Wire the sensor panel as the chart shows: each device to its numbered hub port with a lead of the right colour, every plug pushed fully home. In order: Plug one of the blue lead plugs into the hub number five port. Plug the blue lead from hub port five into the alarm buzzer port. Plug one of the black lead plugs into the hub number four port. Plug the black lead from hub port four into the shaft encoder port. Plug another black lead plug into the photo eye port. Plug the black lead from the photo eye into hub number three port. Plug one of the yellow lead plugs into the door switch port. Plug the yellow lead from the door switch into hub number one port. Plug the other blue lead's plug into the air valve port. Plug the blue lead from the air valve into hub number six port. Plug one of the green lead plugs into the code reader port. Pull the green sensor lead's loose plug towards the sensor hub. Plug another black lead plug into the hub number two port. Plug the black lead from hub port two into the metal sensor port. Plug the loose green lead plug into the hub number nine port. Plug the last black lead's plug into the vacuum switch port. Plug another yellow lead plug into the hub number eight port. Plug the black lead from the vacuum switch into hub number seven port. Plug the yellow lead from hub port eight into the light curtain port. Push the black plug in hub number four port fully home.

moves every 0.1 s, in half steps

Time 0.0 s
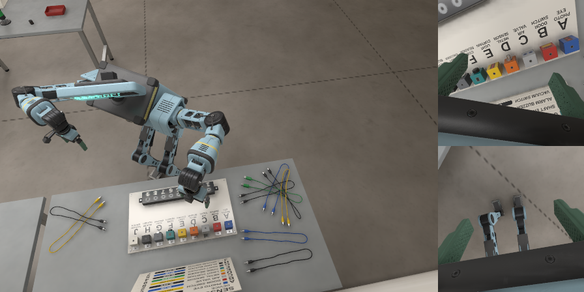C556 R311768436500600500409499542110e251727481 L471762356500600501591500458110e495717429

hold
R500496500 L500496500
R500488500e499512490 L500486500e502494499
R501476502e500514485 L500474500e504484499
R500466500e502502487 L500466500e502472501
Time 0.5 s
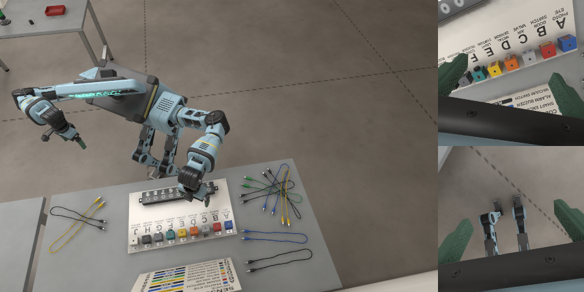C556 R311765436500600500409500542110e251729480 L471758356500600501591501458110e495715428

R500456500e505490490 L501456502498500501500e501464502
R500446500498500501500e507484489 L501446502e499460502
R500450500e507478494 L500450500e498460501
R500460500e505474496 L500458500e498460501
R500460500e506472498 L500460500e498458501
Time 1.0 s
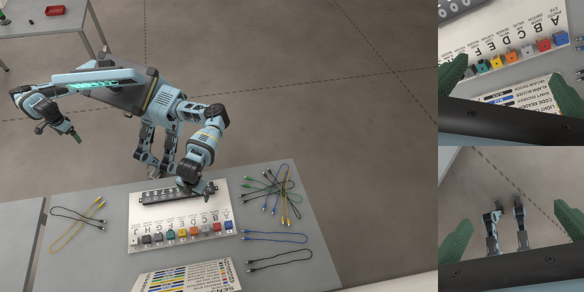C556 R311751436499600499409500542110e253724478 L471744357499600500591500458110e495705429

R501458502e506470498 L500458500e499458502
R501456502e506470500 L500456500e499456502
R500456500e506466500 L500456500e499454502
R500456500e507464502 L500456500e499452504
R500454500e507462504 L500454500498500501500e499450504
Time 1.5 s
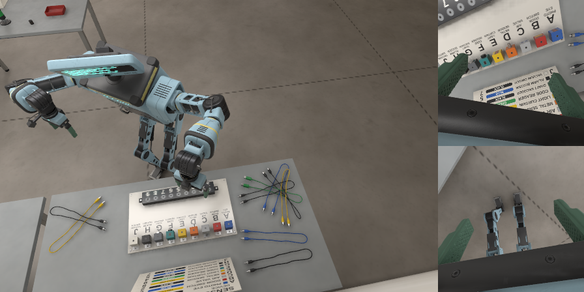C556 R312738436499600499409500542110e254715478 L471732357499600499591500458110e494692429

R500456500498500501500e508462506 L500456500e498450507
R501460502e508464506 L501460502e497452505
R501462502e509466508 L501460502e497454503
R500460500e511462509 L500460500e497452503
R500462500e512462511 L500462500e494450502
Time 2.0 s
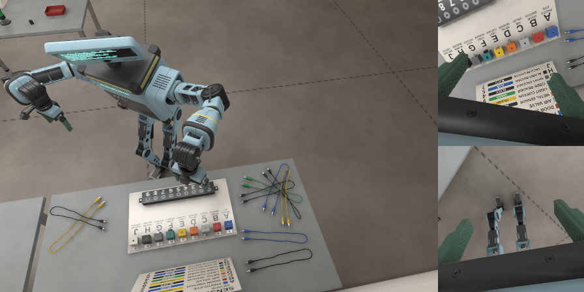C556 R312727436499600498409500542110e257704480 L471720357499600499591500458110e493678431

R500466500e514466511 L498466499e492452502
R499474498502500499500e514472512 L498474499502500499500e492456500
R499486498e512480513 L499486498e491464498
R499500496502500499500e508498506 L499500496502500499500e493484496
R499508498 L499510496
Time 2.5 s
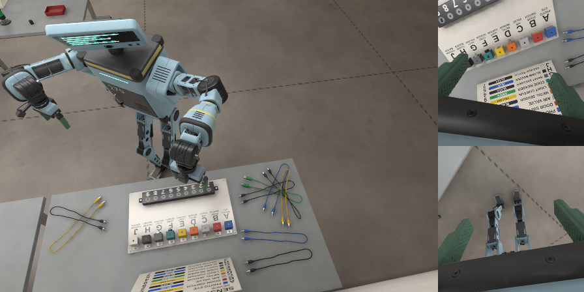C556 R312723436500600500409500542110e260699483 L471717357500600501591500458110e491668430

L499502498
hold
hold
hold
hold
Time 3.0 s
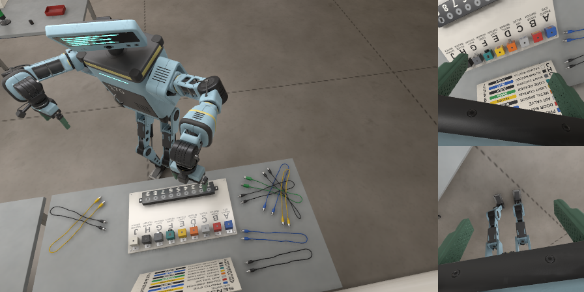C556 R312723436500600500409500542110e260699483 L471716356500600501591500458110e491669430

R504500501501500498500
R511502501502500491500
R518502503500502487500
R524502503501502483500
R532502503502502479500e495510506
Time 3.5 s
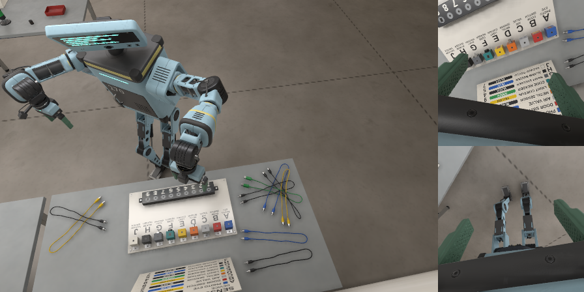C556 R316724436511599501410509543110e259702483 L471716356500600500591500458110e491669430

R537502506502502472500e494512508
R542498508503504468500e492518509
R548494509506506463500e493522506
R552488507507508460500e494524508
R555480509508508456500e493526511
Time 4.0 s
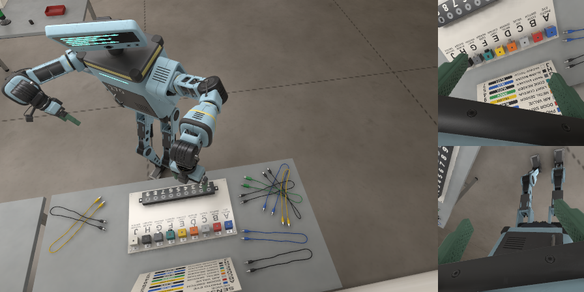C556 R329722438543590505420536548110e258707485 L471716356500600500591500458110e491669430

R557474510511510451500e491530513
R555466509514514448500e491532513
R550450506515514445500e491532517
R545440505518516440500e491536519
R540430501521520437500e492538521
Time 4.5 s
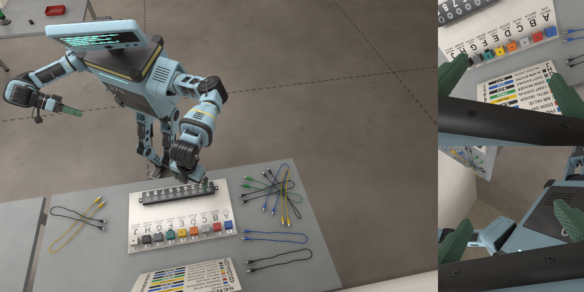C556 R343709440583555506455561565110e255715489 L471716356500600500591500458110e491668430

R525422495525522436500e492538521
R511412488529522435500e492538523
R497408482532524432500e493540525
R479408473536524431500e494540529
R458410464540526430500e495540531
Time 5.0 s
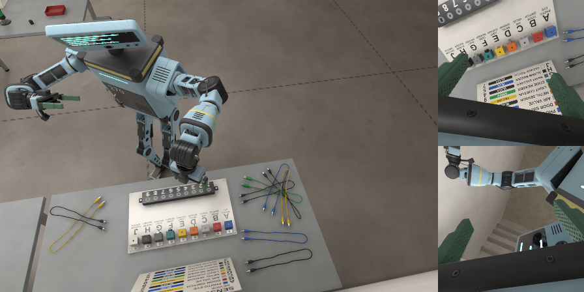C556 R344688436600502495504552585110e253725496 L471716356500600501591500458110e491669430

R439414456544526429500e495540533
R420428449548526429500e495540533
R403444441550526429500e496538535
R389462437552524428500e496538537
R379482436556524429500e499536538
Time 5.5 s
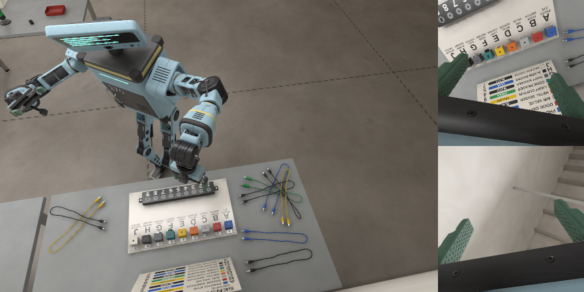C556 R318669420573448455544484589110e252735505 L471716356500600500591500458110e491669430

R372506436559522430500e499534540
R367532439559522430500e502532541
R368558443559522432500
R376578453562520434500
R385598463562518434500e502524541
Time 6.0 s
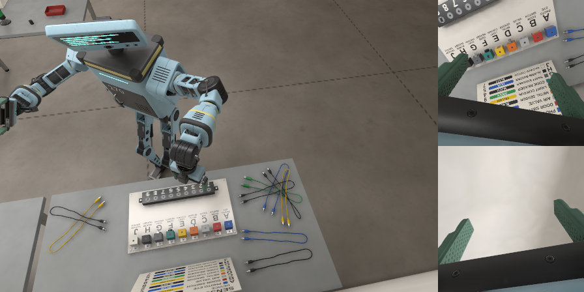C556 R282683404525455414524417551110e251742517 L471716356500600500591500458110e491668430

R395612477560518436500e504526541
R409628489562516440500e504522541
R424636504562514442500e504518541
R441634520559514447500e503514539
R453634533560514449500e503512539
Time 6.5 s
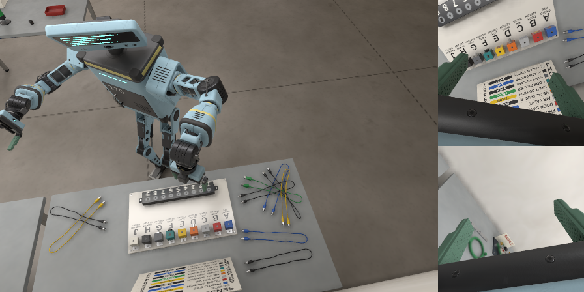C556 R261719405500505400475403495110e252747528 L471716356500600500591500458110e491668430

R463630544558512449500e503510537
R470616555553512455500e500506535
R473606564552514457500e502504535
R477588569546514459500e503502532
R478576573543514462500e501500533
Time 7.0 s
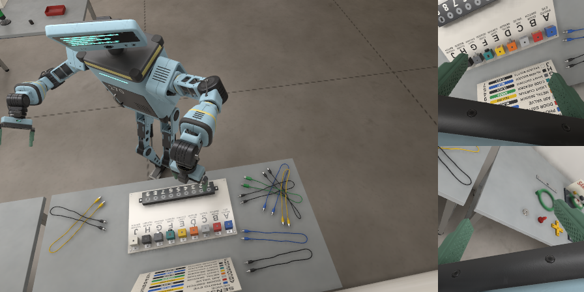C556 R253748422501552414436435460110e253749539 L471716356500600500591500458110e491668430

R479568577542516467500e500500529
R483552576539516470500e502498527
R487542575536514473500e501496525
R489534570532512474500e502496522
R495530566531512476500e502498520
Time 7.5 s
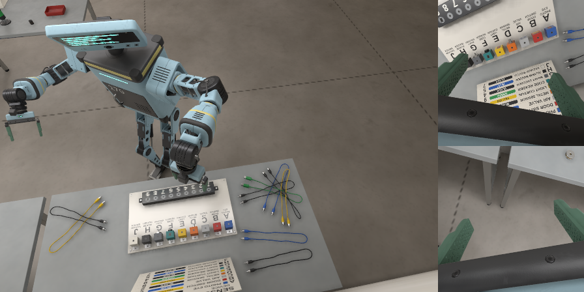C556 R250761442509576436417471453110e253749547 L471716356500600500591500458110e491669430

R495522562528510481500e501496518
R498518557524508482500e501496516
R498510551521508486500e500496515
R501510546519506488500e500496513
R503506537516504489500e499496511
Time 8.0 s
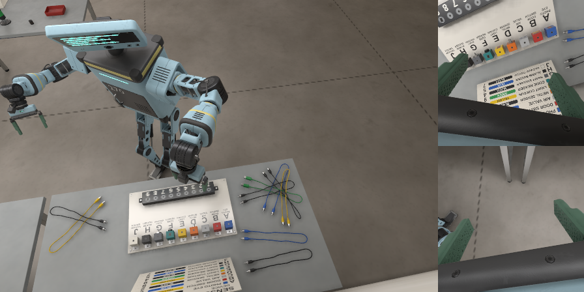C556 R249765457517586452411493456110e254748552 L471716356500600500591500458110e491669430

R500504529512504492500e500496508
R500504521509502495500e502498506
R500502515505502496500
R500502508503500497500
hold
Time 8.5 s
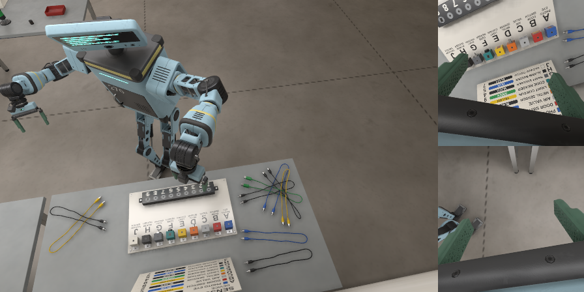C556 R250766462520588458410500457110e254748554 L471716356500600500591500458110e491668430

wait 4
R500500500500502500500
hold
hold
hold
B500502500
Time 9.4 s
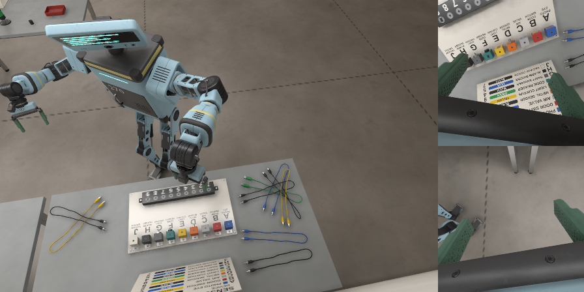C556 R250766461520588457409500458110e254748554 L471716356500600500591500458110e491668430

B499505499
B498508497
R504500499 B497512496
B496516496
B496519495
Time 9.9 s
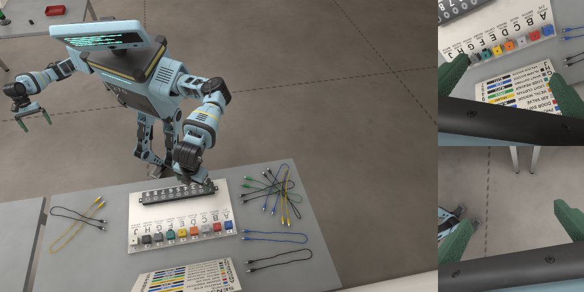C556 R254766462520588457409500459110e260748554 L474716354500600500591500458110e495668428

R502498499 B495521494
B494524493
B494527493
B494530492
B493531492
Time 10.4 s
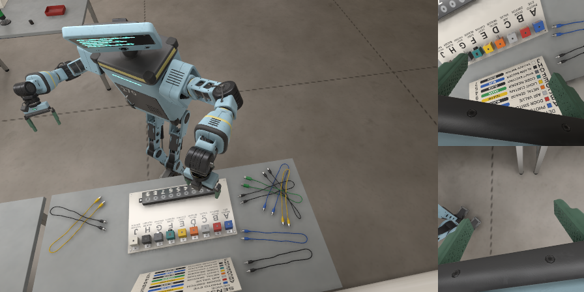C556 R267766462518588457408500461110e275748554 L484716349500600500589500455110e507668422

B492533491
B492535490
B492536490
B492537490
B492538490
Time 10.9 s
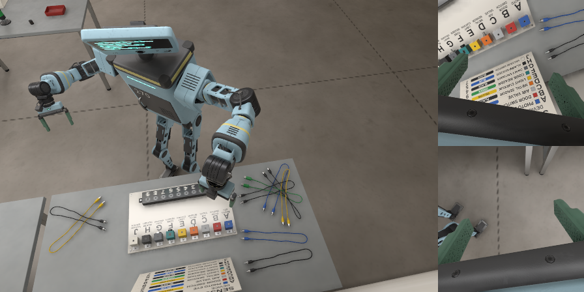C556 R285766462517588456407500464110e296748554 L498716341500600500588500452110e523668413

B492538490
B492538489
B491538489
B491537490
B492537490
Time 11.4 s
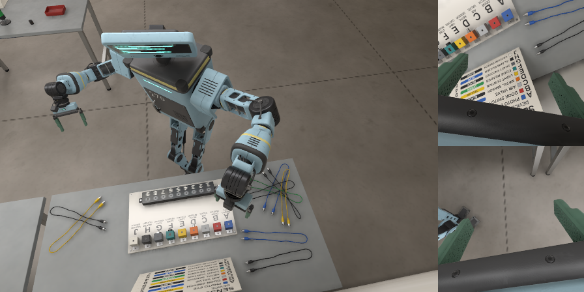C556 R304766461515588455405500468110e319748553 L512716332500600500586500448110e540668403

L500500500 B492536490
B493534491
B493532492
B493529492
B494527492
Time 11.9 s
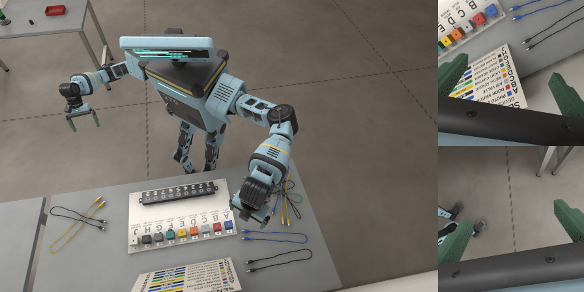C556 R320766460513588455404500472110e338748551 L524716323500600501584500445110e554668393

B495525493
B495522494
B495518495
B496516496
B497513497
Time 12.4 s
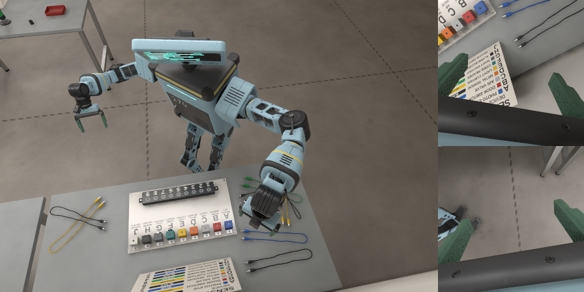C556 R331766459512588455404500474110e351748549 L531716318500600500583500444110e563668387

B498509498
B499505498
hold
hold
hold
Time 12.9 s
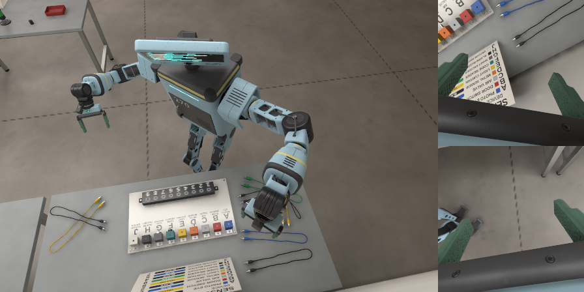C556 R333766458512588455403500474110e353748549 L532716316500600500582500443110e565668385

hold
hold
L498500515
L494500535
L490498565
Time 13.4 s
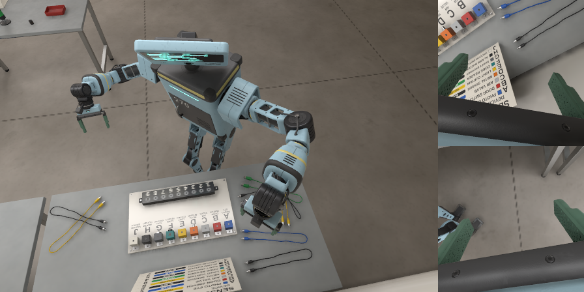C556 R333766458512588455403500474110e353748549 L532716318500600500582500443110e568669387

L487500589
L483500605
L483500611
L483500611
L483502611
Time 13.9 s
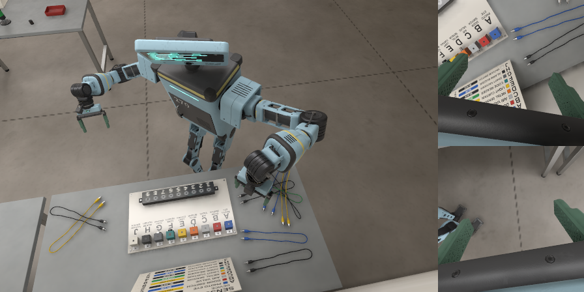C556 R333766458512588454403500474110e353748549 L527716347500600500582500443110e583679396

L482502608e530528524
L483500599502500499500e523492535
L489498574e515472537
L493502548e509470531
L498502521e503480518
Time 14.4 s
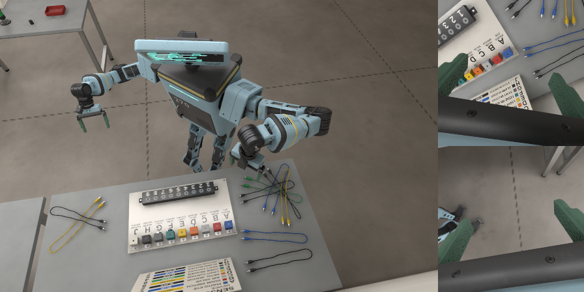C556 R333766459512588455403500474110e353748549 L522716370500600500582500443110e589679404

L500500506
hold
hold
hold
hold
L500500500500498500500
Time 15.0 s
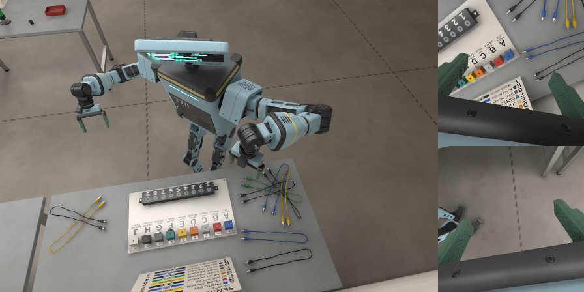C556 R333766458512588455403500474110e353748549 L522716371500600500582500443110e589678405

L498502499
L491506497503498503500e497510488
L486510496504496505500e496522480
L482514495507494508500e495530476
L477516492507492510500e495536475
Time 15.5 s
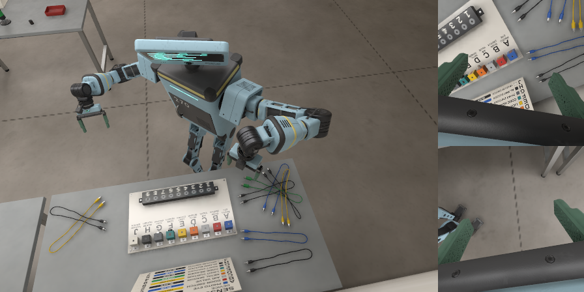C556 R333766458512588455403500474110e353748549 L520718370496600503584505446110e589682402

L472522491510488512500e493544471
L471524492511484516500e493554471
L471528492513482517500e494562473
L472534491518478518500e495572476
L477536492522472518500e495584483
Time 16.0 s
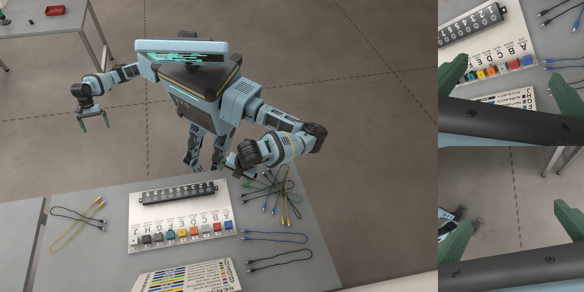C556 R333766458512588455403500474110e353748549 L512726368481597514589523462110e587697394

L483536492523468520500e500590492
L491540492527464521500e502592506
L502552491533456519500e503600518
L512550490532454518500e507596531
L524552491534450515500e509590543
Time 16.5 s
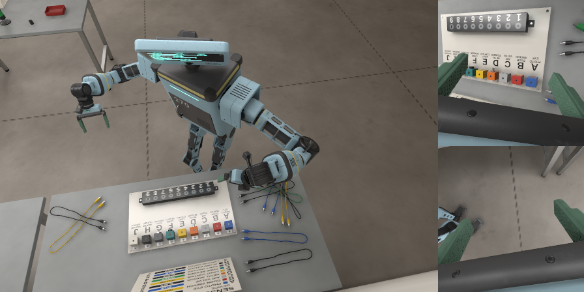C556 R333766458512588455403500474110e353748549 L511737366456586527589545505110e587723397

L536554494535448513500e510584555
L548556498536446510500e514574569
L559558501538444508500e514566577
L569560507539444505500e514556583
L575556513536446502500e513544586
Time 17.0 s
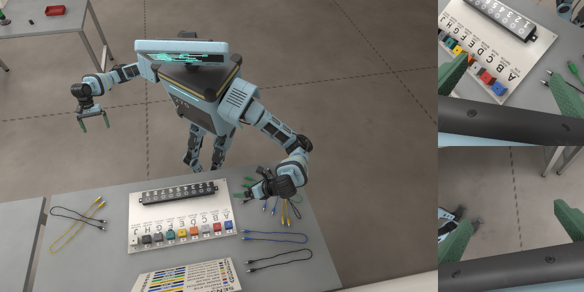C556 R333766458512588455403500474110e353748549 L525753366434571526566539564110e591743417

L578552518535446500500e513532588
L580548524533448499500e511522586
L581542528530452497500e510512583
L576536530526458496500e507506573
L567530530524464495500e505502565
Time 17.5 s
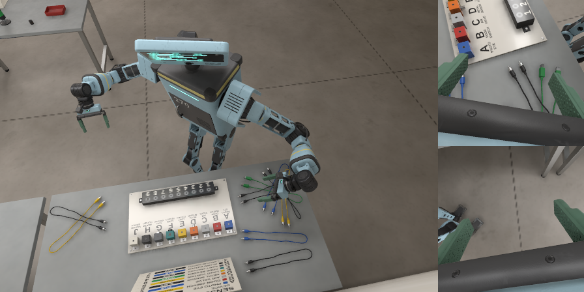C556 R333766458512588455403500474110e353748549 L547766373425565512527514595110e594749440

L559522529519470494500e504498555
L549516523515476495500e505492544
L537514518512482497500
L522506512506488498500
hold
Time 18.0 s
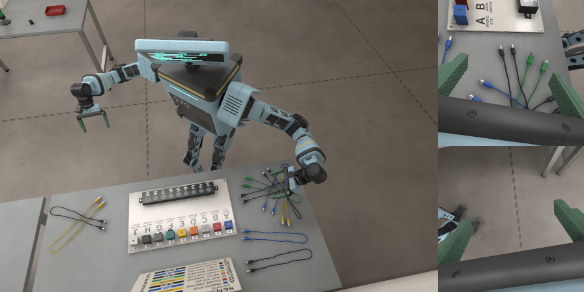C556 R333766458512588455403500474110e353748549 L559770379426567504506500600110e594748452

hold
hold
hold
L492510488500500500469e507488489
L484520474500500500460e512480478
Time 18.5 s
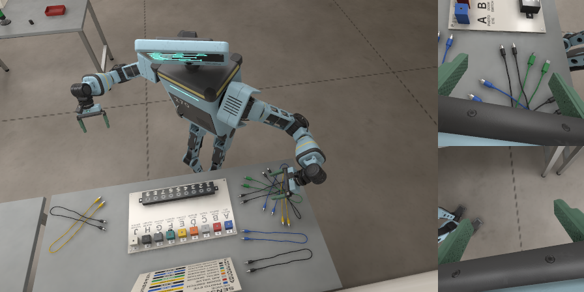C556 R333766459512588455403500474110e353748549 L559771378426567504506500600110e595747451

L471534452500500500460e506490458
L461546432500500500460
L453554420500500500460
L450558417
L450560415
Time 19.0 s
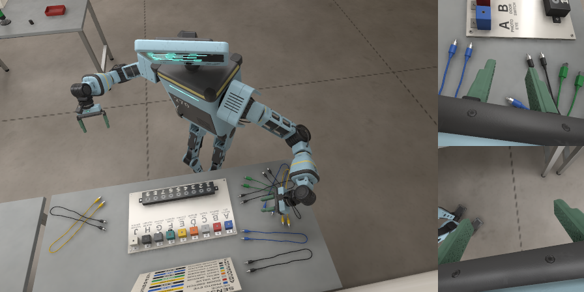C556 R333766458512588455403500474110e353748549 L546786357426567505507499600042e594747433

L450558417
L453556418
L457552425
L468538443
L479524464
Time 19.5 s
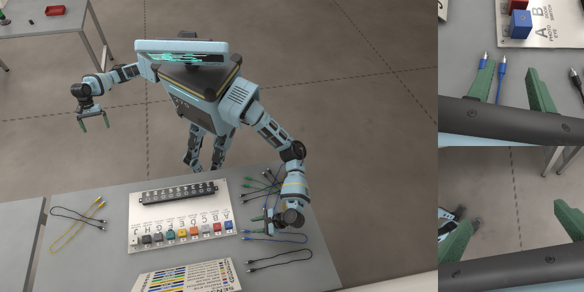C556 R333766458512588455403500474110e353748549 L535799339426567505507499600042e585749412

L489512484
L496502495
hold
hold
L492512500500498500495
L484526501500498500486
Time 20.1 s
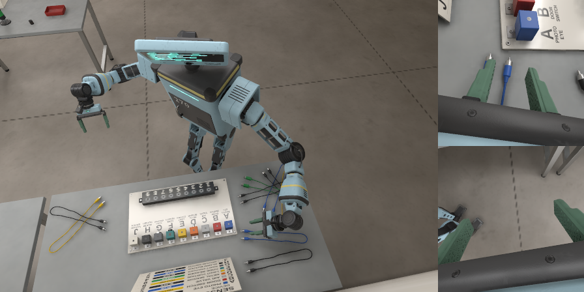C556 R333766458512588455403500474110e353748549 L534801337426567504506500600037e583750410

L477540500
L475548499
L484546501
L494538500
L500526500
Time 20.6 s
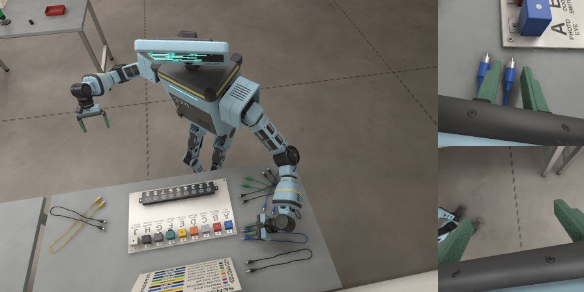C556 R333766458512588455403500474110e353748549 L529812338426567504506500600028e578756409

L500516500
L500508500500498500500
hold
L500504500500500500500
hold
hold
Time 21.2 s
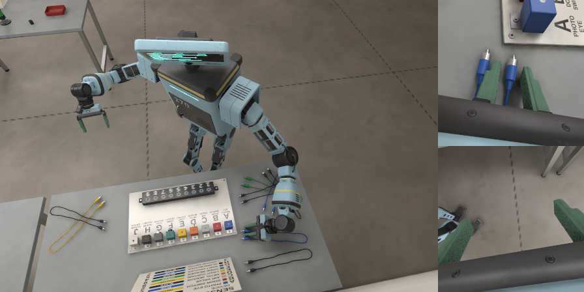C556 R333766459512588455403500474110e353748549 L529814338426567504505500600028e577757409

L500504500500500500472
hold
hold
hold
L498500499
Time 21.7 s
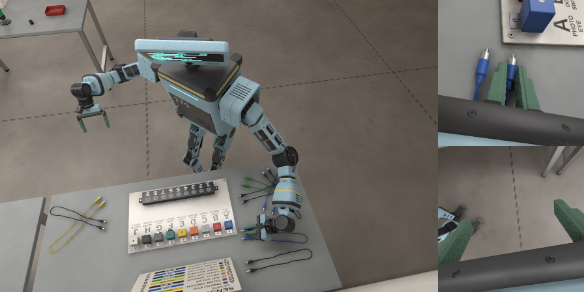C556 R333766459512588455403500474110e353748549 L529814338425566504506499600013e577757409

L498486499
L496468501499500498500
L488448510498506492500
L475438522498516486500
L458448535498526478500
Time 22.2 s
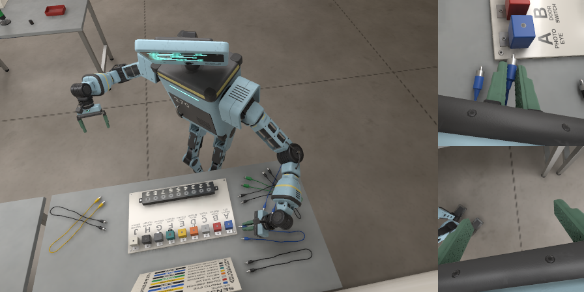C556 R333766459512588455403500474110e353748549 L526804340430571507511501599012e582752410

L443464546495532470500
L436478550492536465500
L436486550489538464500
L438490550486538467500
L437490548484538467500
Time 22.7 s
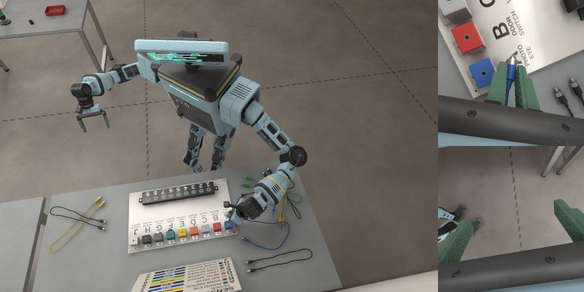C556 R333766458512588455403500474110e353748549 L508797355465592518547501588012e582742401

L437492548482538468500
L436492546481538470500
L434492545477538471500
L433490543473536473500
L433488543472536475500
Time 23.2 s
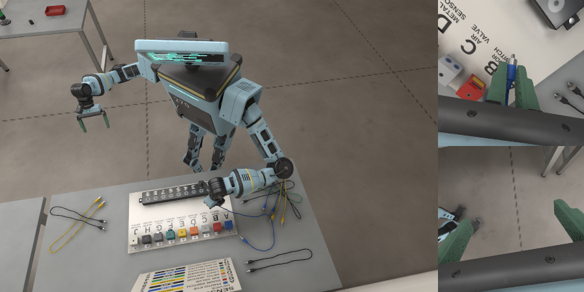C556 R333766458512588455403500474110e353748549 L490795367497600503575500566012e566749391

L431486541472538477500e418522462
L428486540471538479500e417500452
L428488540468538482500e412488451
L428488540466538485500e407482454
L426486541467538487500e400478459
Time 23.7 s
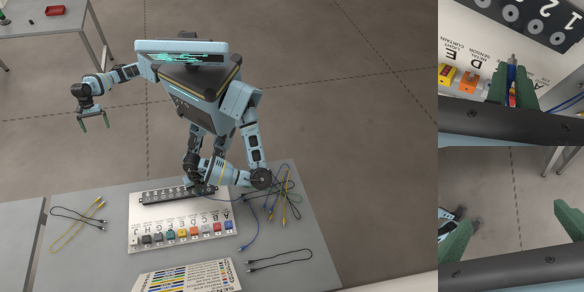C556 R333766458512588455403500474110e353748549 L470791378510595470594501534012e542750379

L425486541466538489500e393472463
L425488541466538491500e387464471
L425488541465538494500e386462480
L428490538468534497500e388458489
L441504526472528498500e409462496
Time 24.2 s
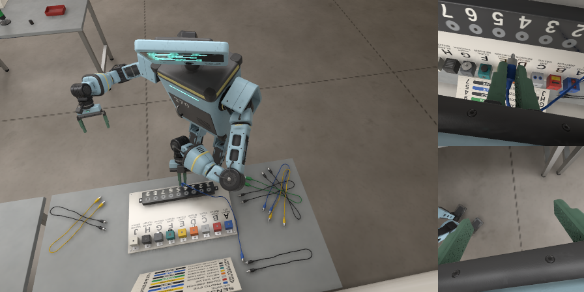C556 R333766458512588455403500474110e353748549 L449787388499579439600501500012e511740372

L457518509479522500500e437470500
L475534487490512501500e472478498
L490542472e499492496
L496534472
L499524482
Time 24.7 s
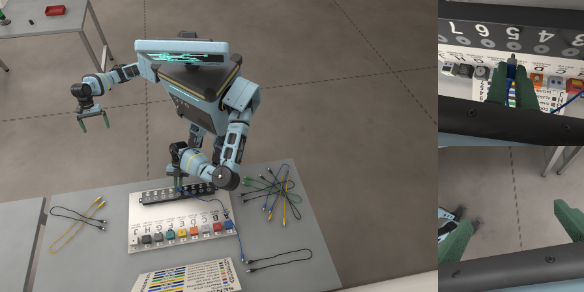C556 R333766458512588455403500474110e353748549 L444796383495574433600500492012e504736371

L500510492500502500500
L501504498
hold
hold
hold
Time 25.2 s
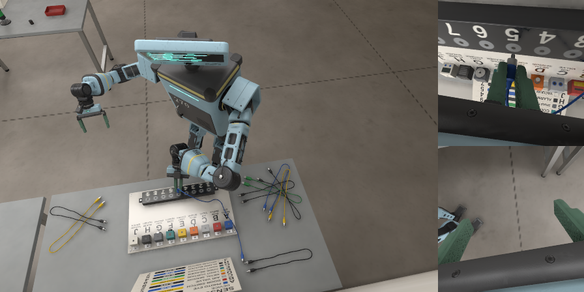C556 R333766458512588455403500474110e353748549 L445797382494574433600500491012e505736371

hold
L498504501501500498500
L498508499
L498510499501500498500
L498510499
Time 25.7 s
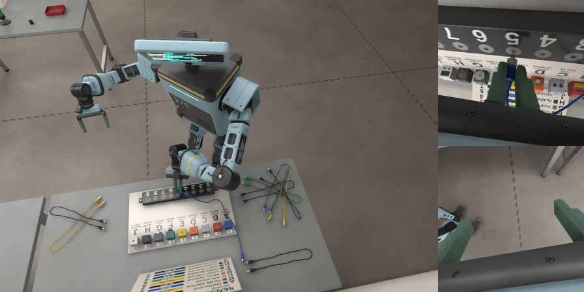C556 R333766458512588455403500474110e353748549 L444798382495575434600499491012e505737371

L498510501
L500510500
L500510500
L500512500
L500514500
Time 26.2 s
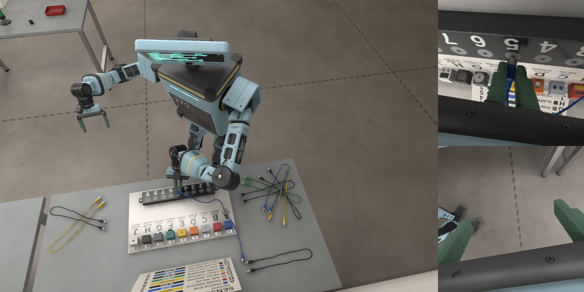C556 R333766459512588455403500474110e353748549 L444800382496575434600498492012e504738372

L500516500
L500518500
L500522500
L498520501
L500522500
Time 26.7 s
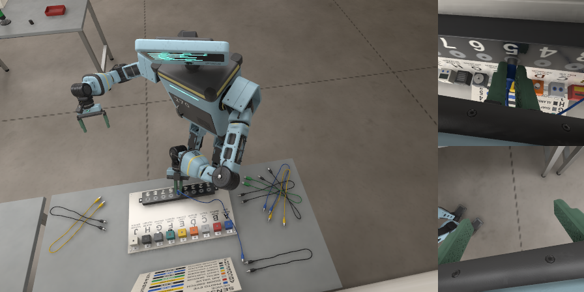C556 R333766459512588455403500474110e353748549 L444802382496574432600498492012e504739372

hold
hold
hold
hold
hold
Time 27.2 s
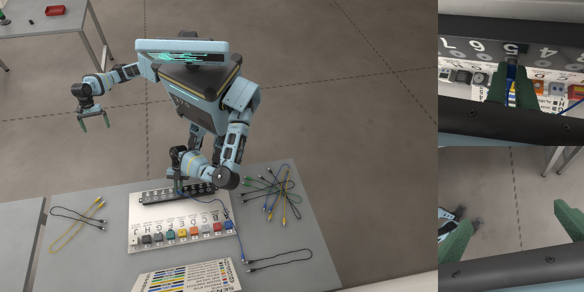C556 R333766459512588455403500474110e353748549 L444802382496573432600499492012e504739373

hold
hold
hold
L500516500504500499500e498498501
L500510500
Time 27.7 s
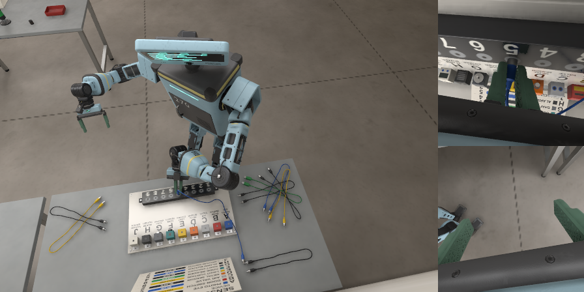C556 R333766459512588455403500474110e353748549 L444802382496573432600498492012e503739372

L500506500502500499500
L500502500500500500510
L500500500500500500504
L498498501500500500508
L500490508
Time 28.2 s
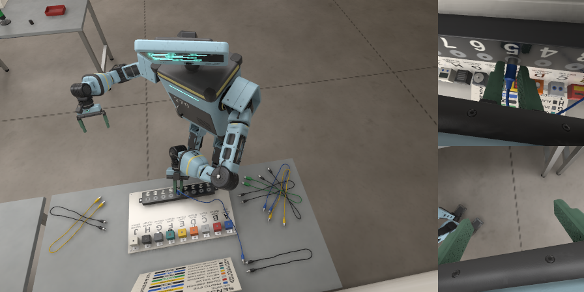C556 R333765458512588454403500474110e353748549 L444801382496573432600498492026e503739372

L501480518
L503462530
L503444539500500500503e480482497
L502426535502502499500e469448488
L505420524504506499509e471416479
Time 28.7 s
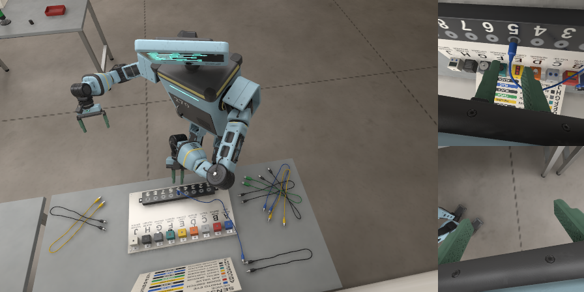C556 R333766458512588454403500474110e353748549 L444786391495574433600499491037e499733371

L511436501508516498500e506406471
L517456478515528495503e550410466
L522480462521538494500e595424468
L529496456523544493500e622446476
L534500452524548491500e635456489
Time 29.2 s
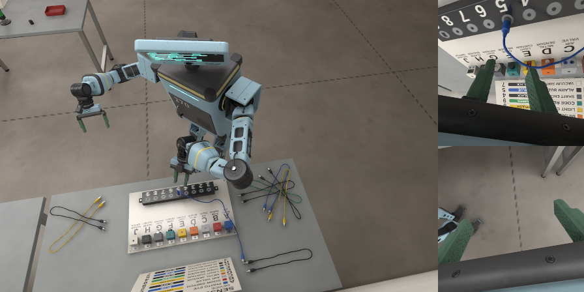C556 R333765458512588454403500474110e353748549 L449778384481583447593498463042e516711364

L539504455523548487500e629462499
L543500456521548487500
L546504459521548486500
L549506461518548482500
L549510461515548481500
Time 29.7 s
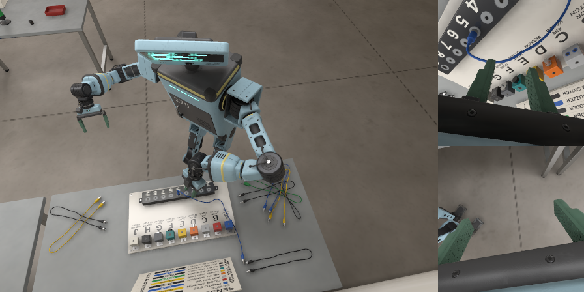C556 R333766458512588454403500474110e353748549 L463780371477595479563498423042e546703367

L549514461515550479500
L551518460514550477500
L553520459510550476500e512490505
L553520459507548475500
L552518457505548474500
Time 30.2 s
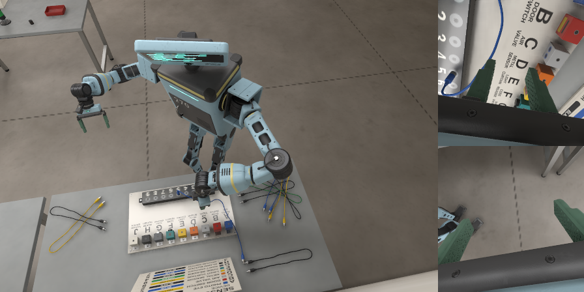C556 R333766458512588455403500474110e353748549 L477784360493600497522498402042e553701369

L552518457505548474500
L554520457503548474500
L553520455498548473500
L551518454495550475500
L550516452493550475500
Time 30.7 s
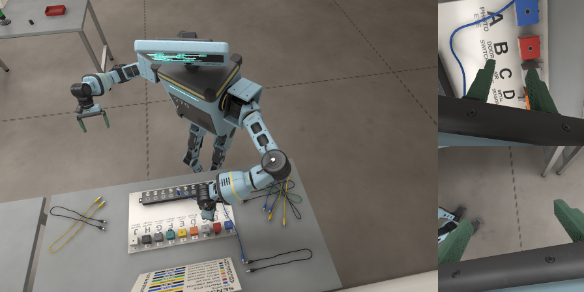C556 R333766458512588455403500474110e353748549 L492789348516599495475499403042e551702368

L550516452490548474500
L550516452489546476500e502512501
L550516450487546477500e514520504
L549516448485548477500e519518507
L547516448484548480500e521516508
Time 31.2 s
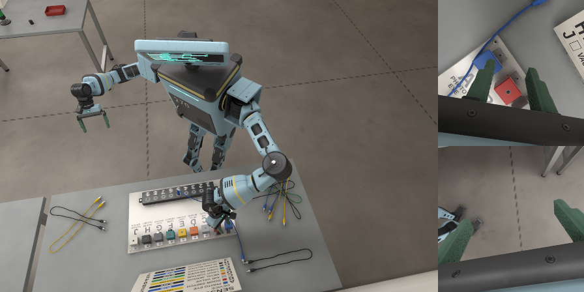C556 R333766458512588455403500474110e353748549 L504793335530592476438500421042e552705369

L545512447480548483500e531518514
L545516449478548483500e539524518
L543514448477548486500e544524522
L543512448476546488500e545518524
L541512448476546490500e548518528
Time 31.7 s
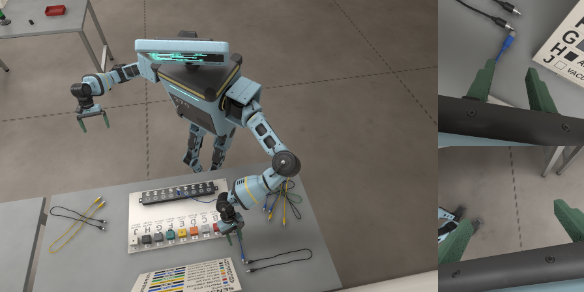C556 R333766458512588455403500474110e353748549 L518797319524578443408499461042e563710374

L538512451474546491500e549518531
L533510457475542495500
L524508468482532497500
L515508481489520499500
L507502489494510500500
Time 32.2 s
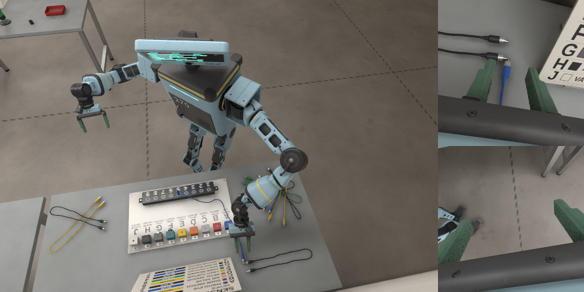C556 R333766458512588455403500474110e353748549 L525800310507567426400500490042e572713380

hold
hold
L500512494501502502494
L502526485501504502485
L503540480500504500500
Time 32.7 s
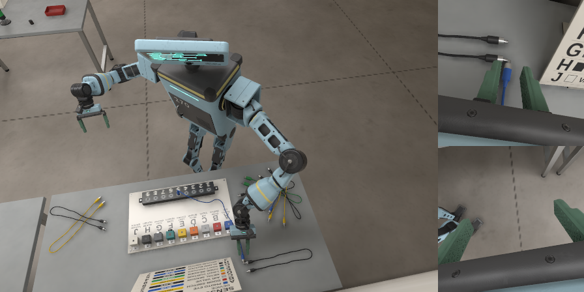C556 R333766459512588455403500474110e353748549 L525802308505567426400499493027e571714380

L503548480500506500500
L500546487
L500538494
L499526498
L501516502
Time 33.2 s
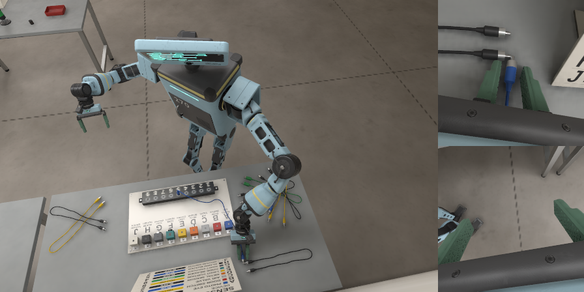C556 R333766458512588455403500474110e353748549 L525813305503567425400499495027e566719377

hold
L501508502502500499500
hold
hold
L501508502502500501473
hold
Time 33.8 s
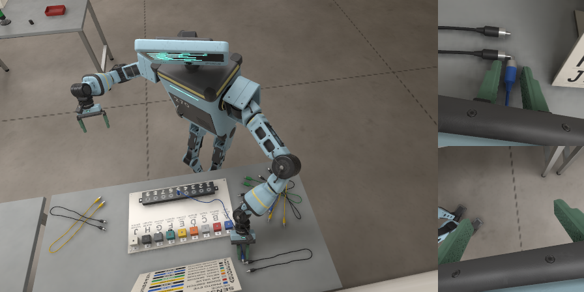C556 R333766459512588455403500474110e353748549 L526813305504566425400500495023e566719377

hold
L492508500502502501500
L494506500
L492492500
L492472500503500503500
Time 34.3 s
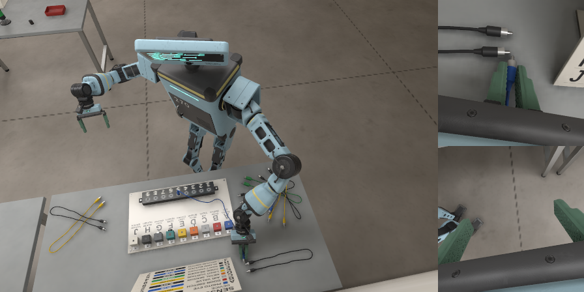C556 R333766459512588455403500474110e353748549 L526813306504566425400501495012e566719377

L490448501504490501500
L477440507511482501500
L460450512518470503500
L448466515523460506500e449480467
L439480518527454507500
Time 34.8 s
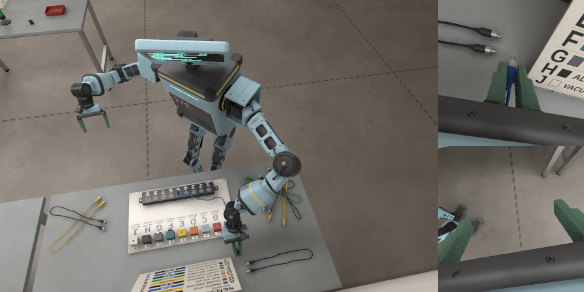C556 R333766459512588455403500474110e353748549 L517800308516576437404498474012e563713374

L437488519528452509500
L433494522526452511500
L433496522525454513500
L433498522524454516500
L433498520520452519500
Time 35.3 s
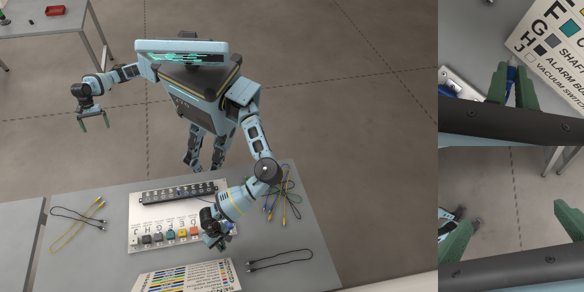C556 R333766458512588455403500474110e353748549 L499798313528590467425499434012e543713366

L430496519518452520500
L428494519517454522500
L428496519515454523500
L428496517513454523500e459506495
L427494515510452526500e466504498
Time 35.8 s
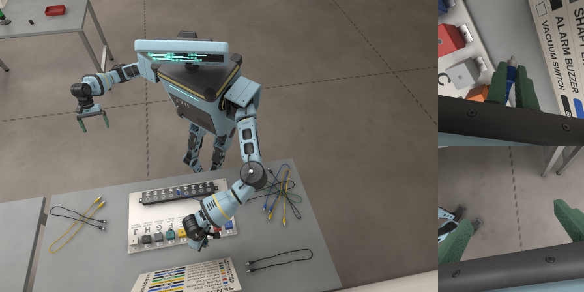C556 R333766458512588455403500474110e353748549 L479796319517598493462500407012e530716364

L427492513508452527500e475508499
L427494513506454527500e482508501
L427498513504454528500
L424490510500452527500
L426492510498452528500
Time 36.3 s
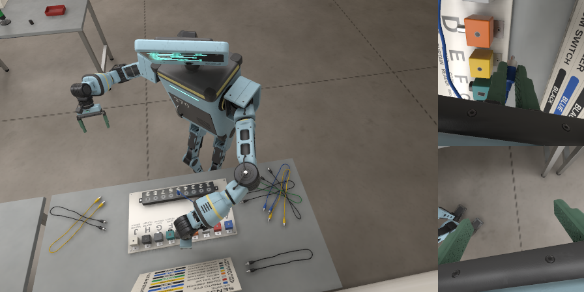C556 R333766458512588455403500474110e353748549 L459795322493600499508500400012e524718364

L425492508493454527500
L427490507493454527500
L427490507491452528500
L429492506488452524500e485498500
L427492507486452523500
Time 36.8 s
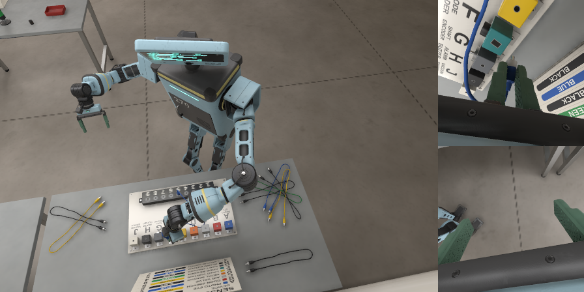C556 R333766458512588455403500474110e353748549 L439792324472594483551499414012e522720364

L428490505484452524500
L432490503482452522500
L434490503480452518500
L435492505480452516500
L438494504479454514500
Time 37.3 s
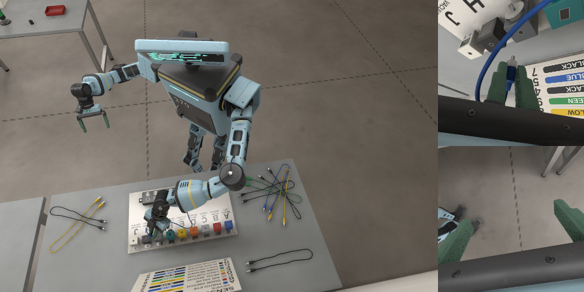C556 R333766458512588455403500474110e353748549 L421790325469584456581499441012e509723366

L450506500481462512500
L463518501486470508500e439520520
L480524502491482505500
L492522500
L500514500
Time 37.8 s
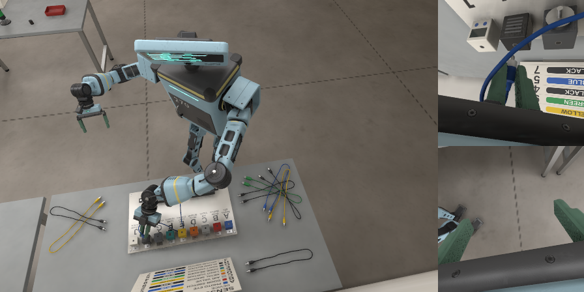C556 R333766458512588455403500474110e353748549 L410794326477574437594500465012e496728371

L500504500500500500500
L500500500
hold
hold
L500504500502500499500
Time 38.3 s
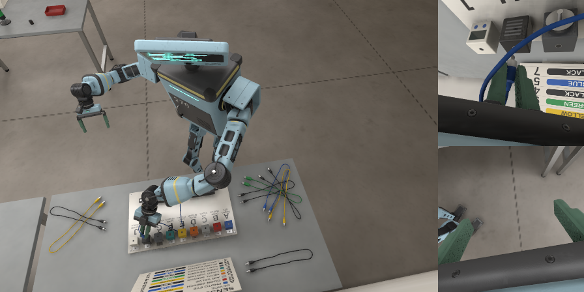C556 R333766458512588455403500474110e353748549 L410794326477574437594500465012e496728371

L500508500503500497500
L500510500
L500510500
L500510500502500499500
L500510500
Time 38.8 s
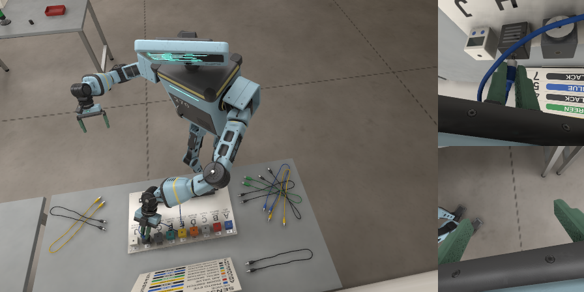C556 R333766458512588455403500474110e353748549 L410797326478576439594499465012e495730372

L502510499
L502512499
L500514500
L500514500
L500518500
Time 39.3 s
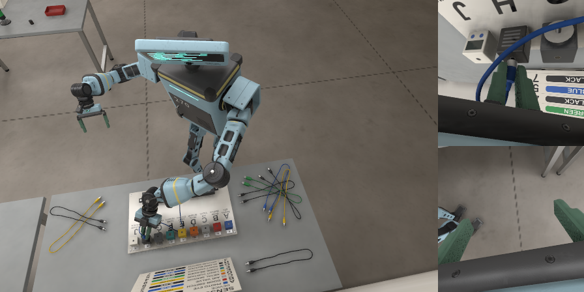C556 R333766459512588455403500474110e353748549 L410799326478575438594499465012e494731372

L500520500
L500522500
L500526500
L500524500
L500526500
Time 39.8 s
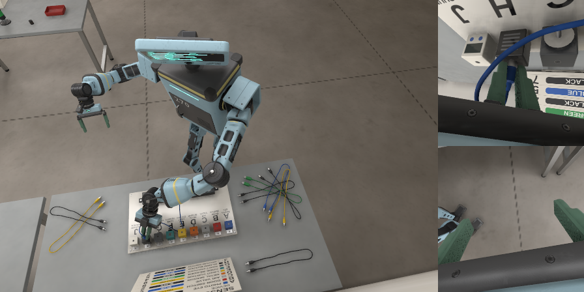C556 R333766459512588454403500474110e353748549 L410800326478575438594499465012e494732373

hold
hold
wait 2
L500520500504500499500
L500512500502500499500
L500506500
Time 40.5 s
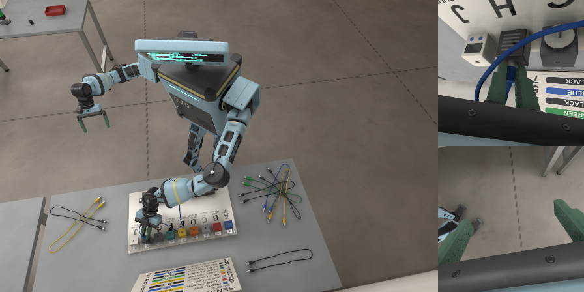C556 R333766459512588455403500474110e353748549 L410800326478575437594499466012e494732373

L500500500500500500510
hold
L500498500500500500514
L502492506
L505484515e508484493
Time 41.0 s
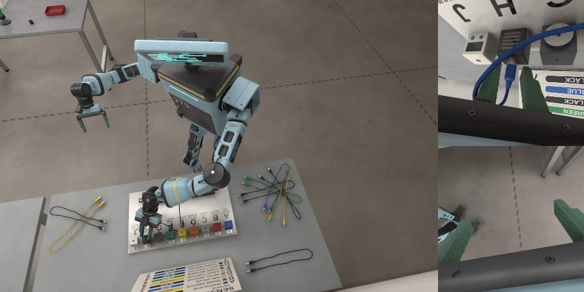C556 R333765458512588454403500474110e353748549 L411799327478575437594499466027e495732372

L510466526e517476487
L512448534e525472484
L512434534e525466484
L509426529e521462486
L506440519e514468490
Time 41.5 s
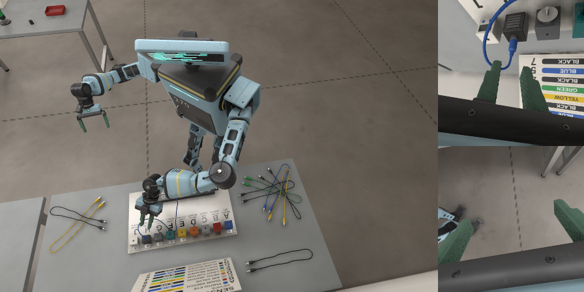C556 R333765458512588454403500474110e353748549 L413784334477574437594499466027e501723368

L503458510
L502480501
hold
hold
hold
B500498503
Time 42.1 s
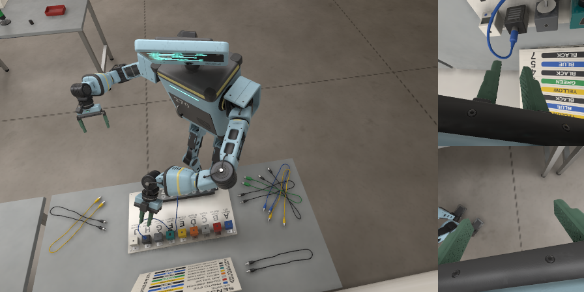C556 R333766458512588455403500474110e353748549 L414778335478575437594499466027e502720367

B499495513
L498500501 B497490528
B495485542
B494480554
B494477562
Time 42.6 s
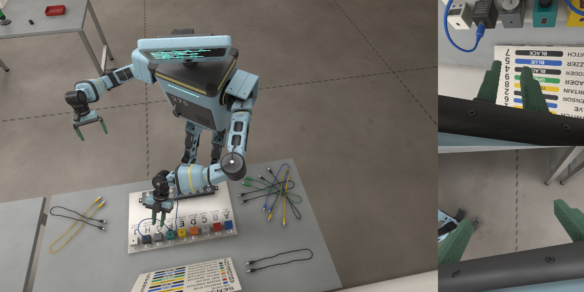C556 R333766447518588456407500463110e343748539 L429778334486575435597499477027e512720377

B494475569
B494474571
L500502500 B494475570
B494476566
B494478561
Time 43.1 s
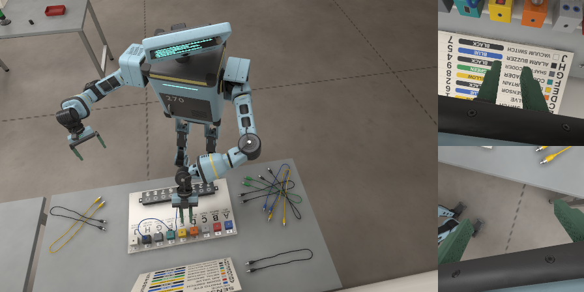C556 R340766419529588463422500438110e324748512 L463778338505575434600499506027e530720400

B495482551
B496486539
B498491525
B499497510
hold
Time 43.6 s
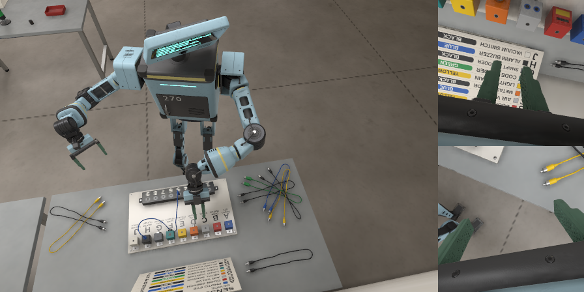C556 R344766409533588467429500430110e317748498 L475778342512575434599499517027e536720414

hold
hold
hold
L515502508509498502539
L535506519518494503540
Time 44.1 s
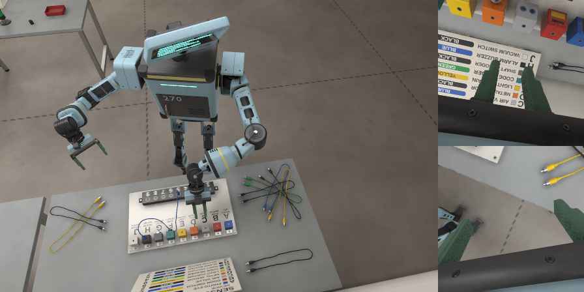C556 R344766409533588466429500430110e318748498 L478778344512578438598499518038e537720414

L564510533529488508540
L587514547541482511540
L598514555543476512540e566490526
L600514556544470514500e565490529
L599512554541464517500e564496533
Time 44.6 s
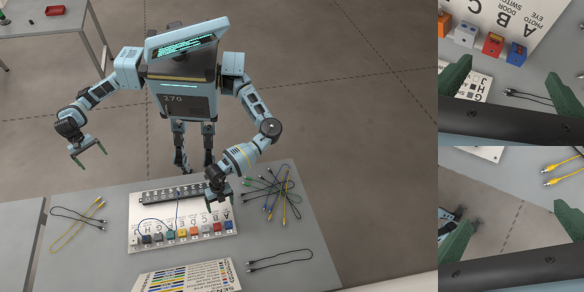C556 R344766409533588466429500430110e318748498 L502782357511596473592500539100e553718420

L597514553537460518500
L589510549530456518500
L587510547526452517500
L580508543522452517500
L576508540520450517500
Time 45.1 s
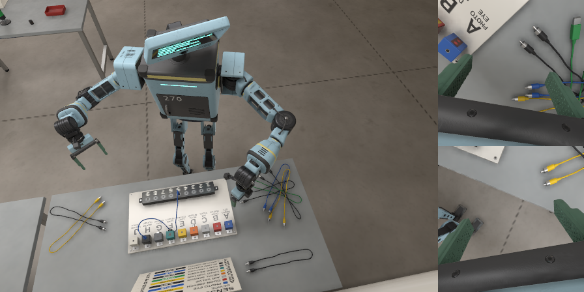C556 R344766409533588466429500430110e317748498 L526785370499600500566500575100e570719431

L571506535514450519500
L568506534511448517500e548492550
L566506533509446516500
L562504527506448515500
L560506528504446513500
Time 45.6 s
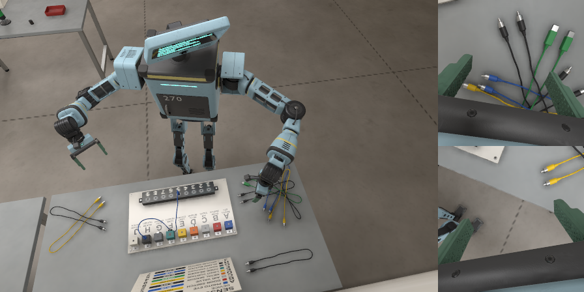C556 R344766409533588466429500430110e317748498 L544786379481598504521500598100e583718446

L557504525501446512500
L557504523501446510500
L554504521501446510500
L554504521498444509500
L554504520496446507500
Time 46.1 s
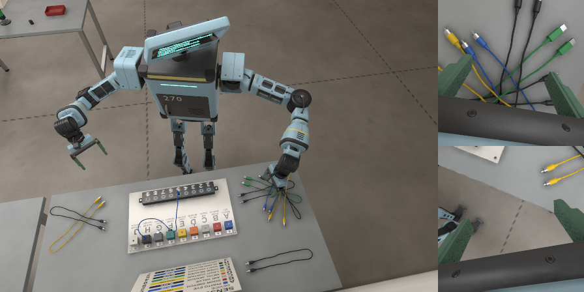C556 R344766409533588466429500430110e318748498 L560787385473596491468500595100e592715461

L554504520498446507500
L551504518497444505500
L551504518497444505500
L551504518497446505500
L549504517497448503500
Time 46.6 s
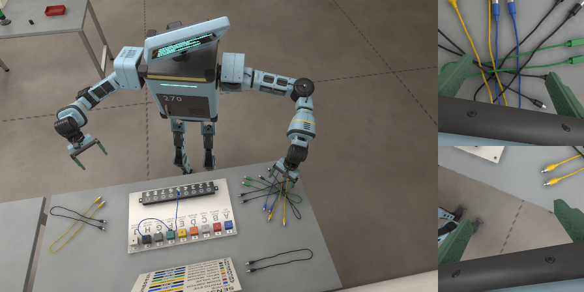C556 R344766409533588466429500430110e318748498 L574789390478594475425500566100e596710475

L544504514498450501500
L533502511498462501500
L521502506498476501500
hold
L502500501
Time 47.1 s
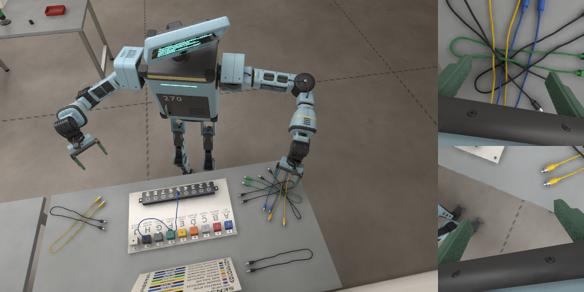C556 R344766409533588467429500430110e318748498 L581789392485594469410500545100e597707480

hold
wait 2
B500503498
B500506494
B501510489
B501515485
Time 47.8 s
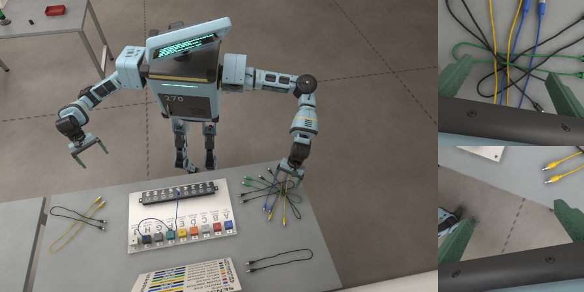C556 R345766412532588466427500432110e320748500 L581789389484594469412500547100e599707477

B501519481
B501522478
B502525475
B502528471
B503531468
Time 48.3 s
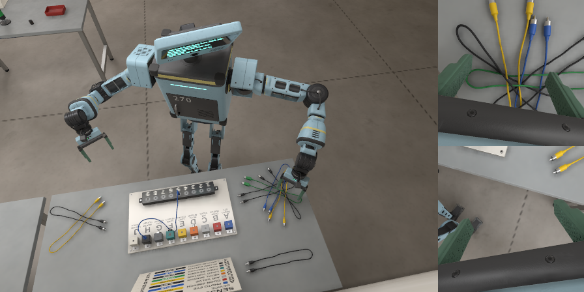C556 R350766420529588463421500439110e333748510 L582789375481594471417500555100e609707462

B503533466
B503535465
B502536463
B503537463
B503537463
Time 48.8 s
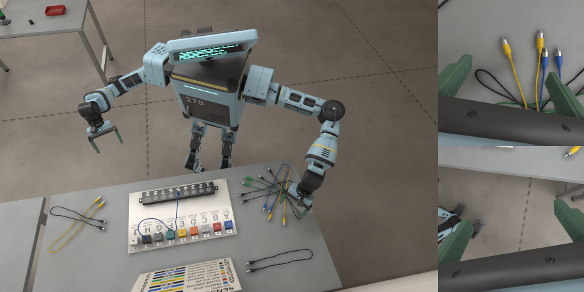C556 R359766431523588459413500451110e354748522 L583789354477594474425500566100e621707437

B503537462
B503536463
B503535464
B503534466
B502532468
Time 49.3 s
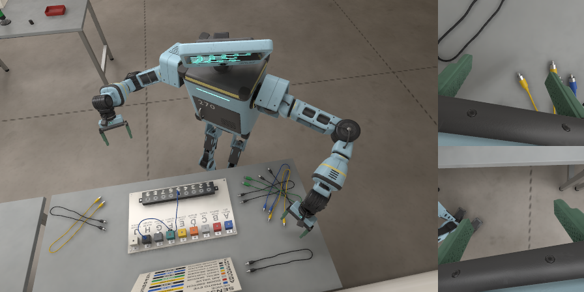C556 R369766440517588456407500463110e376748532 L580789333474594477435500576100e629707410

B502529470
B502526473
B502523476
B501520480
B501516484
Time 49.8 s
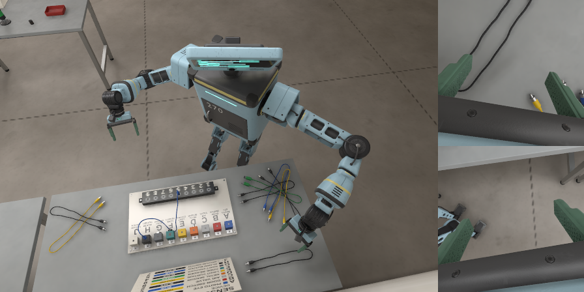C556 R376766446513588455404500472110e393748537 L576789319472594480442500582100e632707390

B501512488
B500507492
hold
hold
hold
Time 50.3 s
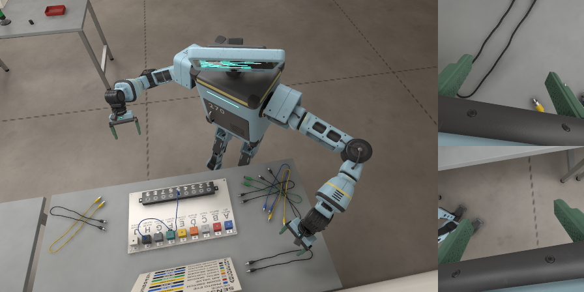C556 R377766447512588455404500474110e397748538 L575789317472594480444500583100e633707385

hold
hold
hold
hold
L506492513
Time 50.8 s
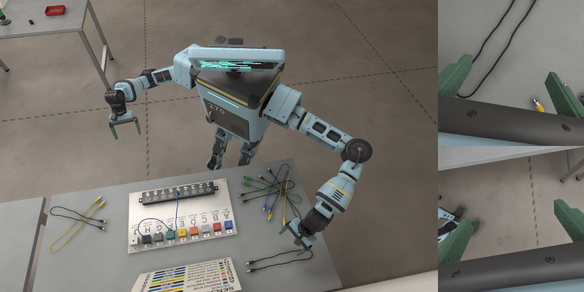C556 R377766447512588455404500474110e397748538 L575789317472594481444500583100e633707385

L512484528
L523470550
L531458570
L537450583
L540448586
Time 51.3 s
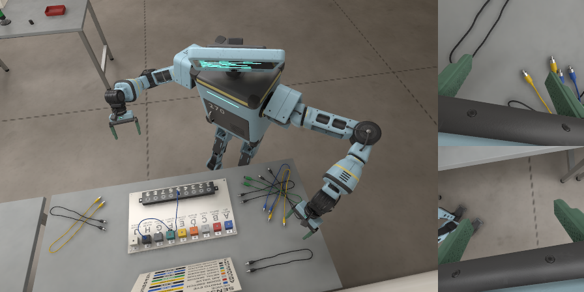C556 R377766447512588455404500474110e397748538 L583778334472594480444501583100e641697399

L543448589e530448593
L545450589e523452600
L547450588e518454609
L545450589e508458612
L539452591e501462616
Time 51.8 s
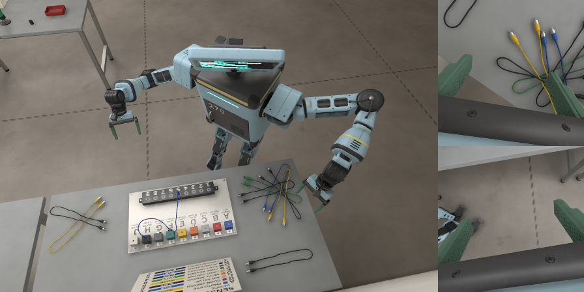C556 R377766447512588455404500474110e397748538 L596764359471594480444500583100e647683428

L534456592e493470617
L516466589502502499500e486476606
L499474582e481482591
L495484554e484490559
L497494524e493496527
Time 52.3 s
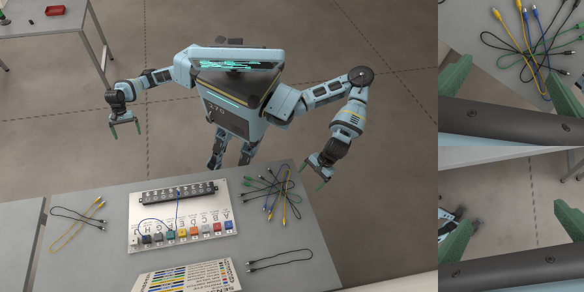C556 R377766447512588455404500474110e397748538 L598756378471594480444500583100e643677454

L497500509e498500509
L497498509e508534519
L497496511e520594532
L499498511e522638531
L502500506e513644517
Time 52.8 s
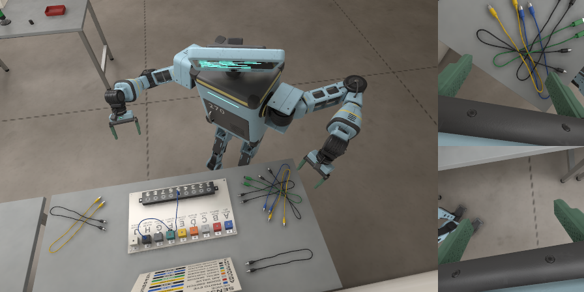C556 R377766447512588455404500474110e397748538 L597756381471594480444500583100e646695461

Le505590503
hold
hold
hold
L500500500500498500500
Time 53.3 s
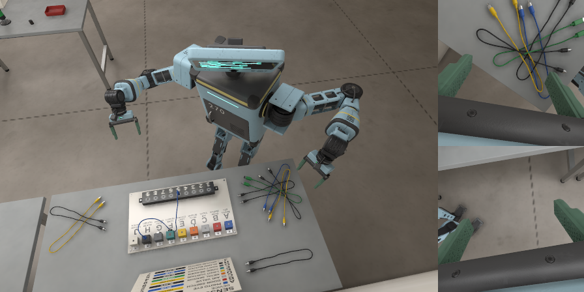C556 R377766447512588455404500474110e397748538 L597756381471594481444500583100e647706461

hold
hold
L502498499499502498500
L503494497499502496500
L505492494500504494500
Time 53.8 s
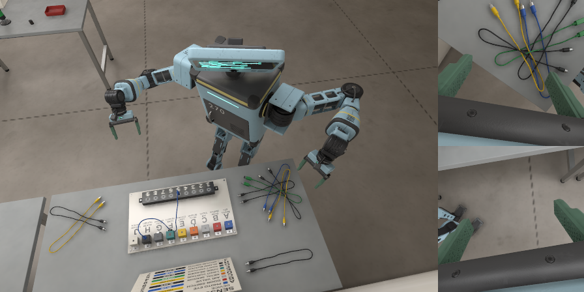C556 R377766447512588455404500474110e397748538 L597755381472594480444501583100e647705461

L505490490499506490500
L506486486499506488500e506472477
L508482483499508488500e505464474
L507480481498510486500e505464467
L504478478497512482500e505462461
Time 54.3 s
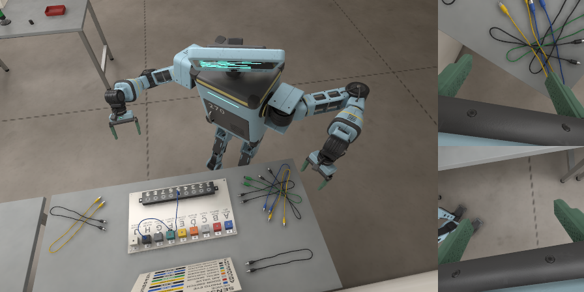C556 R377766447512588455404500474110e397748538 L599750376483597481452509587100e648698454

L499476475498514480500e505460455
L494474473498516480500e502458449
L489472470497518482500e499458446
L484474467497520482500e497460440
L475476466497520482500e493464433
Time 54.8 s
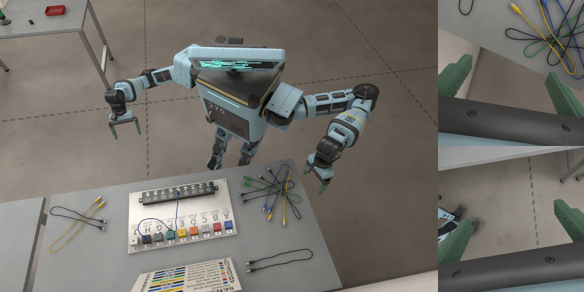C556 R377766447512588455404500474110e397747538 L597743368498598480470519594100e648687439

L466478464497522482500e489468428
L458480464497524484500e486472425
L452484466497524488500e484478424
L445488470497524490500e481486420
L440492472498526492500e478494419
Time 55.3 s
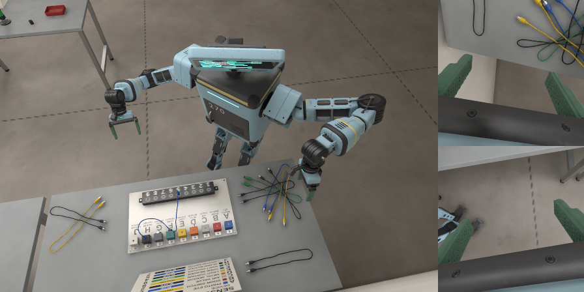C556 R377766447512588455404500474110e397747538 L584739359506597477495523597100e644680418

L432500476501526496500e476504418
L430502481499524498500e475512422
L429504486501522502500e474522426
L430506489502522506500e476532432
L432510495504520507500e477542436
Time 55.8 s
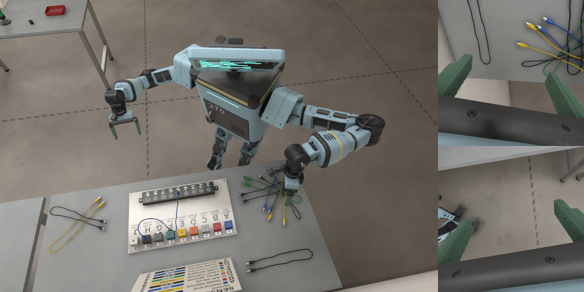C556 R377766447512588455404500474110e397748538 L564739355499597477517523596100e637685397

L435512498505516511500e477548444
L440514501506512513500e479556452
L446512501505510515500e485560463
L455514503507506517500e487562470
L463512503509502516500e488564481
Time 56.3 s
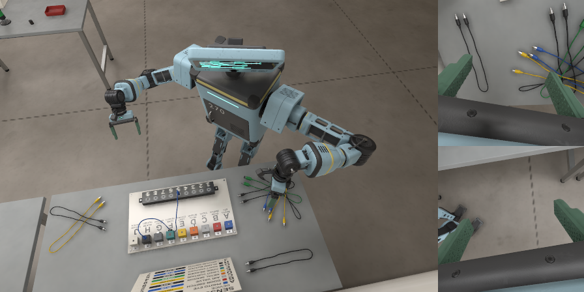C556 R377766447513588455404500474110e397748538 L550744355485598484523519596100e632701384

L471512502509500516500e490566486
L479510500507498517500e495568497
L490518501509492516500e500572506
L499514498509490516500e503566516
L507514496508488514500e504562520
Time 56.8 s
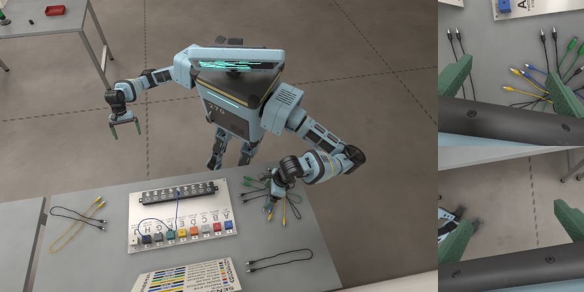C556 R377765447512588454404500474110e397748538 L546747355470595491514514598100e631719384

L513514496508486512500e505554525
L520518496510486512500e507552529
L525514495507484510500e510542535
L528518496509484508500e510538535
L530514497506484507500e508532533
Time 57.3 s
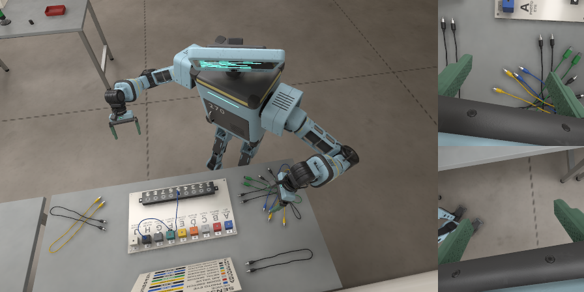C556 R377765447512588454404500474110e397748538 L553751354462592493499507600100e633733393

L531516499507484504500e507528531
L531514499507486502500e509524531
L530510497505488503500e509518531
L529512500503488503500e507514529
L525510501502490501500e507512525
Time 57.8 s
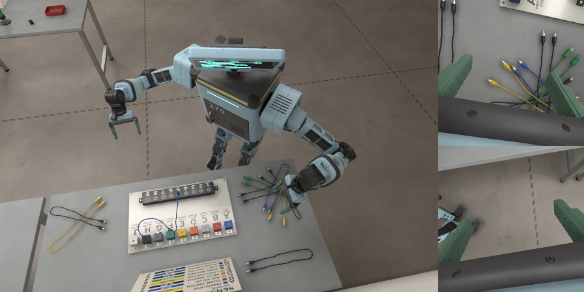C556 R377766447512588455404500474110e397747538 L561755354460591493486502599100e635739402

L519508501502492499500e505508517
L513504500502494499500e503506512
L508502500502496499500e502502506
Le501502502
hold
L500500500
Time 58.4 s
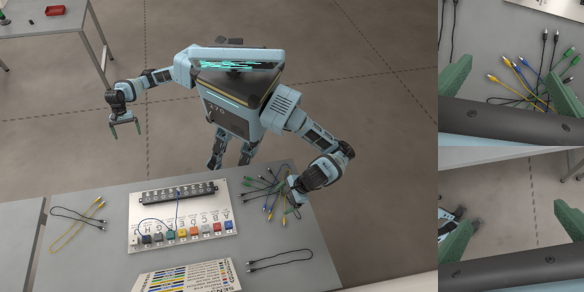C556 R377766447512588455404500474110e397748538 L564756354460591493482500598100e636741405

hold
L500500500500500500475
L498506492499500504500
L492514481498500507460
L482526461498500513468
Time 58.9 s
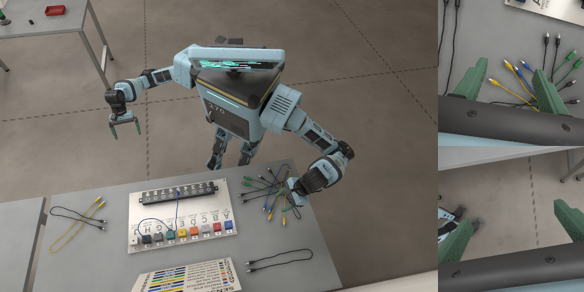C556 R377766447512588455404500474110e397748538 L562758351457590492482500598054e635742405

L472540440497500520481
L467552424496500522500
L467558416495500525500
L466560412495500525500
L464560413496498522500
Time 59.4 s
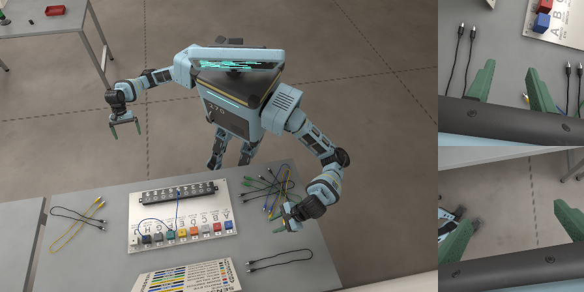C556 R377766447512588455404500474110e397748538 L554772332440580490482499598042e630745399

L464560413495498518500
L465562410494498516500
L468562412496498514500
L468562412497498511500
L469560415497500509500
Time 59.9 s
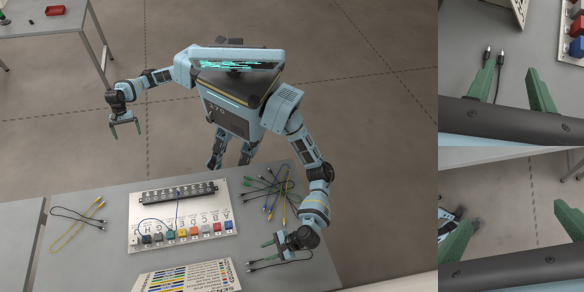C556 R377766447512588455404500474110e397748538 L544790305429569487482499598042e613753386

L470556421498500507500
L475546437497498505500
L482532460499498502500
L491518478
L497506490
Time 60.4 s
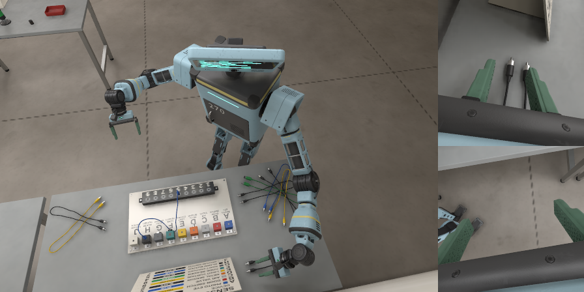C556 R377766447512588455404500474110e397748538 L539799293427567487482499598042e596755376

hold
hold
L500500500500500500493
L493510498500496500500
L482524497500490500485
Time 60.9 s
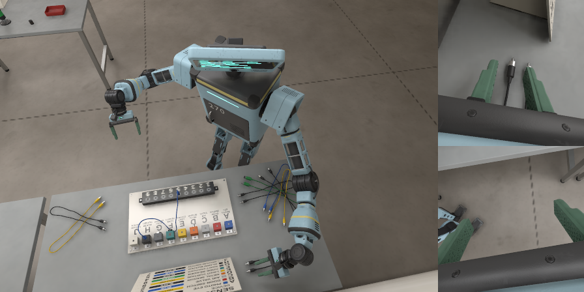C556 R377766447512588455404500474110e397748538 L538801293427567485479499598029e595755376

L474534495500488500500
L474536495500488500500
L482528497500490500500
L494520500
L500524500
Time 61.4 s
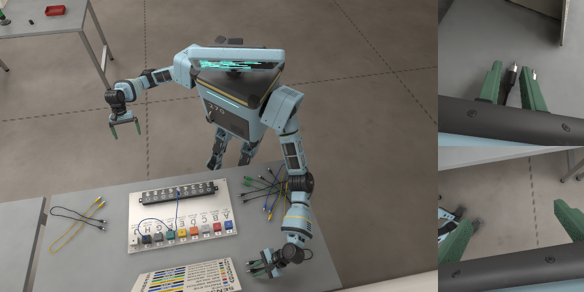C556 R377766447512588455404500474110e397748538 L533809292429567479472500596025e591759378

L502530499
L499524498
L500516500
L500508500
hold
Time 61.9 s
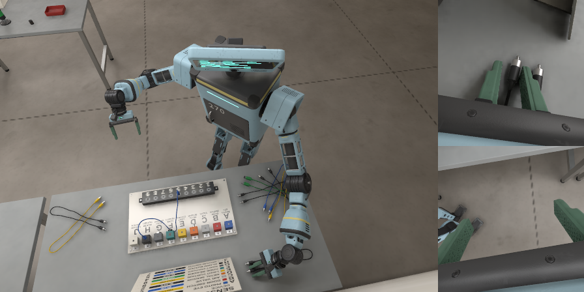C556 R377766447512588455404500474110e397748538 L533814292428567479472500596025e588760377

hold
hold
hold
hold
hold
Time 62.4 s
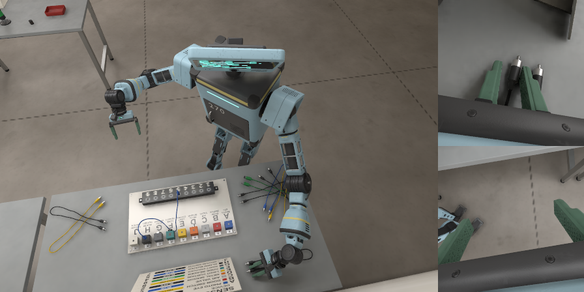C556 R377766447512588455404500474110e397748538 L533814292429567479472500596025e588760377

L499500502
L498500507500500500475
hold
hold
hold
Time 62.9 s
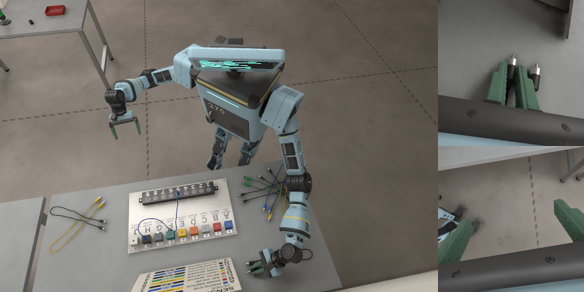C556 R377766447512588455404500474110e397748538 L533814293429567479472500596012e589761378

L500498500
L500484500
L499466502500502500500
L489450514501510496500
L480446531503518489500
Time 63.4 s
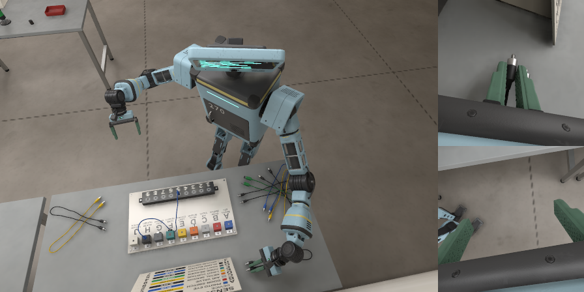C556 R377766447512588455404500474110e397748538 L531805295429569483476500597014e592760378

L469456549503530480500
L461474564503540474500
L456484569502544472500
L456486571500546471500
L456484571498548471500
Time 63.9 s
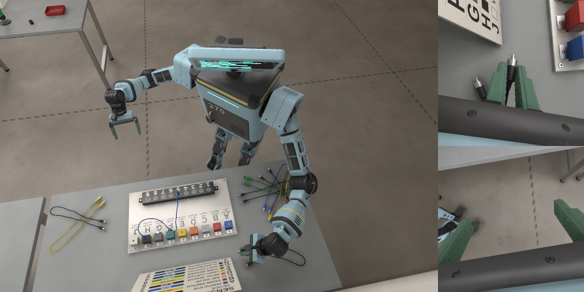C556 R377766447512588455404500474110e397748538 L522799311445583505511501599012e592755374

L458484571496548472500
L456486569491548471500
L457486567490546472500
L457484567488546472500
L459482564484546475500
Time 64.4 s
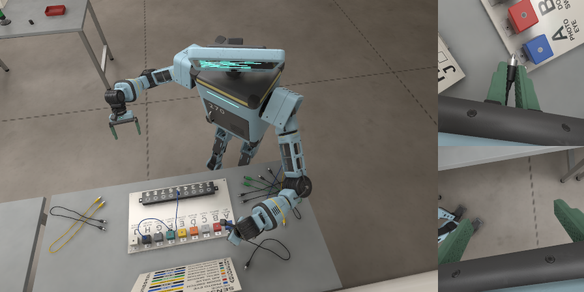C556 R377766447512588455404500474110e397748538 L509794332477596515557501582012e584753370

L457482565482546476500
L458484563481546478500
L455484559480546481500
L453482560476546482500e458482483
L453480560475546485500e462460472
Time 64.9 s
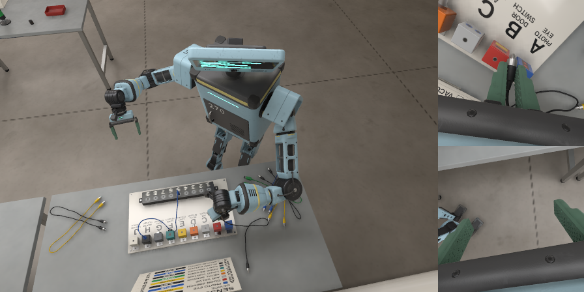C556 R377766447512588455404500474110e397748538 L497789349500600498587501549012e572751367

L452480558475546487500e459458473
L452480558474546489500e452460479
L451480558472546491500e448468486
L449478559472546496500e444464487
L449480559472546498500e443470492
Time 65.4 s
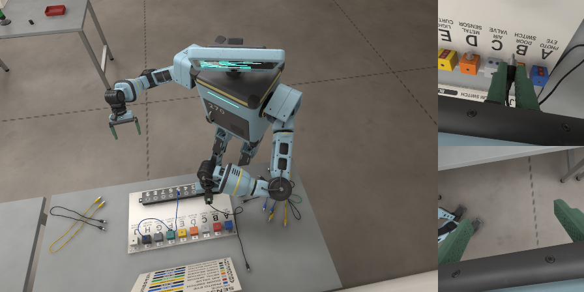C556 R377766447512588455404500474110e397748538 L485784363503596473599500511012e559740361

L446478558473546500500e442482501
L445480560471546502500e442490507
L443478561473546506500e445490510
L445478560473544508500e447488512
L445478560474544510500
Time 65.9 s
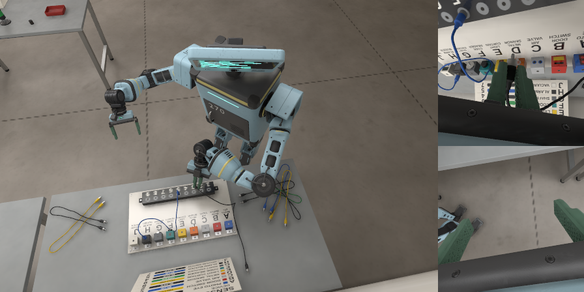C556 R377766447512588455404500474110e397748538 L468778381480584449593500463012e543736363

L446484558474542512500
L457506546480534510500
L470530532488524508500
L481554512495514504500e497518509
L486570494e503522510
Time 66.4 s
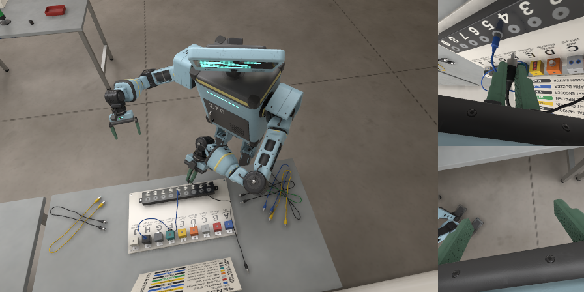C556 R377766447512588455404500474110e397748538 L459785390462575446582500442012e536738366

L483566478501500502500e509530510
L481556472e512530511
L484538475500500500500
L491522484
L496512493
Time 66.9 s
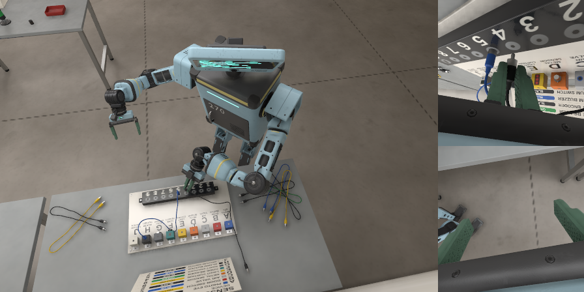C556 R377766447512588455404500474110e397748538 L455797384462575446582500442012e538743368

hold
hold
hold
L500502500
L498506499499500498500
L496508499
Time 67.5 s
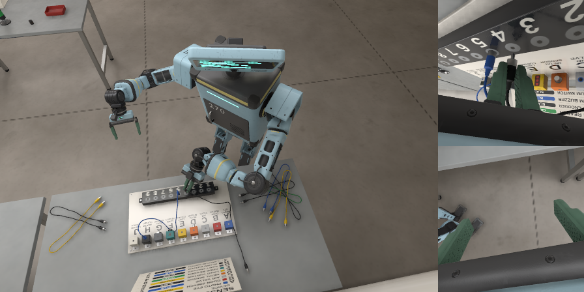C556 R377766447512588455404500474110e397748538 L455797384462575446582500442012e537744369

L494508500501500498500
L496508501501500498500
L498510501
L500510500
L500510500
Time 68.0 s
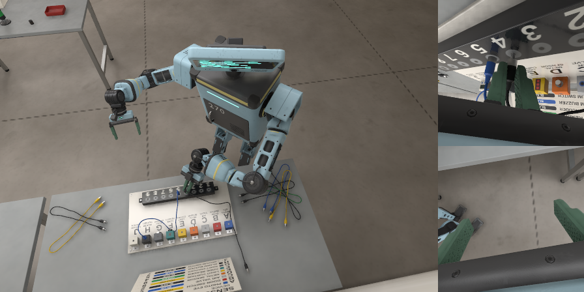C556 R377766447512588455404500474110e397748538 L454800384463575446582499442012e537745370

L500510500
L501512502
L501514502
L501516502
L500520500
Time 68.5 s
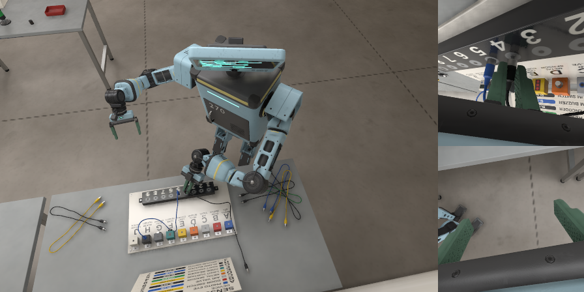C556 R378766447512588455404500474110e398748538 L454801384462574445582499442012e537746370

L500524500
L500526500
L500530500
L500530500
hold
hold
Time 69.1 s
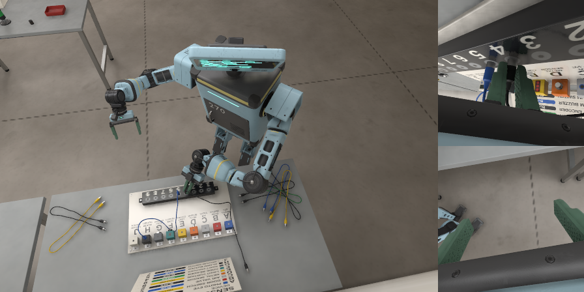C556 R378766448512588455404500474110e398748538 L454802384462574444582499443012e537747371

L500518500503500497500
L500510500
L500506500504500499500
L500500500502500499510e499494496
L500500500500500500504e497492497
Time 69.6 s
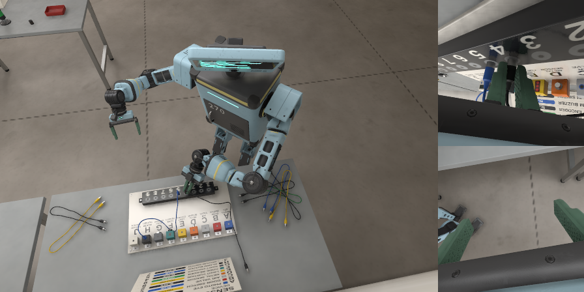C556 R377766447512588455404500474110e397748538 L454802384462574444582499443014e536747370

L501498502500500500513
L504490507
L511480516
L518460524
L522442531
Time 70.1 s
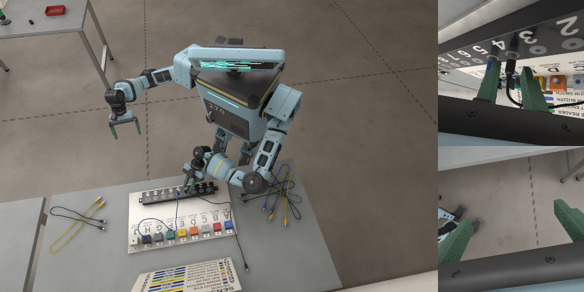C556 R377766447512588455404500474110e397748538 L456797387462574444582499443027e537745370

L521426529e493474490
L518420524e488468489
L508432514e489472491
L504456505
L501476502
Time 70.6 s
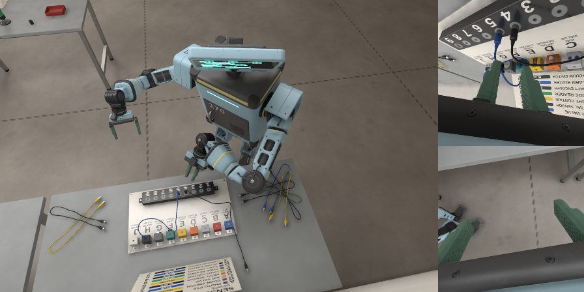C556 R377766447512588455404500474110e397748538 L460779392462574444582499443027e534739367

hold
hold
hold
B500498500
B500494500
B500489499
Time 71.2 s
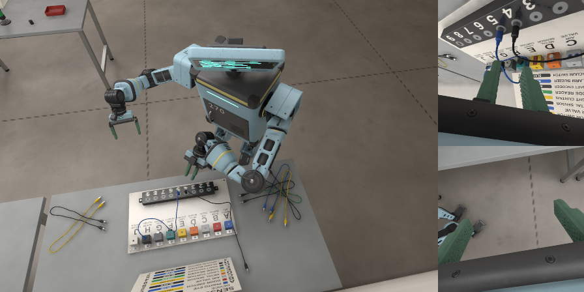C556 R377765448512588455404500474110e397748538 L459778393462574444582499443027e533738368

L498500501 B500482499
B500477499
B500472499
B500469498
B500467498
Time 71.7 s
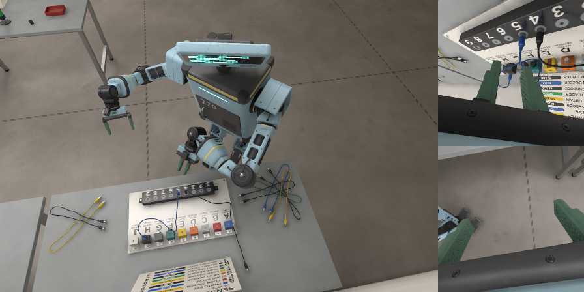C556 R366766456512588455403500474110e386748547 L448778401462574444582499442027e522738375

B500466498
B501466499
B501467499
B500470499
B500473498
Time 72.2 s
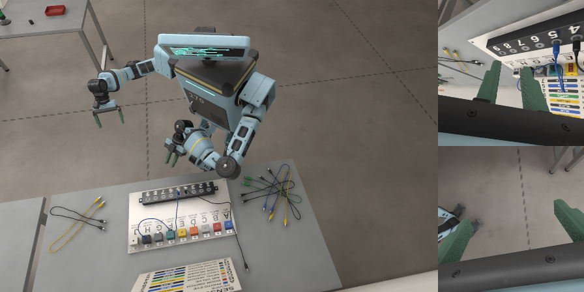C556 R350766467512588454403500475110e371748558 L432778412462574444581498442027e506738386

B500477498
B500481499
B500487500
B500494500
hold
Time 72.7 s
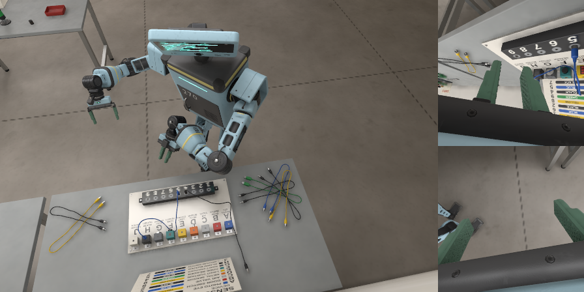C556 R342766473512588454403500475110e364748563 L424778417462574444581498442027e498738391

hold
hold
hold
hold
hold
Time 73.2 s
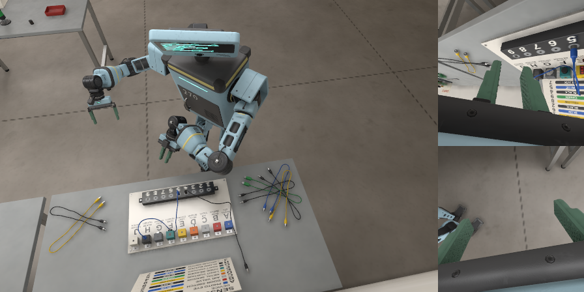C556 R343766473512588454403500475110e364748563 L424778417462574445581498442027e499738391

hold
L511500488503506497507
L522502475508516493515
L541502456515528487500
L557502439520538482500e616454449
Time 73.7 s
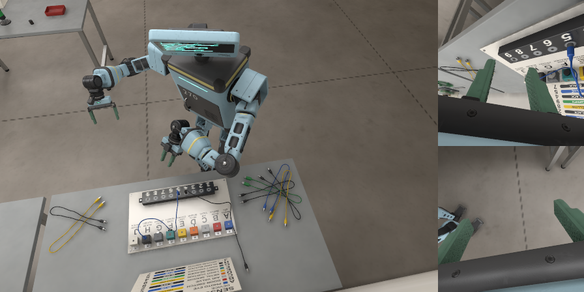C556 R343766473512588454403500475110e364748563 L428778413460578451576498435042e510735385

L567502430520544477500e629444456
L572502426520546475500e625444471
L574502426517546472500e608446485
L575502423514546471500e588450495
L575502422512546471500
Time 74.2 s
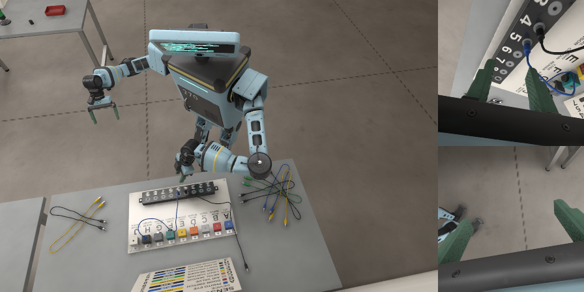C556 R343766473512588454403500475110e364748563 L449779391469594485538498408042e541720378

L577502421510544470500
L579504420507546467500
L578504418504548465500
L578508418500546466500
L579512416496546466500e502484499
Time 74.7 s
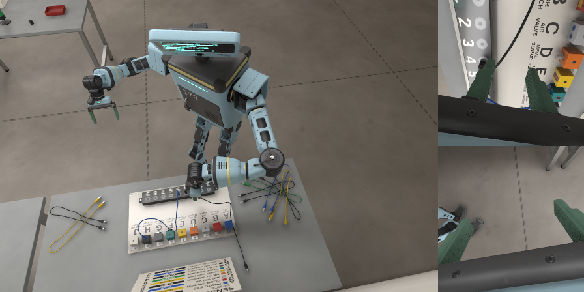C556 R343766473512588454403500475110e364748563 L469780371493600499500499400042e550714378

L579520414494546466500e497486497
L576526413492546467500e495494497
L578530412488546466500e498502499
L575526409485548469500e501500502
L577530408483548470500e505502503
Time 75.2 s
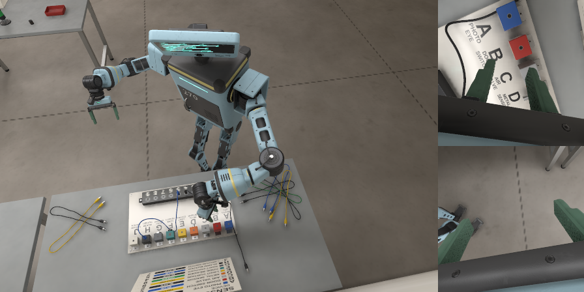C556 R343766473512588454403500475110e364748563 L493786344523596487453500412042e550713378

L575530409479546471500e509504503
L573532408476546474500e516506504
L570528406474548476500
L570526404473548479500
L566526407472546481500
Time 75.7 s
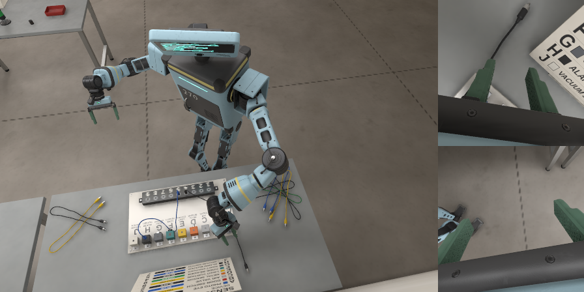C556 R343766473512588454403500475110e364748563 L513794319533583456420500440042e555715380

L565526410470546484500
L555522419471542486500
L542518437478532490500
L524512462486522496500e509504503
L509504483491512498500
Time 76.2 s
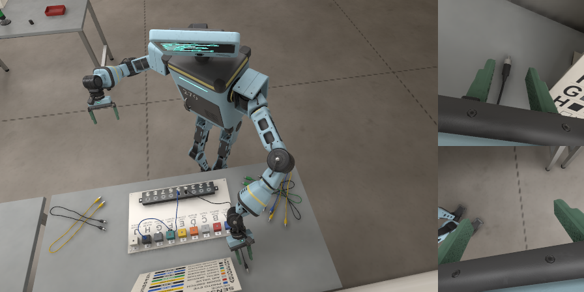C556 R343766473512588454403500475110e364748563 L527800300523568431405501469042e560718382

hold
L498502501
hold
L498504499500500500494
L500512494
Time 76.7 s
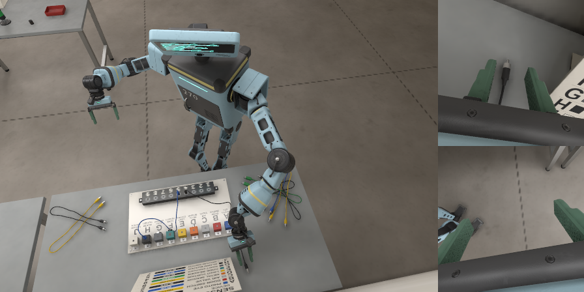C556 R343766473512588454403500475110e364748563 L527800299522567429405500470036e560718382

L505524488500502500491
L510540485
L510550485
L505546490
L503536495
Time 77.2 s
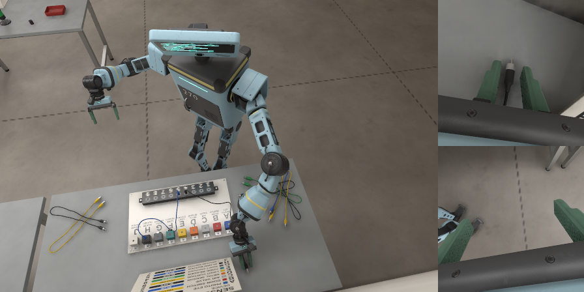C556 R343766473512588455403500475110e364748563 L529809295522567429404500471027e555725382

L502526499
L500516500
L500510500
hold
hold
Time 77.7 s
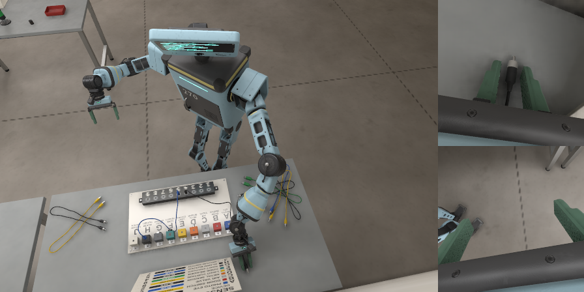C556 R343766473512588454403500475110e364748563 L529813295522566428404501471027e553727382

hold
L500510500502500501473
hold
hold
hold
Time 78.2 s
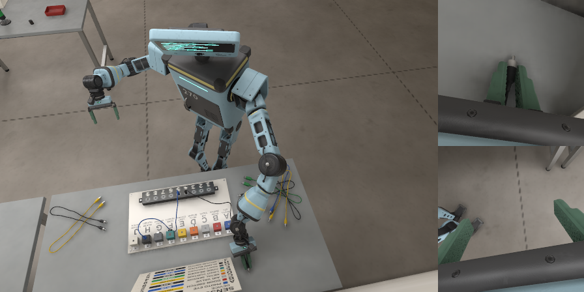C556 R343766473512588454403500475110e364748563 L530813296523566429405501470013e553727382

L493508498
L493494498
L491472498
L492434500503494503500
L484410509507486504500
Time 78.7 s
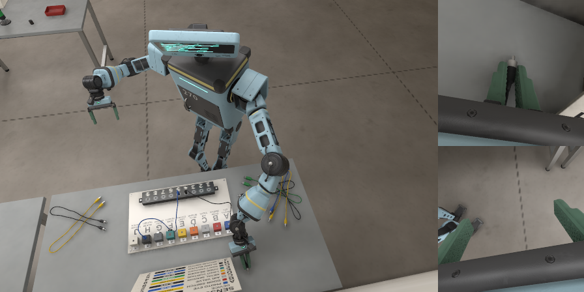C556 R343766473512588454403500475110e364748563 L528806295523568430405500469013e556723381

L471404515512478505500e502446491
L462410520519470507500
L450430523522464510500
L445454527523460514500
L438474531524456516500
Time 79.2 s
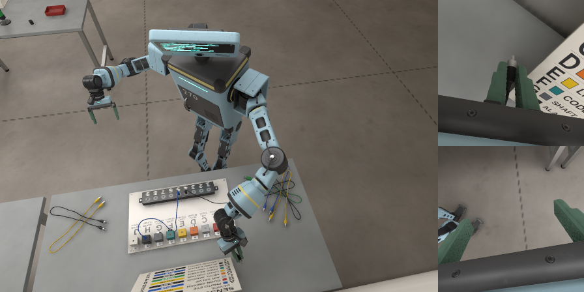C556 R343766473512588454403500475110e364748563 L518785301533580450418499443013e551712378

L436484531524454518500
L434490532522454518500
L432490531519454522500
L432490531518454524500
L433488528516454525500
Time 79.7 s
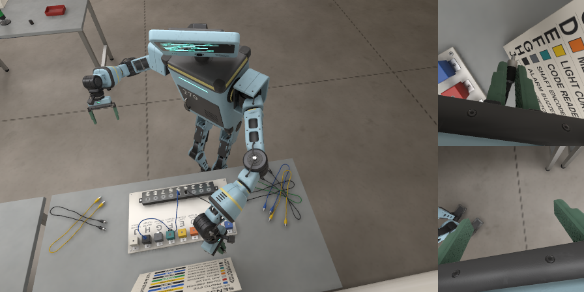C556 R343766473512588455403500475110e364748563 L499781309530594482450499413013e532713376

L431488527512454528500
L430488525510456528500e463496503
L430488525508456527500e473494502
L428484524504454528500e488496501
L429486521502454529500
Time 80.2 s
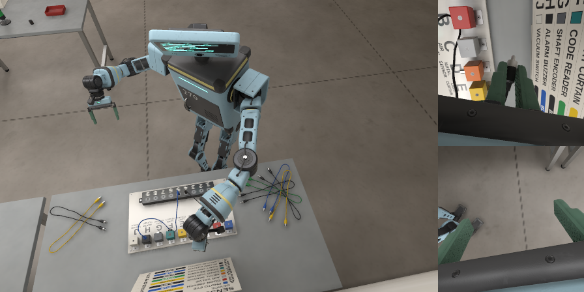C556 R343766473512588455403500475110e364748563 L482778316511599498488500401013e523713377

L428484519500456529500
L428490519498456530500
L430490517494454529500
L429492515492454529500
L429496515490454528500e518504499
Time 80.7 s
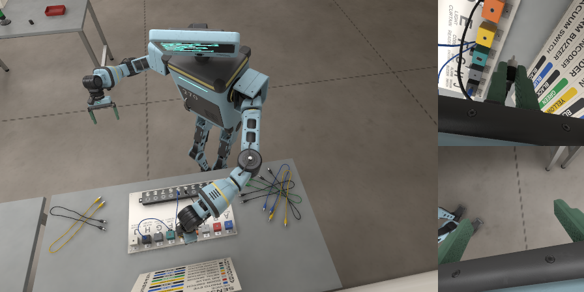C556 R343766473512588454403500475110e364748563 L460775322482598493535499406013e527715377

L431498514487454527500e514502498
L433496512485454525500e506502500
L433498512484454524500
L433498512482456522500
L433502514481454520500
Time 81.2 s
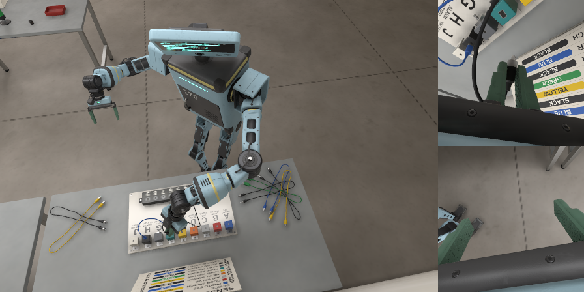C556 R343766473512588454403500475110e364747563 L443774325469590470569499427013e527716377

L435500513478454519500
L441504511477456515500
L447512510479460513500
L464534506484470509500
L478554504489482505500e460530514
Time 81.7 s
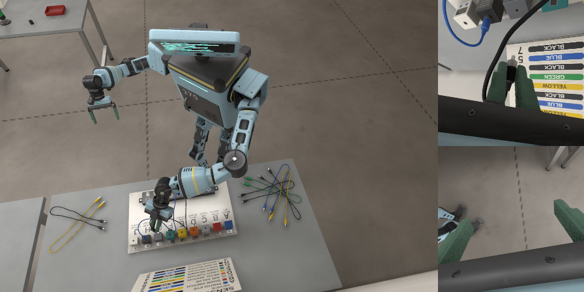C556 R343766473512588454403500475110e364747563 L426778328475576440592500461013e513721380

L490568501495492504500e475532514
L498570499e483534513
L502556499
L501538502
L500518500
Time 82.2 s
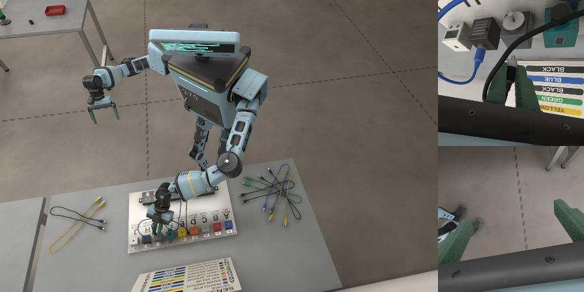C556 R343766473512588454403500475110e364747563 L424793328476574437594500465013e508729383

hold
hold
L501500502
L501504502501500498500
L500508500503500497500
L500510500503500497500
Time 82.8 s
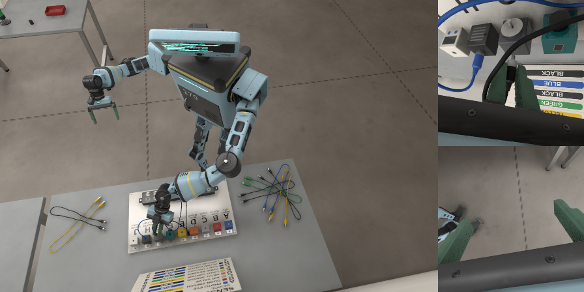C556 R343766473512588454403500475110e364747563 L424795328477575438594499465013e507729384

L500510500
L500510500502500499500
L500510500
L502510499
L502510499
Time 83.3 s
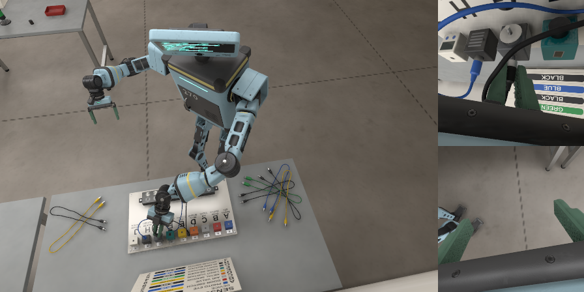C556 R343766473512588454403500475110e364747563 L424798328477576439593499465013e506730384

L501512502
L501514502
L502518499
L502520499
L502522499
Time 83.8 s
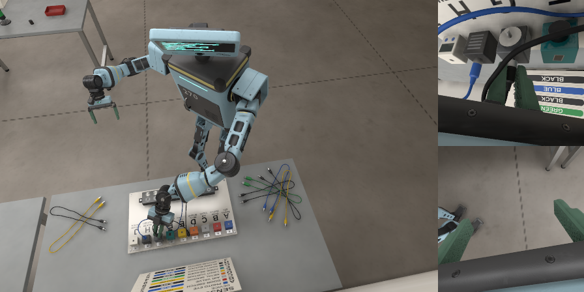C556 R343766473512588454403500475110e364747563 L424799328477575438594499465013e506731385

L502526499
L502526499
L502524499
L502526499
hold
hold
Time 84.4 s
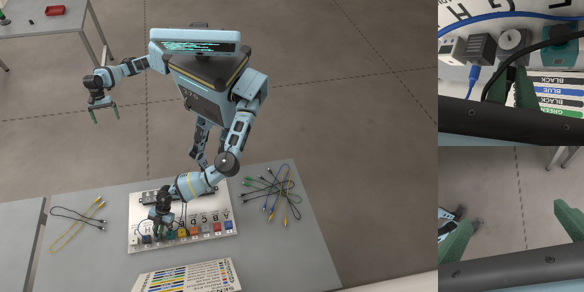C556 R343766473512588454403500475110e364748563 L424800328477575438594500465013e506732385

L502518499503500497500
L502512499502500499500
L500506500
L500500500502500499510
hold
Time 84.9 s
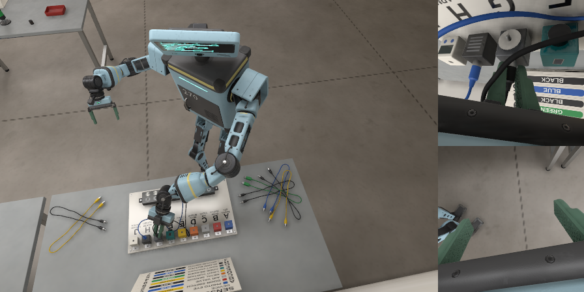C556 R343766473512588455403500475110e364748563 L424800328477575437594499465015e506732385

L501498502500500500512
L502490508
L506482513
L509466524e525476484
L511450536e532466480
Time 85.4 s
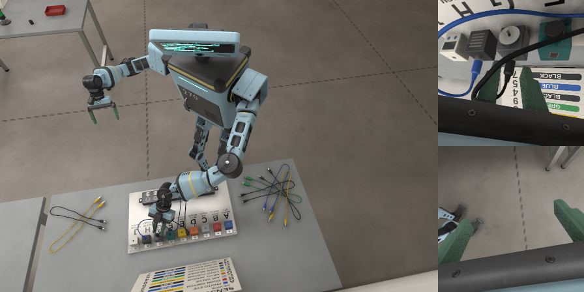C556 R343766473512588454403500475110e364748563 L426795331477574437594500465027e510730383

L513432536
L511424530
L506438519
L502460508
L501480502
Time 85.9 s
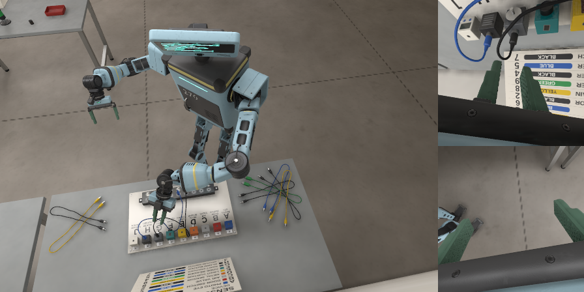C556 R343766473512588454403500475110e364748563 L428779338477575438594500465027e516722379

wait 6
L500502500
hold
hold
hold
B499504504
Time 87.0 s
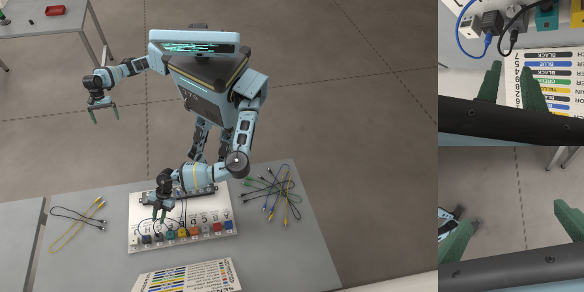C556 R343766473512588454403500475110e364748563 L428778338477575437594499465027e516721379

B497510512
L503502497 B494517521
L507502496 B492524527
B490529533
B489531536
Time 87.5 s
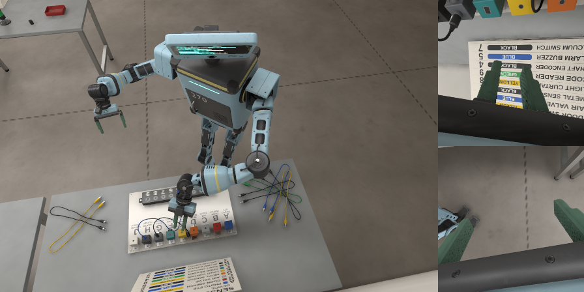C556 R359766456516588456406500466110e370748550 L457778329483575436597499474027e537721379

B488531538
B488531538
B489530535
B491526531
B493521525
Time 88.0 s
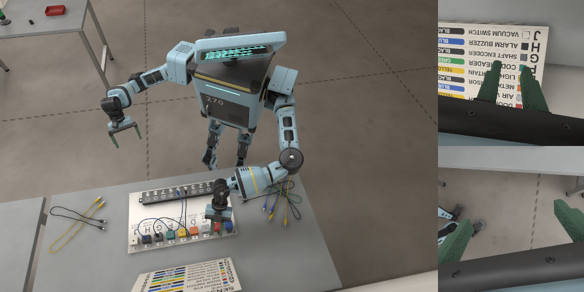C556 R383765435522588459411500453110e381748530 L497778323492575434599500487027e570721384

B495515518
B497508509
hold
hold
hold
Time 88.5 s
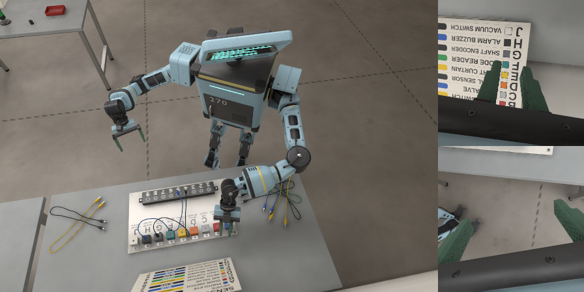C556 R387766432523588459413500451110e385748525 L503778323493575434599499489027e579721385

hold
hold
hold
hold
hold
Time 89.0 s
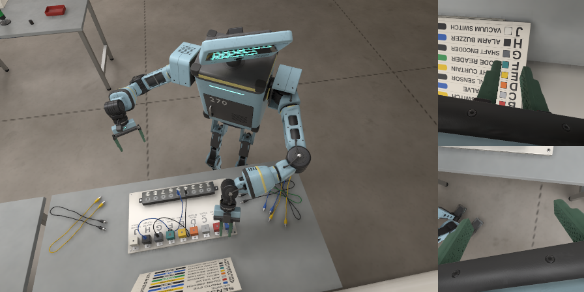C556 R387766432523588459413500451110e385748525 L504778323493575434599499490027e578721385

L504504507506494500508
L511508517513486500515
L520514532521474500500
L526518545527464500500
L529520550532460503500
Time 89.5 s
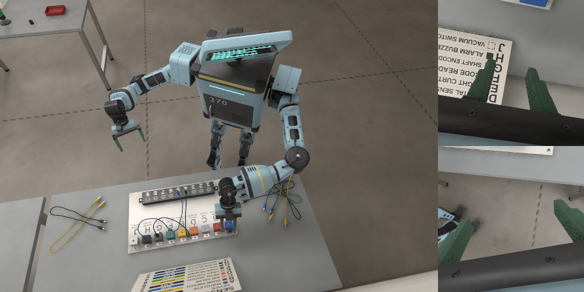C556 R387766432523588459413500451110e385748525 L508781331506585448599500512042e577722385

L530522552535458506500
L530524554536456508500e505508503
L529522554534456511500
L527520555534456515500
L525520555532456518500
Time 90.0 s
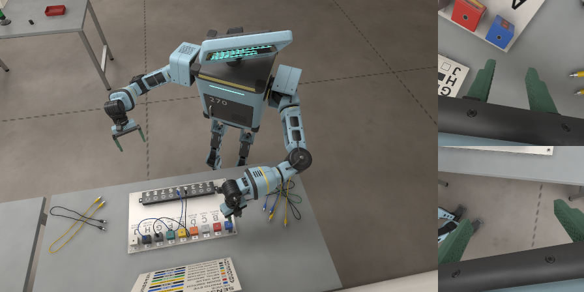C556 R387766432523588459413500451110e385748525 L516787346510598482585500552042e580726387

L522518552529456521500
L522516552528458523500
L522516552526458524500
L519516551524458526500e564520521
L519518549521456529500e571518527
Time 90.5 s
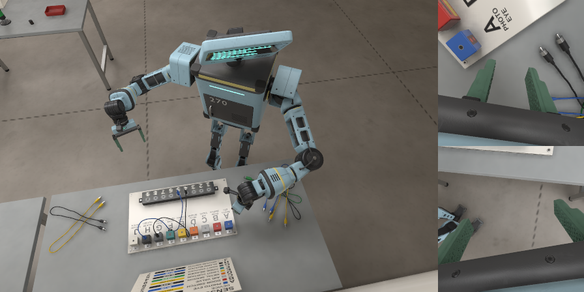C556 R387766432523588459413500451110e385748525 L522792360489599507557500582042e595733391

L518516547519456530500
L517514545516458533500
L517516545514458533500
L517512543510456535500
L517512543508458535500
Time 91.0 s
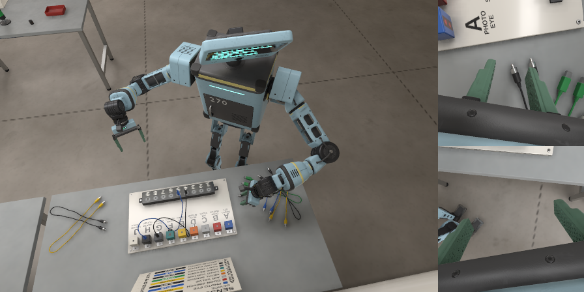C556 R387766432523588459413500451110e385748525 L526796373455589507518501598042e617738403

L518512540504458536500
L519512536500458535500
L519512536498458534500
L517510535497462532500
L512504526497472526500
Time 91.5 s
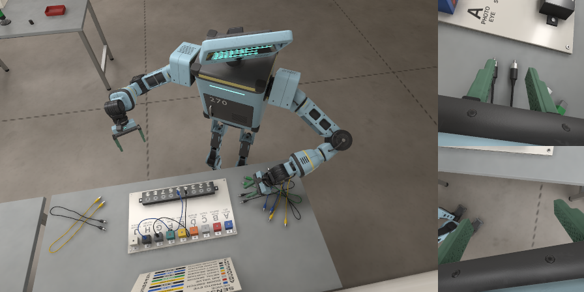C556 R387766432523588459413500451110e385748525 L532799383431571485479501598042e636736420

L508502514498482515500
L504502507498490507500
L501502502
hold
hold
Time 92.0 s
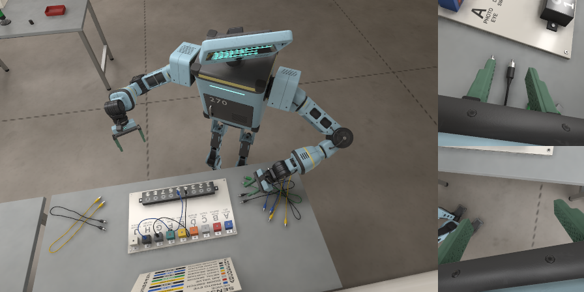C556 R387766432523588459413500451110e385748525 L532800384429567480473501596042e638737425

L492512500502500499494
L484526501502500499486
L477540500500498500500e478552509
L477548499e475564520
L485546498e478556523
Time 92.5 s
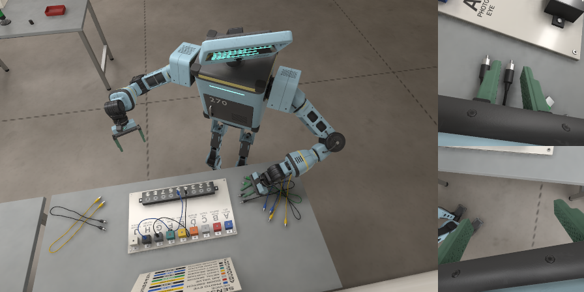C556 R387766432523588459413500451110e385748525 L527809384429567479472500596028e634747427

L495536497e485540521
L500526500e492524517
L500516500e495516512
hold
L501504502
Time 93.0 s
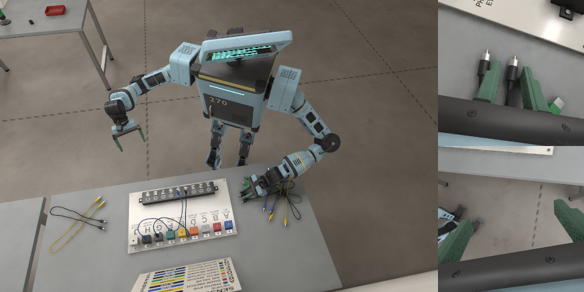C556 R387766432523588459413500451110e385748525 L527814384429567479472500596028e631753430

hold
hold
L499504502
L499508504500500500472e497510509
hold
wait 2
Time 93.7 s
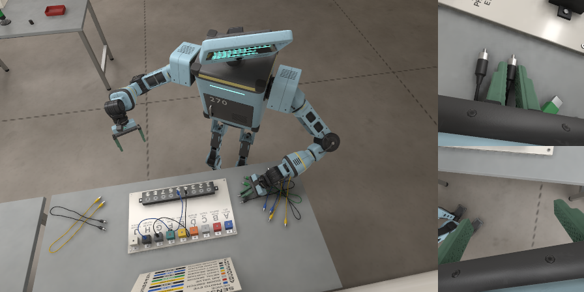C556 R387766432523588459413500451110e385748525 L527814385428566479472500596013e631754431

hold
hold
L499496498e498510509
L499480498e500512515
L501450496e506502515
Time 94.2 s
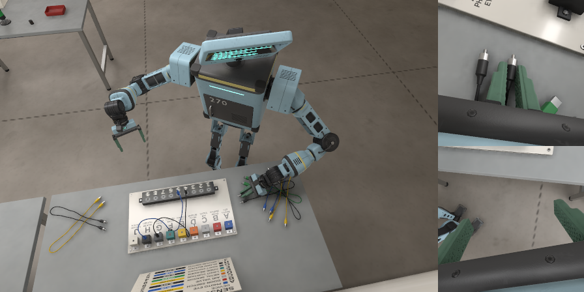C556 R387766432523588459413500451110e385748525 L527812385429567479472500596012e631755433

L505426496500502500500e510494514
L514414492500504500500e517480501
L521408486500506500500e525458484
L524406482500508500500
L527402479500510500500
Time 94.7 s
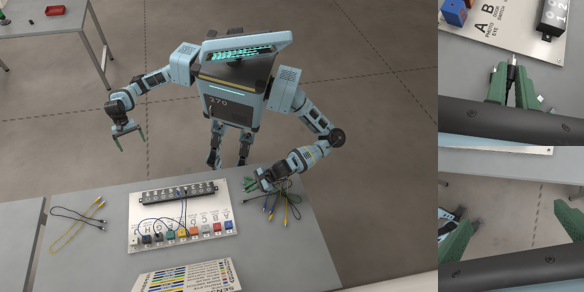C556 R387766432523588459413500451110e385748525 L531788381428567482476500597012e637747432

L528404481500510500500
L528402481500510500500
L527404479500508500500
L529404479500508500500e517440487
L529404479500510500500e513444488
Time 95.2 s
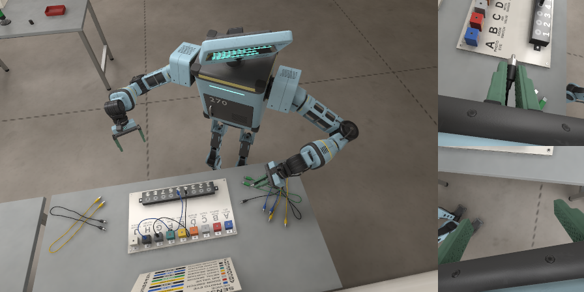C556 R387766432523588459413500451110e385748525 L540761376427567488484500599012e643729427

L529404479500510500500
L530404481500508500500
L530406481500508500500
L529402479500508500500
L529404479500508500500
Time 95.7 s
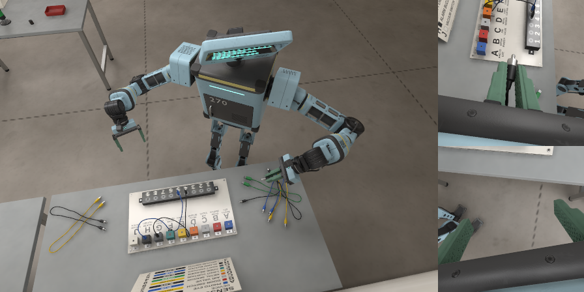C556 R387766432523588459413500451110e385748525 L548734370426567494492500600012e643721423

L529404479500508500500
L529404479500508500500
L529404479500510500500
L529404479500508500500
L529404479500508500500
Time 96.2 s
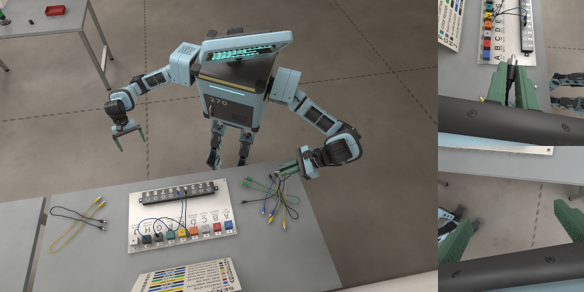C556 R387766432523588459413500451110e385748525 L556707364426567500501500600012e634719411

L527404479502508499500
L527404479500508500500e463444459
L529404479500508500500e476426474
L530402481500508500500e475416478
L528408481498508501500e472416483
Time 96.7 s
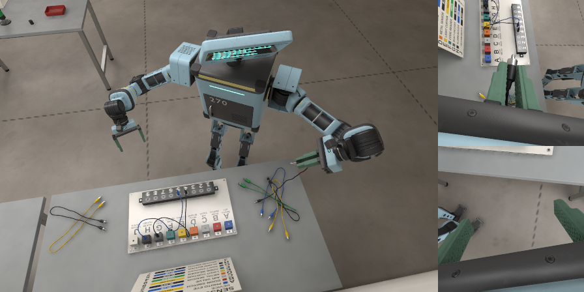C556 R387766432523588459413500451110e385748525 L563683359426567507509499600012e624703401

L525418484498506501500e474424491
L519438486500504500500e478434496
L514448485500504500500e485432506
L512452490498504501500e494430516
L510462493498504501500e495440518
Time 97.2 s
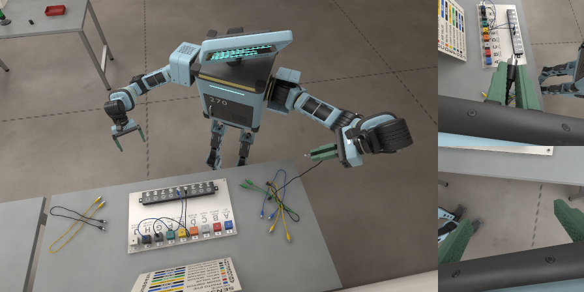C556 R387766432523588459413500451110e385747525 L569663355427567511515500599012e619682401

L507480496e498466513
L504492499
hold
L499500498
hold
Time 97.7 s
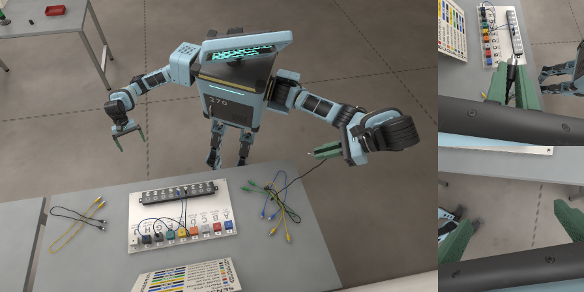C556 R387766432523588459413500451110e385748525 L571660354427567511516500599012e619678403

hold
hold
hold
hold
hold
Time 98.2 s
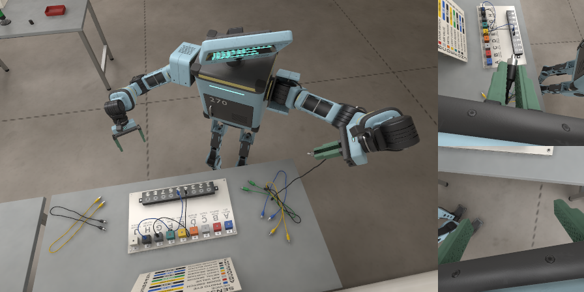C556 R387766432523588459413500451110e385748525 L570660354427567511516500599012e619678403

hold
hold
hold
hold
hold
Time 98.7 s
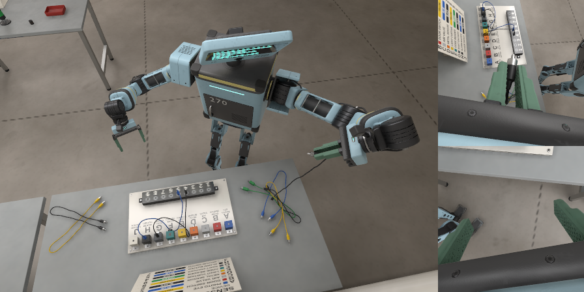C556 R387766432523588459413500451110e385748525 L570660354427567511516500599012e619678403

hold
hold
hold
hold
hold
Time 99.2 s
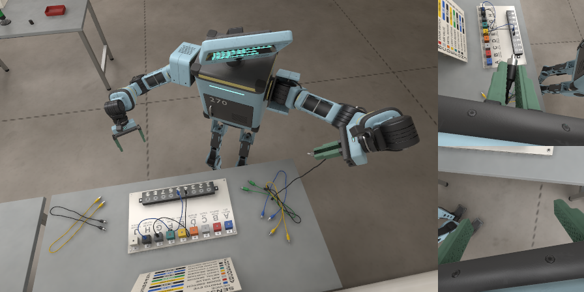C556 R387766432523588459413500451110e385748525 L570660354427567511516500599012e619678403

hold
hold
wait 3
R518500497499498498495
R538498495501498496490
R570496490500496492500
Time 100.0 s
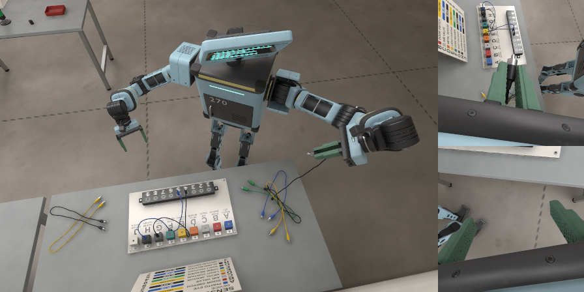C556 R393765431525588459413502450100e385748524 L570660354427567511516500599012e619678403

R595496484499492490500
R610498484500490487500
R618496482500490487500
R620496481500492487500e523536451
R620496483500492485500e530540445
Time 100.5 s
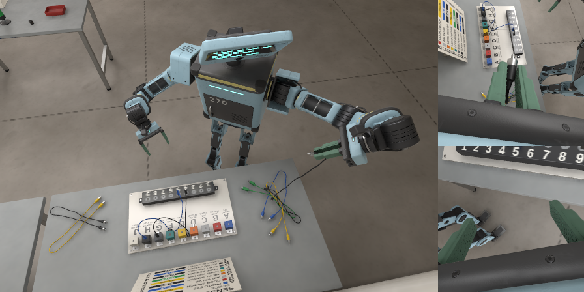C556 R424764427539584462418512443100e389756515 L570660354427567511516500599012e619678403

R618494484500490485500e530538441
R620496483502490487500e535536435
R618494482502490487500e541534434
R618494484502490485500
R621496485502490487500
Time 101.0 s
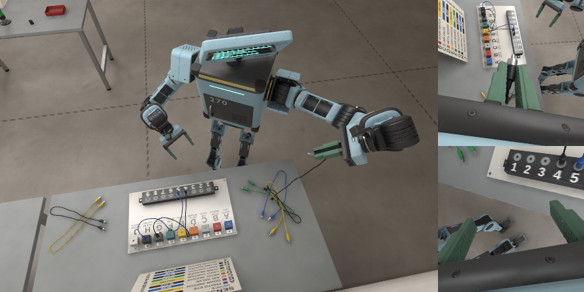C556 R457763422553579468426523437100e400765497 L570660354427567511516500599012e619678403

R620496483502490487500
R620494483502492487500
R618494484502492487500e572526439
R618494484502490487500e575524444
R616496484502490487500e575518449
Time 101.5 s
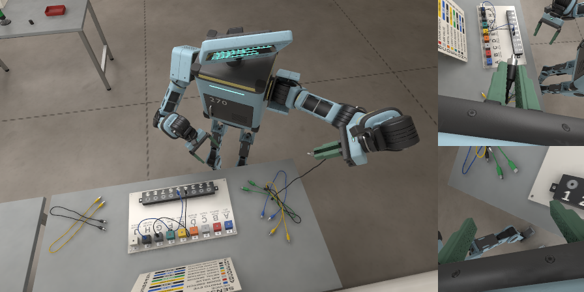C556 R487762418563573474435533432100e418772479 L570660354427567511516500599012e619678403

R611496486502492487500
R603496488503492489500
R576496490503494491500
R548498494
R520498496
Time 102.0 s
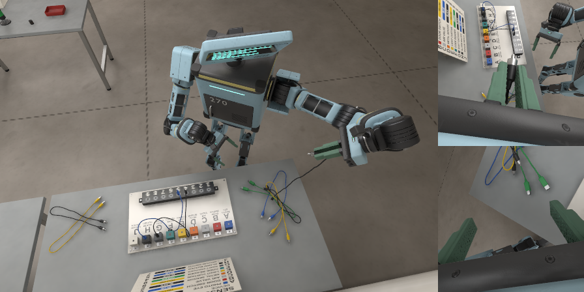C556 R512761415571568481442540429100e433774470 L571660354427567511516500599012e619678403

R504498499
hold
hold
hold
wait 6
L500494500500496500500
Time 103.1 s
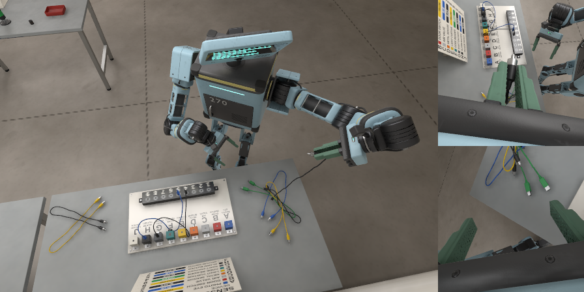C556 R512761415571568480442540429100e434774469 L570660354427567511515500599012e619678403

L499486498501494502500
L499474496499490504500
L496464495498486507500
L498456494498484509500
L498454494500484508500
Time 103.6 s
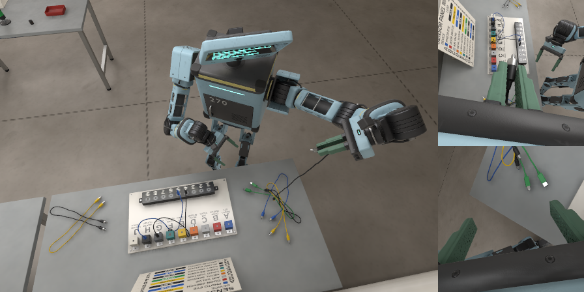C556 R512761415571568480442540429100e434774469 L570651353422563502503501600012e618675403

L498454492500482508500
L498454492498482509500
L498454492498482509500
L498452492499482511500
L498452492498482509500
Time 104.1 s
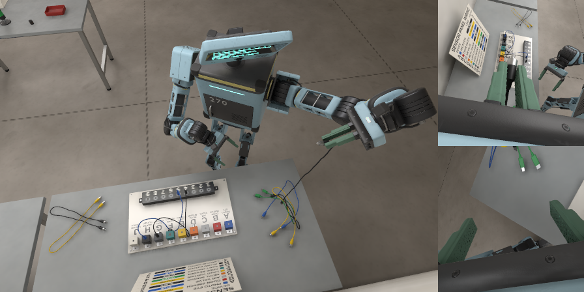C556 R512761415571568480442540429100e434774469 L569638351418556488486501599012e616669405

L498454492500482508500
L498456492500484508500
L498460494498486509500
L499472496499488504500
L501482498499492502500
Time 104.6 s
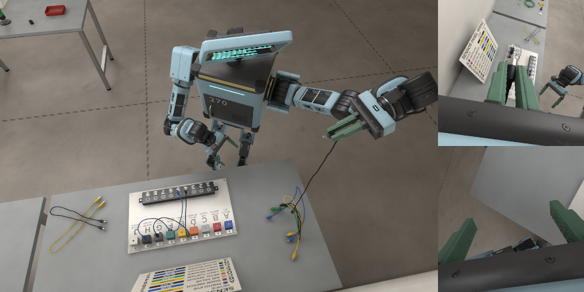C556 R512761415571568480442540429100e434774469 L569628349417551476473500596012e613664407

L499492498
hold
hold
hold
hold
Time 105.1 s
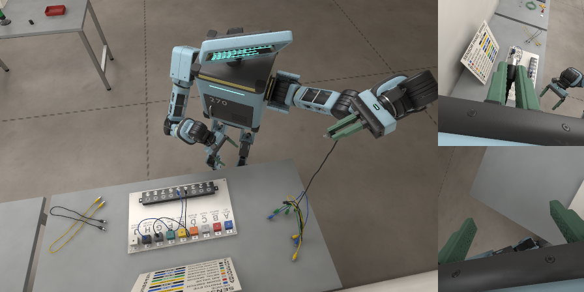C556 R512761415571568480442540429100e434774469 L569628349417550475472501596012e613664407

hold
hold
L500498500
hold
hold
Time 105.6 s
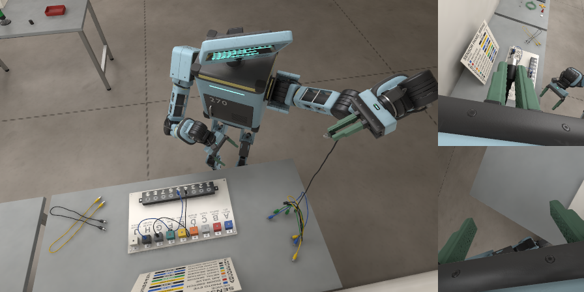C556 R512761415571568480442540429100e434774469 L569628349417550476472501596012e613663407

hold
L500500500
hold
hold
hold
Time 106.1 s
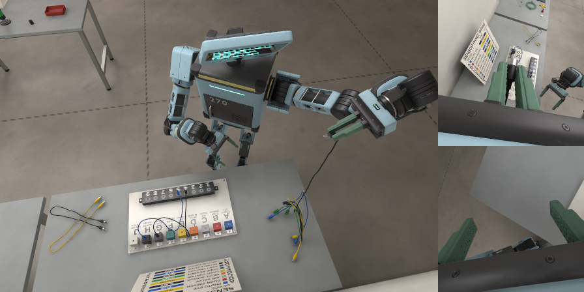C556 R512761415571568480442540429100e434774469 L569628349417550476472501596012e613663407

hold
L500540500e537540499
L500580500e571576506
L504596499
L505538503
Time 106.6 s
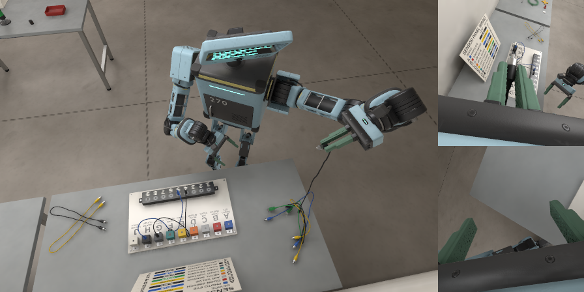C556 R512761415571568480442540429100e434774469 L569642349417550475472501596012e624676408

L501458502
L494412502
L494442500
L498520499
L505578496
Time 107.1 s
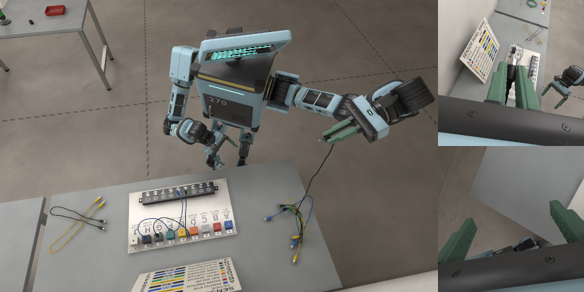C556 R511761415571568480442540429100e434774469 L568636349417551475472501596012e618669407

L508578500
L503506503
L496436501
L492408500
L496436499
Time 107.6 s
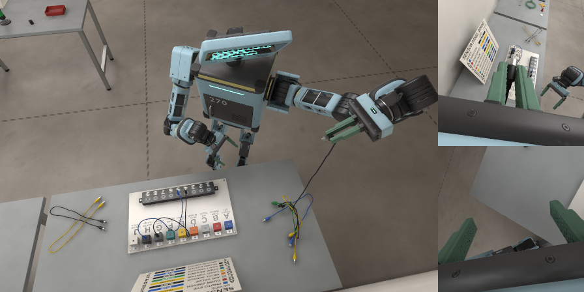C556 R511761415571568480442540429100e434774469 L568629349417550476473500596012e616667406

L502474499
hold
hold
hold
L497498503
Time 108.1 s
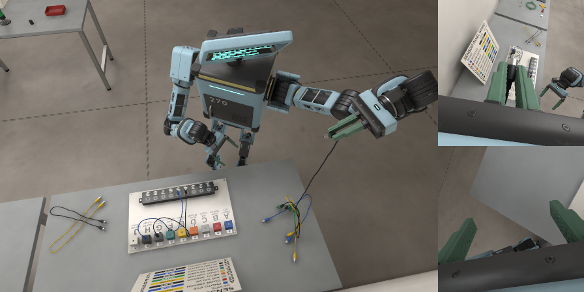C556 R512761415571568480442540429100e434774469 L569628349417550476472501596012e613663407

hold
hold
hold
hold
hold
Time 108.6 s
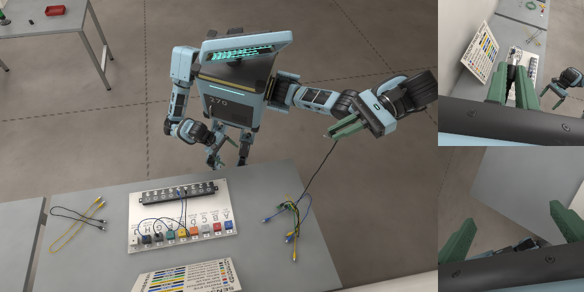C556 R512761415571568480442540429100e434774469 L569628349417550476472501596012e613663407

hold
hold
hold
hold
hold
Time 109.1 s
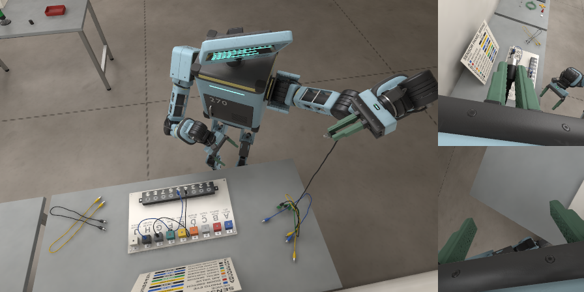C556 R512761415571568480442540429100e434774469 L569628349417550476472501596012e613663407

hold
hold
hold
hold
hold
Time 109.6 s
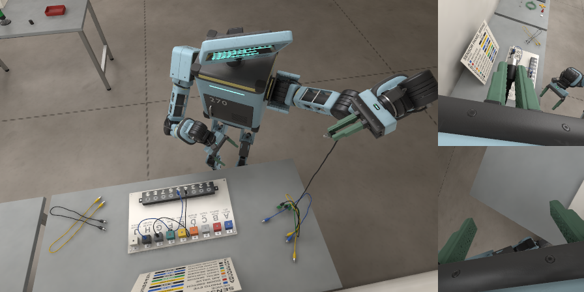C556 R512761415571568480442540429100e434774469 L569628349417550476472501596012e613663407

hold
hold
hold
hold
hold
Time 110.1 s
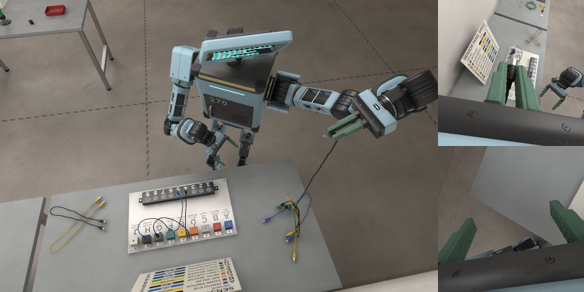C556 R512761415571568480442540429100e434774469 L569628349417550476472501596012e613663407

hold
L500506492501498502500
L501512483501496502500
L503522468501494502500e509512502
L504530457499492502500e512516499
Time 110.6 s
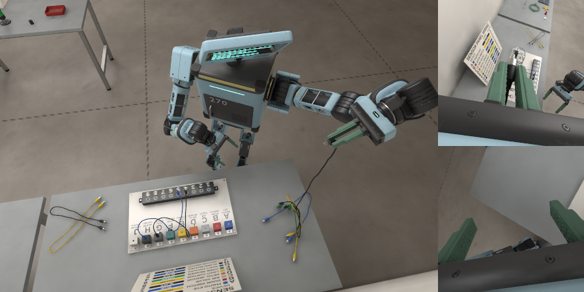C556 R512761415571568480442540429100e434774469 L569631344417549473469500595012e614665406

L504536451497490503500e512526492
L503538447497488505500e511528488
L504540444499488504500
L504540444499488504500
L503536447497490503500
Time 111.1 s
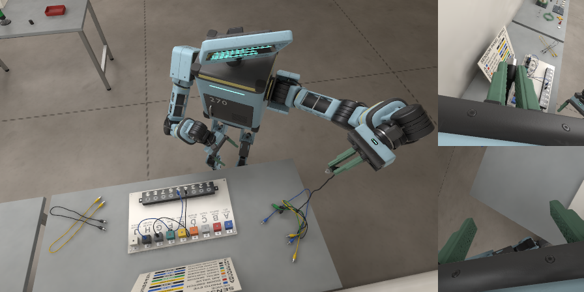C556 R512761415571568480442540429100e434774469 L570642329419545463459500591012e616672404

L503538447497490503500
L503538447497488505500
L505538446497488505500
L505538446497488505500
L503538447499488504500
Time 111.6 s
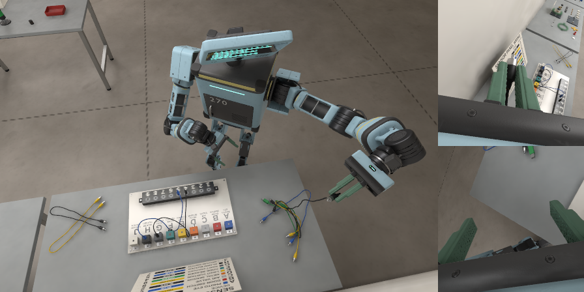C556 R512761415571568480442540429100e434774469 L571653314421541454450501586012e615678400

L503538447499488502500
L505538446497490503500
L505538446497490505500
L503538447497488505500
L503538447497488503500
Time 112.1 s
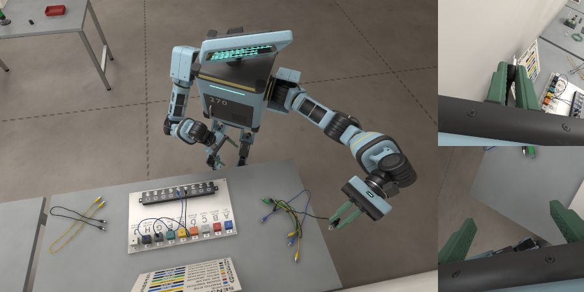C556 R512761415571568480442540429100e434774469 L572664299425537445441501581012e611682396

L505540446499488502500
L504540449499488502500
L503542455497488505500
L502550466497488505500
L502556479497490503500e533542507
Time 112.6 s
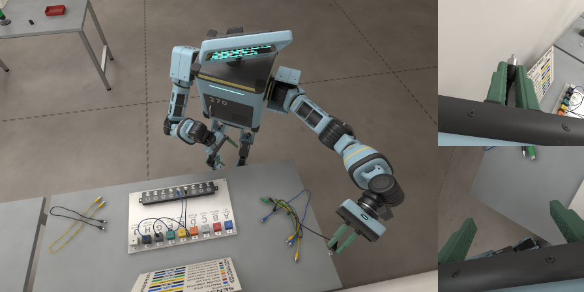C556 R512761415571568480442540429100e434774469 L573676288431534436432500574012e608688393

L500556485497490503500
L499554490497490503500
L498540492499494502500
L499524496499496502500
L499512498
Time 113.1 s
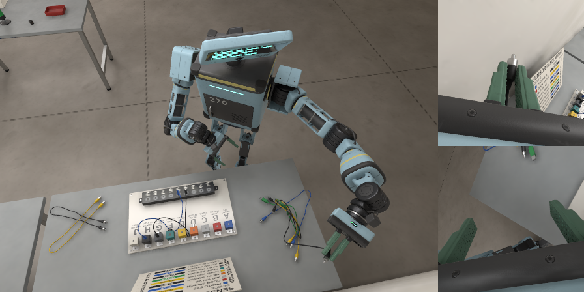C556 R512761415571568480442540429100e434774469 L572687285434531431428500569012e615697395

hold
hold
hold
hold
hold
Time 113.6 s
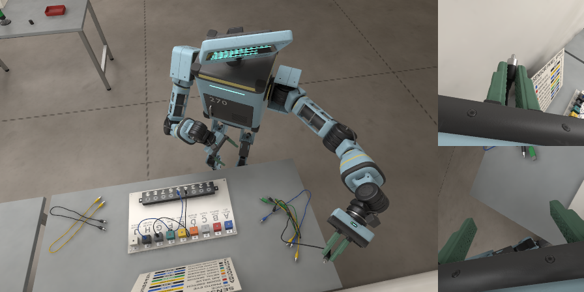C556 R512761415571568480442540429100e434774469 L573688285434531431428500569012e615697395

L500498500
hold
hold
hold
hold
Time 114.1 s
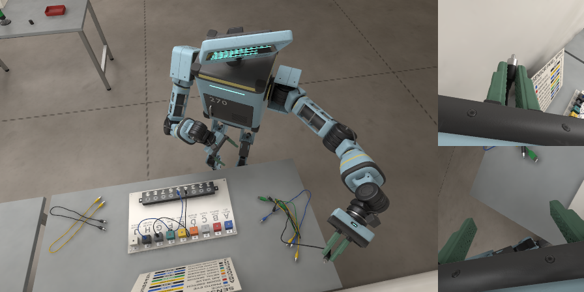C556 R512761415571568480442540429100e434774469 L573687285434531431428500569012e615697395

hold
hold
hold
hold
hold
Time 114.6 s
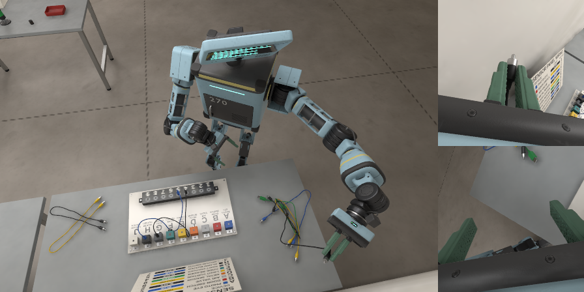C556 R512761415571568480442540429100e434774469 L573687285434531431428500569012e615697395

hold
hold
hold
hold
hold
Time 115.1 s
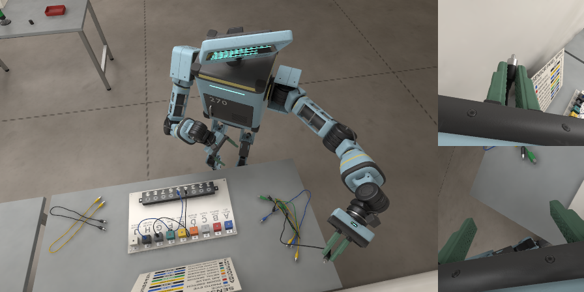C556 R512761415571568480442540429100e434774469 L573687285434531431428500569012e615697395

hold
hold
hold
hold
hold
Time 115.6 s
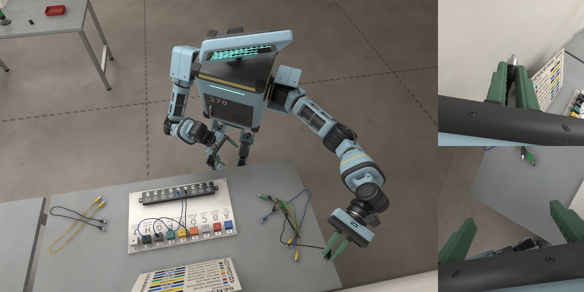C556 R512761415571568480442540429100e434774469 L573687285434531431428500569012e615697395

hold
hold
hold
hold
hold
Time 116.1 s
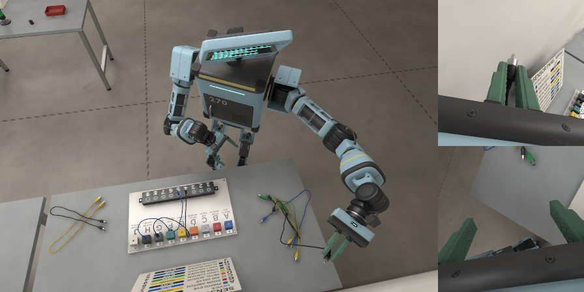C556 R512761415571568480442540429100e434774469 L573687285434531431428500569012e615697395

hold
hold
hold
hold
hold
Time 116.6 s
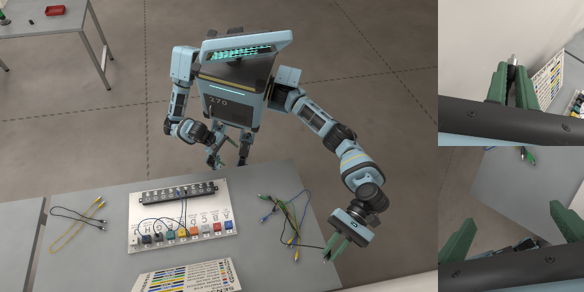C556 R512761415571568480442540429100e434774469 L573687285434531431428500569012e615697395

hold
hold
hold
hold
hold
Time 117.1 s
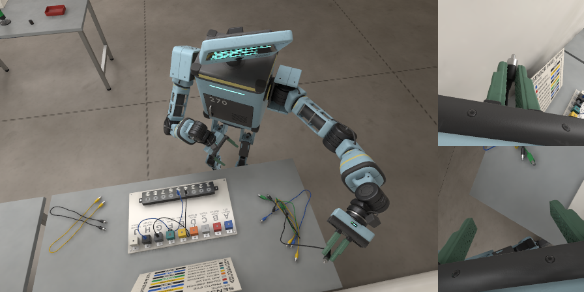C556 R512761415571568480442540429100e434774469 L573687285434531431428500569012e615697395

hold
hold
hold
hold
hold
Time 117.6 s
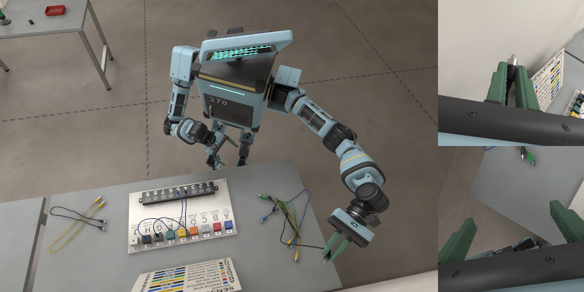C556 R512761415571568480442540429100e434774469 L573687285434531431428500569012e615697395

hold
hold
L498494509499502498500
L498488521501504498500
L499476538501506498500
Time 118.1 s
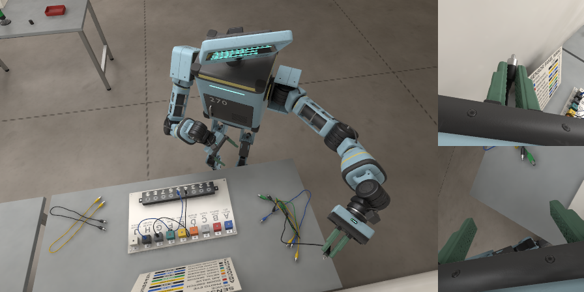C556 R512761415571568480442540429100e434774469 L572686288433532433429500571012e617697396

L497468553501510498500
L497464561503512497500
L496464564505512496500
L496462564503512497500
L497462566503512497500e528482523
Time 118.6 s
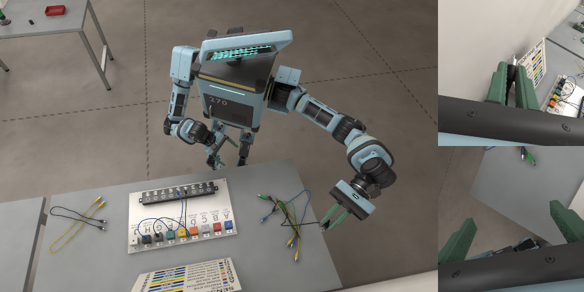C556 R512761415571568480442540429100e434774469 L571676305428536441437500577012e625695403

L497464568503514497500
L497468568503514495500
L498474570503512495500
L496478572503512495500
L497480574503512497500
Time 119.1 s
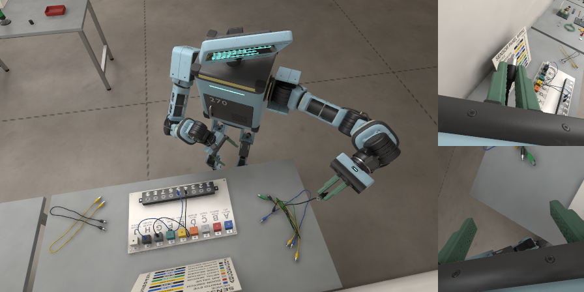C556 R512761415571568480442540429100e434774469 L571668325423540450446501584012e633693409

L499482573503514497500
L498482571503514495500
L497478568503512495500
L498468555503512495500
L497454540503512497500
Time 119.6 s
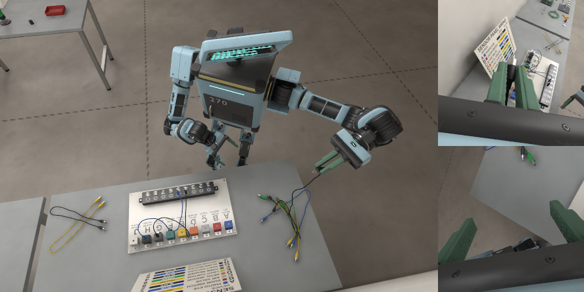C556 R512761415571568480442540429100e434774469 L570660342419544461456500590012e637692414

L496442522503512497500
L498434509503512495500e461450474
L497428505501512496500
L498428507501512496500
L499432504501512496500
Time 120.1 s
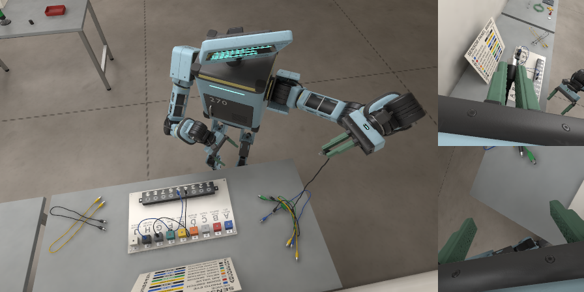C556 R512761415571568480442540429100e434774469 L570642345417548472467500595012e625679407

L499436504501510496500
R500500500 L499452502501506496500
L499472502501504498500
L500488500500502500500
L500496500
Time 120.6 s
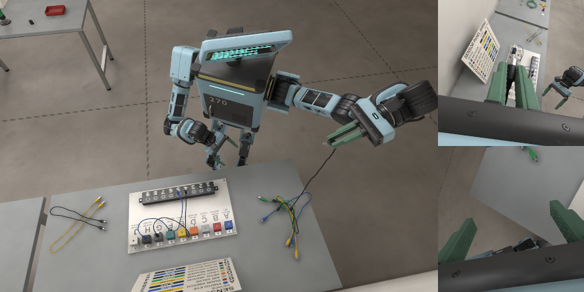C556 R512761415571568480442540429100e434774469 L570633346417550476472500596012e615667405

L500498500
hold
hold
hold
hold
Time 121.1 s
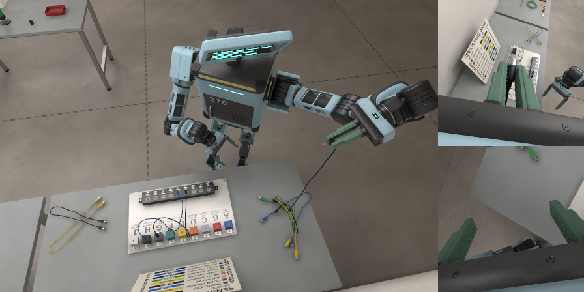C556 R512761415571568480442540429100e434774469 L570632346417550476472500596012e615667405

hold
hold
hold
hold
hold
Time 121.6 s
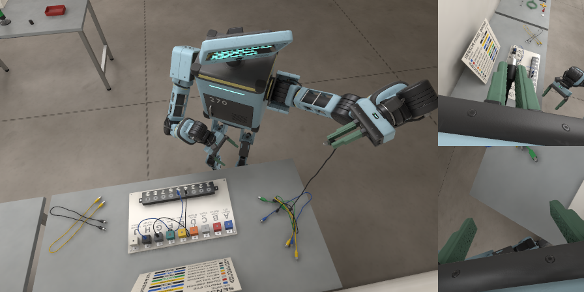C556 R512761415571568480442540429100e434774469 L570632346417550476472500596012e615667405

hold
hold
L498502492499498502500
L494502481499496504500
L490504465498496507500
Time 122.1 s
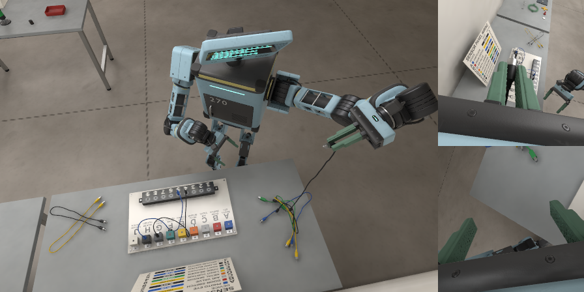C556 R512761415571568480442540429100e434774469 L569633343416548474470500596012e614668405

L484504455495494510500
L482504447493492512500
L484504444494490514500
L484504444494490514500
L483504442494490514500
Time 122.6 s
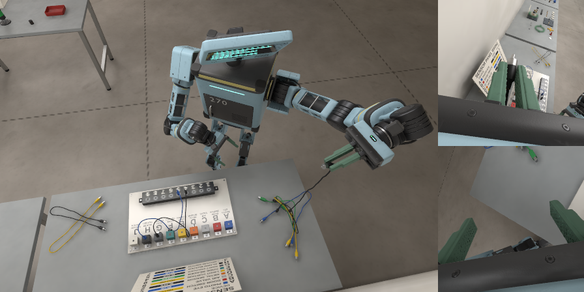C556 R512761415571568480442540429100e434774469 L564634328413536465463501593012e611671401

L481504443493490512500e486504489
L481506443493490512500
L484504444494490514500
L483504442494492514500
L483504442494490514500
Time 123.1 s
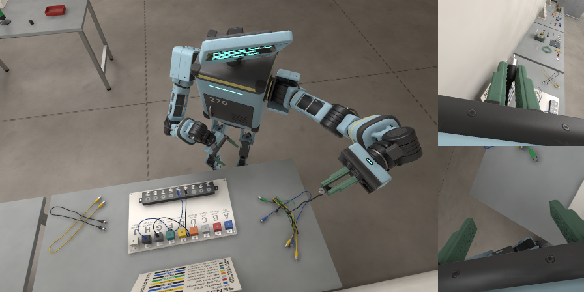C556 R512761415571568480442540429100e434774469 L559636313413522456455501589012e604672397

L481504443494490514500
L484504444495490512500
L485504450495492512500
L489502462497494509500
L493504475497496505500e447470503
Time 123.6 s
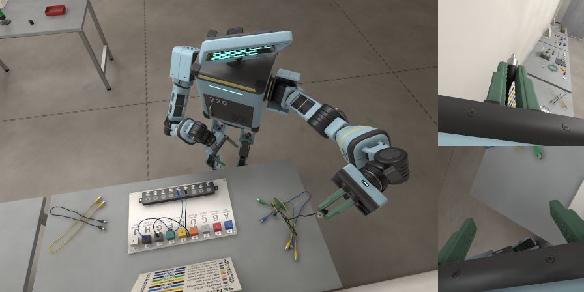C556 R512761415571568480442540429100e434774469 L555637300415511449449500586012e591669394

L495500491499498502500e472480504
Le492494502
hold
hold
hold
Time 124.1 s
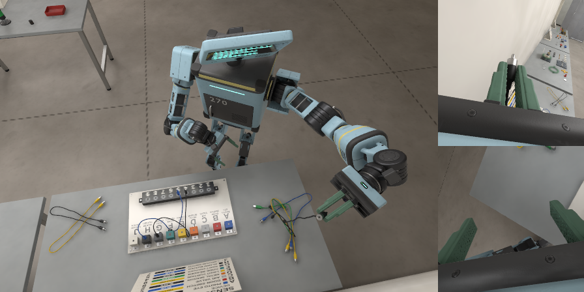C556 R512761415571568480442540429100e434774470 L555637299415510448448500586012e588666395

hold
hold
hold
hold
hold
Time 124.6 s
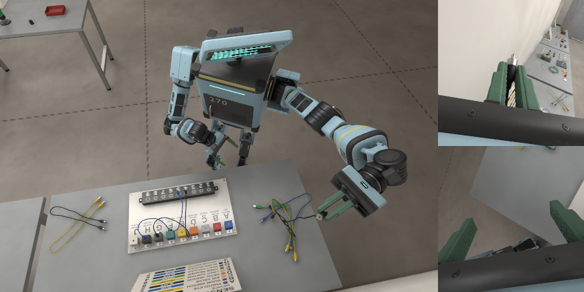C556 R512761415571568480442540429100e434774469 L555637299415510448448500586012e588666395

hold
hold
hold
hold
hold
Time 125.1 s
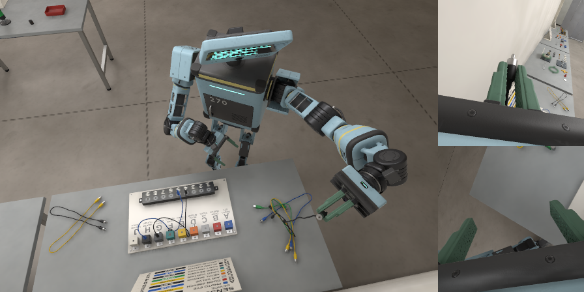C556 R512761415571568480442540429100e434774469 L555637299415510448448500586012e588666395

L500498500
L498500499e517516495
L492504500
L482514501
L469522507
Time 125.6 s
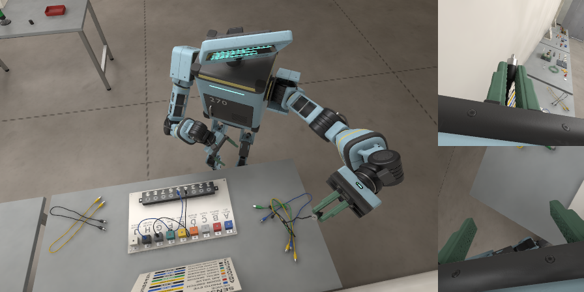C556 R512761415571568480442540429100e434774469 L552639299415511448448500585012e594673393

L459530510
L453532512
L449534511
L448536509e518530497
L450534508e515522500
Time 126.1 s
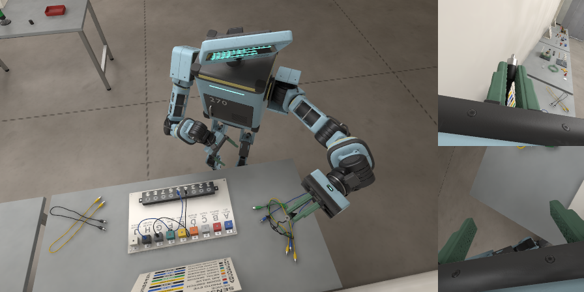C556 R512761415571568480442540429100e434774469 L538649302415511448448500585012e603686392

L453534510
L451534510
L448536509
L448536509
L450534508
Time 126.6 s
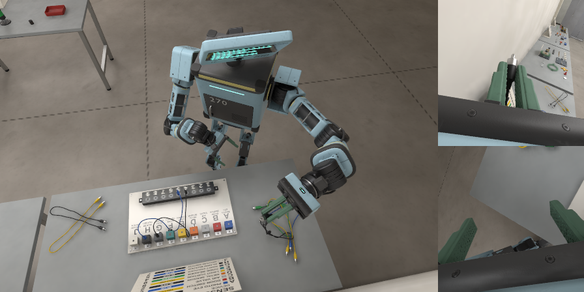C556 R512761415571568480442540429100e434774469 L525658304415511449448500586012e604692391

L454532507
L455532509
L462526507
L475518505
L486510502
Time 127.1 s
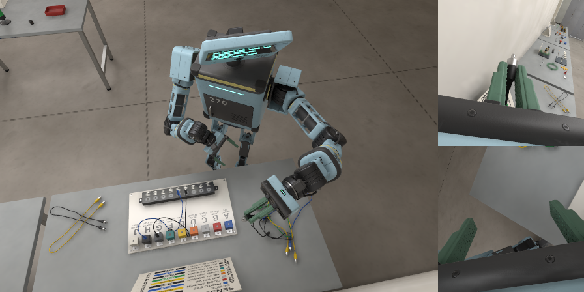C556 R512761415571568480442540429100e434774469 L515665306415511449448500586012e603695390

hold
L500500500
hold
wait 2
L500500500
L500502500
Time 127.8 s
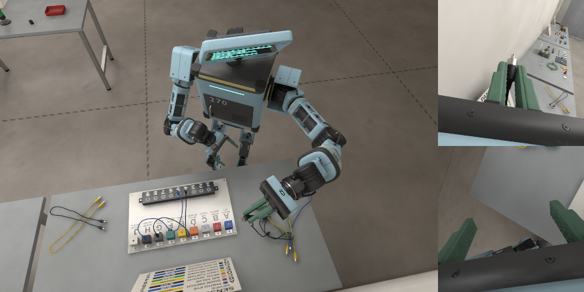C556 R512761415571568480442540429100e434774469 L515665306415511449448500586012e603696390

hold
hold
hold
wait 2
L504510505500504494500
L510524512502510487500
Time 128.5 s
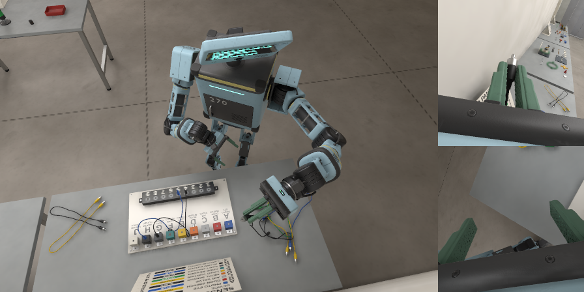C556 R512761415571568480442540429100e434774469 L515667307414512450449501586012e603696390

L516542520507520475500
L523558527509530466500
L525566534510534462500
L527572536511536459500e487480500
L530570537511536459500e480474496
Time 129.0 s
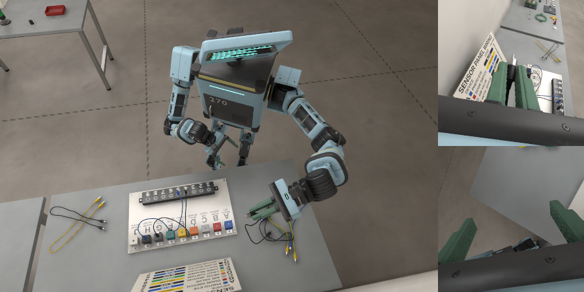C556 R512761415571568480442540429100e434774469 L521682314413542475475505597012e601694389

L532570537510536457500e469480493
L528574531508534456500
L524580526506534457500
L520590519501532456500
L515598510495530456500
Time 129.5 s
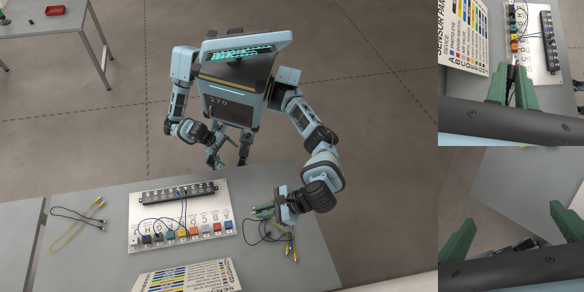C556 R512761415571568480442540429100e434774469 L529704323434575505510502600012e592691387

L512602505491530457500
L509604503491530455500
L507602504489532455500e467512493
L504598505487532458500e474514495
L495590512484532461500e484518496
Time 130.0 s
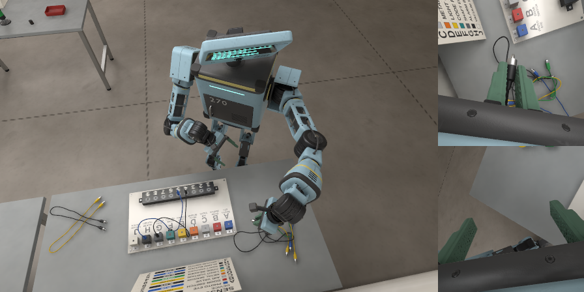C556 R512761415571568480442540429100e434774469 L531732324472595511540501592012e583695385

L485584519482534461500e491520498
L480580525479536464500e497520497
L473578529476538469500e501520496
L471572527475538472500e499516498
L471574527473538473500
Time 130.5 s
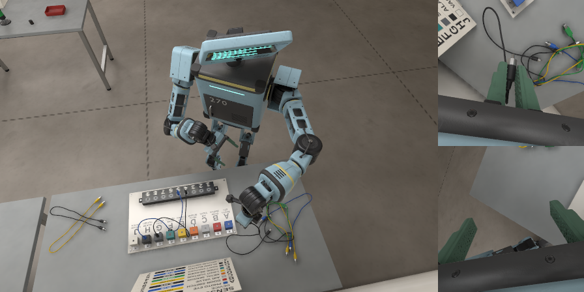C556 R512761415571568480442540429100e434774469 L526754330506600494569501572012e581700384

L468572526470538476500
L466572527468538476500
L466572527467538479500
L464570525465538481500
L463570523466538485500e477522500
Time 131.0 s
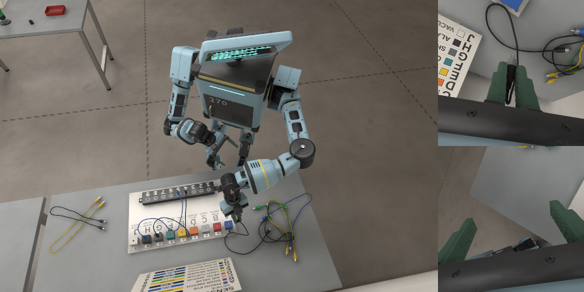C556 R512761415571568480442540429100e434774469 L516774338519589459591500542012e578707384

L463572523465536487500e473526502
L468568520471530492500e476534503
L476566518477524494500e478538502
L486550508487514498500
L495534504494506500500
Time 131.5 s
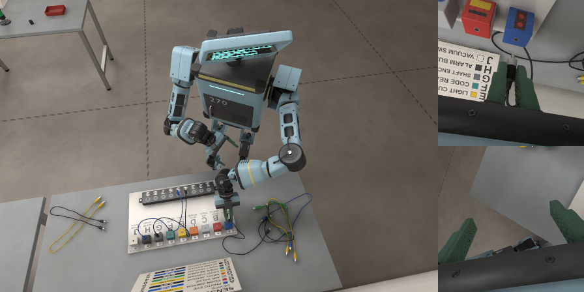C556 R512761415571568480442540429100e434774469 L509792342511575435599500517012e572716384

L500516500
hold
hold
hold
L500502500
L501506498504500499500
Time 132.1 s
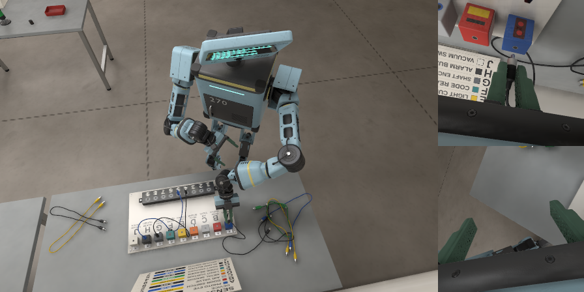C556 R512761415571568480442540429100e434774469 L509794342511574434599500516012e571717385

L501508498
L499508498502500499500
L500510500502500499500
L500510500
L500510500
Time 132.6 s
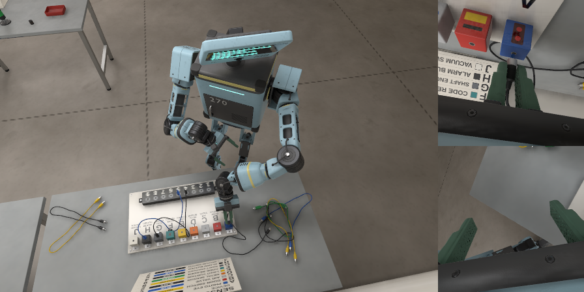C556 R512761415571568480442540429100e434774469 L509797342511576436599499516012e571718385

L501510502
L500512500
L500514500
L500516500
L500518500
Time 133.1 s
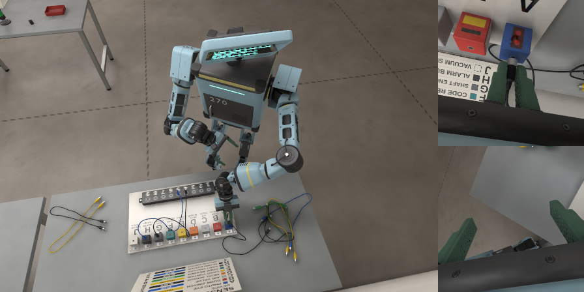C556 R512761415571568480442540429100e434774469 L509798342512575435599499516012e570720385

L500520500
L500522500
L500520500
L500524500
Le494506502
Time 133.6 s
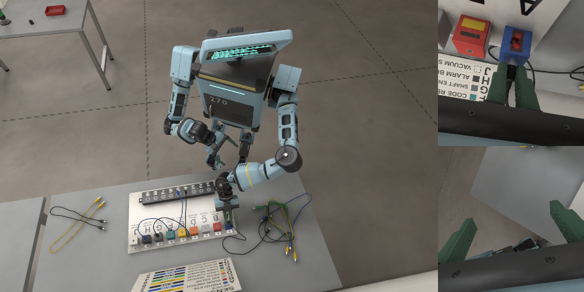C556 R512761416571568480442540429100e434774469 L509799342512574434599499517012e570721385

L500526500
hold
hold
L500518500504500501500
L500512500
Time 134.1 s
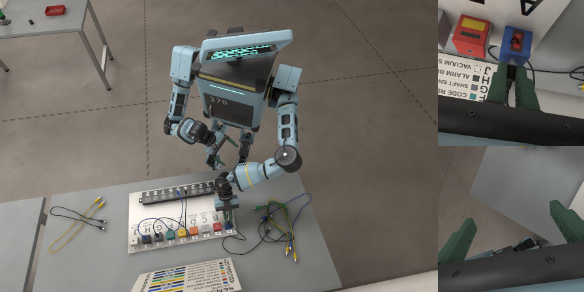C556 R512761415571568480442540429100e434774470 L509799342512574433599499517012e569720385

L500504500502500501500
L500498500500500500509
hold
L498496501500500500513
L499492504
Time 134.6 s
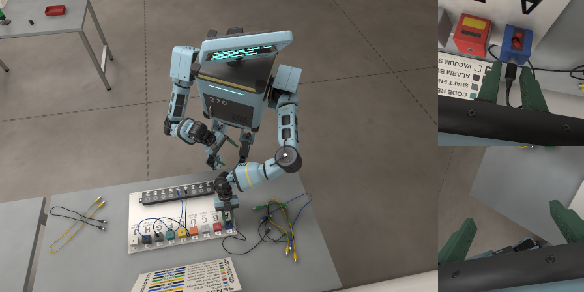C556 R512761415571568480442540429100e434774469 L509798342512574434599499517026e569720385

L499490511
L497478520
L495462531e505474494
L494448535e505466494
L494442535e507466496
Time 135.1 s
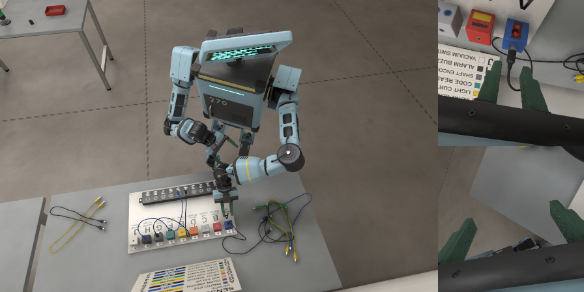C556 R512761415571568480442540429100e434774469 L508788350512574433599499517026e570715384

L495450525e506472498
L496468516e504482499
L500484506e502490499
hold
hold
hold
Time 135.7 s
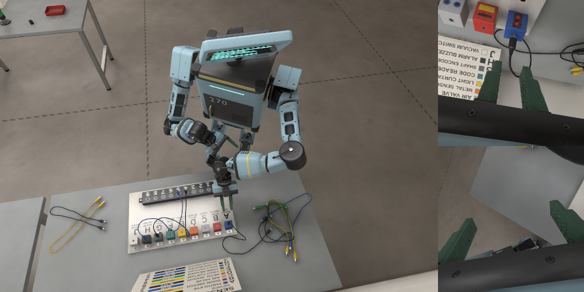C556 R512761415571568480442540429100e434774469 L507782353512574434599499517026e571710384

hold
hold
L498502501
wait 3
Le508512500
Le518536503
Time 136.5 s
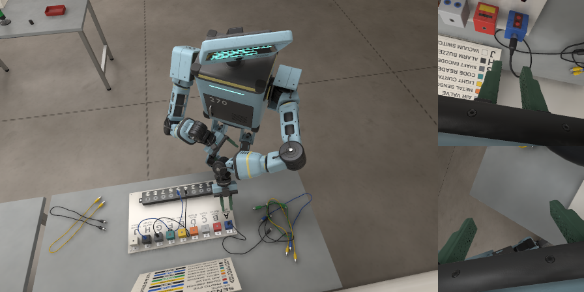C556 R512761415571568480442540429100e434774469 L507782353512574434599499517026e571712384

Le523554506
L501500498e521556508
L501502498e518558511
Le517556514
Le513556515
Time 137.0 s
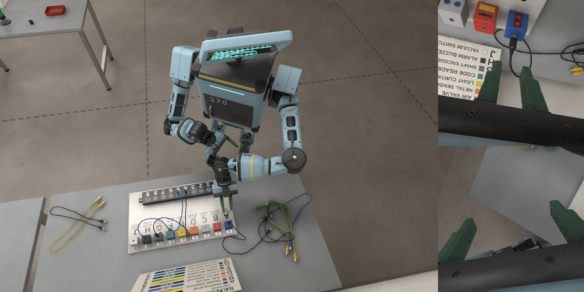C556 R512761415571568480442540429100e434774469 L507782353512574434599499517026e576727387

L502502499e509556516
Le508554519
Le504554522
L500500500e502544520
Le501524512
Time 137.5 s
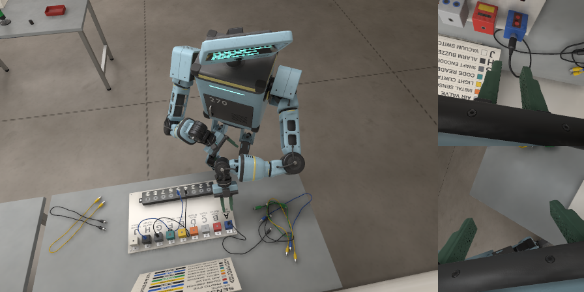C556 R512761415571568480442540429100e434774469 L507782353512574434599499517026e578741392

hold
hold
hold
hold
R484500503500502500500 L500490500
R462502505500504500500 L500482500
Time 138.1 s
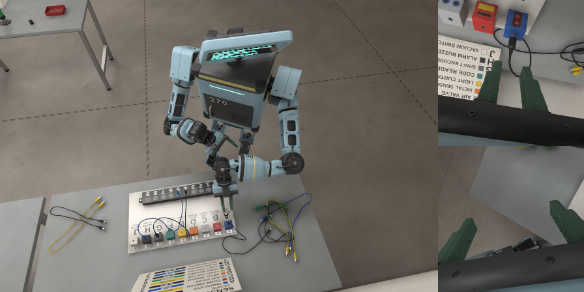C556 R510761415571568480442540429100e433774470 L507781353512574434599499517026e578742392

R430502510500510500500 L500480500
R406504513499514502500e444504550 L500484500
R389504514499516504500e436500559 L500488500
R386504515500516506500e433494562
R384504516498514507500e431486564
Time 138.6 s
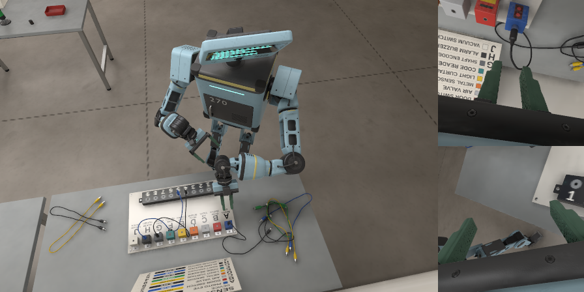C556 R485762419565570471432537437100e417774484 L507778353512574434599499517026e578740391

R382506516498512509500e434482565
R382506516499512511500e438476566
R380504517499512511500e443472567
R380504517499510511500e447470566
R382506516500508513500e452466562
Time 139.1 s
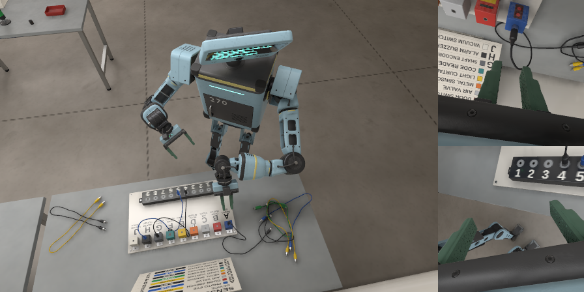C556 R452763423555575463422530445100e400767503 L507778353512574434599499517026e578740391

R382506516500508515500e459464558
R380504519501508516500e463462557
R380506519501506516500e467462551
R380506519499506519500e472464546
R380506519499504519500
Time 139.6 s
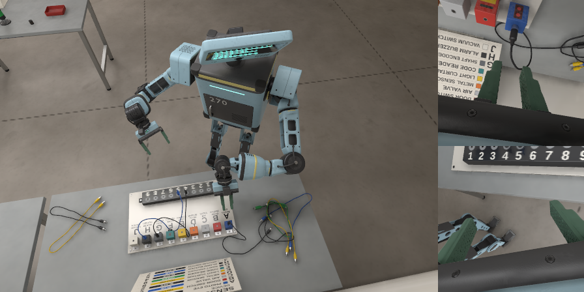C556 R422764428542581459416519449100e390757518 L507778353512574434599499517026e578740391

R382506518502502520500
R384504518502502520500
R394506517502502520500
R422504513501502516500
R450502508499500511500
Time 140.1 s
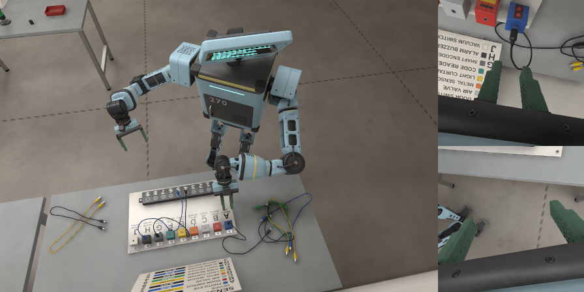C556 R391765432526588459413503451100e385748525 L507778353512574434599499517026e578740391

R476502505
R492500502501500502500
hold
hold
B501500499
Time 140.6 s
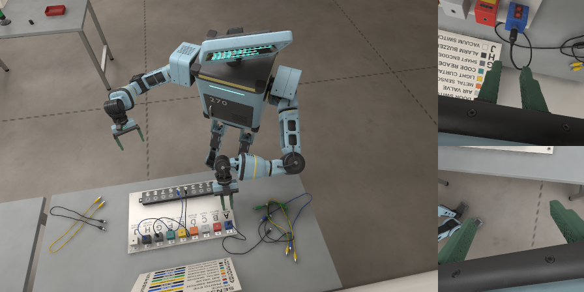C556 R386765433523588459413500451100e385747526 L507778353512574434599499517026e578740391

B508500489
B519500472
B531499456
L496504493500500500500 B539498445
R496504495 B542498441
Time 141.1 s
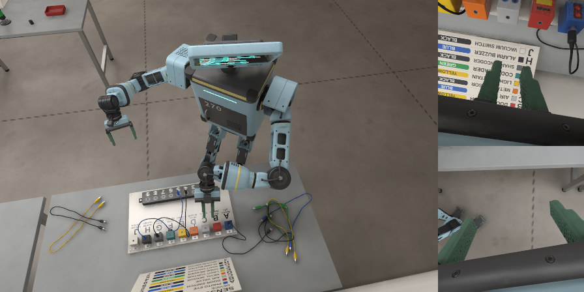C556 R373765439517588456407500464100e384747531 L480778342502574433600499502026e560740373

B538499447
B530499458
B517499475
hold
hold
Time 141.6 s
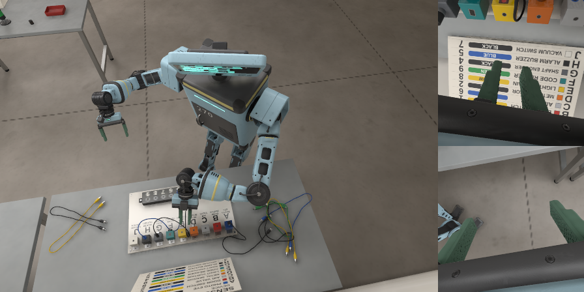C556 R363766445512588455403500474100e384747536 L459778337495574433600499492026e537740357

hold
hold
L497504497
hold
hold
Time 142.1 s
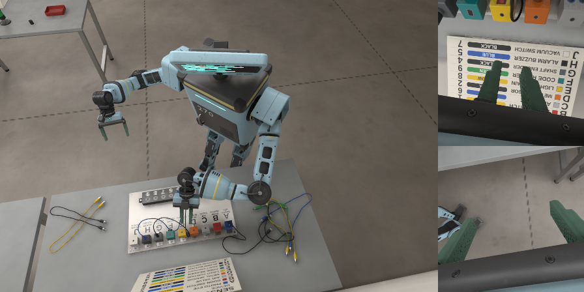C556 R363766445512588455403500474100e385747536 L460778337495574433600499492026e538740357

hold
hold
hold
L498488509
L497472520
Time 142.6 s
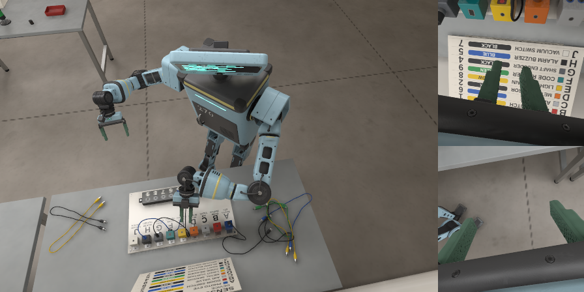C556 R363766445512588455403500474100e385747536 L460776339495574433600499492026e538740357

L494450535
L491432548
L491424553e464460492
L490426551e463424482
L493444540e470418484
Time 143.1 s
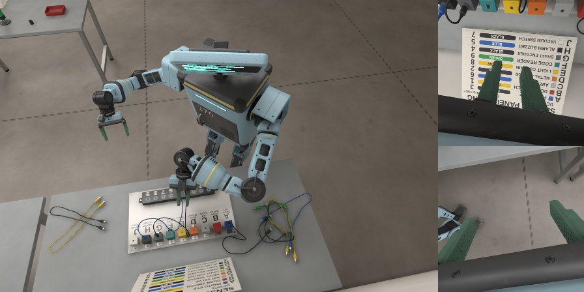C556 R363766445512588455403500474100e385747536 L458759350495574433600499491026e530730355

L497464526e482438489
L500486513e492468494
hold
hold
hold
hold
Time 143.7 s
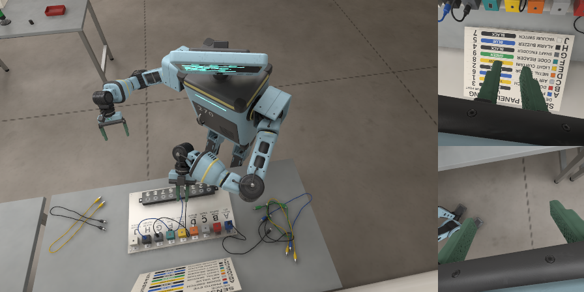C556 R363766445512588455403500474100e385747536 L457755354495574433600499492026e528722354

L503500497501500498500
L515504494502502491500
L530510487504504484500e521486492
L547514482508506477500e531476487
L565516479510506470500e539472484
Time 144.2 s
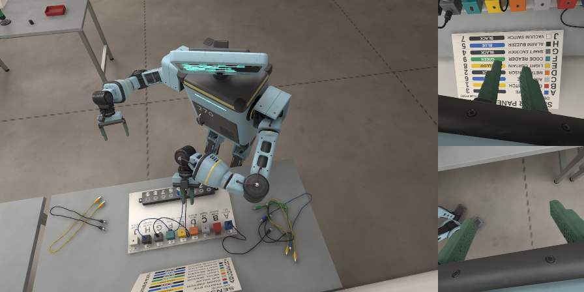C556 R363766445512588455403500474100e385747536 L465757351504577436598485488026e532719352

L582520476514506463500e549468483
L597518475521506458500e558462485
L613518479528506454500e567458486
L626516488534506454500e574458490
L633510498539502457500e580460495
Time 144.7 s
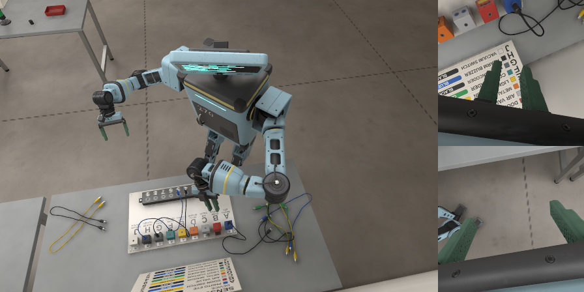C556 R363766445512588454403500474100e385747536 L496762345533583455584452474026e549709348

L638506509546500459500e585460500
L636502522554498465500e588462507
L630496537559496472500e587466514
L620492552563494479500e585472519
L606492561562494486500e582482522
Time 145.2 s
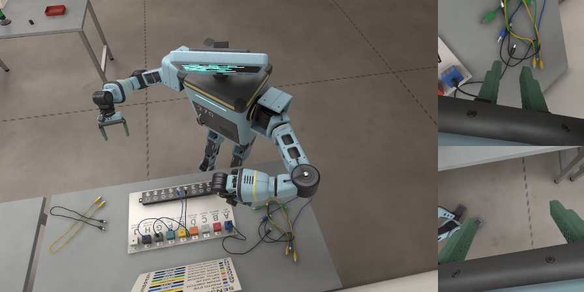C556 R363766445512588455403500474100e385747536 L531761355556583502572452449026e573699351

L588484566561492494500e579486527
L572482568559490501500e571490529
L557480565556490504500e562496527
L540482559548492509500e551502525
L528482552541494511500e547502524
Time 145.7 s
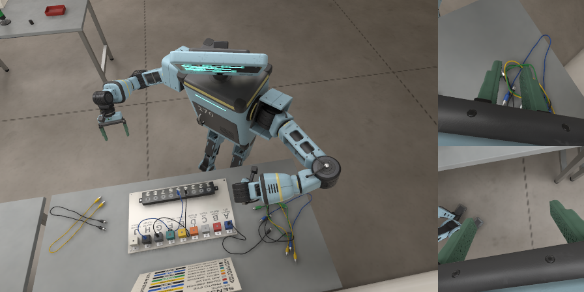C556 R363766445512588455403500474100e385747536 L547756372551573546577486438026e592697358

L519484542533494511500e533502519
L513488530523494508500e525502515
L507494517516496504500e515504508
L502496508
hold
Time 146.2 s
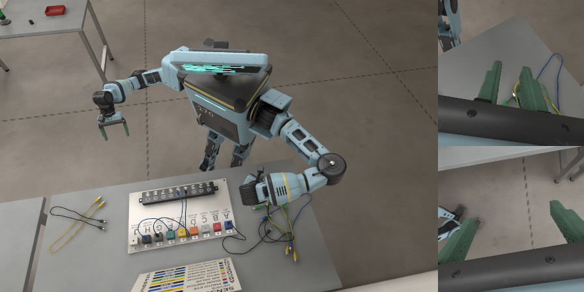C556 R363766445512588455403500474100e385747536 L550754378545567559580500440026e598698362

L500500500500500500500
hold
hold
hold
L502510487500500500508
L505522474500500500516
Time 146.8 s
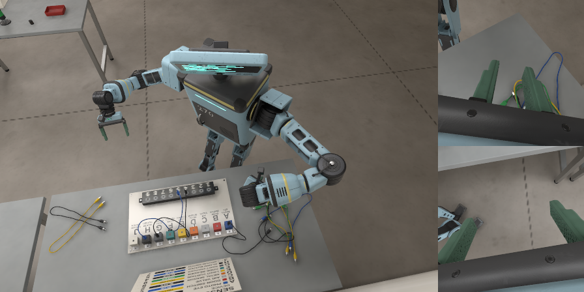C556 R363766445512588454403500474100e384747536 L550756376545567559580500440040e598698362

L507542454
L508558437
L511568426
L514572421
L513576419e456514478
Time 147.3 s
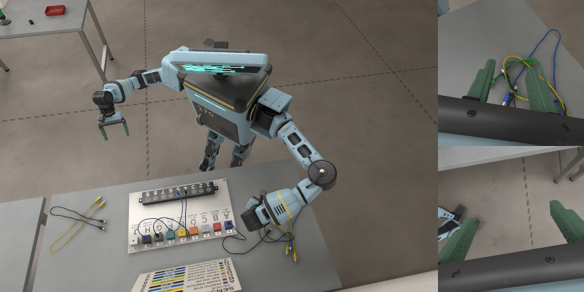C556 R363766445512588455403500474100e384747536 L553771360545566560580500440042e592702358

L513576419e449516475
L513576417
L514578421
L511574426
L510570435
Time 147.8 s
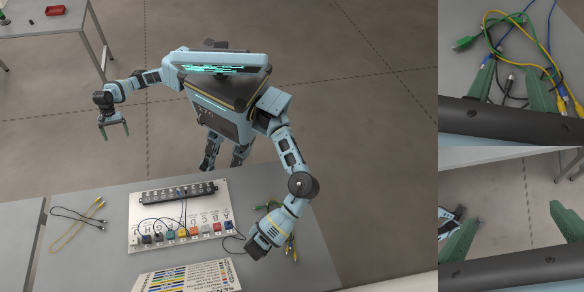C556 R363766445512588455403500474100e384747536 L557793336545566560580500440042e576711351

L507552452
L504534470
L502516485
hold
hold
hold
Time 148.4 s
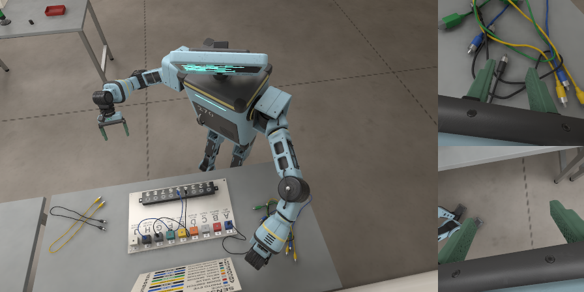C556 R363766445512588455403500474100e384747536 L558799331545567559580500439042e568718350

hold
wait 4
L505510509500506500492
L508522521500510500480
L510534528500514500500
L509536531499518502496
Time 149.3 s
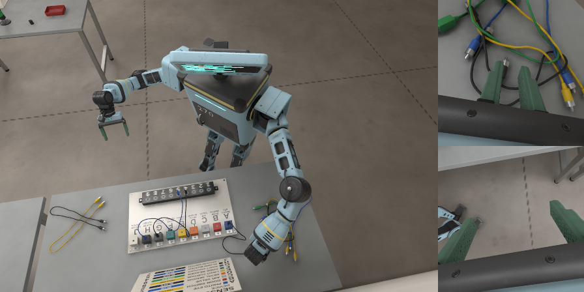C556 R363766445512588455403500474100e385747536 L559803334548567557576500435022e570719351

L506528521498512501500
L502520508500504500500
L501524502
L500530500
L500526500
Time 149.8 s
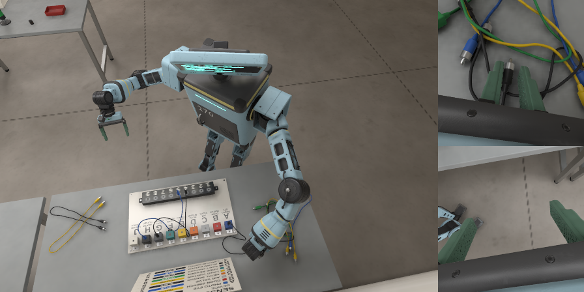C556 R363766445512588455403500474100e384747536 L560811337552567553571500430021e569722351

L500516500
L500508500
hold
hold
hold
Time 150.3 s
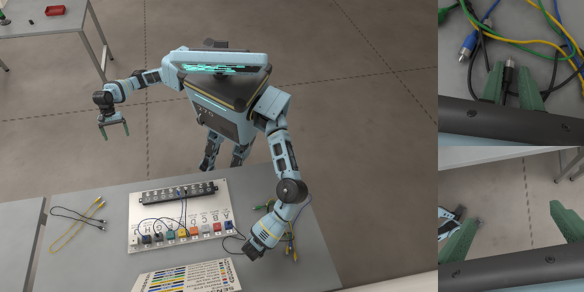C556 R363766445512588455403500474100e385747536 L560813337552567553571500430021e568724351

L497508503
L495508504499500502479
hold
hold
hold
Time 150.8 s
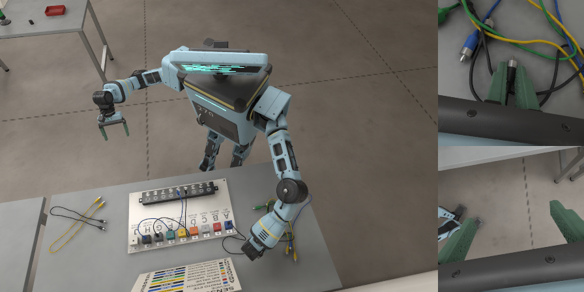C556 R363766445512588455403500474100e385747536 L560813337552567553571500430012e568723351

hold
hold
L499496502
L499480502
L501452502500500500500
L500430500
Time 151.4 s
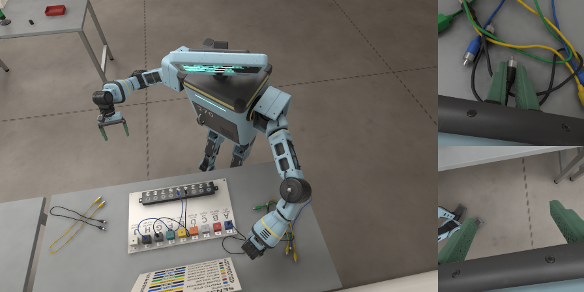C556 R363766445512588455403500474100e384747536 L560808338552567553571500430012e572720351

L500422500
L500424500
L500444500
L500464500
L500484500
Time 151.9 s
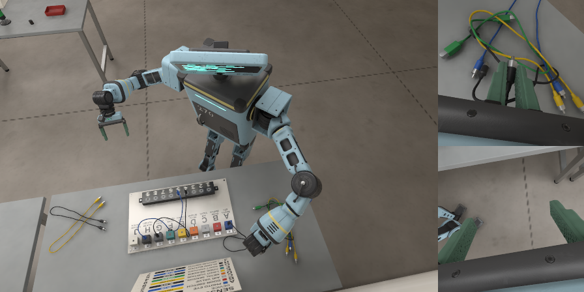C556 R363766445512588454403500474100e384747536 L560791338552567553571500430012e579711352

L500496500
hold
hold
hold
hold
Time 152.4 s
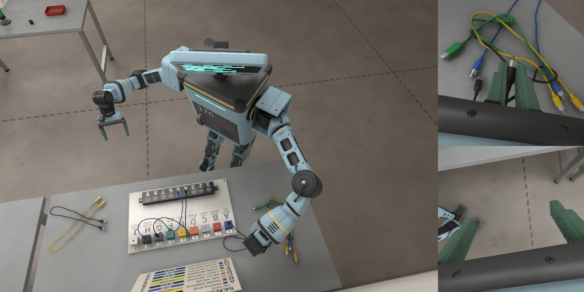C556 R363766445512588455403500474100e384747536 L560790338552567553571500430012e579711352

hold
hold
hold
hold
hold
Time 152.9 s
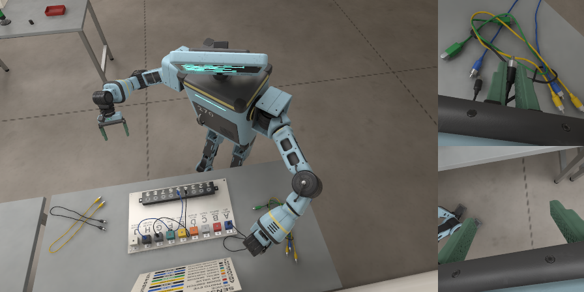C556 R363766445512588455403500474100e384747536 L560790338552567553571500430012e579711352

hold
hold
B498499500
B489496500
B475492499
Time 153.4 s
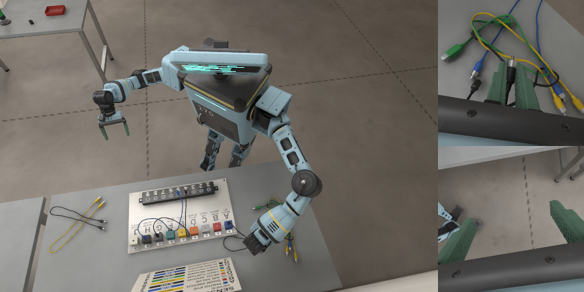C556 R364766447512588455403500474100e385747537 L560791340552567553571500430012e580711354

B461488499
B452485499
B449484499
B453485499
B463488499
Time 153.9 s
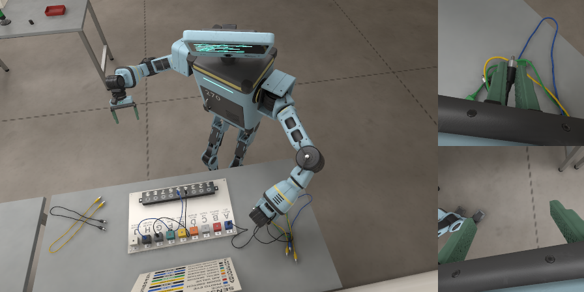C556 R372765475512588454403500475100e393747563 L569790367552567553571500430012e587711379

B477492500
B491497500
hold
hold
hold
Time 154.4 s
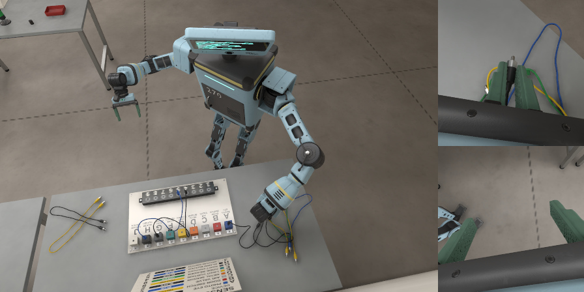C556 R373766478512588455403500475100e395747569 L569791370552567553571500430012e589711385

hold
hold
hold
hold
hold
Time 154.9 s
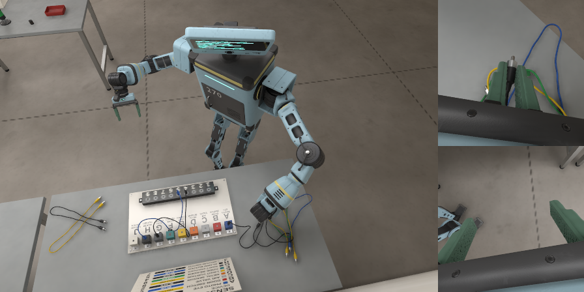C556 R373766478512588454403500475100e395747569 L569790370552567553571500430012e589711385

hold
L490498503495500506500
L476496505487500512500
L456492507477498521500
L439488512469496530500
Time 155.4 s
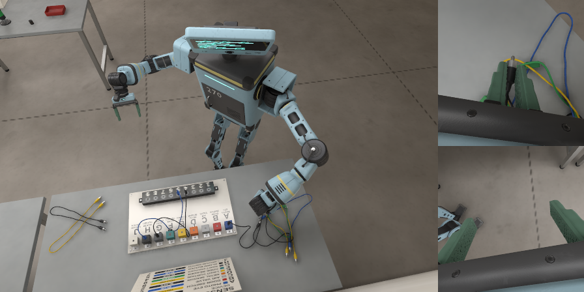C556 R373766478512588454403500475100e395747569 L562789371543579544572500430012e593709386

L427484513465494536500
L420480513463494536500
L415478515461494537500
L411476516461492537500e525486513
L407472517460490535500e515486508
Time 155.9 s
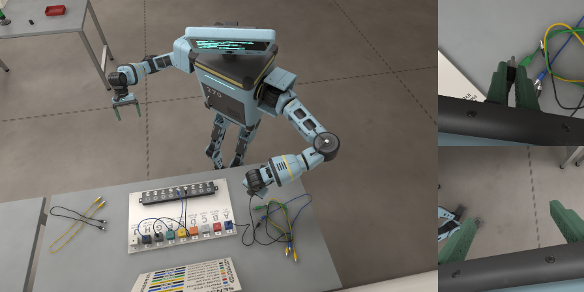C556 R373766478512588454403500475100e395747569 L539783376510599511576499435012e603705391

L403470518460488535500e502490501
L399470519460486533500
L396468521459484531500
L392470522460482528500
L390478524464478525500
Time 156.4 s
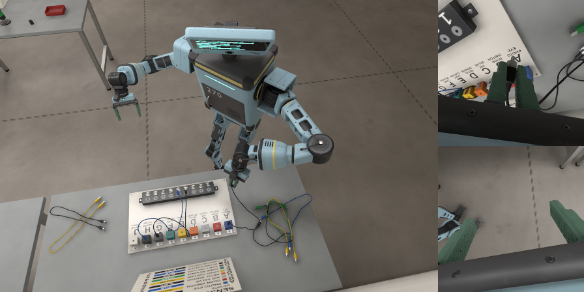C556 R374766478512588454403500475100e395747569 L510775381484595472585499447012e596703387

L388486525465474523500e380506462
L389494527466472518500e355512468
L389498527469470515500e338518481
L389500527474468512500e332524498
L395502527479466506500e338528515
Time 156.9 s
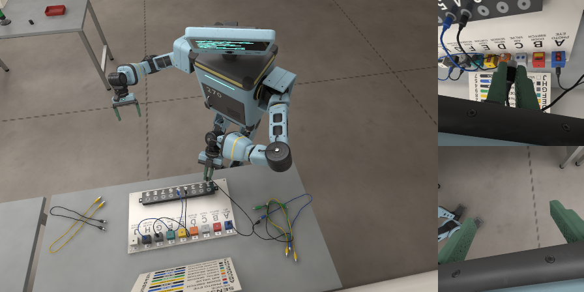C556 R373766478512588455403500475100e395747569 L480774388484579441596500473012e556707381

L406508528484468503500e355530531
L428526524488476503500e391532534
L451546517492482502500
L475562501
L492570486500498500500
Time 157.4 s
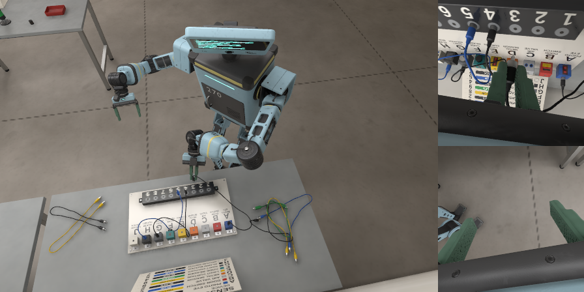C556 R373766478512588455403500475100e395747569 L465785392494574433600500491012e529717388

L498566473e503530503
L499554467e504520501
L498536471e506514500
L500524479e506510500
hold
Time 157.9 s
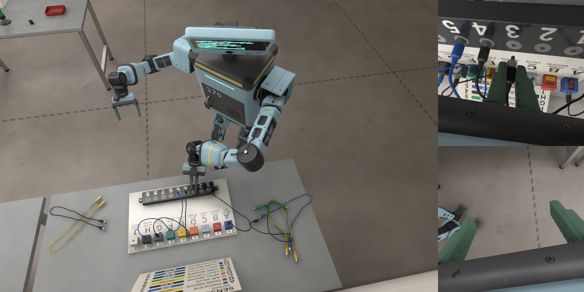C556 R373765478512588454403500475100e395747569 L464796385494574433600500491012e530723389

L499504498
hold
hold
hold
hold
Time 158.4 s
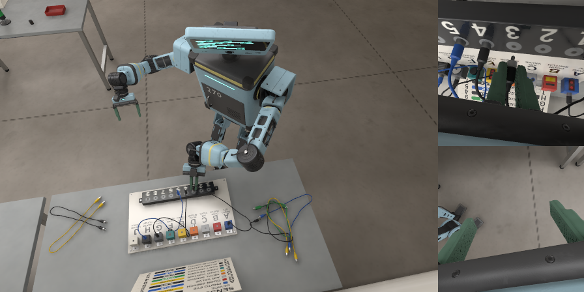C556 R373766478512588454403500475100e395747569 L464797385494574433600500490012e530723389

L498502501
L498506501501500498500
L498510501
L498510501502500499500
L499512502
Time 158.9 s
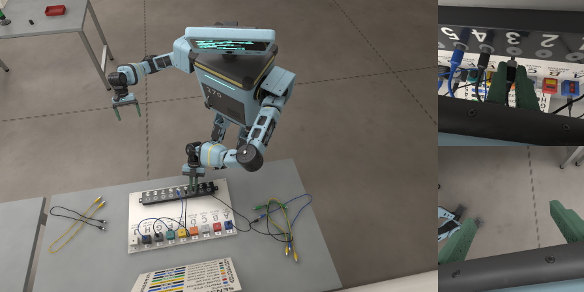C556 R373766478512588454403500475100e395747569 L464799385494575434600499490012e530724390

L501510502
L500510500
L499510498
L500510500
L500512500
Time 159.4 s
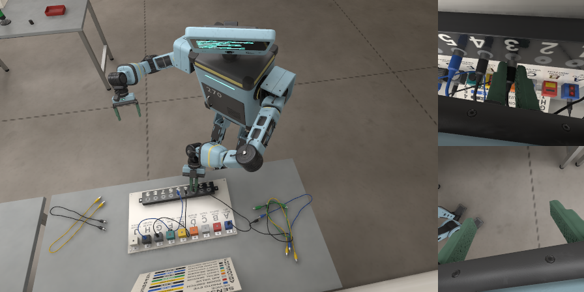C556 R374765478512588454403500475100e395747569 L464801385494575434600499491012e529726390

L500514500
L500516500
L500520500
L500522500
L500522500
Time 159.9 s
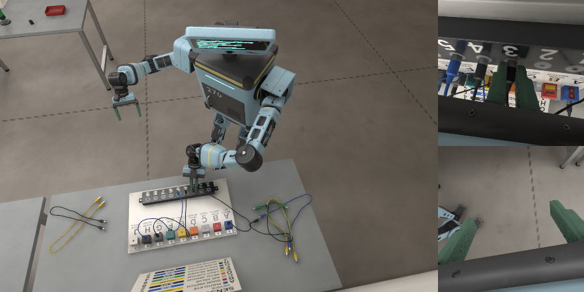C556 R374766479512588454403500475100e395747569 L464802385494574433600499491012e529728391

L500520500
L500522500
hold
hold
L500516500504500499500
L500510500
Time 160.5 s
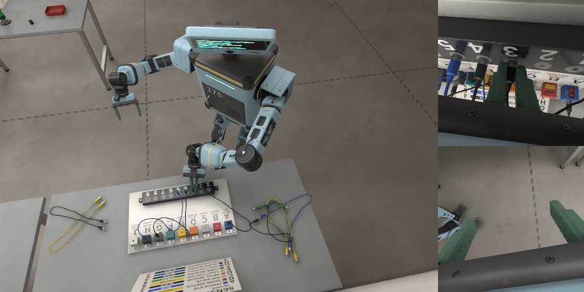C556 R374766479512588455403500475100e395747569 L464802385495573432600499491012e529728391

L501504502502500499500e498494499
L501498502500500500510
L501498502500500500503
L501496502500500500511
L500490508
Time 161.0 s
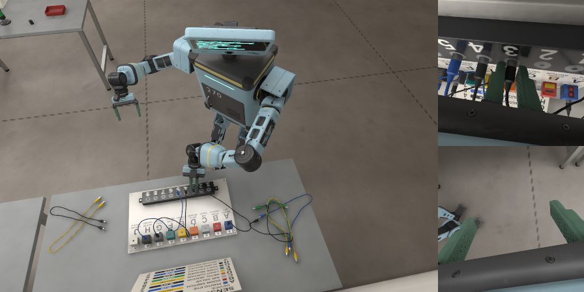C556 R373765478512588454403500475100e395747569 L464802386495573432600499491016e528727391

L501480516
L503462530
L504444541
L504426536502502499500e500460492
L509418522504506499511e511448486
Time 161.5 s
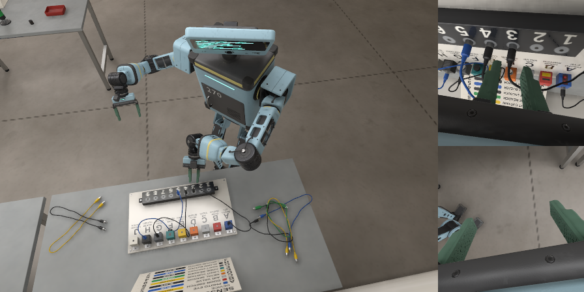C556 R373765478512588454403500475100e395747569 L465789394494574433600499490027e528721390

L521430502508516500500e541448475
L537454483514526498510e575454465
L550478466519536494500e606462462
L559494460522544491500e628466468
L565500458522548491500e636470481
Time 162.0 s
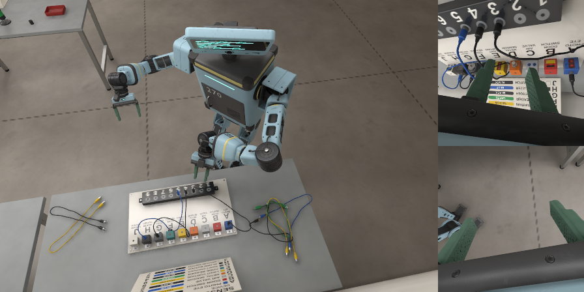C556 R373766478512588454403500475100e395747569 L475778389481583448593499463042e550709381

L565500460522548489500
L565504460521548486500
L567504459520548484500
L569502457520550482500
L569502459517550480500
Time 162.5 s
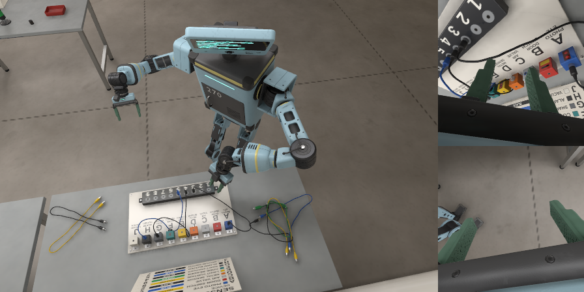C556 R373766478512588454403500475100e395747569 L492778379475593474570499429042e581703382

L572504456515548479500e550484514
L572502456512548478500
L572502456510550476500
L574506455509550474500
L576508453505550474500
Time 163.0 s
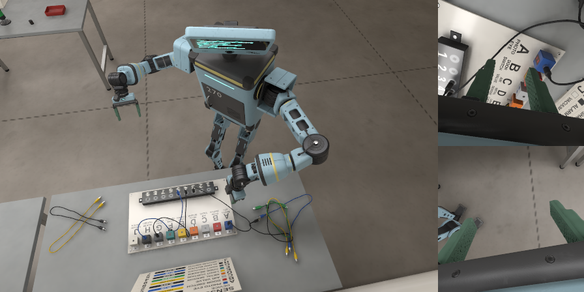C556 R373766478512588454403500475100e395747569 L514779365490599497526500404042e591701385

L574510453502550472500
L576516453500548473500e498496499
L575522451498548473500e498496499
L574522447496548472500e500502500
L572522447495548475500e502504501
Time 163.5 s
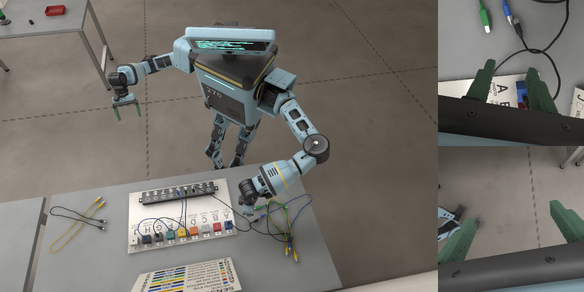C556 R373766478512588454403500475100e395747569 L535784351514599497480499402042e592701386

L574524447491548476500e507504502
L574524447488548474500e514508504
L571522445487548477500e523520508
L571520444483548478500
L570520442482548480500
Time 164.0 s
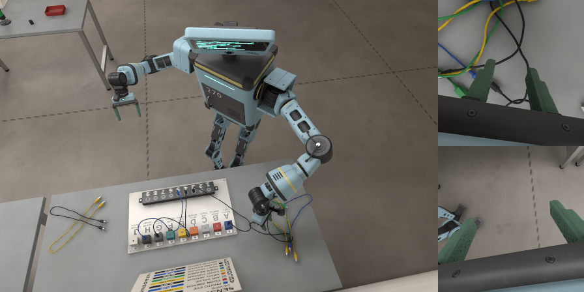C556 R373766478512588454403500475100e395747569 L555790336530592476438500421042e597704387

L568520442480548481500e542522521
L566520443478548483500
L566520443477548486500
L565520443476548488500e546520528
L563518444476548490500e545520531
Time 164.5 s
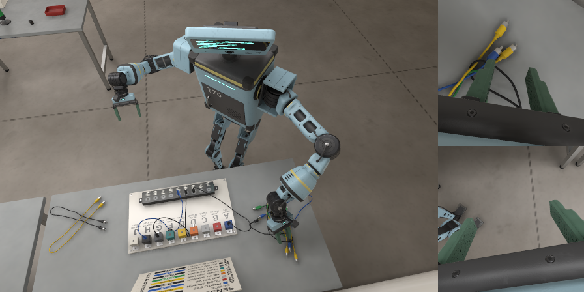C556 R373766478512588454403500475100e395747569 L574795320526580446410500457042e609710394

L559518445475546493500
L552516451475542495500
L538514468482532497500
L523506479489520499500
L509502489494510500500
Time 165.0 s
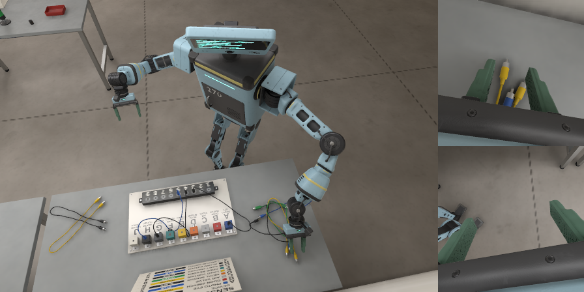C556 R374766478512588454403500475100e395747569 L586799309508568427401501490042e615713399

L503502497
hold
hold
hold
hold
L501512496500500500493
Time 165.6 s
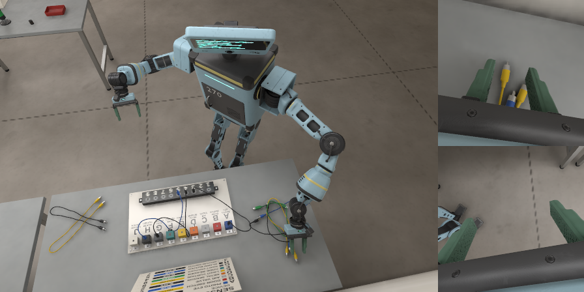C556 R373766478512588454403500475100e395747569 L587800309507567426400500491042e616713399

L503526491500502500485
L504542486
L504550486
L502546491
L499538498
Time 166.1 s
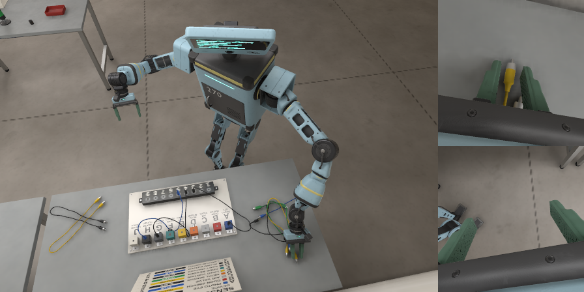C556 R373766478512588455403500475100e395747569 L588811306506567426400500492027e609718395

L501524502
L501514502
hold
hold
L500506500
hold
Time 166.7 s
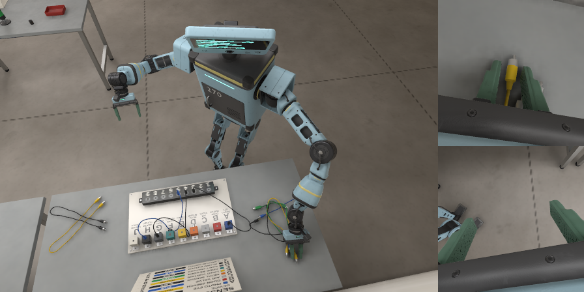C556 R373766478512588454403500475100e395747569 L588813306506566426400501492027e607720395

L500506500502500501473
hold
hold
L491506498501502502500
L493504498
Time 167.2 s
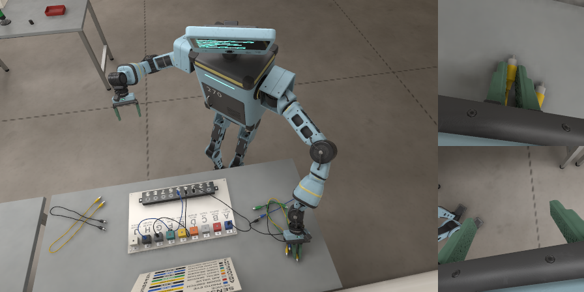C556 R373766479512588454403500475100e395747569 L588813306507567426400501492013e608720395

L496490499
L496468499
L496434499502496501500
L491410505504488501500
L481402512511476501500
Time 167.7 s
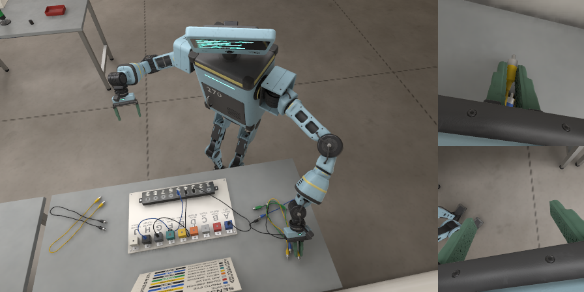C556 R373765478512588454403500475100e395747569 L586797307511569428401500485013e613714397

L468404518518466505500
L459408523523460508500
L455414524525454507500
L452426527526452509500
L450446527524452512500
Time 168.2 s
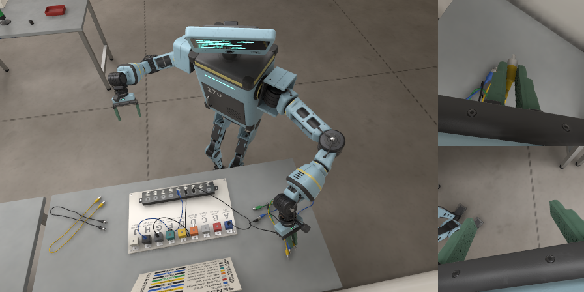C556 R373766478512588454403500475100e395747569 L575774313528583453415499447013e610706395

L450468527523452514500
L448488528522450517500
L447498526518450518500
L447502524516452520500
L447504526514452521500
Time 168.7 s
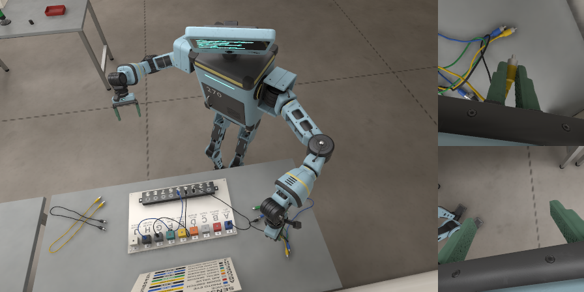C556 R373766478512588455403500475100e395747569 L560772321528594482448499415013e597704387

L445502525513452523500e464496484
L444502523511454524500
L444500523509454524500
L442500523507452525500
L442500521504452526500
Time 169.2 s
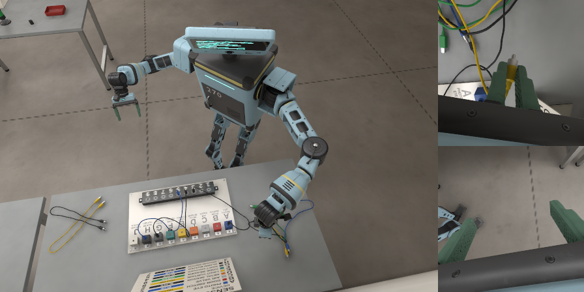C556 R373765478512588454403500475100e395747569 L544772327510600499491500400013e590705385

L443500519501454525500
L442500517499454525500
L442500517497452526500
L444500516495452525500
L444498515491454526500e519496507
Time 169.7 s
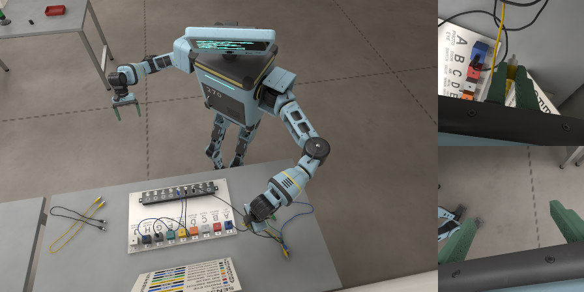C556 R373766478512588454403500475100e395747569 L528773332487599494536499407013e592707386

L444496515488454524500
L446496514488452522500
L446500514488452522500
L447500512485452521500
L448498509482452518500
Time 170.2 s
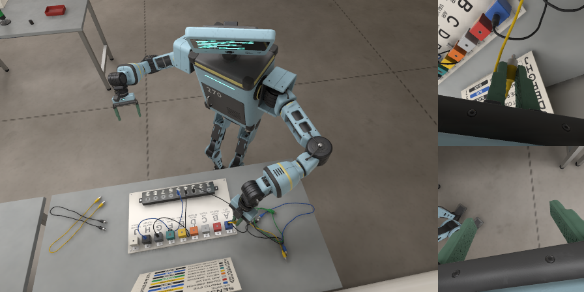C556 R374766478512588454403500475100e395747569 L514772335475593472573499432013e595707387

L449500511482452516500
L450504513479452514500
L451506512479452513500e456508486
L451506510478452511500e443510484
L455510509478454509500e435518484
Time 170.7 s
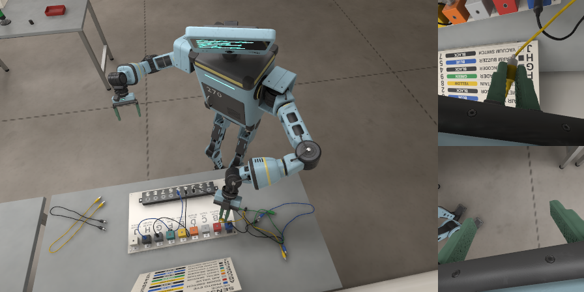C556 R373765478512588454403500475100e395747569 L501773338482582446594499467013e585709383

L461522509479460506500e431524487
L473538508485470505500e441528492
L485556505490480503500e457534496
L494570502e473538500
L498572501e482536503
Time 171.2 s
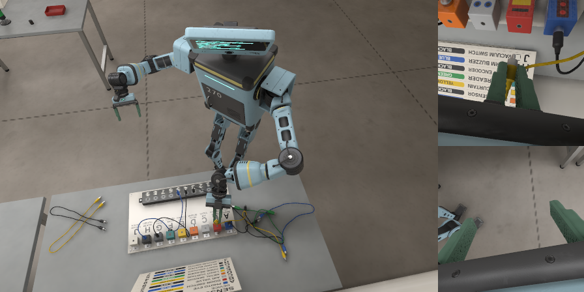C556 R373766478512588455403500475100e395747569 L495785340494574433600500490013e571718381

L500554500e489524505
L501536502
L502516499
hold
L500500500
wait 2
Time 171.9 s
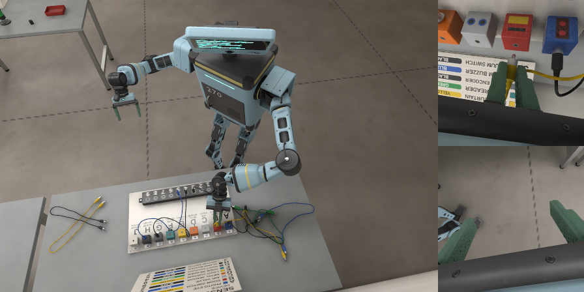C556 R373766478512588454403500475100e395747569 L495794340493574433600500490013e569722382

L501506502
L501510502502500499500
L501510502504500499500
L498508501
L500510500
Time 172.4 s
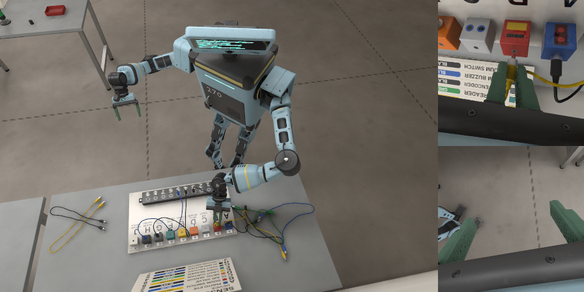C556 R373766478512588454403500475100e395747569 L495796340494576435600500490013e569723382

L500510500499500498500
L500510500
L500512500
L501514502
L501514502
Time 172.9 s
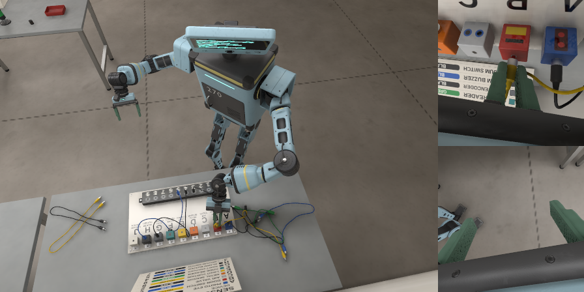C556 R374766479512588454403500475100e395747569 L495798340494575434600499490013e568724383

L501518502
L501520502
L500522500
L500526500
L500522500504500501500
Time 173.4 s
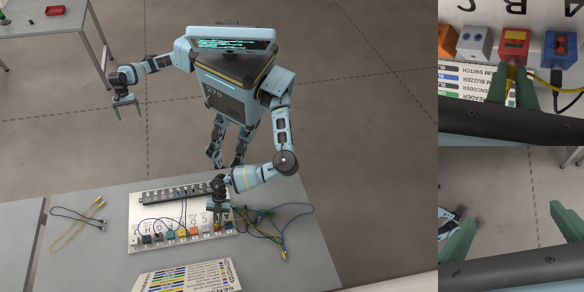C556 R374766479512588454403500475100e395747569 L495800340495574433600499491013e567725383

L500526500
hold
hold
L501518502504500499500
L501512502
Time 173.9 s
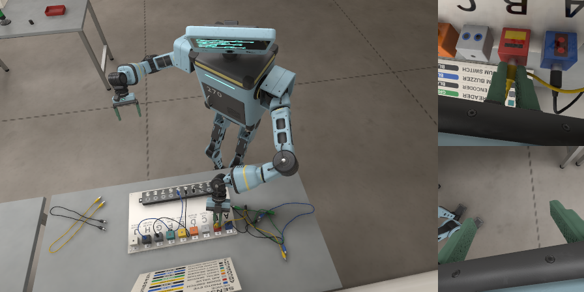C556 R374766479512588455403500475100e395747569 L495800340495574432600499491013e567726383

L501504502502500501500
L501500502501500502510
L500498500500500500503
L501496502502500499509e499490496
L500488508
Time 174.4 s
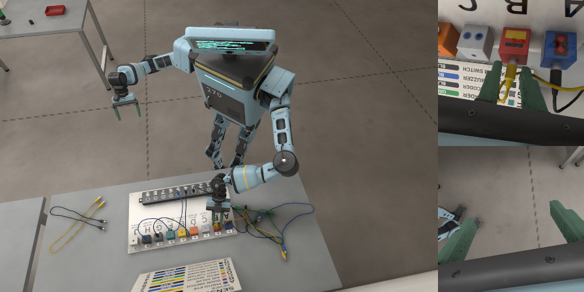C556 R373766478512588454403500475100e395747569 L495799341495574433600499491027e567725383

L503480518
L503458530
L504442541500502500491
L506428536502504499500e524462497
L511426522506510498479e533456499
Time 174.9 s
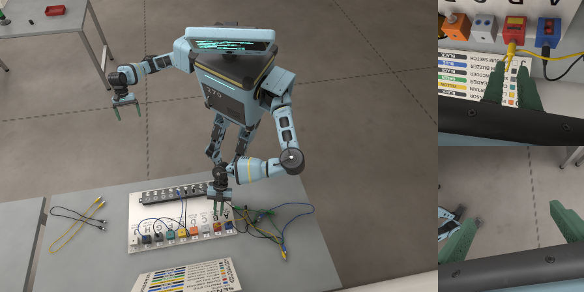C556 R373765478512588454403500475100e395747569 L496784349493575434599500488011e572719382

L519444507512522497500e553460503
L529472493519534494500e567468509
L535490485523542493500e571472514
L539496484524548491500
L544502485526548488500
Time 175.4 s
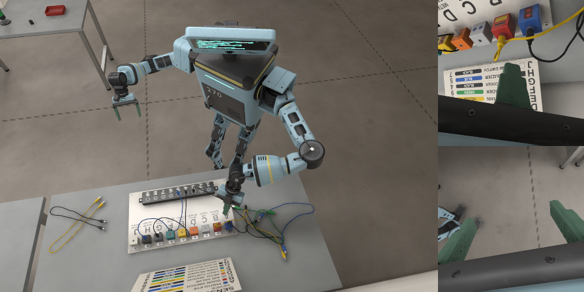C556 R374765478512588454403500475100e395747569 L505778347478587456589499454000e589710385

L543502483525548486500
L545504483522548483500
L547504482520550482500
L549504483519550480500
L547504484516548476500
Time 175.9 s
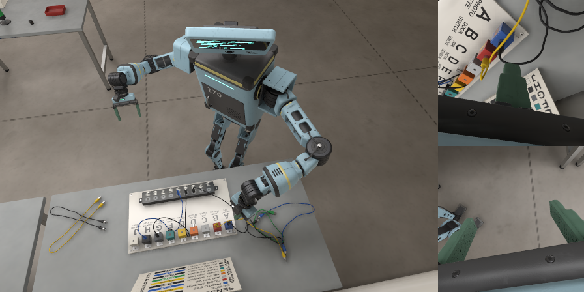C556 R374766478512588454403500475100e395747569 L518779342480597485559499419000e595707387

L547506484513550475500
L549508481513550475500
L553514480510548472500e474496491
L552518478507548473500e474496491
L553520476504548472500e474500491
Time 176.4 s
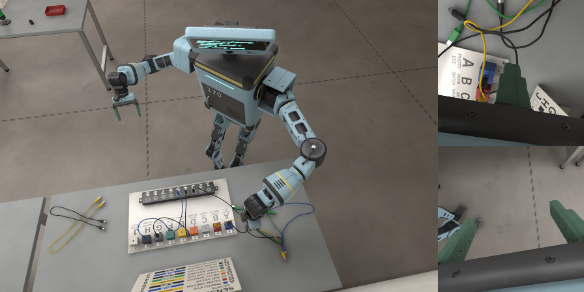C556 R373766478512588455403500475100e395747569 L532782336501600500516500401000e590707385

L553524476502548470500
L553524474498550471500
L553524474496550472500
L552522472494548473500
L552522470492548473500
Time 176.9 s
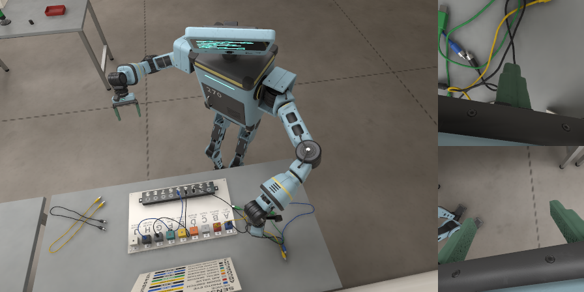C556 R373765478512588454403500475100e395747569 L547788329526596490469499405000e586708384

L550522471490548474500
L548522471486546475500e511498503
L549522469482548476500
L547520467483548478500
L545520468482548480500
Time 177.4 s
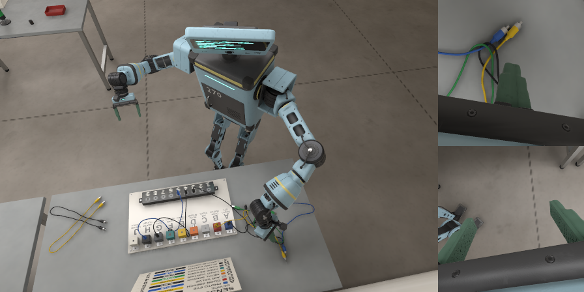C556 R373766478512588454403500475100e395747569 L560794320537585463430500429000e590709385

L545520468478546482500
L545520468476548484500
L540518467475548487500e549518523
L535514471478540490500
L525510480481532493510
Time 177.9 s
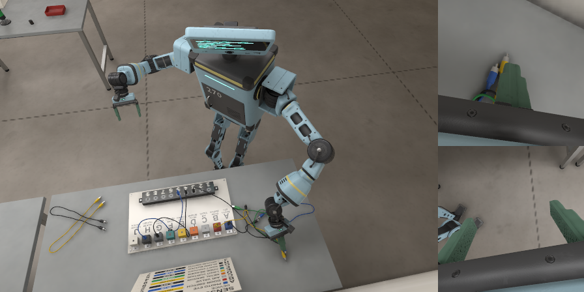C556 R374765478512588454403500475100e395747569 L571799312525570433407500464000e601713390

L515506487488520495500
L507504494495508497533
L501502498498502501500
hold
hold
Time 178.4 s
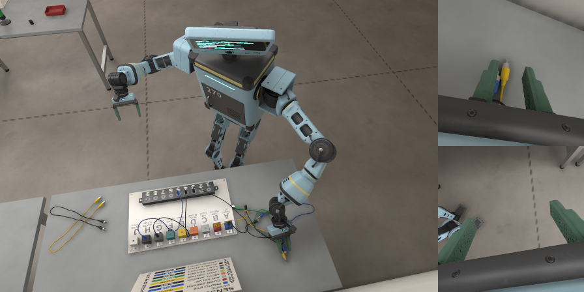C556 R373766478512588454403500475100e395747569 L572799311522567429404500471033e604714391

L500500500500500500509
hold
hold
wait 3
L505506488500500500495
L509514474500500500485
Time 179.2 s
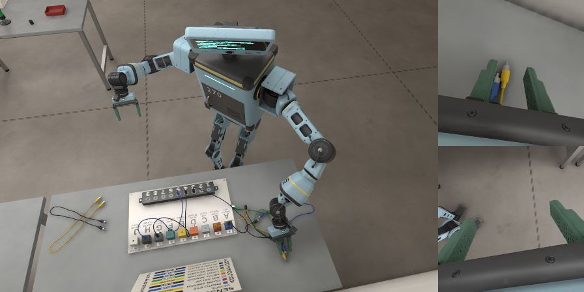C556 R373766478512588454403500475100e395747569 L573800309522567429404500471030e603714391

L513524461
L517530451500502500494
L516528456
L513522465
L506516479
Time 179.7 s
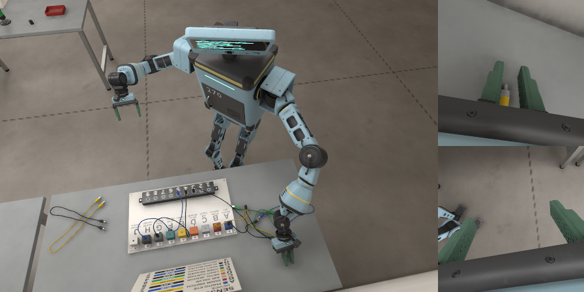C556 R373766478512588455403500475100e395747569 L577807298521567429404500471021e595719388

L504516493
L502520499
L499526504
L497518511
L493510519
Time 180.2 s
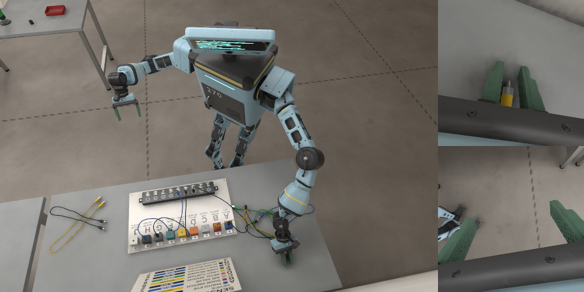C556 R373766478512588455403500475100e395747569 L577812299521567429404500472021e593723387

L493504525
L491502528
L493500527
L491498528
L491500528
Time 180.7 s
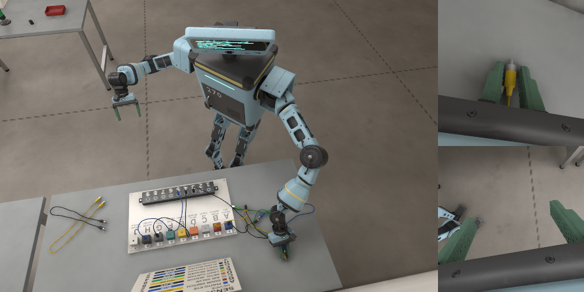C556 R373766478512588454403500475100e395747569 L574812306521567428404500472021e597721389

L493502525
L494502516
L497506509
L500508500
L500508494
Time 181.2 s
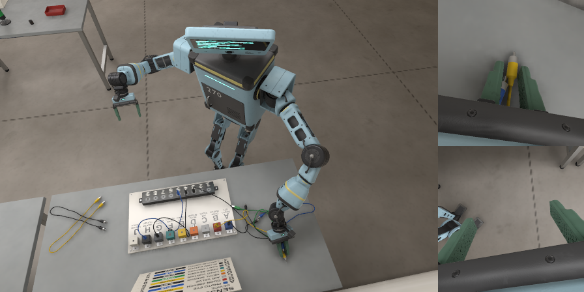C556 R373766478512588454403500475100e395747569 L574812309521566428404500471021e598721390

L500510494
L499510496
hold
hold
L498506501502500501479
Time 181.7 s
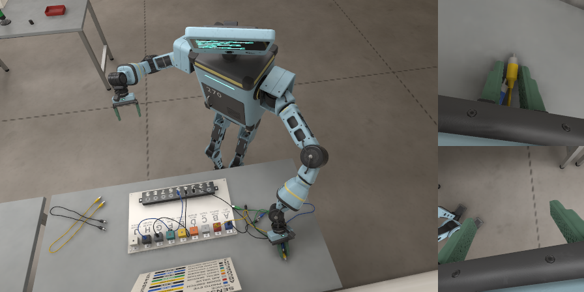C556 R373766479512588454403500475100e395747569 L574813308522566428404500471021e597721389

hold
hold
hold
hold
hold
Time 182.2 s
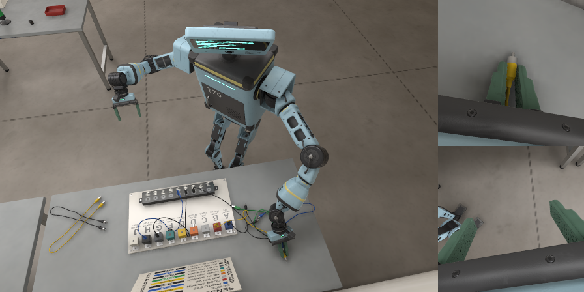C556 R373766478512588454403500475100e395747569 L574813308522567429404500471013e597721389

L498488501e504488499
L498466501e513474502
L497430503502496501500
L491406511504490501500
L480396525509482503500
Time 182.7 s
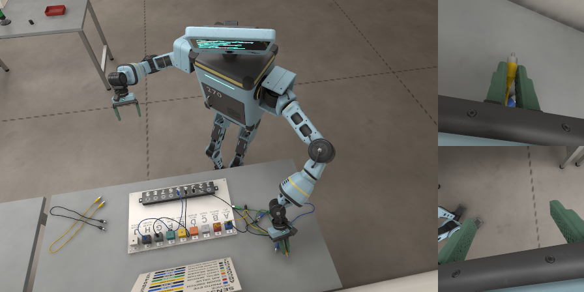C556 R374766478512588454403500475100e395747569 L572797310524569432406500466013e603714391

L473394535516474506500
L467394543519468509500
L462396547520464511500
L460398547520464511500e488462493
L458402548520464513500e480460489
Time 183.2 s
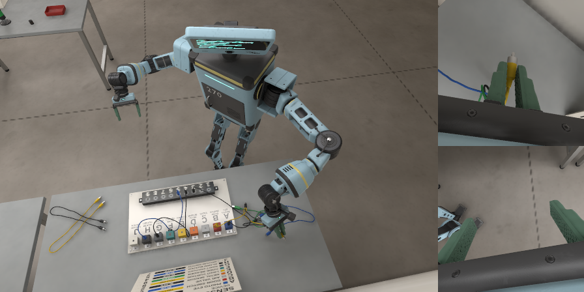C556 R373766478512588454403500475100e395747569 L563768322534582454420499439013e605704392

L455418551521462515500
L452440556520458517500
L447464560519456522500
L443488561519454523500
L439500562518452526500
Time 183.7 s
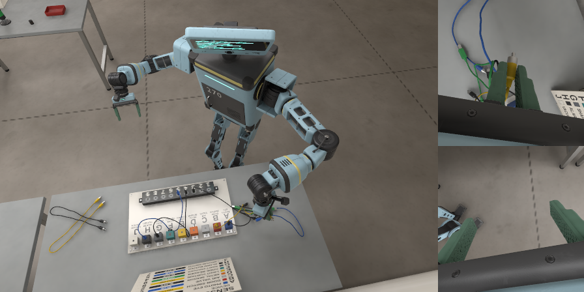C556 R373766478512588454403500475100e395747569 L548757338530594483451499413013e599698389

L437504562514450527500
L435502563512452528500e493498498
L437502561509454529500e500498500
L436500559505452532500e509504503
L438502558505452532500e512506505
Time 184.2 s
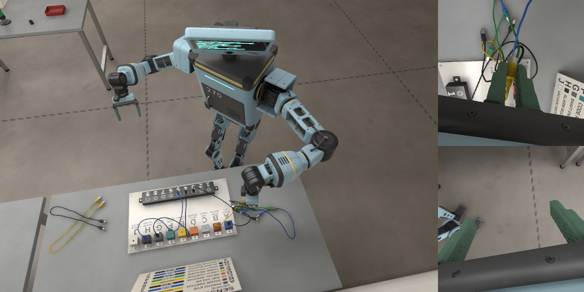C556 R373766478512588455403500475100e395747569 L531757355506600499496499400013e597699388

L435498557501452531500
L435500555498452530500
L434500553495454531500
L436498552493454531500
L436496552490452530500
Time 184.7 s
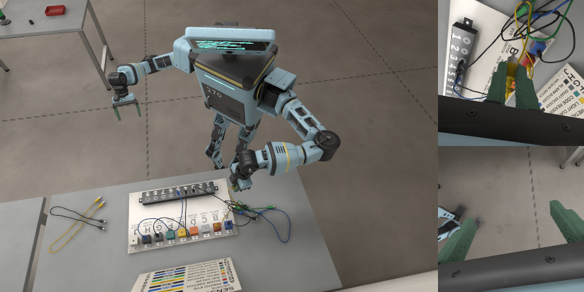C556 R373766478512588454403500475100e395747569 L513757370480597490540499408013e600701389

L436498550488452529500e488498495
L438506550485454525500e473498487
L439516549484454524500e454506480
L441534549482454522500e431518472
L443542548479454521500
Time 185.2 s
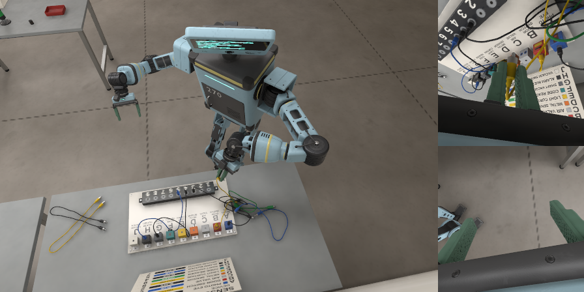C556 R374766478512588455403500475100e395747569 L496763384469587462576499435013e590702385

L448552551478454519500
L453554553478454517500
L466562548481462514500
L480570537484472509500e408566506
L490576515491484505500e445554510
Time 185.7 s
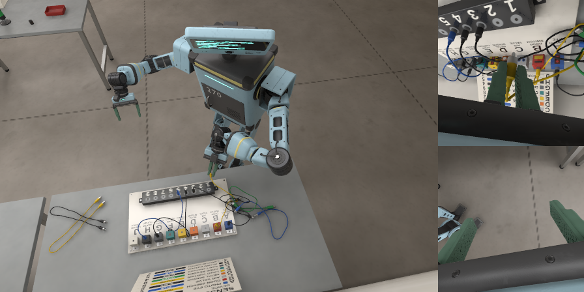C556 R373765478512588455403500475100e395747569 L486780396476575438593500464013e559718381

L494576495497494503500e480544510
L494570479e500534506
L489558470e502522506
L490542472
L494526479
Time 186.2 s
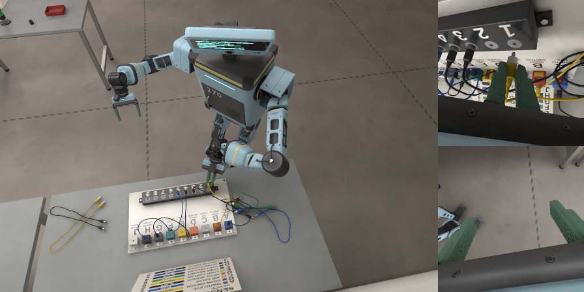C556 R373765478512588454403500475100e395747569 L484795390476574437594500465013e557726383

L497514488
hold
hold
hold
hold
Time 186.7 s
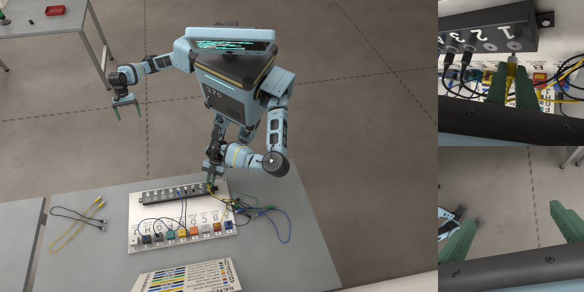C556 R373766478512588454403500475100e395747569 L484796389476574437594500465013e557727383

L500500500499500498500
L498504501501500496500
L498510501
L498512501501500498500
L500510500501500498500
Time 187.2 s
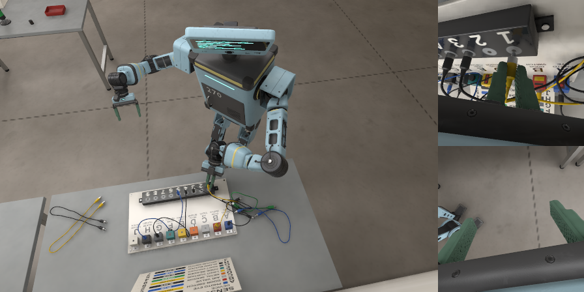C556 R373766478512588454403500475100e395747569 L484798389478575438594498465013e556728384

L500508500
L500510500
L500512500
L500512500
L500514500
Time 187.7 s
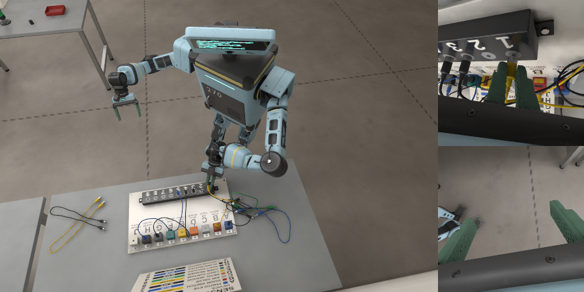C556 R374766478512588454403500475100e395747569 L484800389478575437594498465013e555729384

L500518500
L500520500
L500522500
L500520500
L500522500504500499500
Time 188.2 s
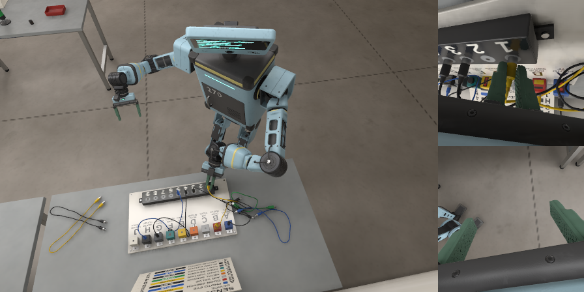C556 R374766479512588454403500475100e395747569 L483801389478574436594498465013e555730384

Le496502501
hold
hold
hold
L500516500
L500508500502500499500
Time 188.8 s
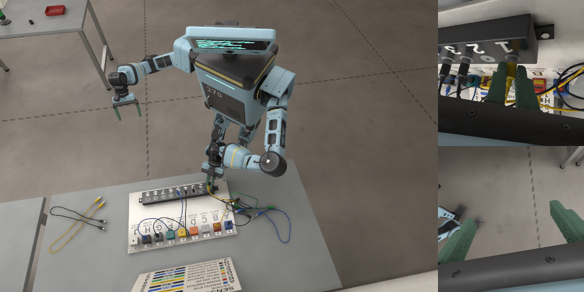C556 R374766479512588455403500475100e395747569 L483801389478574436594498466013e554730384

L501504502
L501500502500500500510
L501498502500500500504
L501496502500500500511
L502490508
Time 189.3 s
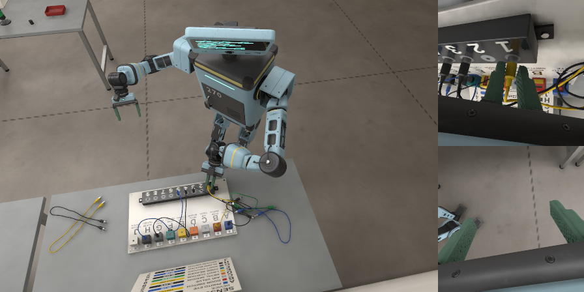C556 R373765478512588454403500475100e395747569 L484801389478574436594498466019e554730384

L505480517
L511460530e499484496
L513440538e496474493
L512418534e497466490
L511406524502500499535e503456489
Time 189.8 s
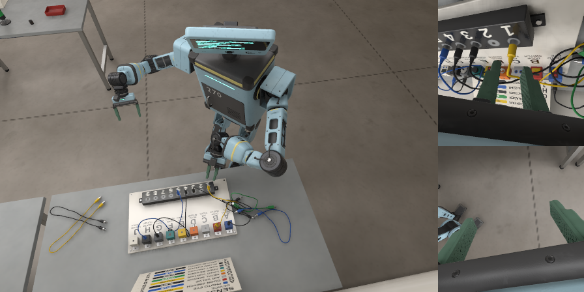C556 R373766478512588454403500475100e395747569 L486787397478574436594498466027e554725383

L515408502508502498500e526444488
L523424481515504494540
L547452461526508488540
L573480449537512485534
L593496449544514485500
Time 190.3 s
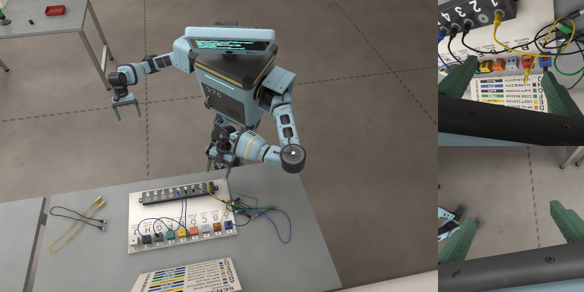C556 R373766478512588454403500475100e395747569 L497770391481586453592498460095e575711381

L605502452543512483500e640472536
L606506456542512481500e614478541
L607510460544514479500e589488540
L605514461544514479500
L598518465540512480500
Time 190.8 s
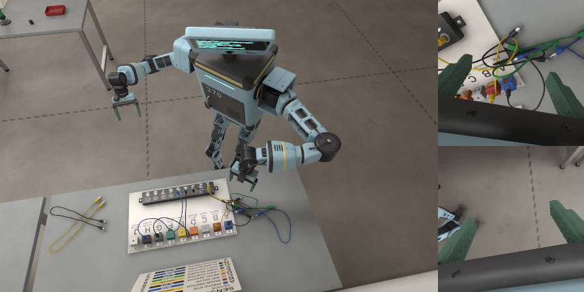C556 R373766478512588454403500475100e395747569 L523772380493599490587501450100e605706392

L576516473530510483500
L547512484519508488500
L521506494508504493500
hold
hold
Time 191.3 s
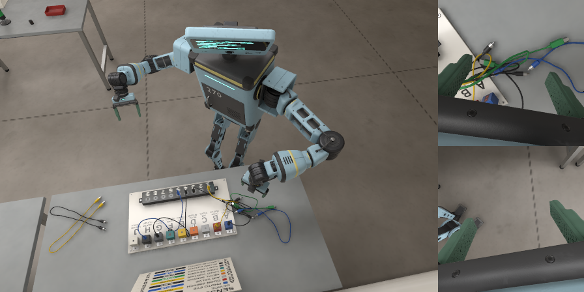C556 R373766478512588454403500475100e395747569 L538775375503599511583503445100e608707394

L500500500
L502502499499500498460
L506504498503506497460
L510510497507514494460
L518518497513524488460
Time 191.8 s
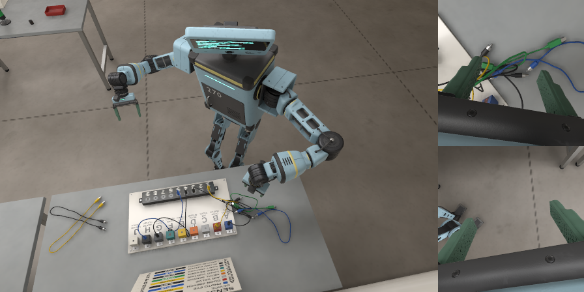C556 R373766478512588454403500475100e395747569 L539776375507599513580502441069e607707393

L525524495518532482460
L531526493518538478460
L535528492520540475460
L537528491519540473500e458504479
L536528487515542473500
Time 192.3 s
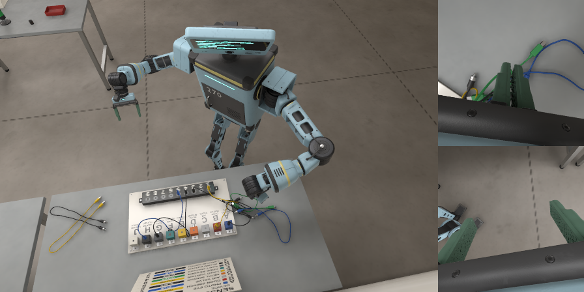C556 R373766478512588455403500475100e395747569 L548783373534591524555502417000e598710388

L535526485512542471500
L536528487512542469500
L535528485510542470500
L533526484506540471500
L530534487503534474500
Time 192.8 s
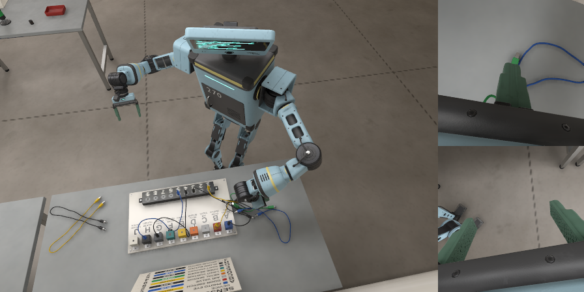C556 R373766478512588454403500475100e395747569 L558790368565575513519501402000e587714384

L522540489502528479500
L515540494500518485500
L507534496498508494514
L502520499
L500508500500500500533
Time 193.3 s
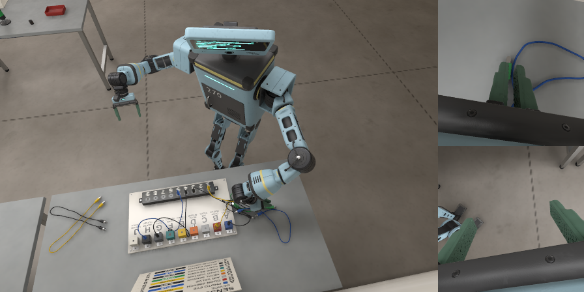C556 R373766478512588454403500475100e395747569 L561799367574567503504500400014e582719383

hold
hold
hold
L500500500500500500507
hold
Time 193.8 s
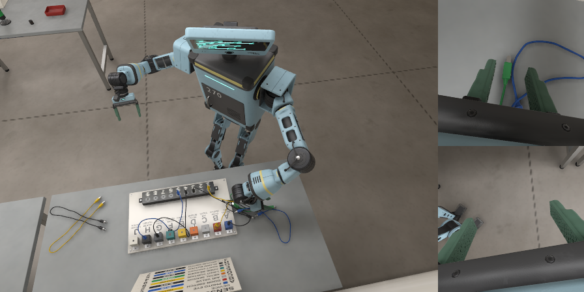C556 R373766478512588454403500475100e395747569 L561799367574567503504500400042e582719383

hold
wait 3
L494514500500496500487e485502498
L488526501500492500471
L484534503500490500500
L485536500500490500500
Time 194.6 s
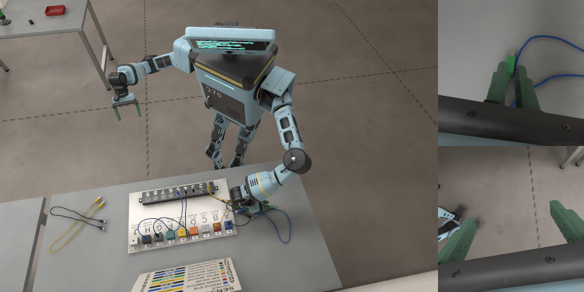C556 R373766478512588455403500475100e395747569 L559804367574567507509500400013e577721383

L492528500
L496520501501498502500
L500522500
L499524498500500500508
L500520500
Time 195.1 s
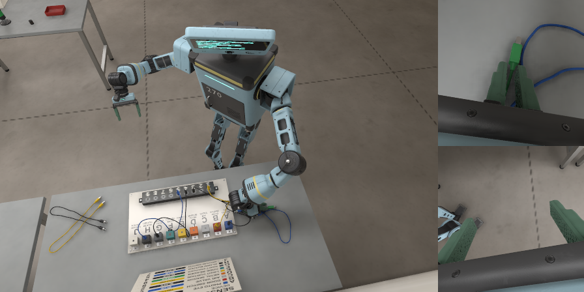C556 R374766478512588454403500475100e395747569 L558811367574567509512500401013e574726383

L500510500500500500509
hold
hold
L506500500
L513500500
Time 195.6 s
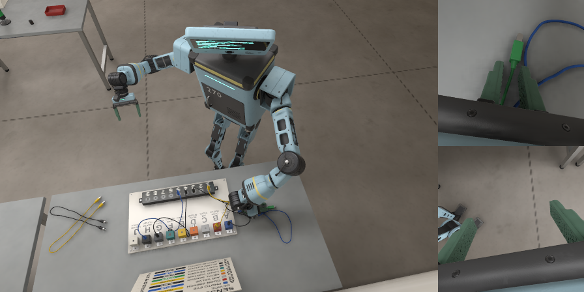C556 R373766478512588454403500475100e395747569 L558812367574567509512500401022e574726384

L521500502
L528502502
L528502502
L523504501
L513504500
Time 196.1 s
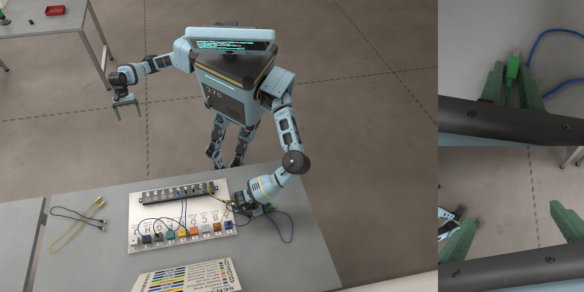C556 R373766478512588454403500475100e395747569 L564813367574567509512500401022e579726384

L506506500
hold
hold
L504506501500500500478
hold
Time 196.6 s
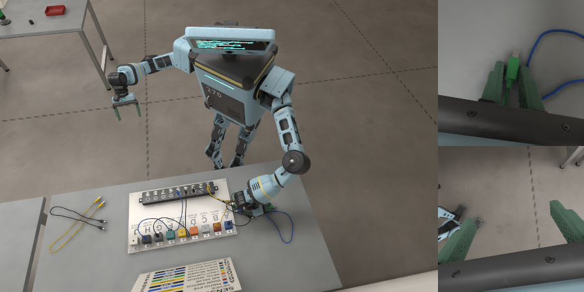C556 R373766478512588454403500475100e395747569 L565813367574567509512500401014e579726384

hold
hold
hold
hold
L500500500
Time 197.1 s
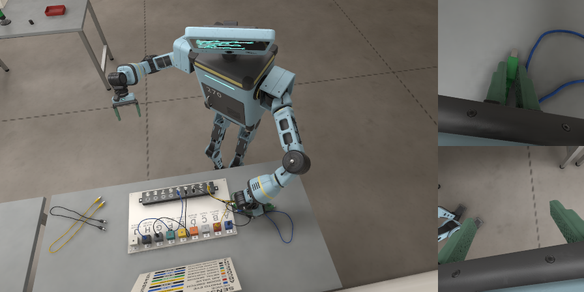C556 R373766478512588454403500475100e395747569 L565813368574567509512500401013e579726384

hold
hold
hold
hold
L500502500500500500507
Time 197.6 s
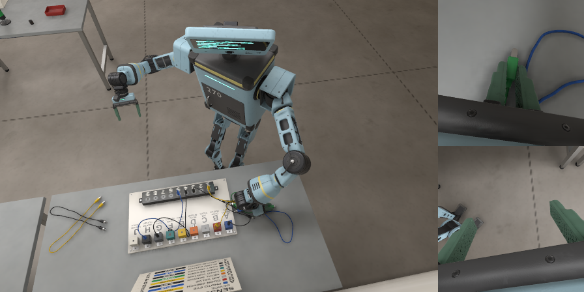C556 R373766478512588454403500475100e395747569 L565813368574567509512500401013e579726384

hold
L502502499500500500510
L504504499500500500508
hold
hold
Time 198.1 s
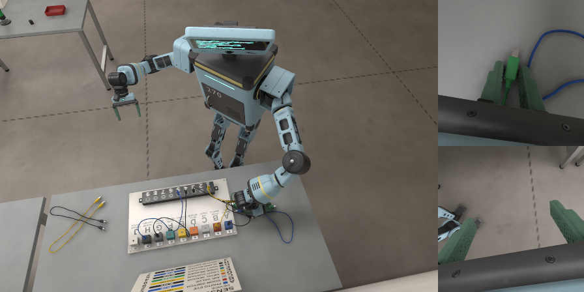C556 R373766479512588454403500475100e395747569 L565813367574567509512500401021e579726384

L504500499
L504492499
L500478500498500501504
L492464500
L485458500500502500511
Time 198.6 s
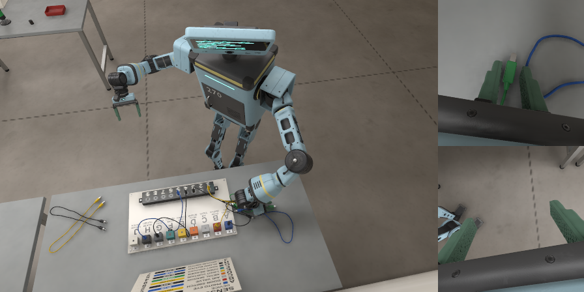C556 R374766478512588454403500475100e395747569 L565808367574567508512499401025e581723384

L480456497502506499500
L480462496502506499505
L485472498500504500500
L491484498
L496494499
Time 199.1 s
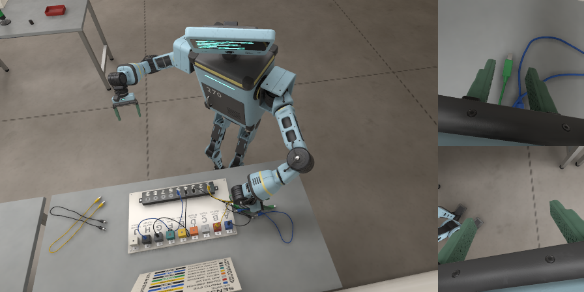C556 R373766478512588454403500475100e395747569 L560799367574567506508500400042e581719383

hold
L500500500
hold
L500500500500502500500
hold
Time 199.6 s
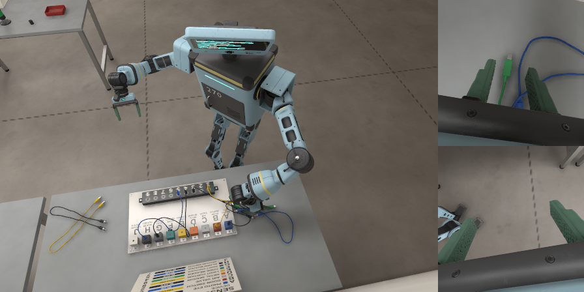C556 R373766478512588454403500475100e395747569 L560799367574567506508500400042e581719383

hold
hold
hold
hold
hold
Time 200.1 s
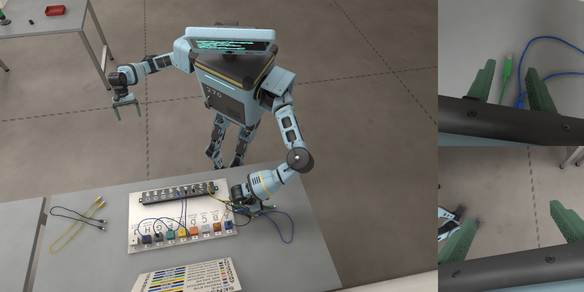C556 R373766478512588454403500475100e395747569 L560799367574567505507500400042e581719383

hold
L509512502500498500494
L516526506500496500486
L523534508500496500500
L523536508500496500500
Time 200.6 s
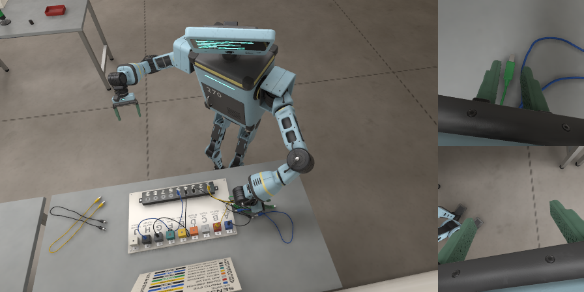C556 R373766478512588454403500475100e395747569 L563804368574567507509500400028e582722384

L516530506e498508501
L505522503
L500524500
L500528500
L500524500
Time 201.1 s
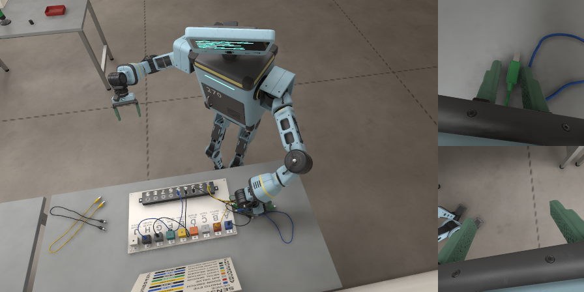C556 R373766478512588454403500475100e395747569 L565812368574567508511500401028e580725384

L500516500
hold
hold
hold
hold
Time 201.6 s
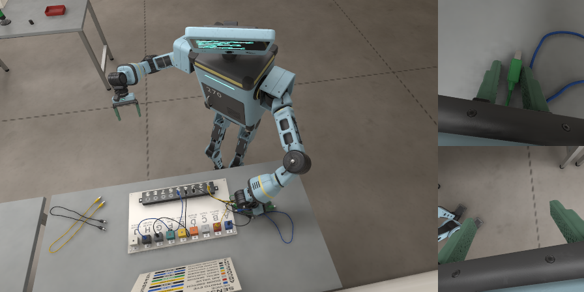C556 R373766479512588454403500475100e395747569 L565813368574566508511500401028e579726384

hold
L501508496499502502500
L500508492499504502472
L502508491
L502508493
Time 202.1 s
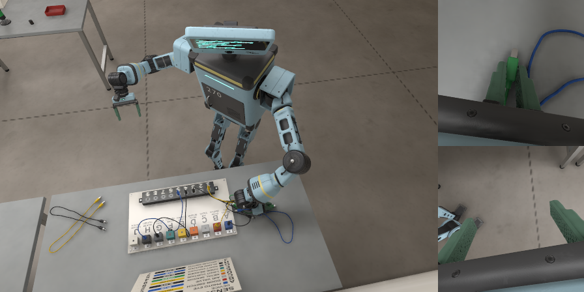C556 R373766479512588454403500475100e395747569 L565813368574567507509500400013e579726384

hold
hold
hold
hold
hold
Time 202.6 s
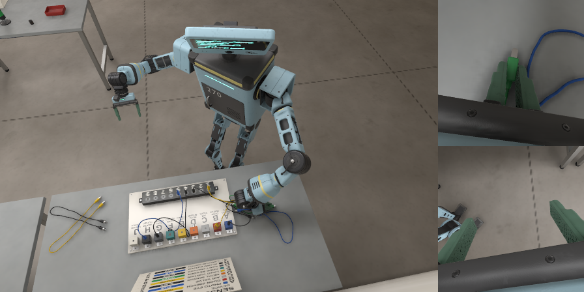C556 R373766479512588454403500475100e395747569 L565813368574567507509500400013e579726384

hold
hold
hold
hold
hold
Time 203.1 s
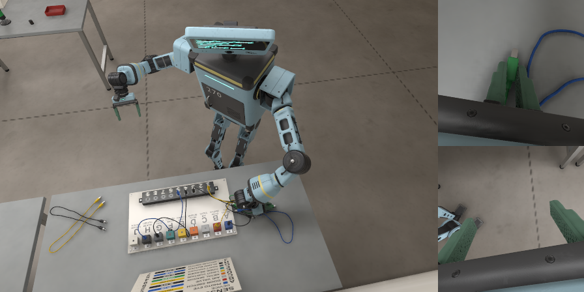C556 R373766479512588454403500475100e395747569 L565813368574567507509500400013e579726384

hold
hold
hold
hold
hold
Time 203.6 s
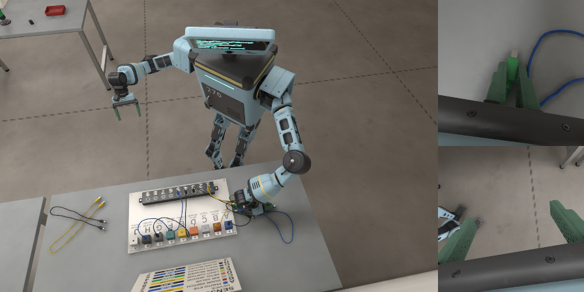C556 R373766479512588454403500475100e395747569 L565813368574567507509500400013e579726384

hold
hold
hold
hold
hold
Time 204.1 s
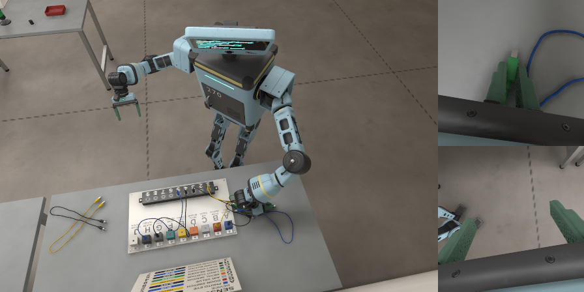C556 R373766479512588454403500475100e395747569 L565813368574567507509500400013e579726384

hold
hold
L503508495
hold
hold
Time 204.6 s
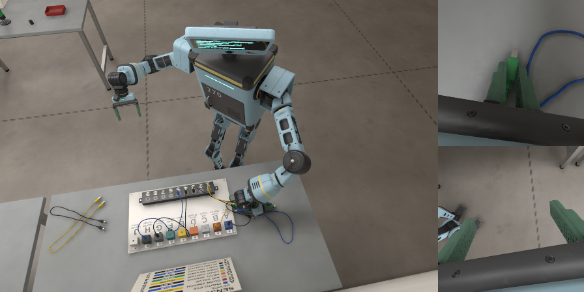C556 R373766479512588454403500475100e395747569 L565813368574567507509500400013e579726384

hold
hold
hold
hold
hold
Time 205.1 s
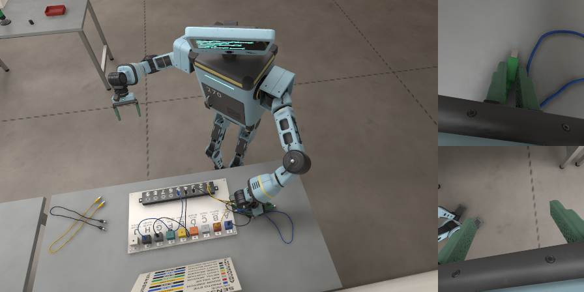C556 R373766479512588454403500475100e395747569 L565813368574567507509500400013e579726384

hold
hold
hold
hold
hold
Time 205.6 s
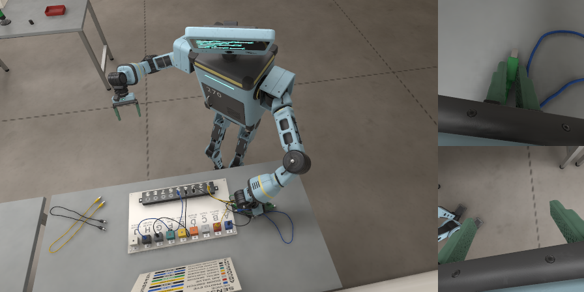C556 R373766479512588454403500475100e395747569 L565813368574567507509500400013e579726384

hold
hold
hold
hold
hold
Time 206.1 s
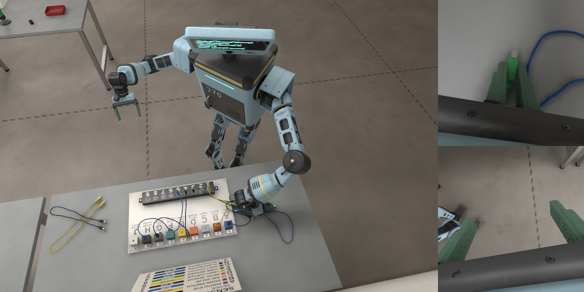C556 R373766479512588454403500475100e395747569 L565813368574567507509500400013e579726384

hold
hold
hold
hold
hold
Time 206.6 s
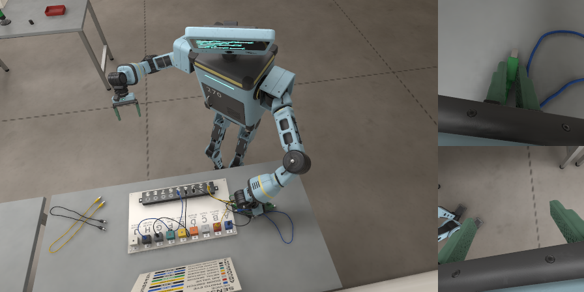C556 R373766479512588454403500475100e395747569 L565813368574567507509500400013e579726384

hold
hold
hold
hold
hold
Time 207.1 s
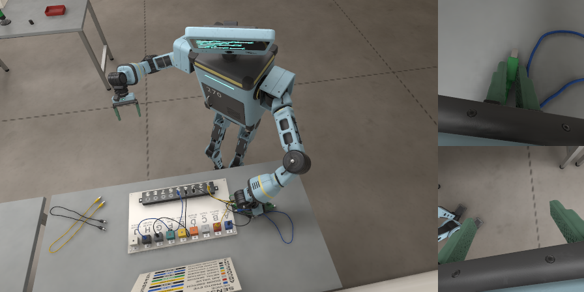C556 R373766479512588454403500475100e395747569 L565813368574567507509500400013e579726384

L503502495
L503492497
L506474500
L509458502
L523452501501502498500
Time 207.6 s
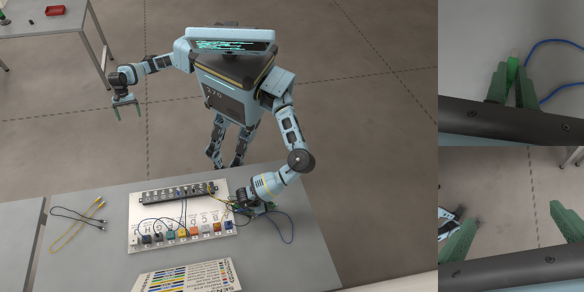C556 R373765478512588454403500475100e395747569 L567806368574567506508500400013e583723384

L539450497503502495500
L554448492500502494500
L564446489500504492500e552466514
L568448490502504491500e556466519
L568448490502504493500e557472523
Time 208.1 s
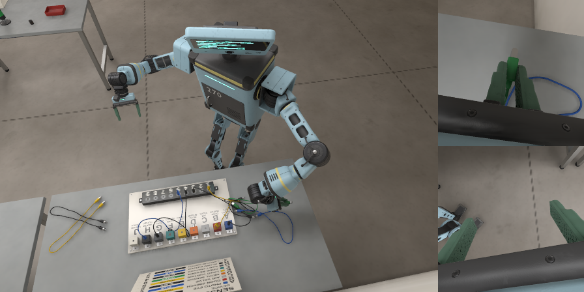C556 R373765478512588454403500475100e395747569 L583792365578563504505500400013e597714388

L571450487500506494500
L571452485500506494500
L571454485500504494500
L570454483498504494500
L572454483499504496500
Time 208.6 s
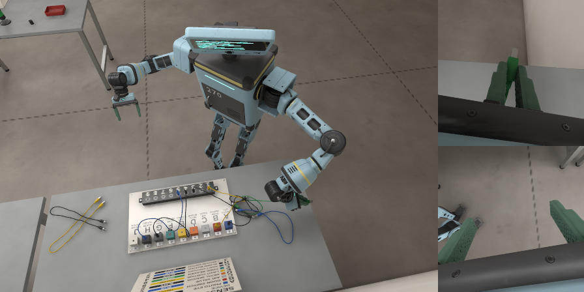C556 R373766478512588454403500475100e395747569 L602778361580559501501500400013e614709397

L573454485501504496500
L573454485500504494500
L572454483498506494500
L572454483498506494500
L573454485498504494500
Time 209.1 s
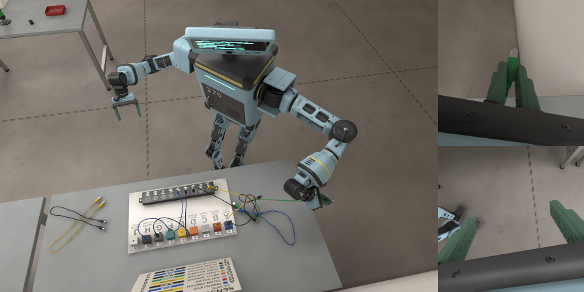C556 R373766478512588454403500475100e395747569 L620767357582557497497500400013e627708410

L573454485498504494500
L572456483501504496500
L570456483501504496500
L562460486498504494500e522508533
L549470490499504496500e518508524
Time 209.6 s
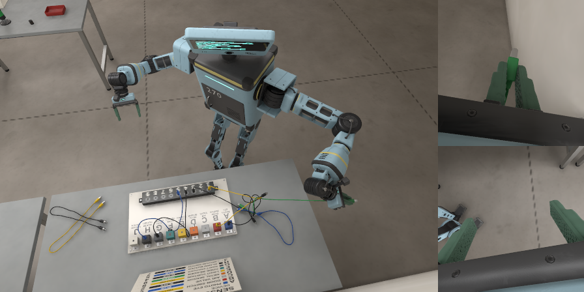C556 R373766478512588455403500475100e395747569 L640754353584553494493500400013e634709420

L531482493e508506514
L515490495499502498500
hold
hold
hold
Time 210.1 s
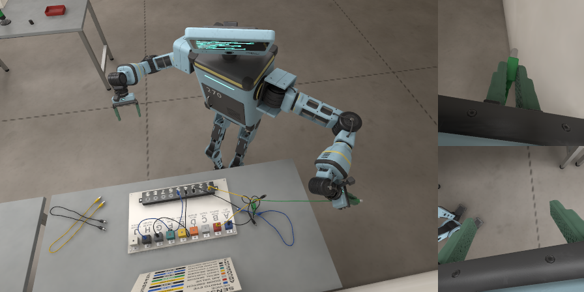C556 R373766478512588454403500475100e395747569 L643752352585553493492501400013e635710422

hold
hold
hold
hold
hold
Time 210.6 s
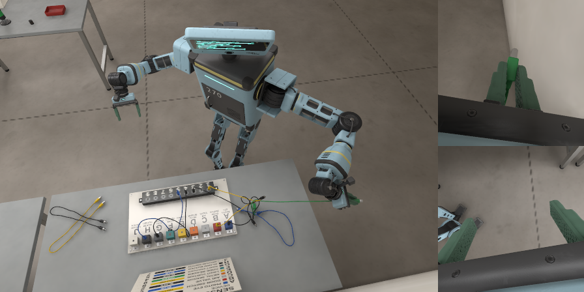C556 R373766478512588454403500475100e395747569 L643752352585553493492501400013e635710422

hold
hold
hold
hold
hold
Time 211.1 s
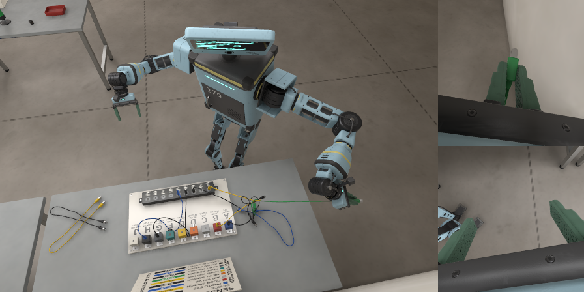C556 R373766478512588454403500475100e395747569 L643752352585553493492501400013e635710422

hold
hold
hold
hold
L502500501
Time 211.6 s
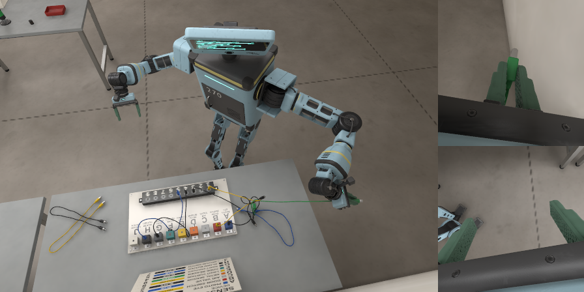C556 R373766478512588454403500475100e395747569 L643752352585553493492501400013e635710422

L506498500
L508498500
L510498499
L512496499499500498500
L512496499
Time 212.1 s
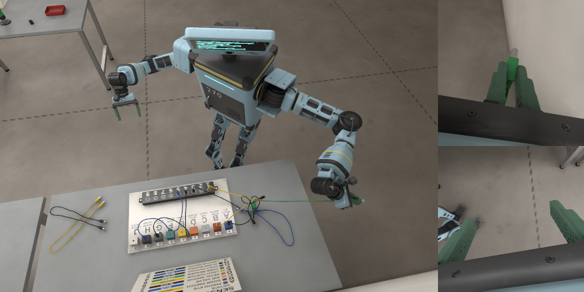C556 R373766478512588454403500475100e395747569 L645752352585553493492501400013e636710423

L513498500
L513498500
L512496499
L512496499
L512496499499502498500
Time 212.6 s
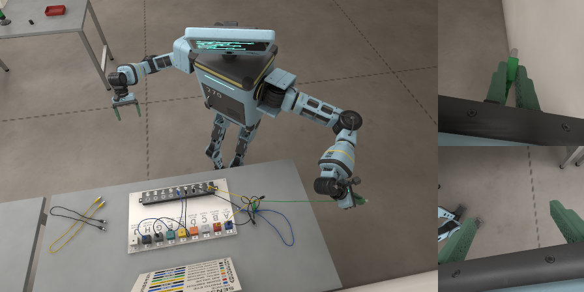C556 R373766478512588454403500475100e395747569 L649751352585552493491500400013e636710424

L512496499
L510496499
L511496501
L513498500
L512498499
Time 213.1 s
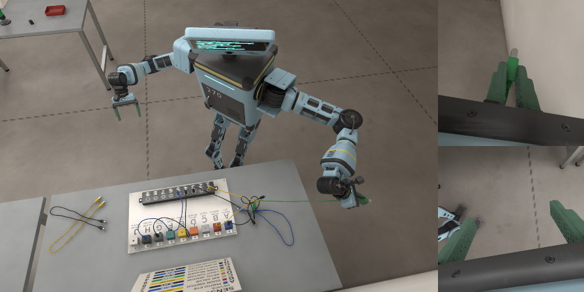C556 R373766478512588454403500475100e395747569 L651750351585552492491500400013e637710425

L512496499
L512496499
L512496499
L512496499499502498500
L513496500
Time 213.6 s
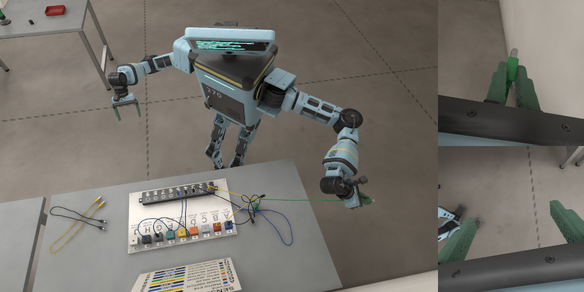C556 R373766478512588454403500475100e395747569 L654749351585552492490500400013e638710426

L513496500
L512498499
L512498499
L512496499
L514496498
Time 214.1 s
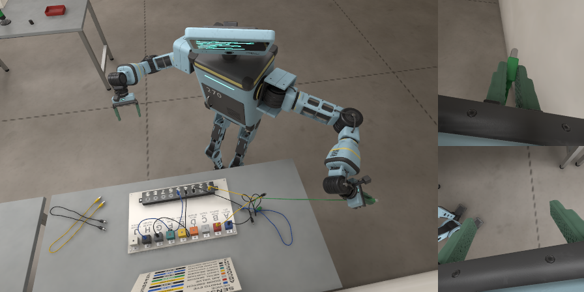C556 R373766478512588454403500475100e395747569 L657748351585551492490500401013e638710427

L515496500499500498500
L513496500
L512496499
L514496498
L515496500
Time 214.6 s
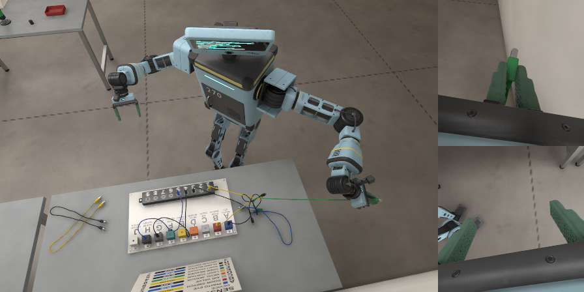C556 R373766478512588454403500475100e395747569 L660747351586551491490500401013e638710428

L513498500499502498500e501510504
L512498499e501510504
L512496499e501504502
L512494499
L512498499
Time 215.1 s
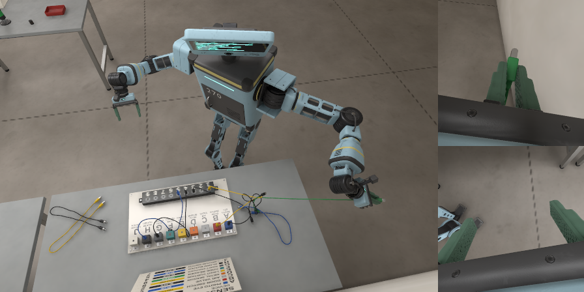C556 R373766478512588455403500475100e395748569 L663746350586550491489500401013e639711429

L515496500
L515496500
L514498498
L514498498
L515496500499502498500
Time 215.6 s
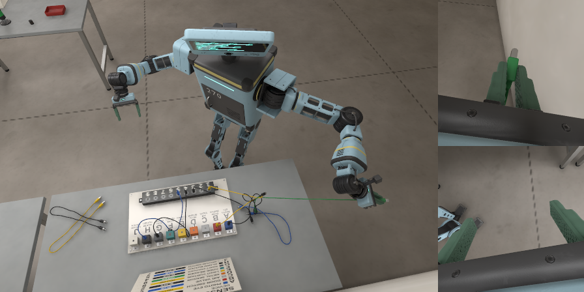C556 R373766478512588454403500475100e395748569 L666745350586550490489500401013e639711430

L515496500
L515496500
L514496498
L514496498
L498502501
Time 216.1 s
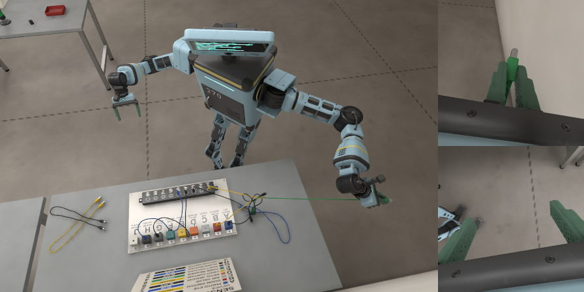C556 R373766478512588454403500475100e395748569 L669744350586550490488500401013e639711431

hold
hold
hold
hold
hold
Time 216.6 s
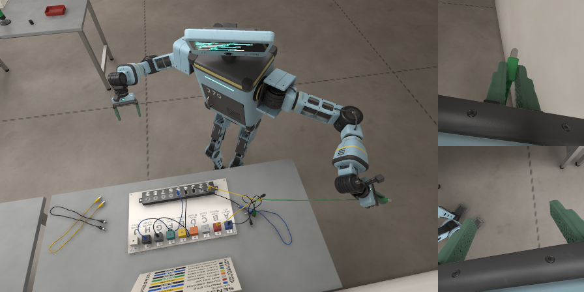C556 R373766478512588454403500475100e395748569 L668745350586550490488500401013e639711431

hold
hold
hold
hold
hold
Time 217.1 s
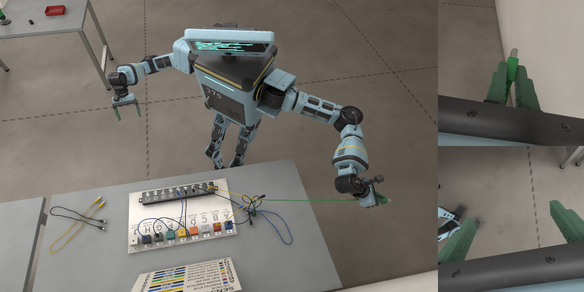C556 R373766478512588454403500475100e395748569 L668745350586550490488500401013e639711431

hold
hold
hold
hold
hold
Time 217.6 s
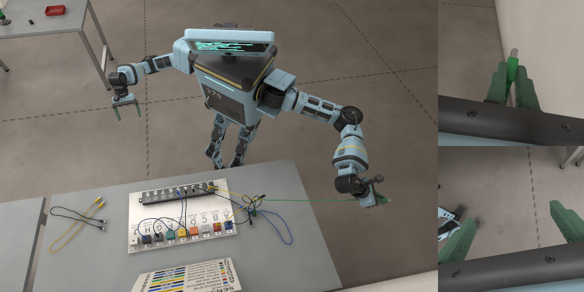C556 R373766478512588454403500475100e395748569 L668745350586550490488500401013e639711431

hold
hold
L504500499
L506498500
L510498499
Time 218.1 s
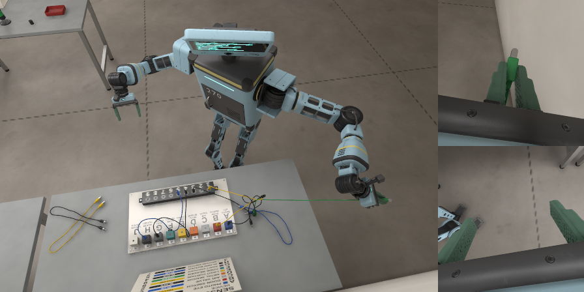C556 R373766478512588454403500475100e395748569 L668744350586550490488500401013e639711431

L512496499
L513496500499500498500
L515496500
L515496500
L514496498
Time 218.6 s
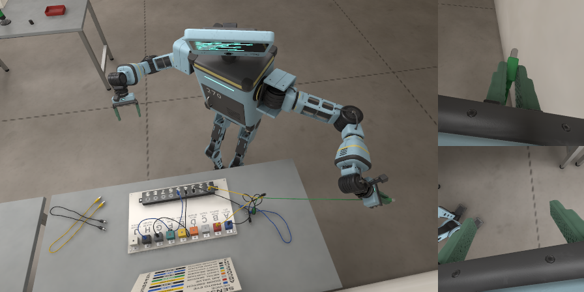C556 R373766478512588454403500475100e395748569 L671743350586549489488500401013e640711431

L515496500
L515496500501502498500
L515498500
L515498500499500498500
L515496500
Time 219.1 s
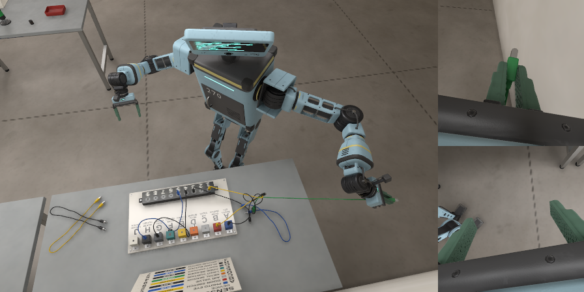C556 R373766478512588454403500475100e395748569 L674743349587549489487500401013e640711432

L516496499
L516496499
L515496500499500498500
L515498500
L515498500499502498500
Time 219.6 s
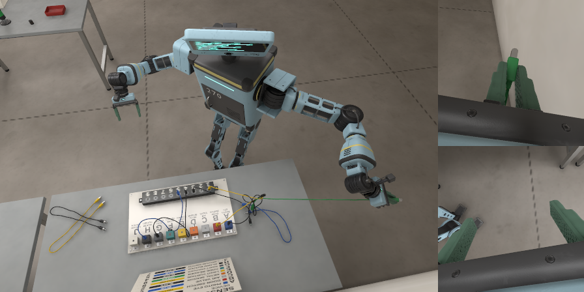C556 R373766478512588454403500475100e395748569 L677742349587548489487500401013e640711432

L515496500
L513496500
L513496500
L515498500
L515498500
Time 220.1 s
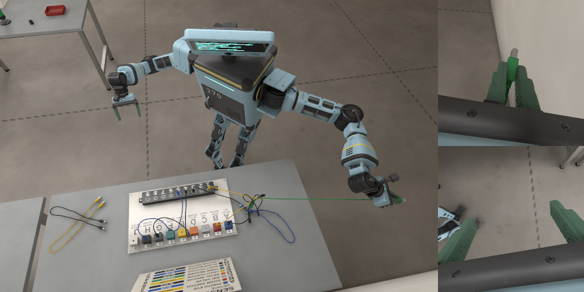C556 R373766478512588454403500475100e395748569 L680741349587548488486500401013e640710432

L514496498
L515496500501500498500
L513496500
L513496500499502498500
L515496500
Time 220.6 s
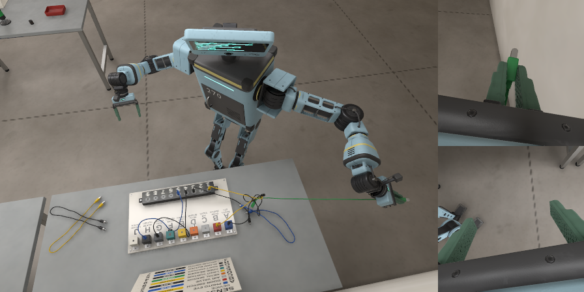C556 R373766478512588454403500475100e395748569 L683740348587547487485500401013e640710433

L515496500
L514496498
L514498498
L515498500
L515496500499500498500
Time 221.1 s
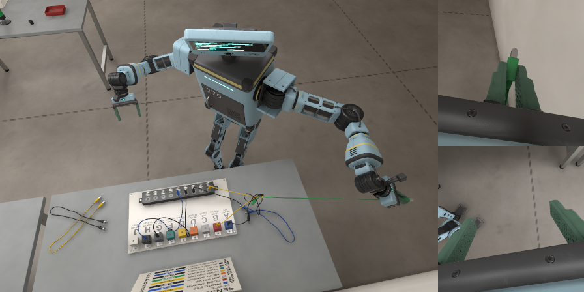C556 R373766478512588454403500475100e395748569 L686739348587547487485500401013e640710433

L515496500e500506500
L515496500499502498500
L515498500
L515496500
L515496500
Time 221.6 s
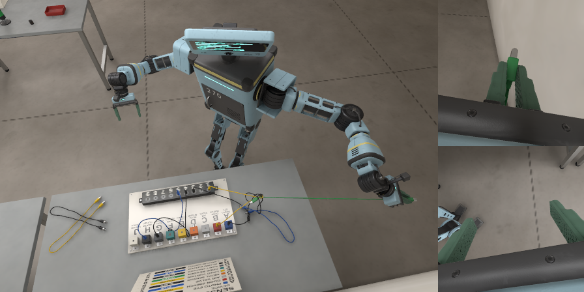C556 R373766478512588454403500475100e395747569 L689738348587547486484500401013e640711433

L515496500499500498500
L516498499
L516498499501500498500
L516496499
L516496499
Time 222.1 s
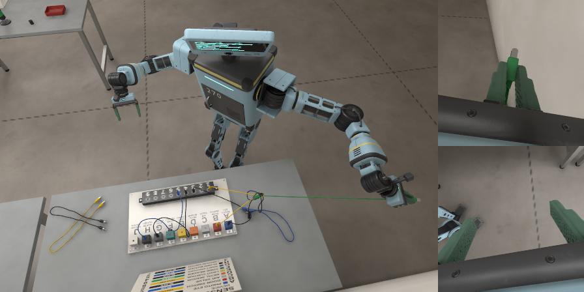C556 R373766478512588454403500475100e395747569 L692737347588546486484501401013e640710433

L517496501499500498500
L516498499
L517496501
L516496499
L515498500499500498500
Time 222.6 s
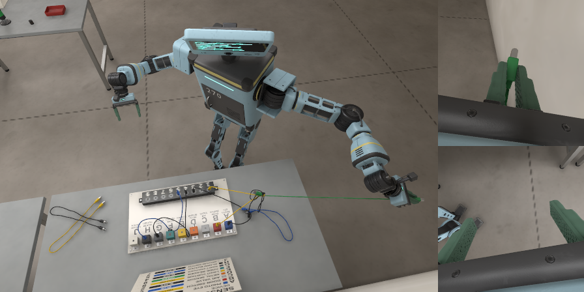C556 R373766478512588454403500475100e395747569 L694736347588546486484500401013e640710432

L513498500
L501502502500500500500
hold
hold
hold
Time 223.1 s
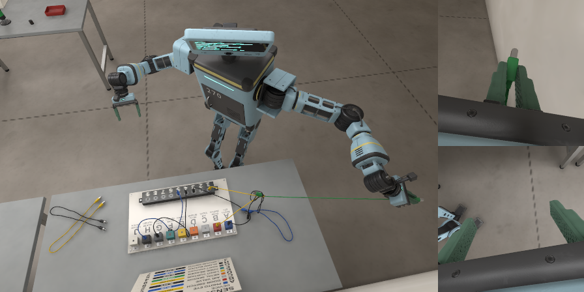C556 R373766478512588454403500475100e395747569 L694736347588546485483500401013e640710432

hold
hold
hold
hold
hold
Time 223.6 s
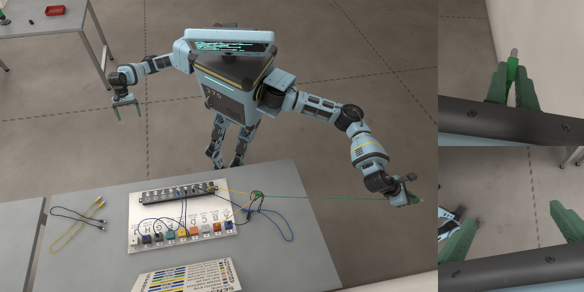C556 R373766478512588454403500475100e395747569 L694736347588546485483500401013e640710432

hold
hold
hold
hold
hold
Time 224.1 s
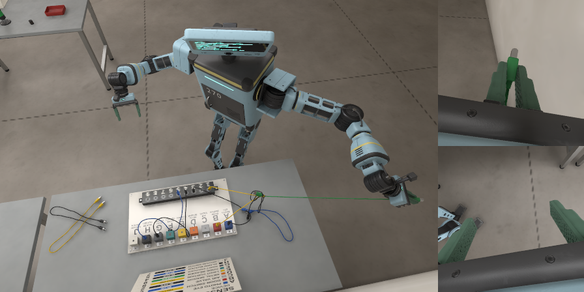C556 R373766478512588454403500475100e395747569 L694736347588546485483500401013e640710432

hold
L499504502499500498500
L489508505
L476514505
L464520504500498500500
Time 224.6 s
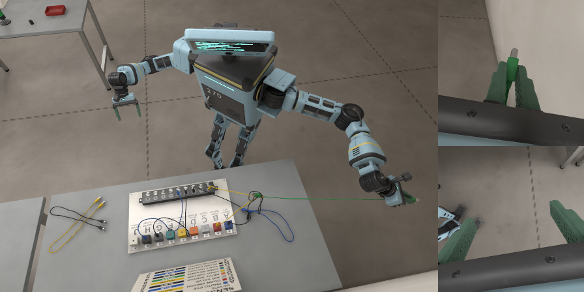C556 R374766478512588454403500475100e395747569 L690738348588545485484500401013e641710433

L454522505501496502500
L449522505
L449524505
L452524506502498501500
L453522503
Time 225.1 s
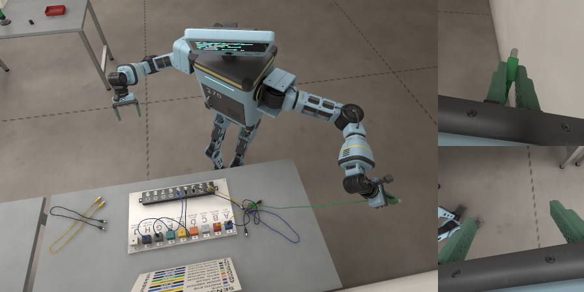C556 R373766478512588454403500475100e395747569 L676744349588546488486501401013e640710433

L457520504501498502500e496506493
L468516503e498506494
L478510502501498502500e498502492
Le499500496
hold
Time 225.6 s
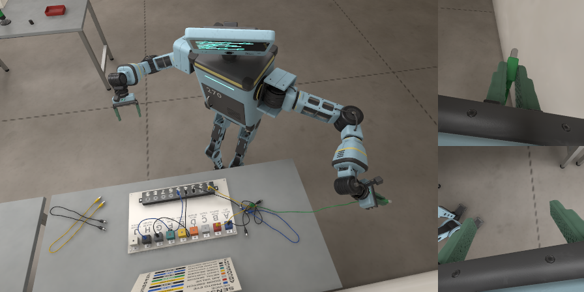C556 R374766478512588455403501475100e395747569 L670748350588547489487501401013e640711431

L500498500
hold
hold
hold
hold
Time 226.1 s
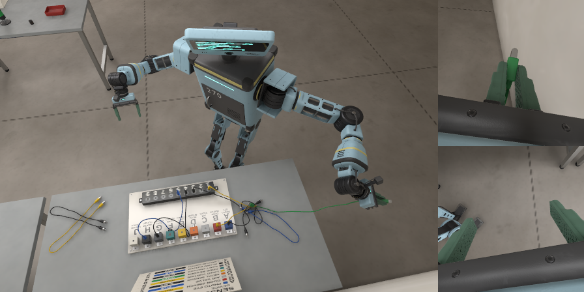C556 R373766478512588454403500475100e395747569 L670748350588547489487501401013e640711431

L499500498
hold
hold
hold
hold
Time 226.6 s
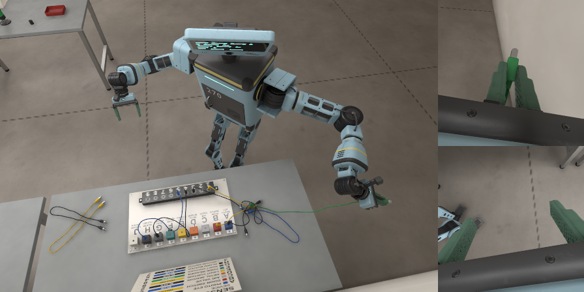C556 R373766478512588454403500475100e395747569 L670748350588547489487501401013e639711431

hold
L493506512500504500500
L485516525501506502500
L474526545501510504500
L464536561503516503500
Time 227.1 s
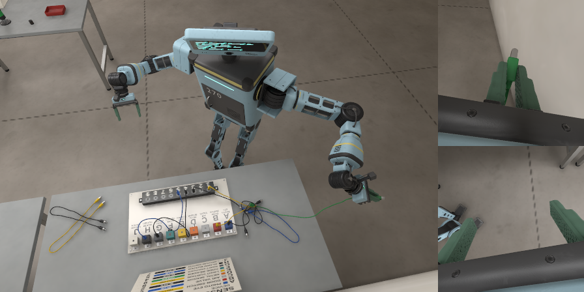C556 R373766478512588454403500475100e395747569 L665752357586548483480501402013e642711437

L458542571503520503500
L458546575504520505500e516504576
L456548576504520505500e512506576
L454548576502518506500e508500571
L453548574504520507500e505494567
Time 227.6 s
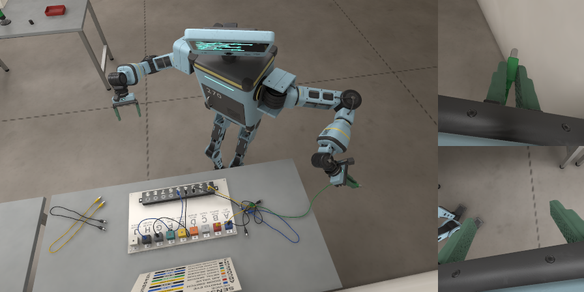C556 R373765478512588454403500475100e395747569 L653765378579553469462502407013e646711457

L452548571504520505500e503492560
L444550558504520505500e501492539
L435550542504522507500e499498517
L422554525504524507500e499506490
L414556513504524507500e500512465
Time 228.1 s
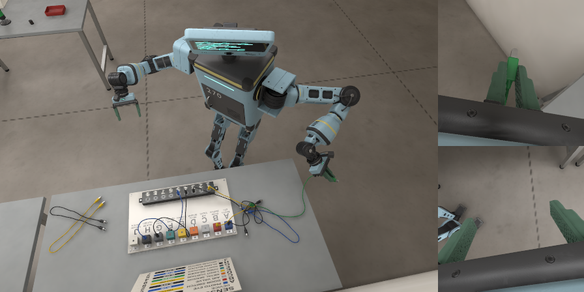C556 R373766478512588454403500475100e395747569 L635779390568558455443503418013e646711465

L410556506504524507500e497504434
L411554503504524507500e491486400
L413556503504524507500e479480373
L417556502504522507500e465486362
L428554490506520505500e454502372
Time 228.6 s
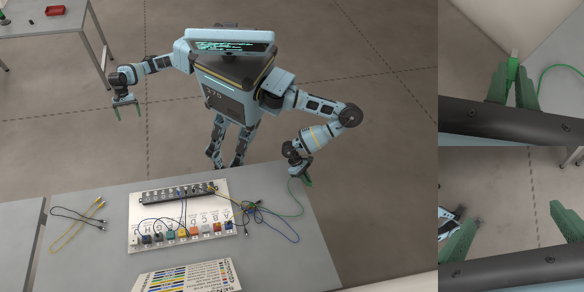C556 R373766478512588455403500475100e395747569 L612794391553563443426501433013e641709436

L439552478506518505500e447512391
L450552467503514503500e450516408
L461552461501510504500
L470546463501510504500
L477540471502508501500
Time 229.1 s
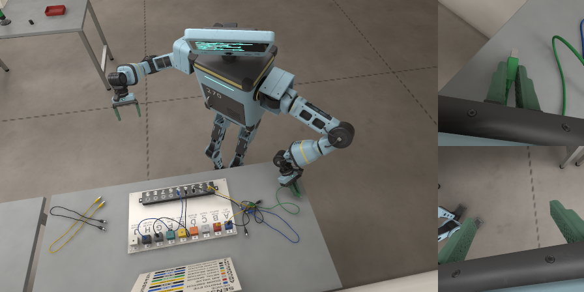C556 R373766478512588455403500475100e395747569 L600808381544565438418500442013e628713412

L485530484502504501500
L494522493501502502510e489514491
L498514499500502500508e495512497
L500508500500500500509e498506499
L499496498
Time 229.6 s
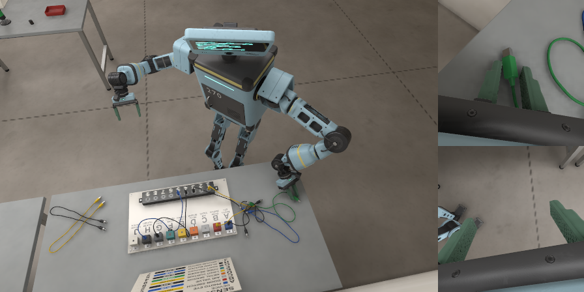C556 R373765478512588454403500475100e395747569 L599812380543566438418500443026e625717408

L500488500
L500472500
L502456499500500500514
L502438499
L500426500500502500515
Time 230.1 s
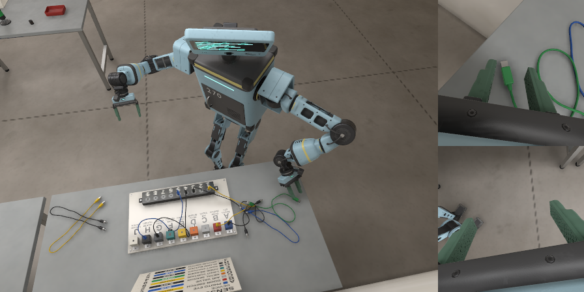C556 R373766478512588454403500475100e395747569 L599800380543566438418500443046e630711414

L500424500
L500426500498500499506
L500442500
L502464499500500500500
L502482499
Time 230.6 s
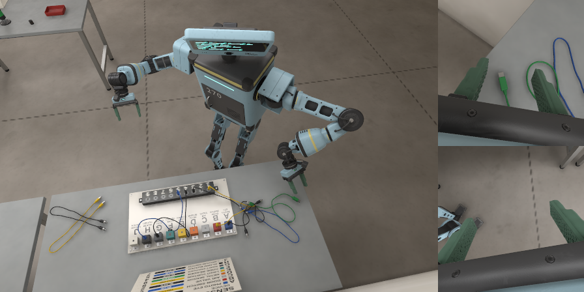C556 R373766478512588454403500475100e395747569 L599785380542566438418500443060e637704426

hold
hold
hold
L495500485501496502507
L488500468504492505518
L472502456509484510500
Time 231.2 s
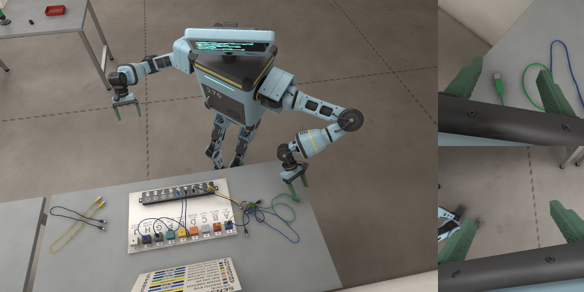C556 R374766478512588454403500475100e395747569 L598785378543567439419499442073e637705424

L455502453513476515500
L433500470514468521500
L418500491516464525500
L414498505514460527500
L413498509513458530503
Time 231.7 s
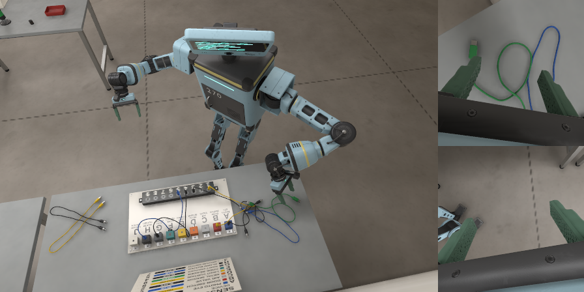C556 R373766478512588455403500475100e395747569 L579785370543583464442494419078e625711408

L415498510509458531500
L415498510508458533500
L415498509506460534500e466498468
L417498508501460533500
L421496507499462532500
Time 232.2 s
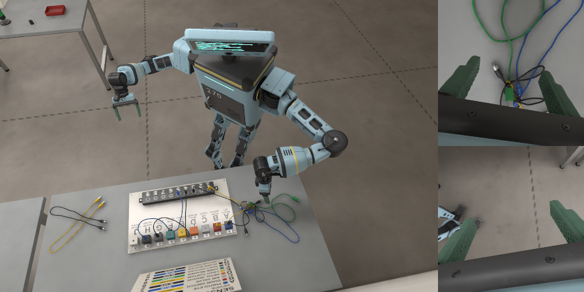C556 R373766478512588455403500475100e395747569 L555784373526595483482487403081e615712398

L428496505498464528500
L446496501498472521500
L467498501498484515500
L485500500498492507500
L496500501501498502500
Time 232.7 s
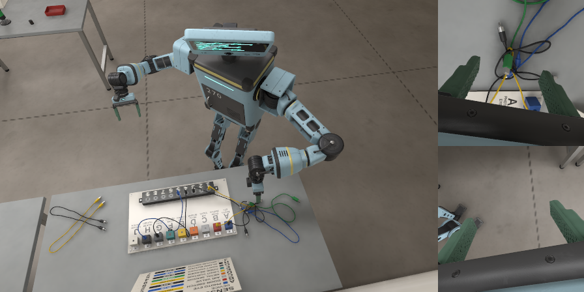C556 R373766478512588454403500475100e395747569 L543783374513598485506484401081e610713395

hold
hold
L509508487501508498482
L519516473503516497462
L532528453505530496500
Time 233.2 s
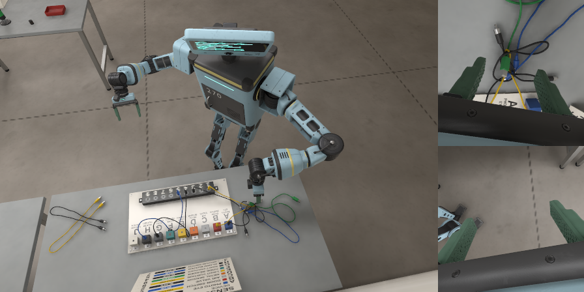C556 R373766478512588454403500475100e395747569 L545785371513598486500486401059e611713396

L545536433508542493500
L552542422509548489500
L553544420507550489500
L551544420507550489500
L549540425505546488500e485506490
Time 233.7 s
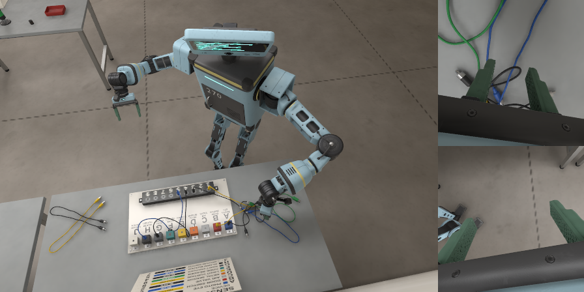C556 R373766478512588454403500475100e395747569 L558796350515598489457496410043e611715396

L535530444502534491500e485502490
L521516465501522496500
L510508485
L505504496499502498500
L500500500
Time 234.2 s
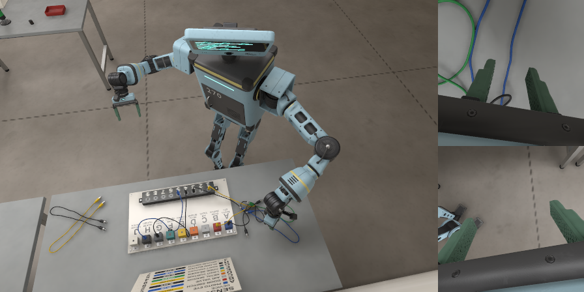C556 R373766478512588454403500475100e395747569 L564801342518598487441500420043e609715394

hold
hold
hold
L500512500500500500491
L501526502500500500480
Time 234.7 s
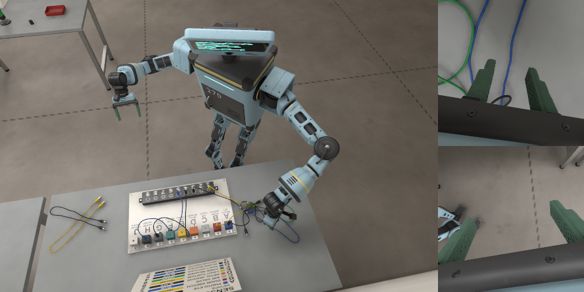C556 R373766478512588454403500475100e395747569 L564803342518598487441500419034e608716394

L502536501
L502536501
L501528502
L500520500
L500524500
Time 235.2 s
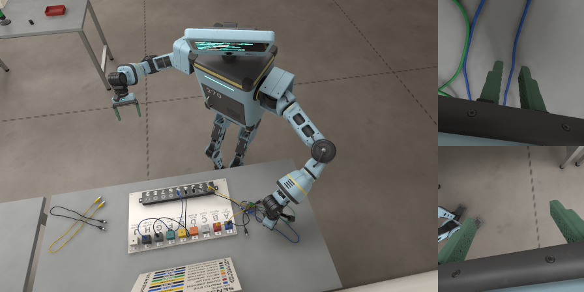C556 R373766478512588454403500475100e395747569 L564811342518597487441500419023e606719393

L500528500
L498522501
L500514500
hold
hold
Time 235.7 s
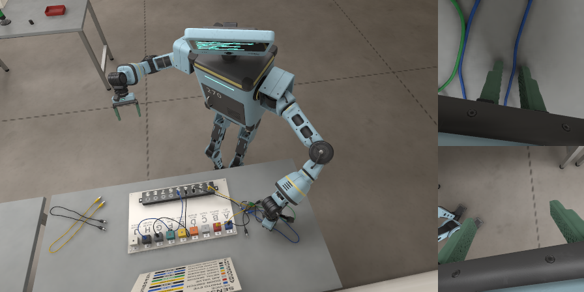C556 R373766479512588454403500475100e395747569 L564815342518597487441500419023e604720392

hold
L500506500500500500496
hold
L499506498501500502496
L499506496501500502496
L499506496498500501496
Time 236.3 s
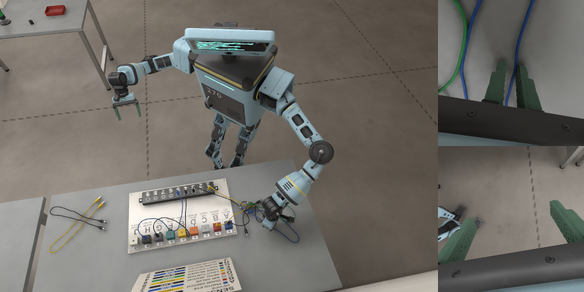C556 R374766479512588454403500475100e395747569 L565815342518598488441501419015e604720392

L499506496498500501496
hold
L499506496498502501497
hold
L499506496498500501497
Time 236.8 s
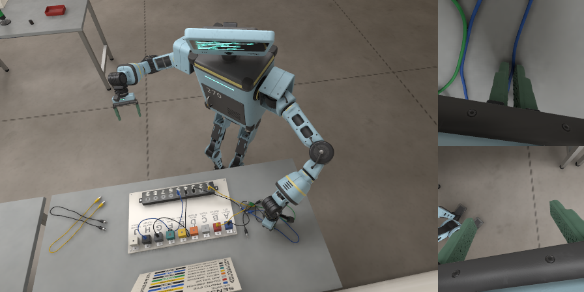C556 R373766479512588454403500475100e395747569 L565815343518598487440501420008e605720392

hold
hold
hold
L499506496500500500497
hold
hold
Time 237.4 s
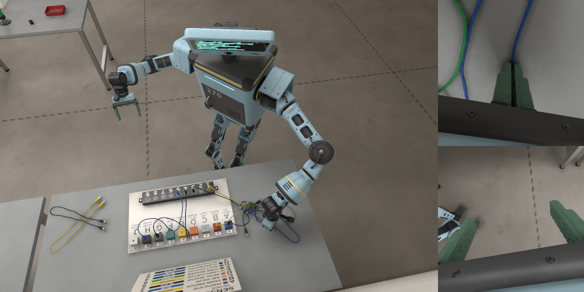C556 R373766479512588454403500475100e395747569 L565815343518598488441501420003e604721392

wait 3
L498502494
L500496494
L505486494
L511478495
L517476493
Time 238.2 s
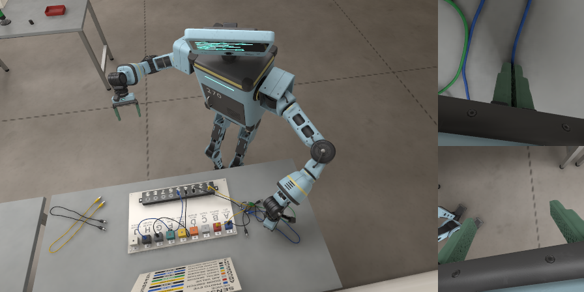C556 R373765478512588454403500475100e395747569 L566811341518598487440500420003e606719393

L524480489
L531486485500500500500
L537490483
L537490483
L537490483
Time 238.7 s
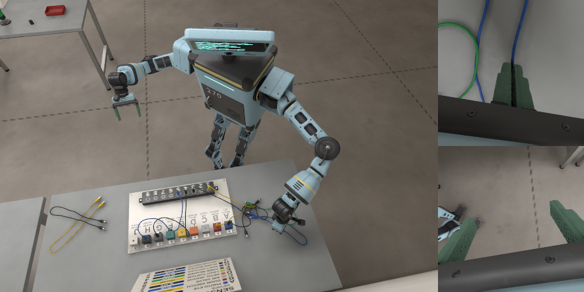C556 R373766478512588454403500475100e395747569 L575807337518598487441500420003e610717395

L533492484
L529492485
L521494487
L514496492
hold
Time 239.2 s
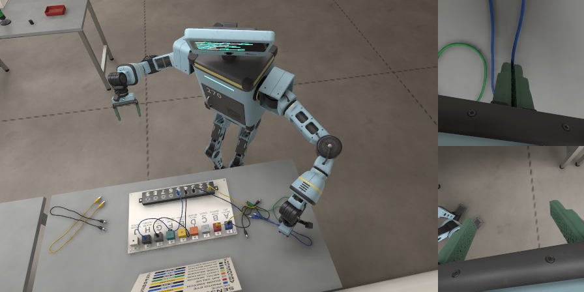C556 R373766478512588454403500475100e395747569 L581806334518598487441500420003e612717396

L502500499
hold
hold
hold
hold
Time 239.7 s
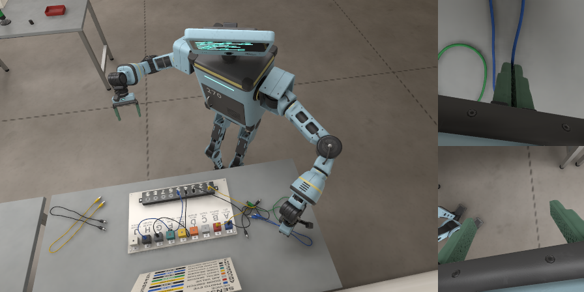C556 R373766478512588454403500475100e395747569 L581806334518598487441500420003e612717396

hold
hold
hold
hold
hold
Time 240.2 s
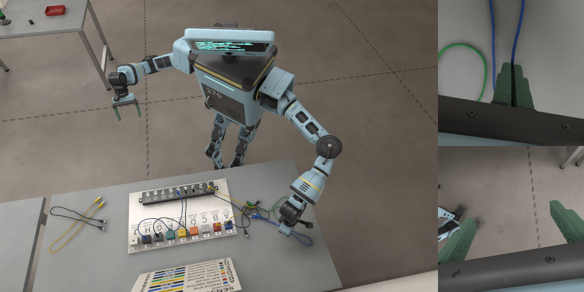C556 R373766478512588454403500475100e395747569 L581806334518598487441500420003e612717396

L507500502
L514500504500498500500
L525500505500496500500
L531502507500494500500
L538502510500494500500
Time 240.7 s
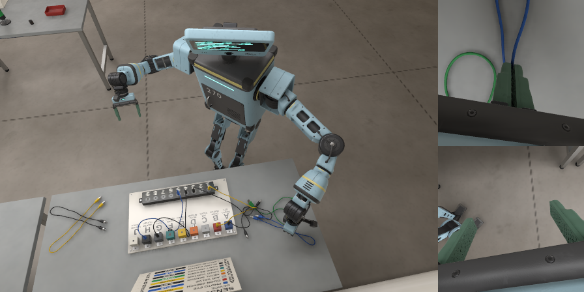C556 R373766478512588454403500475100e395747569 L587806335518598488443500418003e614716398

L539502511500494500500
L541500511500492500500
L540502509500492500500
L540502509500494500500
L539502511500494500500
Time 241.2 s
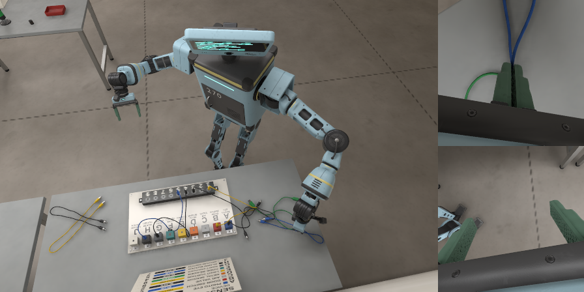C556 R373766478512588454403500475100e395747569 L598806338519598489449500414003e619714403

L538500510500494500500
L534502509500494500500
L527502507
L518502505499498498500
hold
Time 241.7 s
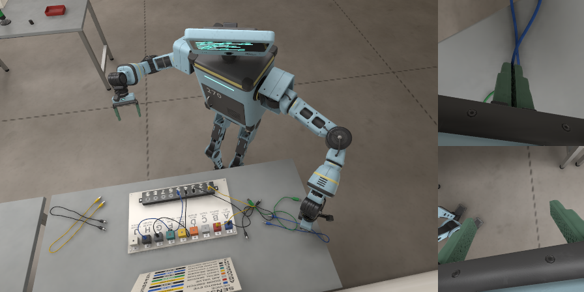C556 R373766478512588454403500475100e395747569 L605807340520597490452500412003e623713406

hold
hold
hold
hold
hold
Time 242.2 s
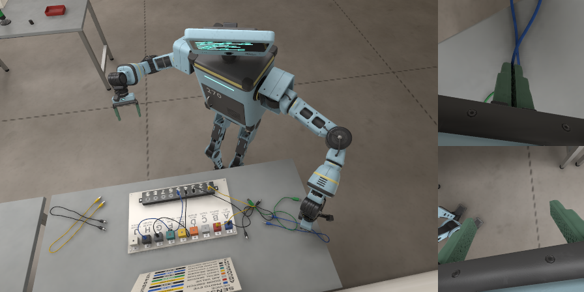C556 R373766478512588454403500475100e395747569 L605807340520597490452500412003e623713406

hold
hold
hold
hold
hold
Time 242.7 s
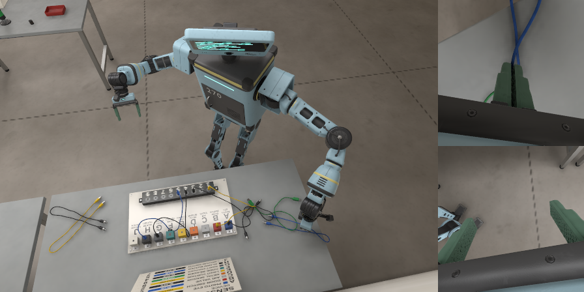C556 R373766478512588454403500475100e395747569 L605807340520597489452500412003e623713406

hold
hold
hold
hold
hold
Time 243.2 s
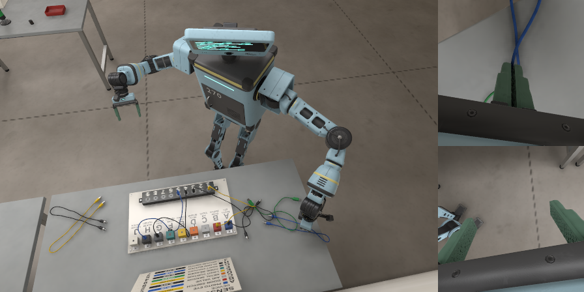C556 R373766478512588454403500475100e395747569 L605807340520597489452500412003e623713406

hold
hold
hold
L502500493
L504500484500502500500
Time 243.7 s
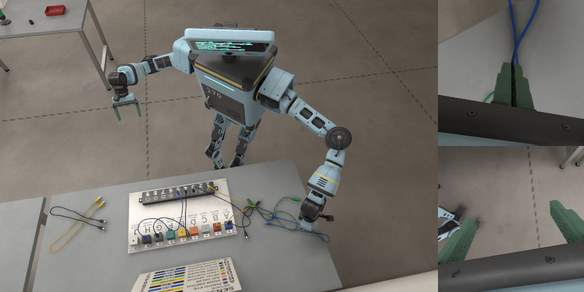C556 R373766478512588454403500475100e395747569 L605807339520597490452500412003e623713405

L506500471500506500500
L508500462500510500500
L508500456500512500500
L507502452500514500500e469506474
L500504450498520501500
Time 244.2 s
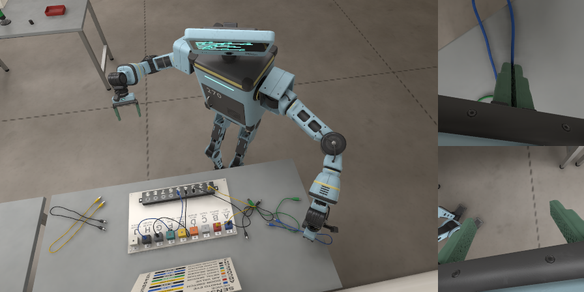C556 R373766478512588454403500475100e395747569 L607807328518598488442500418003e617715400

L491504448498524501500
L486510452499528498500
L481510451499532498500
L480510454500532500500
L481512456500528500500
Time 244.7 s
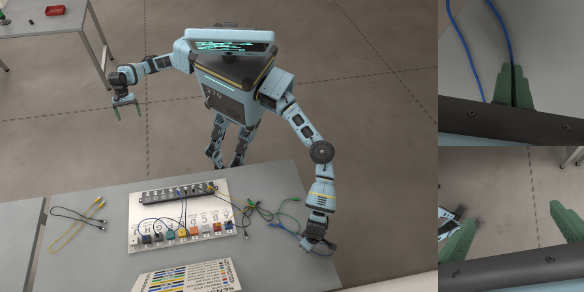C556 R373766478512588455403500475100e395747569 L603809314514598484422501438003e605721393

L487518469498522501500
L492518479498514501510
L497516490500506500508
L497512497500502500508
L500504500
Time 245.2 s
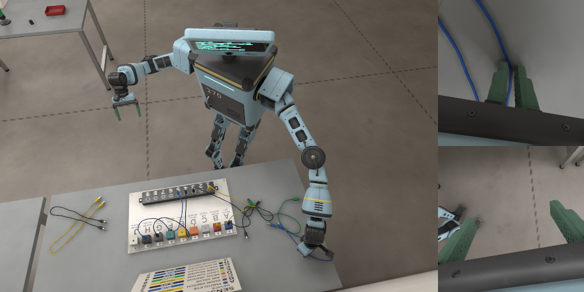C556 R373766478512588454403500475100e395747569 L601813311512598482416500445017e597726390

L500494500500500500506
L501480502
L499466502500500500509
L496446507
L489434514500500500511
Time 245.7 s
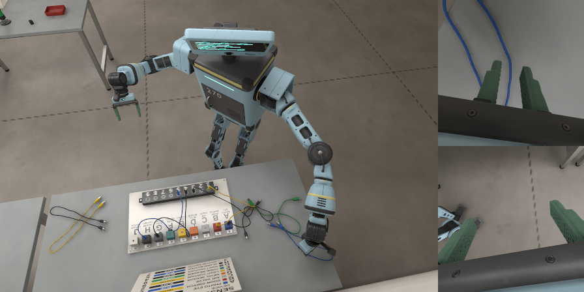C556 R373766478512588454403500475100e395747569 L600806311512598482416500445026e603721391

L486430517
L484432517500500500504
L488448514
L493466511
hold
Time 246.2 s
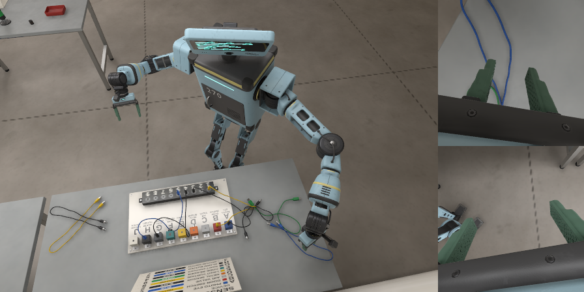C556 R373766478512588454403500475100e395747569 L597790315512598482417500445042e612713396

L498496501
hold
hold
hold
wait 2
Le502510501
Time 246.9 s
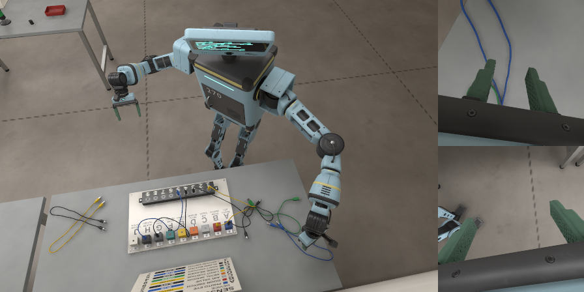C556 R373766478512588454403500475100e395747569 L597790315512598482417500445042e612713396

hold
L502500499e501516502
Le502518506
hold
Le501516502
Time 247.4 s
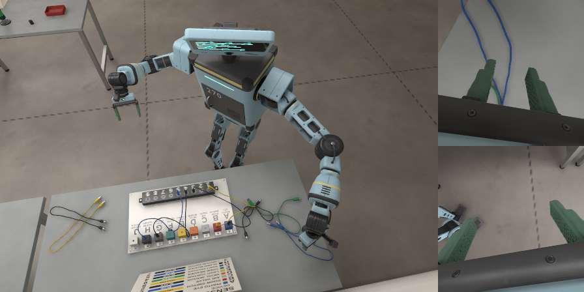C556 R373766478512588454403500475100e395747569 L597790315512598482417500445042e612717397

L499498498
L500500500e502518506
L499496498e502520506
L501502502499500498500e502520506
Le499518504
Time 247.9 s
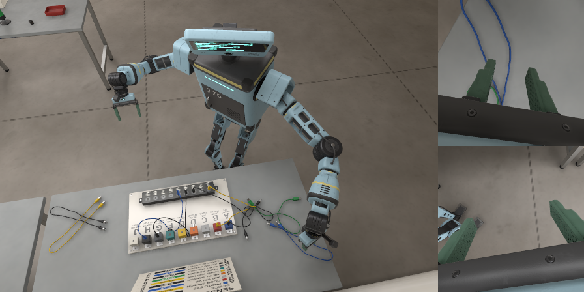C556 R373766478512588454403500475100e395748569 L597790315512598482416500445042e613722398

L500500500e497520505
Le497520503
L502500499e497522503
Le497524503
Le495524504
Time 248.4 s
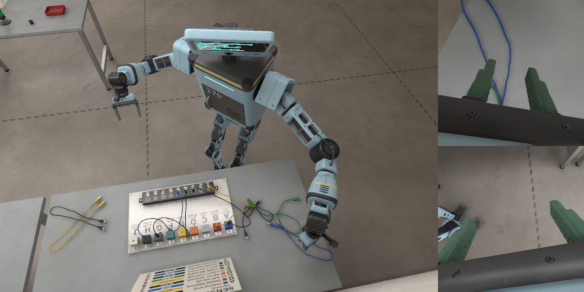C556 R373766478512588454403500475100e395748569 L597790315512598482417500445042e612728399

Le493526504
Le491526505
L500502500e490528503
Le492518502
hold
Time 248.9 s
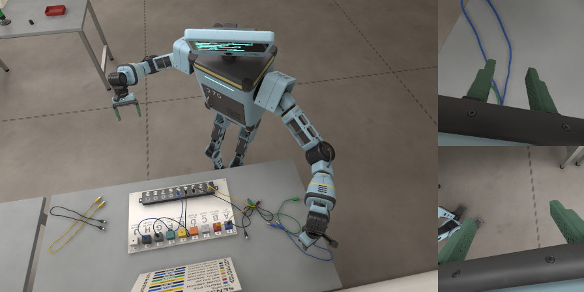C556 R373766478512588454403500475100e395748569 L597790315512598482416500445042e610734400

hold
hold
L500500500
hold
L500486500
L500468500
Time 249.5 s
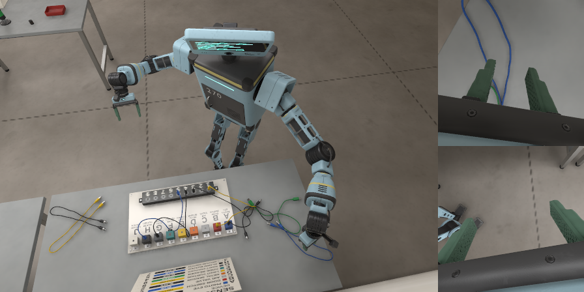C556 R373766478512588454403500475100e395747569 L597790315512598482416501445042e610734400

L500438500
L500412500
L501394502
L501386502
L502384499
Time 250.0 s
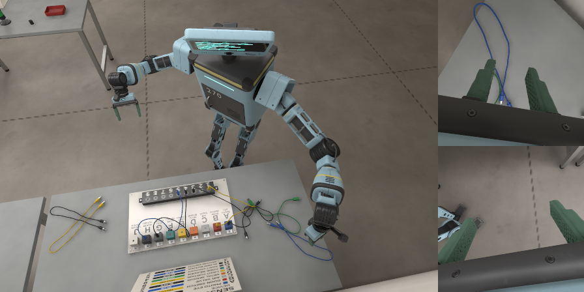C556 R373766478512588454403500475100e395747569 L597764315512598482416500445042e611726398

L500384500
L501386502
L501386502
L500400500
L500414500
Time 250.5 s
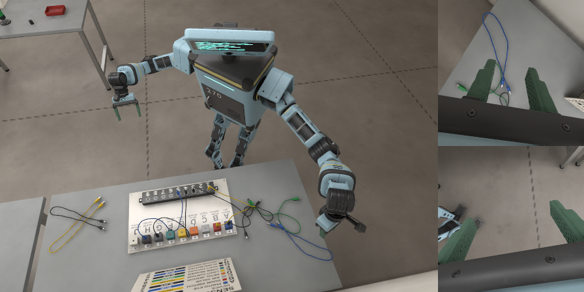C556 R373766478512588455403500475100e395747569 L597733315512598482416500445042e605716392

L498422499e486446488
L498426499e499430498
L502426501e498428499
L501426502e491430498
L498424499e483428499
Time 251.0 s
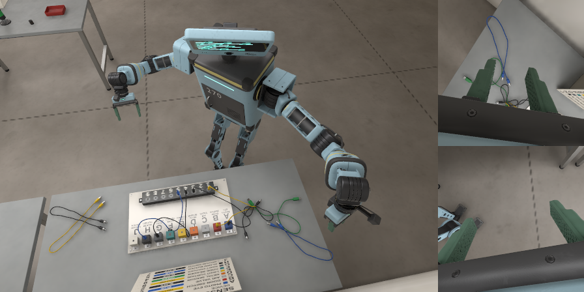C556 R373765478512588454403500475100e395747569 L597714315513598482417501445042e602698390

L499420498e474424497
L499416498e465422500
L500430500e464434498
L500448500500500500500e465452500
L499458498
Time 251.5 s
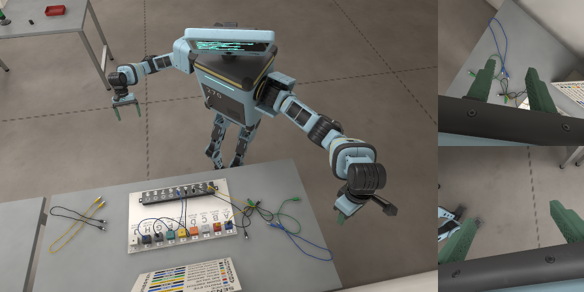C556 R373766478512588455403500475100e395747569 L597692315512598482417500445042e593680390

L499458498
L499458498
L498462501e421436509
L497478503e440456509
Le476484503
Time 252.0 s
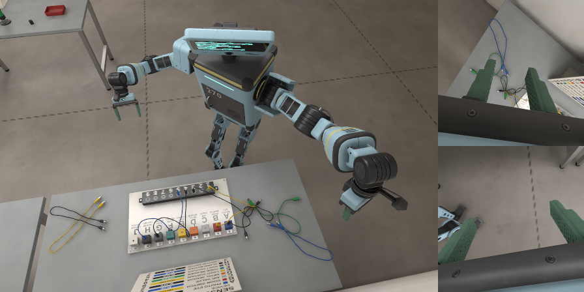C556 R373766478512588455403500475100e395747569 L597682316512598482417500445042e577666392

L501500498
hold
hold
hold
hold
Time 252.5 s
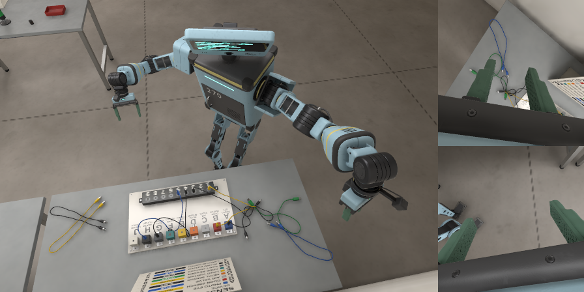C556 R373766478512588454403500475100e395747569 L597682316512597482417500445042e577666392

hold
B504501500
B515505500
B529509500
B542513499
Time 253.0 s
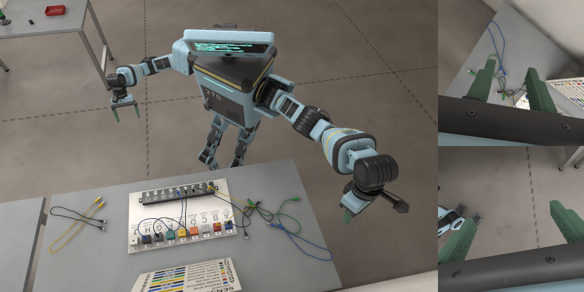C556 R372765473512588454403500475100e393747562 L595681311512597481417500445042e575666386

B549516499
B550516500
B545514500
B534511500
B518506499
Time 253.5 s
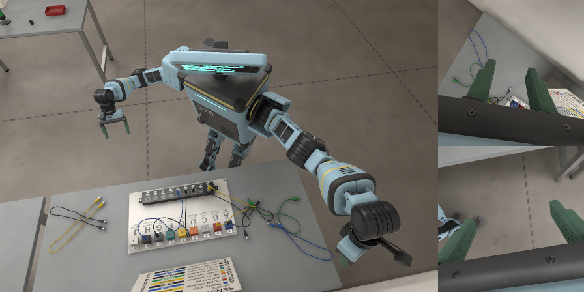C556 R363766447512588455403500475100e385747538 L586683283513598482417500445042e566666361

hold
hold
hold
hold
hold
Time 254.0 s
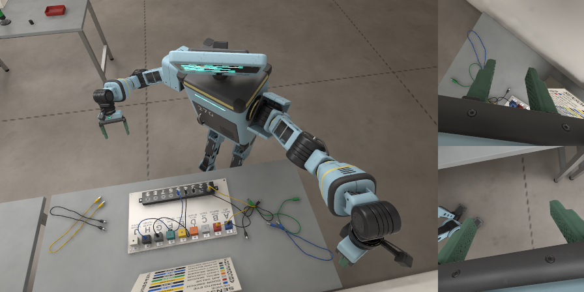C556 R363765447512588454403500475100e385747537 L586682284512597481417500445042e566666360

hold
hold
hold
hold
hold
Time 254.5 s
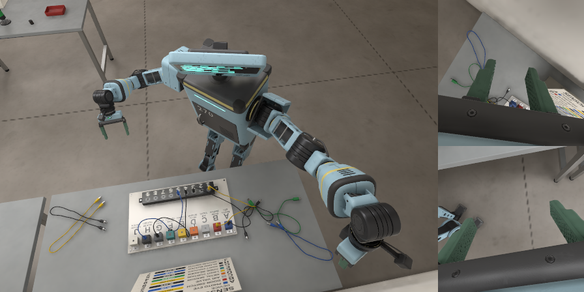C556 R363766447512588454403500475100e385747537 L586682283512597481417500445042e566666359

L505486496494498500500e537512504
L503494503e574526503
L496522514504502501500e579526512
Re500502500 L492538517e564524510
L496516514
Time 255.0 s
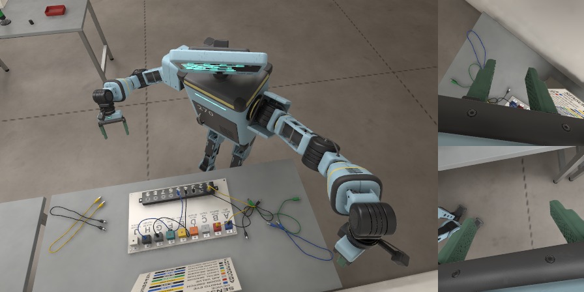C556 R363764446511588454403499475100e385746537 L586683285512597480416499445042e581670362

L494538516
L494526529
L496550535
L494560537
L488570545
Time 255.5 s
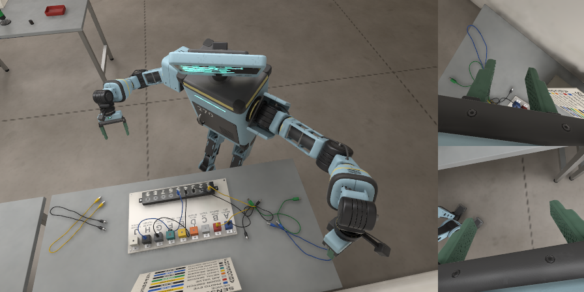C556 R363765447512588454403500475100e384747537 L584696292513597481416500445042e598683365

L487582554
L487592562
L486598565
L486602565
L484602567
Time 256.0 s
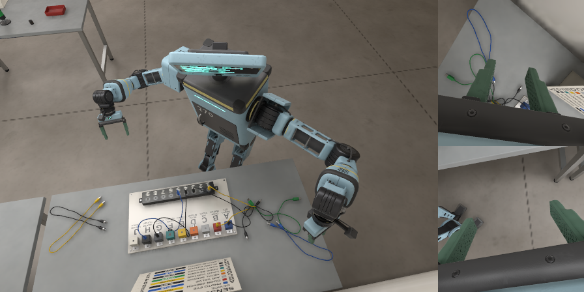C556 R363766447512588454403500475100e385747537 L580721309513597481416500445042e614701375

L484600567501498502500
L485598563500496500500
L488584551500486500500e521538536
L493570540500474500500e511528522
L497550524499462498500
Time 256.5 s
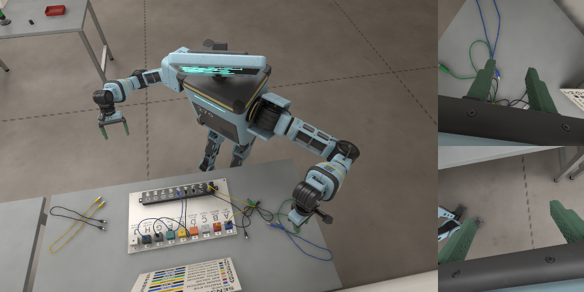C556 R363766447512588455403500475100e384748537 L577745324515597482423500436042e622713386

L498534515499452498500
L501532512499446498500
L501528510497444497500
L501528510499444496500
L501528510499444496500
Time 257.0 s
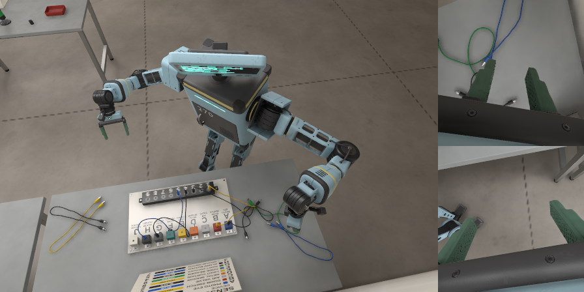C556 R363766447512588454403500475100e385747537 L577754327525596490463500407042e621711383

L499528511499444496500
L500528513501444496500
L500528513501446496500
L500528513501446496500
L497528511501444496500
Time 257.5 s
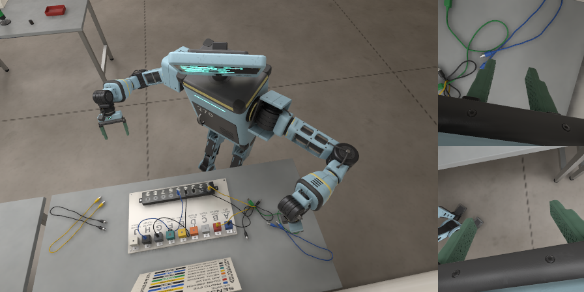C556 R363766447512588454403500475100e384747537 L577762331531595505516500401042e618708379

L497528511503444495500
L498528513503446497500
L498528513503444497500
L495526512503444497500
L495526512503444497500
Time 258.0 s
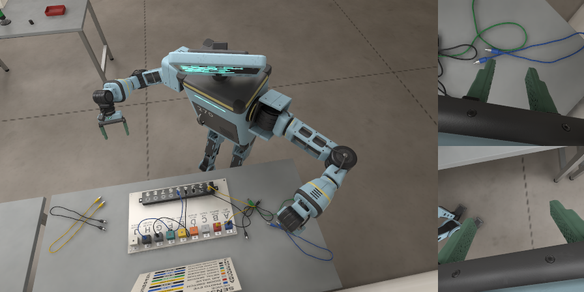C556 R363766447512588454403500475100e384747537 L576769334528593524564501423042e615707376

L495528512503446497500
L495528512503446497500
L493528512504444499500
L493528511504446499500
L493528511506446498500
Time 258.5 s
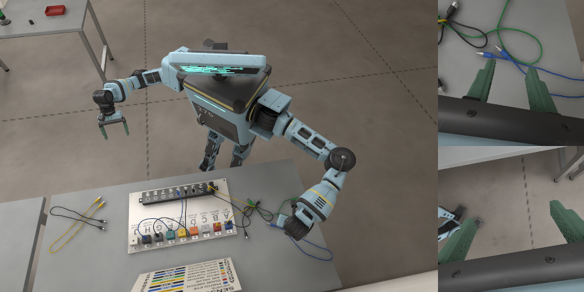C556 R363766447512588454403500475100e385747537 L574777337514591538594500466042e614708375

L493526511506446500500
L492526509504444501500
L492528509504444501500
L494528508504444501500
L493526506504446501500
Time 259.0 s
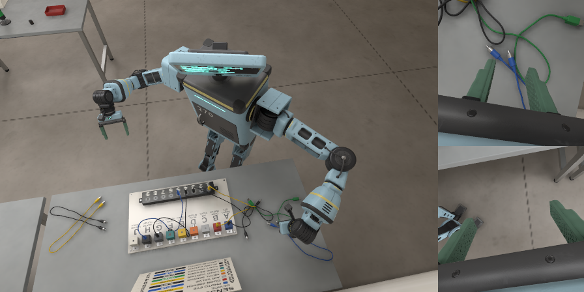C556 R363766447512588454403500475100e385747537 L572784340494590544599500514042e616709377

L492526507505446503500
L492526507505444503500
L492528507505444503500
L491528505503446503500
L492528502503444503500
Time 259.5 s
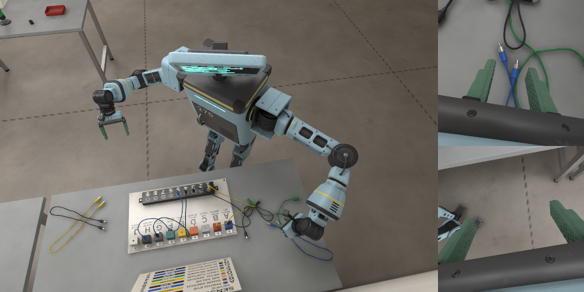C556 R363766447512588454403500475100e385747537 L570793342468587537575500566042e620710383

L494526502504444505500
L494524502502448506500
L494524502501452504500e522506531
L496518501501462504500e516508526
L496510501501474502500
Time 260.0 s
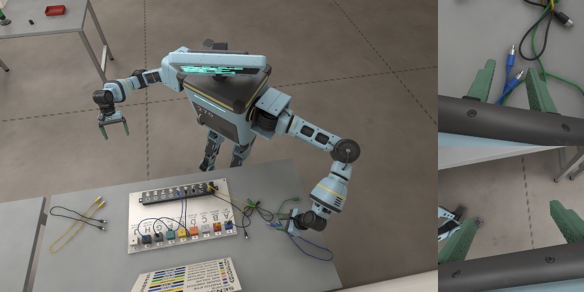C556 R363766447512588454403500475100e384747537 L568799342451585520537500593042e625711390

L498506501
hold
L500500500500500500500
hold
L500500500500500500495
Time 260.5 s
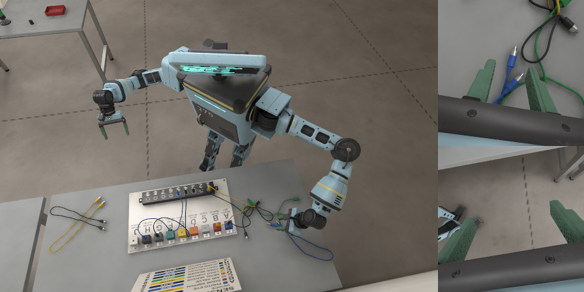C556 R363766447512588454403500475100e385747537 L568800342450585517532500595042e625711391

L492510502500504500500
L485524506500508500491
L480538510500510500500e481494464
L477546513500510500500e475496457
L484546509500508500500e474500462
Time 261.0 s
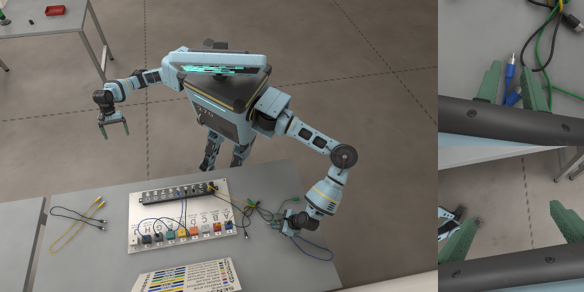C556 R363766447512588455403500475100e385747537 L563809345452585521539500592028e621711384

L493540504
L498526499
L500518500
hold
hold
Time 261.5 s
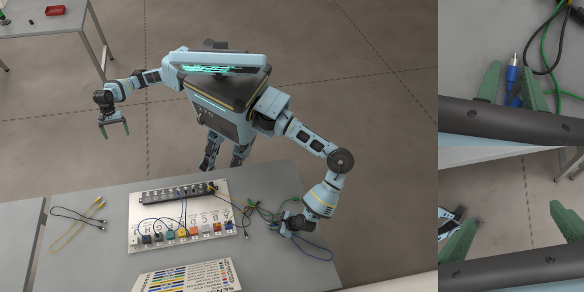C556 R363766447512588454403500475100e385747537 L563814345452585521540500592028e617712379

hold
hold
hold
L500504500500500500472
hold
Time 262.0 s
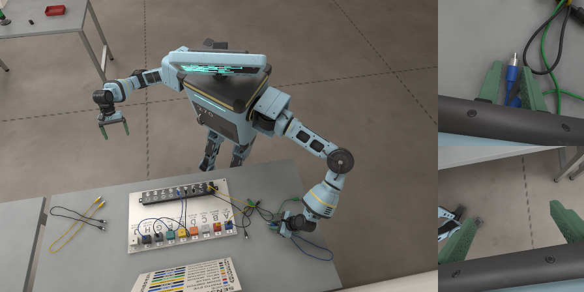C556 R363766447512588454403500475100e385747537 L563814345451585521540500592025e617712379

hold
hold
hold
hold
hold
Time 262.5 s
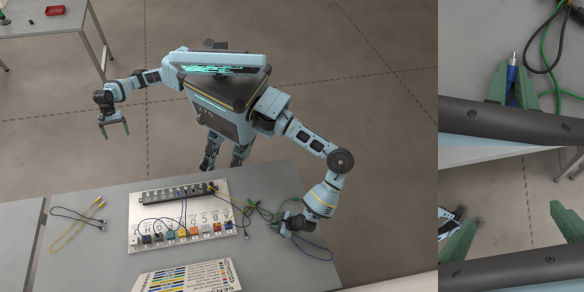C556 R363766447512588454403500475100e385747537 L563814345451585521540500592013e617712379

hold
L500488500
L498466501498502499500
L485436500496506495500
L474416504494512487500
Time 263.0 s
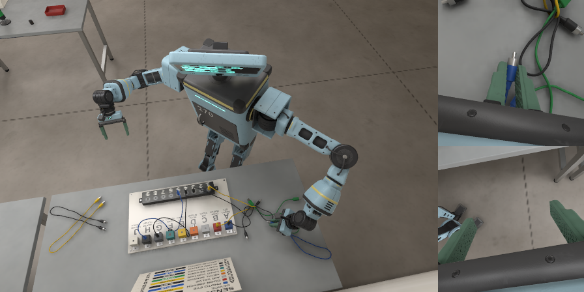C556 R363765447512588454403500475100e385747537 L561804345455587521543500590013e621710383

L458410500489520476500
L446412499483528470500
L437416498480530468500
L434420497478532467500
L431430493474532468500
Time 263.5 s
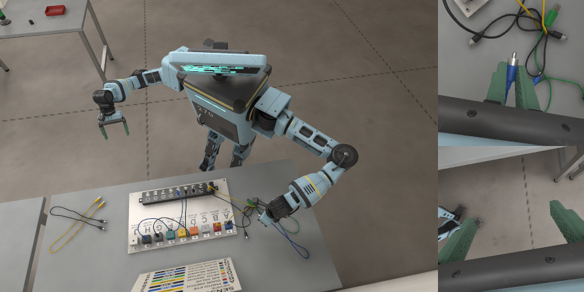C556 R363766447512588454403500475100e385747537 L545780344486598511566501576013e618708379

L431442493473532471500
L427448492469534472500
L425456493467534472500
L425466493465534475500
L422476492464534477500
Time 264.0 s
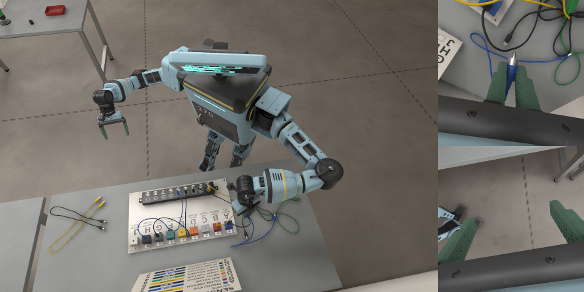C556 R363766447512588455403500475100e385747537 L525768342511597480586501550013e598707361

L420486490463534480500
L422492490461534482500e403494456
L420496490461534487500e404494464
L418496491459534489500e404498472
L418496491458532492500
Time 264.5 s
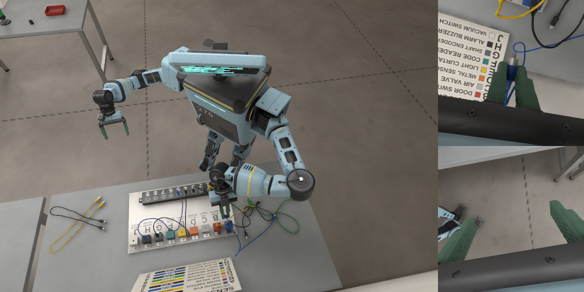C556 R363765447512588454403500475100e384747537 L502766339511580441598501520013e571705350

L416496491458532494500
L417502493459534495500
L421508494460532499500e424510496
L441526497471524500500
L460544497481516499500
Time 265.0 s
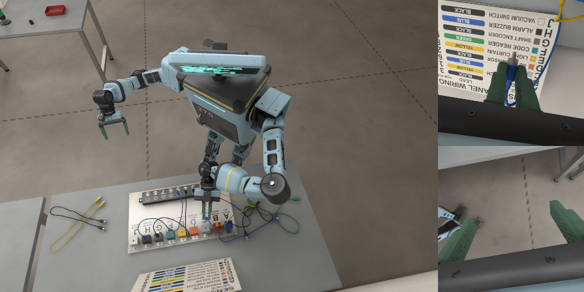C556 R363766447512588455403500475100e384748537 L482770337494556417600500493013e549709347

L480566497490508501500
L496582499e479546506
L500584500e481544508
L500576500e484542509
L501558502
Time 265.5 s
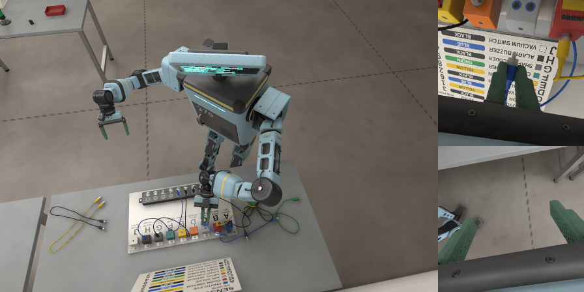C556 R363766447512588454403500475100e384747537 L480790337492553416600500491013e542721349

L501536502
L500516500
L500506500
hold
hold
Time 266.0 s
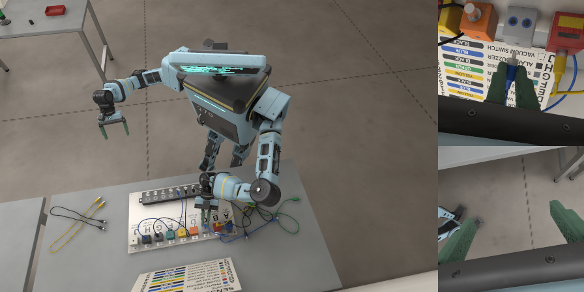C556 R363766447512588454403500475100e384747537 L480794337492553416600500490013e542724350

hold
hold
L500502500
L502506499501500498500
L501510498
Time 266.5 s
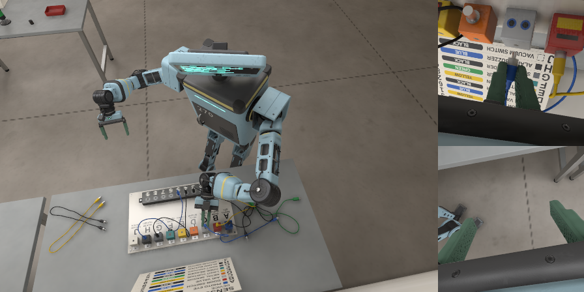C556 R363766447512588454403500475100e385747537 L481795337492554416600499490013e542724350

L501510498
L500510500502500499500
L500510500
L500510500
L500510500
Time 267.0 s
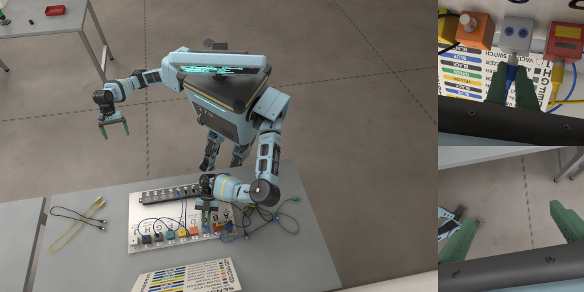C556 R363766447512588454403500475100e384747537 L481797337492554416600499490013e542726350

L500510500
L501514502
L501516502
L501518502e492502502
L501520502
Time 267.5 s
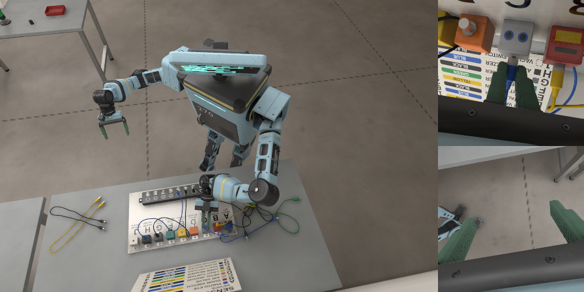C556 R363766447512588454403500475100e385747537 L481798337492553416600499491013e541726351

L501522502
L501520502
L501524502
L501526502
hold
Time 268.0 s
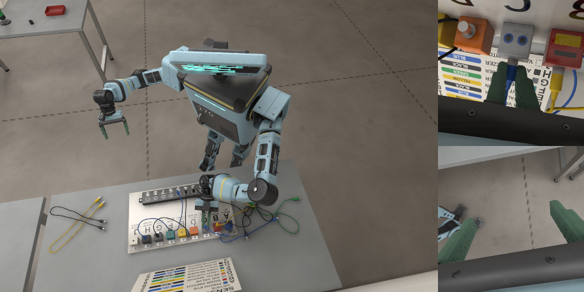C556 R363766447512588454403500475100e385747537 L481799337493551414600499491013e540727351

hold
L500520500506502498500
L500512500504500499500
L499506498504500499500
L499502498502500501510
L499500498501500502504
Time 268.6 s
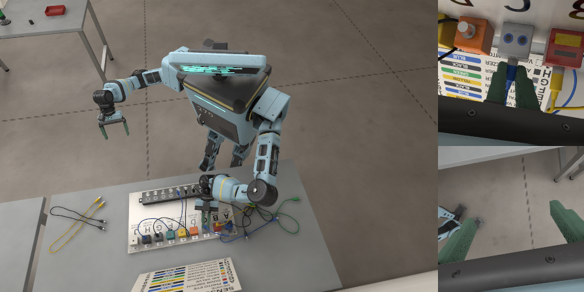C556 R363766447512588454403500475100e385747537 L481799337493551414600499491013e540728351

L500498500500500500513
L500488508
L501476516
L502456529e500478494
L504436536e500468492
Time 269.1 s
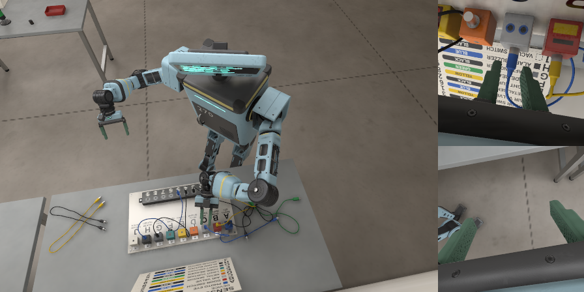C556 R363765447512588454403500475100e384747537 L481793340493551414600499491027e540725351

L504416536500500500500e502460491
L504402528502500499488e508452491
L515410516508498500500e526448490
L533424505516496499480e550450492
L557458496529492498500e586462493
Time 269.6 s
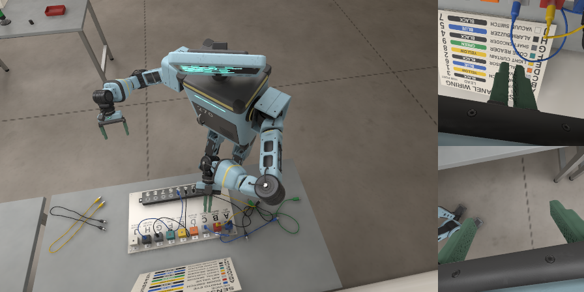C556 R363765447512588454403500475100e384747537 L485770347494557418600500492001e546712348

L581488491543488498500e617472501
L593504489551488497500e637476513
L597510490554488499500e641482527
L598510492552486501500e637486541
L596512494553486503500
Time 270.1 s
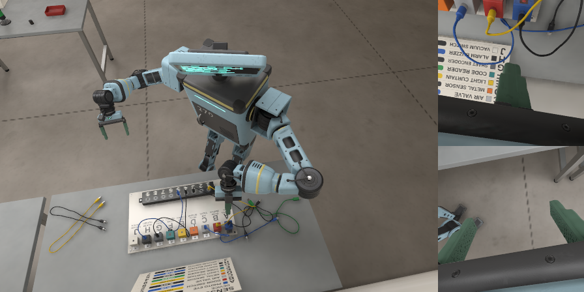C556 R363766447512588454403500475100e385747537 L510770344502588452600499504000e582706353

L594508493554488505500
L594510495554488505500
L594512495554486505500
L593518496554486507500
L592524494555488509500
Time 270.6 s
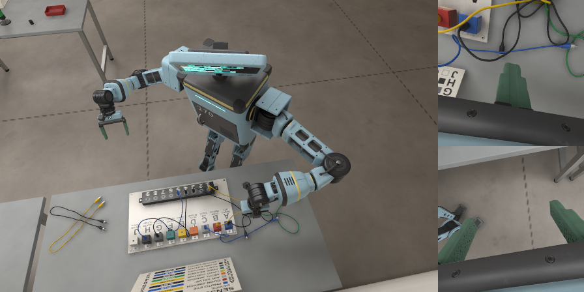C556 R363766447512588454403500475100e385747537 L536773343499600502599500517000e608707369

L592526494553488509500
L593524496553488511500
L593522496552488514500
L589522492552486514500
L587520491550488514500
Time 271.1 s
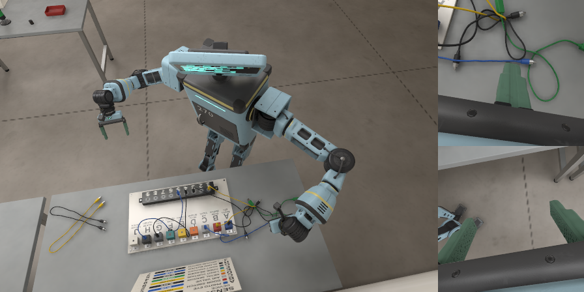C556 R363766447512588454403500475100e385747537 L559779342486588546596501528000e613709374

L575516492543490512500
L558512493534492511510
L536508496521496506500
L516506499509498502528
L504502501
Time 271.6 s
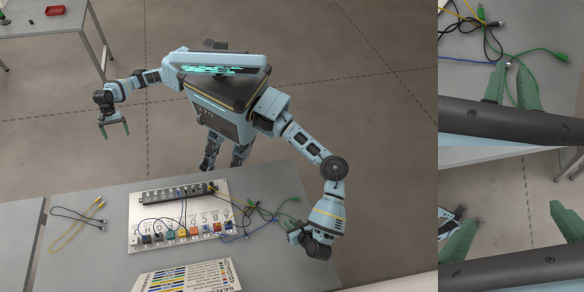C556 R363766447512588454403500475100e385747537 L575782340473567569593501536017e608712369

hold
hold
L500502500500500500509
hold
L500500500
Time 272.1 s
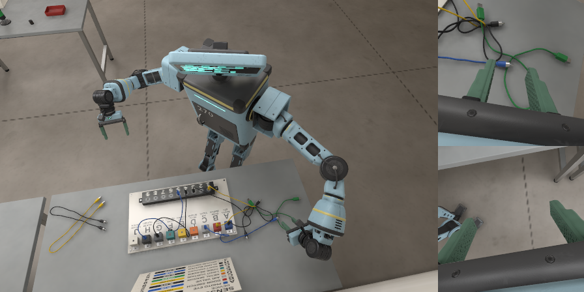C556 R363766447512588454403500475100e385747537 L575782340473567569593500536042e608712369

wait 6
L502500501
hold
L500500500
hold
L500500500500502500485
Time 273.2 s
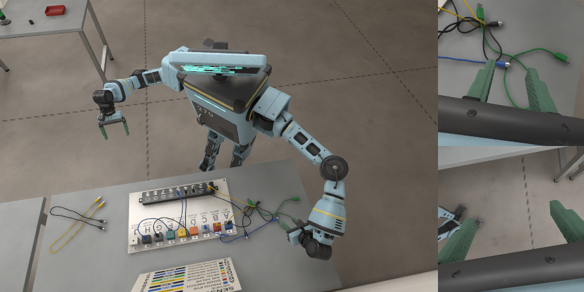C556 R363766447512588454403500475100e385747537 L575782340473567569593500536042e608712369

L501502502500508500500
L499502504500518500467
L498504509498532501500
L497504511498544501488e480494483
L496506514498552499500
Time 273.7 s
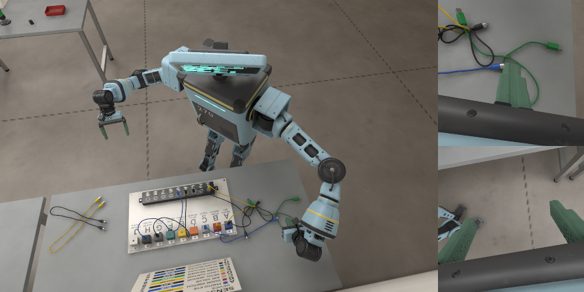C556 R363766447512588454403500475100e385747537 L575783342490567573599501513000e605712367

L496506514498554499500
L496508514496556499500
L495508512496556501500
L493508512494554502500
L491510513492554502500
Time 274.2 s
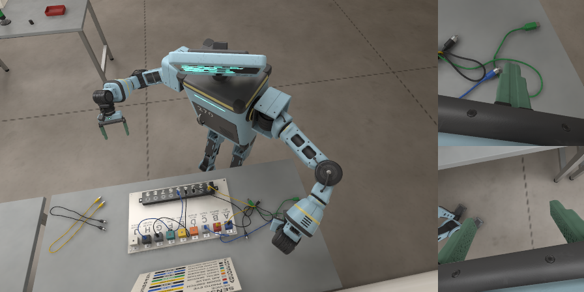C556 R363766447512588454403500475100e385747537 L574785346531571564590500457000e602712364

L489510512493554504500
L485512513492554507500
L478514517488554510500
L475518520488550514500
L473528523488542516500e505496503
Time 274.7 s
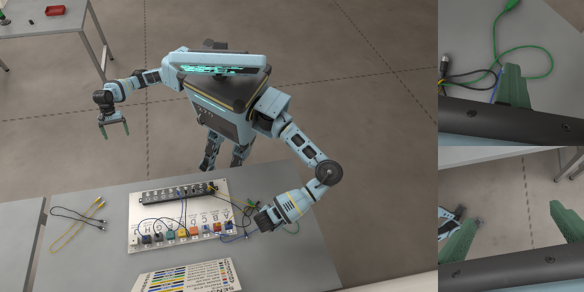C556 R363766447512588454403500475100e385747537 L568789350549580535558501419000e602712364

L473540521488530516500
L479546514493518512500
L490546507496508507510
L497532503
L500514500500500500530
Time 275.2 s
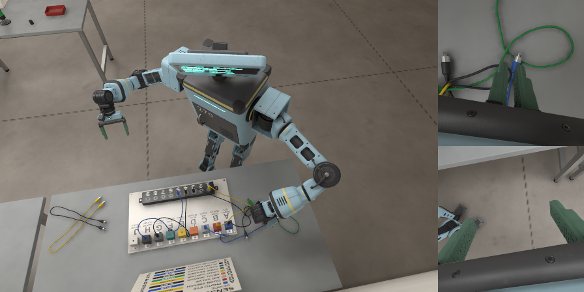C556 R363766447512588454403500475100e384747537 L565800353547585525547500412017e601713363

hold
hold
hold
L500500500500500500509
hold
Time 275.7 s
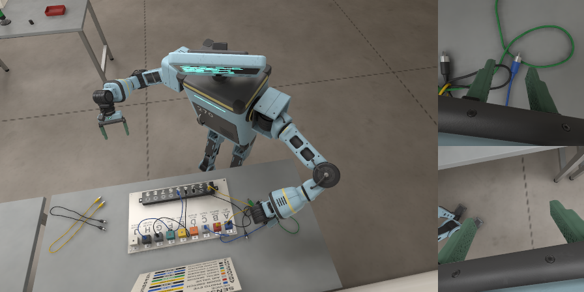C556 R363766447512588454403500475100e384747537 L565800353547585525547500412042e601713363

hold
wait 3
L513508500500504500490
L527516498500510500480
L533520499500514500500
L529520498500512500500
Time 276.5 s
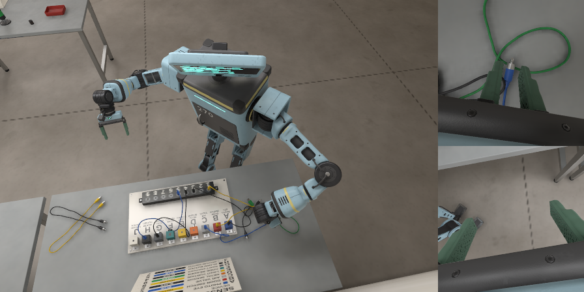C556 R363766447512588454403500475100e384747537 L570803353548585522541500409022e603714365

L516526499500508500500
L506532500
L498536499
L495532497
L491522497
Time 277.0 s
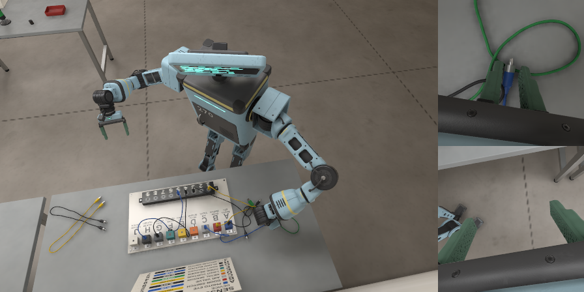C556 R363766447512588454403500475100e384747537 L571812352549584521538500408022e600716363

L488514495
L491510497
L495508497
hold
hold
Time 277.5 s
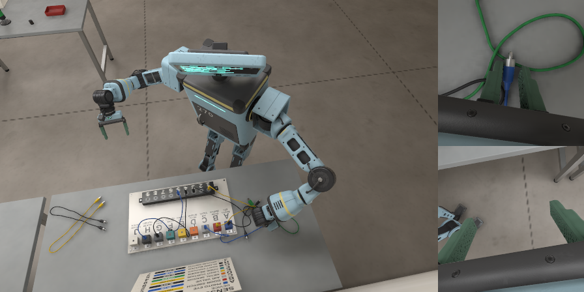C556 R363766447512588454403500475100e384747537 L569814352549584521538500408022e598718362

hold
L499504502499496502500
L497504505499492502478
hold
hold
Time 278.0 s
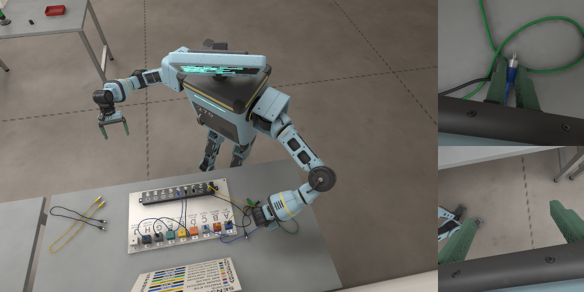C556 R363766447512588454403500475100e384747537 L569814352548585522541500409013e598718362

hold
hold
L500504500500500500500
hold
hold
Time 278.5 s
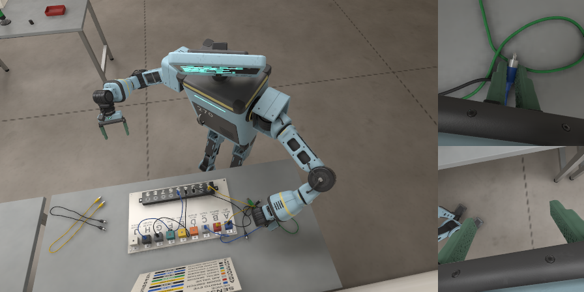C556 R363766447512588454403500475100e384747537 L569814352549585522541500409013e598718362

hold
hold
hold
hold
hold
hold
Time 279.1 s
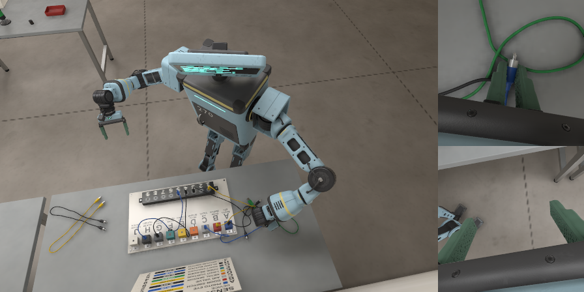C556 R363766447512588454403500475100e384747537 L569814352548585522541500409013e598718362

hold
hold
hold
hold
hold
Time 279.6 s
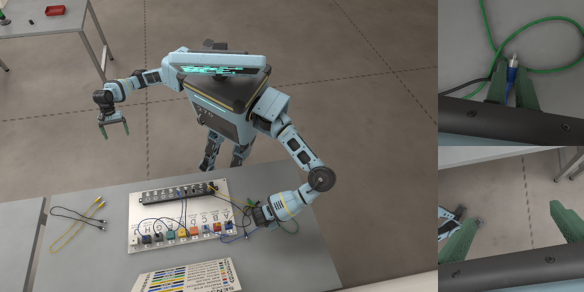C556 R363766447512588454403500475100e384747537 L569814352548585522541500409013e598718362

L500496500
L500486500
L500464500
L500442500
L500422500
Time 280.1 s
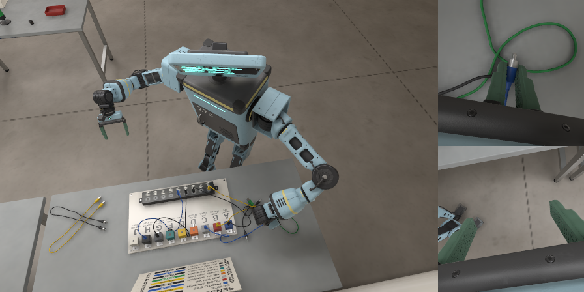C556 R363766447512588454403500475100e384747537 L569808352548585522541500409013e602715364

L500408500
L500400500
L502394501
L502394501
L500398500
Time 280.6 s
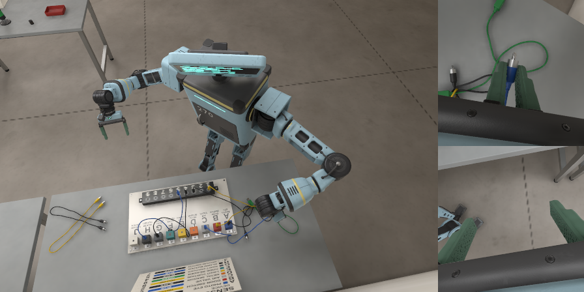C556 R363766447512588454403500475100e384747537 L569778352548585522542500409013e610709371

L500430500
L500466500
L500484500
L500486500
L500484500
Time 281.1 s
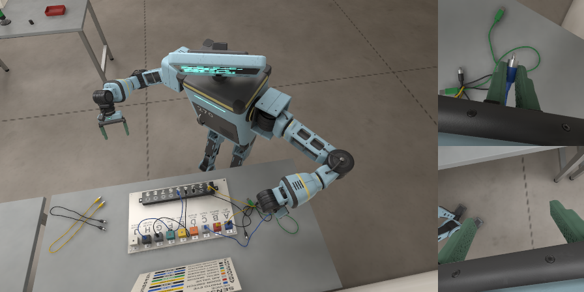C556 R363766447512588454403500475100e384748537 L569767352548585522542500409013e612708372

L500484500
L500484500
L500484500
L500484500e501490498
L500486500e501486498
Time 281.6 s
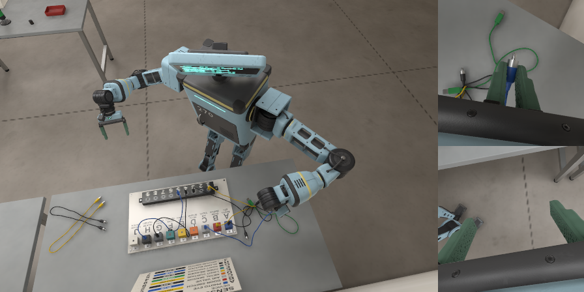C556 R363765447512588454403500475100e384747537 L569763352548585522542500409013e612707373

L498484499e501484496
L498484501e501484496
L500482500e501482498
L500480500e502482499
L500482500e502486499
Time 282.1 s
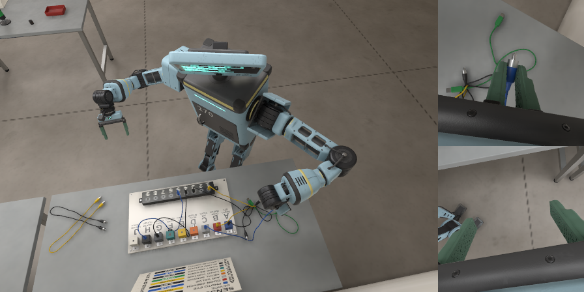C556 R363765447512588454403500475100e385747537 L569758352548585522542500409013e612702373

Le501492498
hold
hold
hold
B499499500
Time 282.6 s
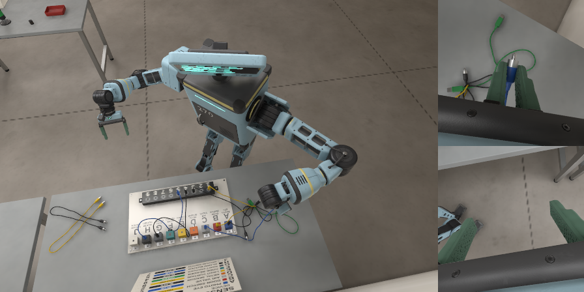C556 R363766447512588454403500475100e385747537 L569757352548585522542500409013e612701373

B497496500
B495490500
B492484500
B488479500
B485474500
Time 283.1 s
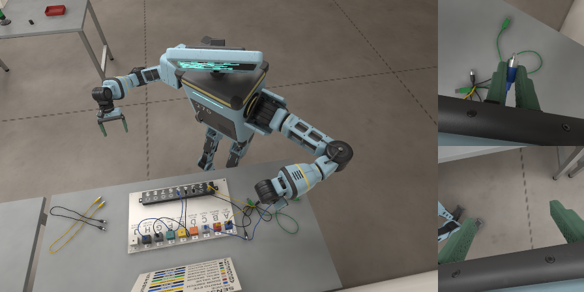C556 R361766452512588455403500475100e381747544 L566757357548585523542500409013e609701380

B484471501
B482468501
B481466500
B481465500
B481465500
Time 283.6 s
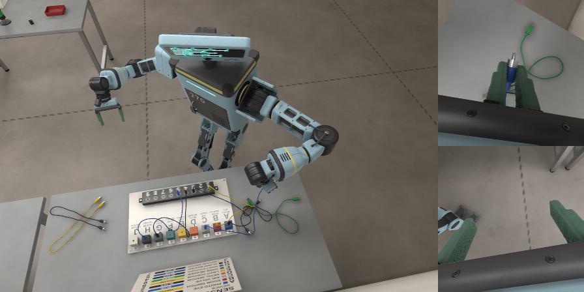C556 R352766470512588454403500475100e373747562 L558757376548585522542500409013e600701398

B481466500
B482468500
B484472501
B486476501
B489480500
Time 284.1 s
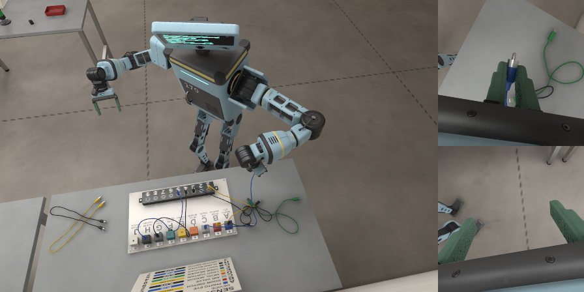C556 R343766489512588454403500475100e364747579 L549756396548585522542500409013e592701416

B492484500
B495490500
B497496500
hold
hold
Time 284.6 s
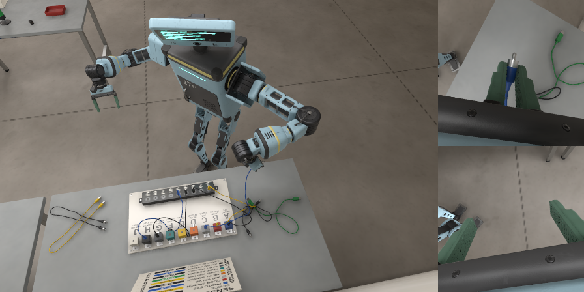C556 R341766494512588454403500475100e362747584 L547756400548585522542500409013e590701421

hold
hold
hold
hold
hold
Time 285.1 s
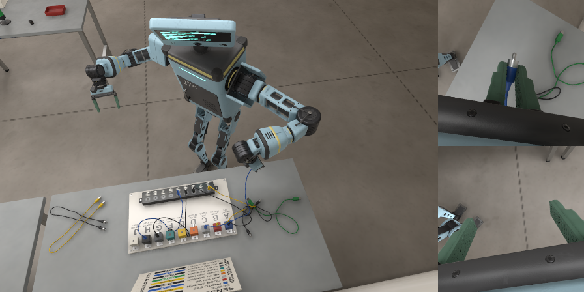C556 R341766494512588454403500475100e362747584 L547757400548585522542500409013e590701421

hold
hold
L487500498496500507500
L471502494492498517500
L449504490486496529500
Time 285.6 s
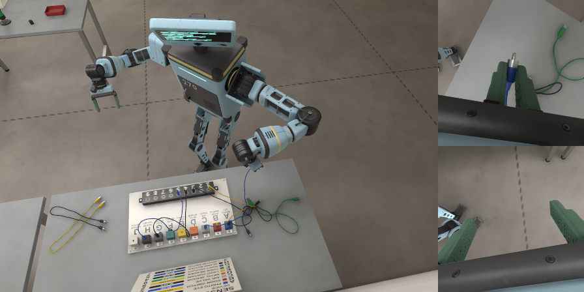C556 R341766494512588454403500475100e362747584 L544757399543588520543500410013e590701421

L426506484481494541500
L413506482476494547500e509516510
L407506482475492549500e510518512
L402504479473490550500e507512508
L397500476473486550500e504504505
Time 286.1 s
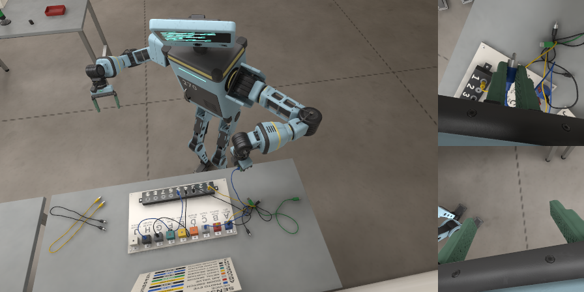C556 R341765494512588454403500475100e362747584 L520758394502600500549499413013e591704422

L391500476471484548500e495500497
L388498475470482546500e486494488
Re502500499 L384496476469478545500e471490473
L380496475468476541500e455486459
L368498478468472539500e425486439
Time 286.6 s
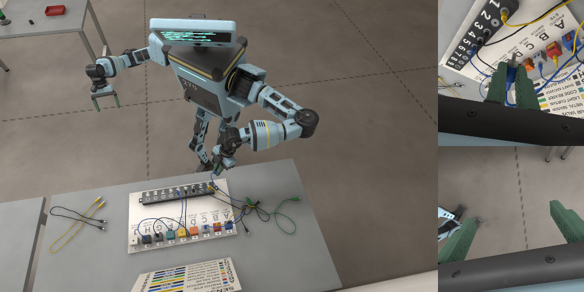C556 R341765494512588454403500475100e362747584 L490758387466589469565499424013e585701416

L371500486470470534500e400492430
L376498497471466527500e373502425
L381498506470460526500e343508428
L389510512473456521500e320520441
L396514514475454516500e308528463
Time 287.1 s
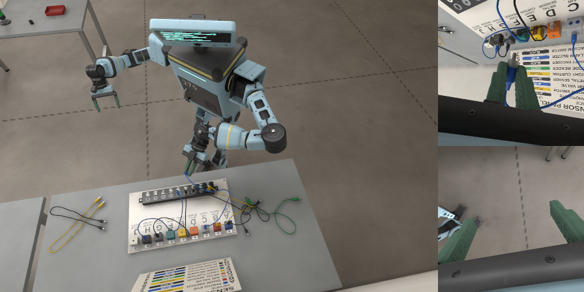C556 R341766494512588455403500475100e362748584 L457759387463566434587499451013e547701397

L406526513478452511500e309540488
L416536512483450507500e322550511
L436546511488460503500e363552524
L458562506492472500500e407554525
L480574502496484501500e447554520
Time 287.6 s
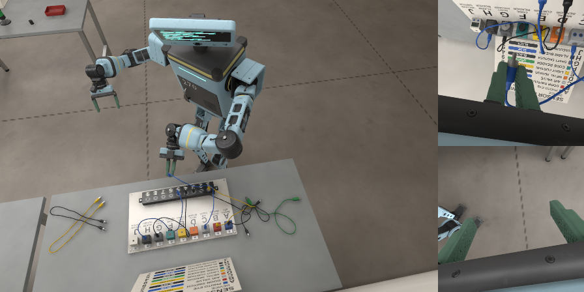C556 R341766494512588455403500475100e362747584 L437770390490553416599500488013e506714399

L494586500e475552516
L500584494500500500500e491546513
L500578485e497542511
L497564470e504540507
L496550457
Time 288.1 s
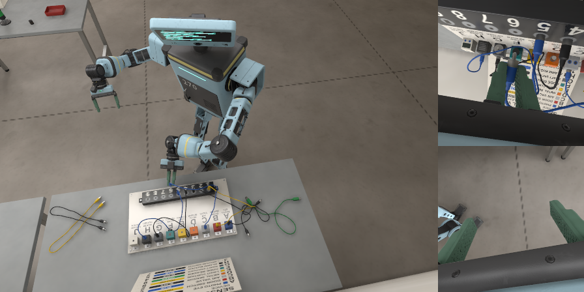C556 R341766494512588454403500475100e362748584 L435790387492553415600500491013e502727403

L497532461
L498518473
L500508485
hold
hold
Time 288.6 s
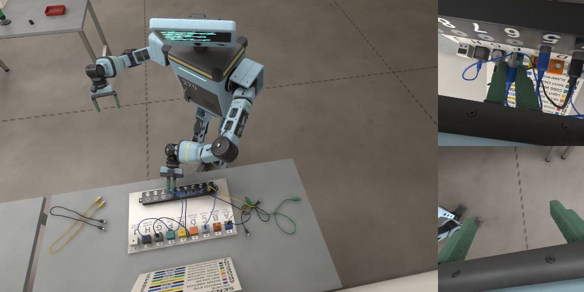C556 R341766494512588454403500475100e362748584 L435796380492553416600500490013e503730403

hold
hold
L498502501496500501500
L498504501492500502500
L498506501490500501500
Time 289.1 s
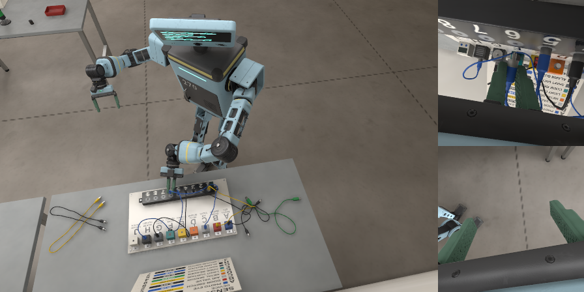C556 R341766494512588454403500475100e362748584 L435797380491551414600501490013e503731404

L496506501490500501500
L496508501490500501500
L498508501492500502500
L500508500494500502500
L500510500
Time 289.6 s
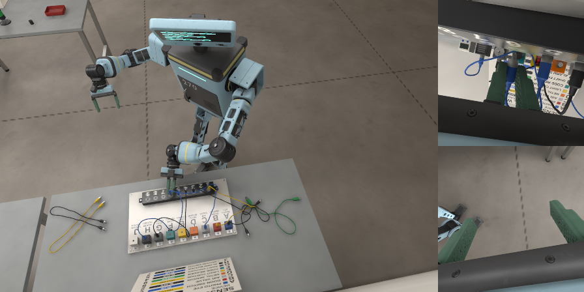C556 R341766494512588454403500475100e362748584 L434798380491543410600501490013e501734406

L500510500
L500510500
L500512500
L501514502
L499516504
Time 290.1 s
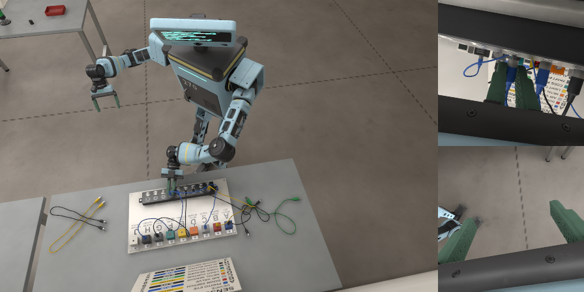C556 R341766494512588454403500475100e362748584 L434800379491542410600501491013e500735407

L499518504
L499520504
L499524502
L499522502e497502503
L499524502
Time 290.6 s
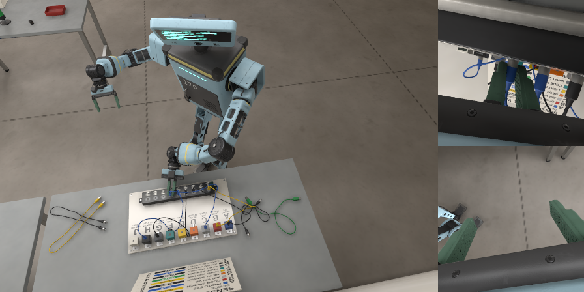C556 R341766494512588454403500475100e362747584 L434802379491540409600501491013e499736407

hold
hold
hold
hold
L501518502506502500500
L501512502504502501500
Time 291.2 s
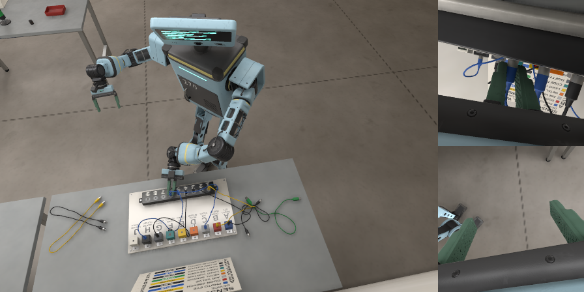C556 R341766494512588454403500475100e362748584 L434802379491539408600501491013e499736408

L500506500502500499500
L500500500502500499510
L500500500502500499503
L500498500501500502507
L501494512
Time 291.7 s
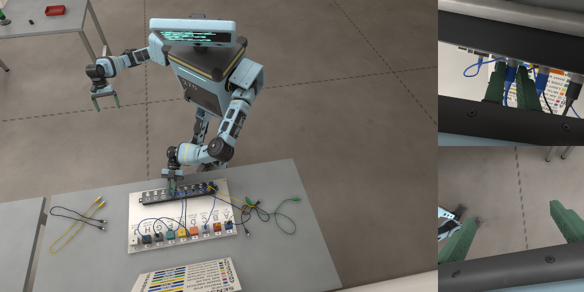C556 R341765494512588454403500475100e362747584 L434802379491539408600501491016e499736407

L503490524
L504476541
L505462553e493484496
L505438551e493468492
L503416539499500498503e498458486
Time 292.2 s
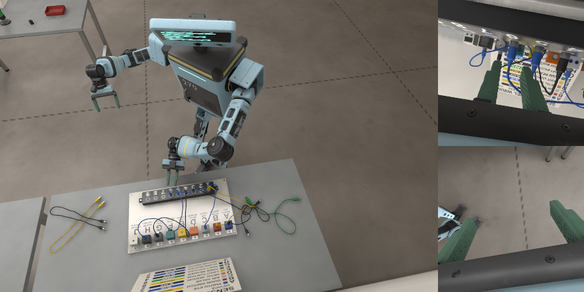C556 R341766494512588454403500475100e362747584 L435792391491540409600502491027e498733406

L506402521502498499500e507448481
L516402506506496498511e518446478
L541420490512490499500e543454475
L568450484521484500504e567468472
L596478478529480500500e592480473
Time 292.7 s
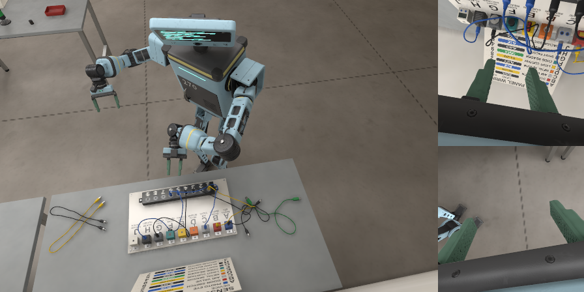C556 R341766494512588454403500475100e362747584 L444770392497549413600502497042e508720400

L613494475535476500500e612486475
L619500473536474502500e623486485
L618504475537474504500e626486496
L618502475537474506500e631484507
L618504477538474508500e633484519
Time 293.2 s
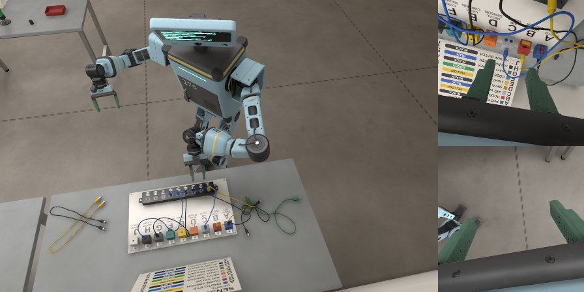C556 R341765494512588454403500475100e362747584 L476769385513575436598501521042e542716397

L617504478538474510500e632482530
L615502479537474512500e625480542
L615504479535474513500e620482552
L610504478534474515500e609480559
L608512478532474516500
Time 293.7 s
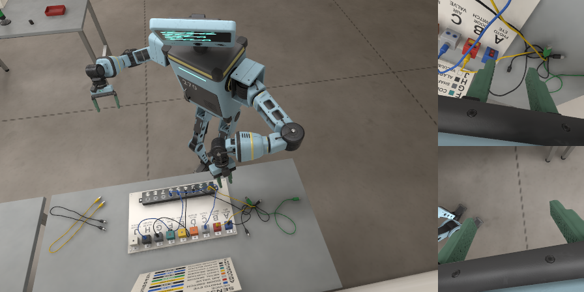C556 R341765494512588454403500475100e362748584 L508771379515594470589501545042e576711409

L603520480530476516500
L590544482527480515500
L576566484523482514500
L562580486519484513500
L551580489514488511500
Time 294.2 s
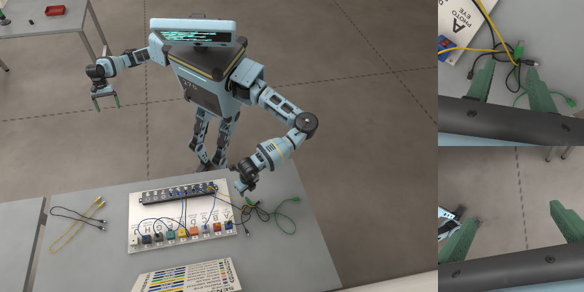C556 R341766494512588454403500475100e362748584 L530782375505600493579500561042e590710421

L536562494509492508500
L520538496506496505500
L508518498
L500506500
hold
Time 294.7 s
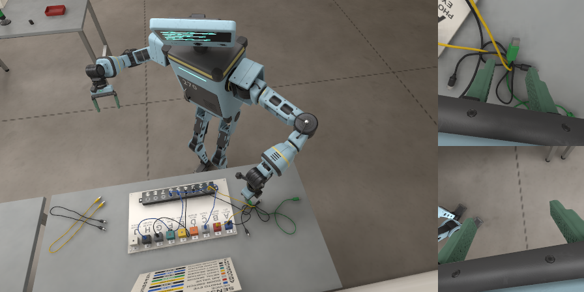C556 R341766494512588454403500475100e362747584 L537794373500600500576500565042e590711421

hold
L499504504494500495500
L496506507486500489500
L492510515475502480500
L487514520467504474500
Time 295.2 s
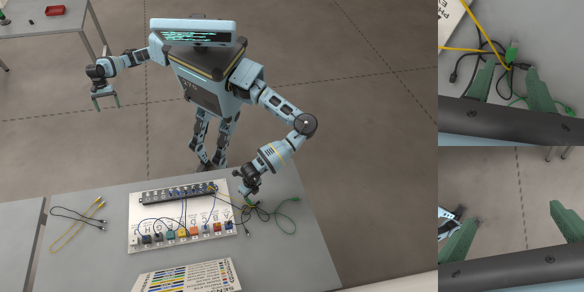C556 R341766494512588454403500475100e362747584 L535796376511598486577500564042e590711421

L484514524464506469500
L485514525461504468500
L482512524460504470500
L483510522462504472500e454532466
L488506516473504479500e458524471
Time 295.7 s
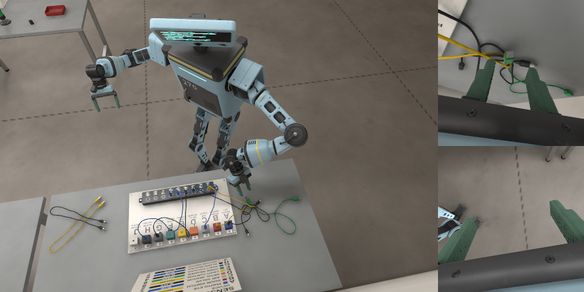C556 R341766494512588455403500475100e362747584 L531799382535581453580500560042e582718414

L492504509483502486500
L497502505491500492500
hold
hold
hold
L505506494508498506494
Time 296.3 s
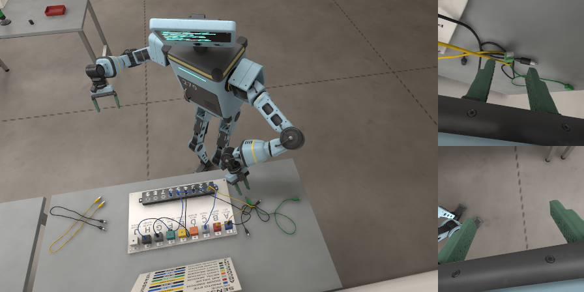C556 R341766494512588454403500475100e362748584 L530799383538576448580500560042e578721412

L507512488516496512484
L511516480524494518500
L513520475527494521500
L512524478520496517500
L510526485509498510500
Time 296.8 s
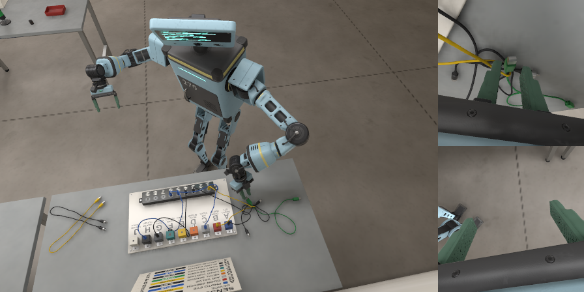C556 R341766494512588454403500475100e362748584 L533804378528590466577500563026e583717415

L507524489
L506520492
L505514496
L503510497
hold
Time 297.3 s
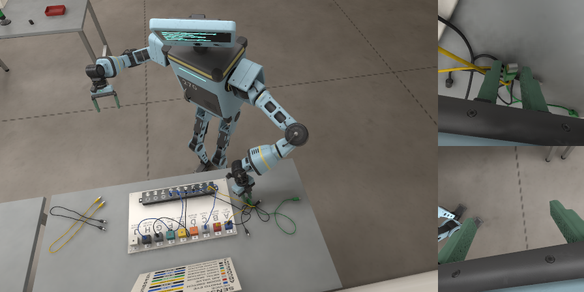C556 R341766494512588454403500475100e362748584 L535809376527591467577500564026e582718415

hold
hold
L500500500500500500496
hold
L500500500500500500496
L500500500500500500496
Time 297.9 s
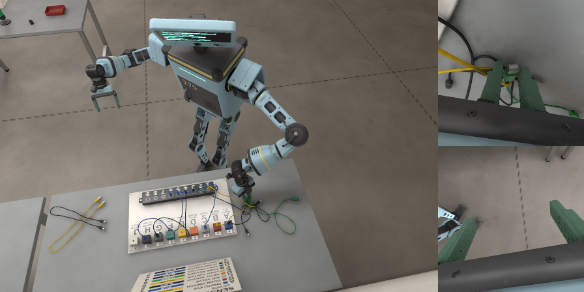C556 R341766494512588454403500475100e362748584 L535809376527591467577500564018e582718415

hold
L500500500500500500496
hold
L500500500500500500496
hold
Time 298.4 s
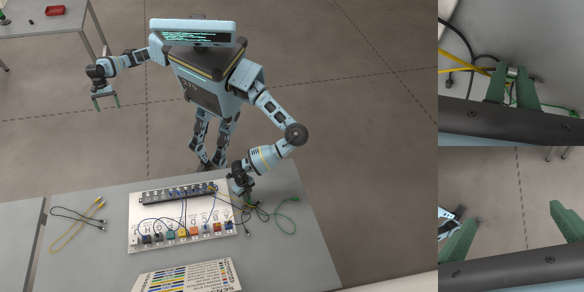C556 R341766494512588454403500475100e362748584 L535809376527591467577500564014e582718415

L500500500500500500496
hold
hold
L500500500500500500490
hold
hold
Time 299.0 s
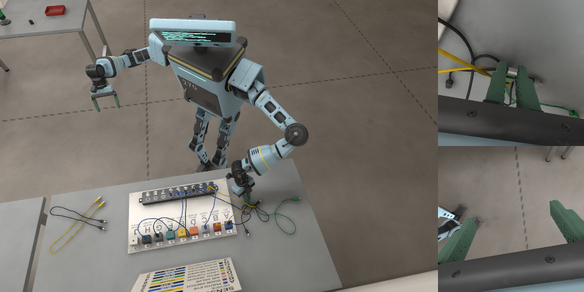C556 R341766494512588454403500475100e362748584 L535809376527591467577500564014e582718415

L499500502495506497500
L497502503490514495500
L495506504485522492500
L493506504482528489500
L491506505480530487500
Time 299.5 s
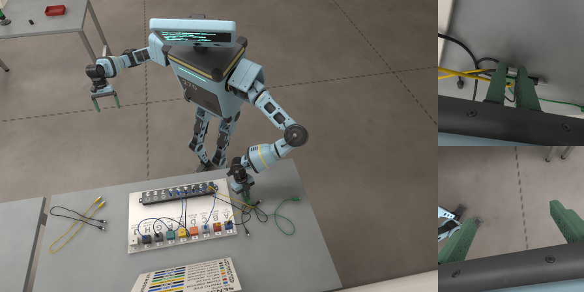C556 R341766494512588454403500475100e362748584 L534810377526585454586501551014e582720415

L491506505478528488500
L493504504483522491500
L495502504488516493500
L499502502493508498500
hold
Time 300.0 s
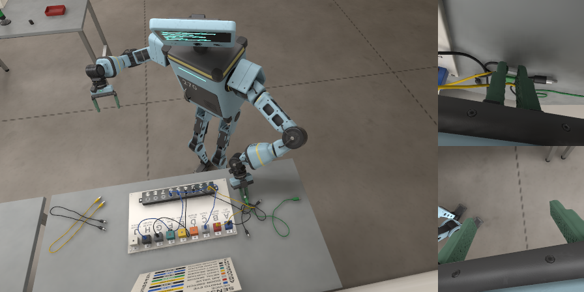C556 R341766494512588454403500475100e362748584 L532811378522575438594500534014e581723415

hold
hold
L501500496
L503500491
L506500484
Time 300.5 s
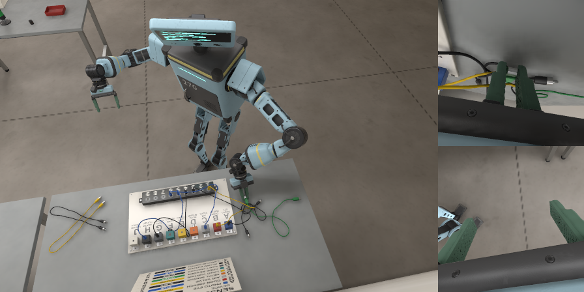C556 R341766494512588454403500475100e362748584 L532811377522575438594501534014e582723415

L507500481
L505500482
L506500479
L506500479
L505500482500502500500
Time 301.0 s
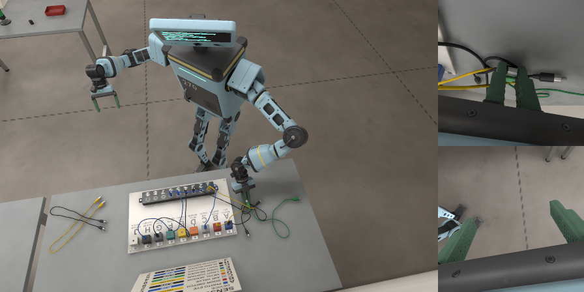C556 R341766494512588454403500475100e362748584 L534812372522576438594501534014e582722415

L506500484
L505500488
hold
hold
hold
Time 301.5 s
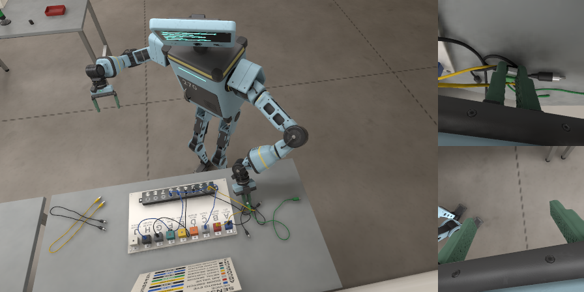C556 R341766494512588454403500475100e362748584 L535812369521576438594501533014e582721415

hold
hold
hold
L499500498
hold
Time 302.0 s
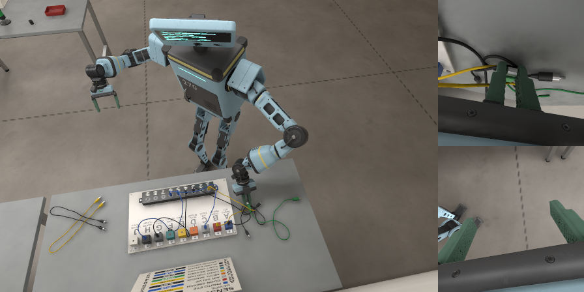C556 R341766494512588454403500475100e362748584 L535812369521576438594500533014e582721415

hold
hold
hold
hold
hold
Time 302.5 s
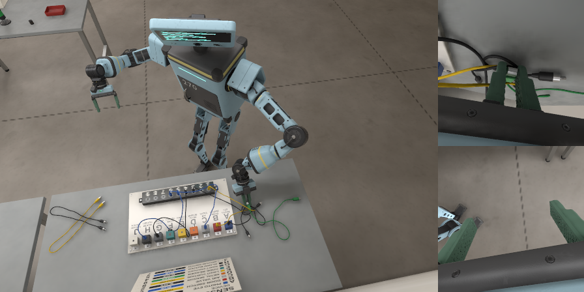C556 R341766494512588454403500475100e362748584 L535812369521576438594500533014e582722415

hold
hold
L498500501502500499500
L496500499
L491502497504500501500e491496492
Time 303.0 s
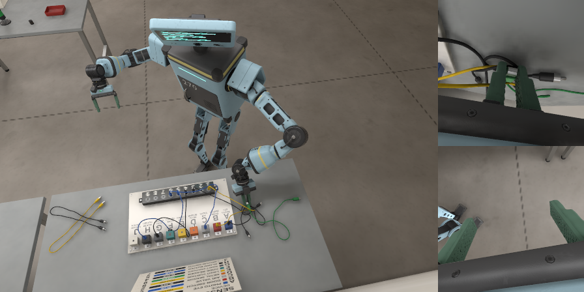C556 R341766494512588454403500475100e362748584 L534812369522576439594500533014e582722415

L489502497507500502500
L489502497505500503500
L491502498503500503500
hold
hold
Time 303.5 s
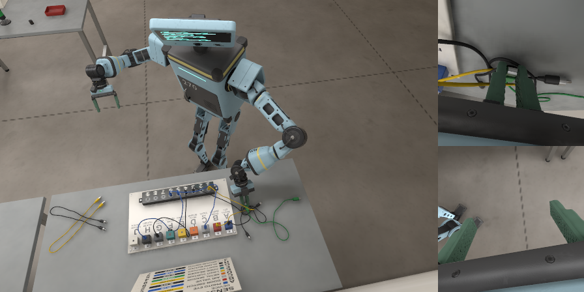C556 R341766494512588454403500475100e362748584 L532812368520579442594501533014e581721414

hold
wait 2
L501500498
L502500493
L502500487
L504498484
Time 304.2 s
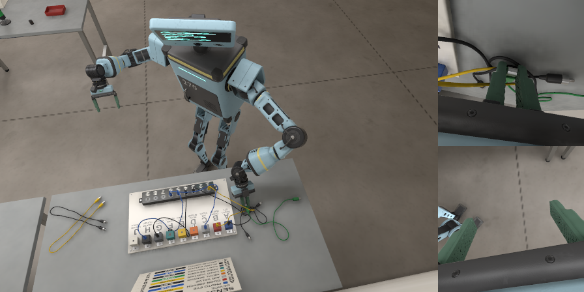C556 R341766494512588454403500475100e362748584 L533812367520579442594501533014e581721414

L504498486
L503500491
hold
hold
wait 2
L500500500500500500504
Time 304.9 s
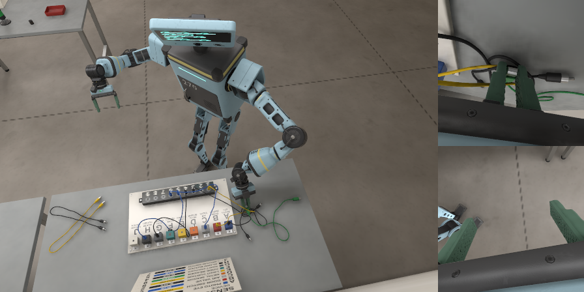C556 R341766494512588454403500475100e362748584 L533812365520579442594501533014e581721414

hold
L500500500500500500510
L500500500500500500505
hold
L501496502
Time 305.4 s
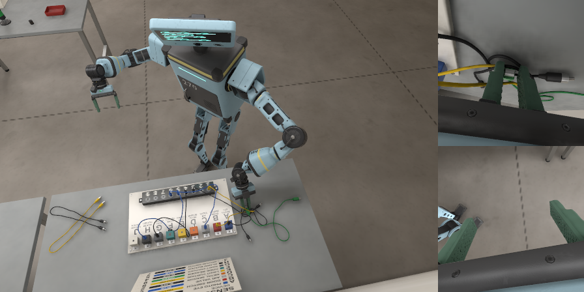C556 R341766494512588454403500475100e362748584 L533812365520579442594501533019e581721414

L500490506
L497480511
L501468516502494501500
L511458517504484507503
L527454515507474517503
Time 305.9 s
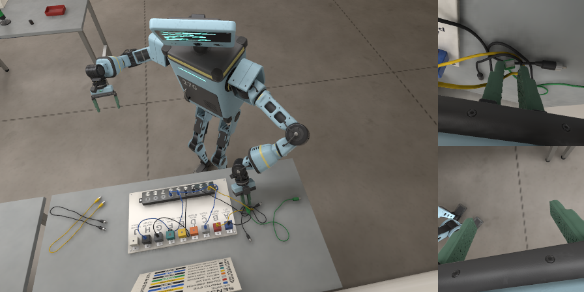C556 R341766494512588454403500475100e362748584 L533806368521580443593501536019e584718416

L545450512511460524500
L551454502515450529500
L548470486517446530500
L544486472518446532500
L538500460516446533500
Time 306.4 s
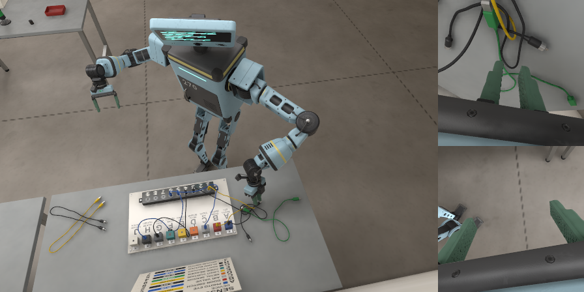C556 R341766494512588454403500475100e362748584 L546795367519592466563516576022e593710425

L536508452516444533500
L533512450518444532500
L533510449518444532500
L531510449516446533500
L531510451515446531500
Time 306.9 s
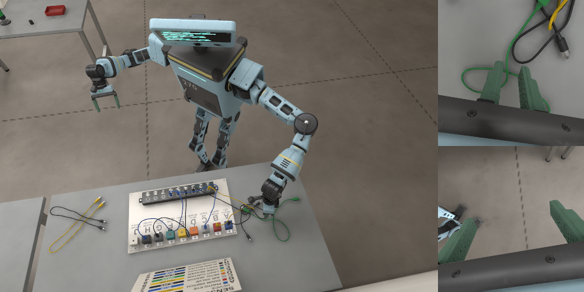C556 R341766494512588454403500475100e362748584 L556798353501599487509513599022e590712421

L529508452515446531500
L525506457512456526500
L518504470510470518500
L509502483505482511500
hold
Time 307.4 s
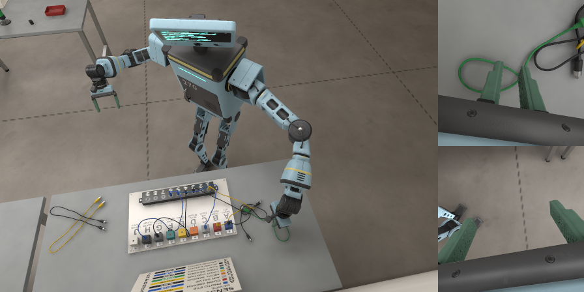C556 R341766494512588454403500475100e362748584 L561800343483598495472500596022e584715416

hold
hold
hold
hold
hold
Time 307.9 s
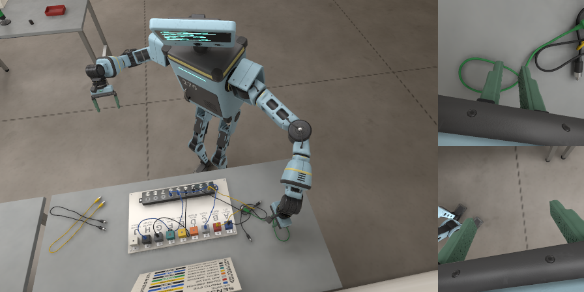C556 R341766494512588454403500475100e362748584 L561800343483598495472500596022e584715416

hold
hold
hold
hold
hold
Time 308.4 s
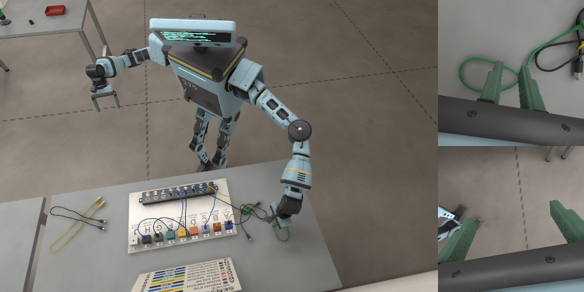C556 R341766494512588454403500475100e362748584 L561800343483598495472500596022e584715416

hold
hold
hold
hold
hold
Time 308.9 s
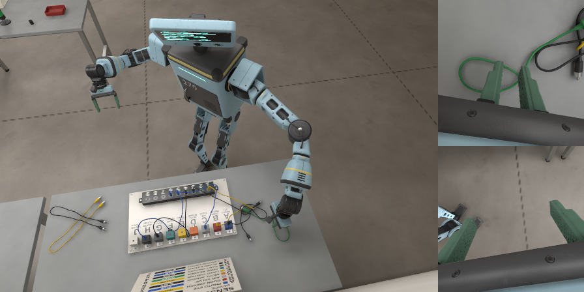C556 R341766494512588454403500475100e362748584 L561800343483598495472500596022e584715416

hold
hold
hold
hold
hold
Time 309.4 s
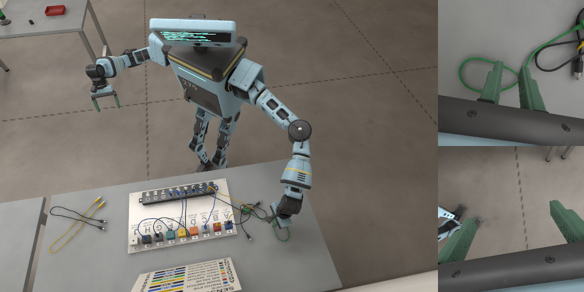C556 R341766494512588454403500475100e362748584 L561800343483598495472500596022e584715416

hold
hold
hold
hold
hold
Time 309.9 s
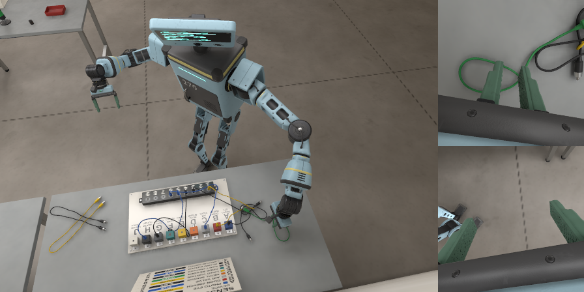C556 R341766494512588454403500475100e362748584 L561800343483598495472500596022e584715416

hold
hold
hold
hold
hold
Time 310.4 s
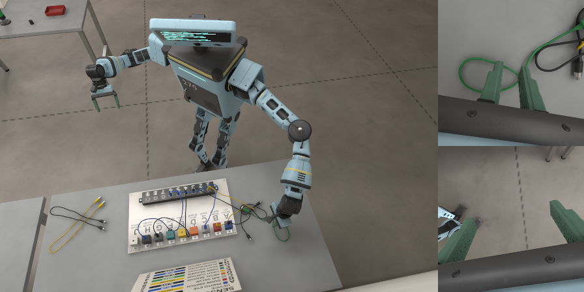C556 R341766494512588454403500475100e362748584 L561800343483598495472500596022e584715416

hold
hold
hold
hold
hold
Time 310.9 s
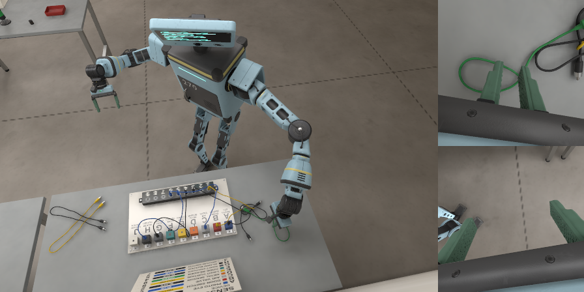C556 R341766494512588454403500475100e362748584 L561800343483598495472500596022e584715416

hold
hold
hold
hold
hold
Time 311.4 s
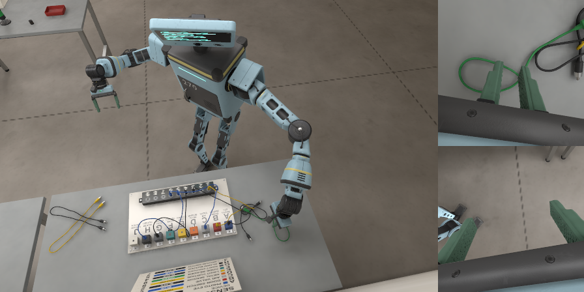C556 R341766494512588454403500475100e362748584 L561800343483598495472500596022e584715416

hold
hold
hold
hold
hold
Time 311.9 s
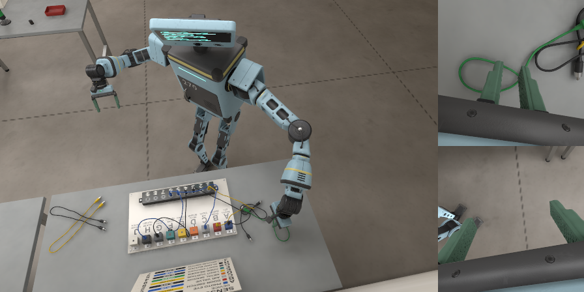C556 R341766494512588454403500475100e362748584 L561800343483598495472500596022e584715416

hold
hold
hold
hold
hold
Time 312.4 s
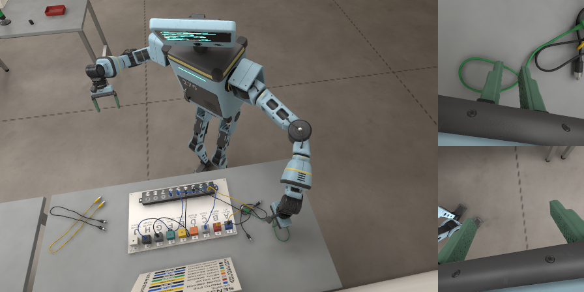C556 R341766494512588454403500475100e362748584 L561800343483598495472500596022e584715416

hold
hold
hold
hold
hold
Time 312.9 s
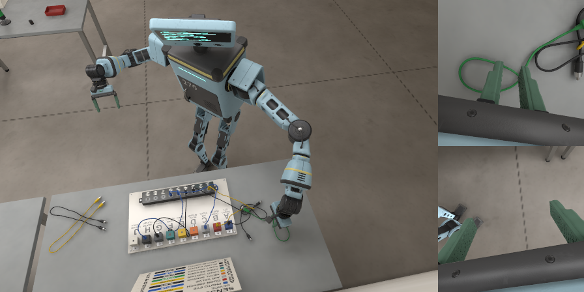C556 R341766494512588454403500475100e362748584 L561800343483598495472500596022e584715416

hold
hold
hold
hold
hold
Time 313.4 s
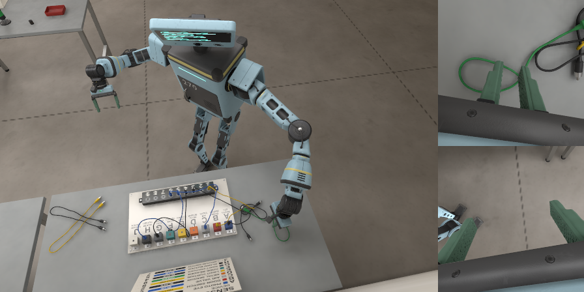C556 R341766494512588454403500475100e362748584 L561800343483598495472500596022e584715416

hold
hold
hold
hold
hold
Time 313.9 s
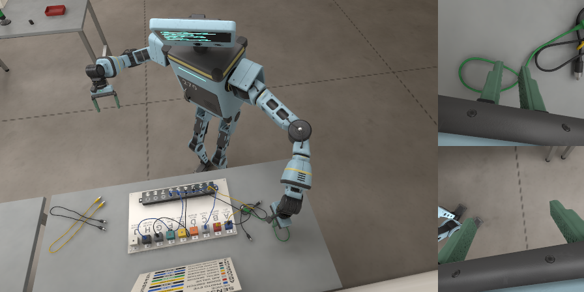C556 R341766494512588454403500475100e362748584 L561800343483598495472500596022e584715416

hold
hold
hold
hold
hold
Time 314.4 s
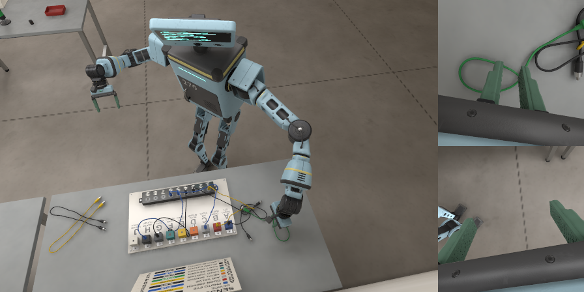C556 R341766494512588454403500475100e362748584 L561800343483598495472500596022e584715416

hold
hold
hold
hold
hold
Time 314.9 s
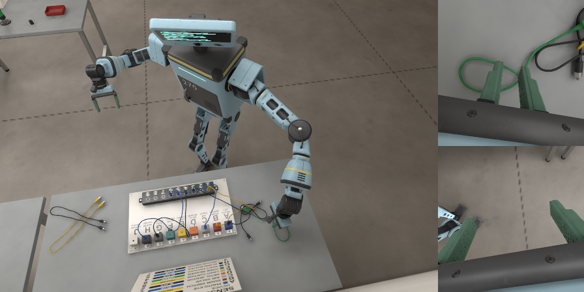C556 R341766494512588454403500475100e362748584 L561800343483598495472500596022e584715416

hold
hold
hold
hold
hold
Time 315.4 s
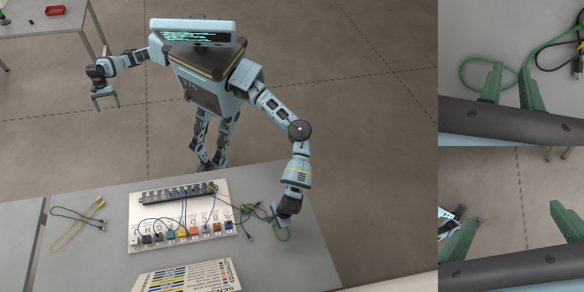C556 R341766494512588454403500475100e362748584 L561800343483598495472500596022e584715416

hold
L500506508499504498500
L501512518501508498500
L502518529501512498500
L501524533501516496500
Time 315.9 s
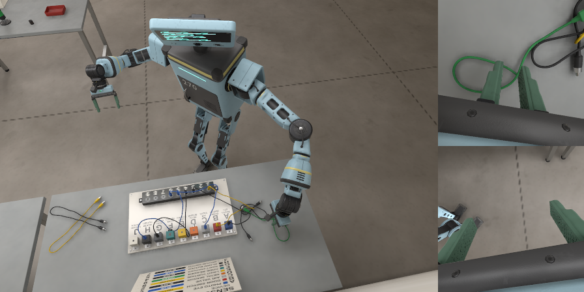C556 R341766494512588454403500475100e362748584 L562802347485599496477500597022e586715417

L501528525501512496500
L501530512501506498500e495502497
L499530504e489504491
L500526500
L500522500
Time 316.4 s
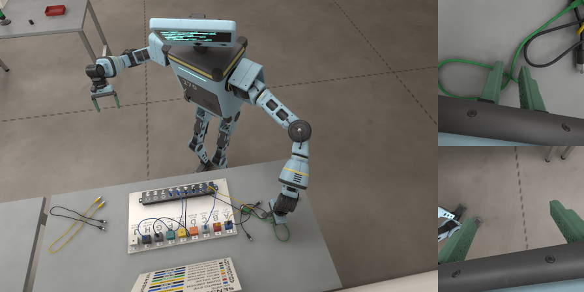C556 R341765494512588454403500475100e362747584 L562810350487599498483500599022e585716417

L501516502
L500506500
hold
hold
hold
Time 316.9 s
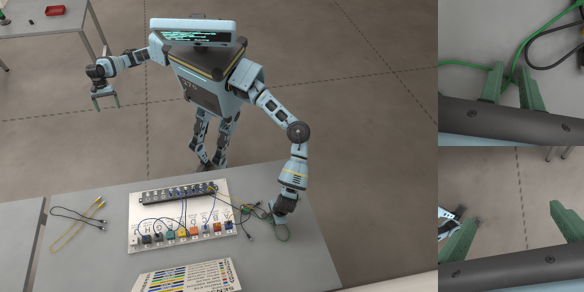C556 R341766494512588454403500475100e362747584 L562812350487599498483500599022e584717416

hold
L500500500500500500478
hold
hold
hold
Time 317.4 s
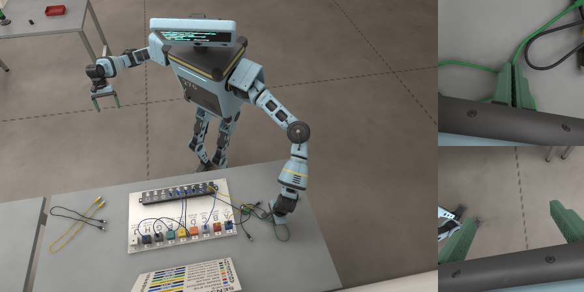C556 R341766494512588454403500475100e362747584 L562812350487599498483500599003e584717416

hold
hold
hold
L503496497498500501500
L508490491496498501500
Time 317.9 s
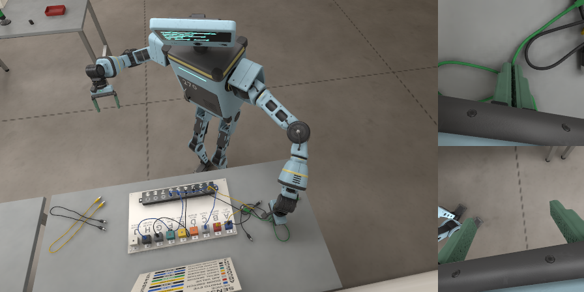C556 R341766494512588454403500475100e362747584 L562811350486599497483500599003e584717416

L514482485496496499500
L520474482493494498500
L523470479491492498500
L524468476489492499500
L523464472489490499500
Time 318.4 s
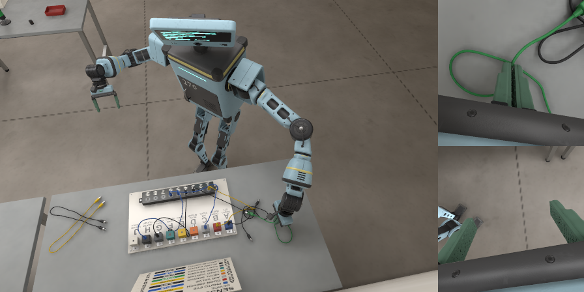C556 R341766494512588454403500475100e362747584 L567805345488599489478508597003e587714418

L521460467488486501500
L518456461484482503500
L514448456480478502500
L511446453478476502500
L511444451478474502500
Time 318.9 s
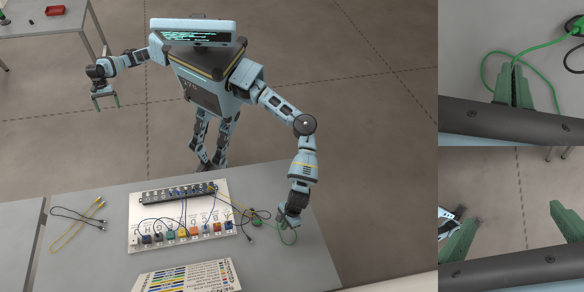C556 R341766494512588454403500475100e362747584 L572792334490595472460522589003e590711421

L511448453480476502500
L510452457482478501500
L507464469486484502500
L504478480490490501500
L503488489
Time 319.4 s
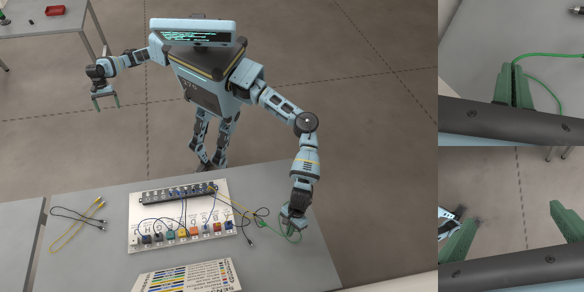C556 R341766494512588454403500475100e362747584 L574780324495590456445534576003e591710422

L501496498498498501500
hold
hold
hold
hold
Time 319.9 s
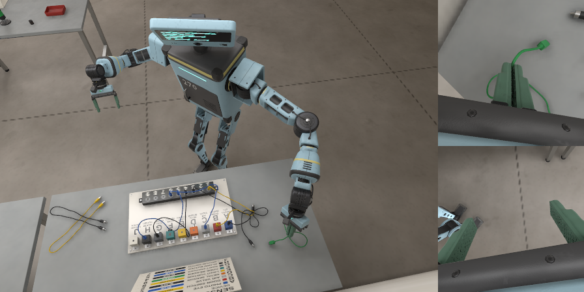C556 R341766494512588454403500475100e362747584 L574780324495589455444534576003e591710422

hold
hold
hold
hold
hold
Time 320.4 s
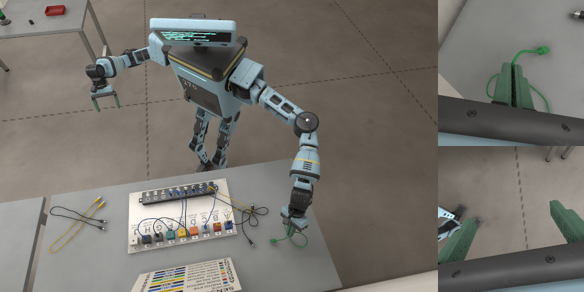C556 R341766494512588454403500475100e362747584 L574780324495589455444534576003e591710422

hold
hold
hold
hold
hold
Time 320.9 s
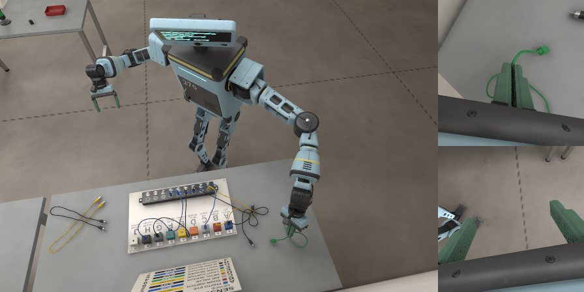C556 R341766494512588454403500475100e362747584 L574780324495589455444534576003e591710422

hold
hold
hold
hold
hold
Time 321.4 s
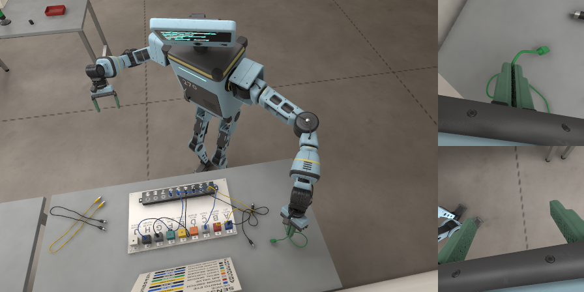C556 R341766494512588454403500475100e362747584 L574780324495589455444534576003e591710422

hold
hold
hold
hold
hold
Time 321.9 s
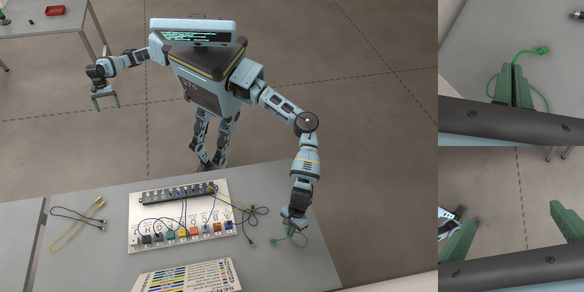C556 R341766494512588454403500475100e362747584 L574780324495589455444534576003e591710422

hold
hold
hold
hold
hold
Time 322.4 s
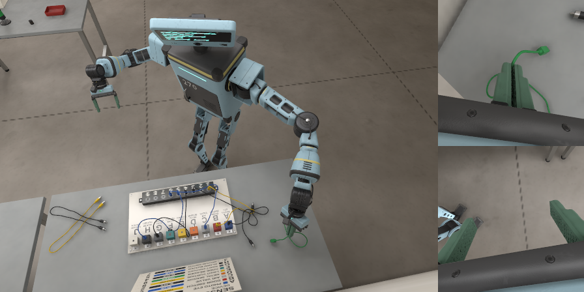C556 R341766494512588454403500475100e362747584 L574780324495589455444534576003e591710422

hold
hold
hold
L500504508504500501500
L499510517507498502500
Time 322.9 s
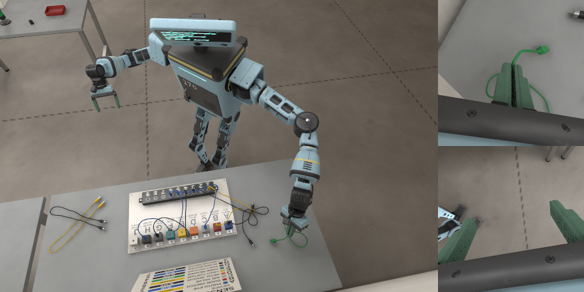C556 R341766494512588454403500475100e362747584 L574780324495590456444534576003e591710422

L499518532509496503500
L499524544514494504500
L499528552516492504500
L498530557518492505500
L501532558518490505500
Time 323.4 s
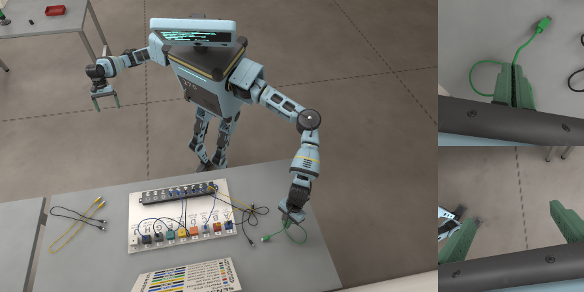C556 R341766494512588454403500475100e362747584 L574787337493595468438521576003e594709425

L502536556516490506500
L503540551512490505500
L502544549509492503500
L501546546509492503500
L502546541509492503500
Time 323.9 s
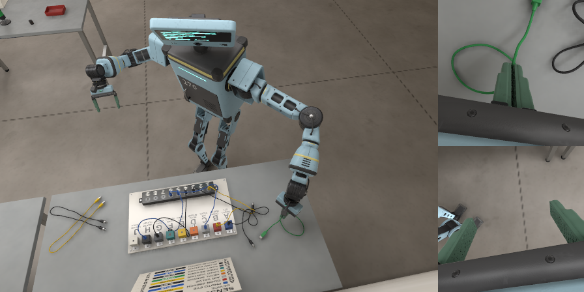C556 R341766494512588454403500475100e362747584 L575797350492597478432511572003e597708429

L501544531507494502500
L501544525504496501500
L502542522502498501500
L504538520502498501500
L503530516
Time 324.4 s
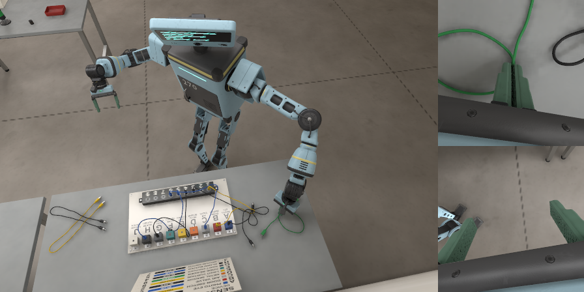C556 R341766494512588454403500475100e362747584 L575810358491598482428506569003e596709428

L501520510502498499500
L500510506
hold
L500500500
hold
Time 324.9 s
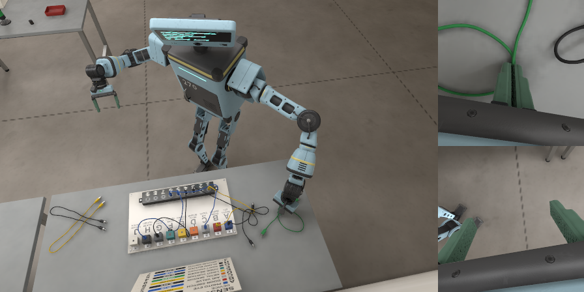C556 R341766494512588454403500475100e362747584 L575813360492598483428506569003e596710427

hold
hold
hold
L499500498
hold
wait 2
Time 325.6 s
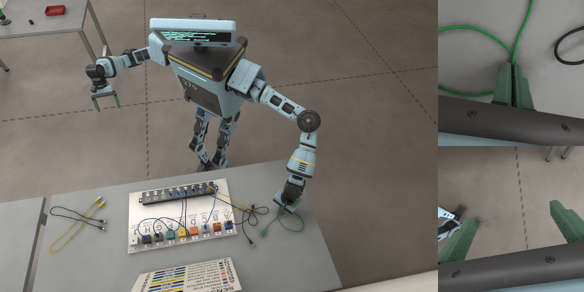C556 R341766494512588454403500475100e362747584 L575813359492598483428506569003e596710427

L500500500500500500510
L500500500500500500506
hold
hold
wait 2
L500500500500500500511
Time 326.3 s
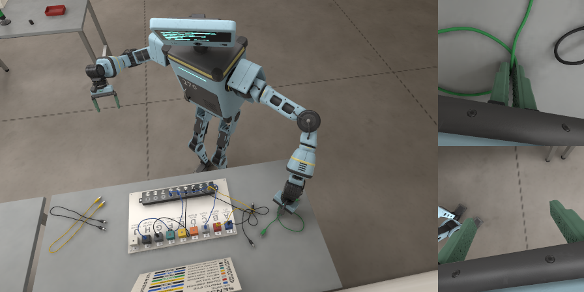C556 R341766494512588454403500475100e362747584 L575813359492598483428506569007e596710427

hold
hold
hold
L500494500
L500484500
L497472497499500502503
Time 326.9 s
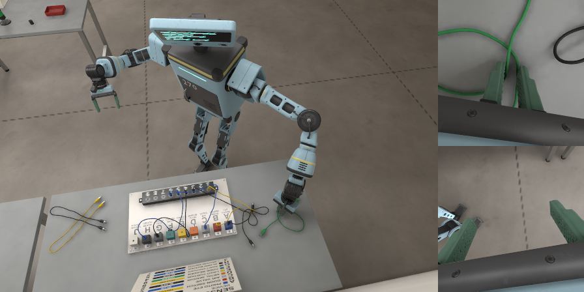C556 R341766494512588454403500475100e362747584 L575811359492598483428506569018e596710428

L491464492
L479464479495504506506
L461472461491506513500
L450484450491508517507
L443490442487508520500
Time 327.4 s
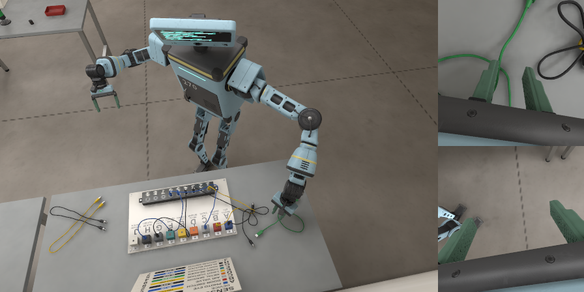C556 R341766494512588454403500475100e362747584 L567803352482596478430503571034e595709427

L443492440487508520506
L445492441487510519500
L455494453488508516500
L470496469493504511500
L482496482495502506500
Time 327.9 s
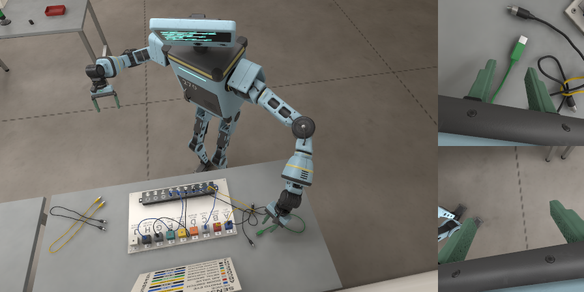C556 R341766494512588455403500475100e362747584 L554801338465589470435500576040e589715420

hold
L499500498498500501503
hold
hold
hold
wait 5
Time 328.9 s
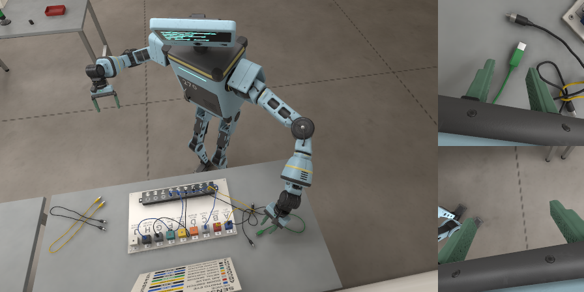C556 R341766494512588454403500475100e362747584 L553801337464588469435500576043e588715420

Le503510503
hold
hold
L499496496e501508504
Le502514506
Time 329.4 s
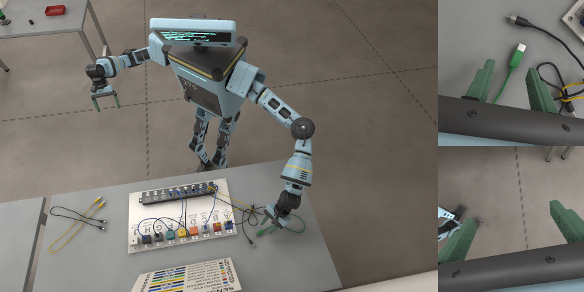C556 R341765494512588454403500475100e362747584 L553801337464588469435500576043e589717421

hold
Le504510505
hold
L501500502e504514505
Le502514508
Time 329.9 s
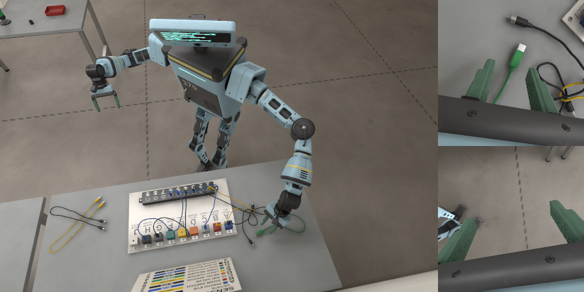C556 R341765494512588454403500475100e362748584 L553801337464588469435500576043e590720422

hold
L499498498e501516504
Le502524508
Le502522508
L499496496e500522506
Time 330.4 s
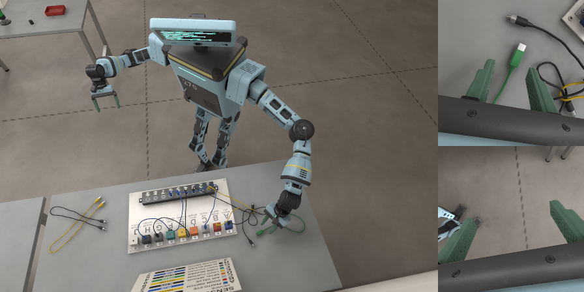C556 R341766494512588454403500475100e362747584 L553801337464588470435500576043e590724424

Le498528509
Le499530511
Le497532511
Le495536512
L502498499e493538512
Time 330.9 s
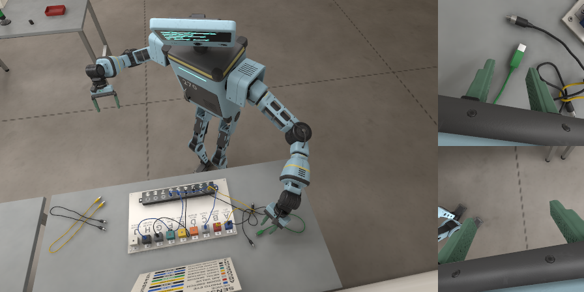C556 R341766494512588454403500475100e362747584 L553801337464588470435500576043e589733427

Le489542512
Le484544511
Le482544510
L502502499e485536506
L502500499e493518504
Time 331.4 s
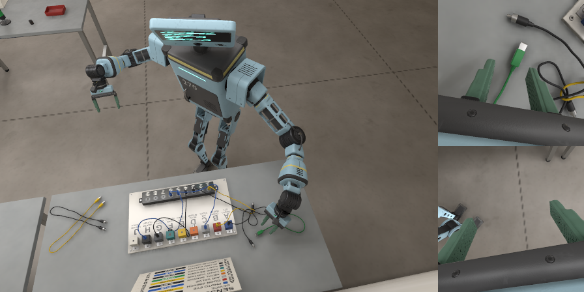C556 R341766494512588455403500475100e362748584 L553801337464588470435500576043e586744429

hold
hold
hold
L496502499493502506496
L494502500486504517489
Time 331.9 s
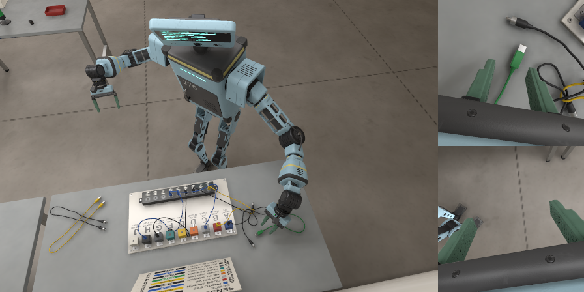C556 R341766494512588454403500475100e362748584 L553801337461586467436500577035e586745430

L490502503479506527500
L488502501474506533495
L487510498474504531500
L486518494478504525500
L483530492488502516500
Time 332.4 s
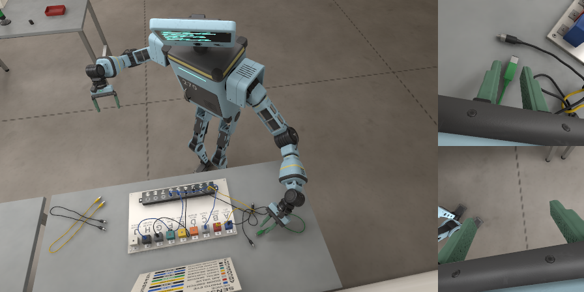C556 R341766494512588454403500475100e362748584 L549804336439564454440500580027e583757438

L485540490
L491540492
L497534497
L500524500
L500512500
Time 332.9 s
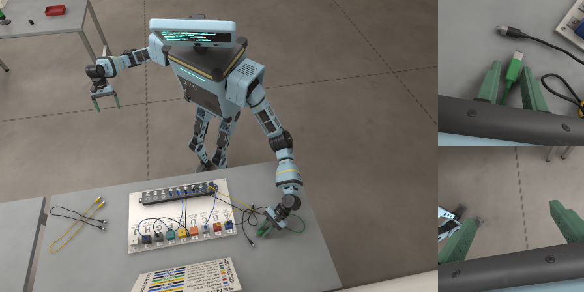C556 R341766494512588454403500475100e362748584 L547813335438563453440500580027e577761436

L501506502
hold
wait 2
L500502500
L500506500500500500473
hold
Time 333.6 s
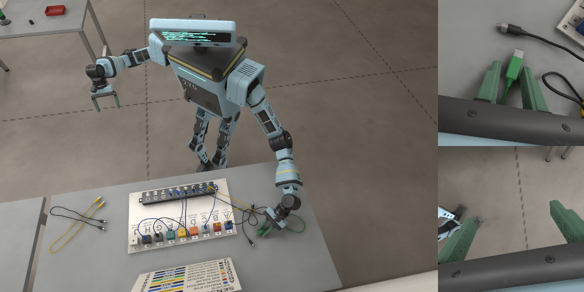C556 R341766494512588454403500475100e362748584 L547814335438563453440500580027e576762436

hold
hold
hold
hold
L501502498500500500509
hold
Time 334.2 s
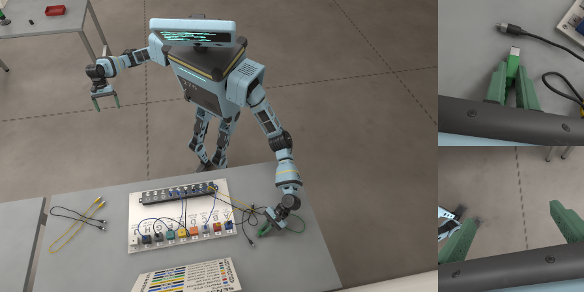C556 R341766494512588454403500475100e362748584 L547814335438563453440500580014e576762436

L500502500500500500510
L500502500499500498506
hold
L500502500500500500500
L500502500499500504500
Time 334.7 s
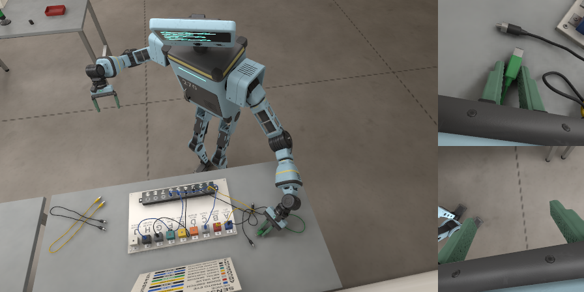C556 R341766494512588454403500475100e362748584 L547814335438563453440500580020e576762436

L500502500494500508500
L500500500489500514500
L499500498486500517500
L499498498488500514500
L499500498492500509500
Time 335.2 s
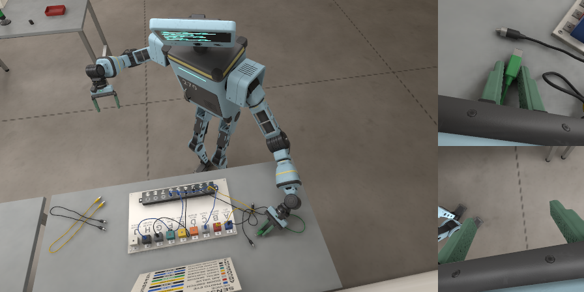C556 R341766494512588454403500475100e362748584 L547814336432552448440500580020e573765437

hold
L500500500
hold
hold
hold
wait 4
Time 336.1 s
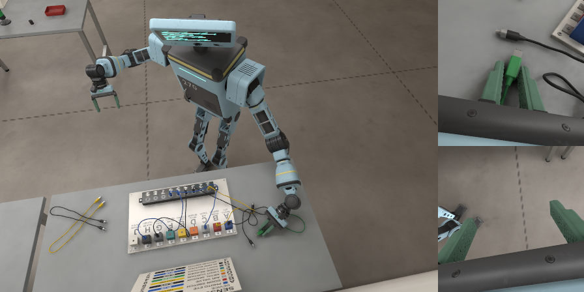C556 R341766494512588454403500475100e362748584 L547814335430549447440500580020e572765437

L500500500500500500480
hold
hold
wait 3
L500492500
L501480502
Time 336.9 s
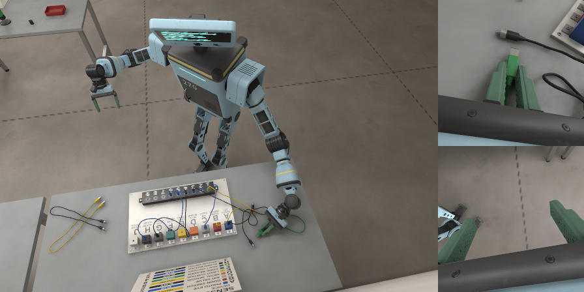C556 R341766494512588454403500475100e362748584 L547813335430549447440500580014e573765437

L501462502500502500500
L500450500499504498500
L499444502502514493500
L496442507502524487500
L495444512502534479500
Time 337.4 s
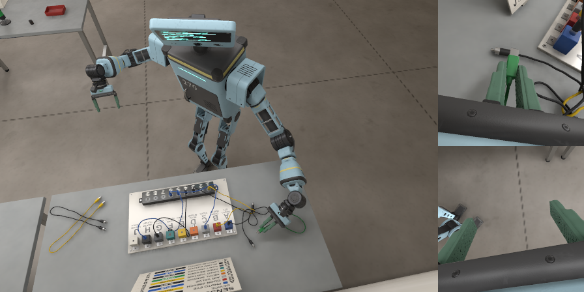C556 R341766494512588454403500475100e362748584 L547801336429552453446502584014e579760437

L498448515503542474500
L500448515504544472500
L500448515504544472500
L502446514504546472500
L502446514504546472500
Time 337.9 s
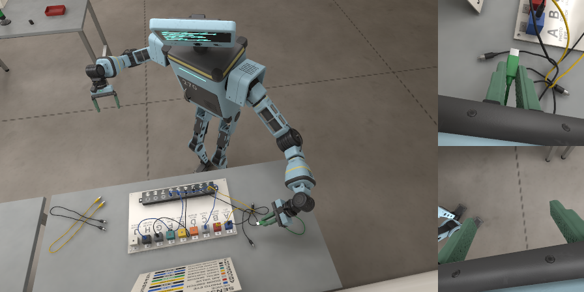C556 R341766494512588455403500475100e362748584 L547785340432572486489509599014e582744425

L504446513504544472500
L506448515504544472500
L508448512504542472500
L507454510503538474500
L504466507503530480500
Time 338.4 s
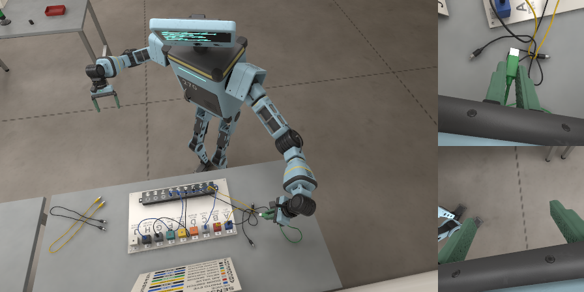C556 R341766494512588455403500475100e362748584 L549771343454588512531503595014e576731413

L504478505503518489500
L501490502501508496500
hold
hold
L500500500500500500500
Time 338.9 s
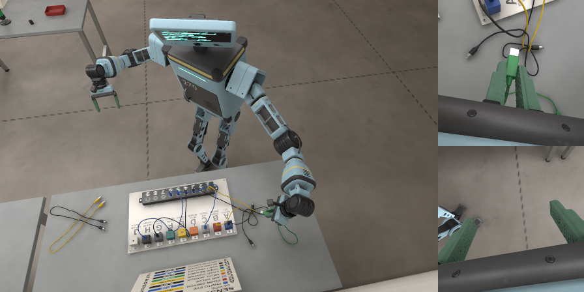C556 R341766494512588454403500475100e362748584 L549768344459590517539500592014e574729411

hold
hold
hold
hold
B501500500
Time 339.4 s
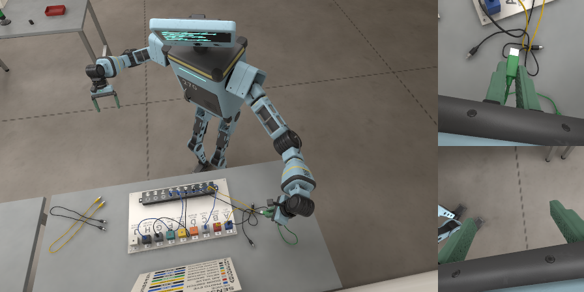C556 R341766494512588454403500475100e362748584 L549768344460590517539500592014e574729411

B508495500
B521487499
B533479499
B541474499
B542474499
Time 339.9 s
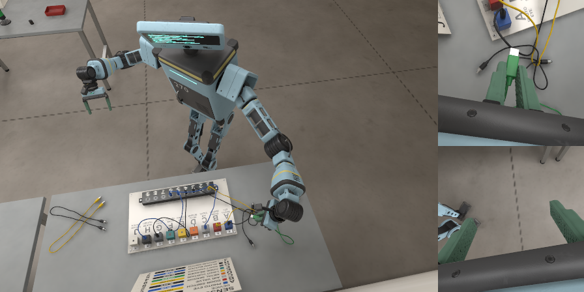C556 R327766488512588454403500475100e348748579 L535768338459590517539500592014e559729405

B535478499
B522486499
B508495500
hold
hold
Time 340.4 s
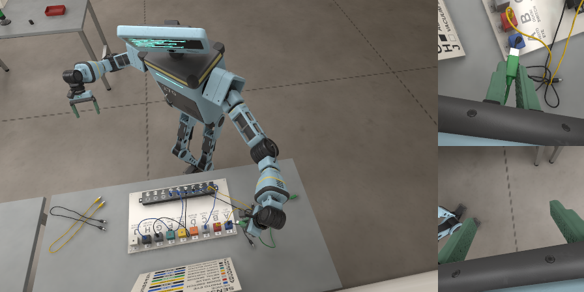C556 R315766484512588454403500475100e337748574 L523768333460590517540500592014e548729400

hold
hold
hold
hold
hold
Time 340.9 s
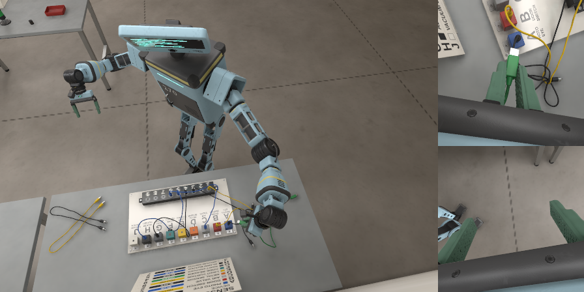C556 R315766484512588454403500475100e337748574 L523768333460590517539500592014e548729400

hold
hold
hold
L494500500499508496500
L484498501496518495500
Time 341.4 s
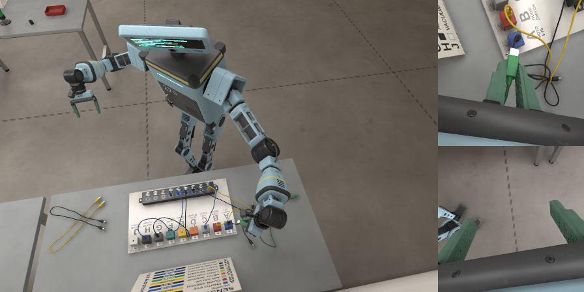C556 R315766484512588454403500475100e337748574 L523768333460590517540500592014e547729400

L469496501493530490500
L461496501491540484500e476494484
L456496499489548484500e476488484
L451496498485550486500e476492484
L449496498483552486500e482490489
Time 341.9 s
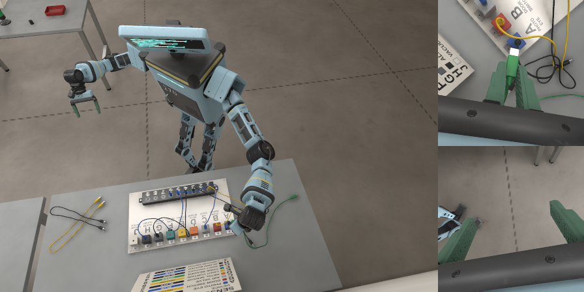C556 R315766484512588455403500475100e337748574 L512767333480596520573501568014e541727396

L451494498483552486500e483490491
L451496496482550489500
L448496494481550491500
L448496494481552493500
L448496494480552496500
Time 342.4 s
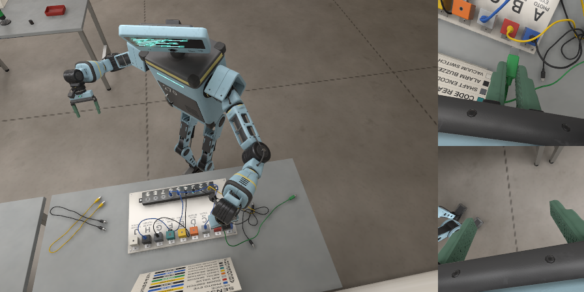C556 R315766484512588454403500475100e337748574 L498765332498600508597500524014e536727394

L446498495479550498500
L446496493479550500500
L444496494480552502500
L444496494478552504500
L442498494479550506500
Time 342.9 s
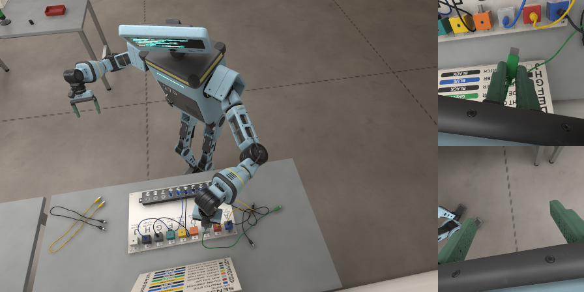C556 R315766484512588454403500475100e337748574 L483764330496599489597501475014e534728393

L440498495479550508500
L441498497480550510500
L441496497483552511500
L441496497483552513500
L439498497484552515500
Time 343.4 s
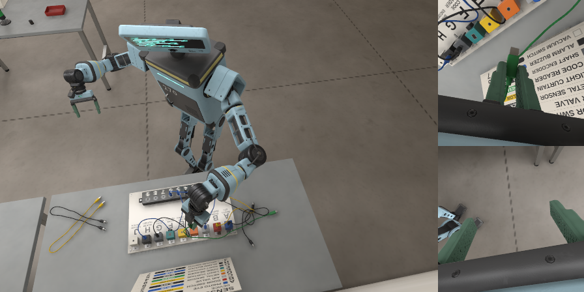C556 R315766484512588454403500475100e337748574 L466764329478595477573501432014e533731394

L439500499486550515500
L437498500486550517500
L438498502489552520500
L438500502491552519500
L442502502493550519500
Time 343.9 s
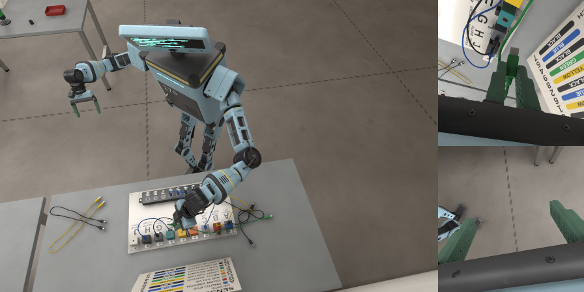C556 R315766484512588454403500475100e337748574 L449764329452586485531501405014e527734393

L445506504495546518500
L455522503496538516500
L470544503497526511500
L486566502500514506500
L496580501
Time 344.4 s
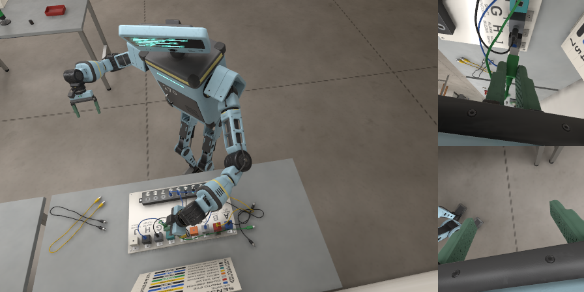C556 R315766484512588454403500475100e337747574 L439773330439579500501500400014e517739393

L500584500
L500580500
L500562500
L500538500
L502516499
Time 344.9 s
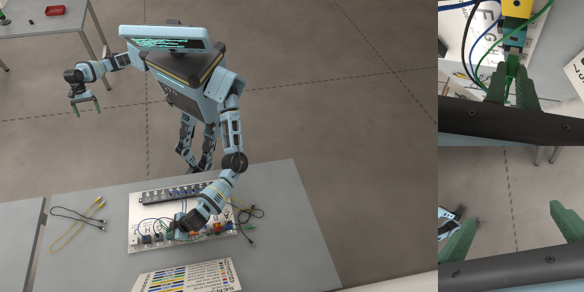C556 R315766484512588454403500475100e337748574 L438791330439579500501500400014e515746395

L502504499
hold
hold
hold
hold
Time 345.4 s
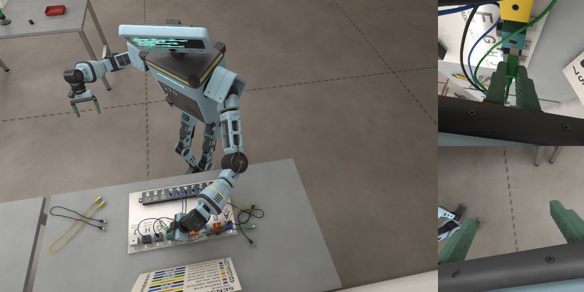C556 R315766484512588454403500475100e337748574 L439792330439579500501500400014e514746395

L500500500
hold
hold
hold
hold
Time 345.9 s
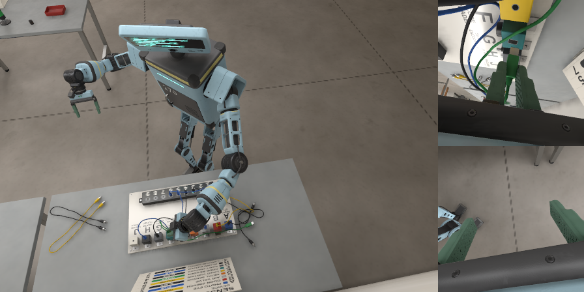C556 R315766484512588454403500475100e337748574 L439792330439579500501500400014e514746395

hold
L498502501
L499504502499502498500
L499508504499506496500
L497508505497506497500
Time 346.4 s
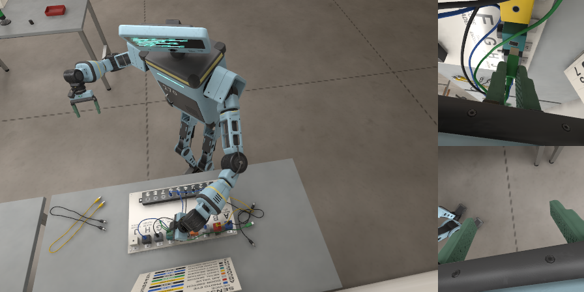C556 R315766484512588454403500475100e337748574 L438793331440580501499500400014e514746395

L497508503499504498500
L499510502
L498510501500502500500
L500510500
L500508500
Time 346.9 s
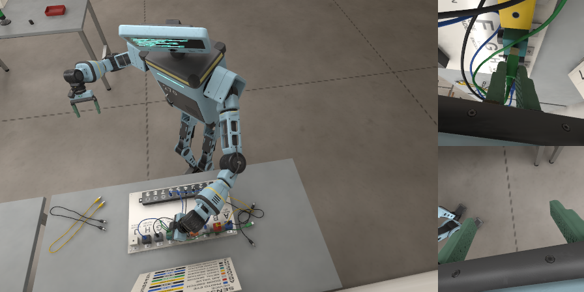C556 R315766484512588454403500475100e337748574 L438795331441581502496499400014e512747395

L500510500
L500510500
L500512500
hold
hold
L500508500
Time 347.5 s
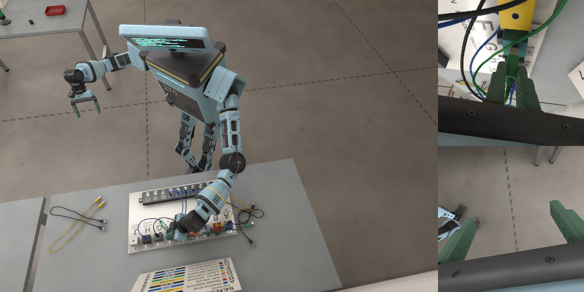C556 R315766484512588454403500475100e337748574 L438795331440580502496499400014e512747395

L500506500
L500498500
L500490500
L500484500
L500480500
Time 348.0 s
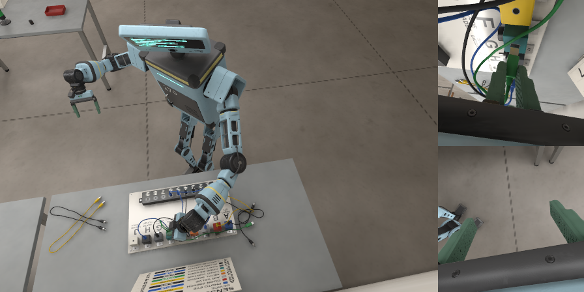C556 R315766484512588454403500475100e337748574 L438793331441581502496499400014e513746395

L500486500
L500492500
hold
hold
L500500500
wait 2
L500506500
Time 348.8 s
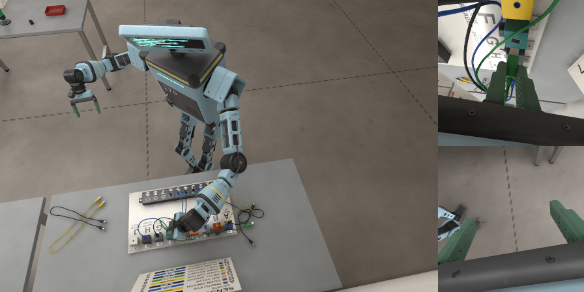C556 R315766484512588454403500475100e337747574 L438792331441581502496499400014e513745395

L502512499
L502514499
L502512499499500498500
L502510499
L500508500
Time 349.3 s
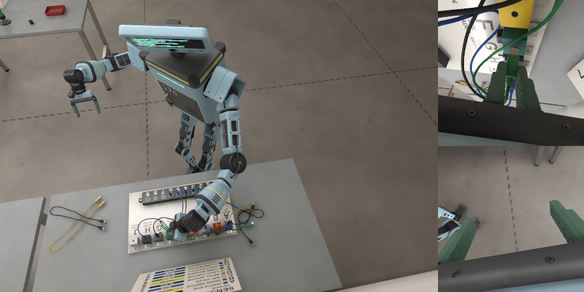C556 R315766484512588454403500475100e337748574 L438795331442581502496499400014e513746395

hold
hold
hold
L500502500
L500504500
L500508500
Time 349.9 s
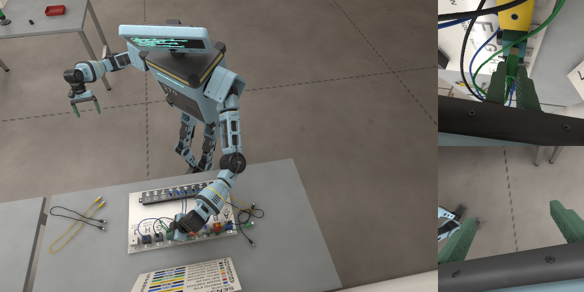C556 R315766484512588454403500475100e337747574 L438795331441581502496499400014e512746395

L500510500
hold
hold
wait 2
L501510502
L502510499
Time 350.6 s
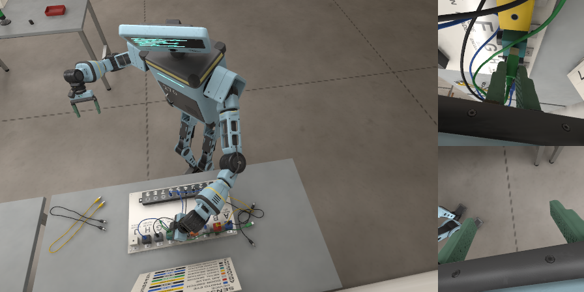C556 R315766484512588454403500475100e337748574 L438795331441581502496499400014e512747395

hold
L499508498
hold
L498510499
hold
L498508501
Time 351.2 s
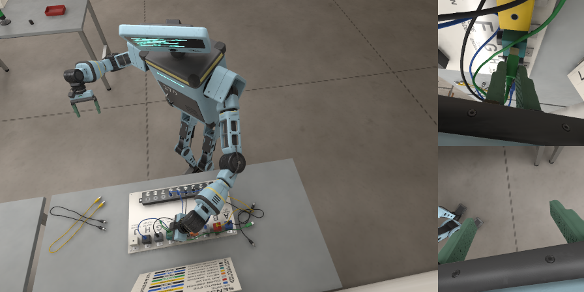C556 R315766484512588454403500475100e337748574 L438795331441581502496500400014e512746395

L497508503
hold
L499508502
L501508504
hold
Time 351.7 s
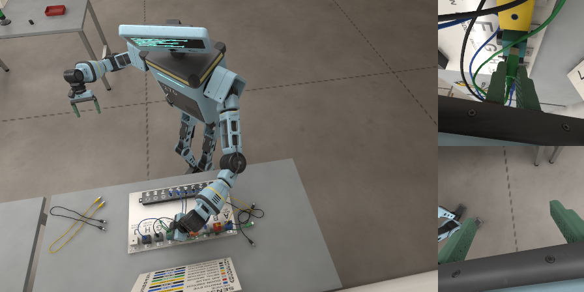C556 R315766484512588454403500475100e337748574 L438795331441581501496499400014e513747396

L501510504
L503510503
L505510503
L504510501
L504510499
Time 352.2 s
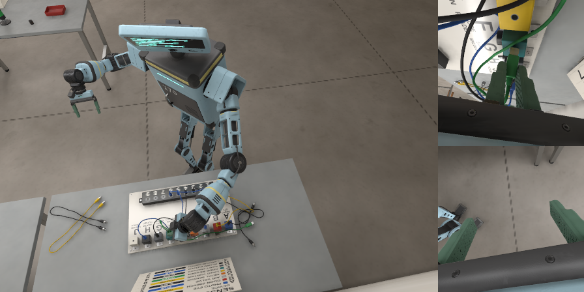C556 R315766484512588454403500475100e337748574 L438795331440580501496499400014e513747396

hold
L505512496
hold
L503510495
L500510494
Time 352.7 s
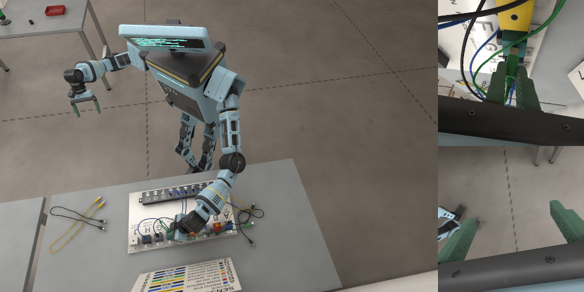C556 R315766484512588454403500475100e337748574 L438795331440580502496500400014e512747395

hold
L499510498
L498510499
L496510499
L494510502
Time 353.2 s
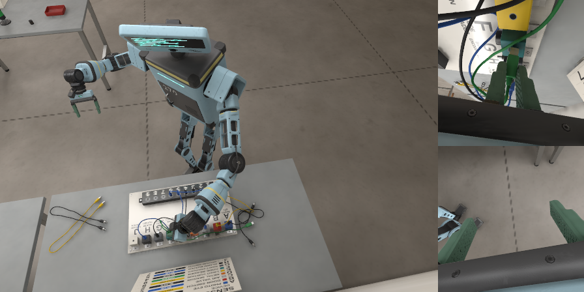C556 R315766484512588454403500475100e337748574 L438795331441581502496500400014e511746395

L493510504
L495510506
L498508507
L499508504
L501508502
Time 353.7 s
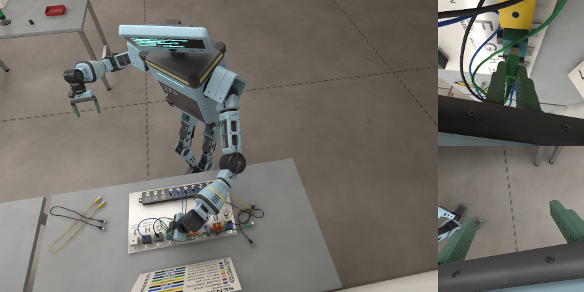C556 R315766484512588454403500475100e337748574 L438796331441581501496499400014e512747396

L500510500502500499500
hold
hold
L503510503
L504510505
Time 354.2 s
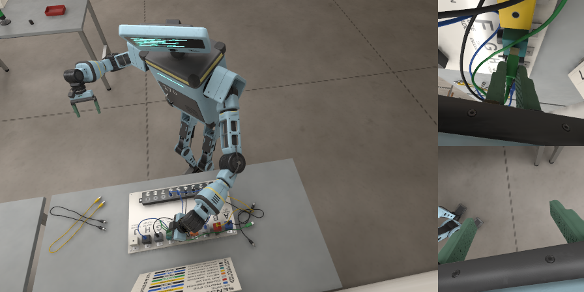C556 R315766484512588454403500475100e337748574 L438796331441581501497499400014e512747396

L506510505
L508510506
L511510507
L511510507
L512512505
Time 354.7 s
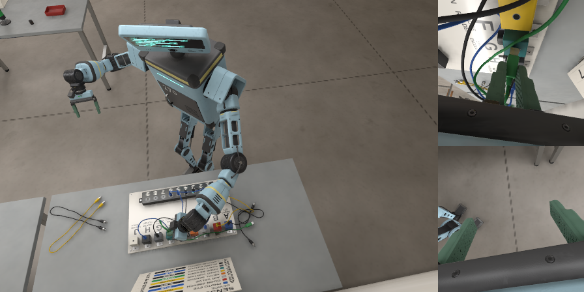C556 R315766484512588454403500475100e337748574 L438795332440580500497498400014e514748396

L512512505
L512512505
L509512502
L508512498
L507512494
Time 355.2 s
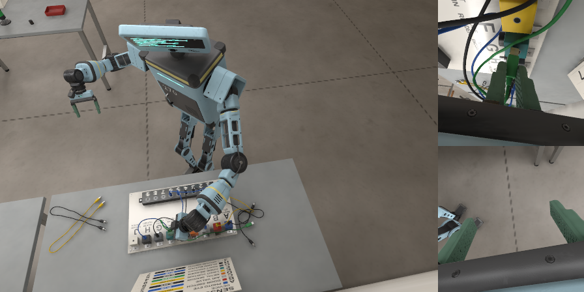C556 R315766484512588454403500475100e337748574 L439795332440580502496499400014e514747396

hold
L504510493
L503510491
L503510489
L500510494
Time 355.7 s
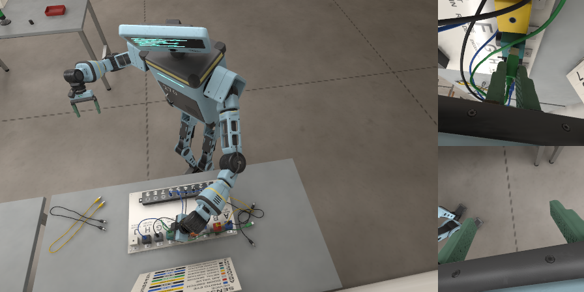C556 R315766484512588454403500475100e337748574 L439795331441580502496500400014e512746395

L499510496
L497510497
L495510497
L491510498
hold
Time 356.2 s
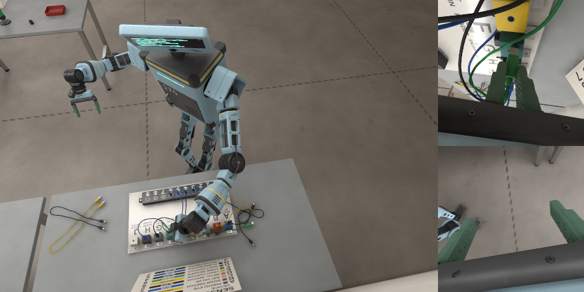C556 R315765484512588454403500475100e337747574 L439795330442581502496500400014e511746395

L489510499
L487508500
L485508500
L485508500
L492508502
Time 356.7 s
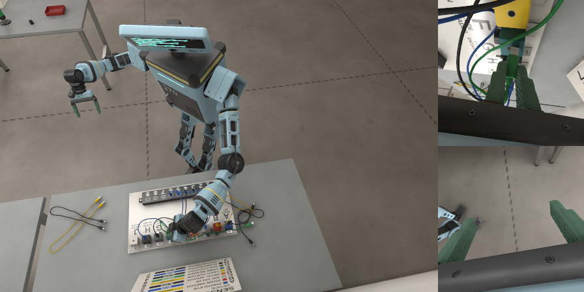C556 R315766484512588454403500475100e337748574 L437796330441581502496499400014e510746395

L503508503
hold
L503510503
L502512501
hold
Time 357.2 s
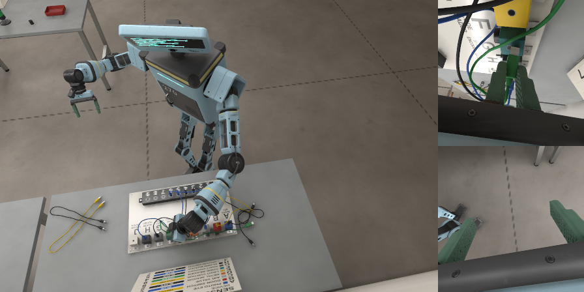C556 R315765484512588454403500475100e337747574 L437796330440580501496499400014e511747395

L502514501
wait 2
L503514503
L506512505
L506512507
hold
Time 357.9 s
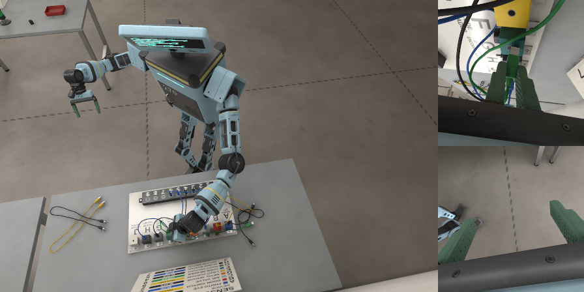C556 R315766484512588454403500475100e337748574 L437796330440580500497498400014e511747396

L505510511
L508510512
L507510510
hold
hold
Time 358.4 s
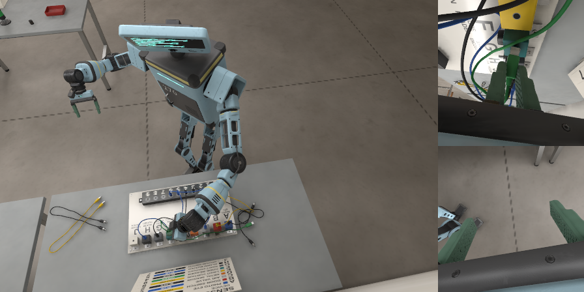C556 R315766484512588454403500475100e337748574 L438796332440580501497498400014e513747396

L504512505
hold
L504512507
L505510509
L506510507
L506512507
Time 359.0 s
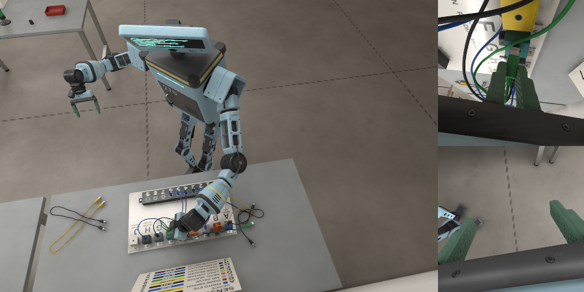C556 R315766484512588454403500475100e337748574 L438796332440580501497498400014e514748396

L507512504
hold
L509510503
L511510501
L511510501
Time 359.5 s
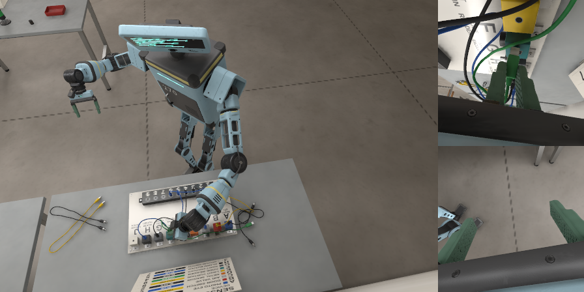C556 R315766484512588454403500475100e337748574 L439796332440580501496499400014e514748396

L510510499
L508512498
L507510496
L508510493
L508510491
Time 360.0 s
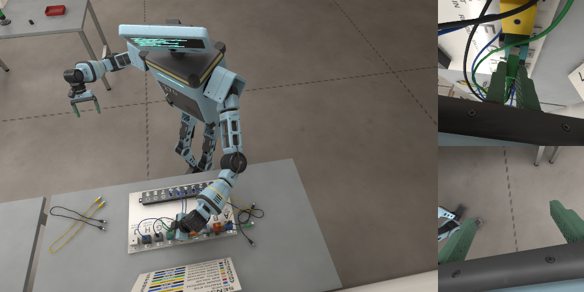C556 R315766484512588454403500475100e337748574 L439796332440580502496500400014e514747396

hold
L505510494
L504510493
L504510493
hold
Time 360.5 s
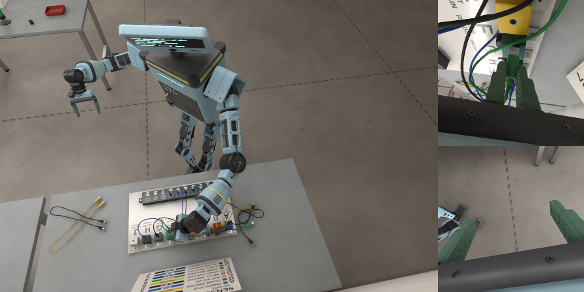C556 R315766484512588454403500475100e337747574 L440796331441580502496500400014e512747396

L501510496
L500510494
L500510494
L500510494
L498508494
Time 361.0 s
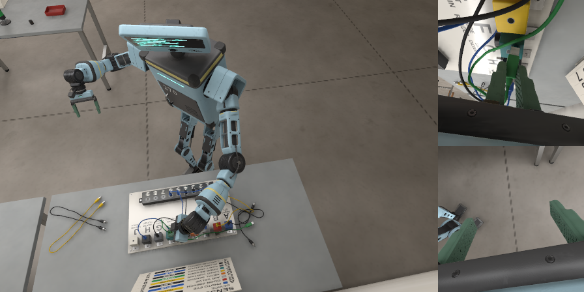C556 R315766484512588454403500475100e337747574 L439796330441581502496500400014e512747395

L496508495
hold
L494508495
L492508494
L490508495
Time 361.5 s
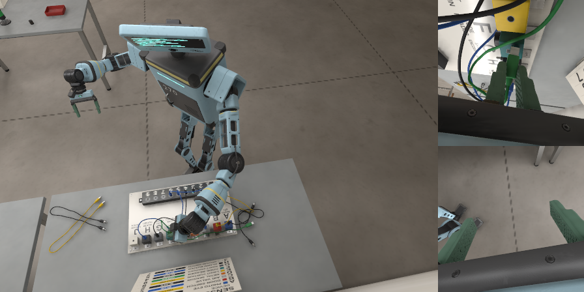C556 R315765484512588454403500475100e337747574 L439796330442581503496501400014e510746395

hold
L494508493
L494508493
L494508495
L494508495
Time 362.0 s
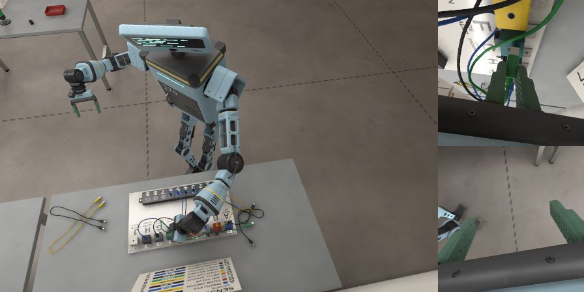C556 R315765484512588454403500475100e337747574 L438796330442581503496500400014e510746395

L494508493
L493508496
L493508498
L494508500
L497508503
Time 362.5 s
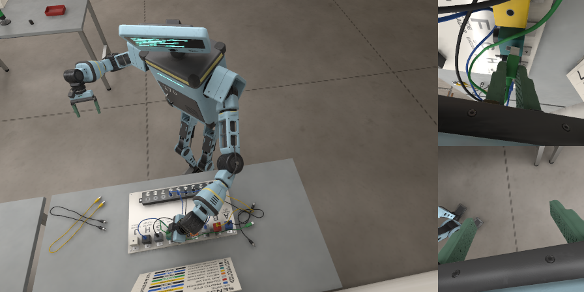C556 R315765484512588454403500475100e337747574 L437796330442581501497499400014e509746395

L499508504
L498508507
L499508511
L499508511502500499500
L501508510
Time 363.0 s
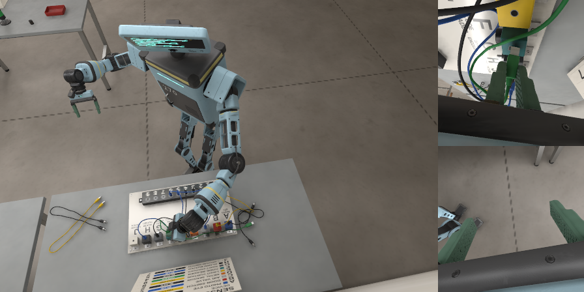C556 R315766484512588454403500475100e337748574 L437796331441581500497498400014e511747396

L501508510
hold
L503508503
L504510505
hold
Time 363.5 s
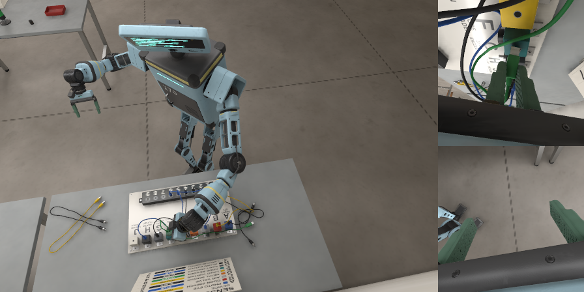C556 R315766484512588454403500475100e337748574 L437796332440580500497498400014e512748396

L504510507
L506510507
L508510506
L508510506
L508510506
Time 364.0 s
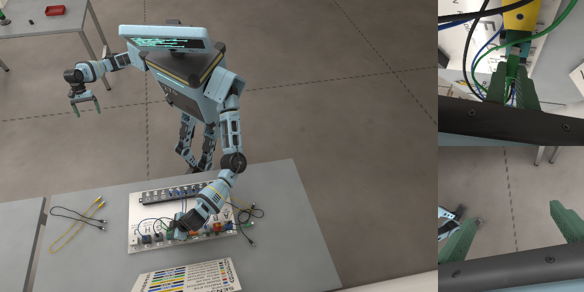C556 R315766484512588454403500475100e337748574 L438796333440580501497498400014e513748396

L509510503
L509510502
L509510502
L510510499
L510510499
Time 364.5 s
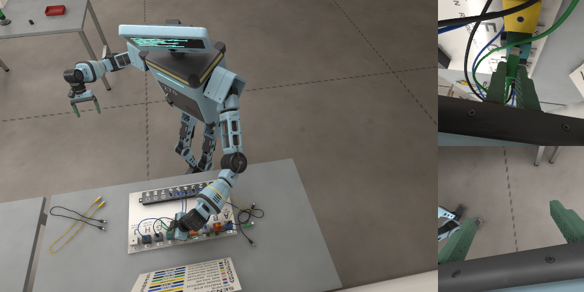C556 R315766484512588454403500475100e337748574 L438796333440580501497499400014e514748396

L510510499
L512510499
L510510497
L509510495
hold
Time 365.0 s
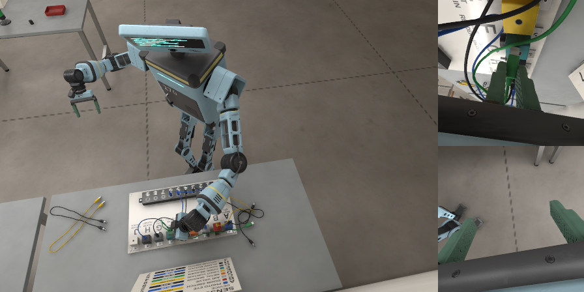C556 R315766484512588454403500475100e337748574 L439796332440580502497500400014e514748396

hold
L509508495
L508508493
hold
L507508494
L505508494
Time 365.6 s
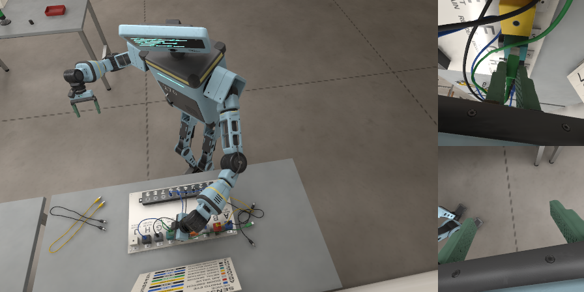C556 R315766484512588454403500475100e337748574 L440796332440580502497500400014e514748396

L502508493
hold
L503510495
L503508495
L500508494
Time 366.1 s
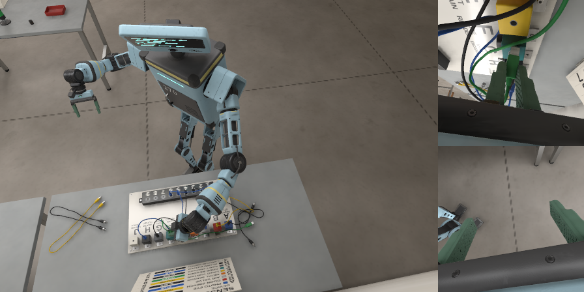C556 R315766484512588454403500475100e337747574 L440796331441581502496500400014e513747396

hold
L501510496
hold
L501508496
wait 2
L501512498
L501516498
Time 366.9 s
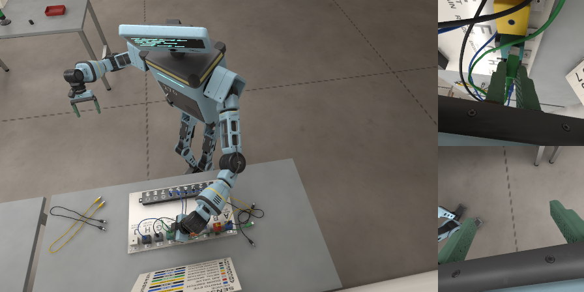C556 R315766484512588454403500475100e337747574 L440796331441581502497500400014e512747396

L501520498
L501524498
L501530498
L503534497
L505538496
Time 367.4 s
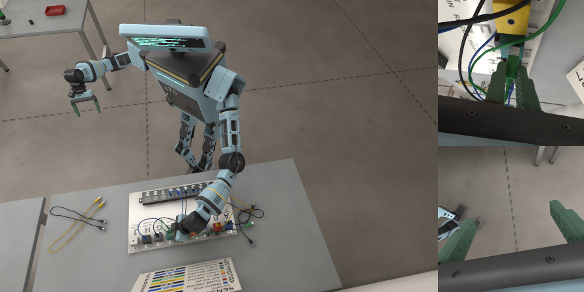C556 R315766485512588454403500475100e337747574 L439796331439580502496499400014e511747396

L506540498
L508544498
L512546497500500492500
L516546497
L518548497
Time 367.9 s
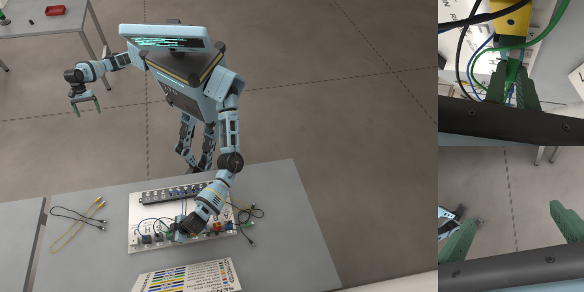C556 R315766485512588454403500475100e337748574 L437798331439579501496499400014e510748396

L520546496
hold
hold
hold
hold
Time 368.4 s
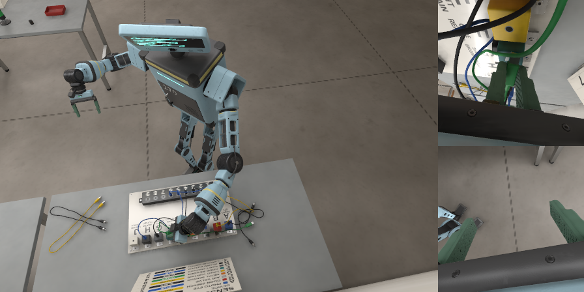C556 R315766485512588454403500475100e337748574 L438800331439579501496499400014e510748396

L518532497500496492500
L518530497500494492500
L518528499502494493500
L518526499502494493500
hold
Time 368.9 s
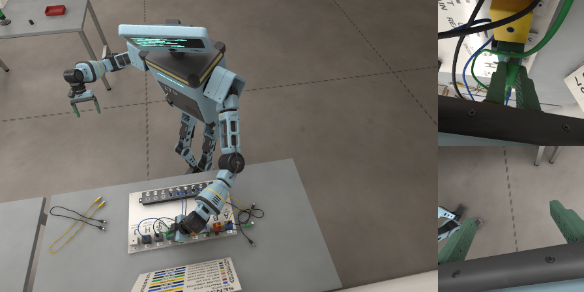C556 R315766484512588454403500475100e337748574 L438800330439580498500498400014e511749397

L516526499502498493500
hold
hold
hold
L516528499500502494500
L515528500500504494500
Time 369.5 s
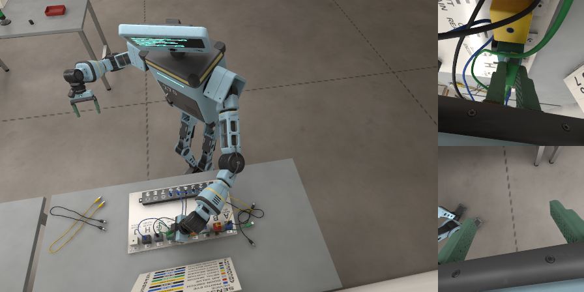C556 R315766484512588454403500475100e337747574 L438800330439579499500498400014e511749397

L515528500502506493500
L515528500502506493500
L514528498500506494500
L514528498500506494500
L514528498500506494500
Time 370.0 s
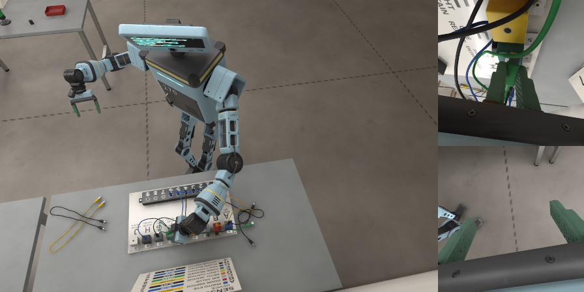C556 R315766485512588454403500475100e337747574 L438800331440580502494498400014e509748396

hold
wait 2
L514528498502498493500
L514526498503494495500
L514526498501492496500
L514526498500492494500
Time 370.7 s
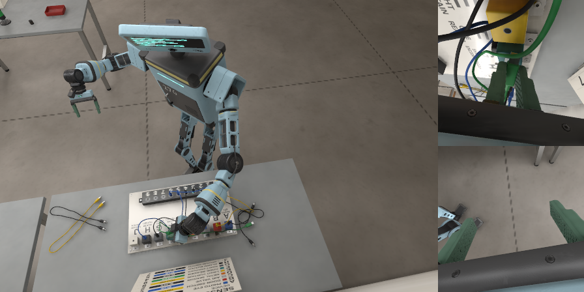C556 R315766484512588454403500475100e337748574 L438800330440580502495498400014e510748396

L514526498502492493500
L514526498503492495500
L513526500503492495500
L513526500502492493500
L513526500502492493500
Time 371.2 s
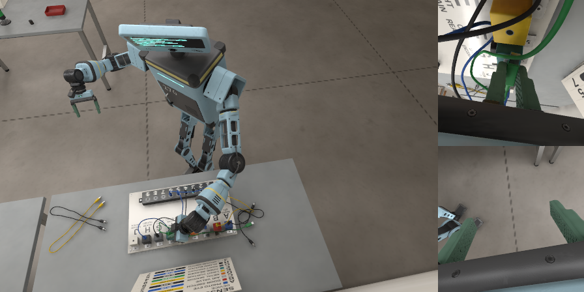C556 R315766484512588454403500475100e337748574 L440801330441581497502498400014e512750397

L502516501502494499500
hold
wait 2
L502516501
L502518501
L502522501
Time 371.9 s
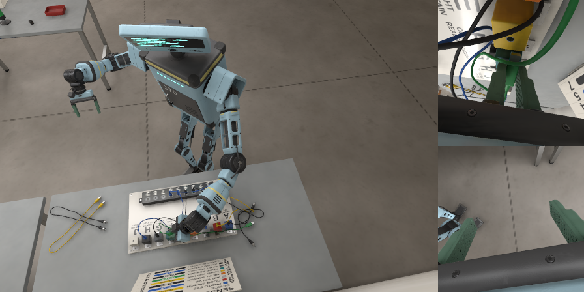C556 R315765484512588454403500475100e337747574 L440801330441580496505499400014e513750397

L502526501501500496500
L502532501
L502536501503500495500
L502540501
L502544501
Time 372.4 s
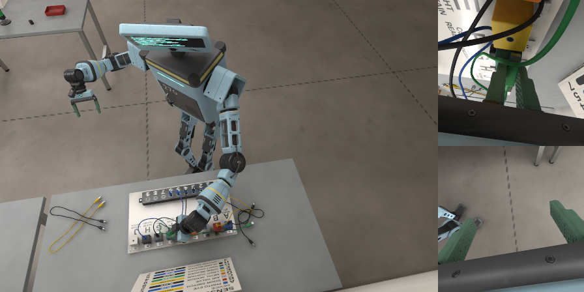C556 R315766485512588454403500475100e337747574 L440802330440580496505499400014e512750397

hold
L504540501502500493500
hold
hold
hold
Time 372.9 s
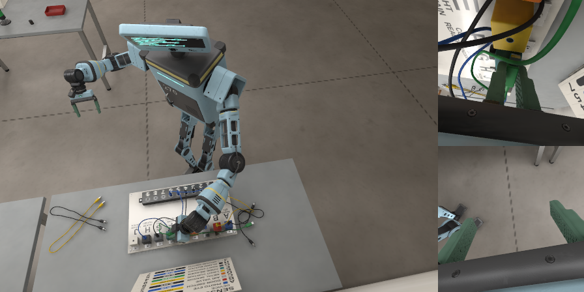C556 R315766485512588454403500475100e337748574 L439802330441580496505499400014e512750397

L505540503502500491500
L504540501501500489500
hold
hold
L504540501502498493500
L504540501503498491500
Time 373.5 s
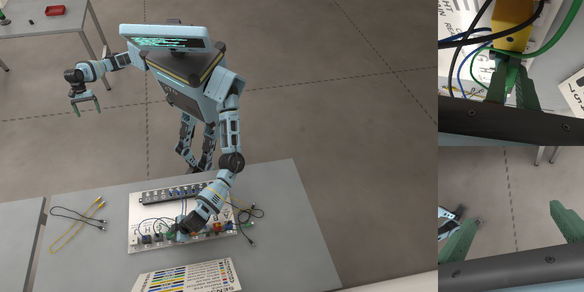C556 R315766485512588454403500475100e337748574 L439802330442582496505499400014e511750397

L502540501503500489500
hold
hold
hold
L502540501502498491500
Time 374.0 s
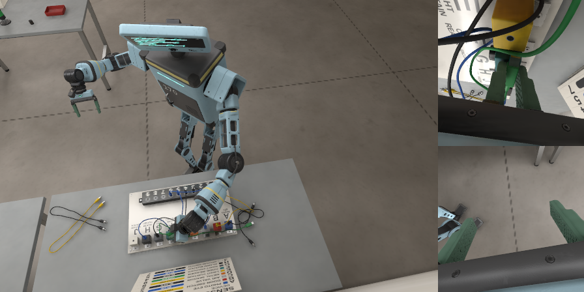C556 R315766485512588454403500475100e337748574 L439802330445583497505499400014e510749397

L502540501501498489500
hold
L502538501502500493500
hold
hold
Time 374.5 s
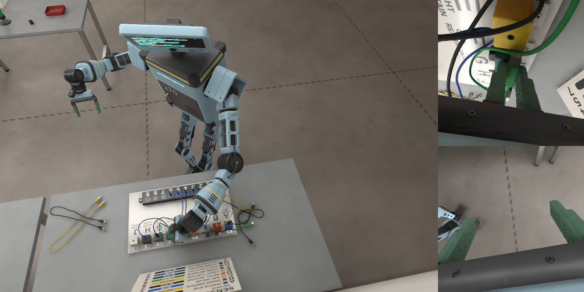C556 R315765485512588454403500475100e337748574 L439802330447585496506500400014e510748396

hold
L502532501
L502526501
L502512501
L502496499499500498500
L502478499
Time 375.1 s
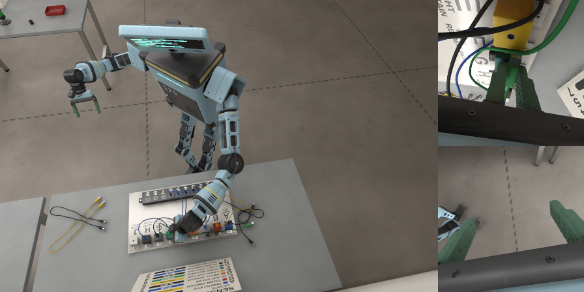C556 R315766484512588454403500475100e337748574 L439802330449586497506500400014e511748396

L501460498
L500454500501500502500
L500450500
L500432500
L504416499
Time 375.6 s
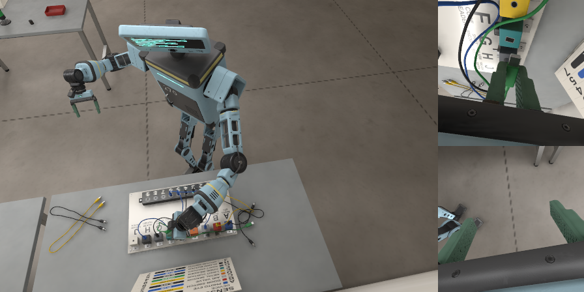C556 R315765484512588454403500475100e337747574 L439787329448585496506499400014e514744394

L521418502499504498500e525464486
L543430504501510496500
L573458508502518491500
L601482510500524487500
L615500510500526485500
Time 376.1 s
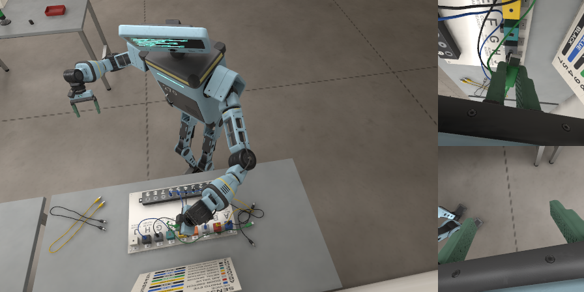C556 R315765484512588454403500475100e337747574 L455771331453588502494499400014e524736393

L622504510498528486500
L624506509498528486500
L624504509498528486500
L622504510498528486500
L623504507495528485500
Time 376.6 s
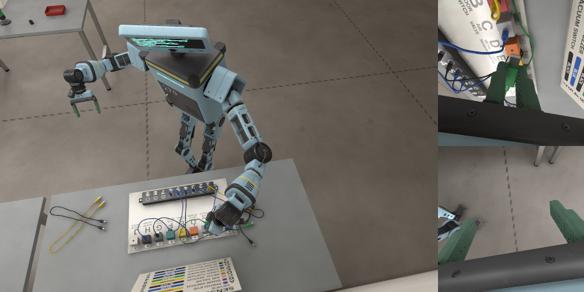C556 R315765484512588454403500475100e337747574 L489771333466593510468498405014e541730397

L623504507495528485500
L621504508496528487500
L621506508494528487500
L621510506492528486500
L616522505492528488500
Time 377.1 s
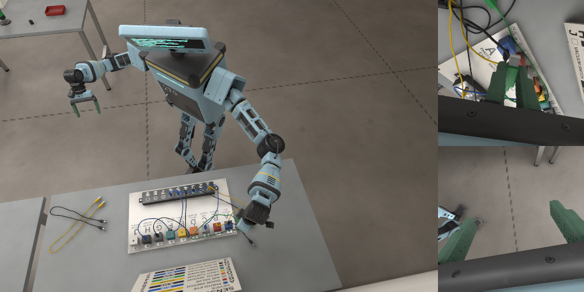C556 R315765484512588454403500475100e337748574 L523773335481597512443499418014e554723403

L612536504493526490500
L606550504493524490500
L601562503491524490500
L597570503491522490500
L597574503491522492500
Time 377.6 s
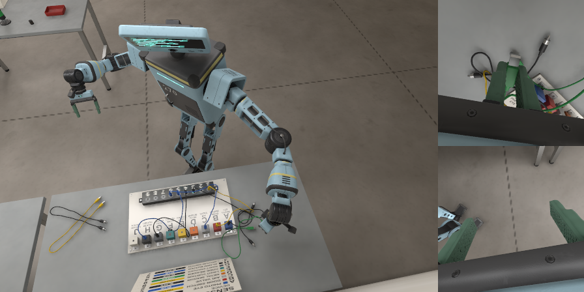C556 R315765484512588454403500475100e337748574 L552787336492599508426499433014e561721408

L594576501491522492500
L592576502491520492500
L585576500491520492500
L573572499492516494500
L548562498493510496500
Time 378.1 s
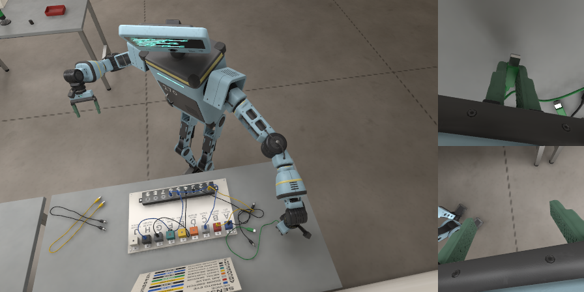C556 R315765484512588454403500475100e337748574 L575806337498600502415499447014e557730407

L523548500497506497500
L508530500
L499516498
hold
hold
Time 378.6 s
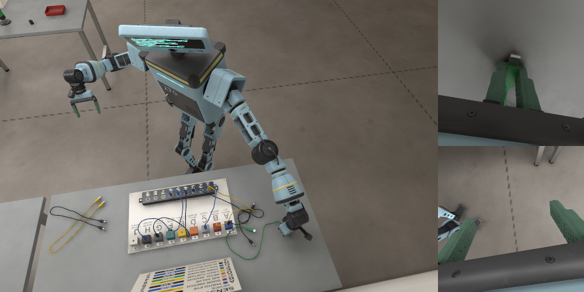C556 R315766484512588454403500475100e337747574 L580815337500600500413500451014e548734403

hold
L498500501500500500504
hold
L500500500498500501510
L500500500498500501508
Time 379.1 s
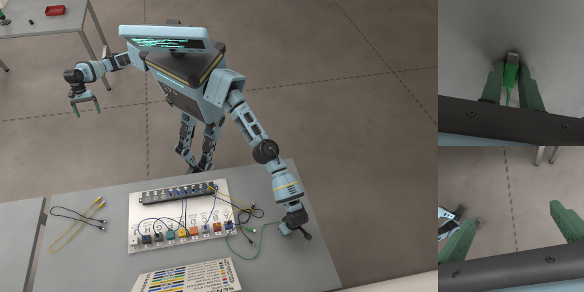C556 R315766484512588454403500475100e337747574 L580815337500600499413499451024e550735404

L502500499500500500500
L500498500500500500504
L498494501
L502482501
L502472499498498501500
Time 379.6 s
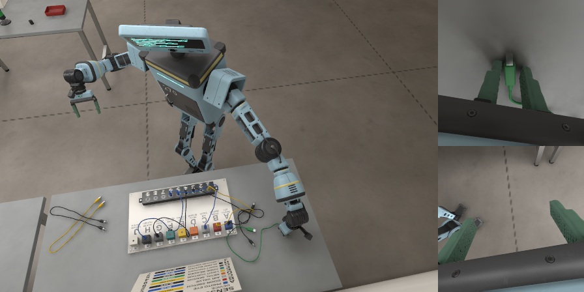C556 R315766484512588454403500475100e337748574 L580813337500600499413500451026e553733406

L501466498490494501500e560456532
L495470497482490501503e569432544
L492478500471484502500e564410541
L489486499463480503500e548398528
L490494501459476504500e524402516
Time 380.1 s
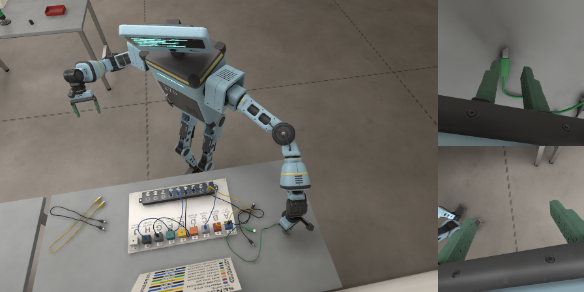C556 R315765484512588454403500475100e337747574 L579806336501597478419488442029e568714415

L494494502457474504500e508416506
L498494501471482502500
L498498501490494501500
Le496488493
hold
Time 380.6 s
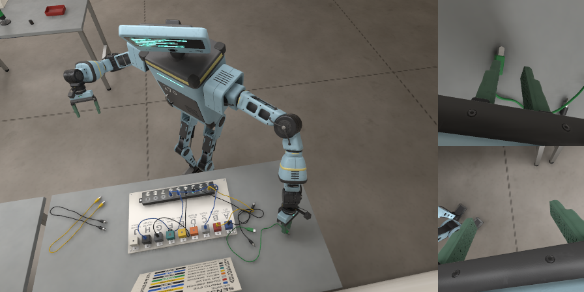C556 R315766484512588454403500475100e337748574 L579805337504591458427474436029e568702415

Le495492491
L499498498498500501503
L500498500492494500500e491482490
L498496499480488502500
L498494501475484501500
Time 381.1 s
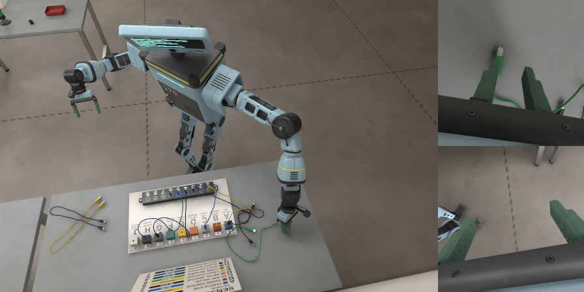C556 R315766484512588454403500475100e337748574 L579805336506587451431469435032e566698412

L494494502471482502500e451468454
L492494502464480504500
L497492503459476502504
L499488504456474500500
L501486504454472501504
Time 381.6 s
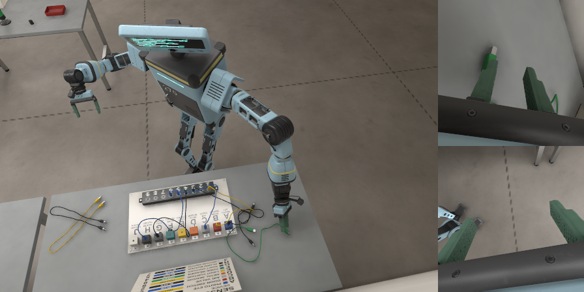C556 R315766484512588455403500475100e337747574 L578802337517566427445445438036e555694403

L503484503454472501500
L504484505454474501500
L500484506454474501500
L500484506454474501503
L506480507459476502500e580600600
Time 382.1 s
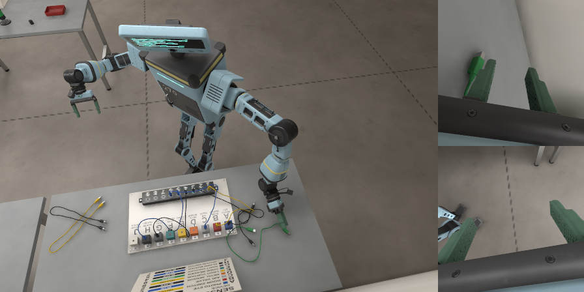C556 R315766484512588454403500475100e337748574 L577798339538531413460421454041e566709412

L511480507465480500500e560602597
L502488506473486500500
L497494505482490501500
L496496501490496501500
hold
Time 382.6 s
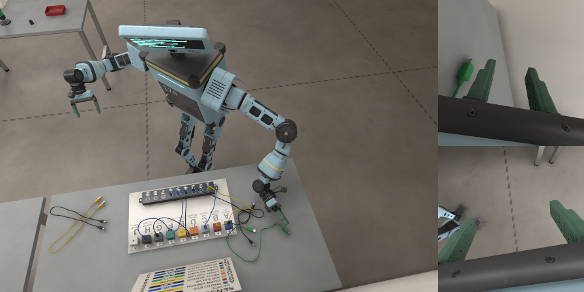C556 R315766484512588454403500475100e337748574 L578796340549512414466412468041e575727428

hold
L499502498506504500500
L497502497515510500500
L494504495523514500500
L493508498527516498500e447404407
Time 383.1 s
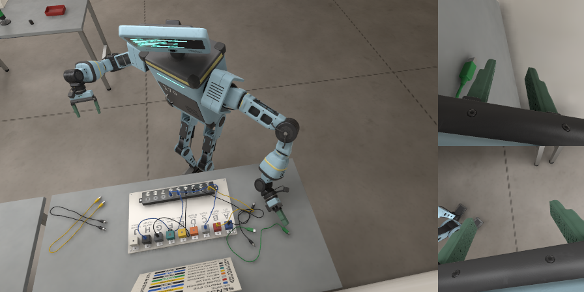C556 R315766484512588454403500475100e337748574 L578796340545518413464414463041e572717421

L491510498529516500500e440412418
L497504497535520500500e442416438
L499504498543524498500
L500504500547526497500
L498504501549528498500
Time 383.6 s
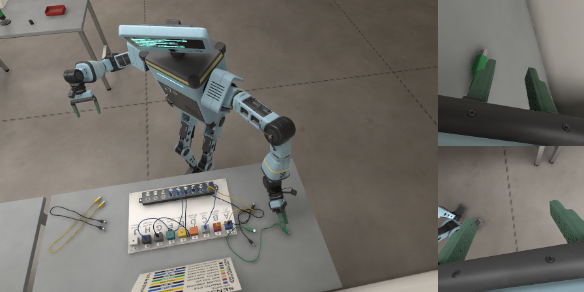C556 R315766484512588454403500475100e337748574 L577797339526551418451433444041e556695404

L498504501550528500500
L499504502548528498500
L501502504539522497500
L501502504527514498500
L501502502521512500500
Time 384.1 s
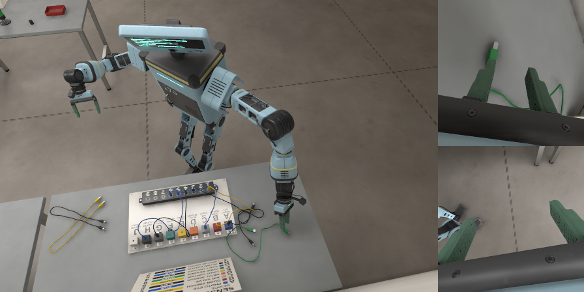C556 R315766484512588454403500475100e337748574 L577798340511578439437458435041e554686404

L501500502519512501500
L501498502518510499500
L503498503516510499500
L502500501516510499500
L498502501516510499500
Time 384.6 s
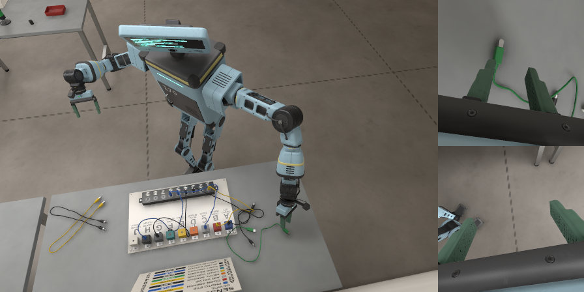C556 R315766484512588454403500475100e337748574 L577798341506588453430470435041e566690415

L498500501515510500500
L499498502515510500500
L499500502516508499500
L502500501523512500500
L503498503535522500500
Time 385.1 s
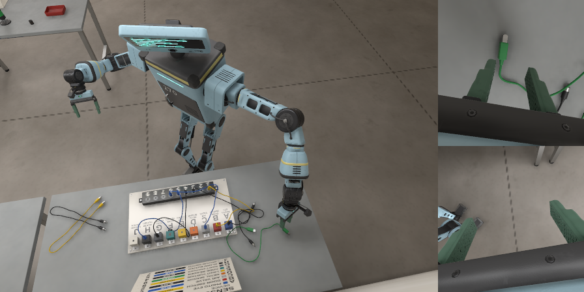C556 R315766484512588454403500475100e337748574 L577798341503594466425479437041e570696417

L502498506541524496500
L502500508533520492500
L502502506516510485500
L501502502493496477500
L500504500476490474500
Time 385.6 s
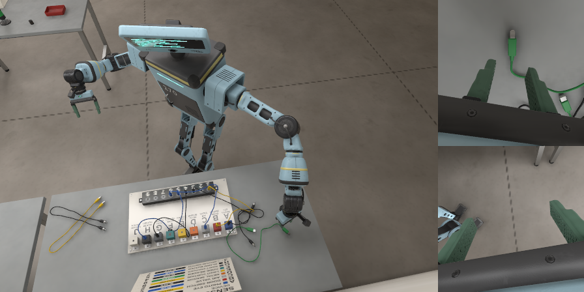C556 R315766484512588454403500475100e337748574 L577798342510599487416502446041e569704415

L500504500470488476500
L498504501470486477500
L498504501470486477500
L498504499470488477500
L498504499470488477500
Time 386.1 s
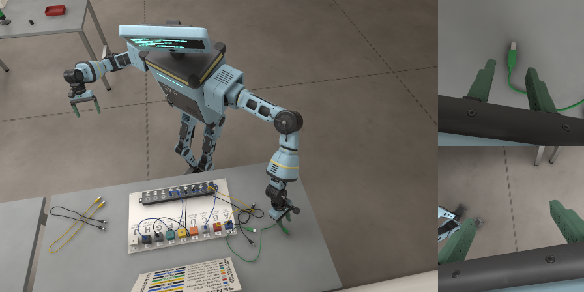C556 R315766484512588454403500475100e337748574 L577799342535586464424504436041e568696415

L500502500467486474500
L500500500464484471500
L499498498468488478500
L498498499477492486500
L499496498489496493500
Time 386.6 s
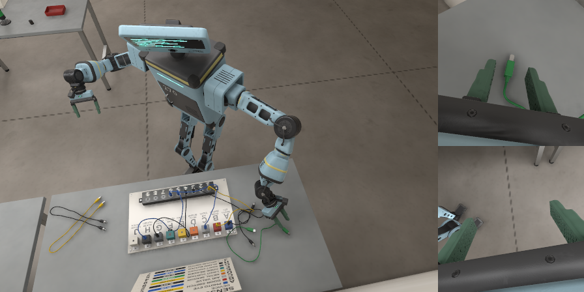C556 R315766484512588454403500475100e337748574 L577799342556565448432500427041e569705415

L499500498497498497500
hold
L500500500
L500500500500500500495
L505510496501502502500
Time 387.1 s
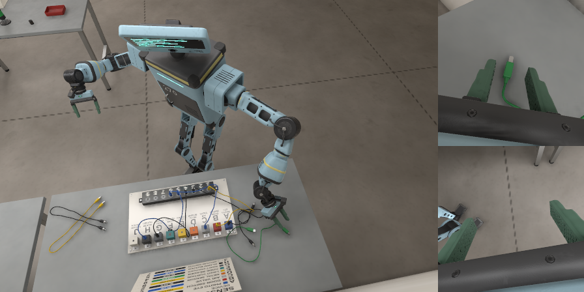C556 R315766484512588454403500475100e337748574 L577799342557563447432500426036e569706415

L511524488503504503491
L518538482506506505500
L519548480506506505500
L514546485503504503500
L505540494
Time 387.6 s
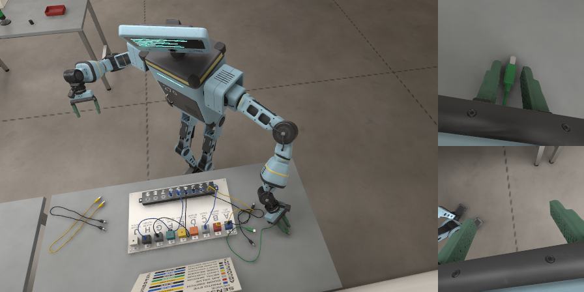C556 R315766484512588454403500475100e337748574 L581810338552567447429500429027e569715416

L500526500
L500516500
L500508500
hold
hold
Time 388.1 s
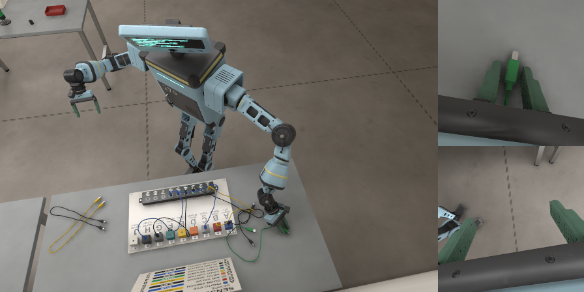C556 R315766484512588454403500475100e337748574 L581813338552567447429500429027e568719416

L500504500501500502473
hold
hold
L499504498500500500500
hold
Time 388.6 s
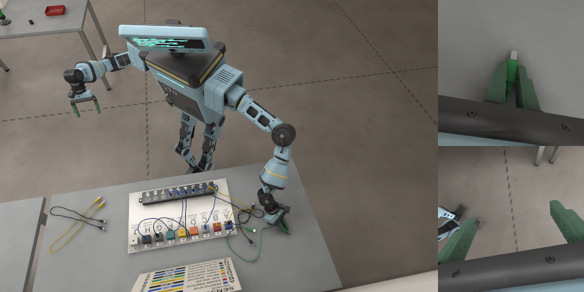C556 R315766484512588454403500475100e337748574 L581814338553567447429500429013e569719416

hold
hold
L498488499
L492468500501498504500
L482436501504490505500
L468416503509484508500
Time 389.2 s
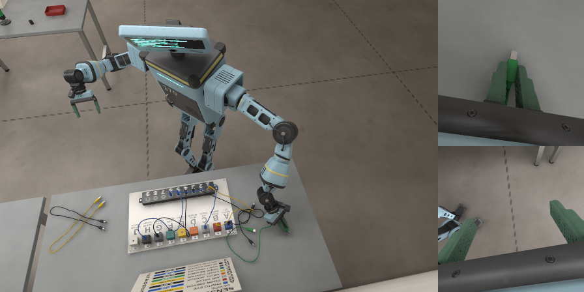C556 R315766484512588454403500475100e337748574 L579806338553569450432499427013e569712415

L451410502512476511500
L438414504513470515500
L426426505514464521500
L418440505514460525500
L407452504512456528500
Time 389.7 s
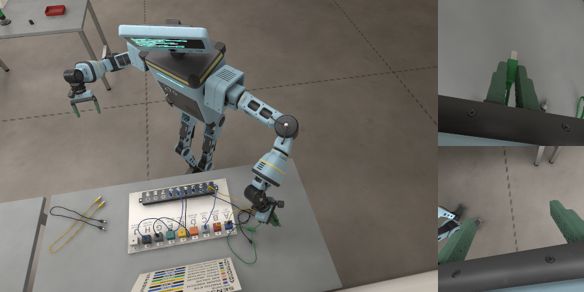C556 R315766484512588454403500475100e337748574 L561785339551582474456499410013e568707414

L406458505512454528500
L403462504509454531500
L401462502507454531500
L401462502505456530500
L398462501501456531500e450530467
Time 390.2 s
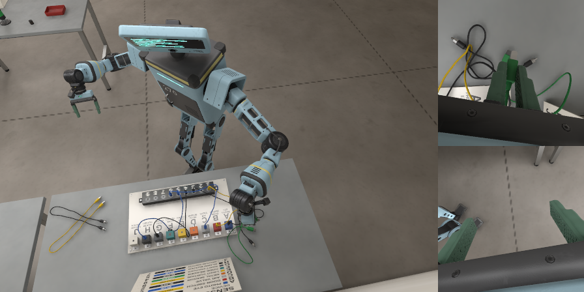C556 R315766484512588455403500475100e337748574 L533774340531595499498499400013e557727406

L399466499496454530500e462504472
L399472499495454531500e472488475
L399480497493456531500e476496482
L400490494491456532500e475512487
L400496492488456531500
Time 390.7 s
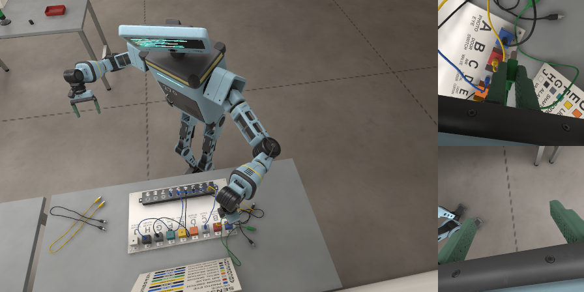C556 R315766484512588455403500475100e337748574 L505767339503600500540499408013e548729400

L402494492485456527500
L402498492483456526500
L401496490480456525500
L403498489480456523500
L407498488477456521500
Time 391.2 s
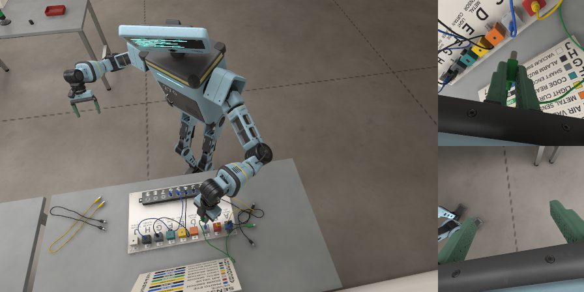C556 R315766484512588454403500475100e337748574 L478766337483597480575499433013e540737399

L405498489475454520500
L407498488474454516500
L409498487473456514500
L411498487472456512500
L416502490471456509500
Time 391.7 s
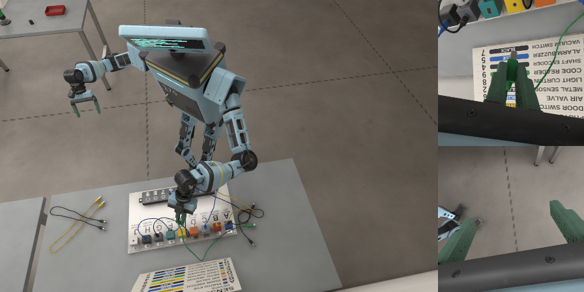C556 R315766484512588455403500475100e337748574 L452766333485585449596500471013e523747397

L422510490473460506500
L441528492478470504500e428532511
L463548494486480502500
L484570496494490500500
L496580499498496501500
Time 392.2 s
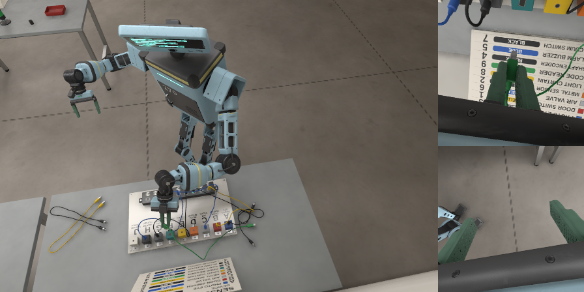C556 R315766484512588454403500475100e337748574 L438773331497575433600500495013e507755400

L500582500
L500576500
L501558502
L501536502
L502516499
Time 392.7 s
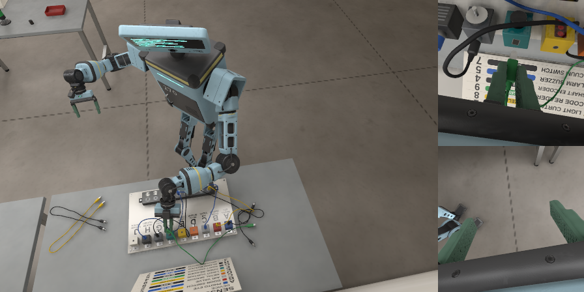C556 R315766484512588454403500475100e337748574 L438793331497574433600500496013e507761405

hold
L500500500
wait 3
L500500500
L499504498
L499510498501500498500
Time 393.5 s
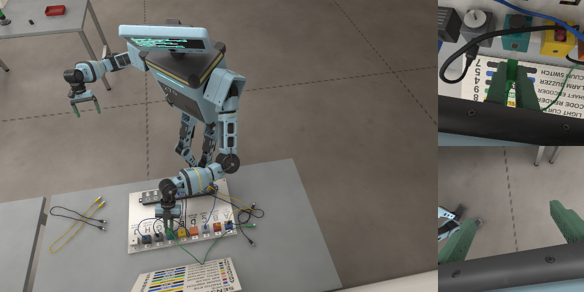C556 R315766484512588454403500475100e337748574 L438794331497574433600500496013e507761405

L499512498503502497500
L499512498
L499510498
L500510500
L500508500
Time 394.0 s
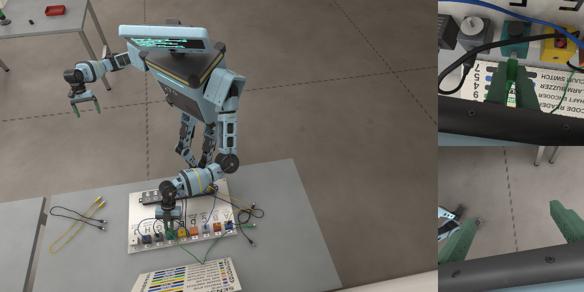C556 R315766484512588454403500475100e337748574 L438797331498575434600499495013e506761405

L500508500
L500510500502500499500
L500512500
hold
hold
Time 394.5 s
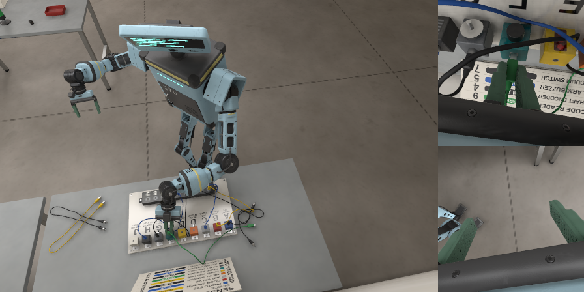C556 R315766484512588454403500475100e337748574 L438798331498575434600499496013e506762405

hold
L500512500
L500516500
L500520500
L499518498
L499522498
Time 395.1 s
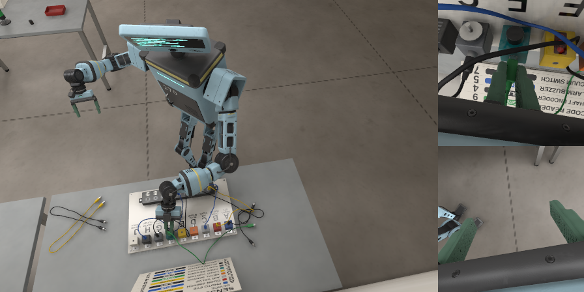C556 R315766484512588454403500475100e337748574 L438799331498575434600499496013e506762406

L499526498
L501530498
L501526498
L501530498
L501534498
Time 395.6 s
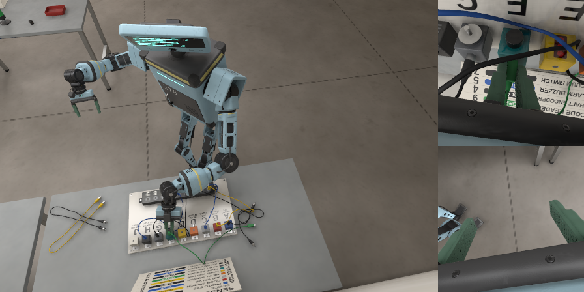C556 R315766485512588454403500475100e337748574 L438800331498574433600499496013e506763406

L501536498
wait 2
L502538499
hold
L502542499510500497500
hold
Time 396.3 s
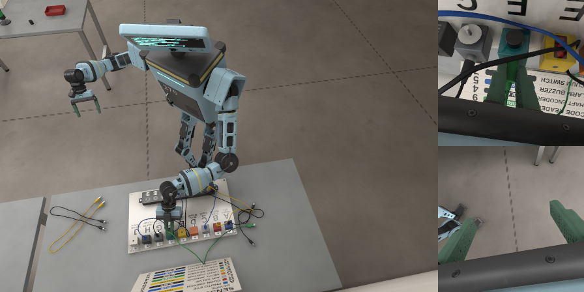C556 R315766485512588454403500475100e337748574 L438800331498574433600499496013e506763406

L502544501
hold
L502542501510502499500
hold
hold
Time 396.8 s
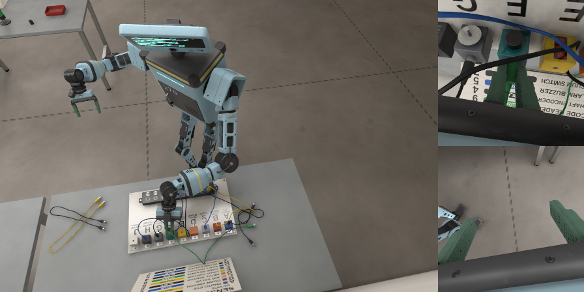C556 R315766485512588454403500475100e337748574 L438801331498574433600499495013e506763406

L502532501506500498500
L500522500504500499500
L500510500504500499500
L500502500502500499500
L500500500500500500500
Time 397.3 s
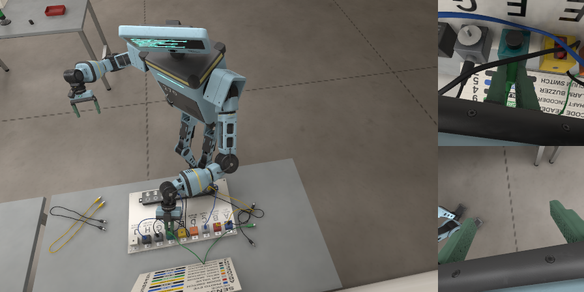C556 R315766484512588454403500475100e337748574 L438801331498574433600499496013e506763406

L500498500500500500514
L500494506
L500486515
L502474527
L503452537
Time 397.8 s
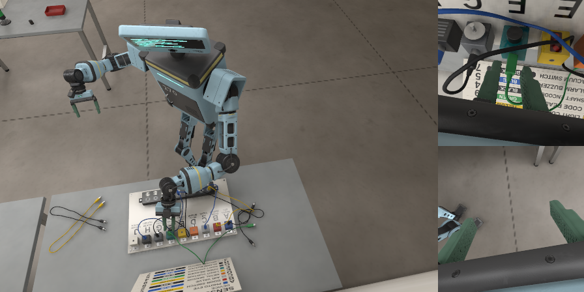C556 R315765484512588454403500475100e337747574 L438795335498574433600499496027e507763407

L503430537
L501414533e508482483
L502408520502504499500e508472477
L504416507504512499500
L509442495508526498500
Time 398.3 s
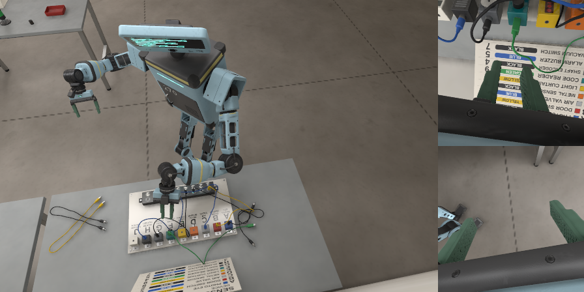C556 R315765484512588454403500475100e337747574 L439772341493575435599499488027e510758402

L514472490513538496500
L519490488515546495500
L521498487517550495500
L521504487517552493500
L521502487514552492500
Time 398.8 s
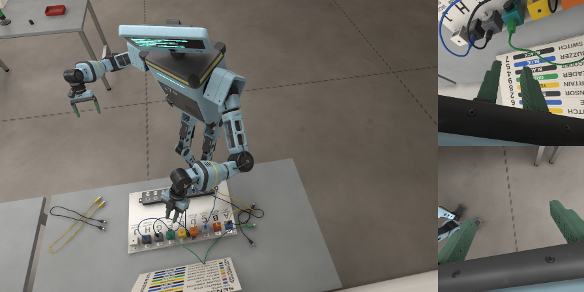C556 R315765484512588454403500475100e337748574 L444770338472585455584499445027e522750399

L522504489514552490500
L524502489513552488500
L524502491512552486500
L526504490510552485500
L528504490508552485500
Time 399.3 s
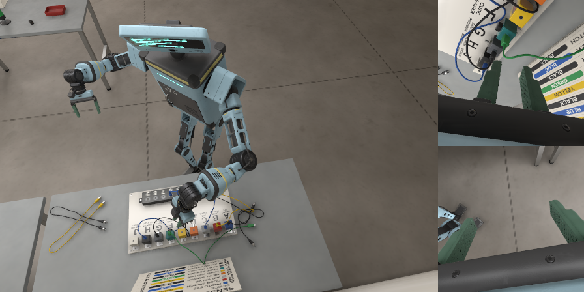C556 R315765484512588454403500475100e337748574 L451771335467592481547499412027e524742395

L528502488508552483500
L530502487505552482500
L530504487503552482500
L530504487503552480500
L529502485501552481500
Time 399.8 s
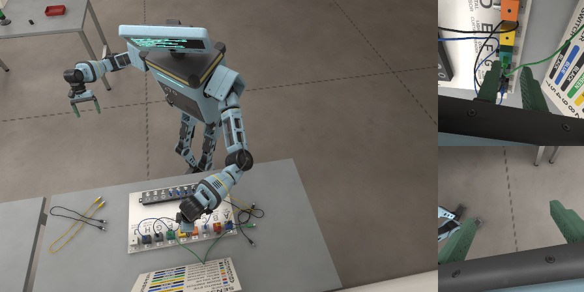C556 R315765484512588454403500475100e337748574 L459771331478598499499499400027e519735391

L530502483499552482500
L530502483497552482500
L530502483493552483500
L530502483493552483500
L532502482490552482500
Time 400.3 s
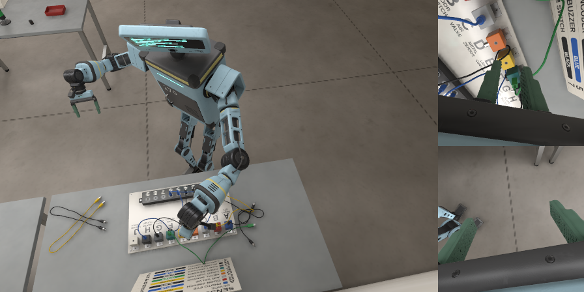C556 R315766484512588454403500475100e337748574 L468771326495600502451499413027e514729388

L530502481489552484500
L531500478488552487500
L529500477488552487500
L529502477486552488500
L527508477485550490500
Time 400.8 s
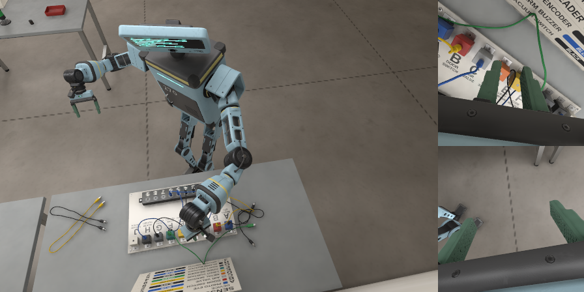C556 R315766484512588454403500475100e337748574 L476771320506599490415499448027e517727388

L527524477483552491500
L527540477483552492500
L525556478484550494500
L523568479482546497500
L518574484487538498500
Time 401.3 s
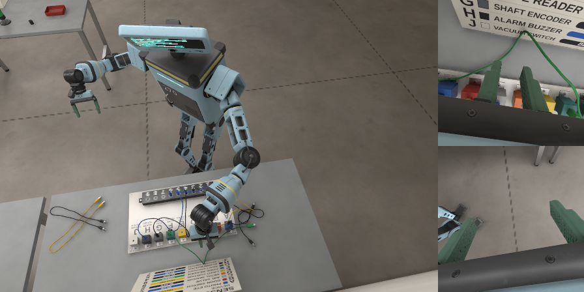C556 R315766484512588454403500475100e337748574 L483786314502596472400500492027e527731392

L511570488492526500500
L505556494494514502500
L501536498
L500516500
hold
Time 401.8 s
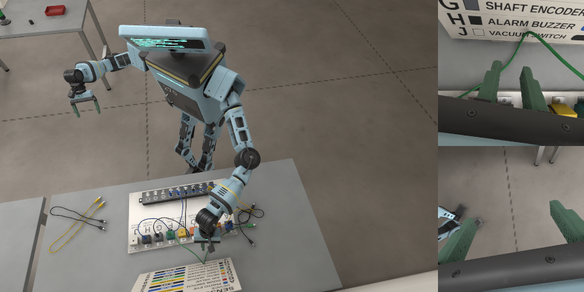C556 R315766484512588454403500475100e337748574 L484796313499595469400499501027e528736394

L500502500
L500502500
hold
hold
L499510498502502499500
L499524496504506499497
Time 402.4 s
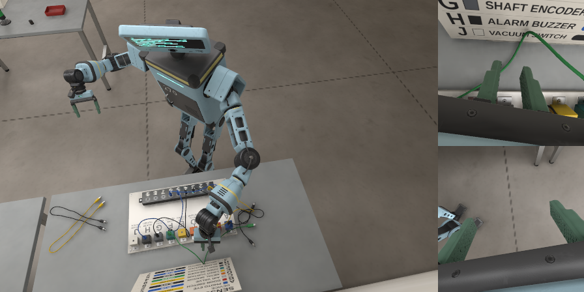C556 R315766484512588454403500475100e337748574 L484797313499595470400499502027e527736393

L496540493504510499500
L497550490504512499500
L498554492506510500500
L498548494504508501500
L497538497
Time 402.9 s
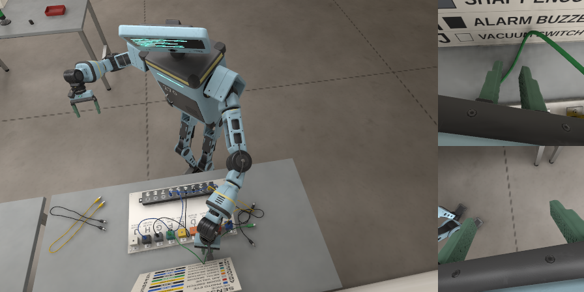C556 R315766484512588454403500475100e337748574 L483810311496597475401499511024e518740393

L500532500
L500522500
L500512500
hold
hold
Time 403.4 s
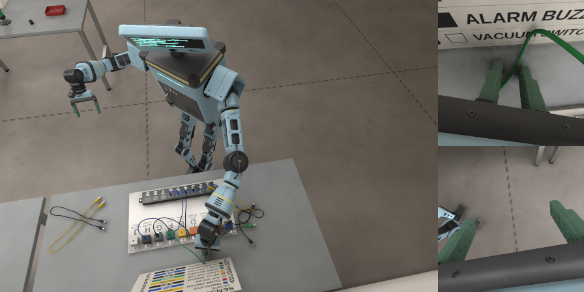C556 R315766484512588454403500475100e337748574 L483814311497597474401500512024e515742393

hold
hold
L500506500500500500496
hold
L498506499501500502496
L496506499501500502496
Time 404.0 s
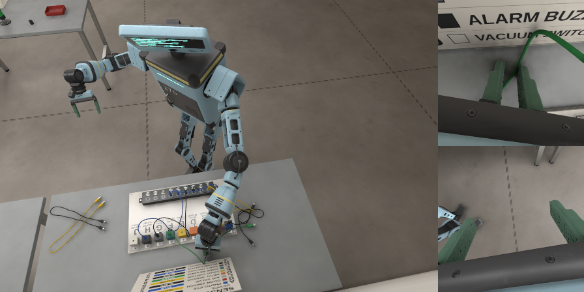C556 R315766484512588454403500475100e337748574 L484815311497597474401500511017e515742393

L496506499500500500496
L494506500500500500496
L494506500501500502496
L494506500501502502496
hold
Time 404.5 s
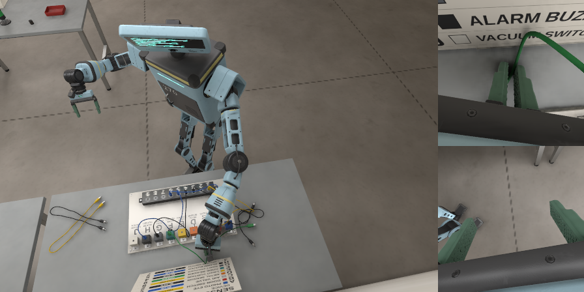C556 R315766484512588454403500475100e337748574 L484815311498597475401501512010e515741393

L492506500501500502497
hold
L492506500501500502497
hold
hold
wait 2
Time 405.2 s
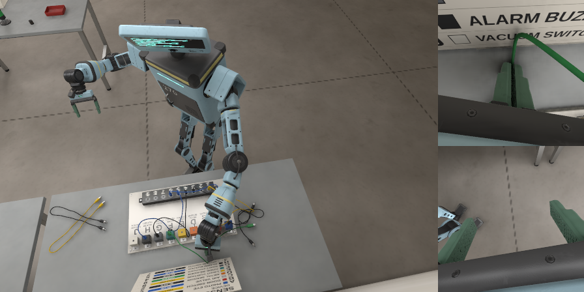C556 R315766484512588454403500475100e337748574 L484815311498597475401501511003e515741393

hold
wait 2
L494498500
L496490499
L506472498498500501500
L510456497
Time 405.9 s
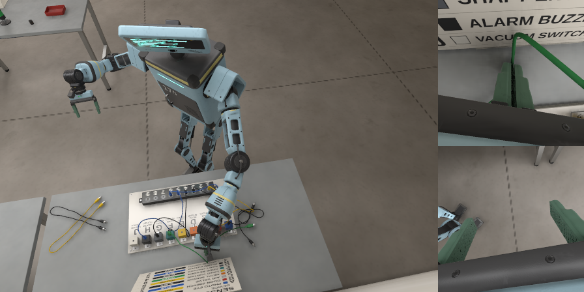C556 R315766484512588454403500475100e337748574 L483811310497597474401500512003e517741393

L514448498e534474496
L516446499498500501500e539472497
L521444502
L526442503496500501500
L528444502496500501500
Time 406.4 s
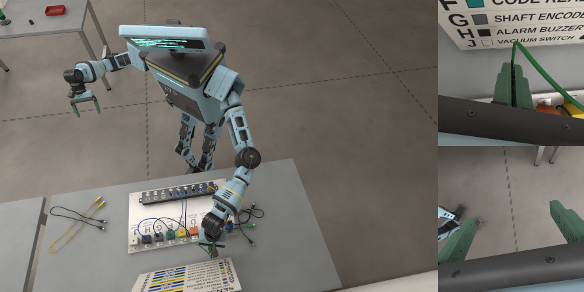C556 R315766484512588454403500475100e337748574 L489795311496596471401500512003e528734393

L526442503496500501500
L523442501494500500500
L523442501492500500500
L521444502492500500500
L520444504492500500500
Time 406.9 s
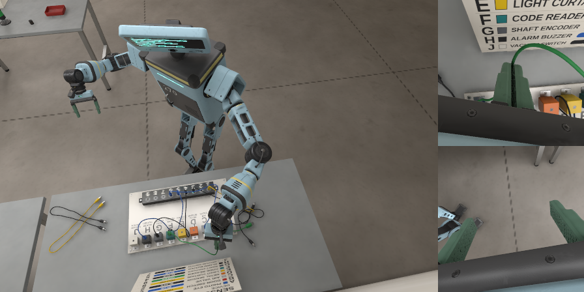C556 R315766484512588454403500475100e337748574 L496779311496594465401500512003e539728395

L518442503492500500500
L516442504492500502500
L511442503490502503500
L505442503490502501500
L493442504490502501500
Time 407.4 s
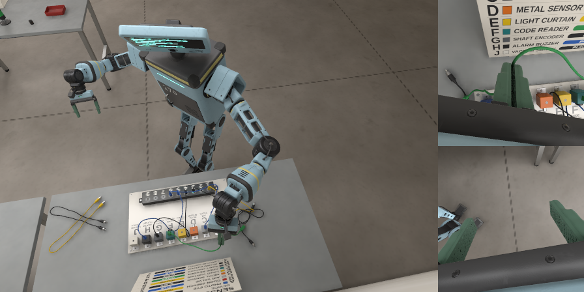C556 R315766484512588454403500475100e337748574 L499763312494590457401500513003e547722398

L482442503490502501500
L478440502492504500500
L474440504492504502500
L474442504490504503500
L476442503490504501500
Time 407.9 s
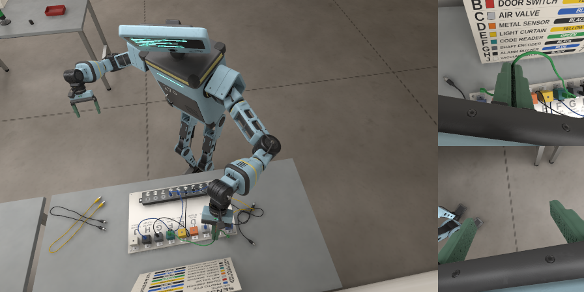C556 R315766484512588454403500475100e337748574 L492746313491585449401499516003e547719397

L476440503490504501500
L478446504492504500500
L484462503494502502500
L490478501496500501500
L496488499
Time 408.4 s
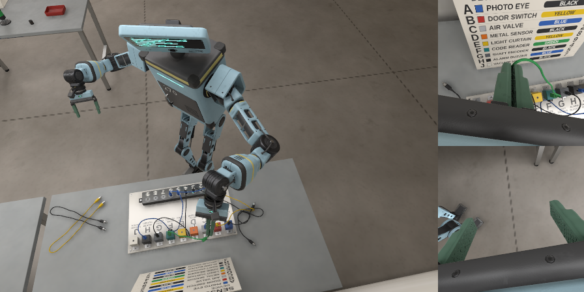C556 R315766484512588454403500475100e337748574 L487735314489582444402500518003e545717396

L498496501
hold
hold
hold
hold
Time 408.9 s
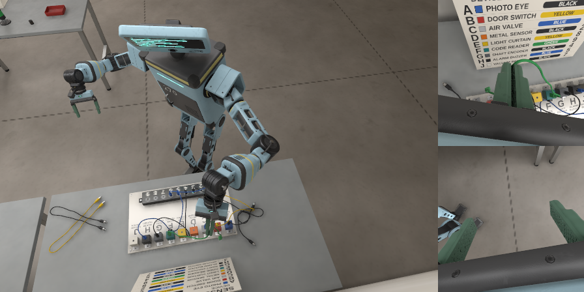C556 R315766484512588454403500475100e337748574 L487735314489582444402500518003e545717396

hold
hold
hold
hold
hold
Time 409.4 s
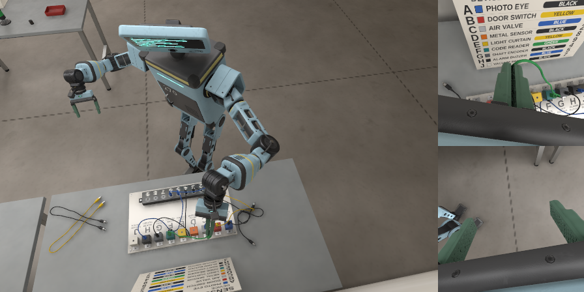C556 R315766484512588454403500475100e337748574 L487735314489582444402500518003e545717396

hold
hold
hold
hold
hold
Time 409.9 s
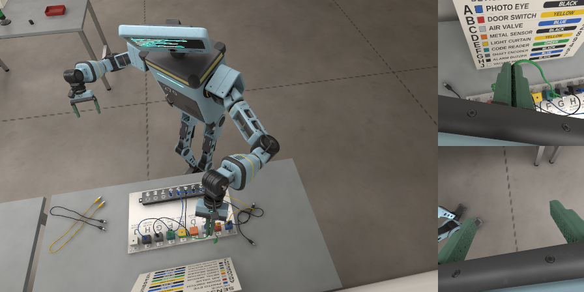C556 R315766484512588454403500475100e337748574 L487735314490582444402500518003e545717396

hold
hold
hold
hold
hold
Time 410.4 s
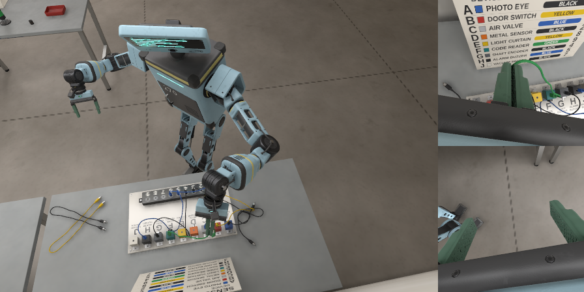C556 R315766484512588454403500475100e337748574 L487735314489582444402500518003e545717396

hold
hold
hold
hold
hold
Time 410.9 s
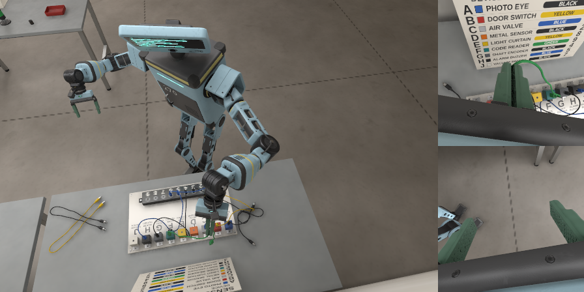C556 R315766484512588454403500475100e337748574 L487735314489582444402500518003e545717396

hold
hold
hold
hold
hold
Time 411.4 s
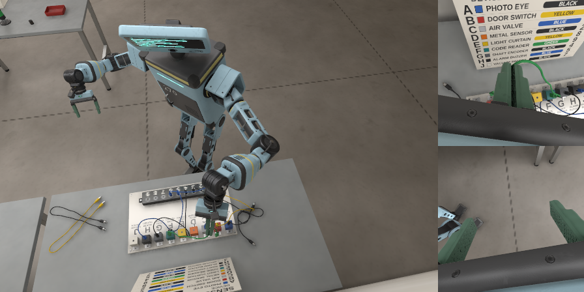C556 R315766484512588454403500475100e337748574 L487735314489582444402500518003e545717396

hold
hold
hold
hold
hold
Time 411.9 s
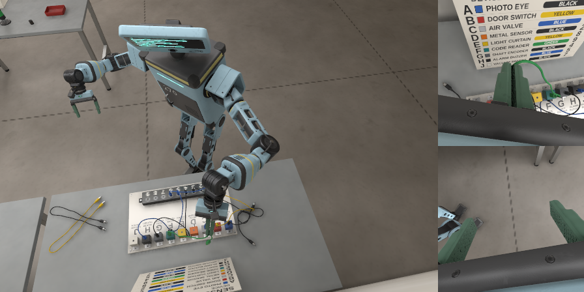C556 R315766484512588454403500475100e337748574 L487735314489582444402500518003e545717396

hold
hold
hold
hold
hold
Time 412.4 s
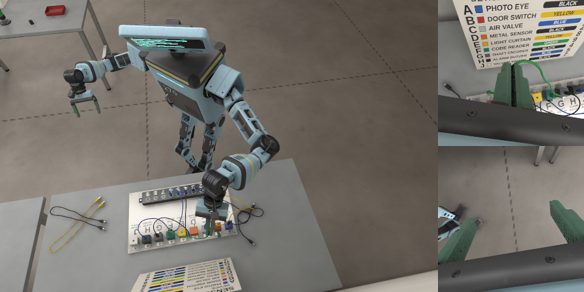C556 R315766484512588454403500475100e337748574 L487735314489582444402500518003e545717396

hold
hold
hold
hold
hold
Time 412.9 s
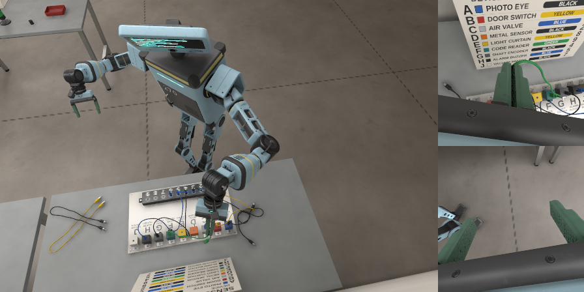C556 R315766484512588454403500475100e337748574 L487735314489582444402500518003e545717396

hold
hold
hold
hold
hold
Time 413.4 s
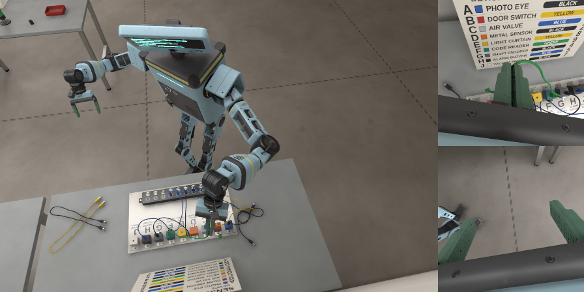C556 R315766484512588454403500475100e337748574 L487735314489582444402500518003e545717396

hold
hold
hold
hold
hold
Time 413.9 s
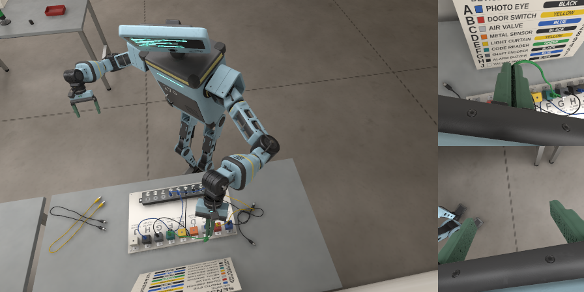C556 R315766484512588454403500475100e337748574 L487735314489582444402500518003e545717396

hold
hold
hold
hold
hold
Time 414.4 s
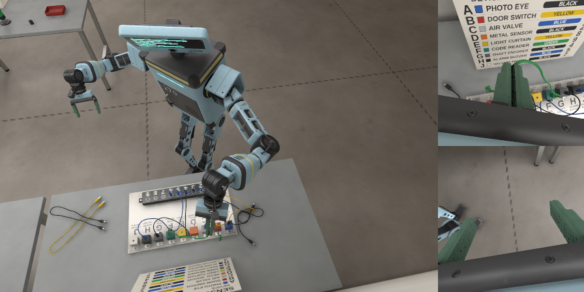C556 R315766484512588454403500475100e337748574 L487735314489582444402500518003e545717396

hold
hold
hold
hold
hold
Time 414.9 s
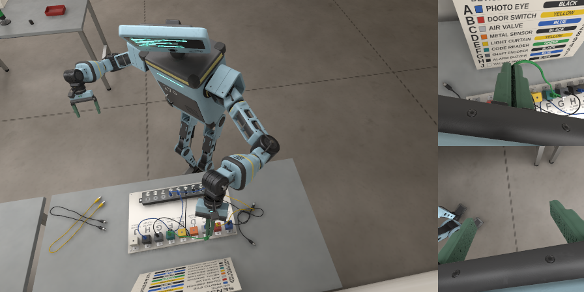C556 R315766484512588454403500475100e337748574 L487735314489582444402500518003e545717396

hold
hold
hold
hold
hold
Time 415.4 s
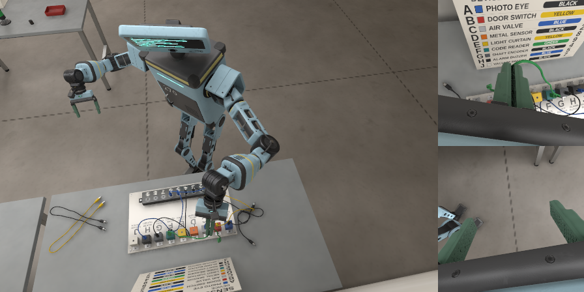C556 R315766484512588454403500475100e337748574 L487735314489582444402500518003e545717396

hold
hold
hold
hold
hold
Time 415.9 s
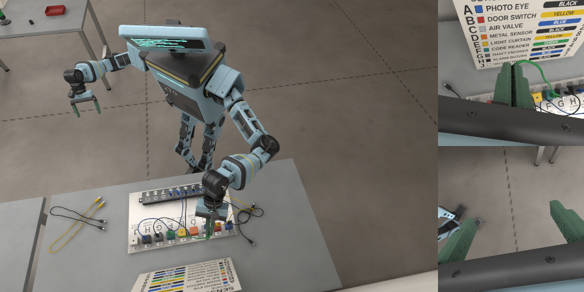C556 R315766484512588454403500475100e337748574 L487735314489582444402500518003e545717396

hold
hold
hold
hold
hold
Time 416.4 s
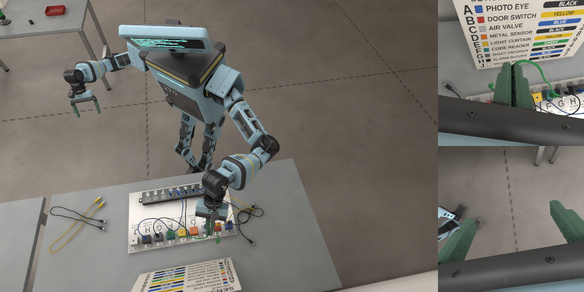C556 R315766484512588454403500475100e337748574 L487735314489582444402500518003e545717396

hold
hold
hold
L500506500
L499514498
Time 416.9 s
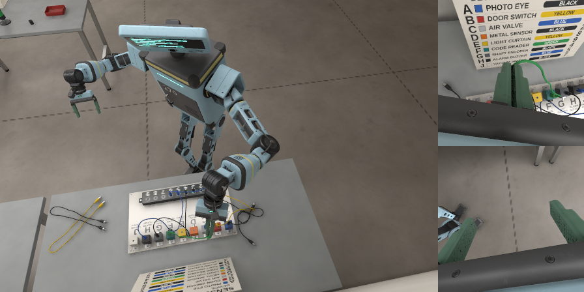C556 R315766484512588454403500475100e337748574 L487736314489582444402500518003e545717396

L497526497502502499500
L494534495504502499500
L493540496504500499500
L494542495504498501500
L495534497504500501500
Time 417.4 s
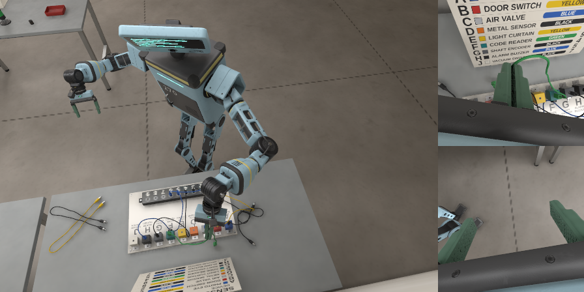C556 R315766484512588454403500475100e337748574 L486746313490584447402499518003e544720396

L495524497
L498514499502500499500
hold
hold
hold
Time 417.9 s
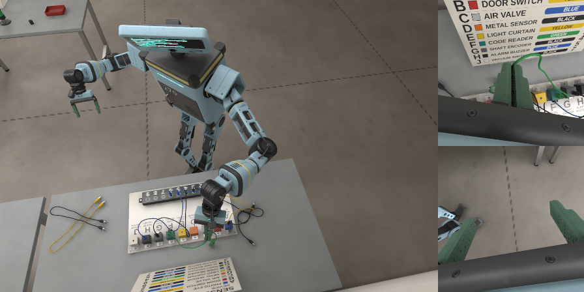C556 R315766484512588454403500475100e337748574 L485749312490585448402499519003e543721395

hold
hold
L500496500502500499500
L498490501
L494484502504500499500
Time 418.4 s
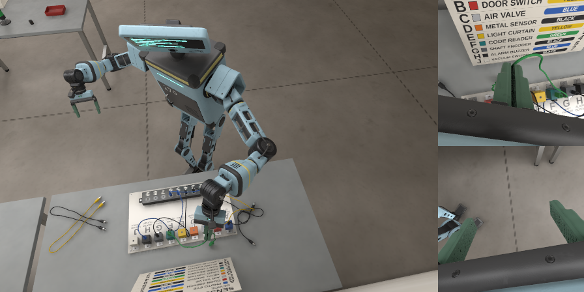C556 R315766484512588454403500475100e337748574 L485747313490586449402500519003e542720395

L491478505506502498500
L489470505508502498500e480484487
L487464504510502497500e475480485
L479460508512502499500
L474458516514502498500
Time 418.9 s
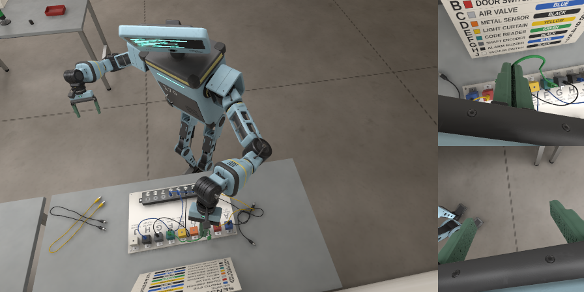C556 R315766484512588455403500475100e337748574 L482739314490589456402499520003e536717392

L468452520513502496500
L462454526513504496500
L455458532512504497500
L452460535512502497500
L445464539510502499500
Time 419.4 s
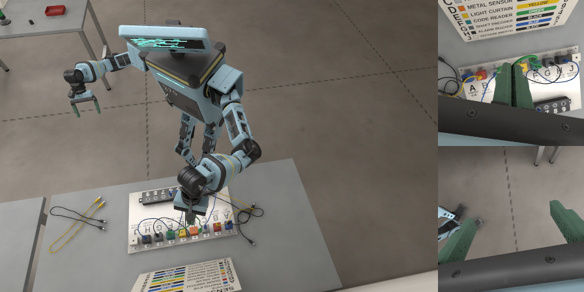C556 R315766484512588454403500475100e337748574 L469725323492595468403500523003e524711387

L440470545508502500500e469474493
L435478547504500501500e475468495
L431484548502496501500e472474496
L426490545501494502500e467478495
L423494542499492504500e465482496
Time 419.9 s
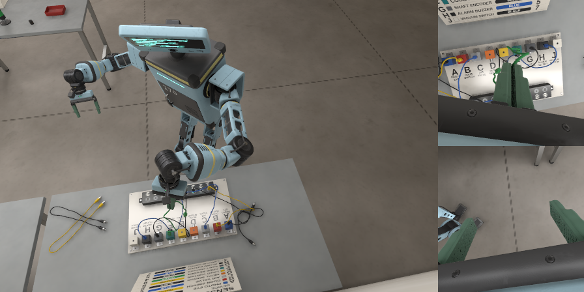C556 R315766484512588455403500475100e337748574 L450721335493595470402499520003e515704385

L421498536496488507500e462492497
L419500530491486511500
L419508524489484512500
L416512519486480515500
L415514510482480518500
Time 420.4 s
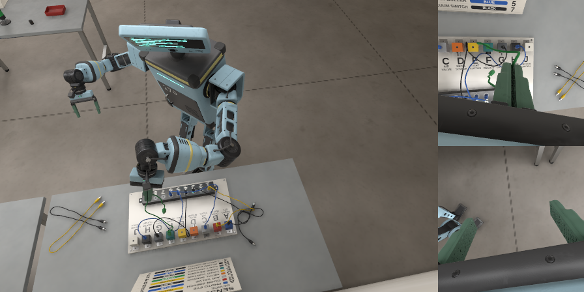C556 R315766484512588454403500475100e337748574 L427722342488590459401489505003e503705385

L416518504481480520500
L418522499481480520500
L419524495480480523500
L423526487480482523500
L426528482482484522500
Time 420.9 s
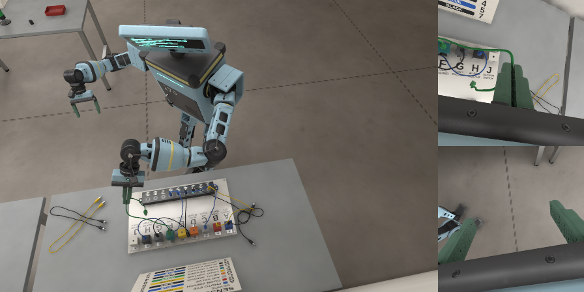C556 R315766484512588454403500475100e337748574 L405729341480578440406469491003e490710386

L429532479482486522500
L432534476483488522500
L441536476487490520500
L447536476489492518500
L455536476489494514500
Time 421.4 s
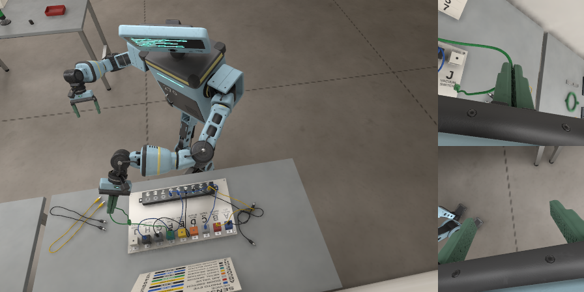C556 R315766484512588454403500475100e337748574 L388738334474565428414450487003e478718390

L462536476491494513500
L469534480495496510500
L474530483496498507500
L479524485497498505500
L486520489497498503500
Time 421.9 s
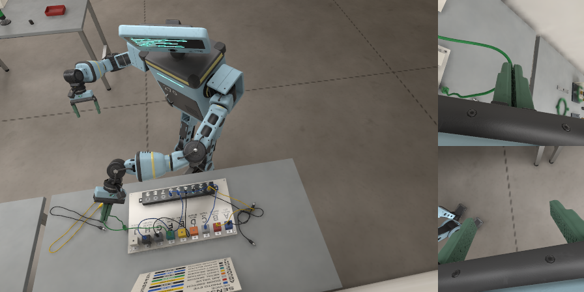C556 R315766484512588454403500475100e337748574 L380746329471559425419443486002e470722394

L489516493
L494514493501500502500
L497510497
L499506498500500500500
hold
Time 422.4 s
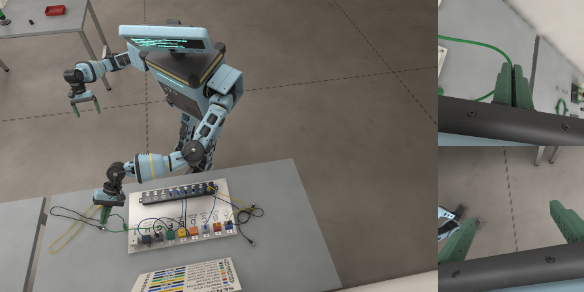C556 R315766484512588454403500475100e337748574 L379749328471559424419442486002e468723395

hold
hold
L498498499
L497496497501498502500
L494494493500496506500
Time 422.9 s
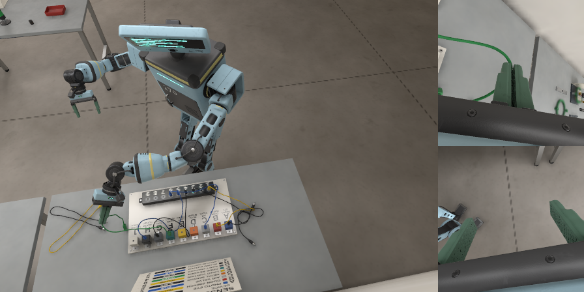C556 R315766484512588454403500475100e337748574 L379749328471559424420442485002e468723395

L493490492500496506500
L493488490500496506500
L491486490500496508500
L491488492500498508500
L491488492500498508500
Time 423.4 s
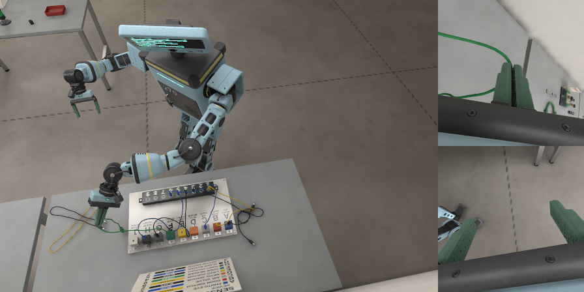C556 R315766484512588454403500475100e337748574 L376746325469557423425436483002e465722396

L494492493
L496494495499498502500
hold
hold
hold
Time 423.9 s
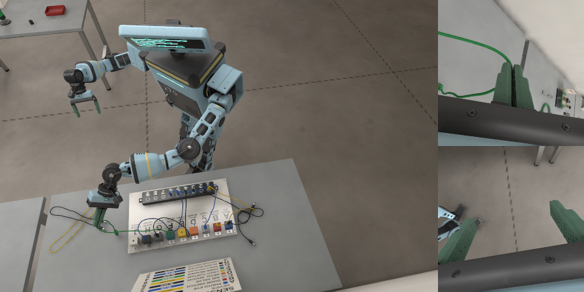C556 R315766484512588454403500475100e337748574 L376745324469556423426435482002e464721397

hold
hold
hold
hold
hold
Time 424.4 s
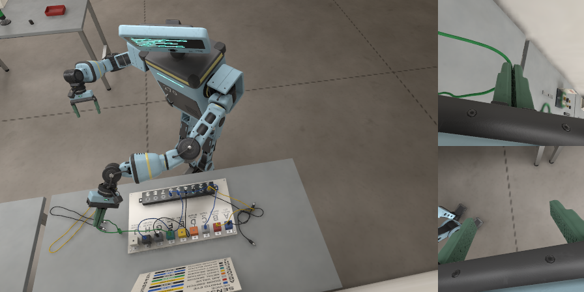C556 R315766484512588454403500475100e337748574 L376745324469556423426435482002e464721397

hold
hold
hold
hold
hold
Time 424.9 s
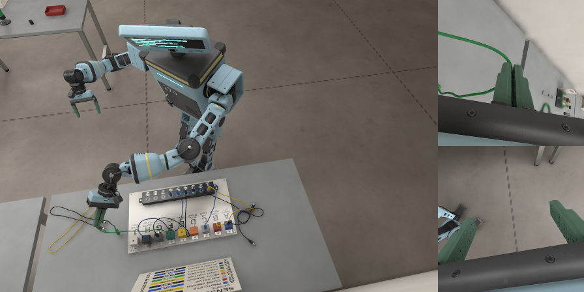C556 R315766484512588454403500475100e337748574 L376745324469556423426435482002e464721397

hold
hold
hold
hold
hold
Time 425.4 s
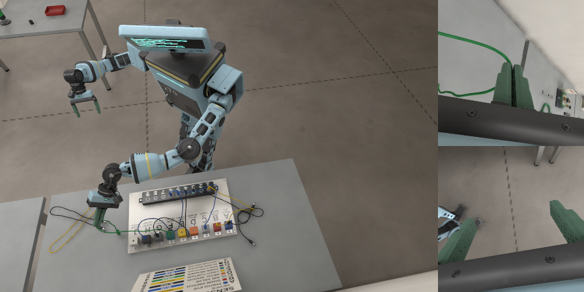C556 R315766484512588454403500475100e337748574 L376745324469556423426435482002e464721397

hold
hold
hold
hold
hold
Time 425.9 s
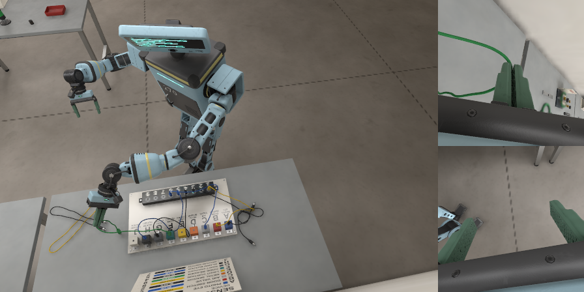C556 R315766484512588454403500475100e337748574 L376745324469556423426435482002e464721397

hold
hold
hold
hold
hold
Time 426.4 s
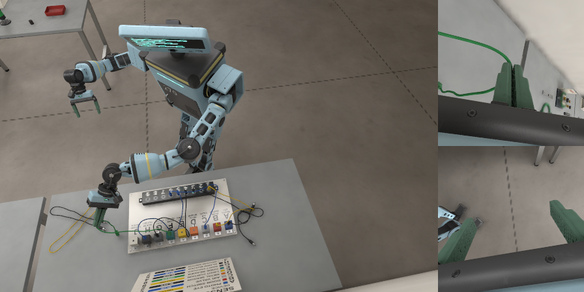C556 R315766484512588454403500475100e337748574 L376745324469556423426435482002e464721397

hold
hold
hold
hold
hold
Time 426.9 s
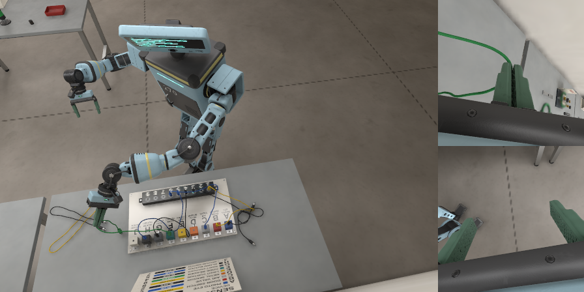C556 R315766484512588454403500475100e337748574 L376745324469556423426435482002e464721397

hold
hold
hold
hold
hold
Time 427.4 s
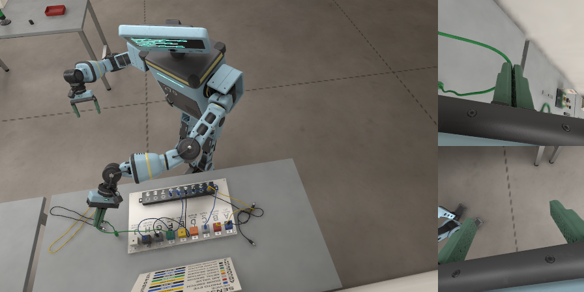C556 R315766484512588454403500475100e337748574 L376745324469556423426435482002e464721397

hold
hold
hold
L498504501
L497512503502500499500
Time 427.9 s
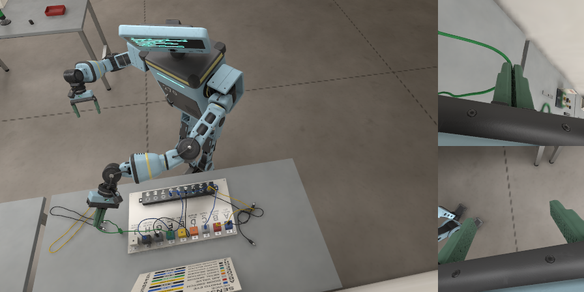C556 R315766484512588454403500475100e337748574 L376745324469556423426435482002e464721397

L496522507501502496500
L495530512500504494500
L491538519500508492500
L489542526502510491500
L485546534501510489500
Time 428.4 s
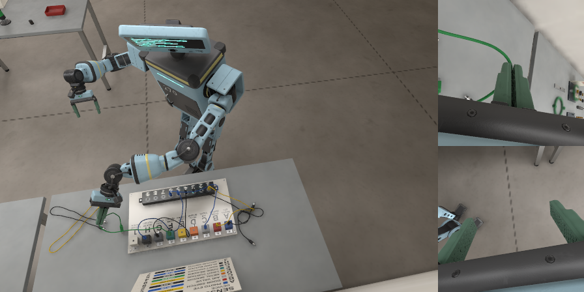C556 R315766484512588454403500475100e337748574 L373755330468559425421440487002e463725398

L484546538501510489500
L485546542501510489500
L485546542501510489500
L485544542501510489500
L488546543499510490500
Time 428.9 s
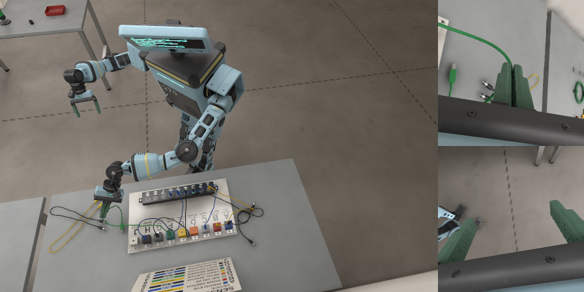C556 R315766484512588454403500475100e337748574 L369768341468562429414449494002e462730401

L490546543500510492500
L491544540500508492500
L492540538500508492500
L493534533500508494500
L494524523
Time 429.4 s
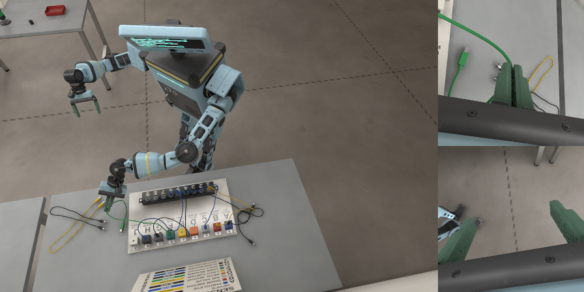C556 R315766484512588454403500475100e337748574 L367779351467564431411455501002e461736403

L496516514499502498500
L498508507499502498500
hold
hold
hold
L502500499500500500510
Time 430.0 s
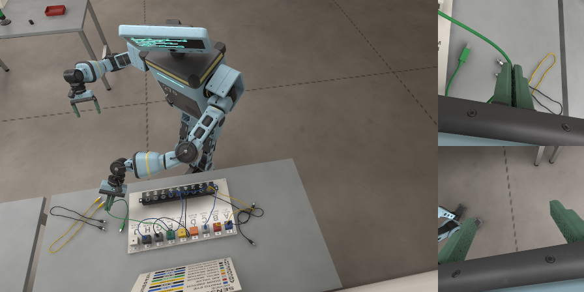C556 R315766484512588454403500475100e337748574 L367780353466564431410456502002e461737404

L500500500500500500509
L500500500
hold
L500500500500500500519
hold
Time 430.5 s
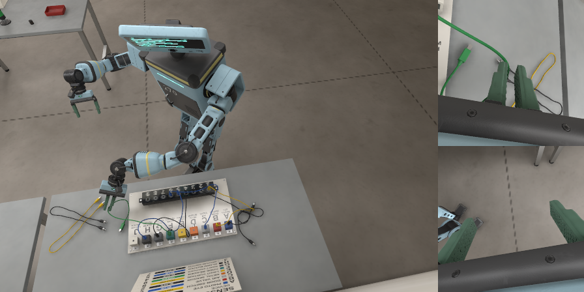C556 R315766484512588454403500475100e337748574 L367780353466564431410456502011e461737404

hold
hold
L501498502500500500503
L501494504
L505482509
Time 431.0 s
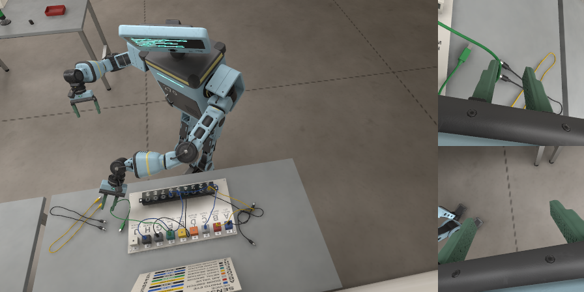C556 R315766484512588454403500475100e337748574 L367780353466564431410456503034e461737403

L509468516
L513456523
L514448527
L513440530
L512432528e511470482
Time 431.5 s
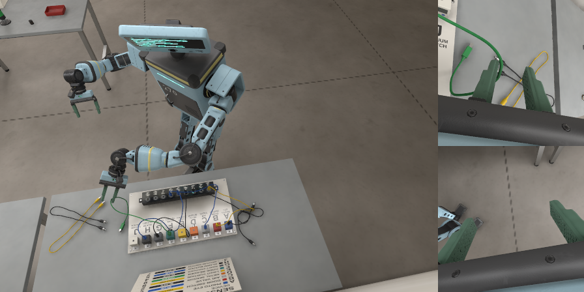C556 R315766484512588454403500475100e337748574 L370767360466564431410456503034e466734399

L518428524500500500512
L524430518501500498500
L543448512504500493526
L573470506505500490500
L598490500509500487510
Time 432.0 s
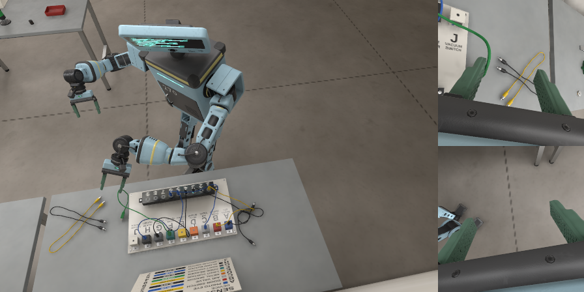C556 R315766484512588454403500475100e337748574 L381752364469567433409459502066e474727393

L613506496510500485500
L621512493510498485500
L622514495510498485500
L622514495510498485500
L624514495510498485500
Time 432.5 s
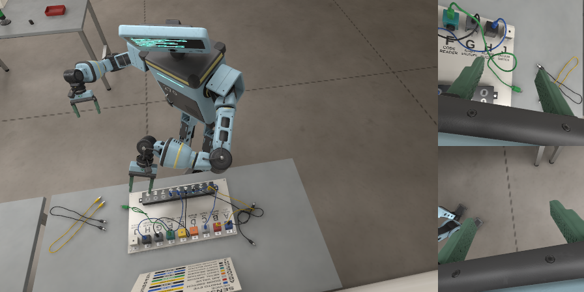C556 R315766484512588454403500475100e337748574 L413754363479576439404472498070e500728388

L623514493508496485500
L621512493509496487500
L622512495509496487500
L622512495507494488500
L623512493507492489500e604472528
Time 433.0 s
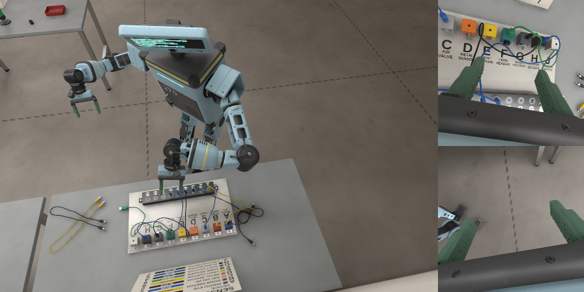C556 R315766484512588454403500475100e337748574 L447757362491582444402484493070e528725390

L621512493507492489500
L622510495508494491500
L620512496508494491500
L621508493506490492500
L619510494505490494500
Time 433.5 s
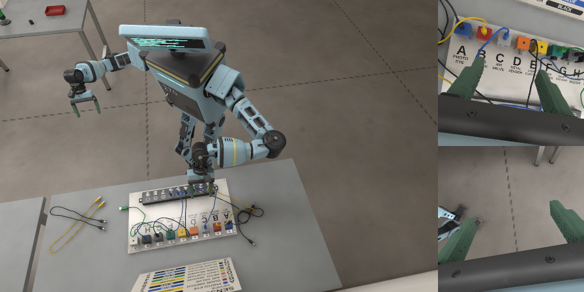C556 R315766484512588454403500475100e337747574 L481760360502586449401493485070e556715403

L619510494505490494500
L619508494505490494500
L619508494505490494500
L619510494505488494500
L617508494503488497500e539458568
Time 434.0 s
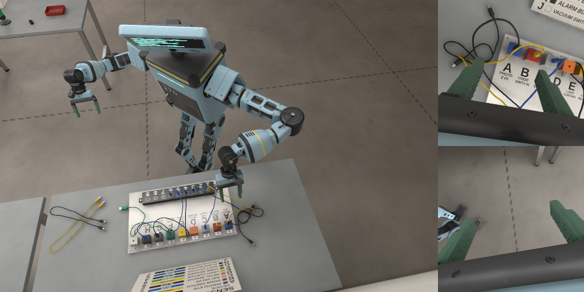C556 R315766484512588454403500475100e337747574 L514763358511588453403498475070e574700422

L611508494501488498500
L591506496502490499500
L564504498502494499500
L535502498499496498500
L514502498
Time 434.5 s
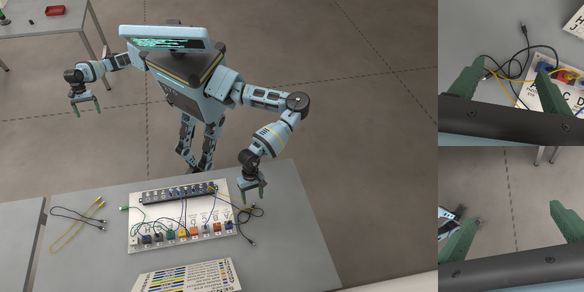C556 R315766484512588454403500475100e337748574 L536764357515588455406499467070e580693434

hold
L500500500
hold
hold
L501512502498506501497
L501526502494516500500
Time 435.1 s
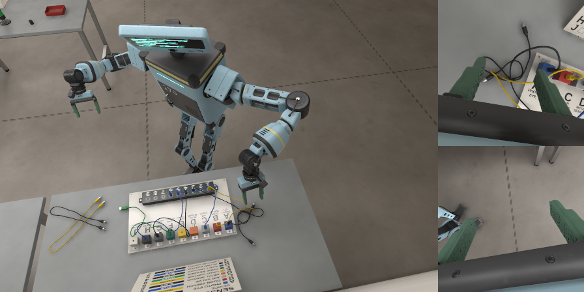C556 R315766484512588454403500475100e337748574 L536766358514588454405499470067e580693435

L504544505489528499490
L507560508484540501478
L507570510482546501500e509500524
L506574513479548500490
L504572513479548500500
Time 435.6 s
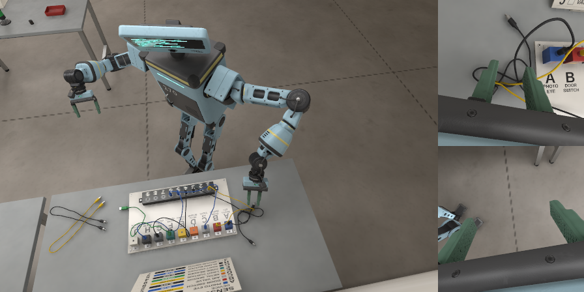C556 R315766484512588454403500475100e337748574 L538784360492579439401498510034e582692440

L504566513484544501496
L501550510488532501500
L500532508492522500500
L501514504
L502504501
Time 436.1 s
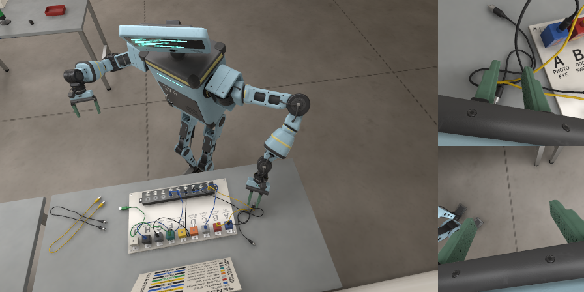C556 R315766484512588454403500475100e337748574 L538794362478573436405500532030e583699442

L500500500500500500500
hold
L500502500500500500496
L499510496
L498520492500500500492
L499534490
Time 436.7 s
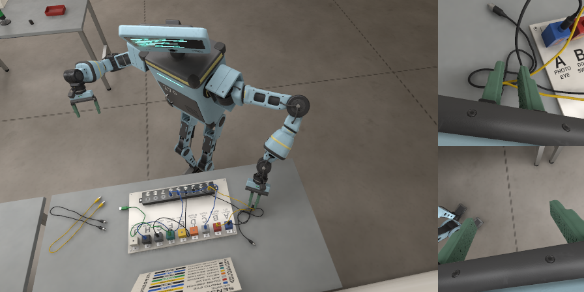C556 R315766484512588454403500475100e337748574 L538796362478573436405500532018e583701441

L499542488
L499534488
L497524490
L497524490
L496526487500500500497
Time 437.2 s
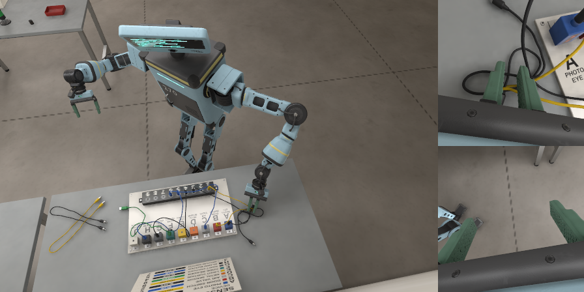C556 R315766484512588454403500475100e337748574 L537805358478573436405500532018e581707435

L492528481
L494530481
L495528483
L495524485e482506468
L497516488e483500470
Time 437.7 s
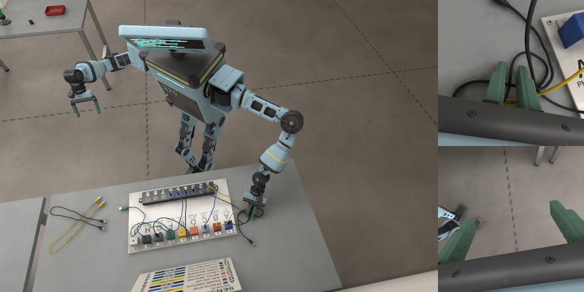C556 R315766484512588454403500475100e337748574 L536812353478573436405500532015e577711427

L496512493
hold
hold
hold
hold
L499500498500500500496
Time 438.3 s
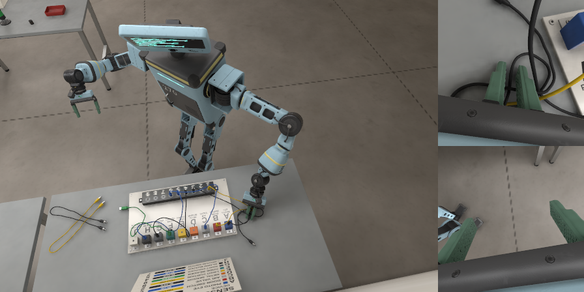C556 R315766484512588454403500475100e337747574 L535813352478573436405500532015e576711425

hold
L499500498500500500496
L500500500500500500497
hold
L500500500500500500497
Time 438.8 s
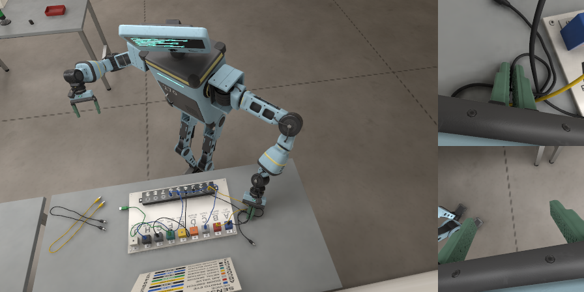C556 R315766484512588454403500475100e337747574 L535813352478573436405500532006e576711425

hold
hold
hold
hold
hold
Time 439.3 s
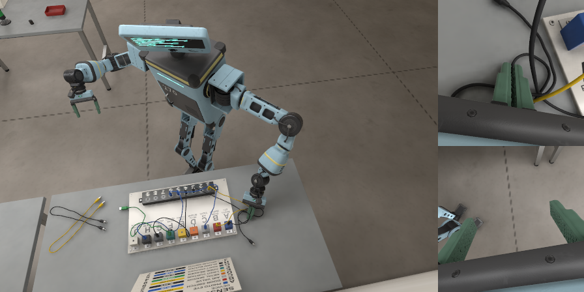C556 R315766484512588454403500475100e337747574 L535813352478573436405500532003e576711425

hold
hold
L501498498
L502494493500498500500
L504490486500496500500
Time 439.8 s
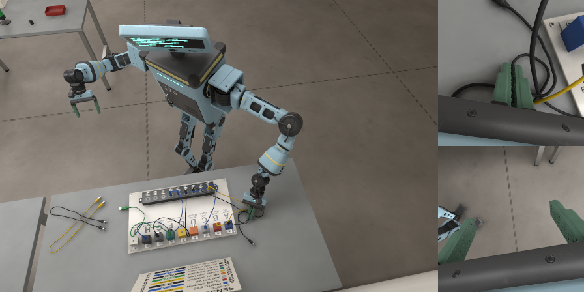C556 R315766484512588454403500475100e337747574 L535813351478573435405500532003e576711425

L505486482500494500500
L505484475500492500500
L509482474500492500500
L511480474500490500500
L513480473502488499500
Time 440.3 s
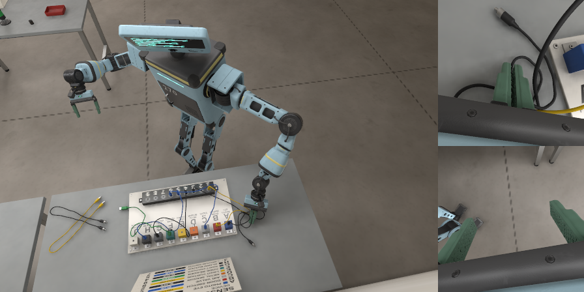C556 R315766484512588454403500475100e337747574 L538808345483573434403499524003e575710424

L512480471502488499500
L512480469502486499500
L514478469502484499500
L514476471504486499500
L514478471504486499500
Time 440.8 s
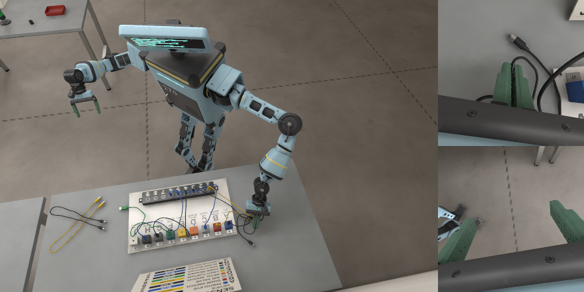C556 R315766484512588454403500475100e337747574 L541803337492575435401500511003e574709422

L514478471502486499500
L514478471502486499500
L513480473502486499500
L511486480500490500500
L507492488500494500500
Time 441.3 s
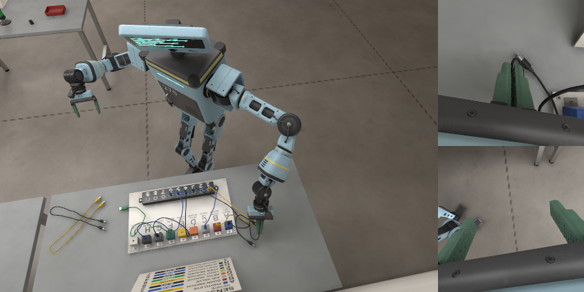C556 R315766484512588454403500475100e337747574 L544797330500577436400499499003e573708420

L504496493
hold
hold
hold
hold
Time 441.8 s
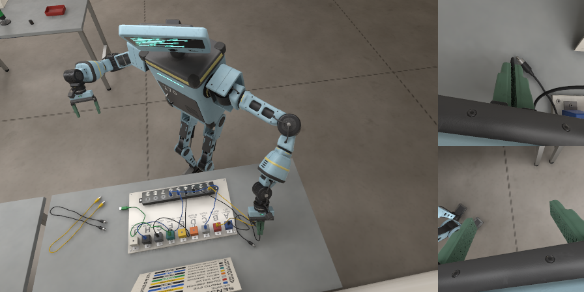C556 R315766484512588454403500475100e337747574 L545797329501577436400499498003e573709420

hold
L499504504
L495508512
L492516523498502501500
L488524531
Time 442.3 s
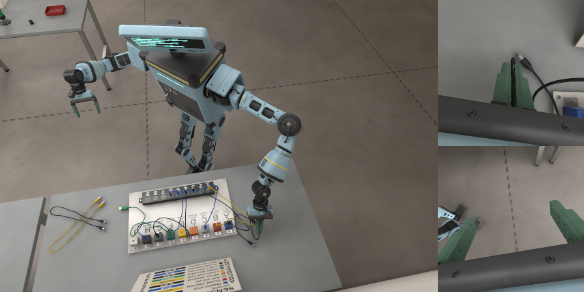C556 R315766484512588454403500475100e337747574 L544799332501576435400500499003e573708421

L487528535498502499500
L484528536496504499500
L484528536
L486526536
L484522532498500501500
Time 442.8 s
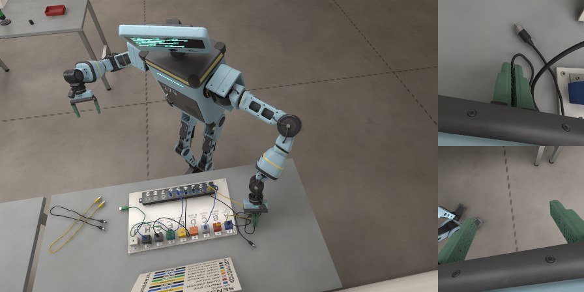C556 R315766484512588454403500475100e337747574 L540805341499575433400500501003e573709421

L481518528498498501500
L483518526
L483516526500496500500
L482516524
L483516520498498501510
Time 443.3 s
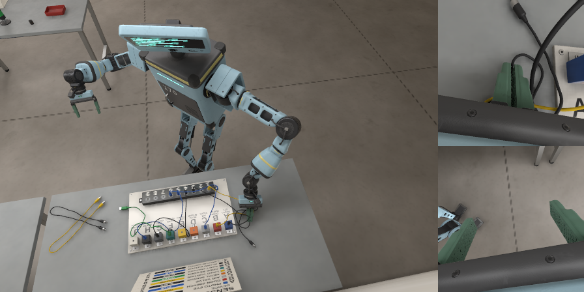C556 R315766484512588454403500475100e337747574 L535811349501574432400500498003e572710419

L489514514498498501506
L492510509500500500512
L495506504
hold
L500500500
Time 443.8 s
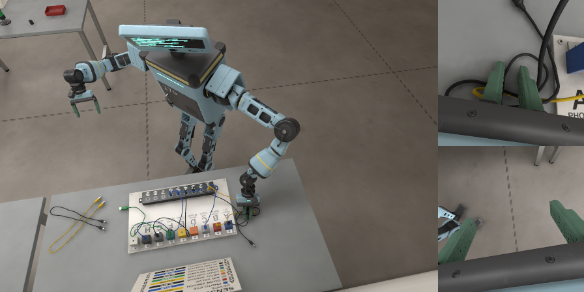C556 R315766484512588454403500475100e337747574 L533813351501573432400499498019e571712418

L501498502
L501494504
L502488508
L504478513
L506470519502498499509
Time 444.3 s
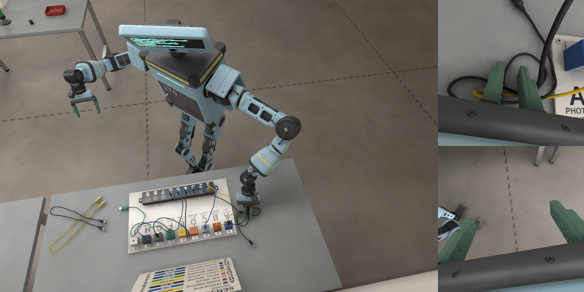C556 R315766484512588454403500475100e337747574 L534810353501573432400499498019e573710420

L508462521504496501500
L510454518509496502519
L511446517517492501500
L514442519521488500522e523476543
L516440518523488501500
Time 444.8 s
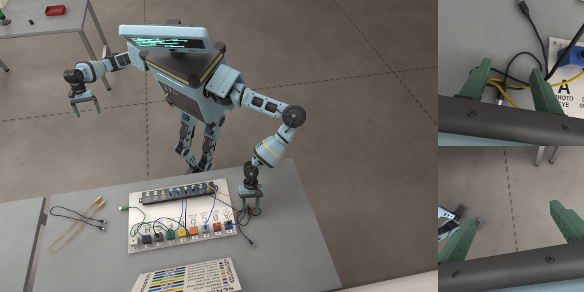C556 R315766484512588454403500475100e337747574 L537797359505581441400500491060e579703431

L513444517523490501510
L510458514517492501500
L507474508511494503500
L503488503
L501496502502498499500
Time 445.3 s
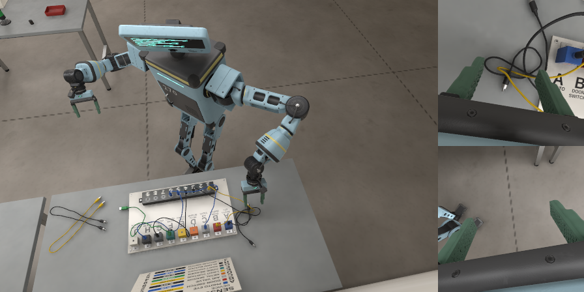C556 R315766484512588454403500475100e337747574 L539787362507588453401499484070e581699436

hold
hold
hold
hold
hold
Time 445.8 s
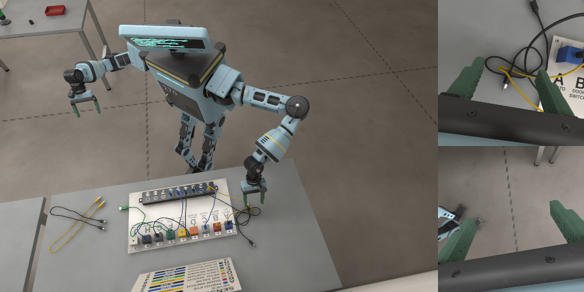C556 R315766484512588454403500475100e337747574 L539787362508588454401500484070e581699436

hold
L501500498501494502497
L501502498504484505491
L501502498506470507500
L501502498507458510493
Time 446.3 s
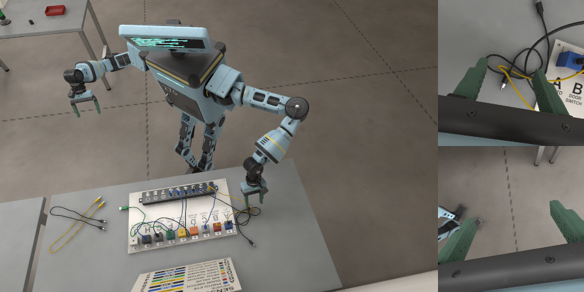C556 R315766484512588454403500475100e337747574 L539787362510590457404497471061e580700434

L501502498510452512500
L504504499510450512493
L504504499510450512500e490518480
L501504498510450512493
L499504498510448512500
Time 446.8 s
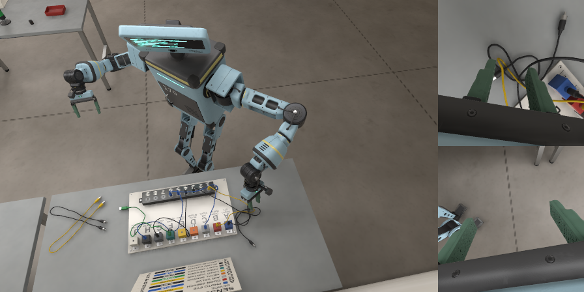C556 R315766484512588455403500475100e337748574 L540788361517594470425492434041e578704429

L499502498510448514493
L499502498510450514500
L499504498510450512493
L500504500510450512500
L499504498510448512494
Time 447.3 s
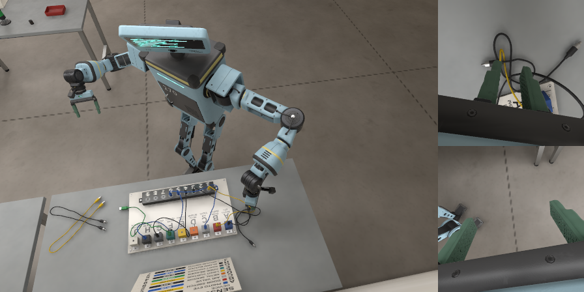C556 R315766484512588454403500475100e337748574 L540789361516598487467493406026e575705424

L498502499510448512500
L498502499508448512500
L498504499505450509500
L498506499502448506500
L498506499499448504500
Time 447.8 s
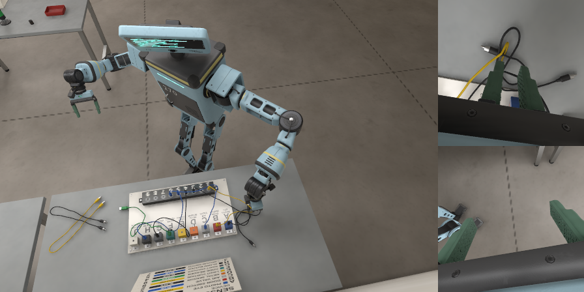C556 R315766484512588454403500475100e337748574 L539790360508600501522499402020e573706421

L496506499499448504497
L496506499499446502497
L496506499497446503500
L496506499497448503500
L496506499499446502500
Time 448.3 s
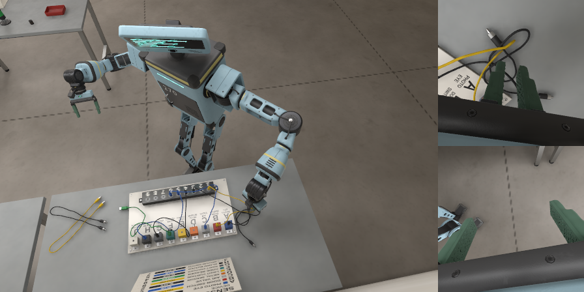C556 R315766484512588454403500475100e337748574 L538791360505600502567498426017e573706420

L496506499499446502500
L497506497497448503500
L497506497497448503500
L496508499497446503500
L496508499499448502500
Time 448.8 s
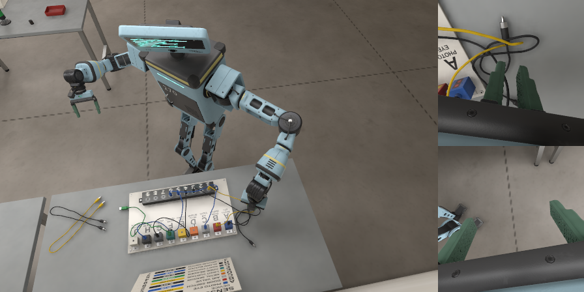C556 R315766484512588454403500475100e337748574 L537793359502600501595499469017e572707420

L498506499499454502500
L498504499499466502500
L500502500499478502500
L500500500
L500500500500498500500
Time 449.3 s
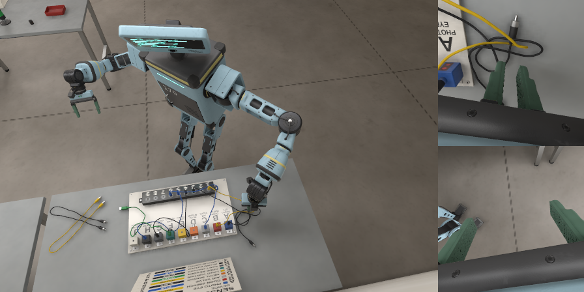C556 R315766484512588454403500475100e337748574 L536794359500600500600500496017e573706420

hold
hold
L498516501
L499532502500500500503
L499544502
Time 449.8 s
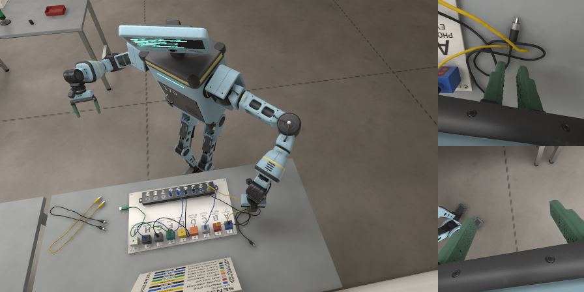C556 R315766484512588454403500475100e337748574 L536799360500600500600500497020e572707419

L498548501
L499544502
L499536502
L498530501
L500528500
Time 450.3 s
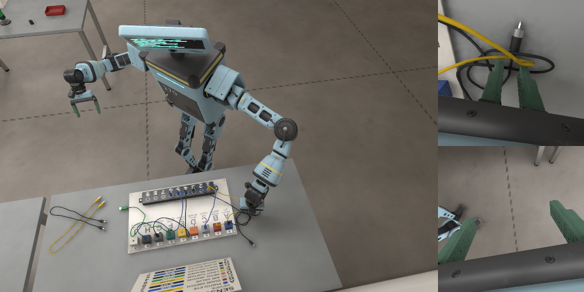C556 R315766484512588454403500475100e337748574 L536810360500600500600500497020e569710415

L501524502
L499518504
L500508508
L500502515
L501500518
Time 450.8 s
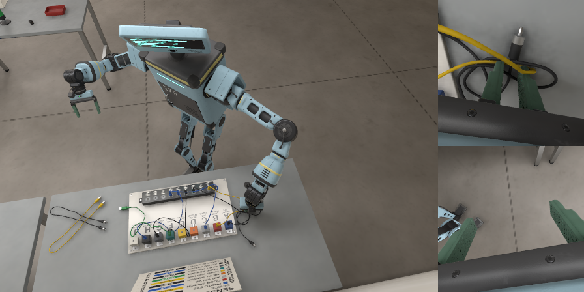C556 R315766484512588454403500475100e337748574 L536813362500600500600500497020e568711415

L499500519
L501502516
L501506512
L502508506
L500508500
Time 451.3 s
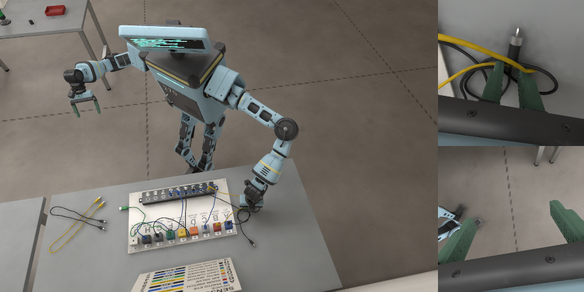C556 R315766484512588454403500475100e337748574 L536814365500600500600500497020e570710416

hold
hold
hold
hold
L500496500
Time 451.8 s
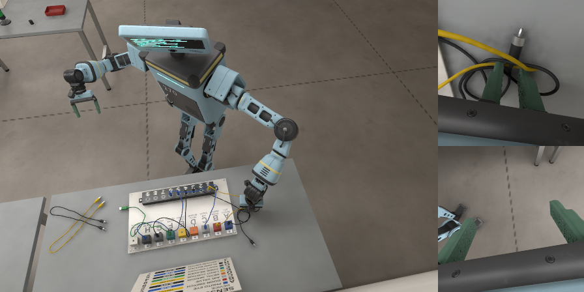C556 R315766484512588454403500475100e337748574 L536814365500600500600500497020e569711416

L499490498
L500482494
L499476490
L498474486
L499476484
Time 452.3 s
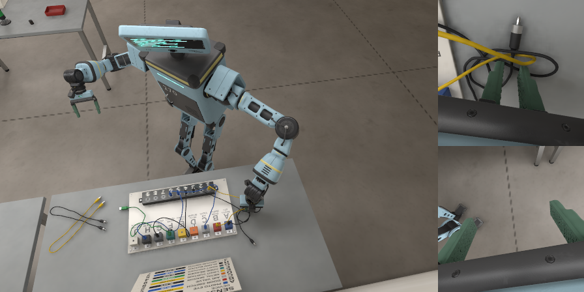C556 R315766484512588454403500475100e337748574 L536809363500600500600500497020e570709417

L500482485
L501486489
L500492494
hold
hold
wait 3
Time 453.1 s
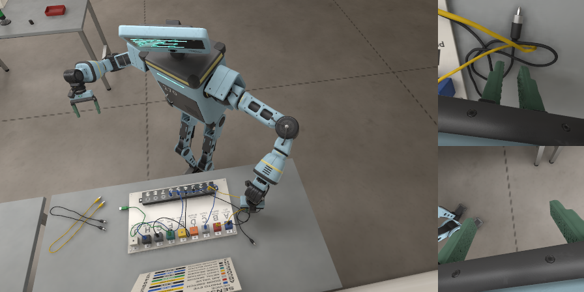C556 R315766484512588454403500475100e337748574 L536806361500600500600500497020e570709417

L501506496500500500497
L502512491500500500494
L502516487
L504520486
L502522491
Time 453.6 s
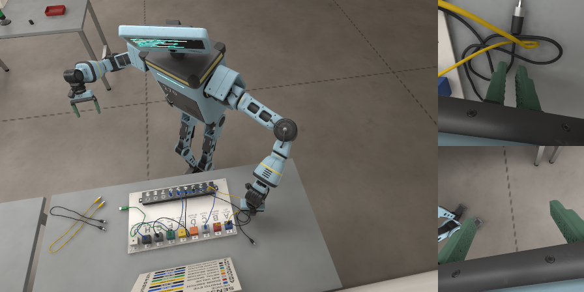C556 R315766484512588454403500475100e337748574 L536809358500600500600500497014e568711414

L499524496
L501524498
L499522498
L498516499
L500512500
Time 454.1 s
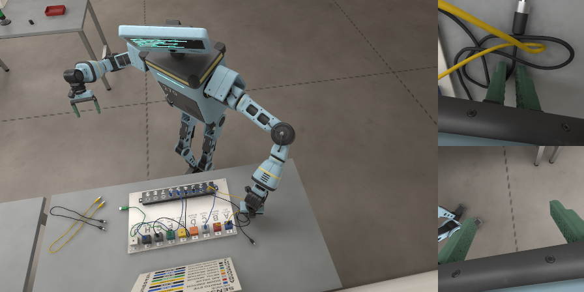C556 R315766484512588454403500475100e337748574 L536815358500600500600500496014e566714412

hold
hold
hold
hold
hold
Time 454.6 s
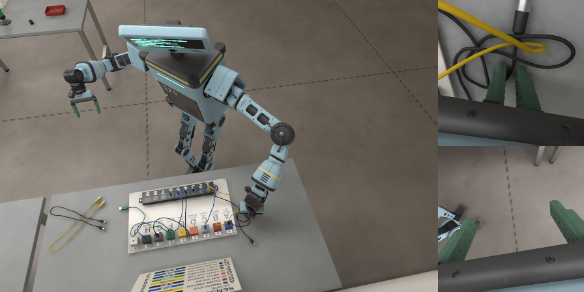C556 R315766484512588454403500475100e337748574 L536815358500600500600500497014e566714412

hold
L501506502500500500496
hold
L498506501500500500497
hold
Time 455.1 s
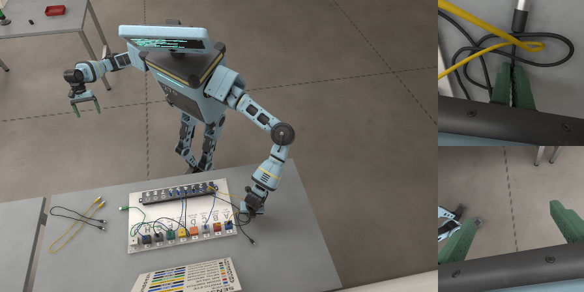C556 R315766484512588454403500475100e337748574 L537815358501600500600499497005e566714412

L498506501501500502497
hold
L499506502500500500500
hold
hold
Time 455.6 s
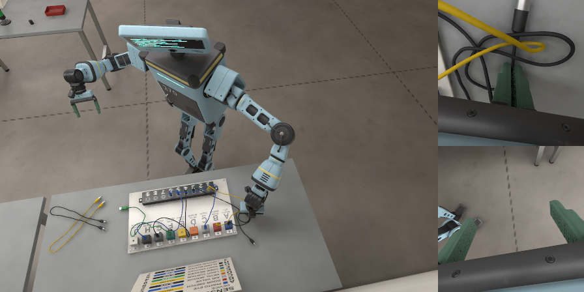C556 R315766484512588454403500475100e337748574 L536815358501600500600499497003e566714412

hold
hold
hold
L499502502500488500500
L502496506501472502500
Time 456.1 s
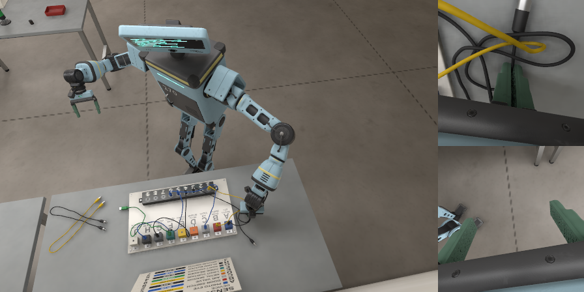C556 R315766484512588454403500475100e337748574 L536815358501600500600499498003e566714412

L502490508501462502500
L502486508500454500500
L502490508500450500500
L502494508500450500500
L502496508500450500500
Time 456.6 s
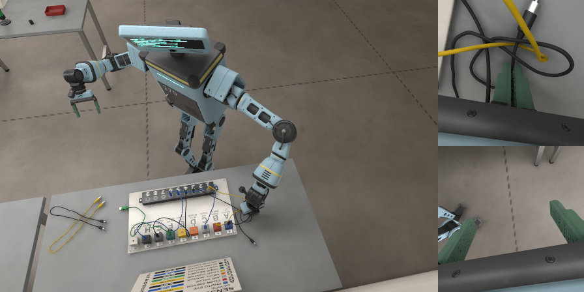C556 R315766484512588454403500475100e337748574 L537813360500600500591500543003e568712414

L502496508502452499500
L500496508502452501500
L500496506500450500500
L500496506500450500500
L498496507500452500500
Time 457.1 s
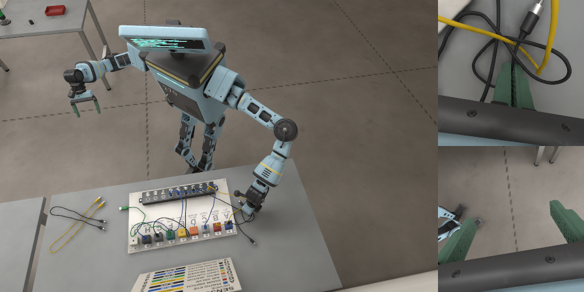C556 R315766484512588454403500475100e337748574 L537812362500600500561500579003e569711415

L498496507500460500500
L499498504500468500500
L501500502500482500500
hold
hold
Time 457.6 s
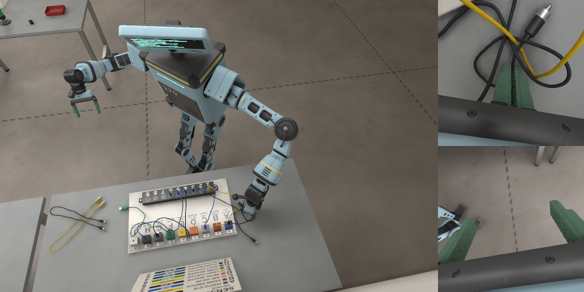C556 R315766484512588454403500475100e337748574 L537811363501600500540500591003e569710416

hold
hold
L500494500501488502500
L499488498501478502500
L501480498500474500500
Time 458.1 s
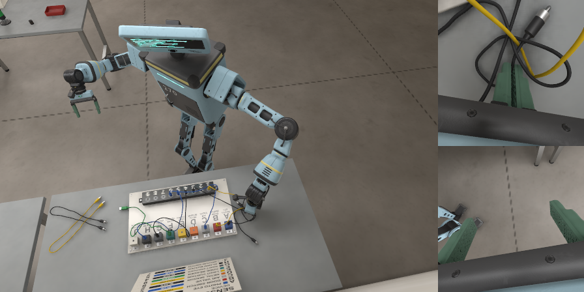C556 R315766484512588454403500475100e337748574 L537810363500600500533500594003e570710416

L502474499500474500500
L500466500500484500500
L500458500500494500500
Re500500500 L500456500e513492517
L502458499
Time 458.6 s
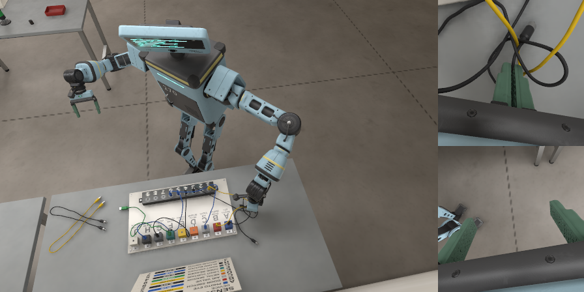C556 R315766484512588454403500475100e337748574 L537800363500600500521500598003e572707420

L500464500
L501474502
L500486500
hold
L500500500
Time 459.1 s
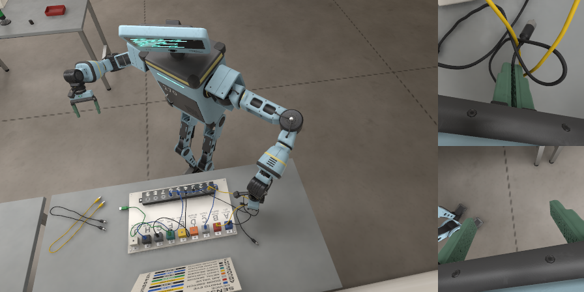C556 R315766484512588454403500475100e337748574 L537794363500600500521500598003e574705422

hold
hold
hold
L498498501497500488500
L496496501495500476500
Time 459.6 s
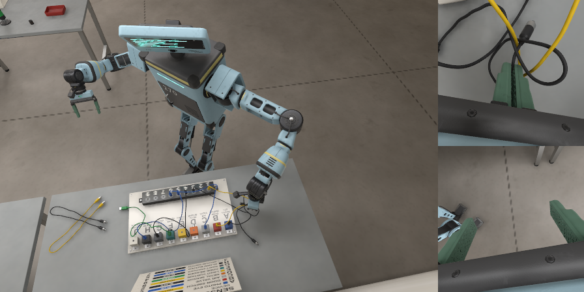C556 R315766484512588454403500475100e337748574 L537794363503600499521500598003e574705421

L496494501494500466500
L496494501492500461500
L494492502492500459500
L496490501489500457500
L496488501489500457500
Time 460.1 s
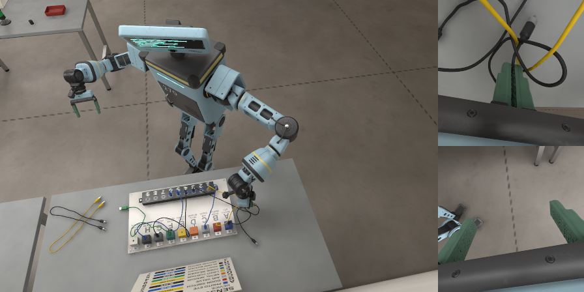C556 R315766484512588454403500475100e337748574 L536792363539592492521500598003e568710414

L495488504491498457500
L493488504491498457500
L493490504492500459500
L495490504494500464500
L496490501494500473500
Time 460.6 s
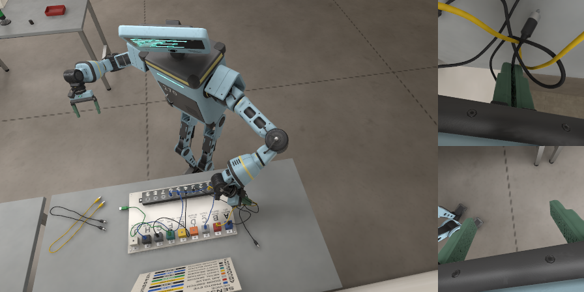C556 R315766484512588454403500475100e337748574 L535789364568572486520500598003e558718405

L498494501497500484500
hold
hold
hold
hold
L498510501
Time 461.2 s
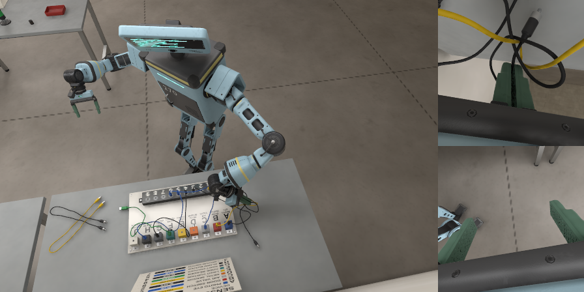C556 R315766484512588454403500475100e337748574 L534788364575564485520500598003e556719404

L497522503501500502500
L497530503501500504500
L496532501500500506500e494502495
L488530503501500512500
L480524504504500520500
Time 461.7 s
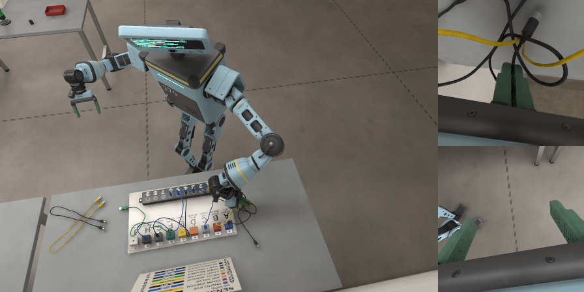C556 R315766484512588455403500475100e337748574 L533795365571568485520500598003e555720403

L475516505506500527500
L469514507508502533500
L467514508508502539500
L467514508508500539500
L471512507508500535500
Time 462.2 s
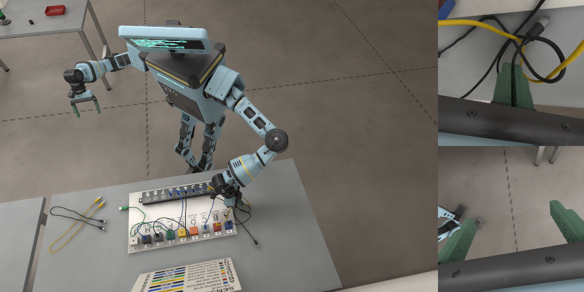C556 R315766484512588454403500475100e337748574 L525800366546588490521500598003e560717406

L478512504507500529500
L488506501503500518500
hold
hold
hold
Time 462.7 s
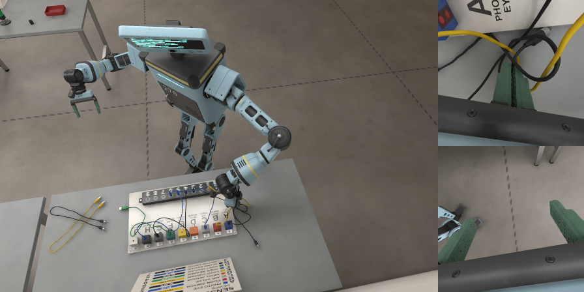C556 R315766484512588454403500475100e337748574 L521801367533594493521500598003e562715408

L500510500502494508500
L500520500503490518500
L504528501502488522500
L502530501504486526500
L500526500503488524500
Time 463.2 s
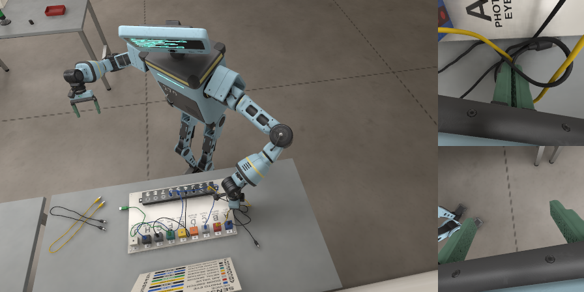C556 R315766484512588454403500475100e337748574 L522807367518598498512500599003e564714410

L501520498502490520500
L501512498501494512500
hold
L498500501
hold
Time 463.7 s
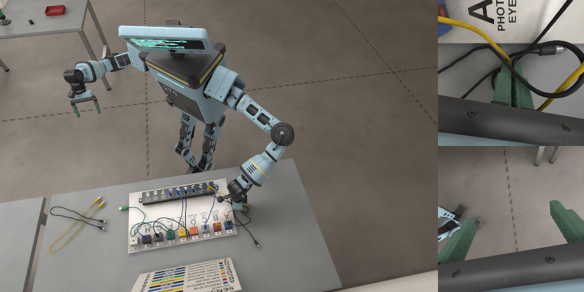C556 R315766484512588454403500475100e337748574 L522810367509600500507500600003e565714411

hold
hold
hold
L498502501
hold
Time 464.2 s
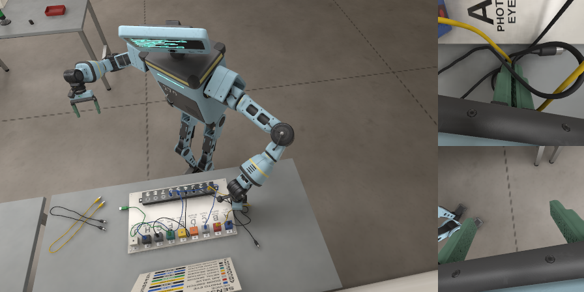C556 R315766484512588454403500475100e337748574 L522810367509600500507500600003e565714411

hold
hold
hold
L500500500500500500510
L500500500500500500504
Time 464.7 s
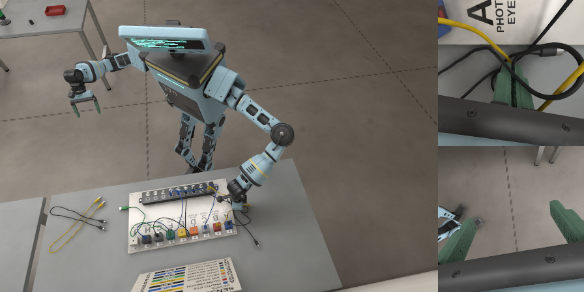C556 R315766484512588454403500475100e337748574 L522810367509600500507500600006e565714411

L500500500500500500503
hold
hold
hold
L500498500500500500504
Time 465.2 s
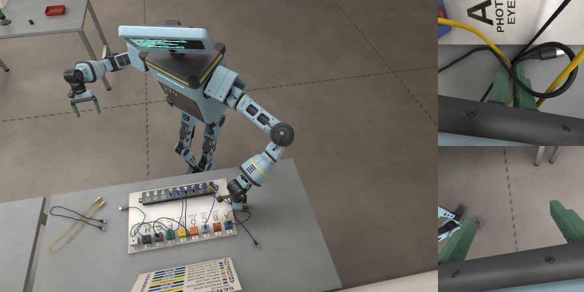C556 R315766484512588454403500475100e337748574 L522810367509600500507500600008e565714411

L500492500
L500478500
L501460502
L502446501500502500500
L502440501501506502500
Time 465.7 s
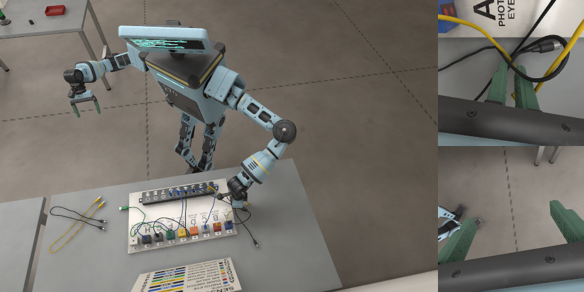C556 R315766484512588454403500475100e337748574 L522802367509600499508500600012e568711414

L503436503502518506507
L506432507502532508500
L509432508503536510507
L506440507503532510500
L503460503502522506500
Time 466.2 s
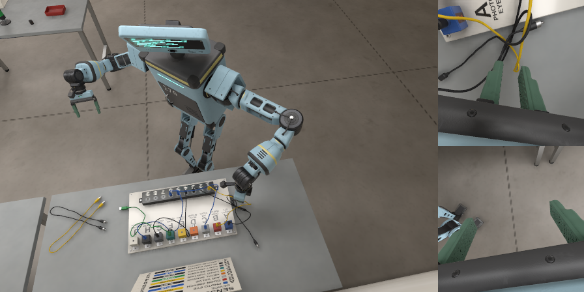C556 R315766484512588454403500475100e337748574 L523784369501600500533500594022e574704421

L502484501501510502500
hold
hold
L493502498500516500497
L485502498500534500500
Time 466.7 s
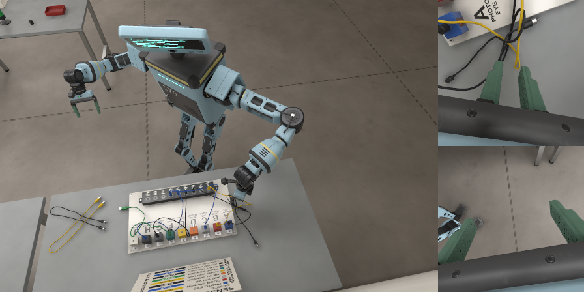C556 R315766484512588454403500475100e337748574 L523782369500600500539500592022e574703422

L480504497500546500493
L479504498500552500491
L477506499499554498500
L477504499499556498500
L477504499500556500500
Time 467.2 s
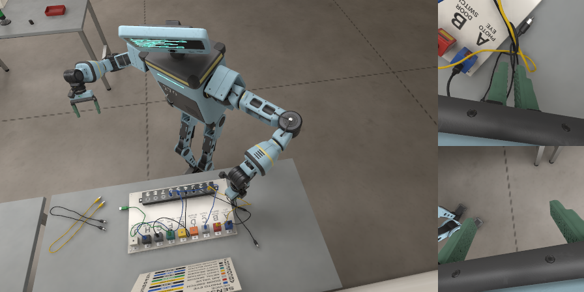C556 R315766484512588454403500475100e337748574 L517783368501600500580500561010e571705418

L476506497500554500496
L478510496500550500500
L480516497500544500500
L489532499500524500500
L496550501500508500500
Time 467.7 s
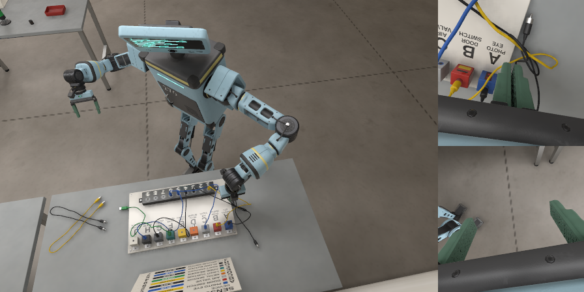C556 R315766484512588454403500475100e337748574 L512787368500600500597500523003e568708415

L500556500
L501554504
L504538513
L506520527
L508510535
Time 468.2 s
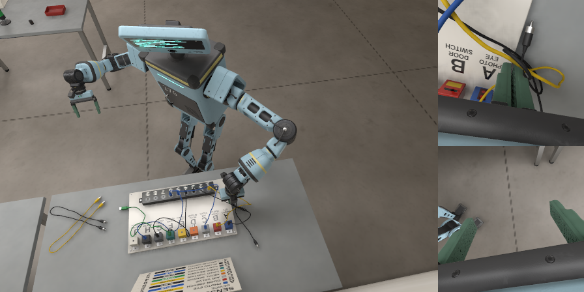C556 R315766484512588454403500475100e337748574 L512799371500600500597500523003e568711414

L509506537
L508504533
L508504527
L503502516
hold
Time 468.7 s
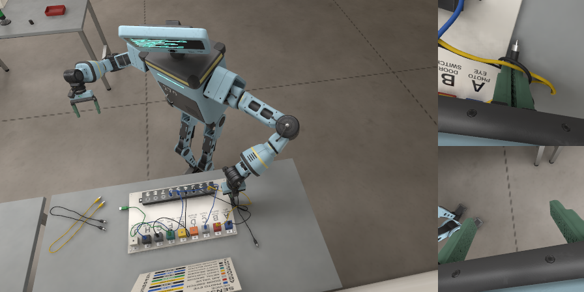C556 R315766484512588454403500475100e337748574 L514800379500600500597500523003e570708417

L500500500
hold
hold
hold
L502506499500498500507
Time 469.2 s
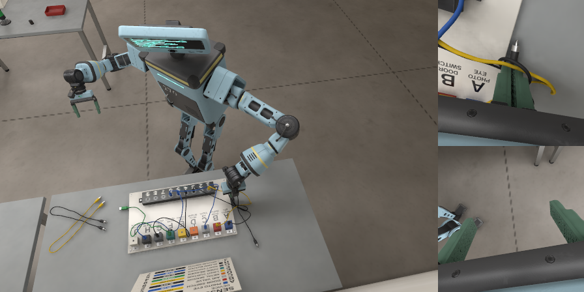C556 R315766484512588454403500475100e337748574 L514801379500600500597500523003e570708417

L502512501500496500516
L502516501
L502516501500496500503
L504522501
L504526501
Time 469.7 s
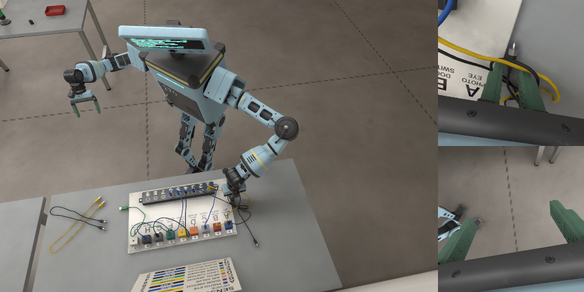C556 R315766484512588454403500475100e337748574 L515806379500600500597500526021e570709416

L502530501
L502530499
L502526499
L502520499
L507510502
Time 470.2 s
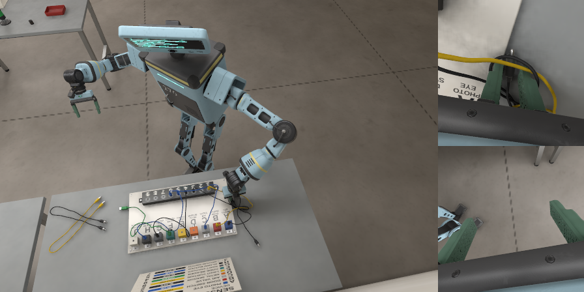C556 R315766484512588454403500475100e337748574 L516813379500600500597500526021e568712414

L511504503
L509506503
L509510502
L507516502
L509520502
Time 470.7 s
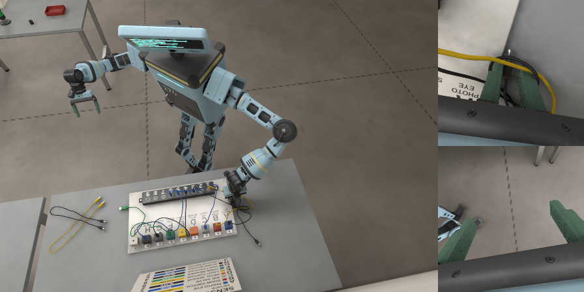C556 R315766484512588454403500475100e337748574 L516813379499600499597501526022e568712415

hold
hold
L507514502
hold
hold
hold
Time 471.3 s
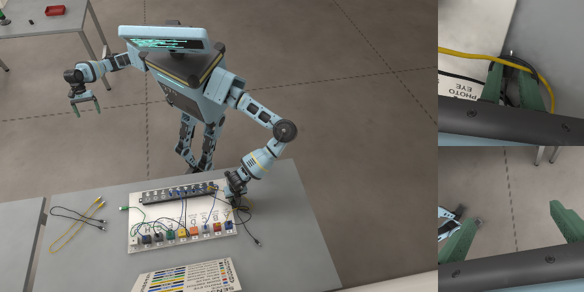C556 R315766484512588454403500475100e337748574 L517813379499600500597501526022e568712415

L507506502
L507500502
L509498502
L511496501
L507500502
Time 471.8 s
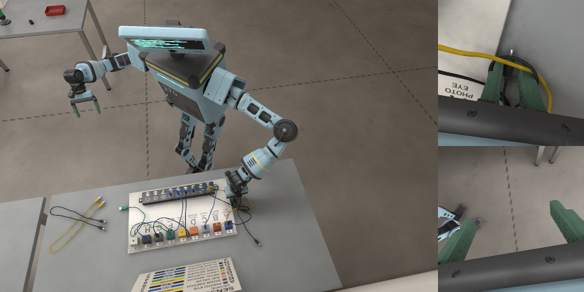C556 R315766484512588454403500475100e337748574 L519813380500600500597500526021e569711415

L504506501
L504512499
L502512499
hold
hold
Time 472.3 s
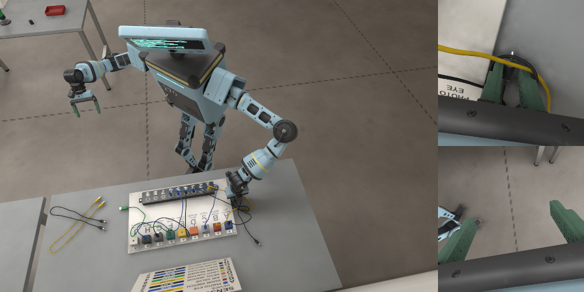C556 R315766484512588454403500475100e337748574 L519815380500600500597500526021e569712415

hold
L500502500500500500496
hold
L500500500500500500496
hold
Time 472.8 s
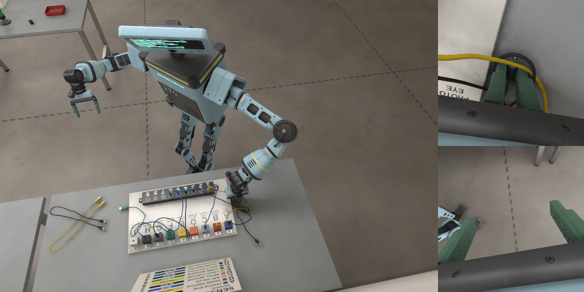C556 R315766484512588454403500475100e337748574 L519815380500600500597500526014e569712415

L500500500500500500496
hold
hold
hold
L500500500500500500490
hold
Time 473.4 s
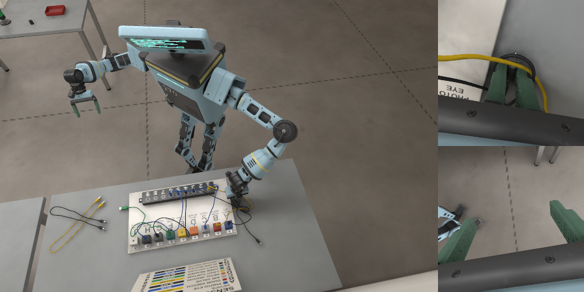C556 R315766484512588454403500475100e337748574 L519815380500600500597500526013e569712415

hold
L496494493496494499500
L494486485489488497500
L492480479486482494500
L491478476483476492500
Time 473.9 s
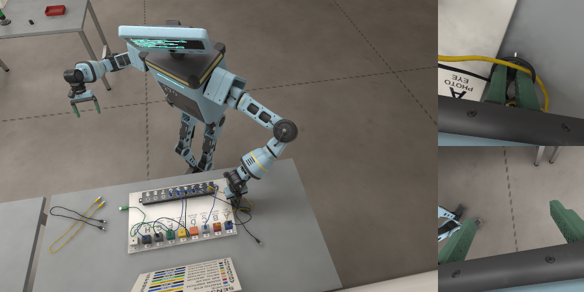C556 R315766484512588454403500475100e337748574 L518812377503600493594499534013e569711415

L488478472480470489500
L488476472480464487500
L488476474480462487500
L491476476480462487500
L491478478481468487500
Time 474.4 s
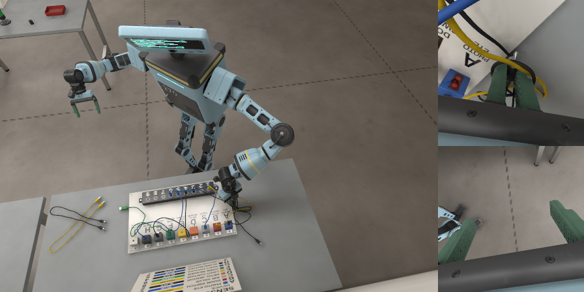C556 R315766484512588454403500475100e337748574 L515806370519596478578499563013e565715411

L492482481485474490500
L495490489490484495500
hold
hold
hold
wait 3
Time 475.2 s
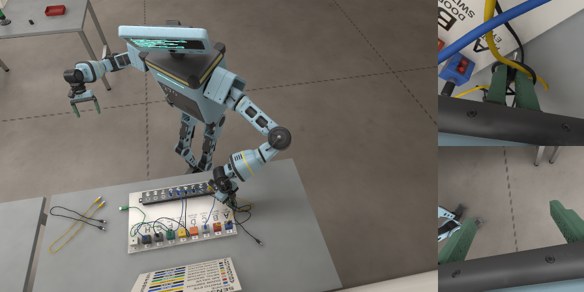C556 R315766484512588454403500475100e337748574 L514803367527593474569500572013e563717409

hold
L508490500499486498500
L516478497499470498500
L522468496499456498500
L525460495499448496500
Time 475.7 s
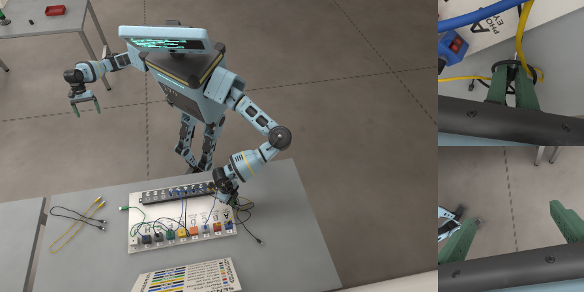C556 R315766484512588454403500475100e337748574 L518798367534592481549500587013e563717409

L530460495499450496500
L534464496499454496500
L541466498499458496500
L545468497499462496500
L546472499501466498500
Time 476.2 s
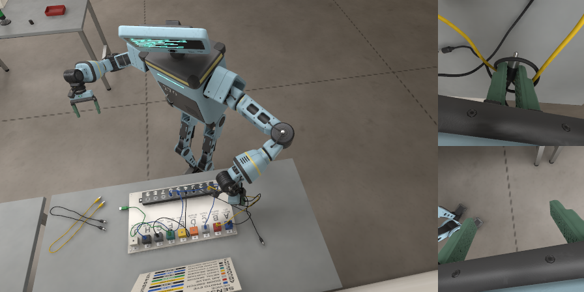C556 R315766484512588454403500475100e337748574 L528788366542591496510500600013e564713410

L544474500501468498500
L537476499499470496500
L529480498499476498500
L516490499
hold
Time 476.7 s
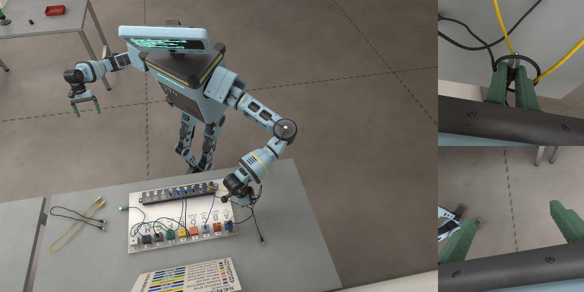C556 R315766484512588454403500475100e337748574 L536784366543590505489500599013e567710413

L500500500499500498500
hold
hold
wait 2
L502500499
L508498500
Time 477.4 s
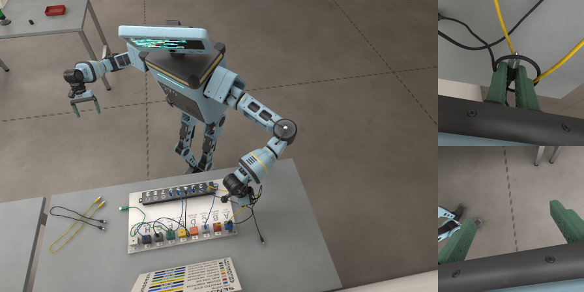C556 R315766484512588454403500475100e337748574 L536784366544590504489500599013e567710413

L512496499
L512496499
L511498501
L511498501
L510498499
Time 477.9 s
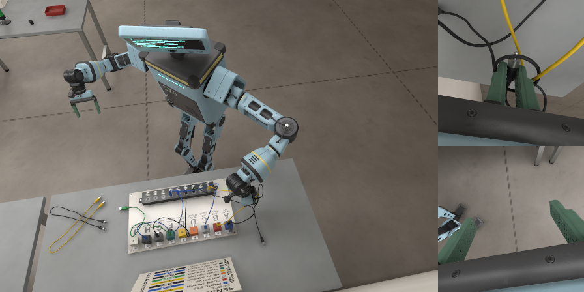C556 R315766484512588454403500475100e337748574 L539783365544590504489500599013e568709414

L512498499
L512496499
L513496500
L511498501
L510498499
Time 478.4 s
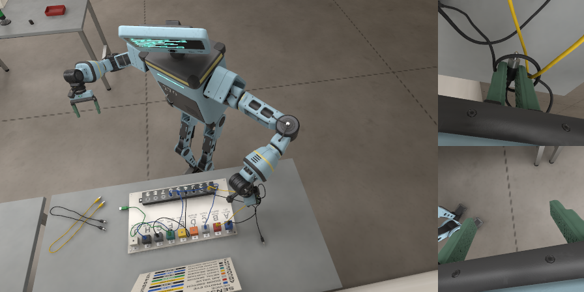C556 R315766484512588454403500475100e337748574 L542782365544590504489500599013e569707415

L510498499
L512496499
L513496500
L511498501
L510498499
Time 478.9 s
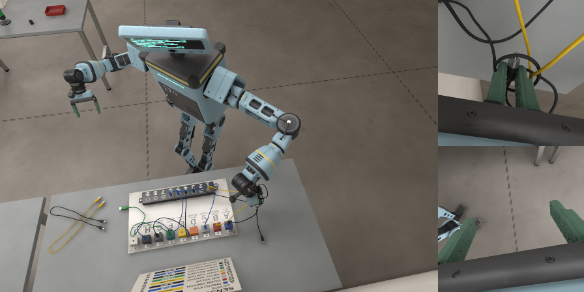C556 R315766484512588454403500475100e337748574 L545781365544590505489500599013e570706417

L510498499
L510496499
L513496500
L512496499
L512498499
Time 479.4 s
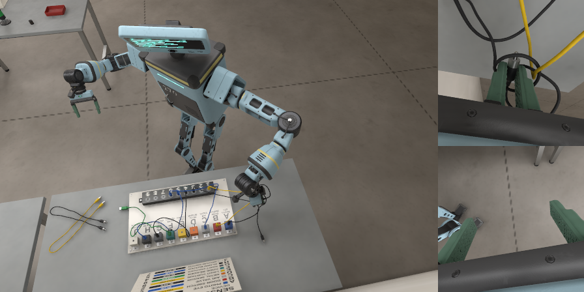C556 R315766484512588454403500475100e337748574 L548781365544590505489500599013e571705418

L510498499
L511498501
L513498500
L512496499
L512496499
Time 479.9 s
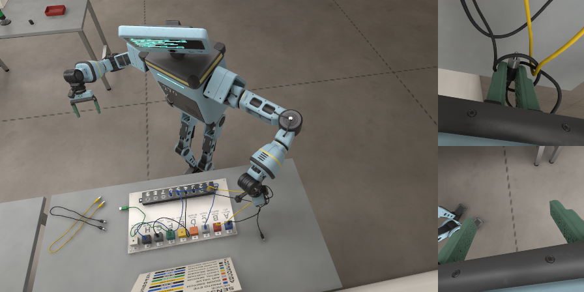C556 R315766484512588454403500475100e337748574 L551780365544590505489500599013e572704419

L512498499
L511498501
L511496501e507504508
L510496499e504504505
L512498497
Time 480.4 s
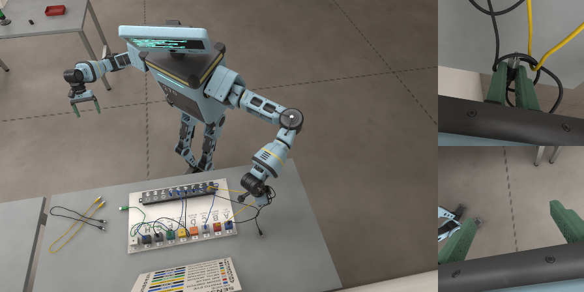C556 R315766484512588454403500475100e337748574 L554779364544590505489500599013e573703421

L513500500
L511496501
L513496500
L512496499
L512498499
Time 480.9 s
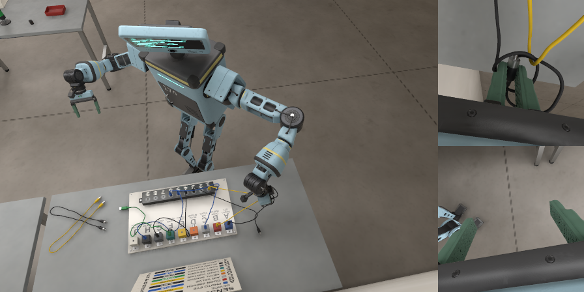C556 R315766484512588454403500475100e337748574 L557778364544590505489500599013e574702422

L512498499
L496500501
hold
hold
hold
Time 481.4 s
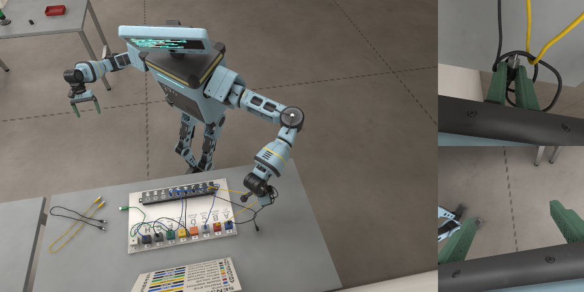C556 R315766484512588454403500475100e337748574 L557778364544590505489500599013e574702422

hold
hold
L502502499500506500500
L502502499500514500500
L502500499500522500500
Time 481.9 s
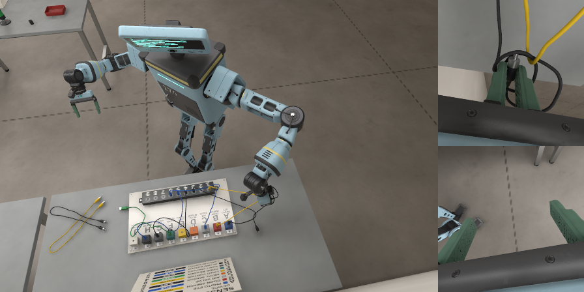C556 R315766484512588454403500475100e337748574 L557779364544590501496500600013e574702423

L500498500500526500500
L502498501500528500500
L502500501500530500500
L502500499500530500500
L502500499499530498500
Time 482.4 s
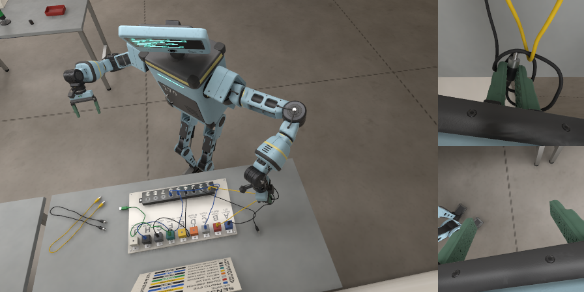C556 R315766484512588454403500475100e337748574 L557778364542590489524500597013e576698427

L500500500499530498500
L500500500502530499500
L500498500502530499500
L500498500500528500500
L502500499501526502500
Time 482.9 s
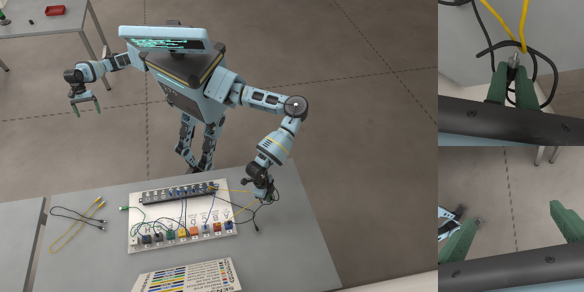C556 R315766484512588454403500475100e337748574 L558778364538590478550499586013e578694431

L506498500501522502500
L509498502501516502500
L511498501503510503500
L510498499503508503500
L510498497501508504500
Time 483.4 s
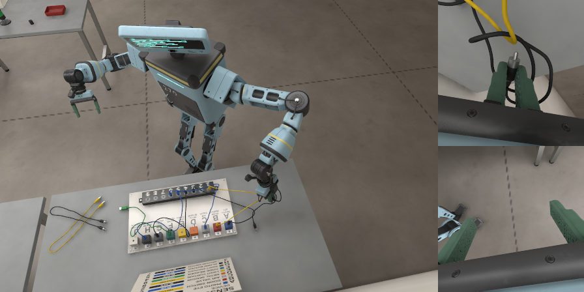C556 R315766484512588454403500475100e337748574 L560778364533591475561500579013e579691435

L510498499501508504500
L510498499501506502500
L510498499502506501500
L510498499503508503500
L508498500503506503500e505502511
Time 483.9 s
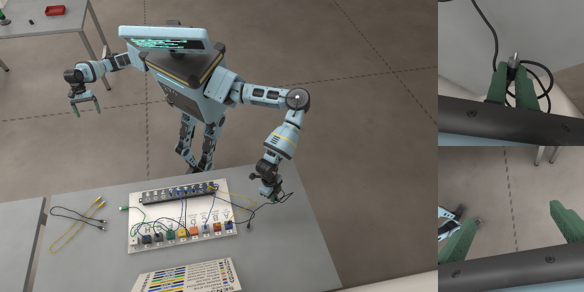C556 R315766484512588454403500475100e337748574 L563777364528593475566500575013e580690437

hold
L500500500
hold
hold
hold
L489490499
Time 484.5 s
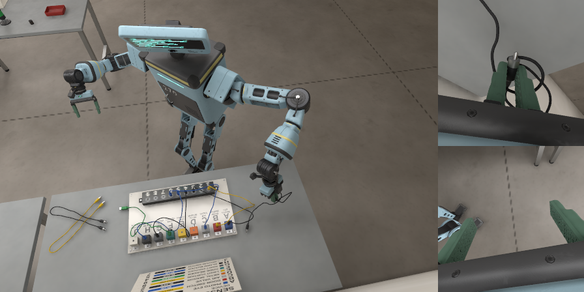C556 R315766484512588454403500475100e337748574 L563777364528593475567500575013e580690438

L479478498501500502500
L466466498503500503500
L457460496503500503500
L449462496503500503500
L443466498506500505500
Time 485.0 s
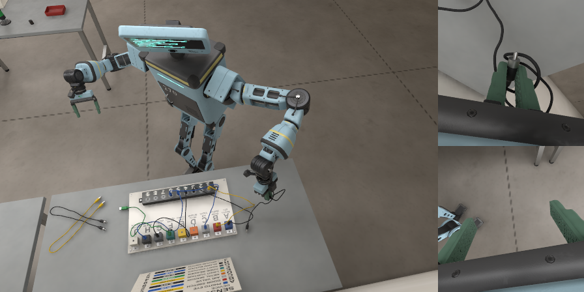C556 R315766484512588454403500475100e337748574 L553769363525594477567500575013e580691436

L441470499506500505500
L439474499506500505500
L439476499504500505500
L441478499504500505500
L443480498504500505500
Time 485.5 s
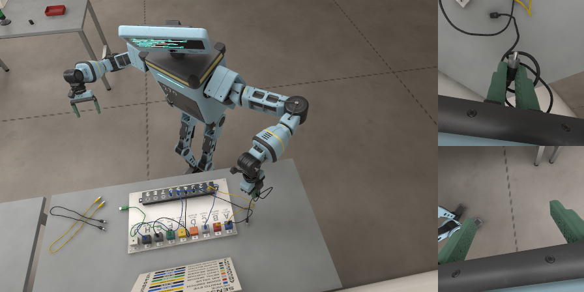C556 R315766484512588454403500475100e337748574 L536761363521596481567500574013e577695429

L449482498503500503500
L455482497503500503500
L462482499503500503500
L477478500
L492474500
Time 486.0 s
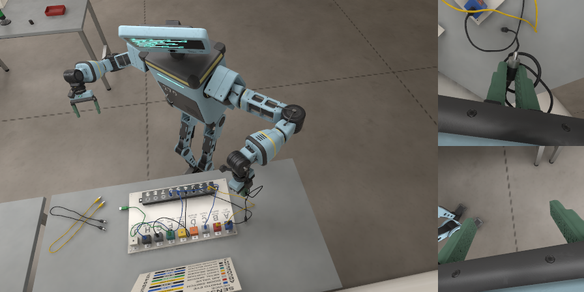C556 R315766484512588454403500475100e337748574 L525756362518597484567500574013e574700422

L498476499
L500482500
hold
L500498500
hold
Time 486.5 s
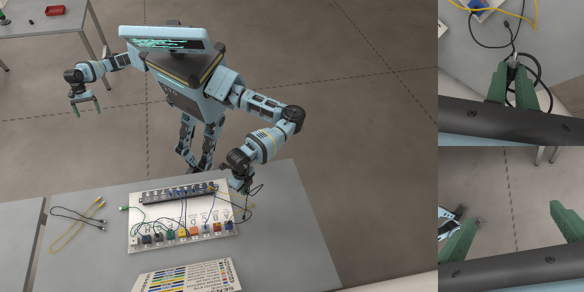C556 R315766484512588454403500475100e337748574 L525752362518597484567500574013e574700422

hold
hold
hold
hold
L500496500
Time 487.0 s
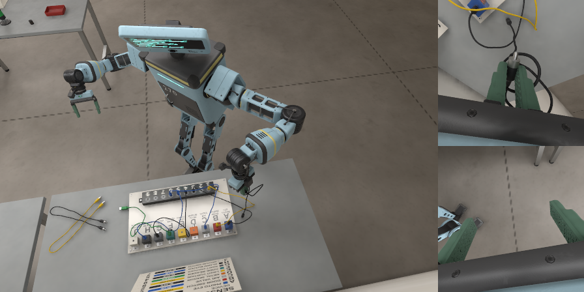C556 R315766484512588454403500475100e337748574 L525752362518597484567500574013e573700422

L500484500
L500466500
L500446500
L500430500
L500424500
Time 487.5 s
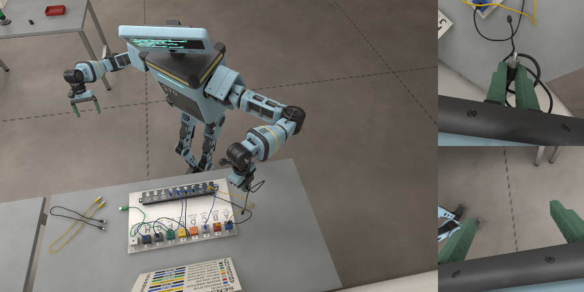C556 R315766484512588454403500475100e337748574 L525742362518597484567500574013e573700421

L502428501
L513440502500508500500
L526456503500518500500
L545476503499528498500e523488537
L558492506499536498500
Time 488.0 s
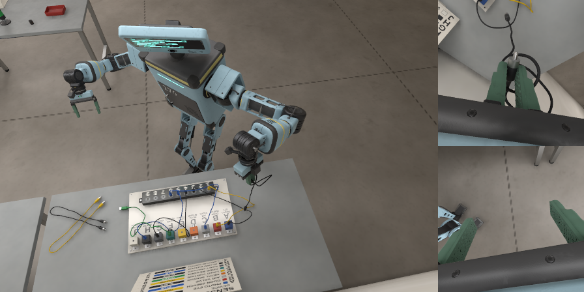C556 R315766484512588454403500475100e337748574 L530726363516597482576500565013e574699423

L562500507500538500500
L564500506500540500500
L561500503500542500500
L556502498501544498500
L544506487501548498500
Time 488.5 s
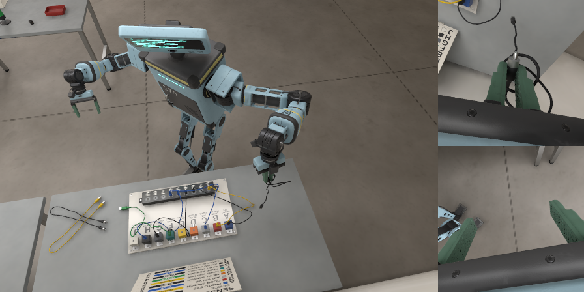C556 R315766484512588454403500475100e337748574 L547726364508597477595500531013e582694440

L534508473502552499500
L528510467504556499500
L528510467503556497500
L526510467501556498500
L526510469501556498500
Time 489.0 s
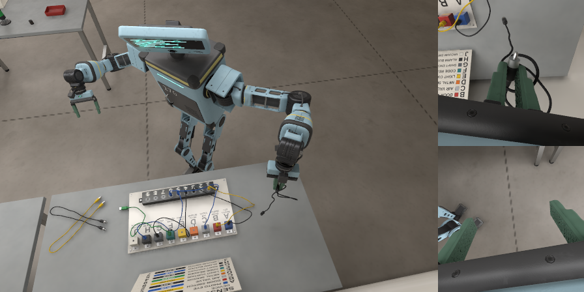C556 R315766484512588454403500475100e337748574 L556729356497598479598499479013e581695438

L528512469503554497500
L528512467503556497500
L528510467503556497500
L526510469503554497500
L523514472503554497500
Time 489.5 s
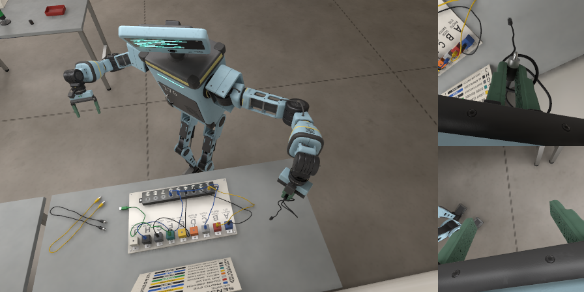C556 R315766484512588454403500475100e337748574 L563732348489598486577499436013e577698428

L520516477503556495500
L513520481502556491500
L508522485500554487500
L507524488500554487500
L507524488500554487500
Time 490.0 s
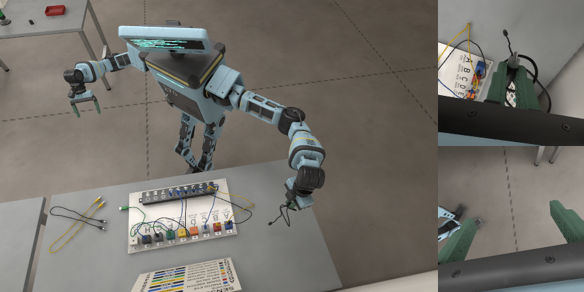C556 R315766484512588454403500475100e337748574 L567738342491599495529498404013e572702420

L508524485500554487500
L506524486500554487500
L506524486502554487500
L506524486500554487500
L507520488497550484500
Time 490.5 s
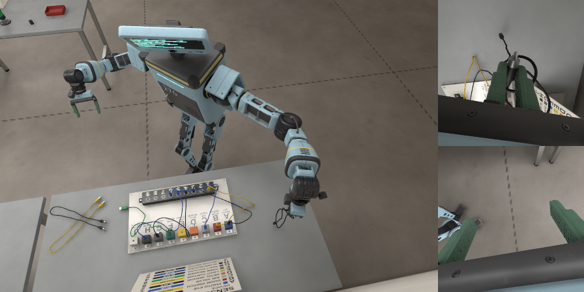C556 R315766484512588454403500475100e337748574 L569745338501600498477498403013e569704415

L508516491491546478500
L506510498483540472500
L504504501476536468500e534476552
L502502501473534466500
L501500502473532466500
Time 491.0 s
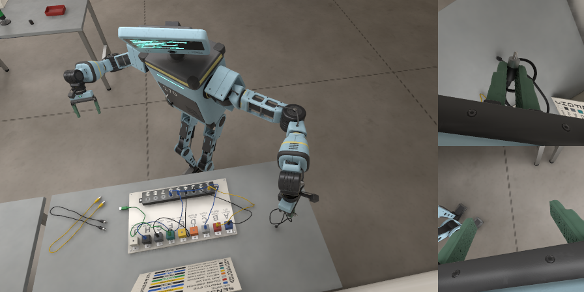C556 R315766484512588455403500475100e337748574 L570748337524594477441496419013e575700424

L502498499473534464500e525476549
L500502500473534466500
L498500501478526475500
L498502501486518481500
L500498500493510490500
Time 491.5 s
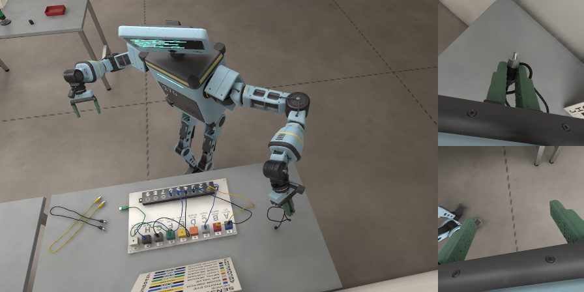C556 R315766484512588454403500475100e337748574 L571748337539577450421499438013e580694435

hold
hold
hold
hold
L501498498492500494500
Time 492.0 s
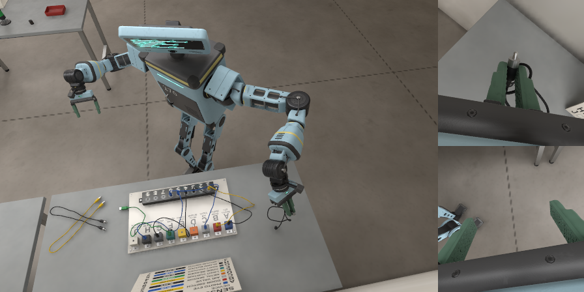C556 R315766484512588454403500475100e337748574 L571747337539577449420500440013e580694435

L505496494484500488500
L507492494475500480500
L508488491467500474500
L506486492463500473500
L504486493463500473500
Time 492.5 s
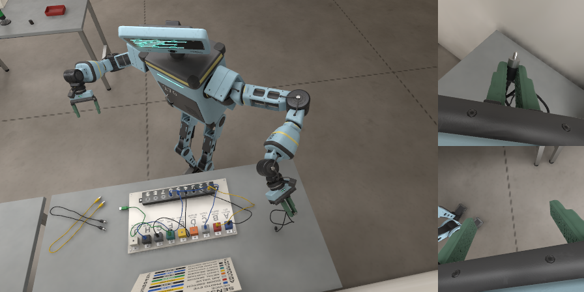C556 R315766484512588454403500475100e337748574 L572745335551553432420500440013e580692437

L505484494465500475500e500512494
L503480495470500477500
L505472494479500485500
L503468497489500491500
L504462499
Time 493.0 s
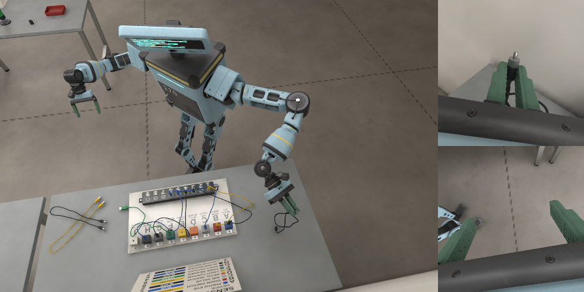C556 R315766484512588454403500475100e337748574 L573738334558526423420500440013e580694436

L504462499497500497500
L501460498497500497500
L501460498497500497500
L501462498497500497500
L504464499497500497500
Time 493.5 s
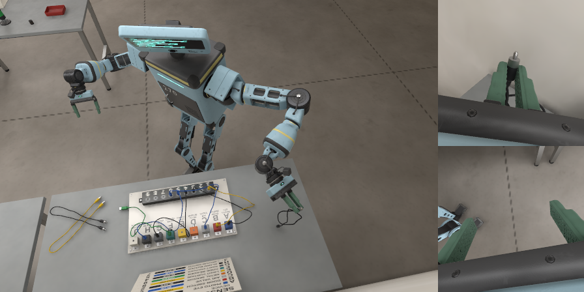C556 R315766484512588454403500475100e337748574 L574728333559522422420500440013e581692438

L502470499498500499500
L502478499498500499500e504506507
Le503510503
hold
hold
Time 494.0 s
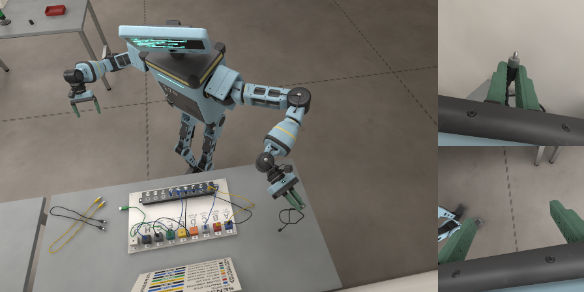C556 R315766484512588454403500475100e337748574 L574723333559521422420500440013e582692440

hold
hold
hold
hold
hold
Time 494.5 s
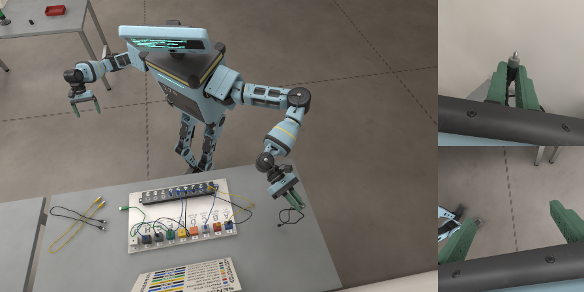C556 R315766484512588454403500475100e337748574 L574723333559520422420500440013e582692440

hold
hold
hold
hold
hold
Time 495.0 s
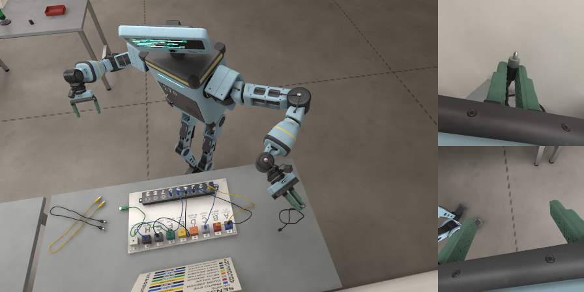C556 R315766484512588454403500475100e337748574 L574723333559521422420500440013e582692440

hold
hold
hold
hold
hold
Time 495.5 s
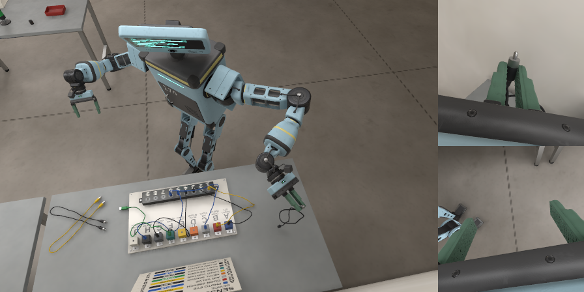C556 R315766484512588454403500475100e337748574 L574723333559521422420500440013e581692440

hold
hold
hold
hold
hold
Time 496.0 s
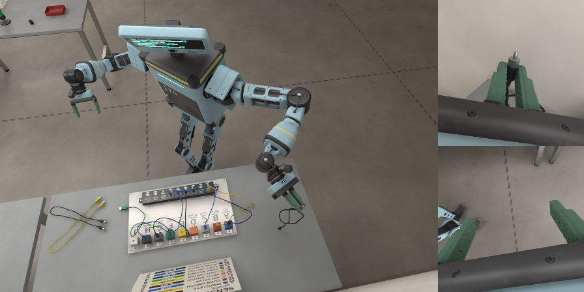C556 R315766484512588454403500475100e337748574 L574723333559521422420500440013e582692440

hold
hold
hold
hold
hold
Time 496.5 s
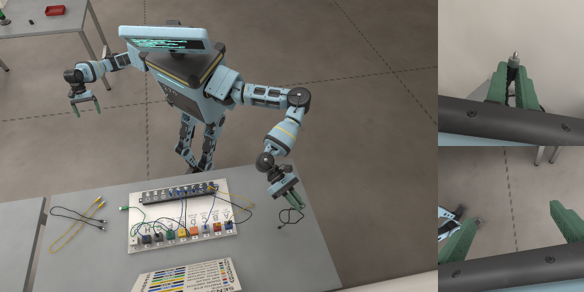C556 R315766484512588454403500475100e337748574 L574723333559520422420500440013e582692440

L499506511503500503500
L499514525506500505500
L501522546511502507500
L501532560515502510500
L499536567516502512500
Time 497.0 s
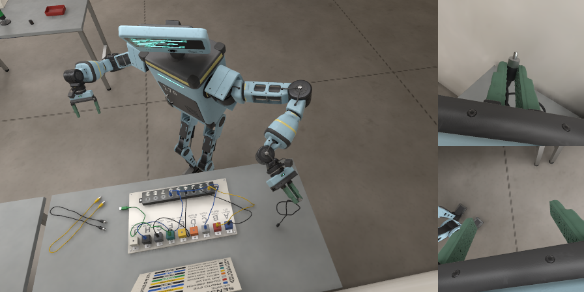C556 R315766484512588454403500475100e337748574 L574729344557531424420500441013e583689447

L500538569516502512500
L500538569516502512500
L501540566519502513500
L503548560521502515500e502484548
L504556555524502516500e499486540
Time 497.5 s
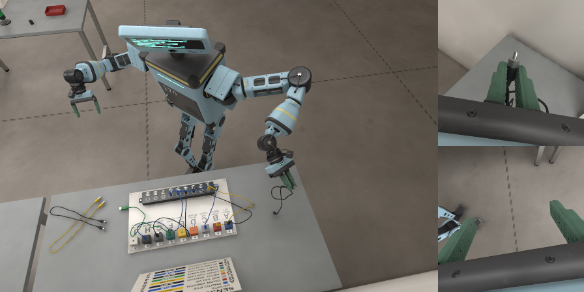C556 R315766484512588454403500475100e337748574 L575741362550551430418500442013e584682461

L505562551527502519500e496484530
L506566548529502521500e496482520
L507568546529502521500e495482512
L505568546529502521500e493482506
L505568546529500521500e494484500
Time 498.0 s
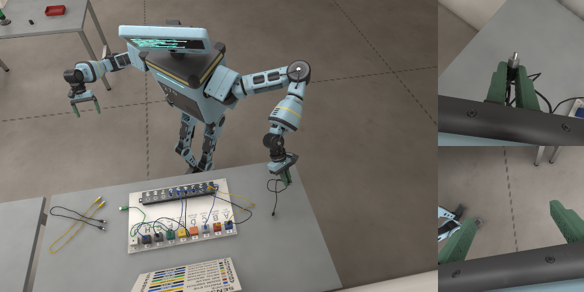C556 R315766484512588454403500475100e337748574 L576757374538574444417500444013e583678466

L507566544529500521500e493484492
L512566532528500519500e493488475
L515568516528502519500e494494458
L521570502531502520500e496504443
L524568491531500520500e500520435
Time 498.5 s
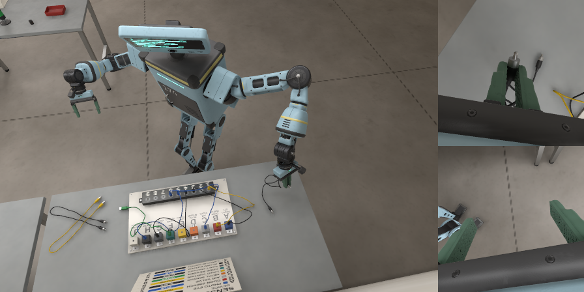C556 R315766484512588454403500475100e337748574 L581778381520593470417500444013e581676457

L525566486529498521500e502536437
L527566486529500521500e503550441
L526566488528500519500e502562443
L523562485526500517500
L522556477519500513500
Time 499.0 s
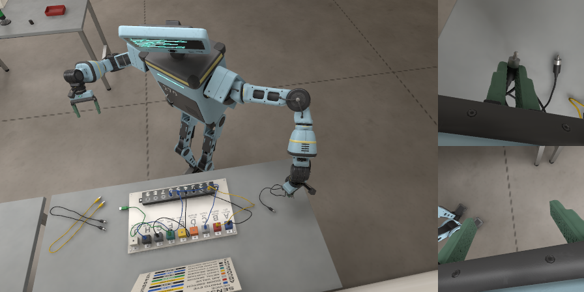C556 R315766484512588454403500475100e337748574 L588796377502600496418499443013e581691440

L523546470511500507500
L523540466505500503500
L522536462
L522534460500500500500
L520532463
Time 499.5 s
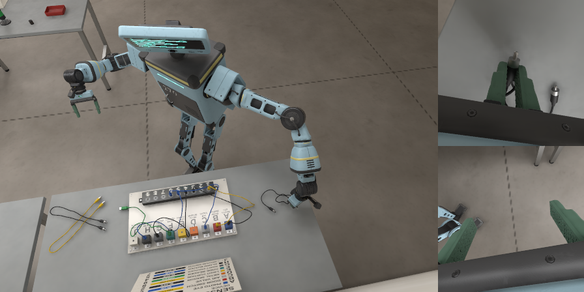C556 R315766484512588454403500475100e337748574 L594807367499600500417499444013e577704427

L516526470
L511518480
hold
hold
L500500500
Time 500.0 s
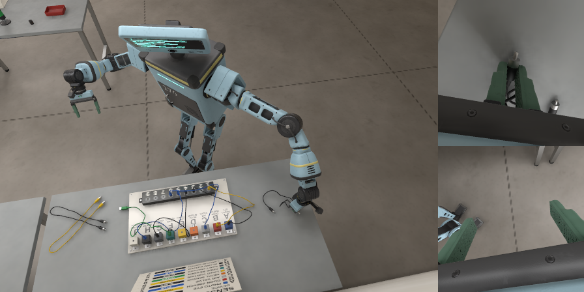C556 R315766484512588454403500475100e337748574 L595810363500600500417500444013e573708421

hold
hold
L500504500
L502510499
L502516499
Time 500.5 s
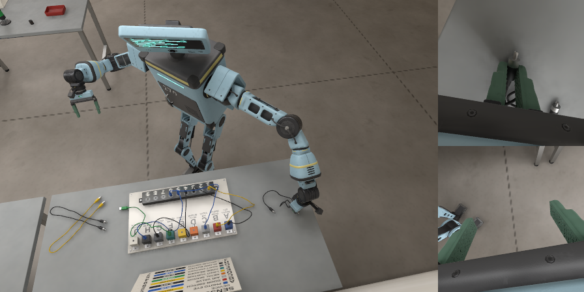C556 R315766484512588454403500475100e337748574 L596811363500600500417500444013e573709420

L502520499500500500504
L502518499
L500512500500500500510
L500506500500500500503
hold
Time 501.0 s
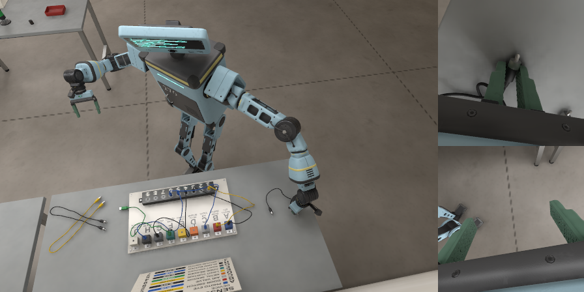C556 R315766484512588454403500475100e337748574 L596815363500600500417499444016e571711418

hold
L500500500500500500508
L500498500
L500494500
L500480500
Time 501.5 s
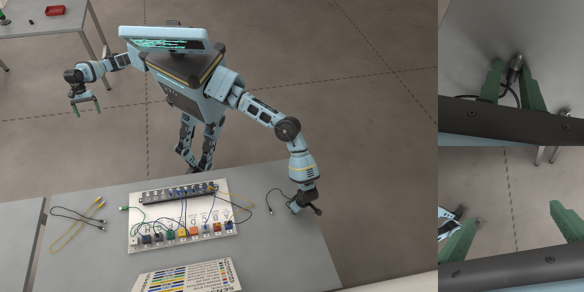C556 R315766484512588454403500475100e337748574 L596814363499600500417499444024e571711418

L500458500
L498446501498500499500
L496442501494498495500
L488444503486494489500
L481446506477492480500
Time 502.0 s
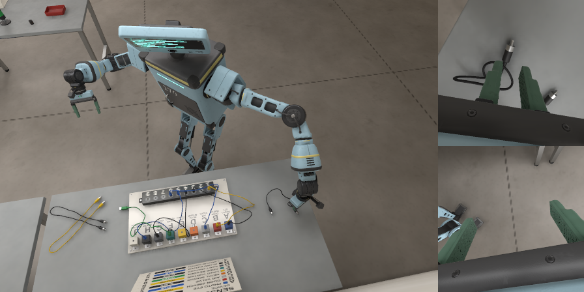C556 R315766484512588454403500475100e337748574 L594799363506599492419500441024e578702428

L475444505470492477500
L473446506471492479500e513446552
L476458505476492484500
L487480500487496491500
L498496499
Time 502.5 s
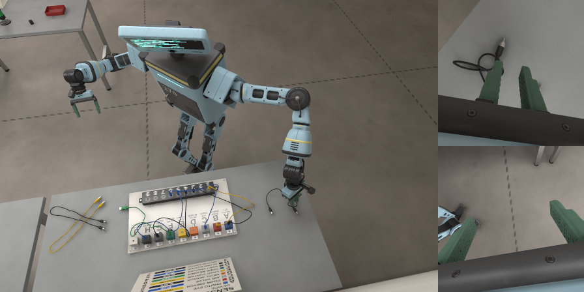C556 R315766484512588454403500475100e337748574 L589789364522594473422500437024e581689440

hold
hold
B497499500
B487496500
B473493499
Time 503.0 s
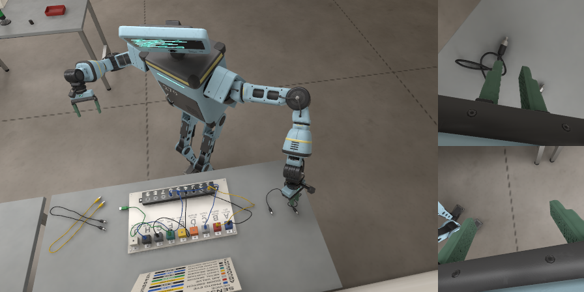C556 R316766487512588455403501475100e337748576 L590790367522594474422501437024e582689442

L502498508498500501500 B459489499
B451487499
B452487498
B459489498
L498502494 B472492499
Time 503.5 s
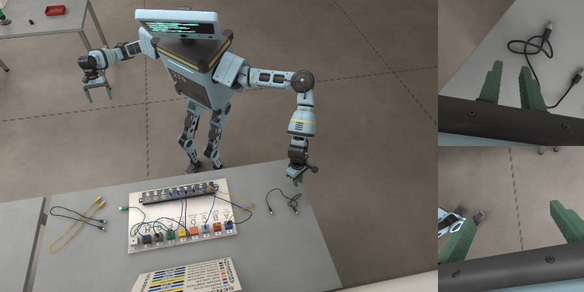C556 R326765513511588454403500476100e347748600 L598789391521594473422500437024e590689464

B488497500
hold
hold
hold
hold
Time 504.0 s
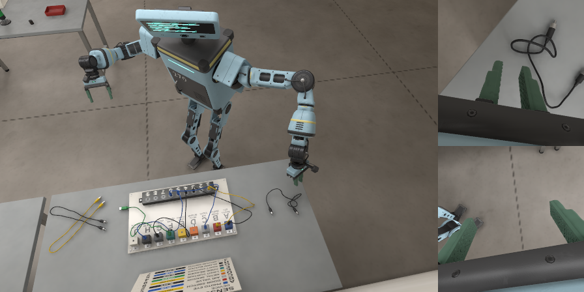C556 R326766513512588454403500476100e348748603 L599789391521594473422500437024e591689467

hold
hold
hold
hold
hold
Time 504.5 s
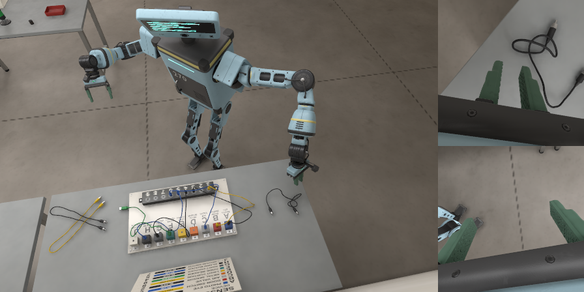C556 R326766513512588454403500476100e348748603 L599789392521594473422500437024e591689467

L487504491495504497489
L470510477489510493476
L449518461484518488500
L428522446476524484500
L413526438470526484500
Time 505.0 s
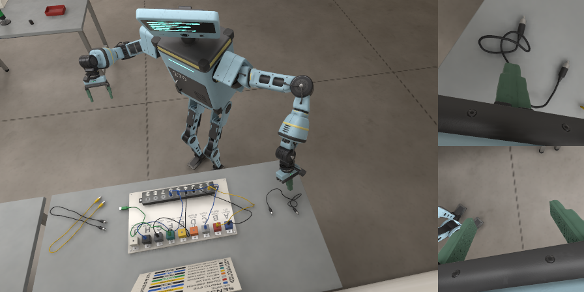C556 R326766513512588454403500476100e348748603 L588793384525588459415500448000e590693462

L410526435468528482500
L412524434468528484500
L418522441469526488500
L437516456477520492500
L461508474484514494500
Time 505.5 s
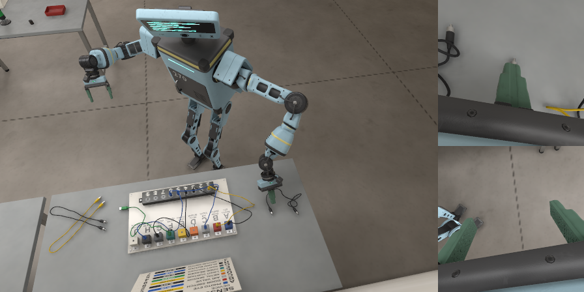C556 R326766513512588454403500476100e348748603 L565799367521569431404500471000e585705450

L481504487
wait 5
L502500499
hold
hold
hold
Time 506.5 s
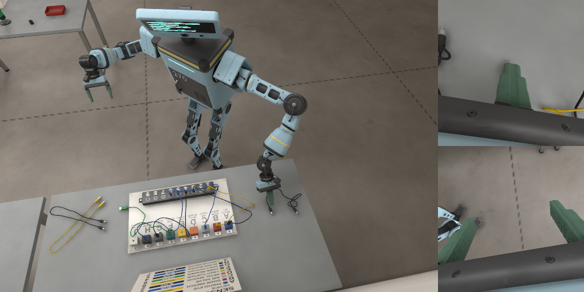C556 R326766513512588454403500476100e348748603 L563800366520567429404500473000e584707449

L500500500500500500510
L500500500500500500507
hold
hold
L500500500500500500511
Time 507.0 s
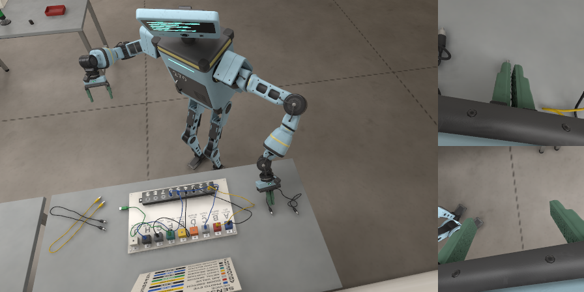C556 R326766513512588454403500476100e348748603 L563800366520567429404500473004e584707449

hold
hold
hold
L500500500500500500512
hold
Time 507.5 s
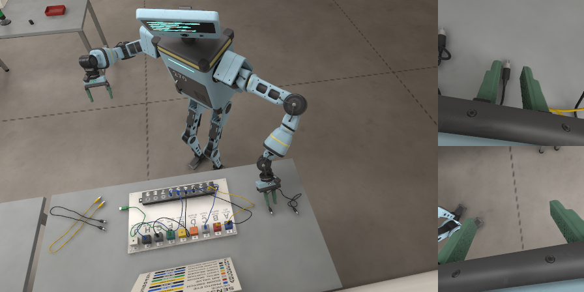C556 R326766513512588454403500476100e348748603 L563800366520567429404500473027e584707449

hold
hold
L500500500500500500511
hold
hold
hold
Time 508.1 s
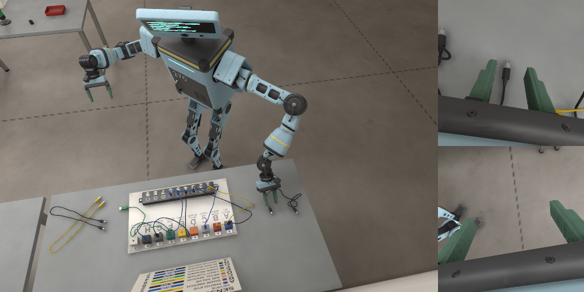C556 R326766513512588454403500476100e348748603 L563800366520567429404500473038e584707449

L500500500500500500504
hold
hold
hold
L503512495500498500494
L507526488500496500486
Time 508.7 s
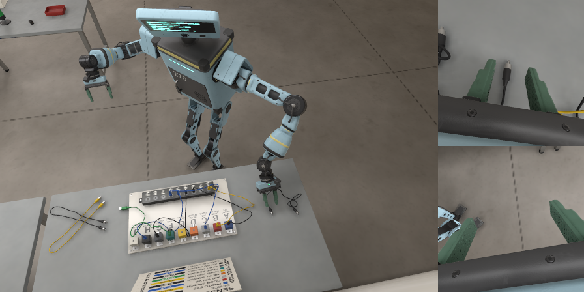C556 R326766513512588454403500476100e348748603 L564801365521567429404500472034e583707448

L508542483500496500500
L506550484500496500500
L503546491
L501538496
L500526500
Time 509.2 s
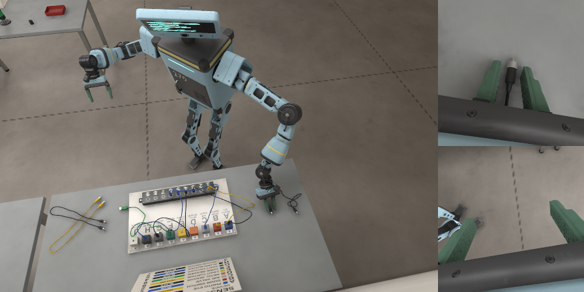C556 R326766513512588454403500476100e348748603 L565812362523567429405500470028e578714442

L501514502
L501506502
hold
hold
L500506500502500501472
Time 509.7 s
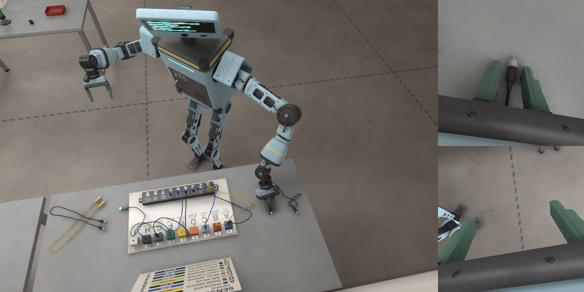C556 R326766513512588454403500476100e348748603 L565813362523566429405500470027e577715441

hold
L496506499501500502500
hold
hold
L496498499
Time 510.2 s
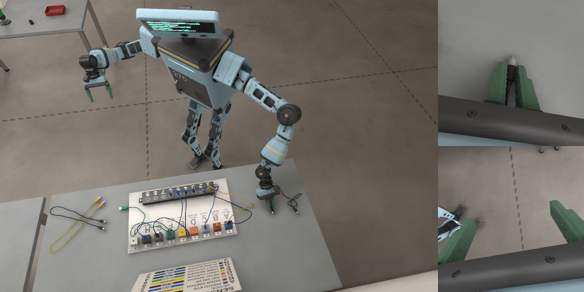C556 R326766513512588454403500476100e348748603 L566813362524566429405501469013e578715441

L496486499
L499464498
L500446500
L502430501
L507418502e530464539
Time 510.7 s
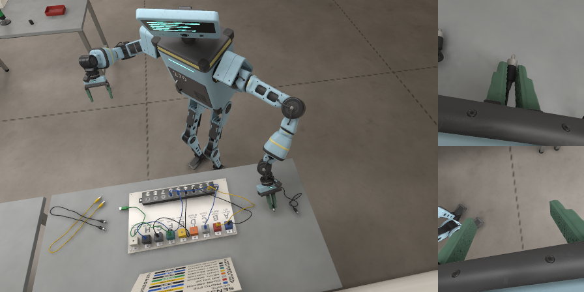C556 R326766513512588454403500476100e348748603 L566800363523567429405500469013e582709446

L512406505e534460550
L513398509e534458557
L515394510e530458558
L515392508
L515392508
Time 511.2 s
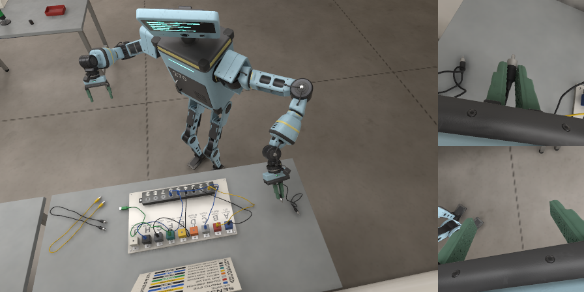C556 R326766513512588454403500476100e348748603 L569771365523567430405500469013e590698461

L515392510499502498500
L515392510e512466549
L515394508e509472545
L513396509e505470538
L509402510e501472533
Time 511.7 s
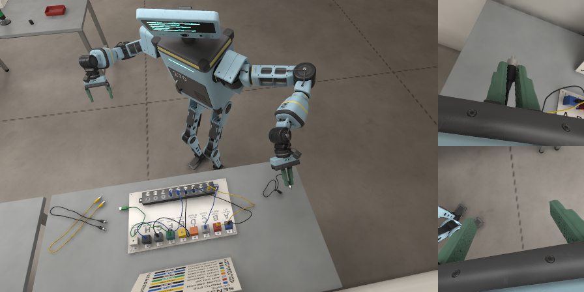C556 R326765513512588454403500476100e348748603 L573742368523567429405500470013e593688474

L501402510e502476527
L491412511e499482517
L488414510e498482513
L484422509e498488507
L486422510e497490503
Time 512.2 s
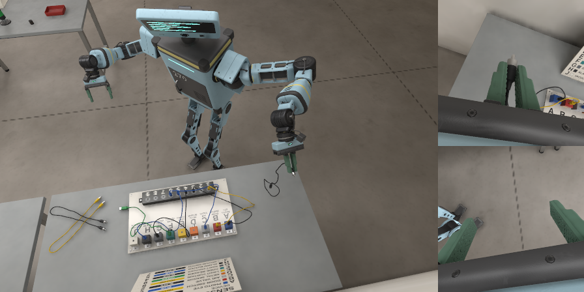C556 R326766513512588454403500476100e348748603 L571720370522567429405500470013e593682479

L488430510e498492501
L490450507
L493466504
L498486501
L500496500
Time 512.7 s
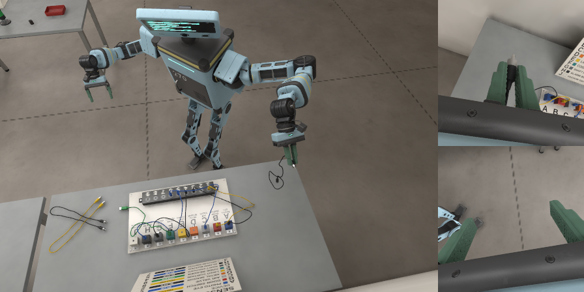C556 R326766513512588454403500476100e348748603 L569708372522567429405500470013e592681479

hold
hold
hold
hold
hold
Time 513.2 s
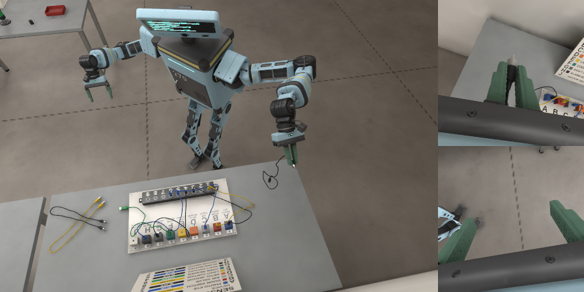C556 R326766513512588454403500476100e348748603 L569708372522567429405500470013e592681479

hold
hold
hold
hold
hold
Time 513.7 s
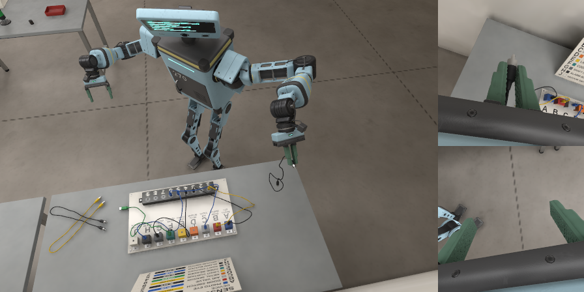C556 R326766513512588454403500476100e348748603 L569708372522567429405500470013e592681479

hold
hold
hold
hold
hold
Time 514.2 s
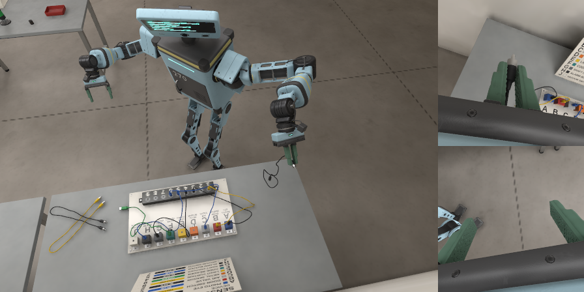C556 R326766513512588454403500476100e348748603 L569708372522567429405500470013e592681479

hold
hold
hold
hold
hold
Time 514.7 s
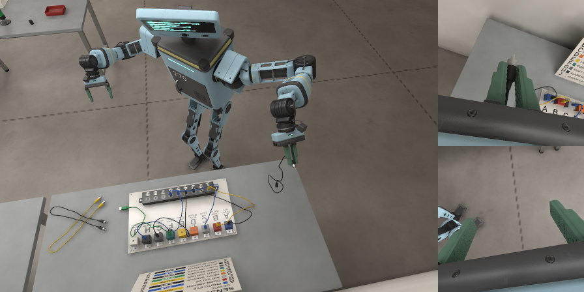C556 R326766513512588454403500476100e348748603 L569708372522567429405500470013e592681479

hold
hold
hold
hold
hold
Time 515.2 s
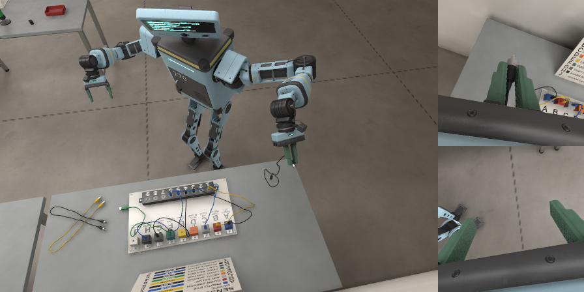C556 R326766513512588454403500476100e348748603 L569708372522567429405500470013e592681479

hold
hold
hold
hold
hold
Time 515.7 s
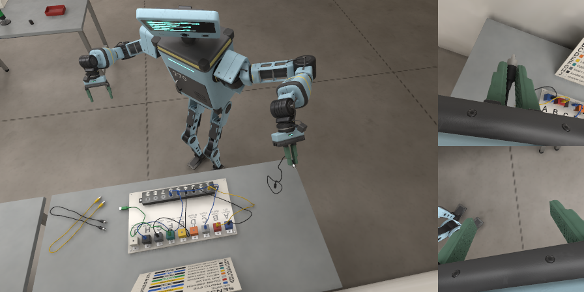C556 R326766513512588454403500476100e348748603 L569708372522567429405500470013e592681479

hold
hold
hold
hold
hold
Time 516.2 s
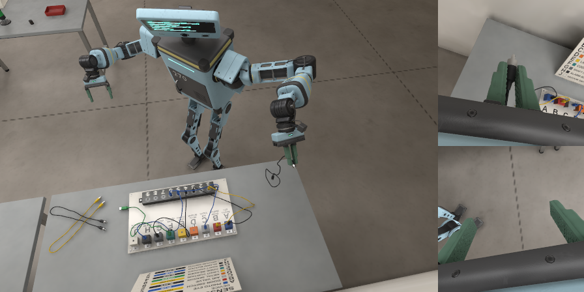C556 R326766513512588454403500476100e348748603 L569708372522567429405500470013e592681479

hold
hold
hold
hold
hold
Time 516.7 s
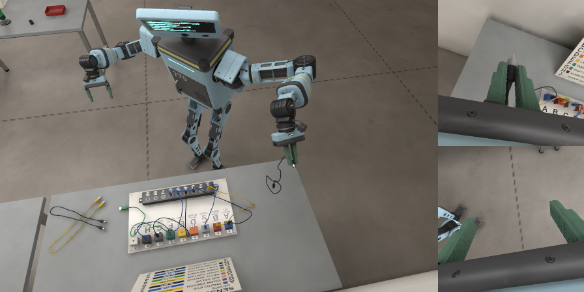C556 R326766513512588454403500476100e348748603 L569708372522567429405500470013e592681479

hold
hold
hold
hold
hold
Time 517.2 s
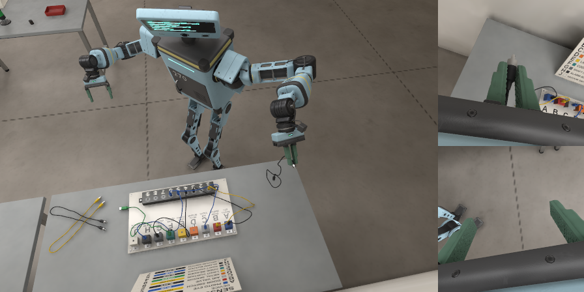C556 R326766513512588454403500476100e348748603 L569708372522567429405500470013e592681479

hold
hold
hold
hold
hold
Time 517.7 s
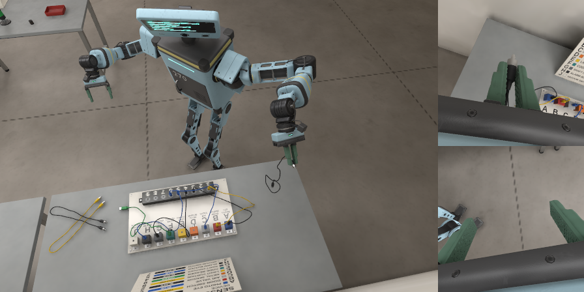C556 R326766513512588454403500476100e348748603 L569708372522567429405500470013e592681479

hold
hold
hold
hold
hold
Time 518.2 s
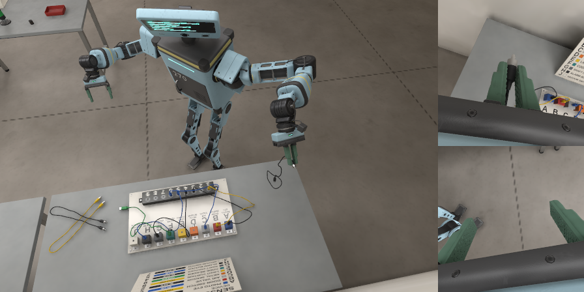C556 R326766513512588454403500476100e348748603 L569708372522567429405500470013e592681479

hold
hold
hold
hold
hold
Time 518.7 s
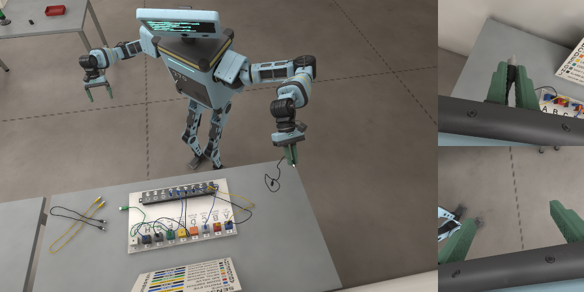C556 R326766513512588454403500476100e348748603 L569708372522567429405500470013e592681479

hold
hold
hold
hold
hold
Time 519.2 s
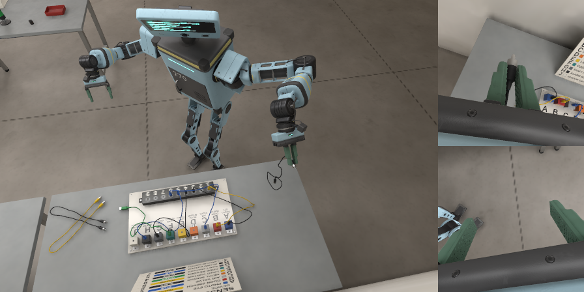C556 R326766513512588454403500476100e348748603 L569708372522567429405500470013e592681479

hold
hold
hold
hold
hold
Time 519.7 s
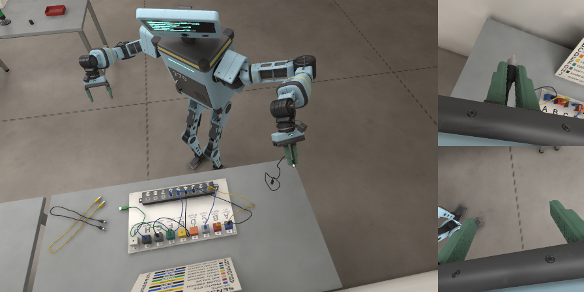C556 R326766513512588454403500476100e348748603 L569708372522567429405500470013e592681479

hold
hold
hold
hold
hold
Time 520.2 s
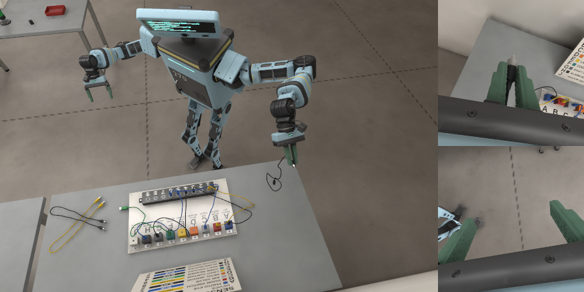C556 R326766513512588454403500476100e348748603 L569708372522567429405500470013e592681479

hold
hold
hold
hold
hold
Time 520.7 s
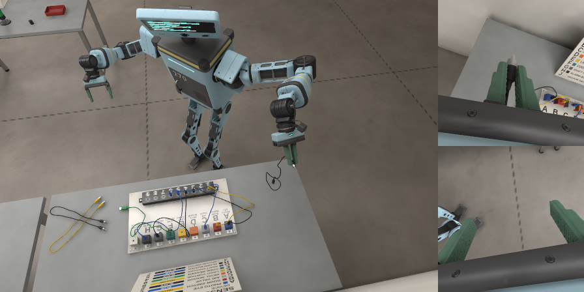C556 R326766513512588454403500476100e348748603 L569708372522567429405500470013e592681479

hold
hold
hold
L494504500500498500500
L487512500499496502500
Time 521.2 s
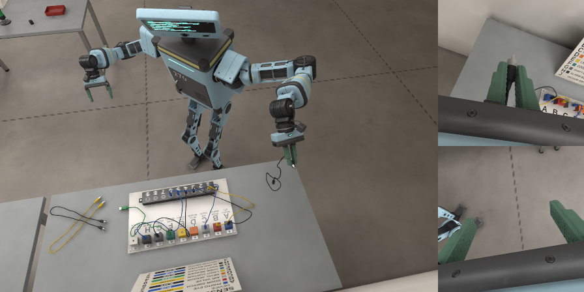C556 R326766513512588454403500476100e348748603 L568708372523567429405499469013e592681478

L477520499500494506500
L468528499501492510500
L463534503501488512500
L462538507500486515500
L459544516500482521500
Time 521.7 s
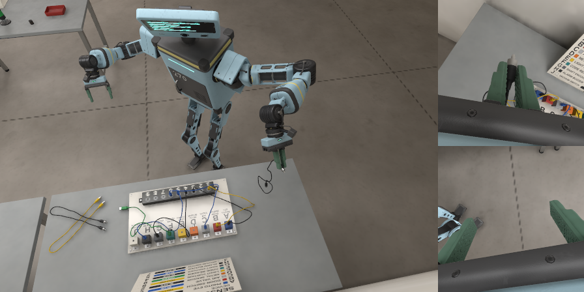C556 R326766513512588454403500476100e348748603 L560716372523569432409491460013e591682473

L462548528501478525500
L463550538502476527500
L462552540502474529500
L463554542503472530500e503516497
L463554542501472531500
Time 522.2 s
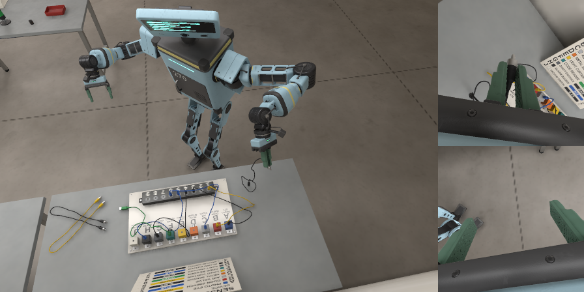C556 R326766513512588454403500476100e348748603 L548732384519576438429467438013e592685472

L462552540501472531500
L461550539503470532500
L458546533502468535500
L454542526500466535500
L450540521501464539500
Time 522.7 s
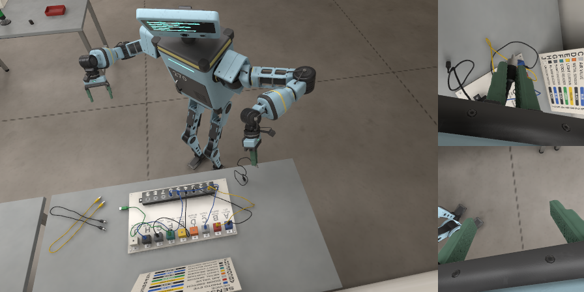C556 R326766513512588454403500476100e348748603 L536744393512581443464450421013e592689469

L449536519504464541500
L449534517502464541500
L449534517501462539500
L448534515501462539500
L446534516502464541500
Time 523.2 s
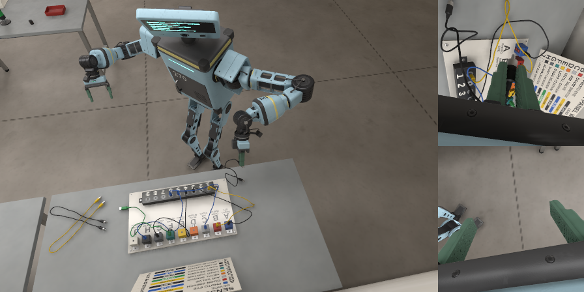C556 R326766513512588454403500476100e348748603 L523753397502584446509446416013e590694462

L446534516502464541500
L448532515502462541500
L446532514502462541500
L440534509502462541500
L434534501501464539500
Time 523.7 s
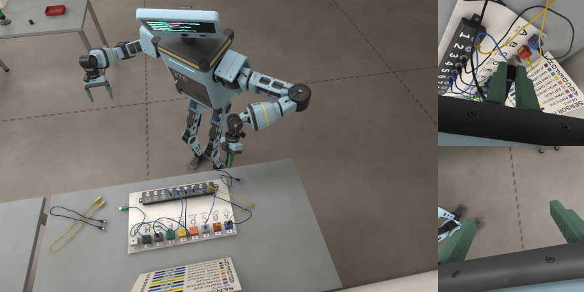C556 R326766513512588454403500476100e348748603 L506763401487582445561462430013e586700453

L425534495501464539500
L422534490501464537500
L421534488501466537500
L421534488501466537500
L428538488502468535500
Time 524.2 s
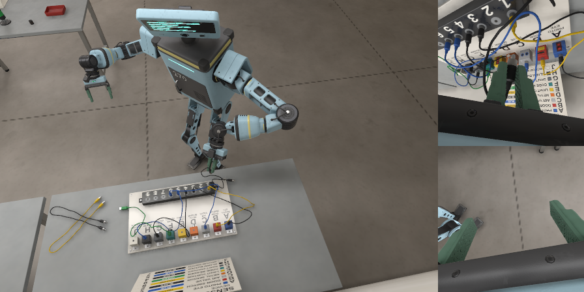C556 R326766513512588454403500476100e348748603 L484773398478577440589490455013e573713437

L444546487502476527500
L461554487501484516500e460534472
L476560484500492508500
L487564477
L490562472
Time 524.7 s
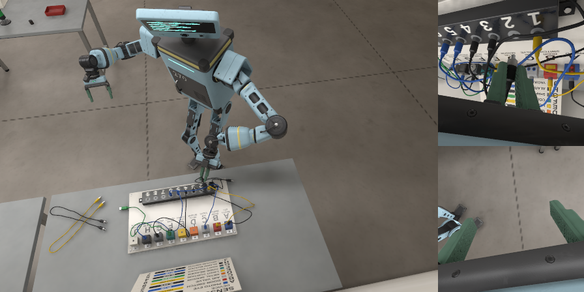C556 R326766513512588454403500476100e348748603 L476789393477575438594500465013e563723430

L488550468
L490536472
L492524481
L498510492
L499502498
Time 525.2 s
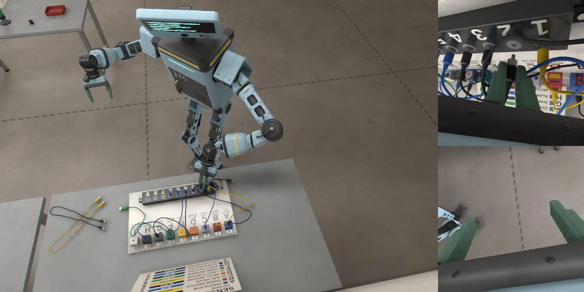C556 R326766513512588454403500476100e348748603 L474797387477575438593500464013e559728428

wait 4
L500502500
L498506501
L499510502502500499500
L499510502
L498510501
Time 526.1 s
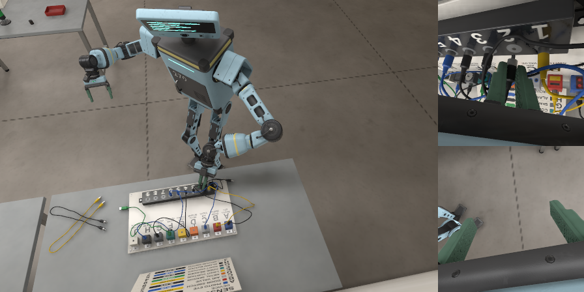C556 R326766513512588454403500476100e348748603 L474798387477575438593500464013e558729428

L500512500
L500510500
L500510500
L500510500
L500512500501500498500
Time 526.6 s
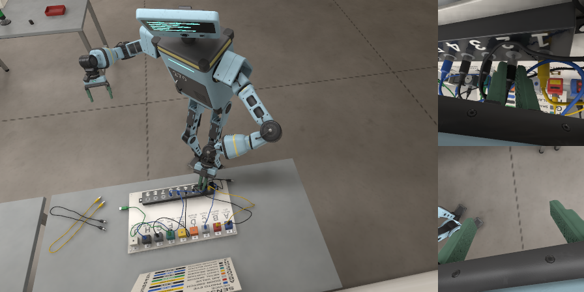C556 R326766513512588454403500476100e348748603 L474801387477575438593500465013e558730428

L500514500
L501516502
L501518502
L500522500
L502524499
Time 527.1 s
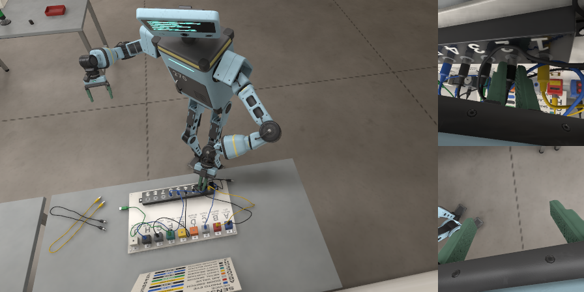C556 R326766513512588454403500476100e348748603 L474802387477575437594499465012e557731428

L500524500
hold
L500522500
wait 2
L500516500504500499500
L502510501502500499500
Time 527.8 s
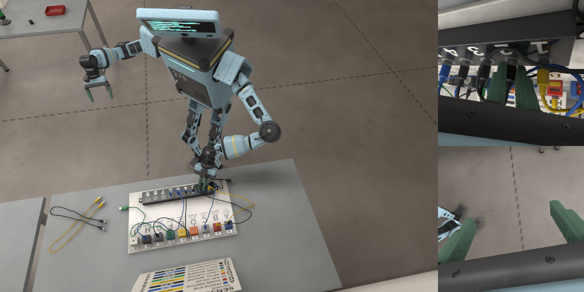C556 R326766513512588454403500476100e348748603 L474803387477574437594499465012e557731428

L502504501
L501500502500500500510
L501498502500500500503
L501496502500500500511
L504490505e501488498
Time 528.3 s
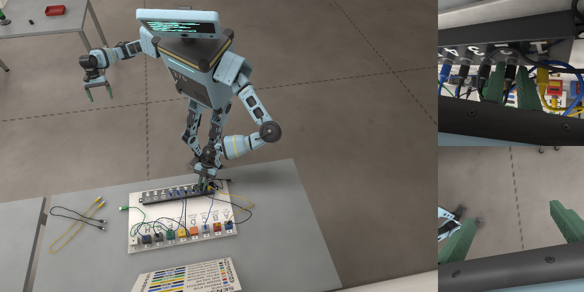C556 R326766513512588454403500476100e348748603 L474802388477574437594499465017e558731428

L506482515
L510462528
L515442537
L513422536
L508408527501502498500
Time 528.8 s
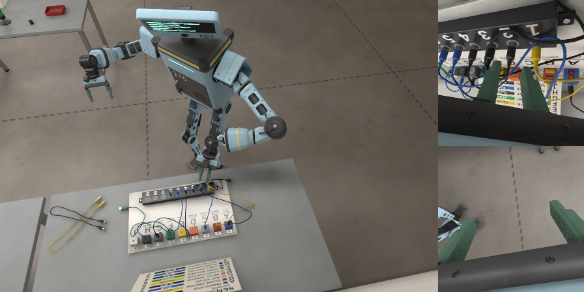C556 R326765513512588454403500476100e348748603 L477789395477574436594499465027e563724430

L503406512501506498500
L501414498503512497497
L500444487507526496500
L501470483509540495500
L504488484509546495500
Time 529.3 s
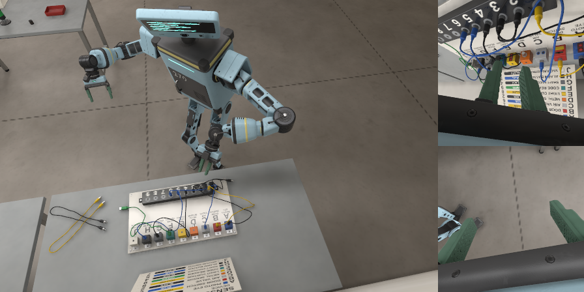C556 R326766513512588454403500476100e348748603 L477770395468578446585498447024e571714434

L505496488508550493500
L506500492508554491500
L508502493510554491500
L508502493507552489500
L508502493507554488500
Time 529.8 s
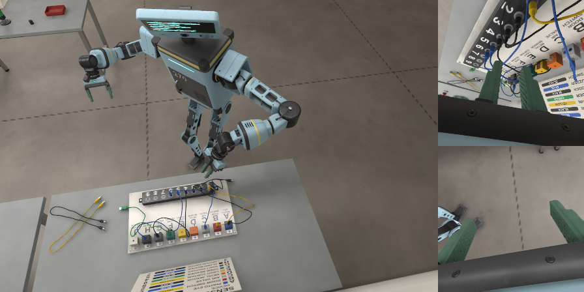C556 R326766513512588454403500476100e348748603 L479770392454584472550499413024e575711438

L510502493504554486500
L511502495504554486500
L511502495502554487500
L510502493500554487500
L514504492500554485500e475504478
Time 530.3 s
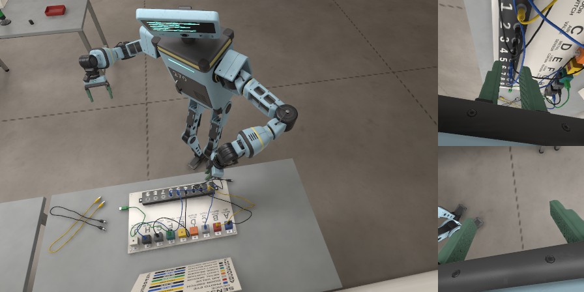C556 R326766513512588454403500476100e348748603 L482770390457590499500499400024e570713433

L514504492500554485500e470502476
L512504490499550488500
L512512490497546488500
L510526493495536491500
L507540496496524493500
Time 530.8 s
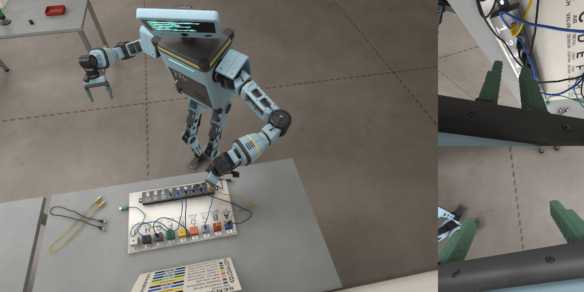C556 R326766513512588454403500476100e348748603 L486773388470595514457500410024e563715428

L503540497499512496500
L501530498
L502518499
hold
hold
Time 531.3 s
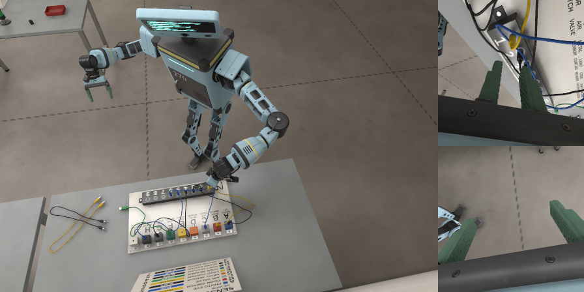C556 R326766513512588454403500476100e348748603 L486780388473595515452500412024e561717427

hold
hold
hold
L498500501
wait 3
L496512501
L493526504
L490540507
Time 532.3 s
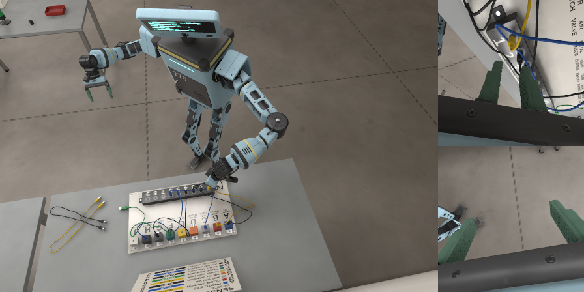C556 R326766513512588454403500476100e348748603 L485783388473595515452500412024e561718427

L490546507
L492542507
L492534507
L491528505
L493526504
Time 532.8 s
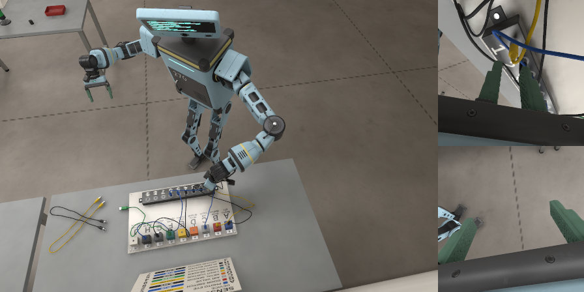C556 R326766513512588454403500476100e348748603 L482793390473595515452500412024e558721426

L495520504
L497514503
L498508501
hold
hold
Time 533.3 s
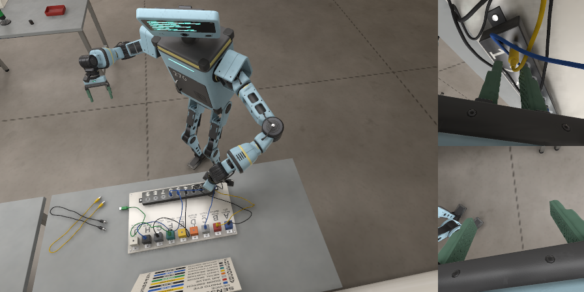C556 R326766513512588454403500476100e348748603 L482797390473595515452500412024e557723426

hold
L504498499
L505498496500500500476
L503500497
hold
hold
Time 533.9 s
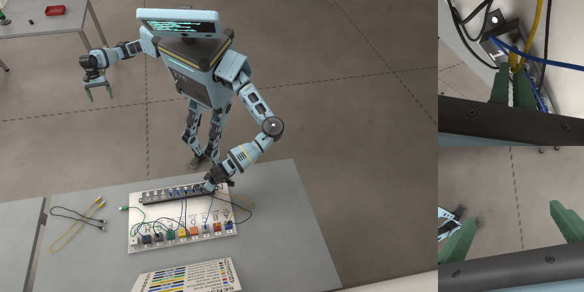C556 R326766513512588454403500476100e348748603 L482796390473595515452500412007e558723426

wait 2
L500502500
L500506500
L500512500
L500516500
L500520500
L502522499e497500497
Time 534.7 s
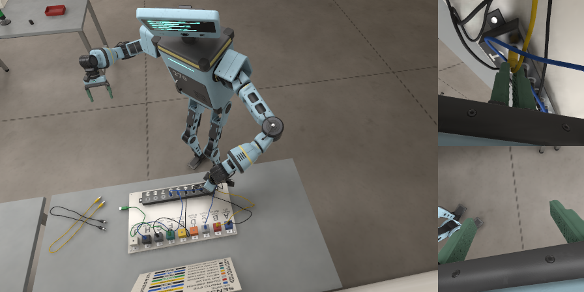C556 R326766513512588454403500476100e348748603 L482797390472595515452500412006e557723426

L502526501
L502530501
L504532501
L504532501
hold
hold
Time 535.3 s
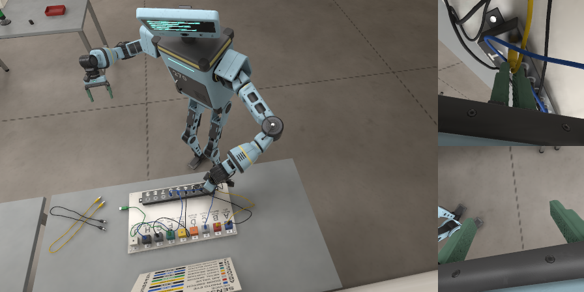C556 R326766514512588454403500476100e348748603 L482797390472595514452499412007e557722425

L502522501
L502514501500500500500
L500506500
L500500500500500500510
L500498500500500500508
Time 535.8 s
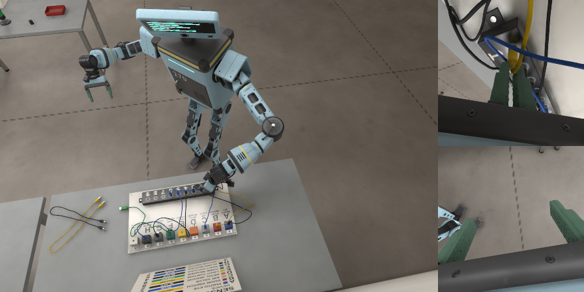C556 R326766513512588454403500476100e348748603 L482797390472595514452499412007e558722426

hold
hold
L500500500500500500512
L503492497
L507478496
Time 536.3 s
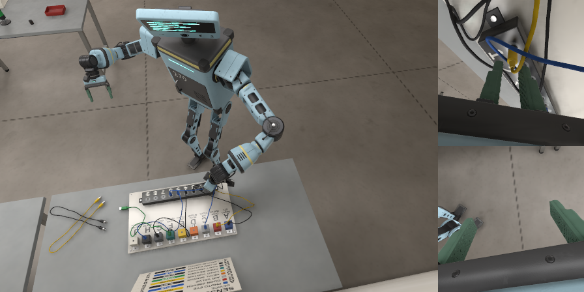C556 R326765513511588454403500476100e348748603 L482796390471595514452499412027e558722426

L511456495
L517436495500500500503
L517418495499498498500
L517412495498496494509
L518428503496490487500
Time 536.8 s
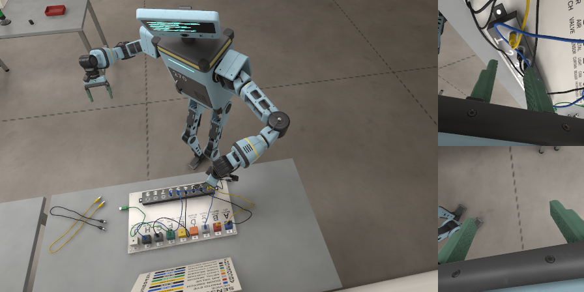C556 R326765513512588454403500476100e348748603 L486777388473595513454498411039e562716428

L520454511491484478503
L524478518488476468500
L529496521486470460500
L532502524487468456500
L533502526491468455500e474498483
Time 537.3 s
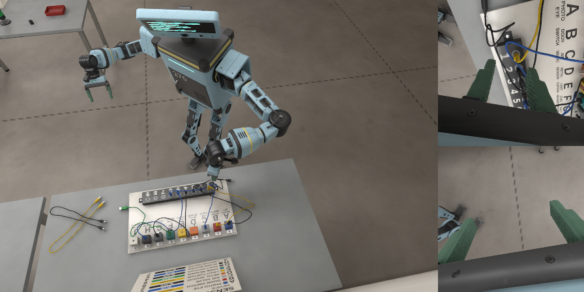C556 R326766513512588454403500476100e348748603 L494771393503600498476499403042e562714427

L533500526495468456500e467500479
L533500528497468455500e464504477
L532502530499470454500
L530498531501470454500
L528502531504470457500e458490479
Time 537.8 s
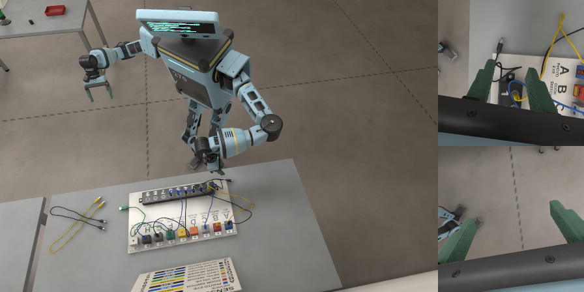C556 R326765513512588454403500476100e348748603 L502770401544590502505500400042e552715421

L526512530507472460500e458470479
L519530522506480471500e461474482
L511554516503488482500e467490487
L504572507502494493500e472504490
L501582502e475520493
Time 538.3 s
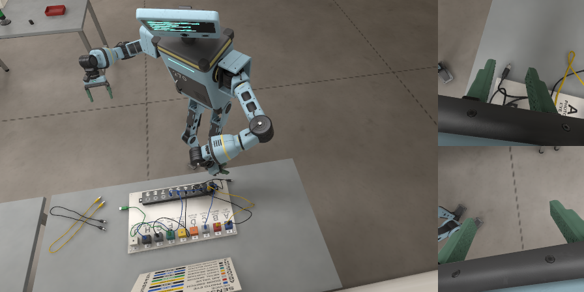C556 R326766513512588454403500476100e348748603 L507781406563577514522500402042e542711417

L500586500e477532494
L500578500e478532496
L500560500
L498536499
L500518500
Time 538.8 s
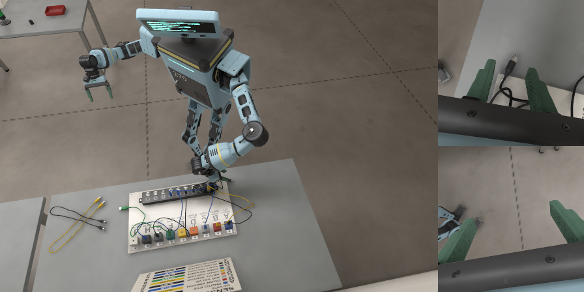C556 R326765513512588454403500476100e348748603 L507799406563577514522500402042e537718416

hold
hold
hold
L508512500500500500495
L519526501500502500486
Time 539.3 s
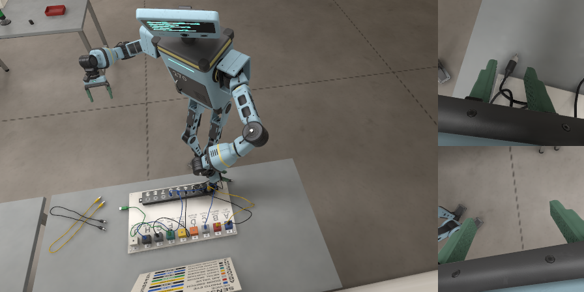C556 R326766513512588454403500476100e348748603 L508802406563577514522500402031e537719416

L528540502
L530546502500502500500
L521546500
L508540500
L500528500
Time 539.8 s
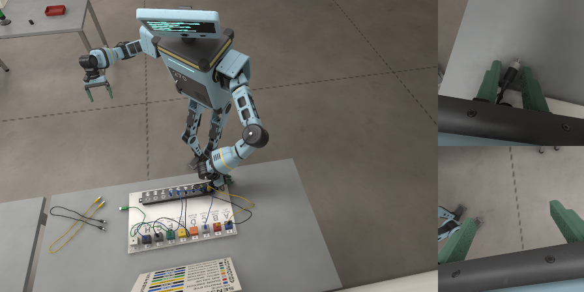C556 R326766513512588454403500476100e348748603 L514813406563576513520500402028e538724417

L498516501
hold
hold
hold
hold
L498504501
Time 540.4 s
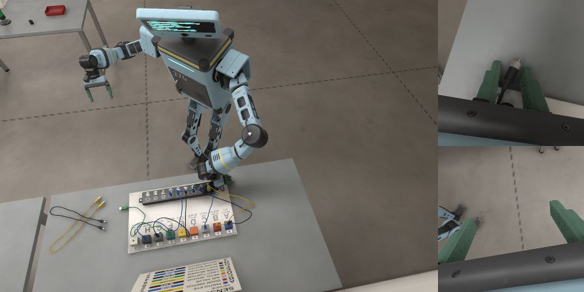C556 R326766513512588454403500476100e348748603 L514813406564576513520500402028e537724417

L498500501499500502496
hold
L498500501501500502496
L499500498500500500496
hold
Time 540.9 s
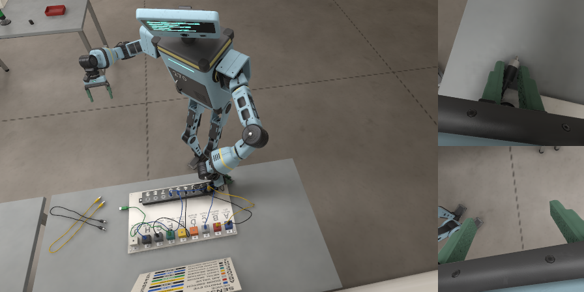C556 R326766513512588454403500476100e348748603 L513813406563577513520500402020e538724417

L500500500500500500496
hold
L500500500500500500496
hold
L500500500500500500496
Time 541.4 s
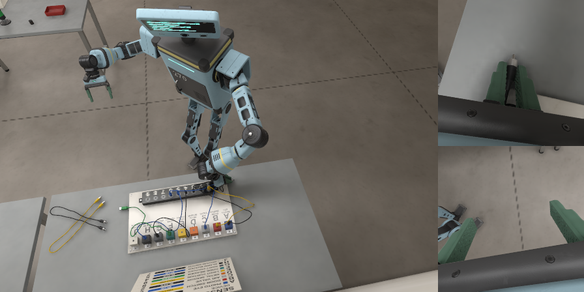C556 R326766513512588454403500476100e348748603 L513813406563577513520500402013e538724417

hold
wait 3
L500500500500500500490
hold
hold
L500494500
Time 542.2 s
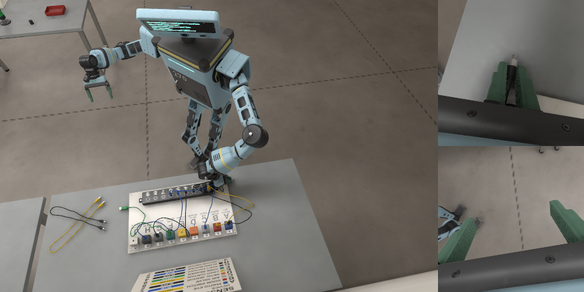C556 R326766513512588454403500476100e348748603 L513813406563577513520500402013e538724417

L500484500
L500464500e510478499
L502444499e516468499
L502424499
L501406502
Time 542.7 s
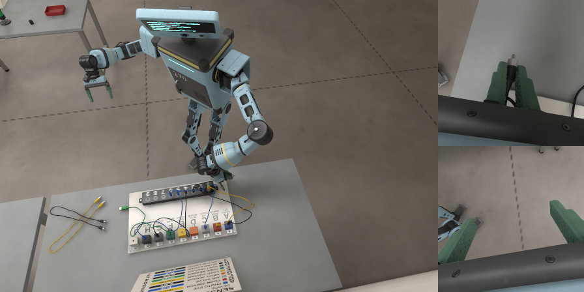C556 R326766513512588454403500476100e348748603 L513798406563577513520500402013e542718418

L500390500
L499386498
L493394492499496504500e523458508
L487406483497490511500e514450506
L473424466494480521500e510458505
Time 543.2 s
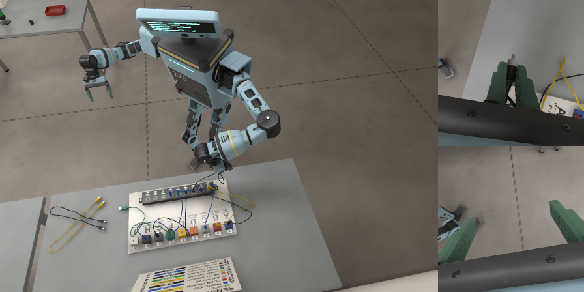C556 R326765513512588454403500476100e348748603 L511769403556581514525499403013e550706420

L460440449490470530500
L451454441487466535500
L450462438484466536500
L450474438481466535500
L456486442482468530500
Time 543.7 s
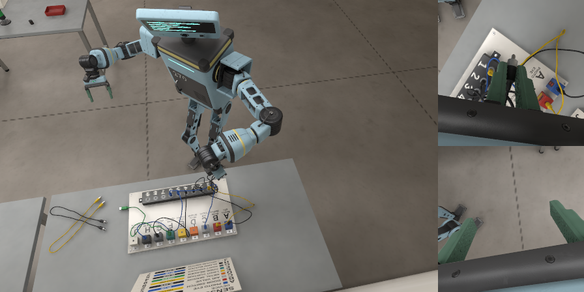C556 R326766513512588454403500476100e348748603 L498759387522596515555500417013e551701421

L466496456486478523500
L479500471488486514500
L490500486493492506500
L497500497499498502500
hold
hold
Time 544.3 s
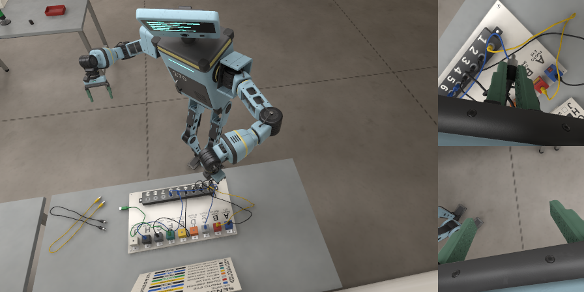C556 R326766513512588454403500476100e348748603 L494759381512599510563500422013e551702421

hold
L493500490495494506500
L483500478491488511500
L471500459482478518500e498494499
L460500441475470522500
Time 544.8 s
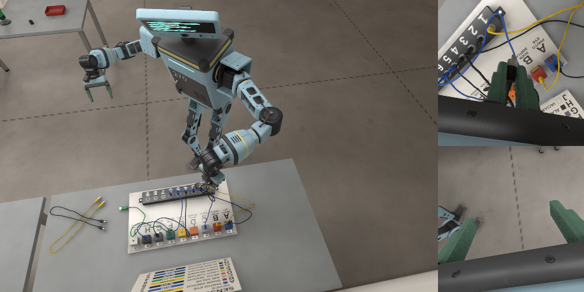C556 R326766513512588454403500476100e348748603 L489759375502600501572499431013e551701421

L455500432470466526500
L453504426466464527500
L454506424466464525500
L455512426463464522500
L454516424460464518500e476508490
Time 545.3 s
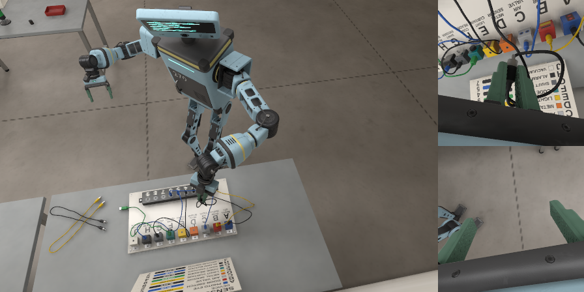C556 R326766513512588454403500476100e348748603 L477761354486593466591499459013e547704419

L457518425461464516500e467508487
L459520426460464514500e456512484
L463526432461466509500
L472534448469474507500
L481556464478482504500
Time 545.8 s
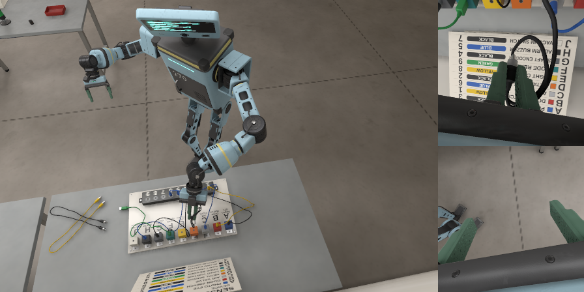C556 R326766513512588454403500476100e348748603 L467769337492576435599500487013e535708415

L490572482488490501500
L496584495
L502586499e479534498
L502580499
L500558500
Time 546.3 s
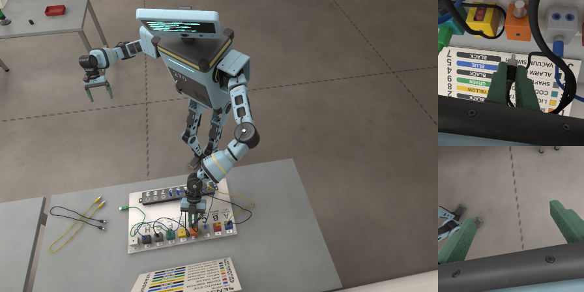C556 R326766513512588454403500476100e348748603 L466791335494574433600500490013e528718414

L501536502
L501518502
hold
hold
hold
L499502498
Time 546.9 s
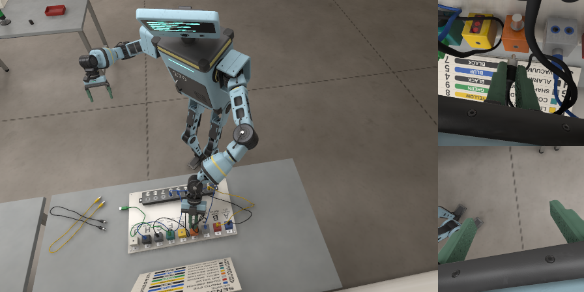C556 R326766513512588454403500476100e348748603 L466794335494573432600500490013e526721414

L501506498502500499500
L501510498
L499510498502500499500
L499510498
L501510498502500499500
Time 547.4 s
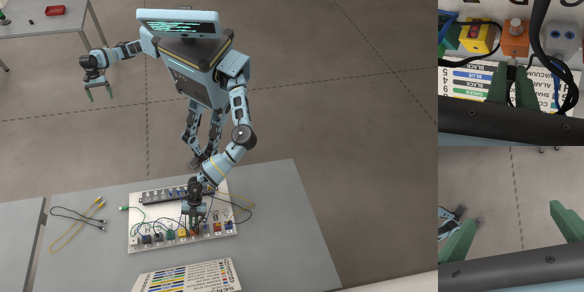C556 R326766513512588454403500476100e348748603 L467797335494575434600499490013e525722414

L500510500
L500510500
L500510500
L501512502
L500516500
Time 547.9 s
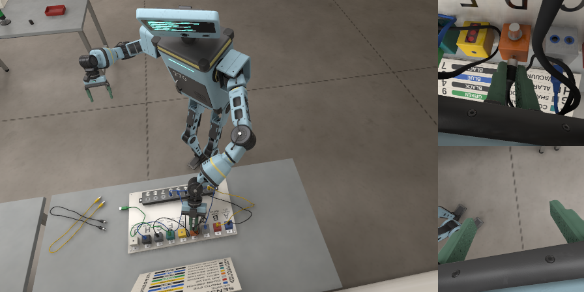C556 R326766513512588454403500476100e348748603 L467798335494574433600499490013e524723414

L500518500
L500520500
L500524500
L500526500
L500522500502500499500
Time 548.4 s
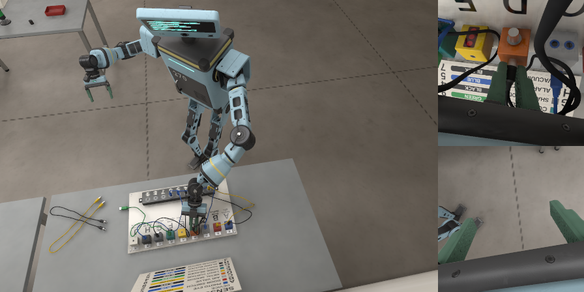C556 R326766513512588454403500476100e348748603 L467800335494574433600499491013e523724415

L500524500
hold
hold
L500518500
L500510500502500499500
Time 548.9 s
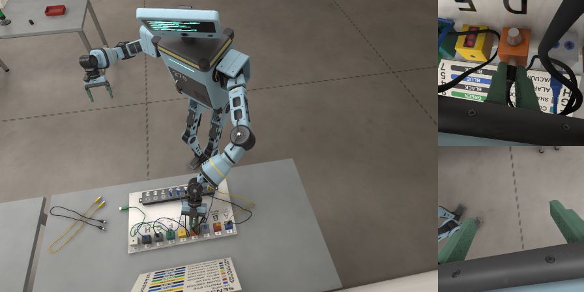C556 R326766514512588454403500476100e348748603 L467800335494573432600499491013e523724415

L500504500
L500498500500500500510
L500498500500500500503e499492498
L501496502500500500511e499490498
L499488511
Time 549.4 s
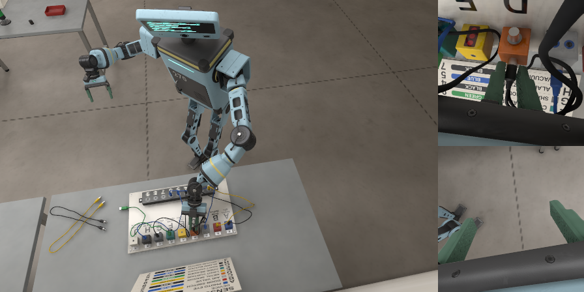C556 R326765513512588454403500476100e348748603 L467799335495573432600499491024e524723414

L501478518
L503460532
L506438540
L503416537
L502406529502502499500e539452505
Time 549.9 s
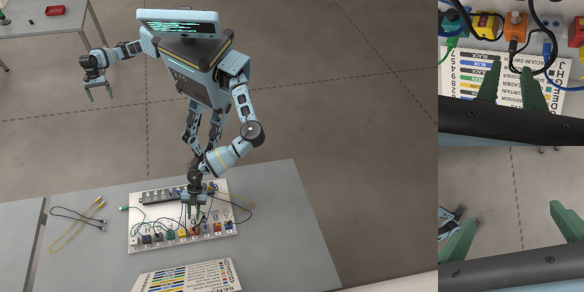C556 R326765513512588454403500476100e348748603 L467782344494573432600499491027e534716415

L506412527502512499500e545454510
L509428531504522499500
L515456544508536498500
L518480555510548497500
L521490563510554497500
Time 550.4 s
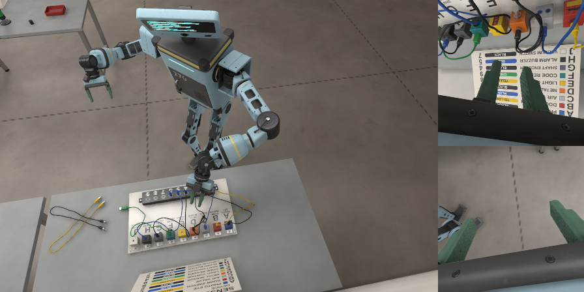C556 R326766513512588454403500476100e348748603 L471769356476577441592499460027e550708420

L522492567509556495500
L522494567507556496500
L524496566507554496500
L524496568508556493500
L524496568508556491500
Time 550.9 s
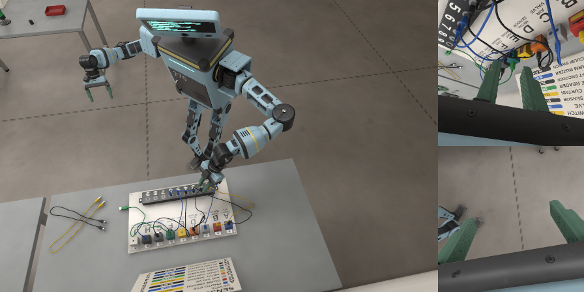C556 R326766513512588454403500476100e348748603 L477767375455583466559499419027e567707431

L526496567505556490500
L528496567505556490500
L528496565503554491500
L526496561503550491500
L522498546504538493500
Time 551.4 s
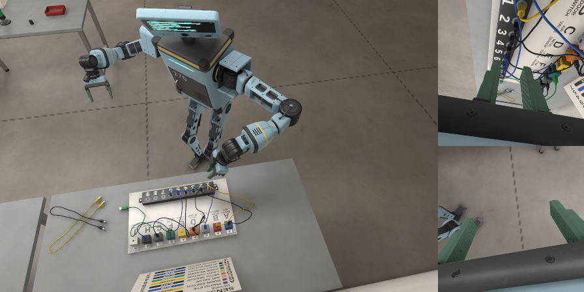C556 R326766513512588454403500476100e348748603 L485765392452588492514499401027e575708438

L513498530503524495500
L506500513501512498500
hold
L500502500
hold
hold
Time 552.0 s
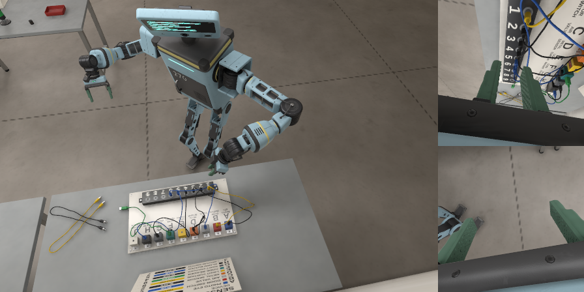C556 R326766513512588454403500476100e348748603 L486765395453588497506500400027e576708439

hold
B502499503
B506496511
B512491522
B519487533
B526483544
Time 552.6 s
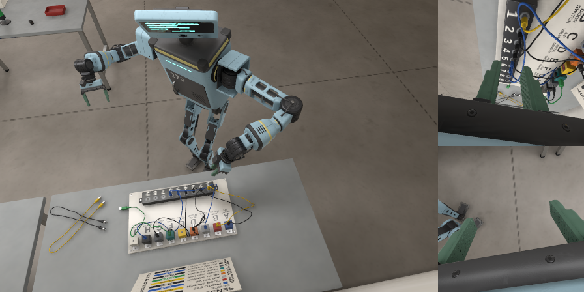C556 R322765502514588455405500470100e338748593 L490765394453588494512500401027e576708444

B531480553
B536478560
B540475567
B542474573
B544473576
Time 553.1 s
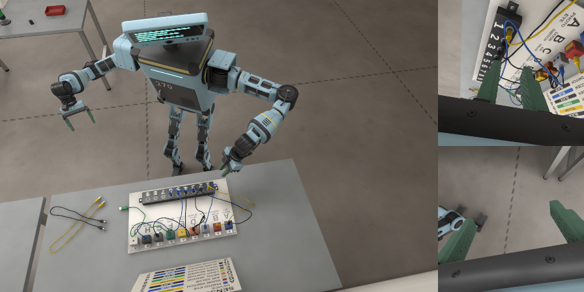C556 R313766458525588460415500448100e307748550 L502765393456588483536500407027e574708462

B545472576
B545472576
B543474574
B541475569
B538477564
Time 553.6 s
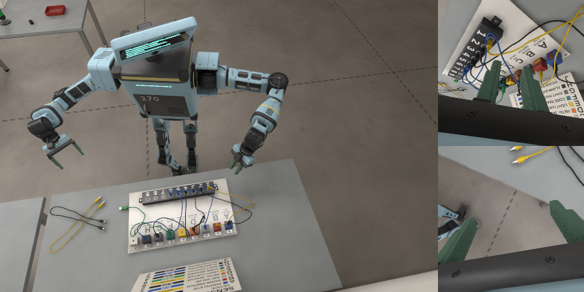C556 R317766405535588469433500426100e285748492 L516765396463588471561500421027e566708483

B533479557
B527482548
B522485539
B515490528
B509494516
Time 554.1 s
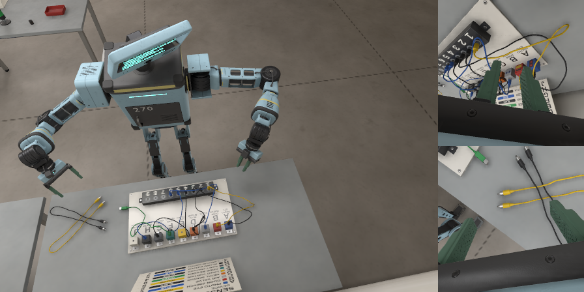C556 R326766374540588475447500415100e280748455 L524765399468588466573500432027e559708494

hold
hold
hold
hold
hold
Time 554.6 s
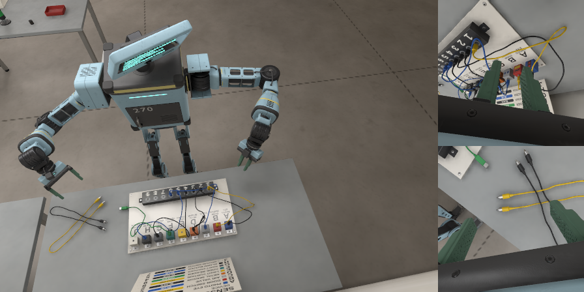C556 R327765373540588475447500415100e280748453 L525765400468588465574500433027e558708494

hold
hold
R511504501504496505475
R525508499508492512460
R544514495511488522460
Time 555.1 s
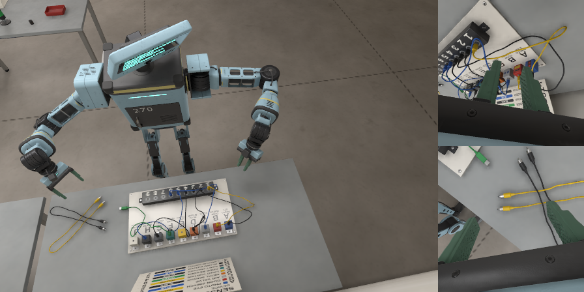C556 R330767373537591479450500413085e281747449 L525765400468588465574500433027e558708494

R561520494515482529460
R572522495517478537472
R577522494518476540500
R577520492516476541500
R575518492512476540500e575484409
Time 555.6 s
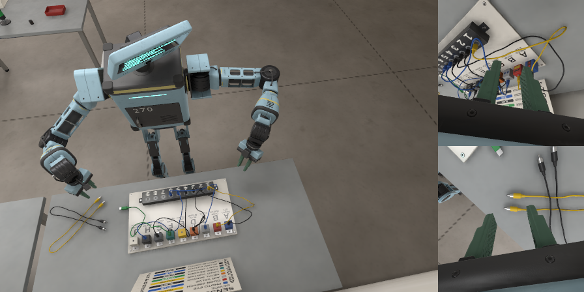C556 R349773371506600498469500405042e298748424 L525766400468588465574500433027e558708494

R569516492509478537500e559454418
R562516492509480537500e556442423
R564516491506480536500e568438426
R570518490507478538500e585438429
R567518488505480538500e598444437
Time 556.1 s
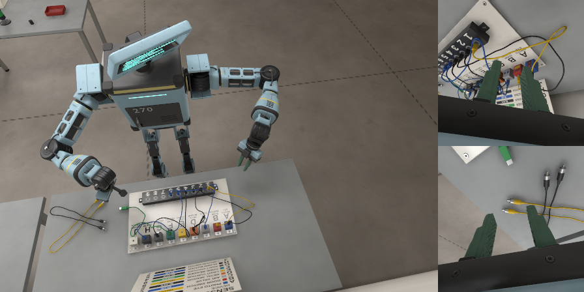C556 R368777368469595503489500401042e317733402 L525765400468588465574500433027e558708494

R564526489503480537500e602460451
R552538491501484531500e591478469
R532552495499490519500e564488483
R516564497500494508500e539492491
R504570499e525496495
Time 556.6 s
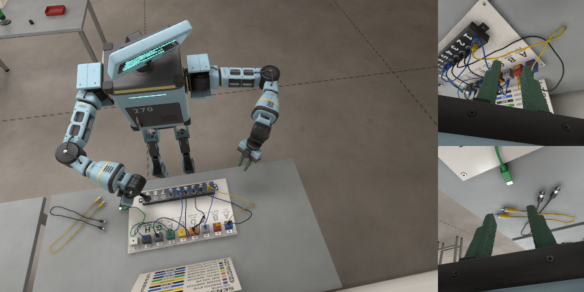C556 R380789366447585500501500400042e339727394 L525766400468588465574500433027e558708494

R500564500e518500499
R500544500e511504501
R501528502
hold
R500502500
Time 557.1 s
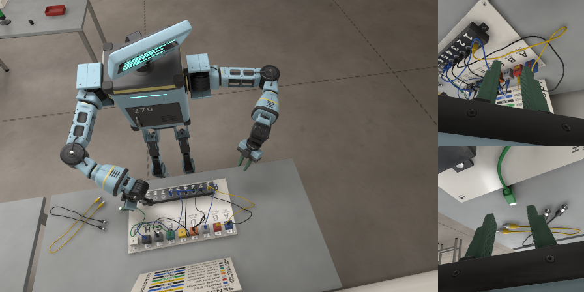C556 R380800366447585500501501400042e341728394 L525766400468588465574500433027e558708494

hold
hold
R492512500500496506494
R481526499498494513485
R475540499499492517500
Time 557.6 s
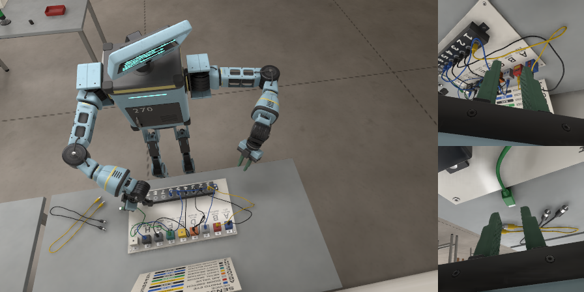C556 R377804366442581497504500400027e342729394 L525766400468588465574500433027e558708494

R475546499499492517500
R483546499500494513500
R492540500
R498526501
R500516500
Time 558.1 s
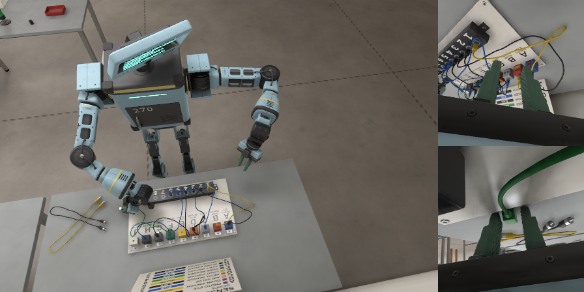C556 R374813366436576495508500400027e346735396 L525765400468588465574500433027e558708494

hold
hold
hold
hold
R500506500
R500500500499500498496
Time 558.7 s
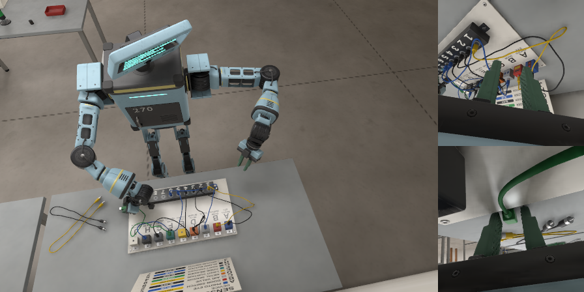C556 R374813366435576495508500400027e347735396 L525766400468588465574500433027e558708494

hold
R500500500499500498496
hold
R499500498500500500496
hold
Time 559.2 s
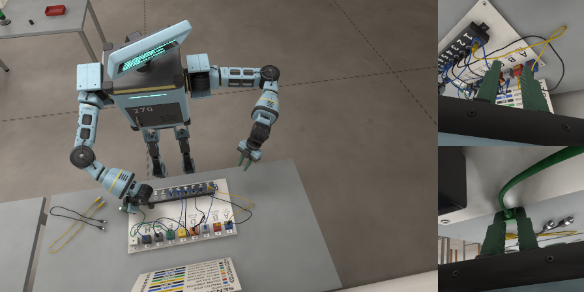C556 R374813366436576495508500400016e346735396 L525765400468588465574500433027e558708494

R500500500502500499496
hold
R500500500500500500496
hold
R500500500500500500496
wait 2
R500500500500500500490
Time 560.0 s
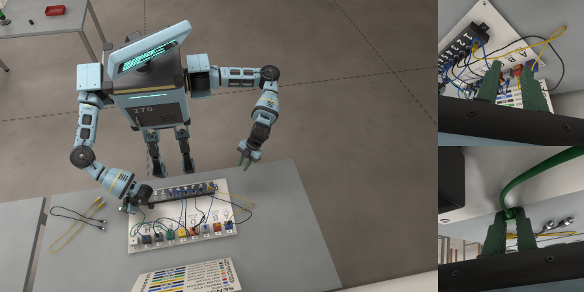C556 R374813366436577495508500400014e346735396 L525765400468588465574500433027e558708494

hold
hold
R500492500
R502480501499500498500
R507464502499500488500
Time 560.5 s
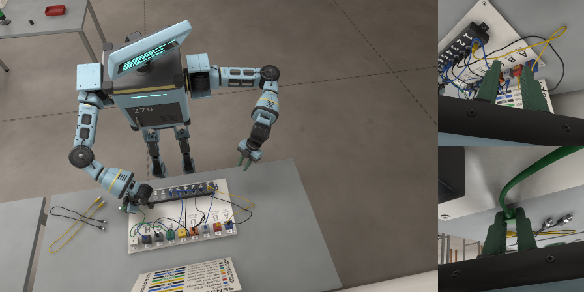C556 R374811366436577495508500400014e345734396 L525765400468588465574500433027e558708494

R512454505500502477500e456464492
R521454506502502464500
R529460508502504451500
R534466509502504445500
R537474512502504443500
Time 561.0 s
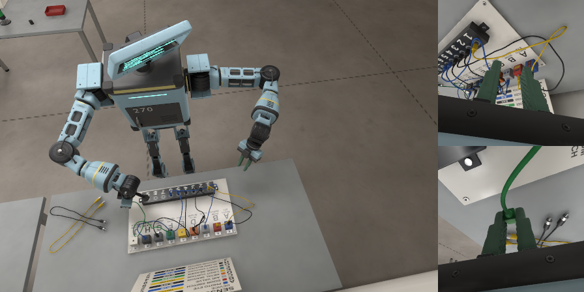C556 R379800368463593496505498400014e328727396 L525765400468588465574500433027e558708494

R539480511502504443500
R539482511502504443500
R541484513502504443500
R543486512500504444500e443514534
R543488512500502444500
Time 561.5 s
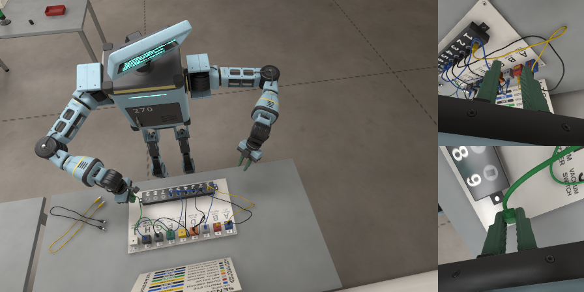C556 R390794371516599498501498400014e310729404 L525765400468588465574500433027e558708494

R544490514502502443500
R546494515502504443500
R546498515501504446500
R539510511500504456500
R528522509501502468500
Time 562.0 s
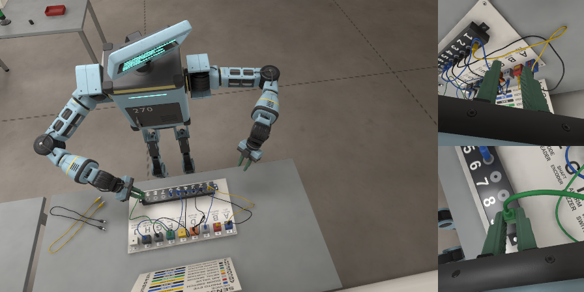C556 R403792375562578497497499400014e302738414 L525765400468588465574500433027e558708494

R516524506501502483500
R507520502
hold
R501506502500498500500
hold
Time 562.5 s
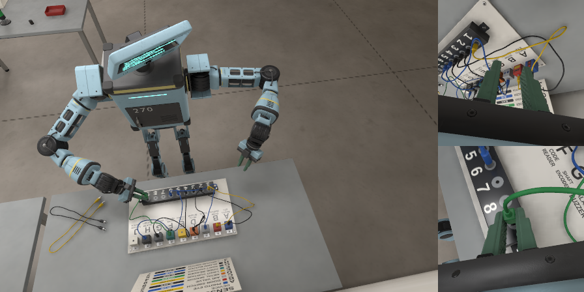C556 R406796376570571497496500400014e302742416 L525765400468588465574500433027e558708494

hold
hold
R500504500501496502500
R500506500501492502500
R500508500501492502500
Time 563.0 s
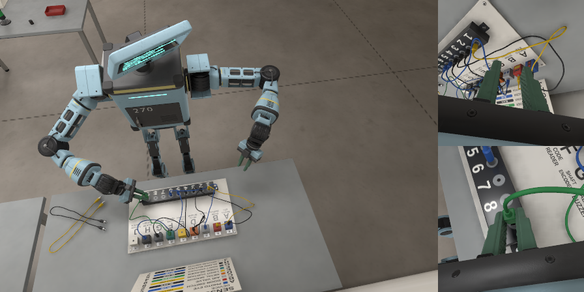C556 R406797376570572500500500400014e303743416 L525765400468588465574500433027e558708494

R499510498
R500510500
R500510500
R500508500
R500510500
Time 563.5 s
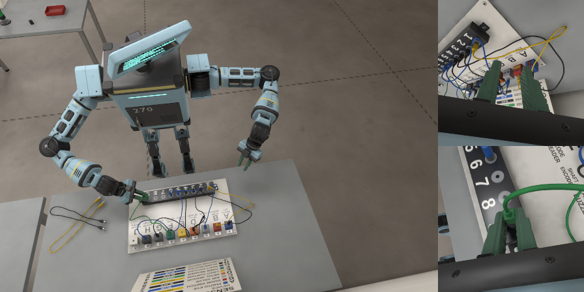C556 R405799376570572501501500400014e304743416 L525765400468588465574500433027e558708494

hold
hold
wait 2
R500506500
R500508500
R500512500
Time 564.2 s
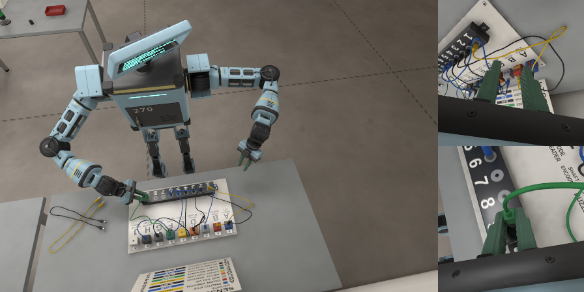C556 R405800376570572501501500400014e304744416 L525765400468588465574500433027e558708494

R500516500
R500518500
R500522500
R500526500
R500524500
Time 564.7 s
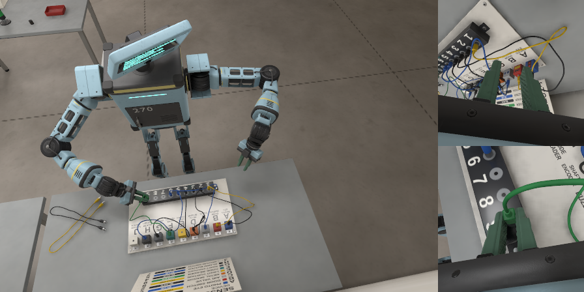C556 R405802376571571501501500400014e304745416 L525766400468588465574500433027e558708494

R500526500
R501530502
hold
R501532502
hold
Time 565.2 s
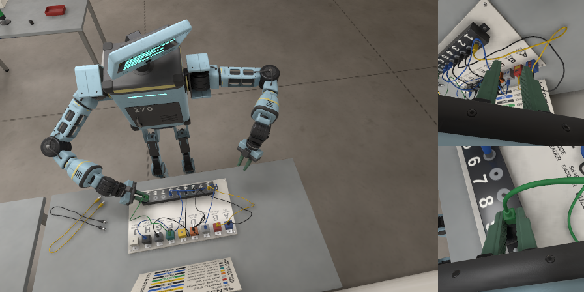C556 R406802376571570500501499400014e304745417 L524766400468588465574500433027e558708494

hold
R500522500501500504500
R500514500
R501506502501500502500
R501500502500500500500
R500498500
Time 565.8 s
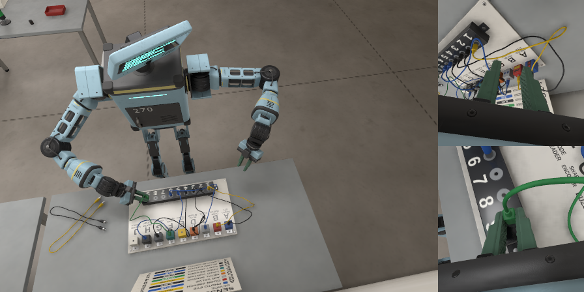C556 R406802376571570500501500400014e303745417 L525766400468588465574500433027e558708494

R500498500500500500513
R494492500
R485484500
R471468500
R460452499
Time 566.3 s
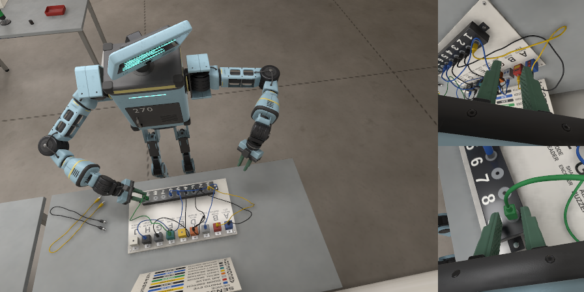C556 R402798376571570500501499400027e300743418 L525765400468588465574500433027e558708494

R458434500
R464424498501504502511
R471434492500516508500
R475454487502526514514e479460500
R474478483505536517500e489468497
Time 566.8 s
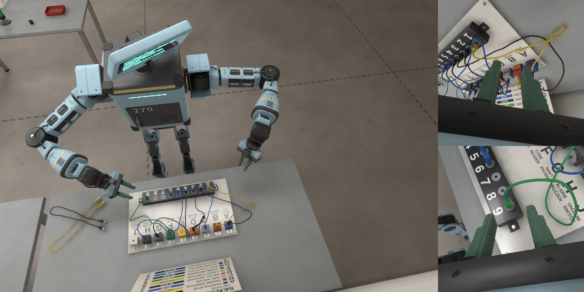C556 R393781375568573494492499400042e292732420 L525765400468588465574500433027e558708494

R473496479506546521500
R470504476507550523500
R468508478509550522500
R469510480510550520500
R470514482512548519500
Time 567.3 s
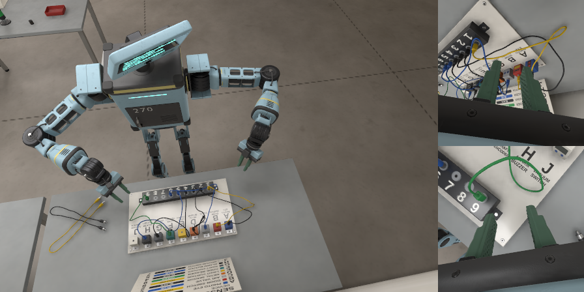C556 R385781369545586475451500413042e293729418 L525765400468588465574500433027e558708494

R470516484516548518500
R468516484518550518500
R469514486517550516500
R469514488519548515500e525496478
R471514488520548513500
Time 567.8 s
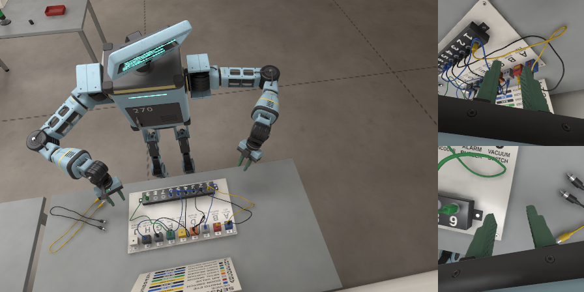C556 R376785364515596476414500449042e299730413 L525765400468588465574500433027e558708494

R471512488522548510500
R472514490523548508500
R474512491523548506500
R474514491522550504500
R476514490523550501500
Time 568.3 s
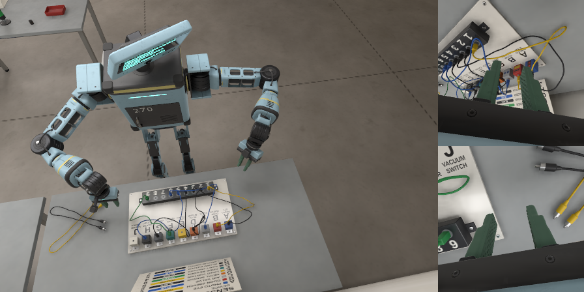C556 R368789361501600494400500493042e305731409 L525765400468588465574500433027e558708494

R476512490525548499500
R478512490524548497500
R478514490522548496500e507502496
R480512489521548494500
R480510489520548490500
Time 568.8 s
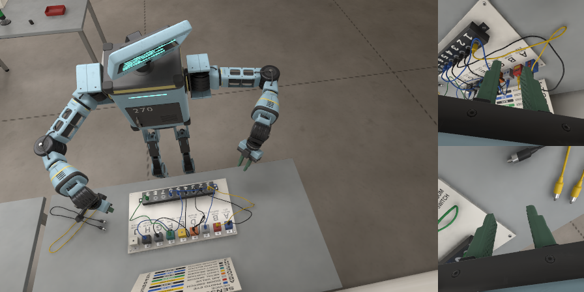C556 R362792358506599515408500539042e308733407 L525765400468588465574500433027e558708494

R482512489519548488500
R481512487519548486500
R483510486518548484500
R483510486516548483500
R483510484514548483500
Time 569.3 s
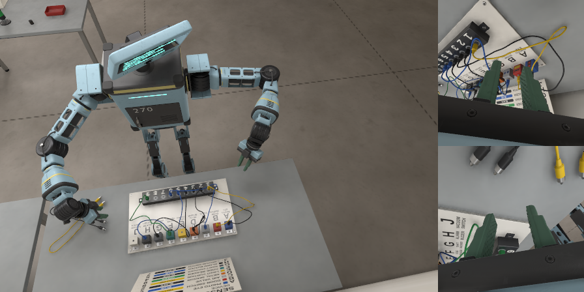C556 R357795354530592525436501577042e307736409 L525765400468588465574500433027e558708494

R483510484513548481500
R484510482510548478500
R484510480508548479500e475510522
R483510478506550477500e473510527
R483508478504550478500
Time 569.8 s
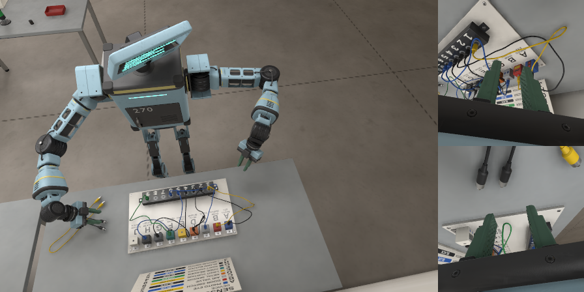C556 R353797349557581513477500597042e301740415 L525766400468588465574500433027e558708494

R481506477501548477500
R481510478500546477500
R483508478498542480500
R487504483497532484500
R491504490499520490500
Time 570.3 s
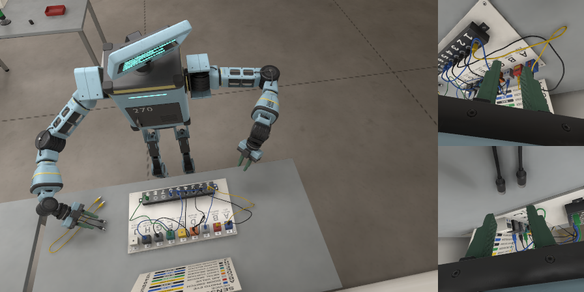C556 R348799343572568487518500598042e295744424 L525765400468588465574500433027e558708494

R496502495499510496500
hold
R500500500500500500500
hold
R502502499500500500494
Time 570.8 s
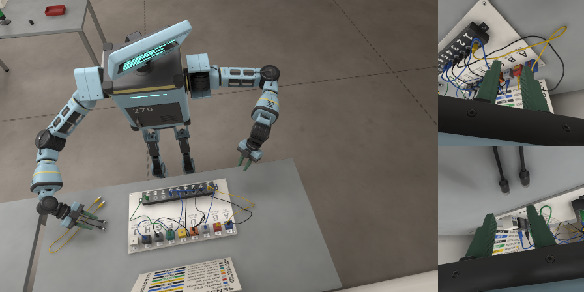C556 R347799342572567484522500597042e294745425 L525765400468588465574500433027e558708494

R510512497500504500500
R517524493500508500487
R520534490500512500500
R519536488500514500500
R515528494
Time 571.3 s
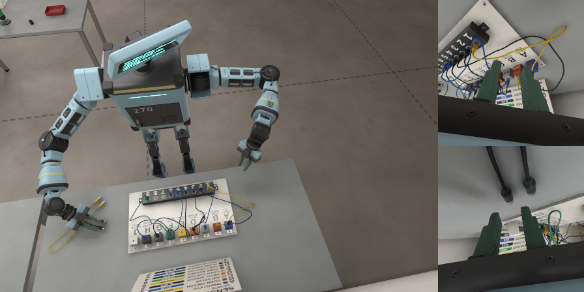C556 R352806340571567478530500595028e297748425 L525766400468588465574500433027e558708494

R505520496500504500500
R500524500
R501530502
R500526500
R499514498
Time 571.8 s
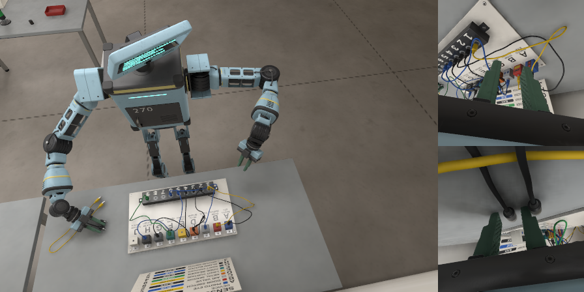C556 R352812340571567477532500595027e300751425 L525765400468588465574500433027e558708494

R500510500
hold
hold
hold
R499510498501500502473
hold
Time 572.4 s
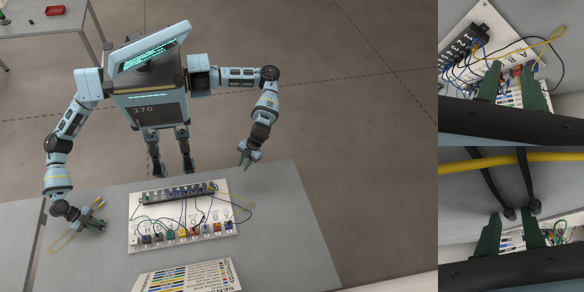C556 R352812340571566476532500595026e300752425 L525766400468588465574500433027e558708494

hold
hold
R502508499
R506498498501498502500
R512482497501496504500
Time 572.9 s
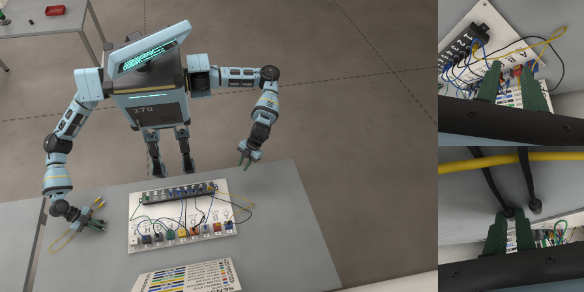C556 R352812340571567477531500595013e300751425 L525766400468588465574500433027e558708494

R518460497503486510500
R518450499503476516500e504462465
R519458501504466522500
R520468503504458528500
R521476500503456530500
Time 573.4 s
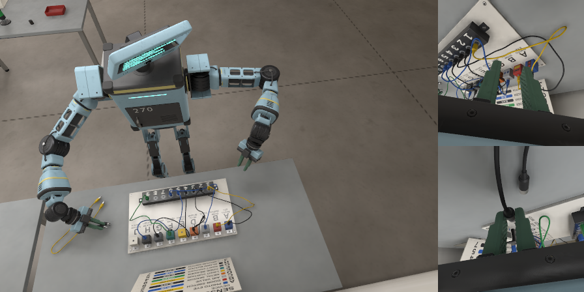C556 R357803340564577493510501599013e304743415 L525765400468588465574500433027e558708494

R520484498501456531500
R522486498496456530500
R524488495494456529500
R523490493492456529500
R523490493490456528500
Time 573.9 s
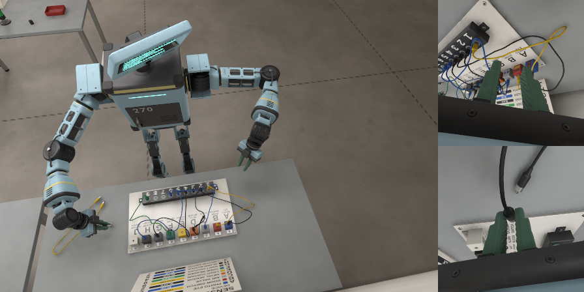C556 R363798339538592512468501595013e318736403 L525765400468588465574500433027e558708494

R524488491487456527500
R524488489485456525500
R524488489482456524500e528476483
R526488488480456523500e523478485
R527486486479456521500
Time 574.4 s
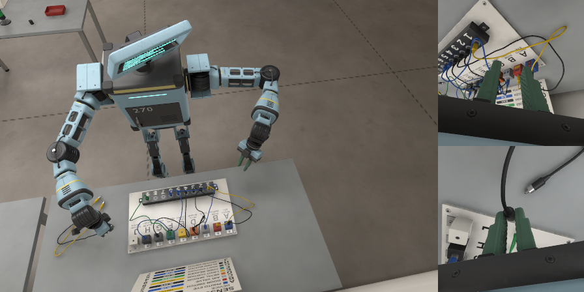C556 R370794336507600506429501570013e327730398 L525765400468588465574500433027e558707494

R527488486478456519500
R528484483474456518500
R528486483473458514500
R531486485474458512500
R531484485474456510500
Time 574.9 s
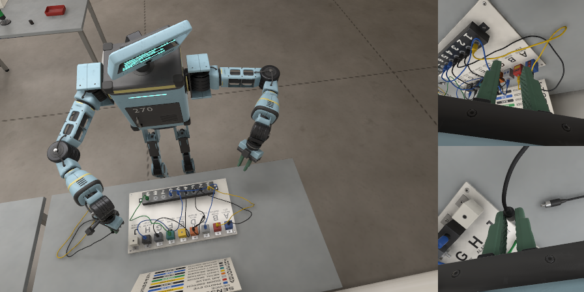C556 R378791332493598481406500535013e329728397 L525765400468588465574500433027e558708494

R532484482471456507500
R532484482470456505500e482490503
R535484483470456503500e480492504
R537484483470456498500e479498506
R537484485472456496500e475502507
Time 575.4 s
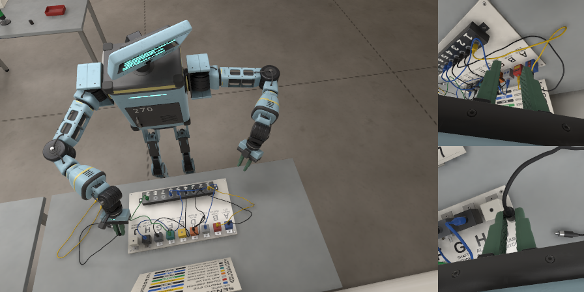C556 R388786327504588453400500493013e324726398 L525766400468588465574500433027e558708494

R538482487471456494500e476504509
R534494488473462493500e480510510
R530504489477466494500
R519530494486476496500
R510544497493488496500
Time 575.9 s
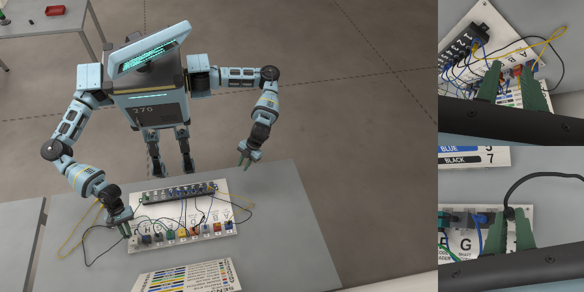C556 R396785324525576440408500461013e320729400 L525765400468588465574500433027e558708494

R504544501
R502532499
R500516500498500501500
hold
hold
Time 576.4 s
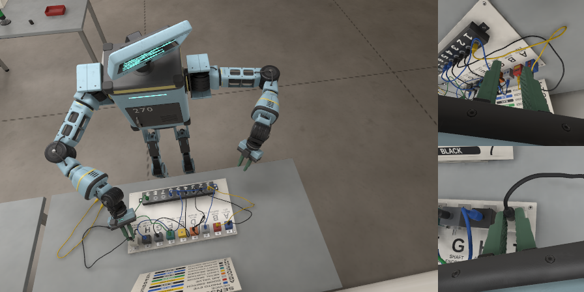C556 R397794324528574439409500458013e321734401 L525765400468588465574500433027e558708494

hold
R500502500
R499506498502500499500
R501508498
R502510499502500501500
R500510500502500501500
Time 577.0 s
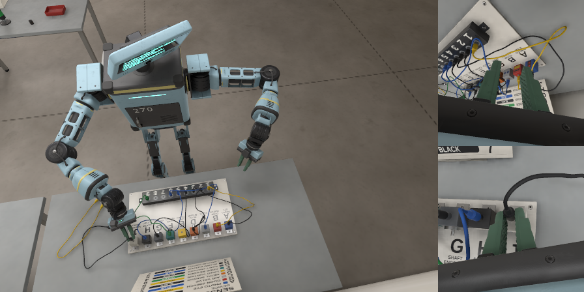C556 R397795324528575440409500458013e322734401 L525765400468588465574500433027e558708494

R500510500
R501510502
R500510500
R500510500
R500512500
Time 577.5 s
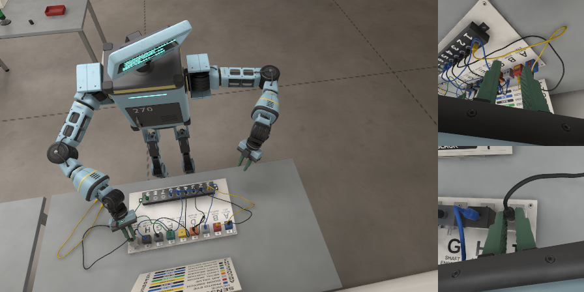C556 R397797324528575440409500458013e322735401 L525765400468588465574500433027e558708494

R500516500
R498518501
R498520501
R500524500
R500526500
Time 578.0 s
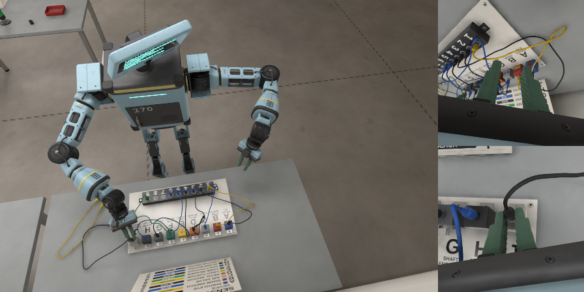C556 R397798324528574439409500458013e323736401 L525765400468588465574500433027e558708494

R500524500
R498526501
hold
hold
hold
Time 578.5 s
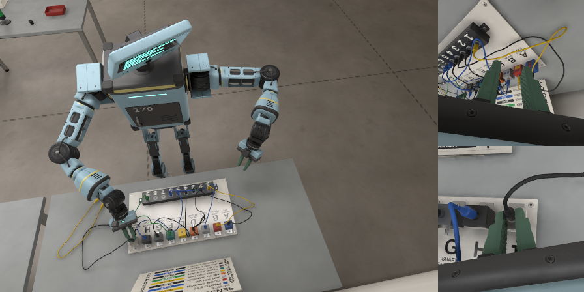C556 R397799324529574439409500458013e323737402 L525766400468588465574500433027e558708494

hold
R500520500
R500512500502500501500e503494497
R500506500
R500500500500500500510
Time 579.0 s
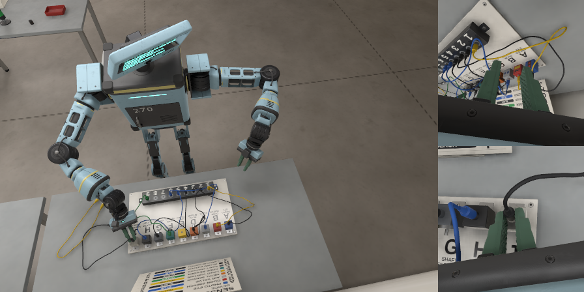C556 R397799324529574439409500458013e322736401 L525766400468588465574500433027e558708494

R500498500
R500498500500500500514
R497492505
R495486512
R490470522
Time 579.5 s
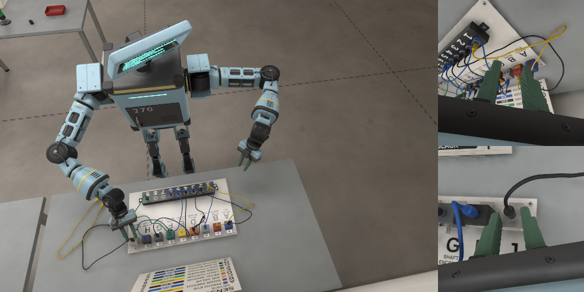C556 R397797325529573438409500458027e321735402 L525765400468588465574500433027e558708494

R484454532
R483434534
R482424532504502501510
R475430528512506505500e471450500
R466446527521510508513
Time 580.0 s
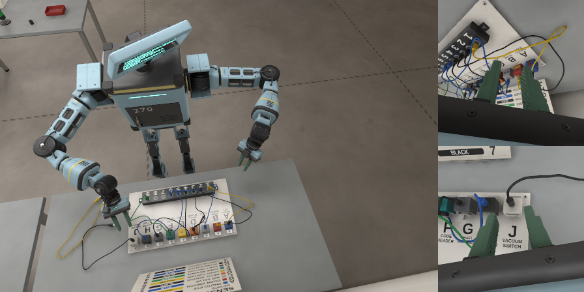C556 R392782333527575440409500459036e310726404 L525765400468588465574500433027e558708494

R454472528533514513500
R445492533542518515500
R440504537546522514500
R438508537550522512500
R439516539550522512500
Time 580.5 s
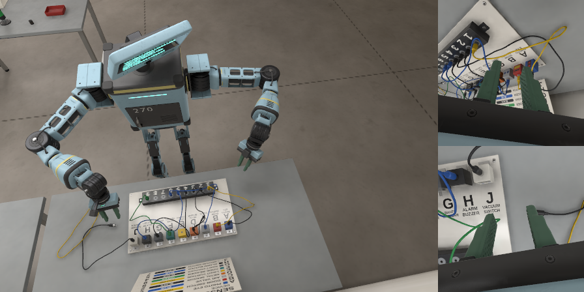C556 R378777342510594466403501475042e309719403 L525765400468588465574500433027e558708494

R441524540549522511500
R441536540550522508500
R441542540550522506500e508510498
R444546542549522502500e508514498
R445544539550522500500
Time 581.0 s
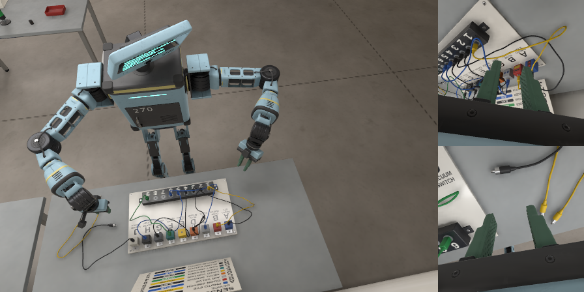C556 R360786354500599516400501497042e310721403 L525765400468588465574500433027e558708494

R445544541550520500500
R449540538548520498500
R452538535545520497500
R456534534542518494500
R468526524530514495500
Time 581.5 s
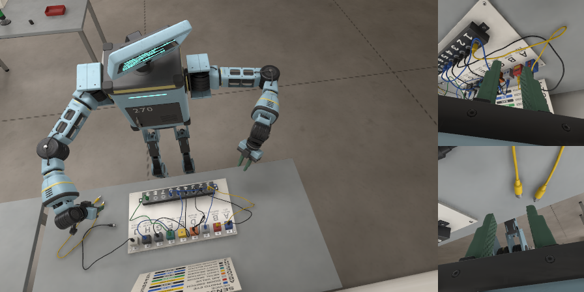C556 R346797364510582556401501517042e315730402 L525765400468588465574500433027e558708494

R479516514518508499500
R490508507510504499500
hold
hold
hold
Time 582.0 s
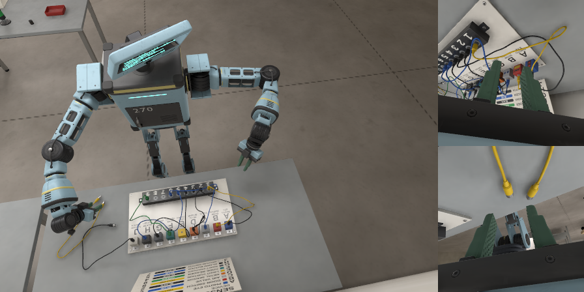C556 R344799366514576563402501521042e318732402 L525765400468588465574500433027e558708494

R502512508498500501494
R503524518500502500486
R505538524
R507546523
R505546517
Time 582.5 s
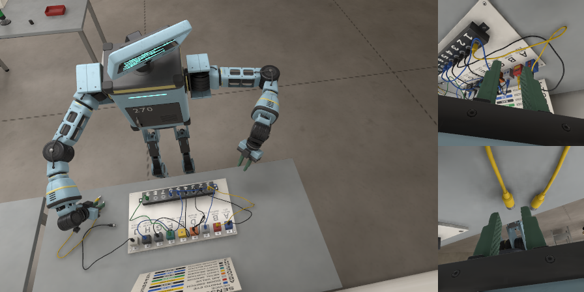C556 R345807370514576563402500522028e316736404 L525765400468588465574500433027e558708494

R502538506
R500526500
R500516500
hold
hold
hold
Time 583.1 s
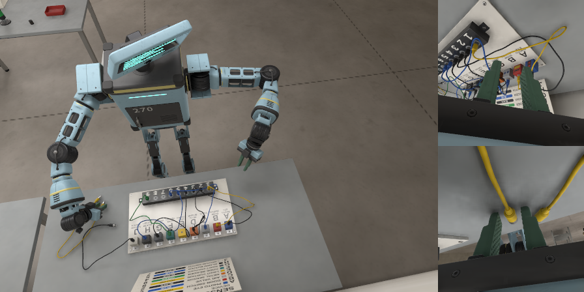C556 R345813371515576563402501522028e319739404 L525765400468588465574500433027e558708494

R500504500498500501472
hold
hold
hold
R499502504
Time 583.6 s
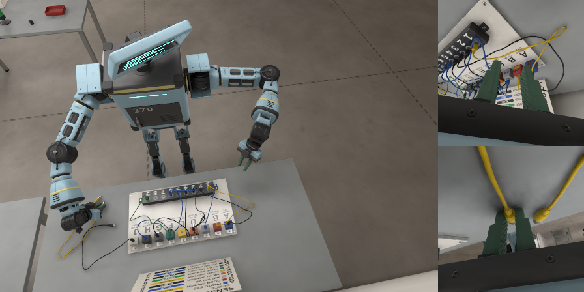C556 R345813371514577562402500522013e318739404 L525766400468588465574500433027e558708494

R503492510e478488504
R507480517496500501500
R513470523487498500500
R521466529481496499500
R527468536477494500500
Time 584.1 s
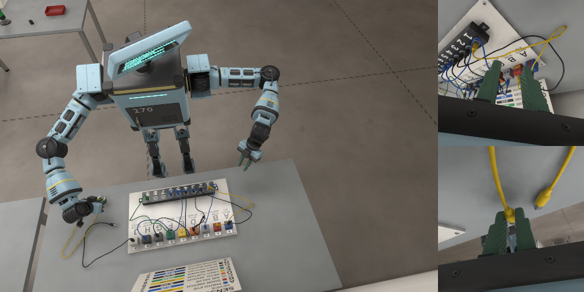C556 R348807376513582555402502520013e306734409 L525765400468588465574500433027e558708494

R537474535466492500500
R547478532460492499500
R555480530454490499500
R559480524450488500500
R562480519450488500500
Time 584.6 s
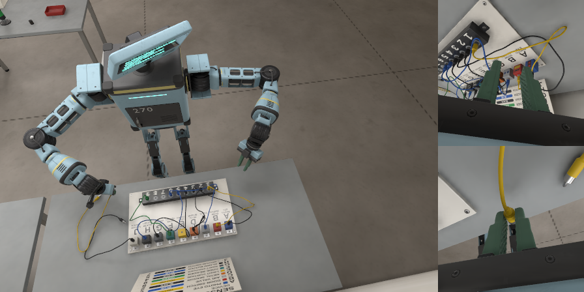C556 R359802384509596525401507511013e294728416 L525765400468588465574500433027e558708494

R563480515451488498500e498492501
R564480510449488498500
R566476505450488500500
R566476503450488500500
R566476499448488501500
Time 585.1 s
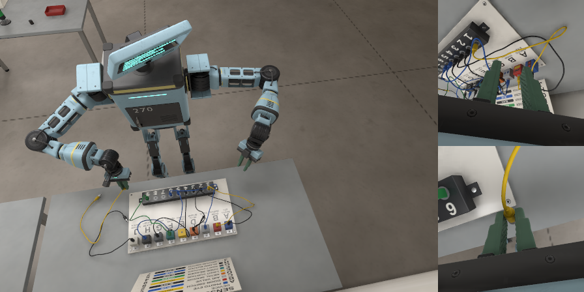C556 R379795387510596474401508494013e298730413 L525766400468588465574500433027e558708494

R575476499450488500500
R584476496450488500500e573536464
R594480493452490500500e592538460
R600484493456490499500e604540465
R592494487463492501500e595534476
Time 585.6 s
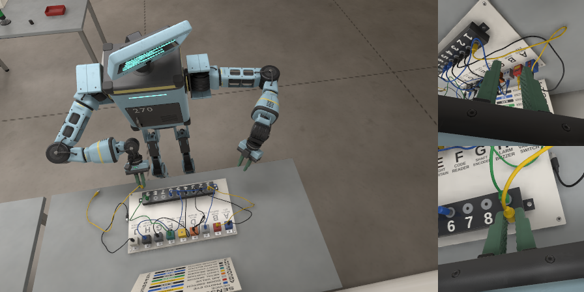C556 R403789386515575435402503481013e320740404 L525766400468588465574500433027e558708494

R575506478471494500500e577524486
R549522469483496499500
R525534465494498500500
R510528470498498501500
R504520480
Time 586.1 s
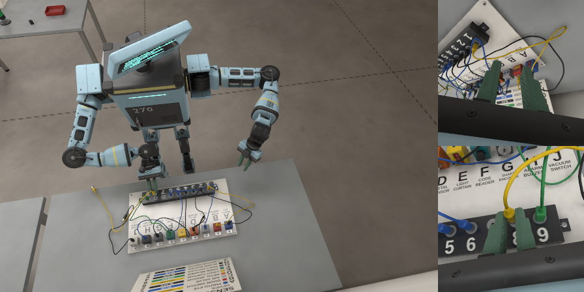C556 R415795379517564425402500478013e332745402 L525765400468588465574500433027e558708494

R500510492
R499504498
hold
hold
hold
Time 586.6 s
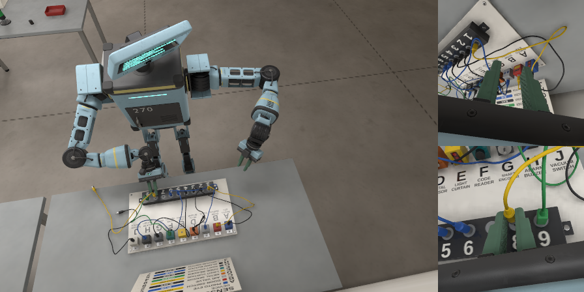C556 R415796378517564426403500478013e332745403 L525765400468588465574500433027e558708494

hold
hold
hold
hold
hold
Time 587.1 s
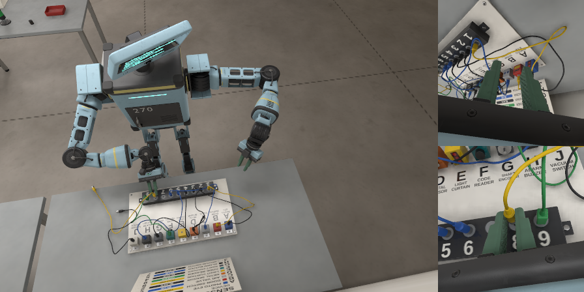C556 R415796378517565426403500478013e332745403 L525765400468588465574500433027e558708494

hold
hold
hold
hold
hold
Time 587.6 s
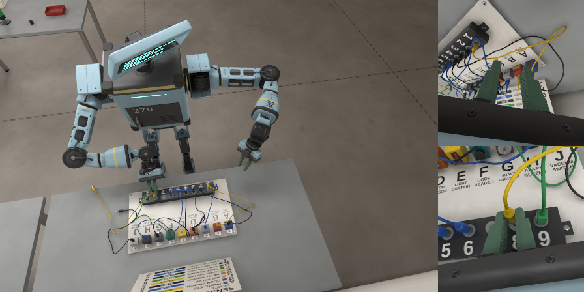C556 R415796378517565426403500478013e332745403 L525765400468588465574500433027e558708494

hold
hold
hold
hold
hold
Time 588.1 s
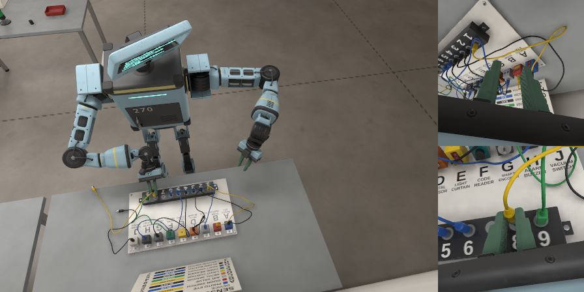C556 R415796378517565426403500478013e332745403 L525765400468588465574500433027e558708494

hold
hold
hold
hold
R500504500
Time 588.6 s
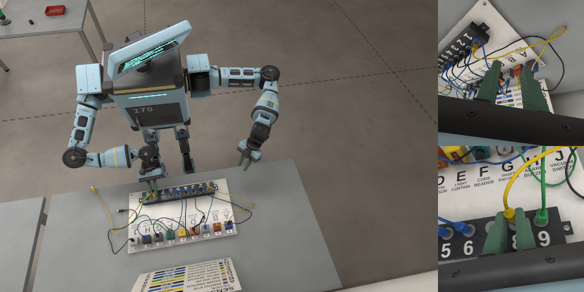C556 R415796378517565426403500478013e332745403 L525765400468588465574500433027e558708494

R498510501502500499500
R498512501
R499510498502500499500
R500512500
R500512500
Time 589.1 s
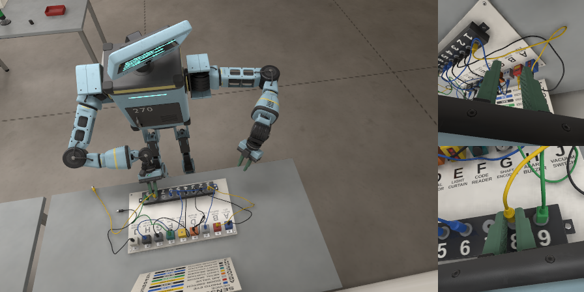C556 R415799377517565426403501478013e331746403 L525765400468588465574500433027e558708494

R500510500e504500499
R500512500e504500499
R500514500e502504501
R500518500e501506502
R500520500
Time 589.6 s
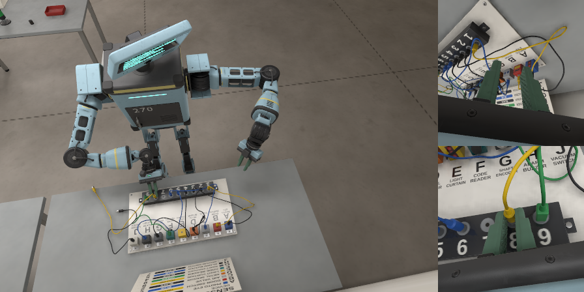C556 R415800378517564426403501478013e332747403 L525765400468588465574500433027e558708494

R500524500
R500522500
R500522500
R500524500
hold
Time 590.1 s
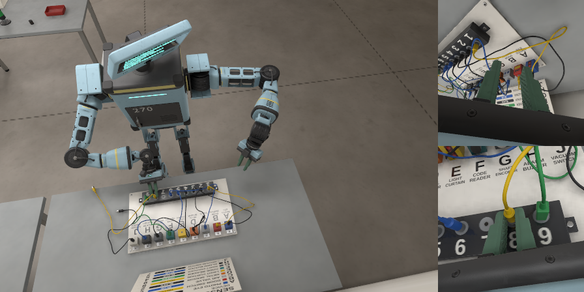C556 R415801378518563425402501478013e332748404 L524766400468588465574500433027e558708494

hold
R500516500504500501500
R500510500502500501500
R500504500
R500500500500500500510
R500498500500500500503
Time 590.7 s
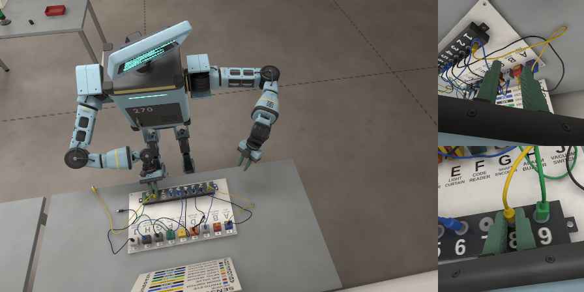C556 R415801378517563425402501478018e332748404 L525766400468588465574500433027e558708494

R501496502500500500509
R498490509
R496484520
R491466534e494490495
R490448545e496484493
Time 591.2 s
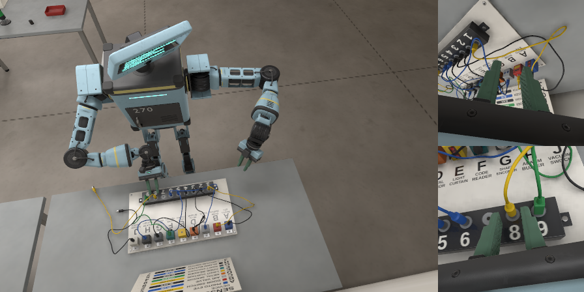C556 R414797382517563425402501478027e331747404 L525765400468588465574500433027e558708494

R491428540500498500500e497478490
R492416529502498501510e496470487
R491424513509492503500e485458484
R491442497518484505506
R483470486528474510500
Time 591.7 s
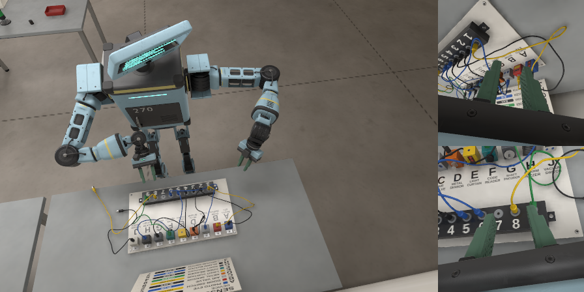C556 R411777388521569431404501471042e327737400 L525766400468588465574500433027e558708494

R478488482534466515500
R473500481536464516500
R472502483537464518500
R472502483535462521500
R470502484533462521500
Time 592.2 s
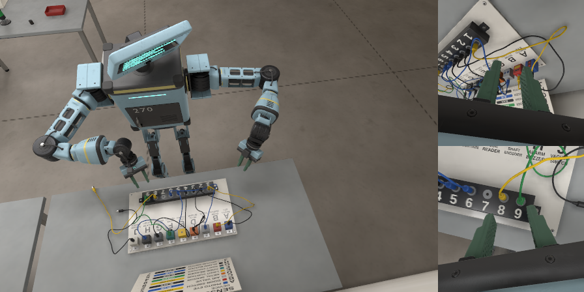C556 R404776383525590465420500441042e313723401 L525765400468588465574500433027e558708494

R468504484531462526500
R468504484527462529500e515466487
R468502482526462530500e525470484
R465502481524464532500
R463502482523464535500
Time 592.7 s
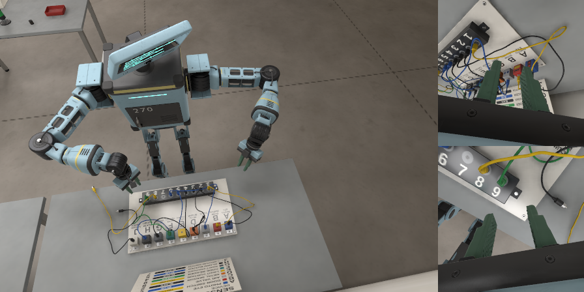C556 R395777378506600496446500416042e317715398 L525765400468588465574500433027e558708494

R463500480519462536500
R462500478515462537500
R462498476513462538500
R462496476511462538500
R460496472508462539500
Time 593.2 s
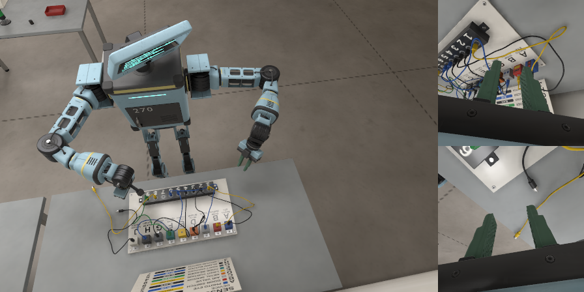C556 R384776372470595507479500402042e329711394 L525765400468588465574500433027e558708494

R462496470504462541500e551470489
R464500471502464541500e553462490
R469508474498468536500e544480493
R475524478498474528500
R485546484499484517500
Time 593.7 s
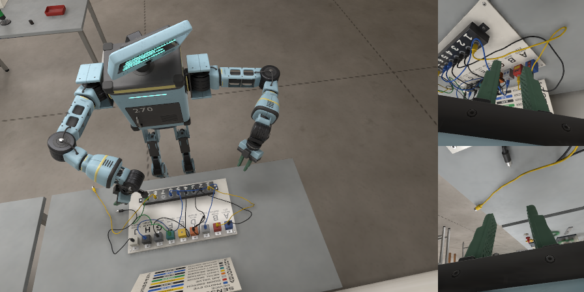C556 R375778365439579493511500401042e341706392 L525766400468588465574500433027e558708494

R493568492498492509500
R498580499
R500576500
R500558500
R500536500
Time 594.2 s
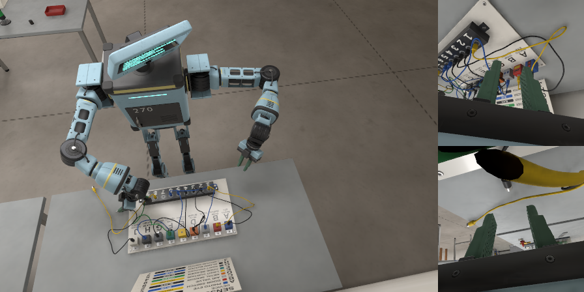C556 R374797364436577491514500401042e346718392 L525766400468588465574500433027e558708494

R500518500
hold
hold
R492512500500498500494e500498500
R483526499500498500485
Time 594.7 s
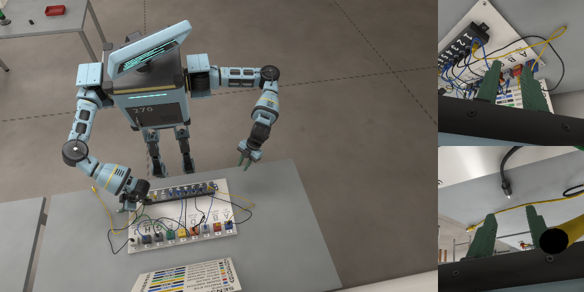C556 R374800364436577490515500401036e346719392 L525765400468588465574500433027e558708494

R477538499
R474548497
R483546499
R494538500
R500526500
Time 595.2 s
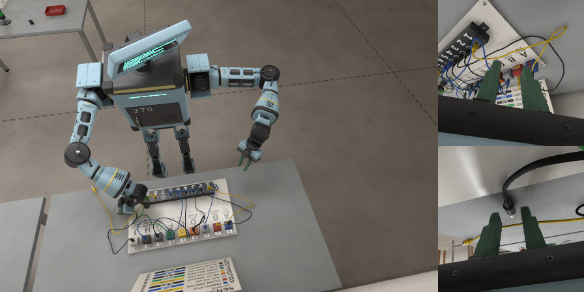C556 R369812363437577490515500401027e345726393 L525765400468588465574500433027e558708494

R500516500
hold
hold
hold
R500504500
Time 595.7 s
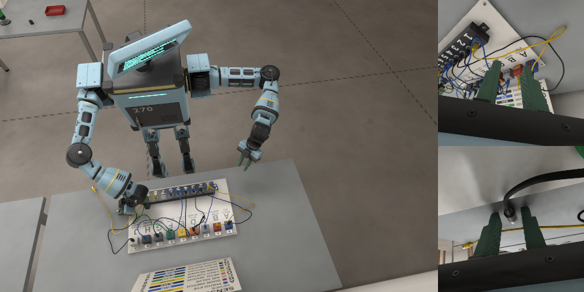C556 R369813363436577490515500401027e346727394 L525766400468588465574500433027e558707494

hold
R500504500500500500473
hold
hold
hold
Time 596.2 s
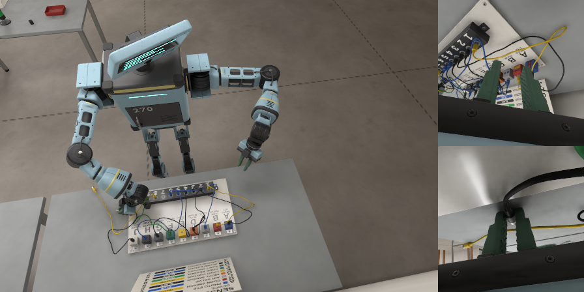C556 R369813363436576490515500401013e346727394 L525766400468588465574500433027e558707494

hold
hold
R499496498
R498480499499500498500
R499454502500506494500
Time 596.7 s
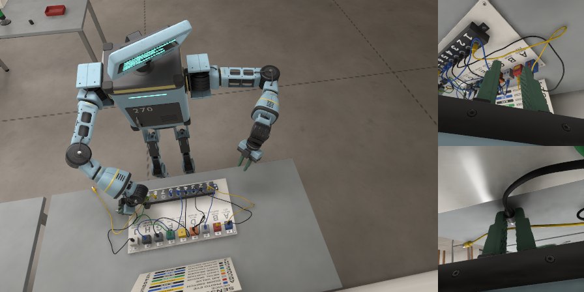C556 R369811363437577490515500401013e345726393 L525766399468588465574500433027e558708494

R500432508502514485500e457450494
R504424513501524475500e441446499
R510428520500532466500e431454506
R517438522499536461500
R526446524494538460500
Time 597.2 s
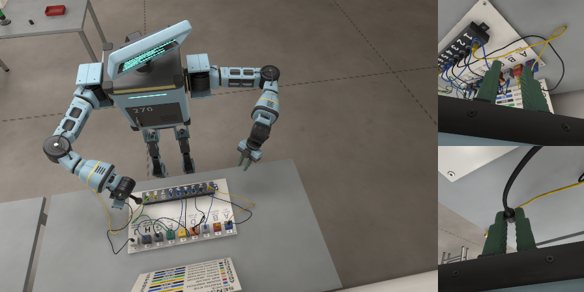C556 R371794367454589501495498400013e329713394 L525765400468588465574500433027e558708494

R533452526492538461500
R537456525491538461500
R540462524489536462500
R545468524485536463500
R549478525481536464500e461498518
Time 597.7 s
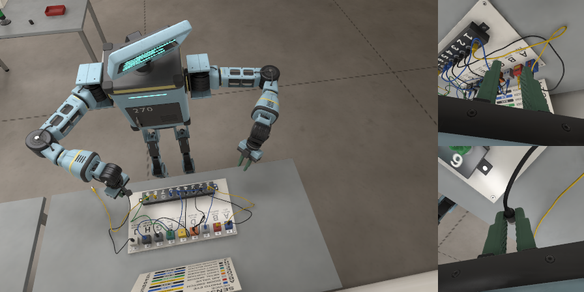C556 R382781374494600500456497410013e314711400 L525765400468588465574500433027e558708494

R555486523477536465500
R556488521476538468500
R556488521476538468500
R559492522474536468500
R558496520471536471500
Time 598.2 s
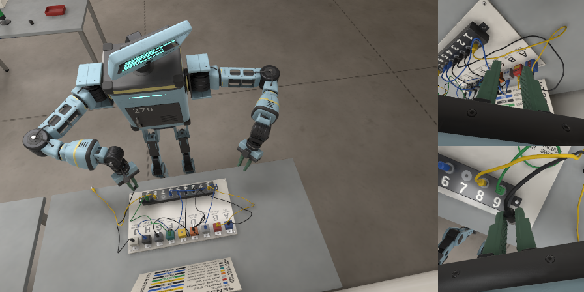C556 R397777380521594474427497432013e310715402 L525765400468588465574500433027e558708494

R560500520469538474500
R564504519466536477500
R566512518465536481500
R568520517465536481500e601568483
R562532513468532482500e602568493
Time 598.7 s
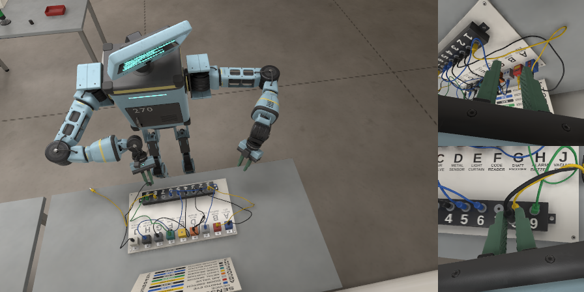C556 R415780386524576439408499462013e328730397 L525766400468588465574500433027e558708494

R551550502474526489500e587566505
R540560486481518493500e562554513
R527558471489508497500e534534511
R514548469496502499500
R507532473
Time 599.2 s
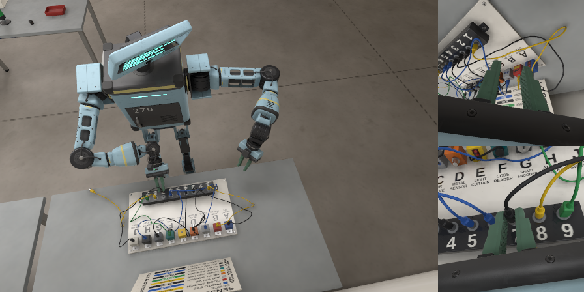C556 R425794382519564426403500476013e343742399 L525766400468588465574500433027e558708494

R501516483
hold
R499502498
hold
R500500500
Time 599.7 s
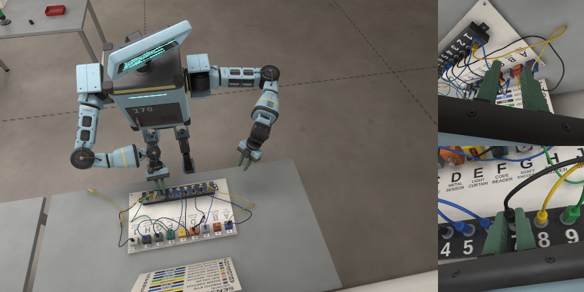C556 R425796379519564426403500475013e342743400 L525765400468588465574500433027e558708494

hold
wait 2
R500506500502500501500
R500510500504500501500
R500510500
R498510501502500499500
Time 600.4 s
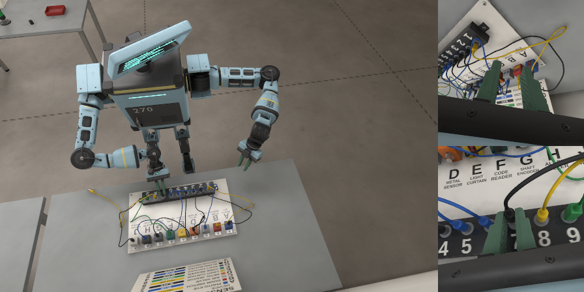C556 R425798379519566427403500475013e342743400 L525765400468588465574500433027e558708494

R498512501
R500512500
R500510500
R501512502
R501514502
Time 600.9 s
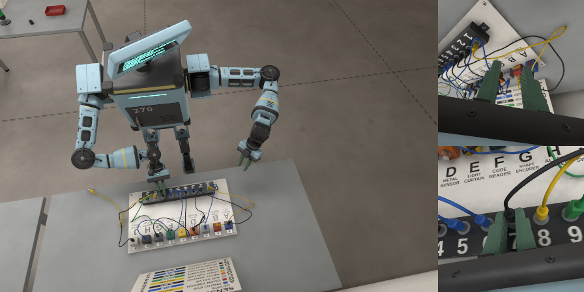C556 R425800379519565427403501476013e342745401 L525765400468588465574500433027e558708494

R501518502e504502501
R501520502
R500522500
R500522500
R501522502
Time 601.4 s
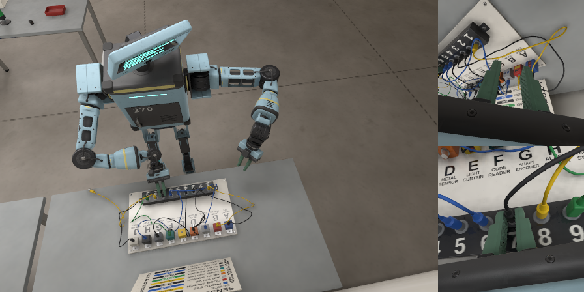C556 R425801379519564426403501476013e343745401 L524765400468588465574500433027e558708494

hold
hold
hold
R500516500504500501500
R501510502502500501500
R501504502
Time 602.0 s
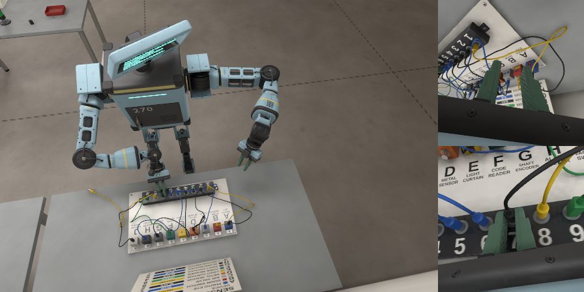C556 R425801379519564425403500476013e343746401 L525766400468588465574500433027e558708494

R501500502500498500510
hold
R501498502500500500512
R498492507
R496484516
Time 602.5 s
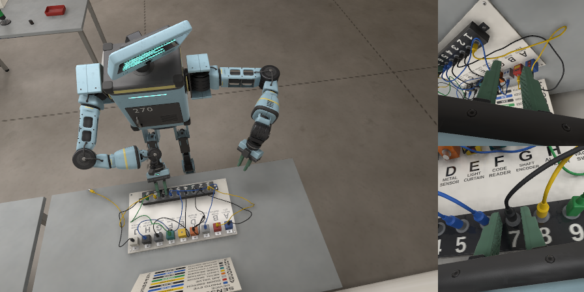C556 R425801380519564425403500476027e343746401 L525765400468588465574500433027e558708494

R492470529e496490495
R489454541502500499512e496484493
R485440540504500501500e493478490
R481432533507498502532e486470488
R466446520516492506500
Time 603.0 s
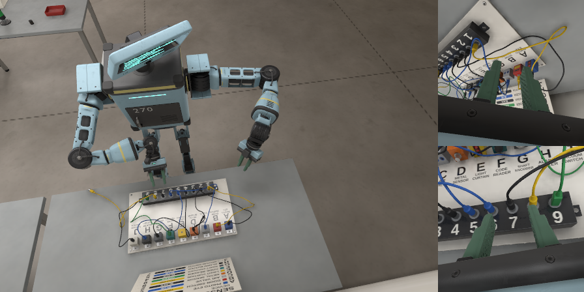C556 R421787390520566428403501475053e340741399 L525765400468588465574500433027e558708494

R450462507528488510527
R435484498539484513500
R426500497544482516500e403444510
R420504497547480519500e409442517
R418504497547480519500e421448521
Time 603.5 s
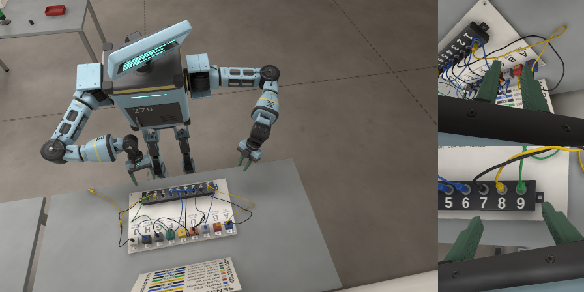C556 R403782390518589458409499460080e318727400 L525765400468588465574500433027e558708494

R418504497546480522500
R416504498545480524500
R416502498543480525500
R414502498541480527500
R413504496542480529500
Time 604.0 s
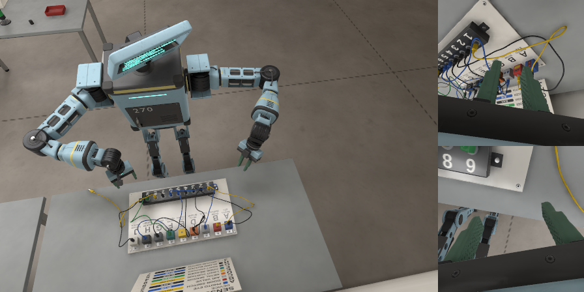C556 R380783390500600500418500442080e305718405 L525765400468588465574500433027e558708494

R413510496541480532500e503486497
R412518497539480532500
R413524495537480535500
R411530495536480537500
R412528493534478536500
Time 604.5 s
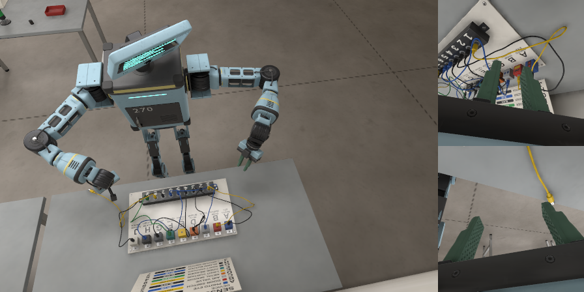C556 R356788388467589532431500428080e308718404 L525766400468588465574500433027e558708494

R416528491530480537500e534498480
R424526491525482536500e541486475
R443516492518486526500e536486481
R465508494511490517500e522494489
R482504497505494509500e511500495
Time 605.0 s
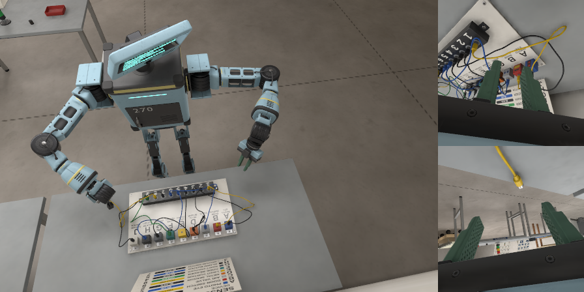C556 R338793386441568543442500419080e316716399 L525765400468588465574500433027e558708494

hold
hold
R500502500
hold
hold
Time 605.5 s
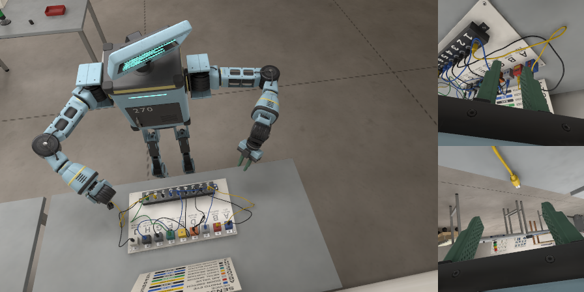C556 R337794386439567543443500418080e316717399 L525765400468588465574500433027e558708494

R487510504500496500481
R470522511500490500460
R455536516500484500460
R449544517500482500463
R455550517500486500500
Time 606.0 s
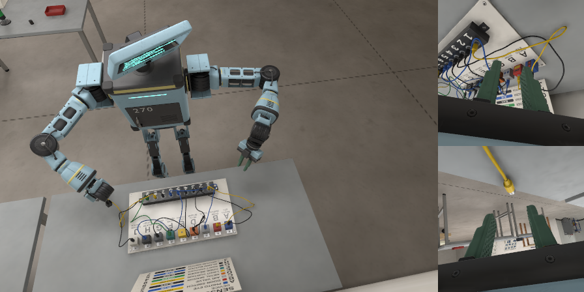C556 R328801389435567536452500412036e311719402 L525765400468588465574500433027e558708494

R469552513
R483546507
R494538502
R502524499
R500514500
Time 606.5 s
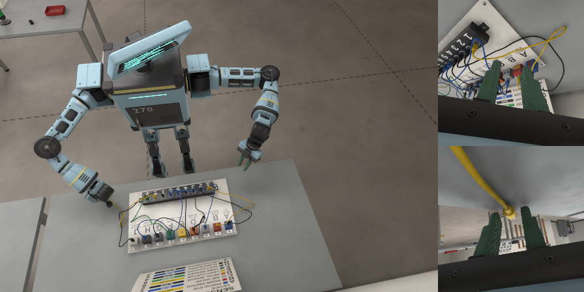C556 R324812391434567534454500411027e311725403 L525766400468588465574500433027e558708494

hold
hold
hold
R500504500500500500473
hold
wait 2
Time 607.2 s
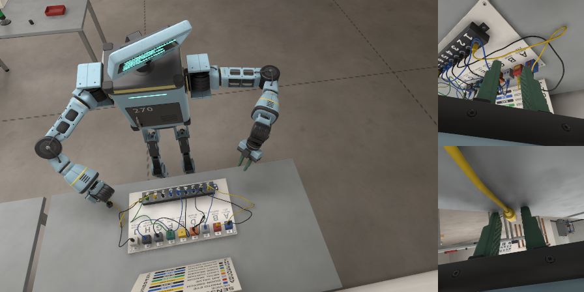C556 R324813391434567534454500411027e311725403 L525766400468588465574500433027e558708494

hold
hold
hold
hold
hold
hold
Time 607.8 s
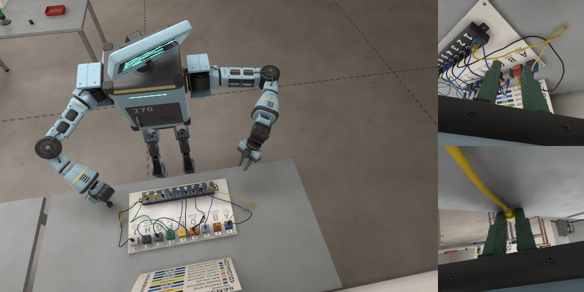C556 R324813391434567534454500411013e311725403 L525766400468588465574500433027e558708494

R498496501e499490498
R498484499499500498500
R495466485495500491500
R491454469490502480500
R487456450483504472500
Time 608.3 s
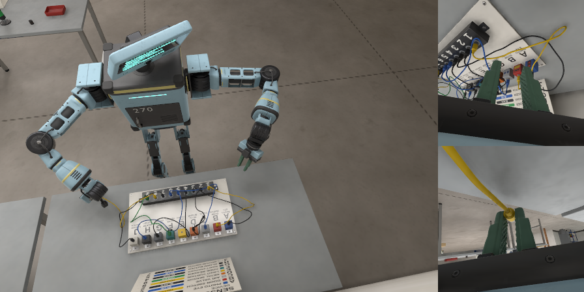C556 R323805386442575531453500412013e306719405 L525765400468588465574500433027e558708494

R486466431478506463500
R488476418475508457500
R495484412472512456500
R502490410473514458500e475490520
R507490410471516459500e483494513
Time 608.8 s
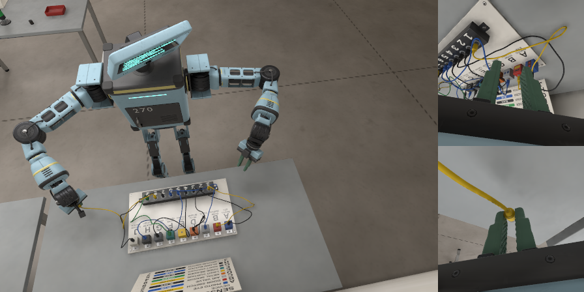C556 R321800365475595516445500416013e294713412 L525765400468588465574500433027e558708494

R514488408470518461500e490502509
R523486410468522463500e497506505
R532488411469524465500e504510499
R537484408467526466500e507512494
R543478412468528470500e508510493
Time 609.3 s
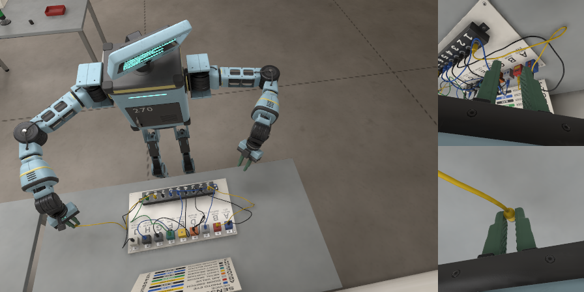C556 R329795338512598485427499432013e294715413 L525766400468588465574500433027e558708494

R548466417467530472500e508506493
R554458421465534475500e508500493
R559452430467536479500e510496491
R564442435468538482500e512488486
R566436443471540486500e520482482
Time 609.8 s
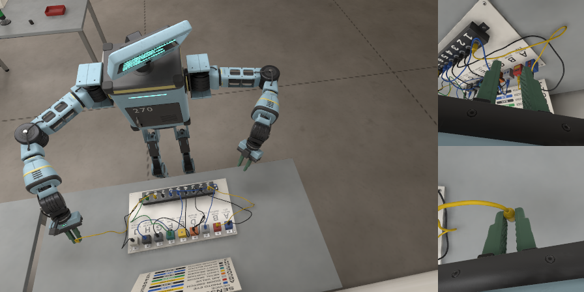C556 R344782318519585451408498461013e297714410 L525766400468588465574500433027e558708494

R566434455476540488500
R566426464479540492500
R556442477484534496500
R539458484489526497500
R520476490493516498500
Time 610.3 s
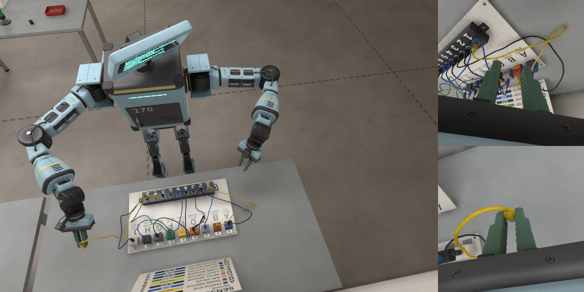C556 R359766310506575434400500491013e305710404 L525766400468588465574500433027e558708494

hold
hold
hold
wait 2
B499500501
B497500509
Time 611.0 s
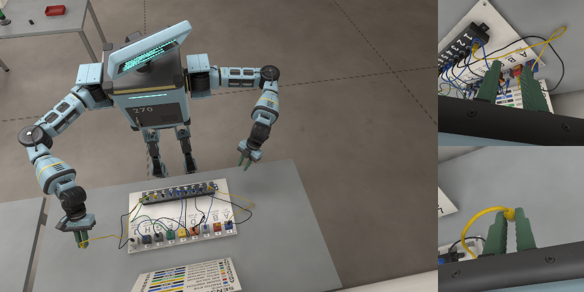C556 R359766310506574433400500492013e306710404 L525766400468588465574500433027e558708494

R501500502 B492499524
B487499541
B482498554
B480497562
B479497565
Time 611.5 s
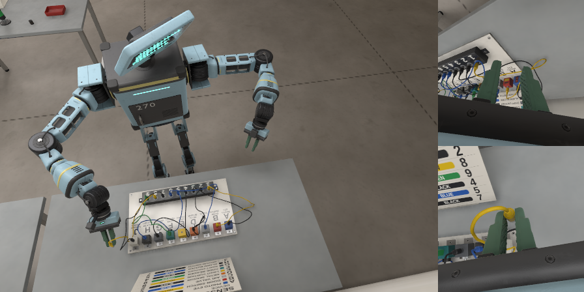C556 R392766312518574436404500473013e320710395 L537765431476588460585500448027e553708526

B480497561
B482498554
B486499543
B492499527
hold
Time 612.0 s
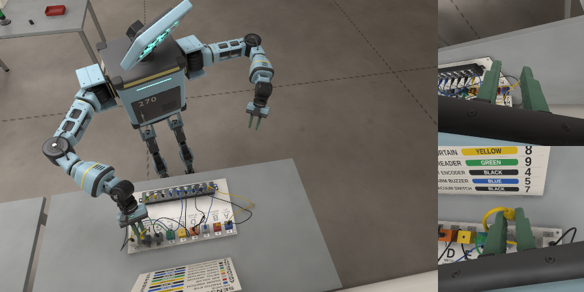C556 R418765319528574439409500458013e336710388 L543765460482588456593500463027e542708559

hold
hold
hold
hold
hold
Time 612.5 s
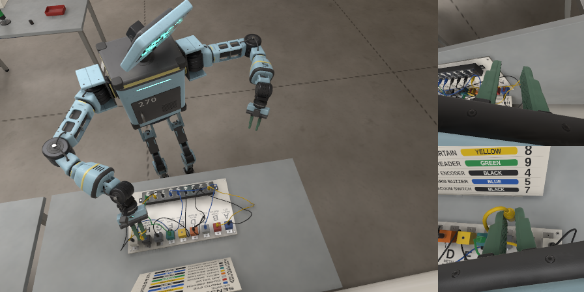C556 R418766318528574439409500458013e336710388 L543765459482588456593500462027e542708559

hold
R502502499
R514502506
R532502516
R557508529
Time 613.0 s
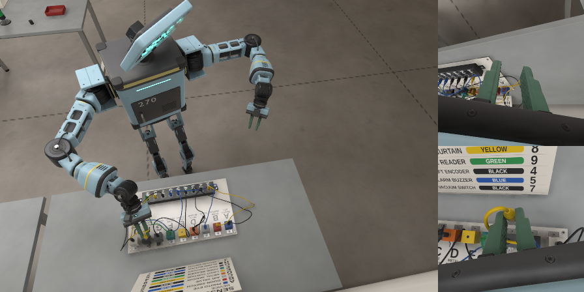C556 R422766320528574439409500458013e338711387 L543765459482588457593500462027e542708559

R580514539
R594520543e574510495
R596526542e580512497
R586540537e578522502
R576554532e573532508
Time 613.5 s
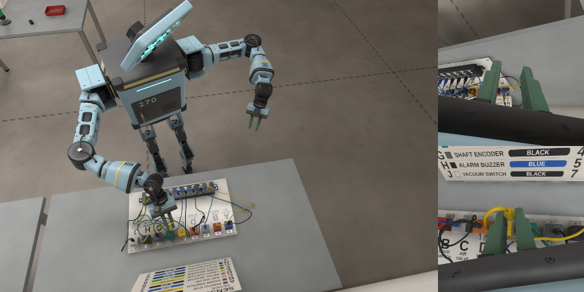C556 R447775331528575439409500458013e358715386 L543766459482588457593500462027e542708559

R554558520e555534511
R529568512e537538512
R512568505e522538510
R504558501e515532508
R501542502
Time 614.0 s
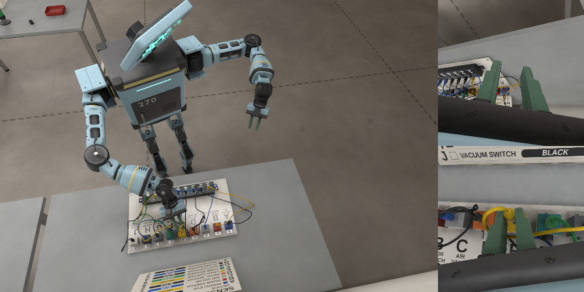C556 R453792334528575440409500458013e368725389 L543766459482588457593500462027e542708559

R501522502
R500510500
hold
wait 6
R500502500
R500504500
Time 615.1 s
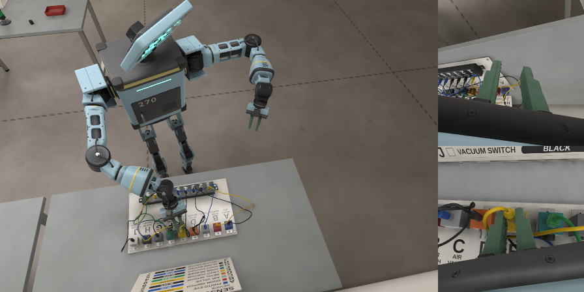C556 R453794334528574439409500458013e369726390 L543765459482588457593500462027e542708559

R500508500502500499500
R500510500
R502510499
R502510499
R500510500
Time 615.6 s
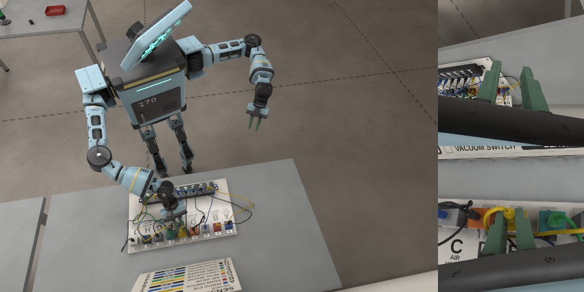C556 R453796334528575440409501458013e370728390 L543765459482588457593500462027e542708559

R500510500
R500512500
R500514500
R500516500502500501500
R500518500
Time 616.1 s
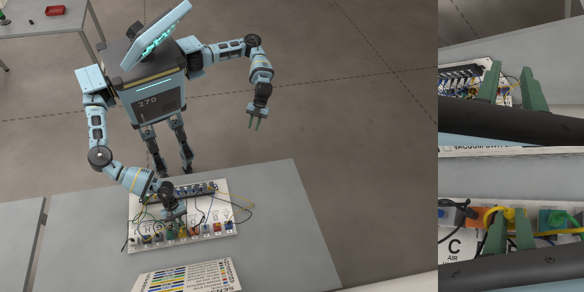C556 R453798334528575440409500458013e370729391 L543765459482588457593500462027e542708559

R500520500
R500524500
R500528500
R500526500
R500526500
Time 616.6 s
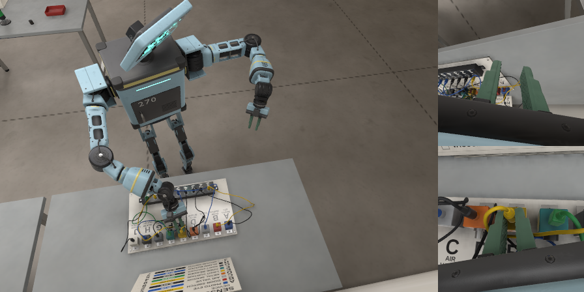C556 R453799334528574439409500458013e370730391 L542765459482588456593500462027e542708559

hold
hold
R500520500502500501500
R500514500
R500506500502500501500
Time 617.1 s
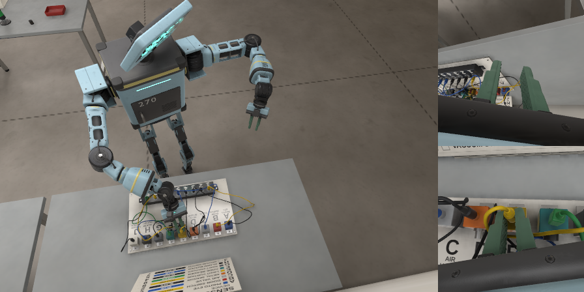C556 R453799334528574439409500458013e370730391 L543766459482588457593500462027e542708559

R502500499500500500509
hold
R500498500500500500511
R499494502
R496490507e493486496
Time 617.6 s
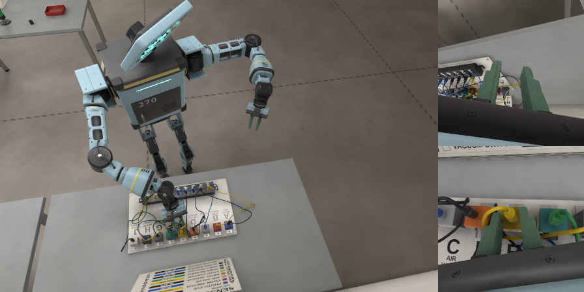C556 R453798334528574439409500458023e369730391 L543765459482588456593500462027e542708559

R491478519
R488466529
R484456536
R484450536
R486456529
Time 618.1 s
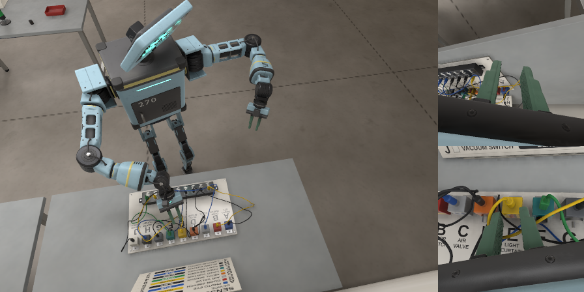C556 R449787342528574438409500459024e362724388 L543765459482588456593500462027e542708559

R492468521
R495484512
Re499492498
hold
hold
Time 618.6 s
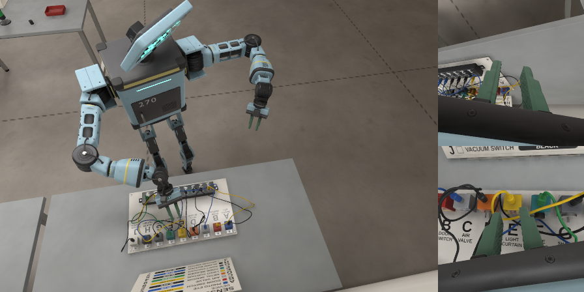C556 R448783344528574439409500458024e359721387 L543765459482588457593500462027e542708559

hold
hold
R501490504502500499500
R501476512502502499500
R504468536504504501500
R507472567507508504500
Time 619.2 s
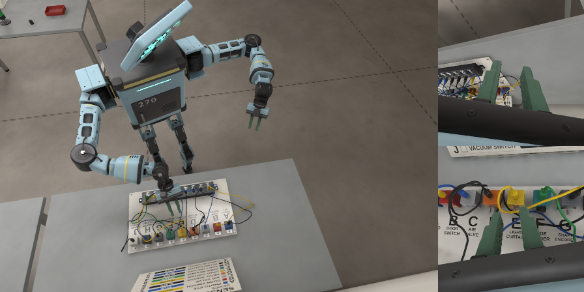C556 R449778350526576440408501461024e359719387 L543765459482588457593500462027e542708559

R513484592510512505500e528488502
R514496611512514505500e541494505
R514502619512516505500e548504507
R514506617512516505500e553510509
R511512601512514505500
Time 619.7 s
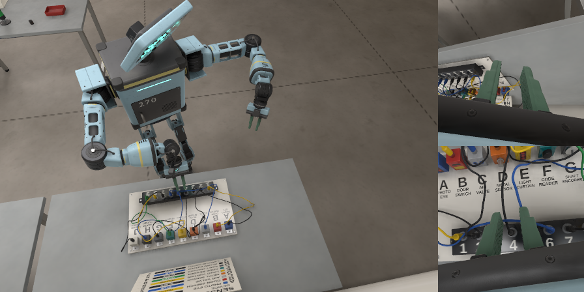C556 R452777380516582446404500473024e369718388 L543765459482588457593500462027e542708559

R509518581509510503500
R505524551507506502500
R503522524
R500514508
hold
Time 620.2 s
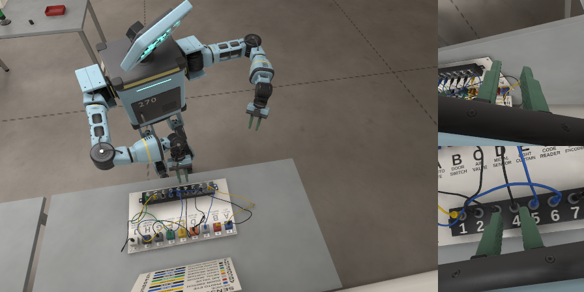C556 R453782390512585448403500477024e376723391 L543765459482588457593500462027e542708559

hold
hold
R501508496500502500500
R503518491
R504530484
R503536480
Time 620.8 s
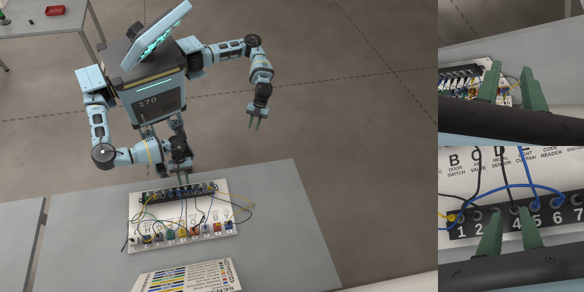C556 R454786388512585448402500478024e376725391 L543765459482588457593500462027e542708559

R503536480e501510504
R503530482
R504524486
R503524489
R501516489
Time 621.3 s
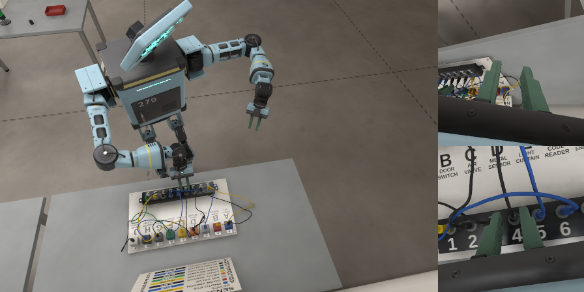C556 R454794383512585448402500478024e376728392 L543766459482588457593500462027e542708559

R502512493
hold
hold
hold
R498500501500500500476
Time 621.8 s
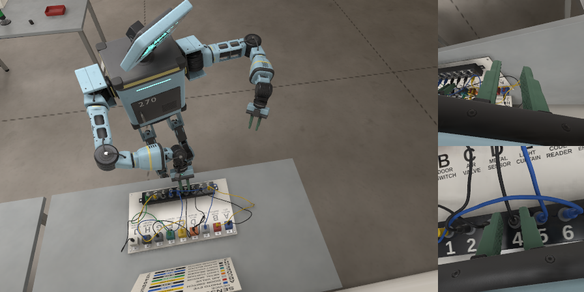C556 R455795383512585448402500478024e376729392 L543765459482588457593500462027e542708559

R499502502
hold
hold
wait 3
R500504500
R500508500
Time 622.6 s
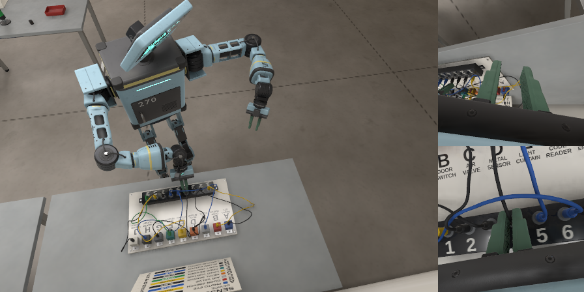C556 R455795383512585448402500478006e376729392 L543765459482588457593500462027e542708559

R500512500
R500518500
R500522500
R498526501
R498530501
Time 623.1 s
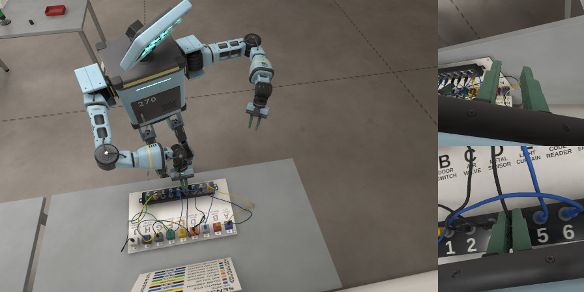C556 R455795383512584447402500478006e376729393 L542766459482588457593500462027e542708559

R498534499
R498536499
hold
hold
R499524498
R499516498502500501500
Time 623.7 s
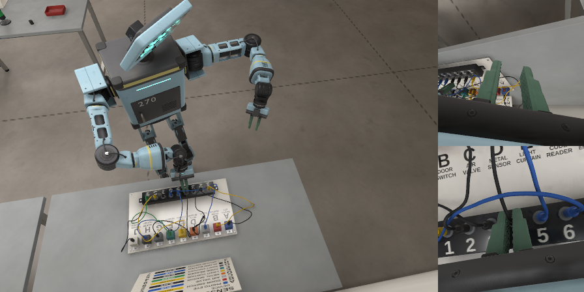C556 R455796383512584447402500478007e376730393 L542766459482588457593500462027e542708559

R499508498500500500500
R499502498500500500510
R501500498500500500506
hold
hold
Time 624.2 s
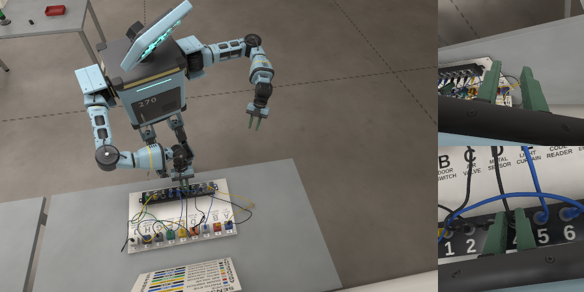C556 R455796383512583446402500478013e376730393 L543765459482588456593500462027e542708559

R499498502502500499511
R498492507e499488498
R498482513500500500506
R494466529
R484454544498500501509
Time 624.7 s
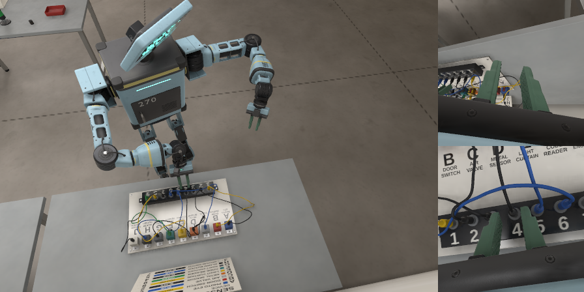C556 R453790388513583446402500478034e376727392 L543765459482588457593500462027e542707559

R473444562496500499500
R464442575494500500504e500478494
R455448582494500500500e503482495
R452458579e504488499
R459472560e508480498
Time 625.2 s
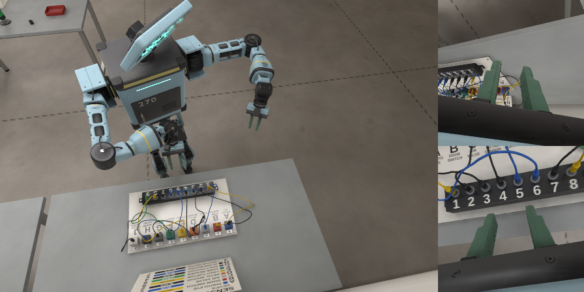C556 R442776408514581443403500477040e376723391 L543765459482588456593500462027e542708559

R472484538e512472499
R487494519e508482500
R497498505
hold
R498502501500500500500
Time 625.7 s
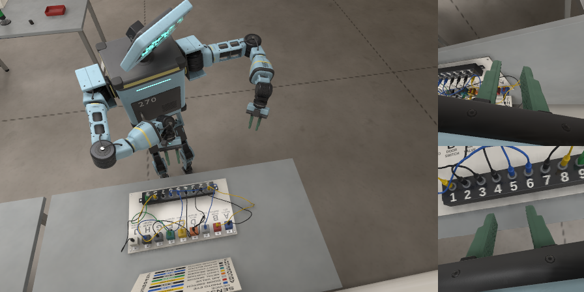C556 R440775411513581443403500478040e377719391 L543765459482588457593500462027e542708559

hold
hold
hold
hold
hold
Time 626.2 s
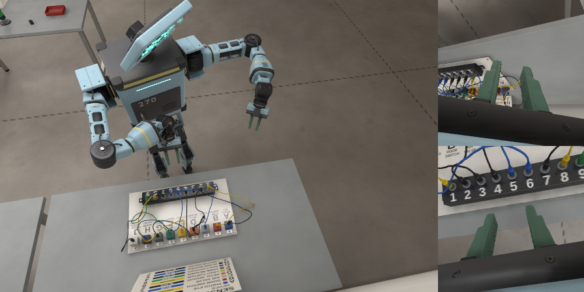C556 R440775412513581443403500477040e377719390 L543765459482588457593500462027e542708559

hold
hold
hold
hold
hold
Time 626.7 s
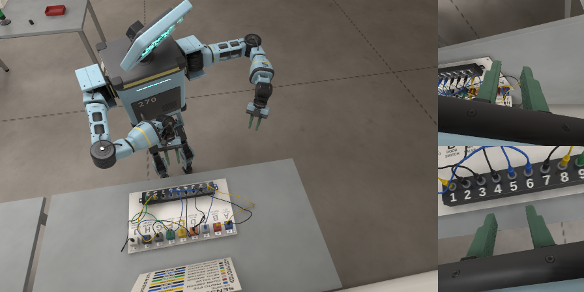C556 R440775412513581443403500477040e377719390 L543765459482588457593500462027e542708559

done
